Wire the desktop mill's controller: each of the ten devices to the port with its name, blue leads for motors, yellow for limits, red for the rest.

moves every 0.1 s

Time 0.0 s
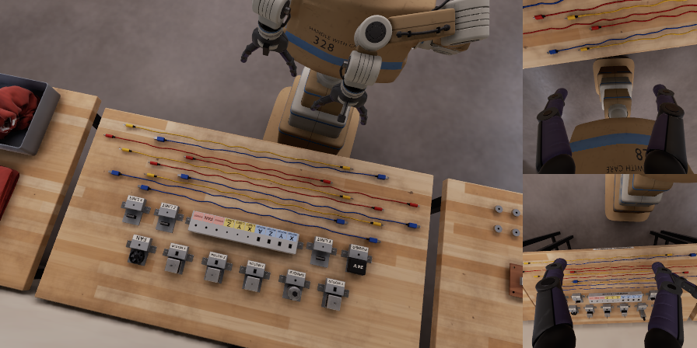C574 R505710389500600500595500470126t500426646i500574647e480644440 L556724358500600500405500530126t500575646i500426647e610653380

R501499501 L501499501
R501497501 L502497501
R501493501e497497493 L502493501e500494501
R502487501e495493489 L502487501e500487501
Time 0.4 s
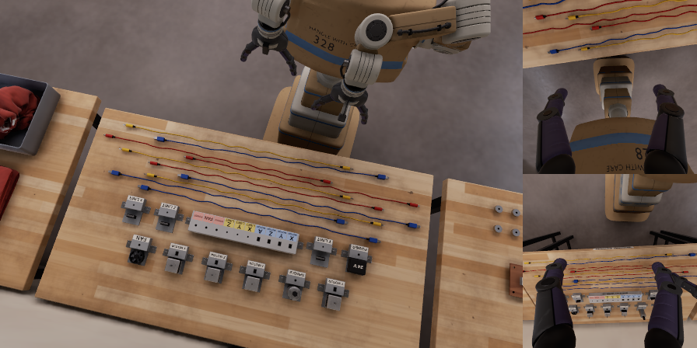C574 R505708389500600500595500470126t500426646i500574647e479644439 L556722358500600500405500530126t500575646i500426647e610652381

R502481501e496486490 L501481501e499482501
R502476501e500481495 L501476501e499479503
R502471501e505477499 L501471501e498476505
R502472502e506476500 L502473501e498477504
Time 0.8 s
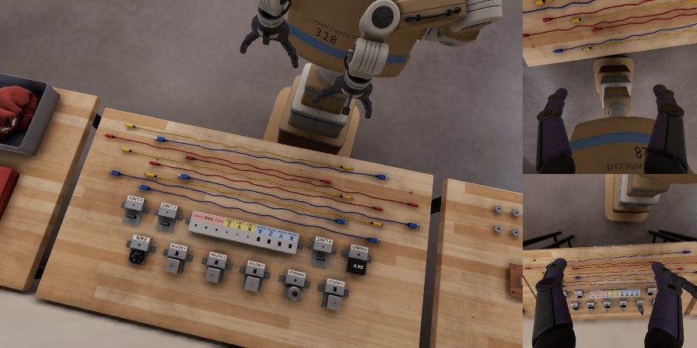C574 R505699389500600500595500470126t500426646i500574647e479636438 L556713358500600500405500530126t500575646i500426647e610643383

R502476501e503478499 L502476501e499478502
R501479501e501480498 L501479501e499479501
R501478500e501479499 L501478501e499479501
R501477501e501479499 L501477501e499479501
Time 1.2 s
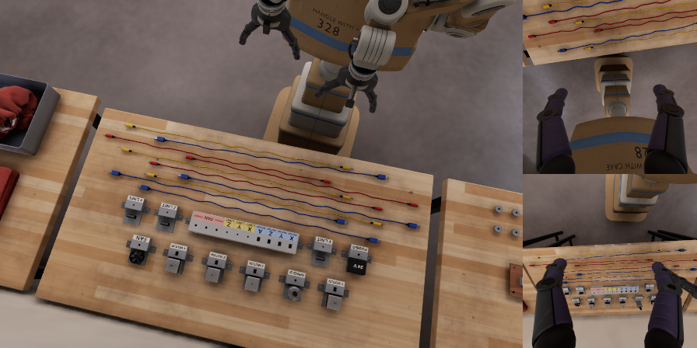C574 R505689389500600500595500470126t500426646i500574647e480627438 L556703358500600500405500531126t500575646i500426647e610634384

R501477501e501478499 L502477501e499479501
R501477501e501479499 L502477501e499479501
R502479501e500479498 L501479501e500480499
R502478501e501479498 L501478501e499479500
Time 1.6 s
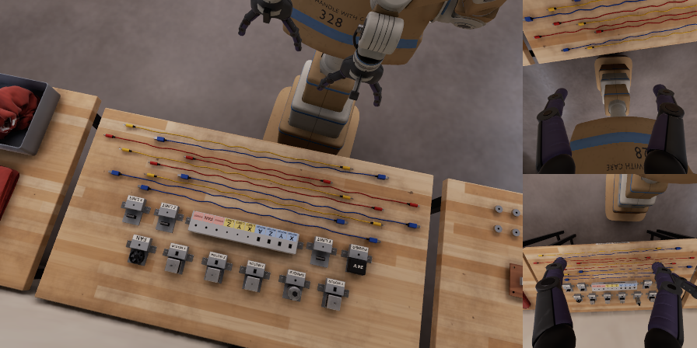C574 R505680389500600500595500470126t500426646i500574647e480618438 L556694358500600500405500531126t500575646i500426647e610624384

R501477501e501479498 L501478501e499479500
R501477501e501479498 L502477501e499479500
R502478501e501479498 L502478501e499479500
R502478501e500479498 L502478501e500479500
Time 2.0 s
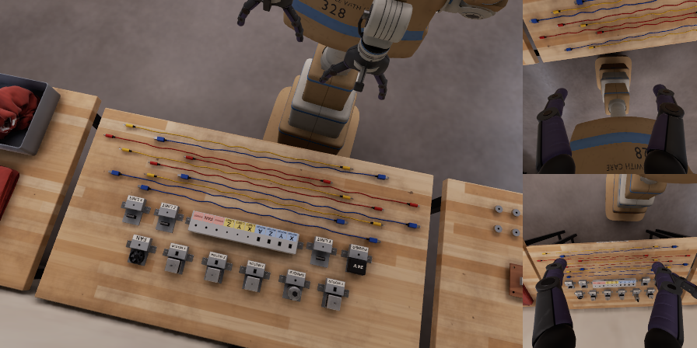C574 R505672389500600500595500470126t500426646i500574647e480609438 L556686358500600500405500530126t500575646i500426647e610615384

R502479501e499480498 L502479501e500479500
R501482501e497481497 L502482501e500480498
R501487501e496485497 L501487501e500484497
hold
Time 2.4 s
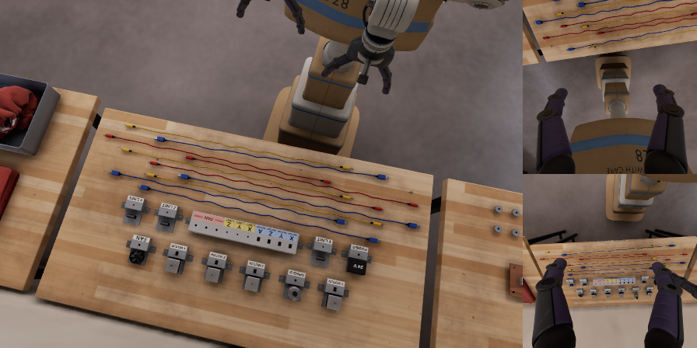C574 R505664389500600500595500470126t500426646i500574647e479601437 L556678358500600500405500531126t500575646i500426647e610607384

hold
hold
hold
hold
hold
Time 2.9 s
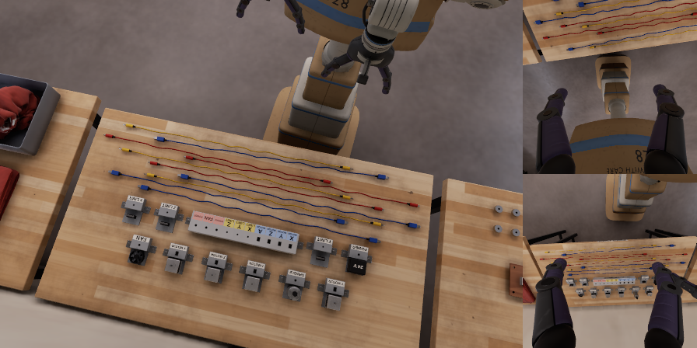C574 R505664389500600500595500470126t500426646i500574647e479601437 L556679358500600500405500531126t500575646i500426647e610606384

B500495501
B499485504
B499472508
B498461511
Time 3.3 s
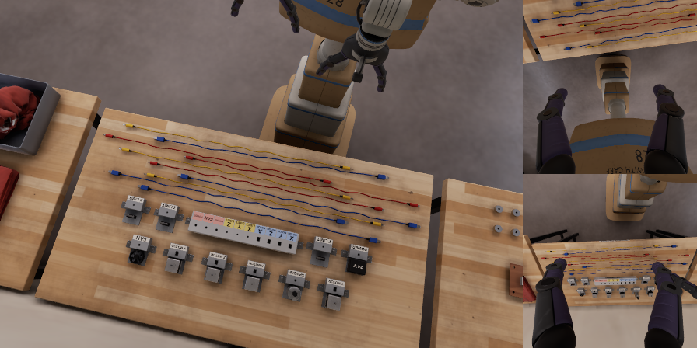C574 R500664390500600500596500471126t500426646i500574647e473600438 L551679360499600500404499529126t500575646i500426647e605606386

B498452513
R497499503 B498445515
B498442516
B498443516
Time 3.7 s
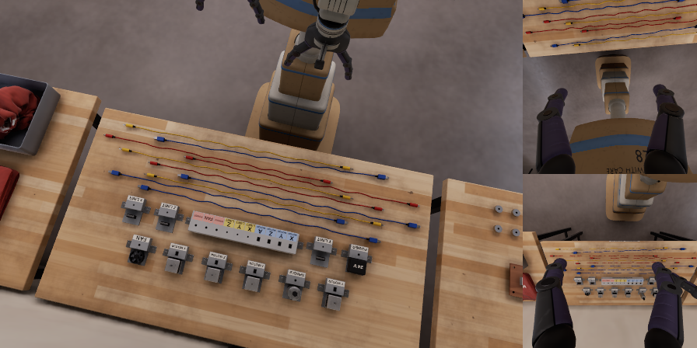C574 R479664395500600500597500475126t500426646i500574647e453600441 L531679367500600500403500525126t500575646i500426647e587606395

B498448514
B498454512
B499462510
B499475507
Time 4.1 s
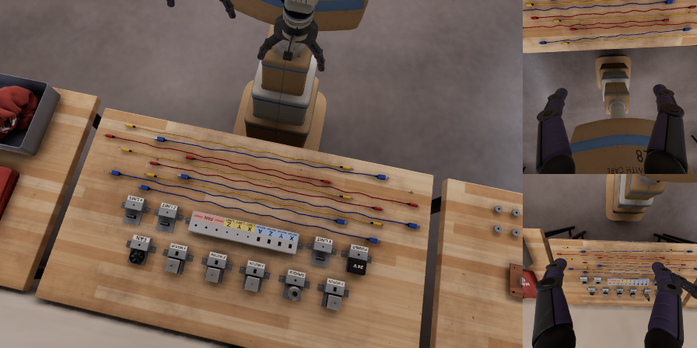C574 R463664398500600500598500479126t500426646i500574647e435600443 L517678372500600500402500522126t500575646i500426647e571606402

B499488503
hold
hold
hold
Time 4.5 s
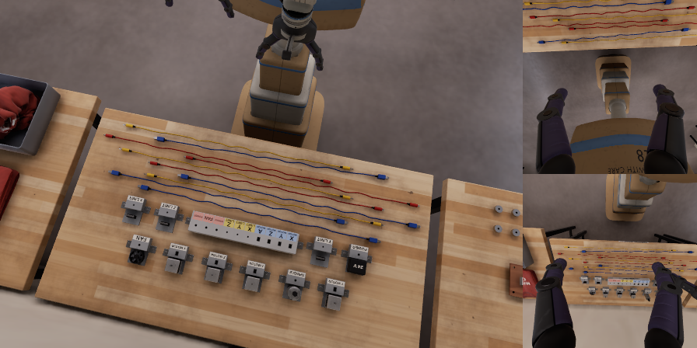C574 R464664398500600500598500479126t500426646i500574647e433600443 L517678372500600500402500521126t500575646i500426647e569606403

hold
hold
hold
hold
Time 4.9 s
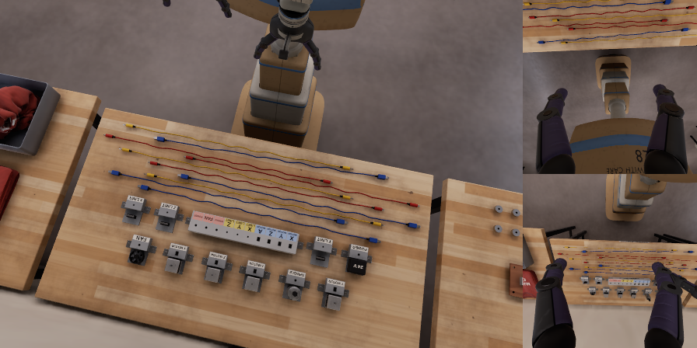C574 R462664398500600500598500479126t500426646i500574647e432600444 L516679372500600500402500521126t500575646i500426647e568606403

hold
hold
hold
hold
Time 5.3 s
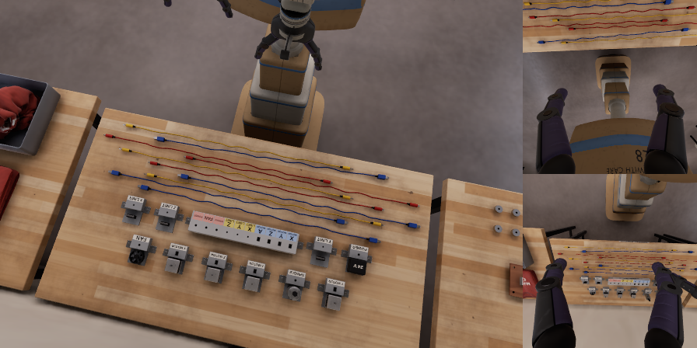C574 R463664398500600500598500479126t500426646i500574647e432600444 L516679372500600500402500521126t500575646i500426647e568606403

L500501501
L498504501501499502500
L496507501502498503500
L494510500503497505500
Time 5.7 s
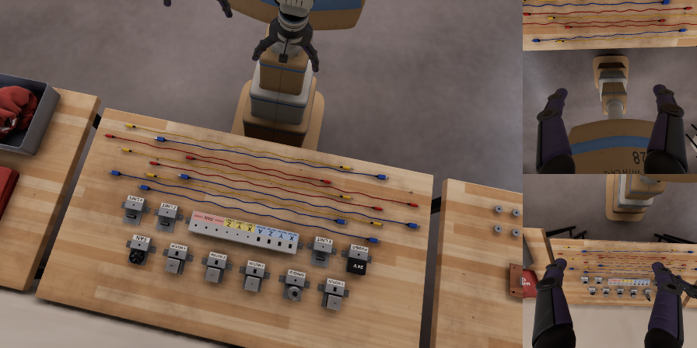C574 R463664398500600500598500479126t500426646i500574647e432600444 L514681372497600502402497519126t500575646i500426647e568607401

L491514500504496506500
L488518500505495508500
L484519500506493510500
L482520501508491511500
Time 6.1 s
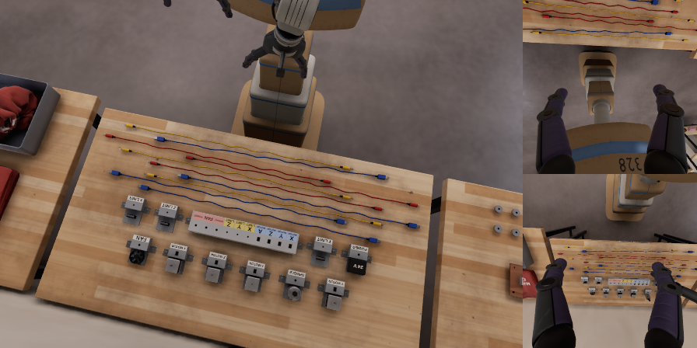C574 R463664398500600500598500479126t500426646i500574647e432600444 L507689372485598510402484510126t500575646i500426647e571613392

L480522501510489513500
L478522500511486515500
L477521499512482516500e519542465
L477519497514478516500e521547467
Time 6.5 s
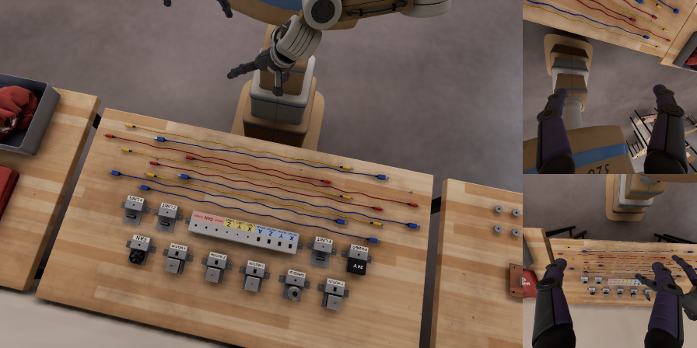C574 R463664398500600500598500479126t500426646i500574647e432600444 L498697372465592519406467488126t500575646i500426647e577627378

L478517493517475517500e523551471
L480516488519471517500e526556475
L485516481521467517500e528561480
L491517474523463516500e530565486
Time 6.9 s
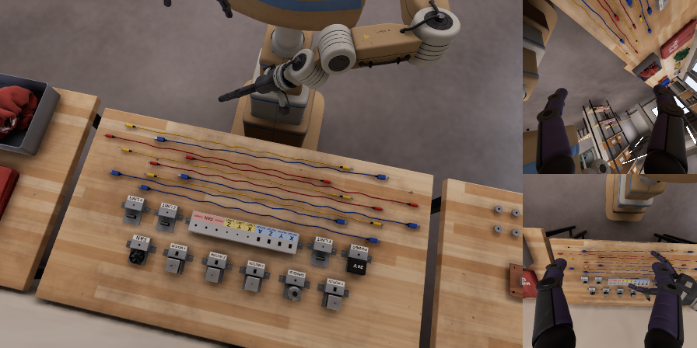C574 R463664398500600500598500479126t500426646i500574647e432601444 L489704367437575521430457443126t500575646i500426647e587650368

L499520466525460515500e532566492
L510525459526458513500e534565501
L522532454528455512500e537565509
L535540450529452510500e539563517
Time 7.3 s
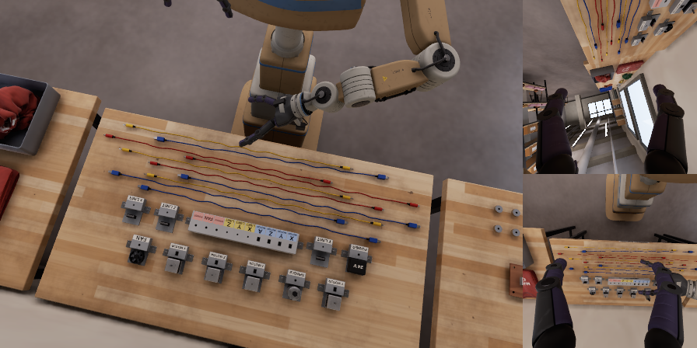C574 R463664398500600500598500479126t500426646i500574647e432601444 L493717346416555496495485401126t500575646i500426647e601677367

L549548450529450508500e539558524
L561552454528449507500e538553530
L559540457526448511500e530548533
L540507456522446520500e510546530
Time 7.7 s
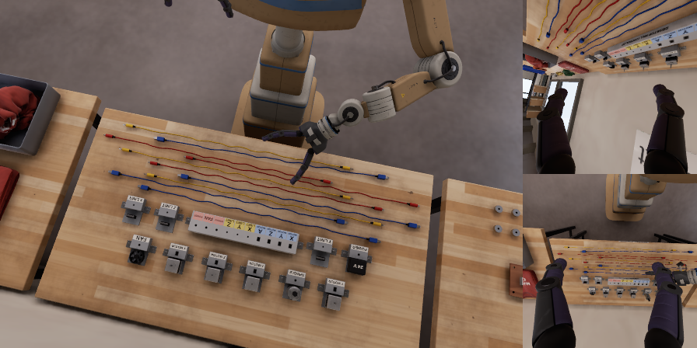C574 R463664398500600500598500479126t500426646i500574647e432600444 L517735325426552457562527427126t500575646i500426647e617699379

L517468455518446530500e487543524
L512448458517449536500e471539520
L525451464519449538500e466536521
L544469472523450538500e466534523
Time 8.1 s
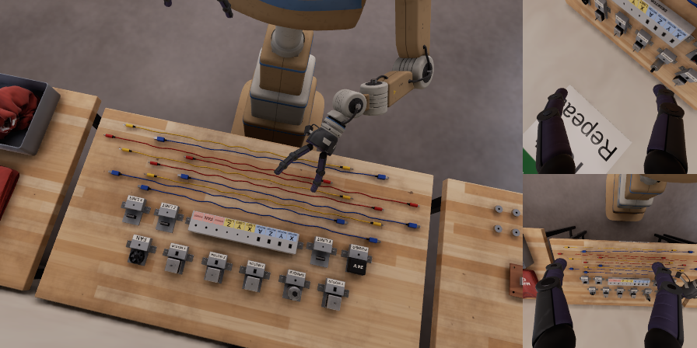C574 R463664398500600500598500479126t500426646i500574647e432600444 L527717307451539422567574495126t500575646i500426647e609715388

L557492483526452537500e468530525
L564512495528453536500e471526527
L564526507530455534500e475521526
L559534518529460531500
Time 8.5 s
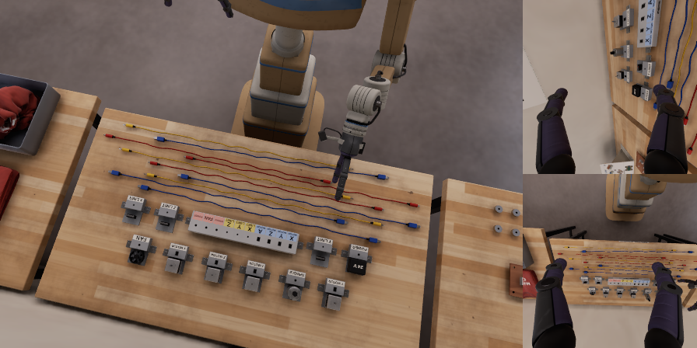C574 R463664398500600500598500479126t500426646i500574647e432600444 L555726306481557420507582557126t500575646i500426647e597727401

L555538526528461529500
L548537531525464526500
L540532531521468523500
L533528530518472520500
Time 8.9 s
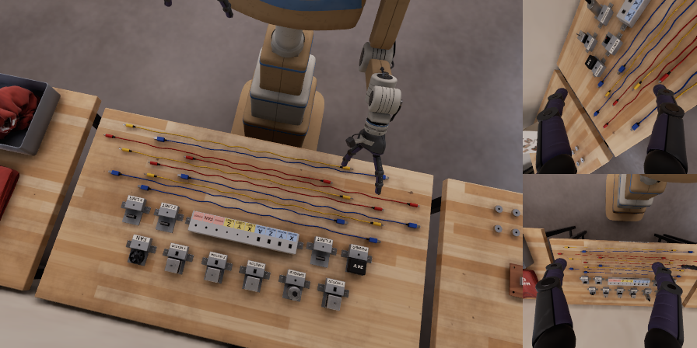C574 R463664398500600500598500479126t500426646i500574647e432600444 L573741317491576436454554570126t500575646i500426647e590733411

L526522527514476517500
L519516523511481513500
L513511517508486509500
L507506511505492505500
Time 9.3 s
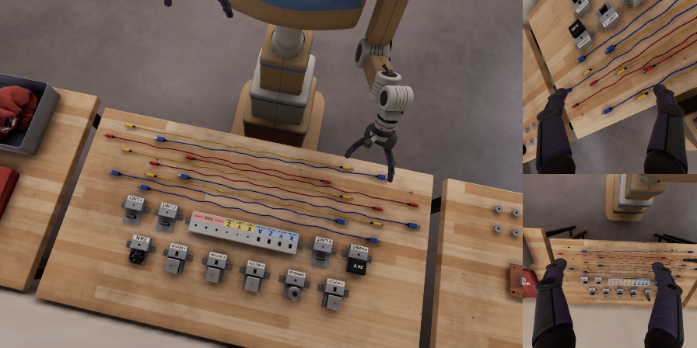C574 R463664398500600500598500479126t500426646i500574647e432600444 L583749327492585448426530560126t500575646i500426647e588734416

L503502505502496502500
hold
hold
L499498501
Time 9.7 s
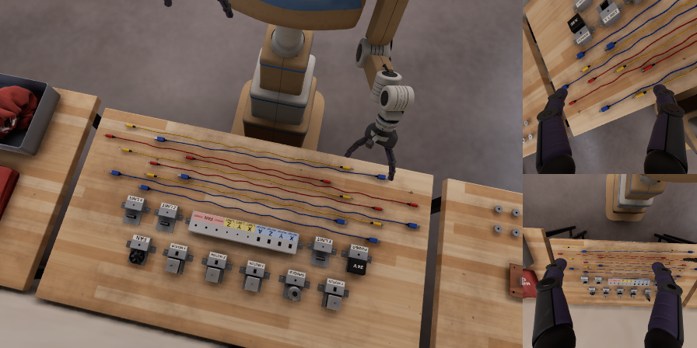C574 R463664398500600500598500479126t500426646i500574647e432600444 L584750328492586449423528558126t500575646i500426647e589735417

hold
hold
R501499501500499499500
R504500500500497498500
R507500499500495496500
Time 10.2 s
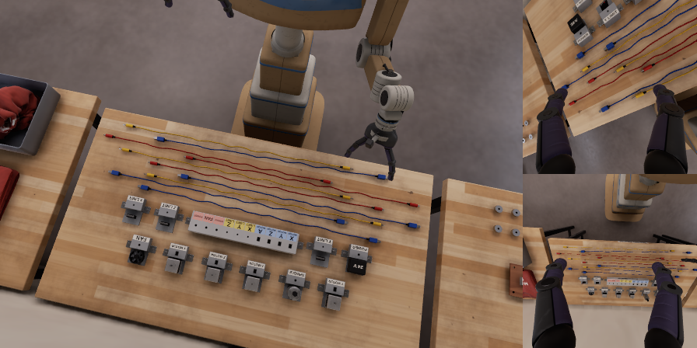C574 R464664398501600500598499481126t500426646i500574647e431601443 L583750328492586449424528558126t500575646i500426647e589735417

R510500498500493495500
R513500497499491493500e492508489
R517500496499489490500e488512486
R519499494499487487500e486514485
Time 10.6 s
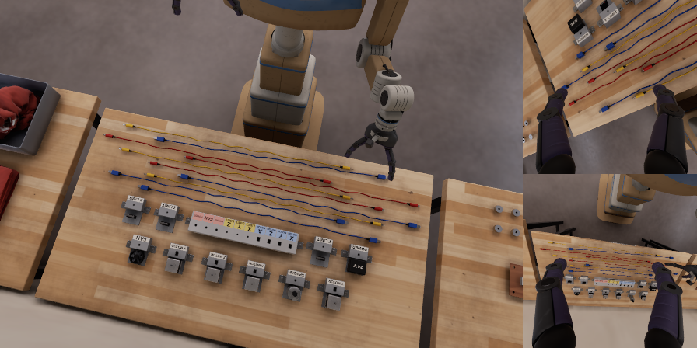C574 R468665396509600500599491491126t500426646i500574647e428604440 L583750328492586449424528558126t500575646i500426647e589735417

R521497494498485486500e485515484
R523494494497484484500e483518484
R524491493496483481500e481521483
R524489492495483479500e480525483
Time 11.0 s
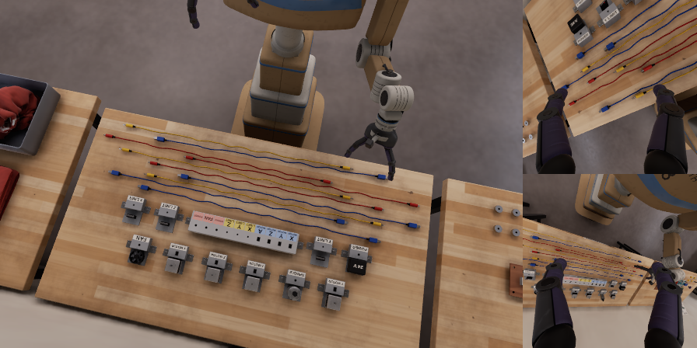C574 R478663393530595502595470513126t500426646i500574647e421611434 L583750328492586449424528558126t500575646i500426647e589735417

R523487491493483477500e479528482
R523487491493483477500e480531482
R523489492493484477500e484532481
R526493493494483476500e486536479
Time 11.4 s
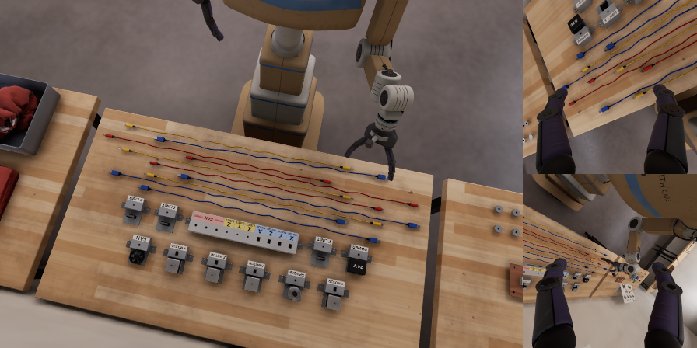C574 R490658388561579505571443542126t500426646i500574647e414623426 L583750328492586449424528558126t500575646i500426647e589735417

R526496494495484476500e489538479
R526496494495485475500e491541479
R525494494493486473500e492545480
R520491494492488471500
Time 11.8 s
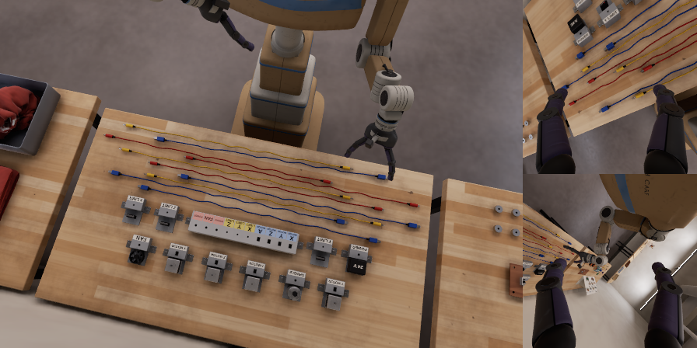C574 R501655385582554516536428560126t500426646i500574647e410639418 L583750328492586449424528558126t500575646i500426647e589735417

R515488492492491469500
R508486489492494467500
R501484486491498467500
R493483483490501465500
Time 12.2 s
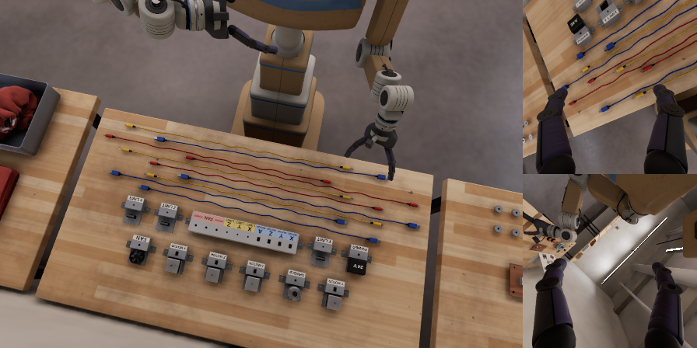C574 R505649380597515520496430571126t500426646i500574647e407660414 L583750328492586449424528558126t500575646i500426647e589735417

R483485480490506466500
R473488477491510466500
R464492475491515466500e501561515
R456497473490519467500
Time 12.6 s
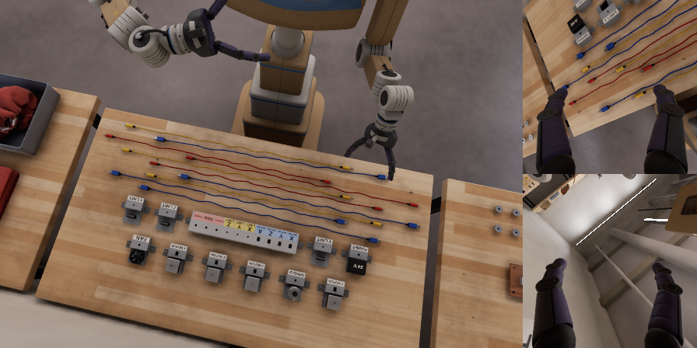C574 R495642370595471508477448582126t500426646i500574647e405683419 L583750328492586449424528558126t500575646i500426647e589735417

R450503469489524466500
R447510467488530464500
R440523465488539462500
R431540468490548463500e539561527
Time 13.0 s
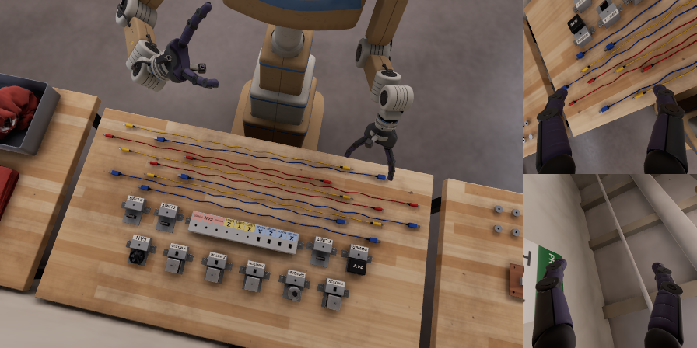C574 R470646355566427481497472596126t500426646i500574647e412708429 L583750328492586449424528558126t500575646i500426647e589735417

R424559479496553468500e542555532
R418580488508555469500e547552539
R430586487526537464500e545541537
R459570479533506455500e534523521
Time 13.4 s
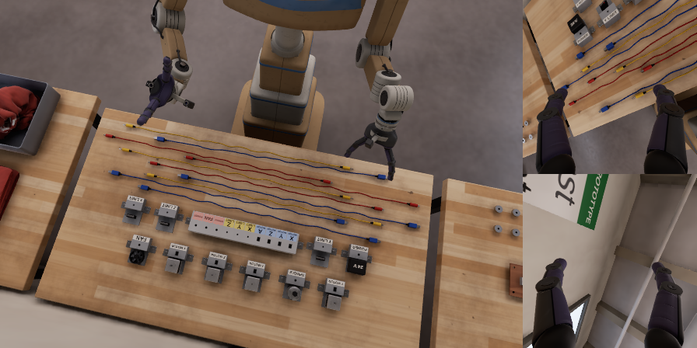C574 R439672347511414450545459580126t500426646i500574647e428728444 L583750328492586449424528558126t500575646i500426647e589735417

R488550471529483449500e521510506
R504544468525475445500e515505499
R512544473522477446500e512503498
R515546481521483447500e511503498
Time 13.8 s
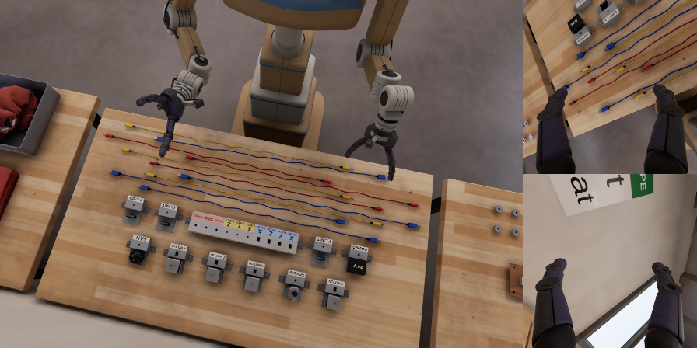C574 R432695335476448418483419556126t500425646i500574647e435731446 L583750328492586449424528558126t500575646i500426647e589735417

R516550489521488449500e510503498
R518551496522492451500e510502498
R520550503522496455500e510502499
R522548509522499458500e510502498
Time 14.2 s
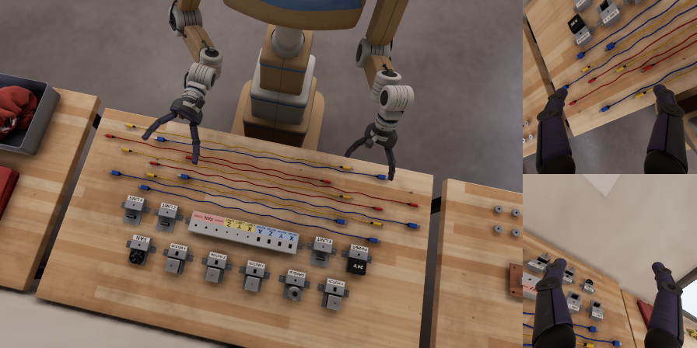C574 R440721331470503405418448524126t500425646i500574647e439733446 L583750328492586449424528558126t500575646i500426647e589735417

R518542513522501465500e509502498
R509533514523502473500e509501498
R494523515524500485500e510501497
R480514515523498496500e509501497
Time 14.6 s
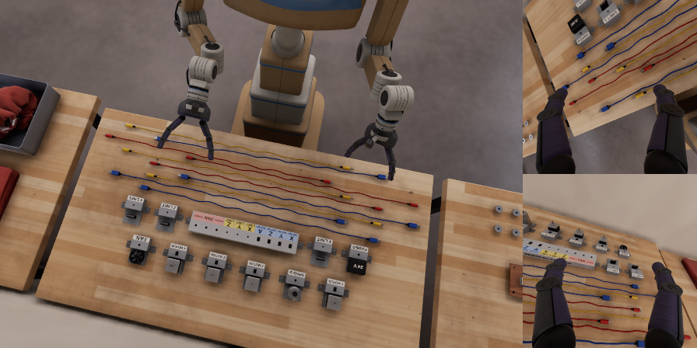C574 R445736335476539411404477516126t500425646i500574647e443734446 L583750328492586449424528558126t500575646i500426647e589735417

R472509516520496502500e508500498
R471508518518496503500e508500498
R473508521516495503500
R474508524515495503500
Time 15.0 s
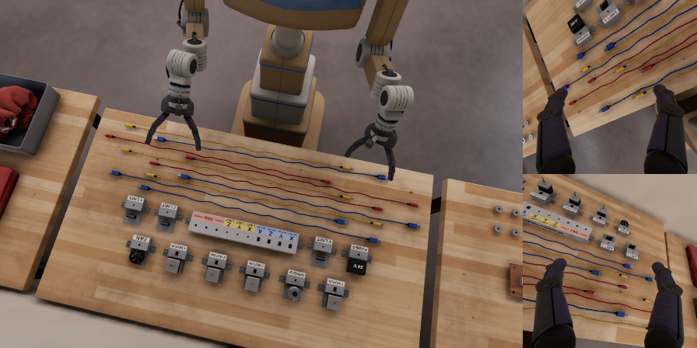C574 R433741343480564426404472501126t500425646i500574647e446734447 L583750328492586449424528558126t500575646i500426647e589735417

R476509525514496502500
R479509525513496502500
R482508524512496501500
R484507523511496501500
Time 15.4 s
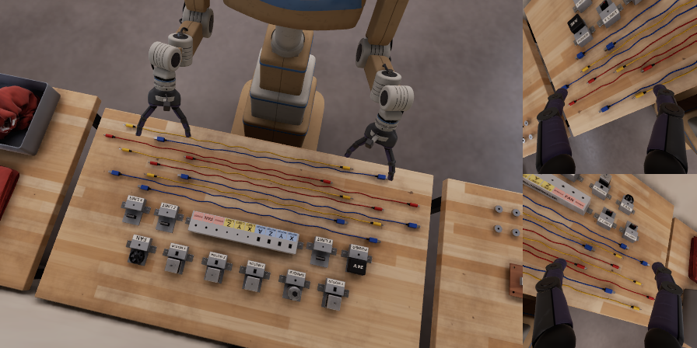C574 R423746354483577438405471489126t500425646i500574647e449735447 L583750328492586449424528558126t500575646i500426647e589735417

R487507522510497501500
R489506520508498501500e500500500
R491504517507498500500
R494503514505498500500
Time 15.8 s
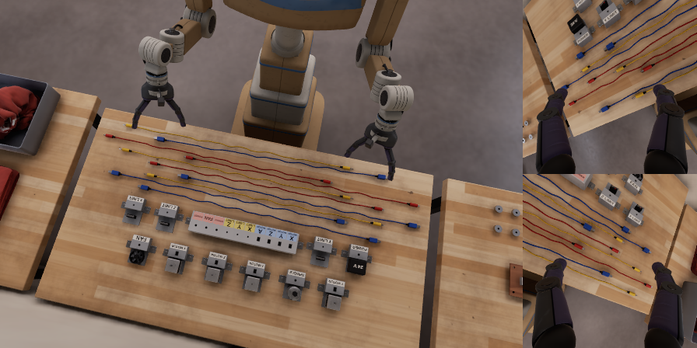C574 R419749363485584447406472482126t500425646i500574647e450735447 L583750328492586449424528558126t500575646i500426647e589735417

R496502510504499500500
R497501507
R498499503501500500500
hold
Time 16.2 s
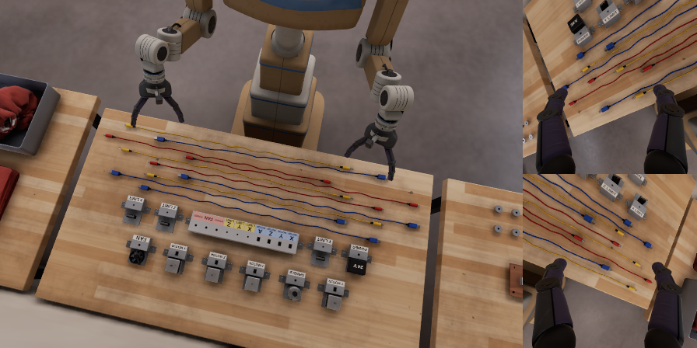C574 R417750365486586450406473480126t500425646i500574647e450735448 L583750328492586449424528558126t500575646i500426647e589735417

R501499501
hold
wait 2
R500498501
R500497502
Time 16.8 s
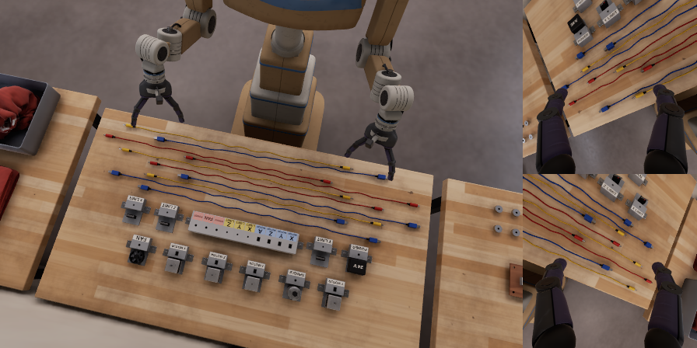C574 R417750365486586450406473480126t500425646i500574647e450735448 L583750328492586449424528558126t500575646i500426647e589735417

hold
hold
hold
R500500501502498501500t500509500i500491500 L502500501501502498500t500491500i500510500
R499502500504496503500t500512500i500488500 L504502501503503496500t500488500i500512500
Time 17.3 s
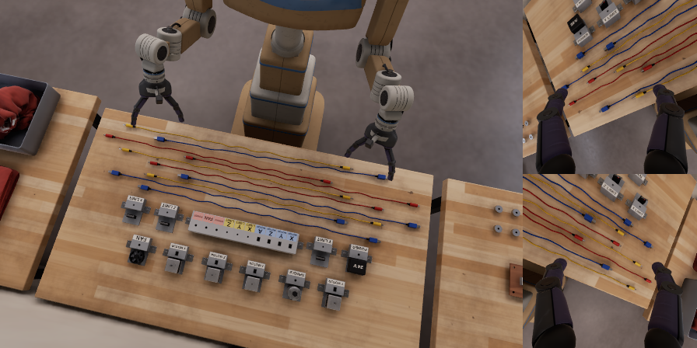C574 R417750366486586451406472479126t500427646i500572647e449735447 L584750328492586449424528559126t500573646i500428647e589735417

R498504499507493505500t500511500i500489500 L506504500505505493500t500489500i500511500
R497506500510491507500t500508499i500490499 L508506500507507491500t500492499i500510499
R496508500512490508500t500507500i500489500 L510508500509509489500t500493500i500511500
R496508499512489508500t500506500i500489500 L511508500509509488500t500494500i500511500
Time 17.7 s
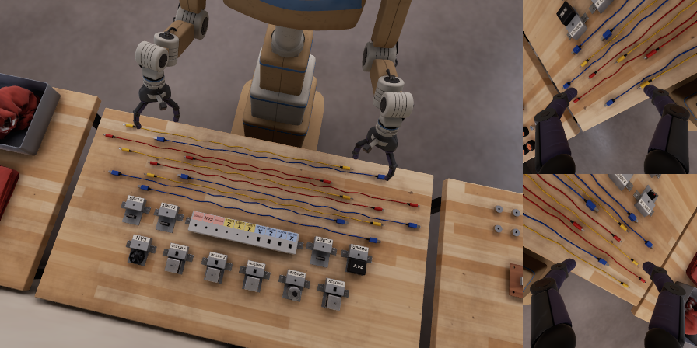C574 R416753365483590461413468464099t500441646i500557647e443733445 L587754328499591458434531569099t500559646i500443647e594733412

R496509499513488508500t500506500i500488500 L511508500509509488500t500494500i500512500
R496508500513489508500t500507500i500489500 L511508501509509488500t500493500i500512500
R496508500513489509500t500507500i500489500 L511508501510510488500t500493500i500512500
R497508499512489508500t500508500i500488500 L511509501510509488500t500492500i500512500
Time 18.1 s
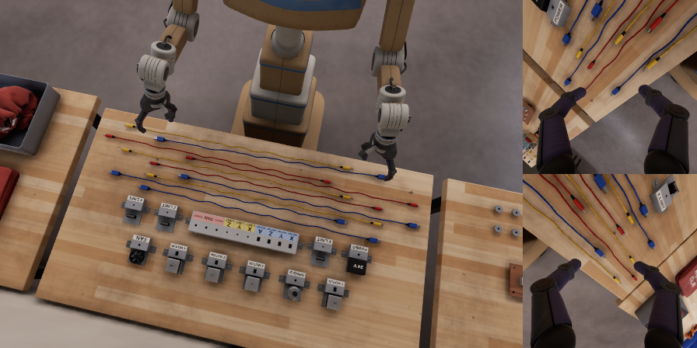C574 R414758365476594476424466444078t500449646i500544647e437730441 L592758328511595470450531581077t500551646i500457647e599730406

R496509499513488508500t500508500i500488500 L511508500509509488500t500492500i500512500
R497509499513488508500t500508500i500488500 L510509500509509488500t500492500i500512500
R497509500513488509500t500508500i500488500 L510509500509509488500t500492500i500512500
R497509500513489509500t500509500i500488500 L510509501509510488500t500490500i500512500
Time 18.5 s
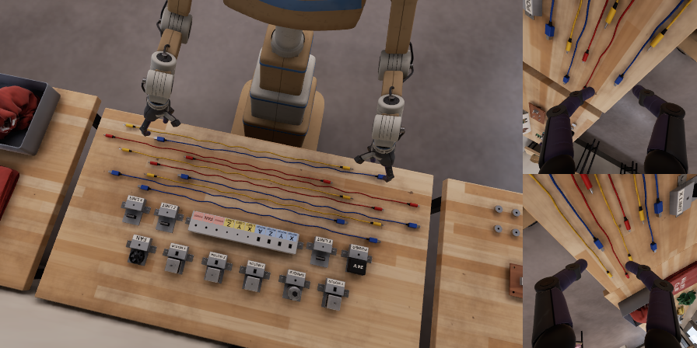C574 R412762364468594489439471426055t500459646i500530647e433727436 L596762328525595481467527590054t500541646i500471647e602727401

R496508499513489508500t500512500i500488500 L511508501509510488500t500488500i500511500
R496509499512489508500t500512500i500494500 L511509501509509488500t500488500i500506500
R497510500512488508500t500512500i500495500 L510510501510509488500t500488500i500505500
R497511501513488508500t500512500 L509511501509509488500t500488500i500502500
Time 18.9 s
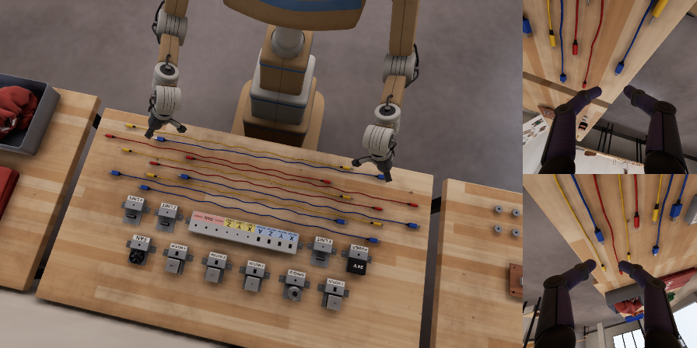C574 R411767364457590500456479413031t500473646i500520647e430723431 L601767328540591489484518597030t500527646i500480647e604723397

R498515501513489508500t500509497i500484494 L507515502509509488500t500491497i500516494
R500521502512489508500t500504500i500499500 L505521504509510489500t500496500i500501500
R501526504512489508500t500510496i500486494 L502525505509510489500t500499500
R502526505511490507500t500500501i500507502 L500526505508509490500
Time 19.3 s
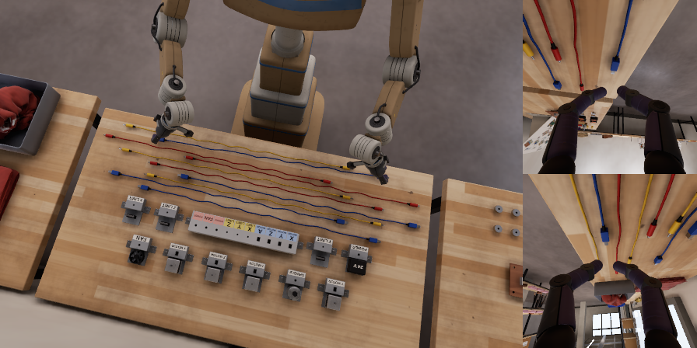C574 R410776365445583509473493404013t500482645i500512645e431719426 L604776329555584495500506600017t500519646i500486646e603721393

R501520504508493505500t500499501i500506502 L500520504505506492500
R501512503505495503500 L500512503503504495500
R501505503502497502500 L500505503i500499500
R501502502 L500501502501501500500
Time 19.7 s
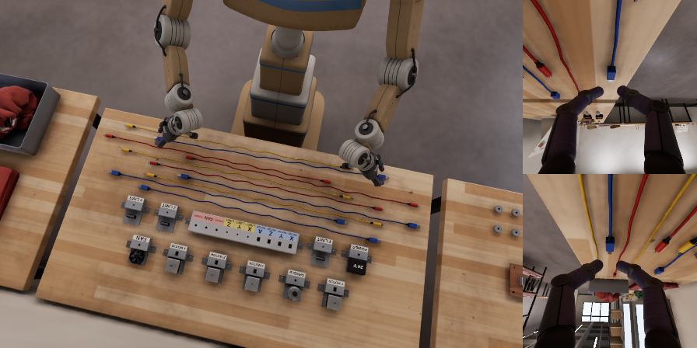C574 R410782365440579512481500402019t500482646i500517647e433718424 L604782330561579496507500600020t500519646i500483647e600719391

R500500502500500500500
hold
hold
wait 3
L500497503
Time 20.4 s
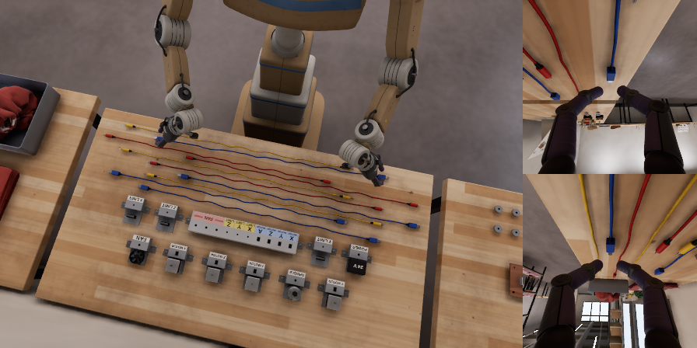C574 R410782366440579512481500402020t500481646i500518647e433718423 L604782330561579496507500600021t500519646i500482647e600719390

hold
hold
hold
R502505500500499500500 L503505503500504499500
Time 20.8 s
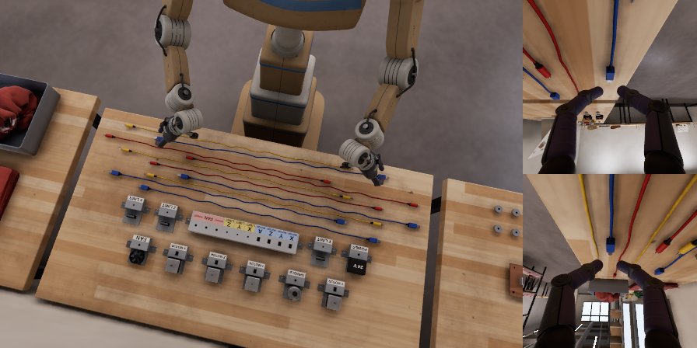C574 R410782366440579512481500402020t500481646i500518647e433718423 L604782330561579496507500600021t500519646i500482647e600719391

R503511500 L505512504499508499500
R503514500 L505515505499507500500
R503513501 L503514503500505500500
R501512501 L501513502
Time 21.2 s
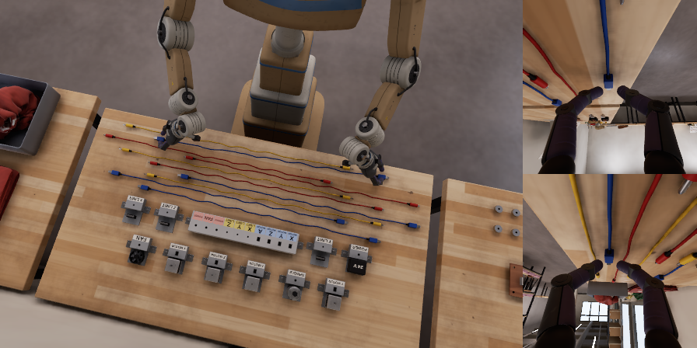C574 R411788365439579512482500402020t500481646i500518647e436717421 L606788331561578490516500599021t500519646i500482647e603721393

R500511501500499500500 L500511502
R500506501 L500505501
hold
hold
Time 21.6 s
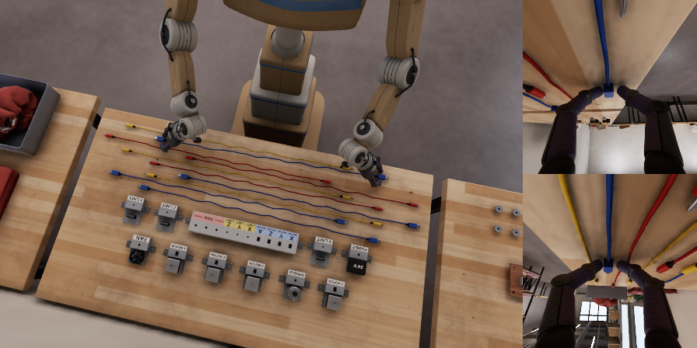C574 R411792365439579511483501402020t500481646i500518647e438717420 L606792331561578490517500599021t500519646i500482647e602721392

Rt500505500i500495500 L499498502t500496500i500505500
hold
Ri500495500 Lt500496500i500505500
Rt500502500i500494500 Lt500496501i500506500
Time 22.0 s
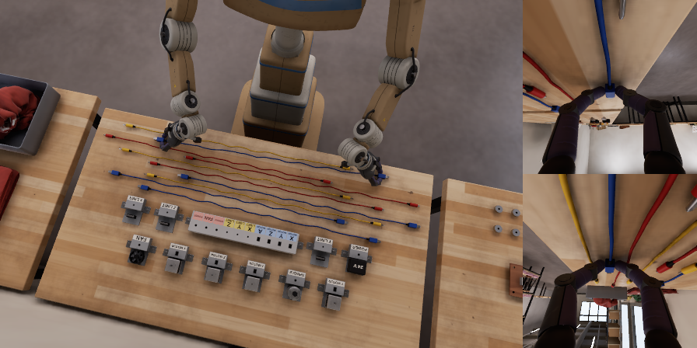C574 R411792365439579511483501402013t500485646i500515647e438717420 L606792331561578490517500599013t500516646i500486647e602721392

Rt500514494i500478490 Lt500494498i500510496
Rt500528484i500460473 Lt500479489i500532482
Rt500534478i500455464 Lt500467478i500546463
Rt500534478i500455464 Lt500464474i500550456
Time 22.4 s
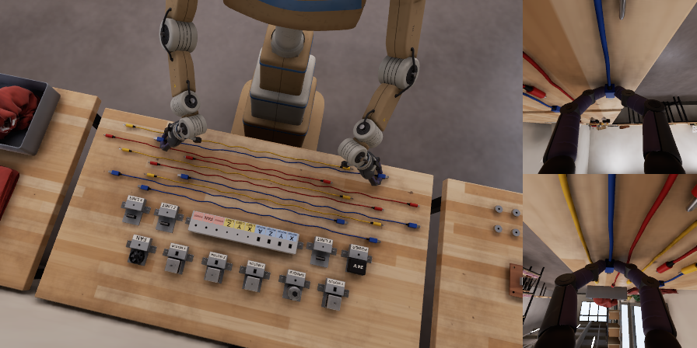C574 R411792365439579511483501402008t500487645i500512646e438717420 L606792331561578490517500599008t500513645i500488646e602721393

Rt500535478i500454463 Lt500464475
Rt500535478i500453462 Lt500465476
Rt500535477i500452461
Rt500535476i500451459
Rt500536475i500451458
Ri500450457
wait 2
R500497503
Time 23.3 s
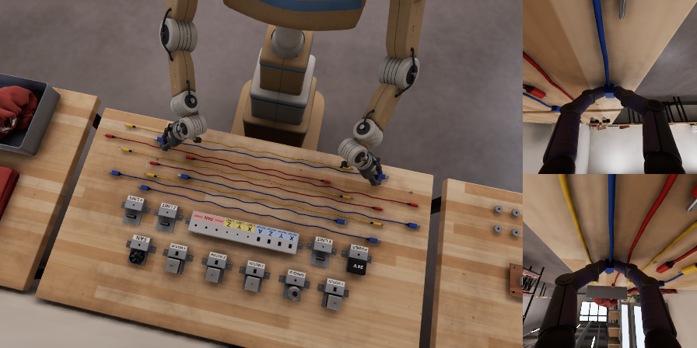C574 R411792365439579511483501402007t500488645i500512646e438717420 L606792331561578490517500599007t500512644i500488646e602721392

hold
hold
hold
hold
hold
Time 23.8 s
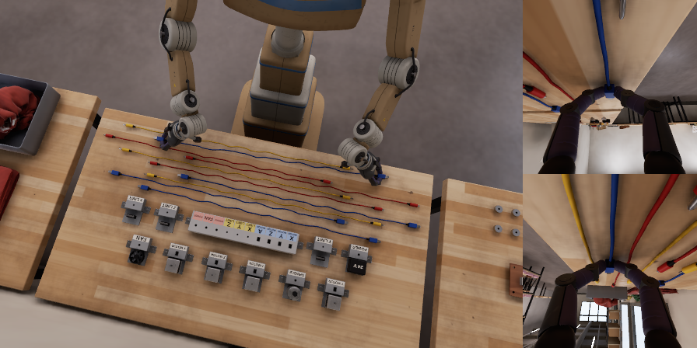C574 R411791365439579511483501402007t500488645i500512646e438717420 L606792331561578490517500599007t500512644i500488646e602721392

Le498496495
hold
hold
Re501494494
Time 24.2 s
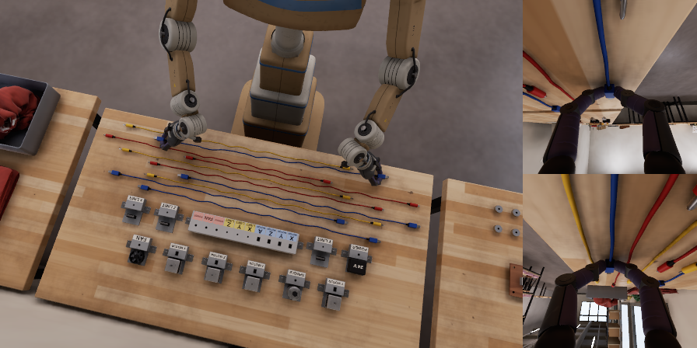C574 R411792365439579511483501402007t500488645i500512646e438717420 L606791331561578489517500599007t500512644i500488646e602720392

R500497501499501500500 L500497502499499501500
R501493501497502498500 L499493501498498503500
R502487500495504496500 L499487500497496505500
R502480499492507494500 L497479499495493508500
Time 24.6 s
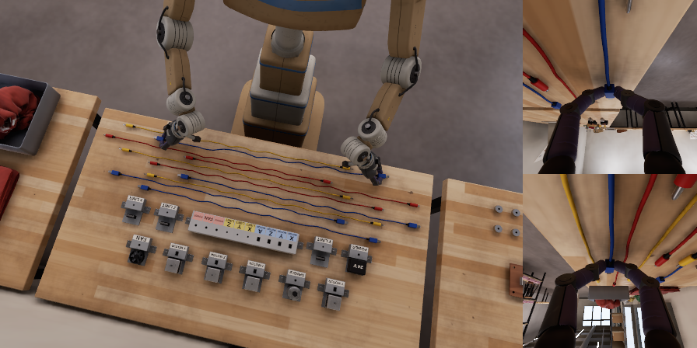C574 R412789365442581510480497402007t500488645i500512646e435717422 L605789331558581489514503599007t500512644i500488646e603721393

R502474497489510492500 L496474498492491511500
R501471496487511491500 L496471497491490512500
R501472496487511491500 L496472497491489512500
R501475496487512491500 L495475497491488513500
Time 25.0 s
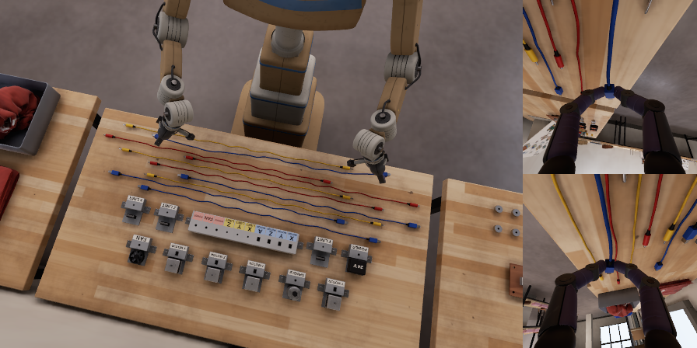C574 R413777362455589502462482409007t500488645i500512646e432721428 L603777329544589486496517598007t500512644i500488646e606724398

R500479496487512492500 L495479497491489513500
R500480495487512491500 L495480496491489513500
R500480495487512491500 L494481496491489513500
R501481495487512491500 L494481497491489513500
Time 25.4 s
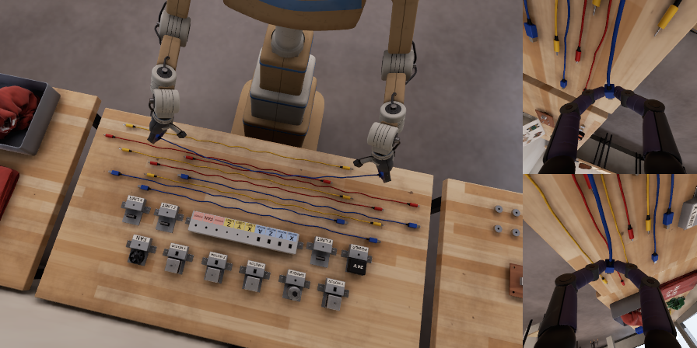C574 R413770360465593493446473420007t500488645i500512646e433724432 L601771327530594481478526594007t500512644i500488646e604727402

R501481495486512492500 L493481497491489513500
R501482495486512492500 L493481497491489512500
R500482495487511491500 L494481497491489512500
R501482495487511491500 L494481496490489513500
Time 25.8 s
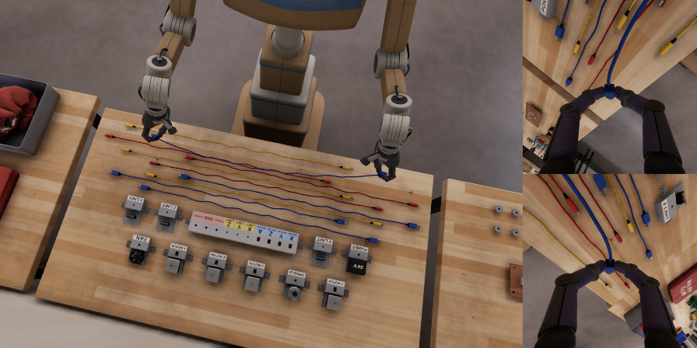C574 R413762356476594478428467439007t500488645i500512646e436726434 L597762325514595471456532584007t500512644i500488646e600729405

R501481495487512491500 L493481496490489513500
R501481496487512491500 L493482496491488513500t500466477i500551455
R501482495487512492500 L493482496491489513500
R501482494486511492500 L492482495491489513500
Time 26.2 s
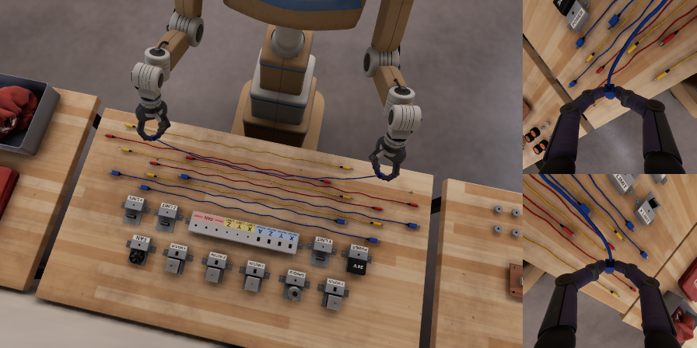C574 R414755353483591463415467459007t500488645i500512646e441728435 L594755322501592460437532571007t500512644i500488646e593731407

R501482494486511491500 L491482494491489513500
R501482494487512491500 L490481492491489513500
R502482493487512491500 L488481491491489513500
R502482492487512492500 L487482490491489513500
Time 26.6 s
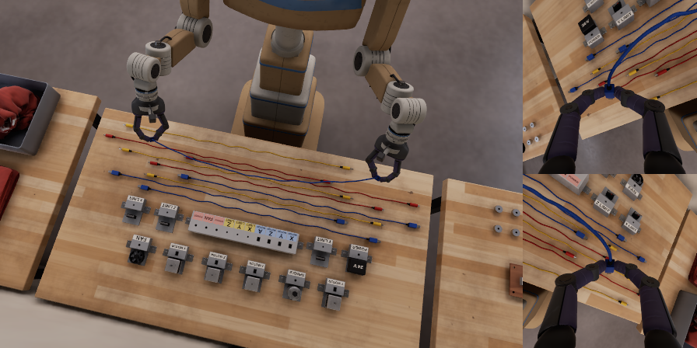C574 R414748350487585448406474480007t500488645i500512646e447729435 L589748318491585448421526555007t500512644i500488646e586731408

R502482491486512492500 L486482489491489513500
R502482491486512491500 L486481488491489513500
R503482491486511491500 L485481487490489513500
R503481491487511491500 L485482487490489513500
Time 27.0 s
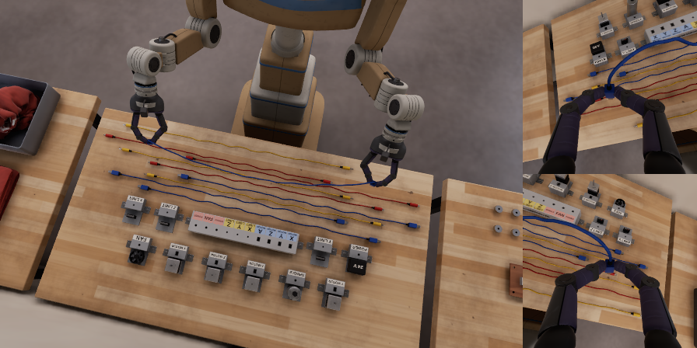C574 R416740345488575435401484501007t500488645i500512646e454729434 L582740312485575436409515539007t500512644i500488646e579730408

R503482491487512491500 L485482487491489513500
R502483492487512492500 L486483488491489512500
R502485493488510493500e507501502 L487485489492490511500e496500502
R502488495491507495500e502501502 L490488493494493508500e500501502
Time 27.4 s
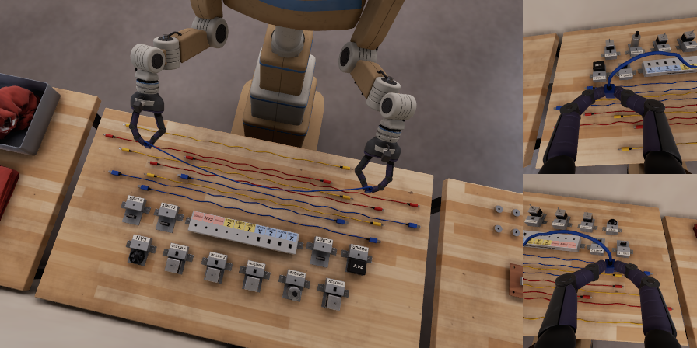C574 R416734341484564425402497518007t500488645i500512646e460729434 L577734307484565425403503523007t500512644i500488646e574729409

R502492497494505496500 L493492496496496505500e501501500
Le499500500
L500498500499500501500
hold
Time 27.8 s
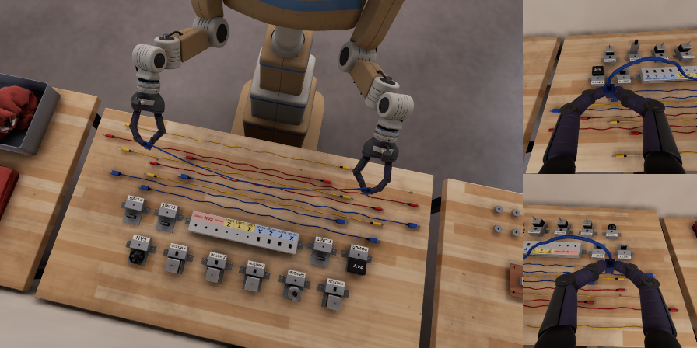C574 R416733340484562423402500521007t500488645i500512646e460729434 L575733305483562423402500521007t500512644i500488646e574729409

R500499501
hold
hold
hold
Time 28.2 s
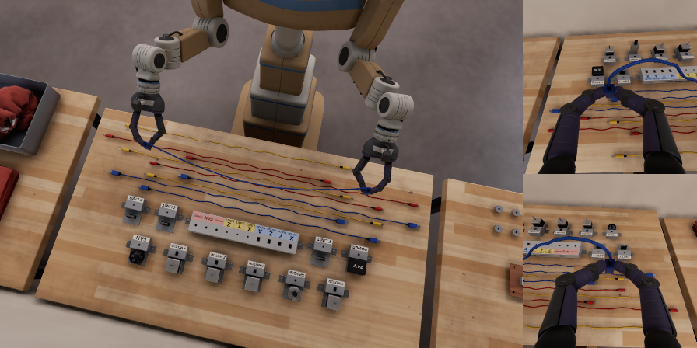C574 R416733340484562423402500521007t500488645i500512646e460729434 L575733305483562423402500521007t500512644i500488646e574729409

hold
hold
hold
hold
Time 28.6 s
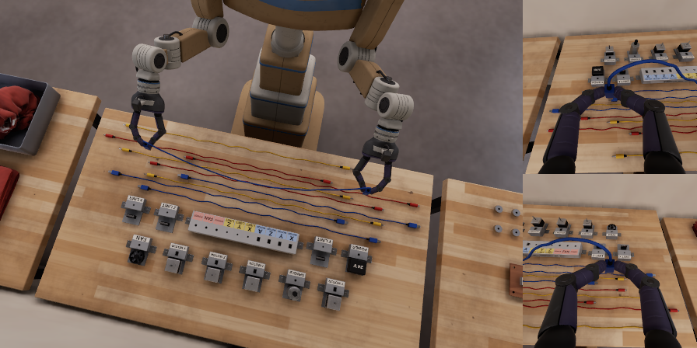C574 R416733340484562423402500521007t500488645i500512646e460729434 L575733305483562423402500521007t500512644i500488646e574729409

hold
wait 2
Le509502499
Rt500536476i500450456
Le511502498
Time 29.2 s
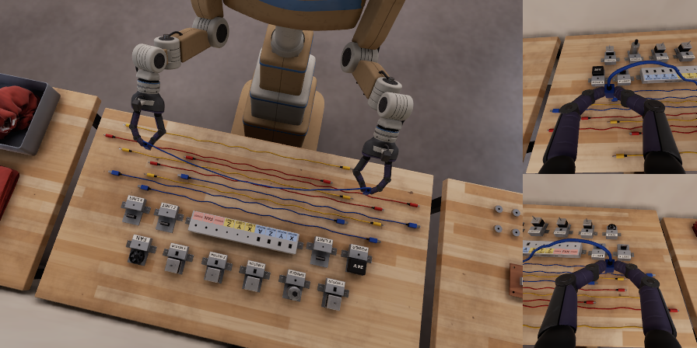C574 R416733340484562423402500521007t500488645i500512646e460729434 L575733305484562423402500521007t500512644i500488646e576730409

hold
hold
hold
hold
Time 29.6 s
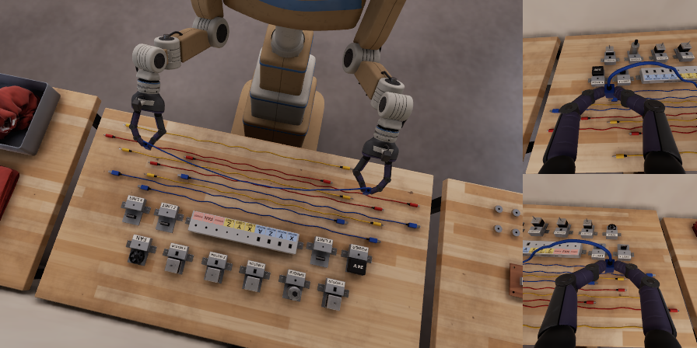C574 R416733340484562423402500521007t500488645i500512646e460729434 L575733305484562423402500521007t500512644i500488646e578730409

hold
Re491501502
hold
hold
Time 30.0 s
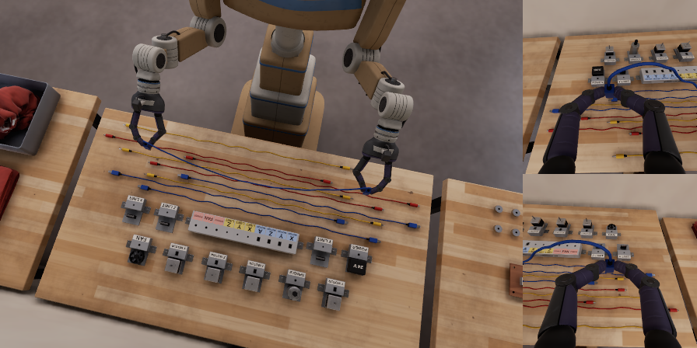C574 R416733340483562423402500521007t500488645i500512646e458730435 L575732305483562423402500521007t500512644i500488646e577730409

Re496500499
hold
hold
hold
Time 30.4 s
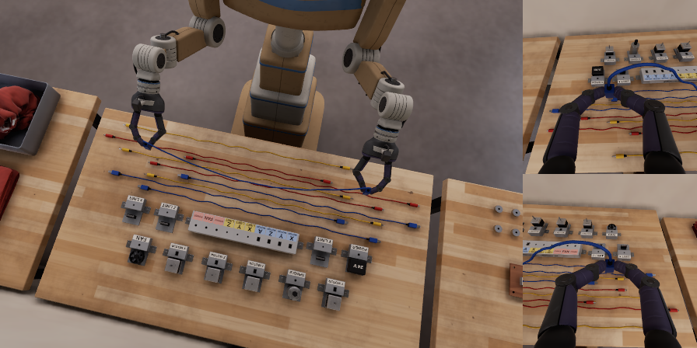C574 R416733340484562423402500521007t500488645i500512646e457730435 L575733305483562423402500521007t500512644i500488646e577730409

B501500500
B505501500
L500499501 B511503500
B518504500
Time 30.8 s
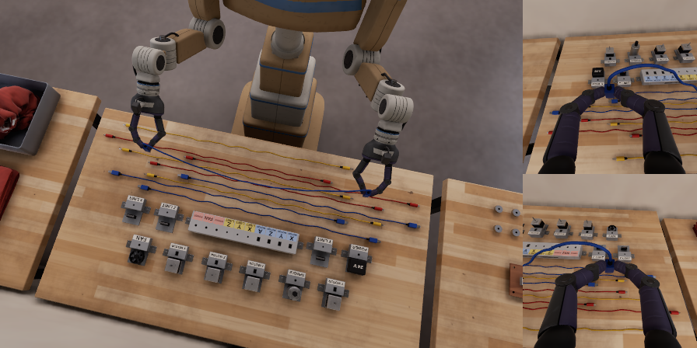C574 R416732338484562423402500521007t500488645i500512646e457730433 L575732304483562423402500521007t500512644i500488646e578730407

B525505500
B531507500
B535508500
B539509500
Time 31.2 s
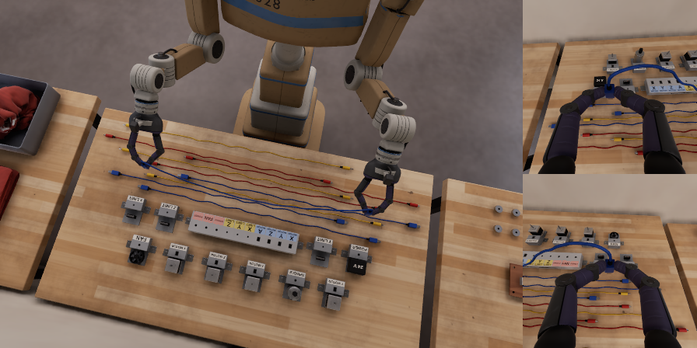C574 R416733323484562423402500521007t500488645i500512646e457730420 L575733289483562423402500521007t500512644i500488646e578730394

B543510500
B546510499
B545510499
B545510500
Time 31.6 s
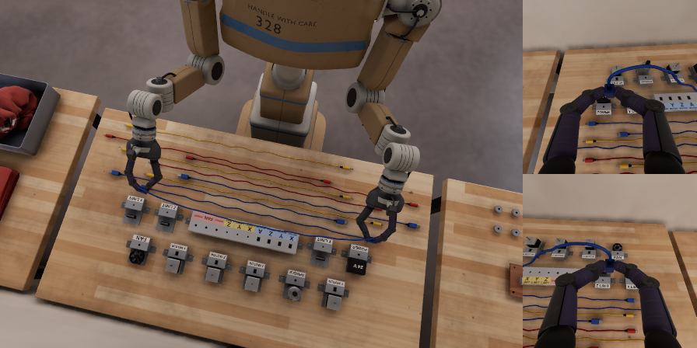C574 R416733304483562423402500521007t500488645i500512646e457730402 L575733269483562423402500522007t500512644i500488646e578730375

Lt500467478i500551454 B544510500
B542510500
B537509500
B534508500
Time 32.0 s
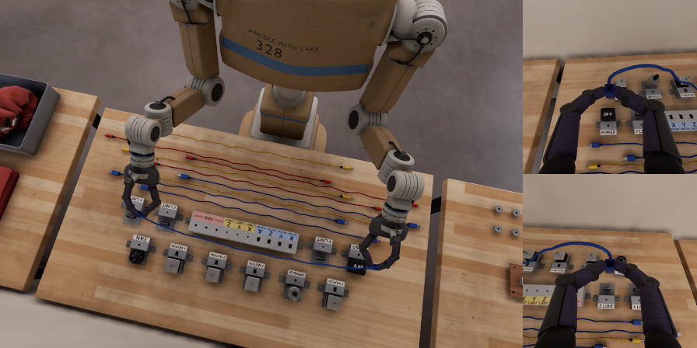C574 R417733287483562423402500521007t500488645i500512646e458730384 L576733252483562423402500522007t500512644i500488646e578730358

B528506500
B522505500
B515503500
B508502500
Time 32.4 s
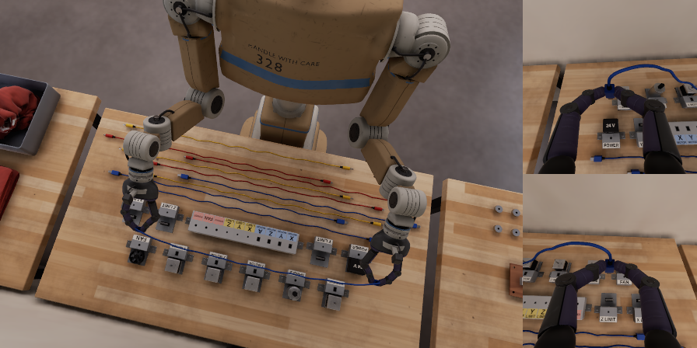C574 R417733279483562423402500521007t500488645i500512646e458730374 L576733244483562423402500522007t500512644i500488646e578730348

hold
hold
hold
hold
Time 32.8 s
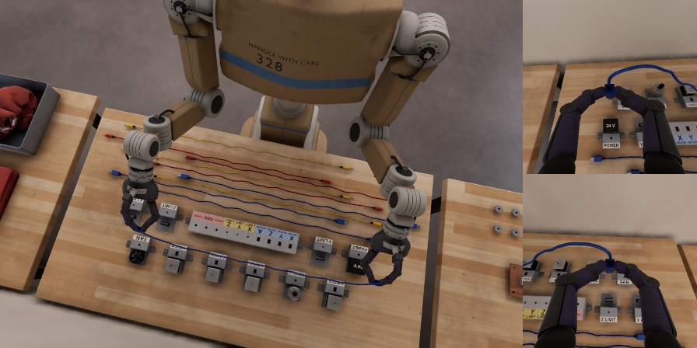C574 R417732278483562423402500521007t500488645i500512646e458730373 L576732244483562423402500522007t500512644i500488646e578730347

hold
hold
hold
hold
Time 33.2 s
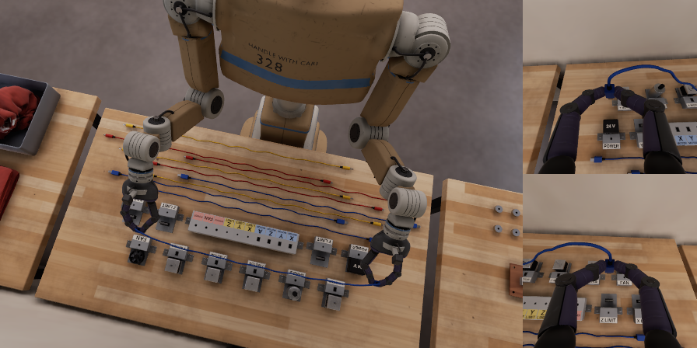C574 R417733278483562423402500521007t500488645i500512646e458730373 L576733243483562423402500522007t500512644i500488646e578730347

hold
hold
hold
hold
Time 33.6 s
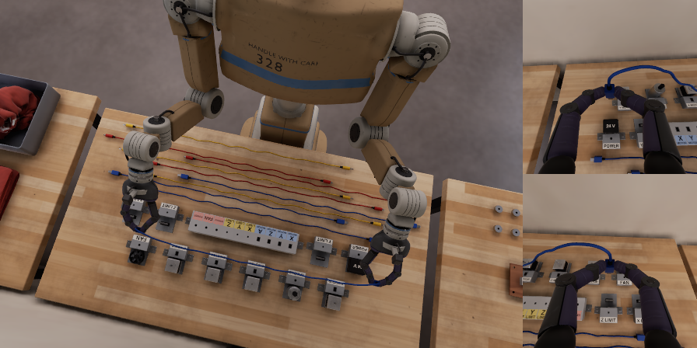C574 R417733278483562423402500521007t500488645i500512646e458730373 L576733243483562423402500522007t500512644i500488646e578730347

hold
R500499494 L496499495
R501501484 L491501486
R501503471 L484503474
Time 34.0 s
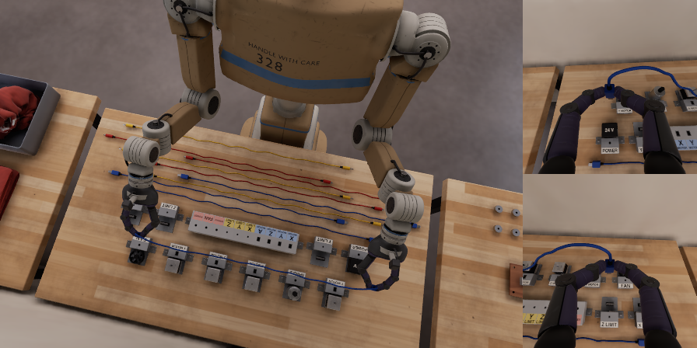C574 R417733273484562423402500521007t500488645i500512646e455729372 L573733239483562423402500522007t500512644i500488646e580729345

R502504460 L477504466
R505505454 L470505462
R509506453 L464507464
R516508461 L458508474
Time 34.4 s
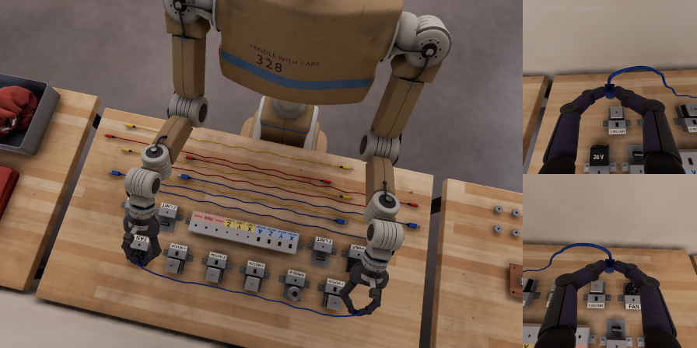C574 R419737254483562423402500521007t500488645i500512646e448723363 L560737223484562424402500521007t500512644i500488646e582723334

R524509469 L451509484
R531509481 L449509498
R535509490 L447509509
R536510496 L448509515e479492500
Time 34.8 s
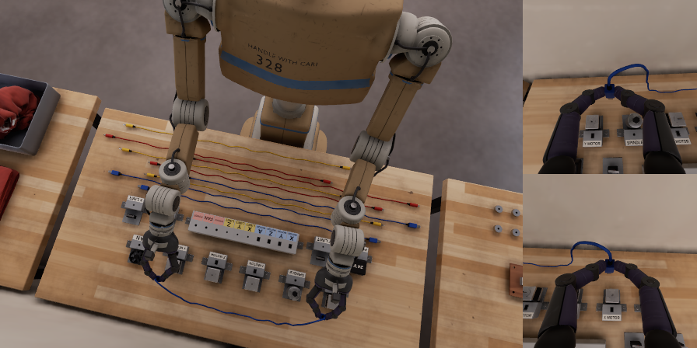C574 R432742246483562423402500521007t500488645i500512646e451719357 L538742223484562423402500521007t500512644i500488646e574718330

R538510498 L448510518e478491500
R538510499 L450511522500499500500e477493503
R535510502 L455509528e483497505
R531509507i500450455 L464507537e495505508
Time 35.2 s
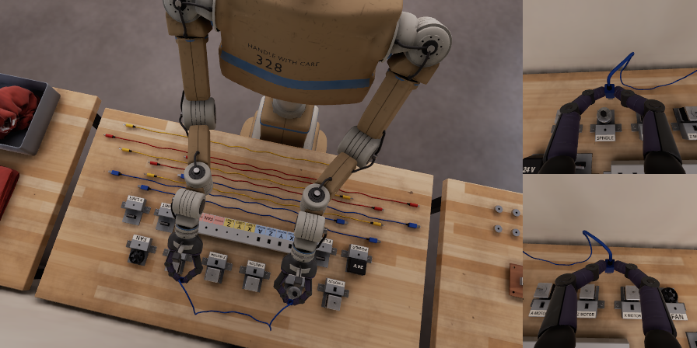C574 R447747245483562423402500521007t500488645i500512646e457720358 L518746232484562423402501520007t500512644i500488646e567716332

R529506510500501501500 L473506547500500499500e502510512
R525504512e506504505 L482505552499499499500e508512511
R522504514 L486504554e509511509
R519505514 L487506555e505508508
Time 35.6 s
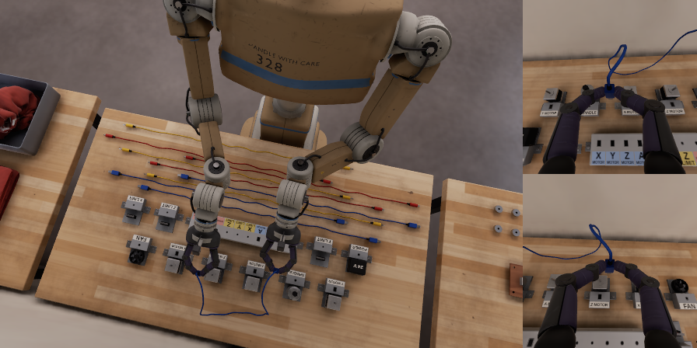C574 R456749250482562423403499522007t500488645i500512646e460722361 L511749251486561422402502519007t500512644i500488646e570721337

R518506514e502505506 L488507553501499499500
R517517513e499506507 L490517548e496503507
R513531513500501501500e502507509 L493528540500498498500e498503506
R508541510e501505507 L497537524e500504506
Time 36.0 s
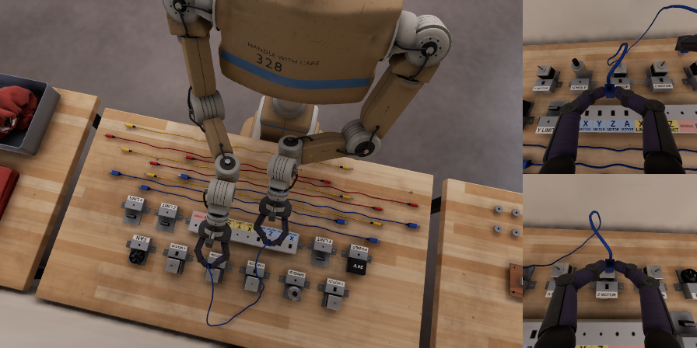C574 R463759255481561423403499523007t500488645i500512646e461725365 L506758272488561422402503518007t500512644i500488646e570723340

R505545508e499503504 L500542513500498499500e501505508
R501537504e499500500 L501537506e501504506
R501525502 L501525503e501502503
R501514502 L501514501e502501499
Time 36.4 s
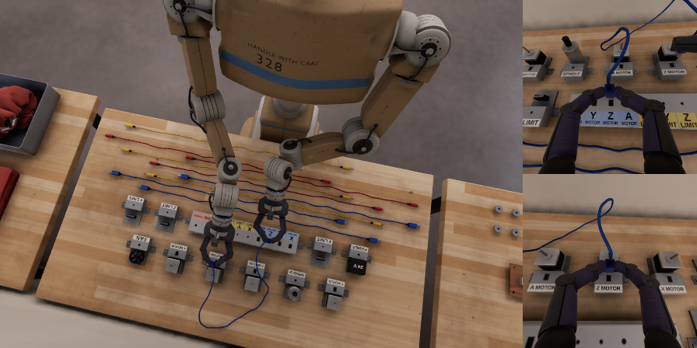C574 R464773256481561423403498523007t500488645i500512646e461725366 L507772274490561421401504516007t500512644i500488646e570725342

R501505502 L501506501e502500498
R500501501
hold
hold
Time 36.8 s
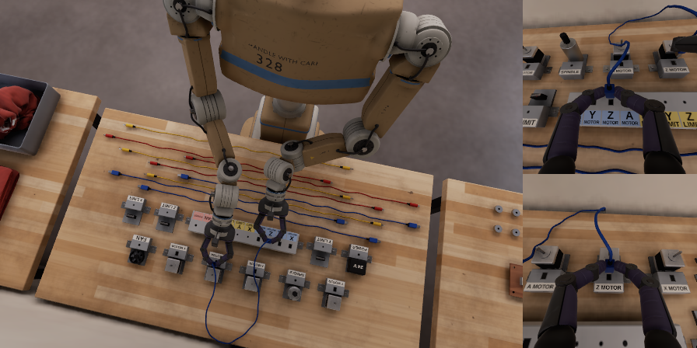C574 R464775256481561423403499523007t500488645i500512646e461725366 L507773274490561422401504516007t500512644i500488646e571725342

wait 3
L501498501
R501498501
hold
Lt500467479i500551453
R500498501
R500499501 L501499501
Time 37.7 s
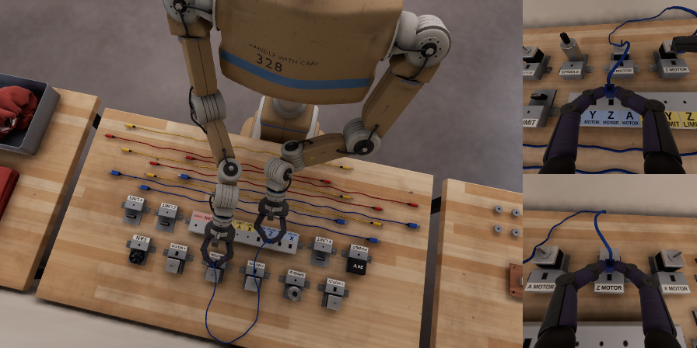C574 R464775256481561423403499523007t500488645i500512646e461725365 L507773274490561422401504516007t500512644i500488646e571725342

R500503503500501501500 L502503502
R501507505499501502500e500499498 L502508504
R502508506e498499498 L502509504
R500507505500500501500e498498497 L501508503e500500500
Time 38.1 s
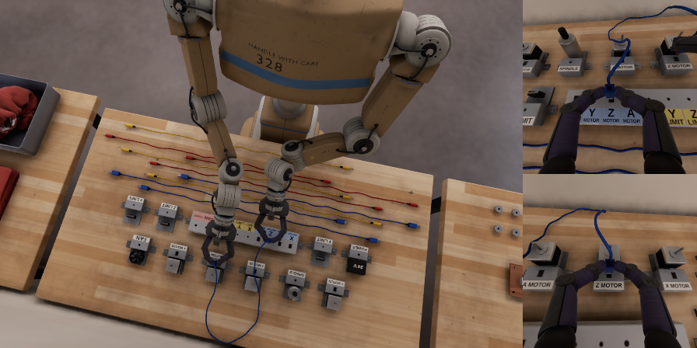C574 R464777257479561423403497524007t500488645i500512646e461725365 L507776274490561422401504516007t500512644i500488646e571726343

R500506503e500497496 L501507502e501499497
R501506501 L501506501e500499497
R501505501 L501505501e499499498
R501505502 L501504501e499499499
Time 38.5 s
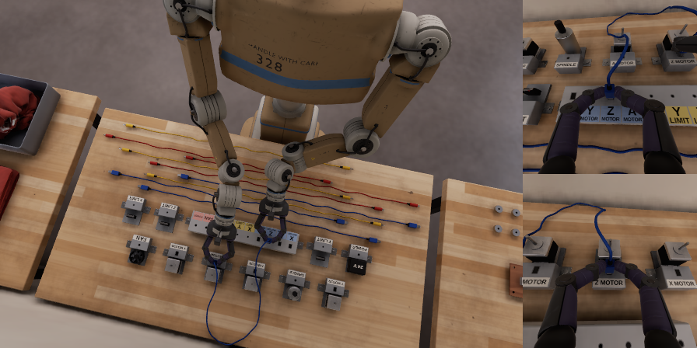C574 R464780258479561423403497524007t500488645i500512646e461725365 L507780275490561422401504516007t500512644i500488646e571725342

L501503501e499499499
R500501501
hold
hold
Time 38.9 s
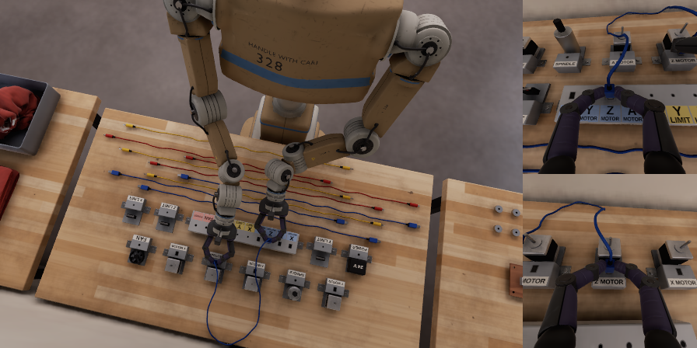C574 R464781258479561423403497524007t500488645i500512646e462724364 L507780275489561421401504516007t500512644i500488646e571725342

hold
R500504501 L501504501
R500508501 L501507501
R501511502e501495493 L501508501e499499499
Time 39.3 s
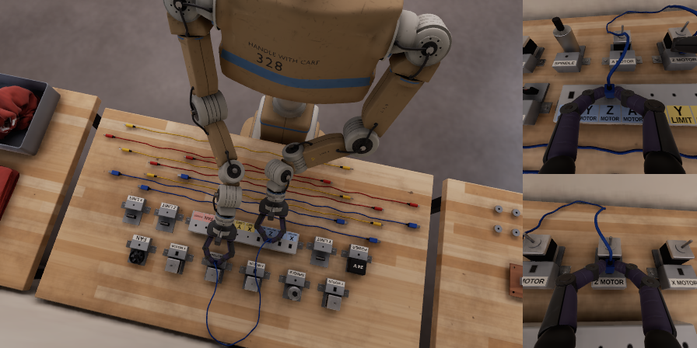C574 R464782257479560423403497524007t500488645i500512646e462724364 L507781275489561421401504516007t500512644i500488646e571725342

R500512502e500495493 L502509501e500499497
R500510502t500535477i500449454e501497495 L502509501
R500510502t500536475i500450457e502498497 Lt500465476i500550458
Re501499498
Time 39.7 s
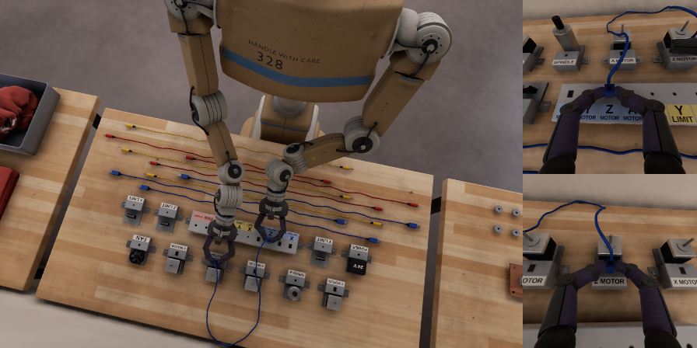C574 R464783258479559422403497524007t500488644i500512646e462723362 L507782275489560421401503516007t500512644i500488646e571725341

hold
hold
R500511502 L502507500
R500512502 L502508499
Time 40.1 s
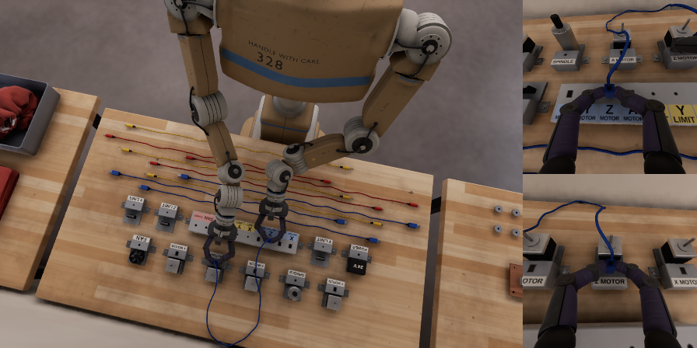C574 R464783257479559422403497524007t500489644i500513646e462723362 L507782275489560421401503516007t500512644i500488646e570725341

Le501500498
hold
R499512502
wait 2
R500509502502500500500 L502505500
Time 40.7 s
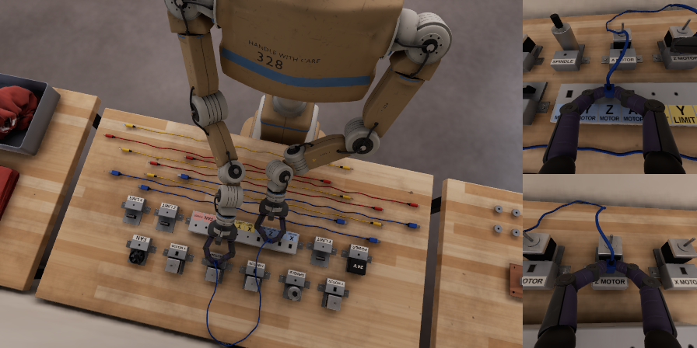C574 R464783257479559422403497524007t500489644i500513646e462723362 L507782275489560421401503516007t500511644i500488646e571724340

R500506502501500500500 L502503500500500499500
R500502501 L501502500
R500500501500500500500t500527484i500457471 L501500501500500500500t500473484i500542471
R500500501t500510495i500483493 L501500501t500490496i500517493
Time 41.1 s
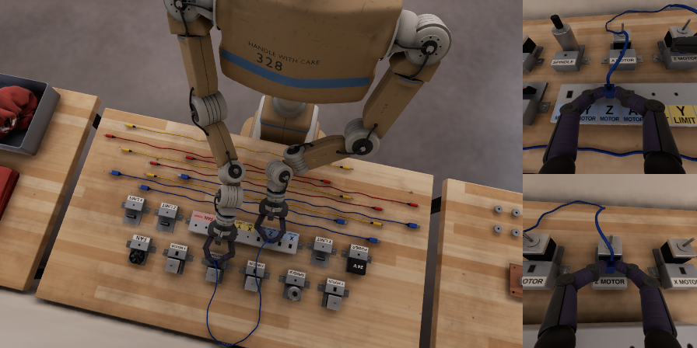C574 R464783257478559422403497525007t500489644i500513646e462724363 L507782274489560421401504516007t500512644i500488646e571725340

Rt500499500i500501500 L501500501t500501500i500499500
Rt500497500i500503500 Lt500503500i500497500
Rt500497500i500503500 Lt500504500i500497500
hold
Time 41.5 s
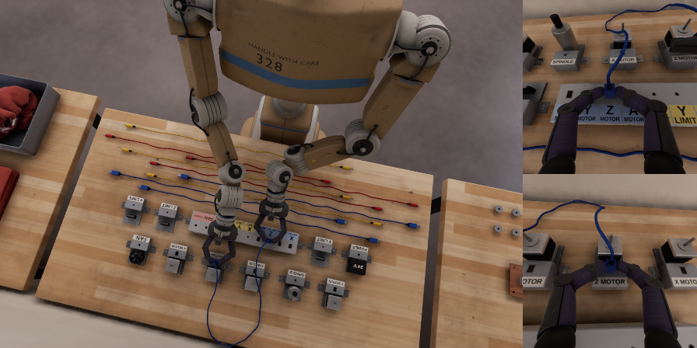C574 R464783257478559422403497525014t500486644i500516646e462724363 L507783274489560421401503516014t500515645i500485646e571725340

hold
Ri500502500 Li500497500
R501496503t500498501 L501497503t500501501
R502491507t500497501e492504506 L501491507t500502501
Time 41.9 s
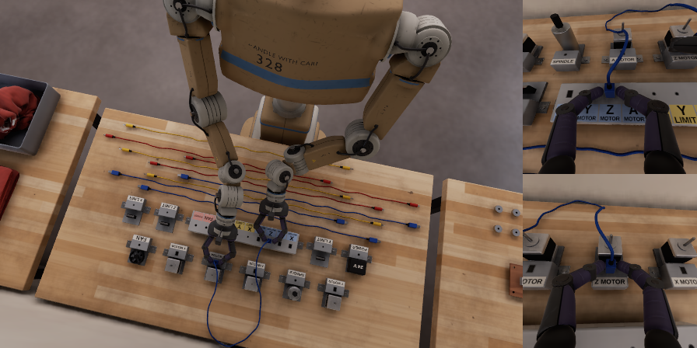C574 R464783257478559422403497525017t500485644i500518646e462724364 L507782275489560421401503516018t500517645i500482646e572725340

R503483512t500496502e487509512 L502483512t500502501
R503473513501499500500e486509513 L502474513500501499500
R502466513502497501500t500498501e485506511 L504467510501502498500
R495460513504496501500e479504510 L513462504503504497500t500501500
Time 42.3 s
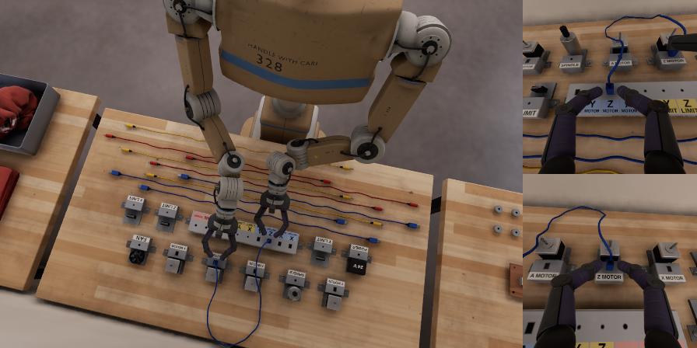C574 R465773262480560423403496523021t500481646i500519646e455728369 L508773279488561422402504518021t500519646i500481646e576723336

R486458516506495502500 L524460498504506496500
R478462521506495502500 L537463494505506496500
R474469526506495502500 L546469493505506496500
R469474529507494503500 L552474493504506495500
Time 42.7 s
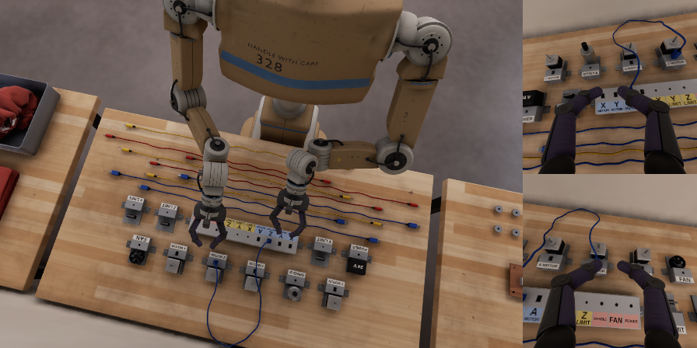C574 R457758271484566427401493515021t500481646i500519646e444730376 L522759277485567428404508527022t500520646i500481646e594719328

R468479528507493503500 L552478492504506494500
R466484529508493504500 L555483491505507493500
R465489528509493505500 L555489490505507492500
R464493529510493507500 L558493489505507490500
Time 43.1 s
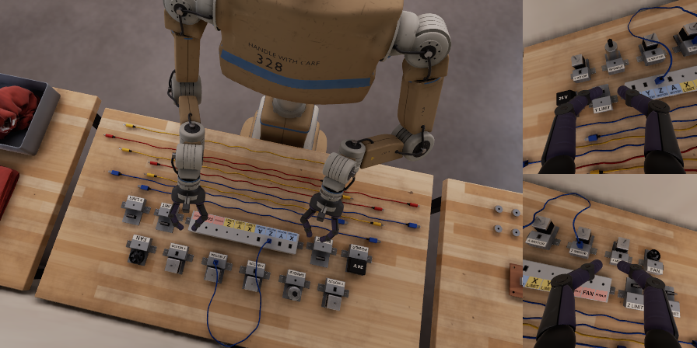C574 R444752283487573433401486504021t500481646i500519646e444734385 L544752274484574435409514538022t500520646i500481646e607728343

R464496528510493507500 L558495489505507489500
R464497527510493506500 L557497490505507490500
R465497527510492506500 L557498491506507490500
R468497526509493506500 L553498492506507490500
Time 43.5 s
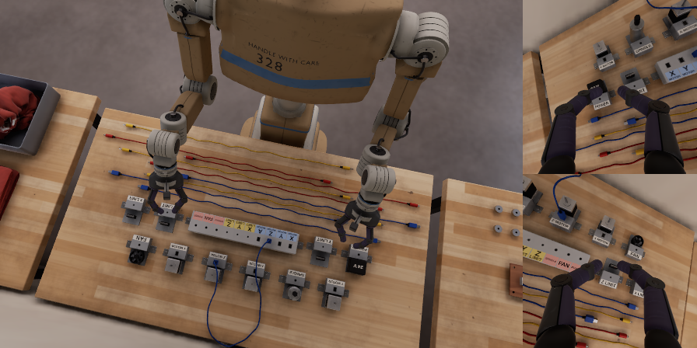C574 R431751293487580441403479492021t500481646i500519646e454735386 L565751270487580442415522548022t500520646i500481646e596736358

R471497524508494506500 L548498492505507491500
R478497518507495504500 L537498494504505493500
R485497512505496503500 L524498496503503495500
R492498507 L513499498
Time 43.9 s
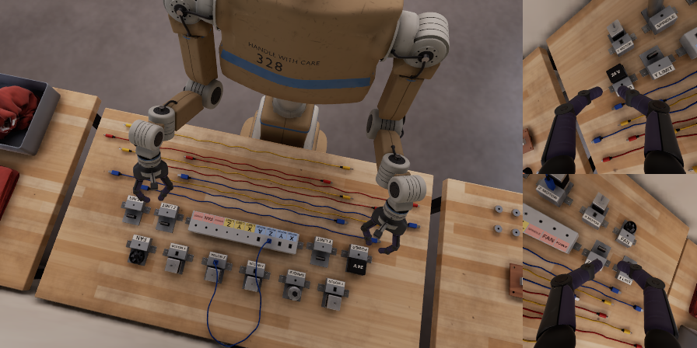C574 R419750303487585449406473480021t500481646i500519646e456734383 L584750267492585449423527558022t500520646i500481646e592735355

R497499503 L504499500
hold
hold
hold
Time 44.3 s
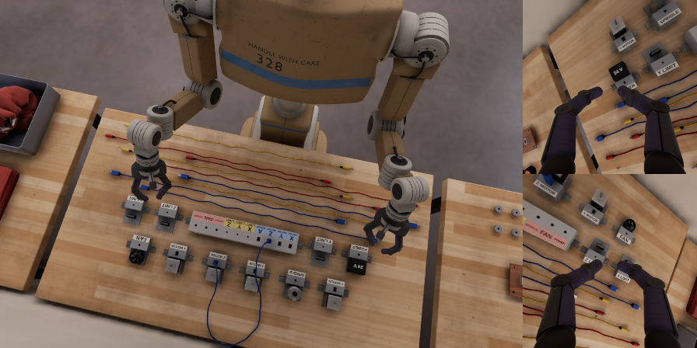C574 R418750303486585450406473479021t500481646i500519646e456734383 L585750267492586449423528558022t500520646i500481646e593735354

hold
hold
R500499501
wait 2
R500499501 B498502500
B490509500
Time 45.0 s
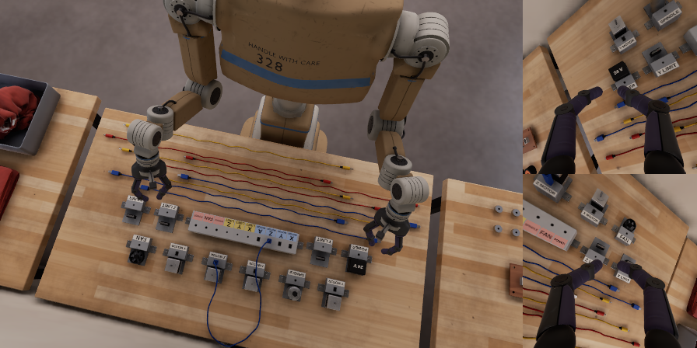C574 R419750303486586450406473479021t500481646i500519646e456734383 L585750267493586449423528558022t500520646i500481646e593735355

L500499501 B480518500
B470527500
B464533501
B460535501
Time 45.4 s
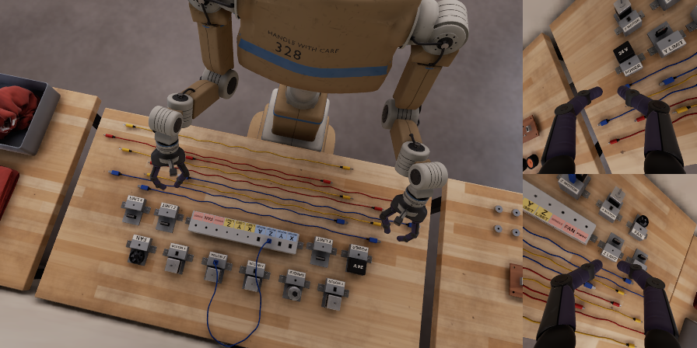C574 R434750314486585450406473479021t500481646i500519646e469734392 L600750278492586449423528558022t500520646i500481646e605735364

L501499500 B462534501
B467530500
B473524500
B483514500
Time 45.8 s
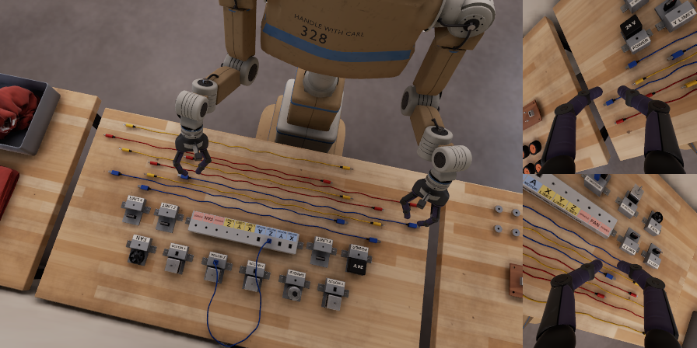C574 R448750324486585450406472479021t500481646i500519646e483734403 L615750287492586449423528558022t500520646i500481646e620734374

hold
hold
hold
hold
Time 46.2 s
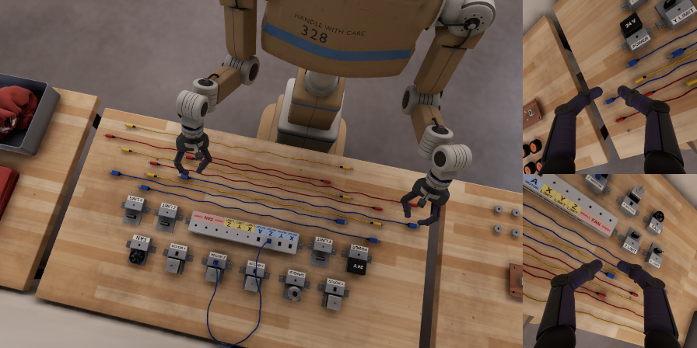C574 R447751324486586450406473479021t500481646i500519646e485734404 L614750287493586449423528558022t500520646i500481646e622734376

hold
hold
hold
hold
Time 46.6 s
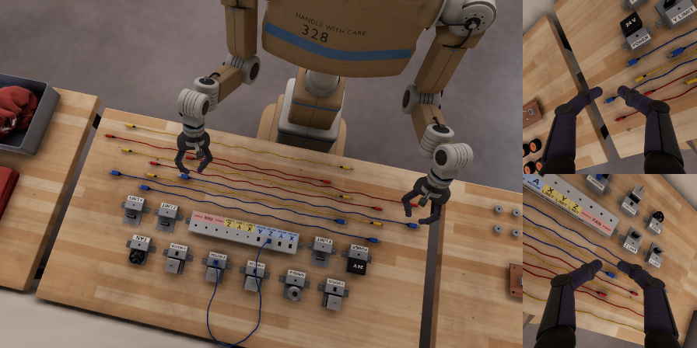C574 R448750324486585450406473479021t500481646i500519646e485734404 L615750288492586449423528558022t500520646i500481646e622735376

hold
hold
R499500502502498501500 L501500501501502498500t500499500i500501500
R498502502504496503500t500501500i500499500 L503502501503504496500t500496499i500507498
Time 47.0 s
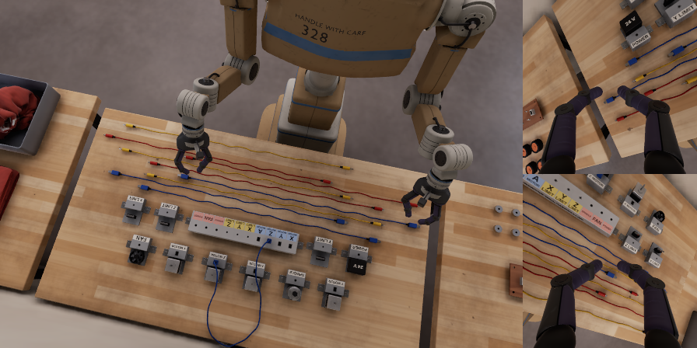C574 R448751324486586451407472477021t500481646i500519646e485734404 L615751288493586450425529559021t500519646i500482646e622734376

R496504501507494505500 L504504500505506493500t500501500i500501500
R494506501510492507500 L504506499506508490500t500494498i500510497
R493508502512490508500 L505508499507510488500t500501501i500497501
R493509502513489508500 L506508499508511487500
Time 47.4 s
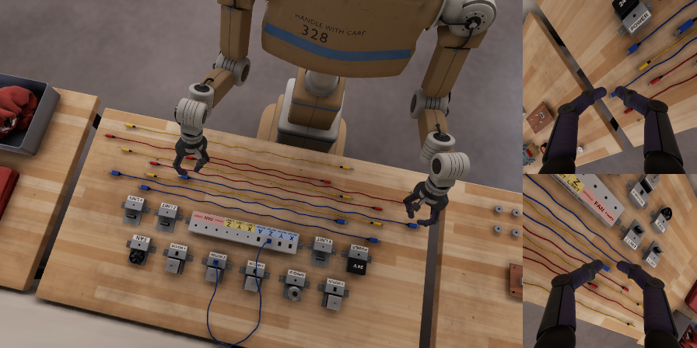C574 R445754325483591463414468461020t500482646i500518646e478733403 L617754287501591459437533571014t500516645i500486645e627733371

R493508502513489508500 L507508499509511487500
R493508502513489508500 L507508499509511487500
R493508502513489508500 L507508499508511487500
R493509502513489509500 L506508500508511488500
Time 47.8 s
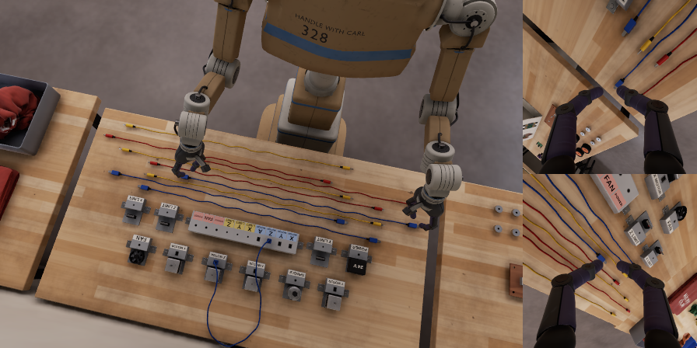C574 R442758325476594478426467442020t500482646i500518646e471731399 L620758287514594469456534583020t500518646i500482646e631730365

R493509502513489509500 L506509500509511488500
R493509502512489508500 L506509499509511487500
R493509503512489508500 L507508499508511487500
R493509503513489508500 L506508500508511488500
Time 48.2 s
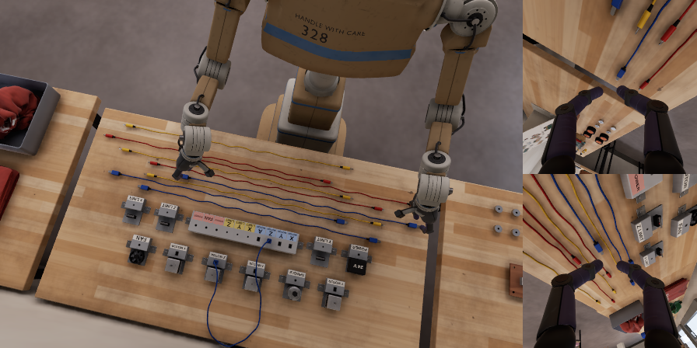C574 R438763326466594491440471425020t500482646i500518646e464728397 L623763286527594478477529593020t500518646i500482646e633726360

R493509502513489508500 L506509500508511488500
R493509502513489508500 L506509499508511487500
R494509502513489508500 L506509499508511487500
R495511502513489508500 L506511500508511487500
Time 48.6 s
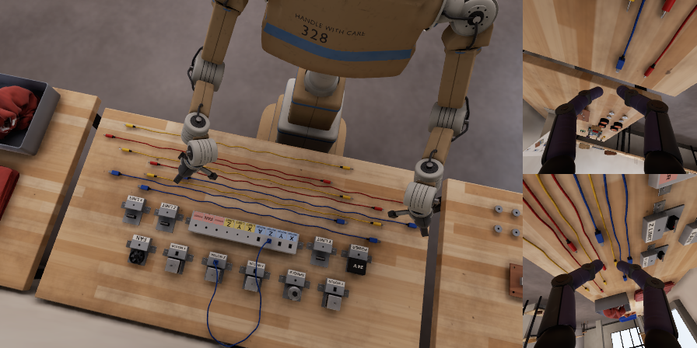C574 R435767327456590503457481412020t500482646i500518646e460724393 L626767285542589483497520598020t500518646i500482646e634723356

R496516503512489508500 L504516502508511488500
R498521504512489508500 L503521504509511488500
R501526505512489508500 L501525505508511488500
R501526505511490508500 L500526505507510489500
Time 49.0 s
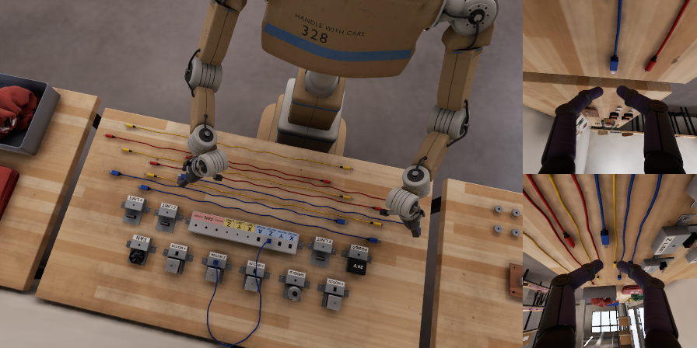C574 R434776328446583510471492405020t500482646i500518646e458720389 L627775286554583486513508599020t500518646i500482646e632721352

R501520505508493505500 L500521504505507492500
R501512503505496503500 L500513503503505495500
R501505502502498501500 L500506503502503498500
R501501502501499501500
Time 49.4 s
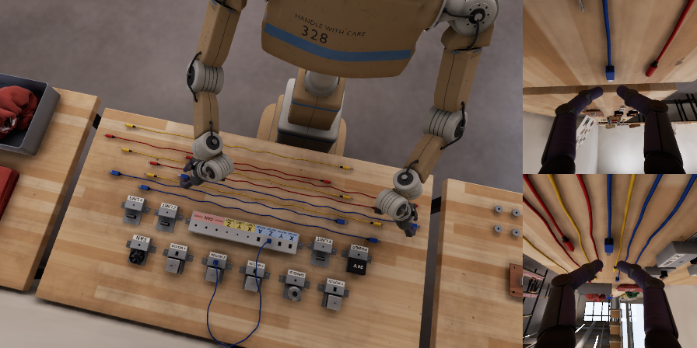C574 R434782329440579513478499402020t500482646i500518646e459719386 L628782287560579486521501598020t500518646i500482646e629720351

R501500502 L500499501500500500500
hold
hold
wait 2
L501498502
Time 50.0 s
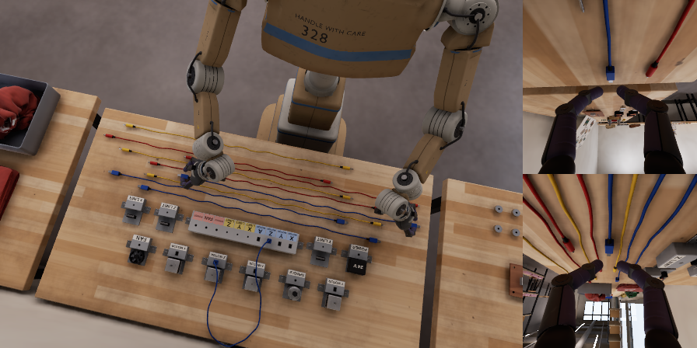C574 R434783329439579513478500402020t500482646i500518646e459719386 L627783287560579486521501598020t500518646i500482646e629720351

R501498502
L501498502
hold
R500498502
hold
R500499502 L501500502
R501506502 L501506502
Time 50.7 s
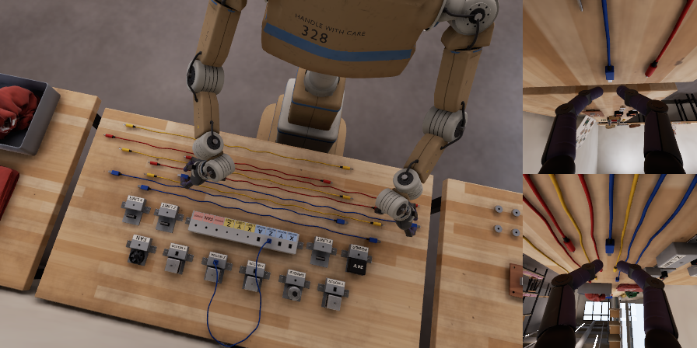C574 R434783330439579513478500402020t500482646i500518646e459719386 L628782287560579486521501598020t500518646i500482646e629720351

R501513501 L502512502
R501514500500500499500 L501514501500500500500
R501512501 L500513501
R501510502 L500511501500500500500
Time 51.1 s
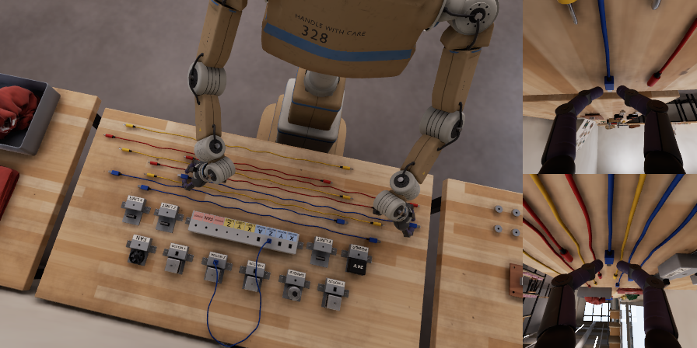C574 R435789329440579514478500402020t500482646i500518646e461718384 L628789288560579487521500598020t500518646i500482646e627720350

R501509502 L500509502
R500505501 L500504502
hold
hold
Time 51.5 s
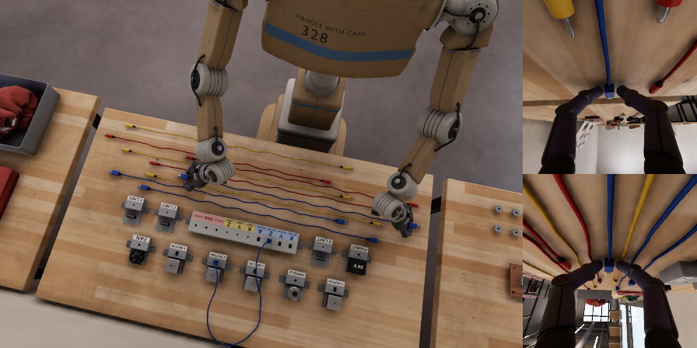C574 R435792329440579513478500402019t500482646i500517646e462718383 L628791288561578487521500598020t500518646i500482646e625720350

Rt500505500i500496500 Lt500495500i500505500
hold
Rt500505500 Lt500495500
Rt500505500i500495500 Li500502500
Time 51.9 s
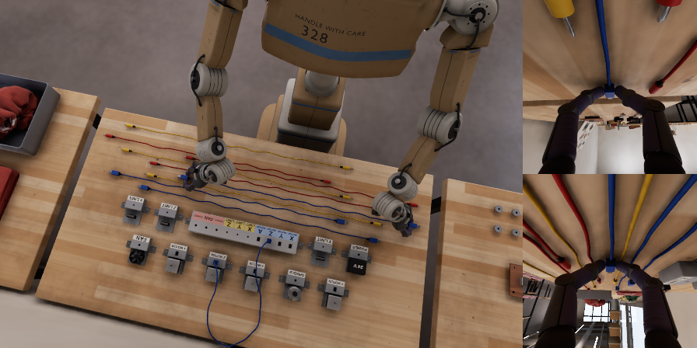C574 R435792329440579513478500402014t500486646i500516647e462718383 L628791288560579487521500598013t500515646i500485647e625720350

Rt500501500i500498500 Lt500485493i500521490
Rt500515493i500477490 Lt500471483i500540473
Rt500529482i500458473 Lt500463473i500551457
Rt500538472i500448456 Lt500464474
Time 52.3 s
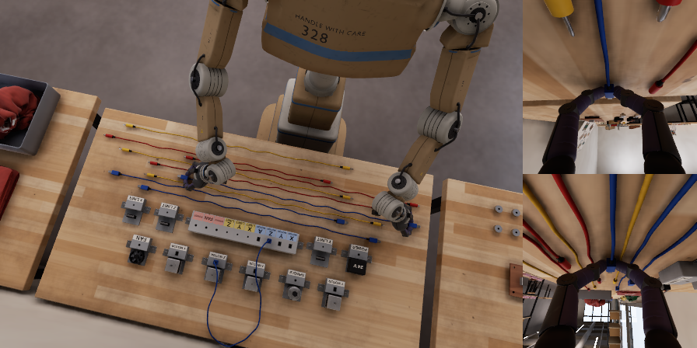C574 R435792329440579513478500402010t500489646i500515646e462718383 L628791288560579487521500598008t500512645i500487646e625720350

Rt500537473 Lt500465475
Rt500536474i500449457 Lt500466476
Rt500535475
hold
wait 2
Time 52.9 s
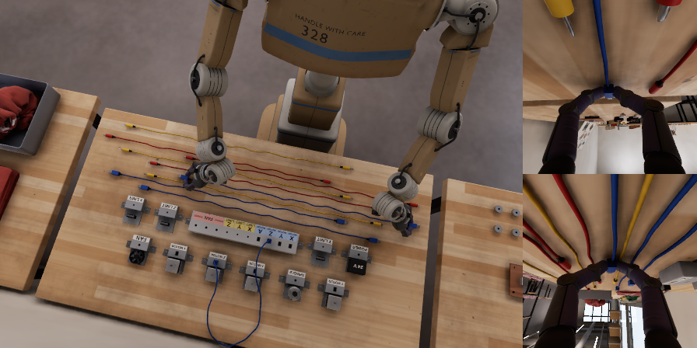C574 R435792329440579513478500402007t500491644i500515646e462718383 L628791288560579487521500598008t500511644i500487646e625720350

L500499502e497495495
Le497493492
L500498501
R501496501499501499500 L499495501499499502500
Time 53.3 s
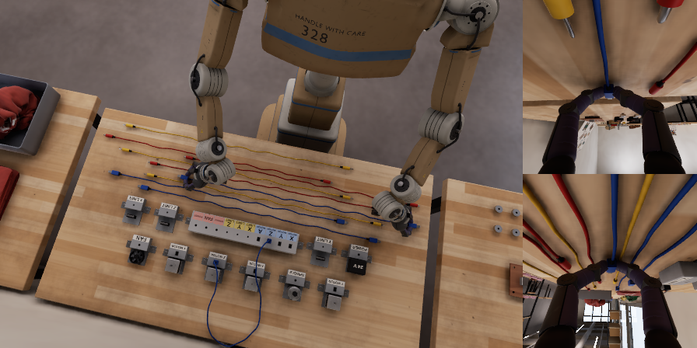C574 R435792329440579513478500402007t500491644i500515646e462718383 L628792287560579487521500598008t500511644i500487646e625718348

R501491501497503498500 L499490501498497504500
R502483499493505496500 L498483500496494507500
R502476498490508493500 L497477498494492510500
R502472496488510492500 L497473498492490512500
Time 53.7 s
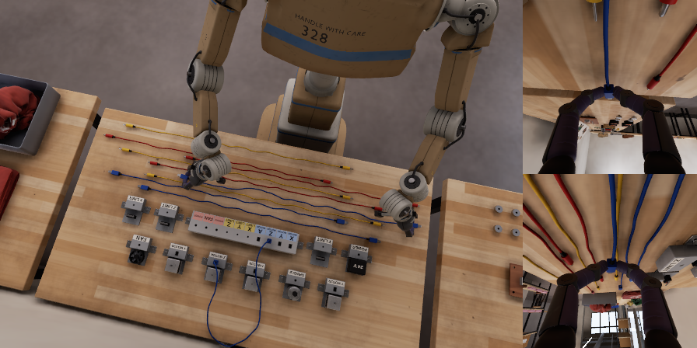C574 R436785328448585509469491405007t500491644i500515646e459720387 L627784287552584486511509599008t500511644i500487646e630720351

R501471496487511492500 L497471497492489513500
R502473495487511492500 L497473496492489513500
R502477495487512491500 L496477496491489513500
R502480495487512491500 L496480496491488513500
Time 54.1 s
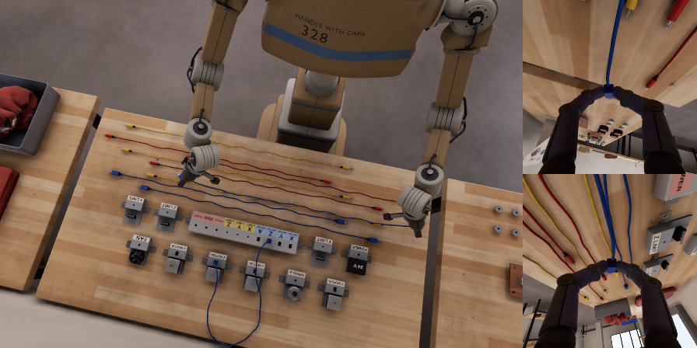C574 R437776325458591501454480413007t500491644i500515646e459723392 L625775285539591483495520598008t500511644i500487646e632724356

R502481495486511492500 L496481496491488513500
R502480495486511492500 L496480496491488513500
R503481495487512492500 L496481497491489513500
R503482495487512492500 L496482496491489513500
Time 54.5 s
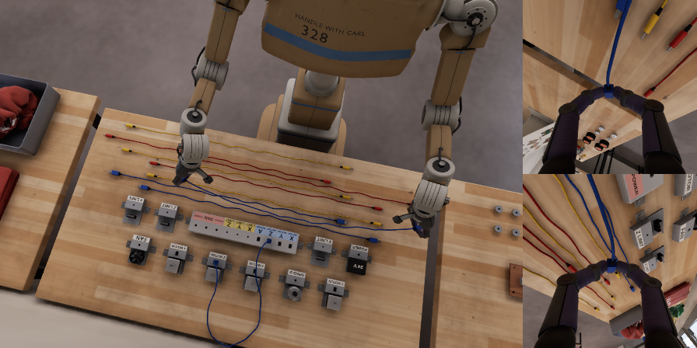C574 R438767322470594487436470429007t500491644i500515646e463726395 L622767283522594476471530591008t500511644i500487646e630726359

R503482495487511491500 L496482496491489513500
R503481494486511491500 L495481496491488513500
R503481494486511492500 L495481496491488513500
R503482495487511492500 L496482496492489513500
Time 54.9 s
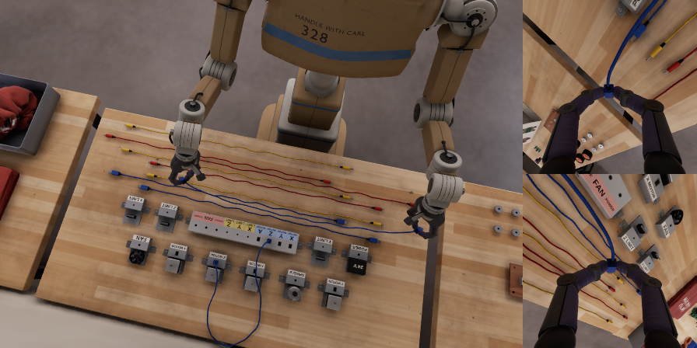C574 R439760319479594472422467448007t500491644i500515646e468729396 L620760280509594466450533580008t500511644i500487646e626729362

R503482495487511492500 L495482496491489513500
R503482493487512492500 L494482495491489513500
R504481492486512491500 L494481495491488513500
R504481491486511491500 L494481494491488513500
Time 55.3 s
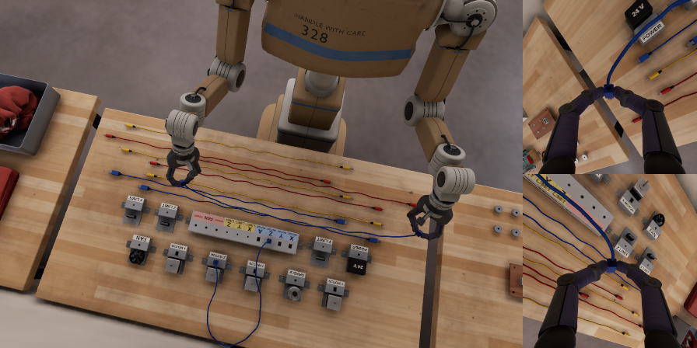C574 R441752315485589457410470468007t500491644i500515646e475730396 L617752277497589455431531566008t500511644i500487646e620730365

R504482491486511492500 L493482493491488513500
R505482490487511492500 L492482492491489513500
R505482489487512492500 L491482491491489513500
R506482487487512491500 L490482490491489513500
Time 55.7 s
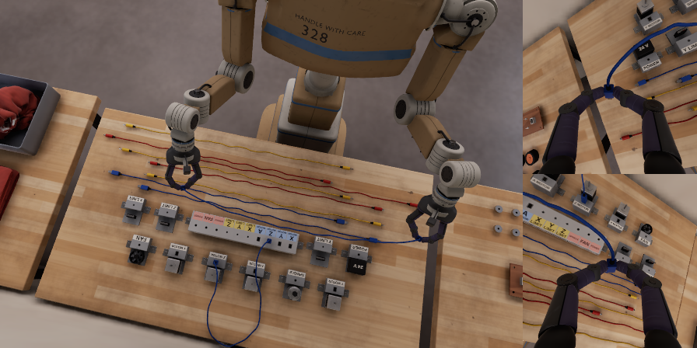C574 R442746311487582445404476487007t500491644i500515646e481730394 L614746273489583445418524552008t500511644i500487646e614730366

R506482487486511492500 L490482490491489513500
R506482487486511492500 L490481490491489513500
R506482487486511492500 L490482490491488514500
R506482487487511492500 L490482490491489513500t500466477i500550456e490499502
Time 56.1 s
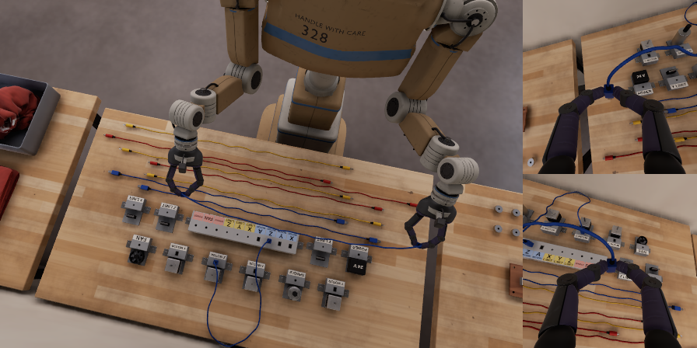C574 R445739304486572432401487507007t500491644i500515646e487729393 L609739268484572433407512535007t500511644i500487646e607729367

R505483487488511492500 L490483491492490512500e494500502
R505486490490509493500e503500500 L492487493493492510500e495500502
R504490493492506495500e502500501 L494490495494494507500e495499502
R502494497495503498500e501500501 L497494498497496504500
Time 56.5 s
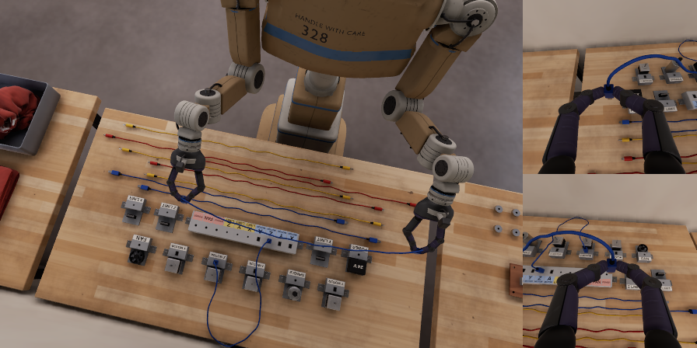C574 R447733299483562423402500521007t500491644i500515646e489729394 L606733264483562424402501522007t500511644i500487646e605729368

hold
L500498501
hold
hold
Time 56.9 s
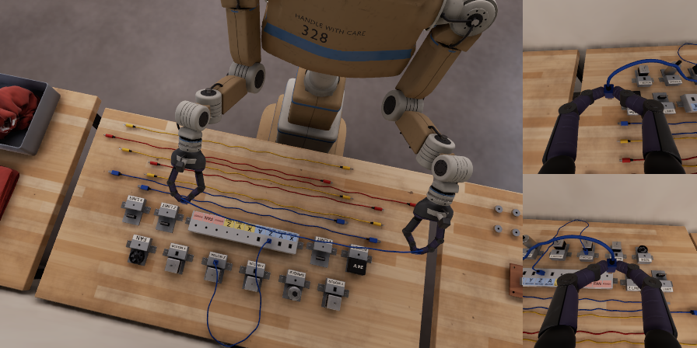C574 R447733299483561423402500521007t500491644i500515646e489730394 L606733264484562423402500521007t500511644i500487646e605729368

hold
hold
hold
L500499501e506501499
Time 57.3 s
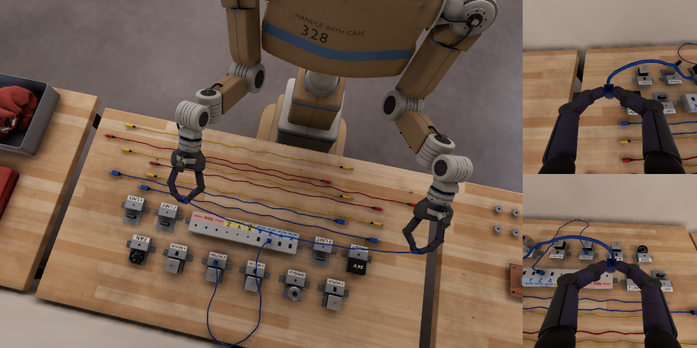C574 R447733299483561423402500521007t500491644i500515646e489730394 L606733264484562423402500521007t500511644i500487646e605729368

Le510502498
hold
Le504500498
hold
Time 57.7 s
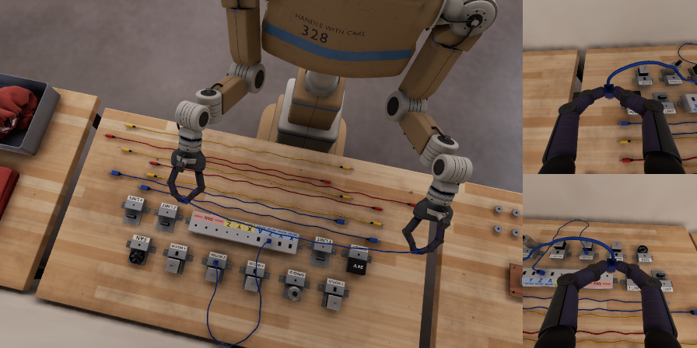C574 R447733299483561423402500521007t500491644i500515646e489730394 L605733264484562423402500521007t500511644i500487646e608730368

hold
hold
hold
Re493501500
hold
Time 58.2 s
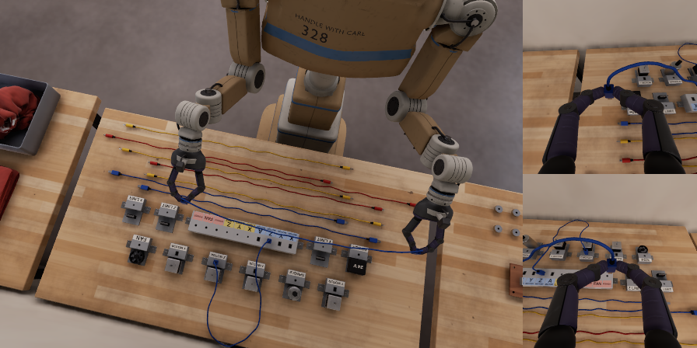C574 R447733299483561423402500521007t500491644i500515646e489730394 L605733264484562423402500521007t500511644i500487646e608730368

hold
hold
hold
B500499500
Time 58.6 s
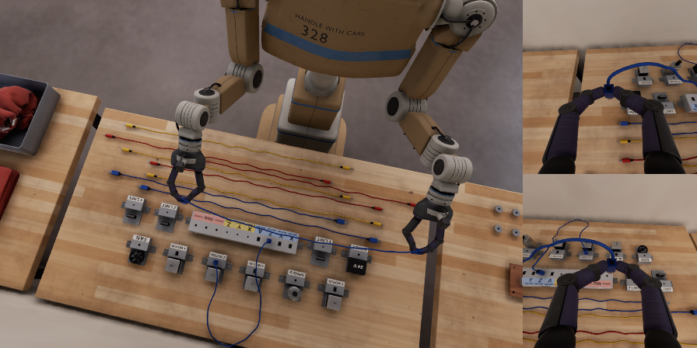C574 R447733299483561423402500521007t500491644i500515646e488730394 L605733264484562423402500521007t500511644i500487646e608730368

B503493500
B507482500
B512470500
B516461500
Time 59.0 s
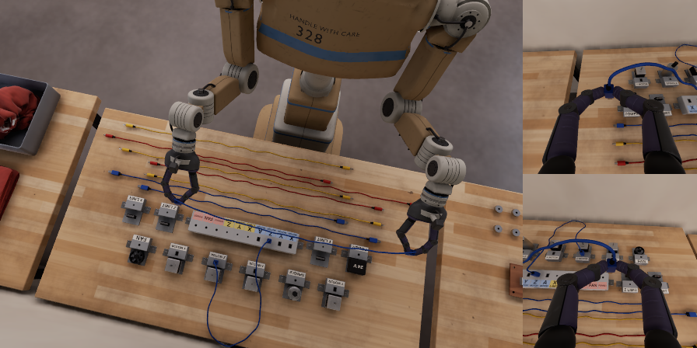C574 R440732298483561423402499521007t500491644i500515646e481730393 L599733263483562423402500521007t500511644i500487646e601730366

B519452499
B522445499
Lt500467478 B524440499
B524438500
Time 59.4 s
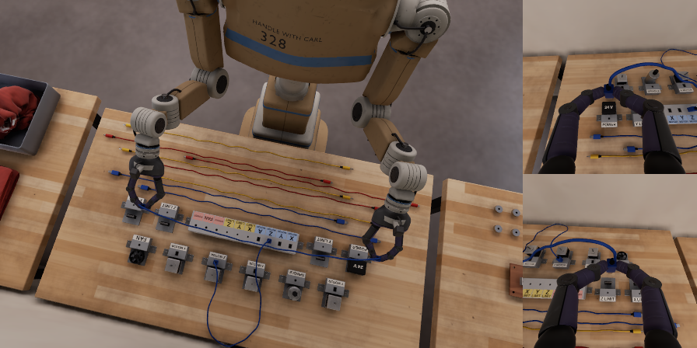C574 R419733294483561423402500521007t500491644i500515646e457730389 L578733259483562423402500521007t500511644i500487646e577730362

B524437499
B524439499
B522445499
B520450500
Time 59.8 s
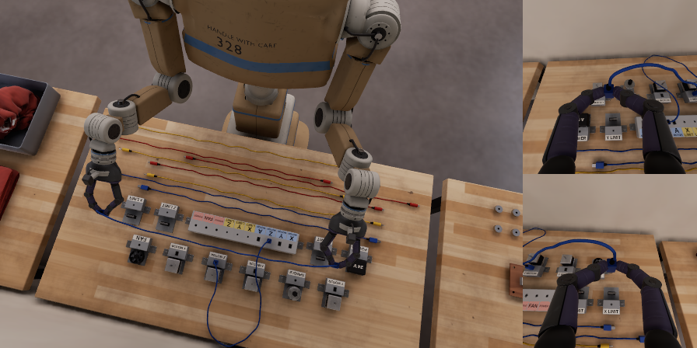C574 R388733290483561423402500522007t500491644i500515646e430730385 L547733254484562423402500521008t500511644i500487645e550730358

B516460500
B512470500
B508481500
B504491500
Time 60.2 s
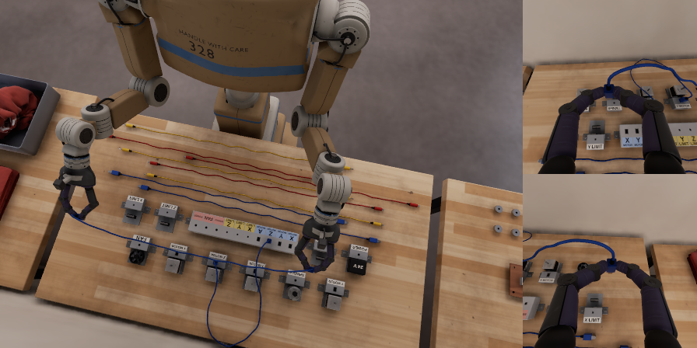C574 R375733287483561423402500521007t500491644i500515646e416730383 L533733252484562423402500521008t500511644i500487645e535730356

hold
hold
hold
hold
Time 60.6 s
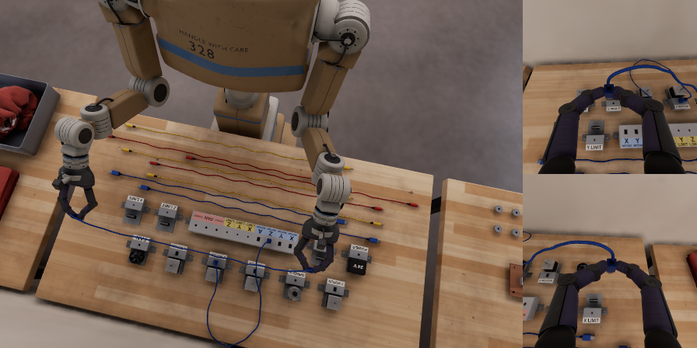C574 R374733287483561423402500522007t500491644i500515646e416730382 L533733252483562423402500521008t500511644i500487645e535730356

hold
hold
hold
hold
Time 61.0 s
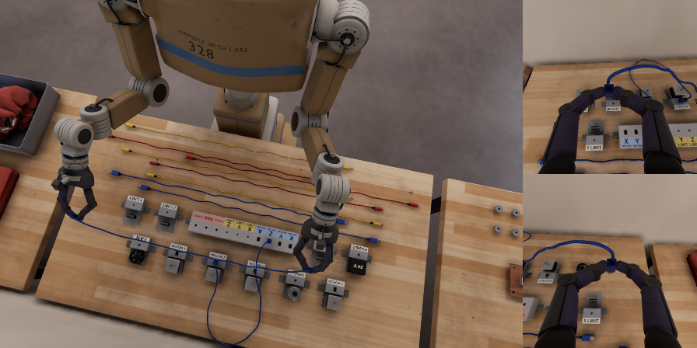C574 R374733287483561423402500522007t500491644i500515646e416730382 L532733252483562423402500521008t500511644i500487645e535730355

hold
hold
hold
hold
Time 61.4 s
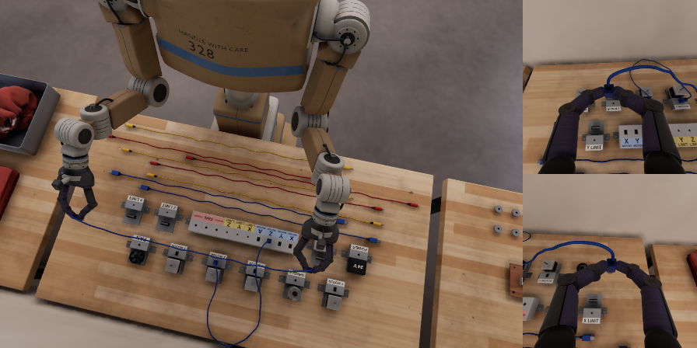C574 R374733287483561423402500522007t500491644i500515646e416730382 L532733252483562423402500521008t500511644i500487645e535730356

hold
R499500493 L498499494
R498501483 L494501485
R497502470 L488503472
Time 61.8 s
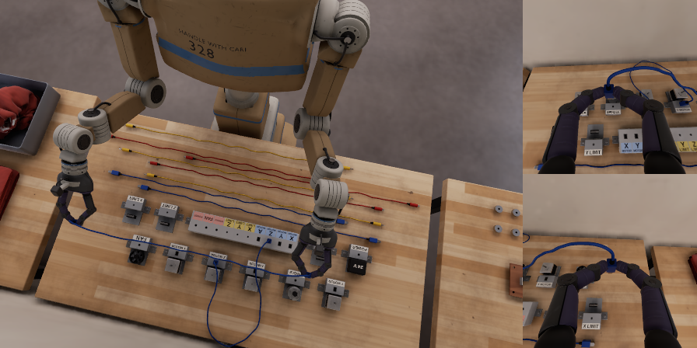C574 R373733283483561423402500522007t500491644i500515646e413729381 L531733249483562424402500521008t500511644i500487645e537729353

R498504460 L483504463
R501507455 L478506459
R507509457500500499500 L472509461
R519513469 L464513475i500551455
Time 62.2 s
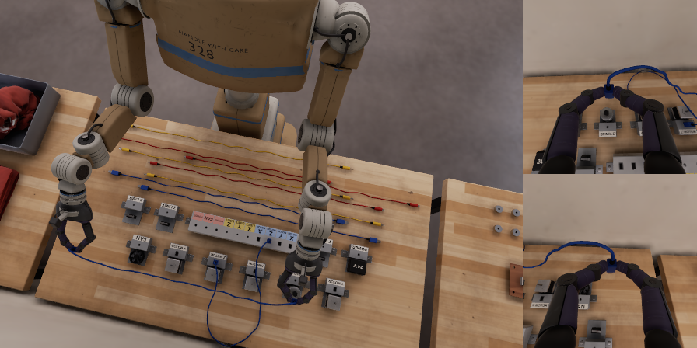C574 R375738263483562424402500521007t500491644i500515646e407722371 L520738230484563424402500521007t500511644i500487645e538722341

R531517483 L457517491
R537518500 L456518509
R538516509 L456519523499499500500
R528511509 L463518535499499499500e493513520
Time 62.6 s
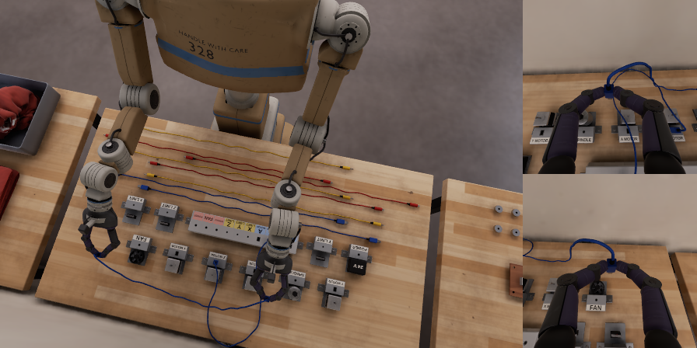C574 R388745262484562423402501521007t500491644i500515646e412724372 L504745233484562423402500520007t500511644i500487645e533721343

R517506505 L470519540499499499500
R508502502 L480528537499498499500
L488537530499498499500
L495544520
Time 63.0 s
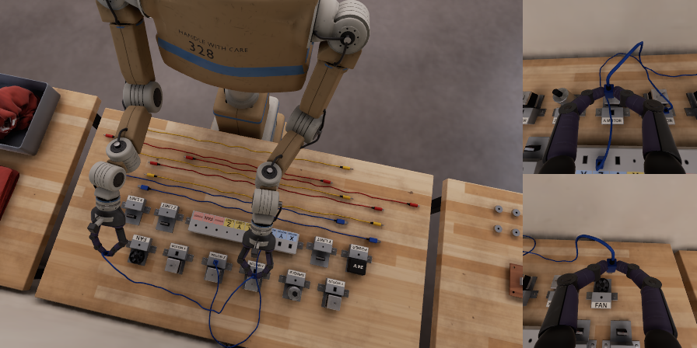C574 R392747263483562423402501521007t500491644i500515646e414725374 L495759249487561422402502518007t500511644i500487645e532728353

L499544511500499499500
L501536505
L501525502
L501513501
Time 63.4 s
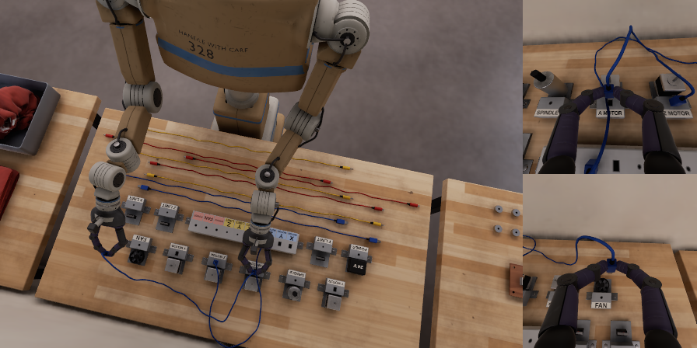C574 R392747263484562423402501521007t500491644i500515646e414725373 L495773250488561422402503517007t500511644i500487645e531729356

L501505502
L501501502
hold
hold
hold
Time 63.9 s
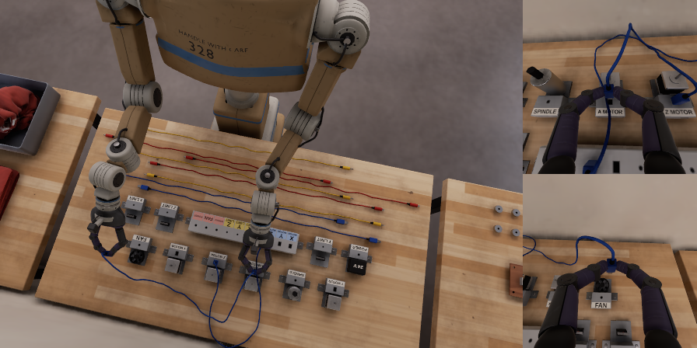C574 R392747263484562423402501521007t500491644i500515646e414725373 L495775250488561422402503517007t500511644i500487645e531729356

L499502503
L497506504
L498508504
L501507502
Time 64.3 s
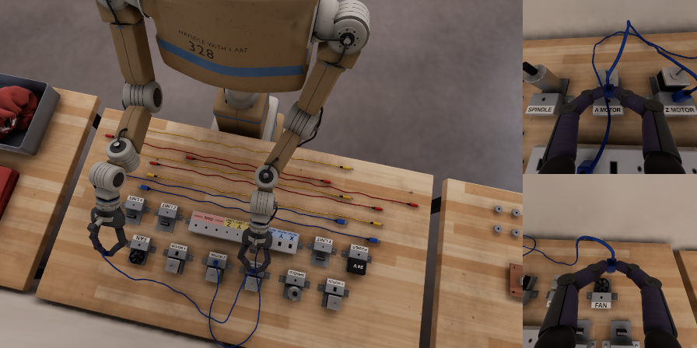C574 R392747263484562423402501521007t500491644i500515646e414725373 L494777251488561422402503517007t500511644i500487645e530729356

L505504502
L507500501e508501498
L506498501e507501497
L504498501e503500498
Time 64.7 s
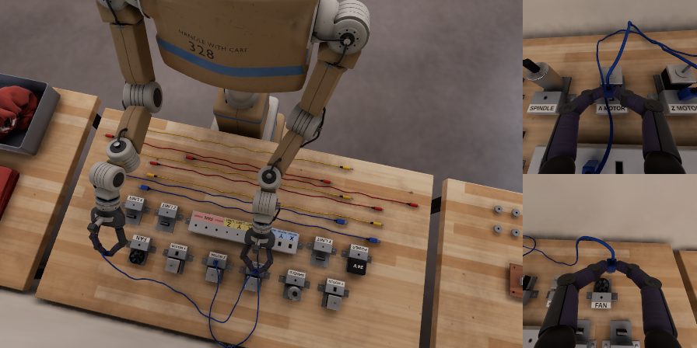C574 R392747263484562423402501521007t500491644i500515646e414725373 L496779251488561422402503517007t500511644i500487645e532730356

L500499501500500501500e499498498
L498499501
L498500501
L499502502
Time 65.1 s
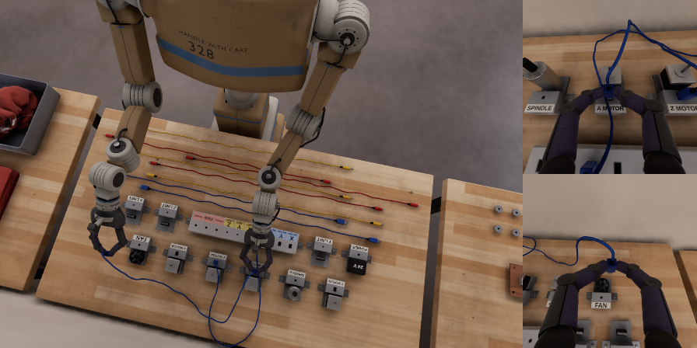C574 R392747263484562423402501521007t500491644i500515646e414725373 L496779251488561422402502517007t500511644i500487645e532729356

L500503502
L500504501
L500504501
L500504501t500465475i500550459
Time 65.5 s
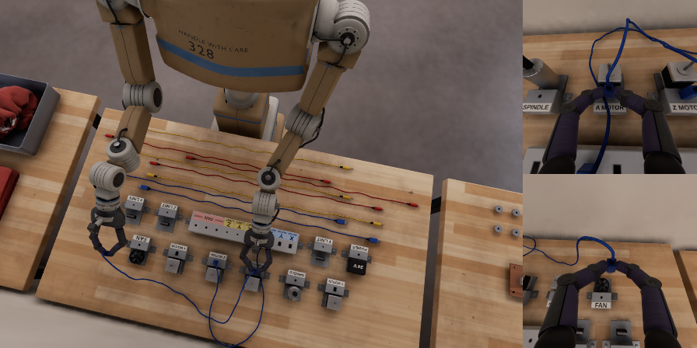C574 R392747263484562423402501521007t500491644i500515646e414725373 L495781251488561422402502517007t500511644i500487645e532729356

hold
hold
hold
L501504502
L501508502
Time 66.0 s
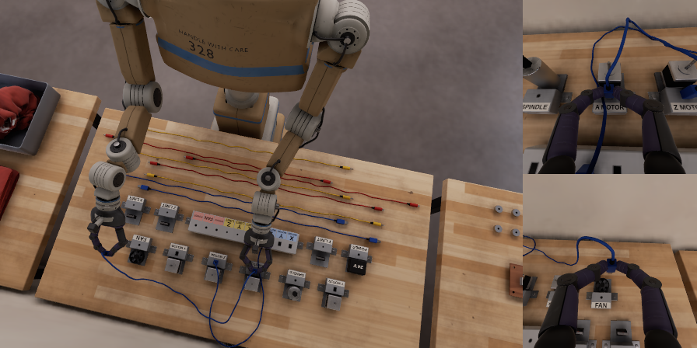C574 R392747263484562423402501521007t500491644i500515646e414725373 L495782251488561422402502517007t500510644i500487646e531729356

L501511502
L501512501
L501510502
hold
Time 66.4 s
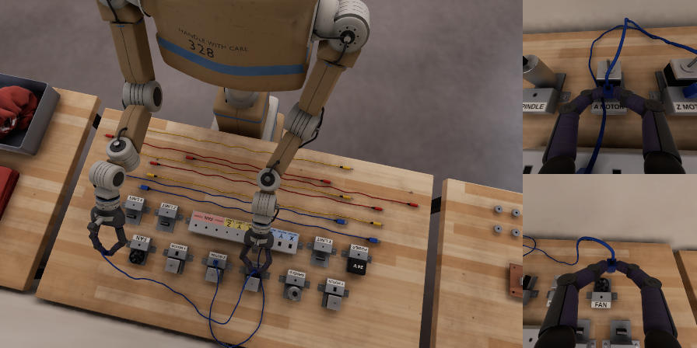C574 R392747263484562423402501521007t500491644i500515646e414724373 L495784251488560421402502517007t500510644i500486645e531728355

hold
L501511502
L502512502
hold
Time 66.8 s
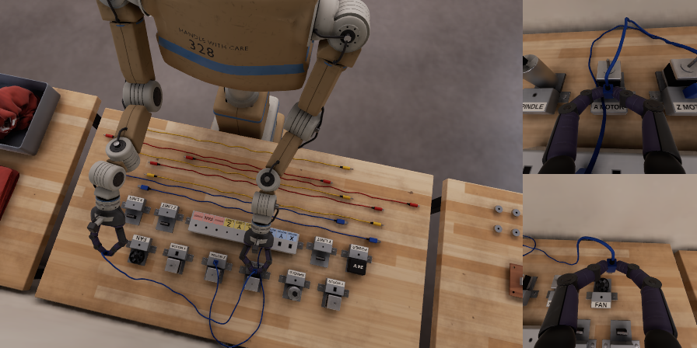C574 R392747263484562423402501521007t500491644i500515646e414724373 L495784251488560421401503517007t500510643i500486645e530728354

hold
L501509502
L501505502501500500500
L501502501500500500500
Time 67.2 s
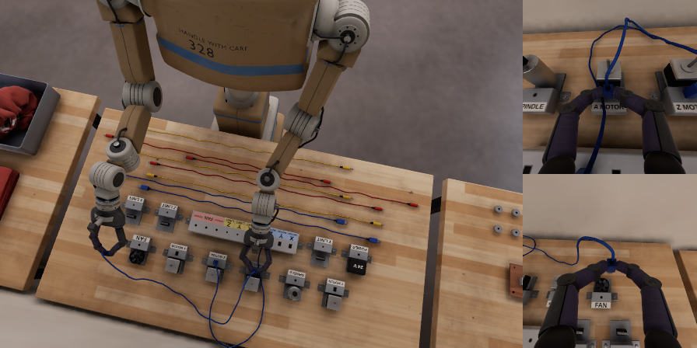C574 R392747263484562423402501521007t500491644i500515646e414724373 L495784251488560421401503517007t500510643i500486645e530728355

L500500501t500467478i500550460
L500499501t500475485i500541473
Lt500494497i500517492
Lt500508502i500497500
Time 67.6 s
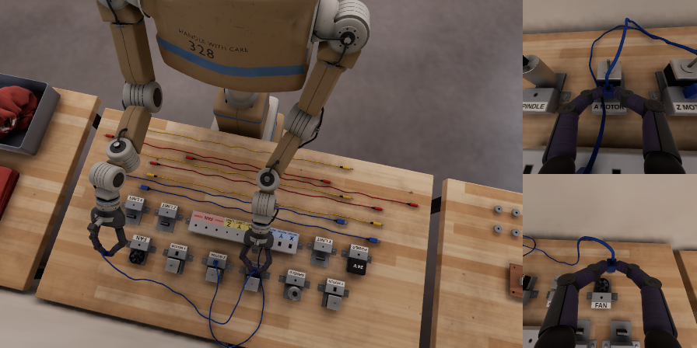C574 R392747263484562423402501521007t500491644i500515646e414724373 L495783251488560421401503517008t500511644i500486646e531729355

L500500500t500510502i500495501
Lt500510502i500494501
L500497502t500505501i500495501
L502490508499500500500i500498501
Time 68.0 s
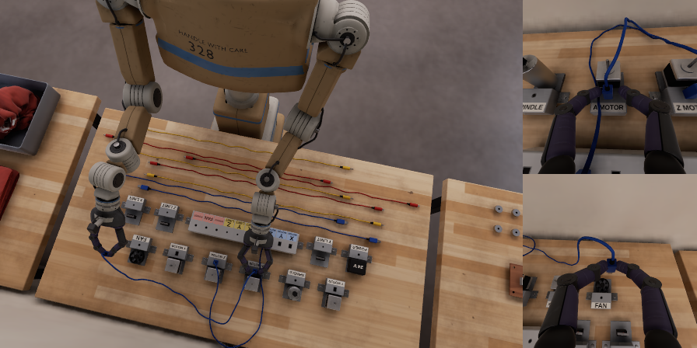C574 R392747263484562423402501521007t500491644i500515646e414725373 L495783251488560421401503517025t500521646i500480647e531728355

L503482513t500499500
L503473514500501499500i500501500
L504465512502503498500
L510458510504504497500e515505503
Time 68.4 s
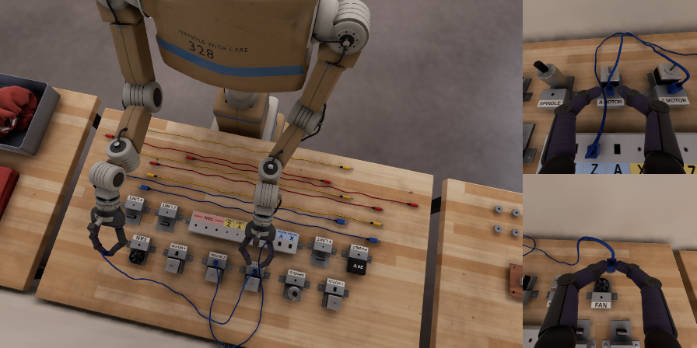C574 R392747263484562423402501521007t500491644i500515646e414725373 L496772256487561422402504520023t500520646i500480647e534732362

L518456510505506496500e520504499
L530458514506507495500
L539463518506508493500
L545472521507509491500
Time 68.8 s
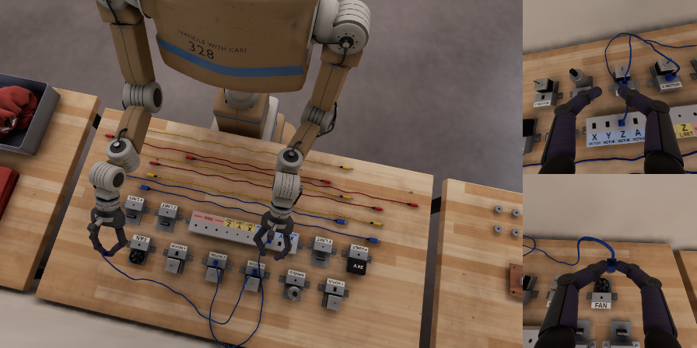C574 R392747263484562423402501521007t500491644i500515646e414725373 L507757261484568428405509529023t500520646i500480647e544734363

L548479521509511489500
L550486520509511487500
L549492519509511486500
L546495518509511486500
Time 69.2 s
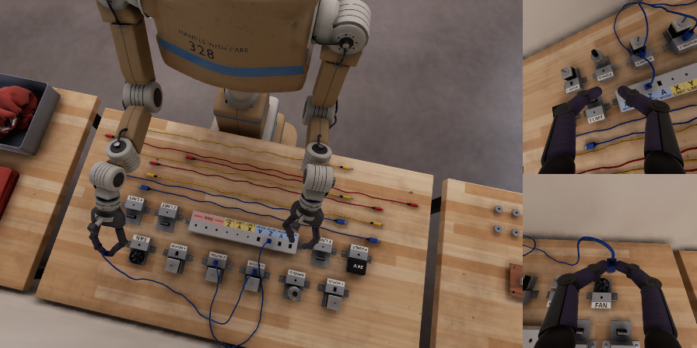C574 R392747263484562423402501521007t500491644i500515646e414725373 L527751270487578439413521545023t500520646i500480647e544735366

L542496516509510488500
L534496513507508490500
L522497509505505493500
L512498505
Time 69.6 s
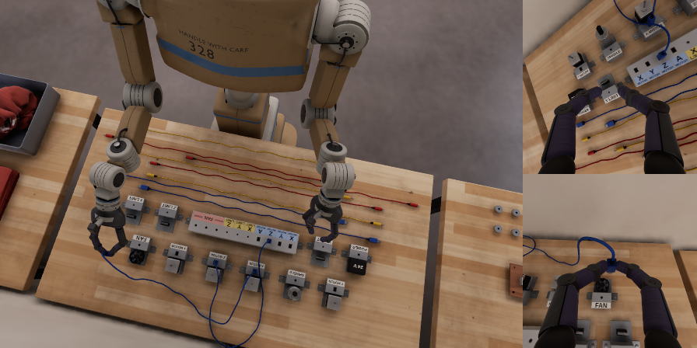C574 R392747263484562423402501521007t500491644i500515646e414725373 L542750275492585449423527558023t500520646i500480647e542735364

hold
hold
hold
hold
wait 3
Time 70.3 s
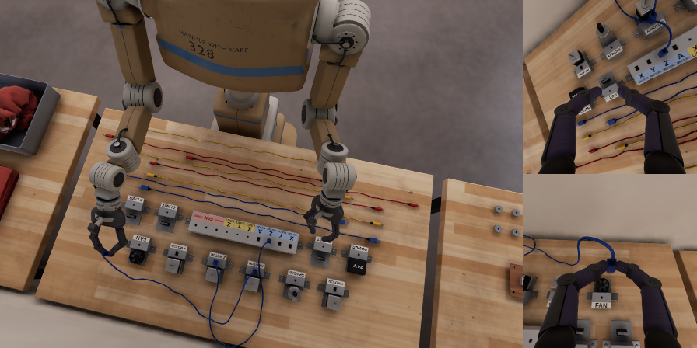C574 R392747263484562423402501521007t500491644i500515646e414725373 L542750276492586449423527558023t500520646i500480647e543735364

B500502500
B500510500
L500499501 B500521500
B500532499
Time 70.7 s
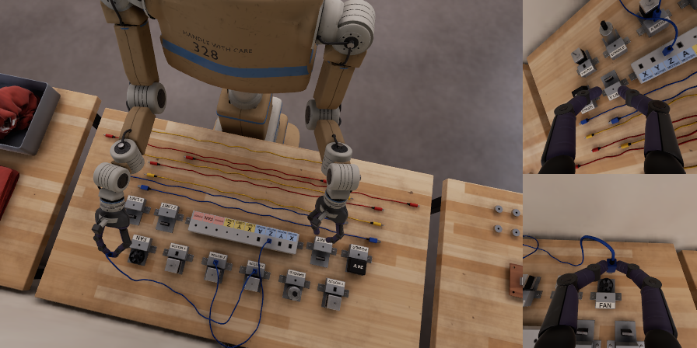C574 R397747262484562423402501521007t500491644i500515646e418725372 L547750274492586449423528558023t500520646i500480647e547735363

B501541499
R503498501 B501550499
B500557500
B500565499
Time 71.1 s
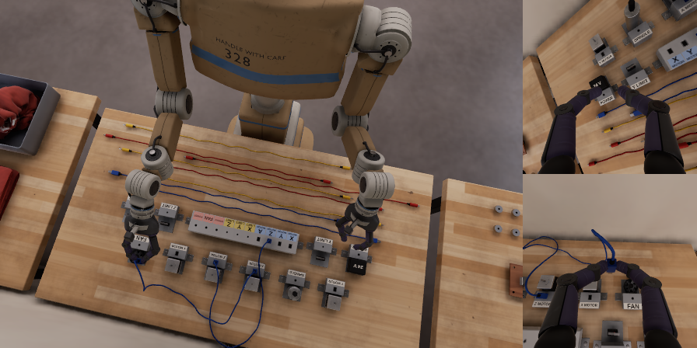C574 R418747257484562423402501522007t500491644i500515646e438725368 L569750269492586449423527558023t500520646i500480647e567735358

B500567499
B501568499
B501569499
B500568499
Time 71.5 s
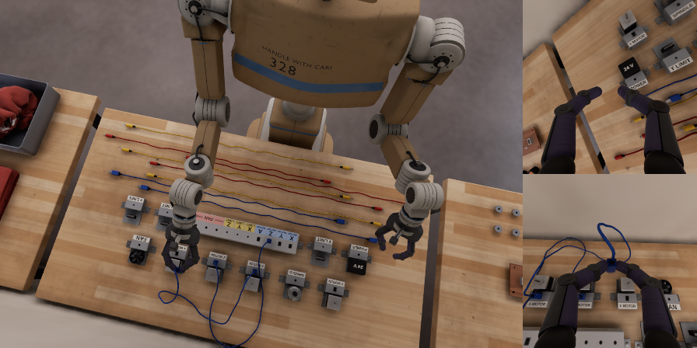C574 R446747251483562423402501522007t500491644i500515646e465725362 L596750262492586449424527558023t500520646i500480647e594735352

B500564500
B500557500
B500549499
B500541499
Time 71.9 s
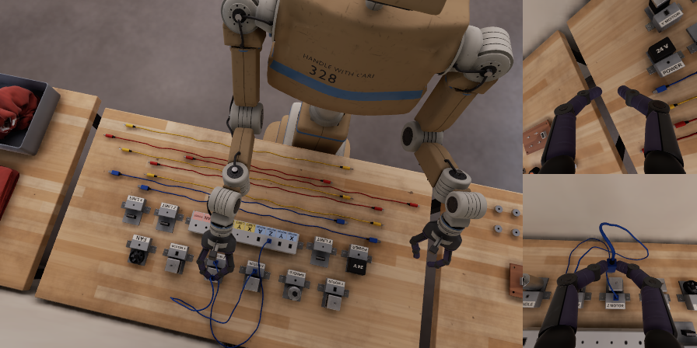C574 R469747246483562423403500522007t500491644i500515646e489725357 L619750257491586449424527559023t500520646i500480647e618735346

B501532500
B500520500
B500509500
hold
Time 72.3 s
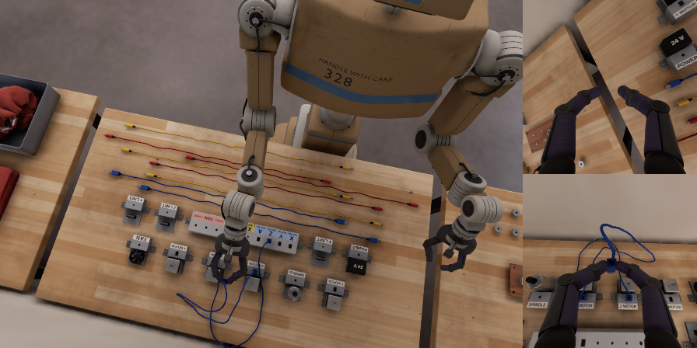C574 R476747244483562423403500522007t500491644i500515646e498725355 L626750256491586449424527559023t500520646i500480647e628735344

hold
hold
hold
hold
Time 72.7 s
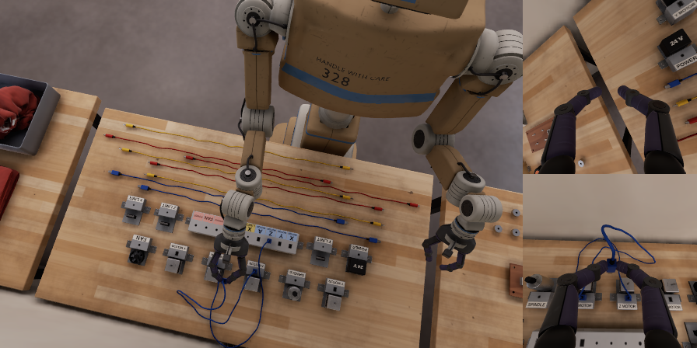C574 R476747244483562423402501522007t500491644i500515646e498725355 L626750256492586449424527558023t500520646i500480647e627735344

hold
hold
hold
R505499508
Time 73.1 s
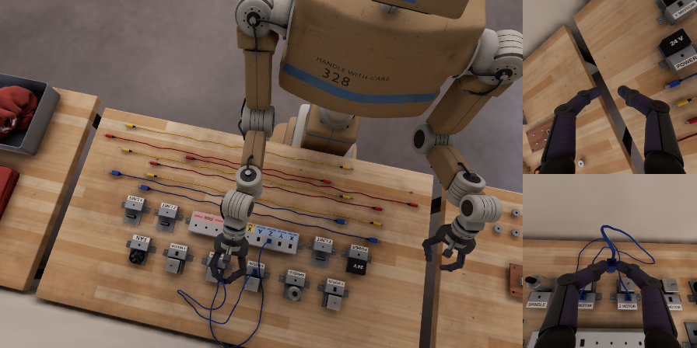C574 R476747244483562423403501522007t500491644i500515646e498725355 L626750256492586449424527558023t500520646i500480647e627735344

R512501517
R521503529500501501500
R528504538500502502500
R533504543500502502500
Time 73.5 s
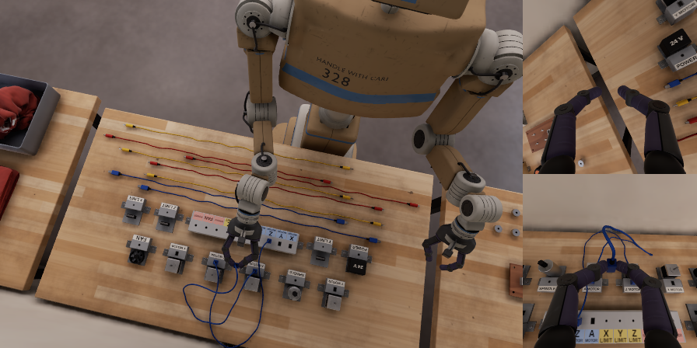C574 R484748255481561423403499523007t500491644i500515646e500730364 L626750256492586449424527558023t500520646i500480647e627735344

R534506544500501502500
R533515543500501502500e500511529
R527526538500502502500e504509527
R517538526500503502500e506507525
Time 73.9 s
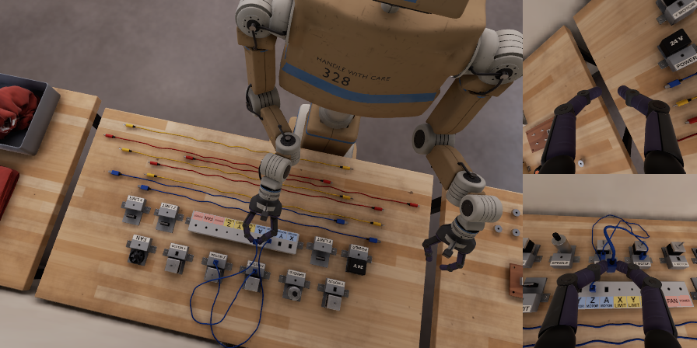C574 R497754272478561424403497525007t500491644i500515646e501736377 L626750256492586449424527558023t500520646i500480647e627735344

R508545515501503502500e505505520
R502539506
R500529503500500501500
R500515502
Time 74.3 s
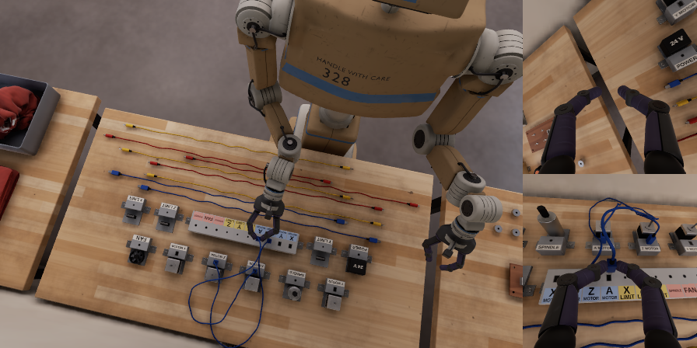C574 R499771275475561425404495528007t500491644i500515646e503737383 L626750256492586449424527558023t500520646i500480647e627735344

R500507502
hold
R499499501
hold
hold
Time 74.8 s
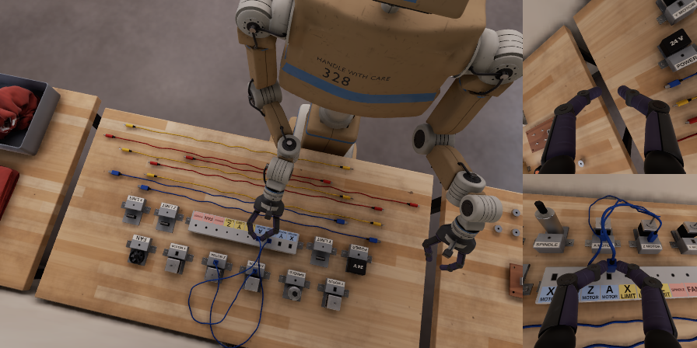C574 R499773275475560424404495528007t500491644i500515646e503737384 L626750256492586449424527558023t500520646i500480647e627735344

hold
hold
hold
R499499501
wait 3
R500503502
R500508504
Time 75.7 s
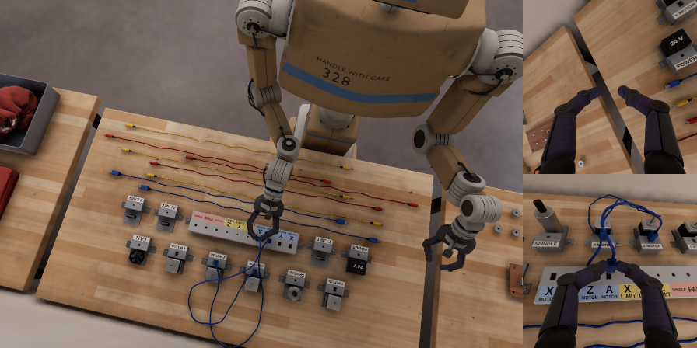C574 R499774276475560424404494528007t500491644i500515646e503737384 L626750256492586449424527558023t500520646i500480647e627735344

R500510504
R500509503500500499500
R500507502
R500506502
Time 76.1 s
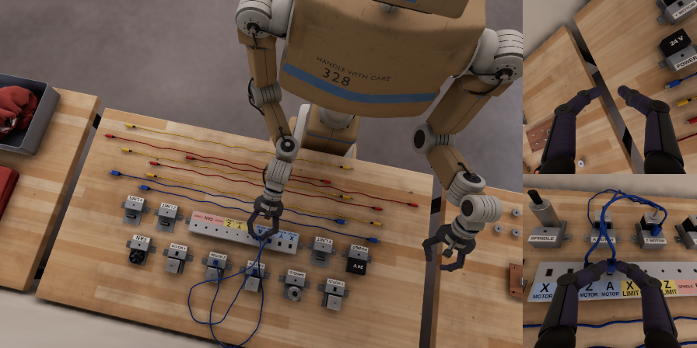C574 R499778276475561424404495528007t500491644i500515646e503737385 L626750256492586449424527558023t500520646i500480647e627735344

R500506502
R500505501
hold
hold
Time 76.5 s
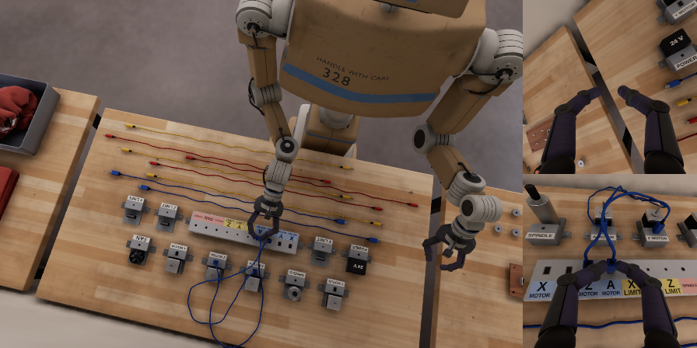C574 R499780276475560424404495528007t500491644i500515646e503737385 L626750256492586449424527558023t500520646i500480647e627735344

hold
R499504501
R499507501
R500509501
R500510501
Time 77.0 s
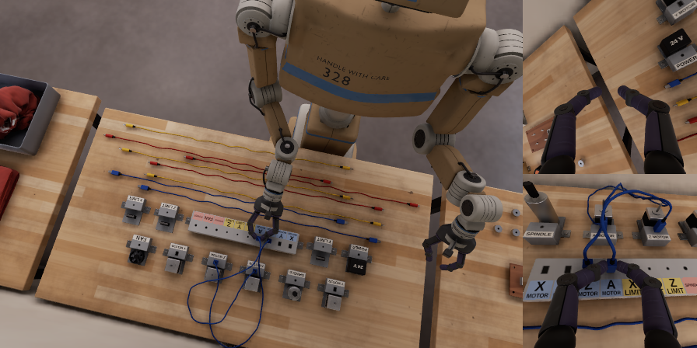C574 R499781276475560424404495528007t500491644i500515646e503737385 L626750256492586449424527558023t500520646i500480647e627735344

R499508501
R499507502
hold
hold
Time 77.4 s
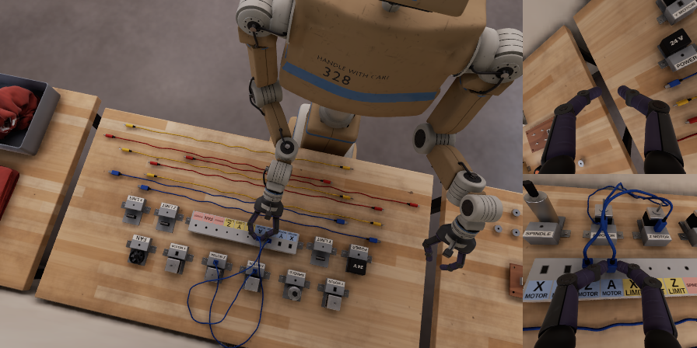C574 R499782276475560424404495528007t500491644i500515646e503737385 L626750256492586449424527558023t500520646i500480647e627735344

R499508502
R499509502
hold
R499509502
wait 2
R499504501501500500500
R500500501500500500500t500527484i500457472
R500500501t500510496i500483494
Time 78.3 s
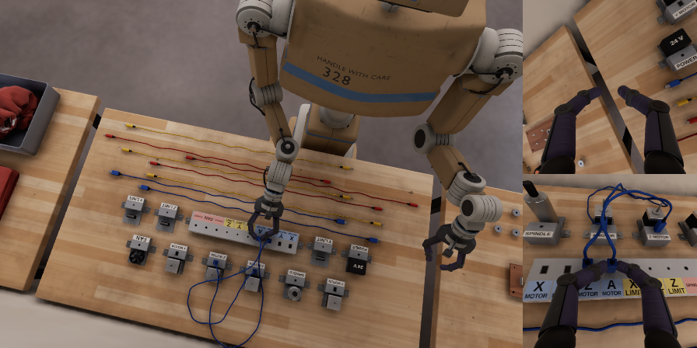C574 R499782276475559424404495528007t500491644i500515646e503737385 L626750256492586449424527558023t500520646i500480647e627735344

Rt500499500i500501500
Rt500497500i500503500
Rt500497500i500503500
Rt500497500
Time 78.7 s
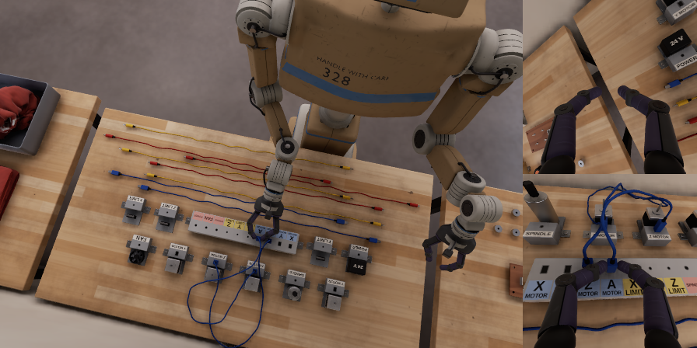C574 R499782276475559423404495528013t500489644i500518647e503737385 L626750256492586449424527558023t500520646i500480647e627735344

hold
Rt500497501i500499500
R500497501t500497501i500499500
R502492506t500496501e497500503
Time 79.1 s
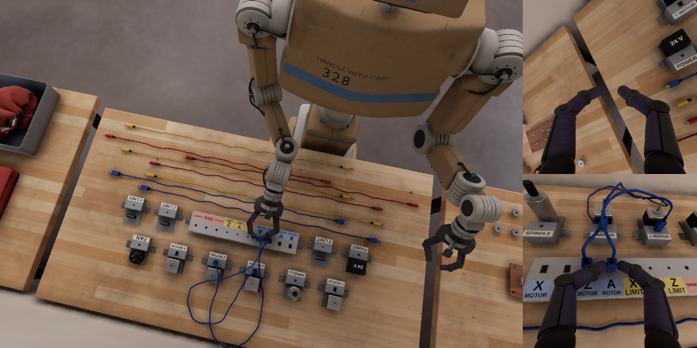C574 R499782276475559424404495528014t500488644i500518647e503737385 L626750256492586449424527558023t500520646i500480647e627735344

R504484511
R504475513501499500500t500498500
R501467511502497500500t500499500
R493461509505495501500t500498501i500501500
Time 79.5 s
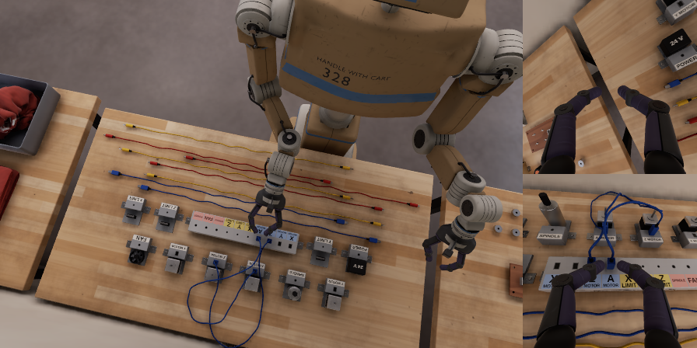C574 R501773281477561424403495525017t500485644i500518647e502738389 L626750256492586449424527558023t500520646i500480647e627735344

R483457507507493501500t500497501e481500492
R470458508508491502500t500497501e471499489
R461463510509490503500e469498491
R457472511511490504500t500498501e483497493
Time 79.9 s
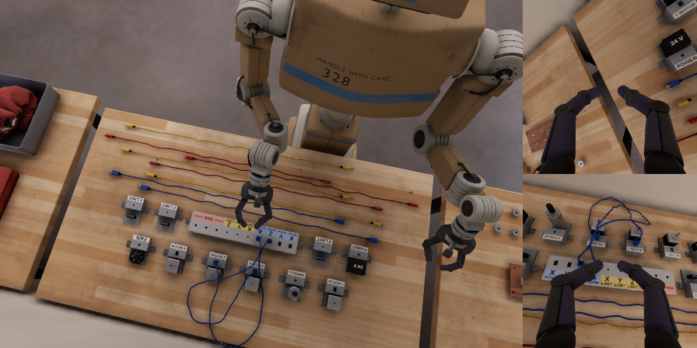C574 R492758284483567428401491515021t500482645i500519647e492738386 L626750256492586449424527559023t500520646i500480647e627735344

R455480512513489506500e499498490
R456488513513489508500e507498485
R459493512513489509500e502496481
R461495511512490508500
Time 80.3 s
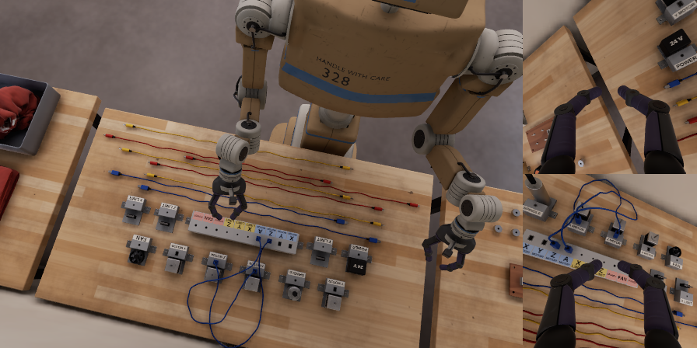C574 R474751289487578439402481496022t500480646i500519647e493737381 L626750256492586449424527558023t500520646i500480647e627735344

R464496510511491507500
R471496508509493506500
R481496505506496504500
R490497503503498502500
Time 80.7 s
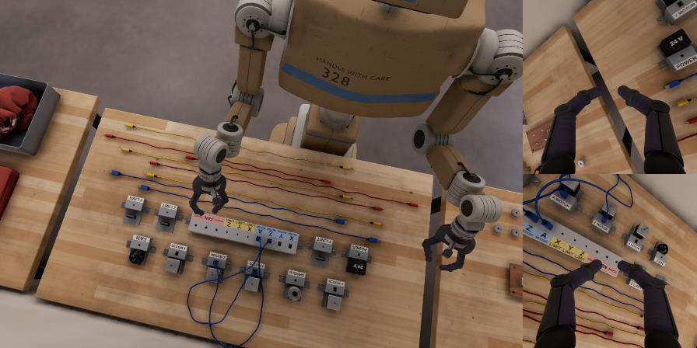C574 R460750293487585449406474480022t500480646i500519647e489735376 L626750256492586449424527558023t500520646i500480647e627735344

hold
hold
R501499501
hold
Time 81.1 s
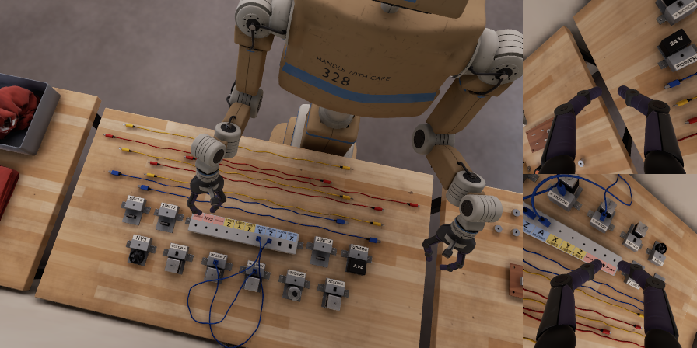C574 R459750293486586450406473479022t500480646i500519647e489734375 L626750256492586449424527558023t500520646i500480647e627735344

hold
hold
R501499501
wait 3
B499498500
B498491500
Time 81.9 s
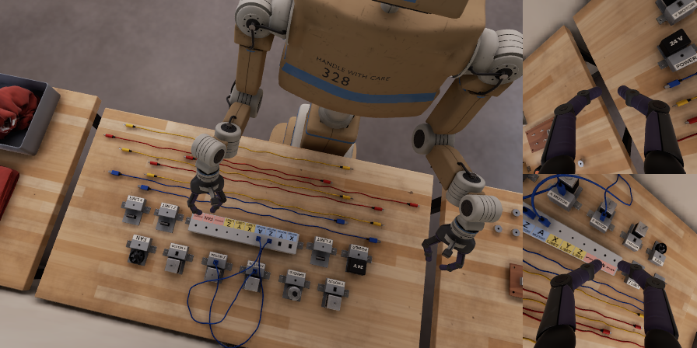C574 R459750293486586450406473479022t500480646i500519647e488734376 L626750256492586449424527558023t500520646i500480647e627735344

R500499502 B496481500
R498500503500500500500 B493471501
B490462501
B488455501
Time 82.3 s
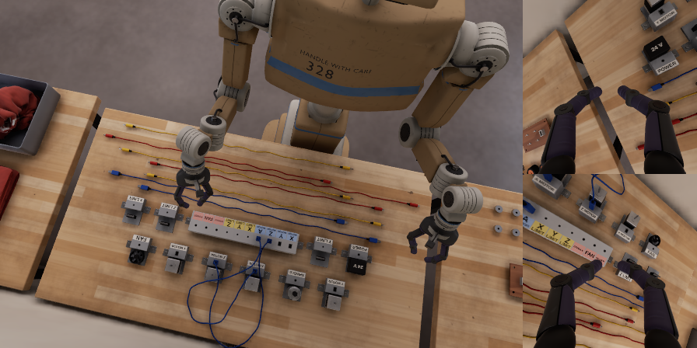C574 R447750299486586450406473479022t500480646i500519647e478735381 L613750262492586449424527558023t500520646i500480647e617735350

B487448501
B486442501
B485441501
B485441501
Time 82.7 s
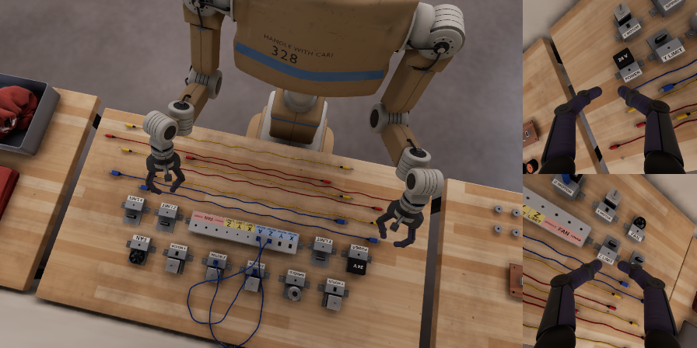C574 R425751310487586450406473479022t500480646i500519647e457735391 L592750273492586449423527558023t500520646i500480647e596735360

B485440501
R500498501 B486443501
B487449501
B489455501
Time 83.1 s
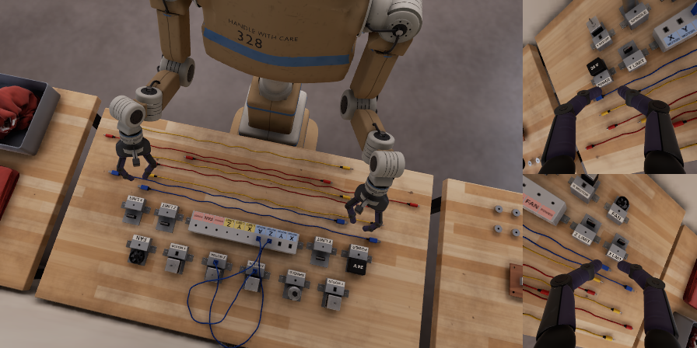C574 R404751320487586450406473479022t500480646i500519647e435734402 L571750284492586449423527558023t500520646i500480647e574735371

B491463501
B493472501
B495482500
hold
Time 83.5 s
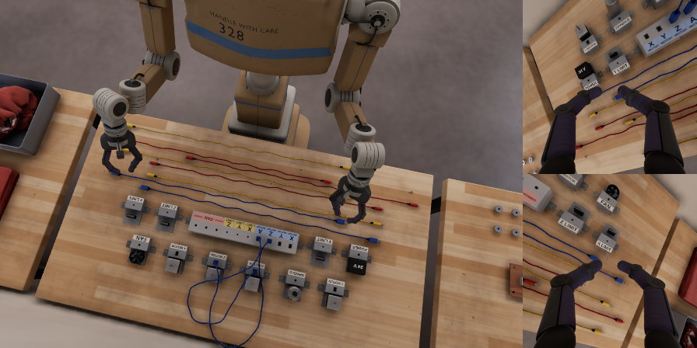C574 R395751325487586450406473478022t500480646i500519647e423734407 L562750289492586449423528558023t500520646i500480647e563734377

hold
hold
hold
hold
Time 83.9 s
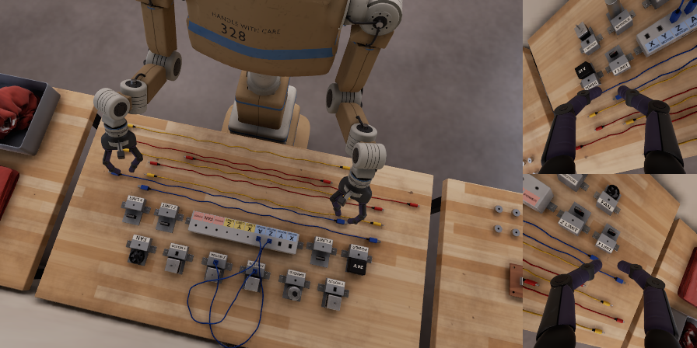C574 R395750325487586450406473479022t500480646i500519647e423734408 L562750289492586449423527558023t500520646i500480647e562735377

R498500502502498501500t500501500i500498500 L500499502501502498500i500501500
R496502502504496503500i500499500 L501502501503504496500t500495498i500508497
R493504502507494505500 L501505500505506493500t500499500i500501500
R491505502510492507500 L502506499506508490500t500494498i500510497
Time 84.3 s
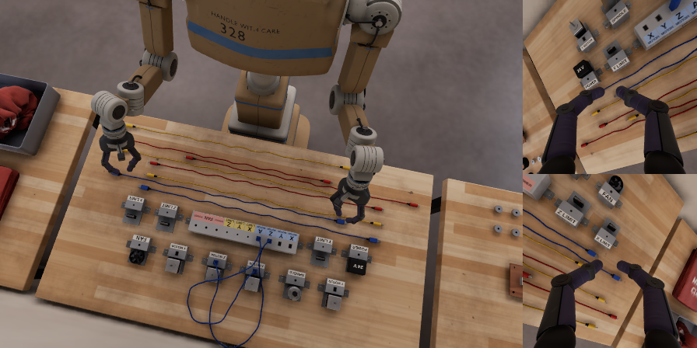C574 R393752325485589456409470470020t500481646i500518647e421734407 L562752289496589454429530564017t500518645i500484646e565734375

R489507503512490508500 L502507500507510488500t500501501i500498501
R488508504512489508500 L502508501508511487500
R488508504513489508500 L502508501508511487500
R489508503513490508500 L502508501508511488500i500497501
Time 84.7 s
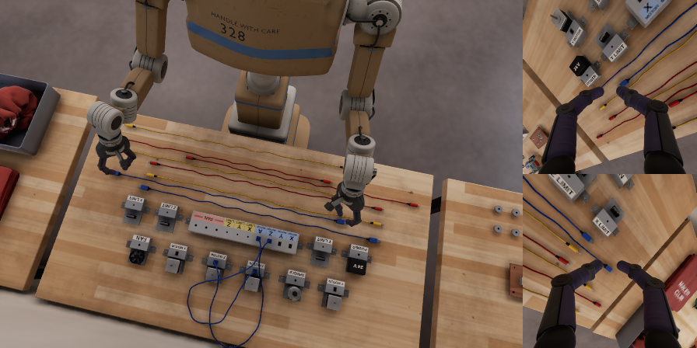C574 R388756326480593471419467451020t500481646i500518647e414731404 L563756289507593464446534577018t500518646i500483646e571732370

R488509503513490509500 L502508500509511488500
R488509504513489509500 L502509500509511487500
R489509504513488508500 L501509500508512487500
R489508503512489508500 L501508501508511487500
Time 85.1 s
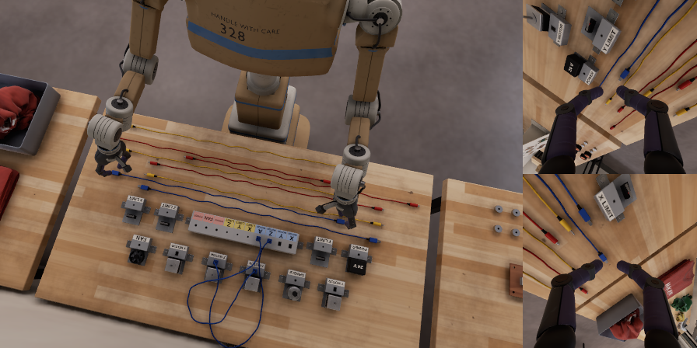C574 R383761328472595485433469433020t500481646i500518647e408728401 L564761289520594474467532589019t500518646i500482647e574729365

R489509504512489508500 L502508501508511487500
R488508504512489508500 L502509501508511488500
R489509504513489509500 L502509501509511488500
R489509503513489509500 L502509501509511487500
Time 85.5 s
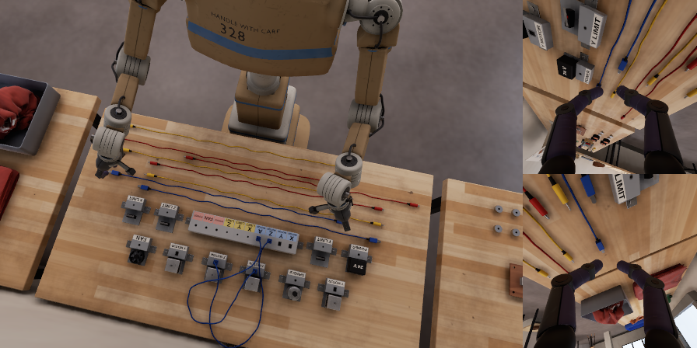C574 R378765329463593496446475420020t500481646i500518647e404725398 L565764289532593480484526595019t500518646i500482647e576726359

R489510504513490508500 L501509501508511487500
R490511504513489508500 L501511501508511487500
R493516504513489508500 L501516502508511487500
R496521505512489508500 L501522504509511488500
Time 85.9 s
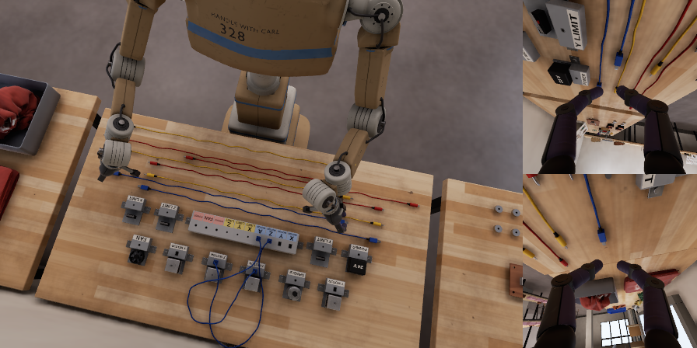C574 R373772331450586508464488408020t500481646i500518647e401722395 L566771289549586485506513599019t500518646i500482647e575722354

R499525505512489508500 L501526505509511488500
R501526505511490508500 L500527505507510489500
R502520504508493506500 L500520504505507492500
R502512503505496503500 L501512503503505496500
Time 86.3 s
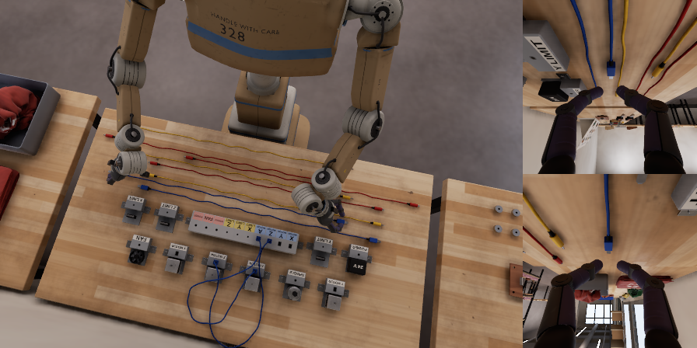C574 R373781332441579513476499403020t500481646i500518647e402720392 L566781290560579487520502598019t500518646i500482647e572720351

R501505502503498501500 L500506503502503498500
R501501502
R501500501500499500500 L500499502
hold
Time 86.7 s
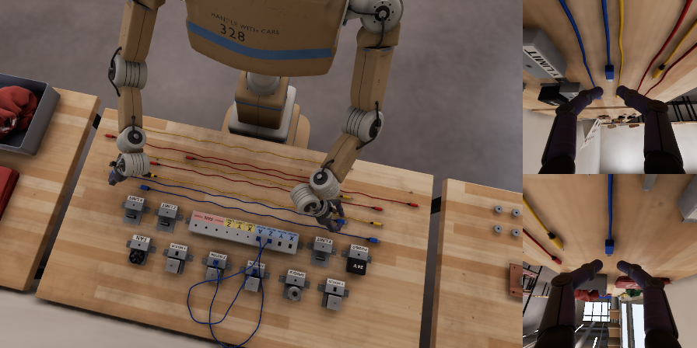C574 R373783332440579514478500402020t500481646i500518647e403720391 L566782291560579486521500598019t500518646i500482647e571719350

hold
R501498502
hold
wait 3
R500497501
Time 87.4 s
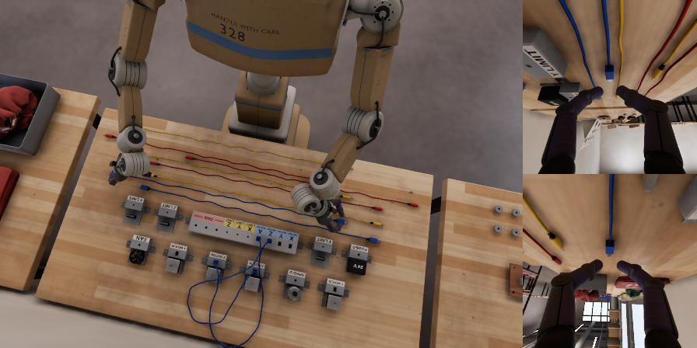C574 R373783333440579514478500402020t500481646i500518647e403720391 L566782291560579487521500598019t500518646i500482647e571720351

L502498502
hold
L501499501
hold
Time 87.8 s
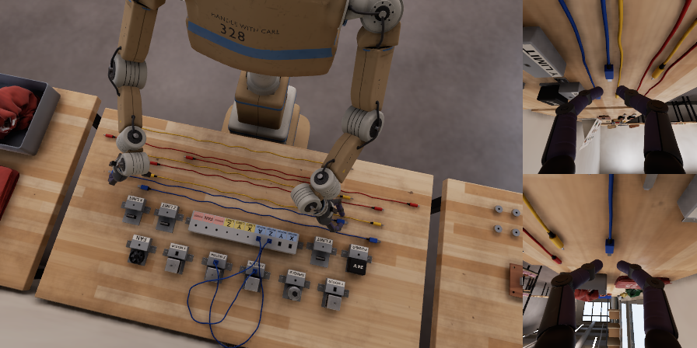C574 R373782333440579514478500402020t500481646i500518647e403720391 L567783291560579487521500598019t500518646i500482647e571720351

hold
R501506502 L500506502
R501513502 L500513502
R501515502499500501500 L500515501500500500500
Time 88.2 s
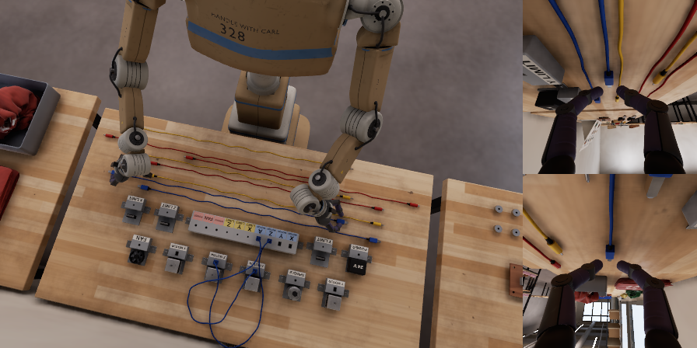C574 R373786333440579514478500402020t500481646i500518647e404720390 L566786291560579487521500598019t500518646i500482647e570719350

R501513501 L500513501
R501511501 L501511502
R501509501 L501509502
R501504501 L500505501
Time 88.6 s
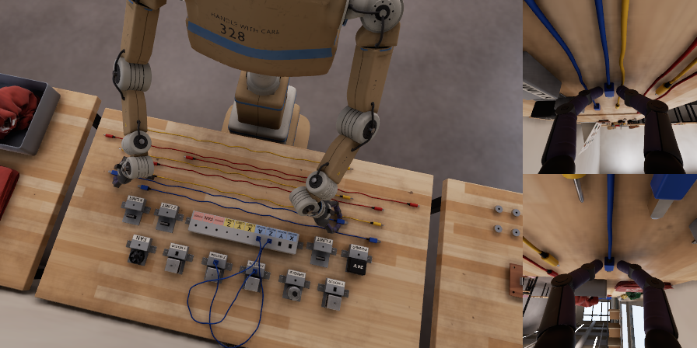C574 R373791333439578513478499402020t500481646i500518647e406720389 L567791291561578487521500598019t500518646i500482647e568718349

hold
hold
Rt500505500i500495500 Lt500496500i500505500
R500499501
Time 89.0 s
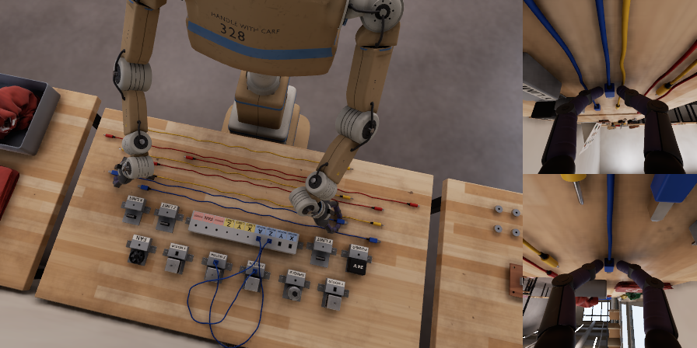C574 R373792333439578513478499402019t500482646i500518647e406720388 L566791291561578487521500598019t500518646i500483647e567718349

Rt500505500i500495500 Lt500495500i500505500
Rt500505500i500494500 Lt500500499i500505500
Rt500508497i500488495 Li500505500
Rt500523488i500467481 Li500506500
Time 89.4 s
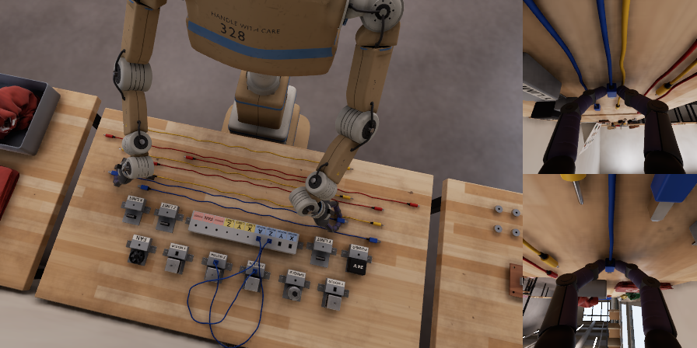C574 R373792333439578513478499402010t500487646i500513647e406720388 L566791291561578487521500598013t500519646i500489647e567718349

Rt500535476i500452461 Lt500491497i500511495
Rt500530480i500457468 Lt500475489i500531480
Rt500524486i500464477 Lt500462478i500545461
Rt500517491i500471484 Lt500460474i500547457
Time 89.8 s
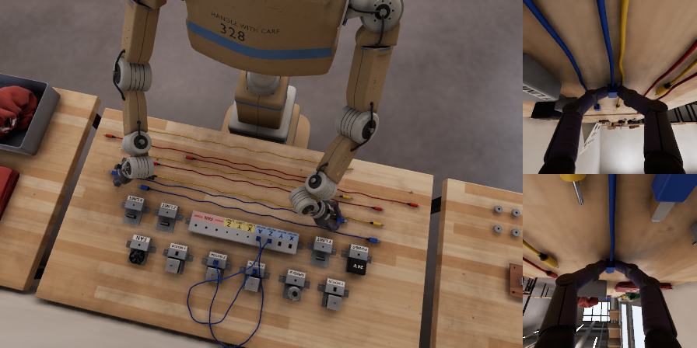C574 R373792333439578513478499402008t500488645i500513646e406720388 L566791291561578487521500598008t500517645i500492645e567718349

Rt500516492i500473485
hold
Lt500462475
hold
R501498502
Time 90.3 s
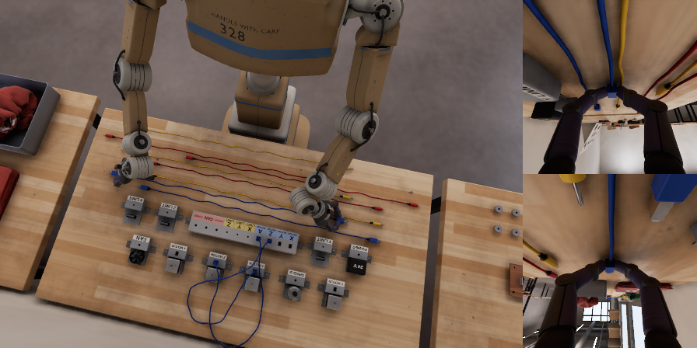C574 R373792333439578513478499402009t500487645i500513646e406720388 L566792291561579487521500598008t500516645i500492645e567718349

hold
hold
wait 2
Re499495494
hold
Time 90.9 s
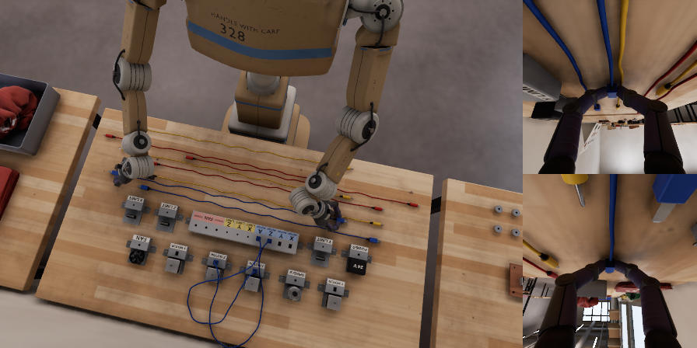C574 R373792333439578513478499402009t500487645i500513646e406719388 L566792291561579487521500598008t500516645i500492645e567718349

R501497501500501499500e498494493 L501498501
R502493500498502498500e496496497 L500494501498498503500
R502487499495504496500 L499488500497496505500
R502480498491507494500 L497479499494493508500
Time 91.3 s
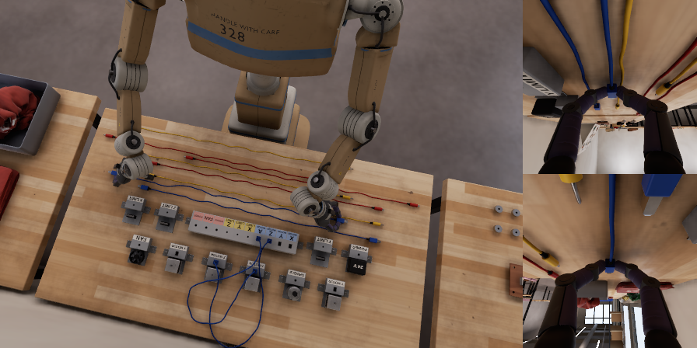C574 R373790332442580512476497403009t500487645i500513646e404719389 L566790290558580487519503598008t500516645i500492645e569719350

R502475498489509493500 L497474498493491511500
R502472497487511492500i500472485 L497472497492489513500
R503472496487511492500t500522489i500467480 L497473497491489513500
R504475495487511492500t500525486i500462475 L498475496491488512500
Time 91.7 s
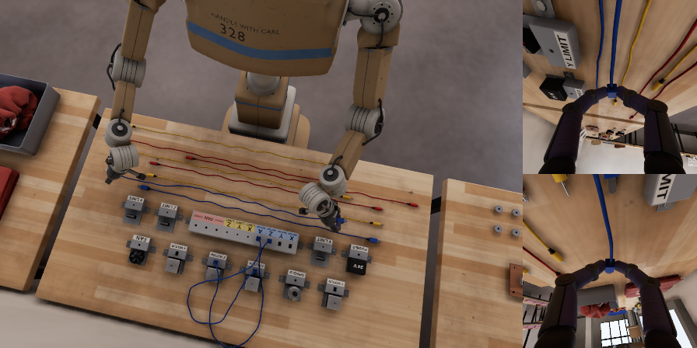C574 R374779330453588504461483410008t500488645i500513646e402722395 L564779289545588484502516599008t500516645i500492645e574723355

R504478494487512492500t500529483i500458470 L499478496491488513500
R504481494486512492500t500526485i500461473 L499480496491489513500
R505481495486511492500t500521490i500468481 L499481495491489513500
R506482495487511491500t500516493i500474486 L498482495492489513500
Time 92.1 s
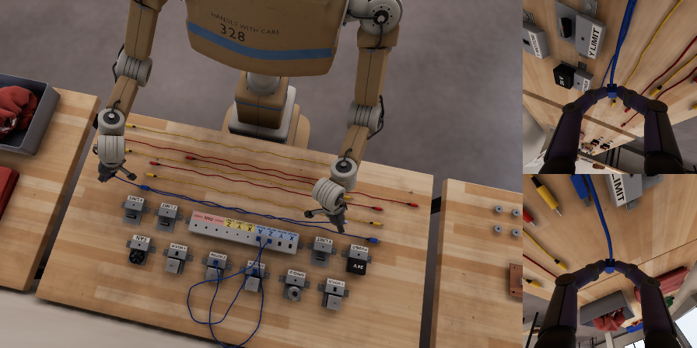C574 R376772327462593495445473421008t500488645i500512646e405725398 L563772287532593480484526595008t500516645i500492645e575726359

R505481494487511491500 L498482496492489513500
R505481494487511492500t500517492 L498481496491489513500
R505482494487511492500 L498482496491489513500
R505482495487511492500 L498482496491488513500
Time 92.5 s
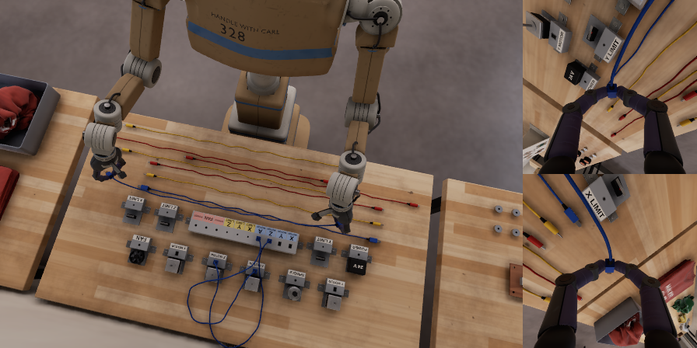C574 R379764324474594480428467439009t500487645i500512646e411728398 L561764284515595471461532586008t500516645i500492645e573728362

R505481495487511492500 L498482496491488513500
R505481494487511492500 L498482495491489513500
R506481492486512491500 L497481495491489513500
R507482492486512491500 L497481494491488513500
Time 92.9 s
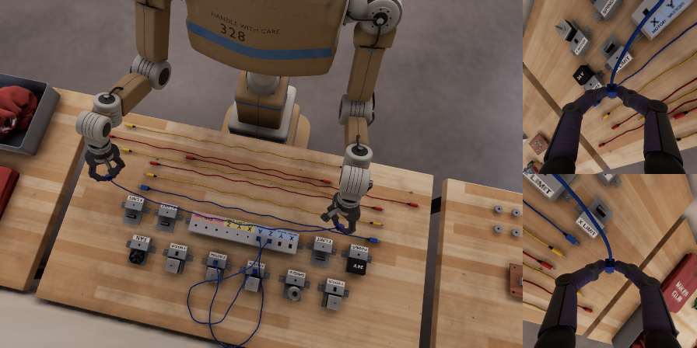C574 R381756320481592466415467458009t500487645i500512646e417729397 L560756281503592461441533574007t500516645i500492645e569730365

R507482491486511491500t500519491i500472484 L497482493491488513500
R507482490487511492500t500517492i500474486 L497482492491489513500
R508481489486512492500 L496482492491489513500
R509481488487512492500 L495482491491489513500
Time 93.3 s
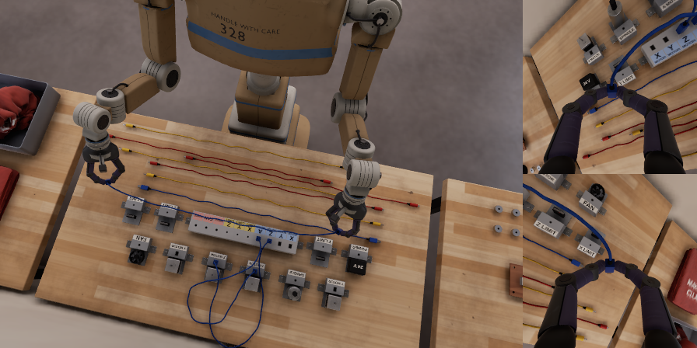C574 R384749315485586450406472480009t500487645i500512646e425730396 L558749277493586449424528558007t500516645i500492645e564731367

R510482487487511491500 L495482490491488514500
R510482485486511491500 L494481489491488514500
R510482485486511491500 L494482488491489513500
R510481485486511492500 L494482488491489513500
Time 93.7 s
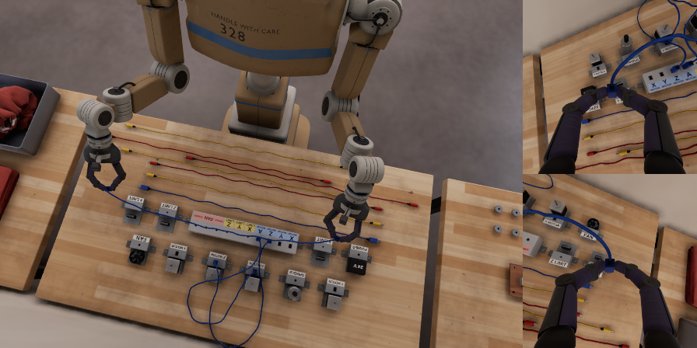C574 R388742308487576437401483500009t500487645i500512646e432729393 L555742272486577437411517541007t500516645i500492645e558730368

R511482486487511492500 L494482489491489513500
R510483486487511492500 L495483490491489512500
R509485488488510493500 L495485491492490511500
R507488491491507495500e503501502 L496489493494492508500e495499501
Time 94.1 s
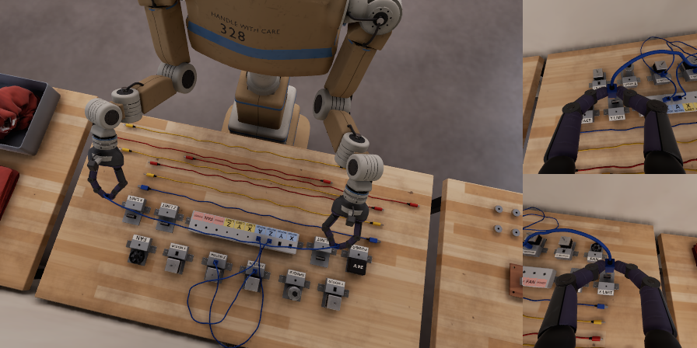C574 R392735302484565426402496518009t500487645i500512646e437729393 L553735267483565426403504525007t500516645i500492645e552729369

R505492495494504497500 L498492496496495505500e499500500
R502495498
R501497500499501499500 L500497501499500501500
hold
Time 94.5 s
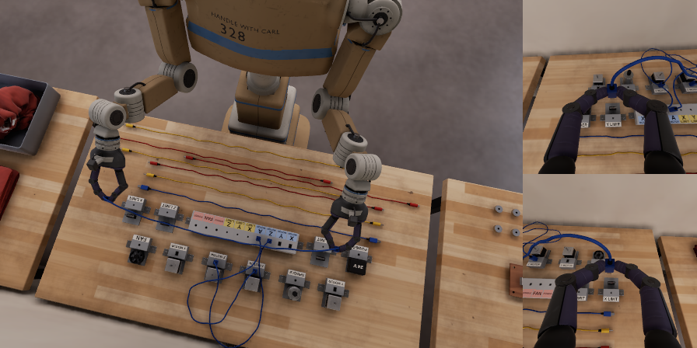C574 R393733300483562423402500521009t500487645i500512646e437729394 L552733265484562423402501521007t500516645i500492645e551729369

hold
hold
hold
R501499501
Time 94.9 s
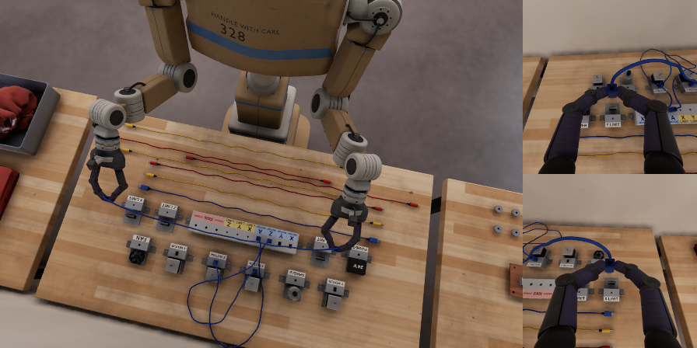C574 R393733300483562423402500522009t500487645i500512646e437729394 L552733265484562423402500521007t500516645i500492645e550729369

L500499501
hold
hold
hold
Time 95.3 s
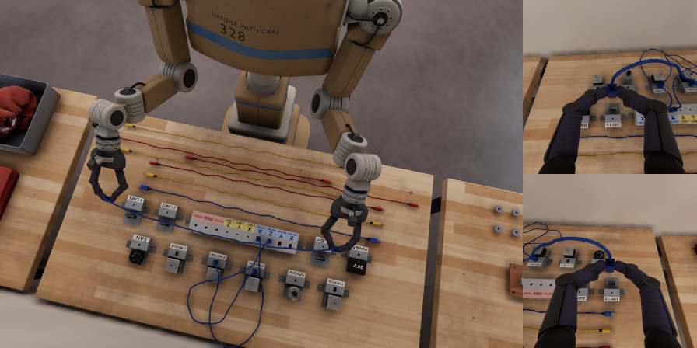C574 R393733300483562423402500522009t500487645i500512646e437729394 L552733265484562423402500521007t500516645i500492645e551729369

hold
hold
hold
Le507501499
Le511502499
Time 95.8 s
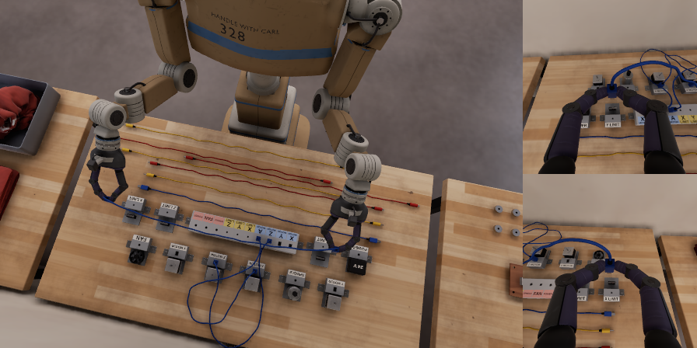C574 R393733300483562423402500522009t500487645i500512646e437729394 L552733265484562423402500521007t500516645i500492645e552729369

hold
Le506501498
hold
hold
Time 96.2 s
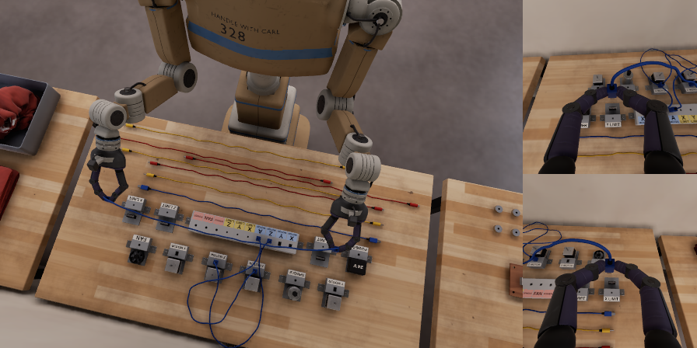C574 R393733300483562423402500522009t500487645i500512646e437729394 L552733265484562423402501521007t500516645i500492645e555730369

hold
hold
Re496500500
Re492501502
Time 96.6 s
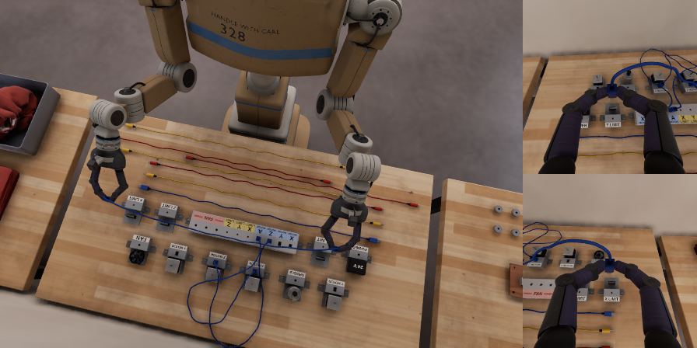C574 R393733300483562423402500522009t500487645i500512646e436729394 L552733265484562423402500521007t500516645i500492645e554730369

Re490501502
hold
hold
hold
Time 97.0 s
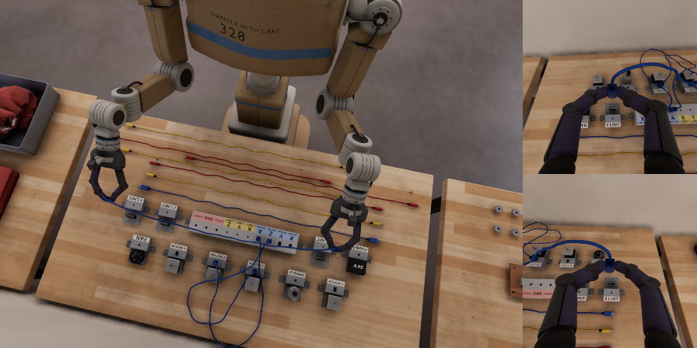C574 R393733300483562423402500522009t500487645i500512646e434730395 L552733265484562423402500521007t500516645i500492645e554730369

hold
B504502500
B512506501
B523512501
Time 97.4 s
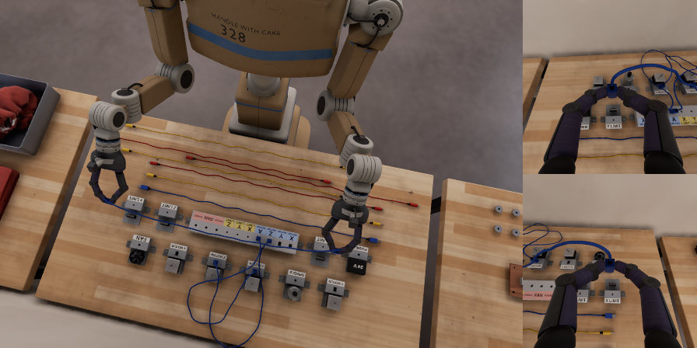C574 R394733298483562423402501522009t500487645i500512646e435730393 L552732264484562423402501521007t500516645i500492645e555730367

B530516502
B532517502
B529516502
B520511501
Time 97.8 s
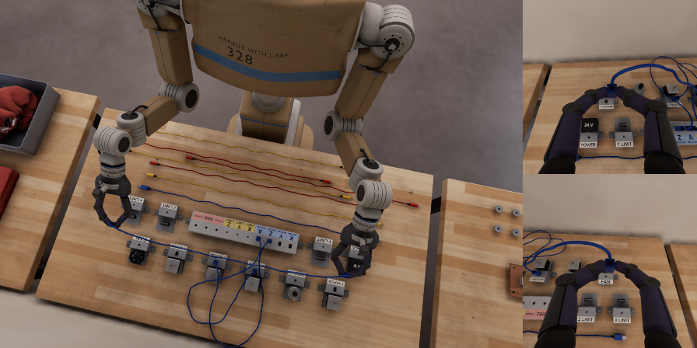C574 R399733281484562423402500521009t500487645i500512646e439730379 L558734247484562423402500521007t500516645i500492645e559730354

B510505501
hold
hold
hold
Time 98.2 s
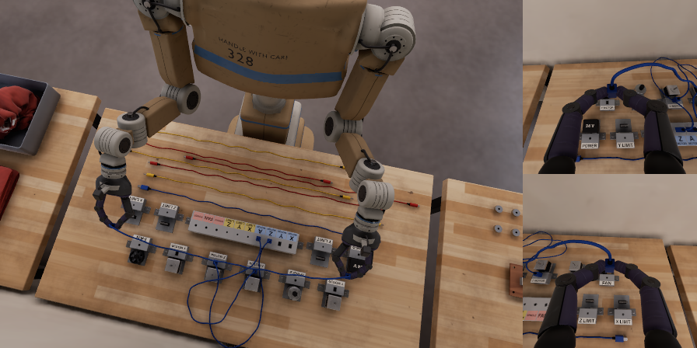C574 R399733281484562423402500521009t500487645i500512646e440730376 L558733248484562423402501520007t500516645i500492645e560730351

hold
hold
hold
hold
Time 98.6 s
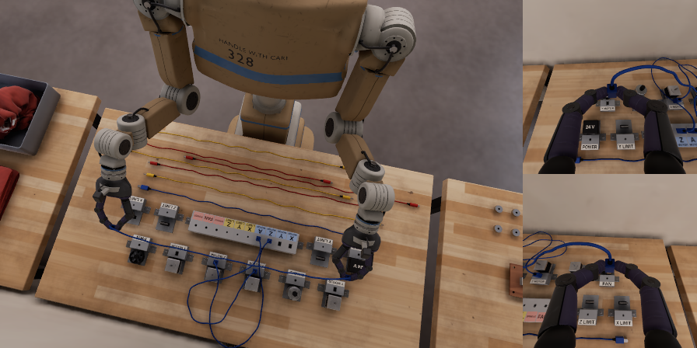C574 R399733280484562423402500521009t500487645i500512646e440730376 L558733247484562423402500520007t500516645i500492645e560730351

hold
hold
hold
hold
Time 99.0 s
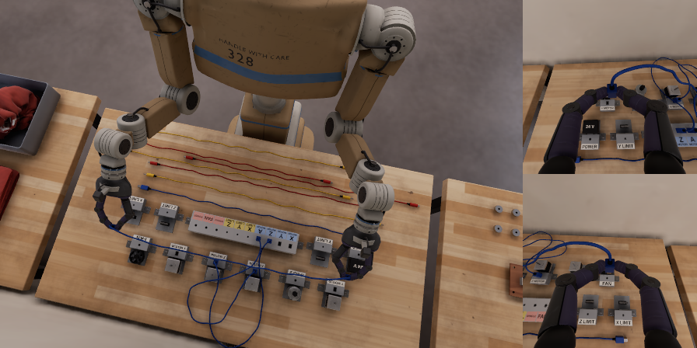C574 R399733280484562423402500521009t500487645i500512646e440730376 L558733247484562423402500520007t500516645i500492645e560730351

hold
hold
hold
hold
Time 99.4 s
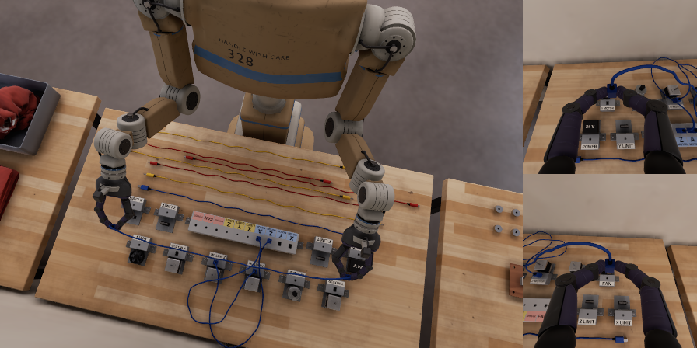C574 R399733280484562423402500521009t500487645i500512646e440730376 L558733247484562423402500520007t500516645i500492645e560730351

hold
hold
R500499494 L497499494
R499501484 L494501485
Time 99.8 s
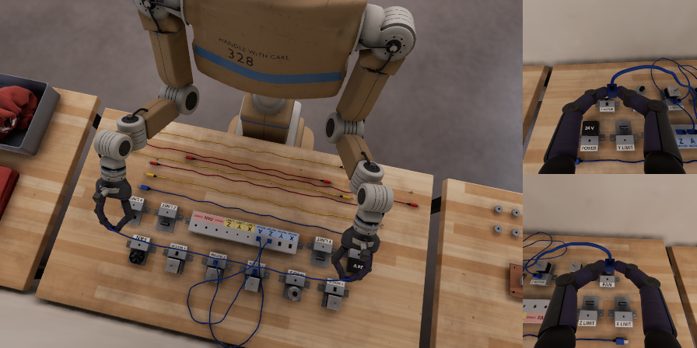C574 R399733279484562423402500521009t500487645i500512646e439730376 L558733246484562423402500520007t500516645i500492645e560730350

R498503472 L489502472
R499504462t500519490i500471483 L483503463
R502505455t500523488i500466479 L478506458
R508508455t500527485i500462474 L473508461500501501500
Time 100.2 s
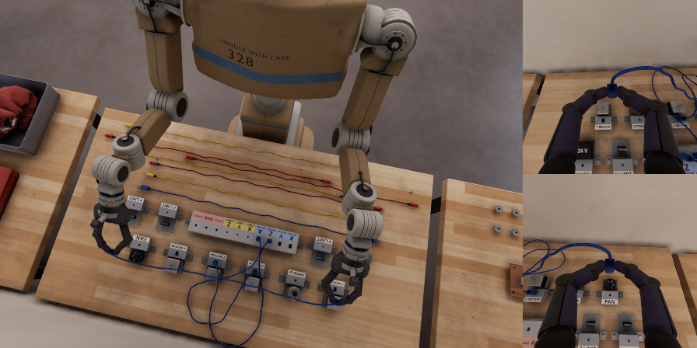C574 R399736261484562423402500521008t500487645i500512646e433724367 L550736229484562423402500520007t500516645i500492645e563724340

R519512463t500530482i500458469 L465512472
R530515474t500533478i500454463 L458515488
R539517488t500536475i500451458 L456517508
R542517499499501501500 L460517525499500500500
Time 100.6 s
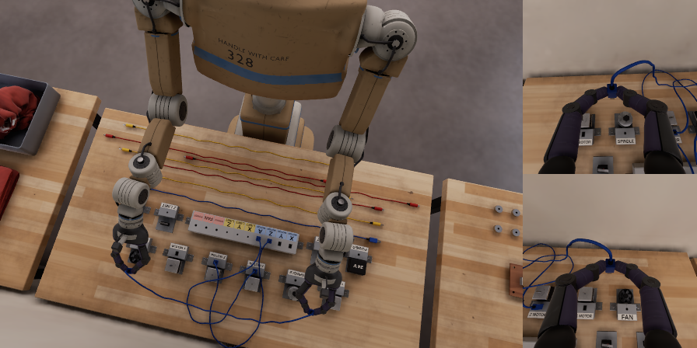C574 R412744251483562423402500521007t500488645i500512646e434720362 L533744226483562424402500521007t500516645i500492645e558719335

R537515508t500533478i500453461 L470515539
R530511512t500528483i500458469e508508509 L481511546e503522531
R523507514t500523488i500464477 L490508551
R518506515t500517492i500471484 L496506554
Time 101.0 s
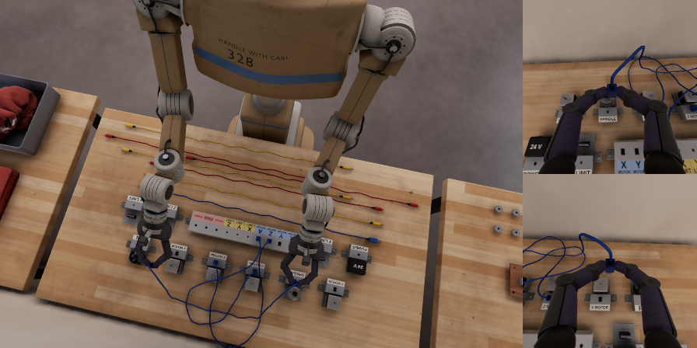C574 R424748256482562423402500522008t500488645i500513646e439724367 L525748245483562423402500521007t500516645i500492645e559729349

R515505515t500516493i500473486 L499505553
R515507516500501500500 L500508552
R513519515 L501518545
R510532513 L501530537e514509532
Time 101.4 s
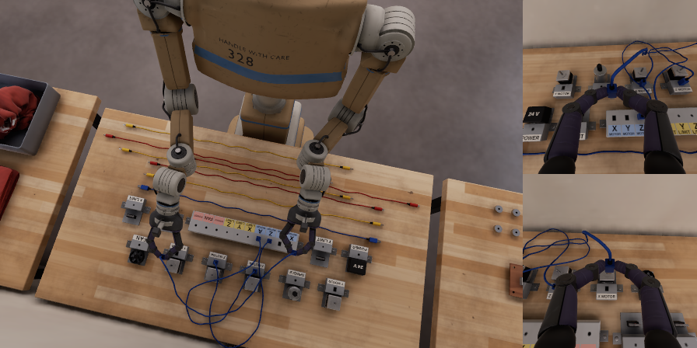C574 R429753261482561423403500523009t500487645i500512646e441728372 L525753264483562423402500521007t500516645i500492645e565736364

R506542510500501501500 L501539523499500499500e510506527
R503544507 L501542512e506504519
R501536504t500520490i500471483 L501534504500501500500
R500526503t500523488i500466479 L500524502
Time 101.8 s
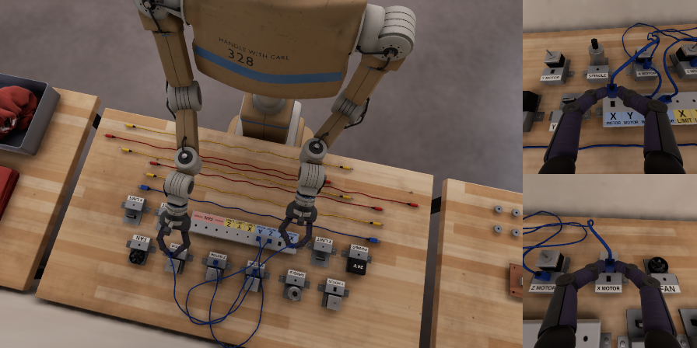C574 R431772264480561423403499524009t500487645i500512646e443730376 L526770270483561423402501522007t500516645i500492645e569738372

R500513502t500518491i500473485 L500513501
R500505501t500517492i500474486 L500506502
hold
hold
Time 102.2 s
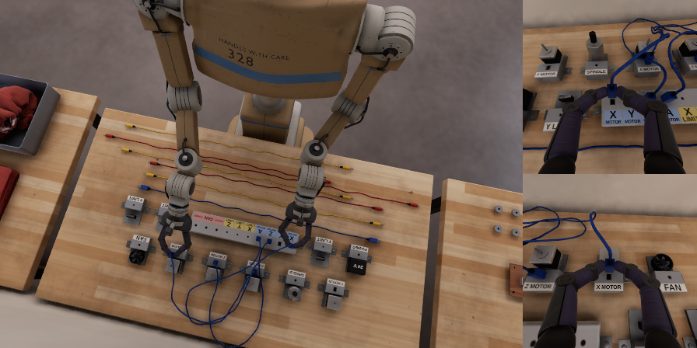C574 R431775264480561423403499524009t500487645i500512646e443730376 L526773270483561423402500522007t500516645i500492645e569738373

hold
hold
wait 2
R500503503 L500503502
R500508505499499500500 L501508503
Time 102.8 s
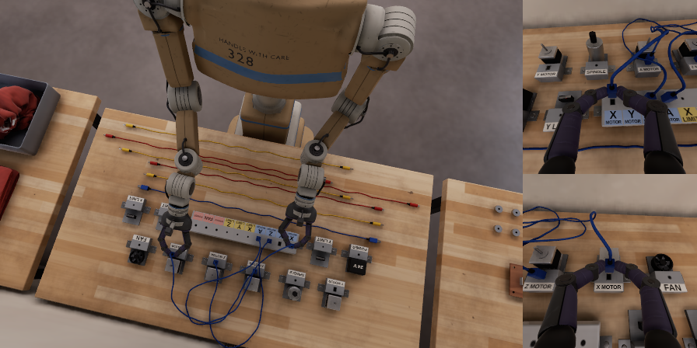C574 R431775264480561423403499524009t500487645i500512646e443730376 L526774270483562423402500522007t500516645i500492645e569738373

R500510505 L501510504
R500508504 L500509503
R500507503 L500507502
R500506502 L500505501
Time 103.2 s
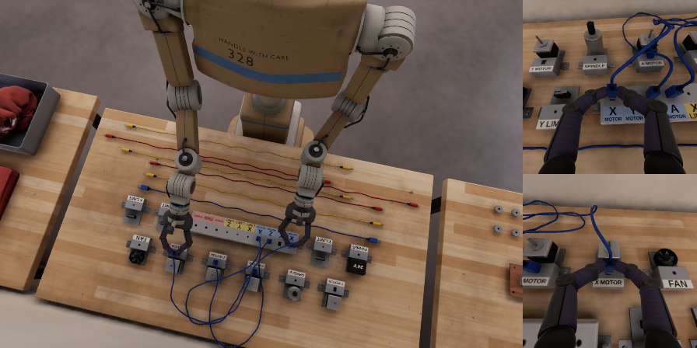C574 R431779265481561423403499523009t500487645i500512646e443730377 L526778271483561423402500522007t500516645i500492645e569738374

R500505501 L500505501
R500504501t500520490i500471483 L500505501
R500503501t500518492i500474486
R500501501t500521489i500469482
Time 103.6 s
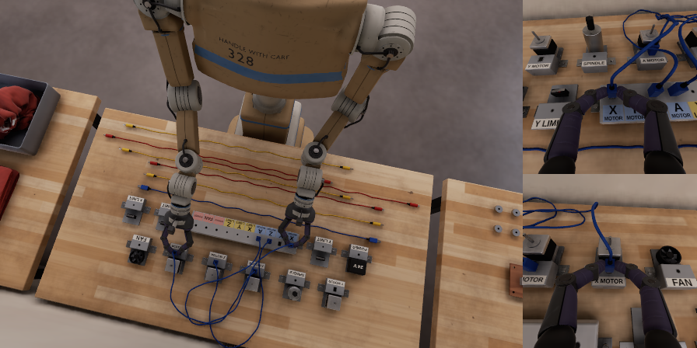C574 R431781265481561423403499523009t500487645i500512646e443730376 L526780271483561423402500522007t500516645i500492645e569738374

Rt500525486i500464477
Rt500529483i500460472
R500501501t500533478i500454463 L500500501
R500504501t500536475i500451458 L500503501
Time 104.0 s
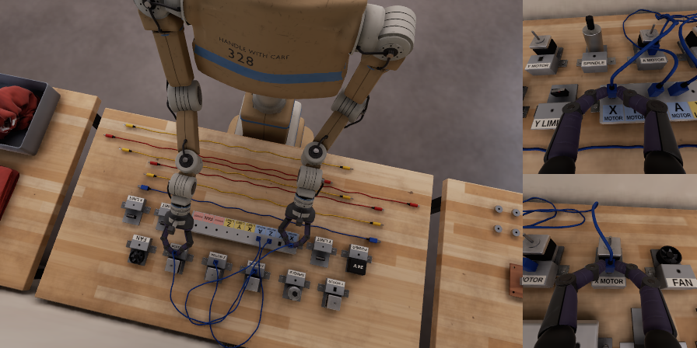C574 R431782265481561423403499523008t500488645i500512646e443730376 L526780271483561423402500522007t500516645i500492645e569738374

R500508502 L500506501
R500511502t500535476 L500508501
R499513502 L500510501
R499511502 L500508500
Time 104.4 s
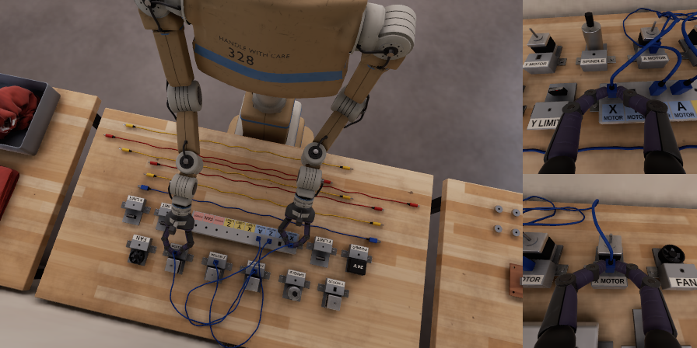C574 R431783265481559422403499523007t500489644i500512645e443729375 L526782271483561422402500522007t500516645i500492645e568738374

hold
L500506501502500499500
hold
hold
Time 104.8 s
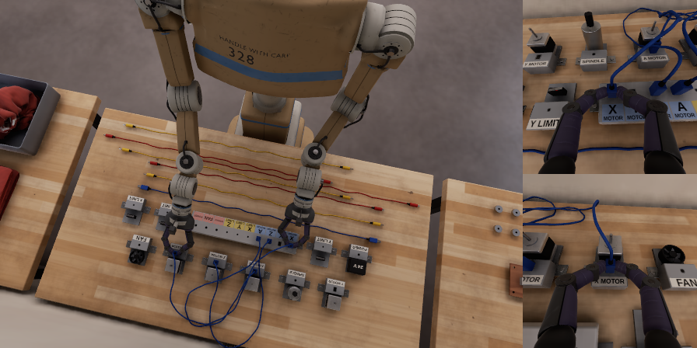C574 R431783265481559422403499523007t500489644i500512645e443729375 L526782271483561423402500522007t500515645i500492645e568738374

R499511503 L501508501
R499512503 L501509501
hold
hold
R499509502502500499500 L500506501
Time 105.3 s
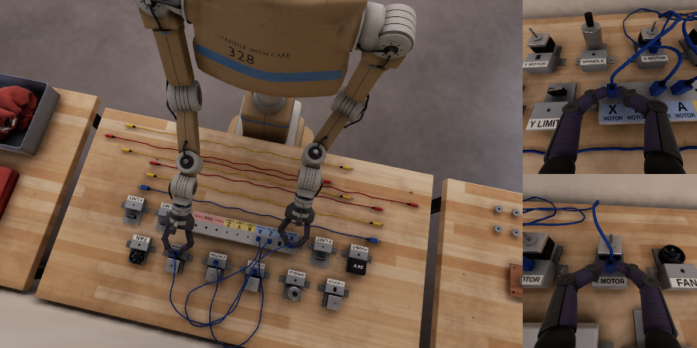C574 R431783265481559421403499523007t500489644i500512645e443729375 L526782271483560422402500522007t500515645i500492645e568738374

R499506502501500500500 L500504501501500500500
R499503502500500500500 L500502501
R499500501t500528483i500459472 L500500501500500500500t500470483i500539471
R500500501500500500500t500510495i500484493 Lt500489496i500516493
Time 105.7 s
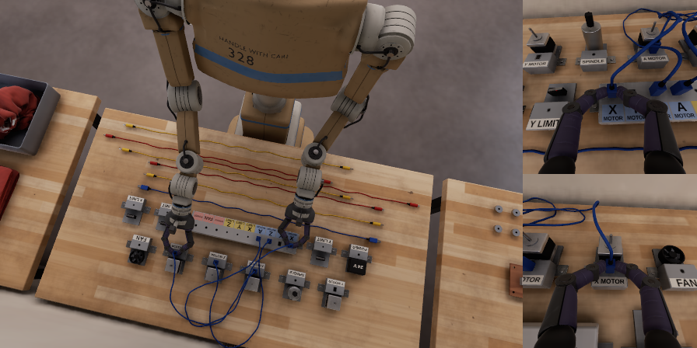C574 R431783265481559421403499523007t500488644i500512646e443730376 L526782271482561422402500522008t500516645i500492645e568738374

Rt500499500i500501500 L500500501t500501500i500499500
Rt500497500i500503500 Lt500503500i500498500
R500500501t500497500i500503500 Lt500504500i500497500
hold
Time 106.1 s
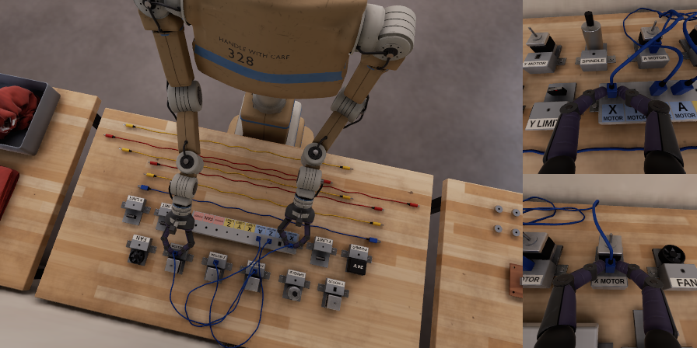C574 R431784265481559421403499523014t500485645i500516646e443730376 L526783270483561422402500522014t500519645i500488646e568738374

hold
Rt500499500i500502500 Lt500498500i500496500
R500497503t500498501 L501497502i500494500
R501491507t500497501i500502500 L502491507t500499501
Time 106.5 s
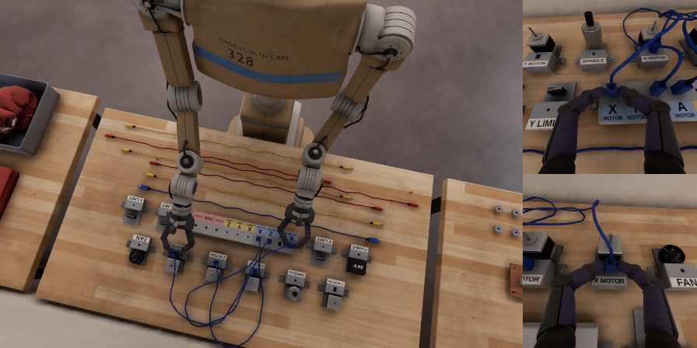C574 R431784265481559421403499523017t500484645i500517646e443730376 L526783271483561422402500522017t500519645i500486646e568738375

R503483512i500502501e498507514 L503483512
R503474514501499500500 L503474514500501499500e507501507
R501465513503498501500 L503467511501502498500e506500501
R496459513505497502500t500499500 L508463505503503496500e505500493
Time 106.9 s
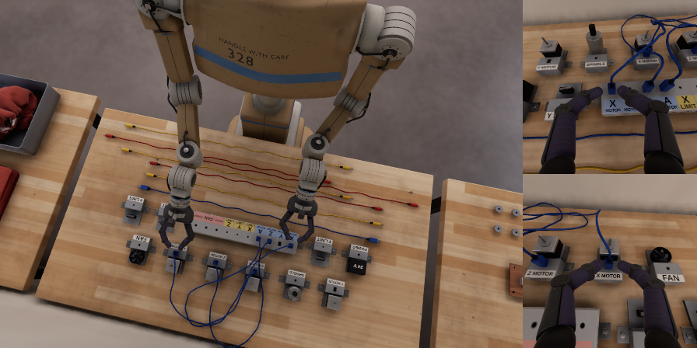C574 R432776269482559422402499522021t500481646i500519647e443733383 L527775275482561423403501523021t500519646i500482646e571738378

R489455516506495502500 L515459499504503495500t500501500e507499485
R482458524508494503500 L524460497505504493500
R474462533510493504500 L533463496506506492500
R470472537511492506500 L539472495507508490500
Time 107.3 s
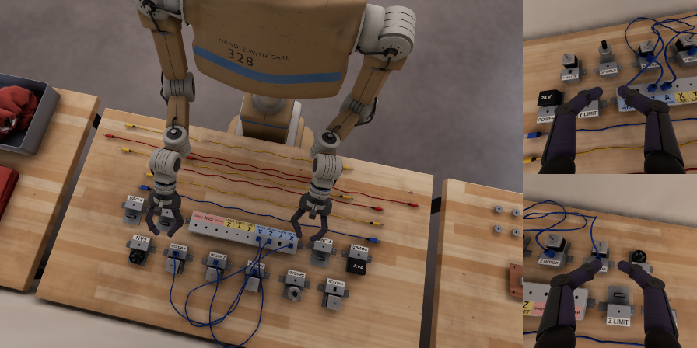C574 R425757280485568428401492513022t500480646i500519647e436735387 L536757275483568429405508530022t500520646i500482646e576738372

R467479539513490508500 L543479494508509488500
R465486539514489508500 L544486494509510486500
R465492537514489508500 L542492495509511486500
R467495535514489509500 L540494495508511487500
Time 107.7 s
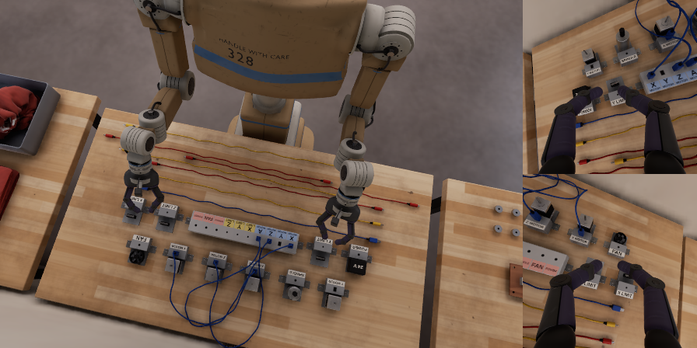C574 R411751296487578439402480495022t500480646i500519647e436735390 L554751272487579440413520546022t500520646i500482646e571737366

R470496531512490508500 L536495496508509488500
R476496525510492506500 L529496497506507490500
R484497517507495504500 L521497498504505494500
R491498509504498503500 L510498500502502497500
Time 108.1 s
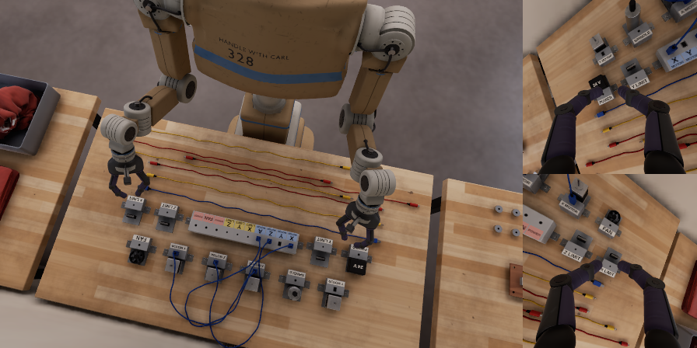C574 R401750306487585449406474480022t500480646i500519647e436735388 L567750271491585448422527557022t500520646i500482646e571735359

L503498500
hold
L500499501500500500500
hold
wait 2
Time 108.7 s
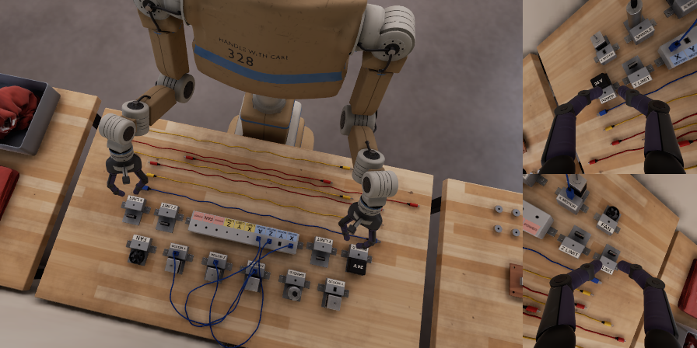C574 R401750307486586450406473480022t500480646i500519647e434735389 L567750270492586449423527558022t500520646i500482646e572735359

L500499501
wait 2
B496500500
B484501499
B471501497
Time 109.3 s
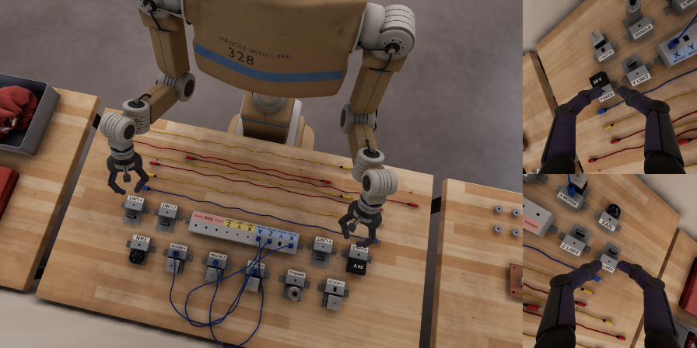C574 R401751310486586451406473480022t500480646i500519647e435735391 L568751273492586449423527558022t500520646i500482646e573735361

B465501497
R501498504 B470501497
B485500499
hold
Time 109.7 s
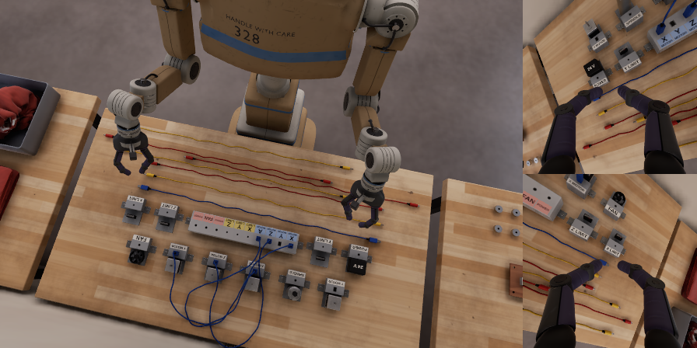C574 R403750323485585450406472481022t500480646i500519647e438735403 L570750285492585449423528558022t500520646i500482646e575735372

hold
hold
hold
hold
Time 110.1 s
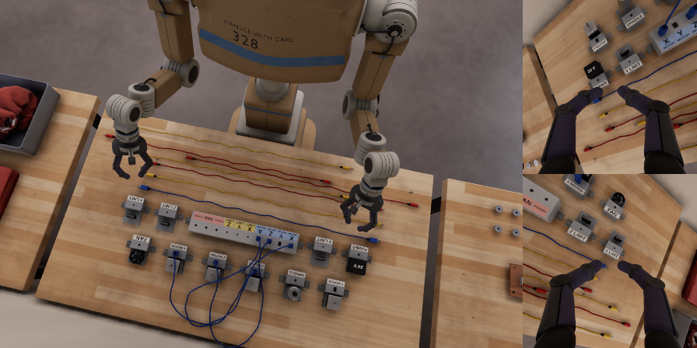C574 R403750321485586450406473480022t500480646i500519647e437735403 L569750283492586449423527558022t500520646i500482646e575735372

hold
hold
hold
hold
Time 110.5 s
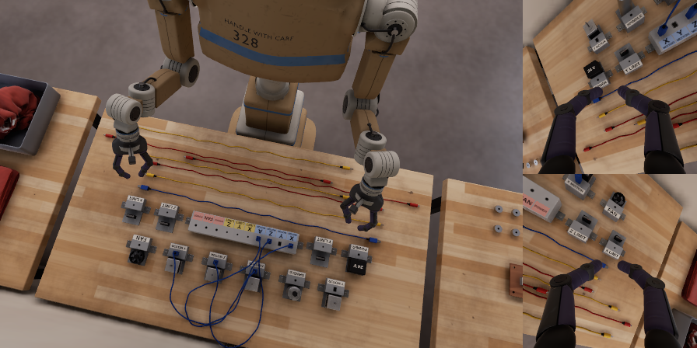C574 R403750321485586450406473480022t500480646i500519647e437735402 L569750283492586449423527558022t500520646i500482646e575735372

hold
R499502502500502499500 L506502501501498501500
R498508502501504498500 L512508498502496502500
R496515501501506496500 L520514495503493503500
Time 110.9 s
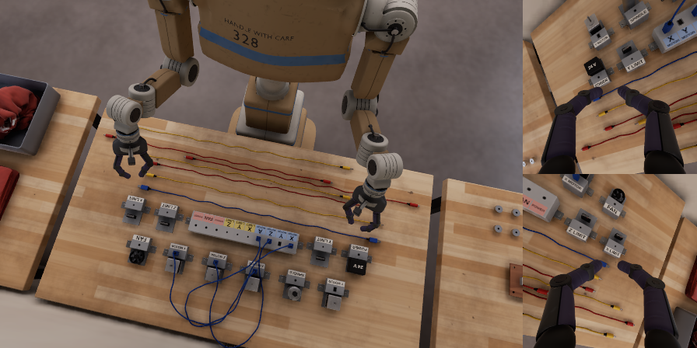C574 R403752321485586451405474483022t500480646i500519647e437735403 L572752283492586450422525557022t500520646i500482646e574734371

R495519501502509494500 L526519494504491504500
R494524502502511493500 L533524492504489505500
R493526502502512492500 L537527491505488506500
R493529503503513492500 L538529491506486506500
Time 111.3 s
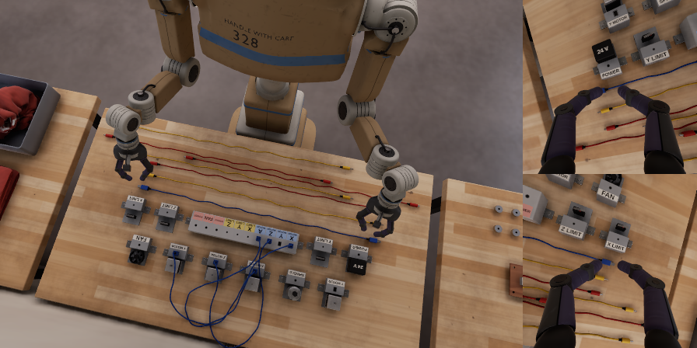C574 R400764322488589456401486499022t500480646i500519647e438735403 L586764279492589456411514544022t500520646i500482646e571733367

R493529502503513492500 L535529492506486506500
R494531502503513492500 L526530495505486506500
R497529502502512492500 L515529497505487505500
R498523502502510494500 L507523499504489504500
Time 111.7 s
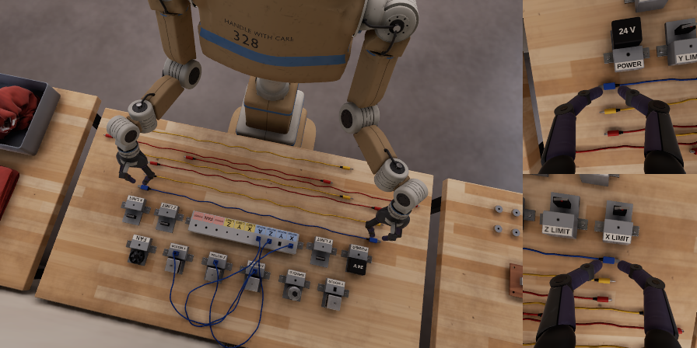C574 R398777322491592462401497516022t500480646i500519647e439735401 L596777276492592462404503527022t500520646i500482646e572730361

R499517501501507496500 L503516501503492503500
R500509501501504498500 L500509502
R500503501 L500503501501498500500
R500500501
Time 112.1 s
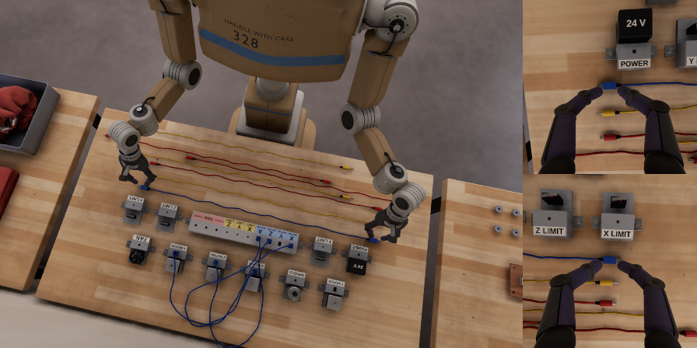C574 R398781322492593464402500521022t500480646i500519647e439734400 L596781276492593464402500521022t500520646i500482646e572729359

R500499501
hold
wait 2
R498505494 L498505493
R496511487500501499500 L496511486
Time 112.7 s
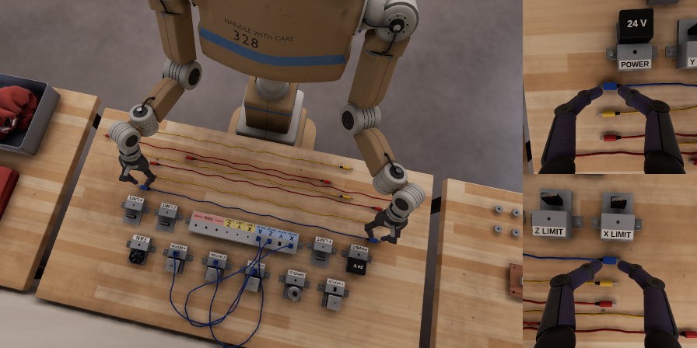C574 R397782321492593464402500521022t500480646i500519647e439734399 L596782275492593464402500521022t500520646i500482646e573729358

R496516486 L496516486
R498517491 L498517491499500501500
R500516498499500500500 L500515498
R501513504 L500512504
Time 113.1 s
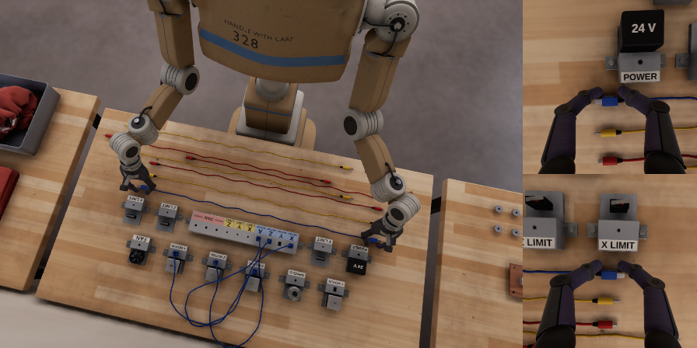C574 R396789316493593464402501522022t500480646i500519647e438732395 L595789270491593464402499521022t500520646i500482646e573726354

R501507508 L502507510
R502502511 L503502514
R502499512 L503499516
R502498511 L503498516
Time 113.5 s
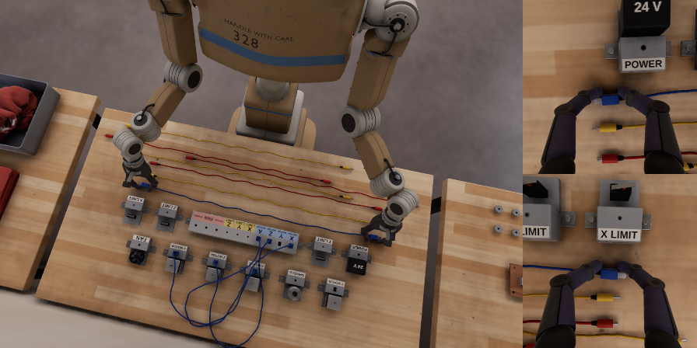C574 R397791320492593464402501522022t500480646i500519647e440733398 L596792275491593463402499521022t500520646i500482646e572728358

R502492508 L502492513
R501486504501499501500 L501486508500501499500
R501483502503495502500 L499482503502505496500
R501483500506491504500 L499483501504509494500
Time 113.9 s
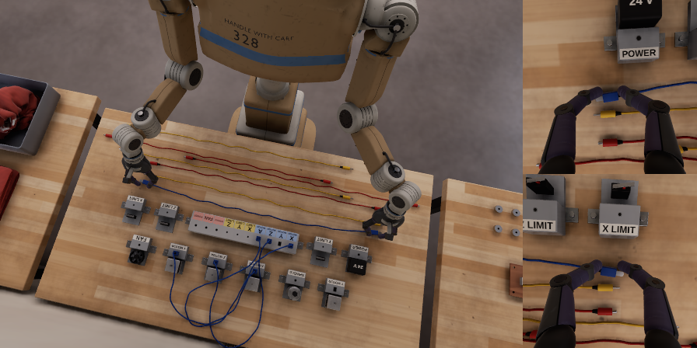C574 R398787322492593465402499519022t500480646i500519647e440734400 L596787279493593464403502524022t500520646i500482646e572730361

R501486500508488505500 L499487501506512492500
R501490501510486506500 L499490502507514490500
R502493502510485506500 L498492502507515490500
R502493501510485506500 L498493503506515490500
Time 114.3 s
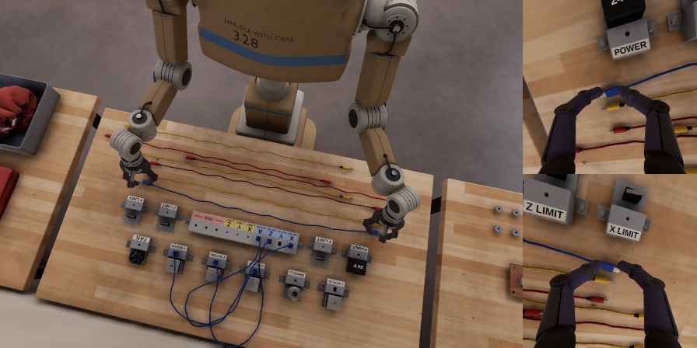C574 R398783322490596476401489499022t500480646i500519647e431733399 L596783279500597474410511542022t500520646i500482646e579730360

R503493501510485506500 L498493503506515490500
R503492502510485506500 L499492503507516490500
R502492502510485506500 L498492502507515490500
R502493502511485506500 L498493502506515490500
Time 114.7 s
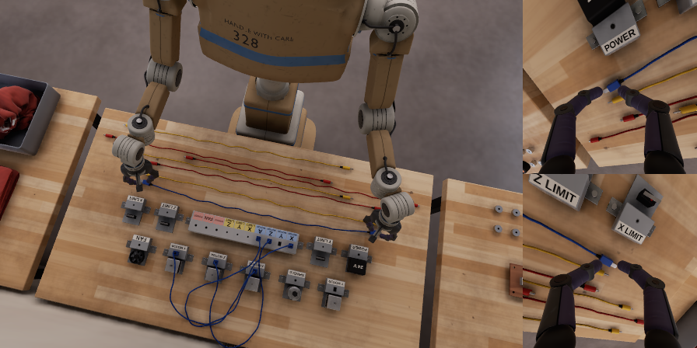C574 R399781323485598488405482476022t500480646i500519647e425731396 L595781280510598482424519562022t500520646i500482646e585728358

R503493501510486506500 L498493503506515491500
R503493502510485507500 L498492503507515491500
R503493502510485507500 L498492503507515490500
R502493502510486506500 L498493503506515490500
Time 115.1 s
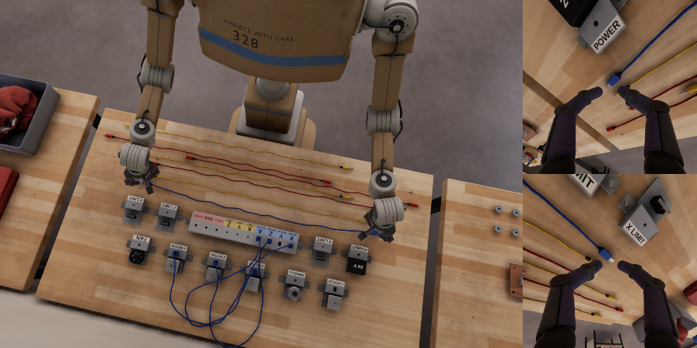C574 R400779323477597497413478455022t500480646i500519647e421728392 L595778281519597488440522577022t500520646i500482646e589726356

R502494502510486506500 L498494503506515490500
R502494502510486506500 L498494502506515490500
R502498502510485506500 L498498502507515490500
R501501501510485506500 L499501502507515490500
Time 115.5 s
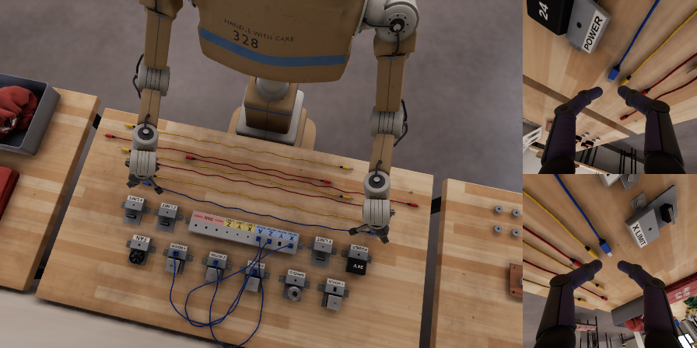C574 R401777324467594507429479433022t500480646i500519647e420725388 L594777282533594491465521591022t500520646i500482646e591724353

R501504501510486506500 L499503501507514490500
R501504501510485506500 L499504502506515490500
R501504501510485506500 L499504501506515491500
R501505501510486506500 L499504502506515491500
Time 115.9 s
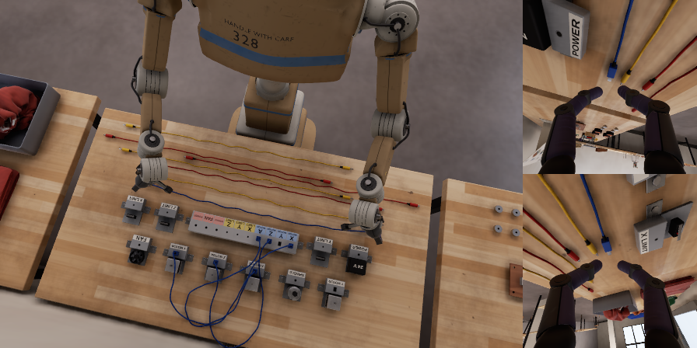C574 R401779324456589512447485417022t500480646i500519647e419723385 L594779282545589491489515598022t500520646i500482646e592723351

R501505501510486506500 L499505501507515490500
R501505501510485506500 L499505501507515490500
R501504501509486506500 L499504501506514491500
R501504501509487506500 L500504502505512492500
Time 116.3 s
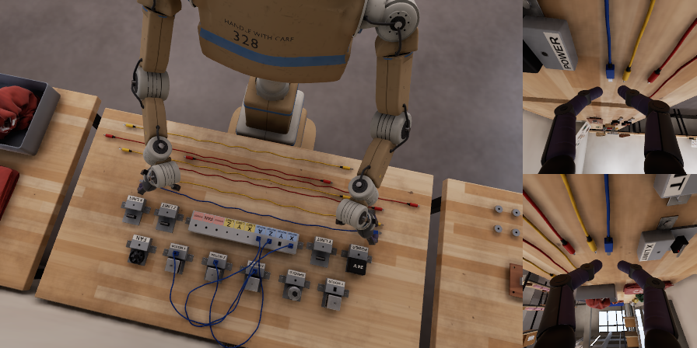C574 R401781324445582514466494406022t500480646i500519647e420721381 L594781282555583489512505599022t500520646i500482646e591721349

R500503501506491504500 L500502502504509494500
R500501501504494502500 L500501502503506496500
R500500502502497501500 L499500502501504498500
L499499502500502499500
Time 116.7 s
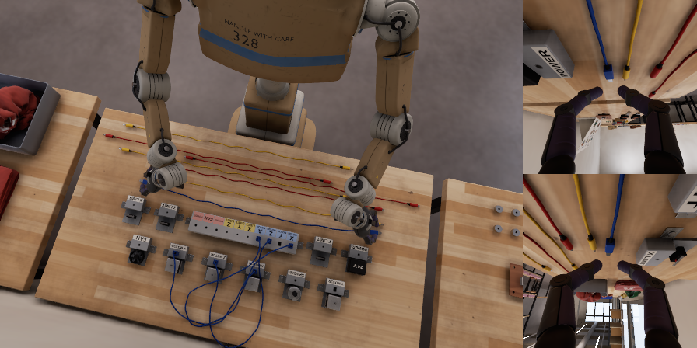C574 R401783324440579514476500403022t500480646i500519647e421720380 L594783282560579486522500598022t500520646i500482646e591720348

R500499502500499500500
hold
R500498501500500500500
R500498501
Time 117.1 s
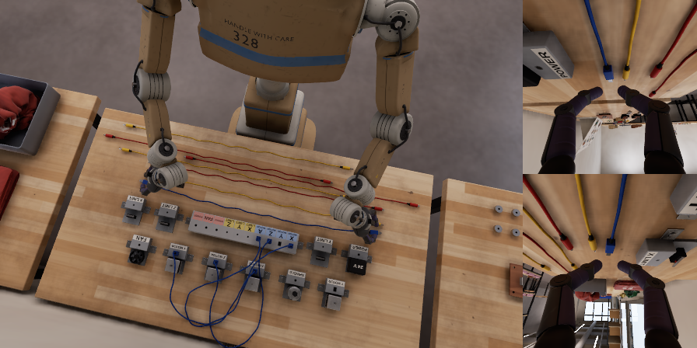C574 R401783324440579514477500403022t500480646i500519647e421720380 L594783282560579486522500597022t500520646i500482646e592720348

hold
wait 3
R499498503
hold
R500499502
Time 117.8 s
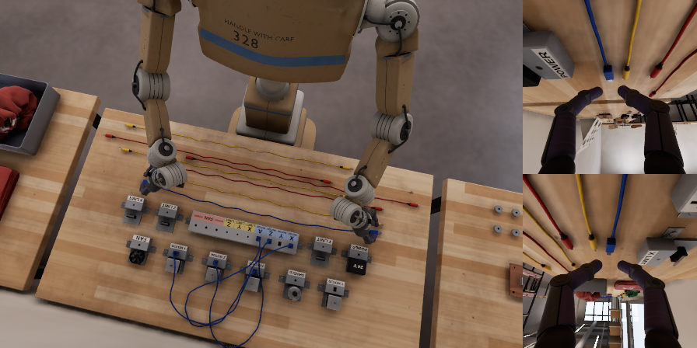C574 R401782324440579514477500403022t500480646i500519647e420720380 L594783282560579486522500597022t500520646i500482646e592720348

hold
hold
R501502500500503500500t500502500i500496499 L500501501500497500500t500497499i500503499
R501506500500505500500t500507498i500488496 L499505500500493500500t500491497i500513496
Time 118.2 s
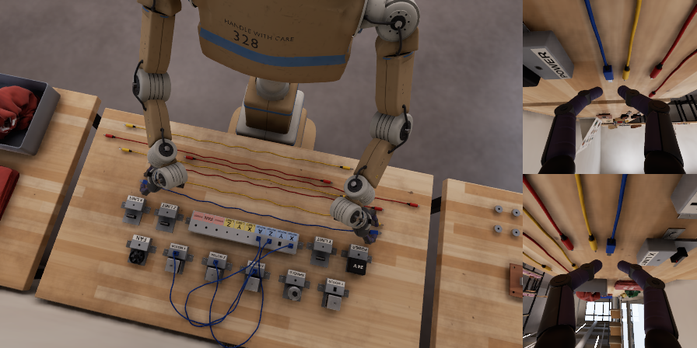C574 R401783324440579515475500403022t500481646i500519647e421720379 L594783282560579487521500598021t500520646i500482646e591720348

R501509499500506500500t500503499i500494498 L499508499500491499500t500496499i500505499
R501510499500506500500t500499501i500502501 L499509499500492499500t500490497i500514495
R501510500500504500500 L499509500500495500500t500505502i500493503
R501510501499502500500 L500509501
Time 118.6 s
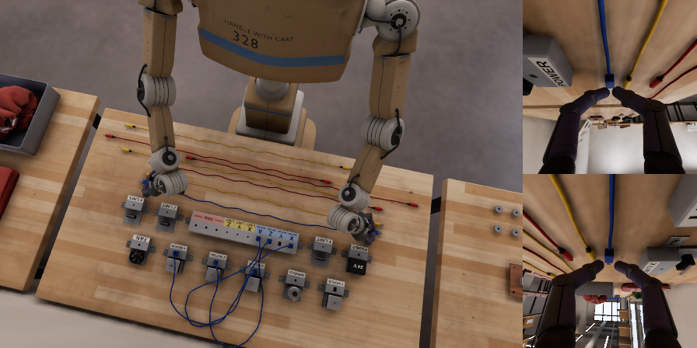C574 R401788323441578521468501405016t500482646i500515646e426717374 L594788281562579494510499599003t500511644i500492643e583718344

R501509502 L500509502499499500500
R500508502 L500507502
Ri500501500 L500503502
R500500502 L500500502
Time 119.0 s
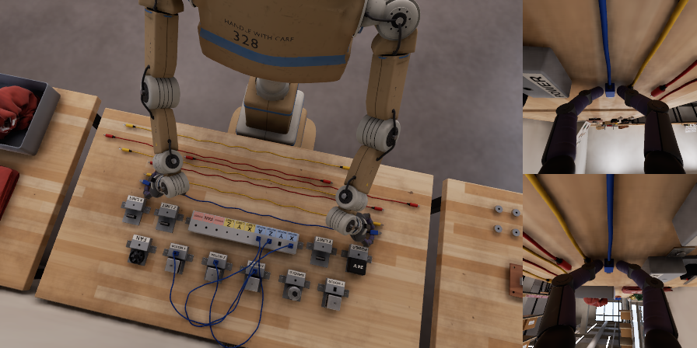C574 R401792323441578520467500406019t500482646i500517647e429715372 L594791281562578494509500600019t500519646i500483647e581717343

hold
Rt500505500i500495500 Lt500495500i500505500
hold
Rt500505500i500495500 Lt500495500i500506500
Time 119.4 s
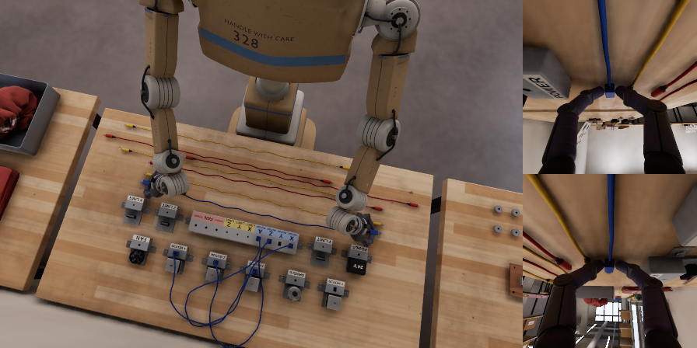C574 R402792323441578520467500406016t500483646i500516647e429715372 L594791281562578494509500600016t500517646i500484647e581717343

Rt500506500i500494500 Li500503500
Rt500509496i500488495 Lt500486493i500522489
R499499502500500500500t500524487i500467480 Lt500472483i500541472
Rt500535476i500452461 Lt500463473i500551455
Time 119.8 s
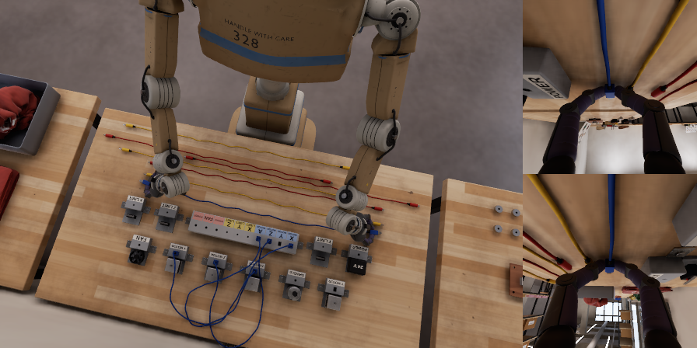C574 R402792323442578521467500406009t500487646i500513647e429715372 L594792281562578494509500600009t500513645i500488646e581717343

Rt500535476i500452460 Lt500464475i500550457
R500498502t500530482i500457469
Rt500524487i500464477 Lt500466477
Rt500518491i500471484
Rt500516492i500473485
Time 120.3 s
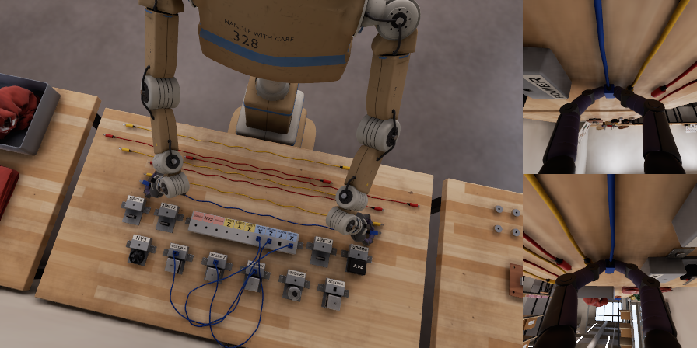C574 R401792323441578520467500406008t500488645i500513646e429715372 L594791281562578494509500600007t500511644i500487646e581717343

Rt500517492
hold
hold
Le498493493
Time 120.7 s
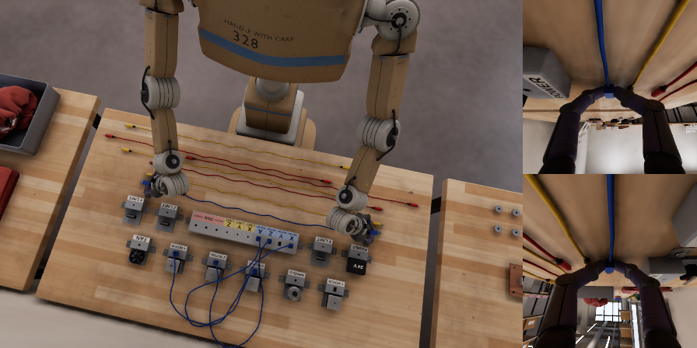C574 R401792323441578520467500406009t500487645i500512646e429715372 L594791281562578494509500600007t500511644i500487646e581717343

hold
Le497491491
hold
Re500493493
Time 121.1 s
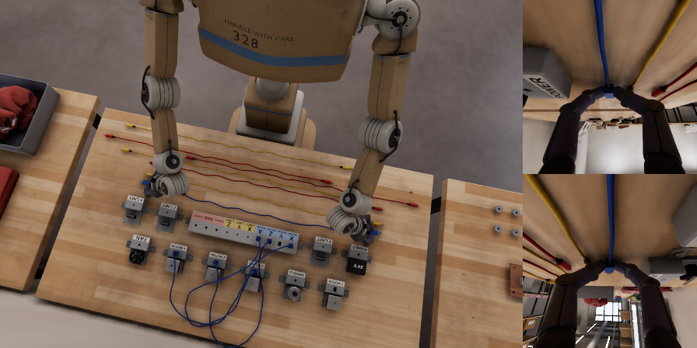C574 R401792323441578520467500406009t500487645i500512646e429715372 L594791281562578494509500600007t500511644i500487646e581715341

R500497502499501499500 L499497502500499501500
R501493501497502498500t500519491i500471484 L498493501499498503500
R501486500495504497500t500518491i500473485 L497486501496496505500
R502479499491507495500 L498478500494493508500
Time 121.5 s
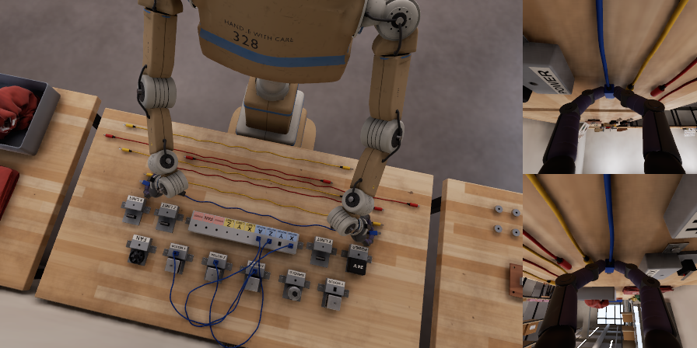C574 R402790322444580519464497407009t500487645i500512646e426716373 L593789281559581494506503600007t500511644i500487646e584716342

R502474497488509493500t500519491i500471484 L497473499492491511500
R501472496487510493500t500523488i500466479 L497471497491490512500i500551456
R501472495487511492500t500527484i500461473 L495472497491489512500
R500476496486511492500t500530481i500457468 L494475497491489512500
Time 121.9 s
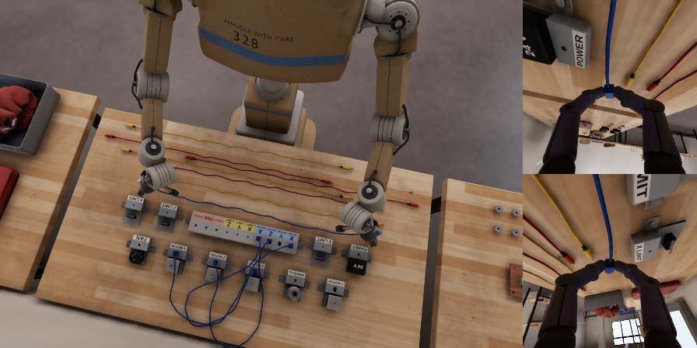C574 R403779320455589511451485414008t500487645i500512646e421721381 L591779279546589491491515598007t500511644i500487646e589720347

R500479496486511492500t500533478i500454463 L493478497490489513500
R499480496487510493500t500536475i500451457 L493480497490489513500
R499481495487510493500t500532479i500454463 L493481497491489512500
R499481495486511492500t500527484i500459471 L492481497491490512500
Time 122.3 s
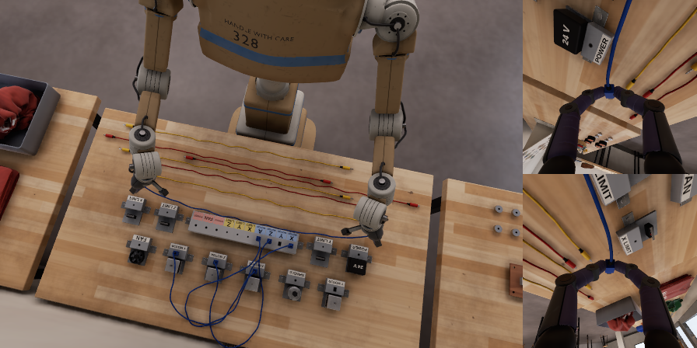C574 R403771317466594498436475427007t500488645i500512646e421724386 L588770277530594484471525593007t500511644i500487646e588723351

R499481495486511492500t500522489i500466479 L492481497490490512500
R499481496486511492500t500516493i500473485 L493480497490489513500
R500481496486510493500 L493481497491489512500
R500482496486510493500 L492482497491490512500
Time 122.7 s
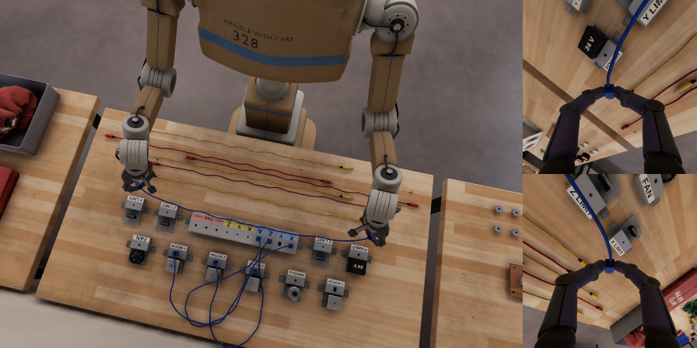C574 R403765315475596485424471442009t500487645i500512646e424727389 L585764275517596476455529584007t500511644i500487646e584726354

R499482495486511493500 L492481497490490513500
R499482495487511492500 L492481497490490512500
R499481495486510492500 L491481496490489512500
R500482494486510493500 L490482495491489512500
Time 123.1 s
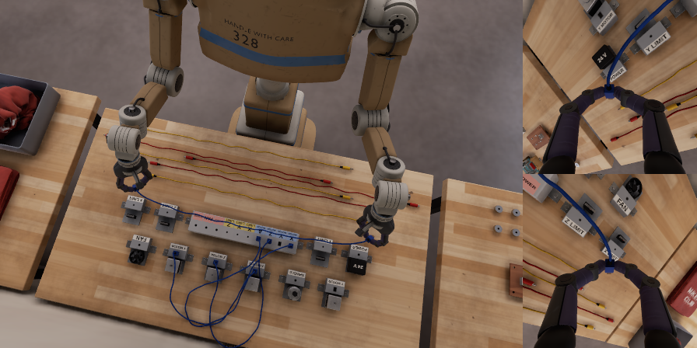C574 R403757312482594469413470461009t500487646i500512646e428729391 L581756273504593464438530572007t500511644i500487646e578728357

R499482493486511493500t500519491i500472484 L489482495491490513500
R499482492486511492500t500518491i500473485 L488482494490490513500
R499482491486511492500 L487481494490489513500
R499482490486510493500 L486481493491489512500
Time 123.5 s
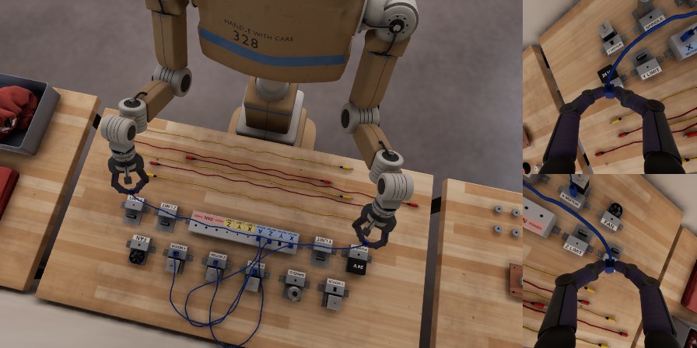C574 R402749307487586451405475483009t500487645i500512646e433730391 L575748270492586450420525555007t500511644i500487646e571729359

R499481489486510493500 L485481492490489512500
R499482489486510492500 L484482491490490512500
R499482488486511492500 L484483491490490513500
R499482488486511493500 L483482491491490513500
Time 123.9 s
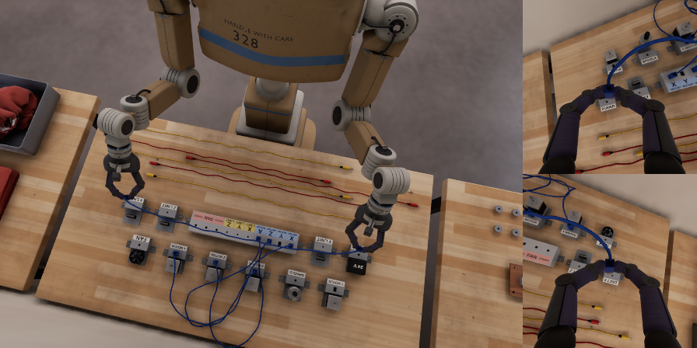C574 R402742302488577437401485502009t500487645i500512646e440730390 L569741265486577438410516540007t500511644i500487646e565729361

R499481487486511493500 L483482492491489513500
R499483488487510493500 L484483492491490512500
R500485490489508494500 L486485493491491510500e496501505
R500488493491506496500 L489489495494494507500e500502504
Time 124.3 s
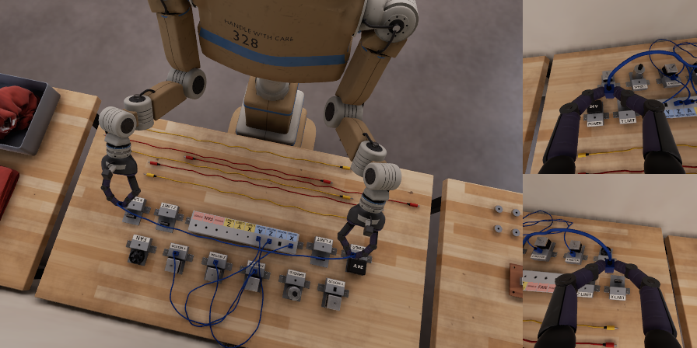C574 R401735296485565426402497517009t500487645i500512646e445729388 L562734261483566426403503525007t500511644i500487646e561729363

R500492496494504497500 L494493497496496505500
Lt500466478i500551455
R500497501499501500500
L500498502
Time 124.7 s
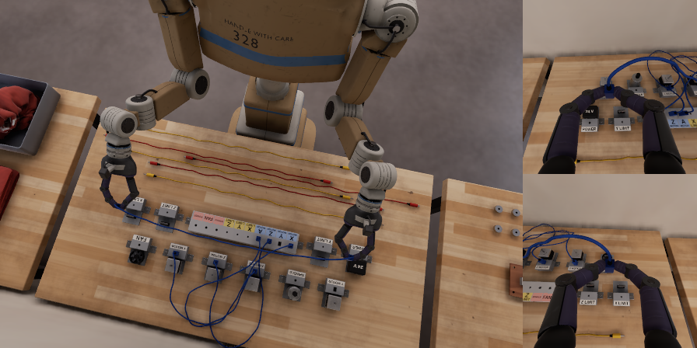C574 R401733295484562423402501521009t500487645i500512646e446729388 L560733260483562424402500521007t500511644i500488646e560729364

hold
R500499501
hold
hold
Le505500498
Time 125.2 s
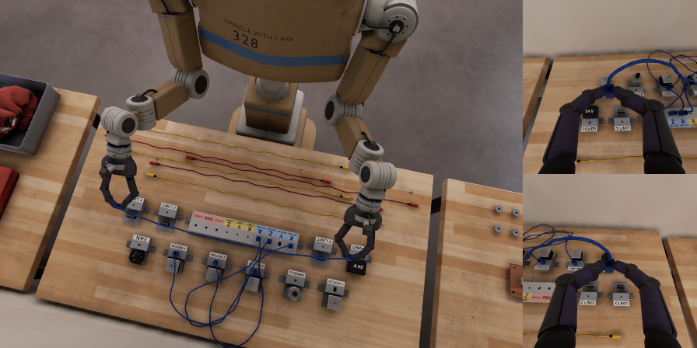C574 R401733295483562423402500521009t500487645i500512646e446729388 L560732260483562424402500521007t500511644i500488646e560729364

hold
Le506501498
L500499501
hold
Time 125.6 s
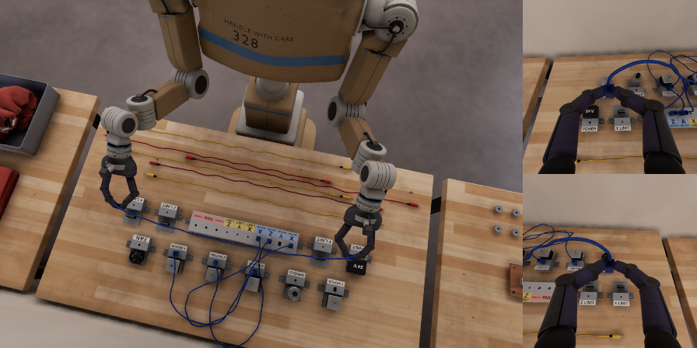C574 R401733295483562423402500521009t500487645i500512646e446729388 L560733260483562424402500521007t500511644i500488646e563730364

hold
hold
Re494500501
Re490501502
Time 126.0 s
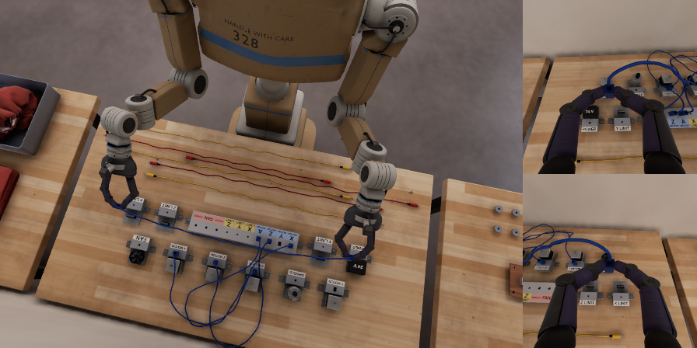C574 R401733294483562423402500522009t500487645i500512646e445729389 L560732260483562424402500521007t500511644i500488646e562730364

Re490502502
hold
hold
hold
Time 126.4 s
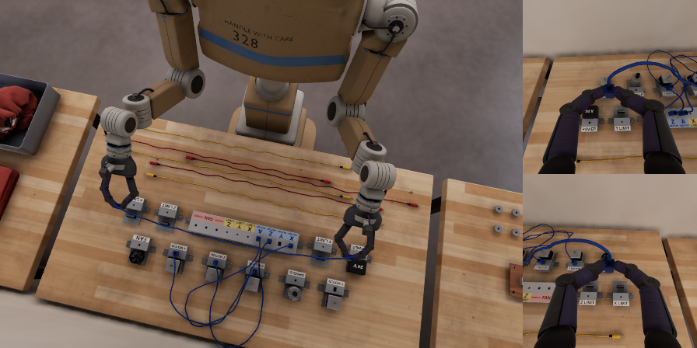C574 R401733295483562423402500522009t500487645i500512646e443730390 L560733260483562424402500521007t500511644i500488646e562730364

B501502500
B503511500
B507524500
B512538499
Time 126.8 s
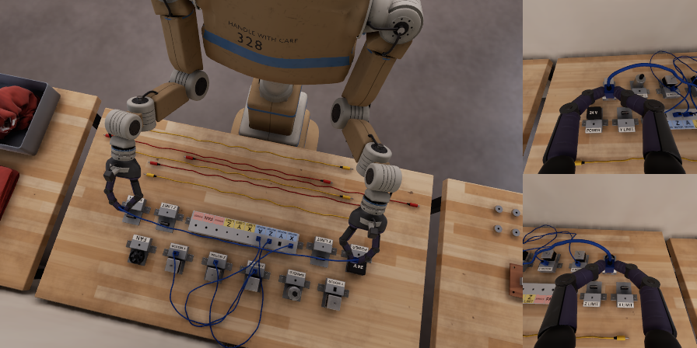C574 R406733292484562423402501521009t500487645i500512646e447730387 L565732257484562423402500521007t500512644i500488646e567730361

B515549499
B517556499
Lt500467479i500551454 B518559499
B518556499
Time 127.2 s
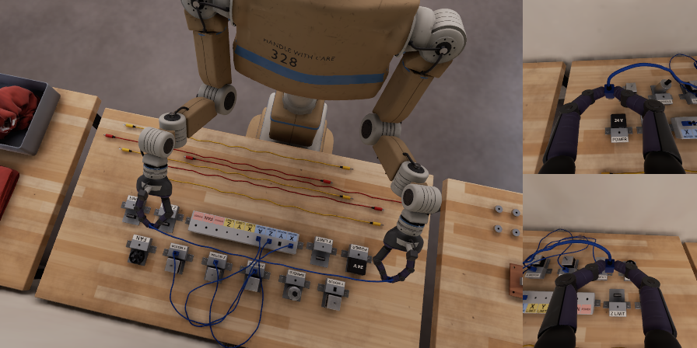C574 R428733279483562423402500522009t500487645i500512646e467730376 L587733244483562424402500521007t500512644i500488646e587730349

B515549499
B512539500
B508526500
B504511500
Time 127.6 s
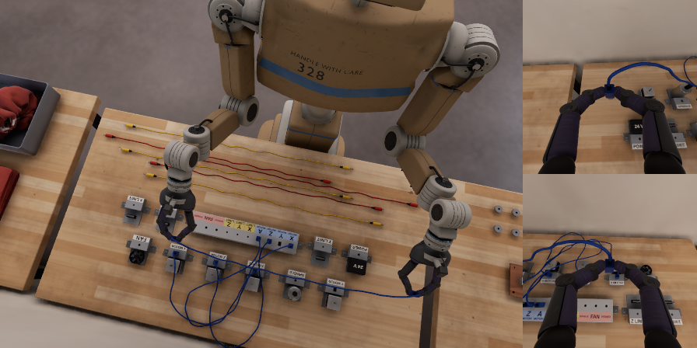C574 R441733272483562423402500522009t500487645i500512646e483730367 L600733237483562424402499522007t500512644i500488646e602730341

hold
hold
hold
hold
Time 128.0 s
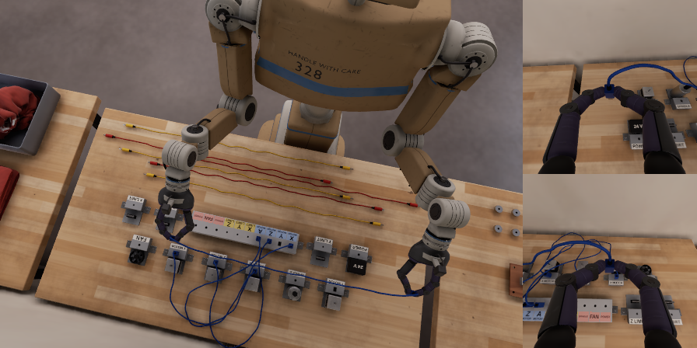C574 R440733272483562423402500522009t500487645i500512646e483730367 L599732237483562424402500522007t500512644i500488646e602730340

hold
hold
hold
hold
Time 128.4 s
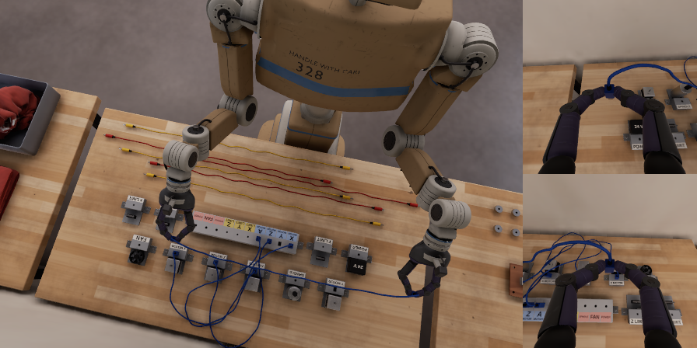C574 R441733272483562423402500522009t500487645i500512646e483730367 L599732237483562424402500522007t500512644i500488646e602730340

hold
R501499493 L498500494
R503501483 L494501486
R505502470 L489502474
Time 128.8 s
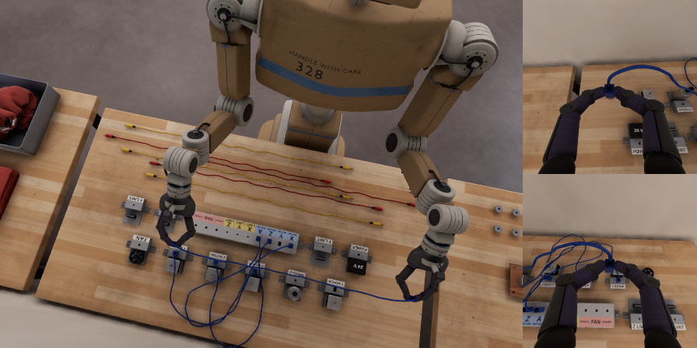C574 R441734267483562423402500522009t500487645i500512646e481729366 L597733233483562424402500522007t500512644i500488646e604729338

R508503460t500519491i500470483 L485503465
R512504454t500523488i500465478 L482505461
R518506453t500527485i500461473 L479507463499500500500
R528507459t500530482i500457468 L476508471
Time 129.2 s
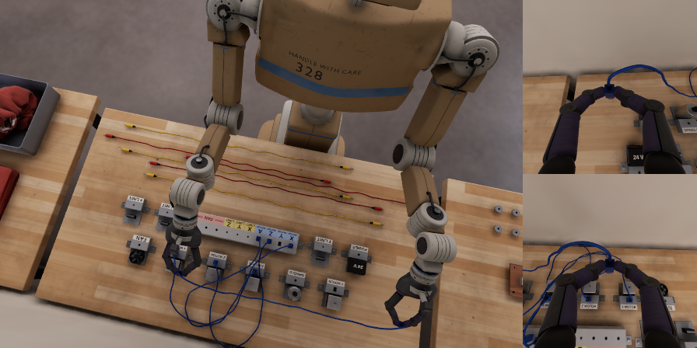C574 R447737247483562424402500522008t500487645i500512646e475723356 L589737216483562424402500521007t500512644i500488646e605722327

R538508467t500533478i500454462 L473509481
R546509478t500536475i500451456 L471509494
R551509487 L471509505499499500500
R555510492t500533478i500452460 L471510510
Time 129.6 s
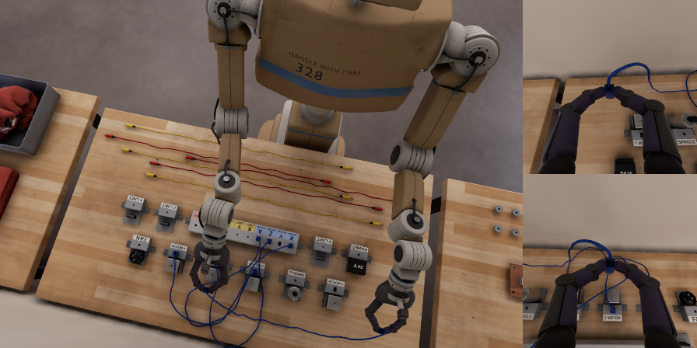C574 R466741238483562423402500522007t500488645i500512646e480718350 L577741214484562423402500521007t500512644i500488646e602719324

R555510495t500528483i500457468e520492493 L473511512
R554510501t500523488i500464476e516495496 L474511514
R552509508t500518492i500471483e511499500 L476510515
R547508521t500516493i500473485e506507508 L479507518
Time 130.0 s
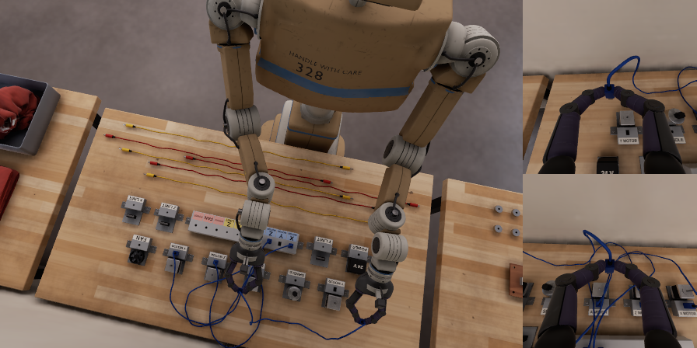C574 R486746238483562423402500522008t500487645i500512646e487717350 L568746218484562423402500521007t500512644i500488646e598721328

R542507533e499513514 L484506521500499499500e498506509
R536505540t500519491i500470483e497515517 L489505521
R533505543t500524488i500466478e499514516 L491504520500499499500
R533505545500500501500t500527485i500461473 L491504520i500551453
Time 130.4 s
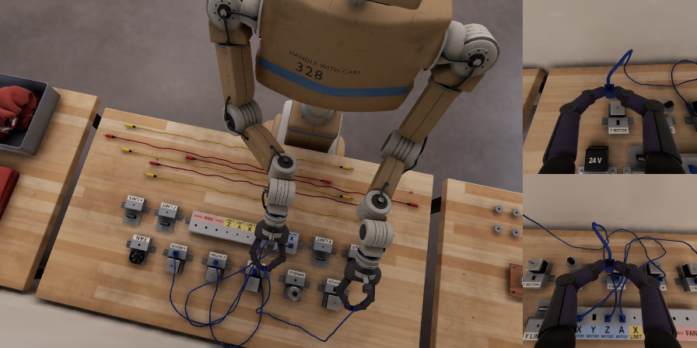C574 R504749255483561423402500522008t500487646i500512646e486723357 L562749228486562423402501519007t500512644i500488646e598724333

R533507545t500530482i500457468 L492507521499499499500
R527516539t500533478i500454462e500505508 L493518519499499499500e502507511
R521528532t500536475i500451457e498506509 L495530516499498499500e506507509
R511538521e499508512 L498541512e505506508
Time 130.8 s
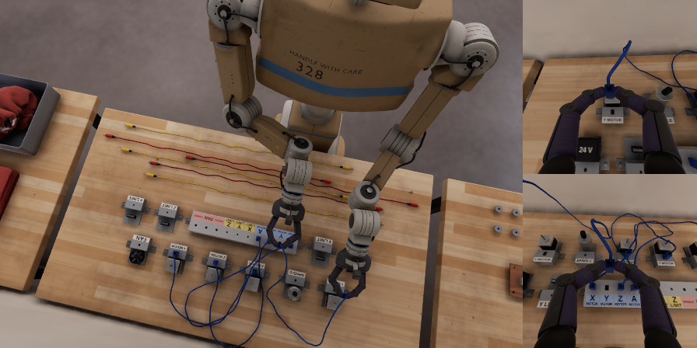C574 R515758270482561423402499522007t500488645i500512646e486726361 L560759234488561422402503517007t500512644i500488646e599727338

R505541512t500533478i500452460e501508512 L500545509500499499500e500503506
R501534506500500500500t500528483i500457468e500505508 L500537505e497500502
R500525503t500530481i500455465e501503505 L500527503e497499499
R500514502t500535477i500452461 L500514502e498499498
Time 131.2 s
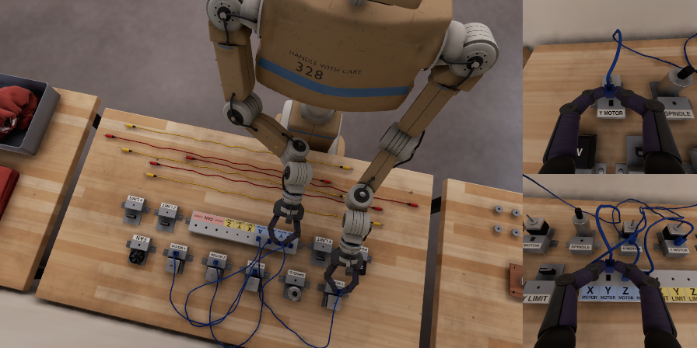C574 R516772272481561423403499523008t500488645i500512646e487729365 L560774236489561422401504516007t500512644i500488646e599728340

R500506501t500531481i500457468 L500506502e499499498
Rt500525486i500463476
R500499501t500520490i500470483
Rt500517492i500473486
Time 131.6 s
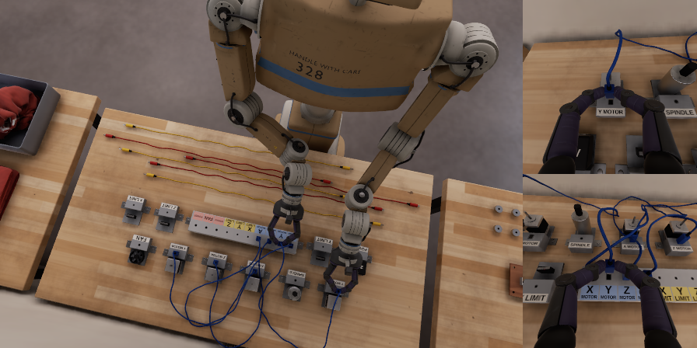C574 R516773272482561423403499522008t500487645i500512646e487729366 L560775236489561422401504517007t500512644i500488646e599729340

hold
hold
L500498501
hold
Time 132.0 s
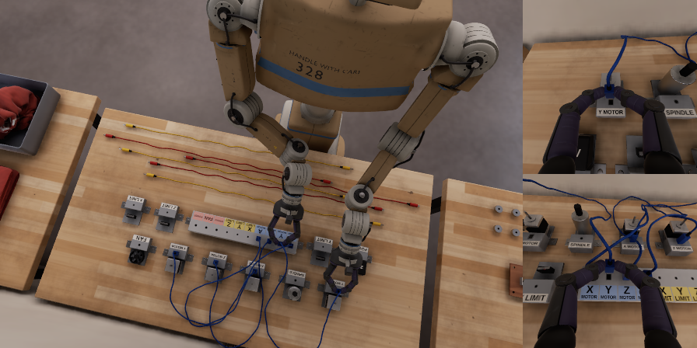C574 R516773272482561423403499522009t500487645i500512646e487729366 L560775236489561422401504517007t500512644i500488646e599729340

L500498500
hold
hold
L500498502499499500500
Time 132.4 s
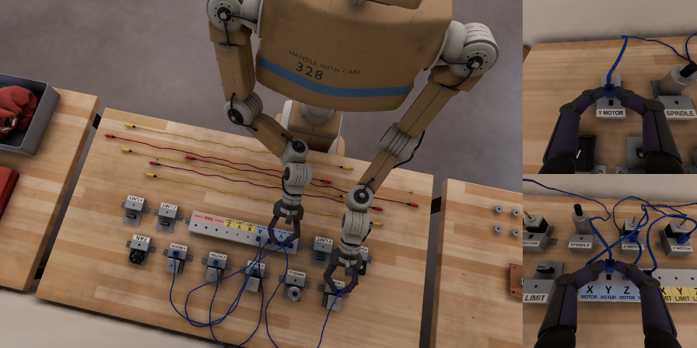C574 R516773272482561423403499522009t500487645i500512646e487729366 L560775236489561422401504517007t500512644i500488646e599728340

hold
L500499502500500500500
Re494497493
Re490495490
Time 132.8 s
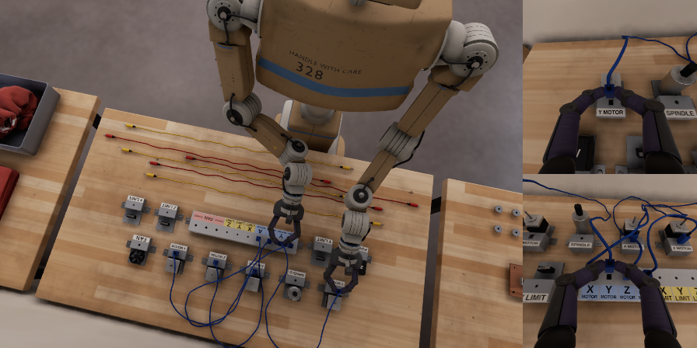C574 R516773272482561423403499522009t500487645i500512646e486729365 L560775236490561421401504516007t500512644i500488646e598728340

R499502502500501501500 L500501502
R500506504 L501506503
R501509505 L502509504
R501509504 L502509504
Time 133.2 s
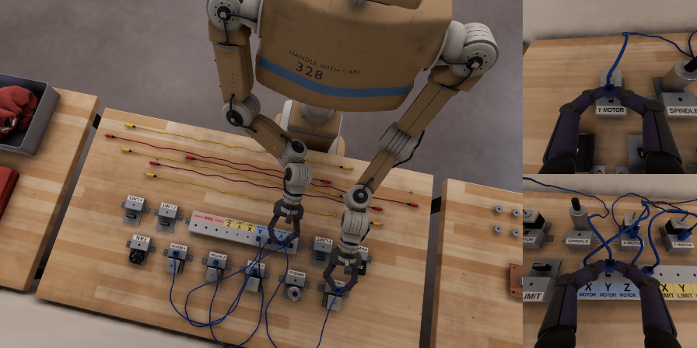C574 R516776273481561423403498523009t500487645i500512646e485728364 L560777236489561421401504516007t500512644i500488646e599729340

R501507502 L501507503
R500506501 L500506501
R500505501e501498497 L500505501
R500505502e500498496 L500505501e502498495
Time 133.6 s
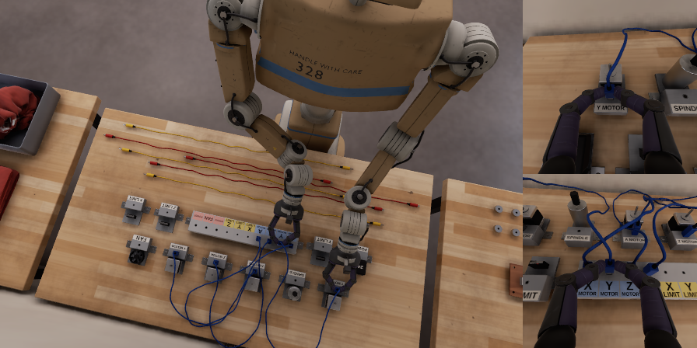C574 R516779273481561423403498523009t500487645i500512646e487728365 L560781237489561421401504516007t500512644i500488646e598728340

R499505502500500501500t500519490e500499497 L500504502e503499495
R499503501t500523488i500467481
R499501500500500500500t500527485i500462476
Rt500530481i500458470
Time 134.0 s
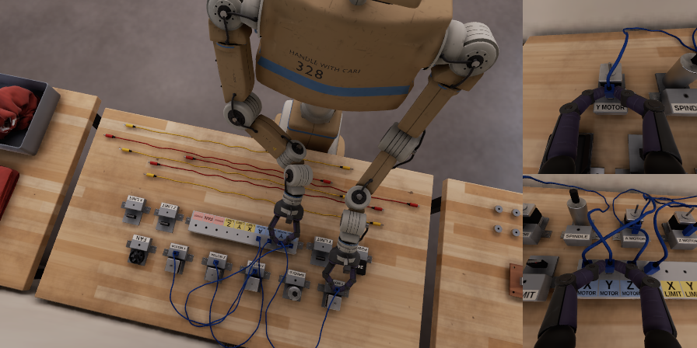C574 R516780273480560423403498523008t500488645i500512646e486728364 L560781237489560421401504516007t500512644i500488646e599728339

Rt500534477i500454463
Rt500536474i500451458
R499502501t500536475 L501504501
R499505501e501499498 L500508501
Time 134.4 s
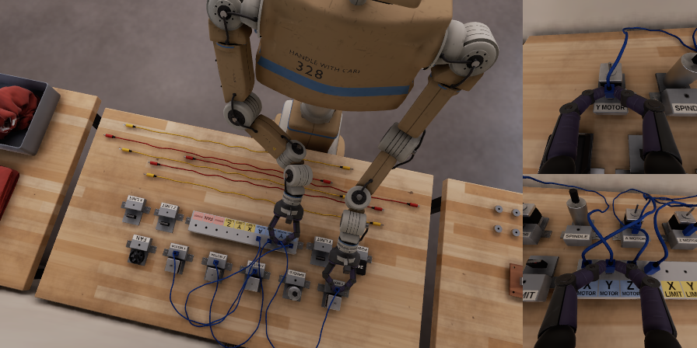C574 R516780273480560423403498523007t500489644i500513646e486728364 L560782237489560421401504516007t500512644i500488646e599728339

R499508501i500450458e501498497 L500512502
R499510501e501498497 L501513502
R499511501e501500499 L501514502t500468480i500551453
Lt500465476i500550459
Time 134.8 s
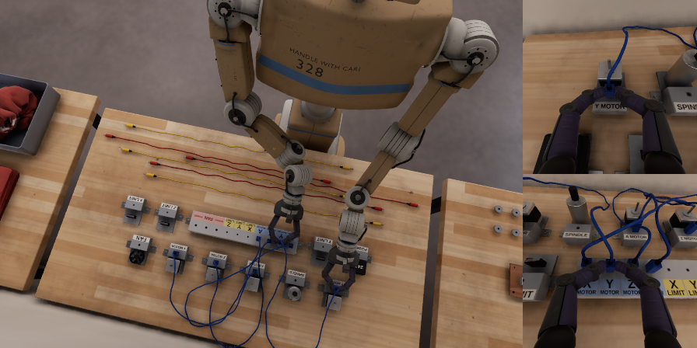C574 R516781273480559422403499524007t500489644i500512646e487727363 L560784237489559420401504516007t500512644i500488645e598727338

hold
hold
R498508500 L501510502
R497509499 L501511502
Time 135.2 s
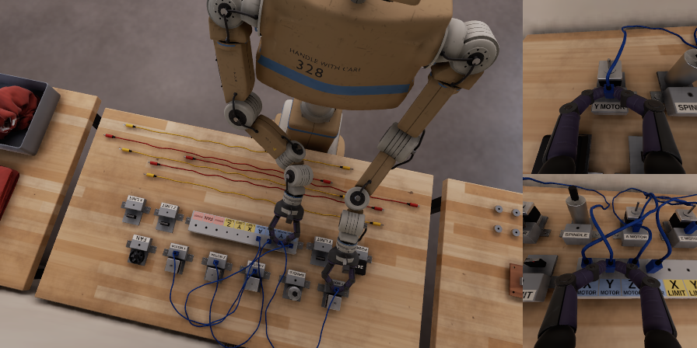C574 R516781273480559422403498524007t500489644i500512646e487727363 L560784237489559420401504516007t500511644i500487646e598727338

hold
R497509499 L501511502
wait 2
R498506499501500500500 L501508502501500499500
R498504500 L501505502501500500500
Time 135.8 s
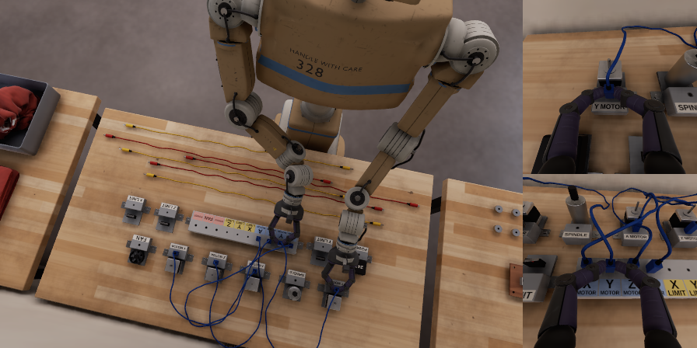C574 R516782273480559422403498524007t500489644i500512646e487727363 L560784237489559420401503516007t500511644i500487646e598727338

R499502501 L501502502501500500500
R500500501500500500500t500528483i500459471 L500500502500499500500t500473484i500542472
R500499501t500510495i500484493 L500500501t500490495i500517493
Rt500499500i500501500 Lt500501500i500499500
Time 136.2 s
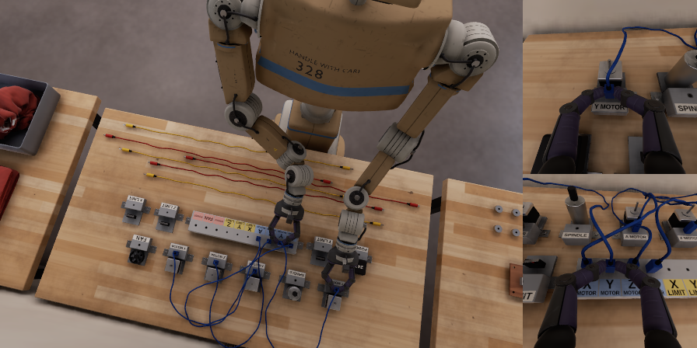C574 R516781273479559422403498525008t500488644i500513646e487727363 L560784236490559420401503515008t500512644i500487646e598728339

Rt500497500i500502500 Lt500503500i500497500
Rt500496500i500503500 Lt500503500i500497500
hold
Ri500503500 L500498502
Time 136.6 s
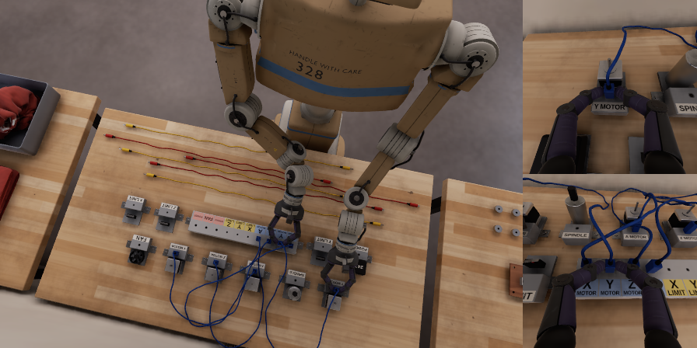C574 R516781273479559422403498525012t500486644i500514646e487727363 L560784236490559420401503515015t500515644i500484646e598728339

Li500498500
R500498502t500497501i500504501 L501497502t500502501i500498500
R501492507i500504501 L501491507t500503501i500498500
R503484512i500504501 L502483513t500504501
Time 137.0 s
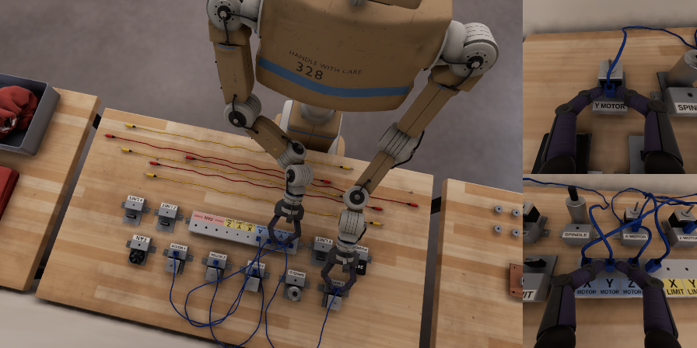C574 R516780274479560422403498525017t500483645i500517646e486728364 L560783237490559420401503515019t500517645i500482646e599729340

R503476514501499501500 L502473514501502499500t500503501
R501469512502498501500e484494490 L503465512502503498500
R491465509504496502500t500498501 L508460509503504497500
R479463507506495502500 L514458508504505497500
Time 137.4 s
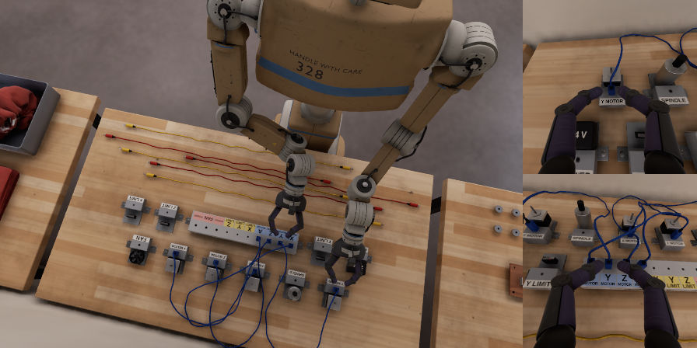C574 R516769278481562424402496521020t500482645i500519646e479726361 L562770242488561422402505519022t500520646i500481647e604732345

R466464508506495502500 L522461510505506496500e523504499
R456468511506495503500 L528467513505506496500e525504500
R450473513507495504500 L533473515505507495500
R449477513508494504500 L534478515506507494500
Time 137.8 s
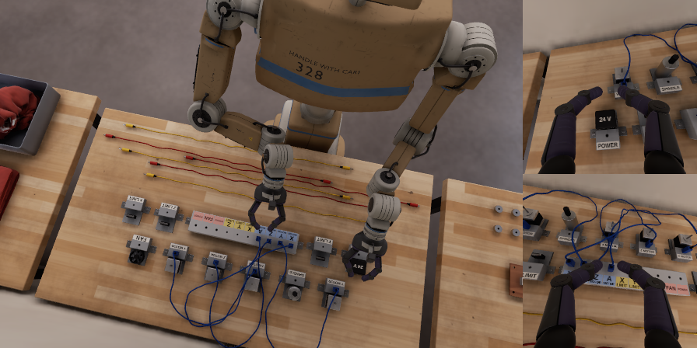C574 R500757282485568429401491513021t500481646i500519646e459722361 L573756247485568428405509528022t500520646i500481647e613734346

R447483514508493504500 L536484514506507492500
R446488513508493506500 L536489512506507491500
R445492513508493507500 L536493512506508491500
R445495513509493507500 L535496512506508491500
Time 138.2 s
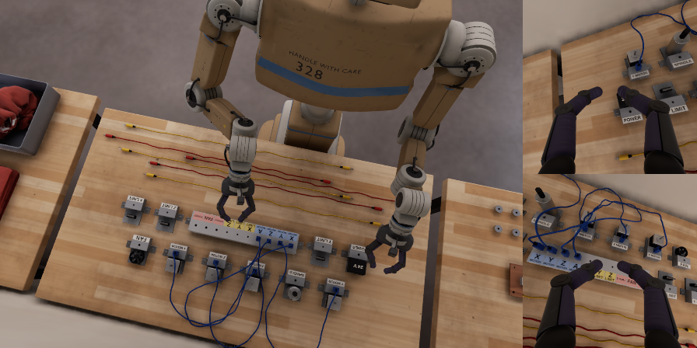C574 R480751287487575435401485502021t500481646i500519646e458731379 L586752252486574435409516538022t500520646i500481647e615735350

R443497513509493507500 L536497512507507490500
R445498513509493507500 L535496512507507490500
R448498513509493507500 L534495511506507491500
R452497512509493506500 L531496511505507492500
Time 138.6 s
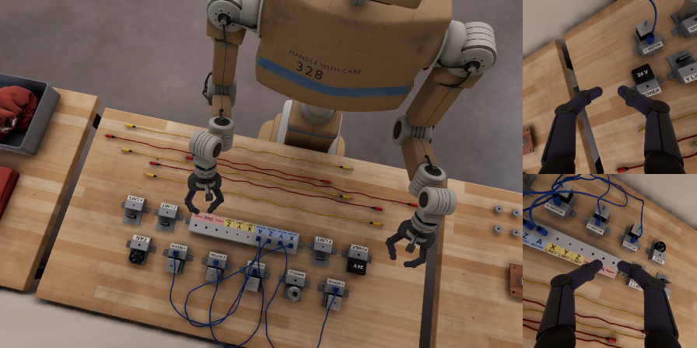C574 R455750294487582445404476487021t500481646i500519646e470735383 L602751258489582444418524551022t500520646i500481647e612735350

R463497509507495505500 L523497508504505493500
R475498506505497503500 L516497506503503495500
R488498503 L509498504502502497500
hold
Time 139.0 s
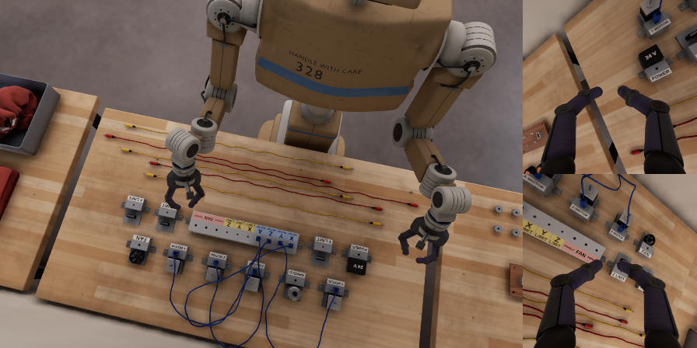C574 R443750297486586450406473479021t500481646i500519646e469734380 L610750260492585448423528557022t500520646i500481647e612735349

R501499501
hold
Li500499500
Lt500508503i500492503
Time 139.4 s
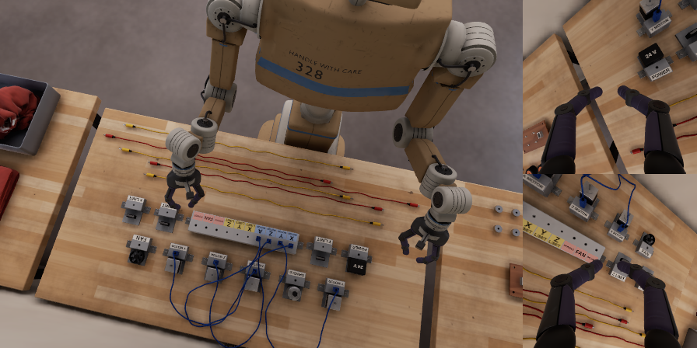C574 R443750297486586451406473479021t500481646i500519646e469734380 L610750260493585449423528558022t500520646i500481647e613735349

Lt500526506i500474505
Lt500540503i500457502
Lt500545497i500454497
Li500467495
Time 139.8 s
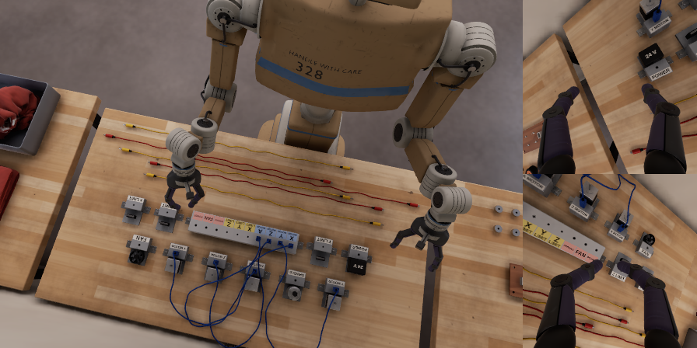C574 R443750297486586451406473479021t500481646i500519646e469734380 L610750260493585449423528558098t500558650i500443651e613735349

Lt500517496
hold
hold
Rt500499500
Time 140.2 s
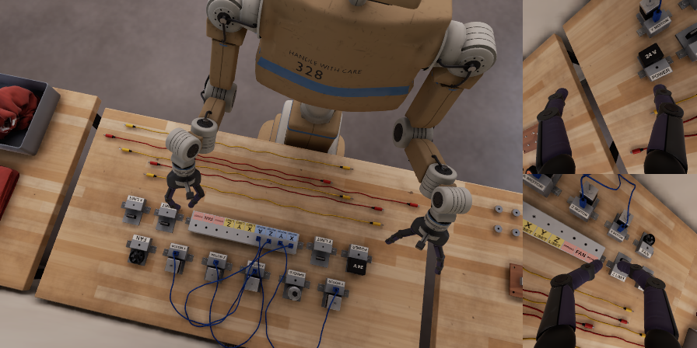C574 R443750297486586451406473479021t500481646i500519646e469734380 L610750260493585449423528558126t500575646i500427647e613735349

Rt500492503i500508503
Rt500474505i500526505
Rt500460504i500544503
Rt500455498i500546498
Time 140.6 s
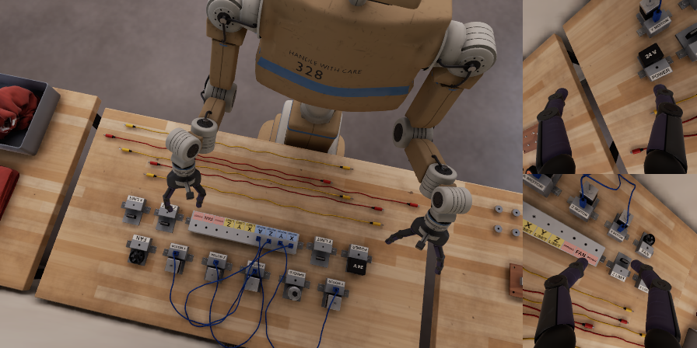C574 R443750297486586451406473479083t500449651i500550652e469734380 L610750260493585449423528558126t500575646i500427647e613735349

Rt500469495i500533495
Rt500483495
hold
hold
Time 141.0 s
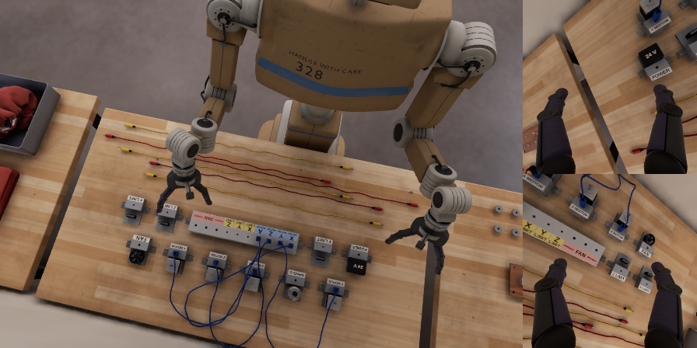C574 R443750297486586451406473479126t500426646i500573647e469734380 L610750260493585449423528558126t500575646i500427647e613735349

hold
hold
B496495500
B489485500
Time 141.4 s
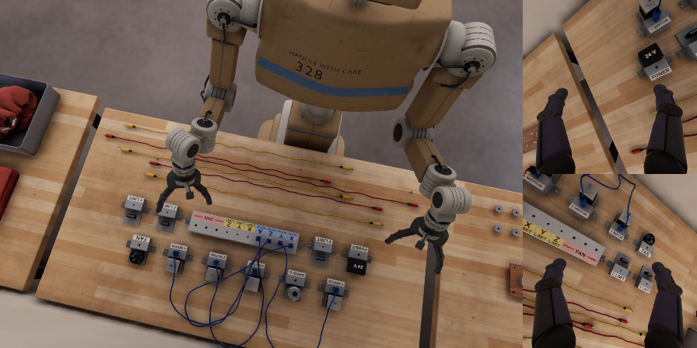C574 R443750297486586451406473479126t500425646i500574647e468734380 L609750261492586449423528558126t500575646i500427647e612735350

B481475501
B475467501
B471461501
B469458500
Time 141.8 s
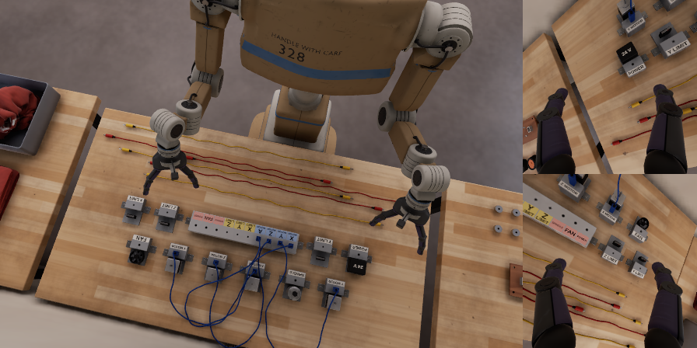C574 R432750310486586450406473479126t500425646i500574647e458734393 L599750274493585449423528557126t500575646i500426647e602735362

L500499499 B469458500
B471461501
B475467501
B481475500
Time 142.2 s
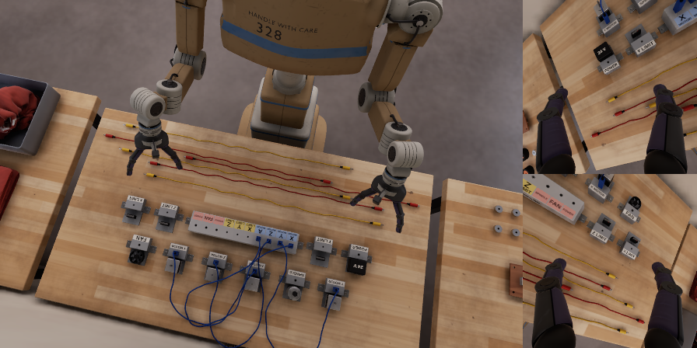C574 R417750326486586450406473479126t500425646i500574647e445734408 L584750290493585448423528557126t500575646i500426647e588735377

B488485500
hold
hold
hold
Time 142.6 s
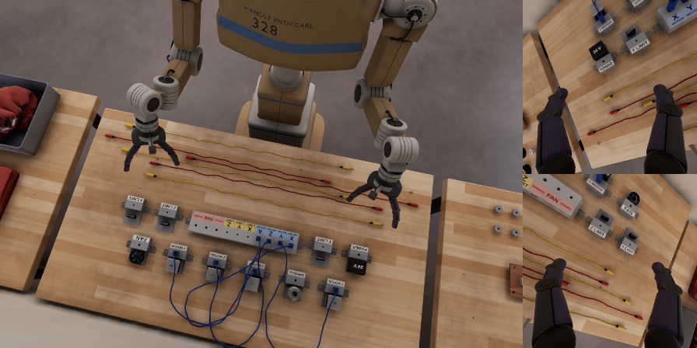C574 R416750328486586450406473479126t500425646i500574647e441734411 L583750292493585449423528557126t500575646i500426647e585735381

hold
hold
hold
hold
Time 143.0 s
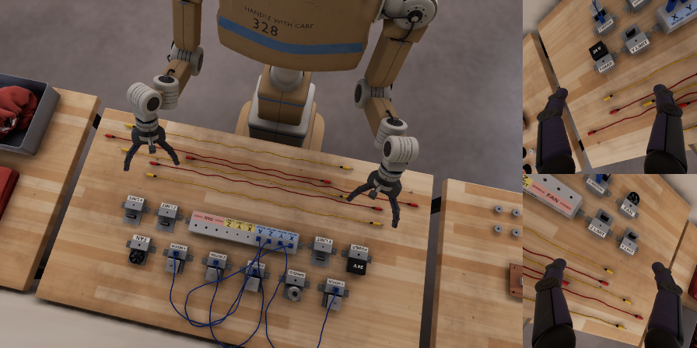C574 R416750328486586450406473479126t500425646i500574647e442734411 L583750293493585449423528557126t500575646i500426647e585735381

hold
R500500502502498501500t500504500i500497500 L502501501501502498500t500496500i500503500
R498502503504496503500t500513500i500488500 L504503502503504496500t500487500i500512500
R496506505507494505500 L506505503505506493500
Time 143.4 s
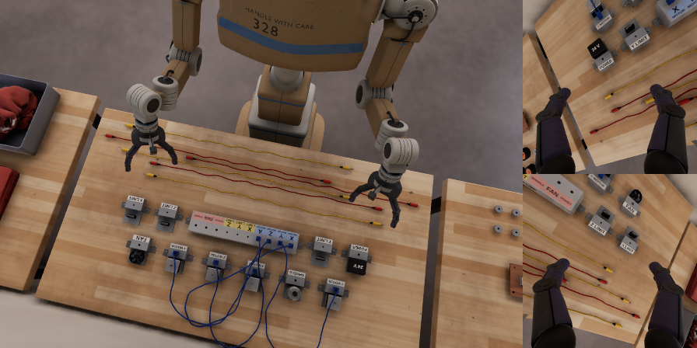C574 R415751329485587453408471474116t500433646i500566647e441734411 L584751293494587451426529561116t500567647i500434647e586735381

R495509506510492506500t500511500i500489500 L508508504506508490500t500490499i500511499
R494510507512490508500t500507500i500490499 L510510504508510488500t500493499i500510499
R493510507513489508500t500506500i500489500 L510511504508510488500t500494500i500511500
R493511507513489508500t500505500i500489500 L510511504509511487500t500495500i500512500
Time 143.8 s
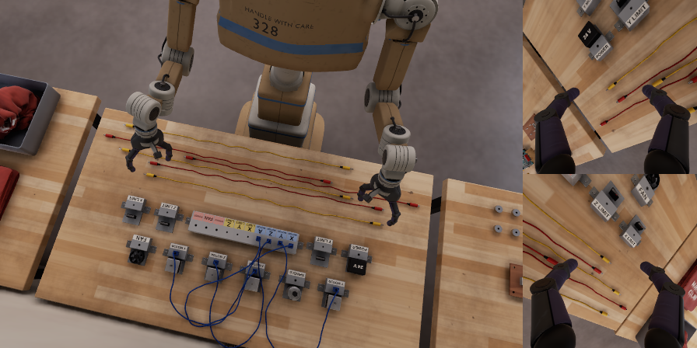C574 R412756332481593467416467456093t500443646i500553647e435732410 L588756294504592461441533574094t500557646i500447646e592734377

R494511507513489508500t500505500i500488499 L510511505509511487500t500494500i500513498
R494511507513489509500t500507500i500489495 L511511505509511487500t500493500i500512494
R493511507513489509500t500508500i500488490 L511511504508511487500t500492500i500513488
R493511508513489508500t500508499i500487485 L510512504509511487500t500492499i500512486
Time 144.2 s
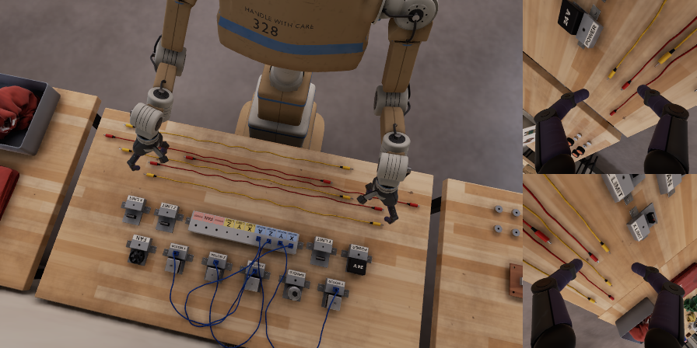C574 R409762335473595482429468437070t500452646i500538640e429730409 L593762296517594472461533586068t500549646i500464638e598732374

R493512508513489508500t500508496i500489488 L510512505509511488500t500492497i500511490
R494511507512489508500t500508493i500489493 L510511505509511488500t500492493i500510495
R494512507513489508500t500508491i500490498 L510511505508511487500t500491490i500510498
R494512507513489508500t500512487i500488499 L510512505508511487500t500488487i500512499
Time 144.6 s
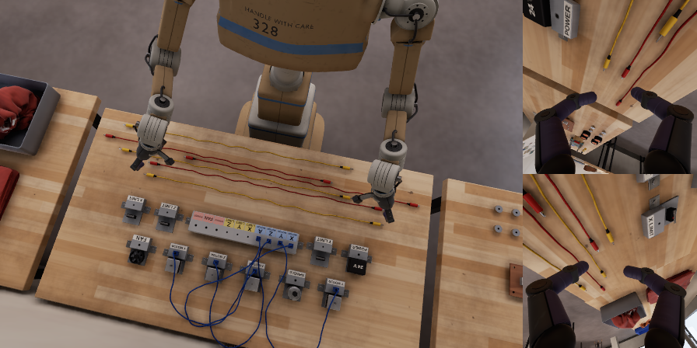C574 R406767338464593495444474421046t500462638i500525631e426728407 L597767298531593480481527594045t500537638i500476631e602730371

R493511507513489509500t500511491i500493500 L510512505509510488500t500490491i500505500
R494512508512489508500t500508494i500495500 L510512505509510488500t500492494i500505500
R494513507512489508500t500505498i500496500 L509514505509511487500t500494498i500503500
R496518507513488508500t500505499 L507519505509512487500t500495500
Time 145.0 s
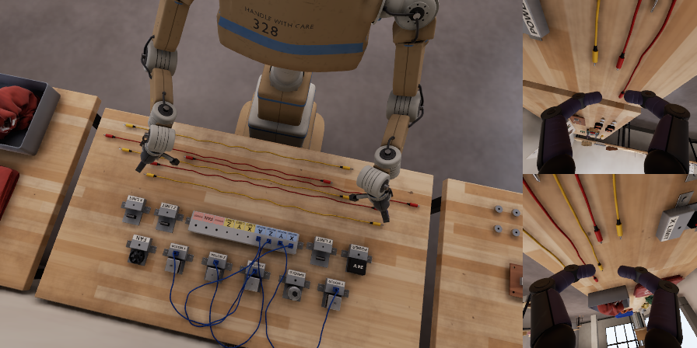C574 R403773340453588505461484409028t500473630i500518631e423726406 L601774300546588486501516599028t500527630i500482631e606728368

R499523507513489508500t500505500 L504522505508511488500t500494500i500502500
R501526506512490508500t500507500 L502526505508510488500t500494500
R501526505511490507500 L501526505507509489500t500495500
R501520503508492505500t500504500 L501520505505507492500t500496500
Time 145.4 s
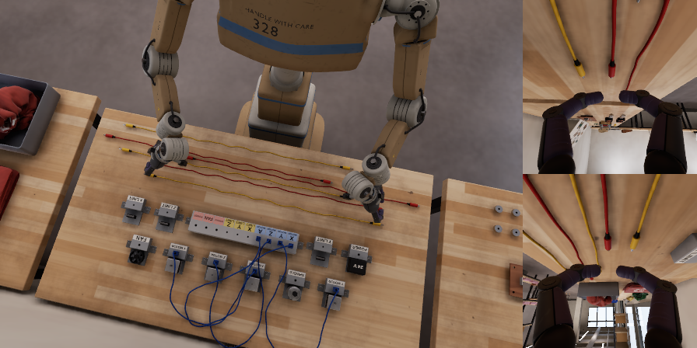C574 R403783342443581512474496403020t500479630i500516630e424724402 L603783301557581488515505599021t500521630i500483631e606725364

R502513503505495503500t500504500 L500513504504505495500t500499500
R501506502502498502500t500503498i500493497 L500506502t500497498i500507497
R500502502501499501500t500502500i500500501 L500502502t500498500i500501500
Ri500501500 L500500502500501500500t500496498i500507497
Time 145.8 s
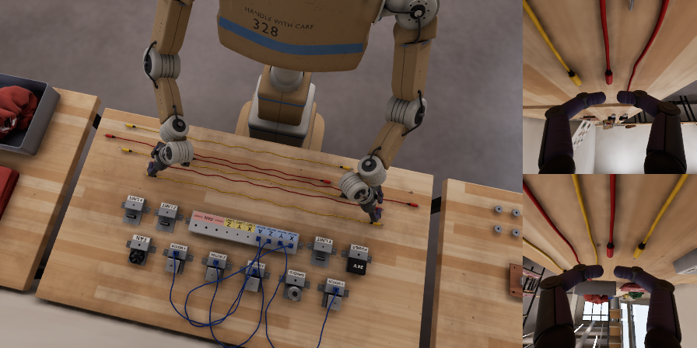C574 R403787343439578513479500402014t500483629i500514630e425724400 L603787302561579488519500598014t500517629i500487629e605724362

R501499501i500503501 L500499501t500499501i500497501
Li500497501
hold
R500499501 L500499501
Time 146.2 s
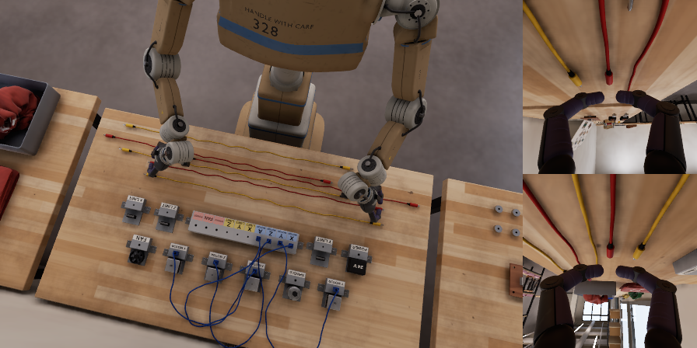C574 R403787343439578513479500402016t500483630i500516630e425724400 L603787302561578488520500598015t500516630i500484630e605724362

R501506500 L500505501
R501513500 L499511501
R501514500 L499513501
R501512500 L499512500
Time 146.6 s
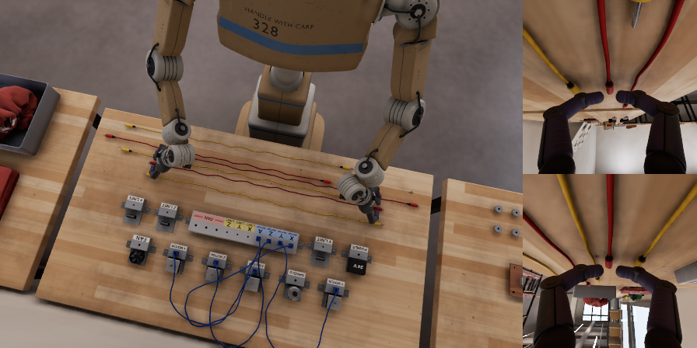C574 R403792342439578513479500402016t500483630i500516630e427724399 L602792301561578488520500598016t500516630i500484630e604724361

R501511501 L500511501
R501510501 L500510501
R501506501
Ri500502501 L499502501
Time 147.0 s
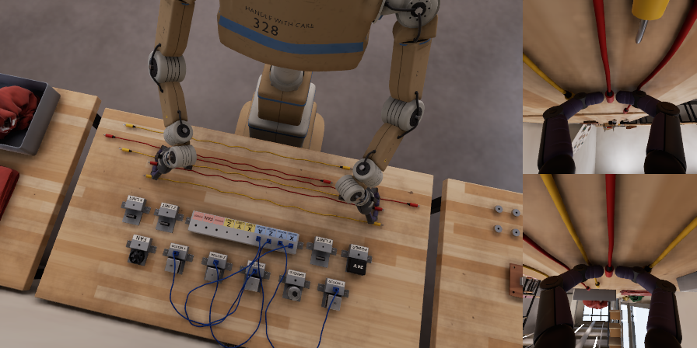C574 R404796343439578513479500402014t500484629i500515630e429724397 L603795301561578488520500598016t500516629i500484630e602723360

Rt500504501i500496501 Lt500495501i500504501
hold
Li500504501
Rt500503501i500496501 Lt500497501i500504501
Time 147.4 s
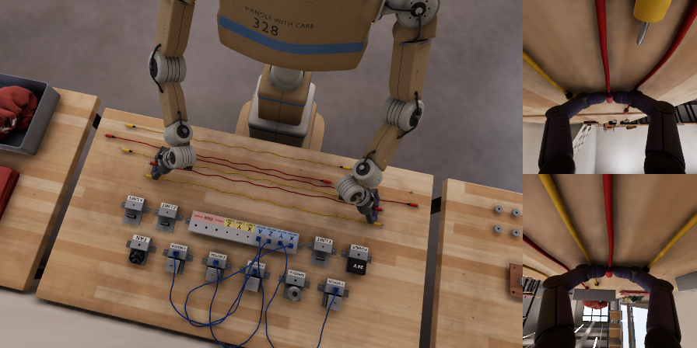C574 R404795342440579513479500402009t500486629i500512630e429724397 L602795301561578488520500598009t500512629i500487630e602723360

Rt500502499i500494498 Lt500498498i500507497
Rt500512493i500481488 Lt500489492i500520487
Rt500520485i500470475 Lt500481485i500530475
Rt500522484i500469472 Lt500479484i500532473
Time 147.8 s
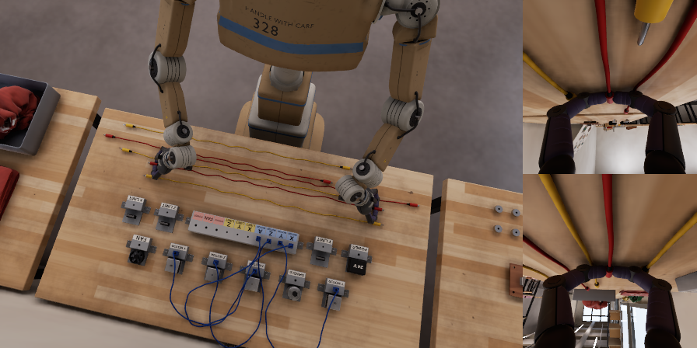C574 R404796342440579513479500402006t500488629i500511629e429724397 L602795301561579487520500598007t500511628i500488629e602723360

Ri500468472
Lt500479484
Rt500522484
Rt500522483 Lt500478484i500533472
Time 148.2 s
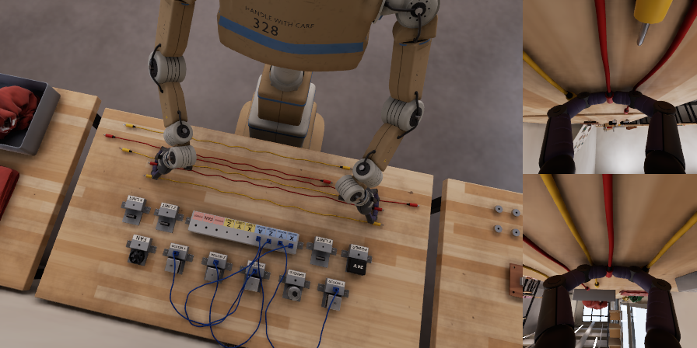C574 R404796342440579513479500402006t500488629i500511630e429724397 L602795301561579487520500598006t500511629i500488630e602723360

hold
hold
hold
hold
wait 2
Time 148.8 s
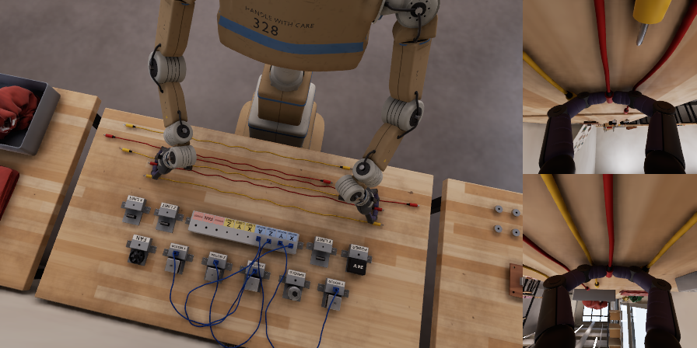C574 R404796342440579513479500402006t500488629i500511630e429724397 L602795301561579487520500598006t500511629i500488630e602723360

Re498496496
hold
Re498495493
R500499501499501499500 L500498501499499502500
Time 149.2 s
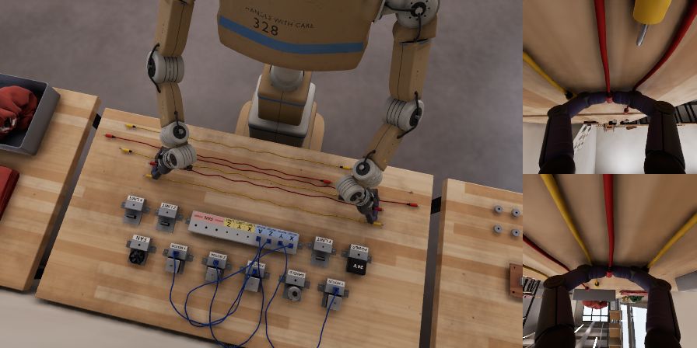C574 R404796342439578513479500402006t500488629i500511630e428723396 L602795301561579487520500598006t500511629i500488630e602723360

R500494500497503497500 L499493500498497504500
R502485498493506495500t500523483i500467471 L498485499496494507500
R502475497490509494500t500521484i500468473 L497476498493491509500t500480484i500532473
R502471498488510493500t500518487i500472478 L497471498492490511500t500483487i500528478
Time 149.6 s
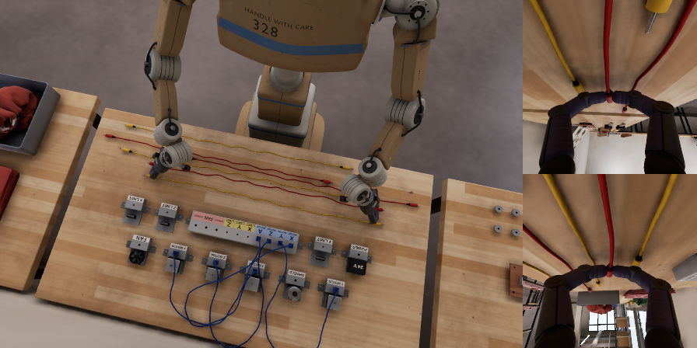C574 R405790341446583510471493404006t500489630i500511631e426724400 L601790300554583487512508599006t500511630i500488631e605725364

R502470497487511492500t500516489i500474481 L496470497491489513500t500484489i500526481
R502472495487512491500t500518486i500471477 L496472497491488513500t500482486i500528477
R502477494487512491500t500521484i500469473 L495476496491488513500t500480484i500531474
R502479494486512492500t500519485i500471476 L495480496491489513500t500478482i500533470
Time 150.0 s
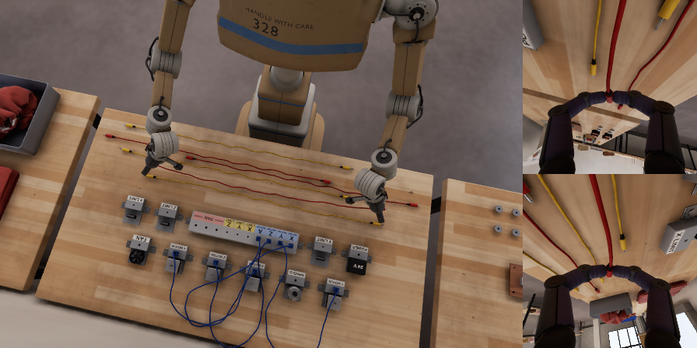C574 R406780338458591501454480413006t500489630i500511631e427727405 L599779298539591484492521598006t500511630i500488631e605728369

R502481495486511492500t500516488i500475481 L495481496491489513500t500480484i500532473
R502481495487511491500t500513491i500479486 L494481496491489513500t500483487i500528478
R503481495487511491500t500511493i500481488 L494481497491489513500t500486490i500524483
R503481495486512492500 L495481496491488513500t500489493i500519488
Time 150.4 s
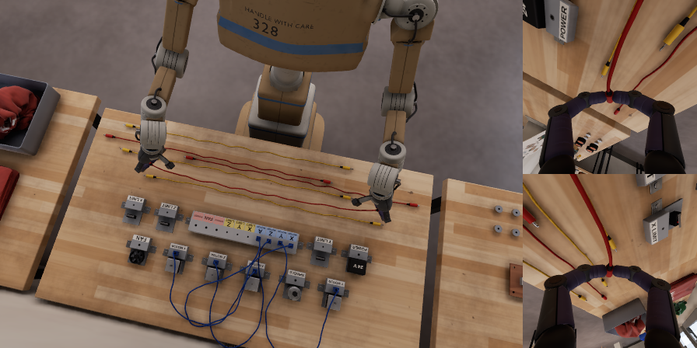C574 R407772335469594489438471427006t500488630i500511631e432730408 L596772296524594477472529591006t500511630i500488631e602731373

R503481495486512492500 L495481496492488513500i500518488
R503482494487511492500 L494482497492489513500
R502481494487511491500 L494482497491489513500
R502481494486512491500 L494481496490489513500
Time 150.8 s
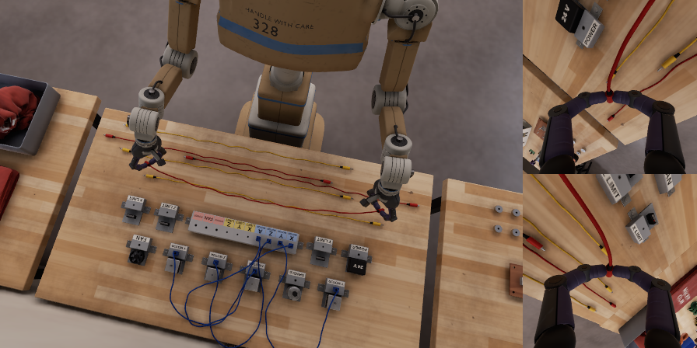C574 R408765332478594475423467445006t500488630i500511631e438732409 L593765294510594468451532581006t500511630i500489631e596733376

R503482494487512492500 L494481495491489513500
R503482493487511492500t500513492i500480487 L493481494491489513500
R503481491487511492500t500512492i500482488 L492481492491489512500
R504480488486512492500 L490480490491488513500
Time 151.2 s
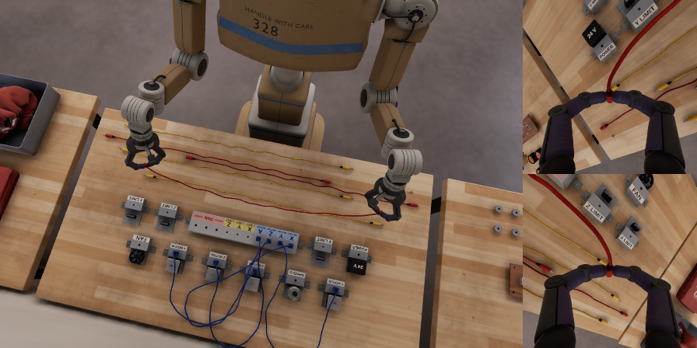C574 R409757328484590460411469466006t500488630i500511631e445733407 L590757291498590457433531568006t500511630i500489631e588734378

R504480486486511492500 L489480489491489513500
R504480485486511491500 L488480487491489513500
R504479483487512491500 L487479485491488513500
R504478481487512492500 L486479483491488513500
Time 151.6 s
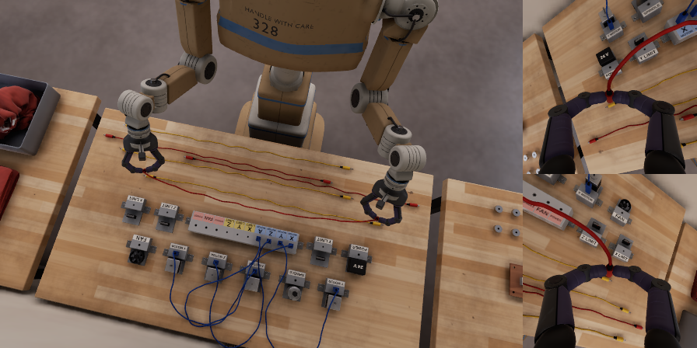C574 R411750322487584447404475484006t500488630i500511631e452732403 L585750286490584446419525554006t500511630i500489631e581733376

R504478480486511492500 L486478482491489513500
R504479480486511491500 L485479482491489513500
R505479479486512491500 L485478481491489514500
R504479480487512492500 L485479482491489513500t500488492i500519487
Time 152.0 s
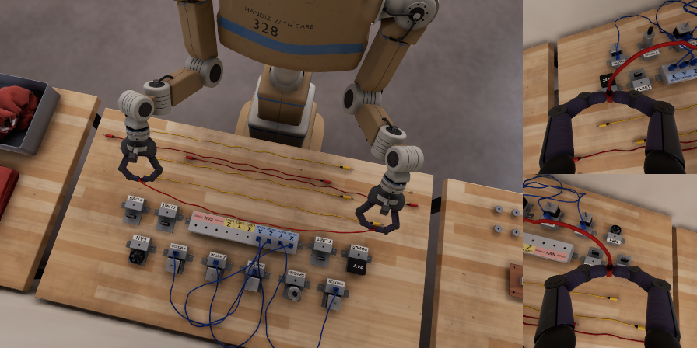C574 R413740311487572432401488507006t500488630i500511631e457730399 L578740276484572433407512534006t500511630i500489631e575730374

R504481482488510493500i500480487e504497495 L486480483491490512500t500489492i500518488e492496497
R503484485490508494500i500481488e502498497 L488484487493492510500
R503487489492506495500e500499498 L491488491495494508500t500487491i500520486
R502492495495503498500 L495492496497497504500t500489492i500518488
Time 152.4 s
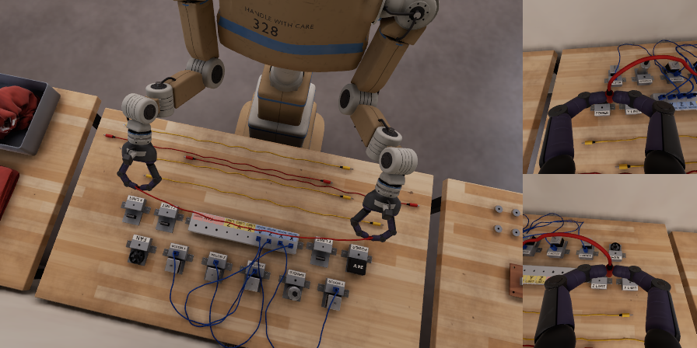C574 R414734305484564425402498519006t500488630i500511631e458729398 L573734270483564425403501523006t500511630i500489631e572729373

hold
hold
L501499501499500500500
hold
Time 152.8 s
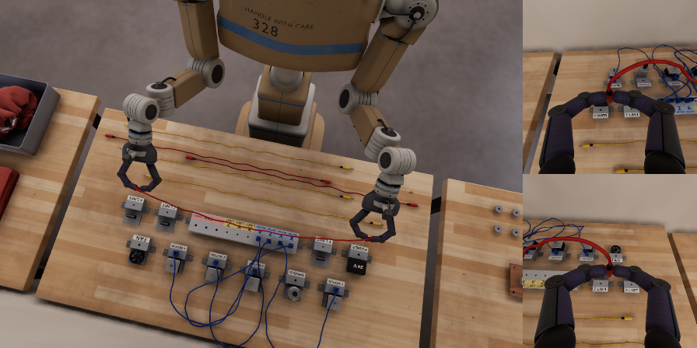C574 R414733304483562423402500521006t500488630i500511631e458729398 L572733269483562423402499521006t500511630i500489631e572729373

hold
hold
hold
hold
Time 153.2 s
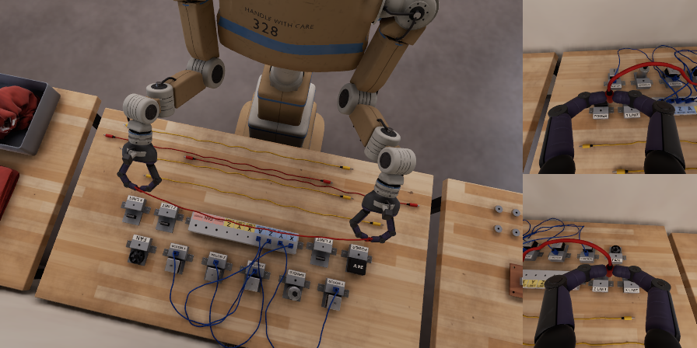C574 R414733304483562423402500521006t500488630i500511631e458729398 L572733269483562423402500521006t500511630i500489631e571729373

hold
L500499502
hold
hold
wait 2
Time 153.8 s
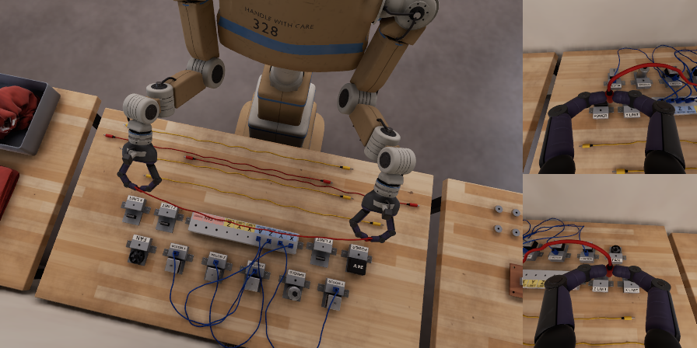C574 R414733304483562423402500521006t500488630i500511631e458729398 L572733269483562423402500521006t500511630i500489631e571729373

Le507501498
hold
L501499501e511502498
hold
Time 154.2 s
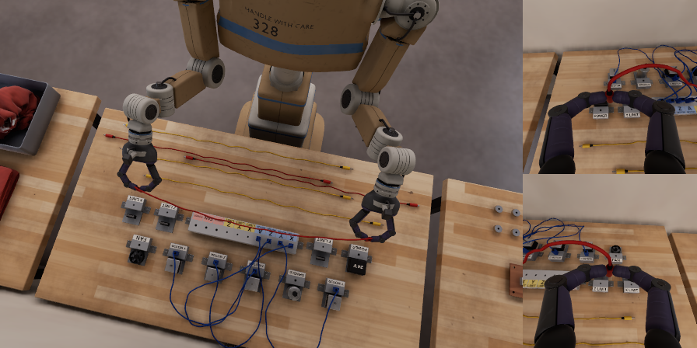C574 R414733304483562423402500521006t500488630i500511631e458729398 L572733269483562423402500521006t500511630i500489631e574730373

Lt500488492i500520487
Li500519487
Lt500489492i500518488
hold
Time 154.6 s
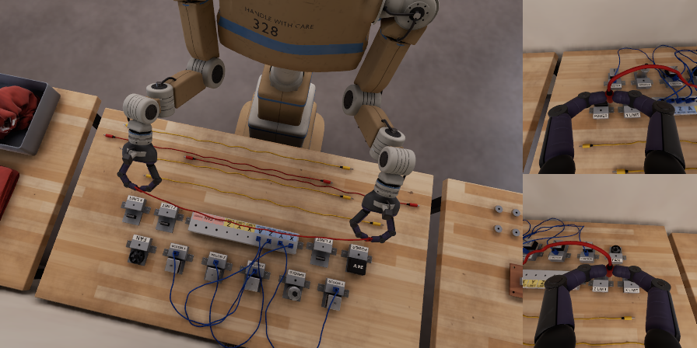C574 R414733304483562423402500521006t500488630i500511631e458729398 L572733269483562423402500521006t500511630i500489631e575730373

hold
hold
Re493501501
R500498501
Re490501501
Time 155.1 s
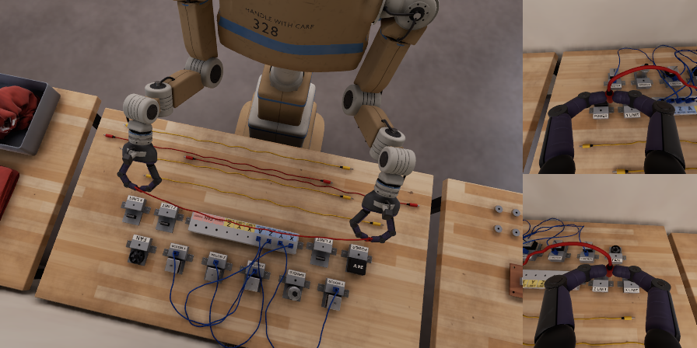C574 R414733304483562423402500521006t500488630i500511631e456730398 L572733269483562423402500521006t500511630i500489631e575730373

hold
hold
hold
hold
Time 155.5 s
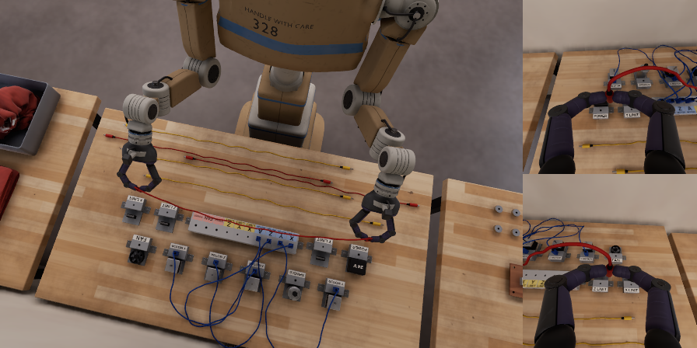C574 R414733304483562423402500521006t500488630i500511631e455730399 L572733269483562423402500521006t500511630i500489631e575730373

B504499500
B513498500
B523497500
B531496500
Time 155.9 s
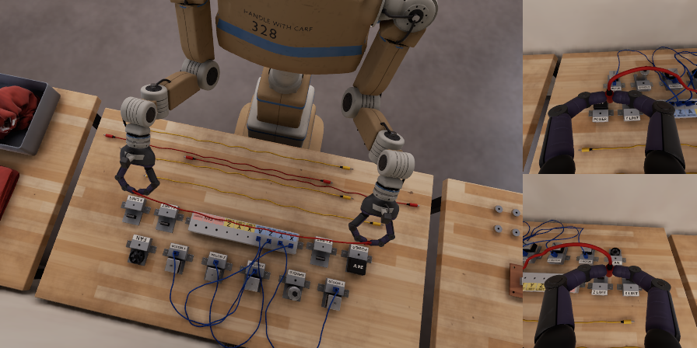C574 R412733299483562423402500521006t500488630i500511631e453730394 L571732265483561423402500521006t500511630i500489631e573730368

B535495499
B537495499
B534495500
B529496500
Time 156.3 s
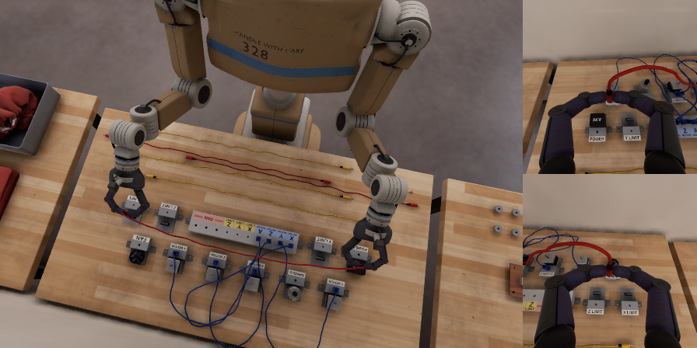C574 R407733286483562423402500521006t500488630i500511631e448730380 L566733251483562423402500522006t500511630i500489631e568730354

R501498503 B519497500
B509499500
hold
hold
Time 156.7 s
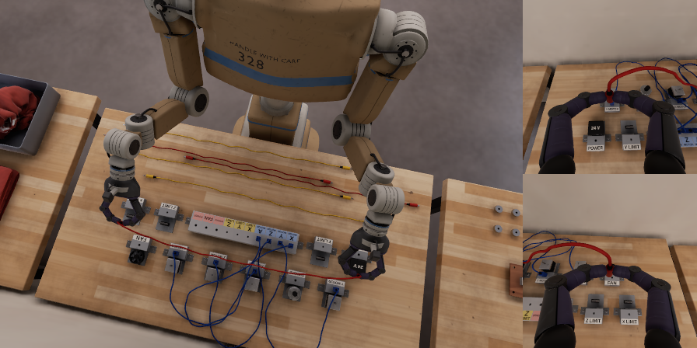C574 R405733280483562423402500521006t500488630i500511631e447730376 L563733246483562423402500521006t500511630i500489631e566730350

hold
hold
hold
hold
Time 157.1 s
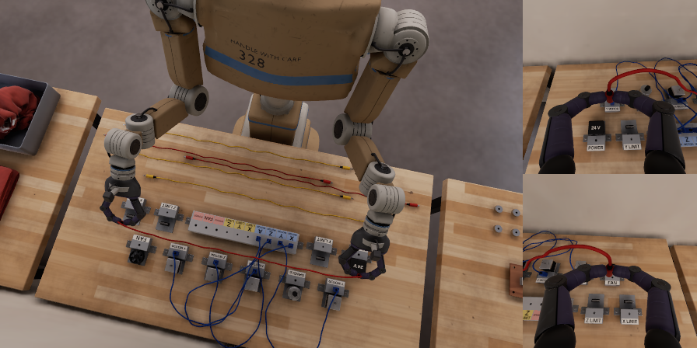C574 R405733280483562423402500521006t500488630i500511631e446730375 L563733245483562423402500522006t500511630i500489631e566730349

hold
hold
hold
hold
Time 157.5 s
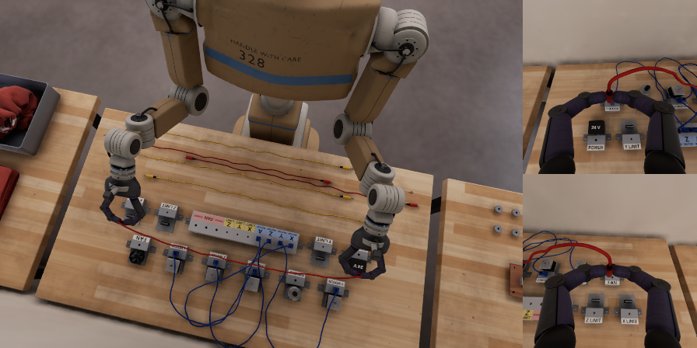C574 R405733280483562423402500521006t500488630i500511631e446730375 L563733246483562423402500521006t500511630i500489631e566730350

hold
hold
hold
hold
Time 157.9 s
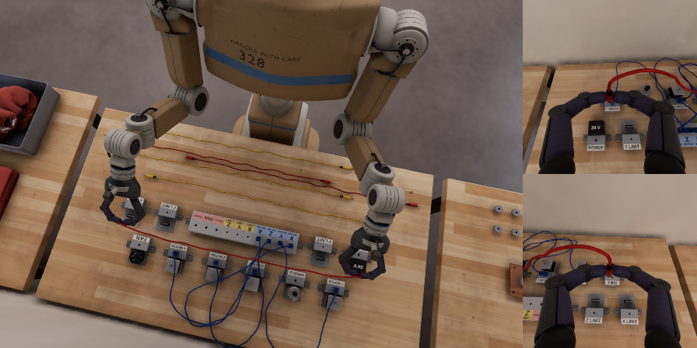C574 R405733280483562423402500521006t500488630i500511631e446730375 L563733245483562423402500521006t500511630i500489631e566730350

hold
hold
hold
hold
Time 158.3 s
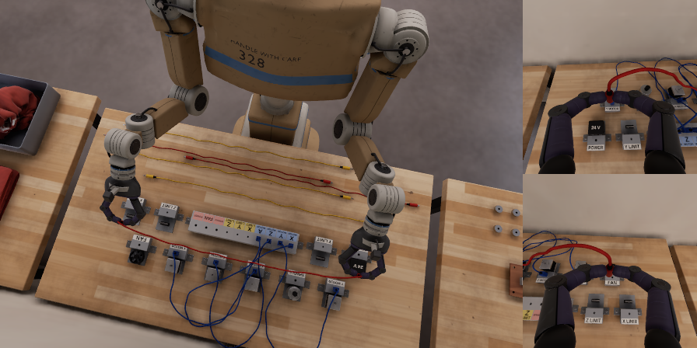C574 R405733280483562423402500521006t500488630i500511631e446730375 L563733246483562423402500521006t500511630i500489631e566730350

hold
hold
hold
hold
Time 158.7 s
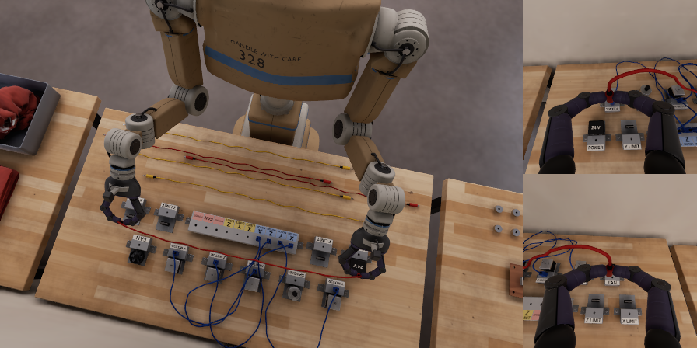C574 R405733280483562423402500521006t500488630i500511631e446730375 L563733245483562423402500521006t500511630i500489631e566730350

hold
hold
R501499493 L498499494
R502500483 L495501485
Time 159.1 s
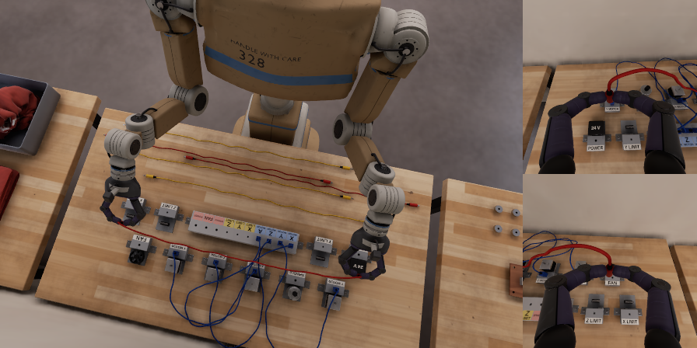C574 R405733279483562423402500521006t500488630i500511631e445730375 L563733245483562423402500522006t500511630i500489631e567730349

R502502470 L490503472
R504504460t500513491i500480487 L486503463t500488492i500520487
R509505452 L482505459
R516506453t500515489i500477484 L479507461t500485490i500523484
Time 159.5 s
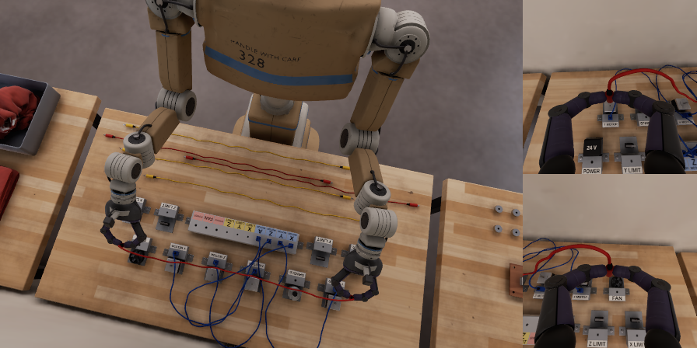C574 R407735262483562423402500521006t500488630i500511631e438724367 L557735230483562423402500522006t500511630i500489631e569724338

R527508460499499500500t500518486i500474480 L475509471t500483487i500526480
R538511468499498500500t500520485i500471477 L471511483t500481485i500529477
R547512480499498500500t500521482i500469473 L469512497t500479483i500531473
R552513490499497500500t500523480i500466469 L468513507t500478481i500533470
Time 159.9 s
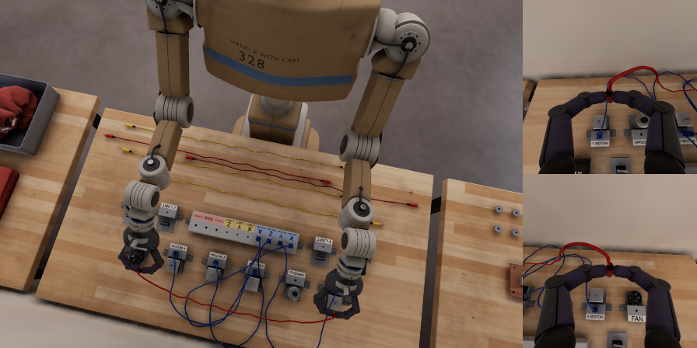C574 R421741248485562423402500520006t500489630i500511631e441718359 L545741221483562423402500521006t500511630i500488631e567719332

R553513500500496500500t500522481i500467471e517502501 L470513513t500479483i500532472
R551513509500496500500t500519485i500471477e516506507 L472512516t500482485i500529477
R546510521499495500500t500516488i500475482e514514517 L477511518t500485489i500524483e496505509
R542508533499493500500t500512491i500480487 L482508519499500500500t500488492i500519487
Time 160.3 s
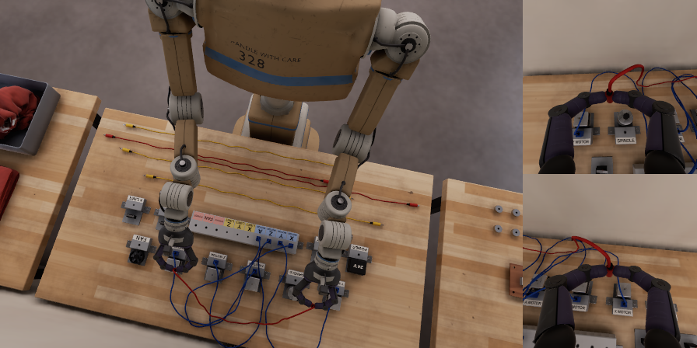C574 R442746251489561422401500514006t500489630i500511631e448722364 L534747226483561423402500521006t500511630i500488631e563721337

R535506541499492500500t500513491 L488507519t500489492i500518488
R530506545499491500500t500515488i500477483 L490505518499500500500
R528507547500491500500t500517487i500474480 L491506518
R526510544500490501500t500519484i500471476e501517538 L492510518499500500500
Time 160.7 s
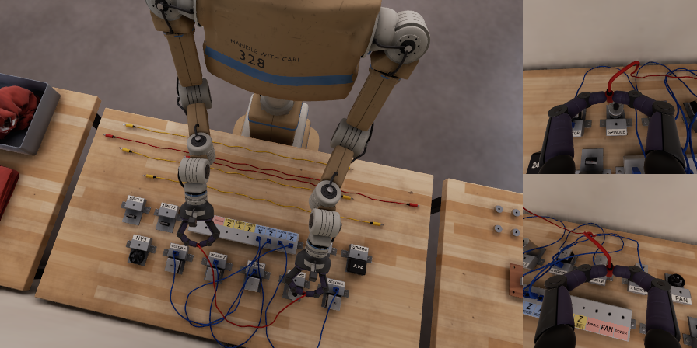C574 R457750269499561420400500501006t500489630i500511631e451732380 L529750234483561422402500521006t500511630i500488631e563725342

R520523535499489501500t500521482i500468473e502513536 L495524516
R512537525499487501500t500523480i500466469e503510532 L497540513499500499500
R506544515499487500500e500506521 L499548509
R502544509499488500500t500521483i500468473e494503509 L500547506499500500500
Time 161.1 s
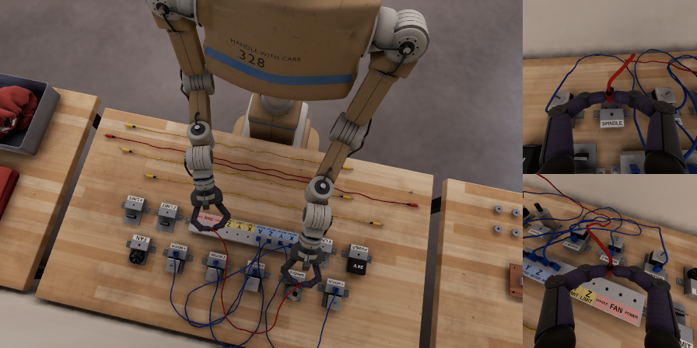C574 R463761279510560420401498487006t500489630i500511631e451737393 L528762239484560422402501521006t500511630i500488631e563728348

R500536504t500519484i500471476e493501502 L501537504t500488492i500520487
R500526502500497499500t500521482i500468472 L500525503t500486490i500523484
R500514502i500469473 L501513502
R500505502t500518486i500472479 L501505501t500488493i500519488
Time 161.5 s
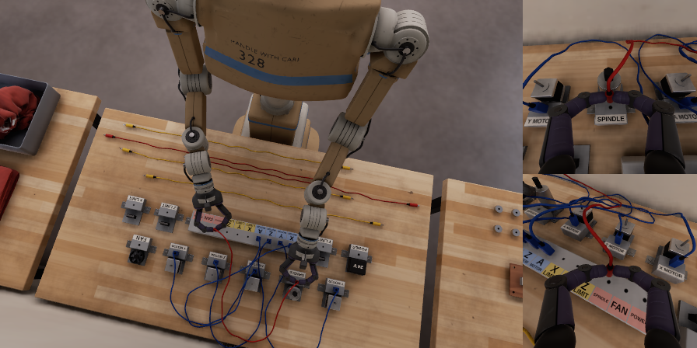C574 R463775280517559421402499478006t500489630i500511631e449737395 L528777240484559421402501521006t500511630i500488631e563728348

R500500501t500515489i500477484 L500501501
Rt500512491i500481488 L500499501
Lt500488492
R500499501
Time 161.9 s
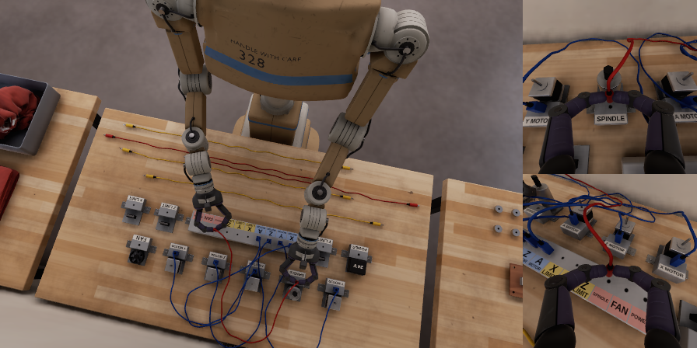C574 R463776280517559421402499478006t500489630i500511632e449737394 L528778240484559421402501521006t500511630i500488631e563728347

hold
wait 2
L501497501
hold
hold
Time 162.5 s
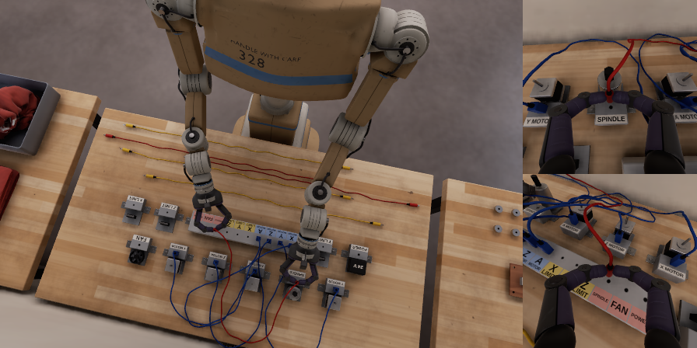C574 R463776280517559421402499478006t500489630i500511632e449737394 L528778240484559421402501521006t500511630i500488631e563728347

hold
L500499501
R501499500
hold
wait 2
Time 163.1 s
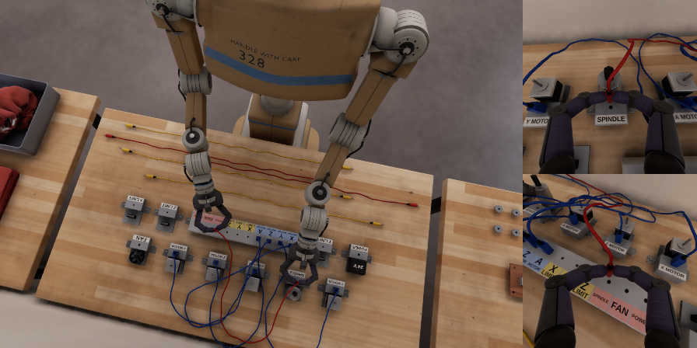C574 R463776280517559421402499478006t500489630i500511632e449737394 L528778239484559421402501521006t500511630i500488631e563728347

R499503503500500501500 L501503503
R499508505499500502500 L501508505499500501500
R499510505 L501510505
R500508503499500501500 L501509504
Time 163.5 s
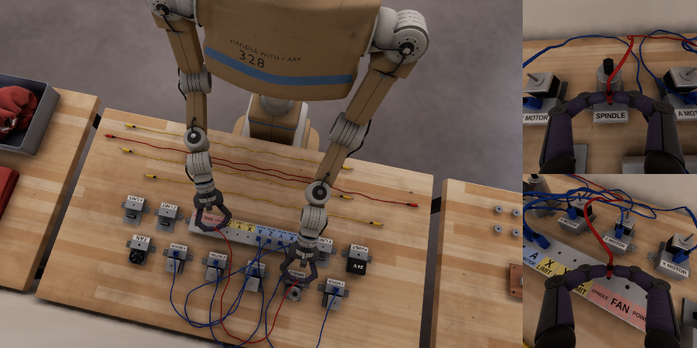C574 R463780281516559421403497478006t500489630i500511632e449737395 L528781241483559421402500521006t500511630i500488631e563728348

R500507502 L500507503
R500506501 L500506502
R500503501
Rt500513491i500480486 Lt500487491i500521486
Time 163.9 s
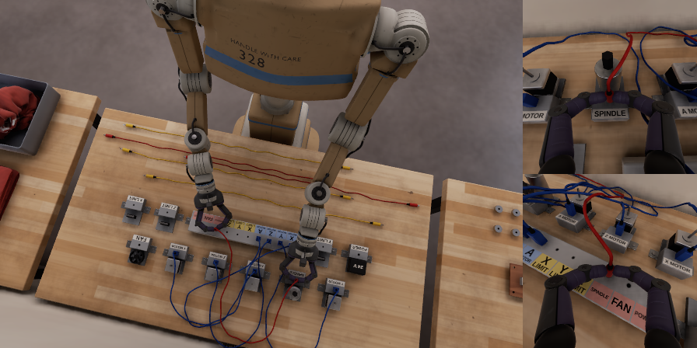C574 R463782281516559421403496478006t500489630i500511632e449737395 L528783241483558421402500521006t500511630i500488631e562728347

Rt500515489i500476483 Lt500485489i500524482
Rt500517487i500473479 Lt500483487i500527479
Rt500519485i500471476 Lt500481485i500530476
Rt500521483i500468472 Lt500479483i500532472
Rt500523481i500466469 Lt500477481i500534469
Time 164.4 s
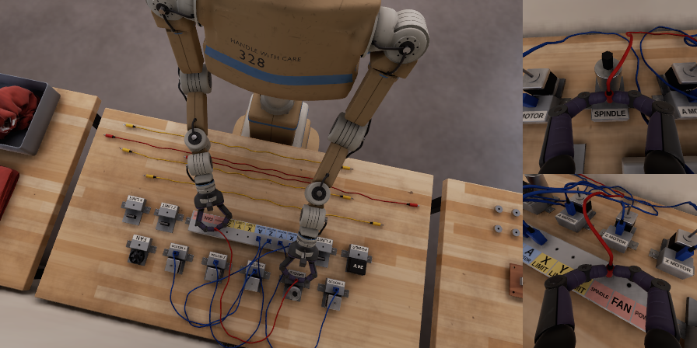C574 R463782281516559421403497478006t500489630i500511631e449737395 L528783241483558421402500521006t500511630i500488631e562728347

hold
R500502501 L501503501
R500504501i500466468 L501506501i500535468
R500506501 L501508502
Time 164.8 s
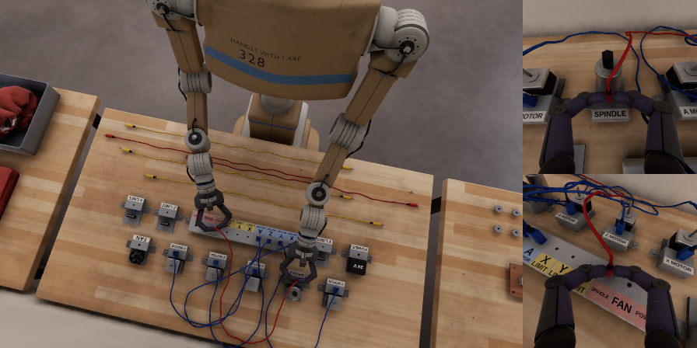C574 R463783281516558420402496478006t500489630i500511631e449737395 L528784241483558420402500521006t500510630i500488631e562728347

R500508501 L500509502
L500509502
hold
hold
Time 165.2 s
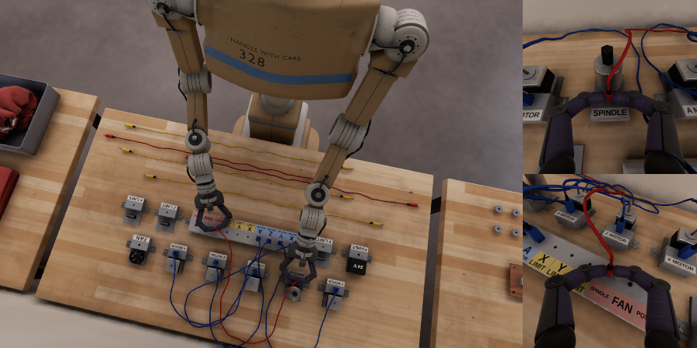C574 R463784281516558420402497478006t500489630i500511631e449737395 L528786241483558420402500521006t500510630i500488631e562727346

hold
R500505501 L500504502
R500506501 L500505502
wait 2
R500503501 L500502502500500500500
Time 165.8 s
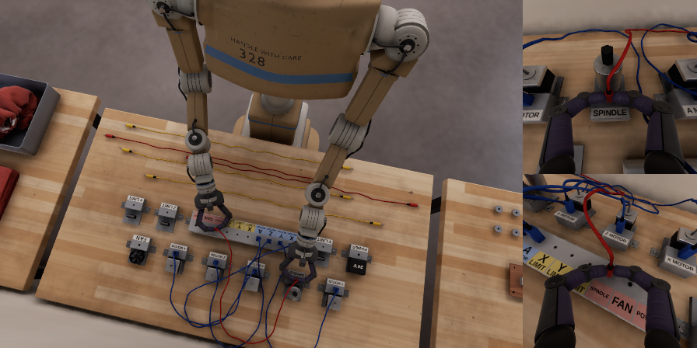C574 R463784281516558420402497478006t500489630i500511631e449737394 L528786241483558420402500521006t500510630i500488631e562727345

R500500501t500518486i500472478 L500499502i500535469
R500499501500500500500t500507496i500488494 Lt500483486i500528478
Rt500499500i500501500 Lt500496495i500510492
Rt500497500i500503500 L500499501t500507500i500496499
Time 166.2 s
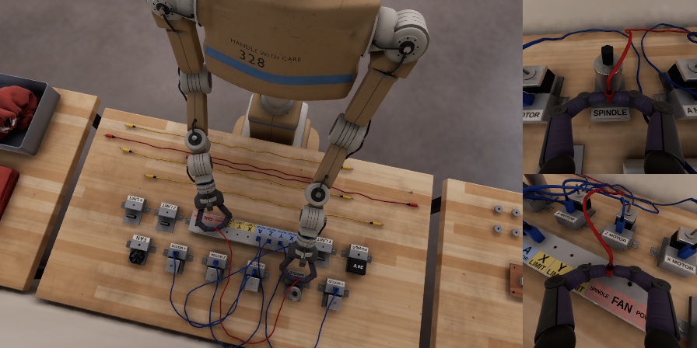C574 R463784281516559420402497478006t500488630i500511631e449737395 L528786241483558420402501521006t500511630i500488631e562727346

Rt500495500i500505500 Lt500508500i500494499
Rt500493500i500507500 Lt500508501i500493500
Rt500495500 L500498502499500500500i500494501
Rt500498500i500503500 Lt500501500i500498501
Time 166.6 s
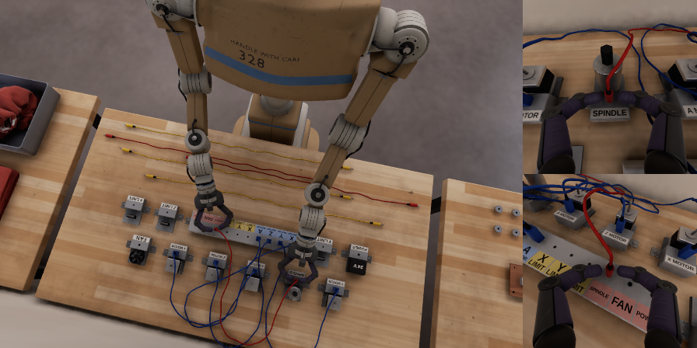C574 R463784281516559420402497478019t500482630i500517631e449737395 L528786241483558420402501521020t500519630i500482630e562727346

Ri500500499 Lt500499500
Li500501500
R500497502 L501497502
R499491508 L502491507
R498484513 L503483513
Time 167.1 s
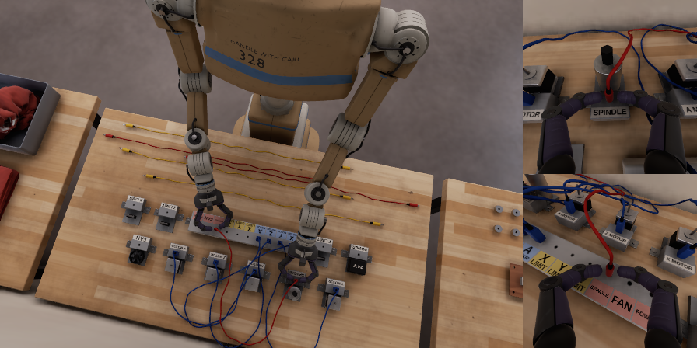C574 R463783282516559421402497478019t500482630i500518630e449737397 L528785241483557420402501521019t500518630i500482631e562728348

R498475514501503501500 L503473515501501499500
R498468511502505502500 L504464512502502498500e508507513
R494462502503509502500 L507457509503502497500e510504506
R487460494505512502500 L512455508504503496500
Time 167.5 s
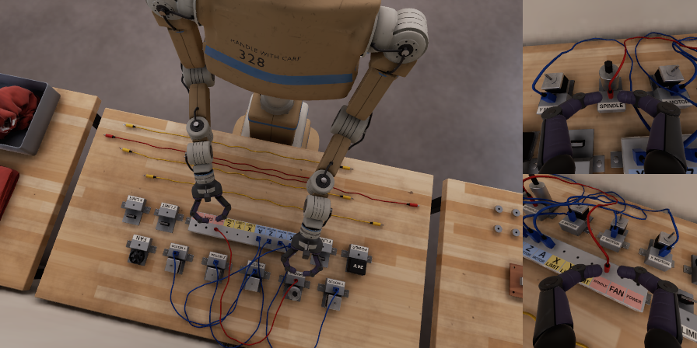C574 R461770286509561421401495485019t500482630i500518630e452738401 L530771247483560422403503523019t500518630i500482631e566732355

R475462488506514503500 L519459511505504495500
R464465486507514503500e482493463 L528465516506505494500
R455470492508511505500 L534471520507506493500
R450475501509507506500 L539475522507507491500
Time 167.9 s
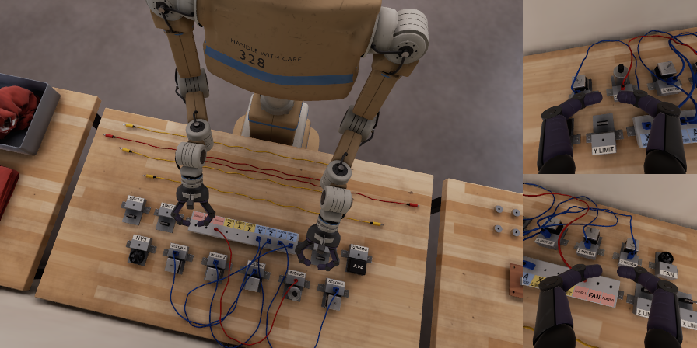C574 R446756282492568427400491502019t500482630i500518630e446735388 L540756253482568429405508531019t500518630i500482631e573734357

R450482514511501507500 L541482522507508489500
R452487525512496508500 L542488521508509488500
R454492532511493508500 L540493519508509488500
R455495534511491508500 L539495519508509488500
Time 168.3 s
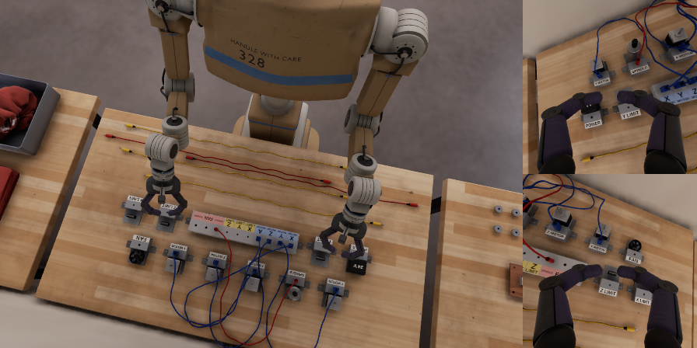C574 R426751291487578438402481497019t500482630i500518630e438735388 L557751262486577438412519544019t500518630i500482631e575735359

R458496533511491507500 L538496518508509489500
R460497532511492507500 L536496516507508490500
R470498525509494506500 L527497512506506492500
R479498517506495504500 L519498509504504494500
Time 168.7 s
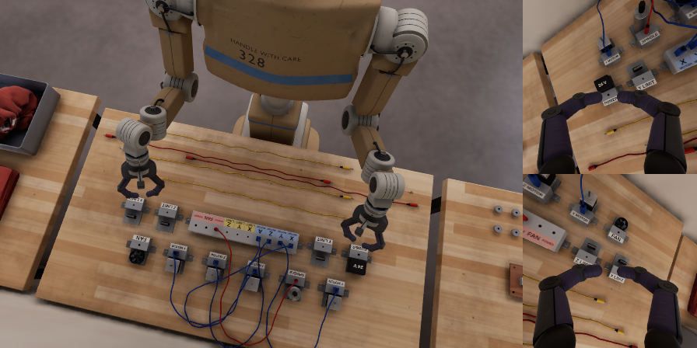C574 R411750303486584447405474483019t500482630i500518630e438735389 L570750268490584446420526555019t500518630i500482631e574735359

R489498509503498502500 L510498505502502496500
hold
hold
hold
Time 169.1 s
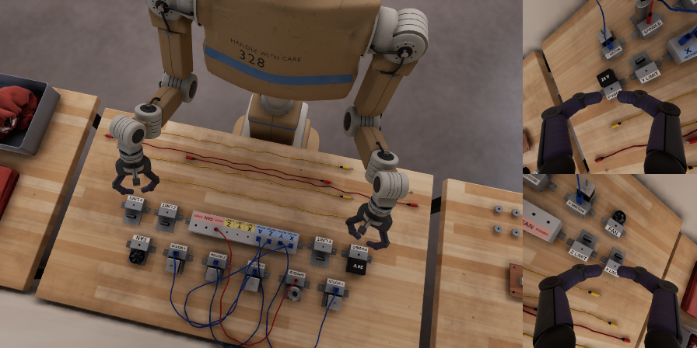C574 R407750306486586450406472479019t500482630i500518630e437735389 L574750270492585449423528558019t500518630i500482631e575735358

hold
B499500500
B491502500
B476506501
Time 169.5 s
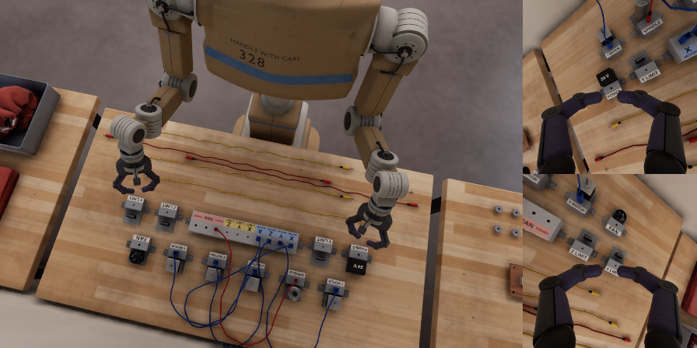C574 R407750306486586451406472479019t500482630i500518630e437735390 L574750270492586449423528558019t500518630i500482631e576735359

L502498504 B462510501
B456511501
B458510501
B470507501
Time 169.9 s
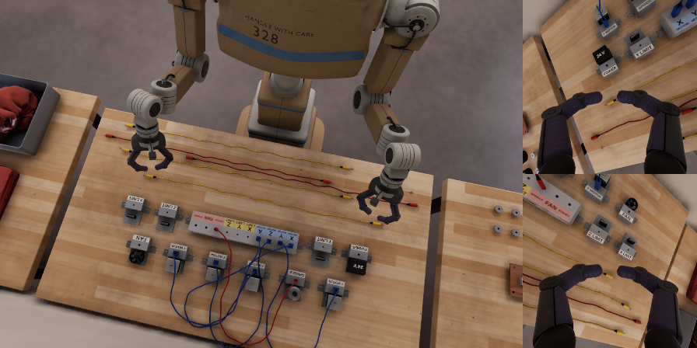C574 R417749325485585450406472479019t500482630i500518630e445735406 L584749290492585448423528557019t500518630i500482631e584735375

hold
hold
L497501496501500500500
hold
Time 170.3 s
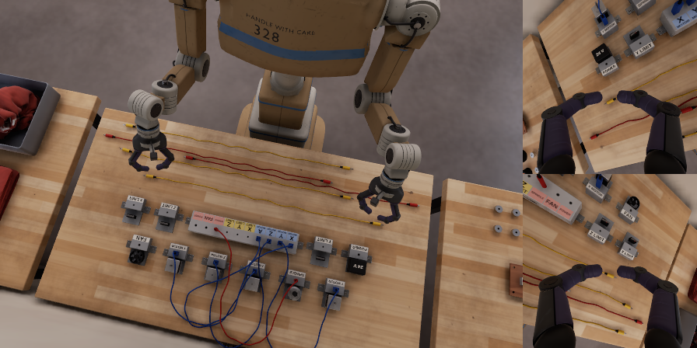C574 R417751324486586451406472479019t500482630i500518630e446735407 L583751288492586449423527558019t500518630i500482631e585735377

L502497505
hold
hold
hold
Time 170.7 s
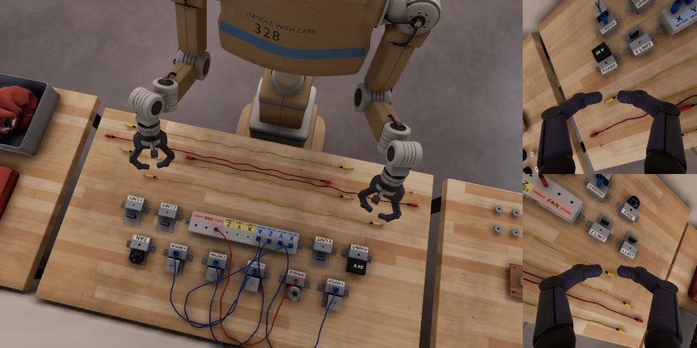C574 R417750325486586450406472479019t500482630i500518630e446735408 L584750289492586449423527557019t500518630i500482631e585735378

hold
hold
Rt500501500i500499500 Li500501500
R499500502502498501500t500502499i500497499 L502500501501502498500t500499499i500503499
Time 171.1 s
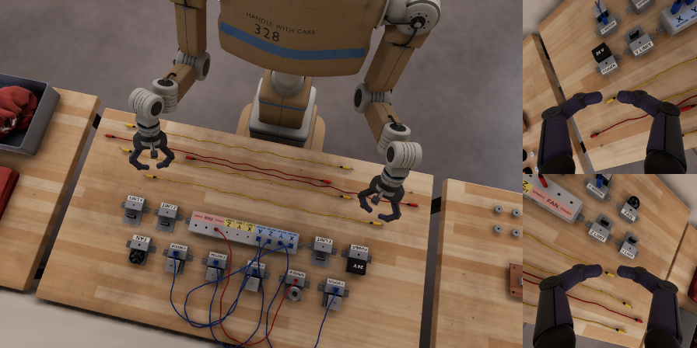C574 R417750325486586450406472479019t500482630i500517630e446735408 L584750289492586449423527557019t500518630i500482631e585735378

R497503501504496503500t500505498i500493497 L503503500503504496500t500495497i500509496
R495506501507494505500t500502499i500497499 L505506499505506493500t500498499i500504498
R493508502510491507500t500500501i500501501 L506508499506508490500t500500501i500499501
R492510502512489508500t500498501 L507510499508510488500
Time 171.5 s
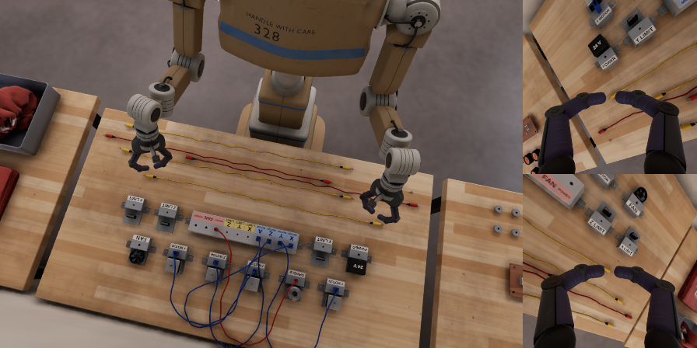C574 R415754325483590459412468465013t500484630i500514630e442734406 L586753289498590456433531567013t500516629i500486629e589734374

R492510502512489508500 L508511499508510487500
R491511502512489509500 L509511499509511487500
R491511502513488509500 L509511499509511487500
R491511503513488509500 L508511499509511488500
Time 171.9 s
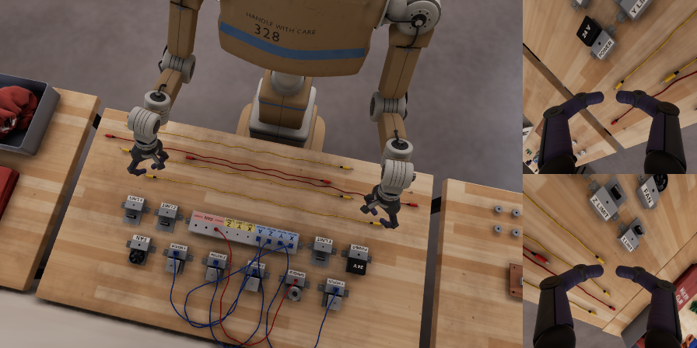C574 R411758326478593472422466448016t500483630i500516630e436731404 L589758288508594466448533579016t500516630i500484630e595732369

R491511503513488509500 L508511499508511488500
R492511502513488509500 L508511499508511487500
R492511502513488508500 L508512499509511487500
R491511502512489508500 L508511499509511488500
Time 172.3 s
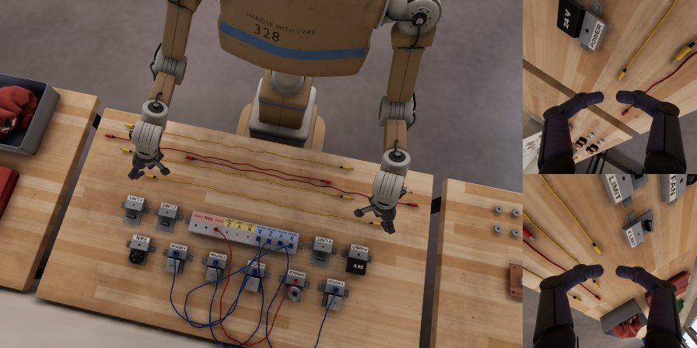C574 R407764327469594487439470427016t500483630i500516630e431728400 L594765287524594477470529591016t500516630i500484630e599729364

R492512502512489508500 L508511499508511488500
R492511502512488509500 L508511499508510487500
R492511503512488509500 L508512499508510487500
R492512503512489509500 L507512500508511488500
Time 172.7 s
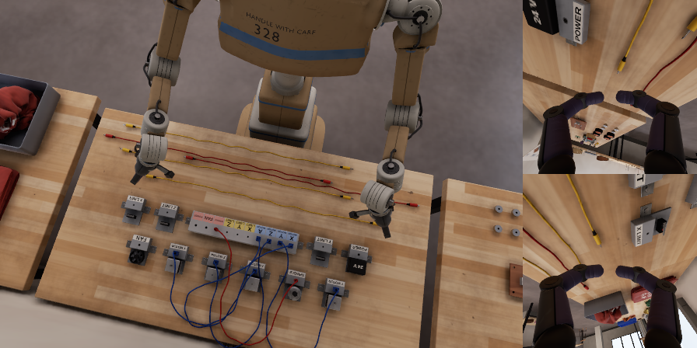C574 R403770328458591498456477413016t500483630i500516630e427725397 L597770286538591483490522597016t500516630i500484630e602725358

R493514503513489508500 L507513500508511488500
R495518503513488508500 L505518501509511487500
R497522504512488508500 L504523503509511487500
R500526505512489508500 L502526504508510489500
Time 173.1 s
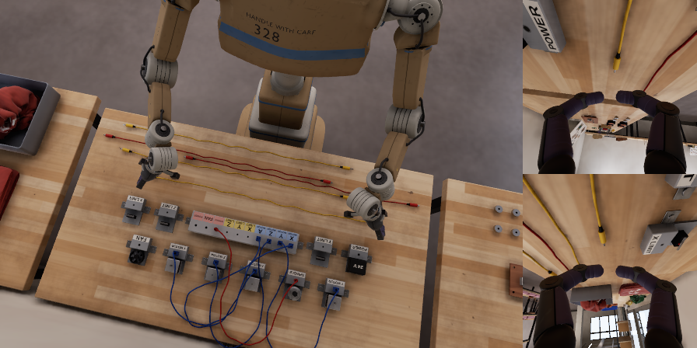C574 R400779329446584506474491404016t500483630i500516630e425722394 L600779287553584488509509599016t500516630i500484630e602721353

R501526505511490508500 L501526505507510490500
R502519504508493506500 L500519505505507492500
R502513503505495503500 L500513504504505495500
R501506502502497501500 L500506502502502498500
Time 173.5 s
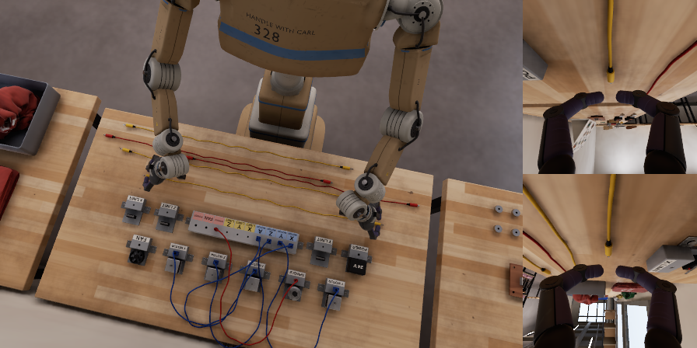C574 R401787330439579510483500401016t500483630i500516630e427720389 L600787288560579488518500598016t500516630i500484630e598719350

L500502502501501499500
hold
R500499502500500500500
hold
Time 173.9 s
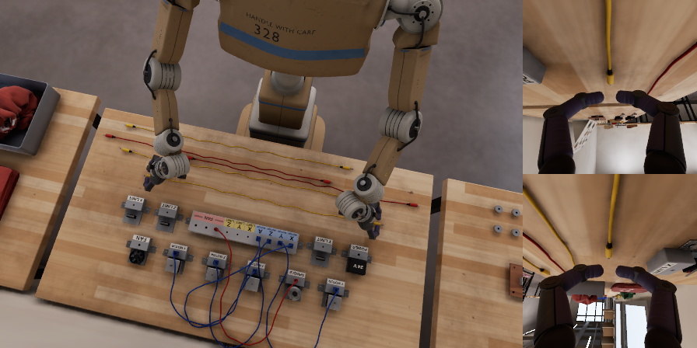C574 R401787330439579510484500401016t500483630i500516630e427720389 L600787288561579488519500598016t500516630i500484630e597718350

R501498501
R501499501 L500500502
R502506501 L500506502
R502513501 L500512502499501500500
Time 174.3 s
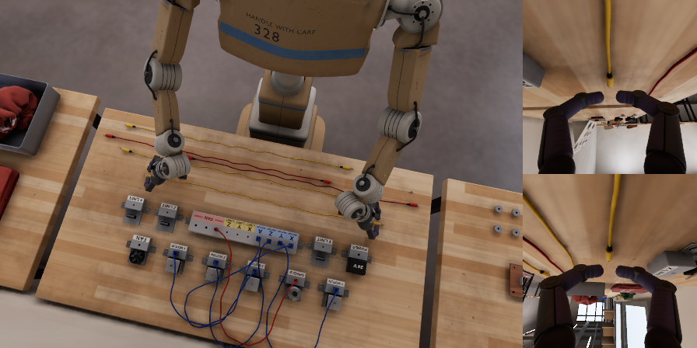C574 R401790330439579510484500401016t500483630i500516630e428720389 L600789288561579488519500598016t500516630i500484630e597718349

R502514501 L500513502
R501511501 L501512502
R501510501 L500511502
R501509502 L500509502
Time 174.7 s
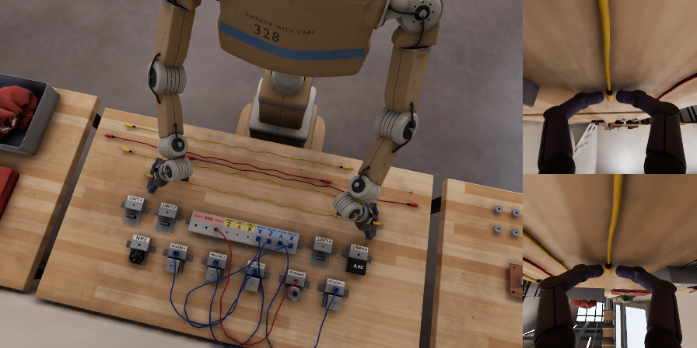C574 R401795330439579510484500401016t500483630i500516630e431720386 L600795288561578488519500598015t500516630i500484630e594718349

R500505502 L500504501
R501502501500500500500
Rt500505501i500496501 Lt500496501i500504501
hold
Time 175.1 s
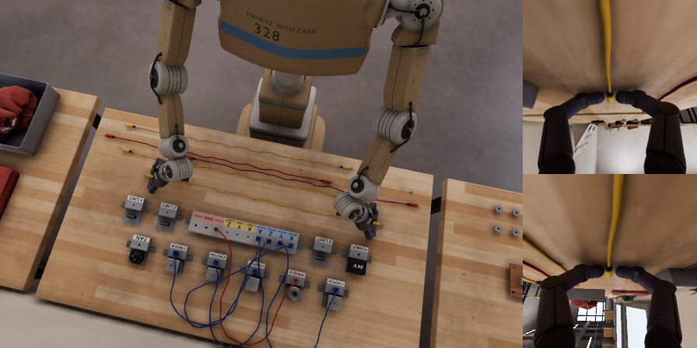C574 R401796330439579510484500401012t500486629i500515630e432719385 L600795288561578487519501598013t500515629i500486630e592717348

Ri500496501 Lt500496501i500504501
Rt500503501i500496501 Lt500497501i500504501
R500502503t500502498i500494497 L501502503t500502501i500501500
Rt500511492i500481487 Lt500493496i500514492
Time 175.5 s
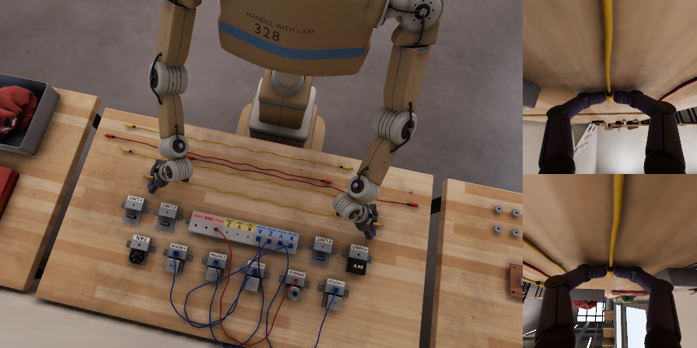C574 R401796330439579510484500401007t500488629i500512629e432719385 L600795288561579487519501598009t500513629i500488630e592717348

Rt500518486i500471476 Lt500485489i500525481
Rt500520485i500469474 Lt500480485i500531473
Rt500521485
Ri500468474 Lt500479485i500532473
hold
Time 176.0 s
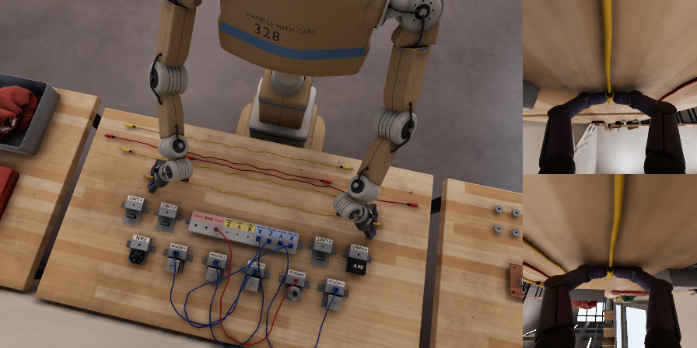C574 R401796330439579510484500401006t500489628i500512629e432719385 L600795288561578487519501598006t500512628i500489629e593717348

Ri500468473
hold
hold
Re500496495
hold
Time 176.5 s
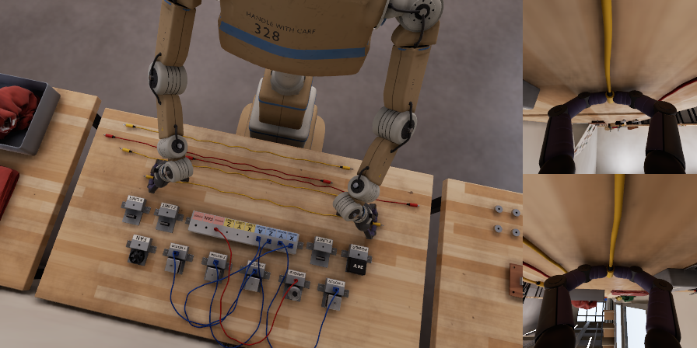C574 R401796330439579510484500401006t500489629i500512629e432719385 L600795288561578487519501598006t500512629i500489630e593717348

Re500493492
R501498502499501499500 L500498502500499502500
R501493501497503497500 L499494501498497504500
R502485499494506495500 L498485500495494506500
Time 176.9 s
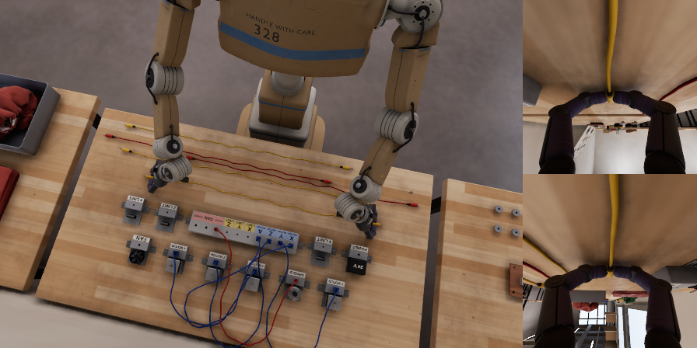C574 R402794329441581509481497402006t500489629i500512630e430718385 L599794287558581487516504599006t500512629i500489630e594718349

R502475497490509494500t500519485i500470474 L497475499493492509500t500481485i500530474
R503471497488510492500t500516488i500474480 L497471499492491512500t500484488i500526479
R502469496487512491500t500514490i500476483 L497470497491489513500t500485490i500524482
R502472495487512491500t500516488i500473479 L497472496491488513500t500483488i500527479
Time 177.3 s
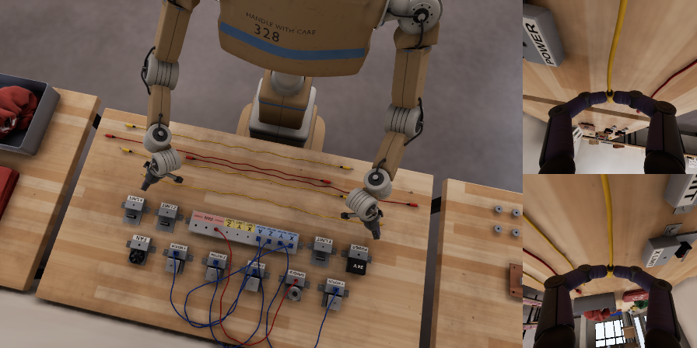C574 R403784327451587504467485407006t500489629i500512630e426721392 L598784286547587485503515599006t500512629i500489630e602722354

R503476494487512491500t500518486i500471476 L495476496491489513500t500481486i500529475
R503480494487512491500t500520485i500470474 L495479496491489513500t500479483i500532471
R503481494487512492500t500517488i500473479 L496481496491489513500t500481485i500530474
R503481495487511492500t500513491i500477484 L496481496491489513500t500484488i500526479
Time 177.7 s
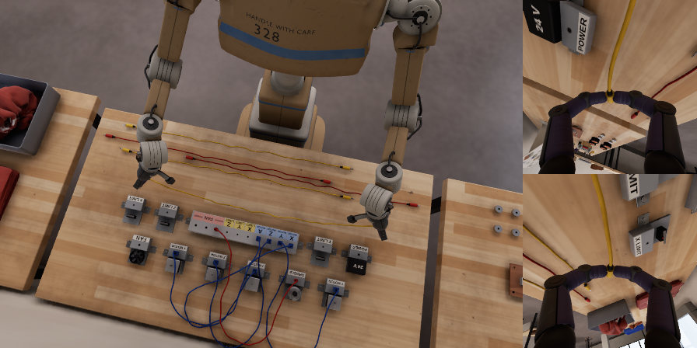C574 R404775324464593492447473420006t500489629i500512630e428725395 L595775284530593479480528594006t500512629i500489630e602725359

R503481495487511491500t500510493i500482488 L495481497492489513500t500487491i500522484
R503481495487512491500t500509494i500483489 L495481497492489513500t500490494i500517489
R503482495487512491500 L494482497491489513500
R503481495486512491500 L495482496491488513500
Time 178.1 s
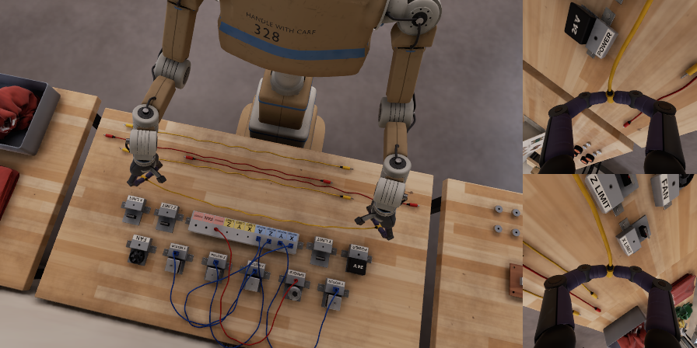C574 R406768321474594479430467437006t500489629i500511630e433728397 L592768282516594471460533585006t500512630i500489631e599728363

R503481495486512491500 L495481496491488513500
R504482494487512492500 L495481496491489513500
R504481494487512492500 L494481496491489513500
R504481494487511491500 L494481496491489513500
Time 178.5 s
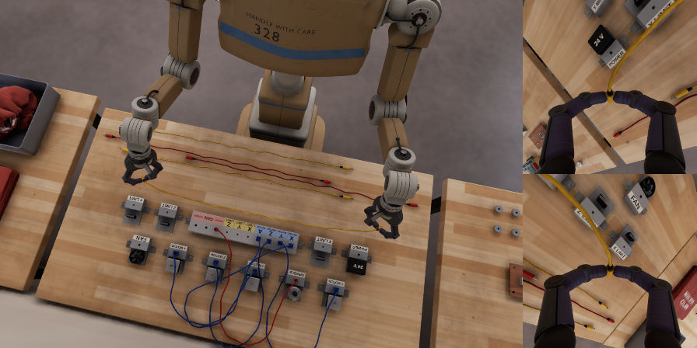C574 R407760318481592465416466457006t500489629i500511630e439730398 L589760279503592461440533573006t500512630i500489631e593730365

R504481493486511491500 L493481495491489513500
R505481491486512491500 L492481494491489513500
R505480491487512492500 L491480493491489513500
R506479490487512492500 L491479493491489513500
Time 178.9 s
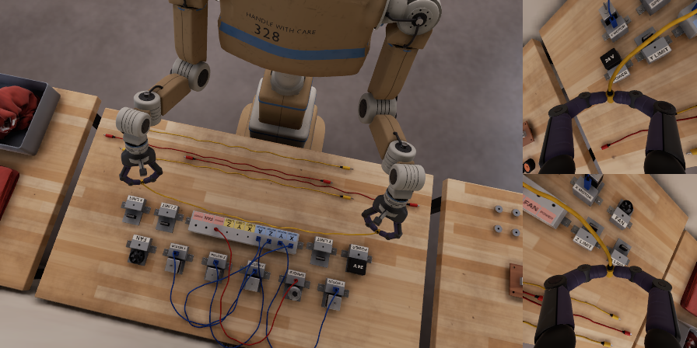C574 R409752313486585450407471478006t500489629i500511630e446730397 L585752276492586449423527558006t500512630i500489631e586731367

R507479489487512491500 L490478492491488513500
R507479489487511491500 L489479491491488513500
R507479488486511491500 L488479490491489513500
R507479487486512491500 L488479491491489513500
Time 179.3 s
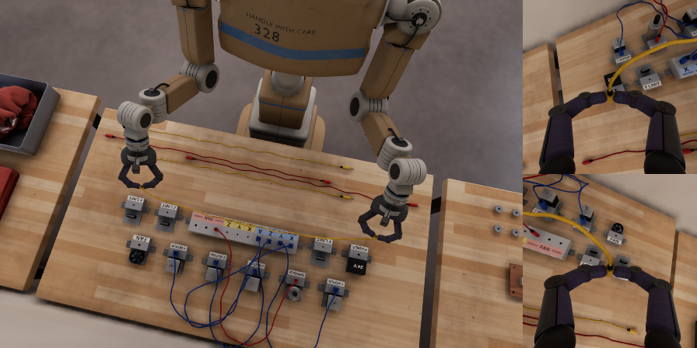C574 R412743307487576436402483499006t500489629i500511630e453730395 L580743271486576437410517541006t500512630i500489631e580730368

R507478488487512491500 L488479491491489513500
R507479488487511492500e504500499 L488479491491490513500
R507480489488511492500 L489479491491490512500
R506484491490509493500t500511492i500481487 L490483493493491510500
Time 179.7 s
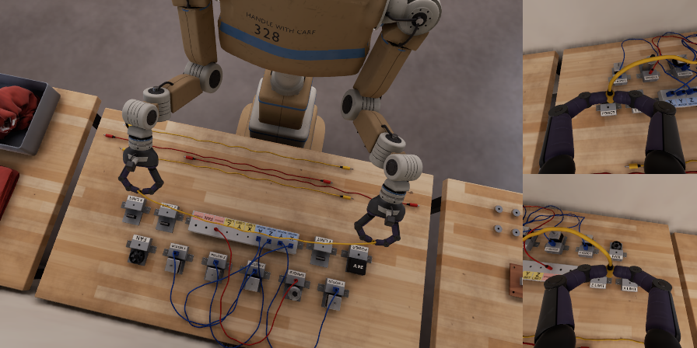C574 R415735302484566426402496517006t500489629i500511630e456730395 L576735267484565426403504525006t500512630i500489631e574729369

R504488494492506495500t500510494i500483489 L493488496495494507500e501500501
R503493497i500484489 L497493498497497504500e502500500
R502497500498501499500 Le501500499
R501498501
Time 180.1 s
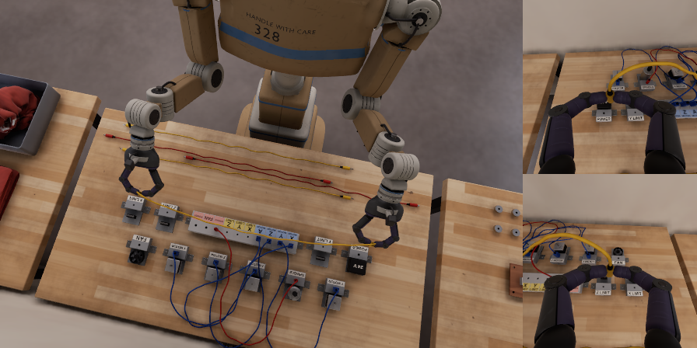C574 R416733300483562423402501522006t500489629i500511630e457730395 L574733265484562423402500521006t500512630i500489631e574730369

hold
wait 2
L500499502
hold
hold
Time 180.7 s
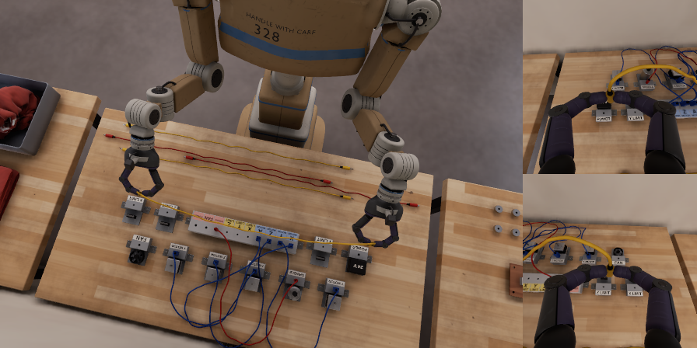C574 R416733300483562423402501521006t500489629i500511630e457730395 L574733266484562423402500521006t500512630i500489631e574730370

L500499501
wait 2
Le507501499
hold
Le509501498
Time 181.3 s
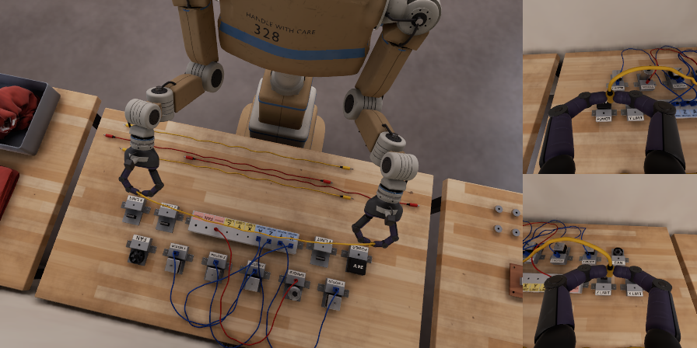C574 R416733300483562423402501521006t500489629i500511630e457730395 L574733266484562423402500521006t500512630i500489631e576730370

hold
hold
hold
B502498500
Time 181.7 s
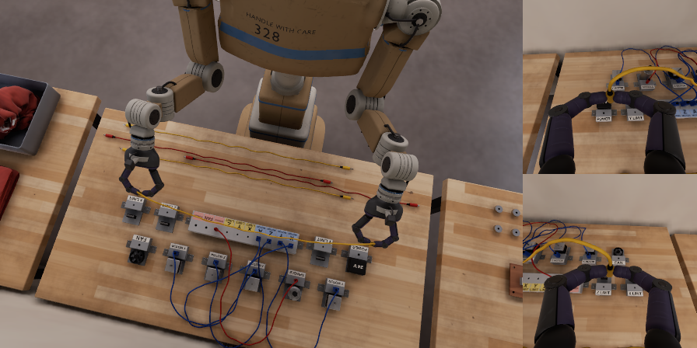C574 R416733300484562423402500521006t500489629i500511630e457730395 L574733266484562423402500521006t500512630i500489631e577730369

B509489500
B518477500
B527466500
B533459499
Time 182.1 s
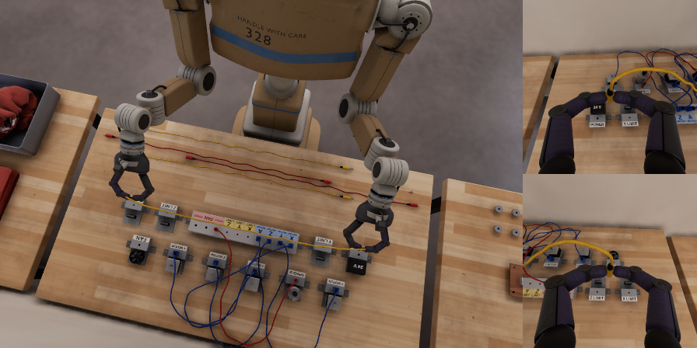C574 R407733295483562423402500521006t500489629i500511630e447730390 L565733261483562423402500521006t500512630i500489631e568730364

B535457499
B532461500
B526468500
B518478499
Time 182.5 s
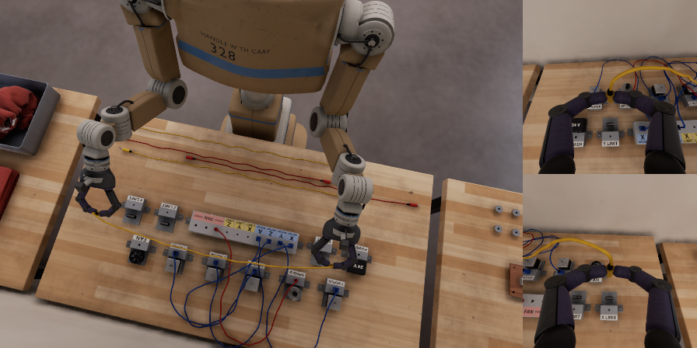C574 R388733286484562423402501522006t500489629i500511630e429730381 L546733252484562423402501521006t500512630i500489631e548730355

hold
hold
hold
hold
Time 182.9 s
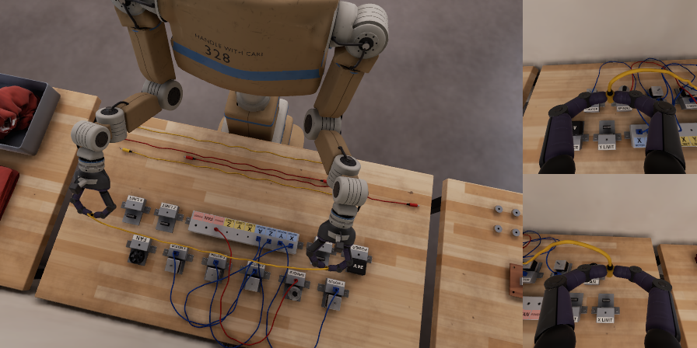C574 R385732285483562423402500522006t500489629i500511630e426730380 L543733250483562423402500521006t500512630i500489631e545730354

hold
hold
hold
hold
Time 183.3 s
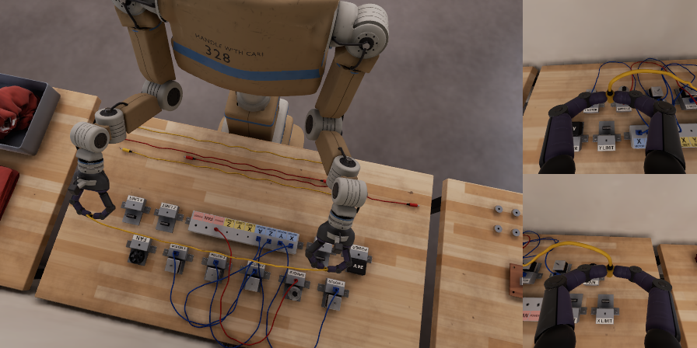C574 R384733284483562423402501522006t500489629i500511630e426730379 L542733250483562423402500521006t500512630i500489631e546730354

hold
hold
hold
hold
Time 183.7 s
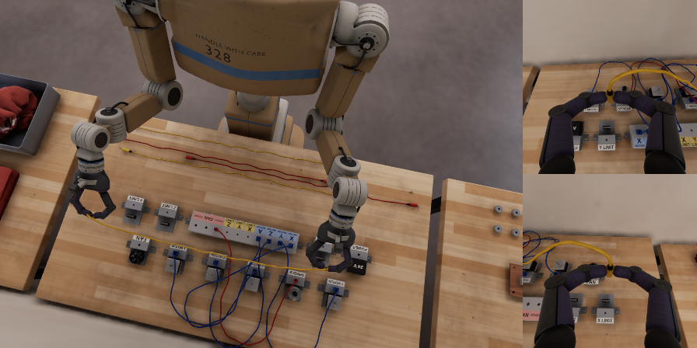C574 R384733285483562423402500522006t500489629i500511630e426730379 L543733250483562423402500521006t500512630i500489631e546730354

hold
hold
hold
hold
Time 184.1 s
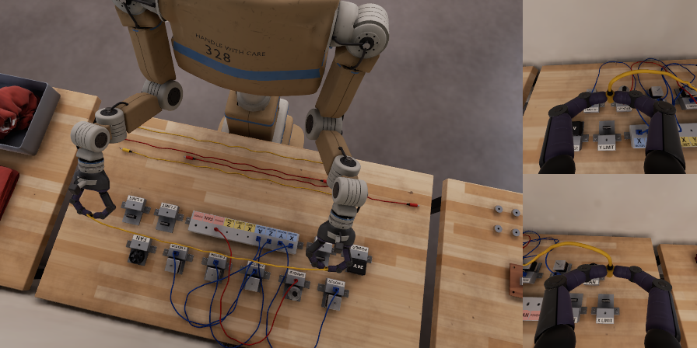C574 R384733285483562423402500522006t500489629i500511630e426730379 L543733250483562423402500521006t500512630i500489631e546730354

hold
hold
hold
hold
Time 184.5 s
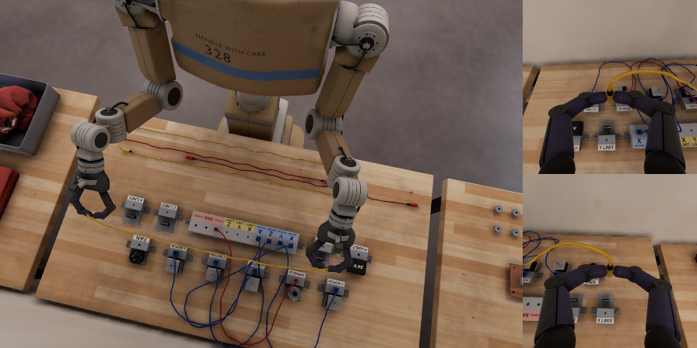C574 R384733285483562423402500522006t500489629i500511630e426730379 L543733250483562423402500521006t500512630i500489631e546730354

hold
hold
R500499493 L496499494
R499501484 L490501486
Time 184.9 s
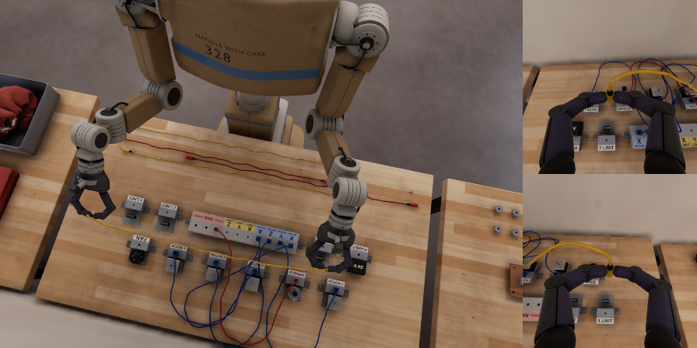C574 R384733284483562423402501522006t500489629i500511630e426730379 L542733250483562423402500521006t500512630i500489631e546730353

R498503470 L483503473
R498503460t500511492i500482488 L477504465t500489492i500518487
R499505453 L469505461
R502506454t500513491i500479485 L463506464t500487491i500522484
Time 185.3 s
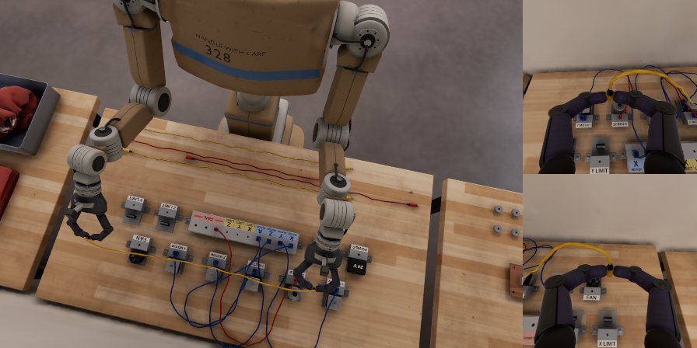C574 R384735267483562424402500522006t500489629i500511630e419724371 L532735235484562424402500521006t500512629i500489630e549725343

R508507463t500515489i500476482 L455507474499502501500t500484489i500524481
R514508474t500517487i500473479 L450508487499503501500t500482487i500527478
R519509485t500519485i500471475 L447509501500503500500t500480485i500530474
R522509494t500521482i500468471 L447509511500503500500t500479483i500532471
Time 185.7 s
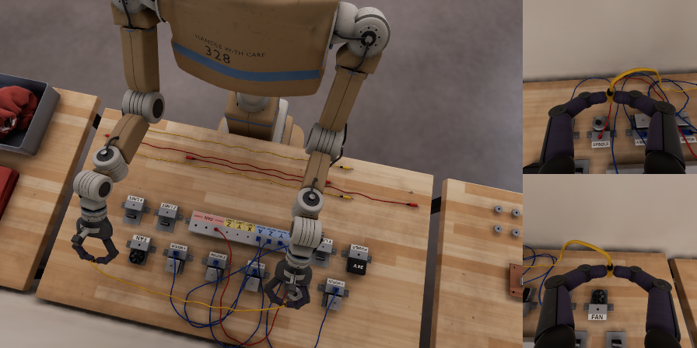C574 R388740255483562423402500522006t500489629i500511630e418719364 L513740227481562424403500524006t500512629i500489630e543718336

R523510499t500519485i500472476 L446509516499504500500t500480484i500531472e481494501
R523509502t500516488i500475481 L448510518499504500500t500483487i500527478e482494502
R525509506t500512491i500480486 L450510521500505501500t500486490i500523483e482496504
R525510512t500509494i500484490 L454509526500507501500t500490493i500518488e489500506
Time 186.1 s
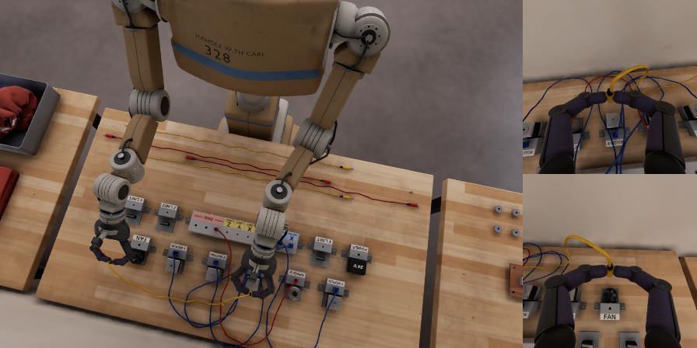C574 R398744255483562423402501522006t500489629i500511630e422721366 L490744234477562425404500529006t500512630i500489630e535717339

R525509525499500501500 L462508536500510500500i500517489e503510510
R525507537e506522532 L470507545499513500500e510518518
R525505547t500511492i500482488e503524538 L479506551499515501500t500489493i500518487e513524525
R523504550t500513491i500479485 L485504552500515501500t500487491i500522484e518522525
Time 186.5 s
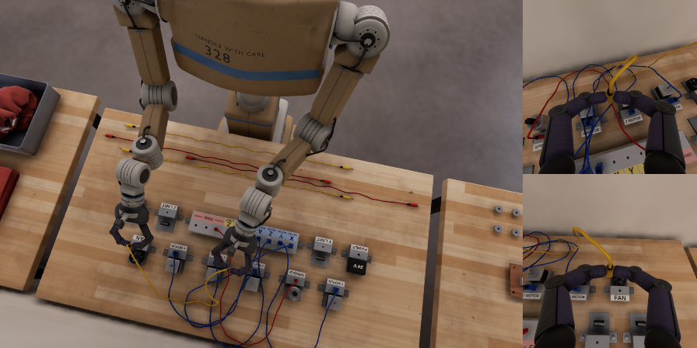C574 R408748268483561423402500522006t500489629i500511630e425730379 L476748252465561429411500545006t500512630i500489631e538724346

R522505552t500515489i500476482 L488505553500516500500t500485489i500525481e518520526
R521506550t500517487i500473479 L489506551500517500500t500482487i500527477e513517528
R518512544500500501500t500519485i500471475 L491511545500518500500t500481485i500530474
R514520535t500521482i500468471 L493517535499519501500t500479483i500532470
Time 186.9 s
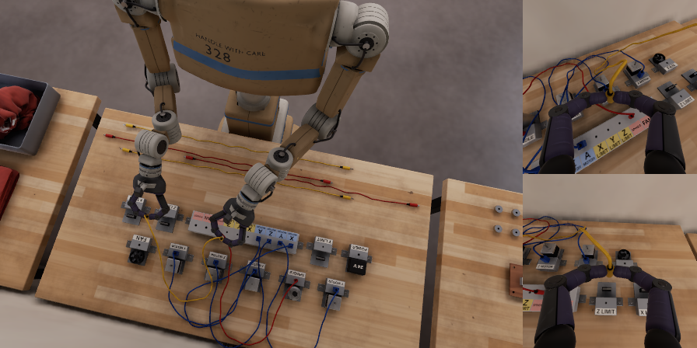C574 R416751286483561422402500521006t500489629i500511630e424736396 L471751271451561438422500562006t500512630i500489630e545732358

R508528522 L497526520499520501500
R504534511499500500500t500520485i500470476 L501532509499520500500t500477482i500533469
R502537505t500517488i500474481 L503535504500519500500
R501536505t500514491i500478485 L503533503500517501500
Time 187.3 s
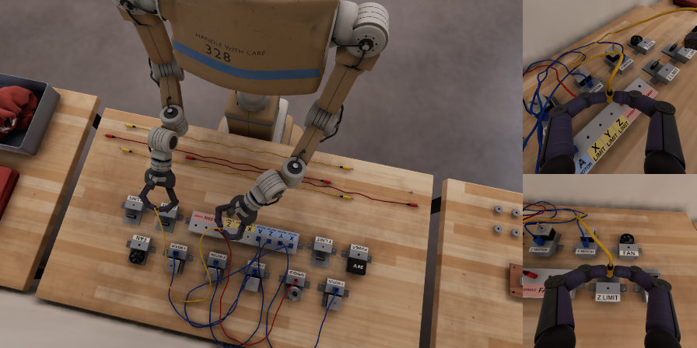C574 R419765294482560422402499522006t500489630i500511631e426738406 L469764279434560455444501583006t500511630i500489631e547733359

R501531504t500511493i500482489 L503529503500512501500
R500523503e496501501 L502522502
R500514502 L501515501t500479483i500533471
R500506501 L500506501t500482486i500529476
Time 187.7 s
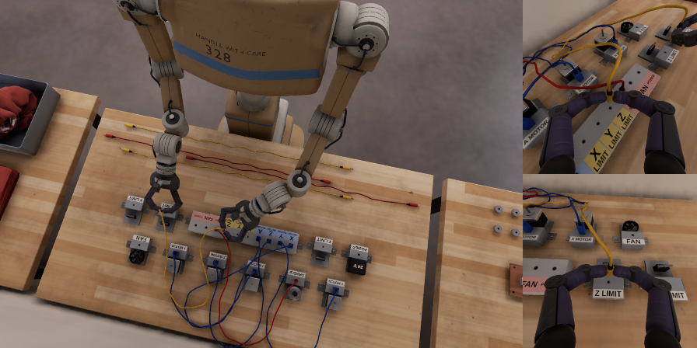C574 R419776295482560422402499522006t500489630i500511631e425738408 L470774280429559462453501588006t500511630i500489631e548732356

L500501501t500485489i500525481
R501499501 Lt500488492i500521486
Lt500489493i500519487
R500499501
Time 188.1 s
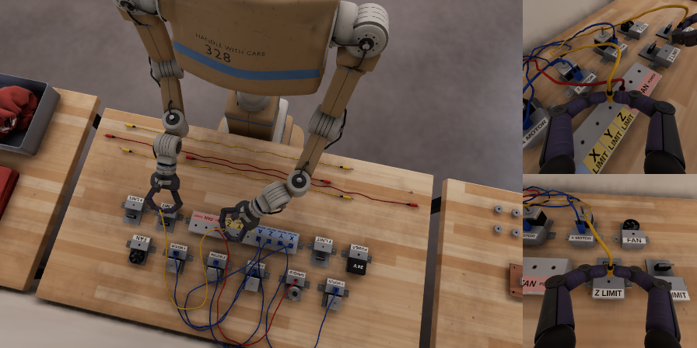C574 R419777295483560422402500522006t500489630i500511631e425738408 L470776280429560462453501588006t500511630i500489631e548732356

hold
hold
R501503502 L503503501
R501507503500500501500 L504507501
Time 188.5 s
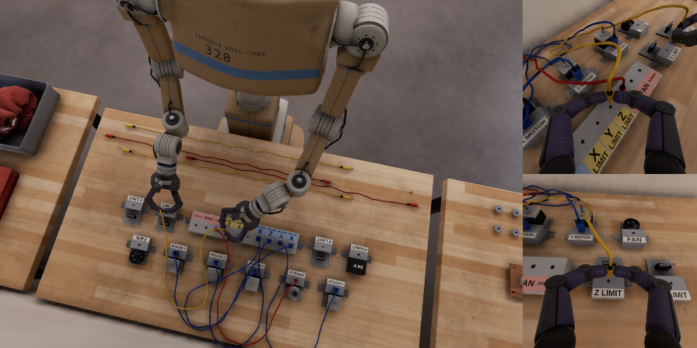C574 R419778295482560422402499521006t500489630i500511631e425738408 L470777279429560462453501588006t500512630i500489631e548732356

R501509504 L504508501
R501508503 L503507501
R501507503 L502507502
R500506502 L501506502
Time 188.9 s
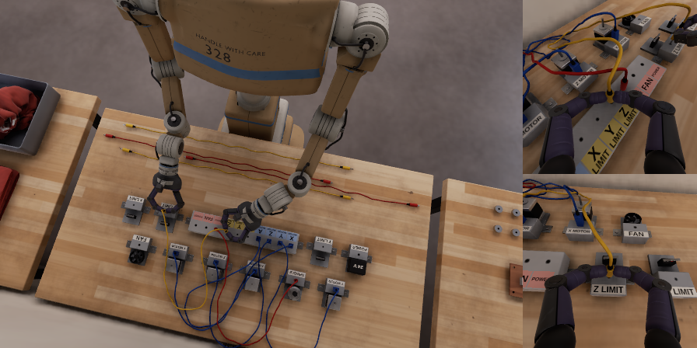C574 R420782296482560422402499522006t500489630i500511631e426738409 L471780279429559462453501588006t500512630i500489631e549732355

R500506501 L501505501500501500500
R500505501 L500504501
R500504501t500514491i500479485 L501503501
Rt500516489i500475482 Lt500486491i500522484
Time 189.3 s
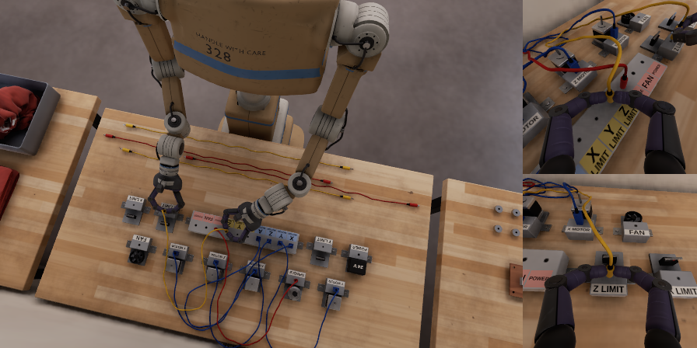C574 R420783296482560422402499522006t500489630i500511631e426738408 L471782280429559462454501589006t500512630i500489631e549731355

Rt500518487i500473479 Lt500484489i500525481
R500501501t500520485i500470475 Lt500482487i500528478
Rt500522483i500468472 Lt500480485i500530474
Rt500523482i500467470 L500502501t500477482i500534469
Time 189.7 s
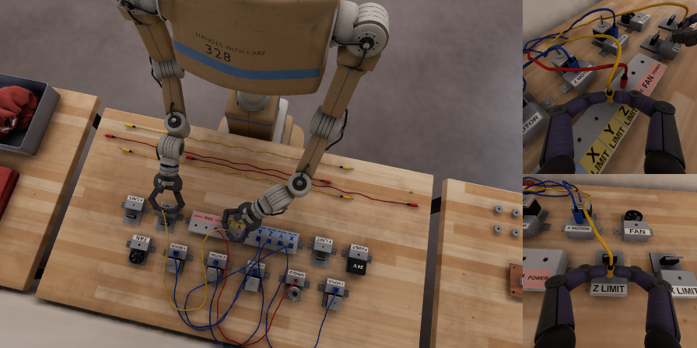C574 R420784296482560422402499522006t500489630i500512631e426738408 L471782280429559462454501589006t500511630i500489631e549732355

R500503501 L500504501
R500506501 L501506501
R500509502 L501507500
R500510502 L501508501
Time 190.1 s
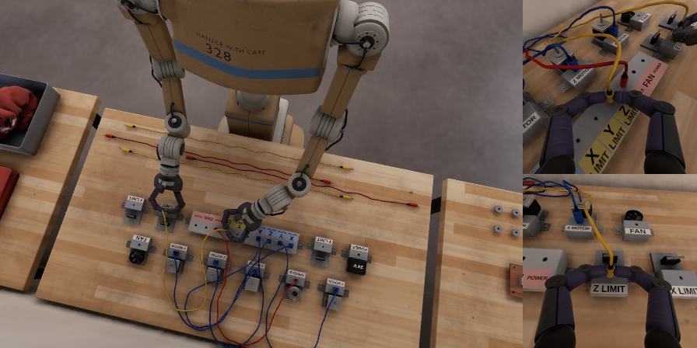C574 R420784296482559421402499522006t500489630i500512631e426738408 L471783280428559462454501589006t500511630i500489631e548731354

R499510502
hold
hold
R500501500500500500500 L501509501
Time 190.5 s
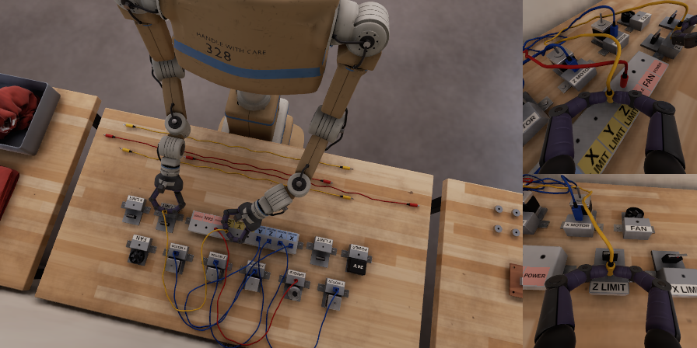C574 R420786296482559422402499521006t500489630i500512631e426738408 L471783280429559462454501589006t500511630i500489631e548731354

R500495499499500500500 L501510501
R500494499
hold
hold
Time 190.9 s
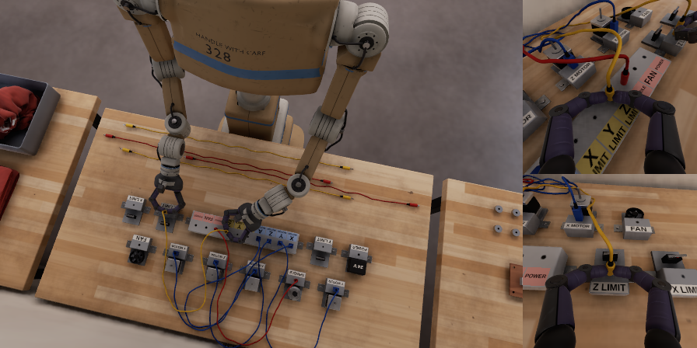C574 R420785296482559421402499521006t500489630i500512631e426738408 L471785280429559462454501589006t500511630i500489631e548731354

hold
hold
hold
hold
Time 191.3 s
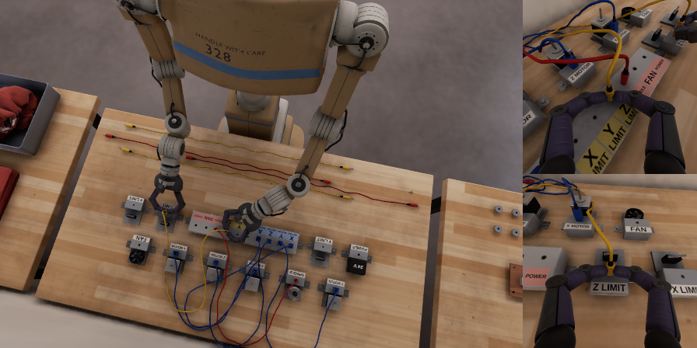C574 R420785296482559421402499521006t500489630i500512631e426738408 L471785280429559462454501589006t500511630i500489631e548731354

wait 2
R500498500 L501501501
R500500500500500500500t500518486i500472479 L501499501t500482486i500528478
Rt500507496i500489494 Lt500493496i500511494
R500500501t500499500i500501500 Lt500501500i500499500
Rt500497500i500503500 Lt500503500i500497500
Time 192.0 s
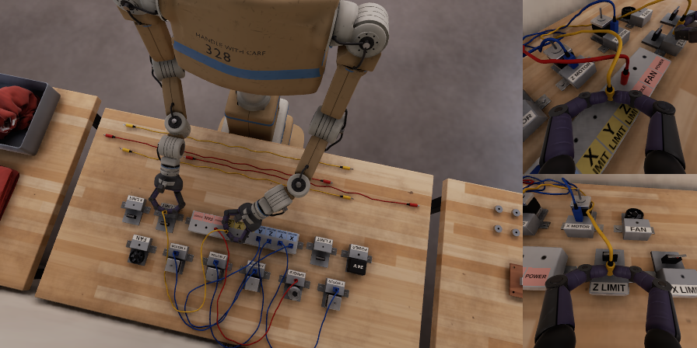C574 R420785296482559421402499521006t500489630i500511631e426738408 L471785280429559462454501589006t500512630i500489631e548731354

Rt500495500i500505500 Lt500505500i500495500
hold
Rt500497500i500502500
L500498501
R500498501 L500497501t500499500
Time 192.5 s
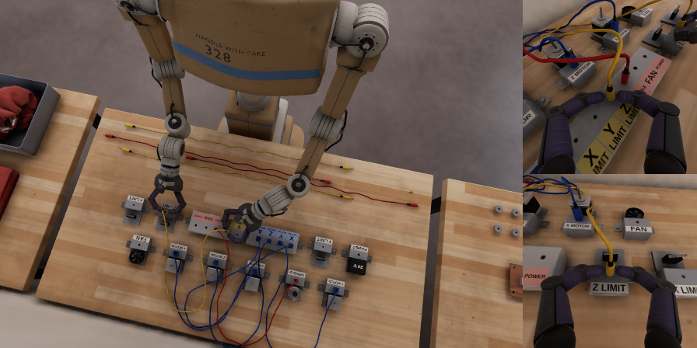C574 R420786296482559421402499521015t500484630i500516631e426738408 L471785280429560462454501589015t500517630i500485631e548731354

R499497499501500500500 L498494500501500500500
R498495498501500499500 L497491499
R498495498 L497491499501500499500
Ri500499500
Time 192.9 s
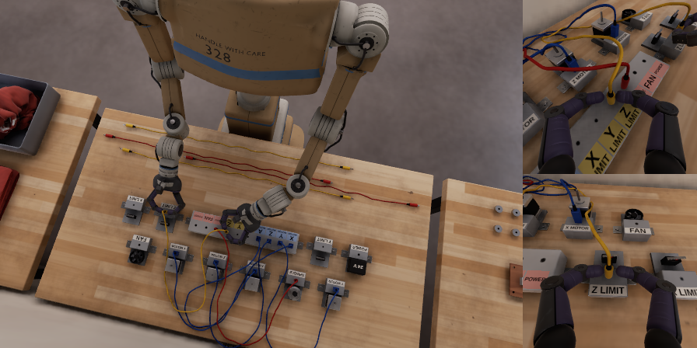C574 R419785295483560422402500521015t500484630i500516631e426738408 L470783279429560463454500589015t500516630i500485631e548731353

R500497501 L500497501
hold
Rt500501500
hold
hold
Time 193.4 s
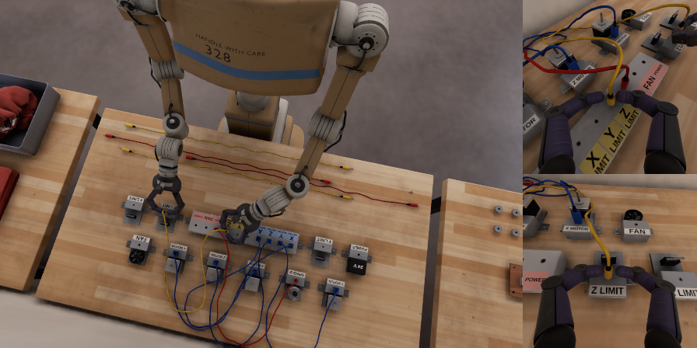C574 R419784295483560422402500521014t500484630i500515631e426738408 L470783279430561463454500589015t500516630i500485631e548731353

R500499500
R501499499501500499500t500505500i500495500 L501499502500499500500t500495500i500506500
hold
Rt500500499i500495500
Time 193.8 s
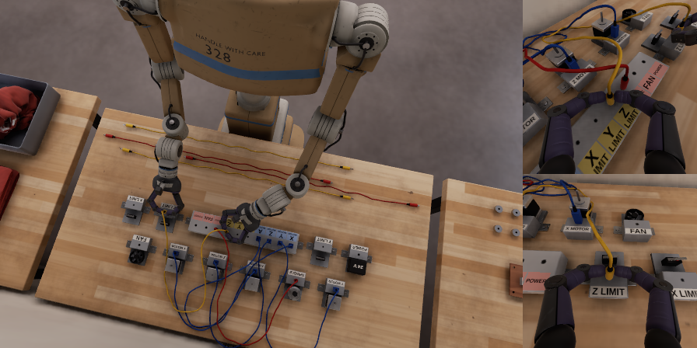C574 R419784295483561423402500521009t500487631i500512631e426738407 L470783279430561463453500588009t500513631i500488632e548731354

Rt500503497i500493496 Lt500497497i500507496
R500499501t500512491i500480486 Lt500488490i500520485
Rt500521485i500471475 Lt500480483i500530473
Rt500522483i500469472 L500498501t500478483i500532471
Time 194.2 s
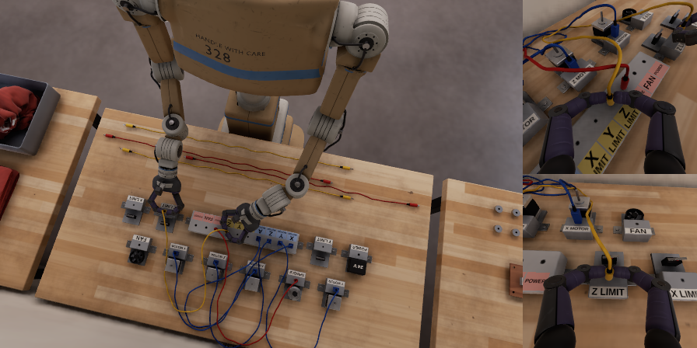C574 R419785295483561423402500521005t500489628i500510629e426738407 L470783279430561463453500588006t500511629i500489630e548731354

Rt500522484i500469473
hold
Rt500521485
Rt500518487i500472478 Li500533471
Rt500515490i500476483
Rt500512493i500480487
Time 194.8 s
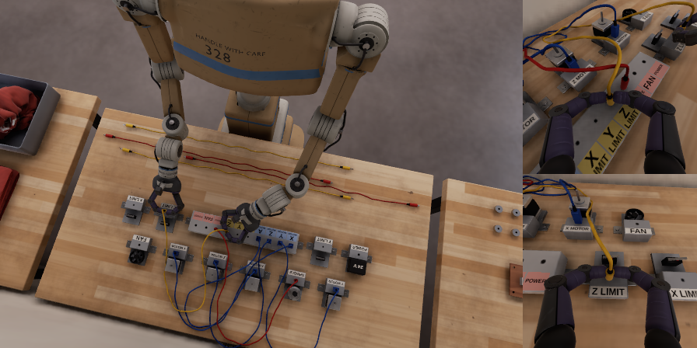C574 R419784295483561423402500521004t500489628i500510629e426738407 L470783279430561463453500588005t500511629i500489630e548731354

Rt500510495i500484491 L500497501
R500497502
hold
R500498501
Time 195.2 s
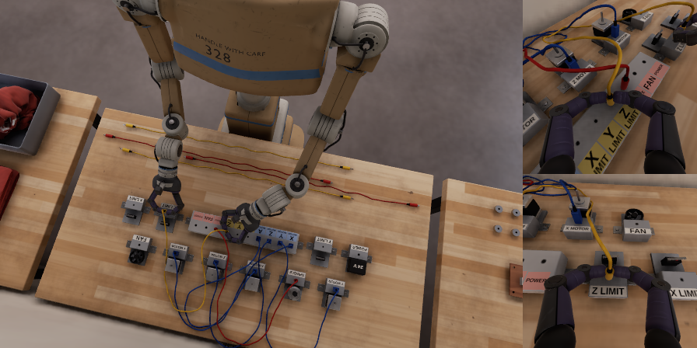C574 R419784295483561423402500521005t500488630i500510630e426738407 L470783279430561463453500588005t500511629i500490630e547731354

hold
hold
hold
R501502501 L501500502
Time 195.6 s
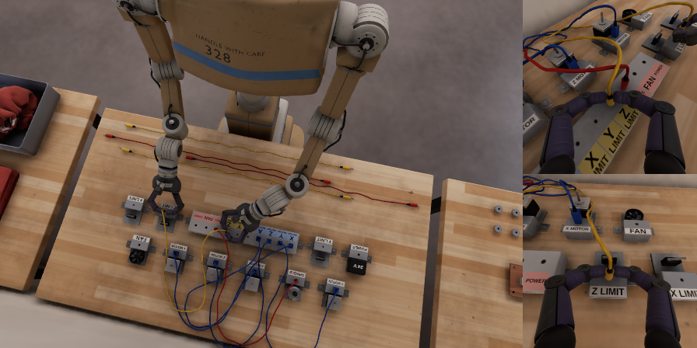C574 R419784295483561423402500521005t500488630i500510630e426738407 L470783279430561463453500588005t500511629i500490630e547731354

R501505502 L501504502
R501508503t500512493i500482488 L501508501
R500511503t500514491i500478485 L501511502
R500511502t500516489i500476482
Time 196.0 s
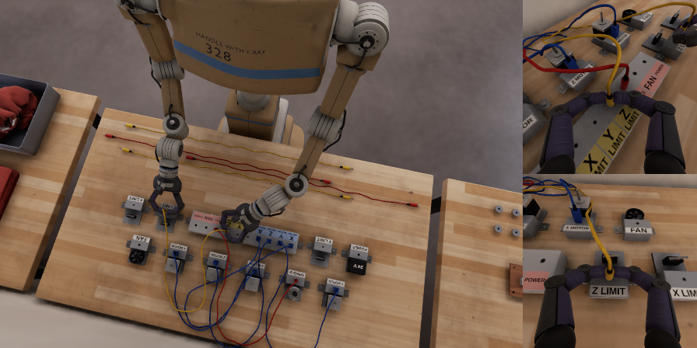C574 R419785295483560422402501521005t500489628i500510629e426738407 L470784279429560462453501588005t500511628i500489630e547730353

Rt500518488i500473480 L502509502
Rt500519486i500471477
Rt500521485i500469474 L502508502
hold
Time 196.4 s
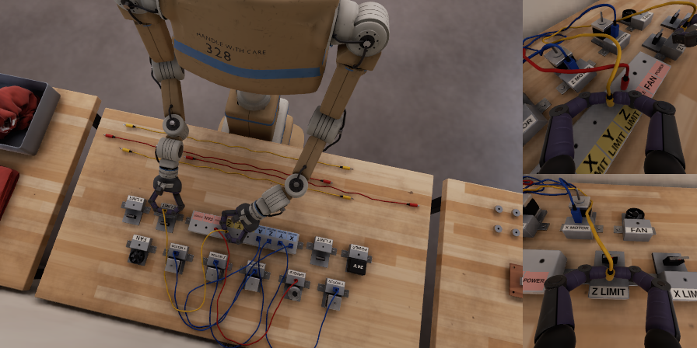C574 R419785295483560422402501521004t500490627i500510628e426738406 L470784279429560462453501588005t500511628i500490629e547730353

R500510503 L503509502
R500511503 L504511503
hold
hold
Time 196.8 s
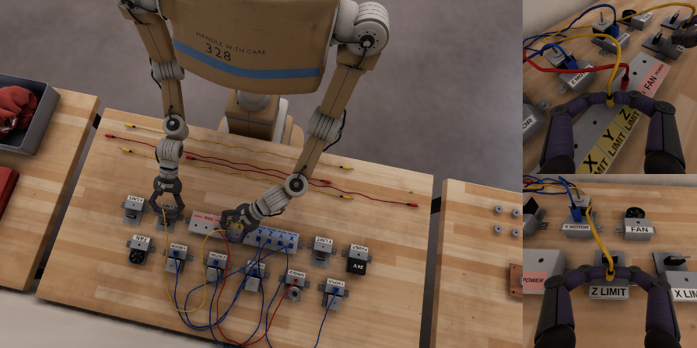C574 R419786295483560422402501521004t500490627i500510628e426738406 L470784279429559462453501588005t500511628i500490629e547730353

R500511503 L502505502501500500500
R500510504 L501499501500500500500
R500510504 L500498501
hold
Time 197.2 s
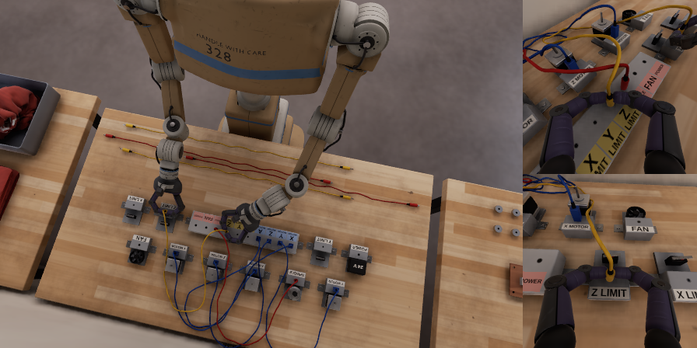C574 R419787294483560422402501521004t500490627i500510628e426738406 L470784279429559462453501588005t500511629i500490630e547731353

hold
hold
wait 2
L499500501
R501509506i500470478
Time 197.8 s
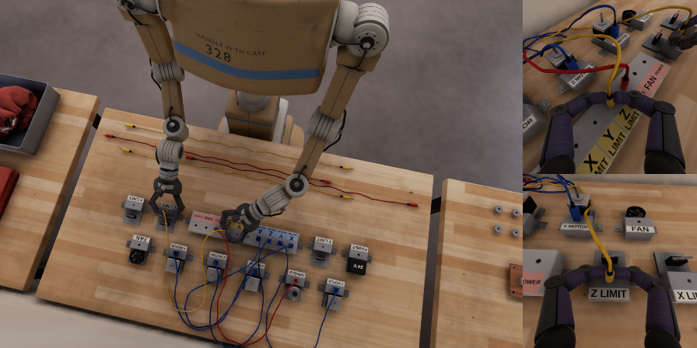C574 R419787294483560422402500522003t500490627i500509626e426738406 L470784279429559462453501588005t500511628i500490630e547731354

hold
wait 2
R501510508
R501511510
hold
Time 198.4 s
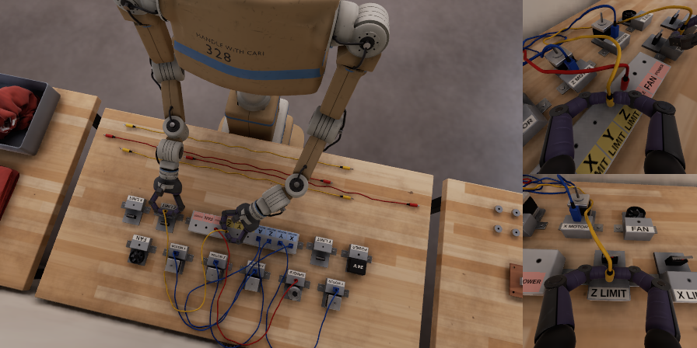C574 R419787294483560422402501522003t500490628i500510627e426738406 L470784279429559462453501588005t500511628i500490630e547731354

hold
R501509507
R501506505501500500500
R501502503500500500500 L500499501
R501500501t500516489i500475484e496500499 Lt500484488i500526480
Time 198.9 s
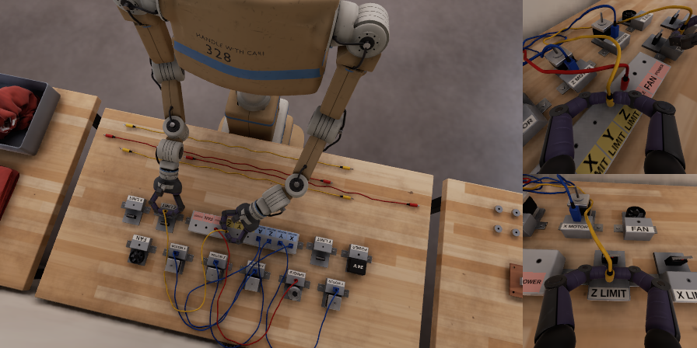C574 R419787294483560422402501522003t500490628i500509627e426738406 L470784279429559462453501588005t500511628i500490630e547731354

Rt500506497i500490496e496499499 Lt500494497i500511495
Rt500499500i500499500 Lt500501500i500500501
R501500501t500497500i500502500 Lt500503500i500498500
Rt500496500i500503500 Lt500505500i500496500
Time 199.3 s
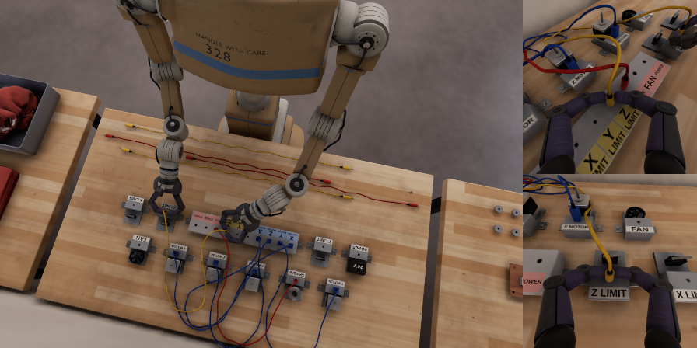C574 R419787294483560422402501522006t500488629i500511628e425738406 L470784279429559462453501588008t500512629i500488631e547731354

Rt500497499 Lt500506500i500494499
Lt500506501i500494500
R500499502 Lt500502501i500496500
Li500499501
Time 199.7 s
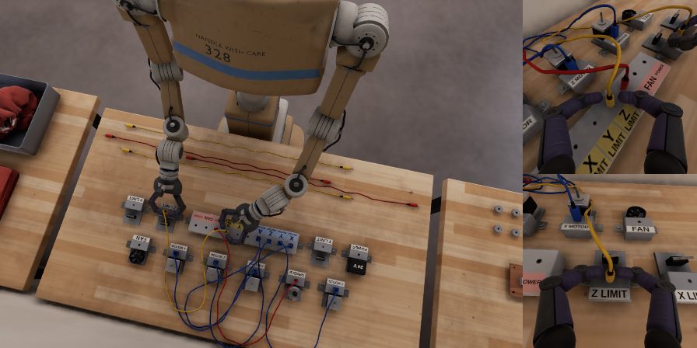C574 R419787294483560422402501521012t500485628i500513628e425738406 L469784279429560462453501588021t500519630i500482630e547731354

hold
R501498502t500499501i500502501 L501498501
R502491507t500498502i500503502 L506492504
R503483513i500503502 L511484507500499500500
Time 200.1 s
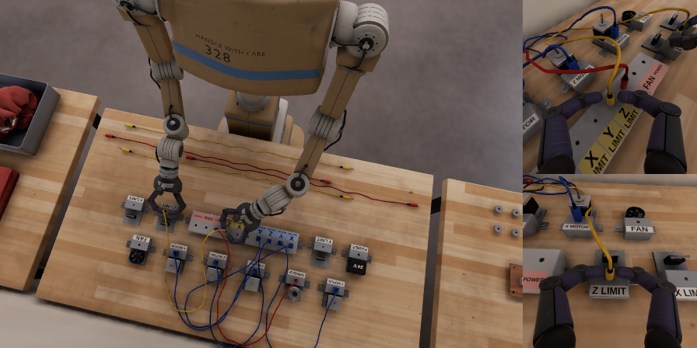C574 R420785296483560422402501522015t500483629i500515629e425738407 L471782280429560462453501588020t500518630i500482631e548731355

R503474514501499501500 L512476508500495500500e510508516
R502467511502498502500t500499501i500502501 L509471506500490499500
R501462505504497502500 L505469502501486497500
R498463502505496503500 L504470499501483496500
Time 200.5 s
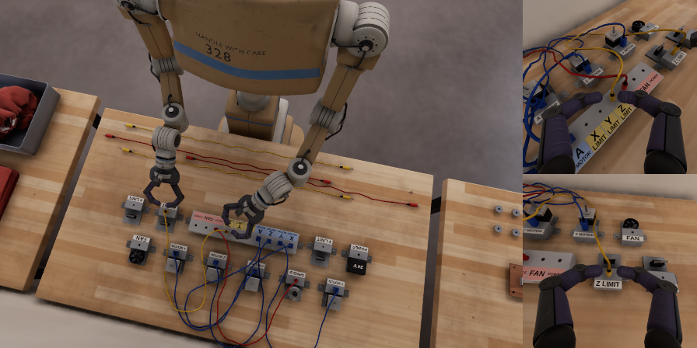C574 R420773299484562423402498519018t500482630i500517630e425738411 L475772281436561454442501582020t500518630i500482631e550735363

R495468500505496503500 L509473494501481496500
R493474501505496503500 L516477488501480496500
R492477502505497503500 L521479484501480496500
R491480502505497503500 L524480482501480496500
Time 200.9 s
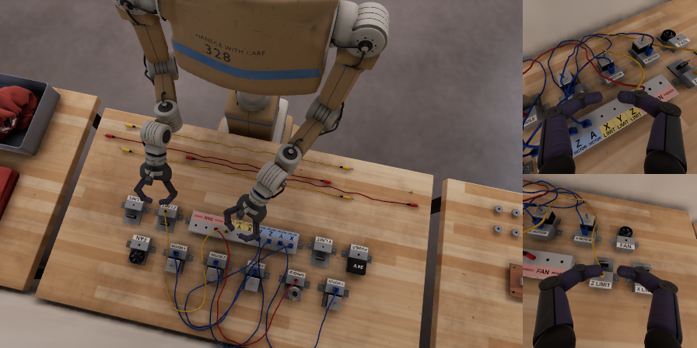C574 R417761300486568428401492512019t500482630i500517630e422738406 L482761275457566438420504560019t500518630i500482631e548735365

R490481502505497503500e482498486 L526481482501480495500
R488482503505496503500e481497486 L528482483501481495500
R483482504507495504500e485497487 L538482485502483493500
R480484506508494504500 L548484489503488492500
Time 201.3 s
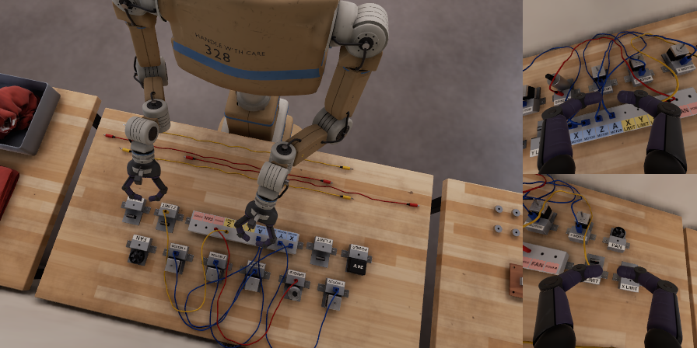C574 R411754301487573433401486505019t500482630i500517630e414737401 L496754268478570432408509539019t500518630i500482631e553732354

R478487508508494505500 L554488495504496491500
R477491509507494505500 L557492502505502490500
R476494509507494505500 L557495506505505490500
R475497509507494505500 L557496507505506491500
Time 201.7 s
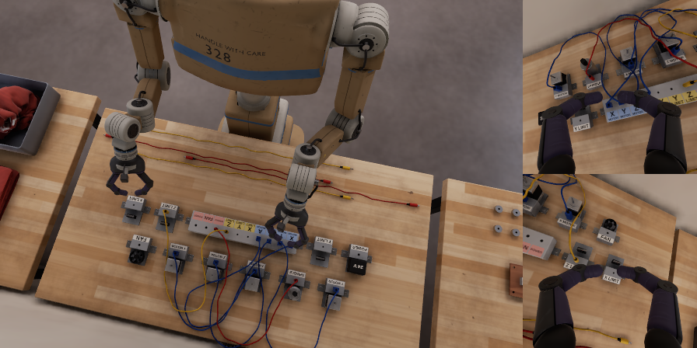C574 R402751304487578439402480495019t500482630i500517630e416737399 L517752269485576437410517541019t500518630i500482631e562733355

R474497509507495505500 L557496507506507491500
R475496509507495504500 L556496507506507490500
R475496509507495505500 L555497508506507490500
R478497508507495504500 L550497507505507491500
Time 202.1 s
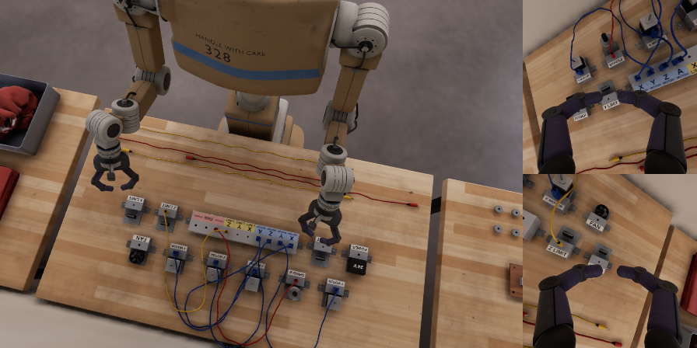C574 R390751308487584447405474484019t500482630i500517630e416736395 L543750272490583446419525553019t500518630i500482631e559735362

R483497506505496503500 L539498506504505493500
R489497505503497502500 L527498504503503495500
R494497503502499502500 L515498502
R498498502
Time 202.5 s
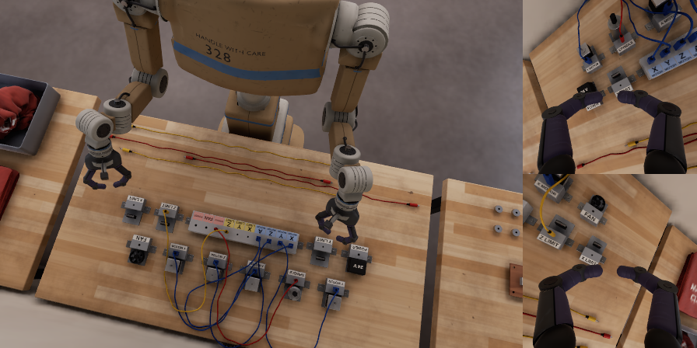C574 R386750310486586451406473479019t500482630i500517630e414735393 L552750273492586449423527557019t500518630i500482631e558735361

L501499501500500499500
L500499501
hold
B493500500
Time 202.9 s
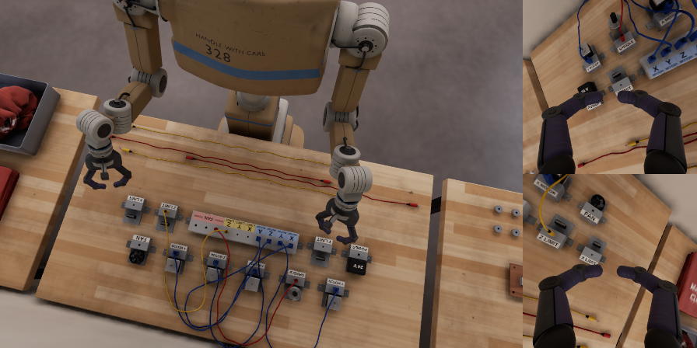C574 R386750310486586451406473479019t500482630i500517630e413735393 L552750273493586449423528557019t500518630i500482631e559735361

B482500500
B469501500
B457501499
B447501499
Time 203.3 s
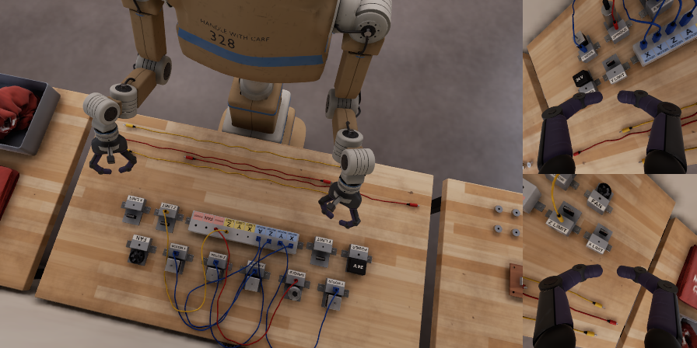C574 R389750325486586451406473479019t500482630i500517630e416735405 L556750288493586449423528557019t500518630i500482631e562735374

B441501500
B436502500
B435502499
B436501499
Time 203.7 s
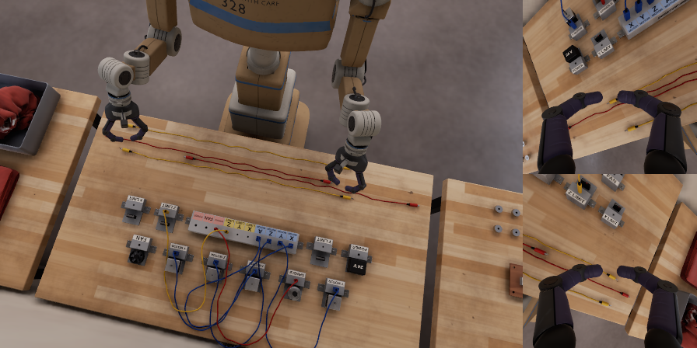C574 R396750351486586451406473480019t500482630i500517630e422735430 L562750314492586449423528558019t500518630i500482631e568735398

B441501500
B449501500
B458501499
B469501499
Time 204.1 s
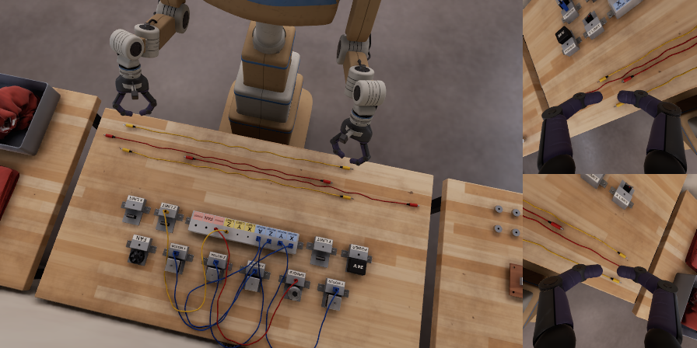C574 R400750369486586451406473480019t500482630i500517630e427735451 L566750332492586449423528558019t500518630i500482631e573735419

B482500500
hold
hold
hold
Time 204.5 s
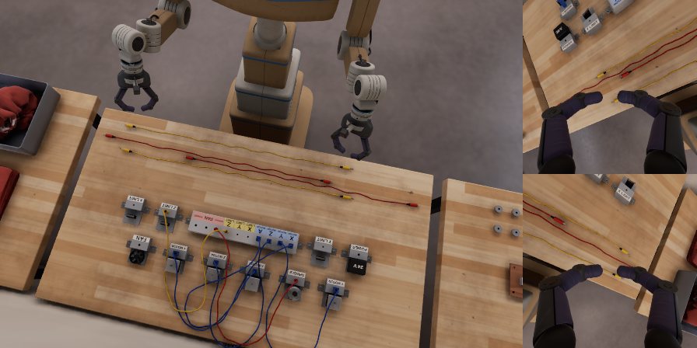C574 R401750373486586451406473480019t500482630i500517630e429735456 L567750336492586449423528558019t500518630i500482631e574735424

hold
hold
hold
hold
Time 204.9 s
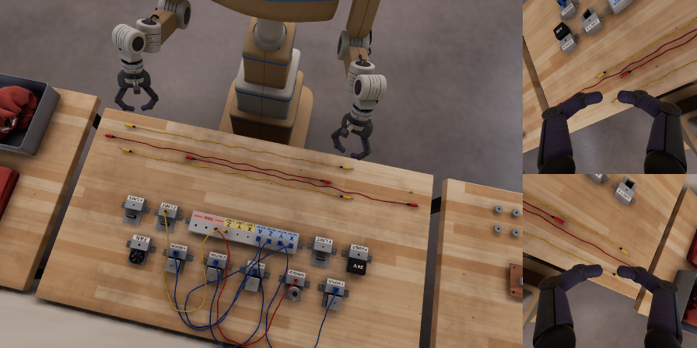C574 R401750373486586451406473480019t500482630i500517630e428735456 L567750336492586449423528558019t500518630i500482631e574735424

hold
R498501501502498501500t500501500i500499500 L501501501501502498500t500499500i500501499
R496503502504496503500 L502503501503504496500t500497499i500505498
R493505503507494505500 L503505501505506493500t500499500i500501500
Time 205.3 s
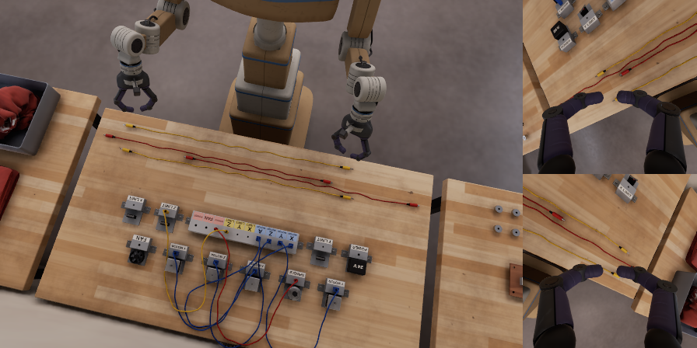C574 R400751374485587454408471475017t500483630i500517630e428734455 L567751336494587452426529561016t500517630i500485630e575735423

R490508503510492506500 L503508501506508490500t500497499i500505498
R489510502512490507500 L504510501508510488500t500500501i500499501
R488511502513489508500 L505511500508511488500
R487511503513489509500 L505511500508511487500
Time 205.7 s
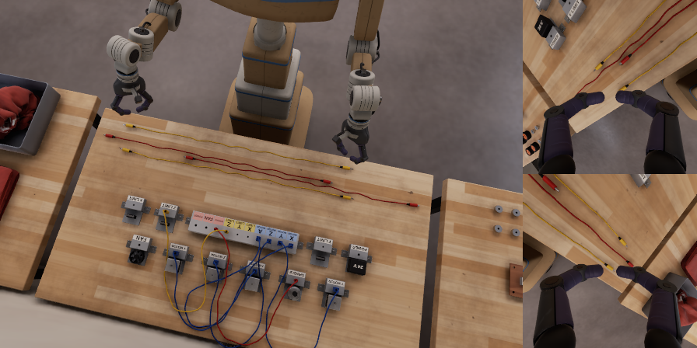C574 R395756374482592466414468459017t500483630i500516630e422732453 L569756336502592460439533572014t500516630i500485630e580733419

R487511503513489509500 L505511501509511487500t500501500
R488510503512489508500 L505510501509510487500
R488511503513488508500 L505511501509511487500
R487511502513488508500 L505512501509511487500
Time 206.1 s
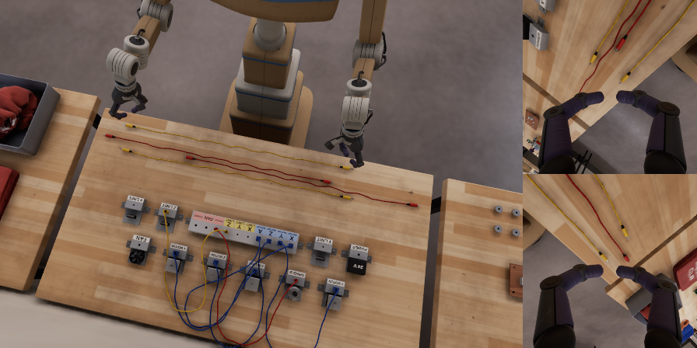C574 R389762376474595482429468437017t500483630i500516630e416729450 L572762336517595473461532586016t500517630i500484631e584730413

R487511503513489509500 L505512501508511488500
R488511503512489508500 L504511501508511488500
R488512503513489508500 L504511501509511487500
R488511503513489508500 L504511501509511487500
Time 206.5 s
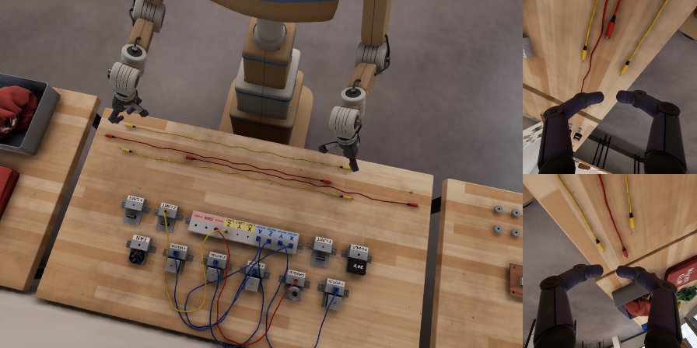C574 R383767377464593495444474421017t500483630i500516630e411726447 L574767336531593481481526595016t500517630i500484631e585727408

R488512503513489509500 L505512501508511488500
R489512503512489508500 L505512502508511488500
R489513503512489508500 L504514502509511488500
R492518504513489508500 L503518502509511487500
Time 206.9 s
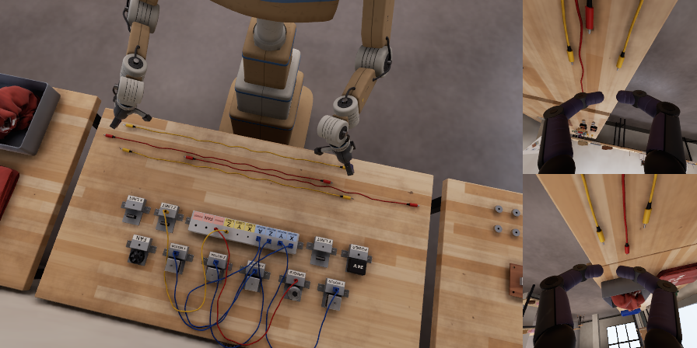C574 R378773378453588505460484410017t500483630i500516630e408723444 L576773337545588486501516599016t500517630i500484631e585724404

R496522504513489508500 L502522503508510488500
R499526504512489508500 L501526505508510488500
R501526505510490507500 L501526506507510489500
R502520504508492505500 L500520505505508492500
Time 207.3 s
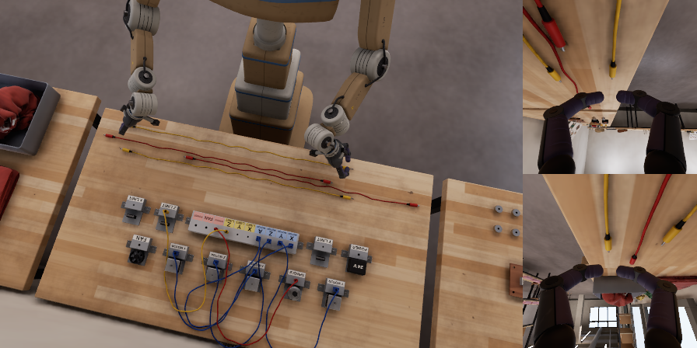C574 R377785379442581512475497403017t500483630i500516630e408720439 L577784338559580488517503599016t500517630i500484631e581722400

R502512503505495503500 L500512503503505496500
R502506502503497502500 L500506502502502498500
L501502502501501499500
hold
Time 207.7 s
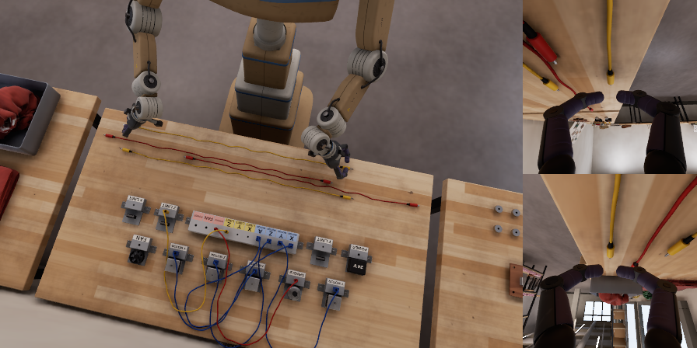C574 R377787380439578513479500402017t500483630i500516630e410720437 L577787338561578488520500598016t500517630i500484631e579721399

R500498502
hold
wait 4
L501498502
hold
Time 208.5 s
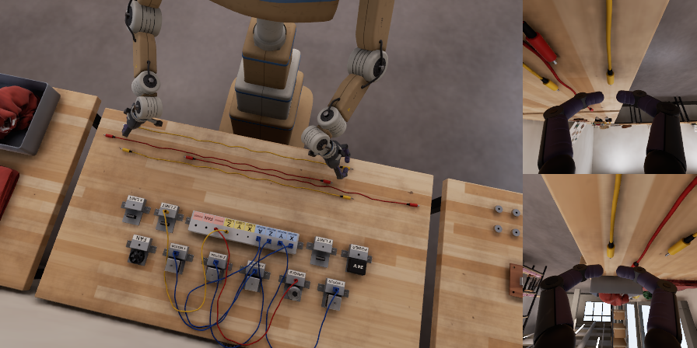C574 R377787380440579513479500402017t500483630i500516630e410720437 L577787338561578488520500598016t500517630i500484631e579721399

hold
hold
R502506500 L501506502
R503513499 L502513502500499500500
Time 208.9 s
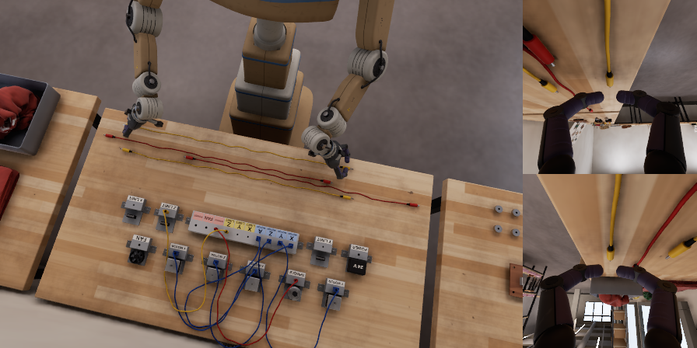C574 R378789380440579513479500402017t500483630i500516630e411720437 L577789339561578488520500598016t500517630i500484631e579721399

R503514499 L502515502
R502512500 L501513501
R501511501499499500500 L500511501
R501509501 L500509502
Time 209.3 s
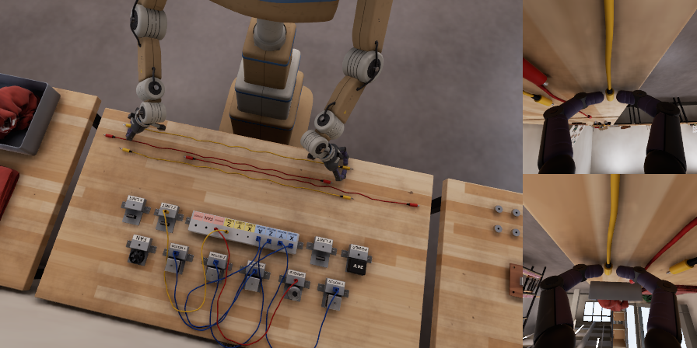C574 R378795379439579513479500402017t500483630i500516630e414719433 L577795339561578489519500598016t500517630i500484631e575720398

R500505502 L501505502
R501502502500500500500
Rt500504501i500496501 Lt500496501i500504501
hold
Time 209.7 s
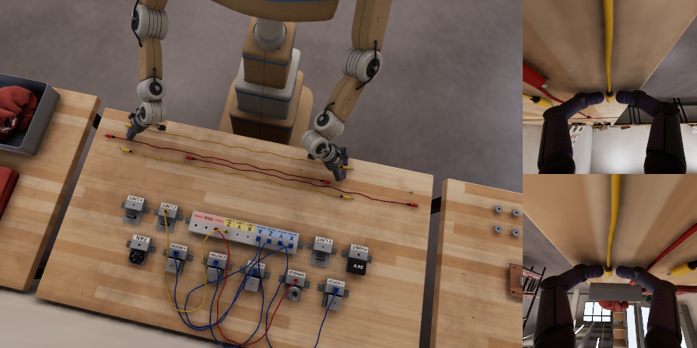C574 R378795379439579513479500402014t500485629i500515630e415718432 L578795339561578488519500598013t500515629i500485630e574720398

Ri500496501 Lt500496501i500504501
Rt500503501i500496501 Lt500497501i500504501
Ri500496501 Lt500502501i500504501
Rt500498500i500500501 Lt500494496i500512493
R500502502t500506495i500487492 Lt500486490i500524483
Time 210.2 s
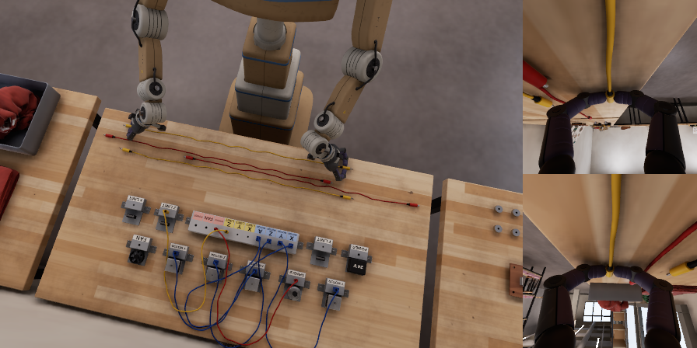C574 R378795379439579513479500402008t500487630i500512630e415718432 L577795338561579488519500598009t500513629i500488630e574720397

Rt500515489i500476481 Lt500479484i500530473
Rt500521485i500469474 Lt500480485i500530475
Ri500470475 Lt500478485i500531474
Rt500521485i500469474
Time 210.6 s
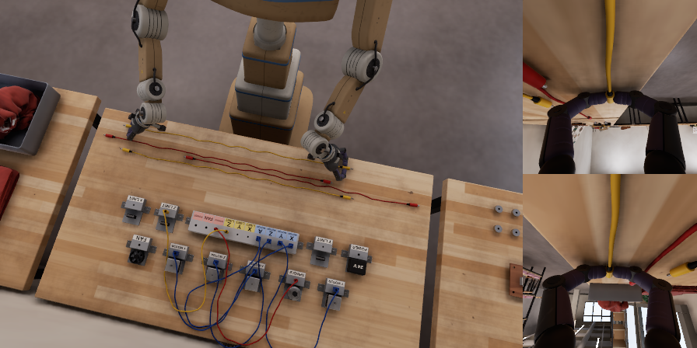C574 R378796379439579513479500402006t500488628i500511629e415718432 L577795339561579488519500598007t500512628i500489629e574720398

hold
hold
hold
Le497496495
hold
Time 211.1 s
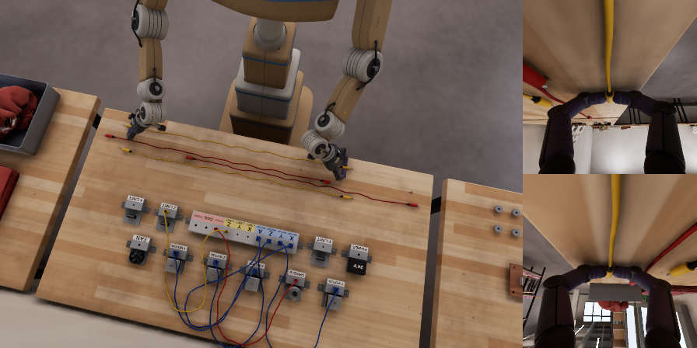C574 R378796379439579512479500402006t500488628i500511629e415718432 L577795339561578488519500598006t500511629i500488630e575719397

Le496493492
hold
Re499495496
hold
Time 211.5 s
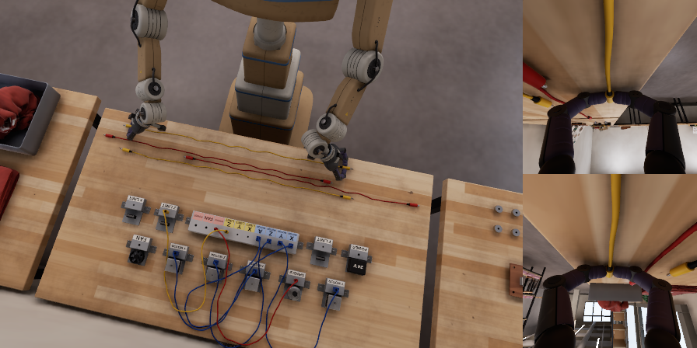C574 R378796379439579512479500402006t500488628i500511629e415718432 L577795339561578488519500598006t500511629i500488630e574718395

Re498493493 L500501502500500500500
R501497501499501499500 L499498502499498502500
R502492500496504497500 L499493501498497504500
R502483499493507495500 L498483499495494507500i500532472
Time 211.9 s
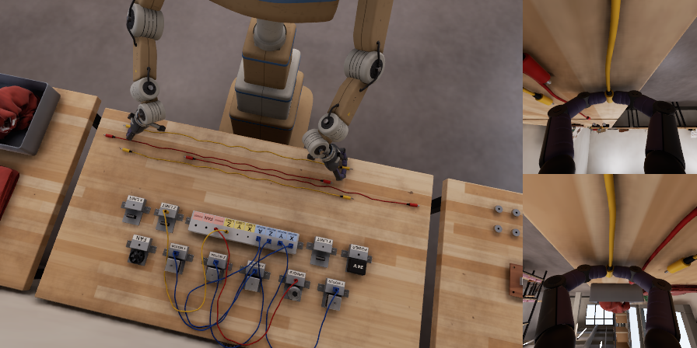C574 R379794378442581512476497403006t500488629i500511630e412717432 L577794338558580488516503599006t500511629i500488630e576719396

R502474498490509493500t500519486i500471476 L498474498493491510500t500482486i500530475
R502469497487510492500t500515489i500475481 L498469498492489512500t500485489i500526480
R503470496487511492500t500515490i500476482 L497470497491489513500t500486489i500525481
R504474495487512491500t500517488i500473478 L497473496491489513500t500483487i500528477
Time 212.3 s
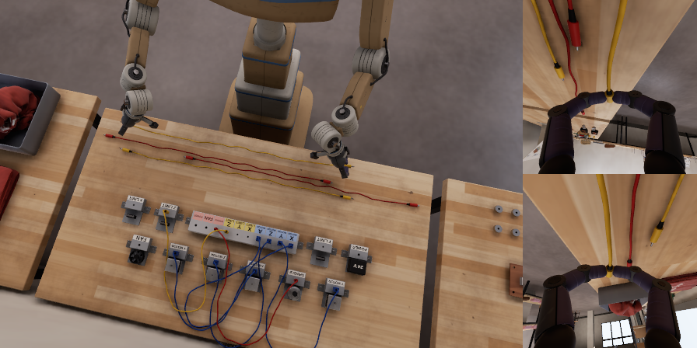C574 R380783376453588504461483410006t500488629i500511630e408721440 L575782337545588486499517599006t500511629i500488630e583723401

R505477494487512491500t500519486i500470475 L498477496491488513500t500481485i500530474
R505479494486512492500t500519485 L497480496491488513500
R505480494486511492500t500516488i500474479 L497481496491489513500t500484488i500527479
R505481494486511491500t500513491i500478484 L497481496491489513500t500488491i500522484
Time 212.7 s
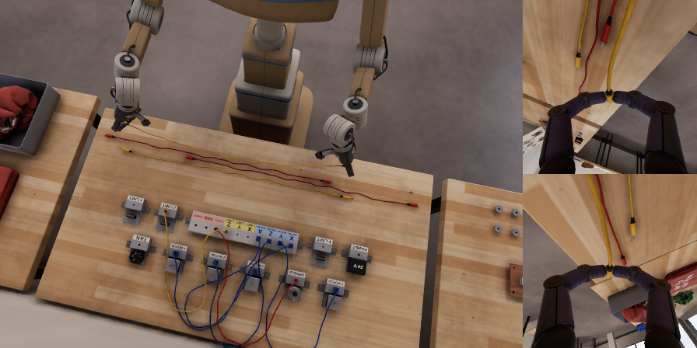C574 R382775372465593493444473422006t500488629i500511630e411724444 L573775334530594480479527594006t500511629i500488630e583726406

R505481494487512491500t500509494i500483489 L498481496491488513500t500491494i500518488
R505482494487512492500 L497481496491489513500i500517489
R505482494487511492500i500484489 L497481496491489513500
R506481495487511491500 L497481496491489513500
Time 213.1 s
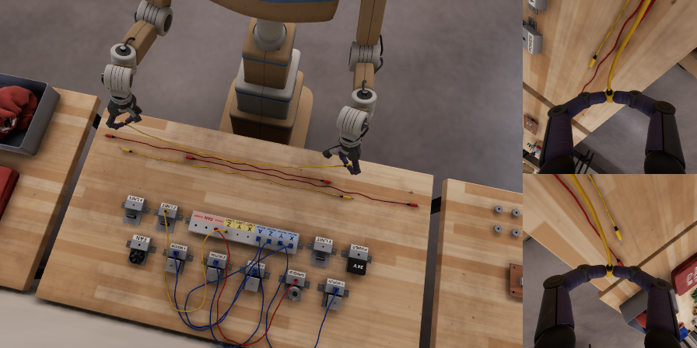C574 R384768370473595481429468437006t500488629i500511630e416727445 L572768332517595473460531586006t500511629i500489630e580729411

R506481495487511491500 L497482496491489513500
R505482494487511492500 L497482496491489513500
R506481493486512492500 L496481495491488513500
R507481493486512491500 L495481494491488513500
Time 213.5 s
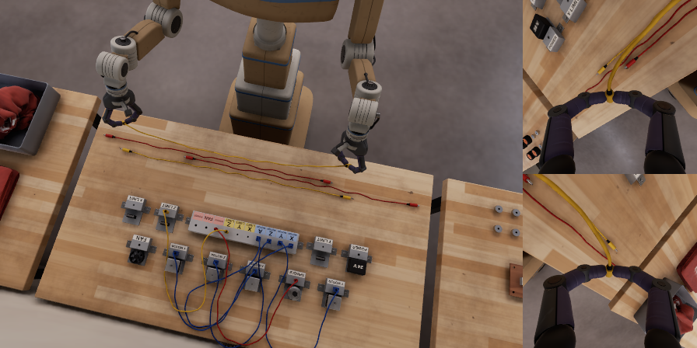C574 R386761366481592467416467456006t500488629i500511630e423729445 L570761330503593463441532574006t500511629i500489630e575731414

R507481492486511491500 L495481493491489513500
R508480490486511492500 L495480493490489513500
R508479489487512492500 L494479492490489513500t500490493i500519487
R509479489487512491500 L493479491491489513500t500491494i500517488
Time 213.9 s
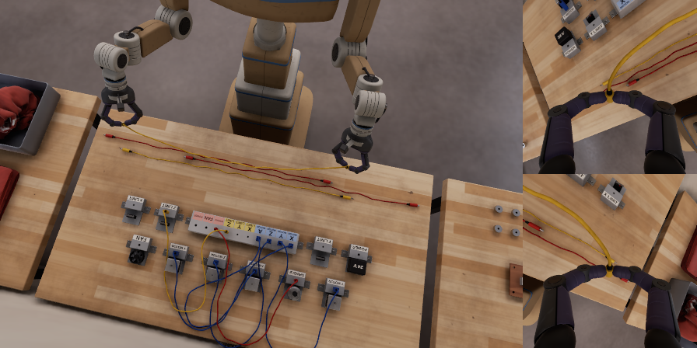C574 R390752361486586450406473480006t500488629i500511630e430730443 L567752325492586449422527557006t500511629i500489630e569732416

R510479488487511491500 L493479489491489513500
R511478487486511491500 L492479488491488513500
R511478486486512492500 L492479488491488513500
R512478486486512492500 L491478488491489513500
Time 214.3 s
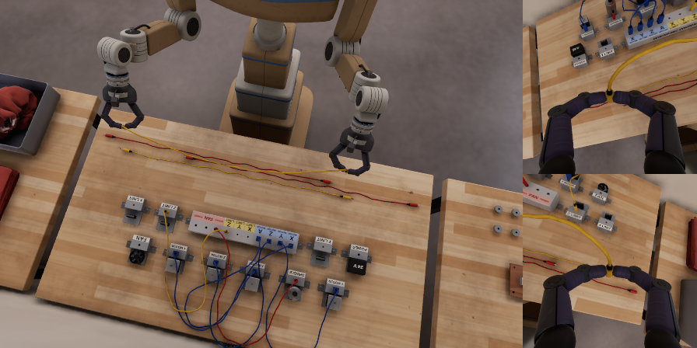C574 R394743354487576436401484501006t500488629i500511630e437729441 L563743320486576437410516540006t500511629i500489630e563731416

R512479487487511492500 L492478488491489513500
R511479487487510492500 L491479488491489512500
R510481487488510492500e506500501 L492480488491490512500e498499500
R509484490490508494500e501501502 L494484492493492509500
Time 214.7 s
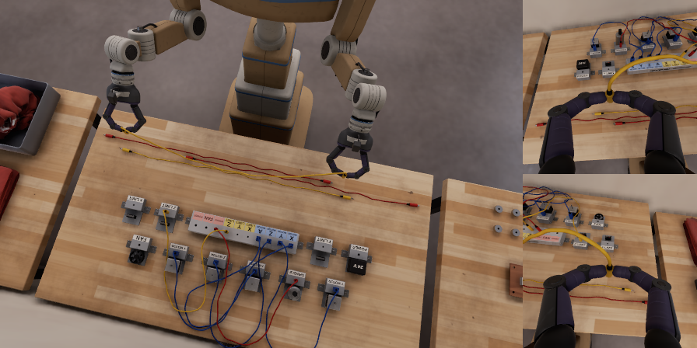C574 R399735348485565426402497517006t500488629i500511630e442729441 L559735314484565426403503524006t500511629i500489630e560730416

R506489494493505496500t500511493i500482487 L496489495495495507500
R503493498496503498500t500510494i500484489 L498494498
hold
hold
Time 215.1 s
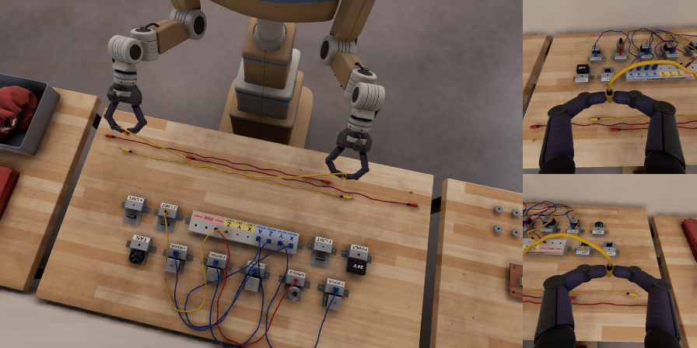C574 R400733347483562423402500521006t500488629i500511630e442730442 L558733313483562424402500521006t500511629i500489630e560730416

hold
hold
hold
hold
hold
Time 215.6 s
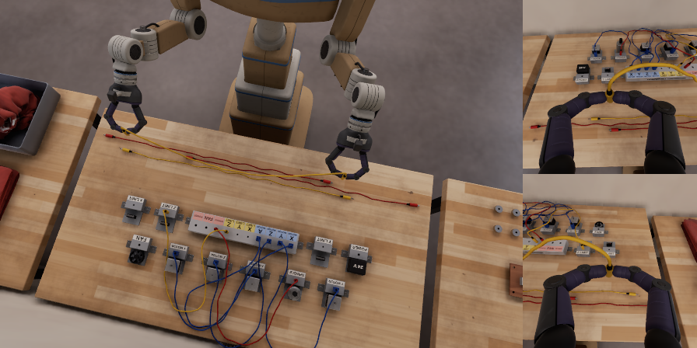C574 R400733347483562423402500521006t500488629i500511630e442730442 L558733313483562424402500521006t500511629i500489630e560730416

hold
Re495500500
Re492500501
R500499501
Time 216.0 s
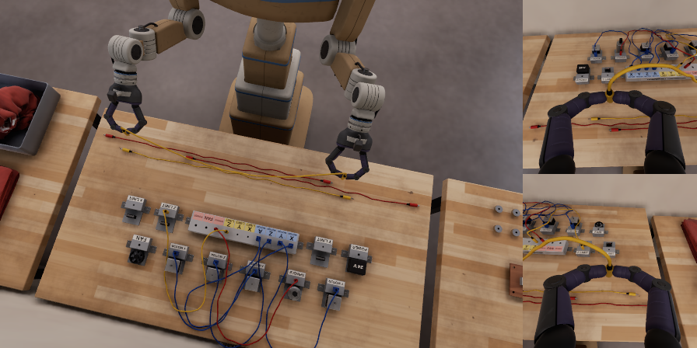C574 R400733347483562423402500521006t500488629i500511630e440730442 L558733313483562424402500521006t500511629i500489630e560730416

hold
hold
hold
hold
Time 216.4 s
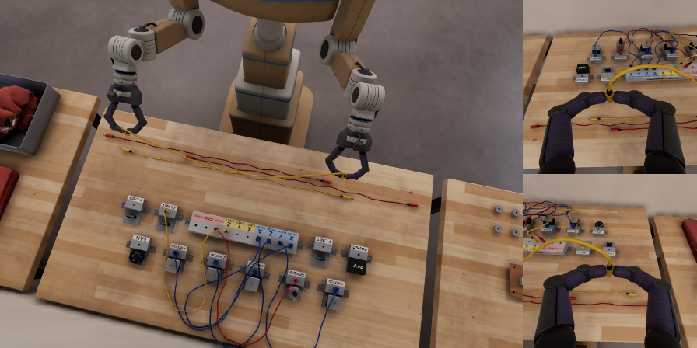C574 R400733347483562423402500521006t500488629i500511630e440730442 L558733313483562424402500521006t500511629i500489630e560730416

B504502500
B510506500
B517510500
B522513500
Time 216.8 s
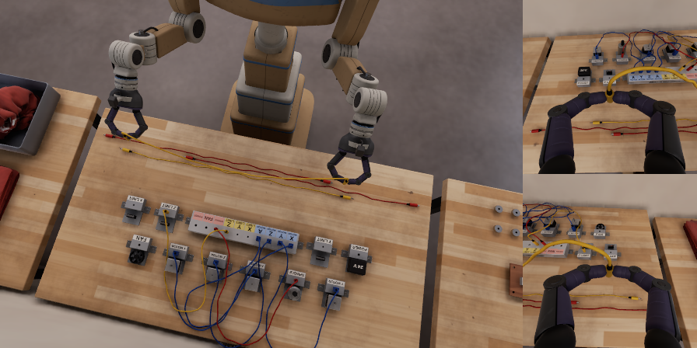C574 R401733341484562423402500521006t500488629i500511630e441730438 L560733307483562423402500521006t500511629i500489630e561730412

B528517500
B533520501
B539523501
B541524500
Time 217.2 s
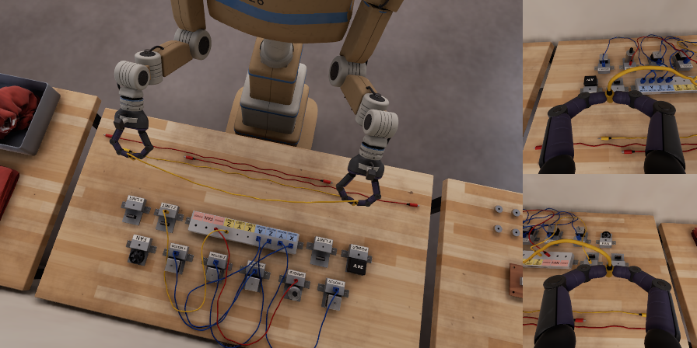C574 R407733325484562423402500521006t500488629i500511630e446730423 L566733291483562424402500521006t500511629i500489630e566730397

B544526500
B545527501
B546527501
B545526500
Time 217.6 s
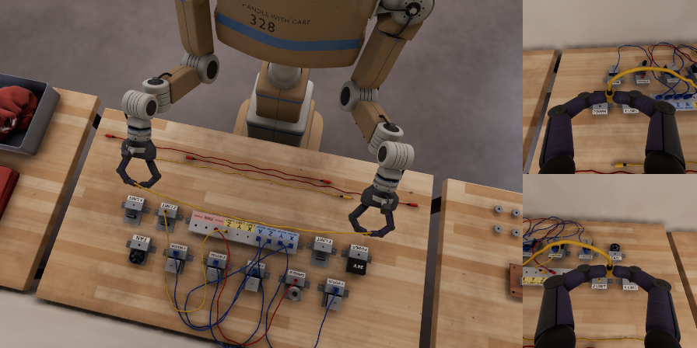C574 R414733304484562423402500521006t500488629i500511630e453730402 L573733270483562424402500521006t500511629i500489630e573730376

B543526500
B540524501
B537522501
B533519500
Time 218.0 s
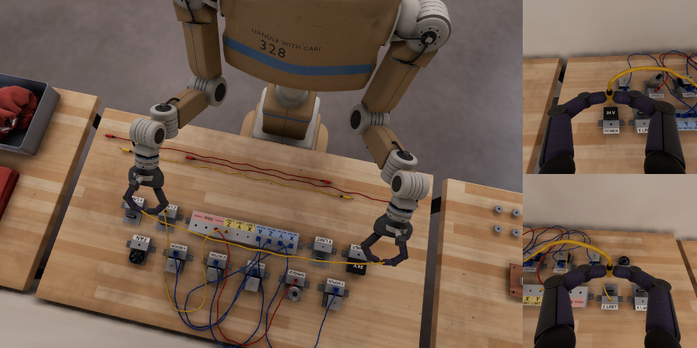C574 R421733285484562423402500521006t500488629i500511630e460730383 L579733252484562424402500521006t500511629i500489630e579730357

B526516500
B521513500
B515509500
B508504500
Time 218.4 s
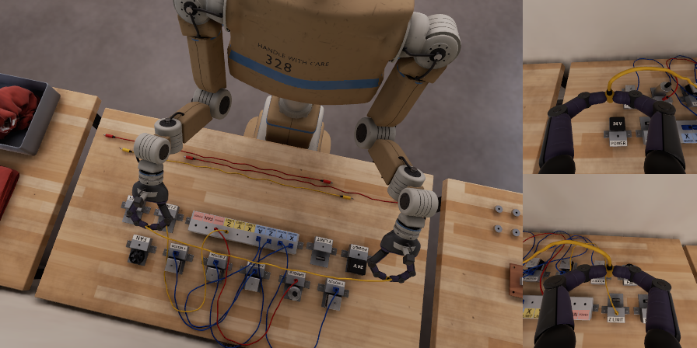C574 R424733276484562423402500521006t500488629i500511630e463730373 L582733243484562424402500521006t500511629i500489630e582730347

hold
hold
hold
hold
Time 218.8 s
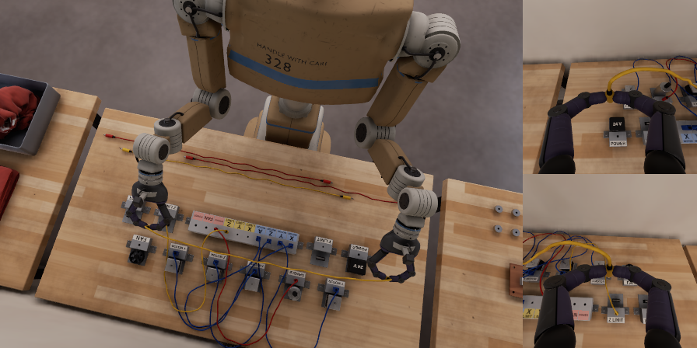C574 R423733277484562423402500521006t500488629i500511630e464730372 L582733243484562423402500521006t500511629i500489630e583730347

hold
hold
hold
hold
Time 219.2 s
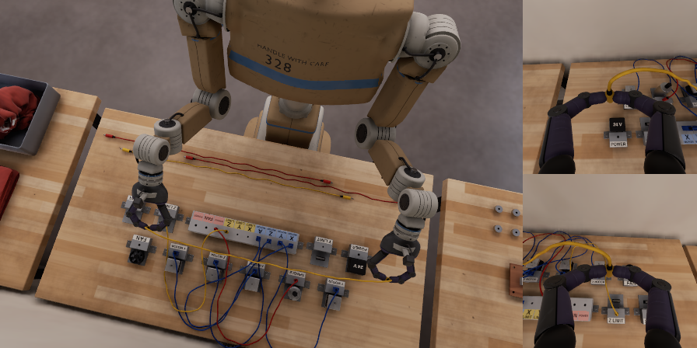C574 R423733276484562423402500521006t500488629i500511630e463730372 L582733243484562423402500521006t500511629i500489630e583730346

hold
hold
R500500493 L497500494
R501501483 L493501484
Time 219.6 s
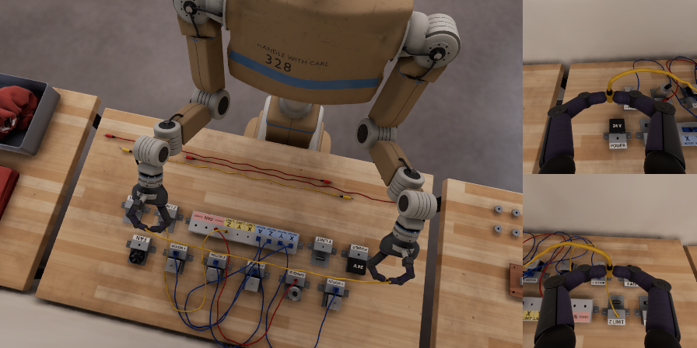C574 R423733275484562423402500521006t500488629i500511630e463730372 L582733242484562423402500521006t500511629i500489630e583730346

R501502469 L488503470
R502503458 L483503460t500490494i500519487
R506505451t500512492i500480486 L479505455t500488492i500522484
R512507451t500514490i500477482 L475507457t500485490i500525480
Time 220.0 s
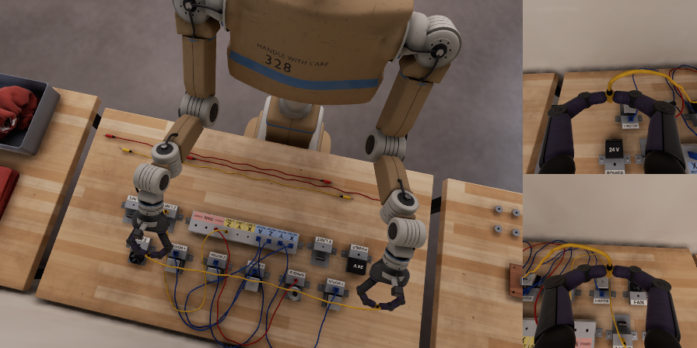C574 R425736256484562424402500521006t500488629i500511630e456724363 L573736224484563424402500521006t500511629i500489630e587724335

R525509458499498500500t500516488i500475479 L471509468t500483488i500527477
R537510468499497500500t500518486i500472476 L469511481t500481485i500530473
R548512479499496500500t500520484i500470472 L468513495t500479484i500532470
R553513489499495500500t500521483i500469470 L469513507499501501500
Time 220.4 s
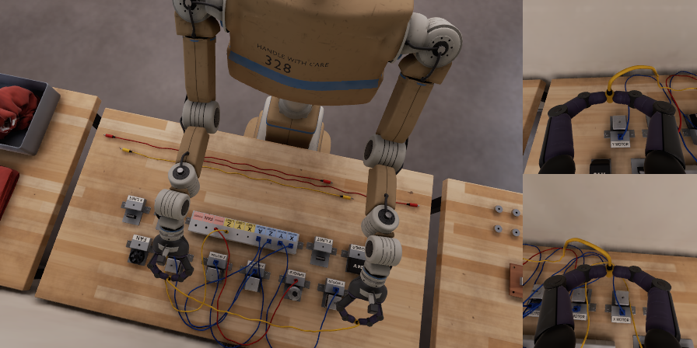C574 R441742243487562423401500516006t500488629i500511630e459717355 L561742217484563424402500521006t500511629i500489630e583717328

R553513499499494500500t500522484i500468472e516502501 L472513517i500532471
R552512507499492500500t500519487i500472477 L475512525499500500500t500482487i500529476
R547510520499490500500t500515490i500476482 L481510536t500485491i500525482
R541508531499487500500t500511493i500480487e506521527 L489508547499500500500t500489493i500520486e505524533
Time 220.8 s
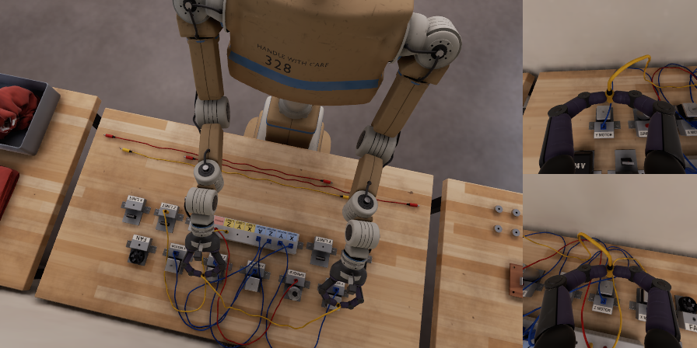C574 R460746245495561421400500506006t500489630i500511631e466721360 L552747226483562423402500521006t500511630i500489630e580723336

R533506540500485500500t500512492i500480486e496523532 L495506554i500521486e512525538
R529505544500484500500t500514491i500477483e497522534 L499505557499500500500t500486490i500524482
R527505544500484500500t500517488i500474479e506518533 L501505556t500484489i500526479
R525506542500484500500t500519486i500471476e508514530 L501506554t500482487i500529476
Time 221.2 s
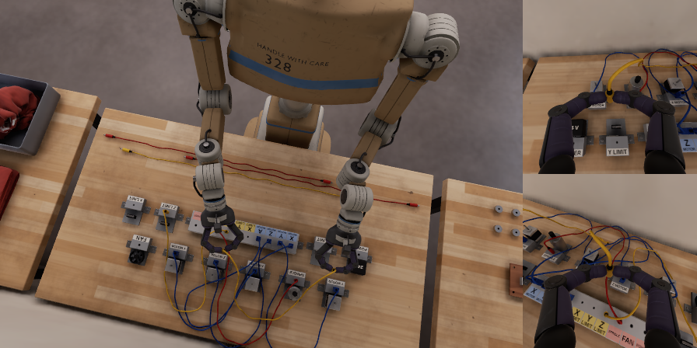C574 R475749265514561422402499482006t500488630i500511631e466731374 L551750252483560422402500521006t500511630i500489631e587733353

R522512538500482500500t500521484i500469472e505510524 L501513548t500480484i500531472
R516519530500481500500t500522482i500467469e502505513 L502520538t500478482i500533468
R508527518500480500500 L501528523499500500500
R503532509500480499500 L501534511t500481485i500531473
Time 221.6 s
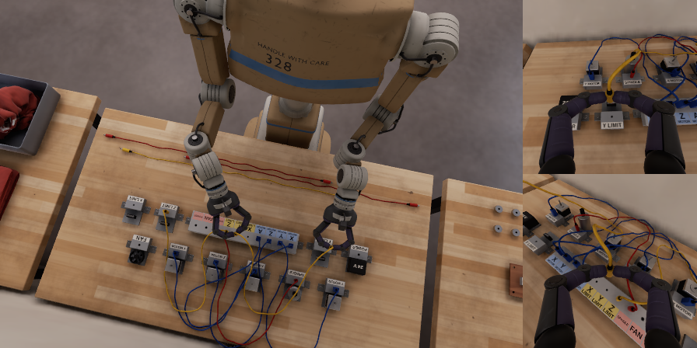C574 R482759275534561428410498457006t500489630i500511631e467734381 L551759265483560422402500521006t500511630i500489631e593737366

R500535505500480499500 L501538506499500500500t500484489i500527479
R498534504500482499500 L501537504t500487492i500523484e505501508
R498529503500489500500 L501531504t500490493i500519487e504501503
R499522502 L500523503e502500500
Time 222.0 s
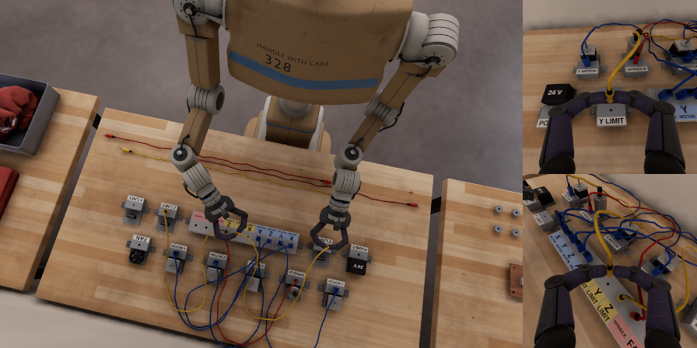C574 R482771276548560436420499440006t500489630i500511631e459732377 L552773266483559421402500521006t500511630i500489631e594738371

R500514502500499500500t500521483i500468471 L501514502
R501506502t500519486i500471477 L501506501
R500502501t500516489i500475482
Rt500513492i500479487
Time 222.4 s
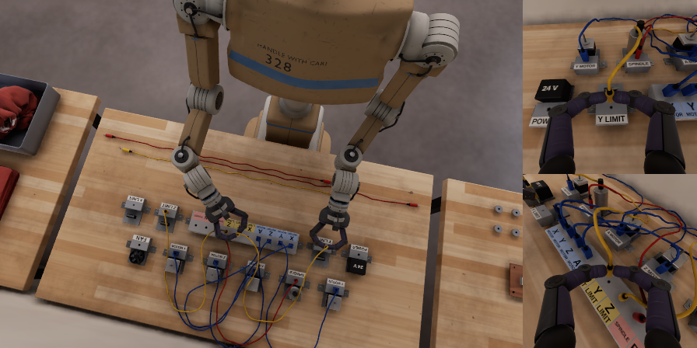C574 R482776277548560436421499439006t500489630i500511631e458732377 L552777266483559421402500521006t500511630i500489631e595738371

Rt500512493i500481488 L500499501
Rt500512492
R500499501
R499504503499500500500 L500504503499500500500
R498509504 L501510505
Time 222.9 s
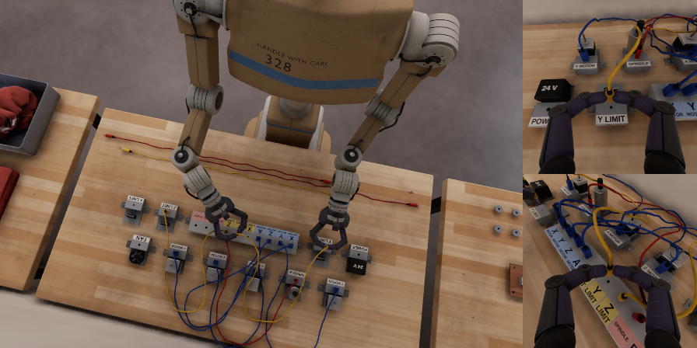C574 R482776277548560436421499439006t500489630i500511631e458732377 L552778266483559421402500521006t500511630i500489631e595738371

R498511504 L501511505499500500500
R498509503 L501509503
R499508502t500513491i500479486 L500507501
R501507501t500516489i500476482 L500506501
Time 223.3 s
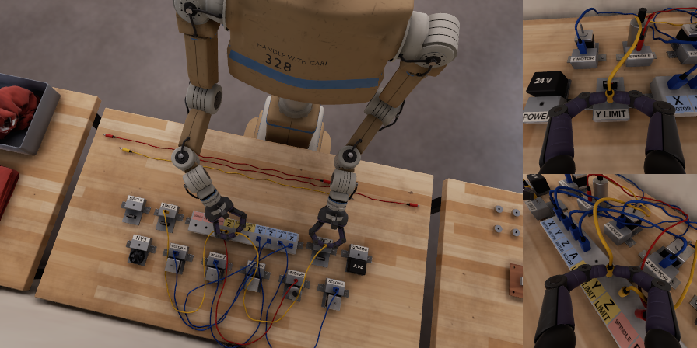C574 R481780278548560436421498439006t500489630i500511631e457732377 L552783268483559421402501521006t500511630i500489631e594738372

R500504501t500518487i500473479 L500504501
R500502501t500520485i500470475 Lt500488493i500520486
Rt500522483i500468472 Lt500486491i500523483
Rt500523481i500466468 Lt500484489i500526479
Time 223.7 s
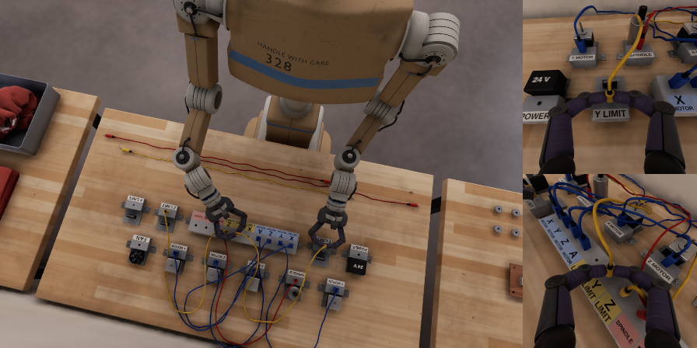C574 R481782278548560436421498439006t500489630i500511631e457732377 L552784268483558420402500521006t500511630i500489631e594738372

Lt500482487i500529476
Lt500480484i500531472
Lt500478482i500533468
hold
R500503501 L501503501i500533469
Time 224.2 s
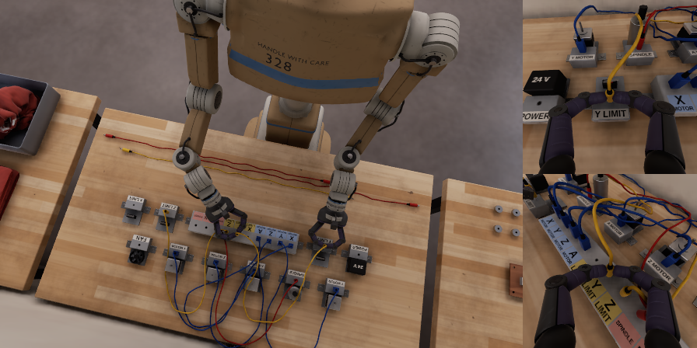C574 R481782278548560436421498439006t500489630i500511631e457732377 L552784268483558421402500521006t500511630i500489630e594738372

R500505501 L501506501
R500507501 L501509501
R499509501 L500508501
L500508501
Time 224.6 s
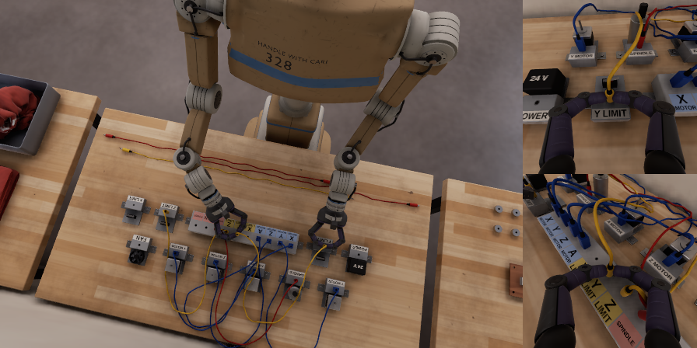C574 R481783278548560436421498439006t500489630i500511631e457732377 L552785268483558420402500521006t500511630i500488630e594738371

R499507500500500499500
hold
R499504501
hold
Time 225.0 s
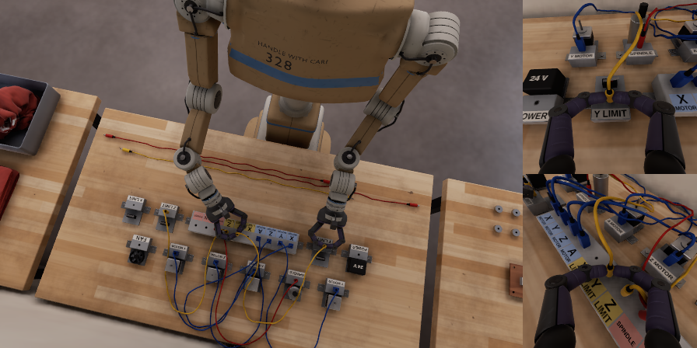C574 R481784278548559435421497439006t500489630i500511631e457732377 L552785267483558420402500521006t500511629i500488630e594738371

hold
R500505500 L501509502
R500507500 L501510502
hold
hold
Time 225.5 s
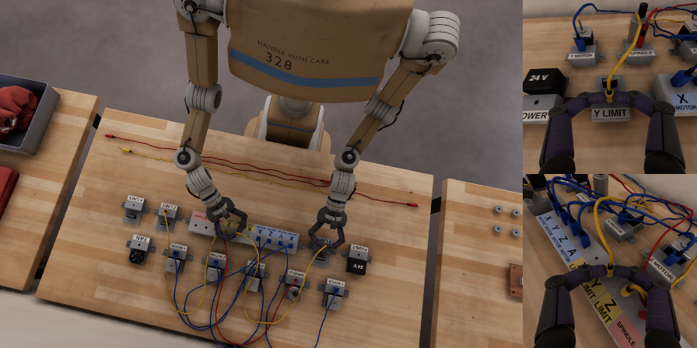C574 R481784278548559435421497439006t500489630i500511631e457732376 L552785268483557420402500521006t500511629i500488630e594738371

R500503501 L500505501501500500500
R500499501500500500500 L500501501500500500500t500483487i500528479
L500498501t500494496i500511494
Lt500501500i500499500
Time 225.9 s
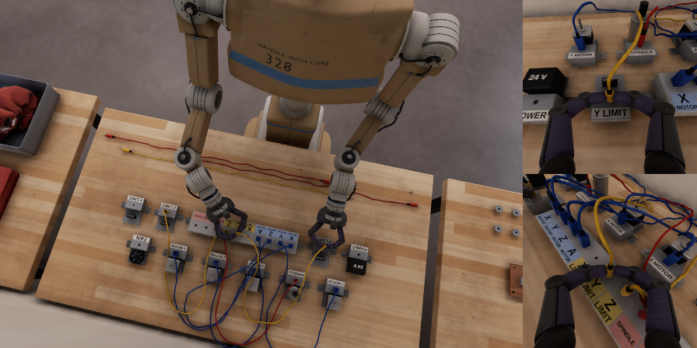C574 R481784278547560435421497439006t500489630i500511631e457732377 L552786268483558420402500521006t500511630i500489631e594738372

R500499501499500499500 Lt500503500i500497500
Lt500504500i500496500
hold
hold
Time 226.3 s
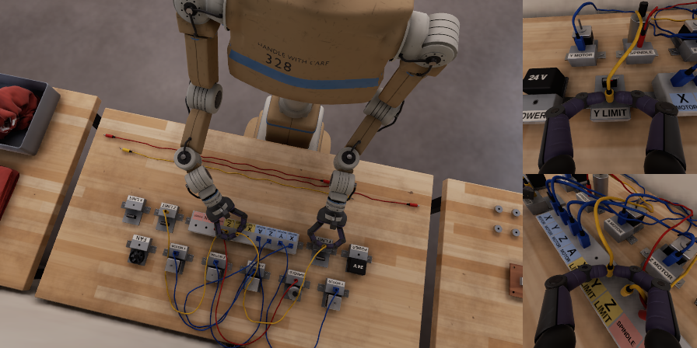C574 R481784278548559435421497439006t500489630i500511631e457732378 L552786268483557420402500521013t500515630i500485631e594738372

Lt500501500
L500498501
L500496499502500500500
L500494498503500500500
L500495498503500500500
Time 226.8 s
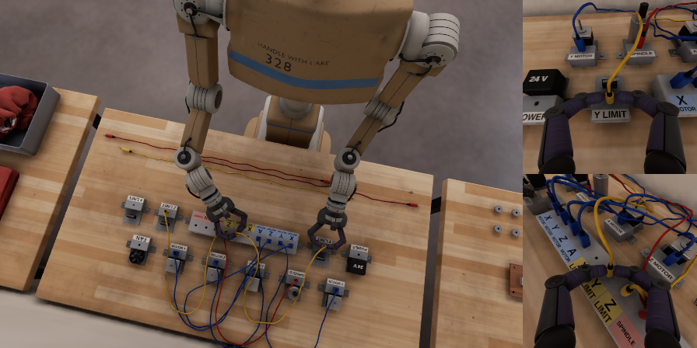C574 R481784278548559435421497439006t500489630i500511631e457732378 L552784267483559421402500521014t500516630i500485631e594738371

L500497500
hold
hold
hold
Lt500495500i500505500
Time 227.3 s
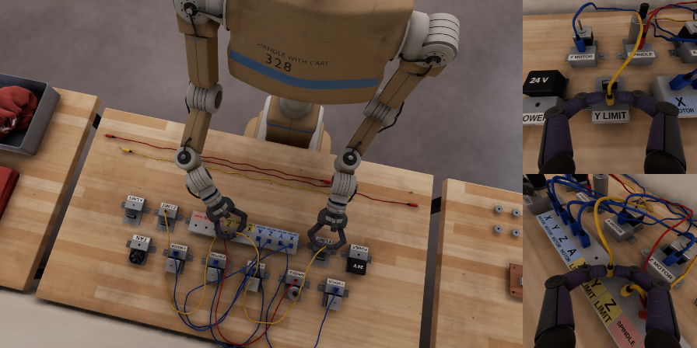C574 R481784278548559435421497439006t500489630i500511631e457732378 L552784267483560422402500521014t500516630i500485631e594738371

hold
Li500505500
L501499500t500497498i500506496
Lt500489492i500520486
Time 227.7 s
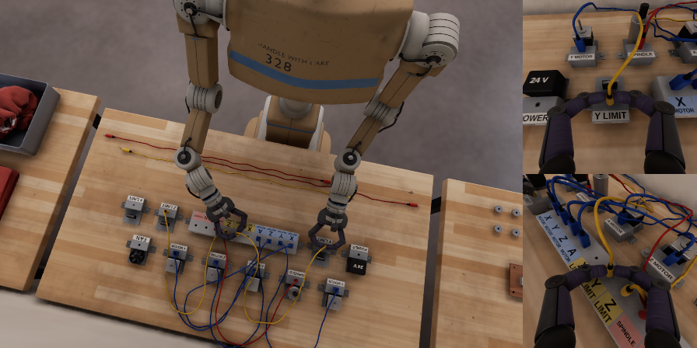C574 R481784278548559435421497439006t500489630i500511631e457732378 L552784267483560422402500521008t500512630i500488631e594738371

Lt500481485i500530474
Lt500479483i500531472
Lt500478483i500532472
hold
hold
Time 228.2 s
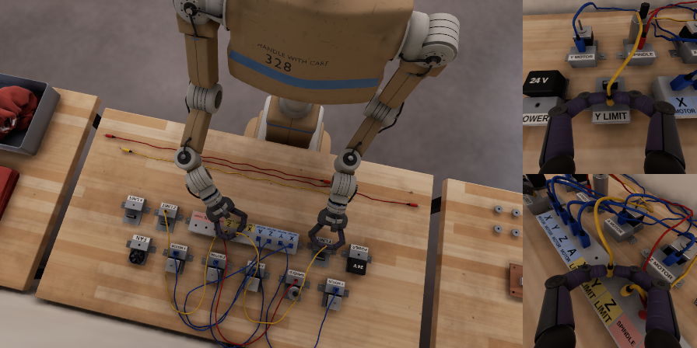C574 R481784278548559435421497439006t500489630i500511631e457732378 L552784266483560422402500521006t500511629i500489630e594738371

hold
L500502501
L500505500
L500509500
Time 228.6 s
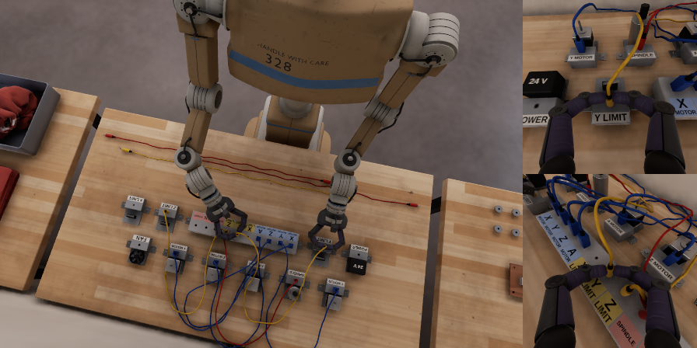C574 R481784278548559435421497439006t500489630i500511631e457732378 L552784266483560422402500521005t500510628i500489630e593738370

L500511502
L501511502t500480485i500532473
L501510502502500499500
hold
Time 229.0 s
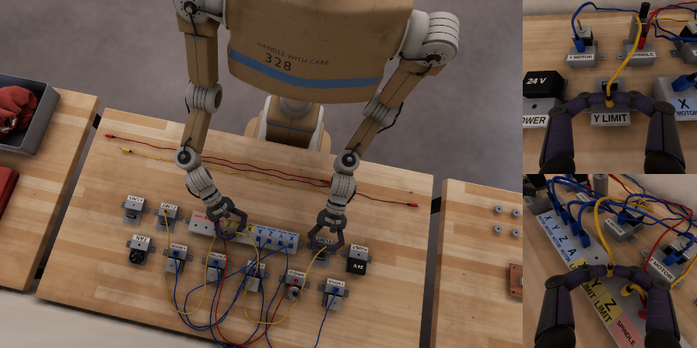C574 R481784278548559435421497439005t500489630i500511631e457732377 L551785266483559421402500521005t500510627i500489629e593738370

hold
L502511504
L502512505
L502512506
hold
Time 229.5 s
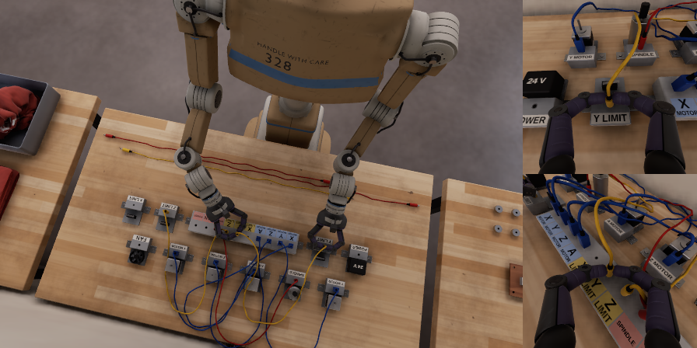C574 R481784278548559435421497439005t500489630i500511631e457732377 L551785266483559421402500521005t500510627i500489629e593738370

hold
L502509504
L501506503501500500500
L501503502
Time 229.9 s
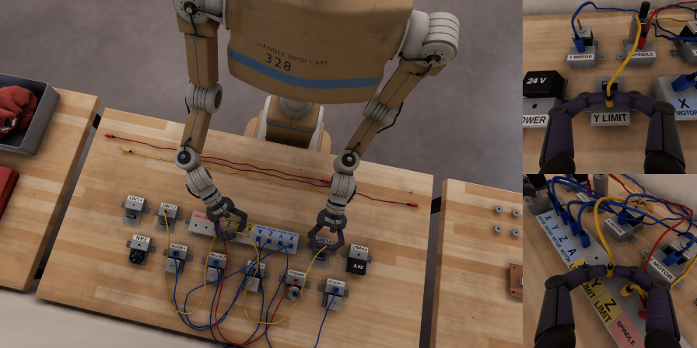C574 R481784278548559435421497439005t500489630i500511631e457732377 L551785266483559421402500521005t500510628i500489629e593738370

R501500501 L501501501500500500500t500484490i500526482
Rt500517486i500472477 L500500500t500494497i500511495
Rt500504495i500490492 Lt500501500i500500501
Rt500494499i500505498 Lt500503500i500498500
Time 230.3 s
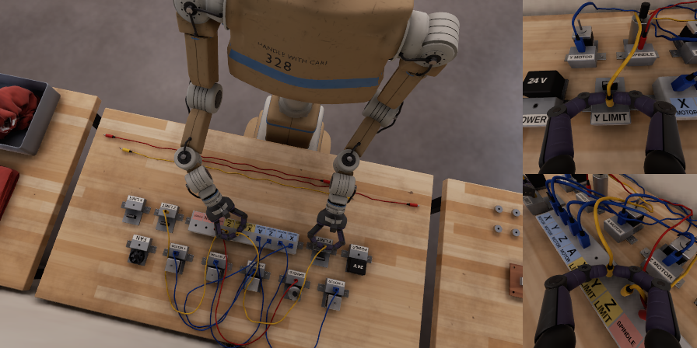C574 R481784278547559435421496439006t500488630i500511631e457732378 L551785266483559421402500521007t500512628i500488630e593738370

Rt500493500i500507499 L500501500t500505500i500496500
Rt500492501i500508500
Rt500496501i500507501
Rt500499500i500505501 Li500498500
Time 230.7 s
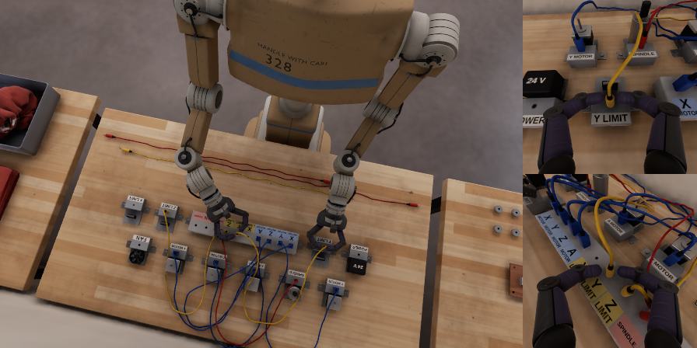C574 R481784278547559435421496439021t500481630i500519630e458732378 L552786266483560421402500521015t500516628i500485630e593738370

R499498502t500501500 L500497502t500501501
R496492506 L501491507t500501502i500498501e505501503
R493485510 L503484513t500501502
R492476512501504500500i500500501 L503476514500501499500t500501501
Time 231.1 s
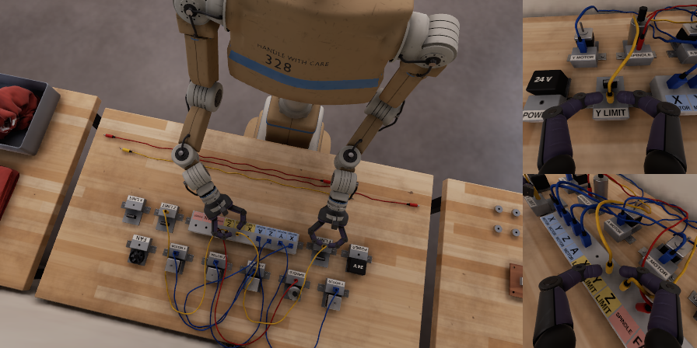C574 R479780280547559435420497440022t500482630i500521631e457733380 L552781269483560422402500521018t500517630i500483630e595738372

R495471510501509501500i500498500 L502469511501502497500
R498469505502514501500i500497500 L502466506502502496500
R497469501502518502500i500496499 L503465502503502496500
R493472497502519502500 L505470499503503497500e503499487
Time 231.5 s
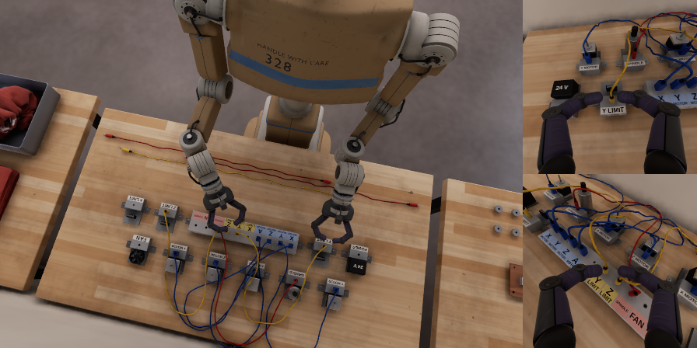C574 R477768282531562428409496458020t500482630i500518631e465736387 L553768271483563424403504525018t500518630i500483630e595738373

R487476494503519502500 L508476498503503496500
R482479492503519503500 L511479498503503496500
R479481491503519503500 L511481498504503496500
R478482491503519503500 L512482498503503496500
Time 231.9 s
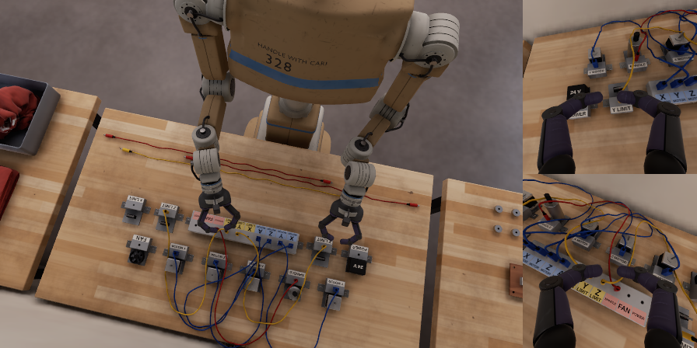C574 R470761278512566426402495480019t500482630i500517631e467736388 L557761270483567428405507529018t500518630i500483630e598738368

R476481492503519503500 L514481498503503496500
R468482500505517505500 L521481497505504494500
R459483509507513507500 L527483496506506492500
R455487519509504507500 L531487496506508490500
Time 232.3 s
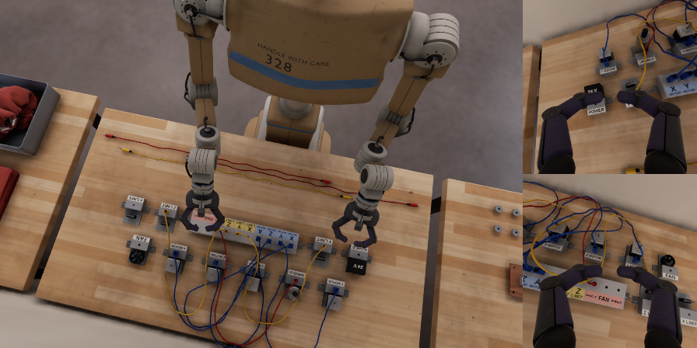C574 R456754278491571430401489502019t500482630i500517631e455734383 L565754268485573433408513536018t500518630i500483630e601737362

R453490528510497508500 L533491497507509490500
R455493533511493508500 L533494497507508490500
R456495534511492508500 L533495496506508490500
R458497533512491507500 L533495496506508490500
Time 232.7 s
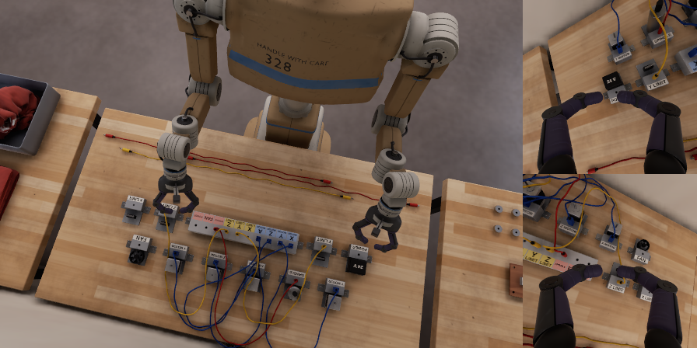C574 R435751293487581442403478490019t500482630i500517631e457735385 L581751267488581443417523550018t500518630i500483630e597736359

R462497531511492507500 L530496496506507491500
R470497524508494506500 L524497497505505492500
R479498517506496504500 L516497499503503495500
R489498509 L508497500
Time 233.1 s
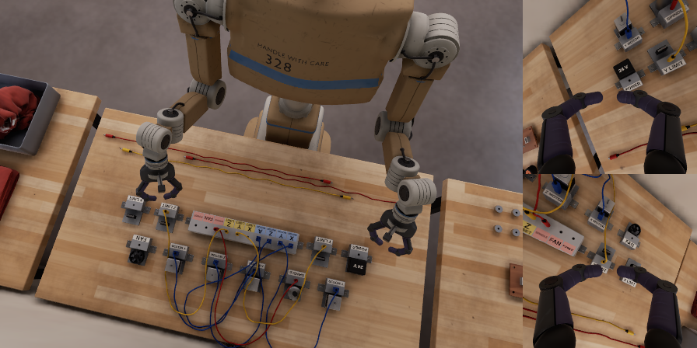C574 R424750301487586450406473480019t500482630i500517631e459734383 L590750265492586449423527558018t500518630i500483630e598735353

R496499504 L503498501500501499500
hold
hold
hold
hold
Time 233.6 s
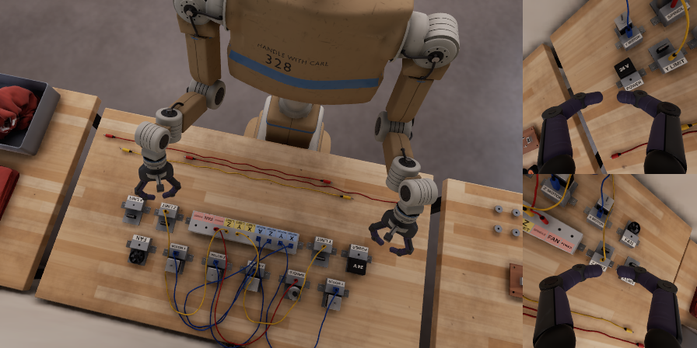C574 R423750302486586450406473480019t500482630i500517631e459734383 L590750265492586449424528558018t500518630i500483630e598734353

L500499501
R500499500
L500499500
hold
L500499501
hold
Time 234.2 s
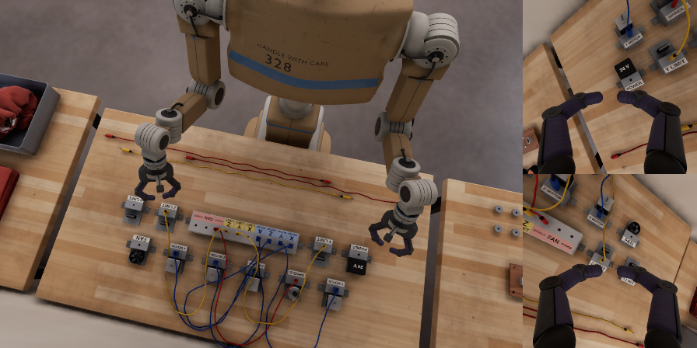C574 R423751301486586450406473480019t500482630i500517631e458734383 L590750265493586449424528558018t500518630i500483630e598734353

B499498500
B494491500
B486482500
B479472499
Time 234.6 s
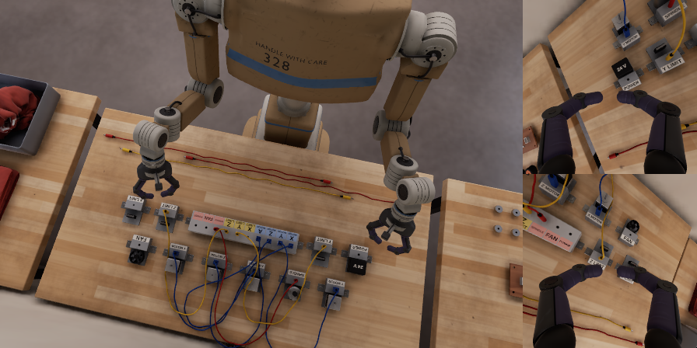C574 R421750304486586451406473480019t500482630i500517631e456734386 L588751268492586449423527558018t500518630i500483630e595735357

R497499505 B473464499
B469460499
R500499500500499500500 B466456499
B466455499
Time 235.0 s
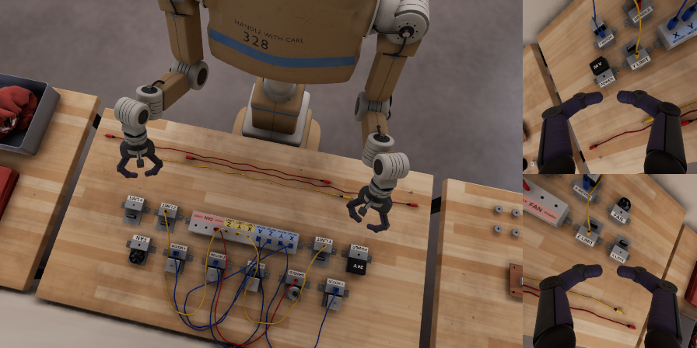C574 R409751319486586450406473480019t500482630i500517631e442734402 L575750282492586449424528558018t500518630i500483630e582735372

B469458499
B472462499
B476468499
B481475499
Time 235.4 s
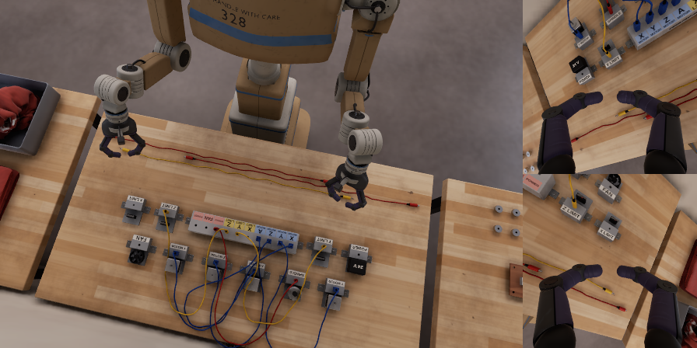C574 R393751336486586450406473479019t500482630i500517631e429734417 L559750299492586449424528558018t500518630i500483630e568734387

B489486499
hold
hold
hold
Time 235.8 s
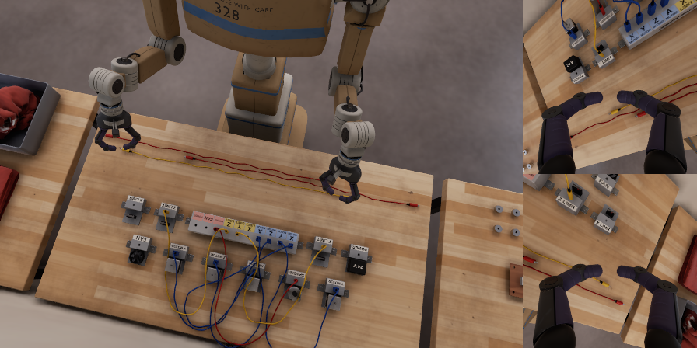C574 R390751340486586450406473480019t500482630i500517631e426734421 L556750303492586449424528559018t500518630i500483630e565734390

hold
hold
hold
hold
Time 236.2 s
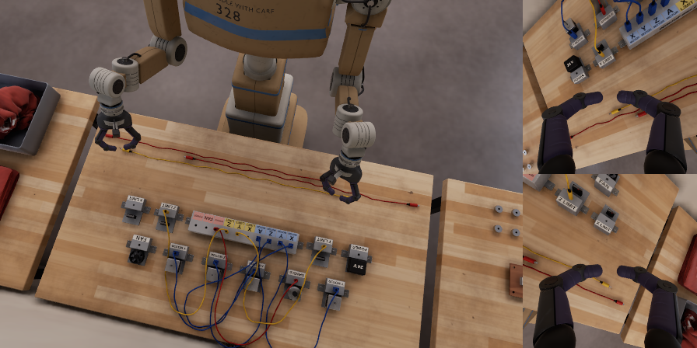C574 R390750340486586450406473480019t500482630i500517631e426734421 L557750303492586449424528559018t500518630i500483630e565734391

hold
hold
hold
R499500502502499501500t500501500i500499500 L502500502501502498500t500499500
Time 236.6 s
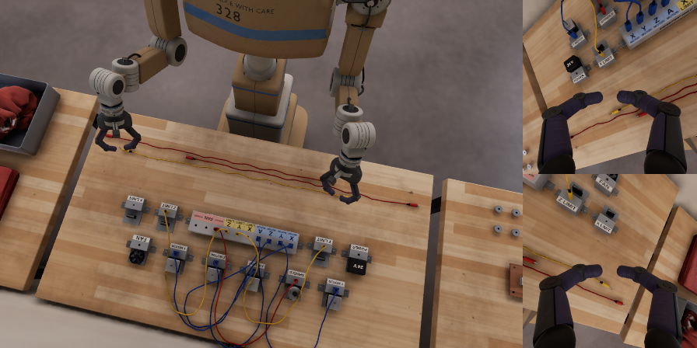C574 R390750340486586450406473480019t500482630i500517631e426734421 L557750302492586449424528559018t500518630i500483630e565734390

R498503504504497503500t500502499i500495498 L503503502503503496500i500501500
R496506505507494505500t500499500i500499500 L505505503505506493500
R494508506510492506500t500501500 L507508504506508490500
R493509507512490507500 L509510504507510488500
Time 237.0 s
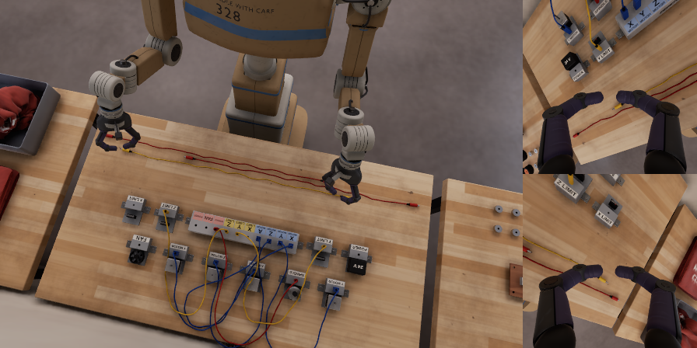C574 R389753341484589456409470472016t500482630i500515630e422734421 L558753303496589454430530565017t500517630i500483630e569734388

R493510508513490507500i500501500 L510511504508511487500
R493511508513490508500 L510510504509511487500
R493511507513490508500 L510510505509511487500
R493511508514490508500 L510511505509511487500
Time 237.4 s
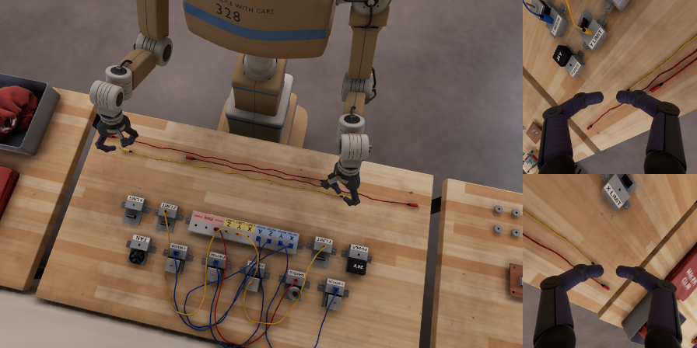C574 R386758344479593471418467453016t500483630i500516631e415732420 L563758305507593464447534578017t500517630i500484630e574732385

R493511508514490508500 L510511505508511487500
R493511508514489508500 L510511505508511487500
R493512508513489507500 L509511505508511487500
R493511508513490507500 L509511504509511488500
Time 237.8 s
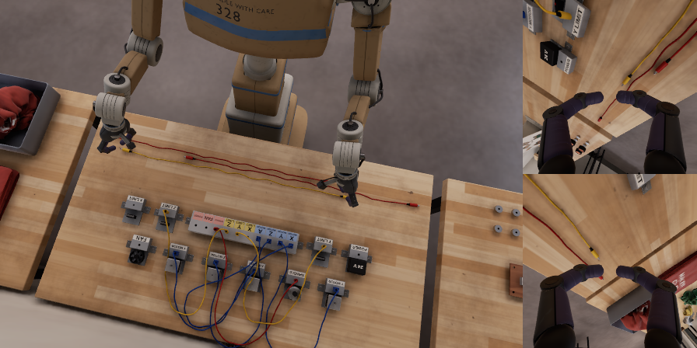C574 R382764348471595488431471433016t500483630i500516631e409730419 L568764307522594475470531590017t500517630i500484630e579730382

R493511508513490508500 L509512505509511487500
R493511508513490508500 L509512505509511487500
R493512508513490508500 L509511505508511487500
R493512508513489508500 L509512505508511487500
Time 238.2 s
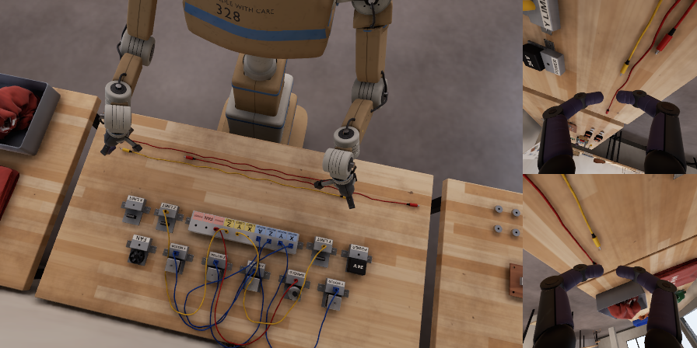C574 R379769351460592501445478419016t500483630i500516631e404728417 L572769309536591482490523597017t500517630i500484630e582728379

R494514508513489508500 L509514505508511487500
R496518507514489508500 L507518505509511487500
R498523506513490507500 L504523506509511488500
R500526505512490507500 L501526505508510488500
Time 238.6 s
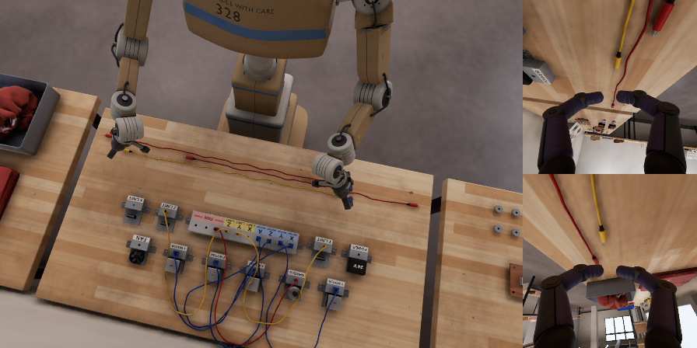C574 R377776354450586511459488409016t500483630i500516631e401725414 L575776310549586486507513599017t500517630i500484630e582725376

R501526505511491507500 L500527505507510489500
R502520504509493505500 L500520504505507492500
R502512504505496503500 L500512504503505496500
R501506503502498501500 L500505503502503498500
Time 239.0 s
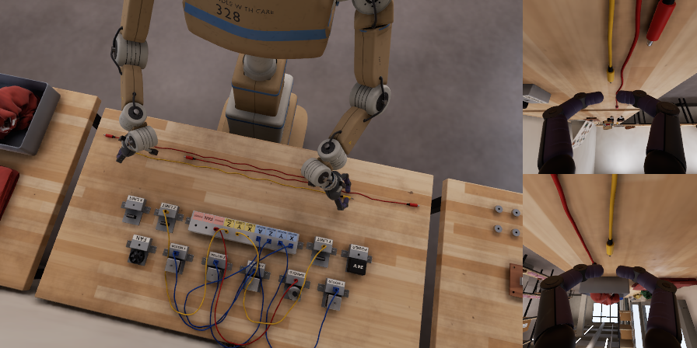C574 R377786356441579517471499404016t500483630i500516631e401723410 L575786311560579486521501598017t500517630i500484630e580724373

R500501502501499500500 L501502502
hold
hold
hold
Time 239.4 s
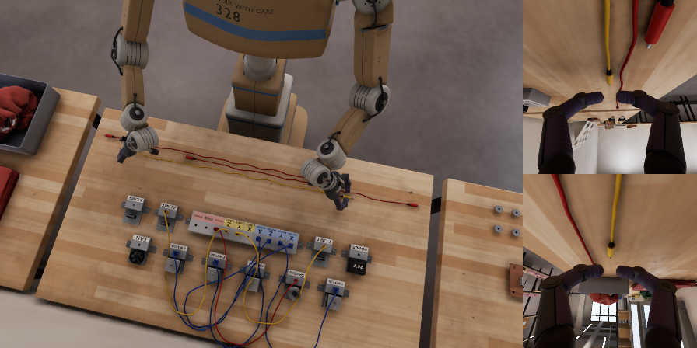C574 R377787356441579518472500404016t500483630i500516631e401723410 L575787312560579487522500598017t500517630i500484630e579724373

R501507500 L500506501
R502514499 L501513501
R502515498 L500514500499499500500
R502513499499499500500 L500512500
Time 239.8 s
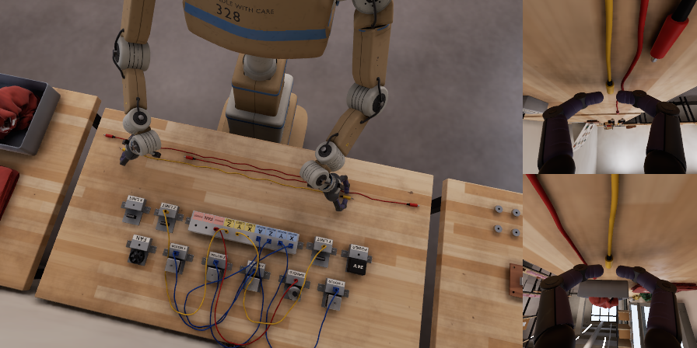C574 R377793355441579518472500404016t500483630i500516631e403722407 L575792311561578487521501598017t500517630i500484630e578724372

R501511501 L500511501
R500509502 L500510502
R500505502500500500500
hold
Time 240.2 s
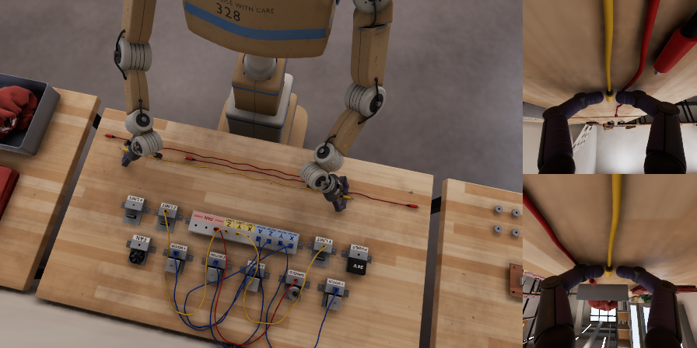C574 R377795355440578517472500404016t500484629i500516630e404722406 L576795312561578487520501598016t500516628i500484630e576724372

Rt500504501i500496501 L499503501t500497502i500505500
hold
Ri500496501 Lt500502502i500505500
Rt500503501i500496501 Li500505500
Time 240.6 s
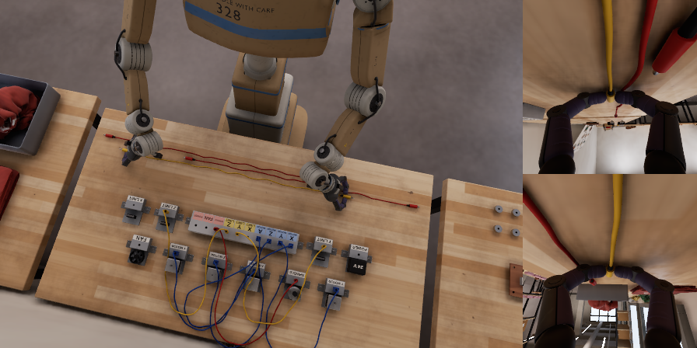C574 R377795355440579517472500404010t500487629i500513630e404722406 L576795312561578487521500598010t500515629i500488630e576724372

Rt500498500i500500501 Li500505500
R500502501t500506496i500487493 Li500505500
Rt500515489i500476482 Lt500500502i500501500
Rt500521484i500469473 Lt500490497i500513491
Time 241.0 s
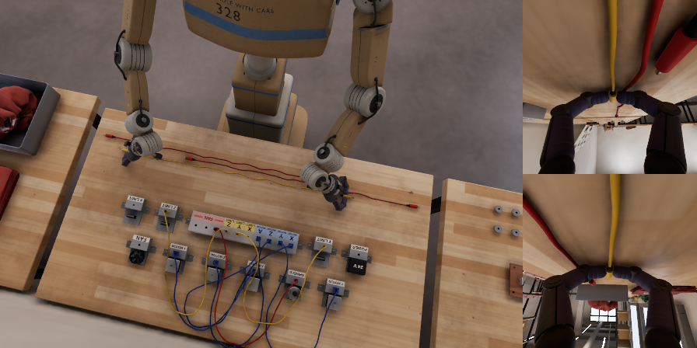C574 R377796355440579517472500404007t500488628i500511629e404722406 L576795311561578487521500598008t500517628i500492631e576724371

Rt500520485i500470475 Lt500482490i500525479
Rt500521485i500469474 Lt500477485i500531470
Lt500477485
Li500532470
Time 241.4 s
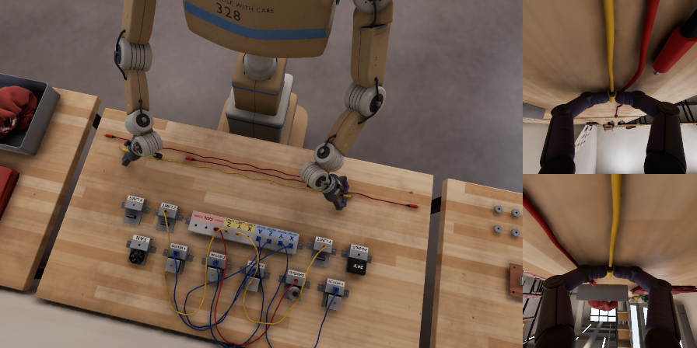C574 R377796355440579517472500404006t500489628i500512629e404722406 L576795312561578487521500598006t500515628i500492630e576724371

Lt500477484
Li500533469
Lt500476484
hold
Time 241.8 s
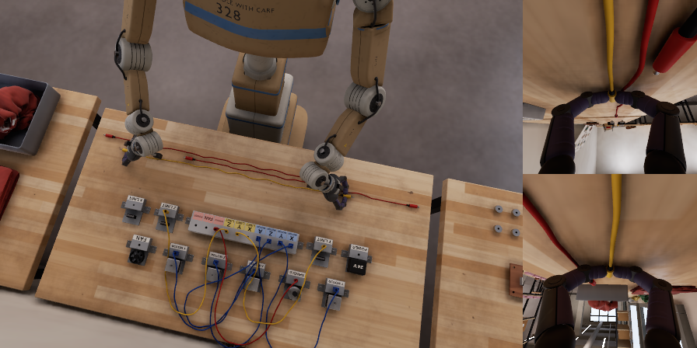C574 R377796355440579517472500404006t500489628i500512629e404722406 L576795312561578487521500598006t500515629i500492631e576724371

L499503500
hold
Lt500476483i500534468e498496494
hold
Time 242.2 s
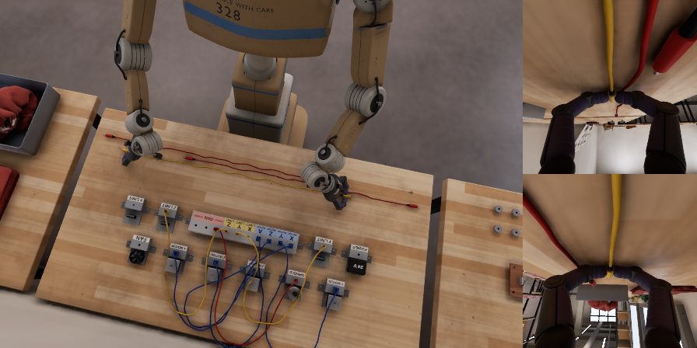C574 R377796355440579517472500404006t500489628i500512629e404722406 L576795312561578487521500598006t500514629i500492631e576723371

hold
Re500497496
hold
R501498500499501499500 L498500500499499502500
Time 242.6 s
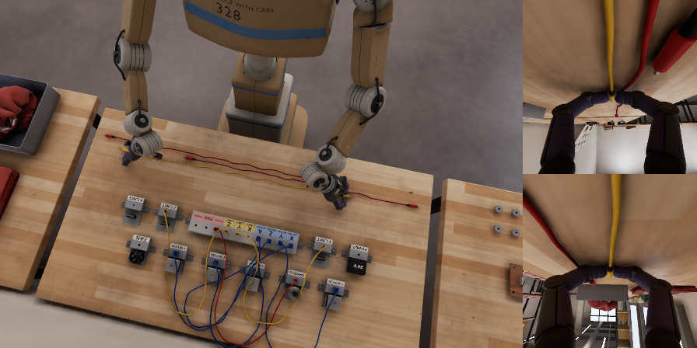C574 R377796355440579517472500404006t500489628i500512629e404721405 L576795312561578487521500598006t500514629i500492631e576723370

R501494500497503498500 L498495499497497504500
R502485498493506496500 L497486498495494507500t500475482i500534466
R502475498490508494500t500518487i500472477 L498476499493491510500i500535466
R502470498487510493500t500514490i500476482 L498470500492489512500t500479485i500532471
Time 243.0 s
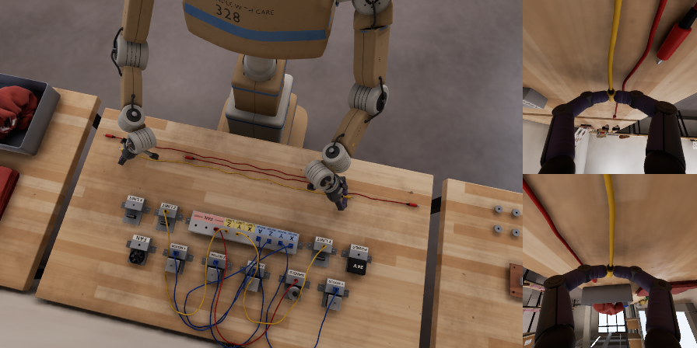C574 R378789353448584513463491407006t500489629i500511630e402723410 L574789310552584487511509599005t500513630i500491633e579725373

R502470497486510492500t500512492i500479486 L497469499491489513500
R502473495487511492500t500514490i500476483 L496472497491489513500t500477482i500534467
R503477494487511492500t500517488i500474479 L496476496491488512500t500475480i500536464
R503480494487511492500t500519486i500471476 L496480496491488512500
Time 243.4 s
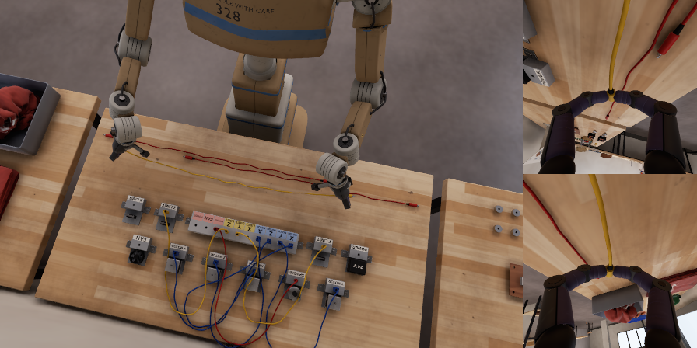C574 R380779350460591502448479417006t500489629i500511630e403727416 L572778309538591483491522597005t500513630i500491633e580728379

R503480495486511492500t500521483i500469472 L496480496491488513500
R503481496486511492500 L495481497492489513500t500476480
R503481496486511492500t500523483i500467471 L495481497491489513500
R503481494486511492500 L495482497491489513500e486506507
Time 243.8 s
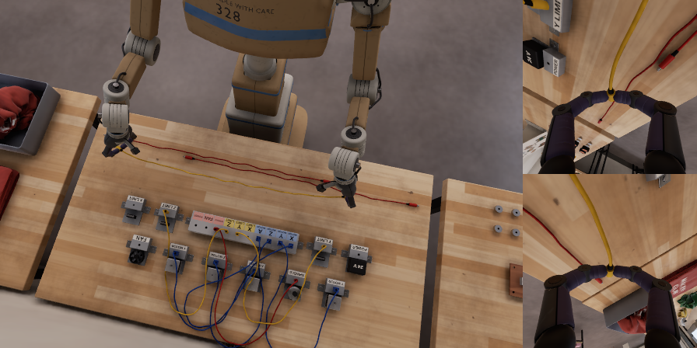C574 R381772348469595491434472430006t500489629i500511630e407730419 L570772307525594477473529592005t500513631i500491633e577731383

R503481494487511492500 L495481496491488513500
R503482494487511492500t500522482i500466469 L494482496491488513500
R503482495486511492500 L494482496491489513500
R504482495486511493500 L494482496491489513500
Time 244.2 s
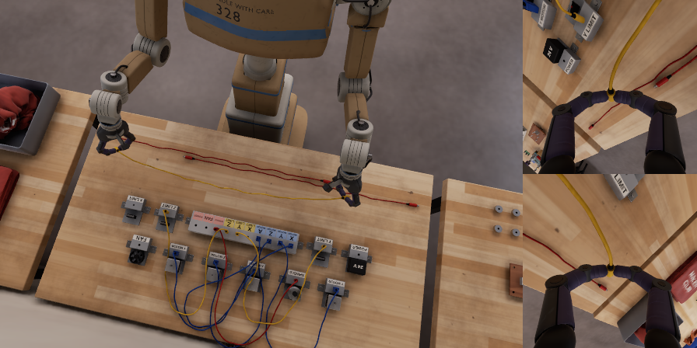C574 R382765345478595476421469448006t500489630i500512631e414732419 L567764305511594468452533581005t500513631i500491633e571733386

R504481493487511493500 L494481496491489513500
R504481492487511492500 L494481494491489513500
R504481490486511492500 L493481492491489513500
R504481488486511492500 L491481490491488513500
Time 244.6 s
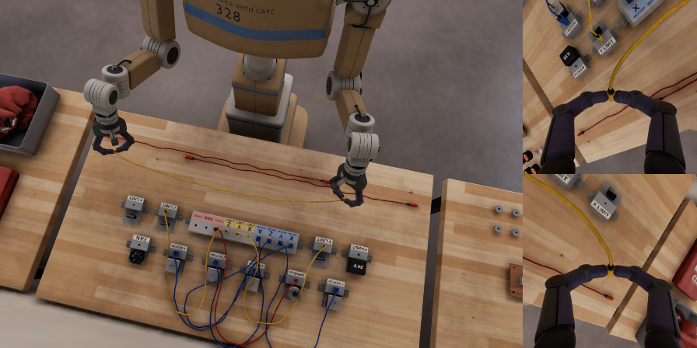C574 R384756340484590459409470471006t500489630i500512631e421733418 L563756301497590456431531566005t500513631i500491633e563734388

R504480486486511492500 L490480489491488513500
R504479484486511492500 L489479487491488514500
R504479483487510492500 L488479486491489513500
R505478480486511492500 L487479484491489513500
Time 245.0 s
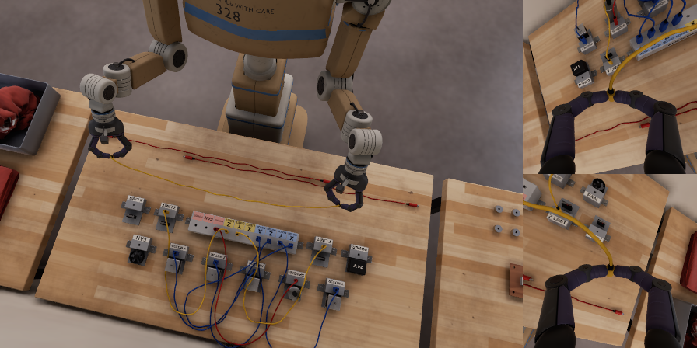C574 R385749333487583446403477488006t500489630i500512631e428732414 L559749296490583445418524552005t500513631i500491633e556732387

R506478478486511492500 L486479483491489513500
R505479479486511492500 L486479483491489513500
R505478478486511492500 L486478482490488513500
R505479479486511493500 L487479483491489513500
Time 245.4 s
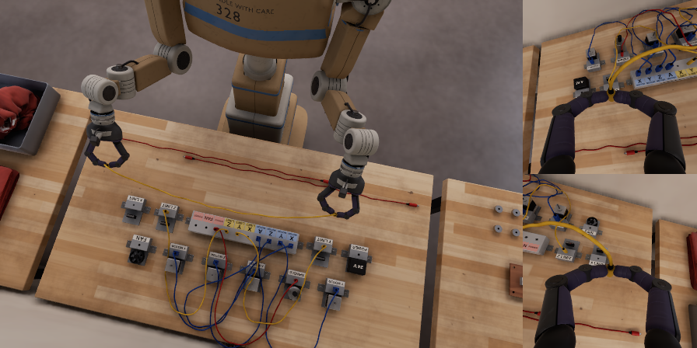C574 R388739322486571431401490510006t500489630i500512631e432730410 L552739286485571431406511532005t500513631i500491633e551731385

R506480480487510493500e501498497 L487481484491490513500
R504483484489508494500e499499498 L488484487493492510500
R503488489492505496500e499499498 L492488491495494507500
R502493495496503498500e500499498 L496492496497496504500
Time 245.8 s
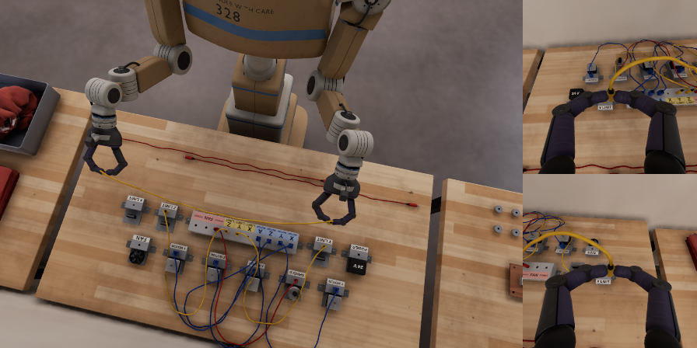C574 R389733315483562424402499521006t500489630i500512631e432729410 L548733281483563424402500522005t500513631i500491633e548729384

Re500499499
R501498501499500500500 Le504501499
L501499501
hold
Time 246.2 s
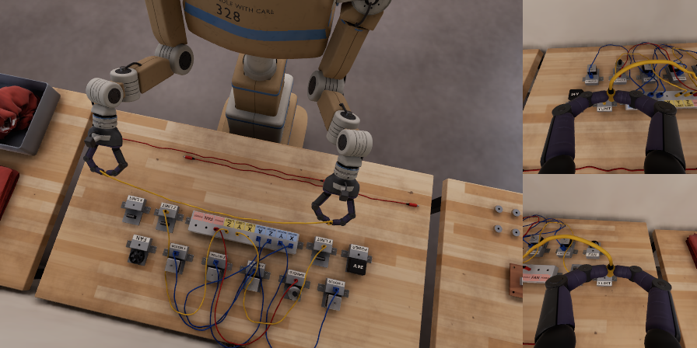C574 R389733315483562423402500521006t500489630i500512631e433729409 L548733281484562424402500521005t500513631i500491633e549730384

hold
hold
hold
hold
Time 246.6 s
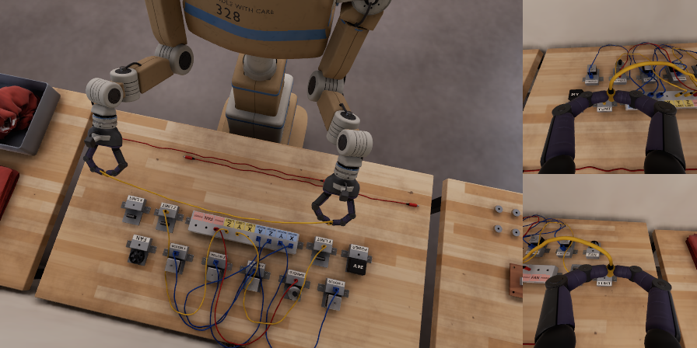C574 R389733315483562423402500521006t500489630i500512631e433729409 L548733281484562424402500521005t500513631i500491633e548730384

Le506501499
hold
L500499501
hold
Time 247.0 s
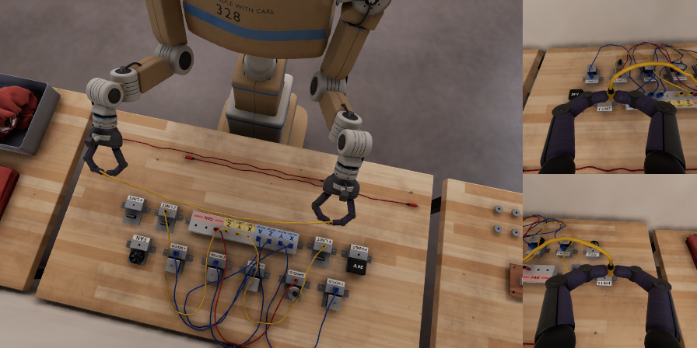C574 R389733315483562423402500521006t500489630i500512631e433729409 L548733280484562424402500521005t500513631i500491633e550730384

hold
hold
hold
Re493500500
hold
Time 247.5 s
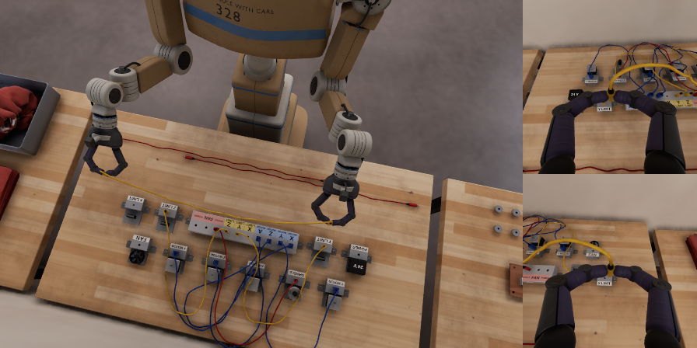C574 R389733315483562423402500521006t500489630i500512631e432729410 L547733280484562424402500521005t500513631i500491633e550730384

Re491501501
hold
hold
hold
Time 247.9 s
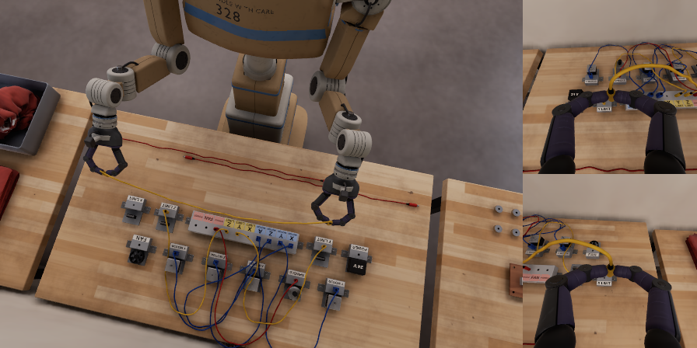C574 R389733315483562423402500521006t500489630i500512631e430730410 L547733280484562424402500521005t500513631i500491633e550730384

hold
B503500500
B510499500
B519497501
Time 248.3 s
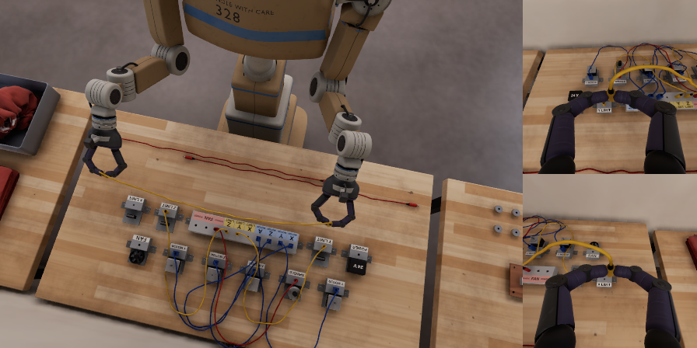C574 R389733313483561423402500521006t500489630i500512631e430730409 L547733279483562423402500521005t500513631i500491633e550730382

B528496501
B534496501
B538495501
B540495501
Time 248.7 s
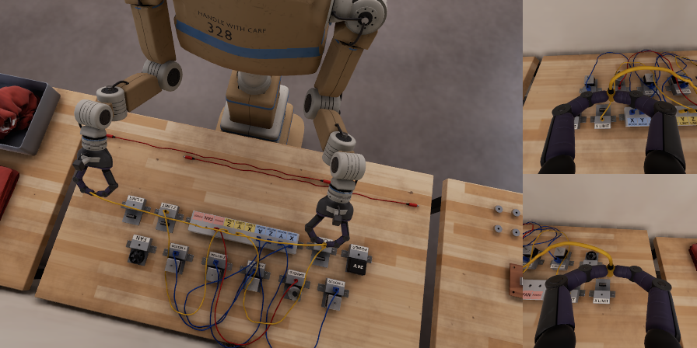C574 R384733298484562423402500521006t500489630i500512631e425730396 L542733264484562424402500520005t500513631i500491633e545730370

B538495501
B533496501
B526497501
B517498500
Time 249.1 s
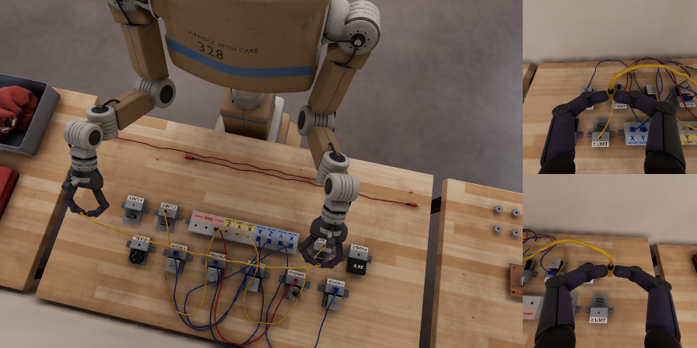C574 R380733286484562423402500521006t500489630i500512631e421730382 L538733253484562424402500520005t500513631i500491633e540730357

hold
hold
hold
hold
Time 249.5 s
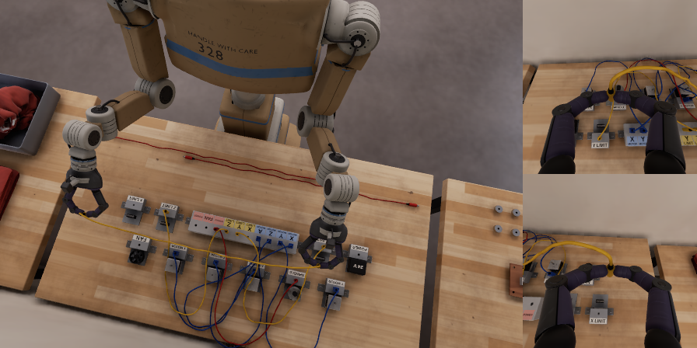C574 R380733286484561423402500521006t500489630i500512631e420730381 L538733252484562423402500520005t500513631i500491633e540730355

hold
hold
hold
hold
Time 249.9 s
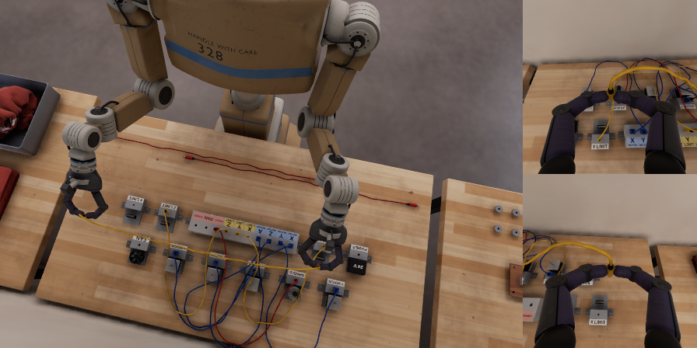C574 R379733285484562423402500521006t500489630i500512631e420730381 L538733251484562423402500520005t500513631i500491633e540730355

hold
hold
hold
hold
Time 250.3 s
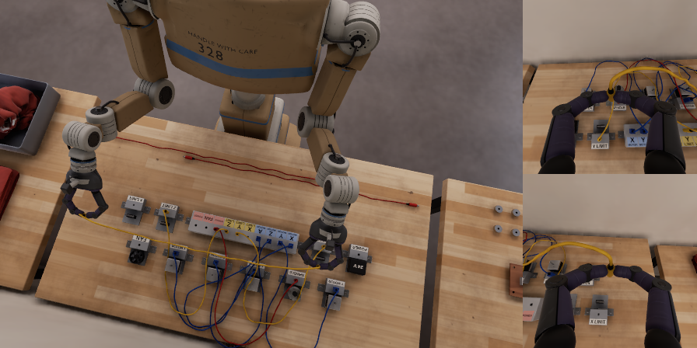C574 R379733285484562423402500521006t500489630i500512631e420730381 L538733251484562423402500520005t500513631i500491633e540730355

hold
hold
R499499494 L497499494
R498500485 L493501485
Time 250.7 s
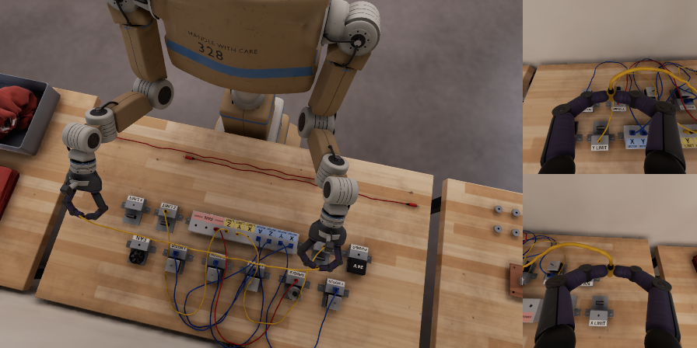C574 R379733284484562423402500521006t500489630i500512631e419730380 L537733251484562423402500520005t500513631i500491633e540730354

R495502472 L488503472
R494504462 L483503463
R494505457 L476505460499501500500
R495506456500501500500 L469507461499502500500
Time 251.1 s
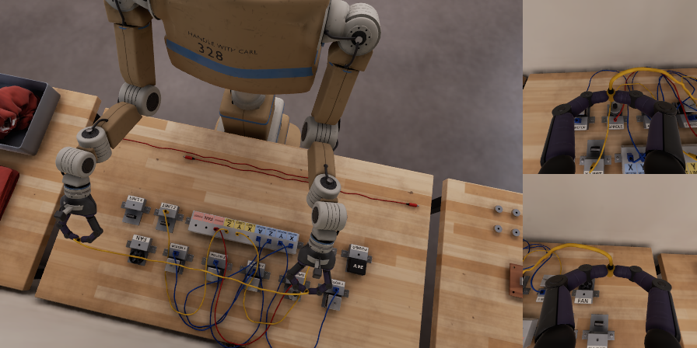C574 R377735269484562423402500521006t500489630i500512631e412724372 L530735236484562424402500521005t500513631i500491633e541724344

R498509464 L461509471499503500500
R501511475 L454511484499504500500
R504512489 L450513500499504500500
R506513500 L449513512499505501500
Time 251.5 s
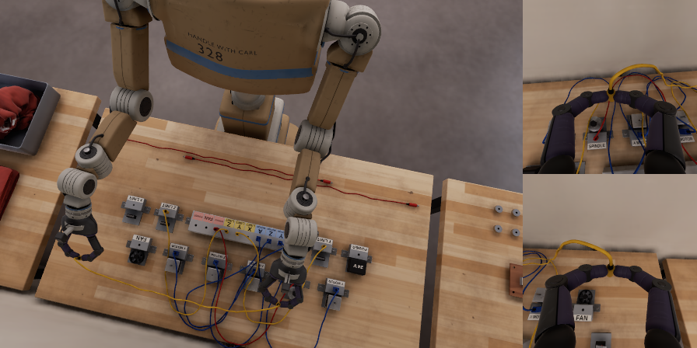C574 R376741257483562424402500522006t500489630i500512631e409718365 L512741227480562424403500525005t500513631i500491633e536718338

R509514511 L453514522500506501500
R511513520 L458513529500508500500e492509515
R513510532 L469510538499511500500e505518521
R514508543499500500500e511525536 L479508546499514500500e515523527
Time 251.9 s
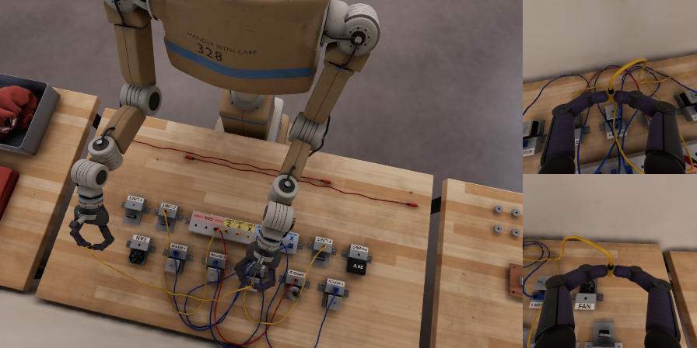C574 R381747267483562423402500521006t500489630i500512631e413725373 L493747241470561427408501538005t500513631i500491633e533723346

R515505551 L488506551499516500500e518523530
R515505554 L493505553500516500500e514521532
R514505553 L496505552500516501500e506516533
R513507551500500501500 L496507549500517500500e504512529
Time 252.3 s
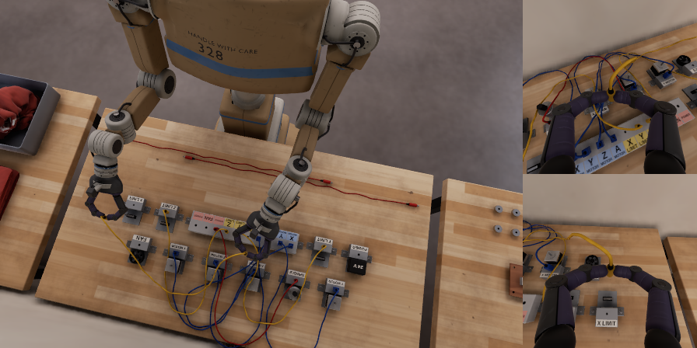C574 R386749286483561423402500521006t500489630i500512631e420735392 L489749260456561434417501556005t500513631i500491633e539732360

R511513544 L497513542499518500500e501507521
R509521533 L499520531499519500500e500503509
R505529520 L500528519500520500500
R502534510499500500500 L502532509500520500500
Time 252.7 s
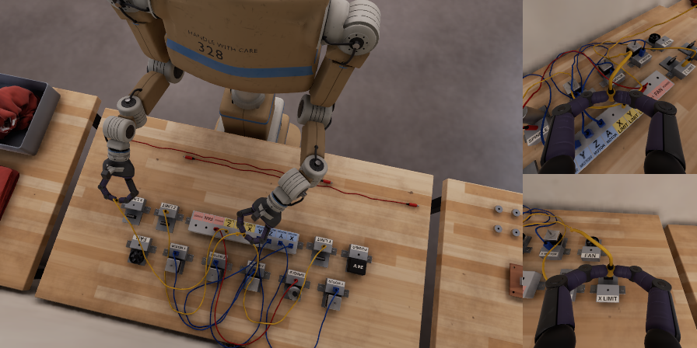C574 R390760300482561423402499522006t500489630i500512631e425738407 L487759275439560448437503578005t500513631i500491633e540734366

R501537505 L503533504500519500500
R502536504 L503533503500517501500
R502529504 L502528503500510501500
R501522503 L502521502500504500500
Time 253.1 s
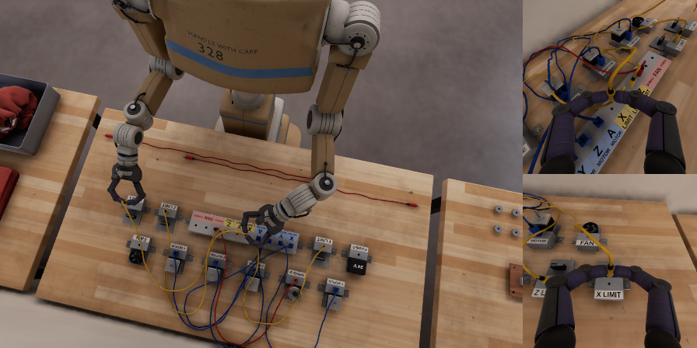C574 R391774301482560422402499522006t500489630i500512631e426738410 L488772276430560461453502588005t500513631i500491633e547733358

R500514502 L501513502
R499506501 L500506501
R500501501
hold
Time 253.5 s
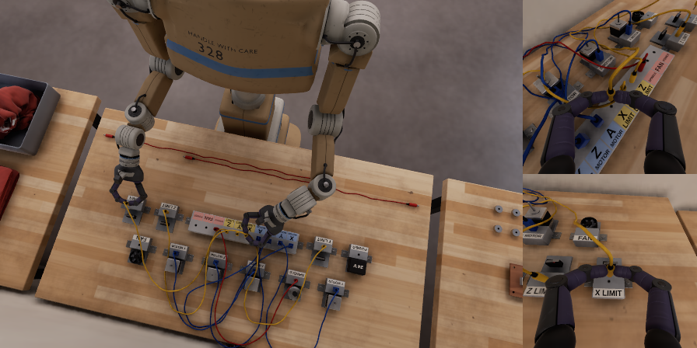C574 R390777302482560422402499522006t500489630i500512631e426738411 L488775276430560461453502588005t500513631i500491633e547733358

Ri500466467
hold
L501500501
L503504502
L505508502
L505510502
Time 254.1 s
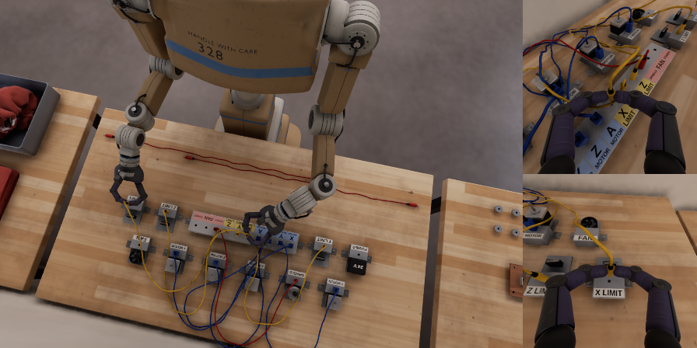C574 R390777302482560422402499522006t500489630i500512631e426738411 L489777276430560461453502588005t500513631i500491633e548733358

L502509501
L498505498
L495502496
L494500494
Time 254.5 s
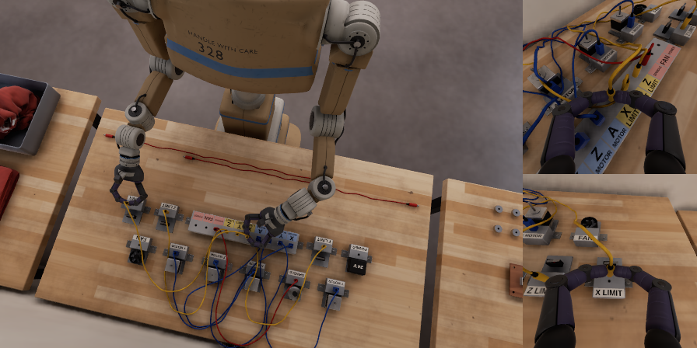C574 R390777302482560422402499522006t500489630i500512631e426738411 L488780275430560461453503588005t500513631i500491633e548732357

L494498494500500500500
L497494497
L501490502
L503488506
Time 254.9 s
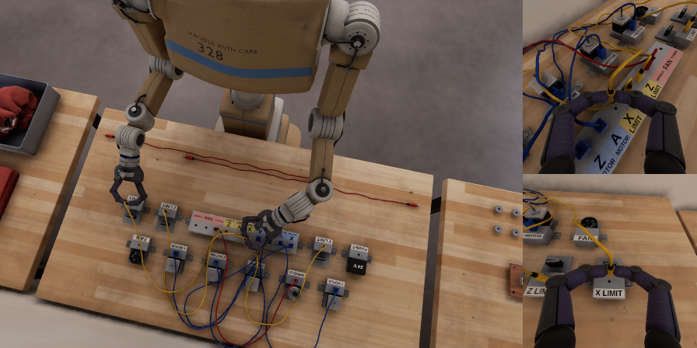C574 R390777302482560422402499522006t500489630i500512631e426738411 L487779273430560462453502588005t500513631i500491633e547732355

L503488507
L502491505
L501495503
hold
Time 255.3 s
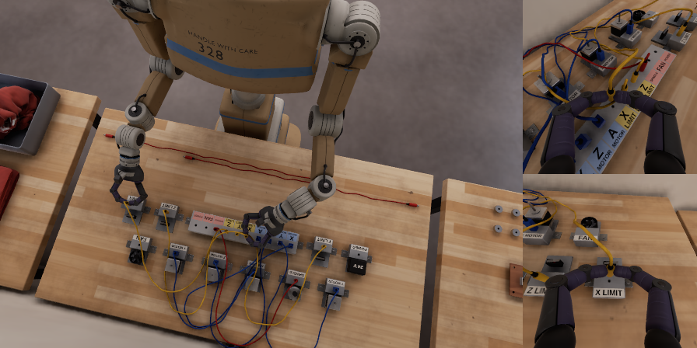C574 R390777302482560422402499522006t500489630i500512631e426738411 L488776275430560461453503588005t500513631i500491633e547732357

hold
L503503504
L505507505
L504509504
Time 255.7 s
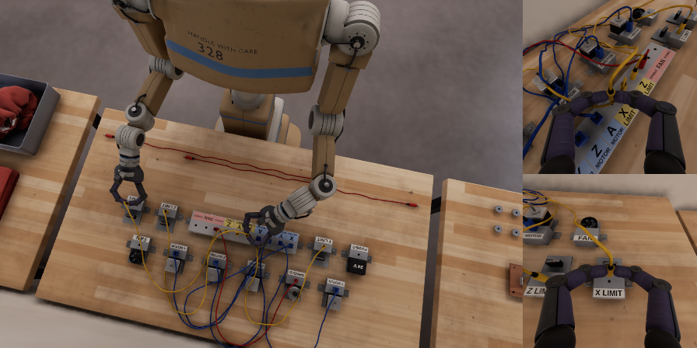C574 R390777302482560422402499522006t500489630i500512631e426738411 L489777276430560462453502588005t500513631i500491633e548733358

L502508502
L499505499
L496502496
L494499494
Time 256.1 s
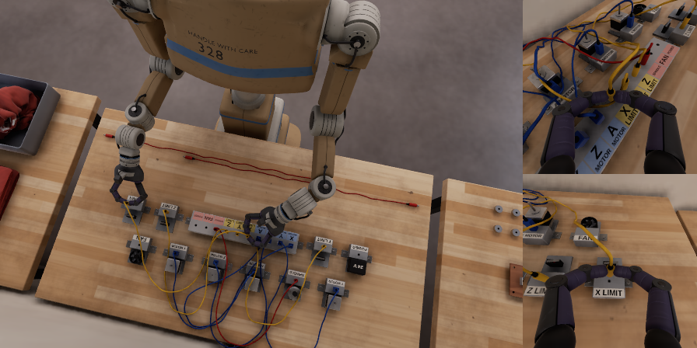C574 R390777302482560422402499522006t500489630i500512631e426738411 L489780275430560462454503589005t500513631i500491633e548732357

L495498494
L496497495
L497495496
L499492500
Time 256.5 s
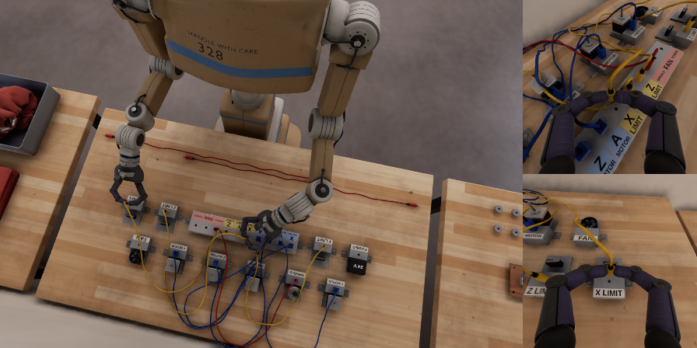C574 R390777302482560422402499522006t500489630i500512631e426738411 L487780273430560462454503589005t500513631i500491633e547731354

L502490505
L503489508
L504491509
L503493506
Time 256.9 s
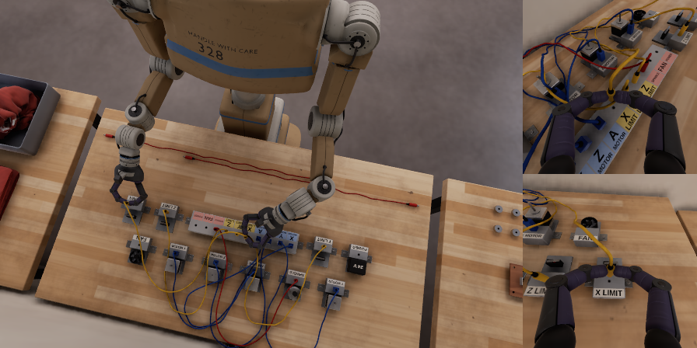C574 R390777302482560422402499522006t500489630i500512631e426738411 L488776275430560461453503588005t500513631i500491633e547732357

L502496504
hold
hold
hold
hold
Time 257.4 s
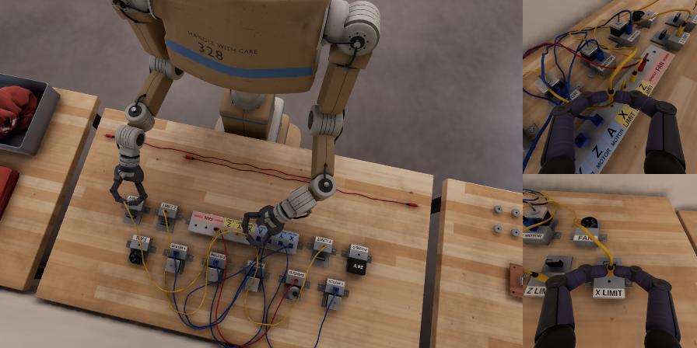C574 R390777302482560422402499522006t500489630i500512631e426738411 L488775276430560462453502588005t500513631i500491633e547733358

R500504502 L500501499499500501500
R500509504500499501500 L499503497
R500509504 L500506498
R500505503 L500507499
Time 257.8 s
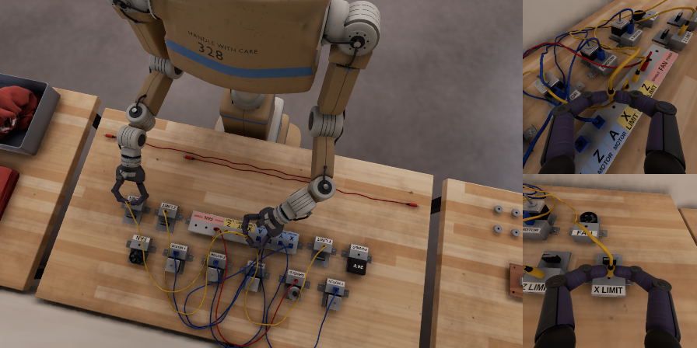C574 R390780302483560422402499521006t500489630i500512631e426738411 L488777274429559461453503588005t500513631i500491633e548732357

L501506502
L502504504
R501499501 L504502506
L505500506
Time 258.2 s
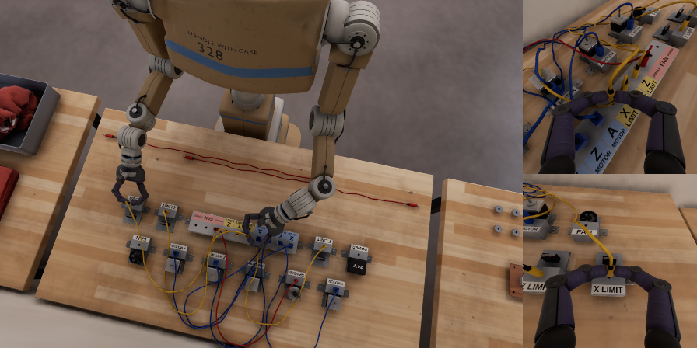C574 R390781303483560422402499521006t500489630i500512631e426738411 L489779276430559461453503588005t500513631i500491633e548733357

L504499506
L503499505
L501499502
L499499499
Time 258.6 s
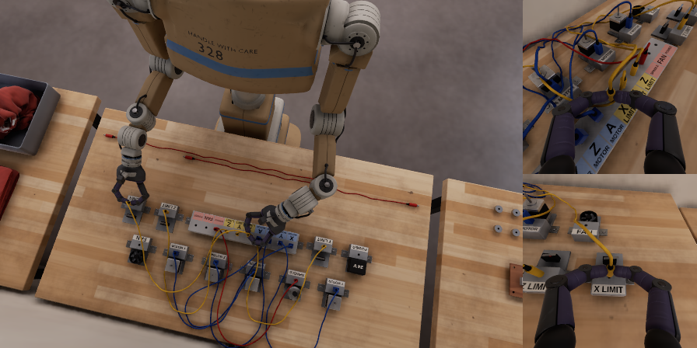C574 R391781303483560422402499521006t500489630i500512631e426738411 L490779276430559461454503589005t500513631i500491633e549733359

R500500501 L499500499
R500502501 L499502500
R500504501 L500503501
R500504501 L500503501
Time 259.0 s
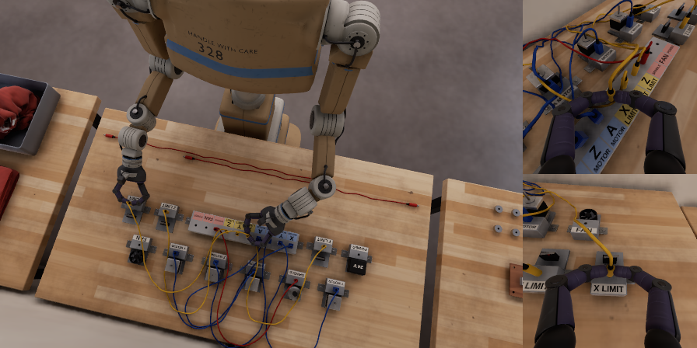C574 R391782303483560422402499521006t500489630i500512631e426738411 L489781276430559461454503589005t500513631i500491633e549733358

R500504501 L501504501
R500504501 L501504501
R500504501
hold
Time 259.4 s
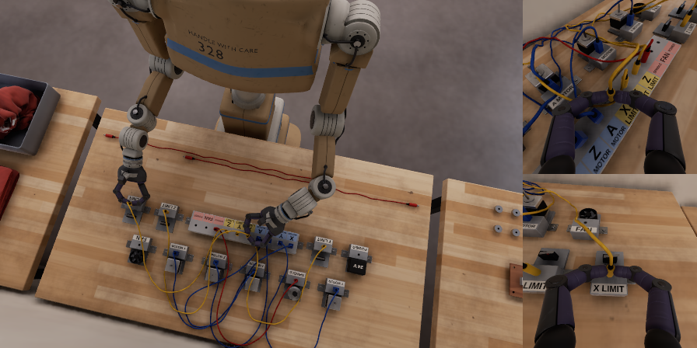C574 R391783303483560422402499521006t500489630i500512631e425738411 L489781276430559461454503589005t500513631i500491633e549733357

hold
hold
L501502502
hold
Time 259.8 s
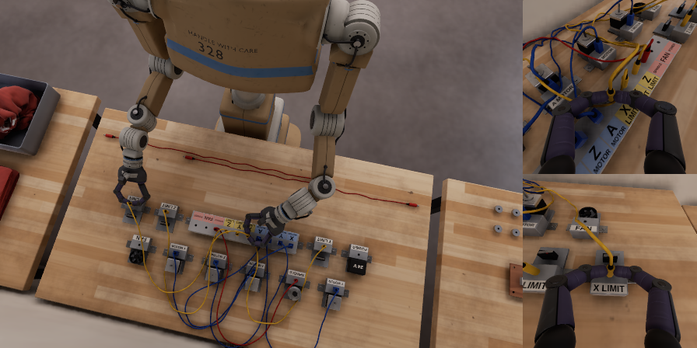C574 R391784303483560422402499521006t500489630i500512631e425738411 L489782276430560461454503589005t500513631i500491633e549733357

hold
R500503501 L500504502
R500506501 L500507502
R500508501 L501509502
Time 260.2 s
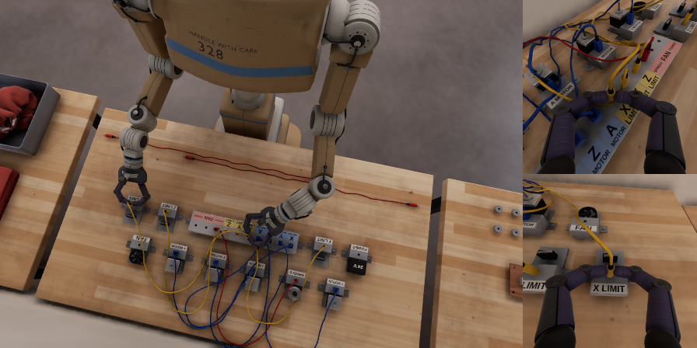C574 R391784302482560422402499521006t500489630i500512631e425738411 L489782276430559461454504589005t500513631i500491633e549733357

R500510501 L501508501
hold
R500506502
L501505502
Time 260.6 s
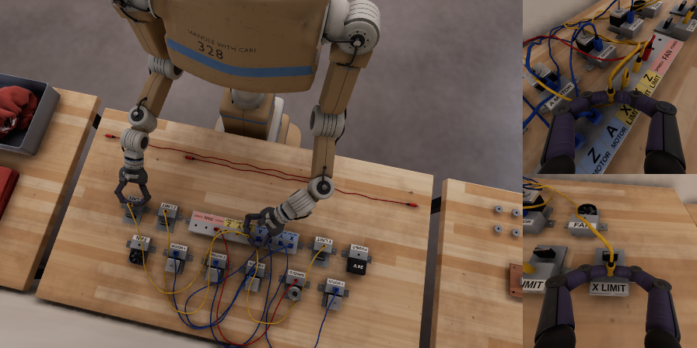C574 R390786302483560422402499521006t500489630i500512631e425738410 L489783276430560461454504589005t500513631i500491633e549732357

hold
L502505502
hold
hold
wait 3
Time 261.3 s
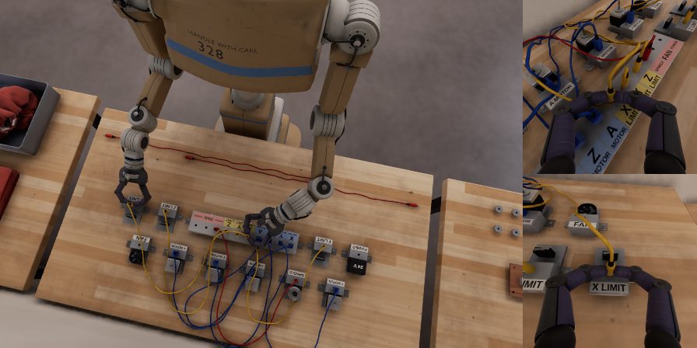C574 R390786302483560422402499521006t500489630i500512631e425738410 L489783276430559461454504589005t500513631i500491633e549732357

hold
hold
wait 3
R500500501 L503507503
R500499500 L504508504
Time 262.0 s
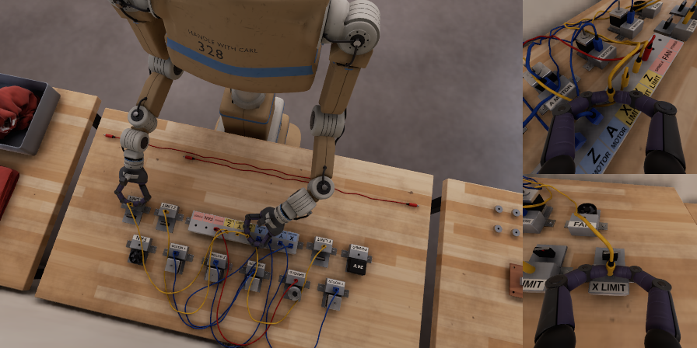C574 R390786303483560422402499521006t500489630i500512631e425738410 L489783276430559461454504589005t500513630i500491633e549732357

R500499500500500501500
L504508504
hold
hold
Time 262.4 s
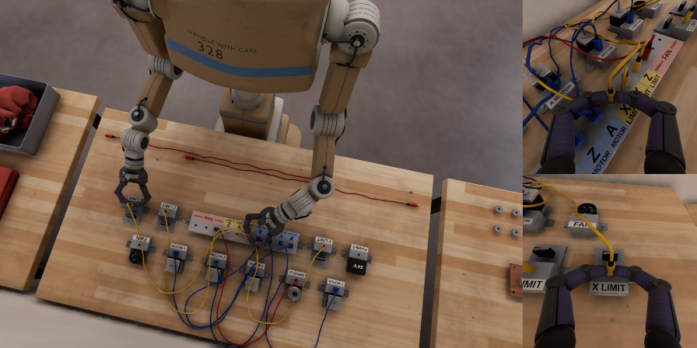C574 R390786302482560422402498521006t500489630i500512631e425738410 L489783276429559461454504589005t500513630i500491633e549733357

hold
L502504502
Rt500517487i500472477 L500500501500500501500t500475480
Rt500506496i500489494 L500500501499500501500t500481486i500529474
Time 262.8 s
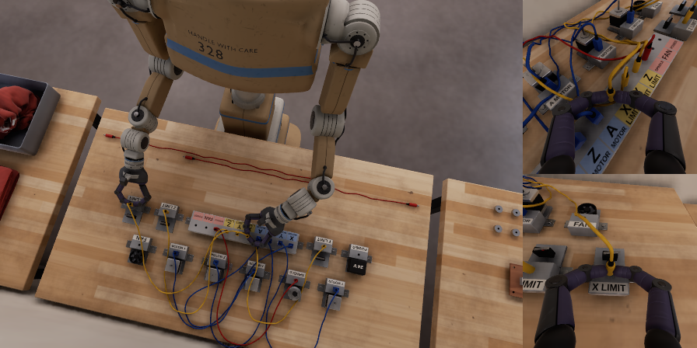C574 R390786302482560422402498521006t500489630i500512631e425738410 L489783276429559461454504589005t500513631i500491633e549733357

Rt500499500i500501500 Lt500493495i500511490
Rt500497500i500503500 Lt500502499i500496497
Rt500495500i500505500 Lt500503500i500493498
L501499501t500503500i500492499
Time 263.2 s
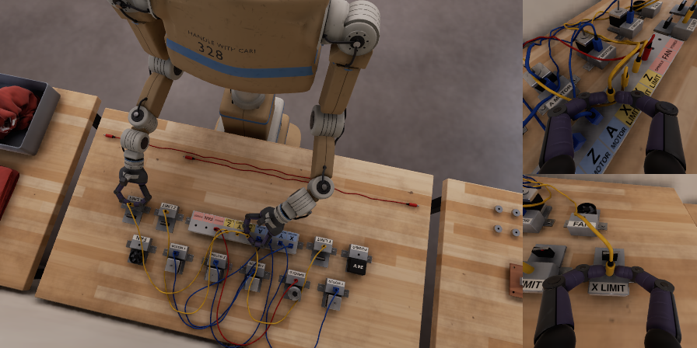C574 R390786302482560422402498521013t500485630i500514631e425738410 L489783276430559461454505589011t500515630i500487630e549733357

Ri500502500 L501499501t500503500i500493499
Lt500502500i500495500
hold
R499495500500500499500 L499498501502499501500
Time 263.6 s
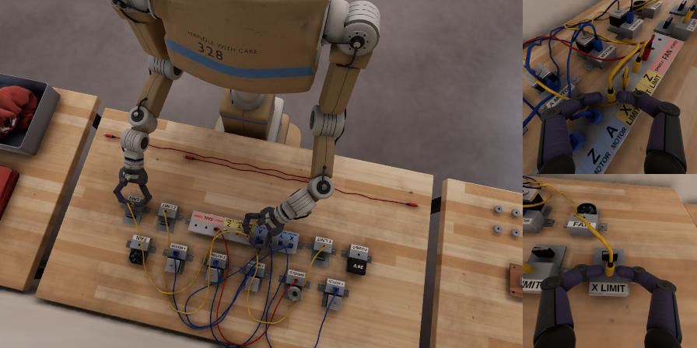C574 R390786302482560422402498521015t500484630i500516631e425738411 L489783276430559461454504589018t500517630i500482630e549733357

R498492499 L497497500504499501500i500500501
R498493499500500499500 L497497500504499501500
R500495499500500499500 L498498501t500500501i500502500
L499498501501500501500i500502500
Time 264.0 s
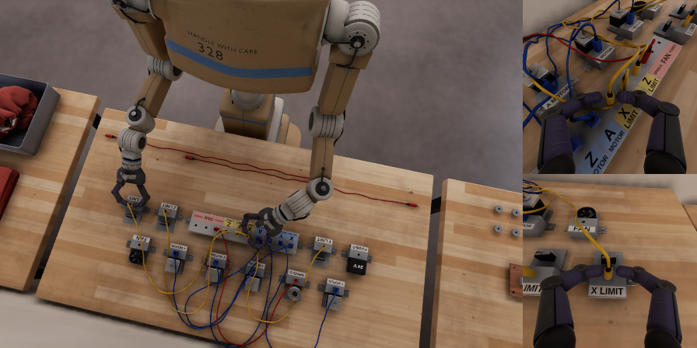C574 R390784301483560422402500521015t500484630i500516631e425738410 L488783276430560463453500588018t500517630i500482631e548732356

Li500502500
Rt500501500 Li500502500
R500499501 Lt500499500i500502500
hold
R500499501
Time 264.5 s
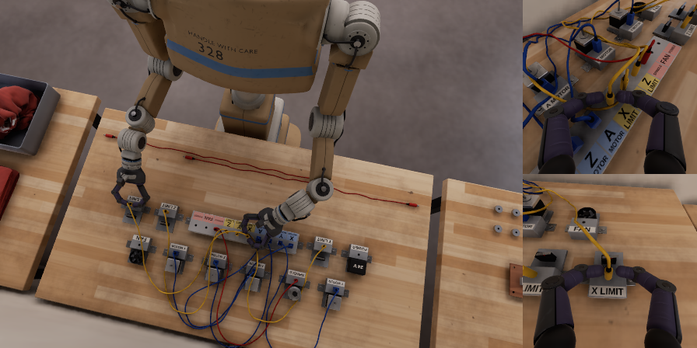C574 R390784302483560422402500521015t500484630i500516631e425738410 L488783275429560463453500588015t500516630i500485631e548732356

R501500501500501499500t500505500i500495500 Lt500495500i500505500
L500498500i500505500
R500499501i500495500 Li500505500
Rt500499499i500499499 Lt500497497i500507496
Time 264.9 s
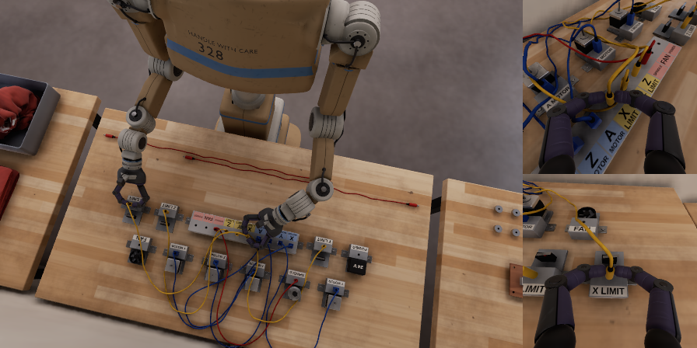C574 R390784302483561422402500522009t500488631i500513631e425738410 L488783275429560463453500588009t500513631i500487631e548732356

Rt500508494i500486491 Lt500487491i500521486
Rt500517487i500474480 Lt500479484i500531474
Rt500522482i500468471 Lt500478483i500532471
Rt500521484i500470474 Lt500478483i500532471
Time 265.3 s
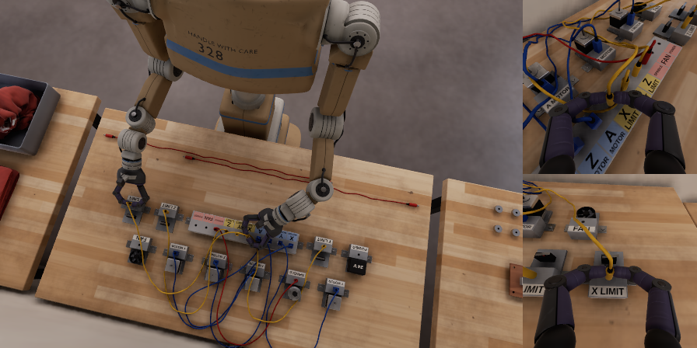C574 R390784301483561422402500522005t500489629i500510629e425738410 L487783275429560463453500588005t500511629i500489630e548732356

Rt500522484i500469474
hold
hold
R500498502
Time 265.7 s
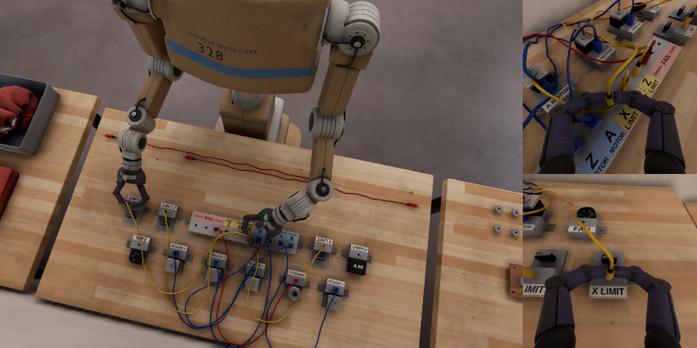C574 R390784301483561422402500522005t500489629i500511629e425738410 L487783275429560463453500588005t500511629i500489630e548732356

L501498502500500499500
R500500502 L501500502
R501504501 L500503502
R501508502 L501507502
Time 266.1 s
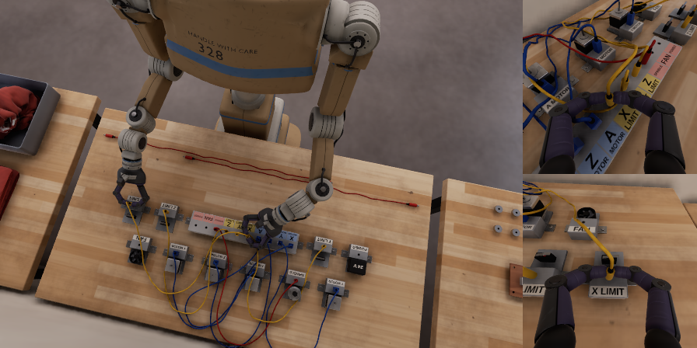C574 R390784301483560422402500522005t500490629i500511629e425738410 L487783275429560463453500589005t500510629i500489630e548732356

R501511502 L501510502
R501512502 L501511502
hold
hold
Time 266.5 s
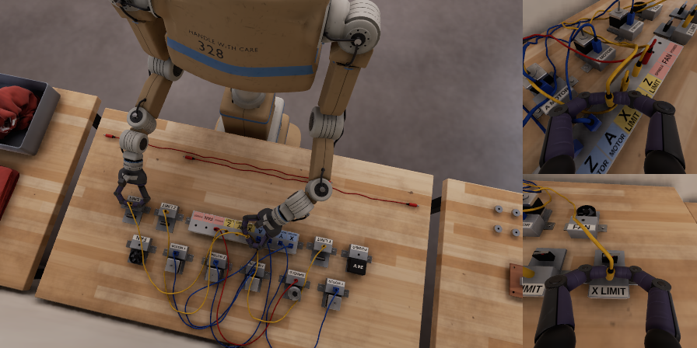C574 R390786301483560422402500522004t500490628i500511629e425738409 L487784275429560462454501589005t500510628i500489629e548731355

hold
hold
R501508503 L504511505
R501509503 L505512507
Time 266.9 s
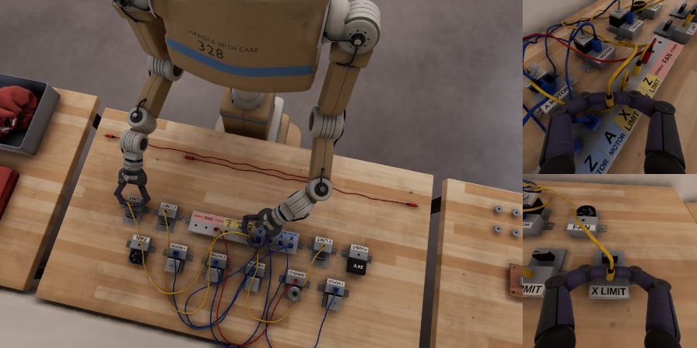C574 R390786301483560422402500522004t500490628i500511629e425738409 L487784275429560462453501588005t500510628i500489629e548731355

R502510503
L504509505
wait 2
R501505502501500500500 L505510507
R500501501500500500500 L506511509
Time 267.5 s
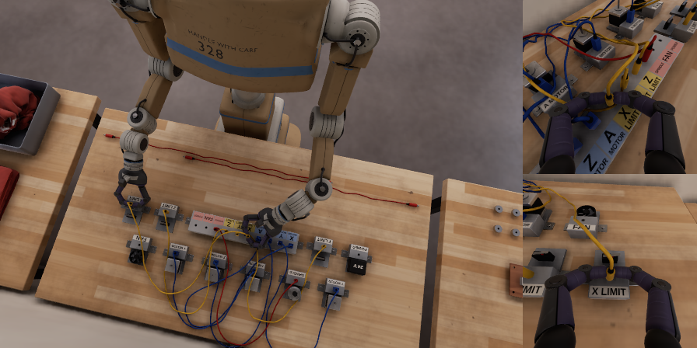C574 R390786301483560422402500522004t500490628i500511629e425738409 L487784275429560462454501589005t500510628i500489629e548732355

R500500501 L506512509
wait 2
L505509507502500500500
L503506505501500500500
R500500501 L502502503
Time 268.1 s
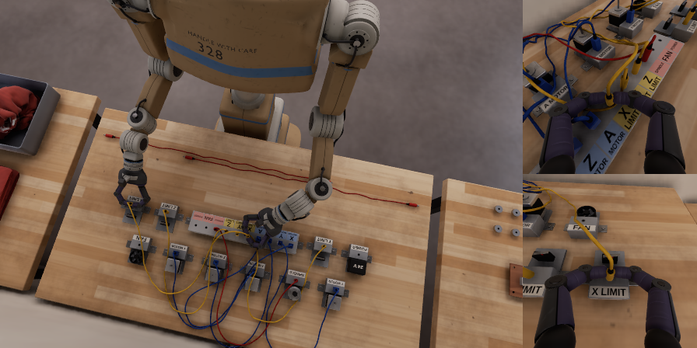C574 R390786301483559421402500521004t500490628i500511629e425738409 L487784275429560462454502589005t500510628i500489629e548732356

Rt500516489i500474481 L500500501500500501500t500479484i500533472
Rt500506497i500489495 L500499501t500485489i500526481
Rt500499500i500500501 Lt500497497i500509494
Rt500497500i500502500 Lt500506501i500495500
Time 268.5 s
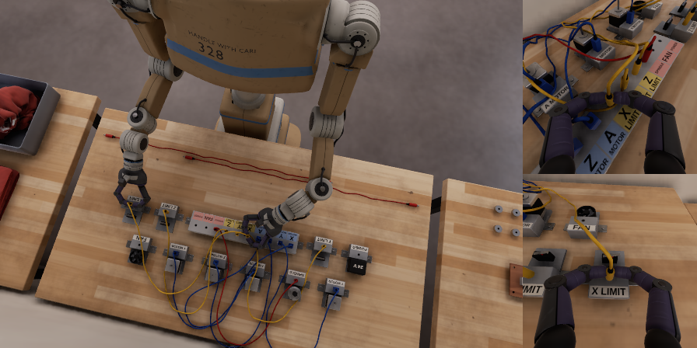C574 R390786301483560422402500522006t500489629i500511630e425738409 L487784275429559462454502589005t500511628i500489630e548732356

Rt500496500i500504500 L500500502500500500500t500508502i500493501
Lt500507502i500492501
Rt500498500 Lt500506502i500493502
Rt500498500i500502500 Li500495501
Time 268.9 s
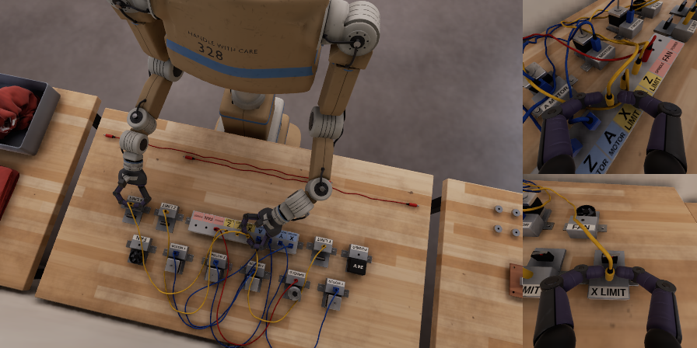C574 R390786301483560422402500522013t500485628i500515630e425738409 L487784275429560462454502589019t500518630i500483630e548732356

Rt500498501i500502501
Li500499500
R501497502t500499501 L501498501
R502491507t500499501 L506492504i500501500
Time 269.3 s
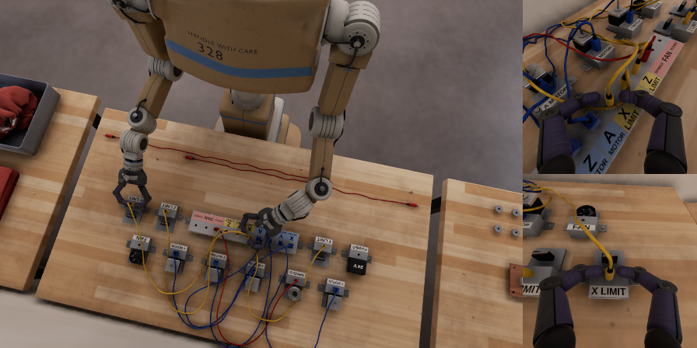C574 R390786301483560422402500522017t500483629i500517630e425738409 L487784276429560462454502589024t500520631i500480631e548732356

R503484512i500501500 L512485507500499500500t500499500
R503476513503497502500 L512477508500495500500i500502500
R503470511507494504500 L509472506500491499500t500498500
R501466505511492506500 L504470504501487498500i500502500
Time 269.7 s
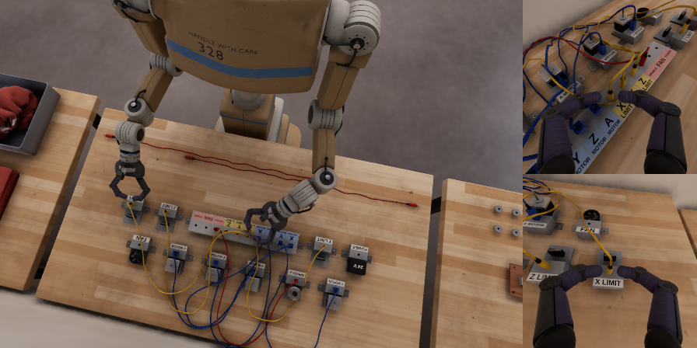C574 R391777306484563424402496517019t500482630i500517630e426738414 L492776278433560458448502586022t500519631i500481631e548735363

R499466500513491508500 L502470500501484497500t500499499
R499469497512490508500e480500480 L504472495501482497500
R499472496511491507500 L508474490501481497500
R499477496510493505500 L513478487501481496500
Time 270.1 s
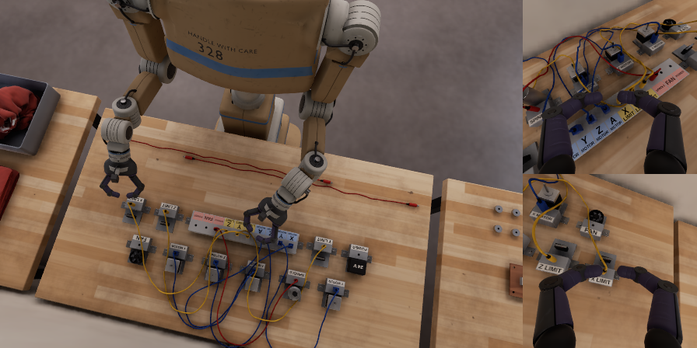C574 R391765305486573434401484503019t500482630i500518630e419738407 L494765275448564444429503570020t500518630i500482631e542736371

R499480495509493505500 L515481485501481496500
R500481494509493505500 L517482484501481496500
R499482494509494505500 L519482484501481496500
R497482496508494505500 L528482487502483494500
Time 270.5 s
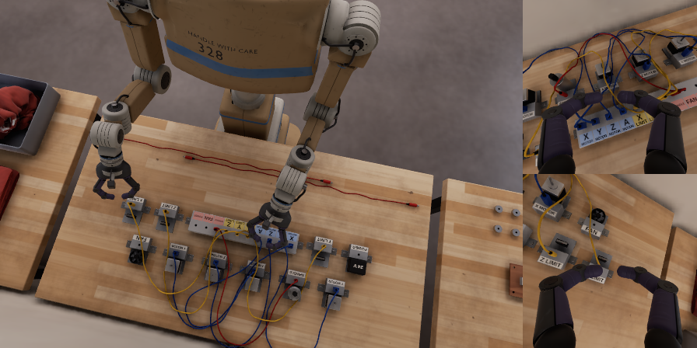C574 R390757303486581444403476489019t500482630i500518630e415736397 L502757268470568433412507546019t500518630i500482631e546736368

R495482500508494504500 L538482492503486491500
R493485505506495503500 L548485499505494489500
R492489509504497502500 L554490506507501488500
R491493513502498502500 L555493512507507488500
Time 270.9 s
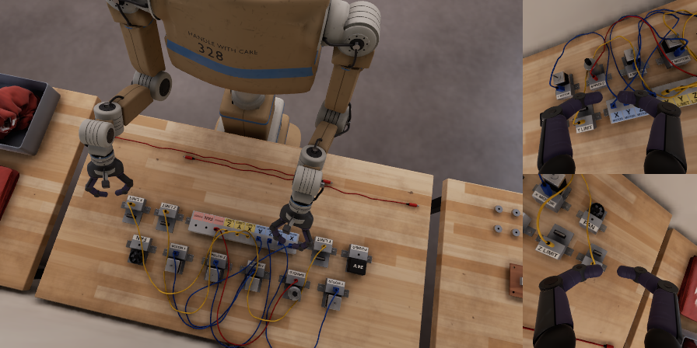C574 R387752304486585449405474482019t500482630i500518630e416734390 L520752267485575436410516541019t500518630i500482631e554735362

R490495514 L555494514507509488500
R490496513501499501500 L553496514508509488500
R491497511 L548497513507508489500
R493497508 L537498510505506491500
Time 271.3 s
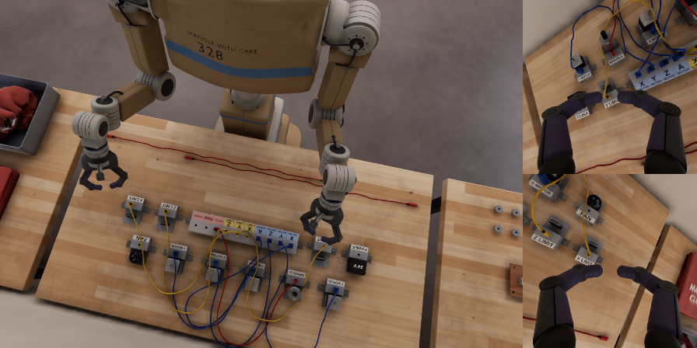C574 R383751310486585450406473480019t500482630i500518630e419734390 L543750273490584446421526555019t500518630i500482631e548735364

R495498507501500500500 L526498507504504494500
R497498505 L514499504503502497500
L505499502
L501499502500500499500
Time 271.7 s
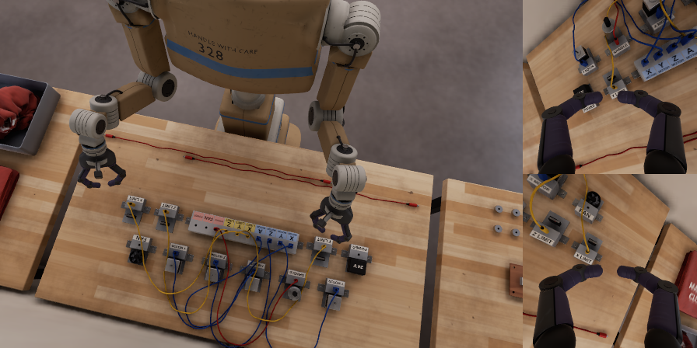C574 R382750311486586450406473479019t500482630i500518630e420734390 L548750274492586449423527558019t500518630i500482631e548735362

hold
hold
B499500500
B493498500
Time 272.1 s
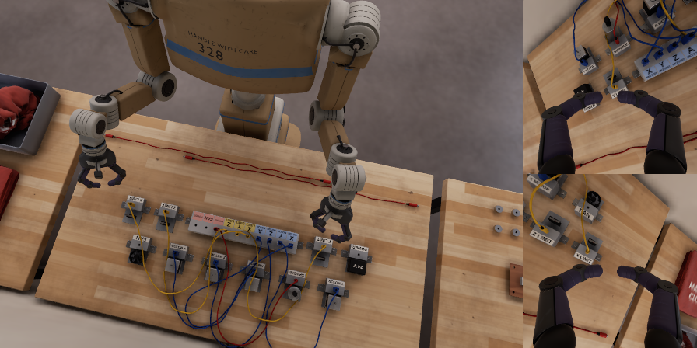C574 R382750311486586451406473479019t500482630i500518630e420734390 L548750275492586449423528558019t500518630i500482631e549735363

B481493500
B468489500
B456485500
L499497504 B448482501
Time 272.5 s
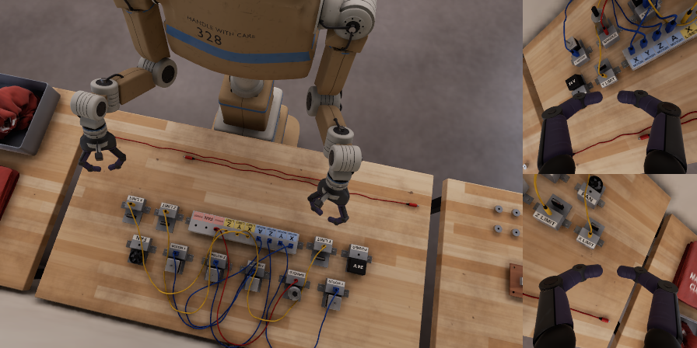C574 R380750327486586451406473479019t500482630i500518630e419734403 L547750291492586449423527558019t500518630i500482631e547735376

B443480501
B441480500
B442480500
B448482500
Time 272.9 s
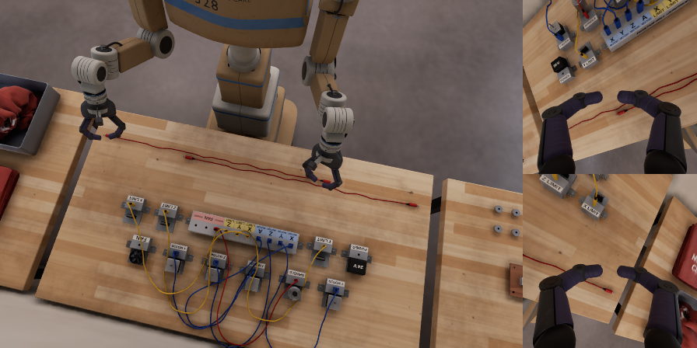C574 R377750352486586450406473479019t500482630i500518630e416734428 L544750316492586449423528558019t500518630i500482631e544735401

B458485500
B469489500
B483494501
hold
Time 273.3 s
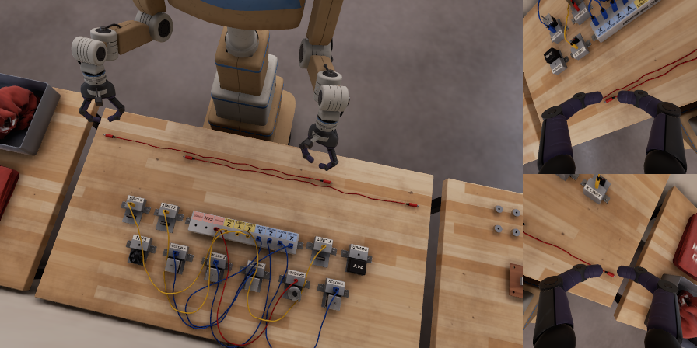C574 R376750364486586450406473479019t500482630i500518630e413734442 L542750328493586449423528558019t500518630i500482631e543735415

hold
hold
hold
hold
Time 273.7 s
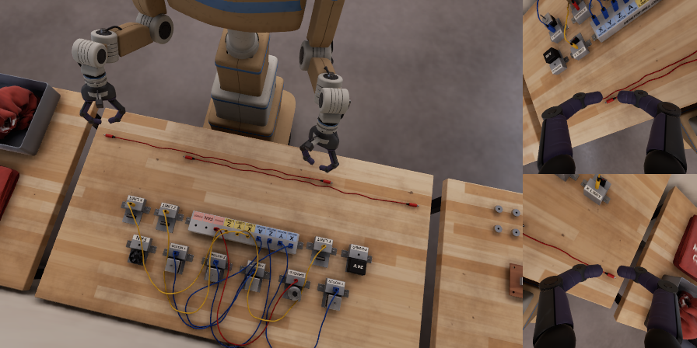C574 R376751363486586451406473479019t500482630i500518630e414734442 L543751327492586449423527558019t500518630i500482631e543735415

hold
hold
hold
hold
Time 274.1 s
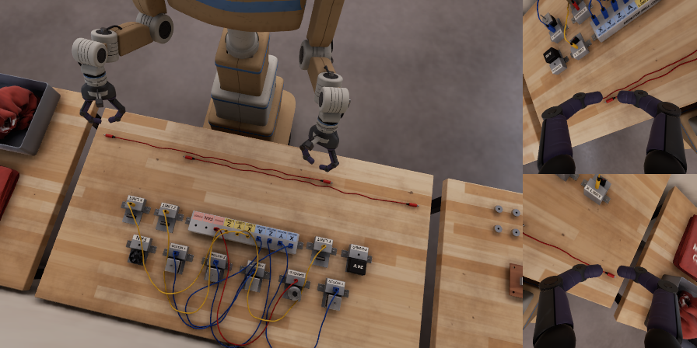C574 R376750363486586451406473479019t500482630i500518630e414734442 L543750327492586449423527558019t500518630i500482631e543735415

hold
R499500502502498501500t500501500 L501500501501502498500i500501499
R497503502504496503500t500503499i500496499 L503503501503504496500t500497499i500506497
R495506502507494505500t500501500i500499500 L505506500505506493500t500501500i500501499
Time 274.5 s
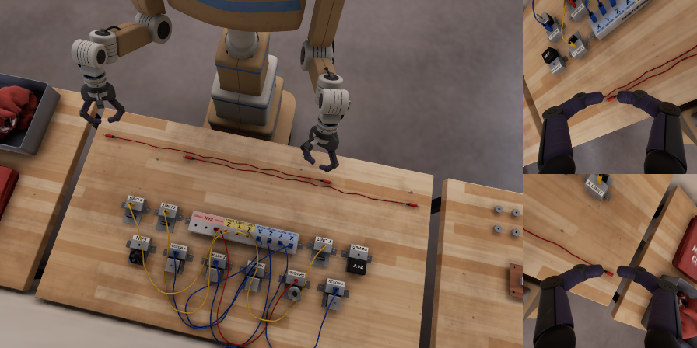C574 R375752363486587453408471474016t500484630i500516630e412734442 L543752327494587452426529561016t500517629i500485629e544735415

R493508502510492506500t500503499i500495498 L507508499506508490500t500496498i500507497
R492509502512490508500t500499500i500501500 L508510498507510488500t500500501i500498502
R492510502512489508500i500501501 L508510499508511487500
R491511503513489508500 L508511499509511487500
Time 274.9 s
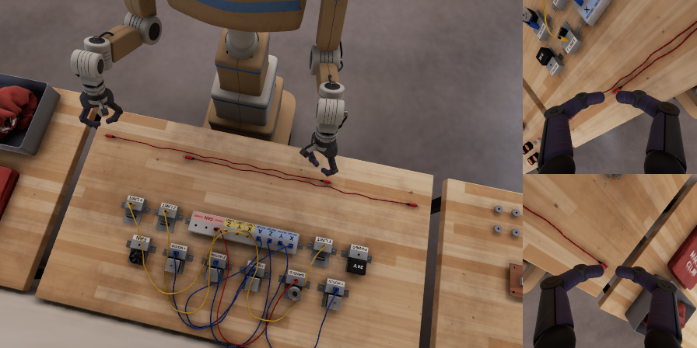C574 R372756364482592467416468456016t500483630i500516630e405733440 L547756326504592462442533574015t500517630i500485631e550733410

R491511503513489508500 L508511499509511487500
R492511503513489509500 L508511499508511487500
R492510503512489509500 L508511499508511488500
R491511504513489508500 L508511499509511488500
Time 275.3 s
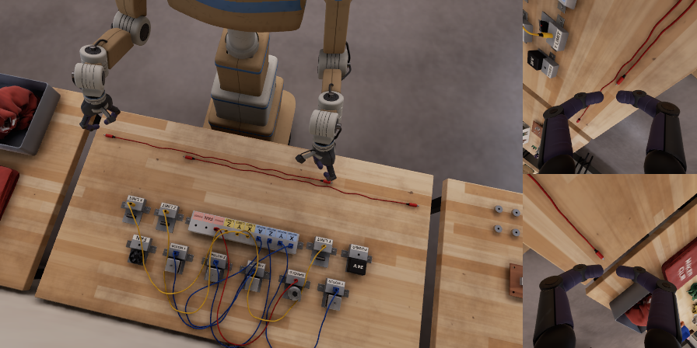C574 R368762365473595481429468437017t500483630i500516631e397731438 L550762325516595472461532586017t500517630i500484631e555730405

R491511503513489508500 L508511499509511487500
R492511502513489508500 L508511499508511487500
R492511503513489508500 L509511499508511487500
R492511503512489508500 L508511499508511488500
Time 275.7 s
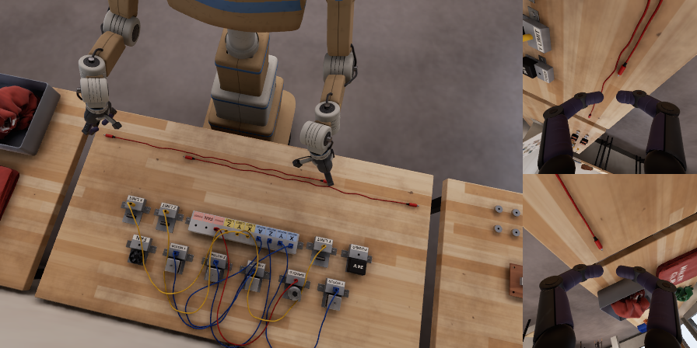C574 R364767366464593495444474421017t500483630i500516631e391727435 L554767325531593480482527595017t500517630i500484631e559727399

R492511503512489509500 L507511500508511488500
R493512503513489508500 L507512500508511488500
R493513503513490508500 L507513499508511487500
R495517504512489508500 L505518501509511487500
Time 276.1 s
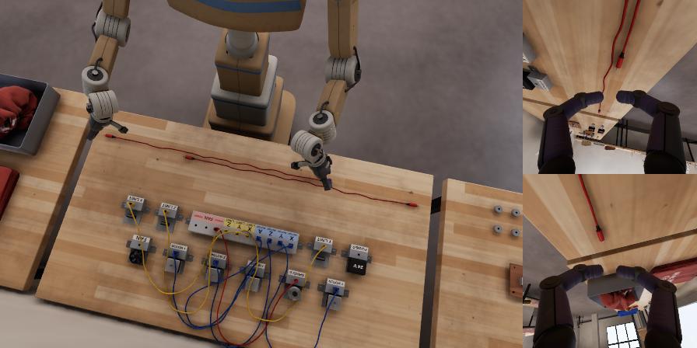C574 R361772367454589505458483411017t500483630i500516631e386723431 L557772324544589484499518598017t500517630i500484631e561723394

R498522504512489508500 L503522503509511488500
R500526505512490508500 L502526505508510488500
R501526505511491507500 L501526505507509489500
R501520504508493505500 L500520504505507492500
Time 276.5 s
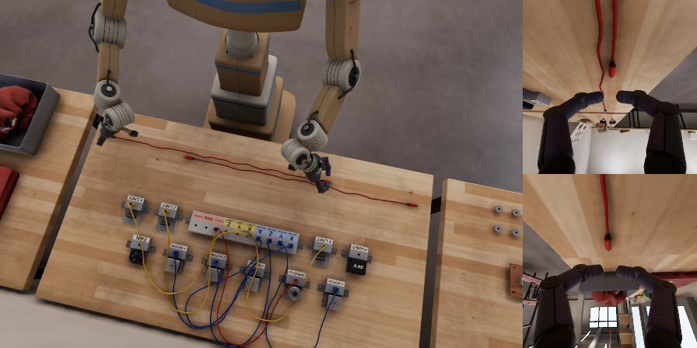C574 R360784369442580513474497403017t500483630i500516631e385719426 L559784325558580488517503599017t500517630i500484631e559720389

R501513503505495503500 L500513504503505495500
R501506503503497501500 L500506503502503498500
hold
R501499502 L500499501
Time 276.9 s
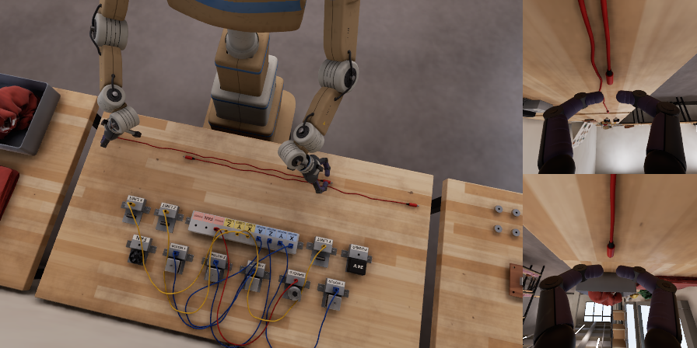C574 R360787370440579514478500402017t500483630i500516631e386718424 L559787326561579487521500598017t500517630i500484631e556719388

R501499501500500500500
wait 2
R500498502
hold
L501498503
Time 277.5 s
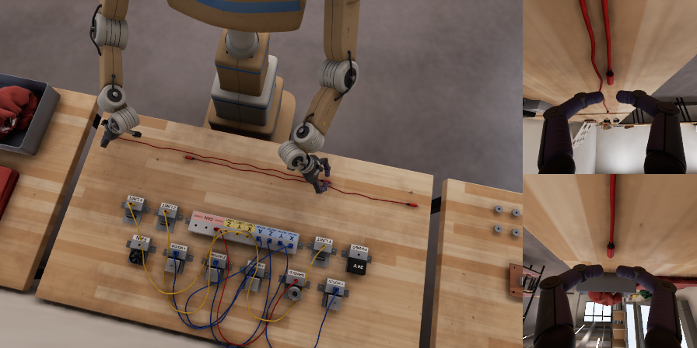C574 R360787370440579514478500402017t500483630i500516631e386718424 L559787326560579487521500598017t500517630i500484631e556719388

L501497503
hold
hold
hold
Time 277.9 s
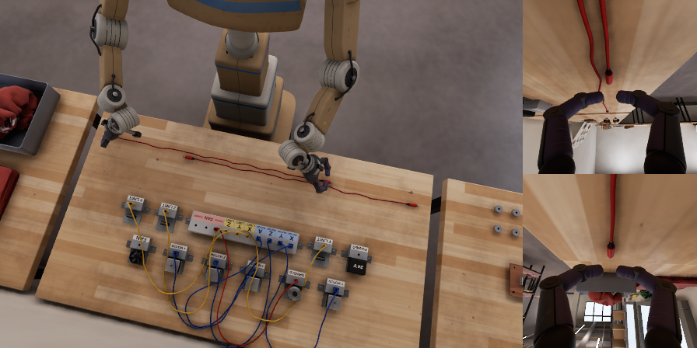C574 R360787370440579514478500402017t500483630i500516631e386718424 L559787326560579487521500598017t500517630i500484631e557719389

R502506500 L501506501500500499500
R503513500 L501513501
R502514499 L500514501
R501512500499499500500 L500513501
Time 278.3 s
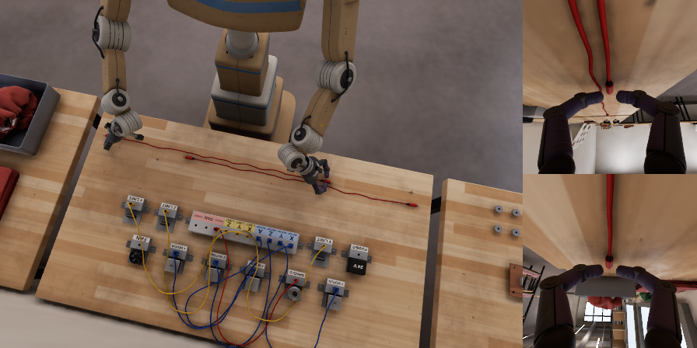C574 R360793369440579514478500402017t500483630i500516631e389717421 L559792326561578488521500598017t500517630i500484631e554718387

R501511501 L500511502
R501509502 L500508502
R500504502 L500504502
R500501502500500500500
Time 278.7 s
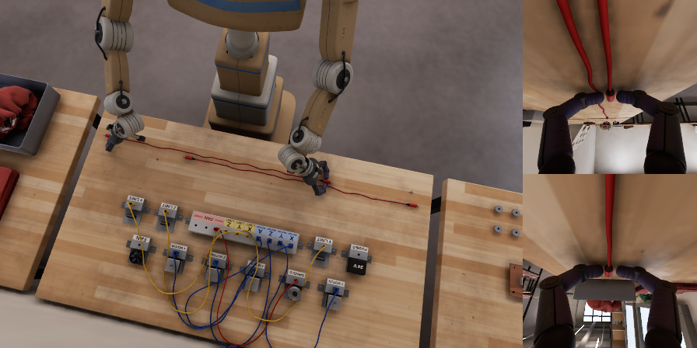C574 R360795369440579513479499402016t500483629i500516630e391716420 L559795326561578487520501598016t500517630i500484629e551717386

Rt500500501
Rt500505501i500496501 Lt500495500i500504501
L499502503
Ri500495501 Lt500495500
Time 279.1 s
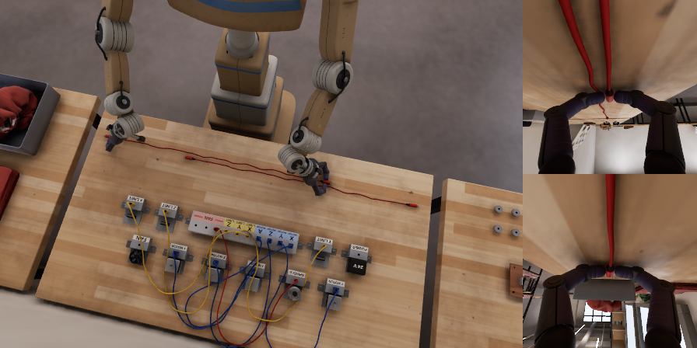C574 R360795369439579513478500402010t500487629i500514630e391716419 L559795325561578487520501598010t500513630i500486629e551717386

Rt500503500i500495500 Lt500496500i500498501
Rt500498500i500499500 Lt500499500
Rt500507495i500487492 Lt500493495i500513494
Rt500515489i500475481 Lt500486489i500525484
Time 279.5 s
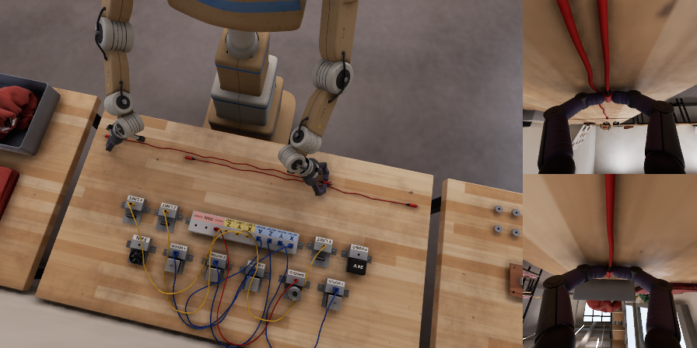C574 R360796369439579513478500402007t500488628i500511629e391716419 L559795325561578487520501598007t500510629i500486628e551717386

Rt500521484i500469473 Lt500480483i500533474
Rt500520485i500470474
Rt500521484i500468473
Lt500480483i500533475
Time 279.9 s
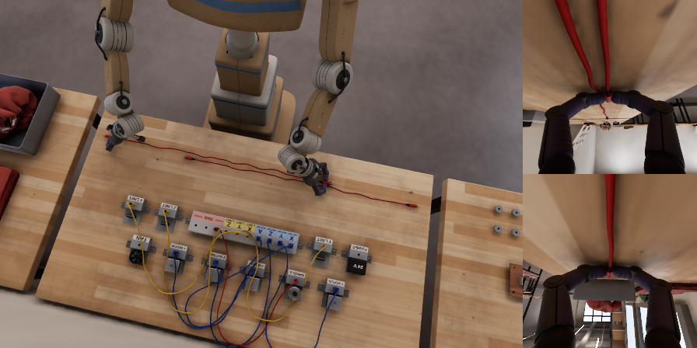C574 R360796369439579513479500402006t500488628i500511629e391716419 L559795325561578487520501598006t500509629i500486628e551717386

Rt500521484 Li500533474
hold
L500501504500500500500
R501497502498502499500 L499498504499499502500
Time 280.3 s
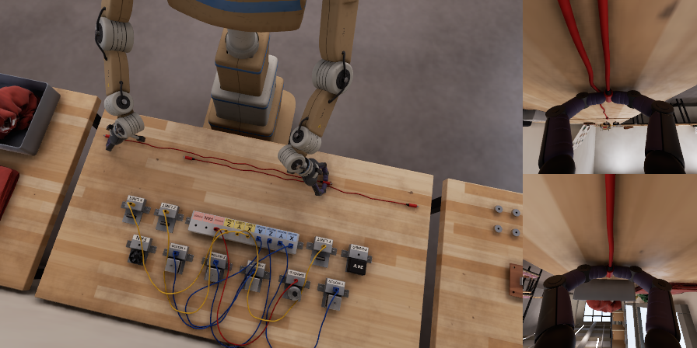C574 R360796369440579513478499402006t500489629i500511630e391716419 L559795325561578487520502598006t500510630i500487629e551717386

R502491501496504497500 L498492503498497504500
R502481499492506495500 L497483500496494507500t500479482i500533473
R502473497489509493500t500519486i500471476 L497474497493491510500t500479483i500532474
R502471496488511492500t500517487i500473478 L497470497492490512500t500482486i500529479
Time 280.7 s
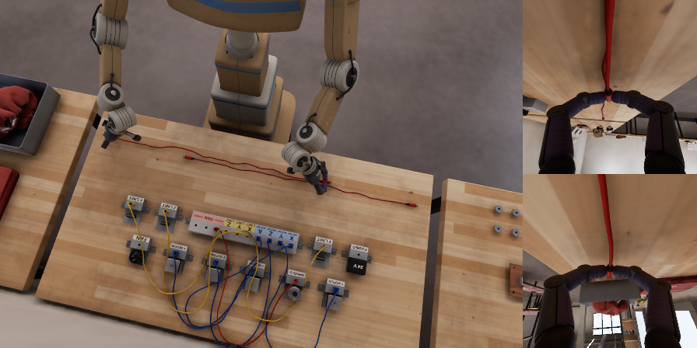C574 R361790367446584509470491405006t500489629i500511630e386719425 L557789324554583486511509599006t500510630i500487630e557720389

R502470495487511492500t500519485i500470474 L497469497491489513500t500485488i500525483
R502474495487511492500t500521483i500468471 L497473496491488513500t500483486i500527480
R502477495486512492500 L496477496491488513500t500480484i500530476
R502479495486512491500 L494480496491488513500
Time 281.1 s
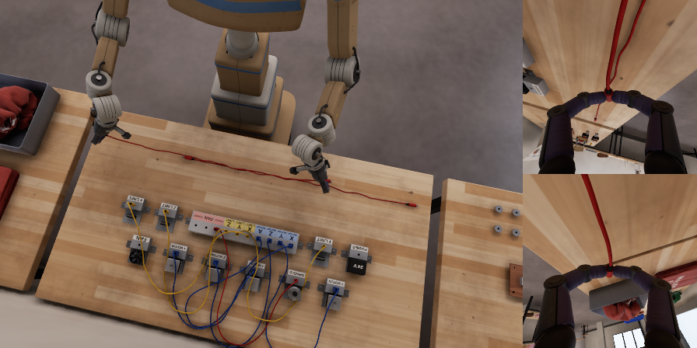C574 R363779364457590500453478414006t500489629i500511630e386723431 L556779322539590483492522597006t500510630i500488630e561723394

R502480495486511491500t500519486i500471476 L495480496491488513500t500484487i500526481
R503481495487511492500t500515489i500475481 L495481496491489513500t500487490i500521486
R503481495487512492500t500512492i500479485 L495481497491489513500t500489492i500518489
R503482495487511492500t500510494i500483489 L495481497491489513500
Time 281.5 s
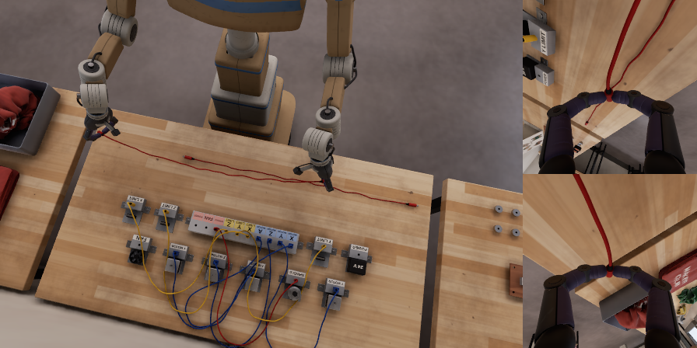C574 R364771361470594486434469431006t500488629i500511630e389726434 L552770320523594475469531590006t500510630i500488630e559726398

R503481495486511491500 L494481497491489513500
R503482495486511491500 L494481496491489513500
R503481494487512491500 L495482496491488514500
R503481494487512492500 L494482496491488514500
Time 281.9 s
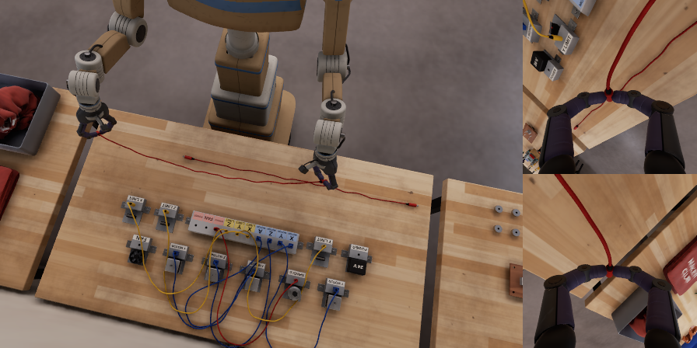C574 R365763358479594472420467450006t500488629i500511630e395729436 L550763318508594466448533579006t500510631i500488631e554729402

R503481494486511492500t500511492i500482487 L494481496491489513500
R504481493486511492500t500510494i500483489 L493480495491489513500
R504480492487511492500 L492480495491489513500
R505480490487512491500 L491480493491489513500
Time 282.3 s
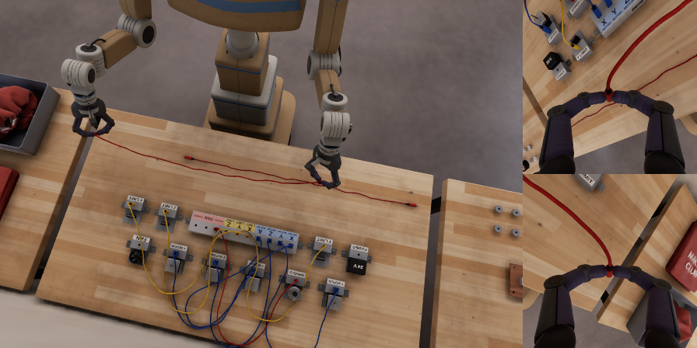C574 R367755354484589457410469470006t500488630i500511630e401730435 L546755315497589455430530565006t500510631i500488631e548730404

R505480489486512491500 L490480492491489513500
R505479488486511492500 L489480492491489513500
R505479488486511492500 L489479491491488513500
R506479487487511492500 L488478491491488513500
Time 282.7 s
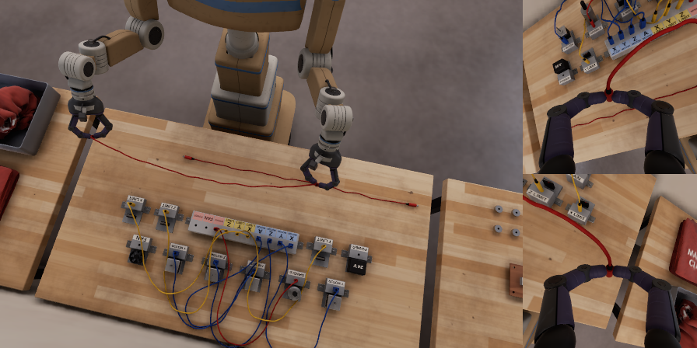C574 R369748349486582444404476488006t500488630i500511630e408730434 L542748311490582444417524550006t500510631i500488631e541730405

R506478486486512491500 L487478490491489514500
R506478485486511491500 L487478490491489514500
R507478485486511492500 L487479490491489513500
R507479486487511492500e500500500 L487479490491489512500
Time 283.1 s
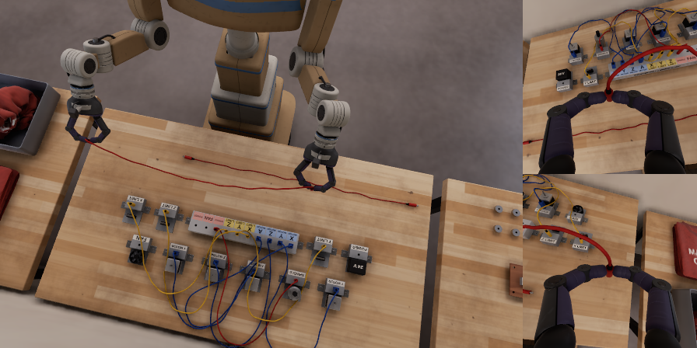C574 R372738341485570430401490511006t500488630i500511630e412730432 L536738305484571431406510531006t500510631i500488631e534729405

R506481488488510492500 L488481491492490511500
R504484490490508494500 L490485493494493509500e495499501
R503489494493505496500 L494489496496495507500
R502494498 L498494499497497504500
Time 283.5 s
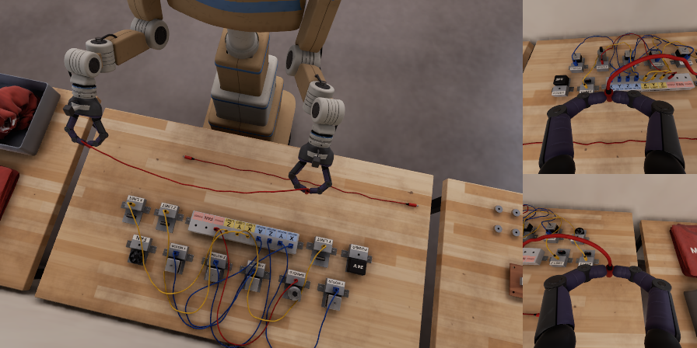C574 R373733337483563424402499521006t500488630i500511630e412730433 L532733302483564425402501522006t500510631i500488631e532729405

hold
hold
hold
hold
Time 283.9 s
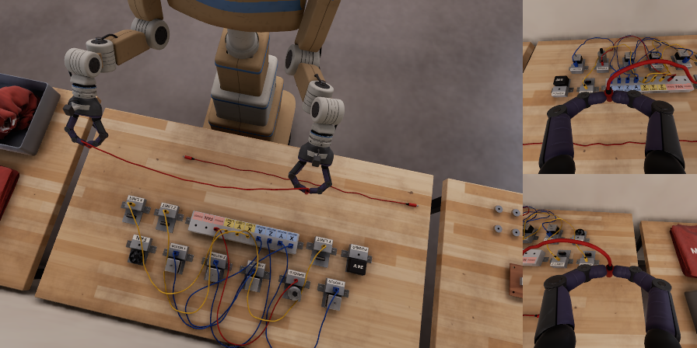C574 R373733337483562424402500521006t500488630i500511630e412730433 L532732302483562424402500521006t500510631i500488631e531729406

hold
L500499500
hold
hold
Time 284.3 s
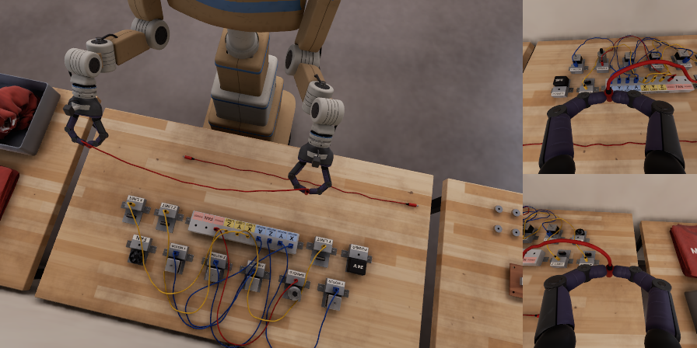C574 R373733337483562424402500521006t500488630i500511630e412730433 L532733302483562424402500521006t500510631i500488631e531729406

hold
hold
hold
Le506501498
hold
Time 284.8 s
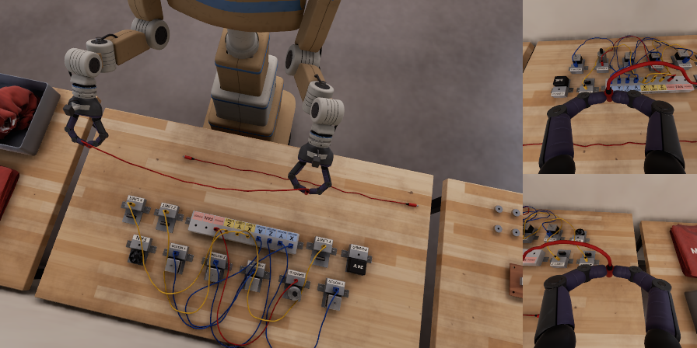C574 R373733337483562424402500521006t500488630i500511630e412730433 L532733302483562424402500521006t500510631i500488631e532729406

hold
hold
hold
B502500500
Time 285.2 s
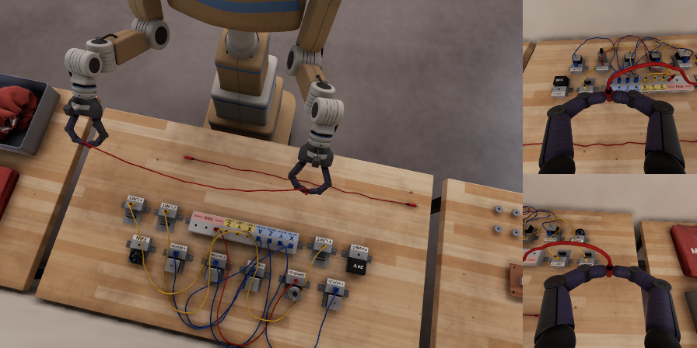C574 R373733337483562424402500521006t500488630i500511630e412730433 L532733302483562424402500521006t500510631i500488631e533729406

B508501500
L500499501 B516502500
B524503500
B530503500
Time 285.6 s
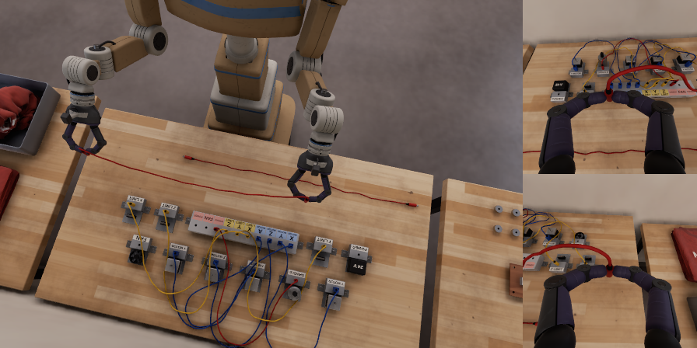C574 R372733329483562424402500521006t500488630i500511630e411730426 L531733294483562424402500521006t500510631i500488631e532729400

B535504499
B539504499
R501498502 B542505500
B544505500
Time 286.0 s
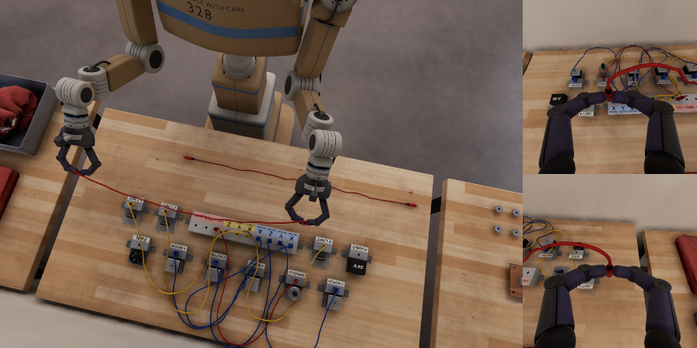C574 R371733313483562424402500521006t500488630i500511630e410730411 L529733278483562424402500521006t500510631i500488631e531729384

B544505500
B541504500
B538504500
B534504499
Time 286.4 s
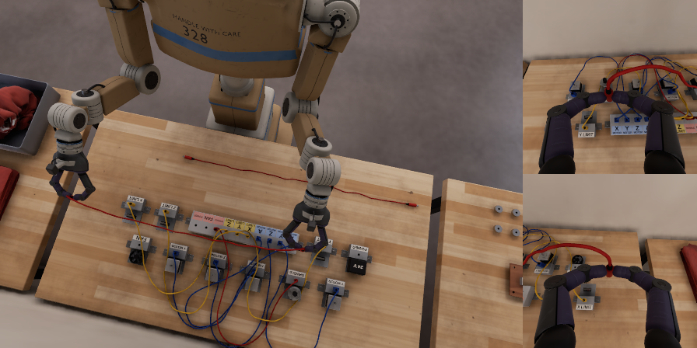C574 R369733297483562424402500521006t500488630i500511630e408730394 L527733263483563424402500521006t500510631i500488631e529729367

B529503499
B522502500
B514502500
hold
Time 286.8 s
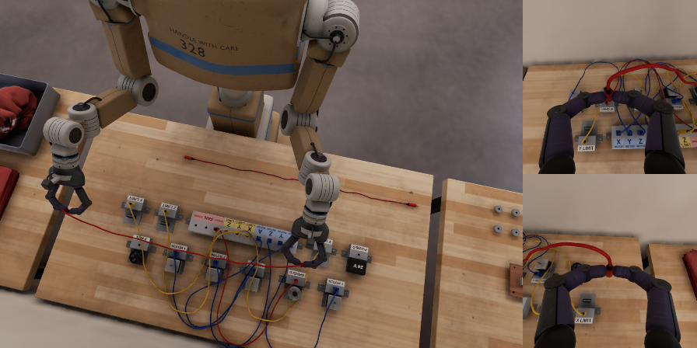C574 R368733287483562424402500521006t500488630i500511630e407730384 L526733252483562424402500521006t500510631i500488631e527729357

hold
hold
hold
hold
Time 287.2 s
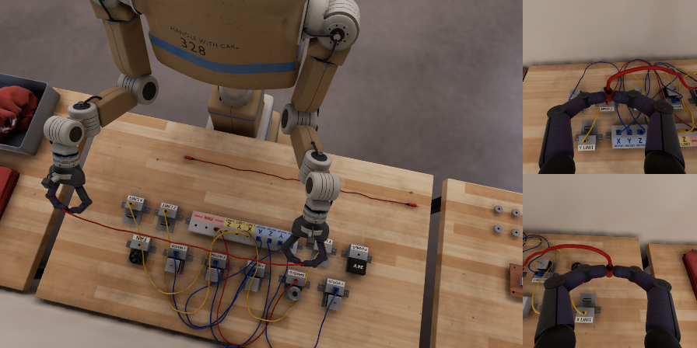C574 R368732288483562424402500521006t500488630i500511630e407730384 L526732253483562424402500521006t500510631i500488631e528729357

hold
hold
hold
hold
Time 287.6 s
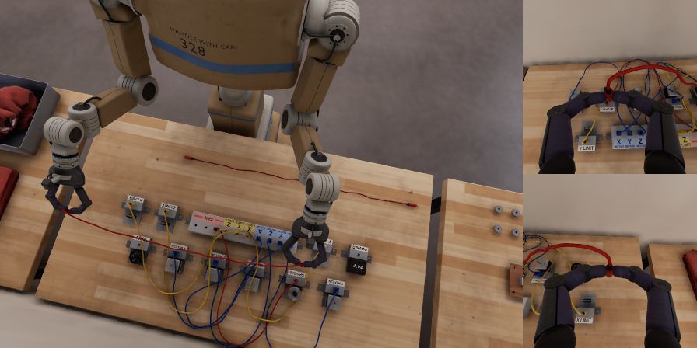C574 R368733288483562424402500521006t500488630i500511630e407730384 L526733253483562424402500521006t500510631i500488631e528729357

hold
hold
hold
hold
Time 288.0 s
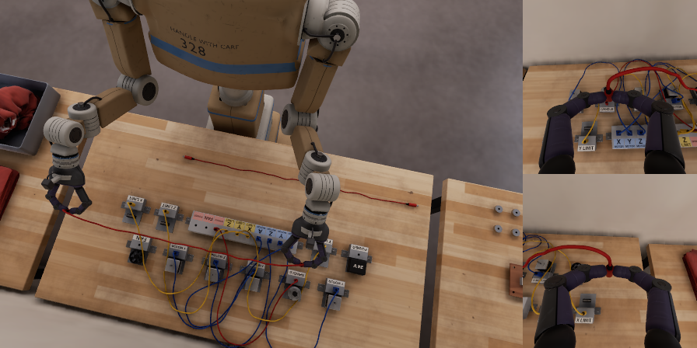C574 R368733288483562424402500521006t500488630i500511630e407730384 L526733253483562424402500521006t500510631i500488631e528729357

hold
hold
hold
hold
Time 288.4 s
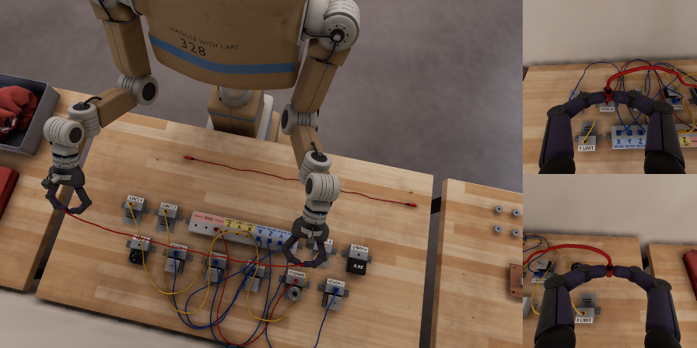C574 R368733288483562424402500521006t500488630i500511630e407730384 L526733253483562424402500521006t500510631i500488631e528729357

hold
hold
Le505500498
Le509501498
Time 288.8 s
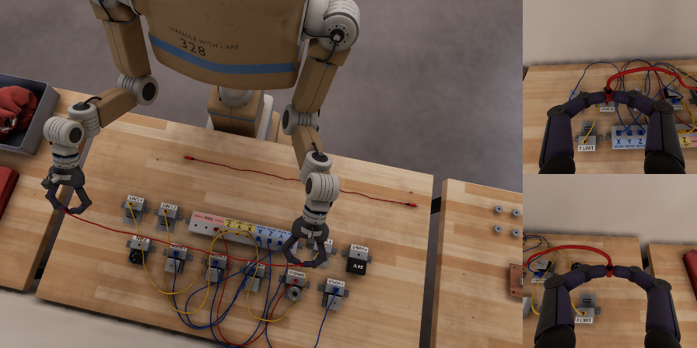C574 R368733288483562424402500521006t500488630i500511630e407730384 L526733253483562424402500521006t500510631i500488631e528729357

Le511501497
R500499499 L499499499
R500500491 L494500492e511498491
R499501481 L488501483e513494485
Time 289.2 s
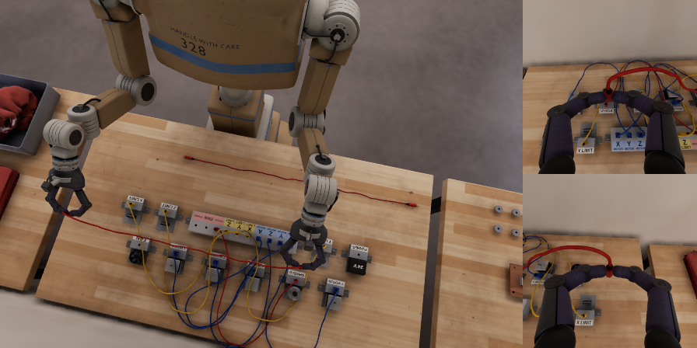C574 R368733285483562424402500521006t500488630i500511630e406730383 L525733250483562424402500521006t500510631i500488631e533730355

R498502467 L480502471i500519488e512488477
R498504457t500512492i500481486 L473504463t500486490i500522485e506482470
R499506453t500514491i500478483 L468506460t500484488i500525481e500478468
R503506455499500500500t500516489i500475480 L462507464499501500500t500482486i500528478e492475470
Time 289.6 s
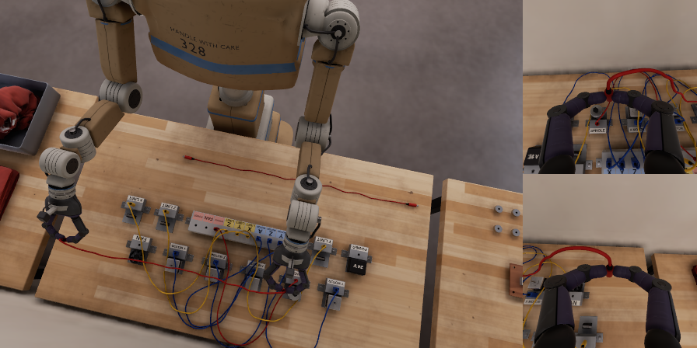C574 R367736269483563424402500521006t500488629i500511630e399723374 L514736236483563424402500521006t500510631i500488630e536723344

R509507464t500518486i500472476 L455507476499502501500t500480483i500530474e485477478
R515508474t500520484i500470472 L449508489499503501500t500478481i500533470
R521509487t500521483i500468470 L446509503499503500500
R524509495 L445509512499504500500e479492498
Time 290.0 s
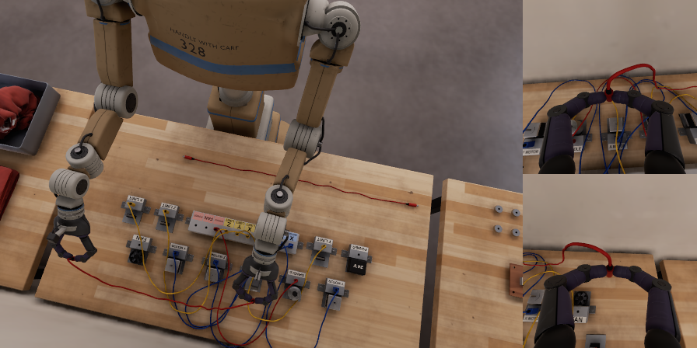C574 R373740256483562424402500521006t500489629i500511630e398717367 L491741230480562424403500525006t500510631i500488630e529716338

R525510499t500521485i500469473 L445509517499504500500t500479483i500531473e479493500
R525510501t500518488i500472478 L446509519500504500500t500482486i500528478e478492502
R525510502499500500500t500515491i500476483 L448510523500505500500t500486489i500523483
R524509504t500511493i500481487 L455509529499507500500t500489492i500518488
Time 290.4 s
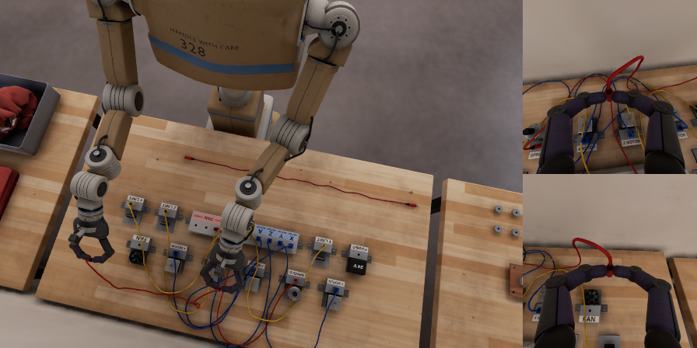C574 R382744256483562423402500521006t500489630i500511631e403718368 L472745237477562425405500530006t500510631i500488630e520714340

R523508508 L463508540499511501500
R520506512 L474506547500513501500e508522521
R518505514 L482505552500514500500t500487491i500520486e516524523
R516504514 L487505555500515500500t500485489i500524483e517524527
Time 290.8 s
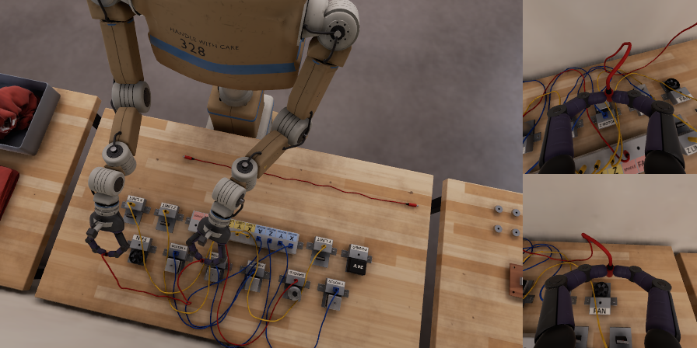C574 R391748260483561423402500521006t500489630i500511631e407722372 L458748256464561430411500546006t500510631i500488630e522723349

R515503514 L488504555499516500500t500483487i500526480
R514507514499500501500 L489507553499517500500t500481484i500529476
R511513513 L491512545500518500500t500479482i500532472
R509521511 L494520536500519500500t500478481i500533470
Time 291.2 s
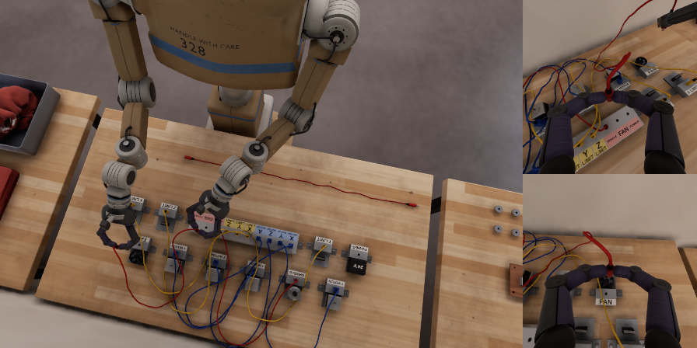C574 R397753266483560422402500521006t500489630i500511631e409726378 L452753279446561441427501568006t500510631i500488630e527732363

R506530508 L498529522499520500500
R503536506 L501535510499520500500e508500494
R502539505 L502538504500520500500
R502538505499500500500 L503536503501517500500
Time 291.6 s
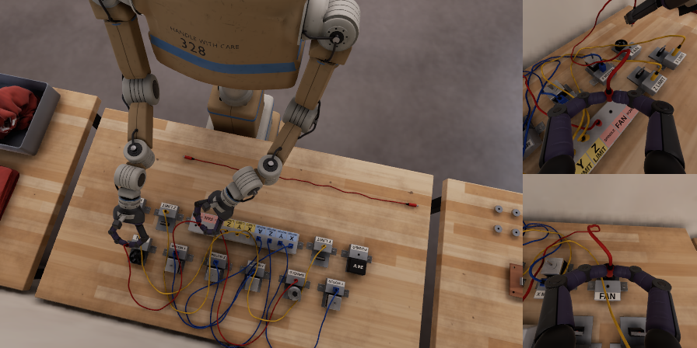C574 R398769267483561422402499521006t500489630i500511631e411728381 L452768284433561458448502585006t500510631i500488630e530733363

R501531504 L503530503501510501500
R500522503 L502522502500504501500
R500512502 L502513501t500479482i500531473
R500505501 L501506500t500482486i500527479
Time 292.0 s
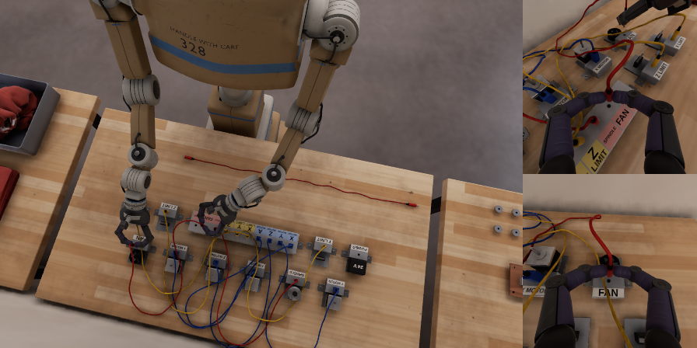C574 R398778268483560422402500521006t500489630i500511631e411728381 L452777284430560462453501588006t500510631i500488630e531732360

Lt500485489i500523483
Lt500489492i500518488
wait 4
R500498502
hold
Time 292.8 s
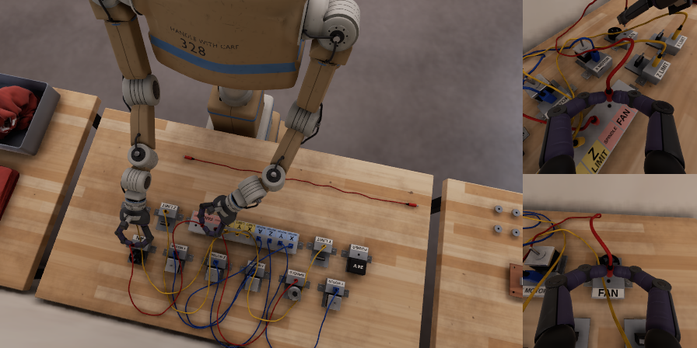C574 R398778268483560422402500521006t500489630i500511631e411728380 L452777284430560462453501588006t500510631i500488630e531731360

hold
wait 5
L501499502
R501503503 L502503502
R502508504500500501500 L504508501
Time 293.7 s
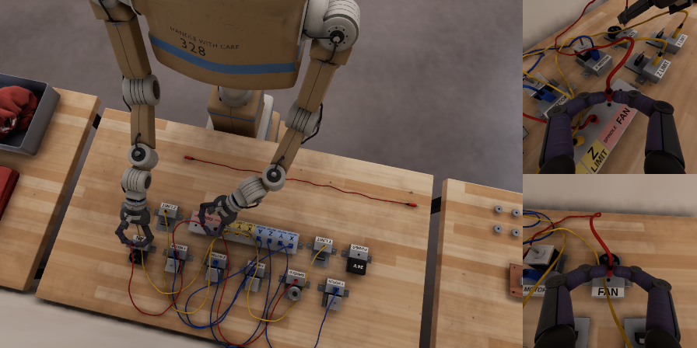C574 R398779269483560422402499521006t500489630i500511631e411728381 L453778284430560462453501588006t500510631i500488630e532731360

R502509504 L504509501
R501508503 L503508501
R500507502 L502507501
R500505501 L501506501
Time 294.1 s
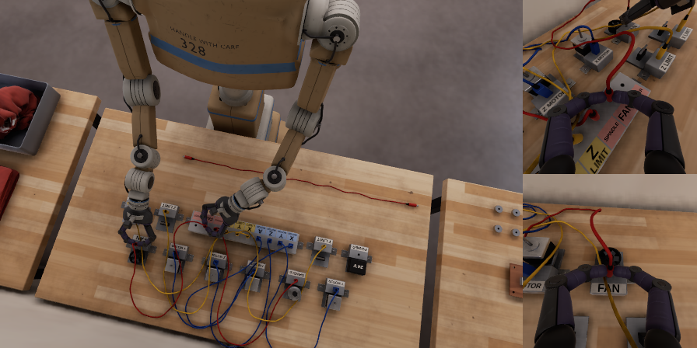C574 R398783269482560422402499521006t500489630i500511631e411728380 L454782284430560462453502588006t500510631i500488630e532731359

R500502501 Lt500486490i500522486
Rt500512492i500479485 Lt500483488i500525483
Rt500514490i500476482 Lt500481485i500528479
Rt500516488i500473479 Lt500479483i500530475
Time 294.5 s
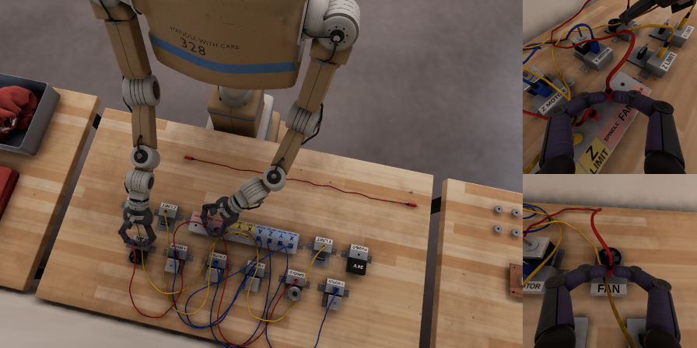C574 R398783269482560422402499521006t500489630i500511631e411727379 L454782284430560462453502588006t500510631i500488631e532731359

Rt500520485i500470474 Lt500476479i500534469
R501501502t500521483i500467470
Rt500522482i500466468
hold
R500501503
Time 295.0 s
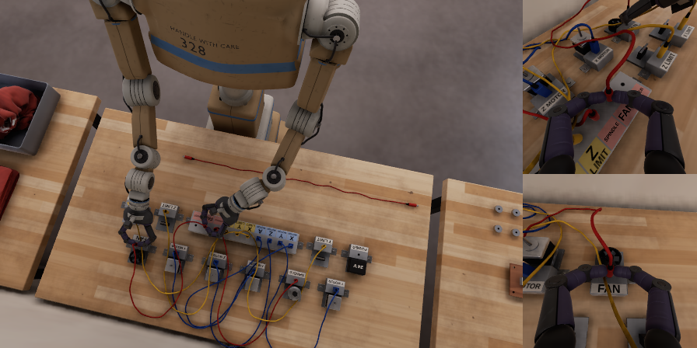C574 R398783269482560422402499521006t500489630i500511631e411727379 L454782284430560462453502588006t500510631i500488631e532731359

R500501502
hold
hold
hold
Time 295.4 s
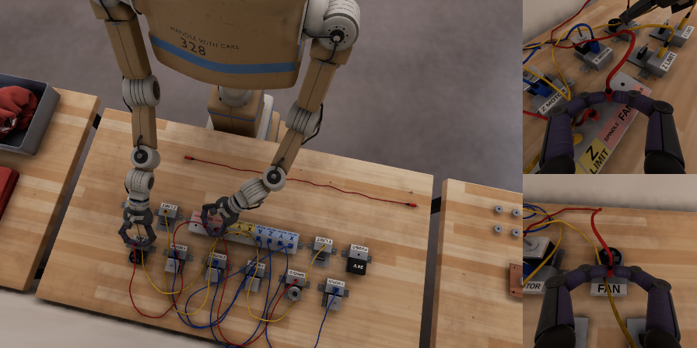C574 R398783269482560422402499521006t500489630i500511631e411727379 L454782284430560462453502588006t500510631i500488631e532731359

hold
R500503502 L500503502
R500506502 L500506502
R500508502 L501507502
R500510502 L501508501
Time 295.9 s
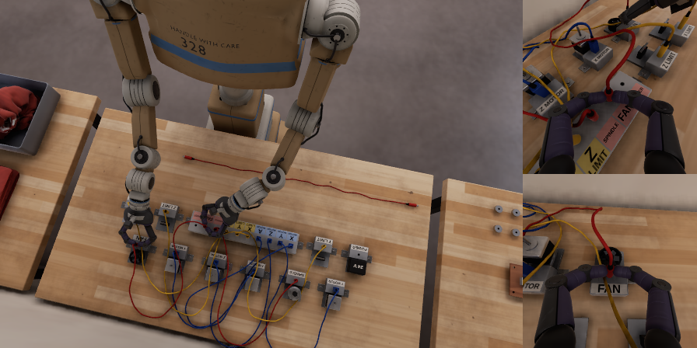C574 R398784269482559421402499521006t500489630i500512631e411727379 L453783284430560461453502588006t500510631i500488631e531731359

L501508501
Rt500523481i500466469
hold
hold
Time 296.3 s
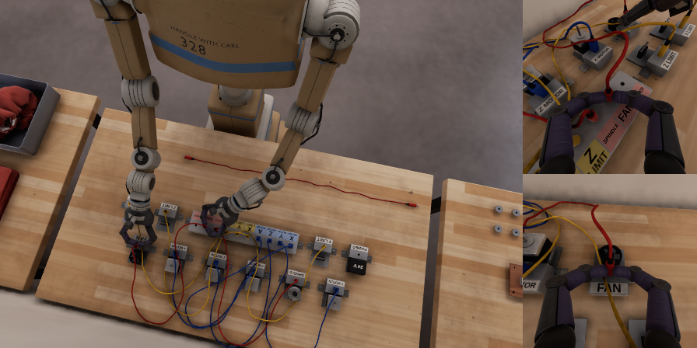C574 R398786269482559422402499521006t500489630i500511631e411726378 L453784284430560461453503588006t500510631i500488631e531731358

hold
R501501502 L504508502
R501499502 L505509502
R501498501
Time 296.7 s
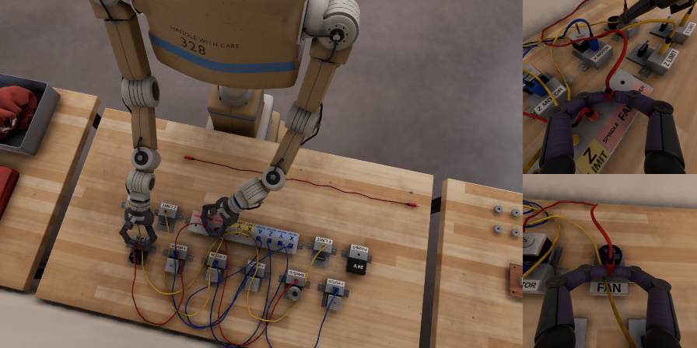C574 R398786269482560422402499521006t500489631i500511631e411726378 L453784284430560462454502589006t500510631i500488631e531731358

hold
hold
Rt500521483i500468474
Rt500518486i500472479
Rt500515489i500477484
Rt500513491i500480487
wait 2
L504506502
L504508502
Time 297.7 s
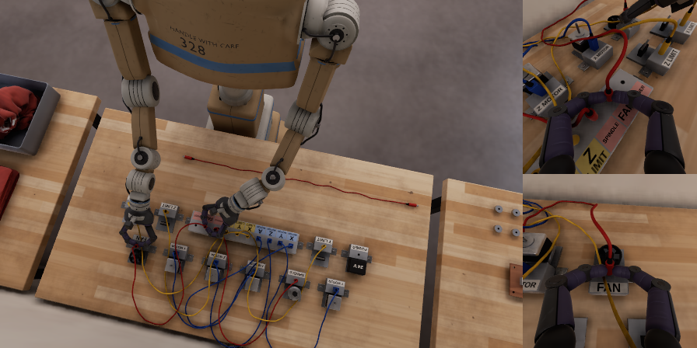C574 R398785269482560422402499521005t500489631i500511631e411726378 L453785284430560461453503588006t500510631i500488631e531731359

hold
hold
R502498501 L503503502501500500500
R502498502t500513491 L501500502500501500500
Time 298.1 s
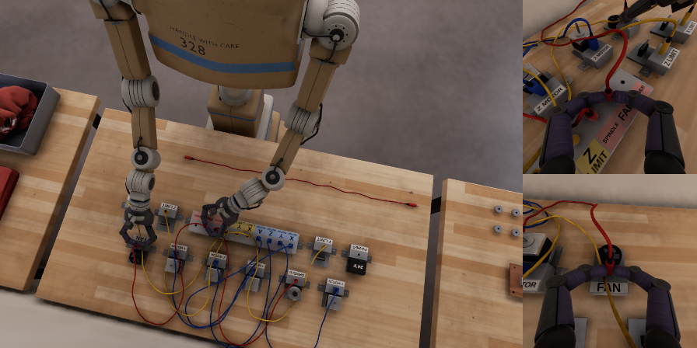C574 R398785269482560422402499521005t500489631i500511631e411726378 L453785284430561461453503588006t500510631i500488631e531731359

Rt500509493i500486491 L501499502
R501498503t500502497i500496496 L501499502500500501500
Rt500496499i500504499
Rt500495499i500505499
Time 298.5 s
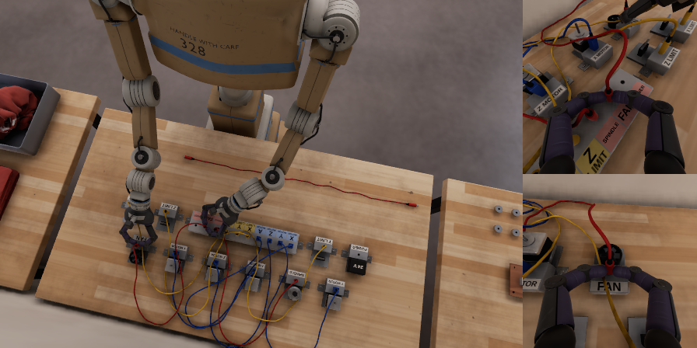C574 R399785269482560422402499521008t500487630i500512630e411727379 L453785284431561461454503588006t500510631i500488631e531731359

Rt500495500i500506500
Rt500498500i500503500
Ri500501500
R500498501
R500496498
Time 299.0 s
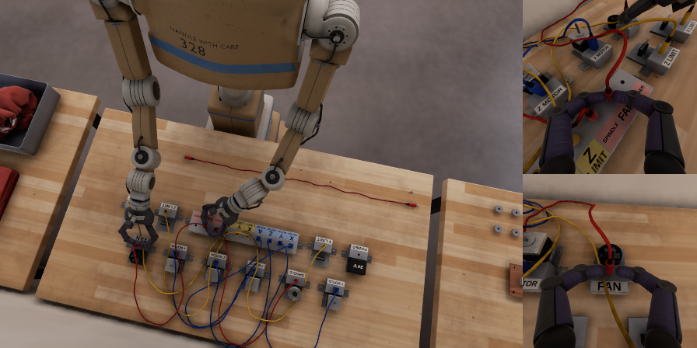C574 R399785269482560422402499521015t500484630i500516630e411727379 L453785284431561461454503589006t500510631i500488631e531731359

R499493496501500499500
R499493497
R499495499e494498496
Re494498497
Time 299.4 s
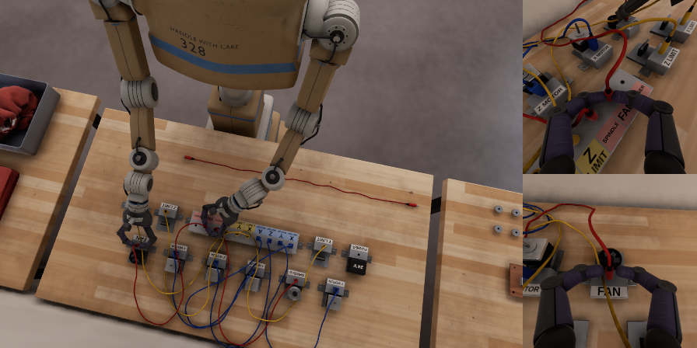C574 R398784268483561423402499521015t500484630i500516630e411726378 L453785284430561461454503589006t500510631i500488631e531731359

hold
hold
hold
R500499501499499499500
Rt500505500i500496500
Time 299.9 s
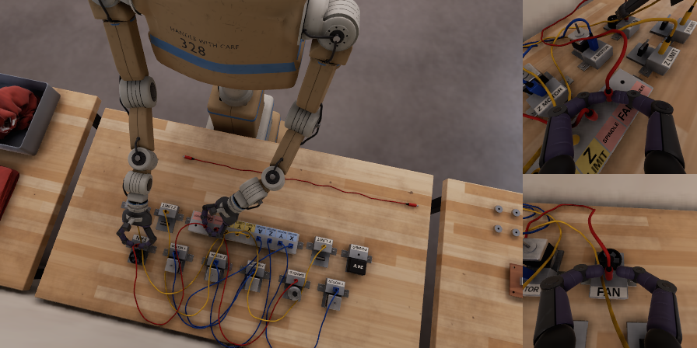C574 R398784268484560422402500521015t500484630i500516630e409726378 L453785284430561461454503589006t500510631i500488631e531731359

R500499501
Rt500505500i500496500
Rt500498500i500498500
Rt500507495i500487492
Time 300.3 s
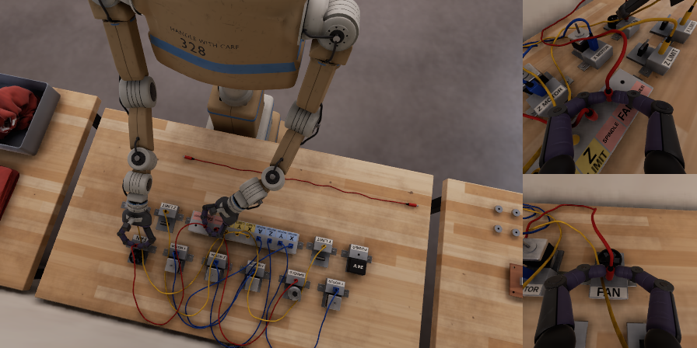C574 R398784267484560422402501521009t500487630i500513631e409726378 L453785284430561461454503589006t500510631i500488631e531731359

Rt500516488i500475481
Rt500522483i500469473
hold
Rt500522484i500469474
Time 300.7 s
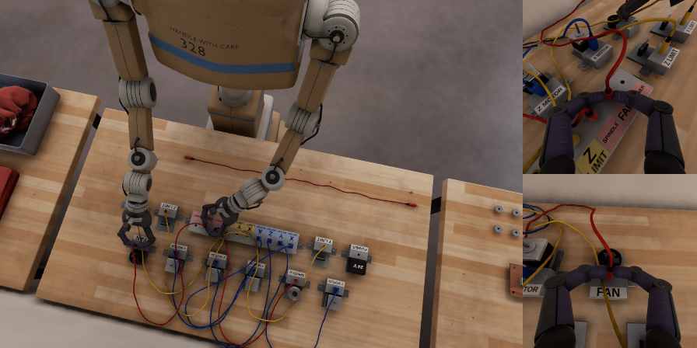C574 R398784267484560422402500521006t500489629i500511629e409726378 L453785284430561461454503589006t500510631i500488631e531731359

hold
Ri500468473
Ri500468472
hold
hold
R499498502
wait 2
R501500503
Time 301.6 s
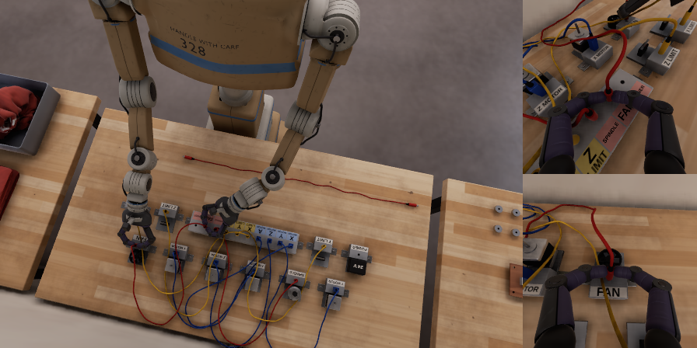C574 R398784267484560422402501521005t500489629i500512630e409726378 L453785284430561461454503589006t500510631i500488631e531731359

R502502504
R502505504
R502509504
R501511505
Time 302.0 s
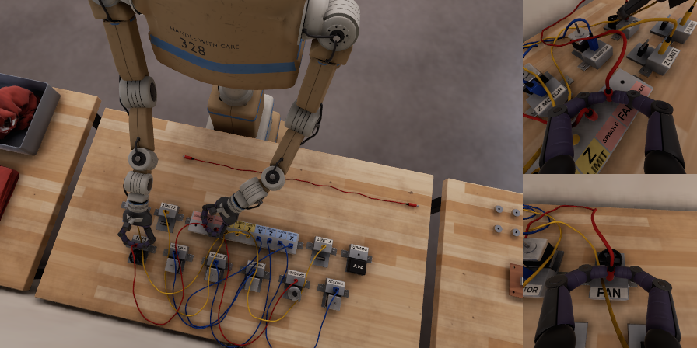C574 R398785267484559421402501521005t500490629i500512630e409726378 L453785284430561461454503589006t500510631i500488631e531731359

R501513506
hold
hold
hold
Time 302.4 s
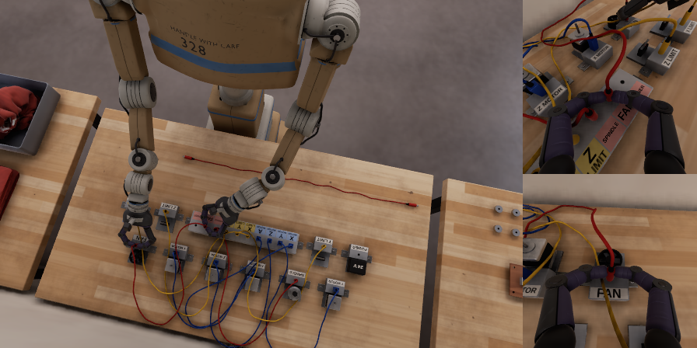C574 R398785267484559421402501521005t500490628i500512629e409725377 L453785284430560461454503589006t500510631i500487631e531731359

R502513509
R503514511
R503512510
hold
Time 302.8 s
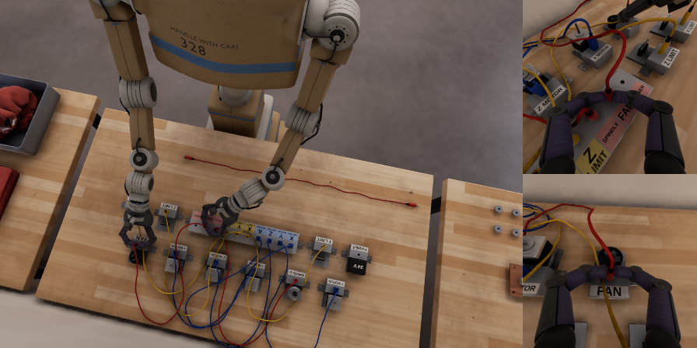C574 R398786268483558421402500521005t500490628i500512629e410726377 L453785284430561461454503589006t500510631i500488631e531731359

hold
R503513511
R504514513
hold
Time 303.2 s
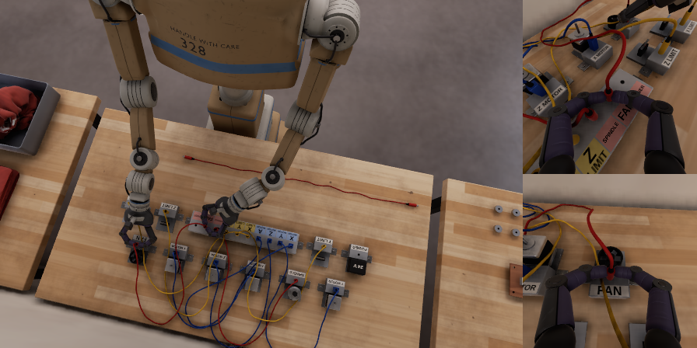C574 R398786268483558420402500521005t500490628i500512629e410726378 L453785284430561461454503589006t500510631i500488631e531731359

hold
R503511510502500499500
R502507507501500499500
R501503504 L500500501
R500500502500499500500t500516489i500473481 Li500535469
R500499502t500506497i500489495 Lt500483485i500528478
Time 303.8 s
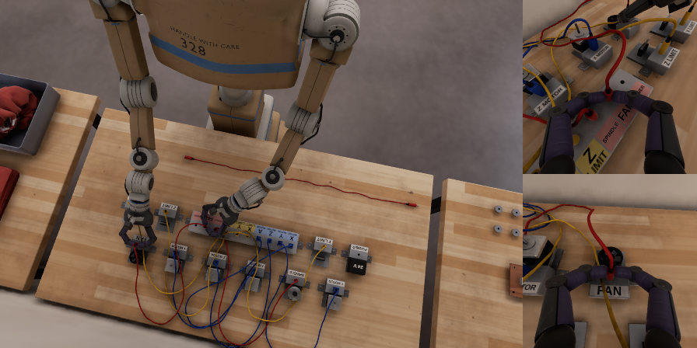C574 R398785268484558420402500520005t500490629i500512630e410726378 L453785284430561461454503589006t500510631i500487631e531731359

Rt500499500i500500501 Lt500497495i500511492
Rt500497500i500503500 Lt500507500i500497499
Rt500495500i500505500 Lt500509500i500494500
Rt500494500i500505500 Lt500509500i500493500
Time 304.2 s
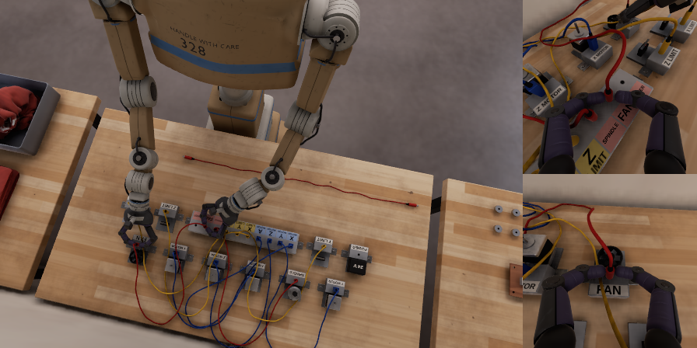C574 R398786268484558420402500520013t500485629i500515630e409727378 L453785284430561461454503589015t500516630i500485630e531731359

Rt500494500 Lt500504500i500494501
R501498501t500497501 Li500496500
R501497502t500500501 L503498501t500499500
R502491507 L508492503
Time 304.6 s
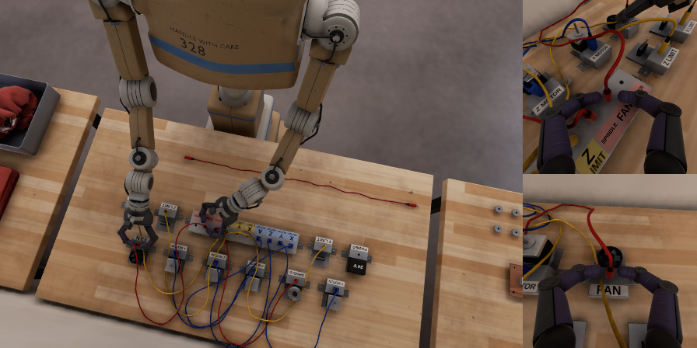C574 R398785268484558420402501520019t500482630i500518630e409727378 L453785285430561462454503589021t500519630i500481630e531731359

R503484513 L513484506
R504474514501500500500 L513475507500495500500i500499501
R503467512502499501500 L510469507500490499500
R501464508503498502500 L506466503501485498500i500501500
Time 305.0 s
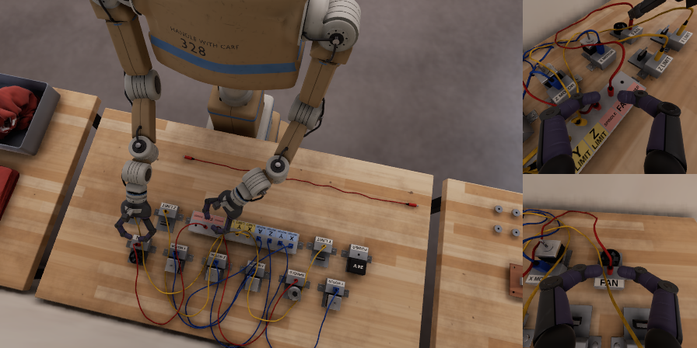C574 R399776273484559421402500519019t500482630i500518630e410731387 L458776286434561457448503585023t500518630i500479632e534734367

R499465505503498502500 L504466499501482497500i500502499
R495468507504498501500 L508469493501481497500i500502499e495501507
R492474512504498501500 L515475488501480497500i500502500e500500498
R491479516504498502500 L521479483501480497500i500502500e503498490
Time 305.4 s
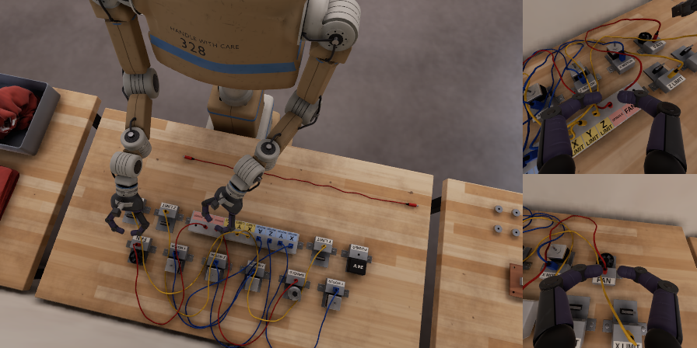C574 R398764276486563424401497516019t500482630i500518630e409732388 L462764283450565443427504569021t500518630i500481631e532735371

R490481517504498502500 L524480482501480497500e504496482
R489480518504498502500 L526480481501480497500
R488481520505497502500 L528482482501481496500
R485483524506496503500 L537482484502484494500
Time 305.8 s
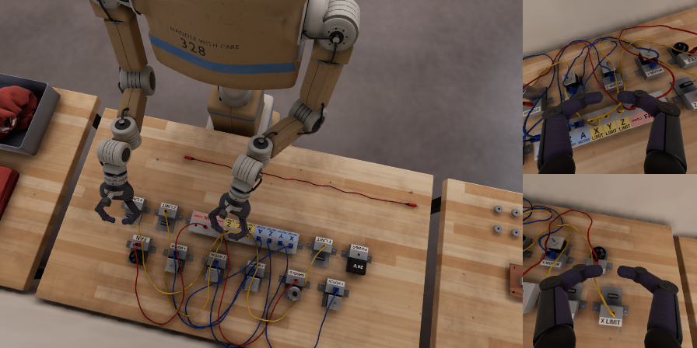C574 R393756284486567427401493512019t500482630i500518630e405734392 L473757275470568433412506546019t500518630i500483631e535733363

R481485526507495505500 L547484488504488492500
R479488528509494506500 L554488496505495491500
R480492528509493505500 L556492502505501491500
R480494528509492505500 L558494506505505490500
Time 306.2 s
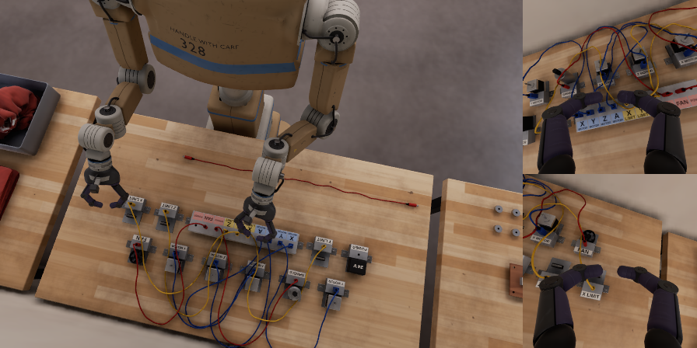C574 R384752296488575435401485501019t500482630i500518630e404735395 L497752273484575436410515540019t500518630i500483631e544732358

R480496527509492506500 L558495507505507490500
R479496527510493506500 L558496508506508490500
R479496526509493506500 L557497508506507491500
R480496524509493505500 L554498508506506491500
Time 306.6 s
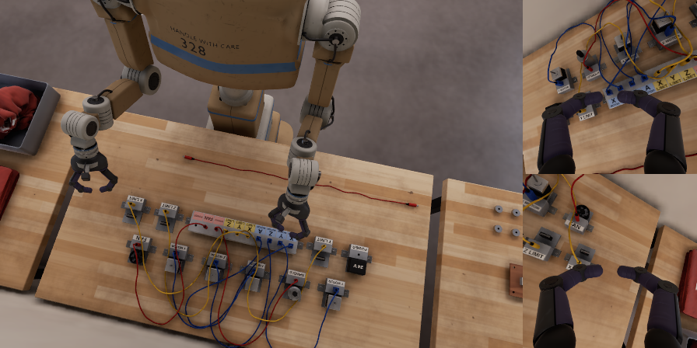C574 R375751308488582444404477487019t500482630i500518630e407735395 L521751276488582444417523551019t500518630i500483631e542735366

R481497523508494505500 L549498507505506491500
R486497518506495504500 L539497506504505493500
R491497513505497503500 L528498504503503495500
R496497506 L514498502
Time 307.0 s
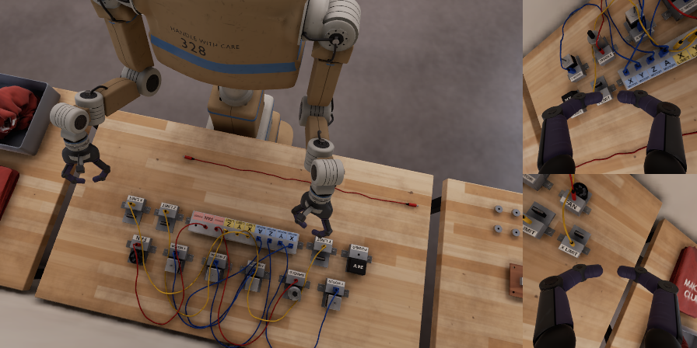C574 R370750314487586450406474479019t500482630i500518630e407734394 L536750278491585449423527558019t500518630i500483631e541735366

L505499501501501498500
R499499501
hold
hold
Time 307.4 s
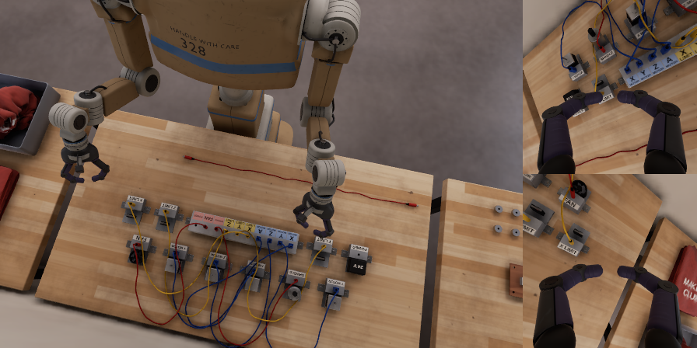C574 R369750314487586451406474479019t500482630i500518630e407734394 L536750278492586449423527558019t500518630i500483631e541735366

B498504500
B494510500
B489518500
B485526500
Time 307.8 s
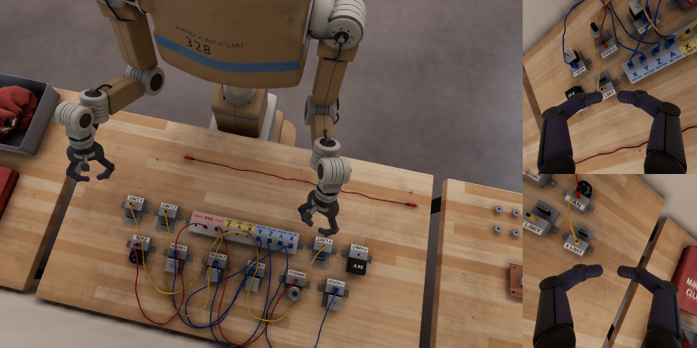C574 R375750316487586450406474479019t500482630i500518630e411734395 L541750280492586450423527558019t500518630i500483631e546735367

B481532500
B477538500
B474544500
B472548500
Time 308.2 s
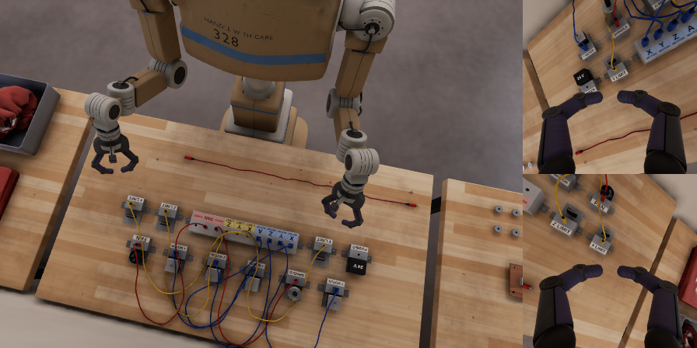C574 R390750322487586451406474479019t500482630i500518630e428735401 L557750285492586449423527558019t500518630i500483631e563735373

B470550500
B469551500
B468554501
B469552501
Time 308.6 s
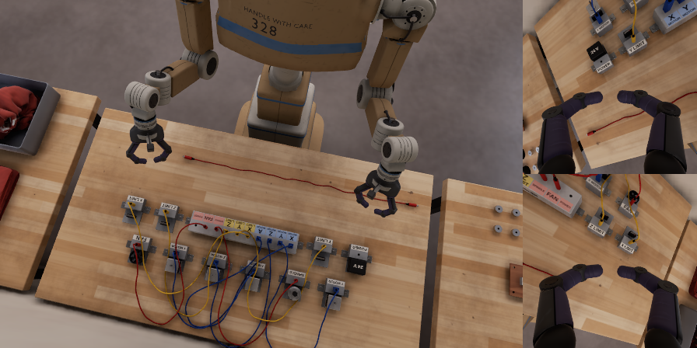C574 R415750330487586450406474479019t500482630i500518630e452734409 L582750293492586449423527558019t500518630i500483631e587735381

B470550500
B471548500
B473545500
B476541500
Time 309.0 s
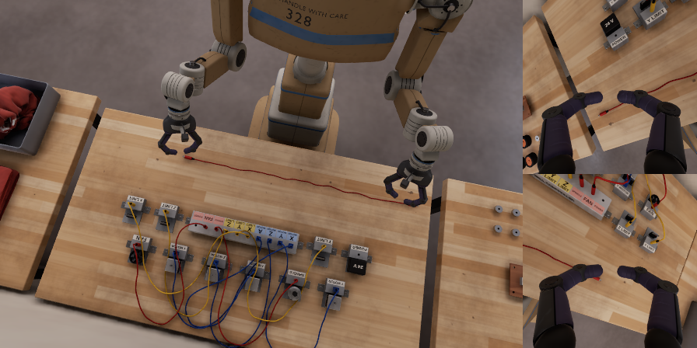C574 R438750337487586451406474479019t500482630i500518630e474734416 L604750300492586449423527558019t500518630i500483631e609735388

B480534500
B483528500
B488520500
B492513500
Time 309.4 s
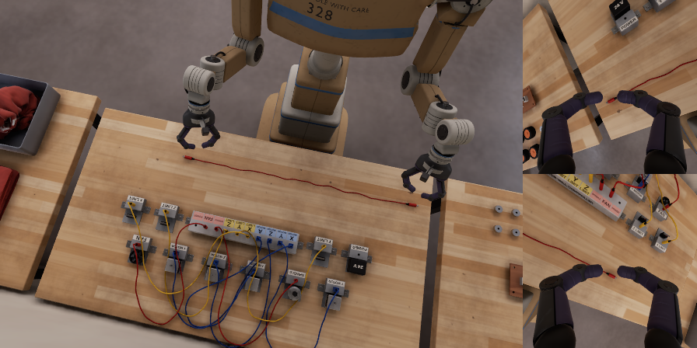C574 R452750342487586450406473479019t500482630i500518630e488734421 L619751305492586449423527558019t500518630i500483631e623735393

hold
hold
hold
R498500502502498501500t500502499i500498499 L501500501501502498500t500499499i500503499
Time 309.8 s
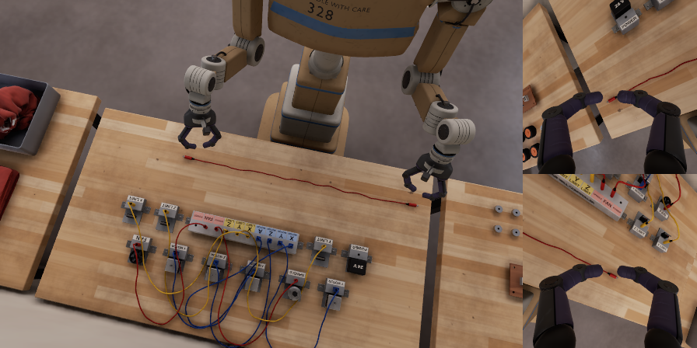C574 R452750342487586451406474479019t500482630i500518630e489734421 L619750305492586450423527558019t500518630i500483631e624735393

R498502503504497503500t500505498i500493497 L503502501503503496500t500496497i500508496
R495505502507494505500t500502499i500497499 L505505500505506493500t500498499i500504498
R492509502510492506500t500504498i500493497 L505508499506508490500t500500501i500499501
R490510502512491507500t500498501i500503502 L505510498507510488500
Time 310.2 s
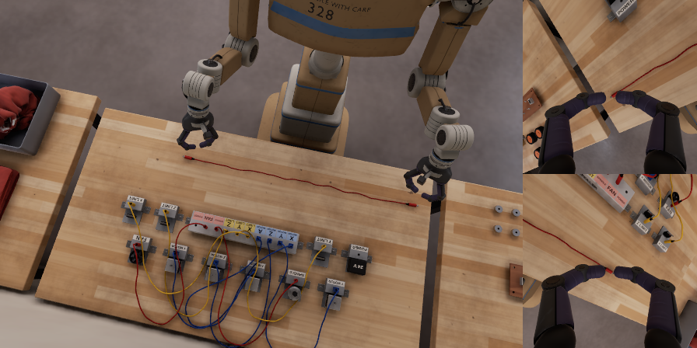C574 R449753342484590460411470467009t500486628i500512628e484734420 L621754305498590457433531567013t500516629i500486629e628734390

R490511502513490508500i500503502 L505511498508511488500
R490511503513489508500t500497502 L506511499509511488500
R490510503513489508500 L506510499509510487500i500499500
R490511503513489508500 L506510499508510487500
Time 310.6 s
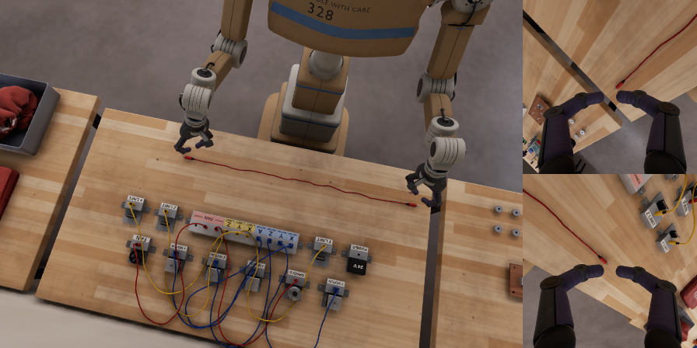C574 R445759344478594475421468448016t500484630i500516630e476732418 L623759304510594468450533581016t500517630i500484631e632731384

R489511503513489508500 L506511499508511487500
R489512503513489508500 L506511499509511487500
R490511503513490508500 L506511498509511488500
R490512503513490508500 L506511498509511488500
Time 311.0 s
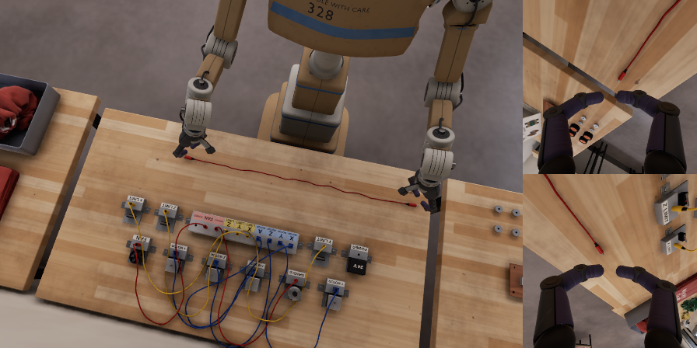C574 R440764345471595488433471432016t500484630i500516630e469728415 L626764303522595476468530590016t500517630i500484631e635728379

R490511503512489508500 L506511499508511487500
R490512503513489509500 L507511499508510487500
R490511503513489508500 L506512499508510488500
R490512503513489508500 L506512499509511488500
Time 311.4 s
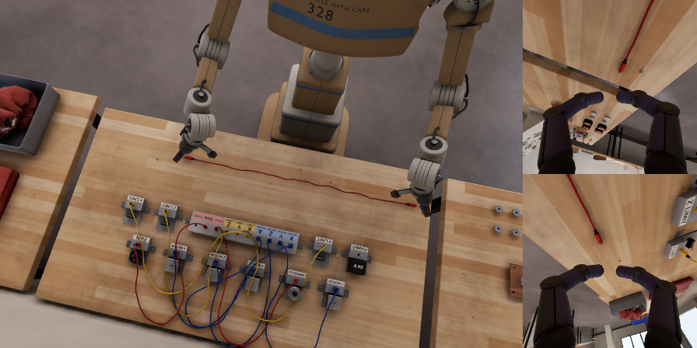C574 R435770346459591502450479416016t500484630i500516630e463724412 L629770302538591484489521597016t500517630i500484631e637724373

R492514503513489508500 L505514500509511487500
R494518503513490508500 L504518501508511487500
R497522504513490508500 L503523503508511488500
R500525505511490507500 L501525504508510489500
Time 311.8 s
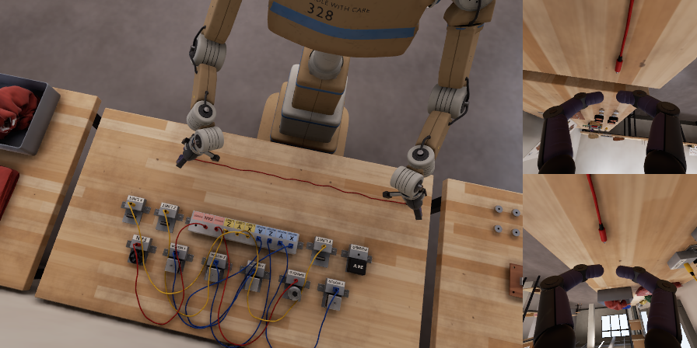C574 R433777347449585511463490408016t500484630i500516630e461720407 L631777302551585488506511599016t500517630i500484631e635721369

R501526505511490507500 L500526505507509489500
R501520504508493505500 L500519505505507492500
R501512503505495503500 L501512504503505495500
R502505502 L500505502502502498500
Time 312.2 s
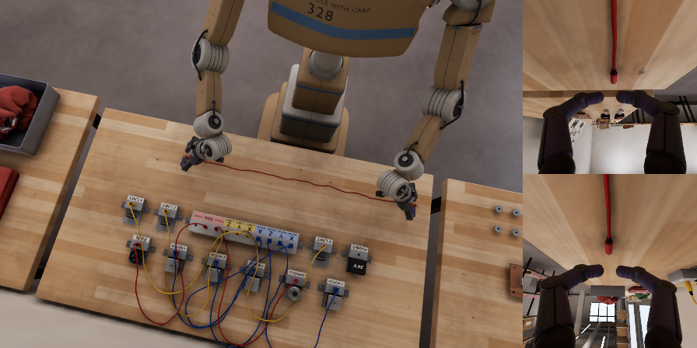C574 R432787348440579516474500403016t500484630i500516630e463718403 L631787304561578489518501598016t500517630i500484631e630719366

R502502502501499501500 L500502502501501499500
hold
L501499502
hold
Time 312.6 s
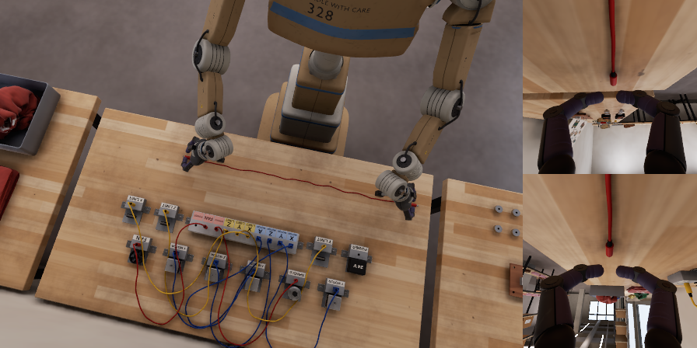C574 R433787348440578516474500403016t500484630i500516630e463717402 L631787304561578489518500598016t500517630i500484631e629718365

hold
R500498502
hold
L501498502
hold
L501498502
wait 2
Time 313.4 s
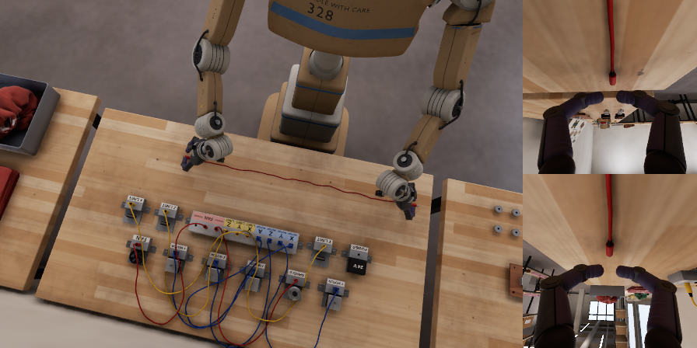C574 R433787348440578516474500403016t500484630i500516630e463717402 L631787304561578489518500598016t500517630i500484631e629719366

R504505500 L504505503
R506512500500499499500 L506512505500499501500
R506513500 L506515505
R504512501 L502513503
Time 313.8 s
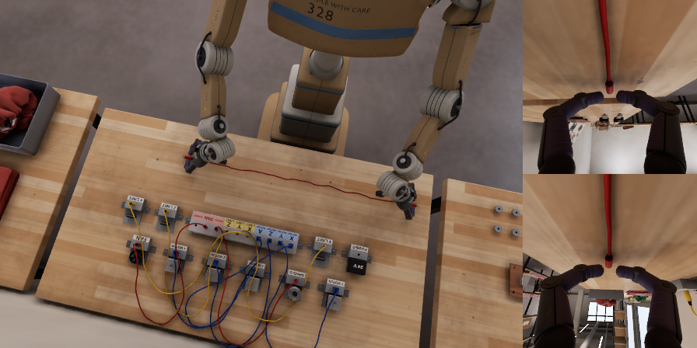C574 R434792348440579516475501403016t500484630i500516630e466717400 L633792305561579489517500599016t500517630i500484631e629719366

R502511501 L500511502
R501509501 L500508501
R500504502 L501504501
hold
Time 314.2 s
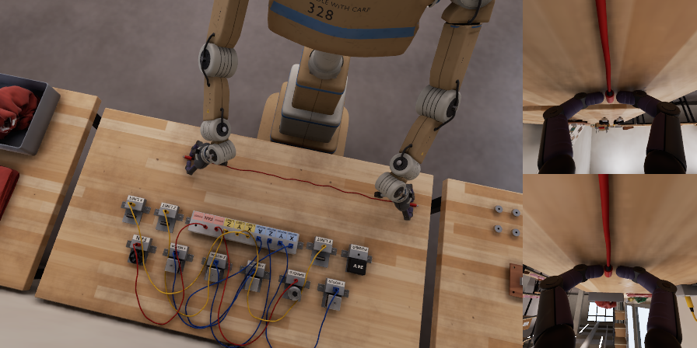C574 R435795348440579516475500403015t500484629i500516630e469716398 L633795305561579489517500599016t500517629i500484630e626718365

L500501502500500500500
Rt500505501i500496501 Lt500496501i500504501
hold
Ri500496501 Li500504501
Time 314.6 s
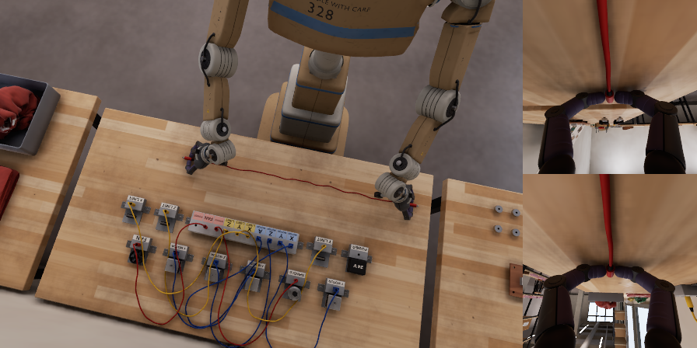C574 R435795348440579516475500403009t500488630i500514630e469716397 L633795305561579489517500599010t500513629i500487630e625718365

Rt500500501i500495501 Lt500497501i500504501
Rt500502498i500493497 Lt500502501i500500501
Rt500512492i500480487 Lt500494496i500513493
Rt500520485i500472476 L501501503500500500500t500485490i500524482
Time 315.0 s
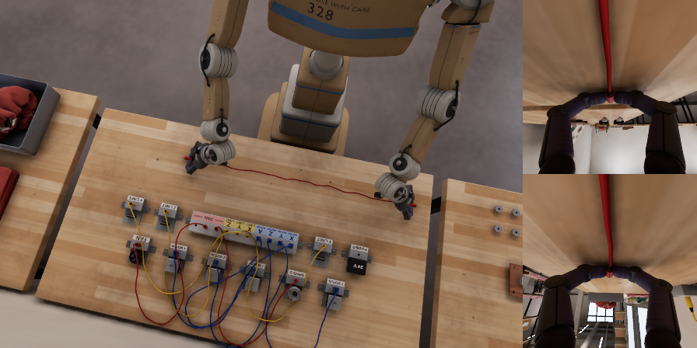C574 R434796347441579516475500403007t500488629i500511630e469716397 L633795305561579489517500599008t500513629i500488630e625718365

Rt500521484i500470474 Lt500479484i500531473
Rt500522484i500468473 Li500530474
Lt500479484i500532473
hold
Rt500521483i500468472
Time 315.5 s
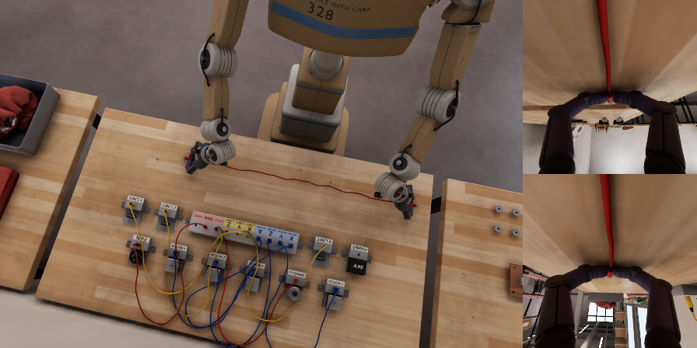C574 R435795347440579515475500403006t500489629i500512630e469716398 L633795305561579489517501599006t500512629i500489630e625718365

hold
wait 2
Le496495495
R501500502499500500500 L500500502
R501496501498502499500 L500496501499498502500
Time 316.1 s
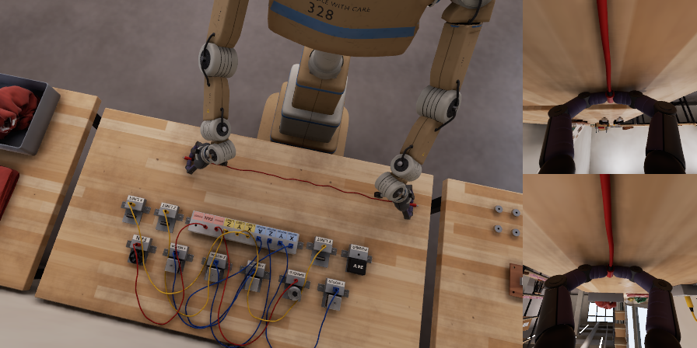C574 R435795347440579515475500403006t500489629i500512630e468716398 L633795305561579489517501599006t500512629i500489630e625717364

R502490500496504497500 L499490501497496505500
R502480499492506495500t500520485i500469474 L498480499495493508500t500480485i500530474
R502473498489508493500t500517488i500473479 L498473499493491511500t500483488i500526479
R502469497487511492500t500514491i500477484 L497469498491490513500t500486490i500523483
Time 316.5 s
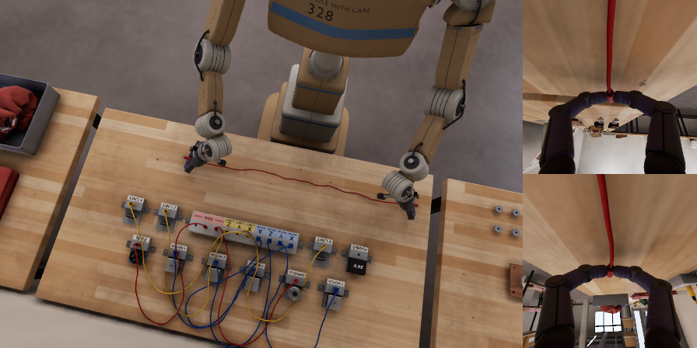C574 R435791346446583512469493405006t500489629i500512630e463719404 L632790304555583489509507599006t500512629i500489630e633720368

R502470496487512491500t500513491i500478484 L497470497491489513500t500483488i500526479
R503474495487511492500t500515489i500475481 L497474496491489513500t500481486i500528476
R503478494487511492500t500518486i500472477 L496479496491489512500t500479484i500531472
R503480494486511492500t500520484i500470474 L496481496491489512500t500479483i500532471
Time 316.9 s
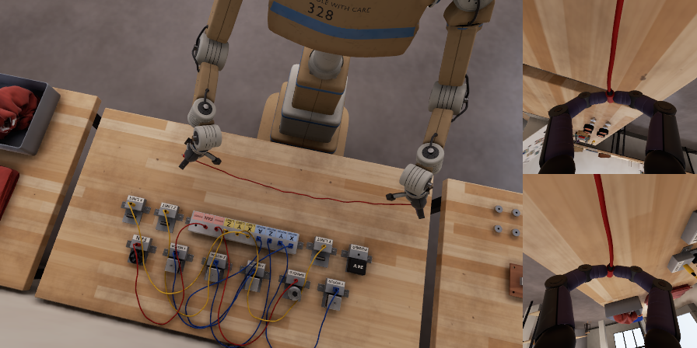C574 R437779343459591502451479416006t500489630i500512630e463723410 L630779302538591484489521597006t500512629i500489630e636724373

R503480495486512492500t500521482i500468470 L496480496491488513500t500480484i500530473
R504481495487511492500 L496480497491488513500t500483488i500527479
R504481495487511491500t500522482i500466470 L495481497491489513500t500486491i500522484
R504482495486511491500 L495481496491489513500t500490493i500518488
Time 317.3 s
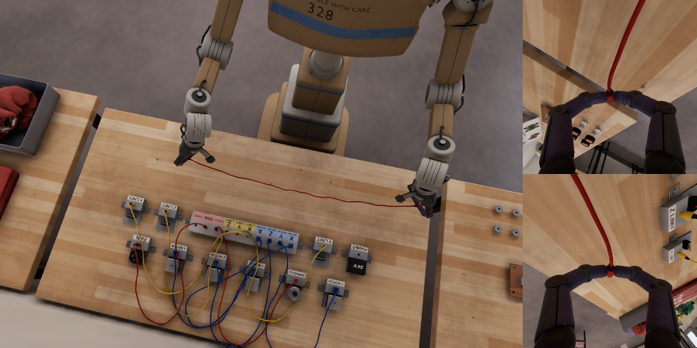C574 R438771340471595489434471430006t500489629i500512630e466726413 L627771300523595477468529590006t500512629i500489630e635727377

R504481495486511492500 L496482496491489513500t500490494i500517489
R504481495487511492500 L495481496490489513500
R504481494487512492500 L495482496490489513500
R504482494487512492500 L495482496491489513500
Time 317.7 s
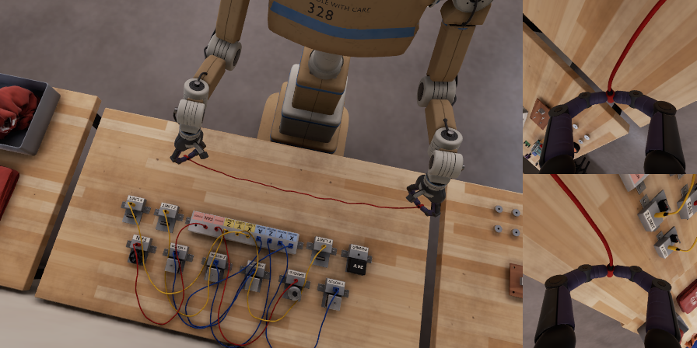C574 R440764337479594474421468448006t500489630i500512631e472729414 L625764297509594467448533579006t500512630i500489631e631729381

R505481494486511492500 L495481496491489513500
R505481493486511492500 L494481496491489513500
R505481492486511492500 L493481495491489513500
R506480491486511492500 L492480494491488513500
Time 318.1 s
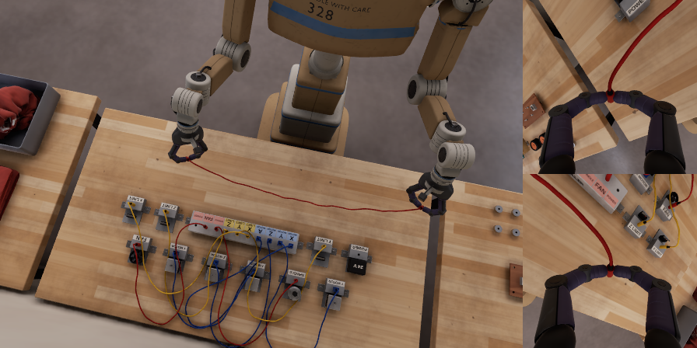C574 R442757334484591461411470466006t500489630i500512631e479730414 L623757295498590457433530567006t500512630i500489631e625731383

R507479490486511492500 L492479493491489513500t500489493i500518487
R508479489487512492500 L491479492491489513500t500490494i500516489
R507479489487512492500 L490479492491489513500
R508479488486511492500 L490478492491489513500
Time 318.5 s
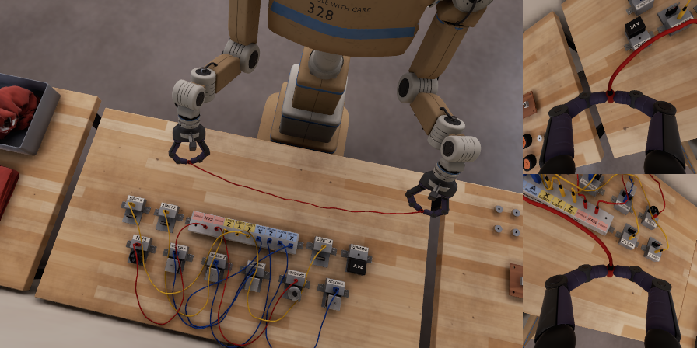C574 R445748328487582444403477490006t500489630i500512631e486730412 L618748291489582444416522549006t500512630i500489630e618731384

R509478487485511491500 L489478491490489513500
R509478487486511492500 L490479491491489513500
R509478487486511492500 L489479491491489513500
R508480488487510492500 L490479492491489512500
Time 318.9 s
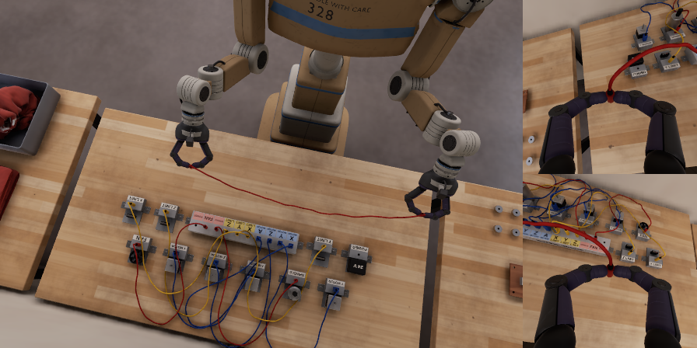C574 R449739322486571431401489509006t500489630i500512631e493729411 L613739286484571431406510533006t500512630i500489630e611730385

R507482489489509493500e505500500 L490481493492490511500e495500503
R506485492491508495500e500501502 L493485495494493508500e499501502
R504490496494505497500e500501501 L495491497496496505500
R502495499497502498500e501500499 L498495499498498503500
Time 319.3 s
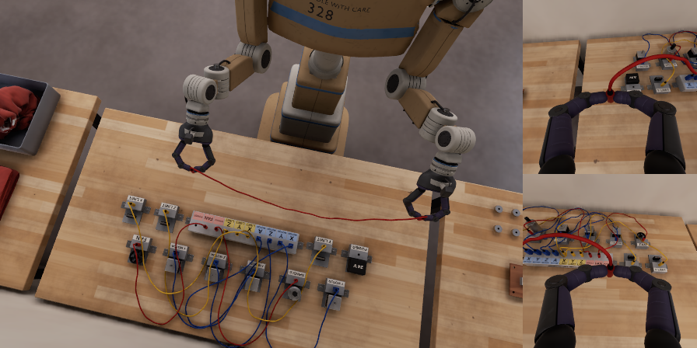C574 R451733318483562424402499521006t500489630i500512631e494730411 L610733283484563424402501522006t500512630i500489630e609730386

R501498500 L499498501499499501500
L500498501
hold
hold
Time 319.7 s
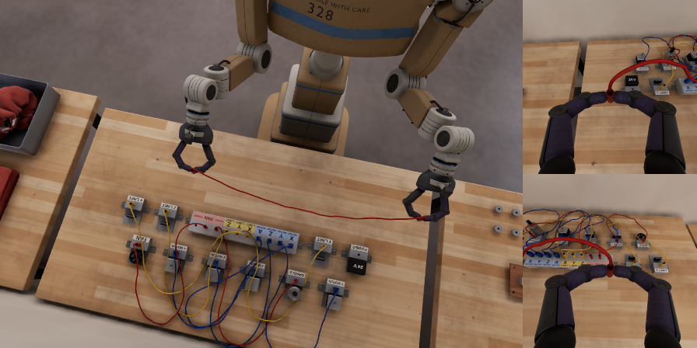C574 R451733317484562423402500521006t500489630i500512631e495730411 L610732283484562423402500521006t500512630i500489630e609730386

hold
Ri500466468 L500499501
R501499501
hold
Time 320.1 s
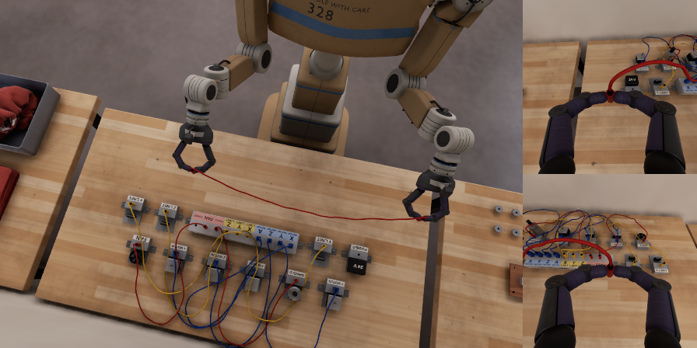C574 R451733317484562423402500521006t500489630i500512631e495730411 L610733283484562423402500521006t500512630i500489630e609730386

hold
hold
hold
hold
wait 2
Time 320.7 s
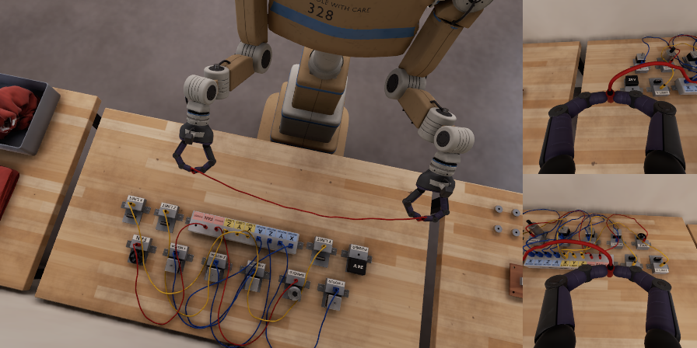C574 R451733317484562423402500521006t500489630i500512631e495730411 L610733283484562423402500521006t500512630i500489631e609730386

Le505501499
Le509501498
hold
L500499501e503500498
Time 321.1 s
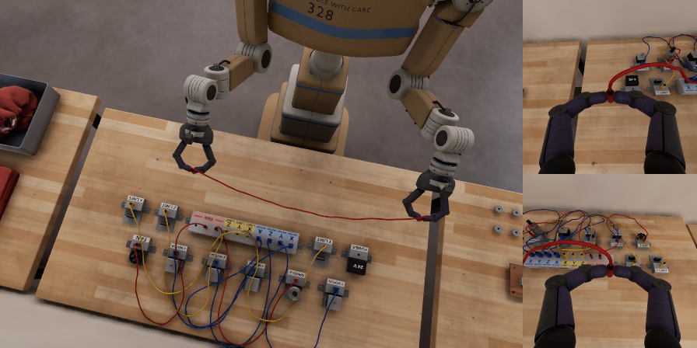C574 R451733317484562423402500521006t500489630i500512631e495730411 L610733283484562423402500521006t500512630i500489630e612730386

Le502500498
hold
hold
hold
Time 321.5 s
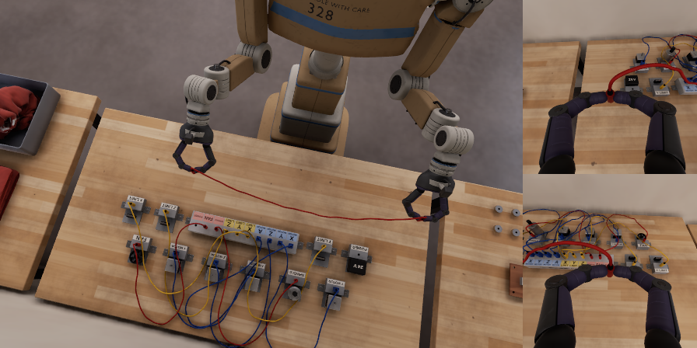C574 R451733317484562423402500521006t500489630i500512631e495730411 L610733283484562423402500521006t500512630i500489630e612731386

hold
Re493501502
Re490502503
R500499502
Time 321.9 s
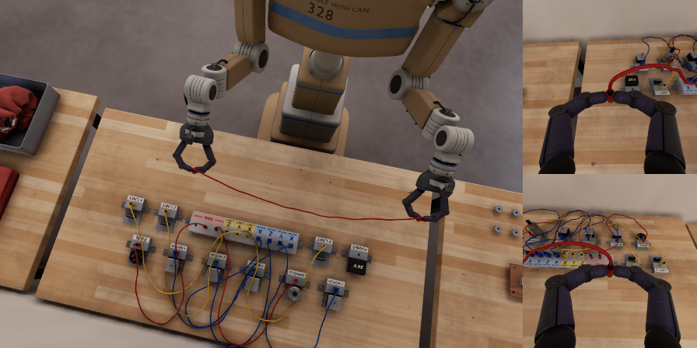C574 R451733317483562423402500521006t500489630i500512631e492730412 L610733283484562423402500521006t500512630i500489630e612731386

hold
hold
hold
B501499500
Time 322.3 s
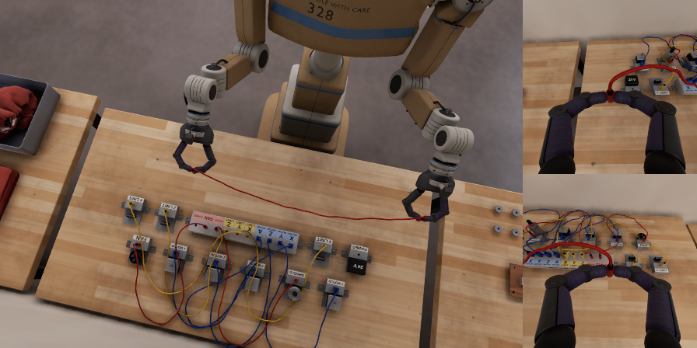C574 R451733317484562423402500521006t500489630i500512631e492730412 L610733283484562423402500521006t500512630i500489630e612731386

B507496500
B516490500
B525484500
B531479500
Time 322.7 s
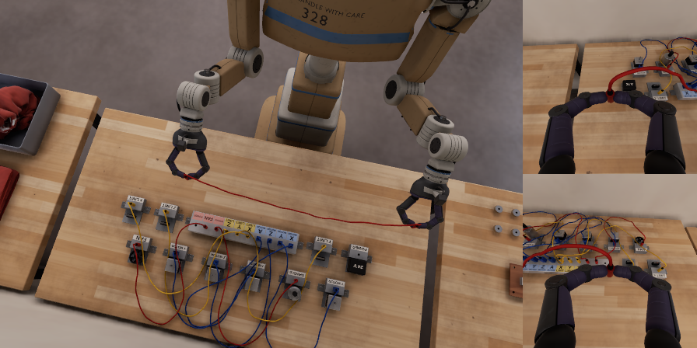C574 R445733311483562423402500521006t500489630i500512631e487730407 L603733276484562423402500521006t500512630i500489630e607730381

B537476500
B541474500
B542472500
B542472500
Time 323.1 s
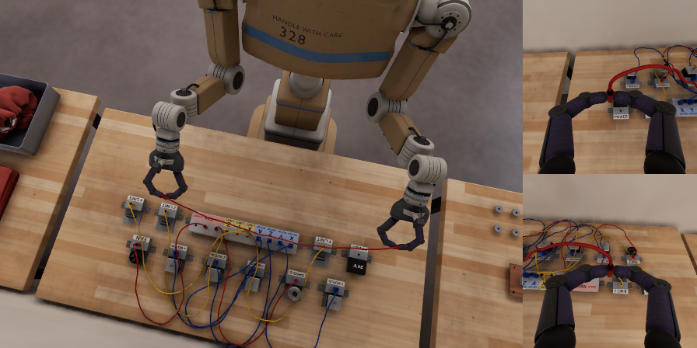C574 R430733296484562423402500521006t500489630i500512631e473730393 L589733262484562423402500521006t500512630i500489630e593731367

B539475500
B536477500
B530480500
B523485500
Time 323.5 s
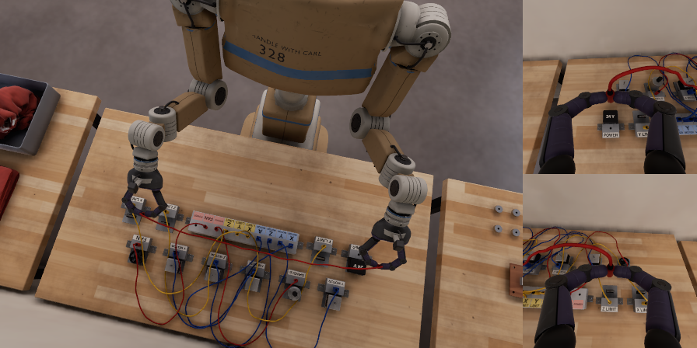C574 R419733286484562423402500521006t500489630i500512631e461730381 L577733251484562423402500521006t500512630i500489630e580731355

B514491500
hold
hold
hold
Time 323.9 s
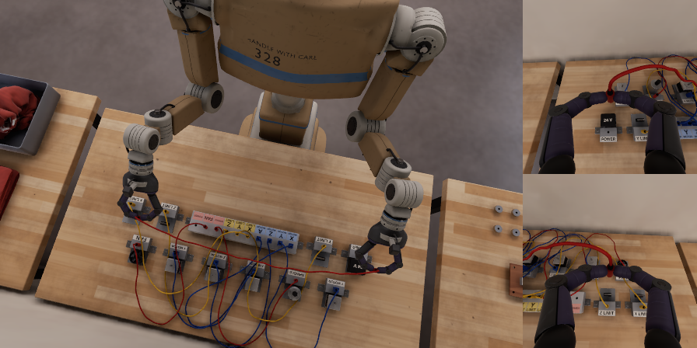C574 R417733283484562423402500521006t500489630i500512631e458731378 L575733249484562423402500521006t500512630i500489630e577731352

hold
hold
hold
hold
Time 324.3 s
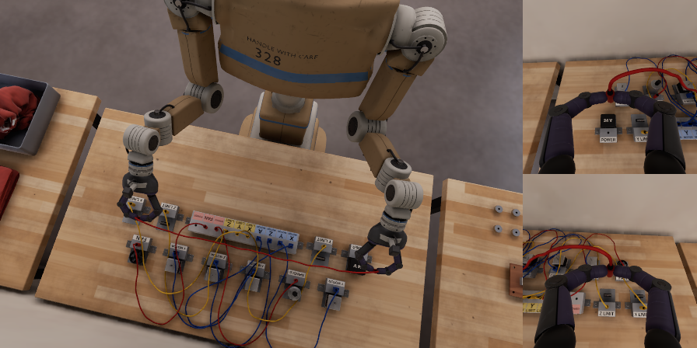C574 R416733283484562423402500521006t500489630i500512631e458730378 L575733248484562423402500521006t500512630i500489630e577731352

hold
hold
Li500517488
hold
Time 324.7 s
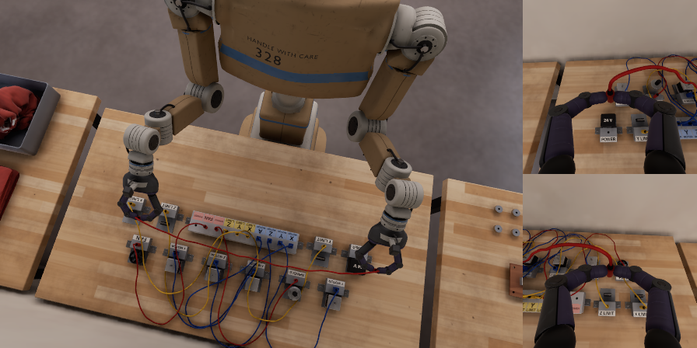C574 R417733283484562423402500521006t500489630i500512631e458730378 L575733249484562423402500521006t500512630i500489630e577731352

R499499496 L499499496
R499500488 L498500488
R498501474 L496501474
R496502460 L493503461
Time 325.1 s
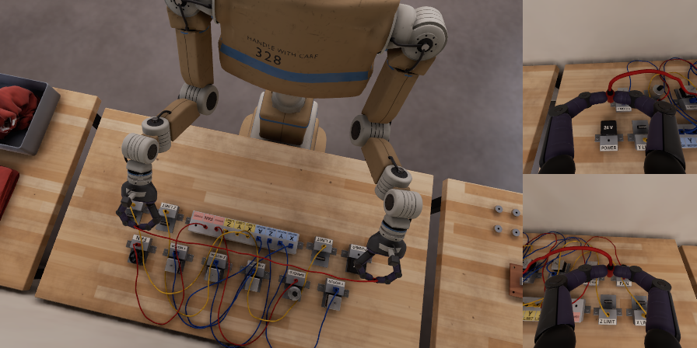C574 R416734275484562423402500521006t500489630i500512631e454729375 L573734240484562423402500521006t500512630i500489630e579729348

R496503451 L491504453t500489493i500518486
R496504447 L491504449t500486491i500522483
R503507449499499500500 L492507451t500484489i500524480
R513512452499497500500 L494512456t500482487i500527477
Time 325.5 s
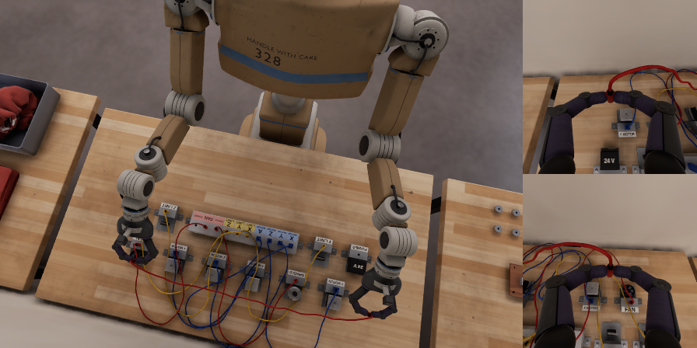C574 R415737255484562423402500520006t500489630i500512631e447719362 L570737221484562424402500521006t500512630i500489630e581718332

R527516469499495500500 L499517475t500480485i500530473
R540520489499492500500 L504521498t500478483i500532470
R543520514499488500500 L509520524499501501500
R538514532498485500500t500522483i500466467e513526527 L512514542t500482486i500529475
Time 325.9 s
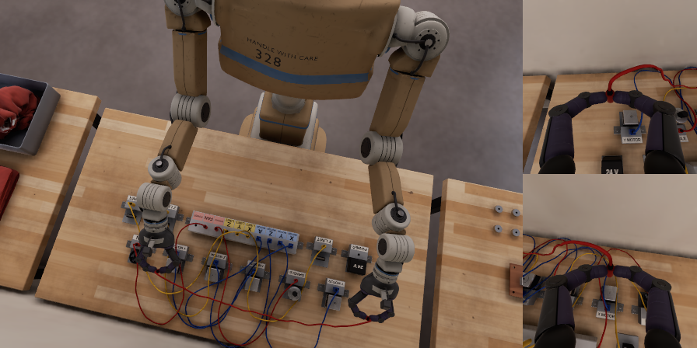C574 R431746250495562421400500507006t500489630i500512631e451718360 L572746220483562423402500521006t500512630i500489631e581718332

R530510544499484500500 L513510552499500500500t500485489i500525480e501534542
R522507548499484500500 L512507556e500531545
R518505548499484500500e516515523 L511505555499500500500t500483487i500527476
R517505548499484500500e508511520 L512505555t500481485i500530473
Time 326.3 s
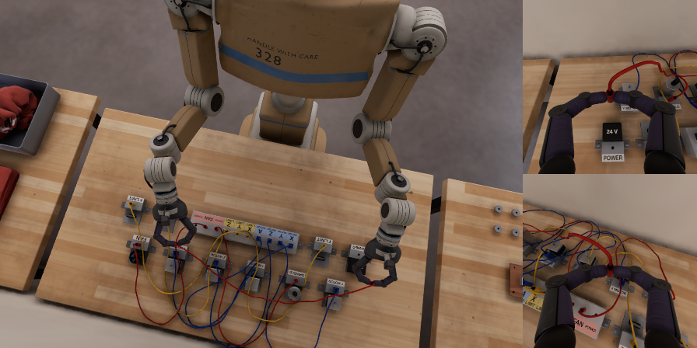C574 R441749269512560421401499484006t500489630i500512631e458728374 L577749243483561422402500521006t500512630i500489631e581731351

R516510546500483500500e500507513 L512510552t500479483i500532469
R513517539500482500500e491504505 L510517544500500500500e498512539
R509525528500480499500e475502502 L507526532499500500500t500477482i500534468e508510533
R504531514500479499500e463498498 L503534517
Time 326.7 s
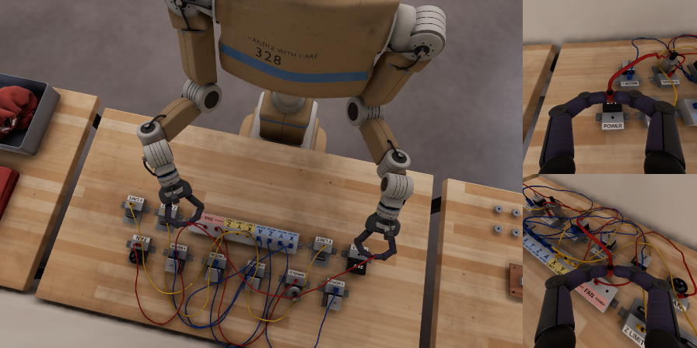C574 R446755283528560425407499463006t500489630i500511631e456731379 L581756258484560422402501521006t500512630i500489631e580736368

R500536507500479499500 L501539508t500478484i500532471
R499537504500481500500 L501539504t500482487i500529476
R499532504500486500500 L501534504499500500500t500485490i500525481
R499525503500493500500 L501528503t500488492i500521485
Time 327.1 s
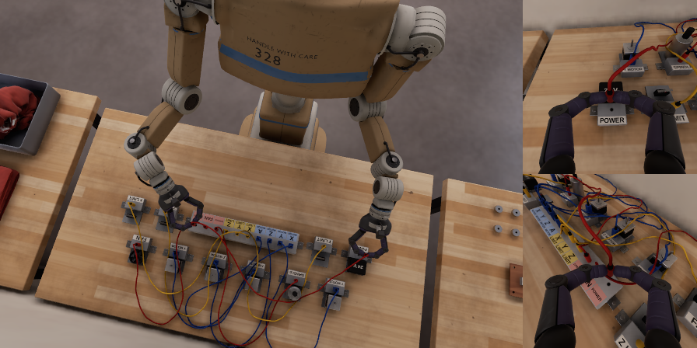C574 R447771284547559435420499441006t500489630i500512631e441728377 L581772260483559421402501521006t500511630i500489631e582737373

R500518503 L501519502t500488493i500520486
R501509502t500524481i500466469 L501509501t500489493i500519486
R501503501 L500503501
hold
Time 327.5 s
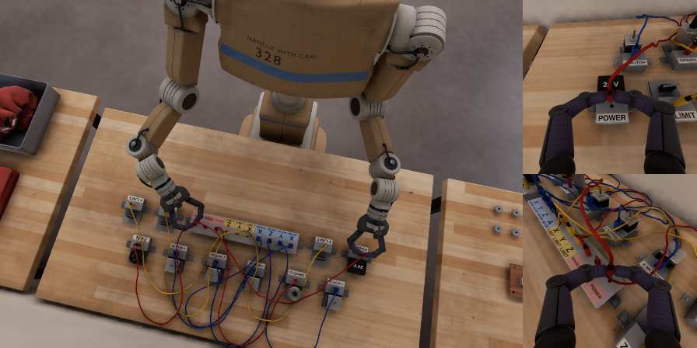C574 R447776285549559436421499439005t500490630i500512631e439728377 L581778260483559421402501521006t500512630i500489631e582738374

hold
hold
hold
hold
L500498501
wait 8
R500500500 L501504502
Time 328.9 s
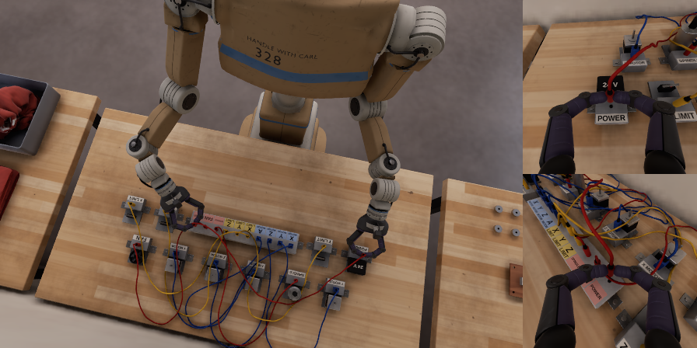C574 R447776285549560436421499439005t500490631i500512632e439728377 L581778260483559421402501521006t500512630i500489631e582737374

R500502498499500500500 L501510503
R500505498 L502509503500500501500
R500506499499500500500 L501505503
R499506503
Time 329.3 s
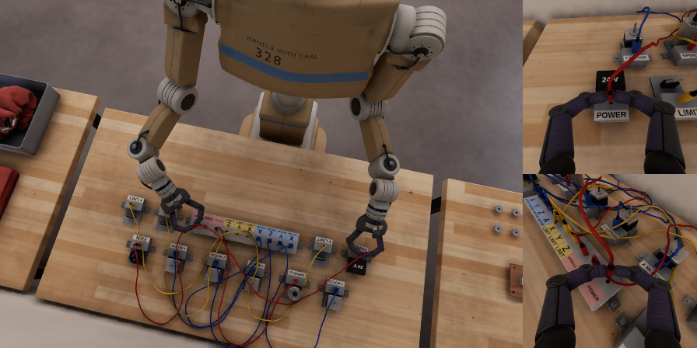C574 R446779284549559435421498439005t500490631i500512632e438727376 L581782261483559421402500521006t500512630i500489631e583738374

R499504505
R499502508
R499499508
R500498506
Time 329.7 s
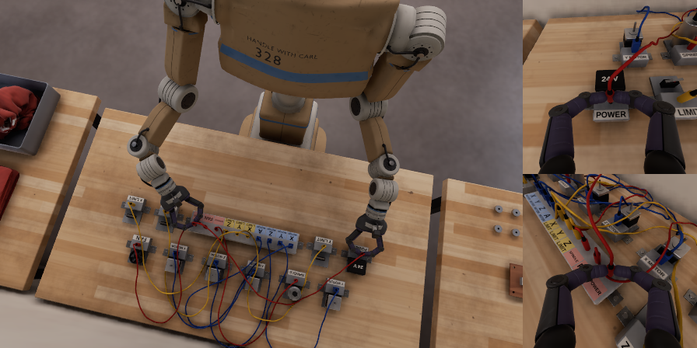C574 R446780286549559435421498439005t500490631i500512632e438728378 L581782261483559421402500521006t500512630i500489631e583738374

hold
R501499500
R501499498 L501500501
R501501499 L501501501
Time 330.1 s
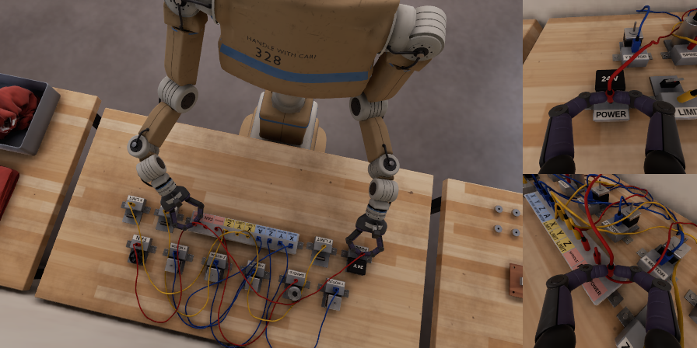C574 R446780286549559435421498439005t500490631i500512632e438728378 L581782261483559421402500521006t500512630i500489631e583738374

R501503500 L501503501
R501503501 L500504501
R500503501 L500504501
L500502500
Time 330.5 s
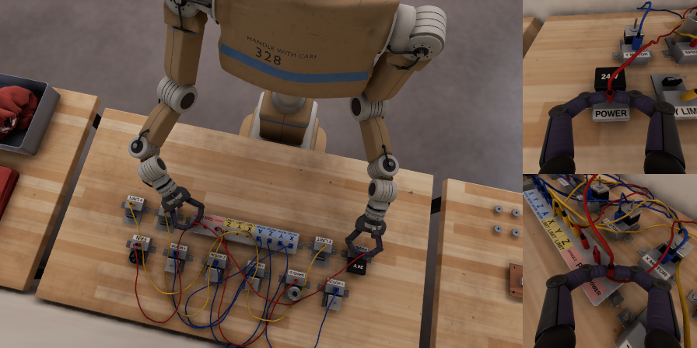C574 R446782286549559435421498439005t500490631i500512632e438728377 L581784261483559421402500521006t500512630i500489631e583738374

hold
Lt500486491i500522483
Lt500484489i500525480
Lt500481486i500529475
R501502501 L501503501t500479484i500532471
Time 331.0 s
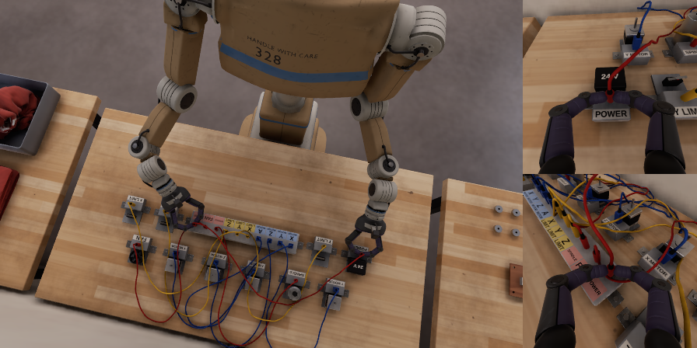C574 R446782286549559435421498439005t500490631i500512632e438728377 L581784261483559421402500521006t500512630i500489631e583738373

R501504501 L501505501t500477482i500534468
R500506501 L501507501
R500506501 L501508502
R501505501
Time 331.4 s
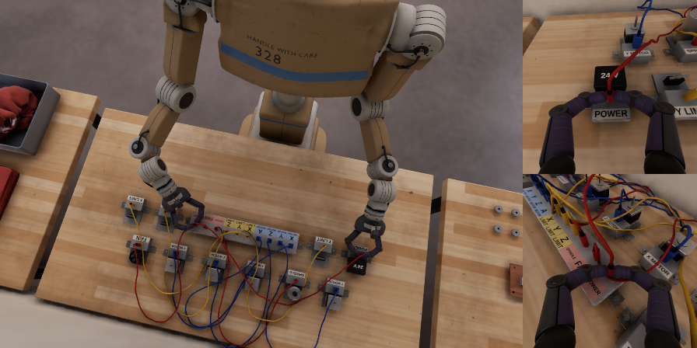C574 R446784286549558435421498439005t500490630i500512632e437727377 L581785261483558421402500521006t500512630i500489631e583738373

L501506502
hold
hold
R500504503 L501504501
R499506504 L501506501
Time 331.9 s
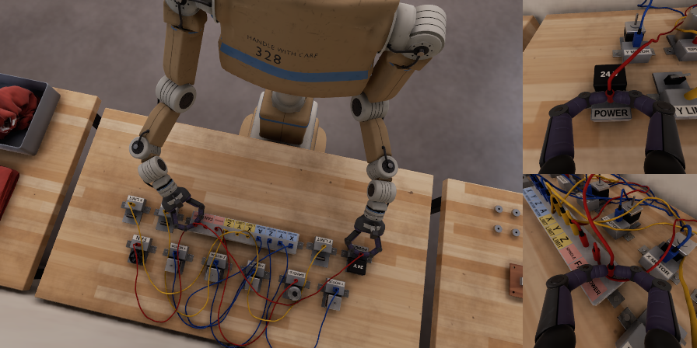C574 R446784286549558435421498439006t500490630i500512632e437727377 L581786261483559421402500521006t500512630i500489631e583738373

hold
hold
R500503503 L501503501
R501500502500500500500t500523480i500465468 L501500501500500500500t500482487i500528478
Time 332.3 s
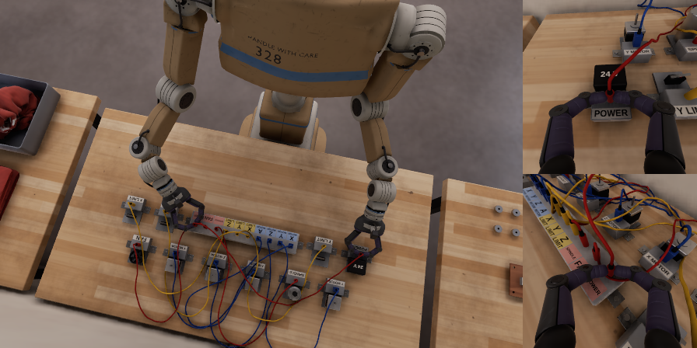C574 R446784286549558435421498439006t500490630i500512632e437727377 L581786261483559421402500521006t500512630i500489631e583738373

R501499501t500517486i500472477 L501499501t500493496i500511494
Rt500504495i500489492 Lt500501500i500499500
Rt500493499i500504498 Lt500503500i500497500
Rt500492500i500506499 Lt500506500i500495500
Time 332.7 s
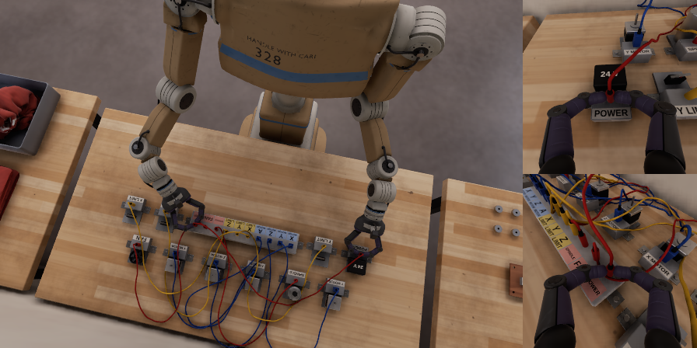C574 R446784285549558435421498439009t500487629i500513630e437727377 L581786261483559421402500521010t500514630i500488631e583738373

Rt500491501i500507500 Lt500507500i500493500
Rt500494501 L500499501t500505500
Rt500496500i500502500 Lt500501500i500497500
R500497502 L500497502
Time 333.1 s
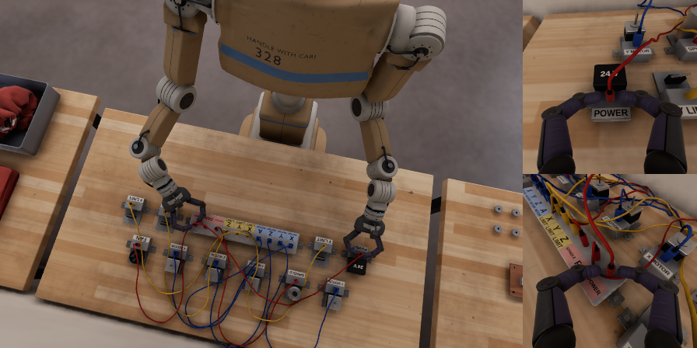C574 R446784286549558435421498439022t500480630i500518630e437728377 L581786261483559421402500521021t500519630i500482631e583738373

R497492506t500499501i500499500 L502492506
R494486510 L503485512
R493479511501503502500t500501501 L503478513502502498500
R495475510502507503500t500502500 L502473511504504495500
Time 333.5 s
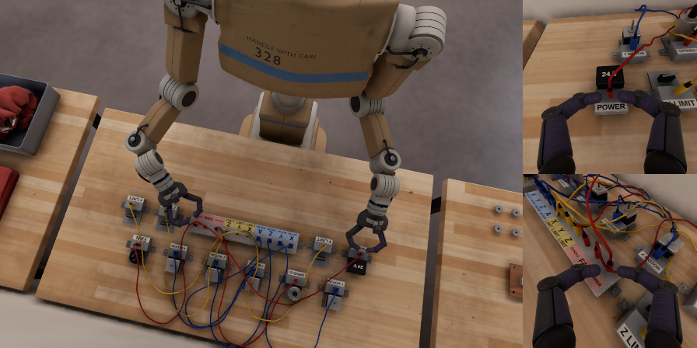C574 R444779289547559434420497440022t500479631i500518630e439730381 L582781264483559421403501522020t500518630i500482631e583738377

R499473506504511505500t500503499 L502470506506507491500
R501473502505514506500 L501469502508509489500
R501473499506516507500 L500469498508510489500
R500474497506516507500t500494500i500507500 L500471497508509489500t500505500i500495500
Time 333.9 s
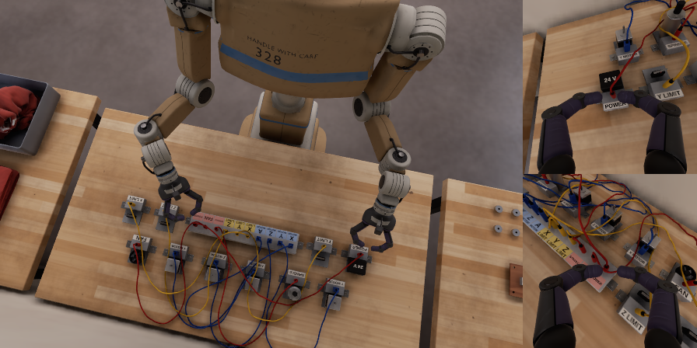C574 R443767290526568432409493458019t500482630i500517630e450733384 L582767266483570431408513536020t500518630i500482631e585738373

R497475494506516507500t500484503i500519505 L500474496508508489500t500515502i500483504
R495477491505516507500t500481511i500523515 L499477495508508490500t500518509i500474516
R494477490505516507500t500480515 L498478494507507491500t500521515
R492477491505516507500i500512510 L498477493506506492500t500513512
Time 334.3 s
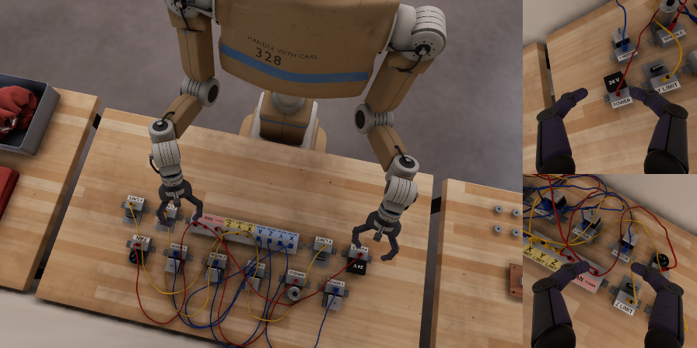C574 R440758285504575434403487479065t500460643i500541644e454733384 L582758263488579440414522547067t500540642i500457645e585735362

R484473494504517506500 L498473490504504495500
R475469498501516503500 L498468488
R466465502498513500500 L497466486498497504500
R462467506496510498500t500499500 L498468485495492509500t500501500
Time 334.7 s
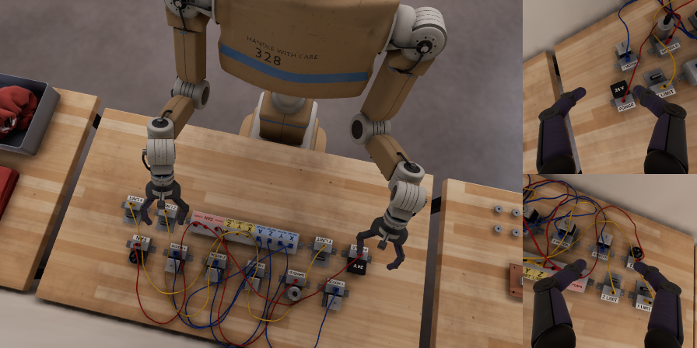C574 R430747284489576436401484498071t500456646i500544646e448732381 L581748258488580442415522548072t500543646i500455647e580731351

R461469508494507497500 L499470485493491511500
R465474508494505497500 L499473487493491510500t500501500
R474481508496504498500 L499480491495493508500
R482486506497503499500 L499486494496495505500
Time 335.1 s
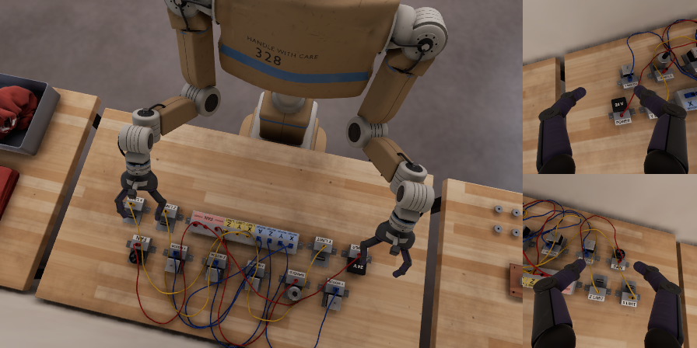C574 R416737287487572432401489507072t500455646i500544646e455729374 L580737252484573433407513536073t500545646i500455647e576728347

R490492504 L500492497498497503500
L501496500499499501500
hold
hold
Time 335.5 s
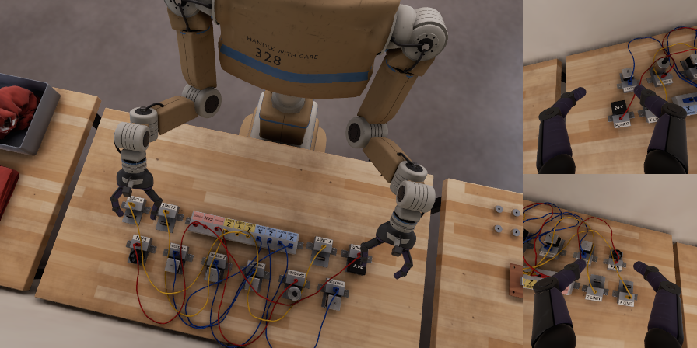C574 R413735288486571431401489508072t500455646i500544646e456728373 L580735251484571432406511533073t500545646i500455647e576728347

R500498501
hold
hold
hold
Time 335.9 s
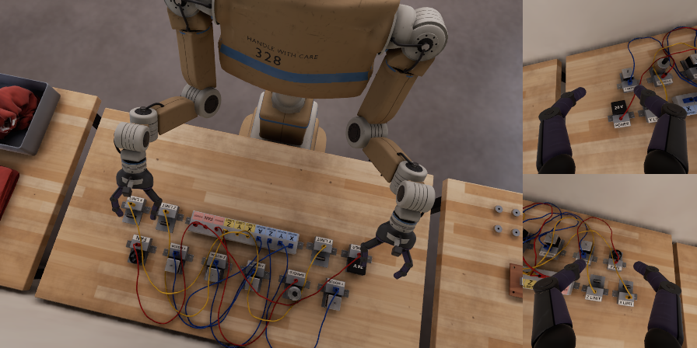C574 R413735288486571431401489508072t500455646i500544646e456728373 L580735251484571432406511533073t500545646i500455647e576728347

hold
hold
hold
hold
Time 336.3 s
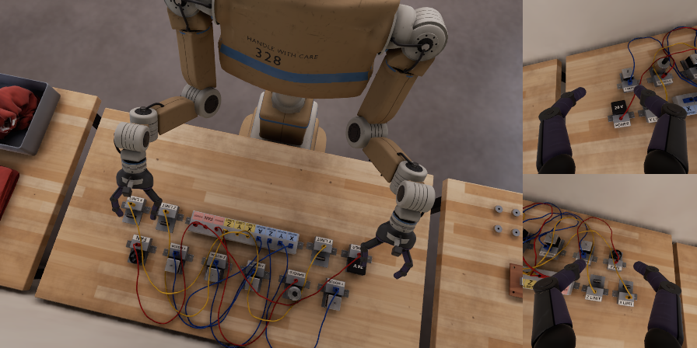C574 R413735288486571431401489508072t500455646i500544646e456728373 L580735251484571432406511533073t500545646i500455647e576728347

done
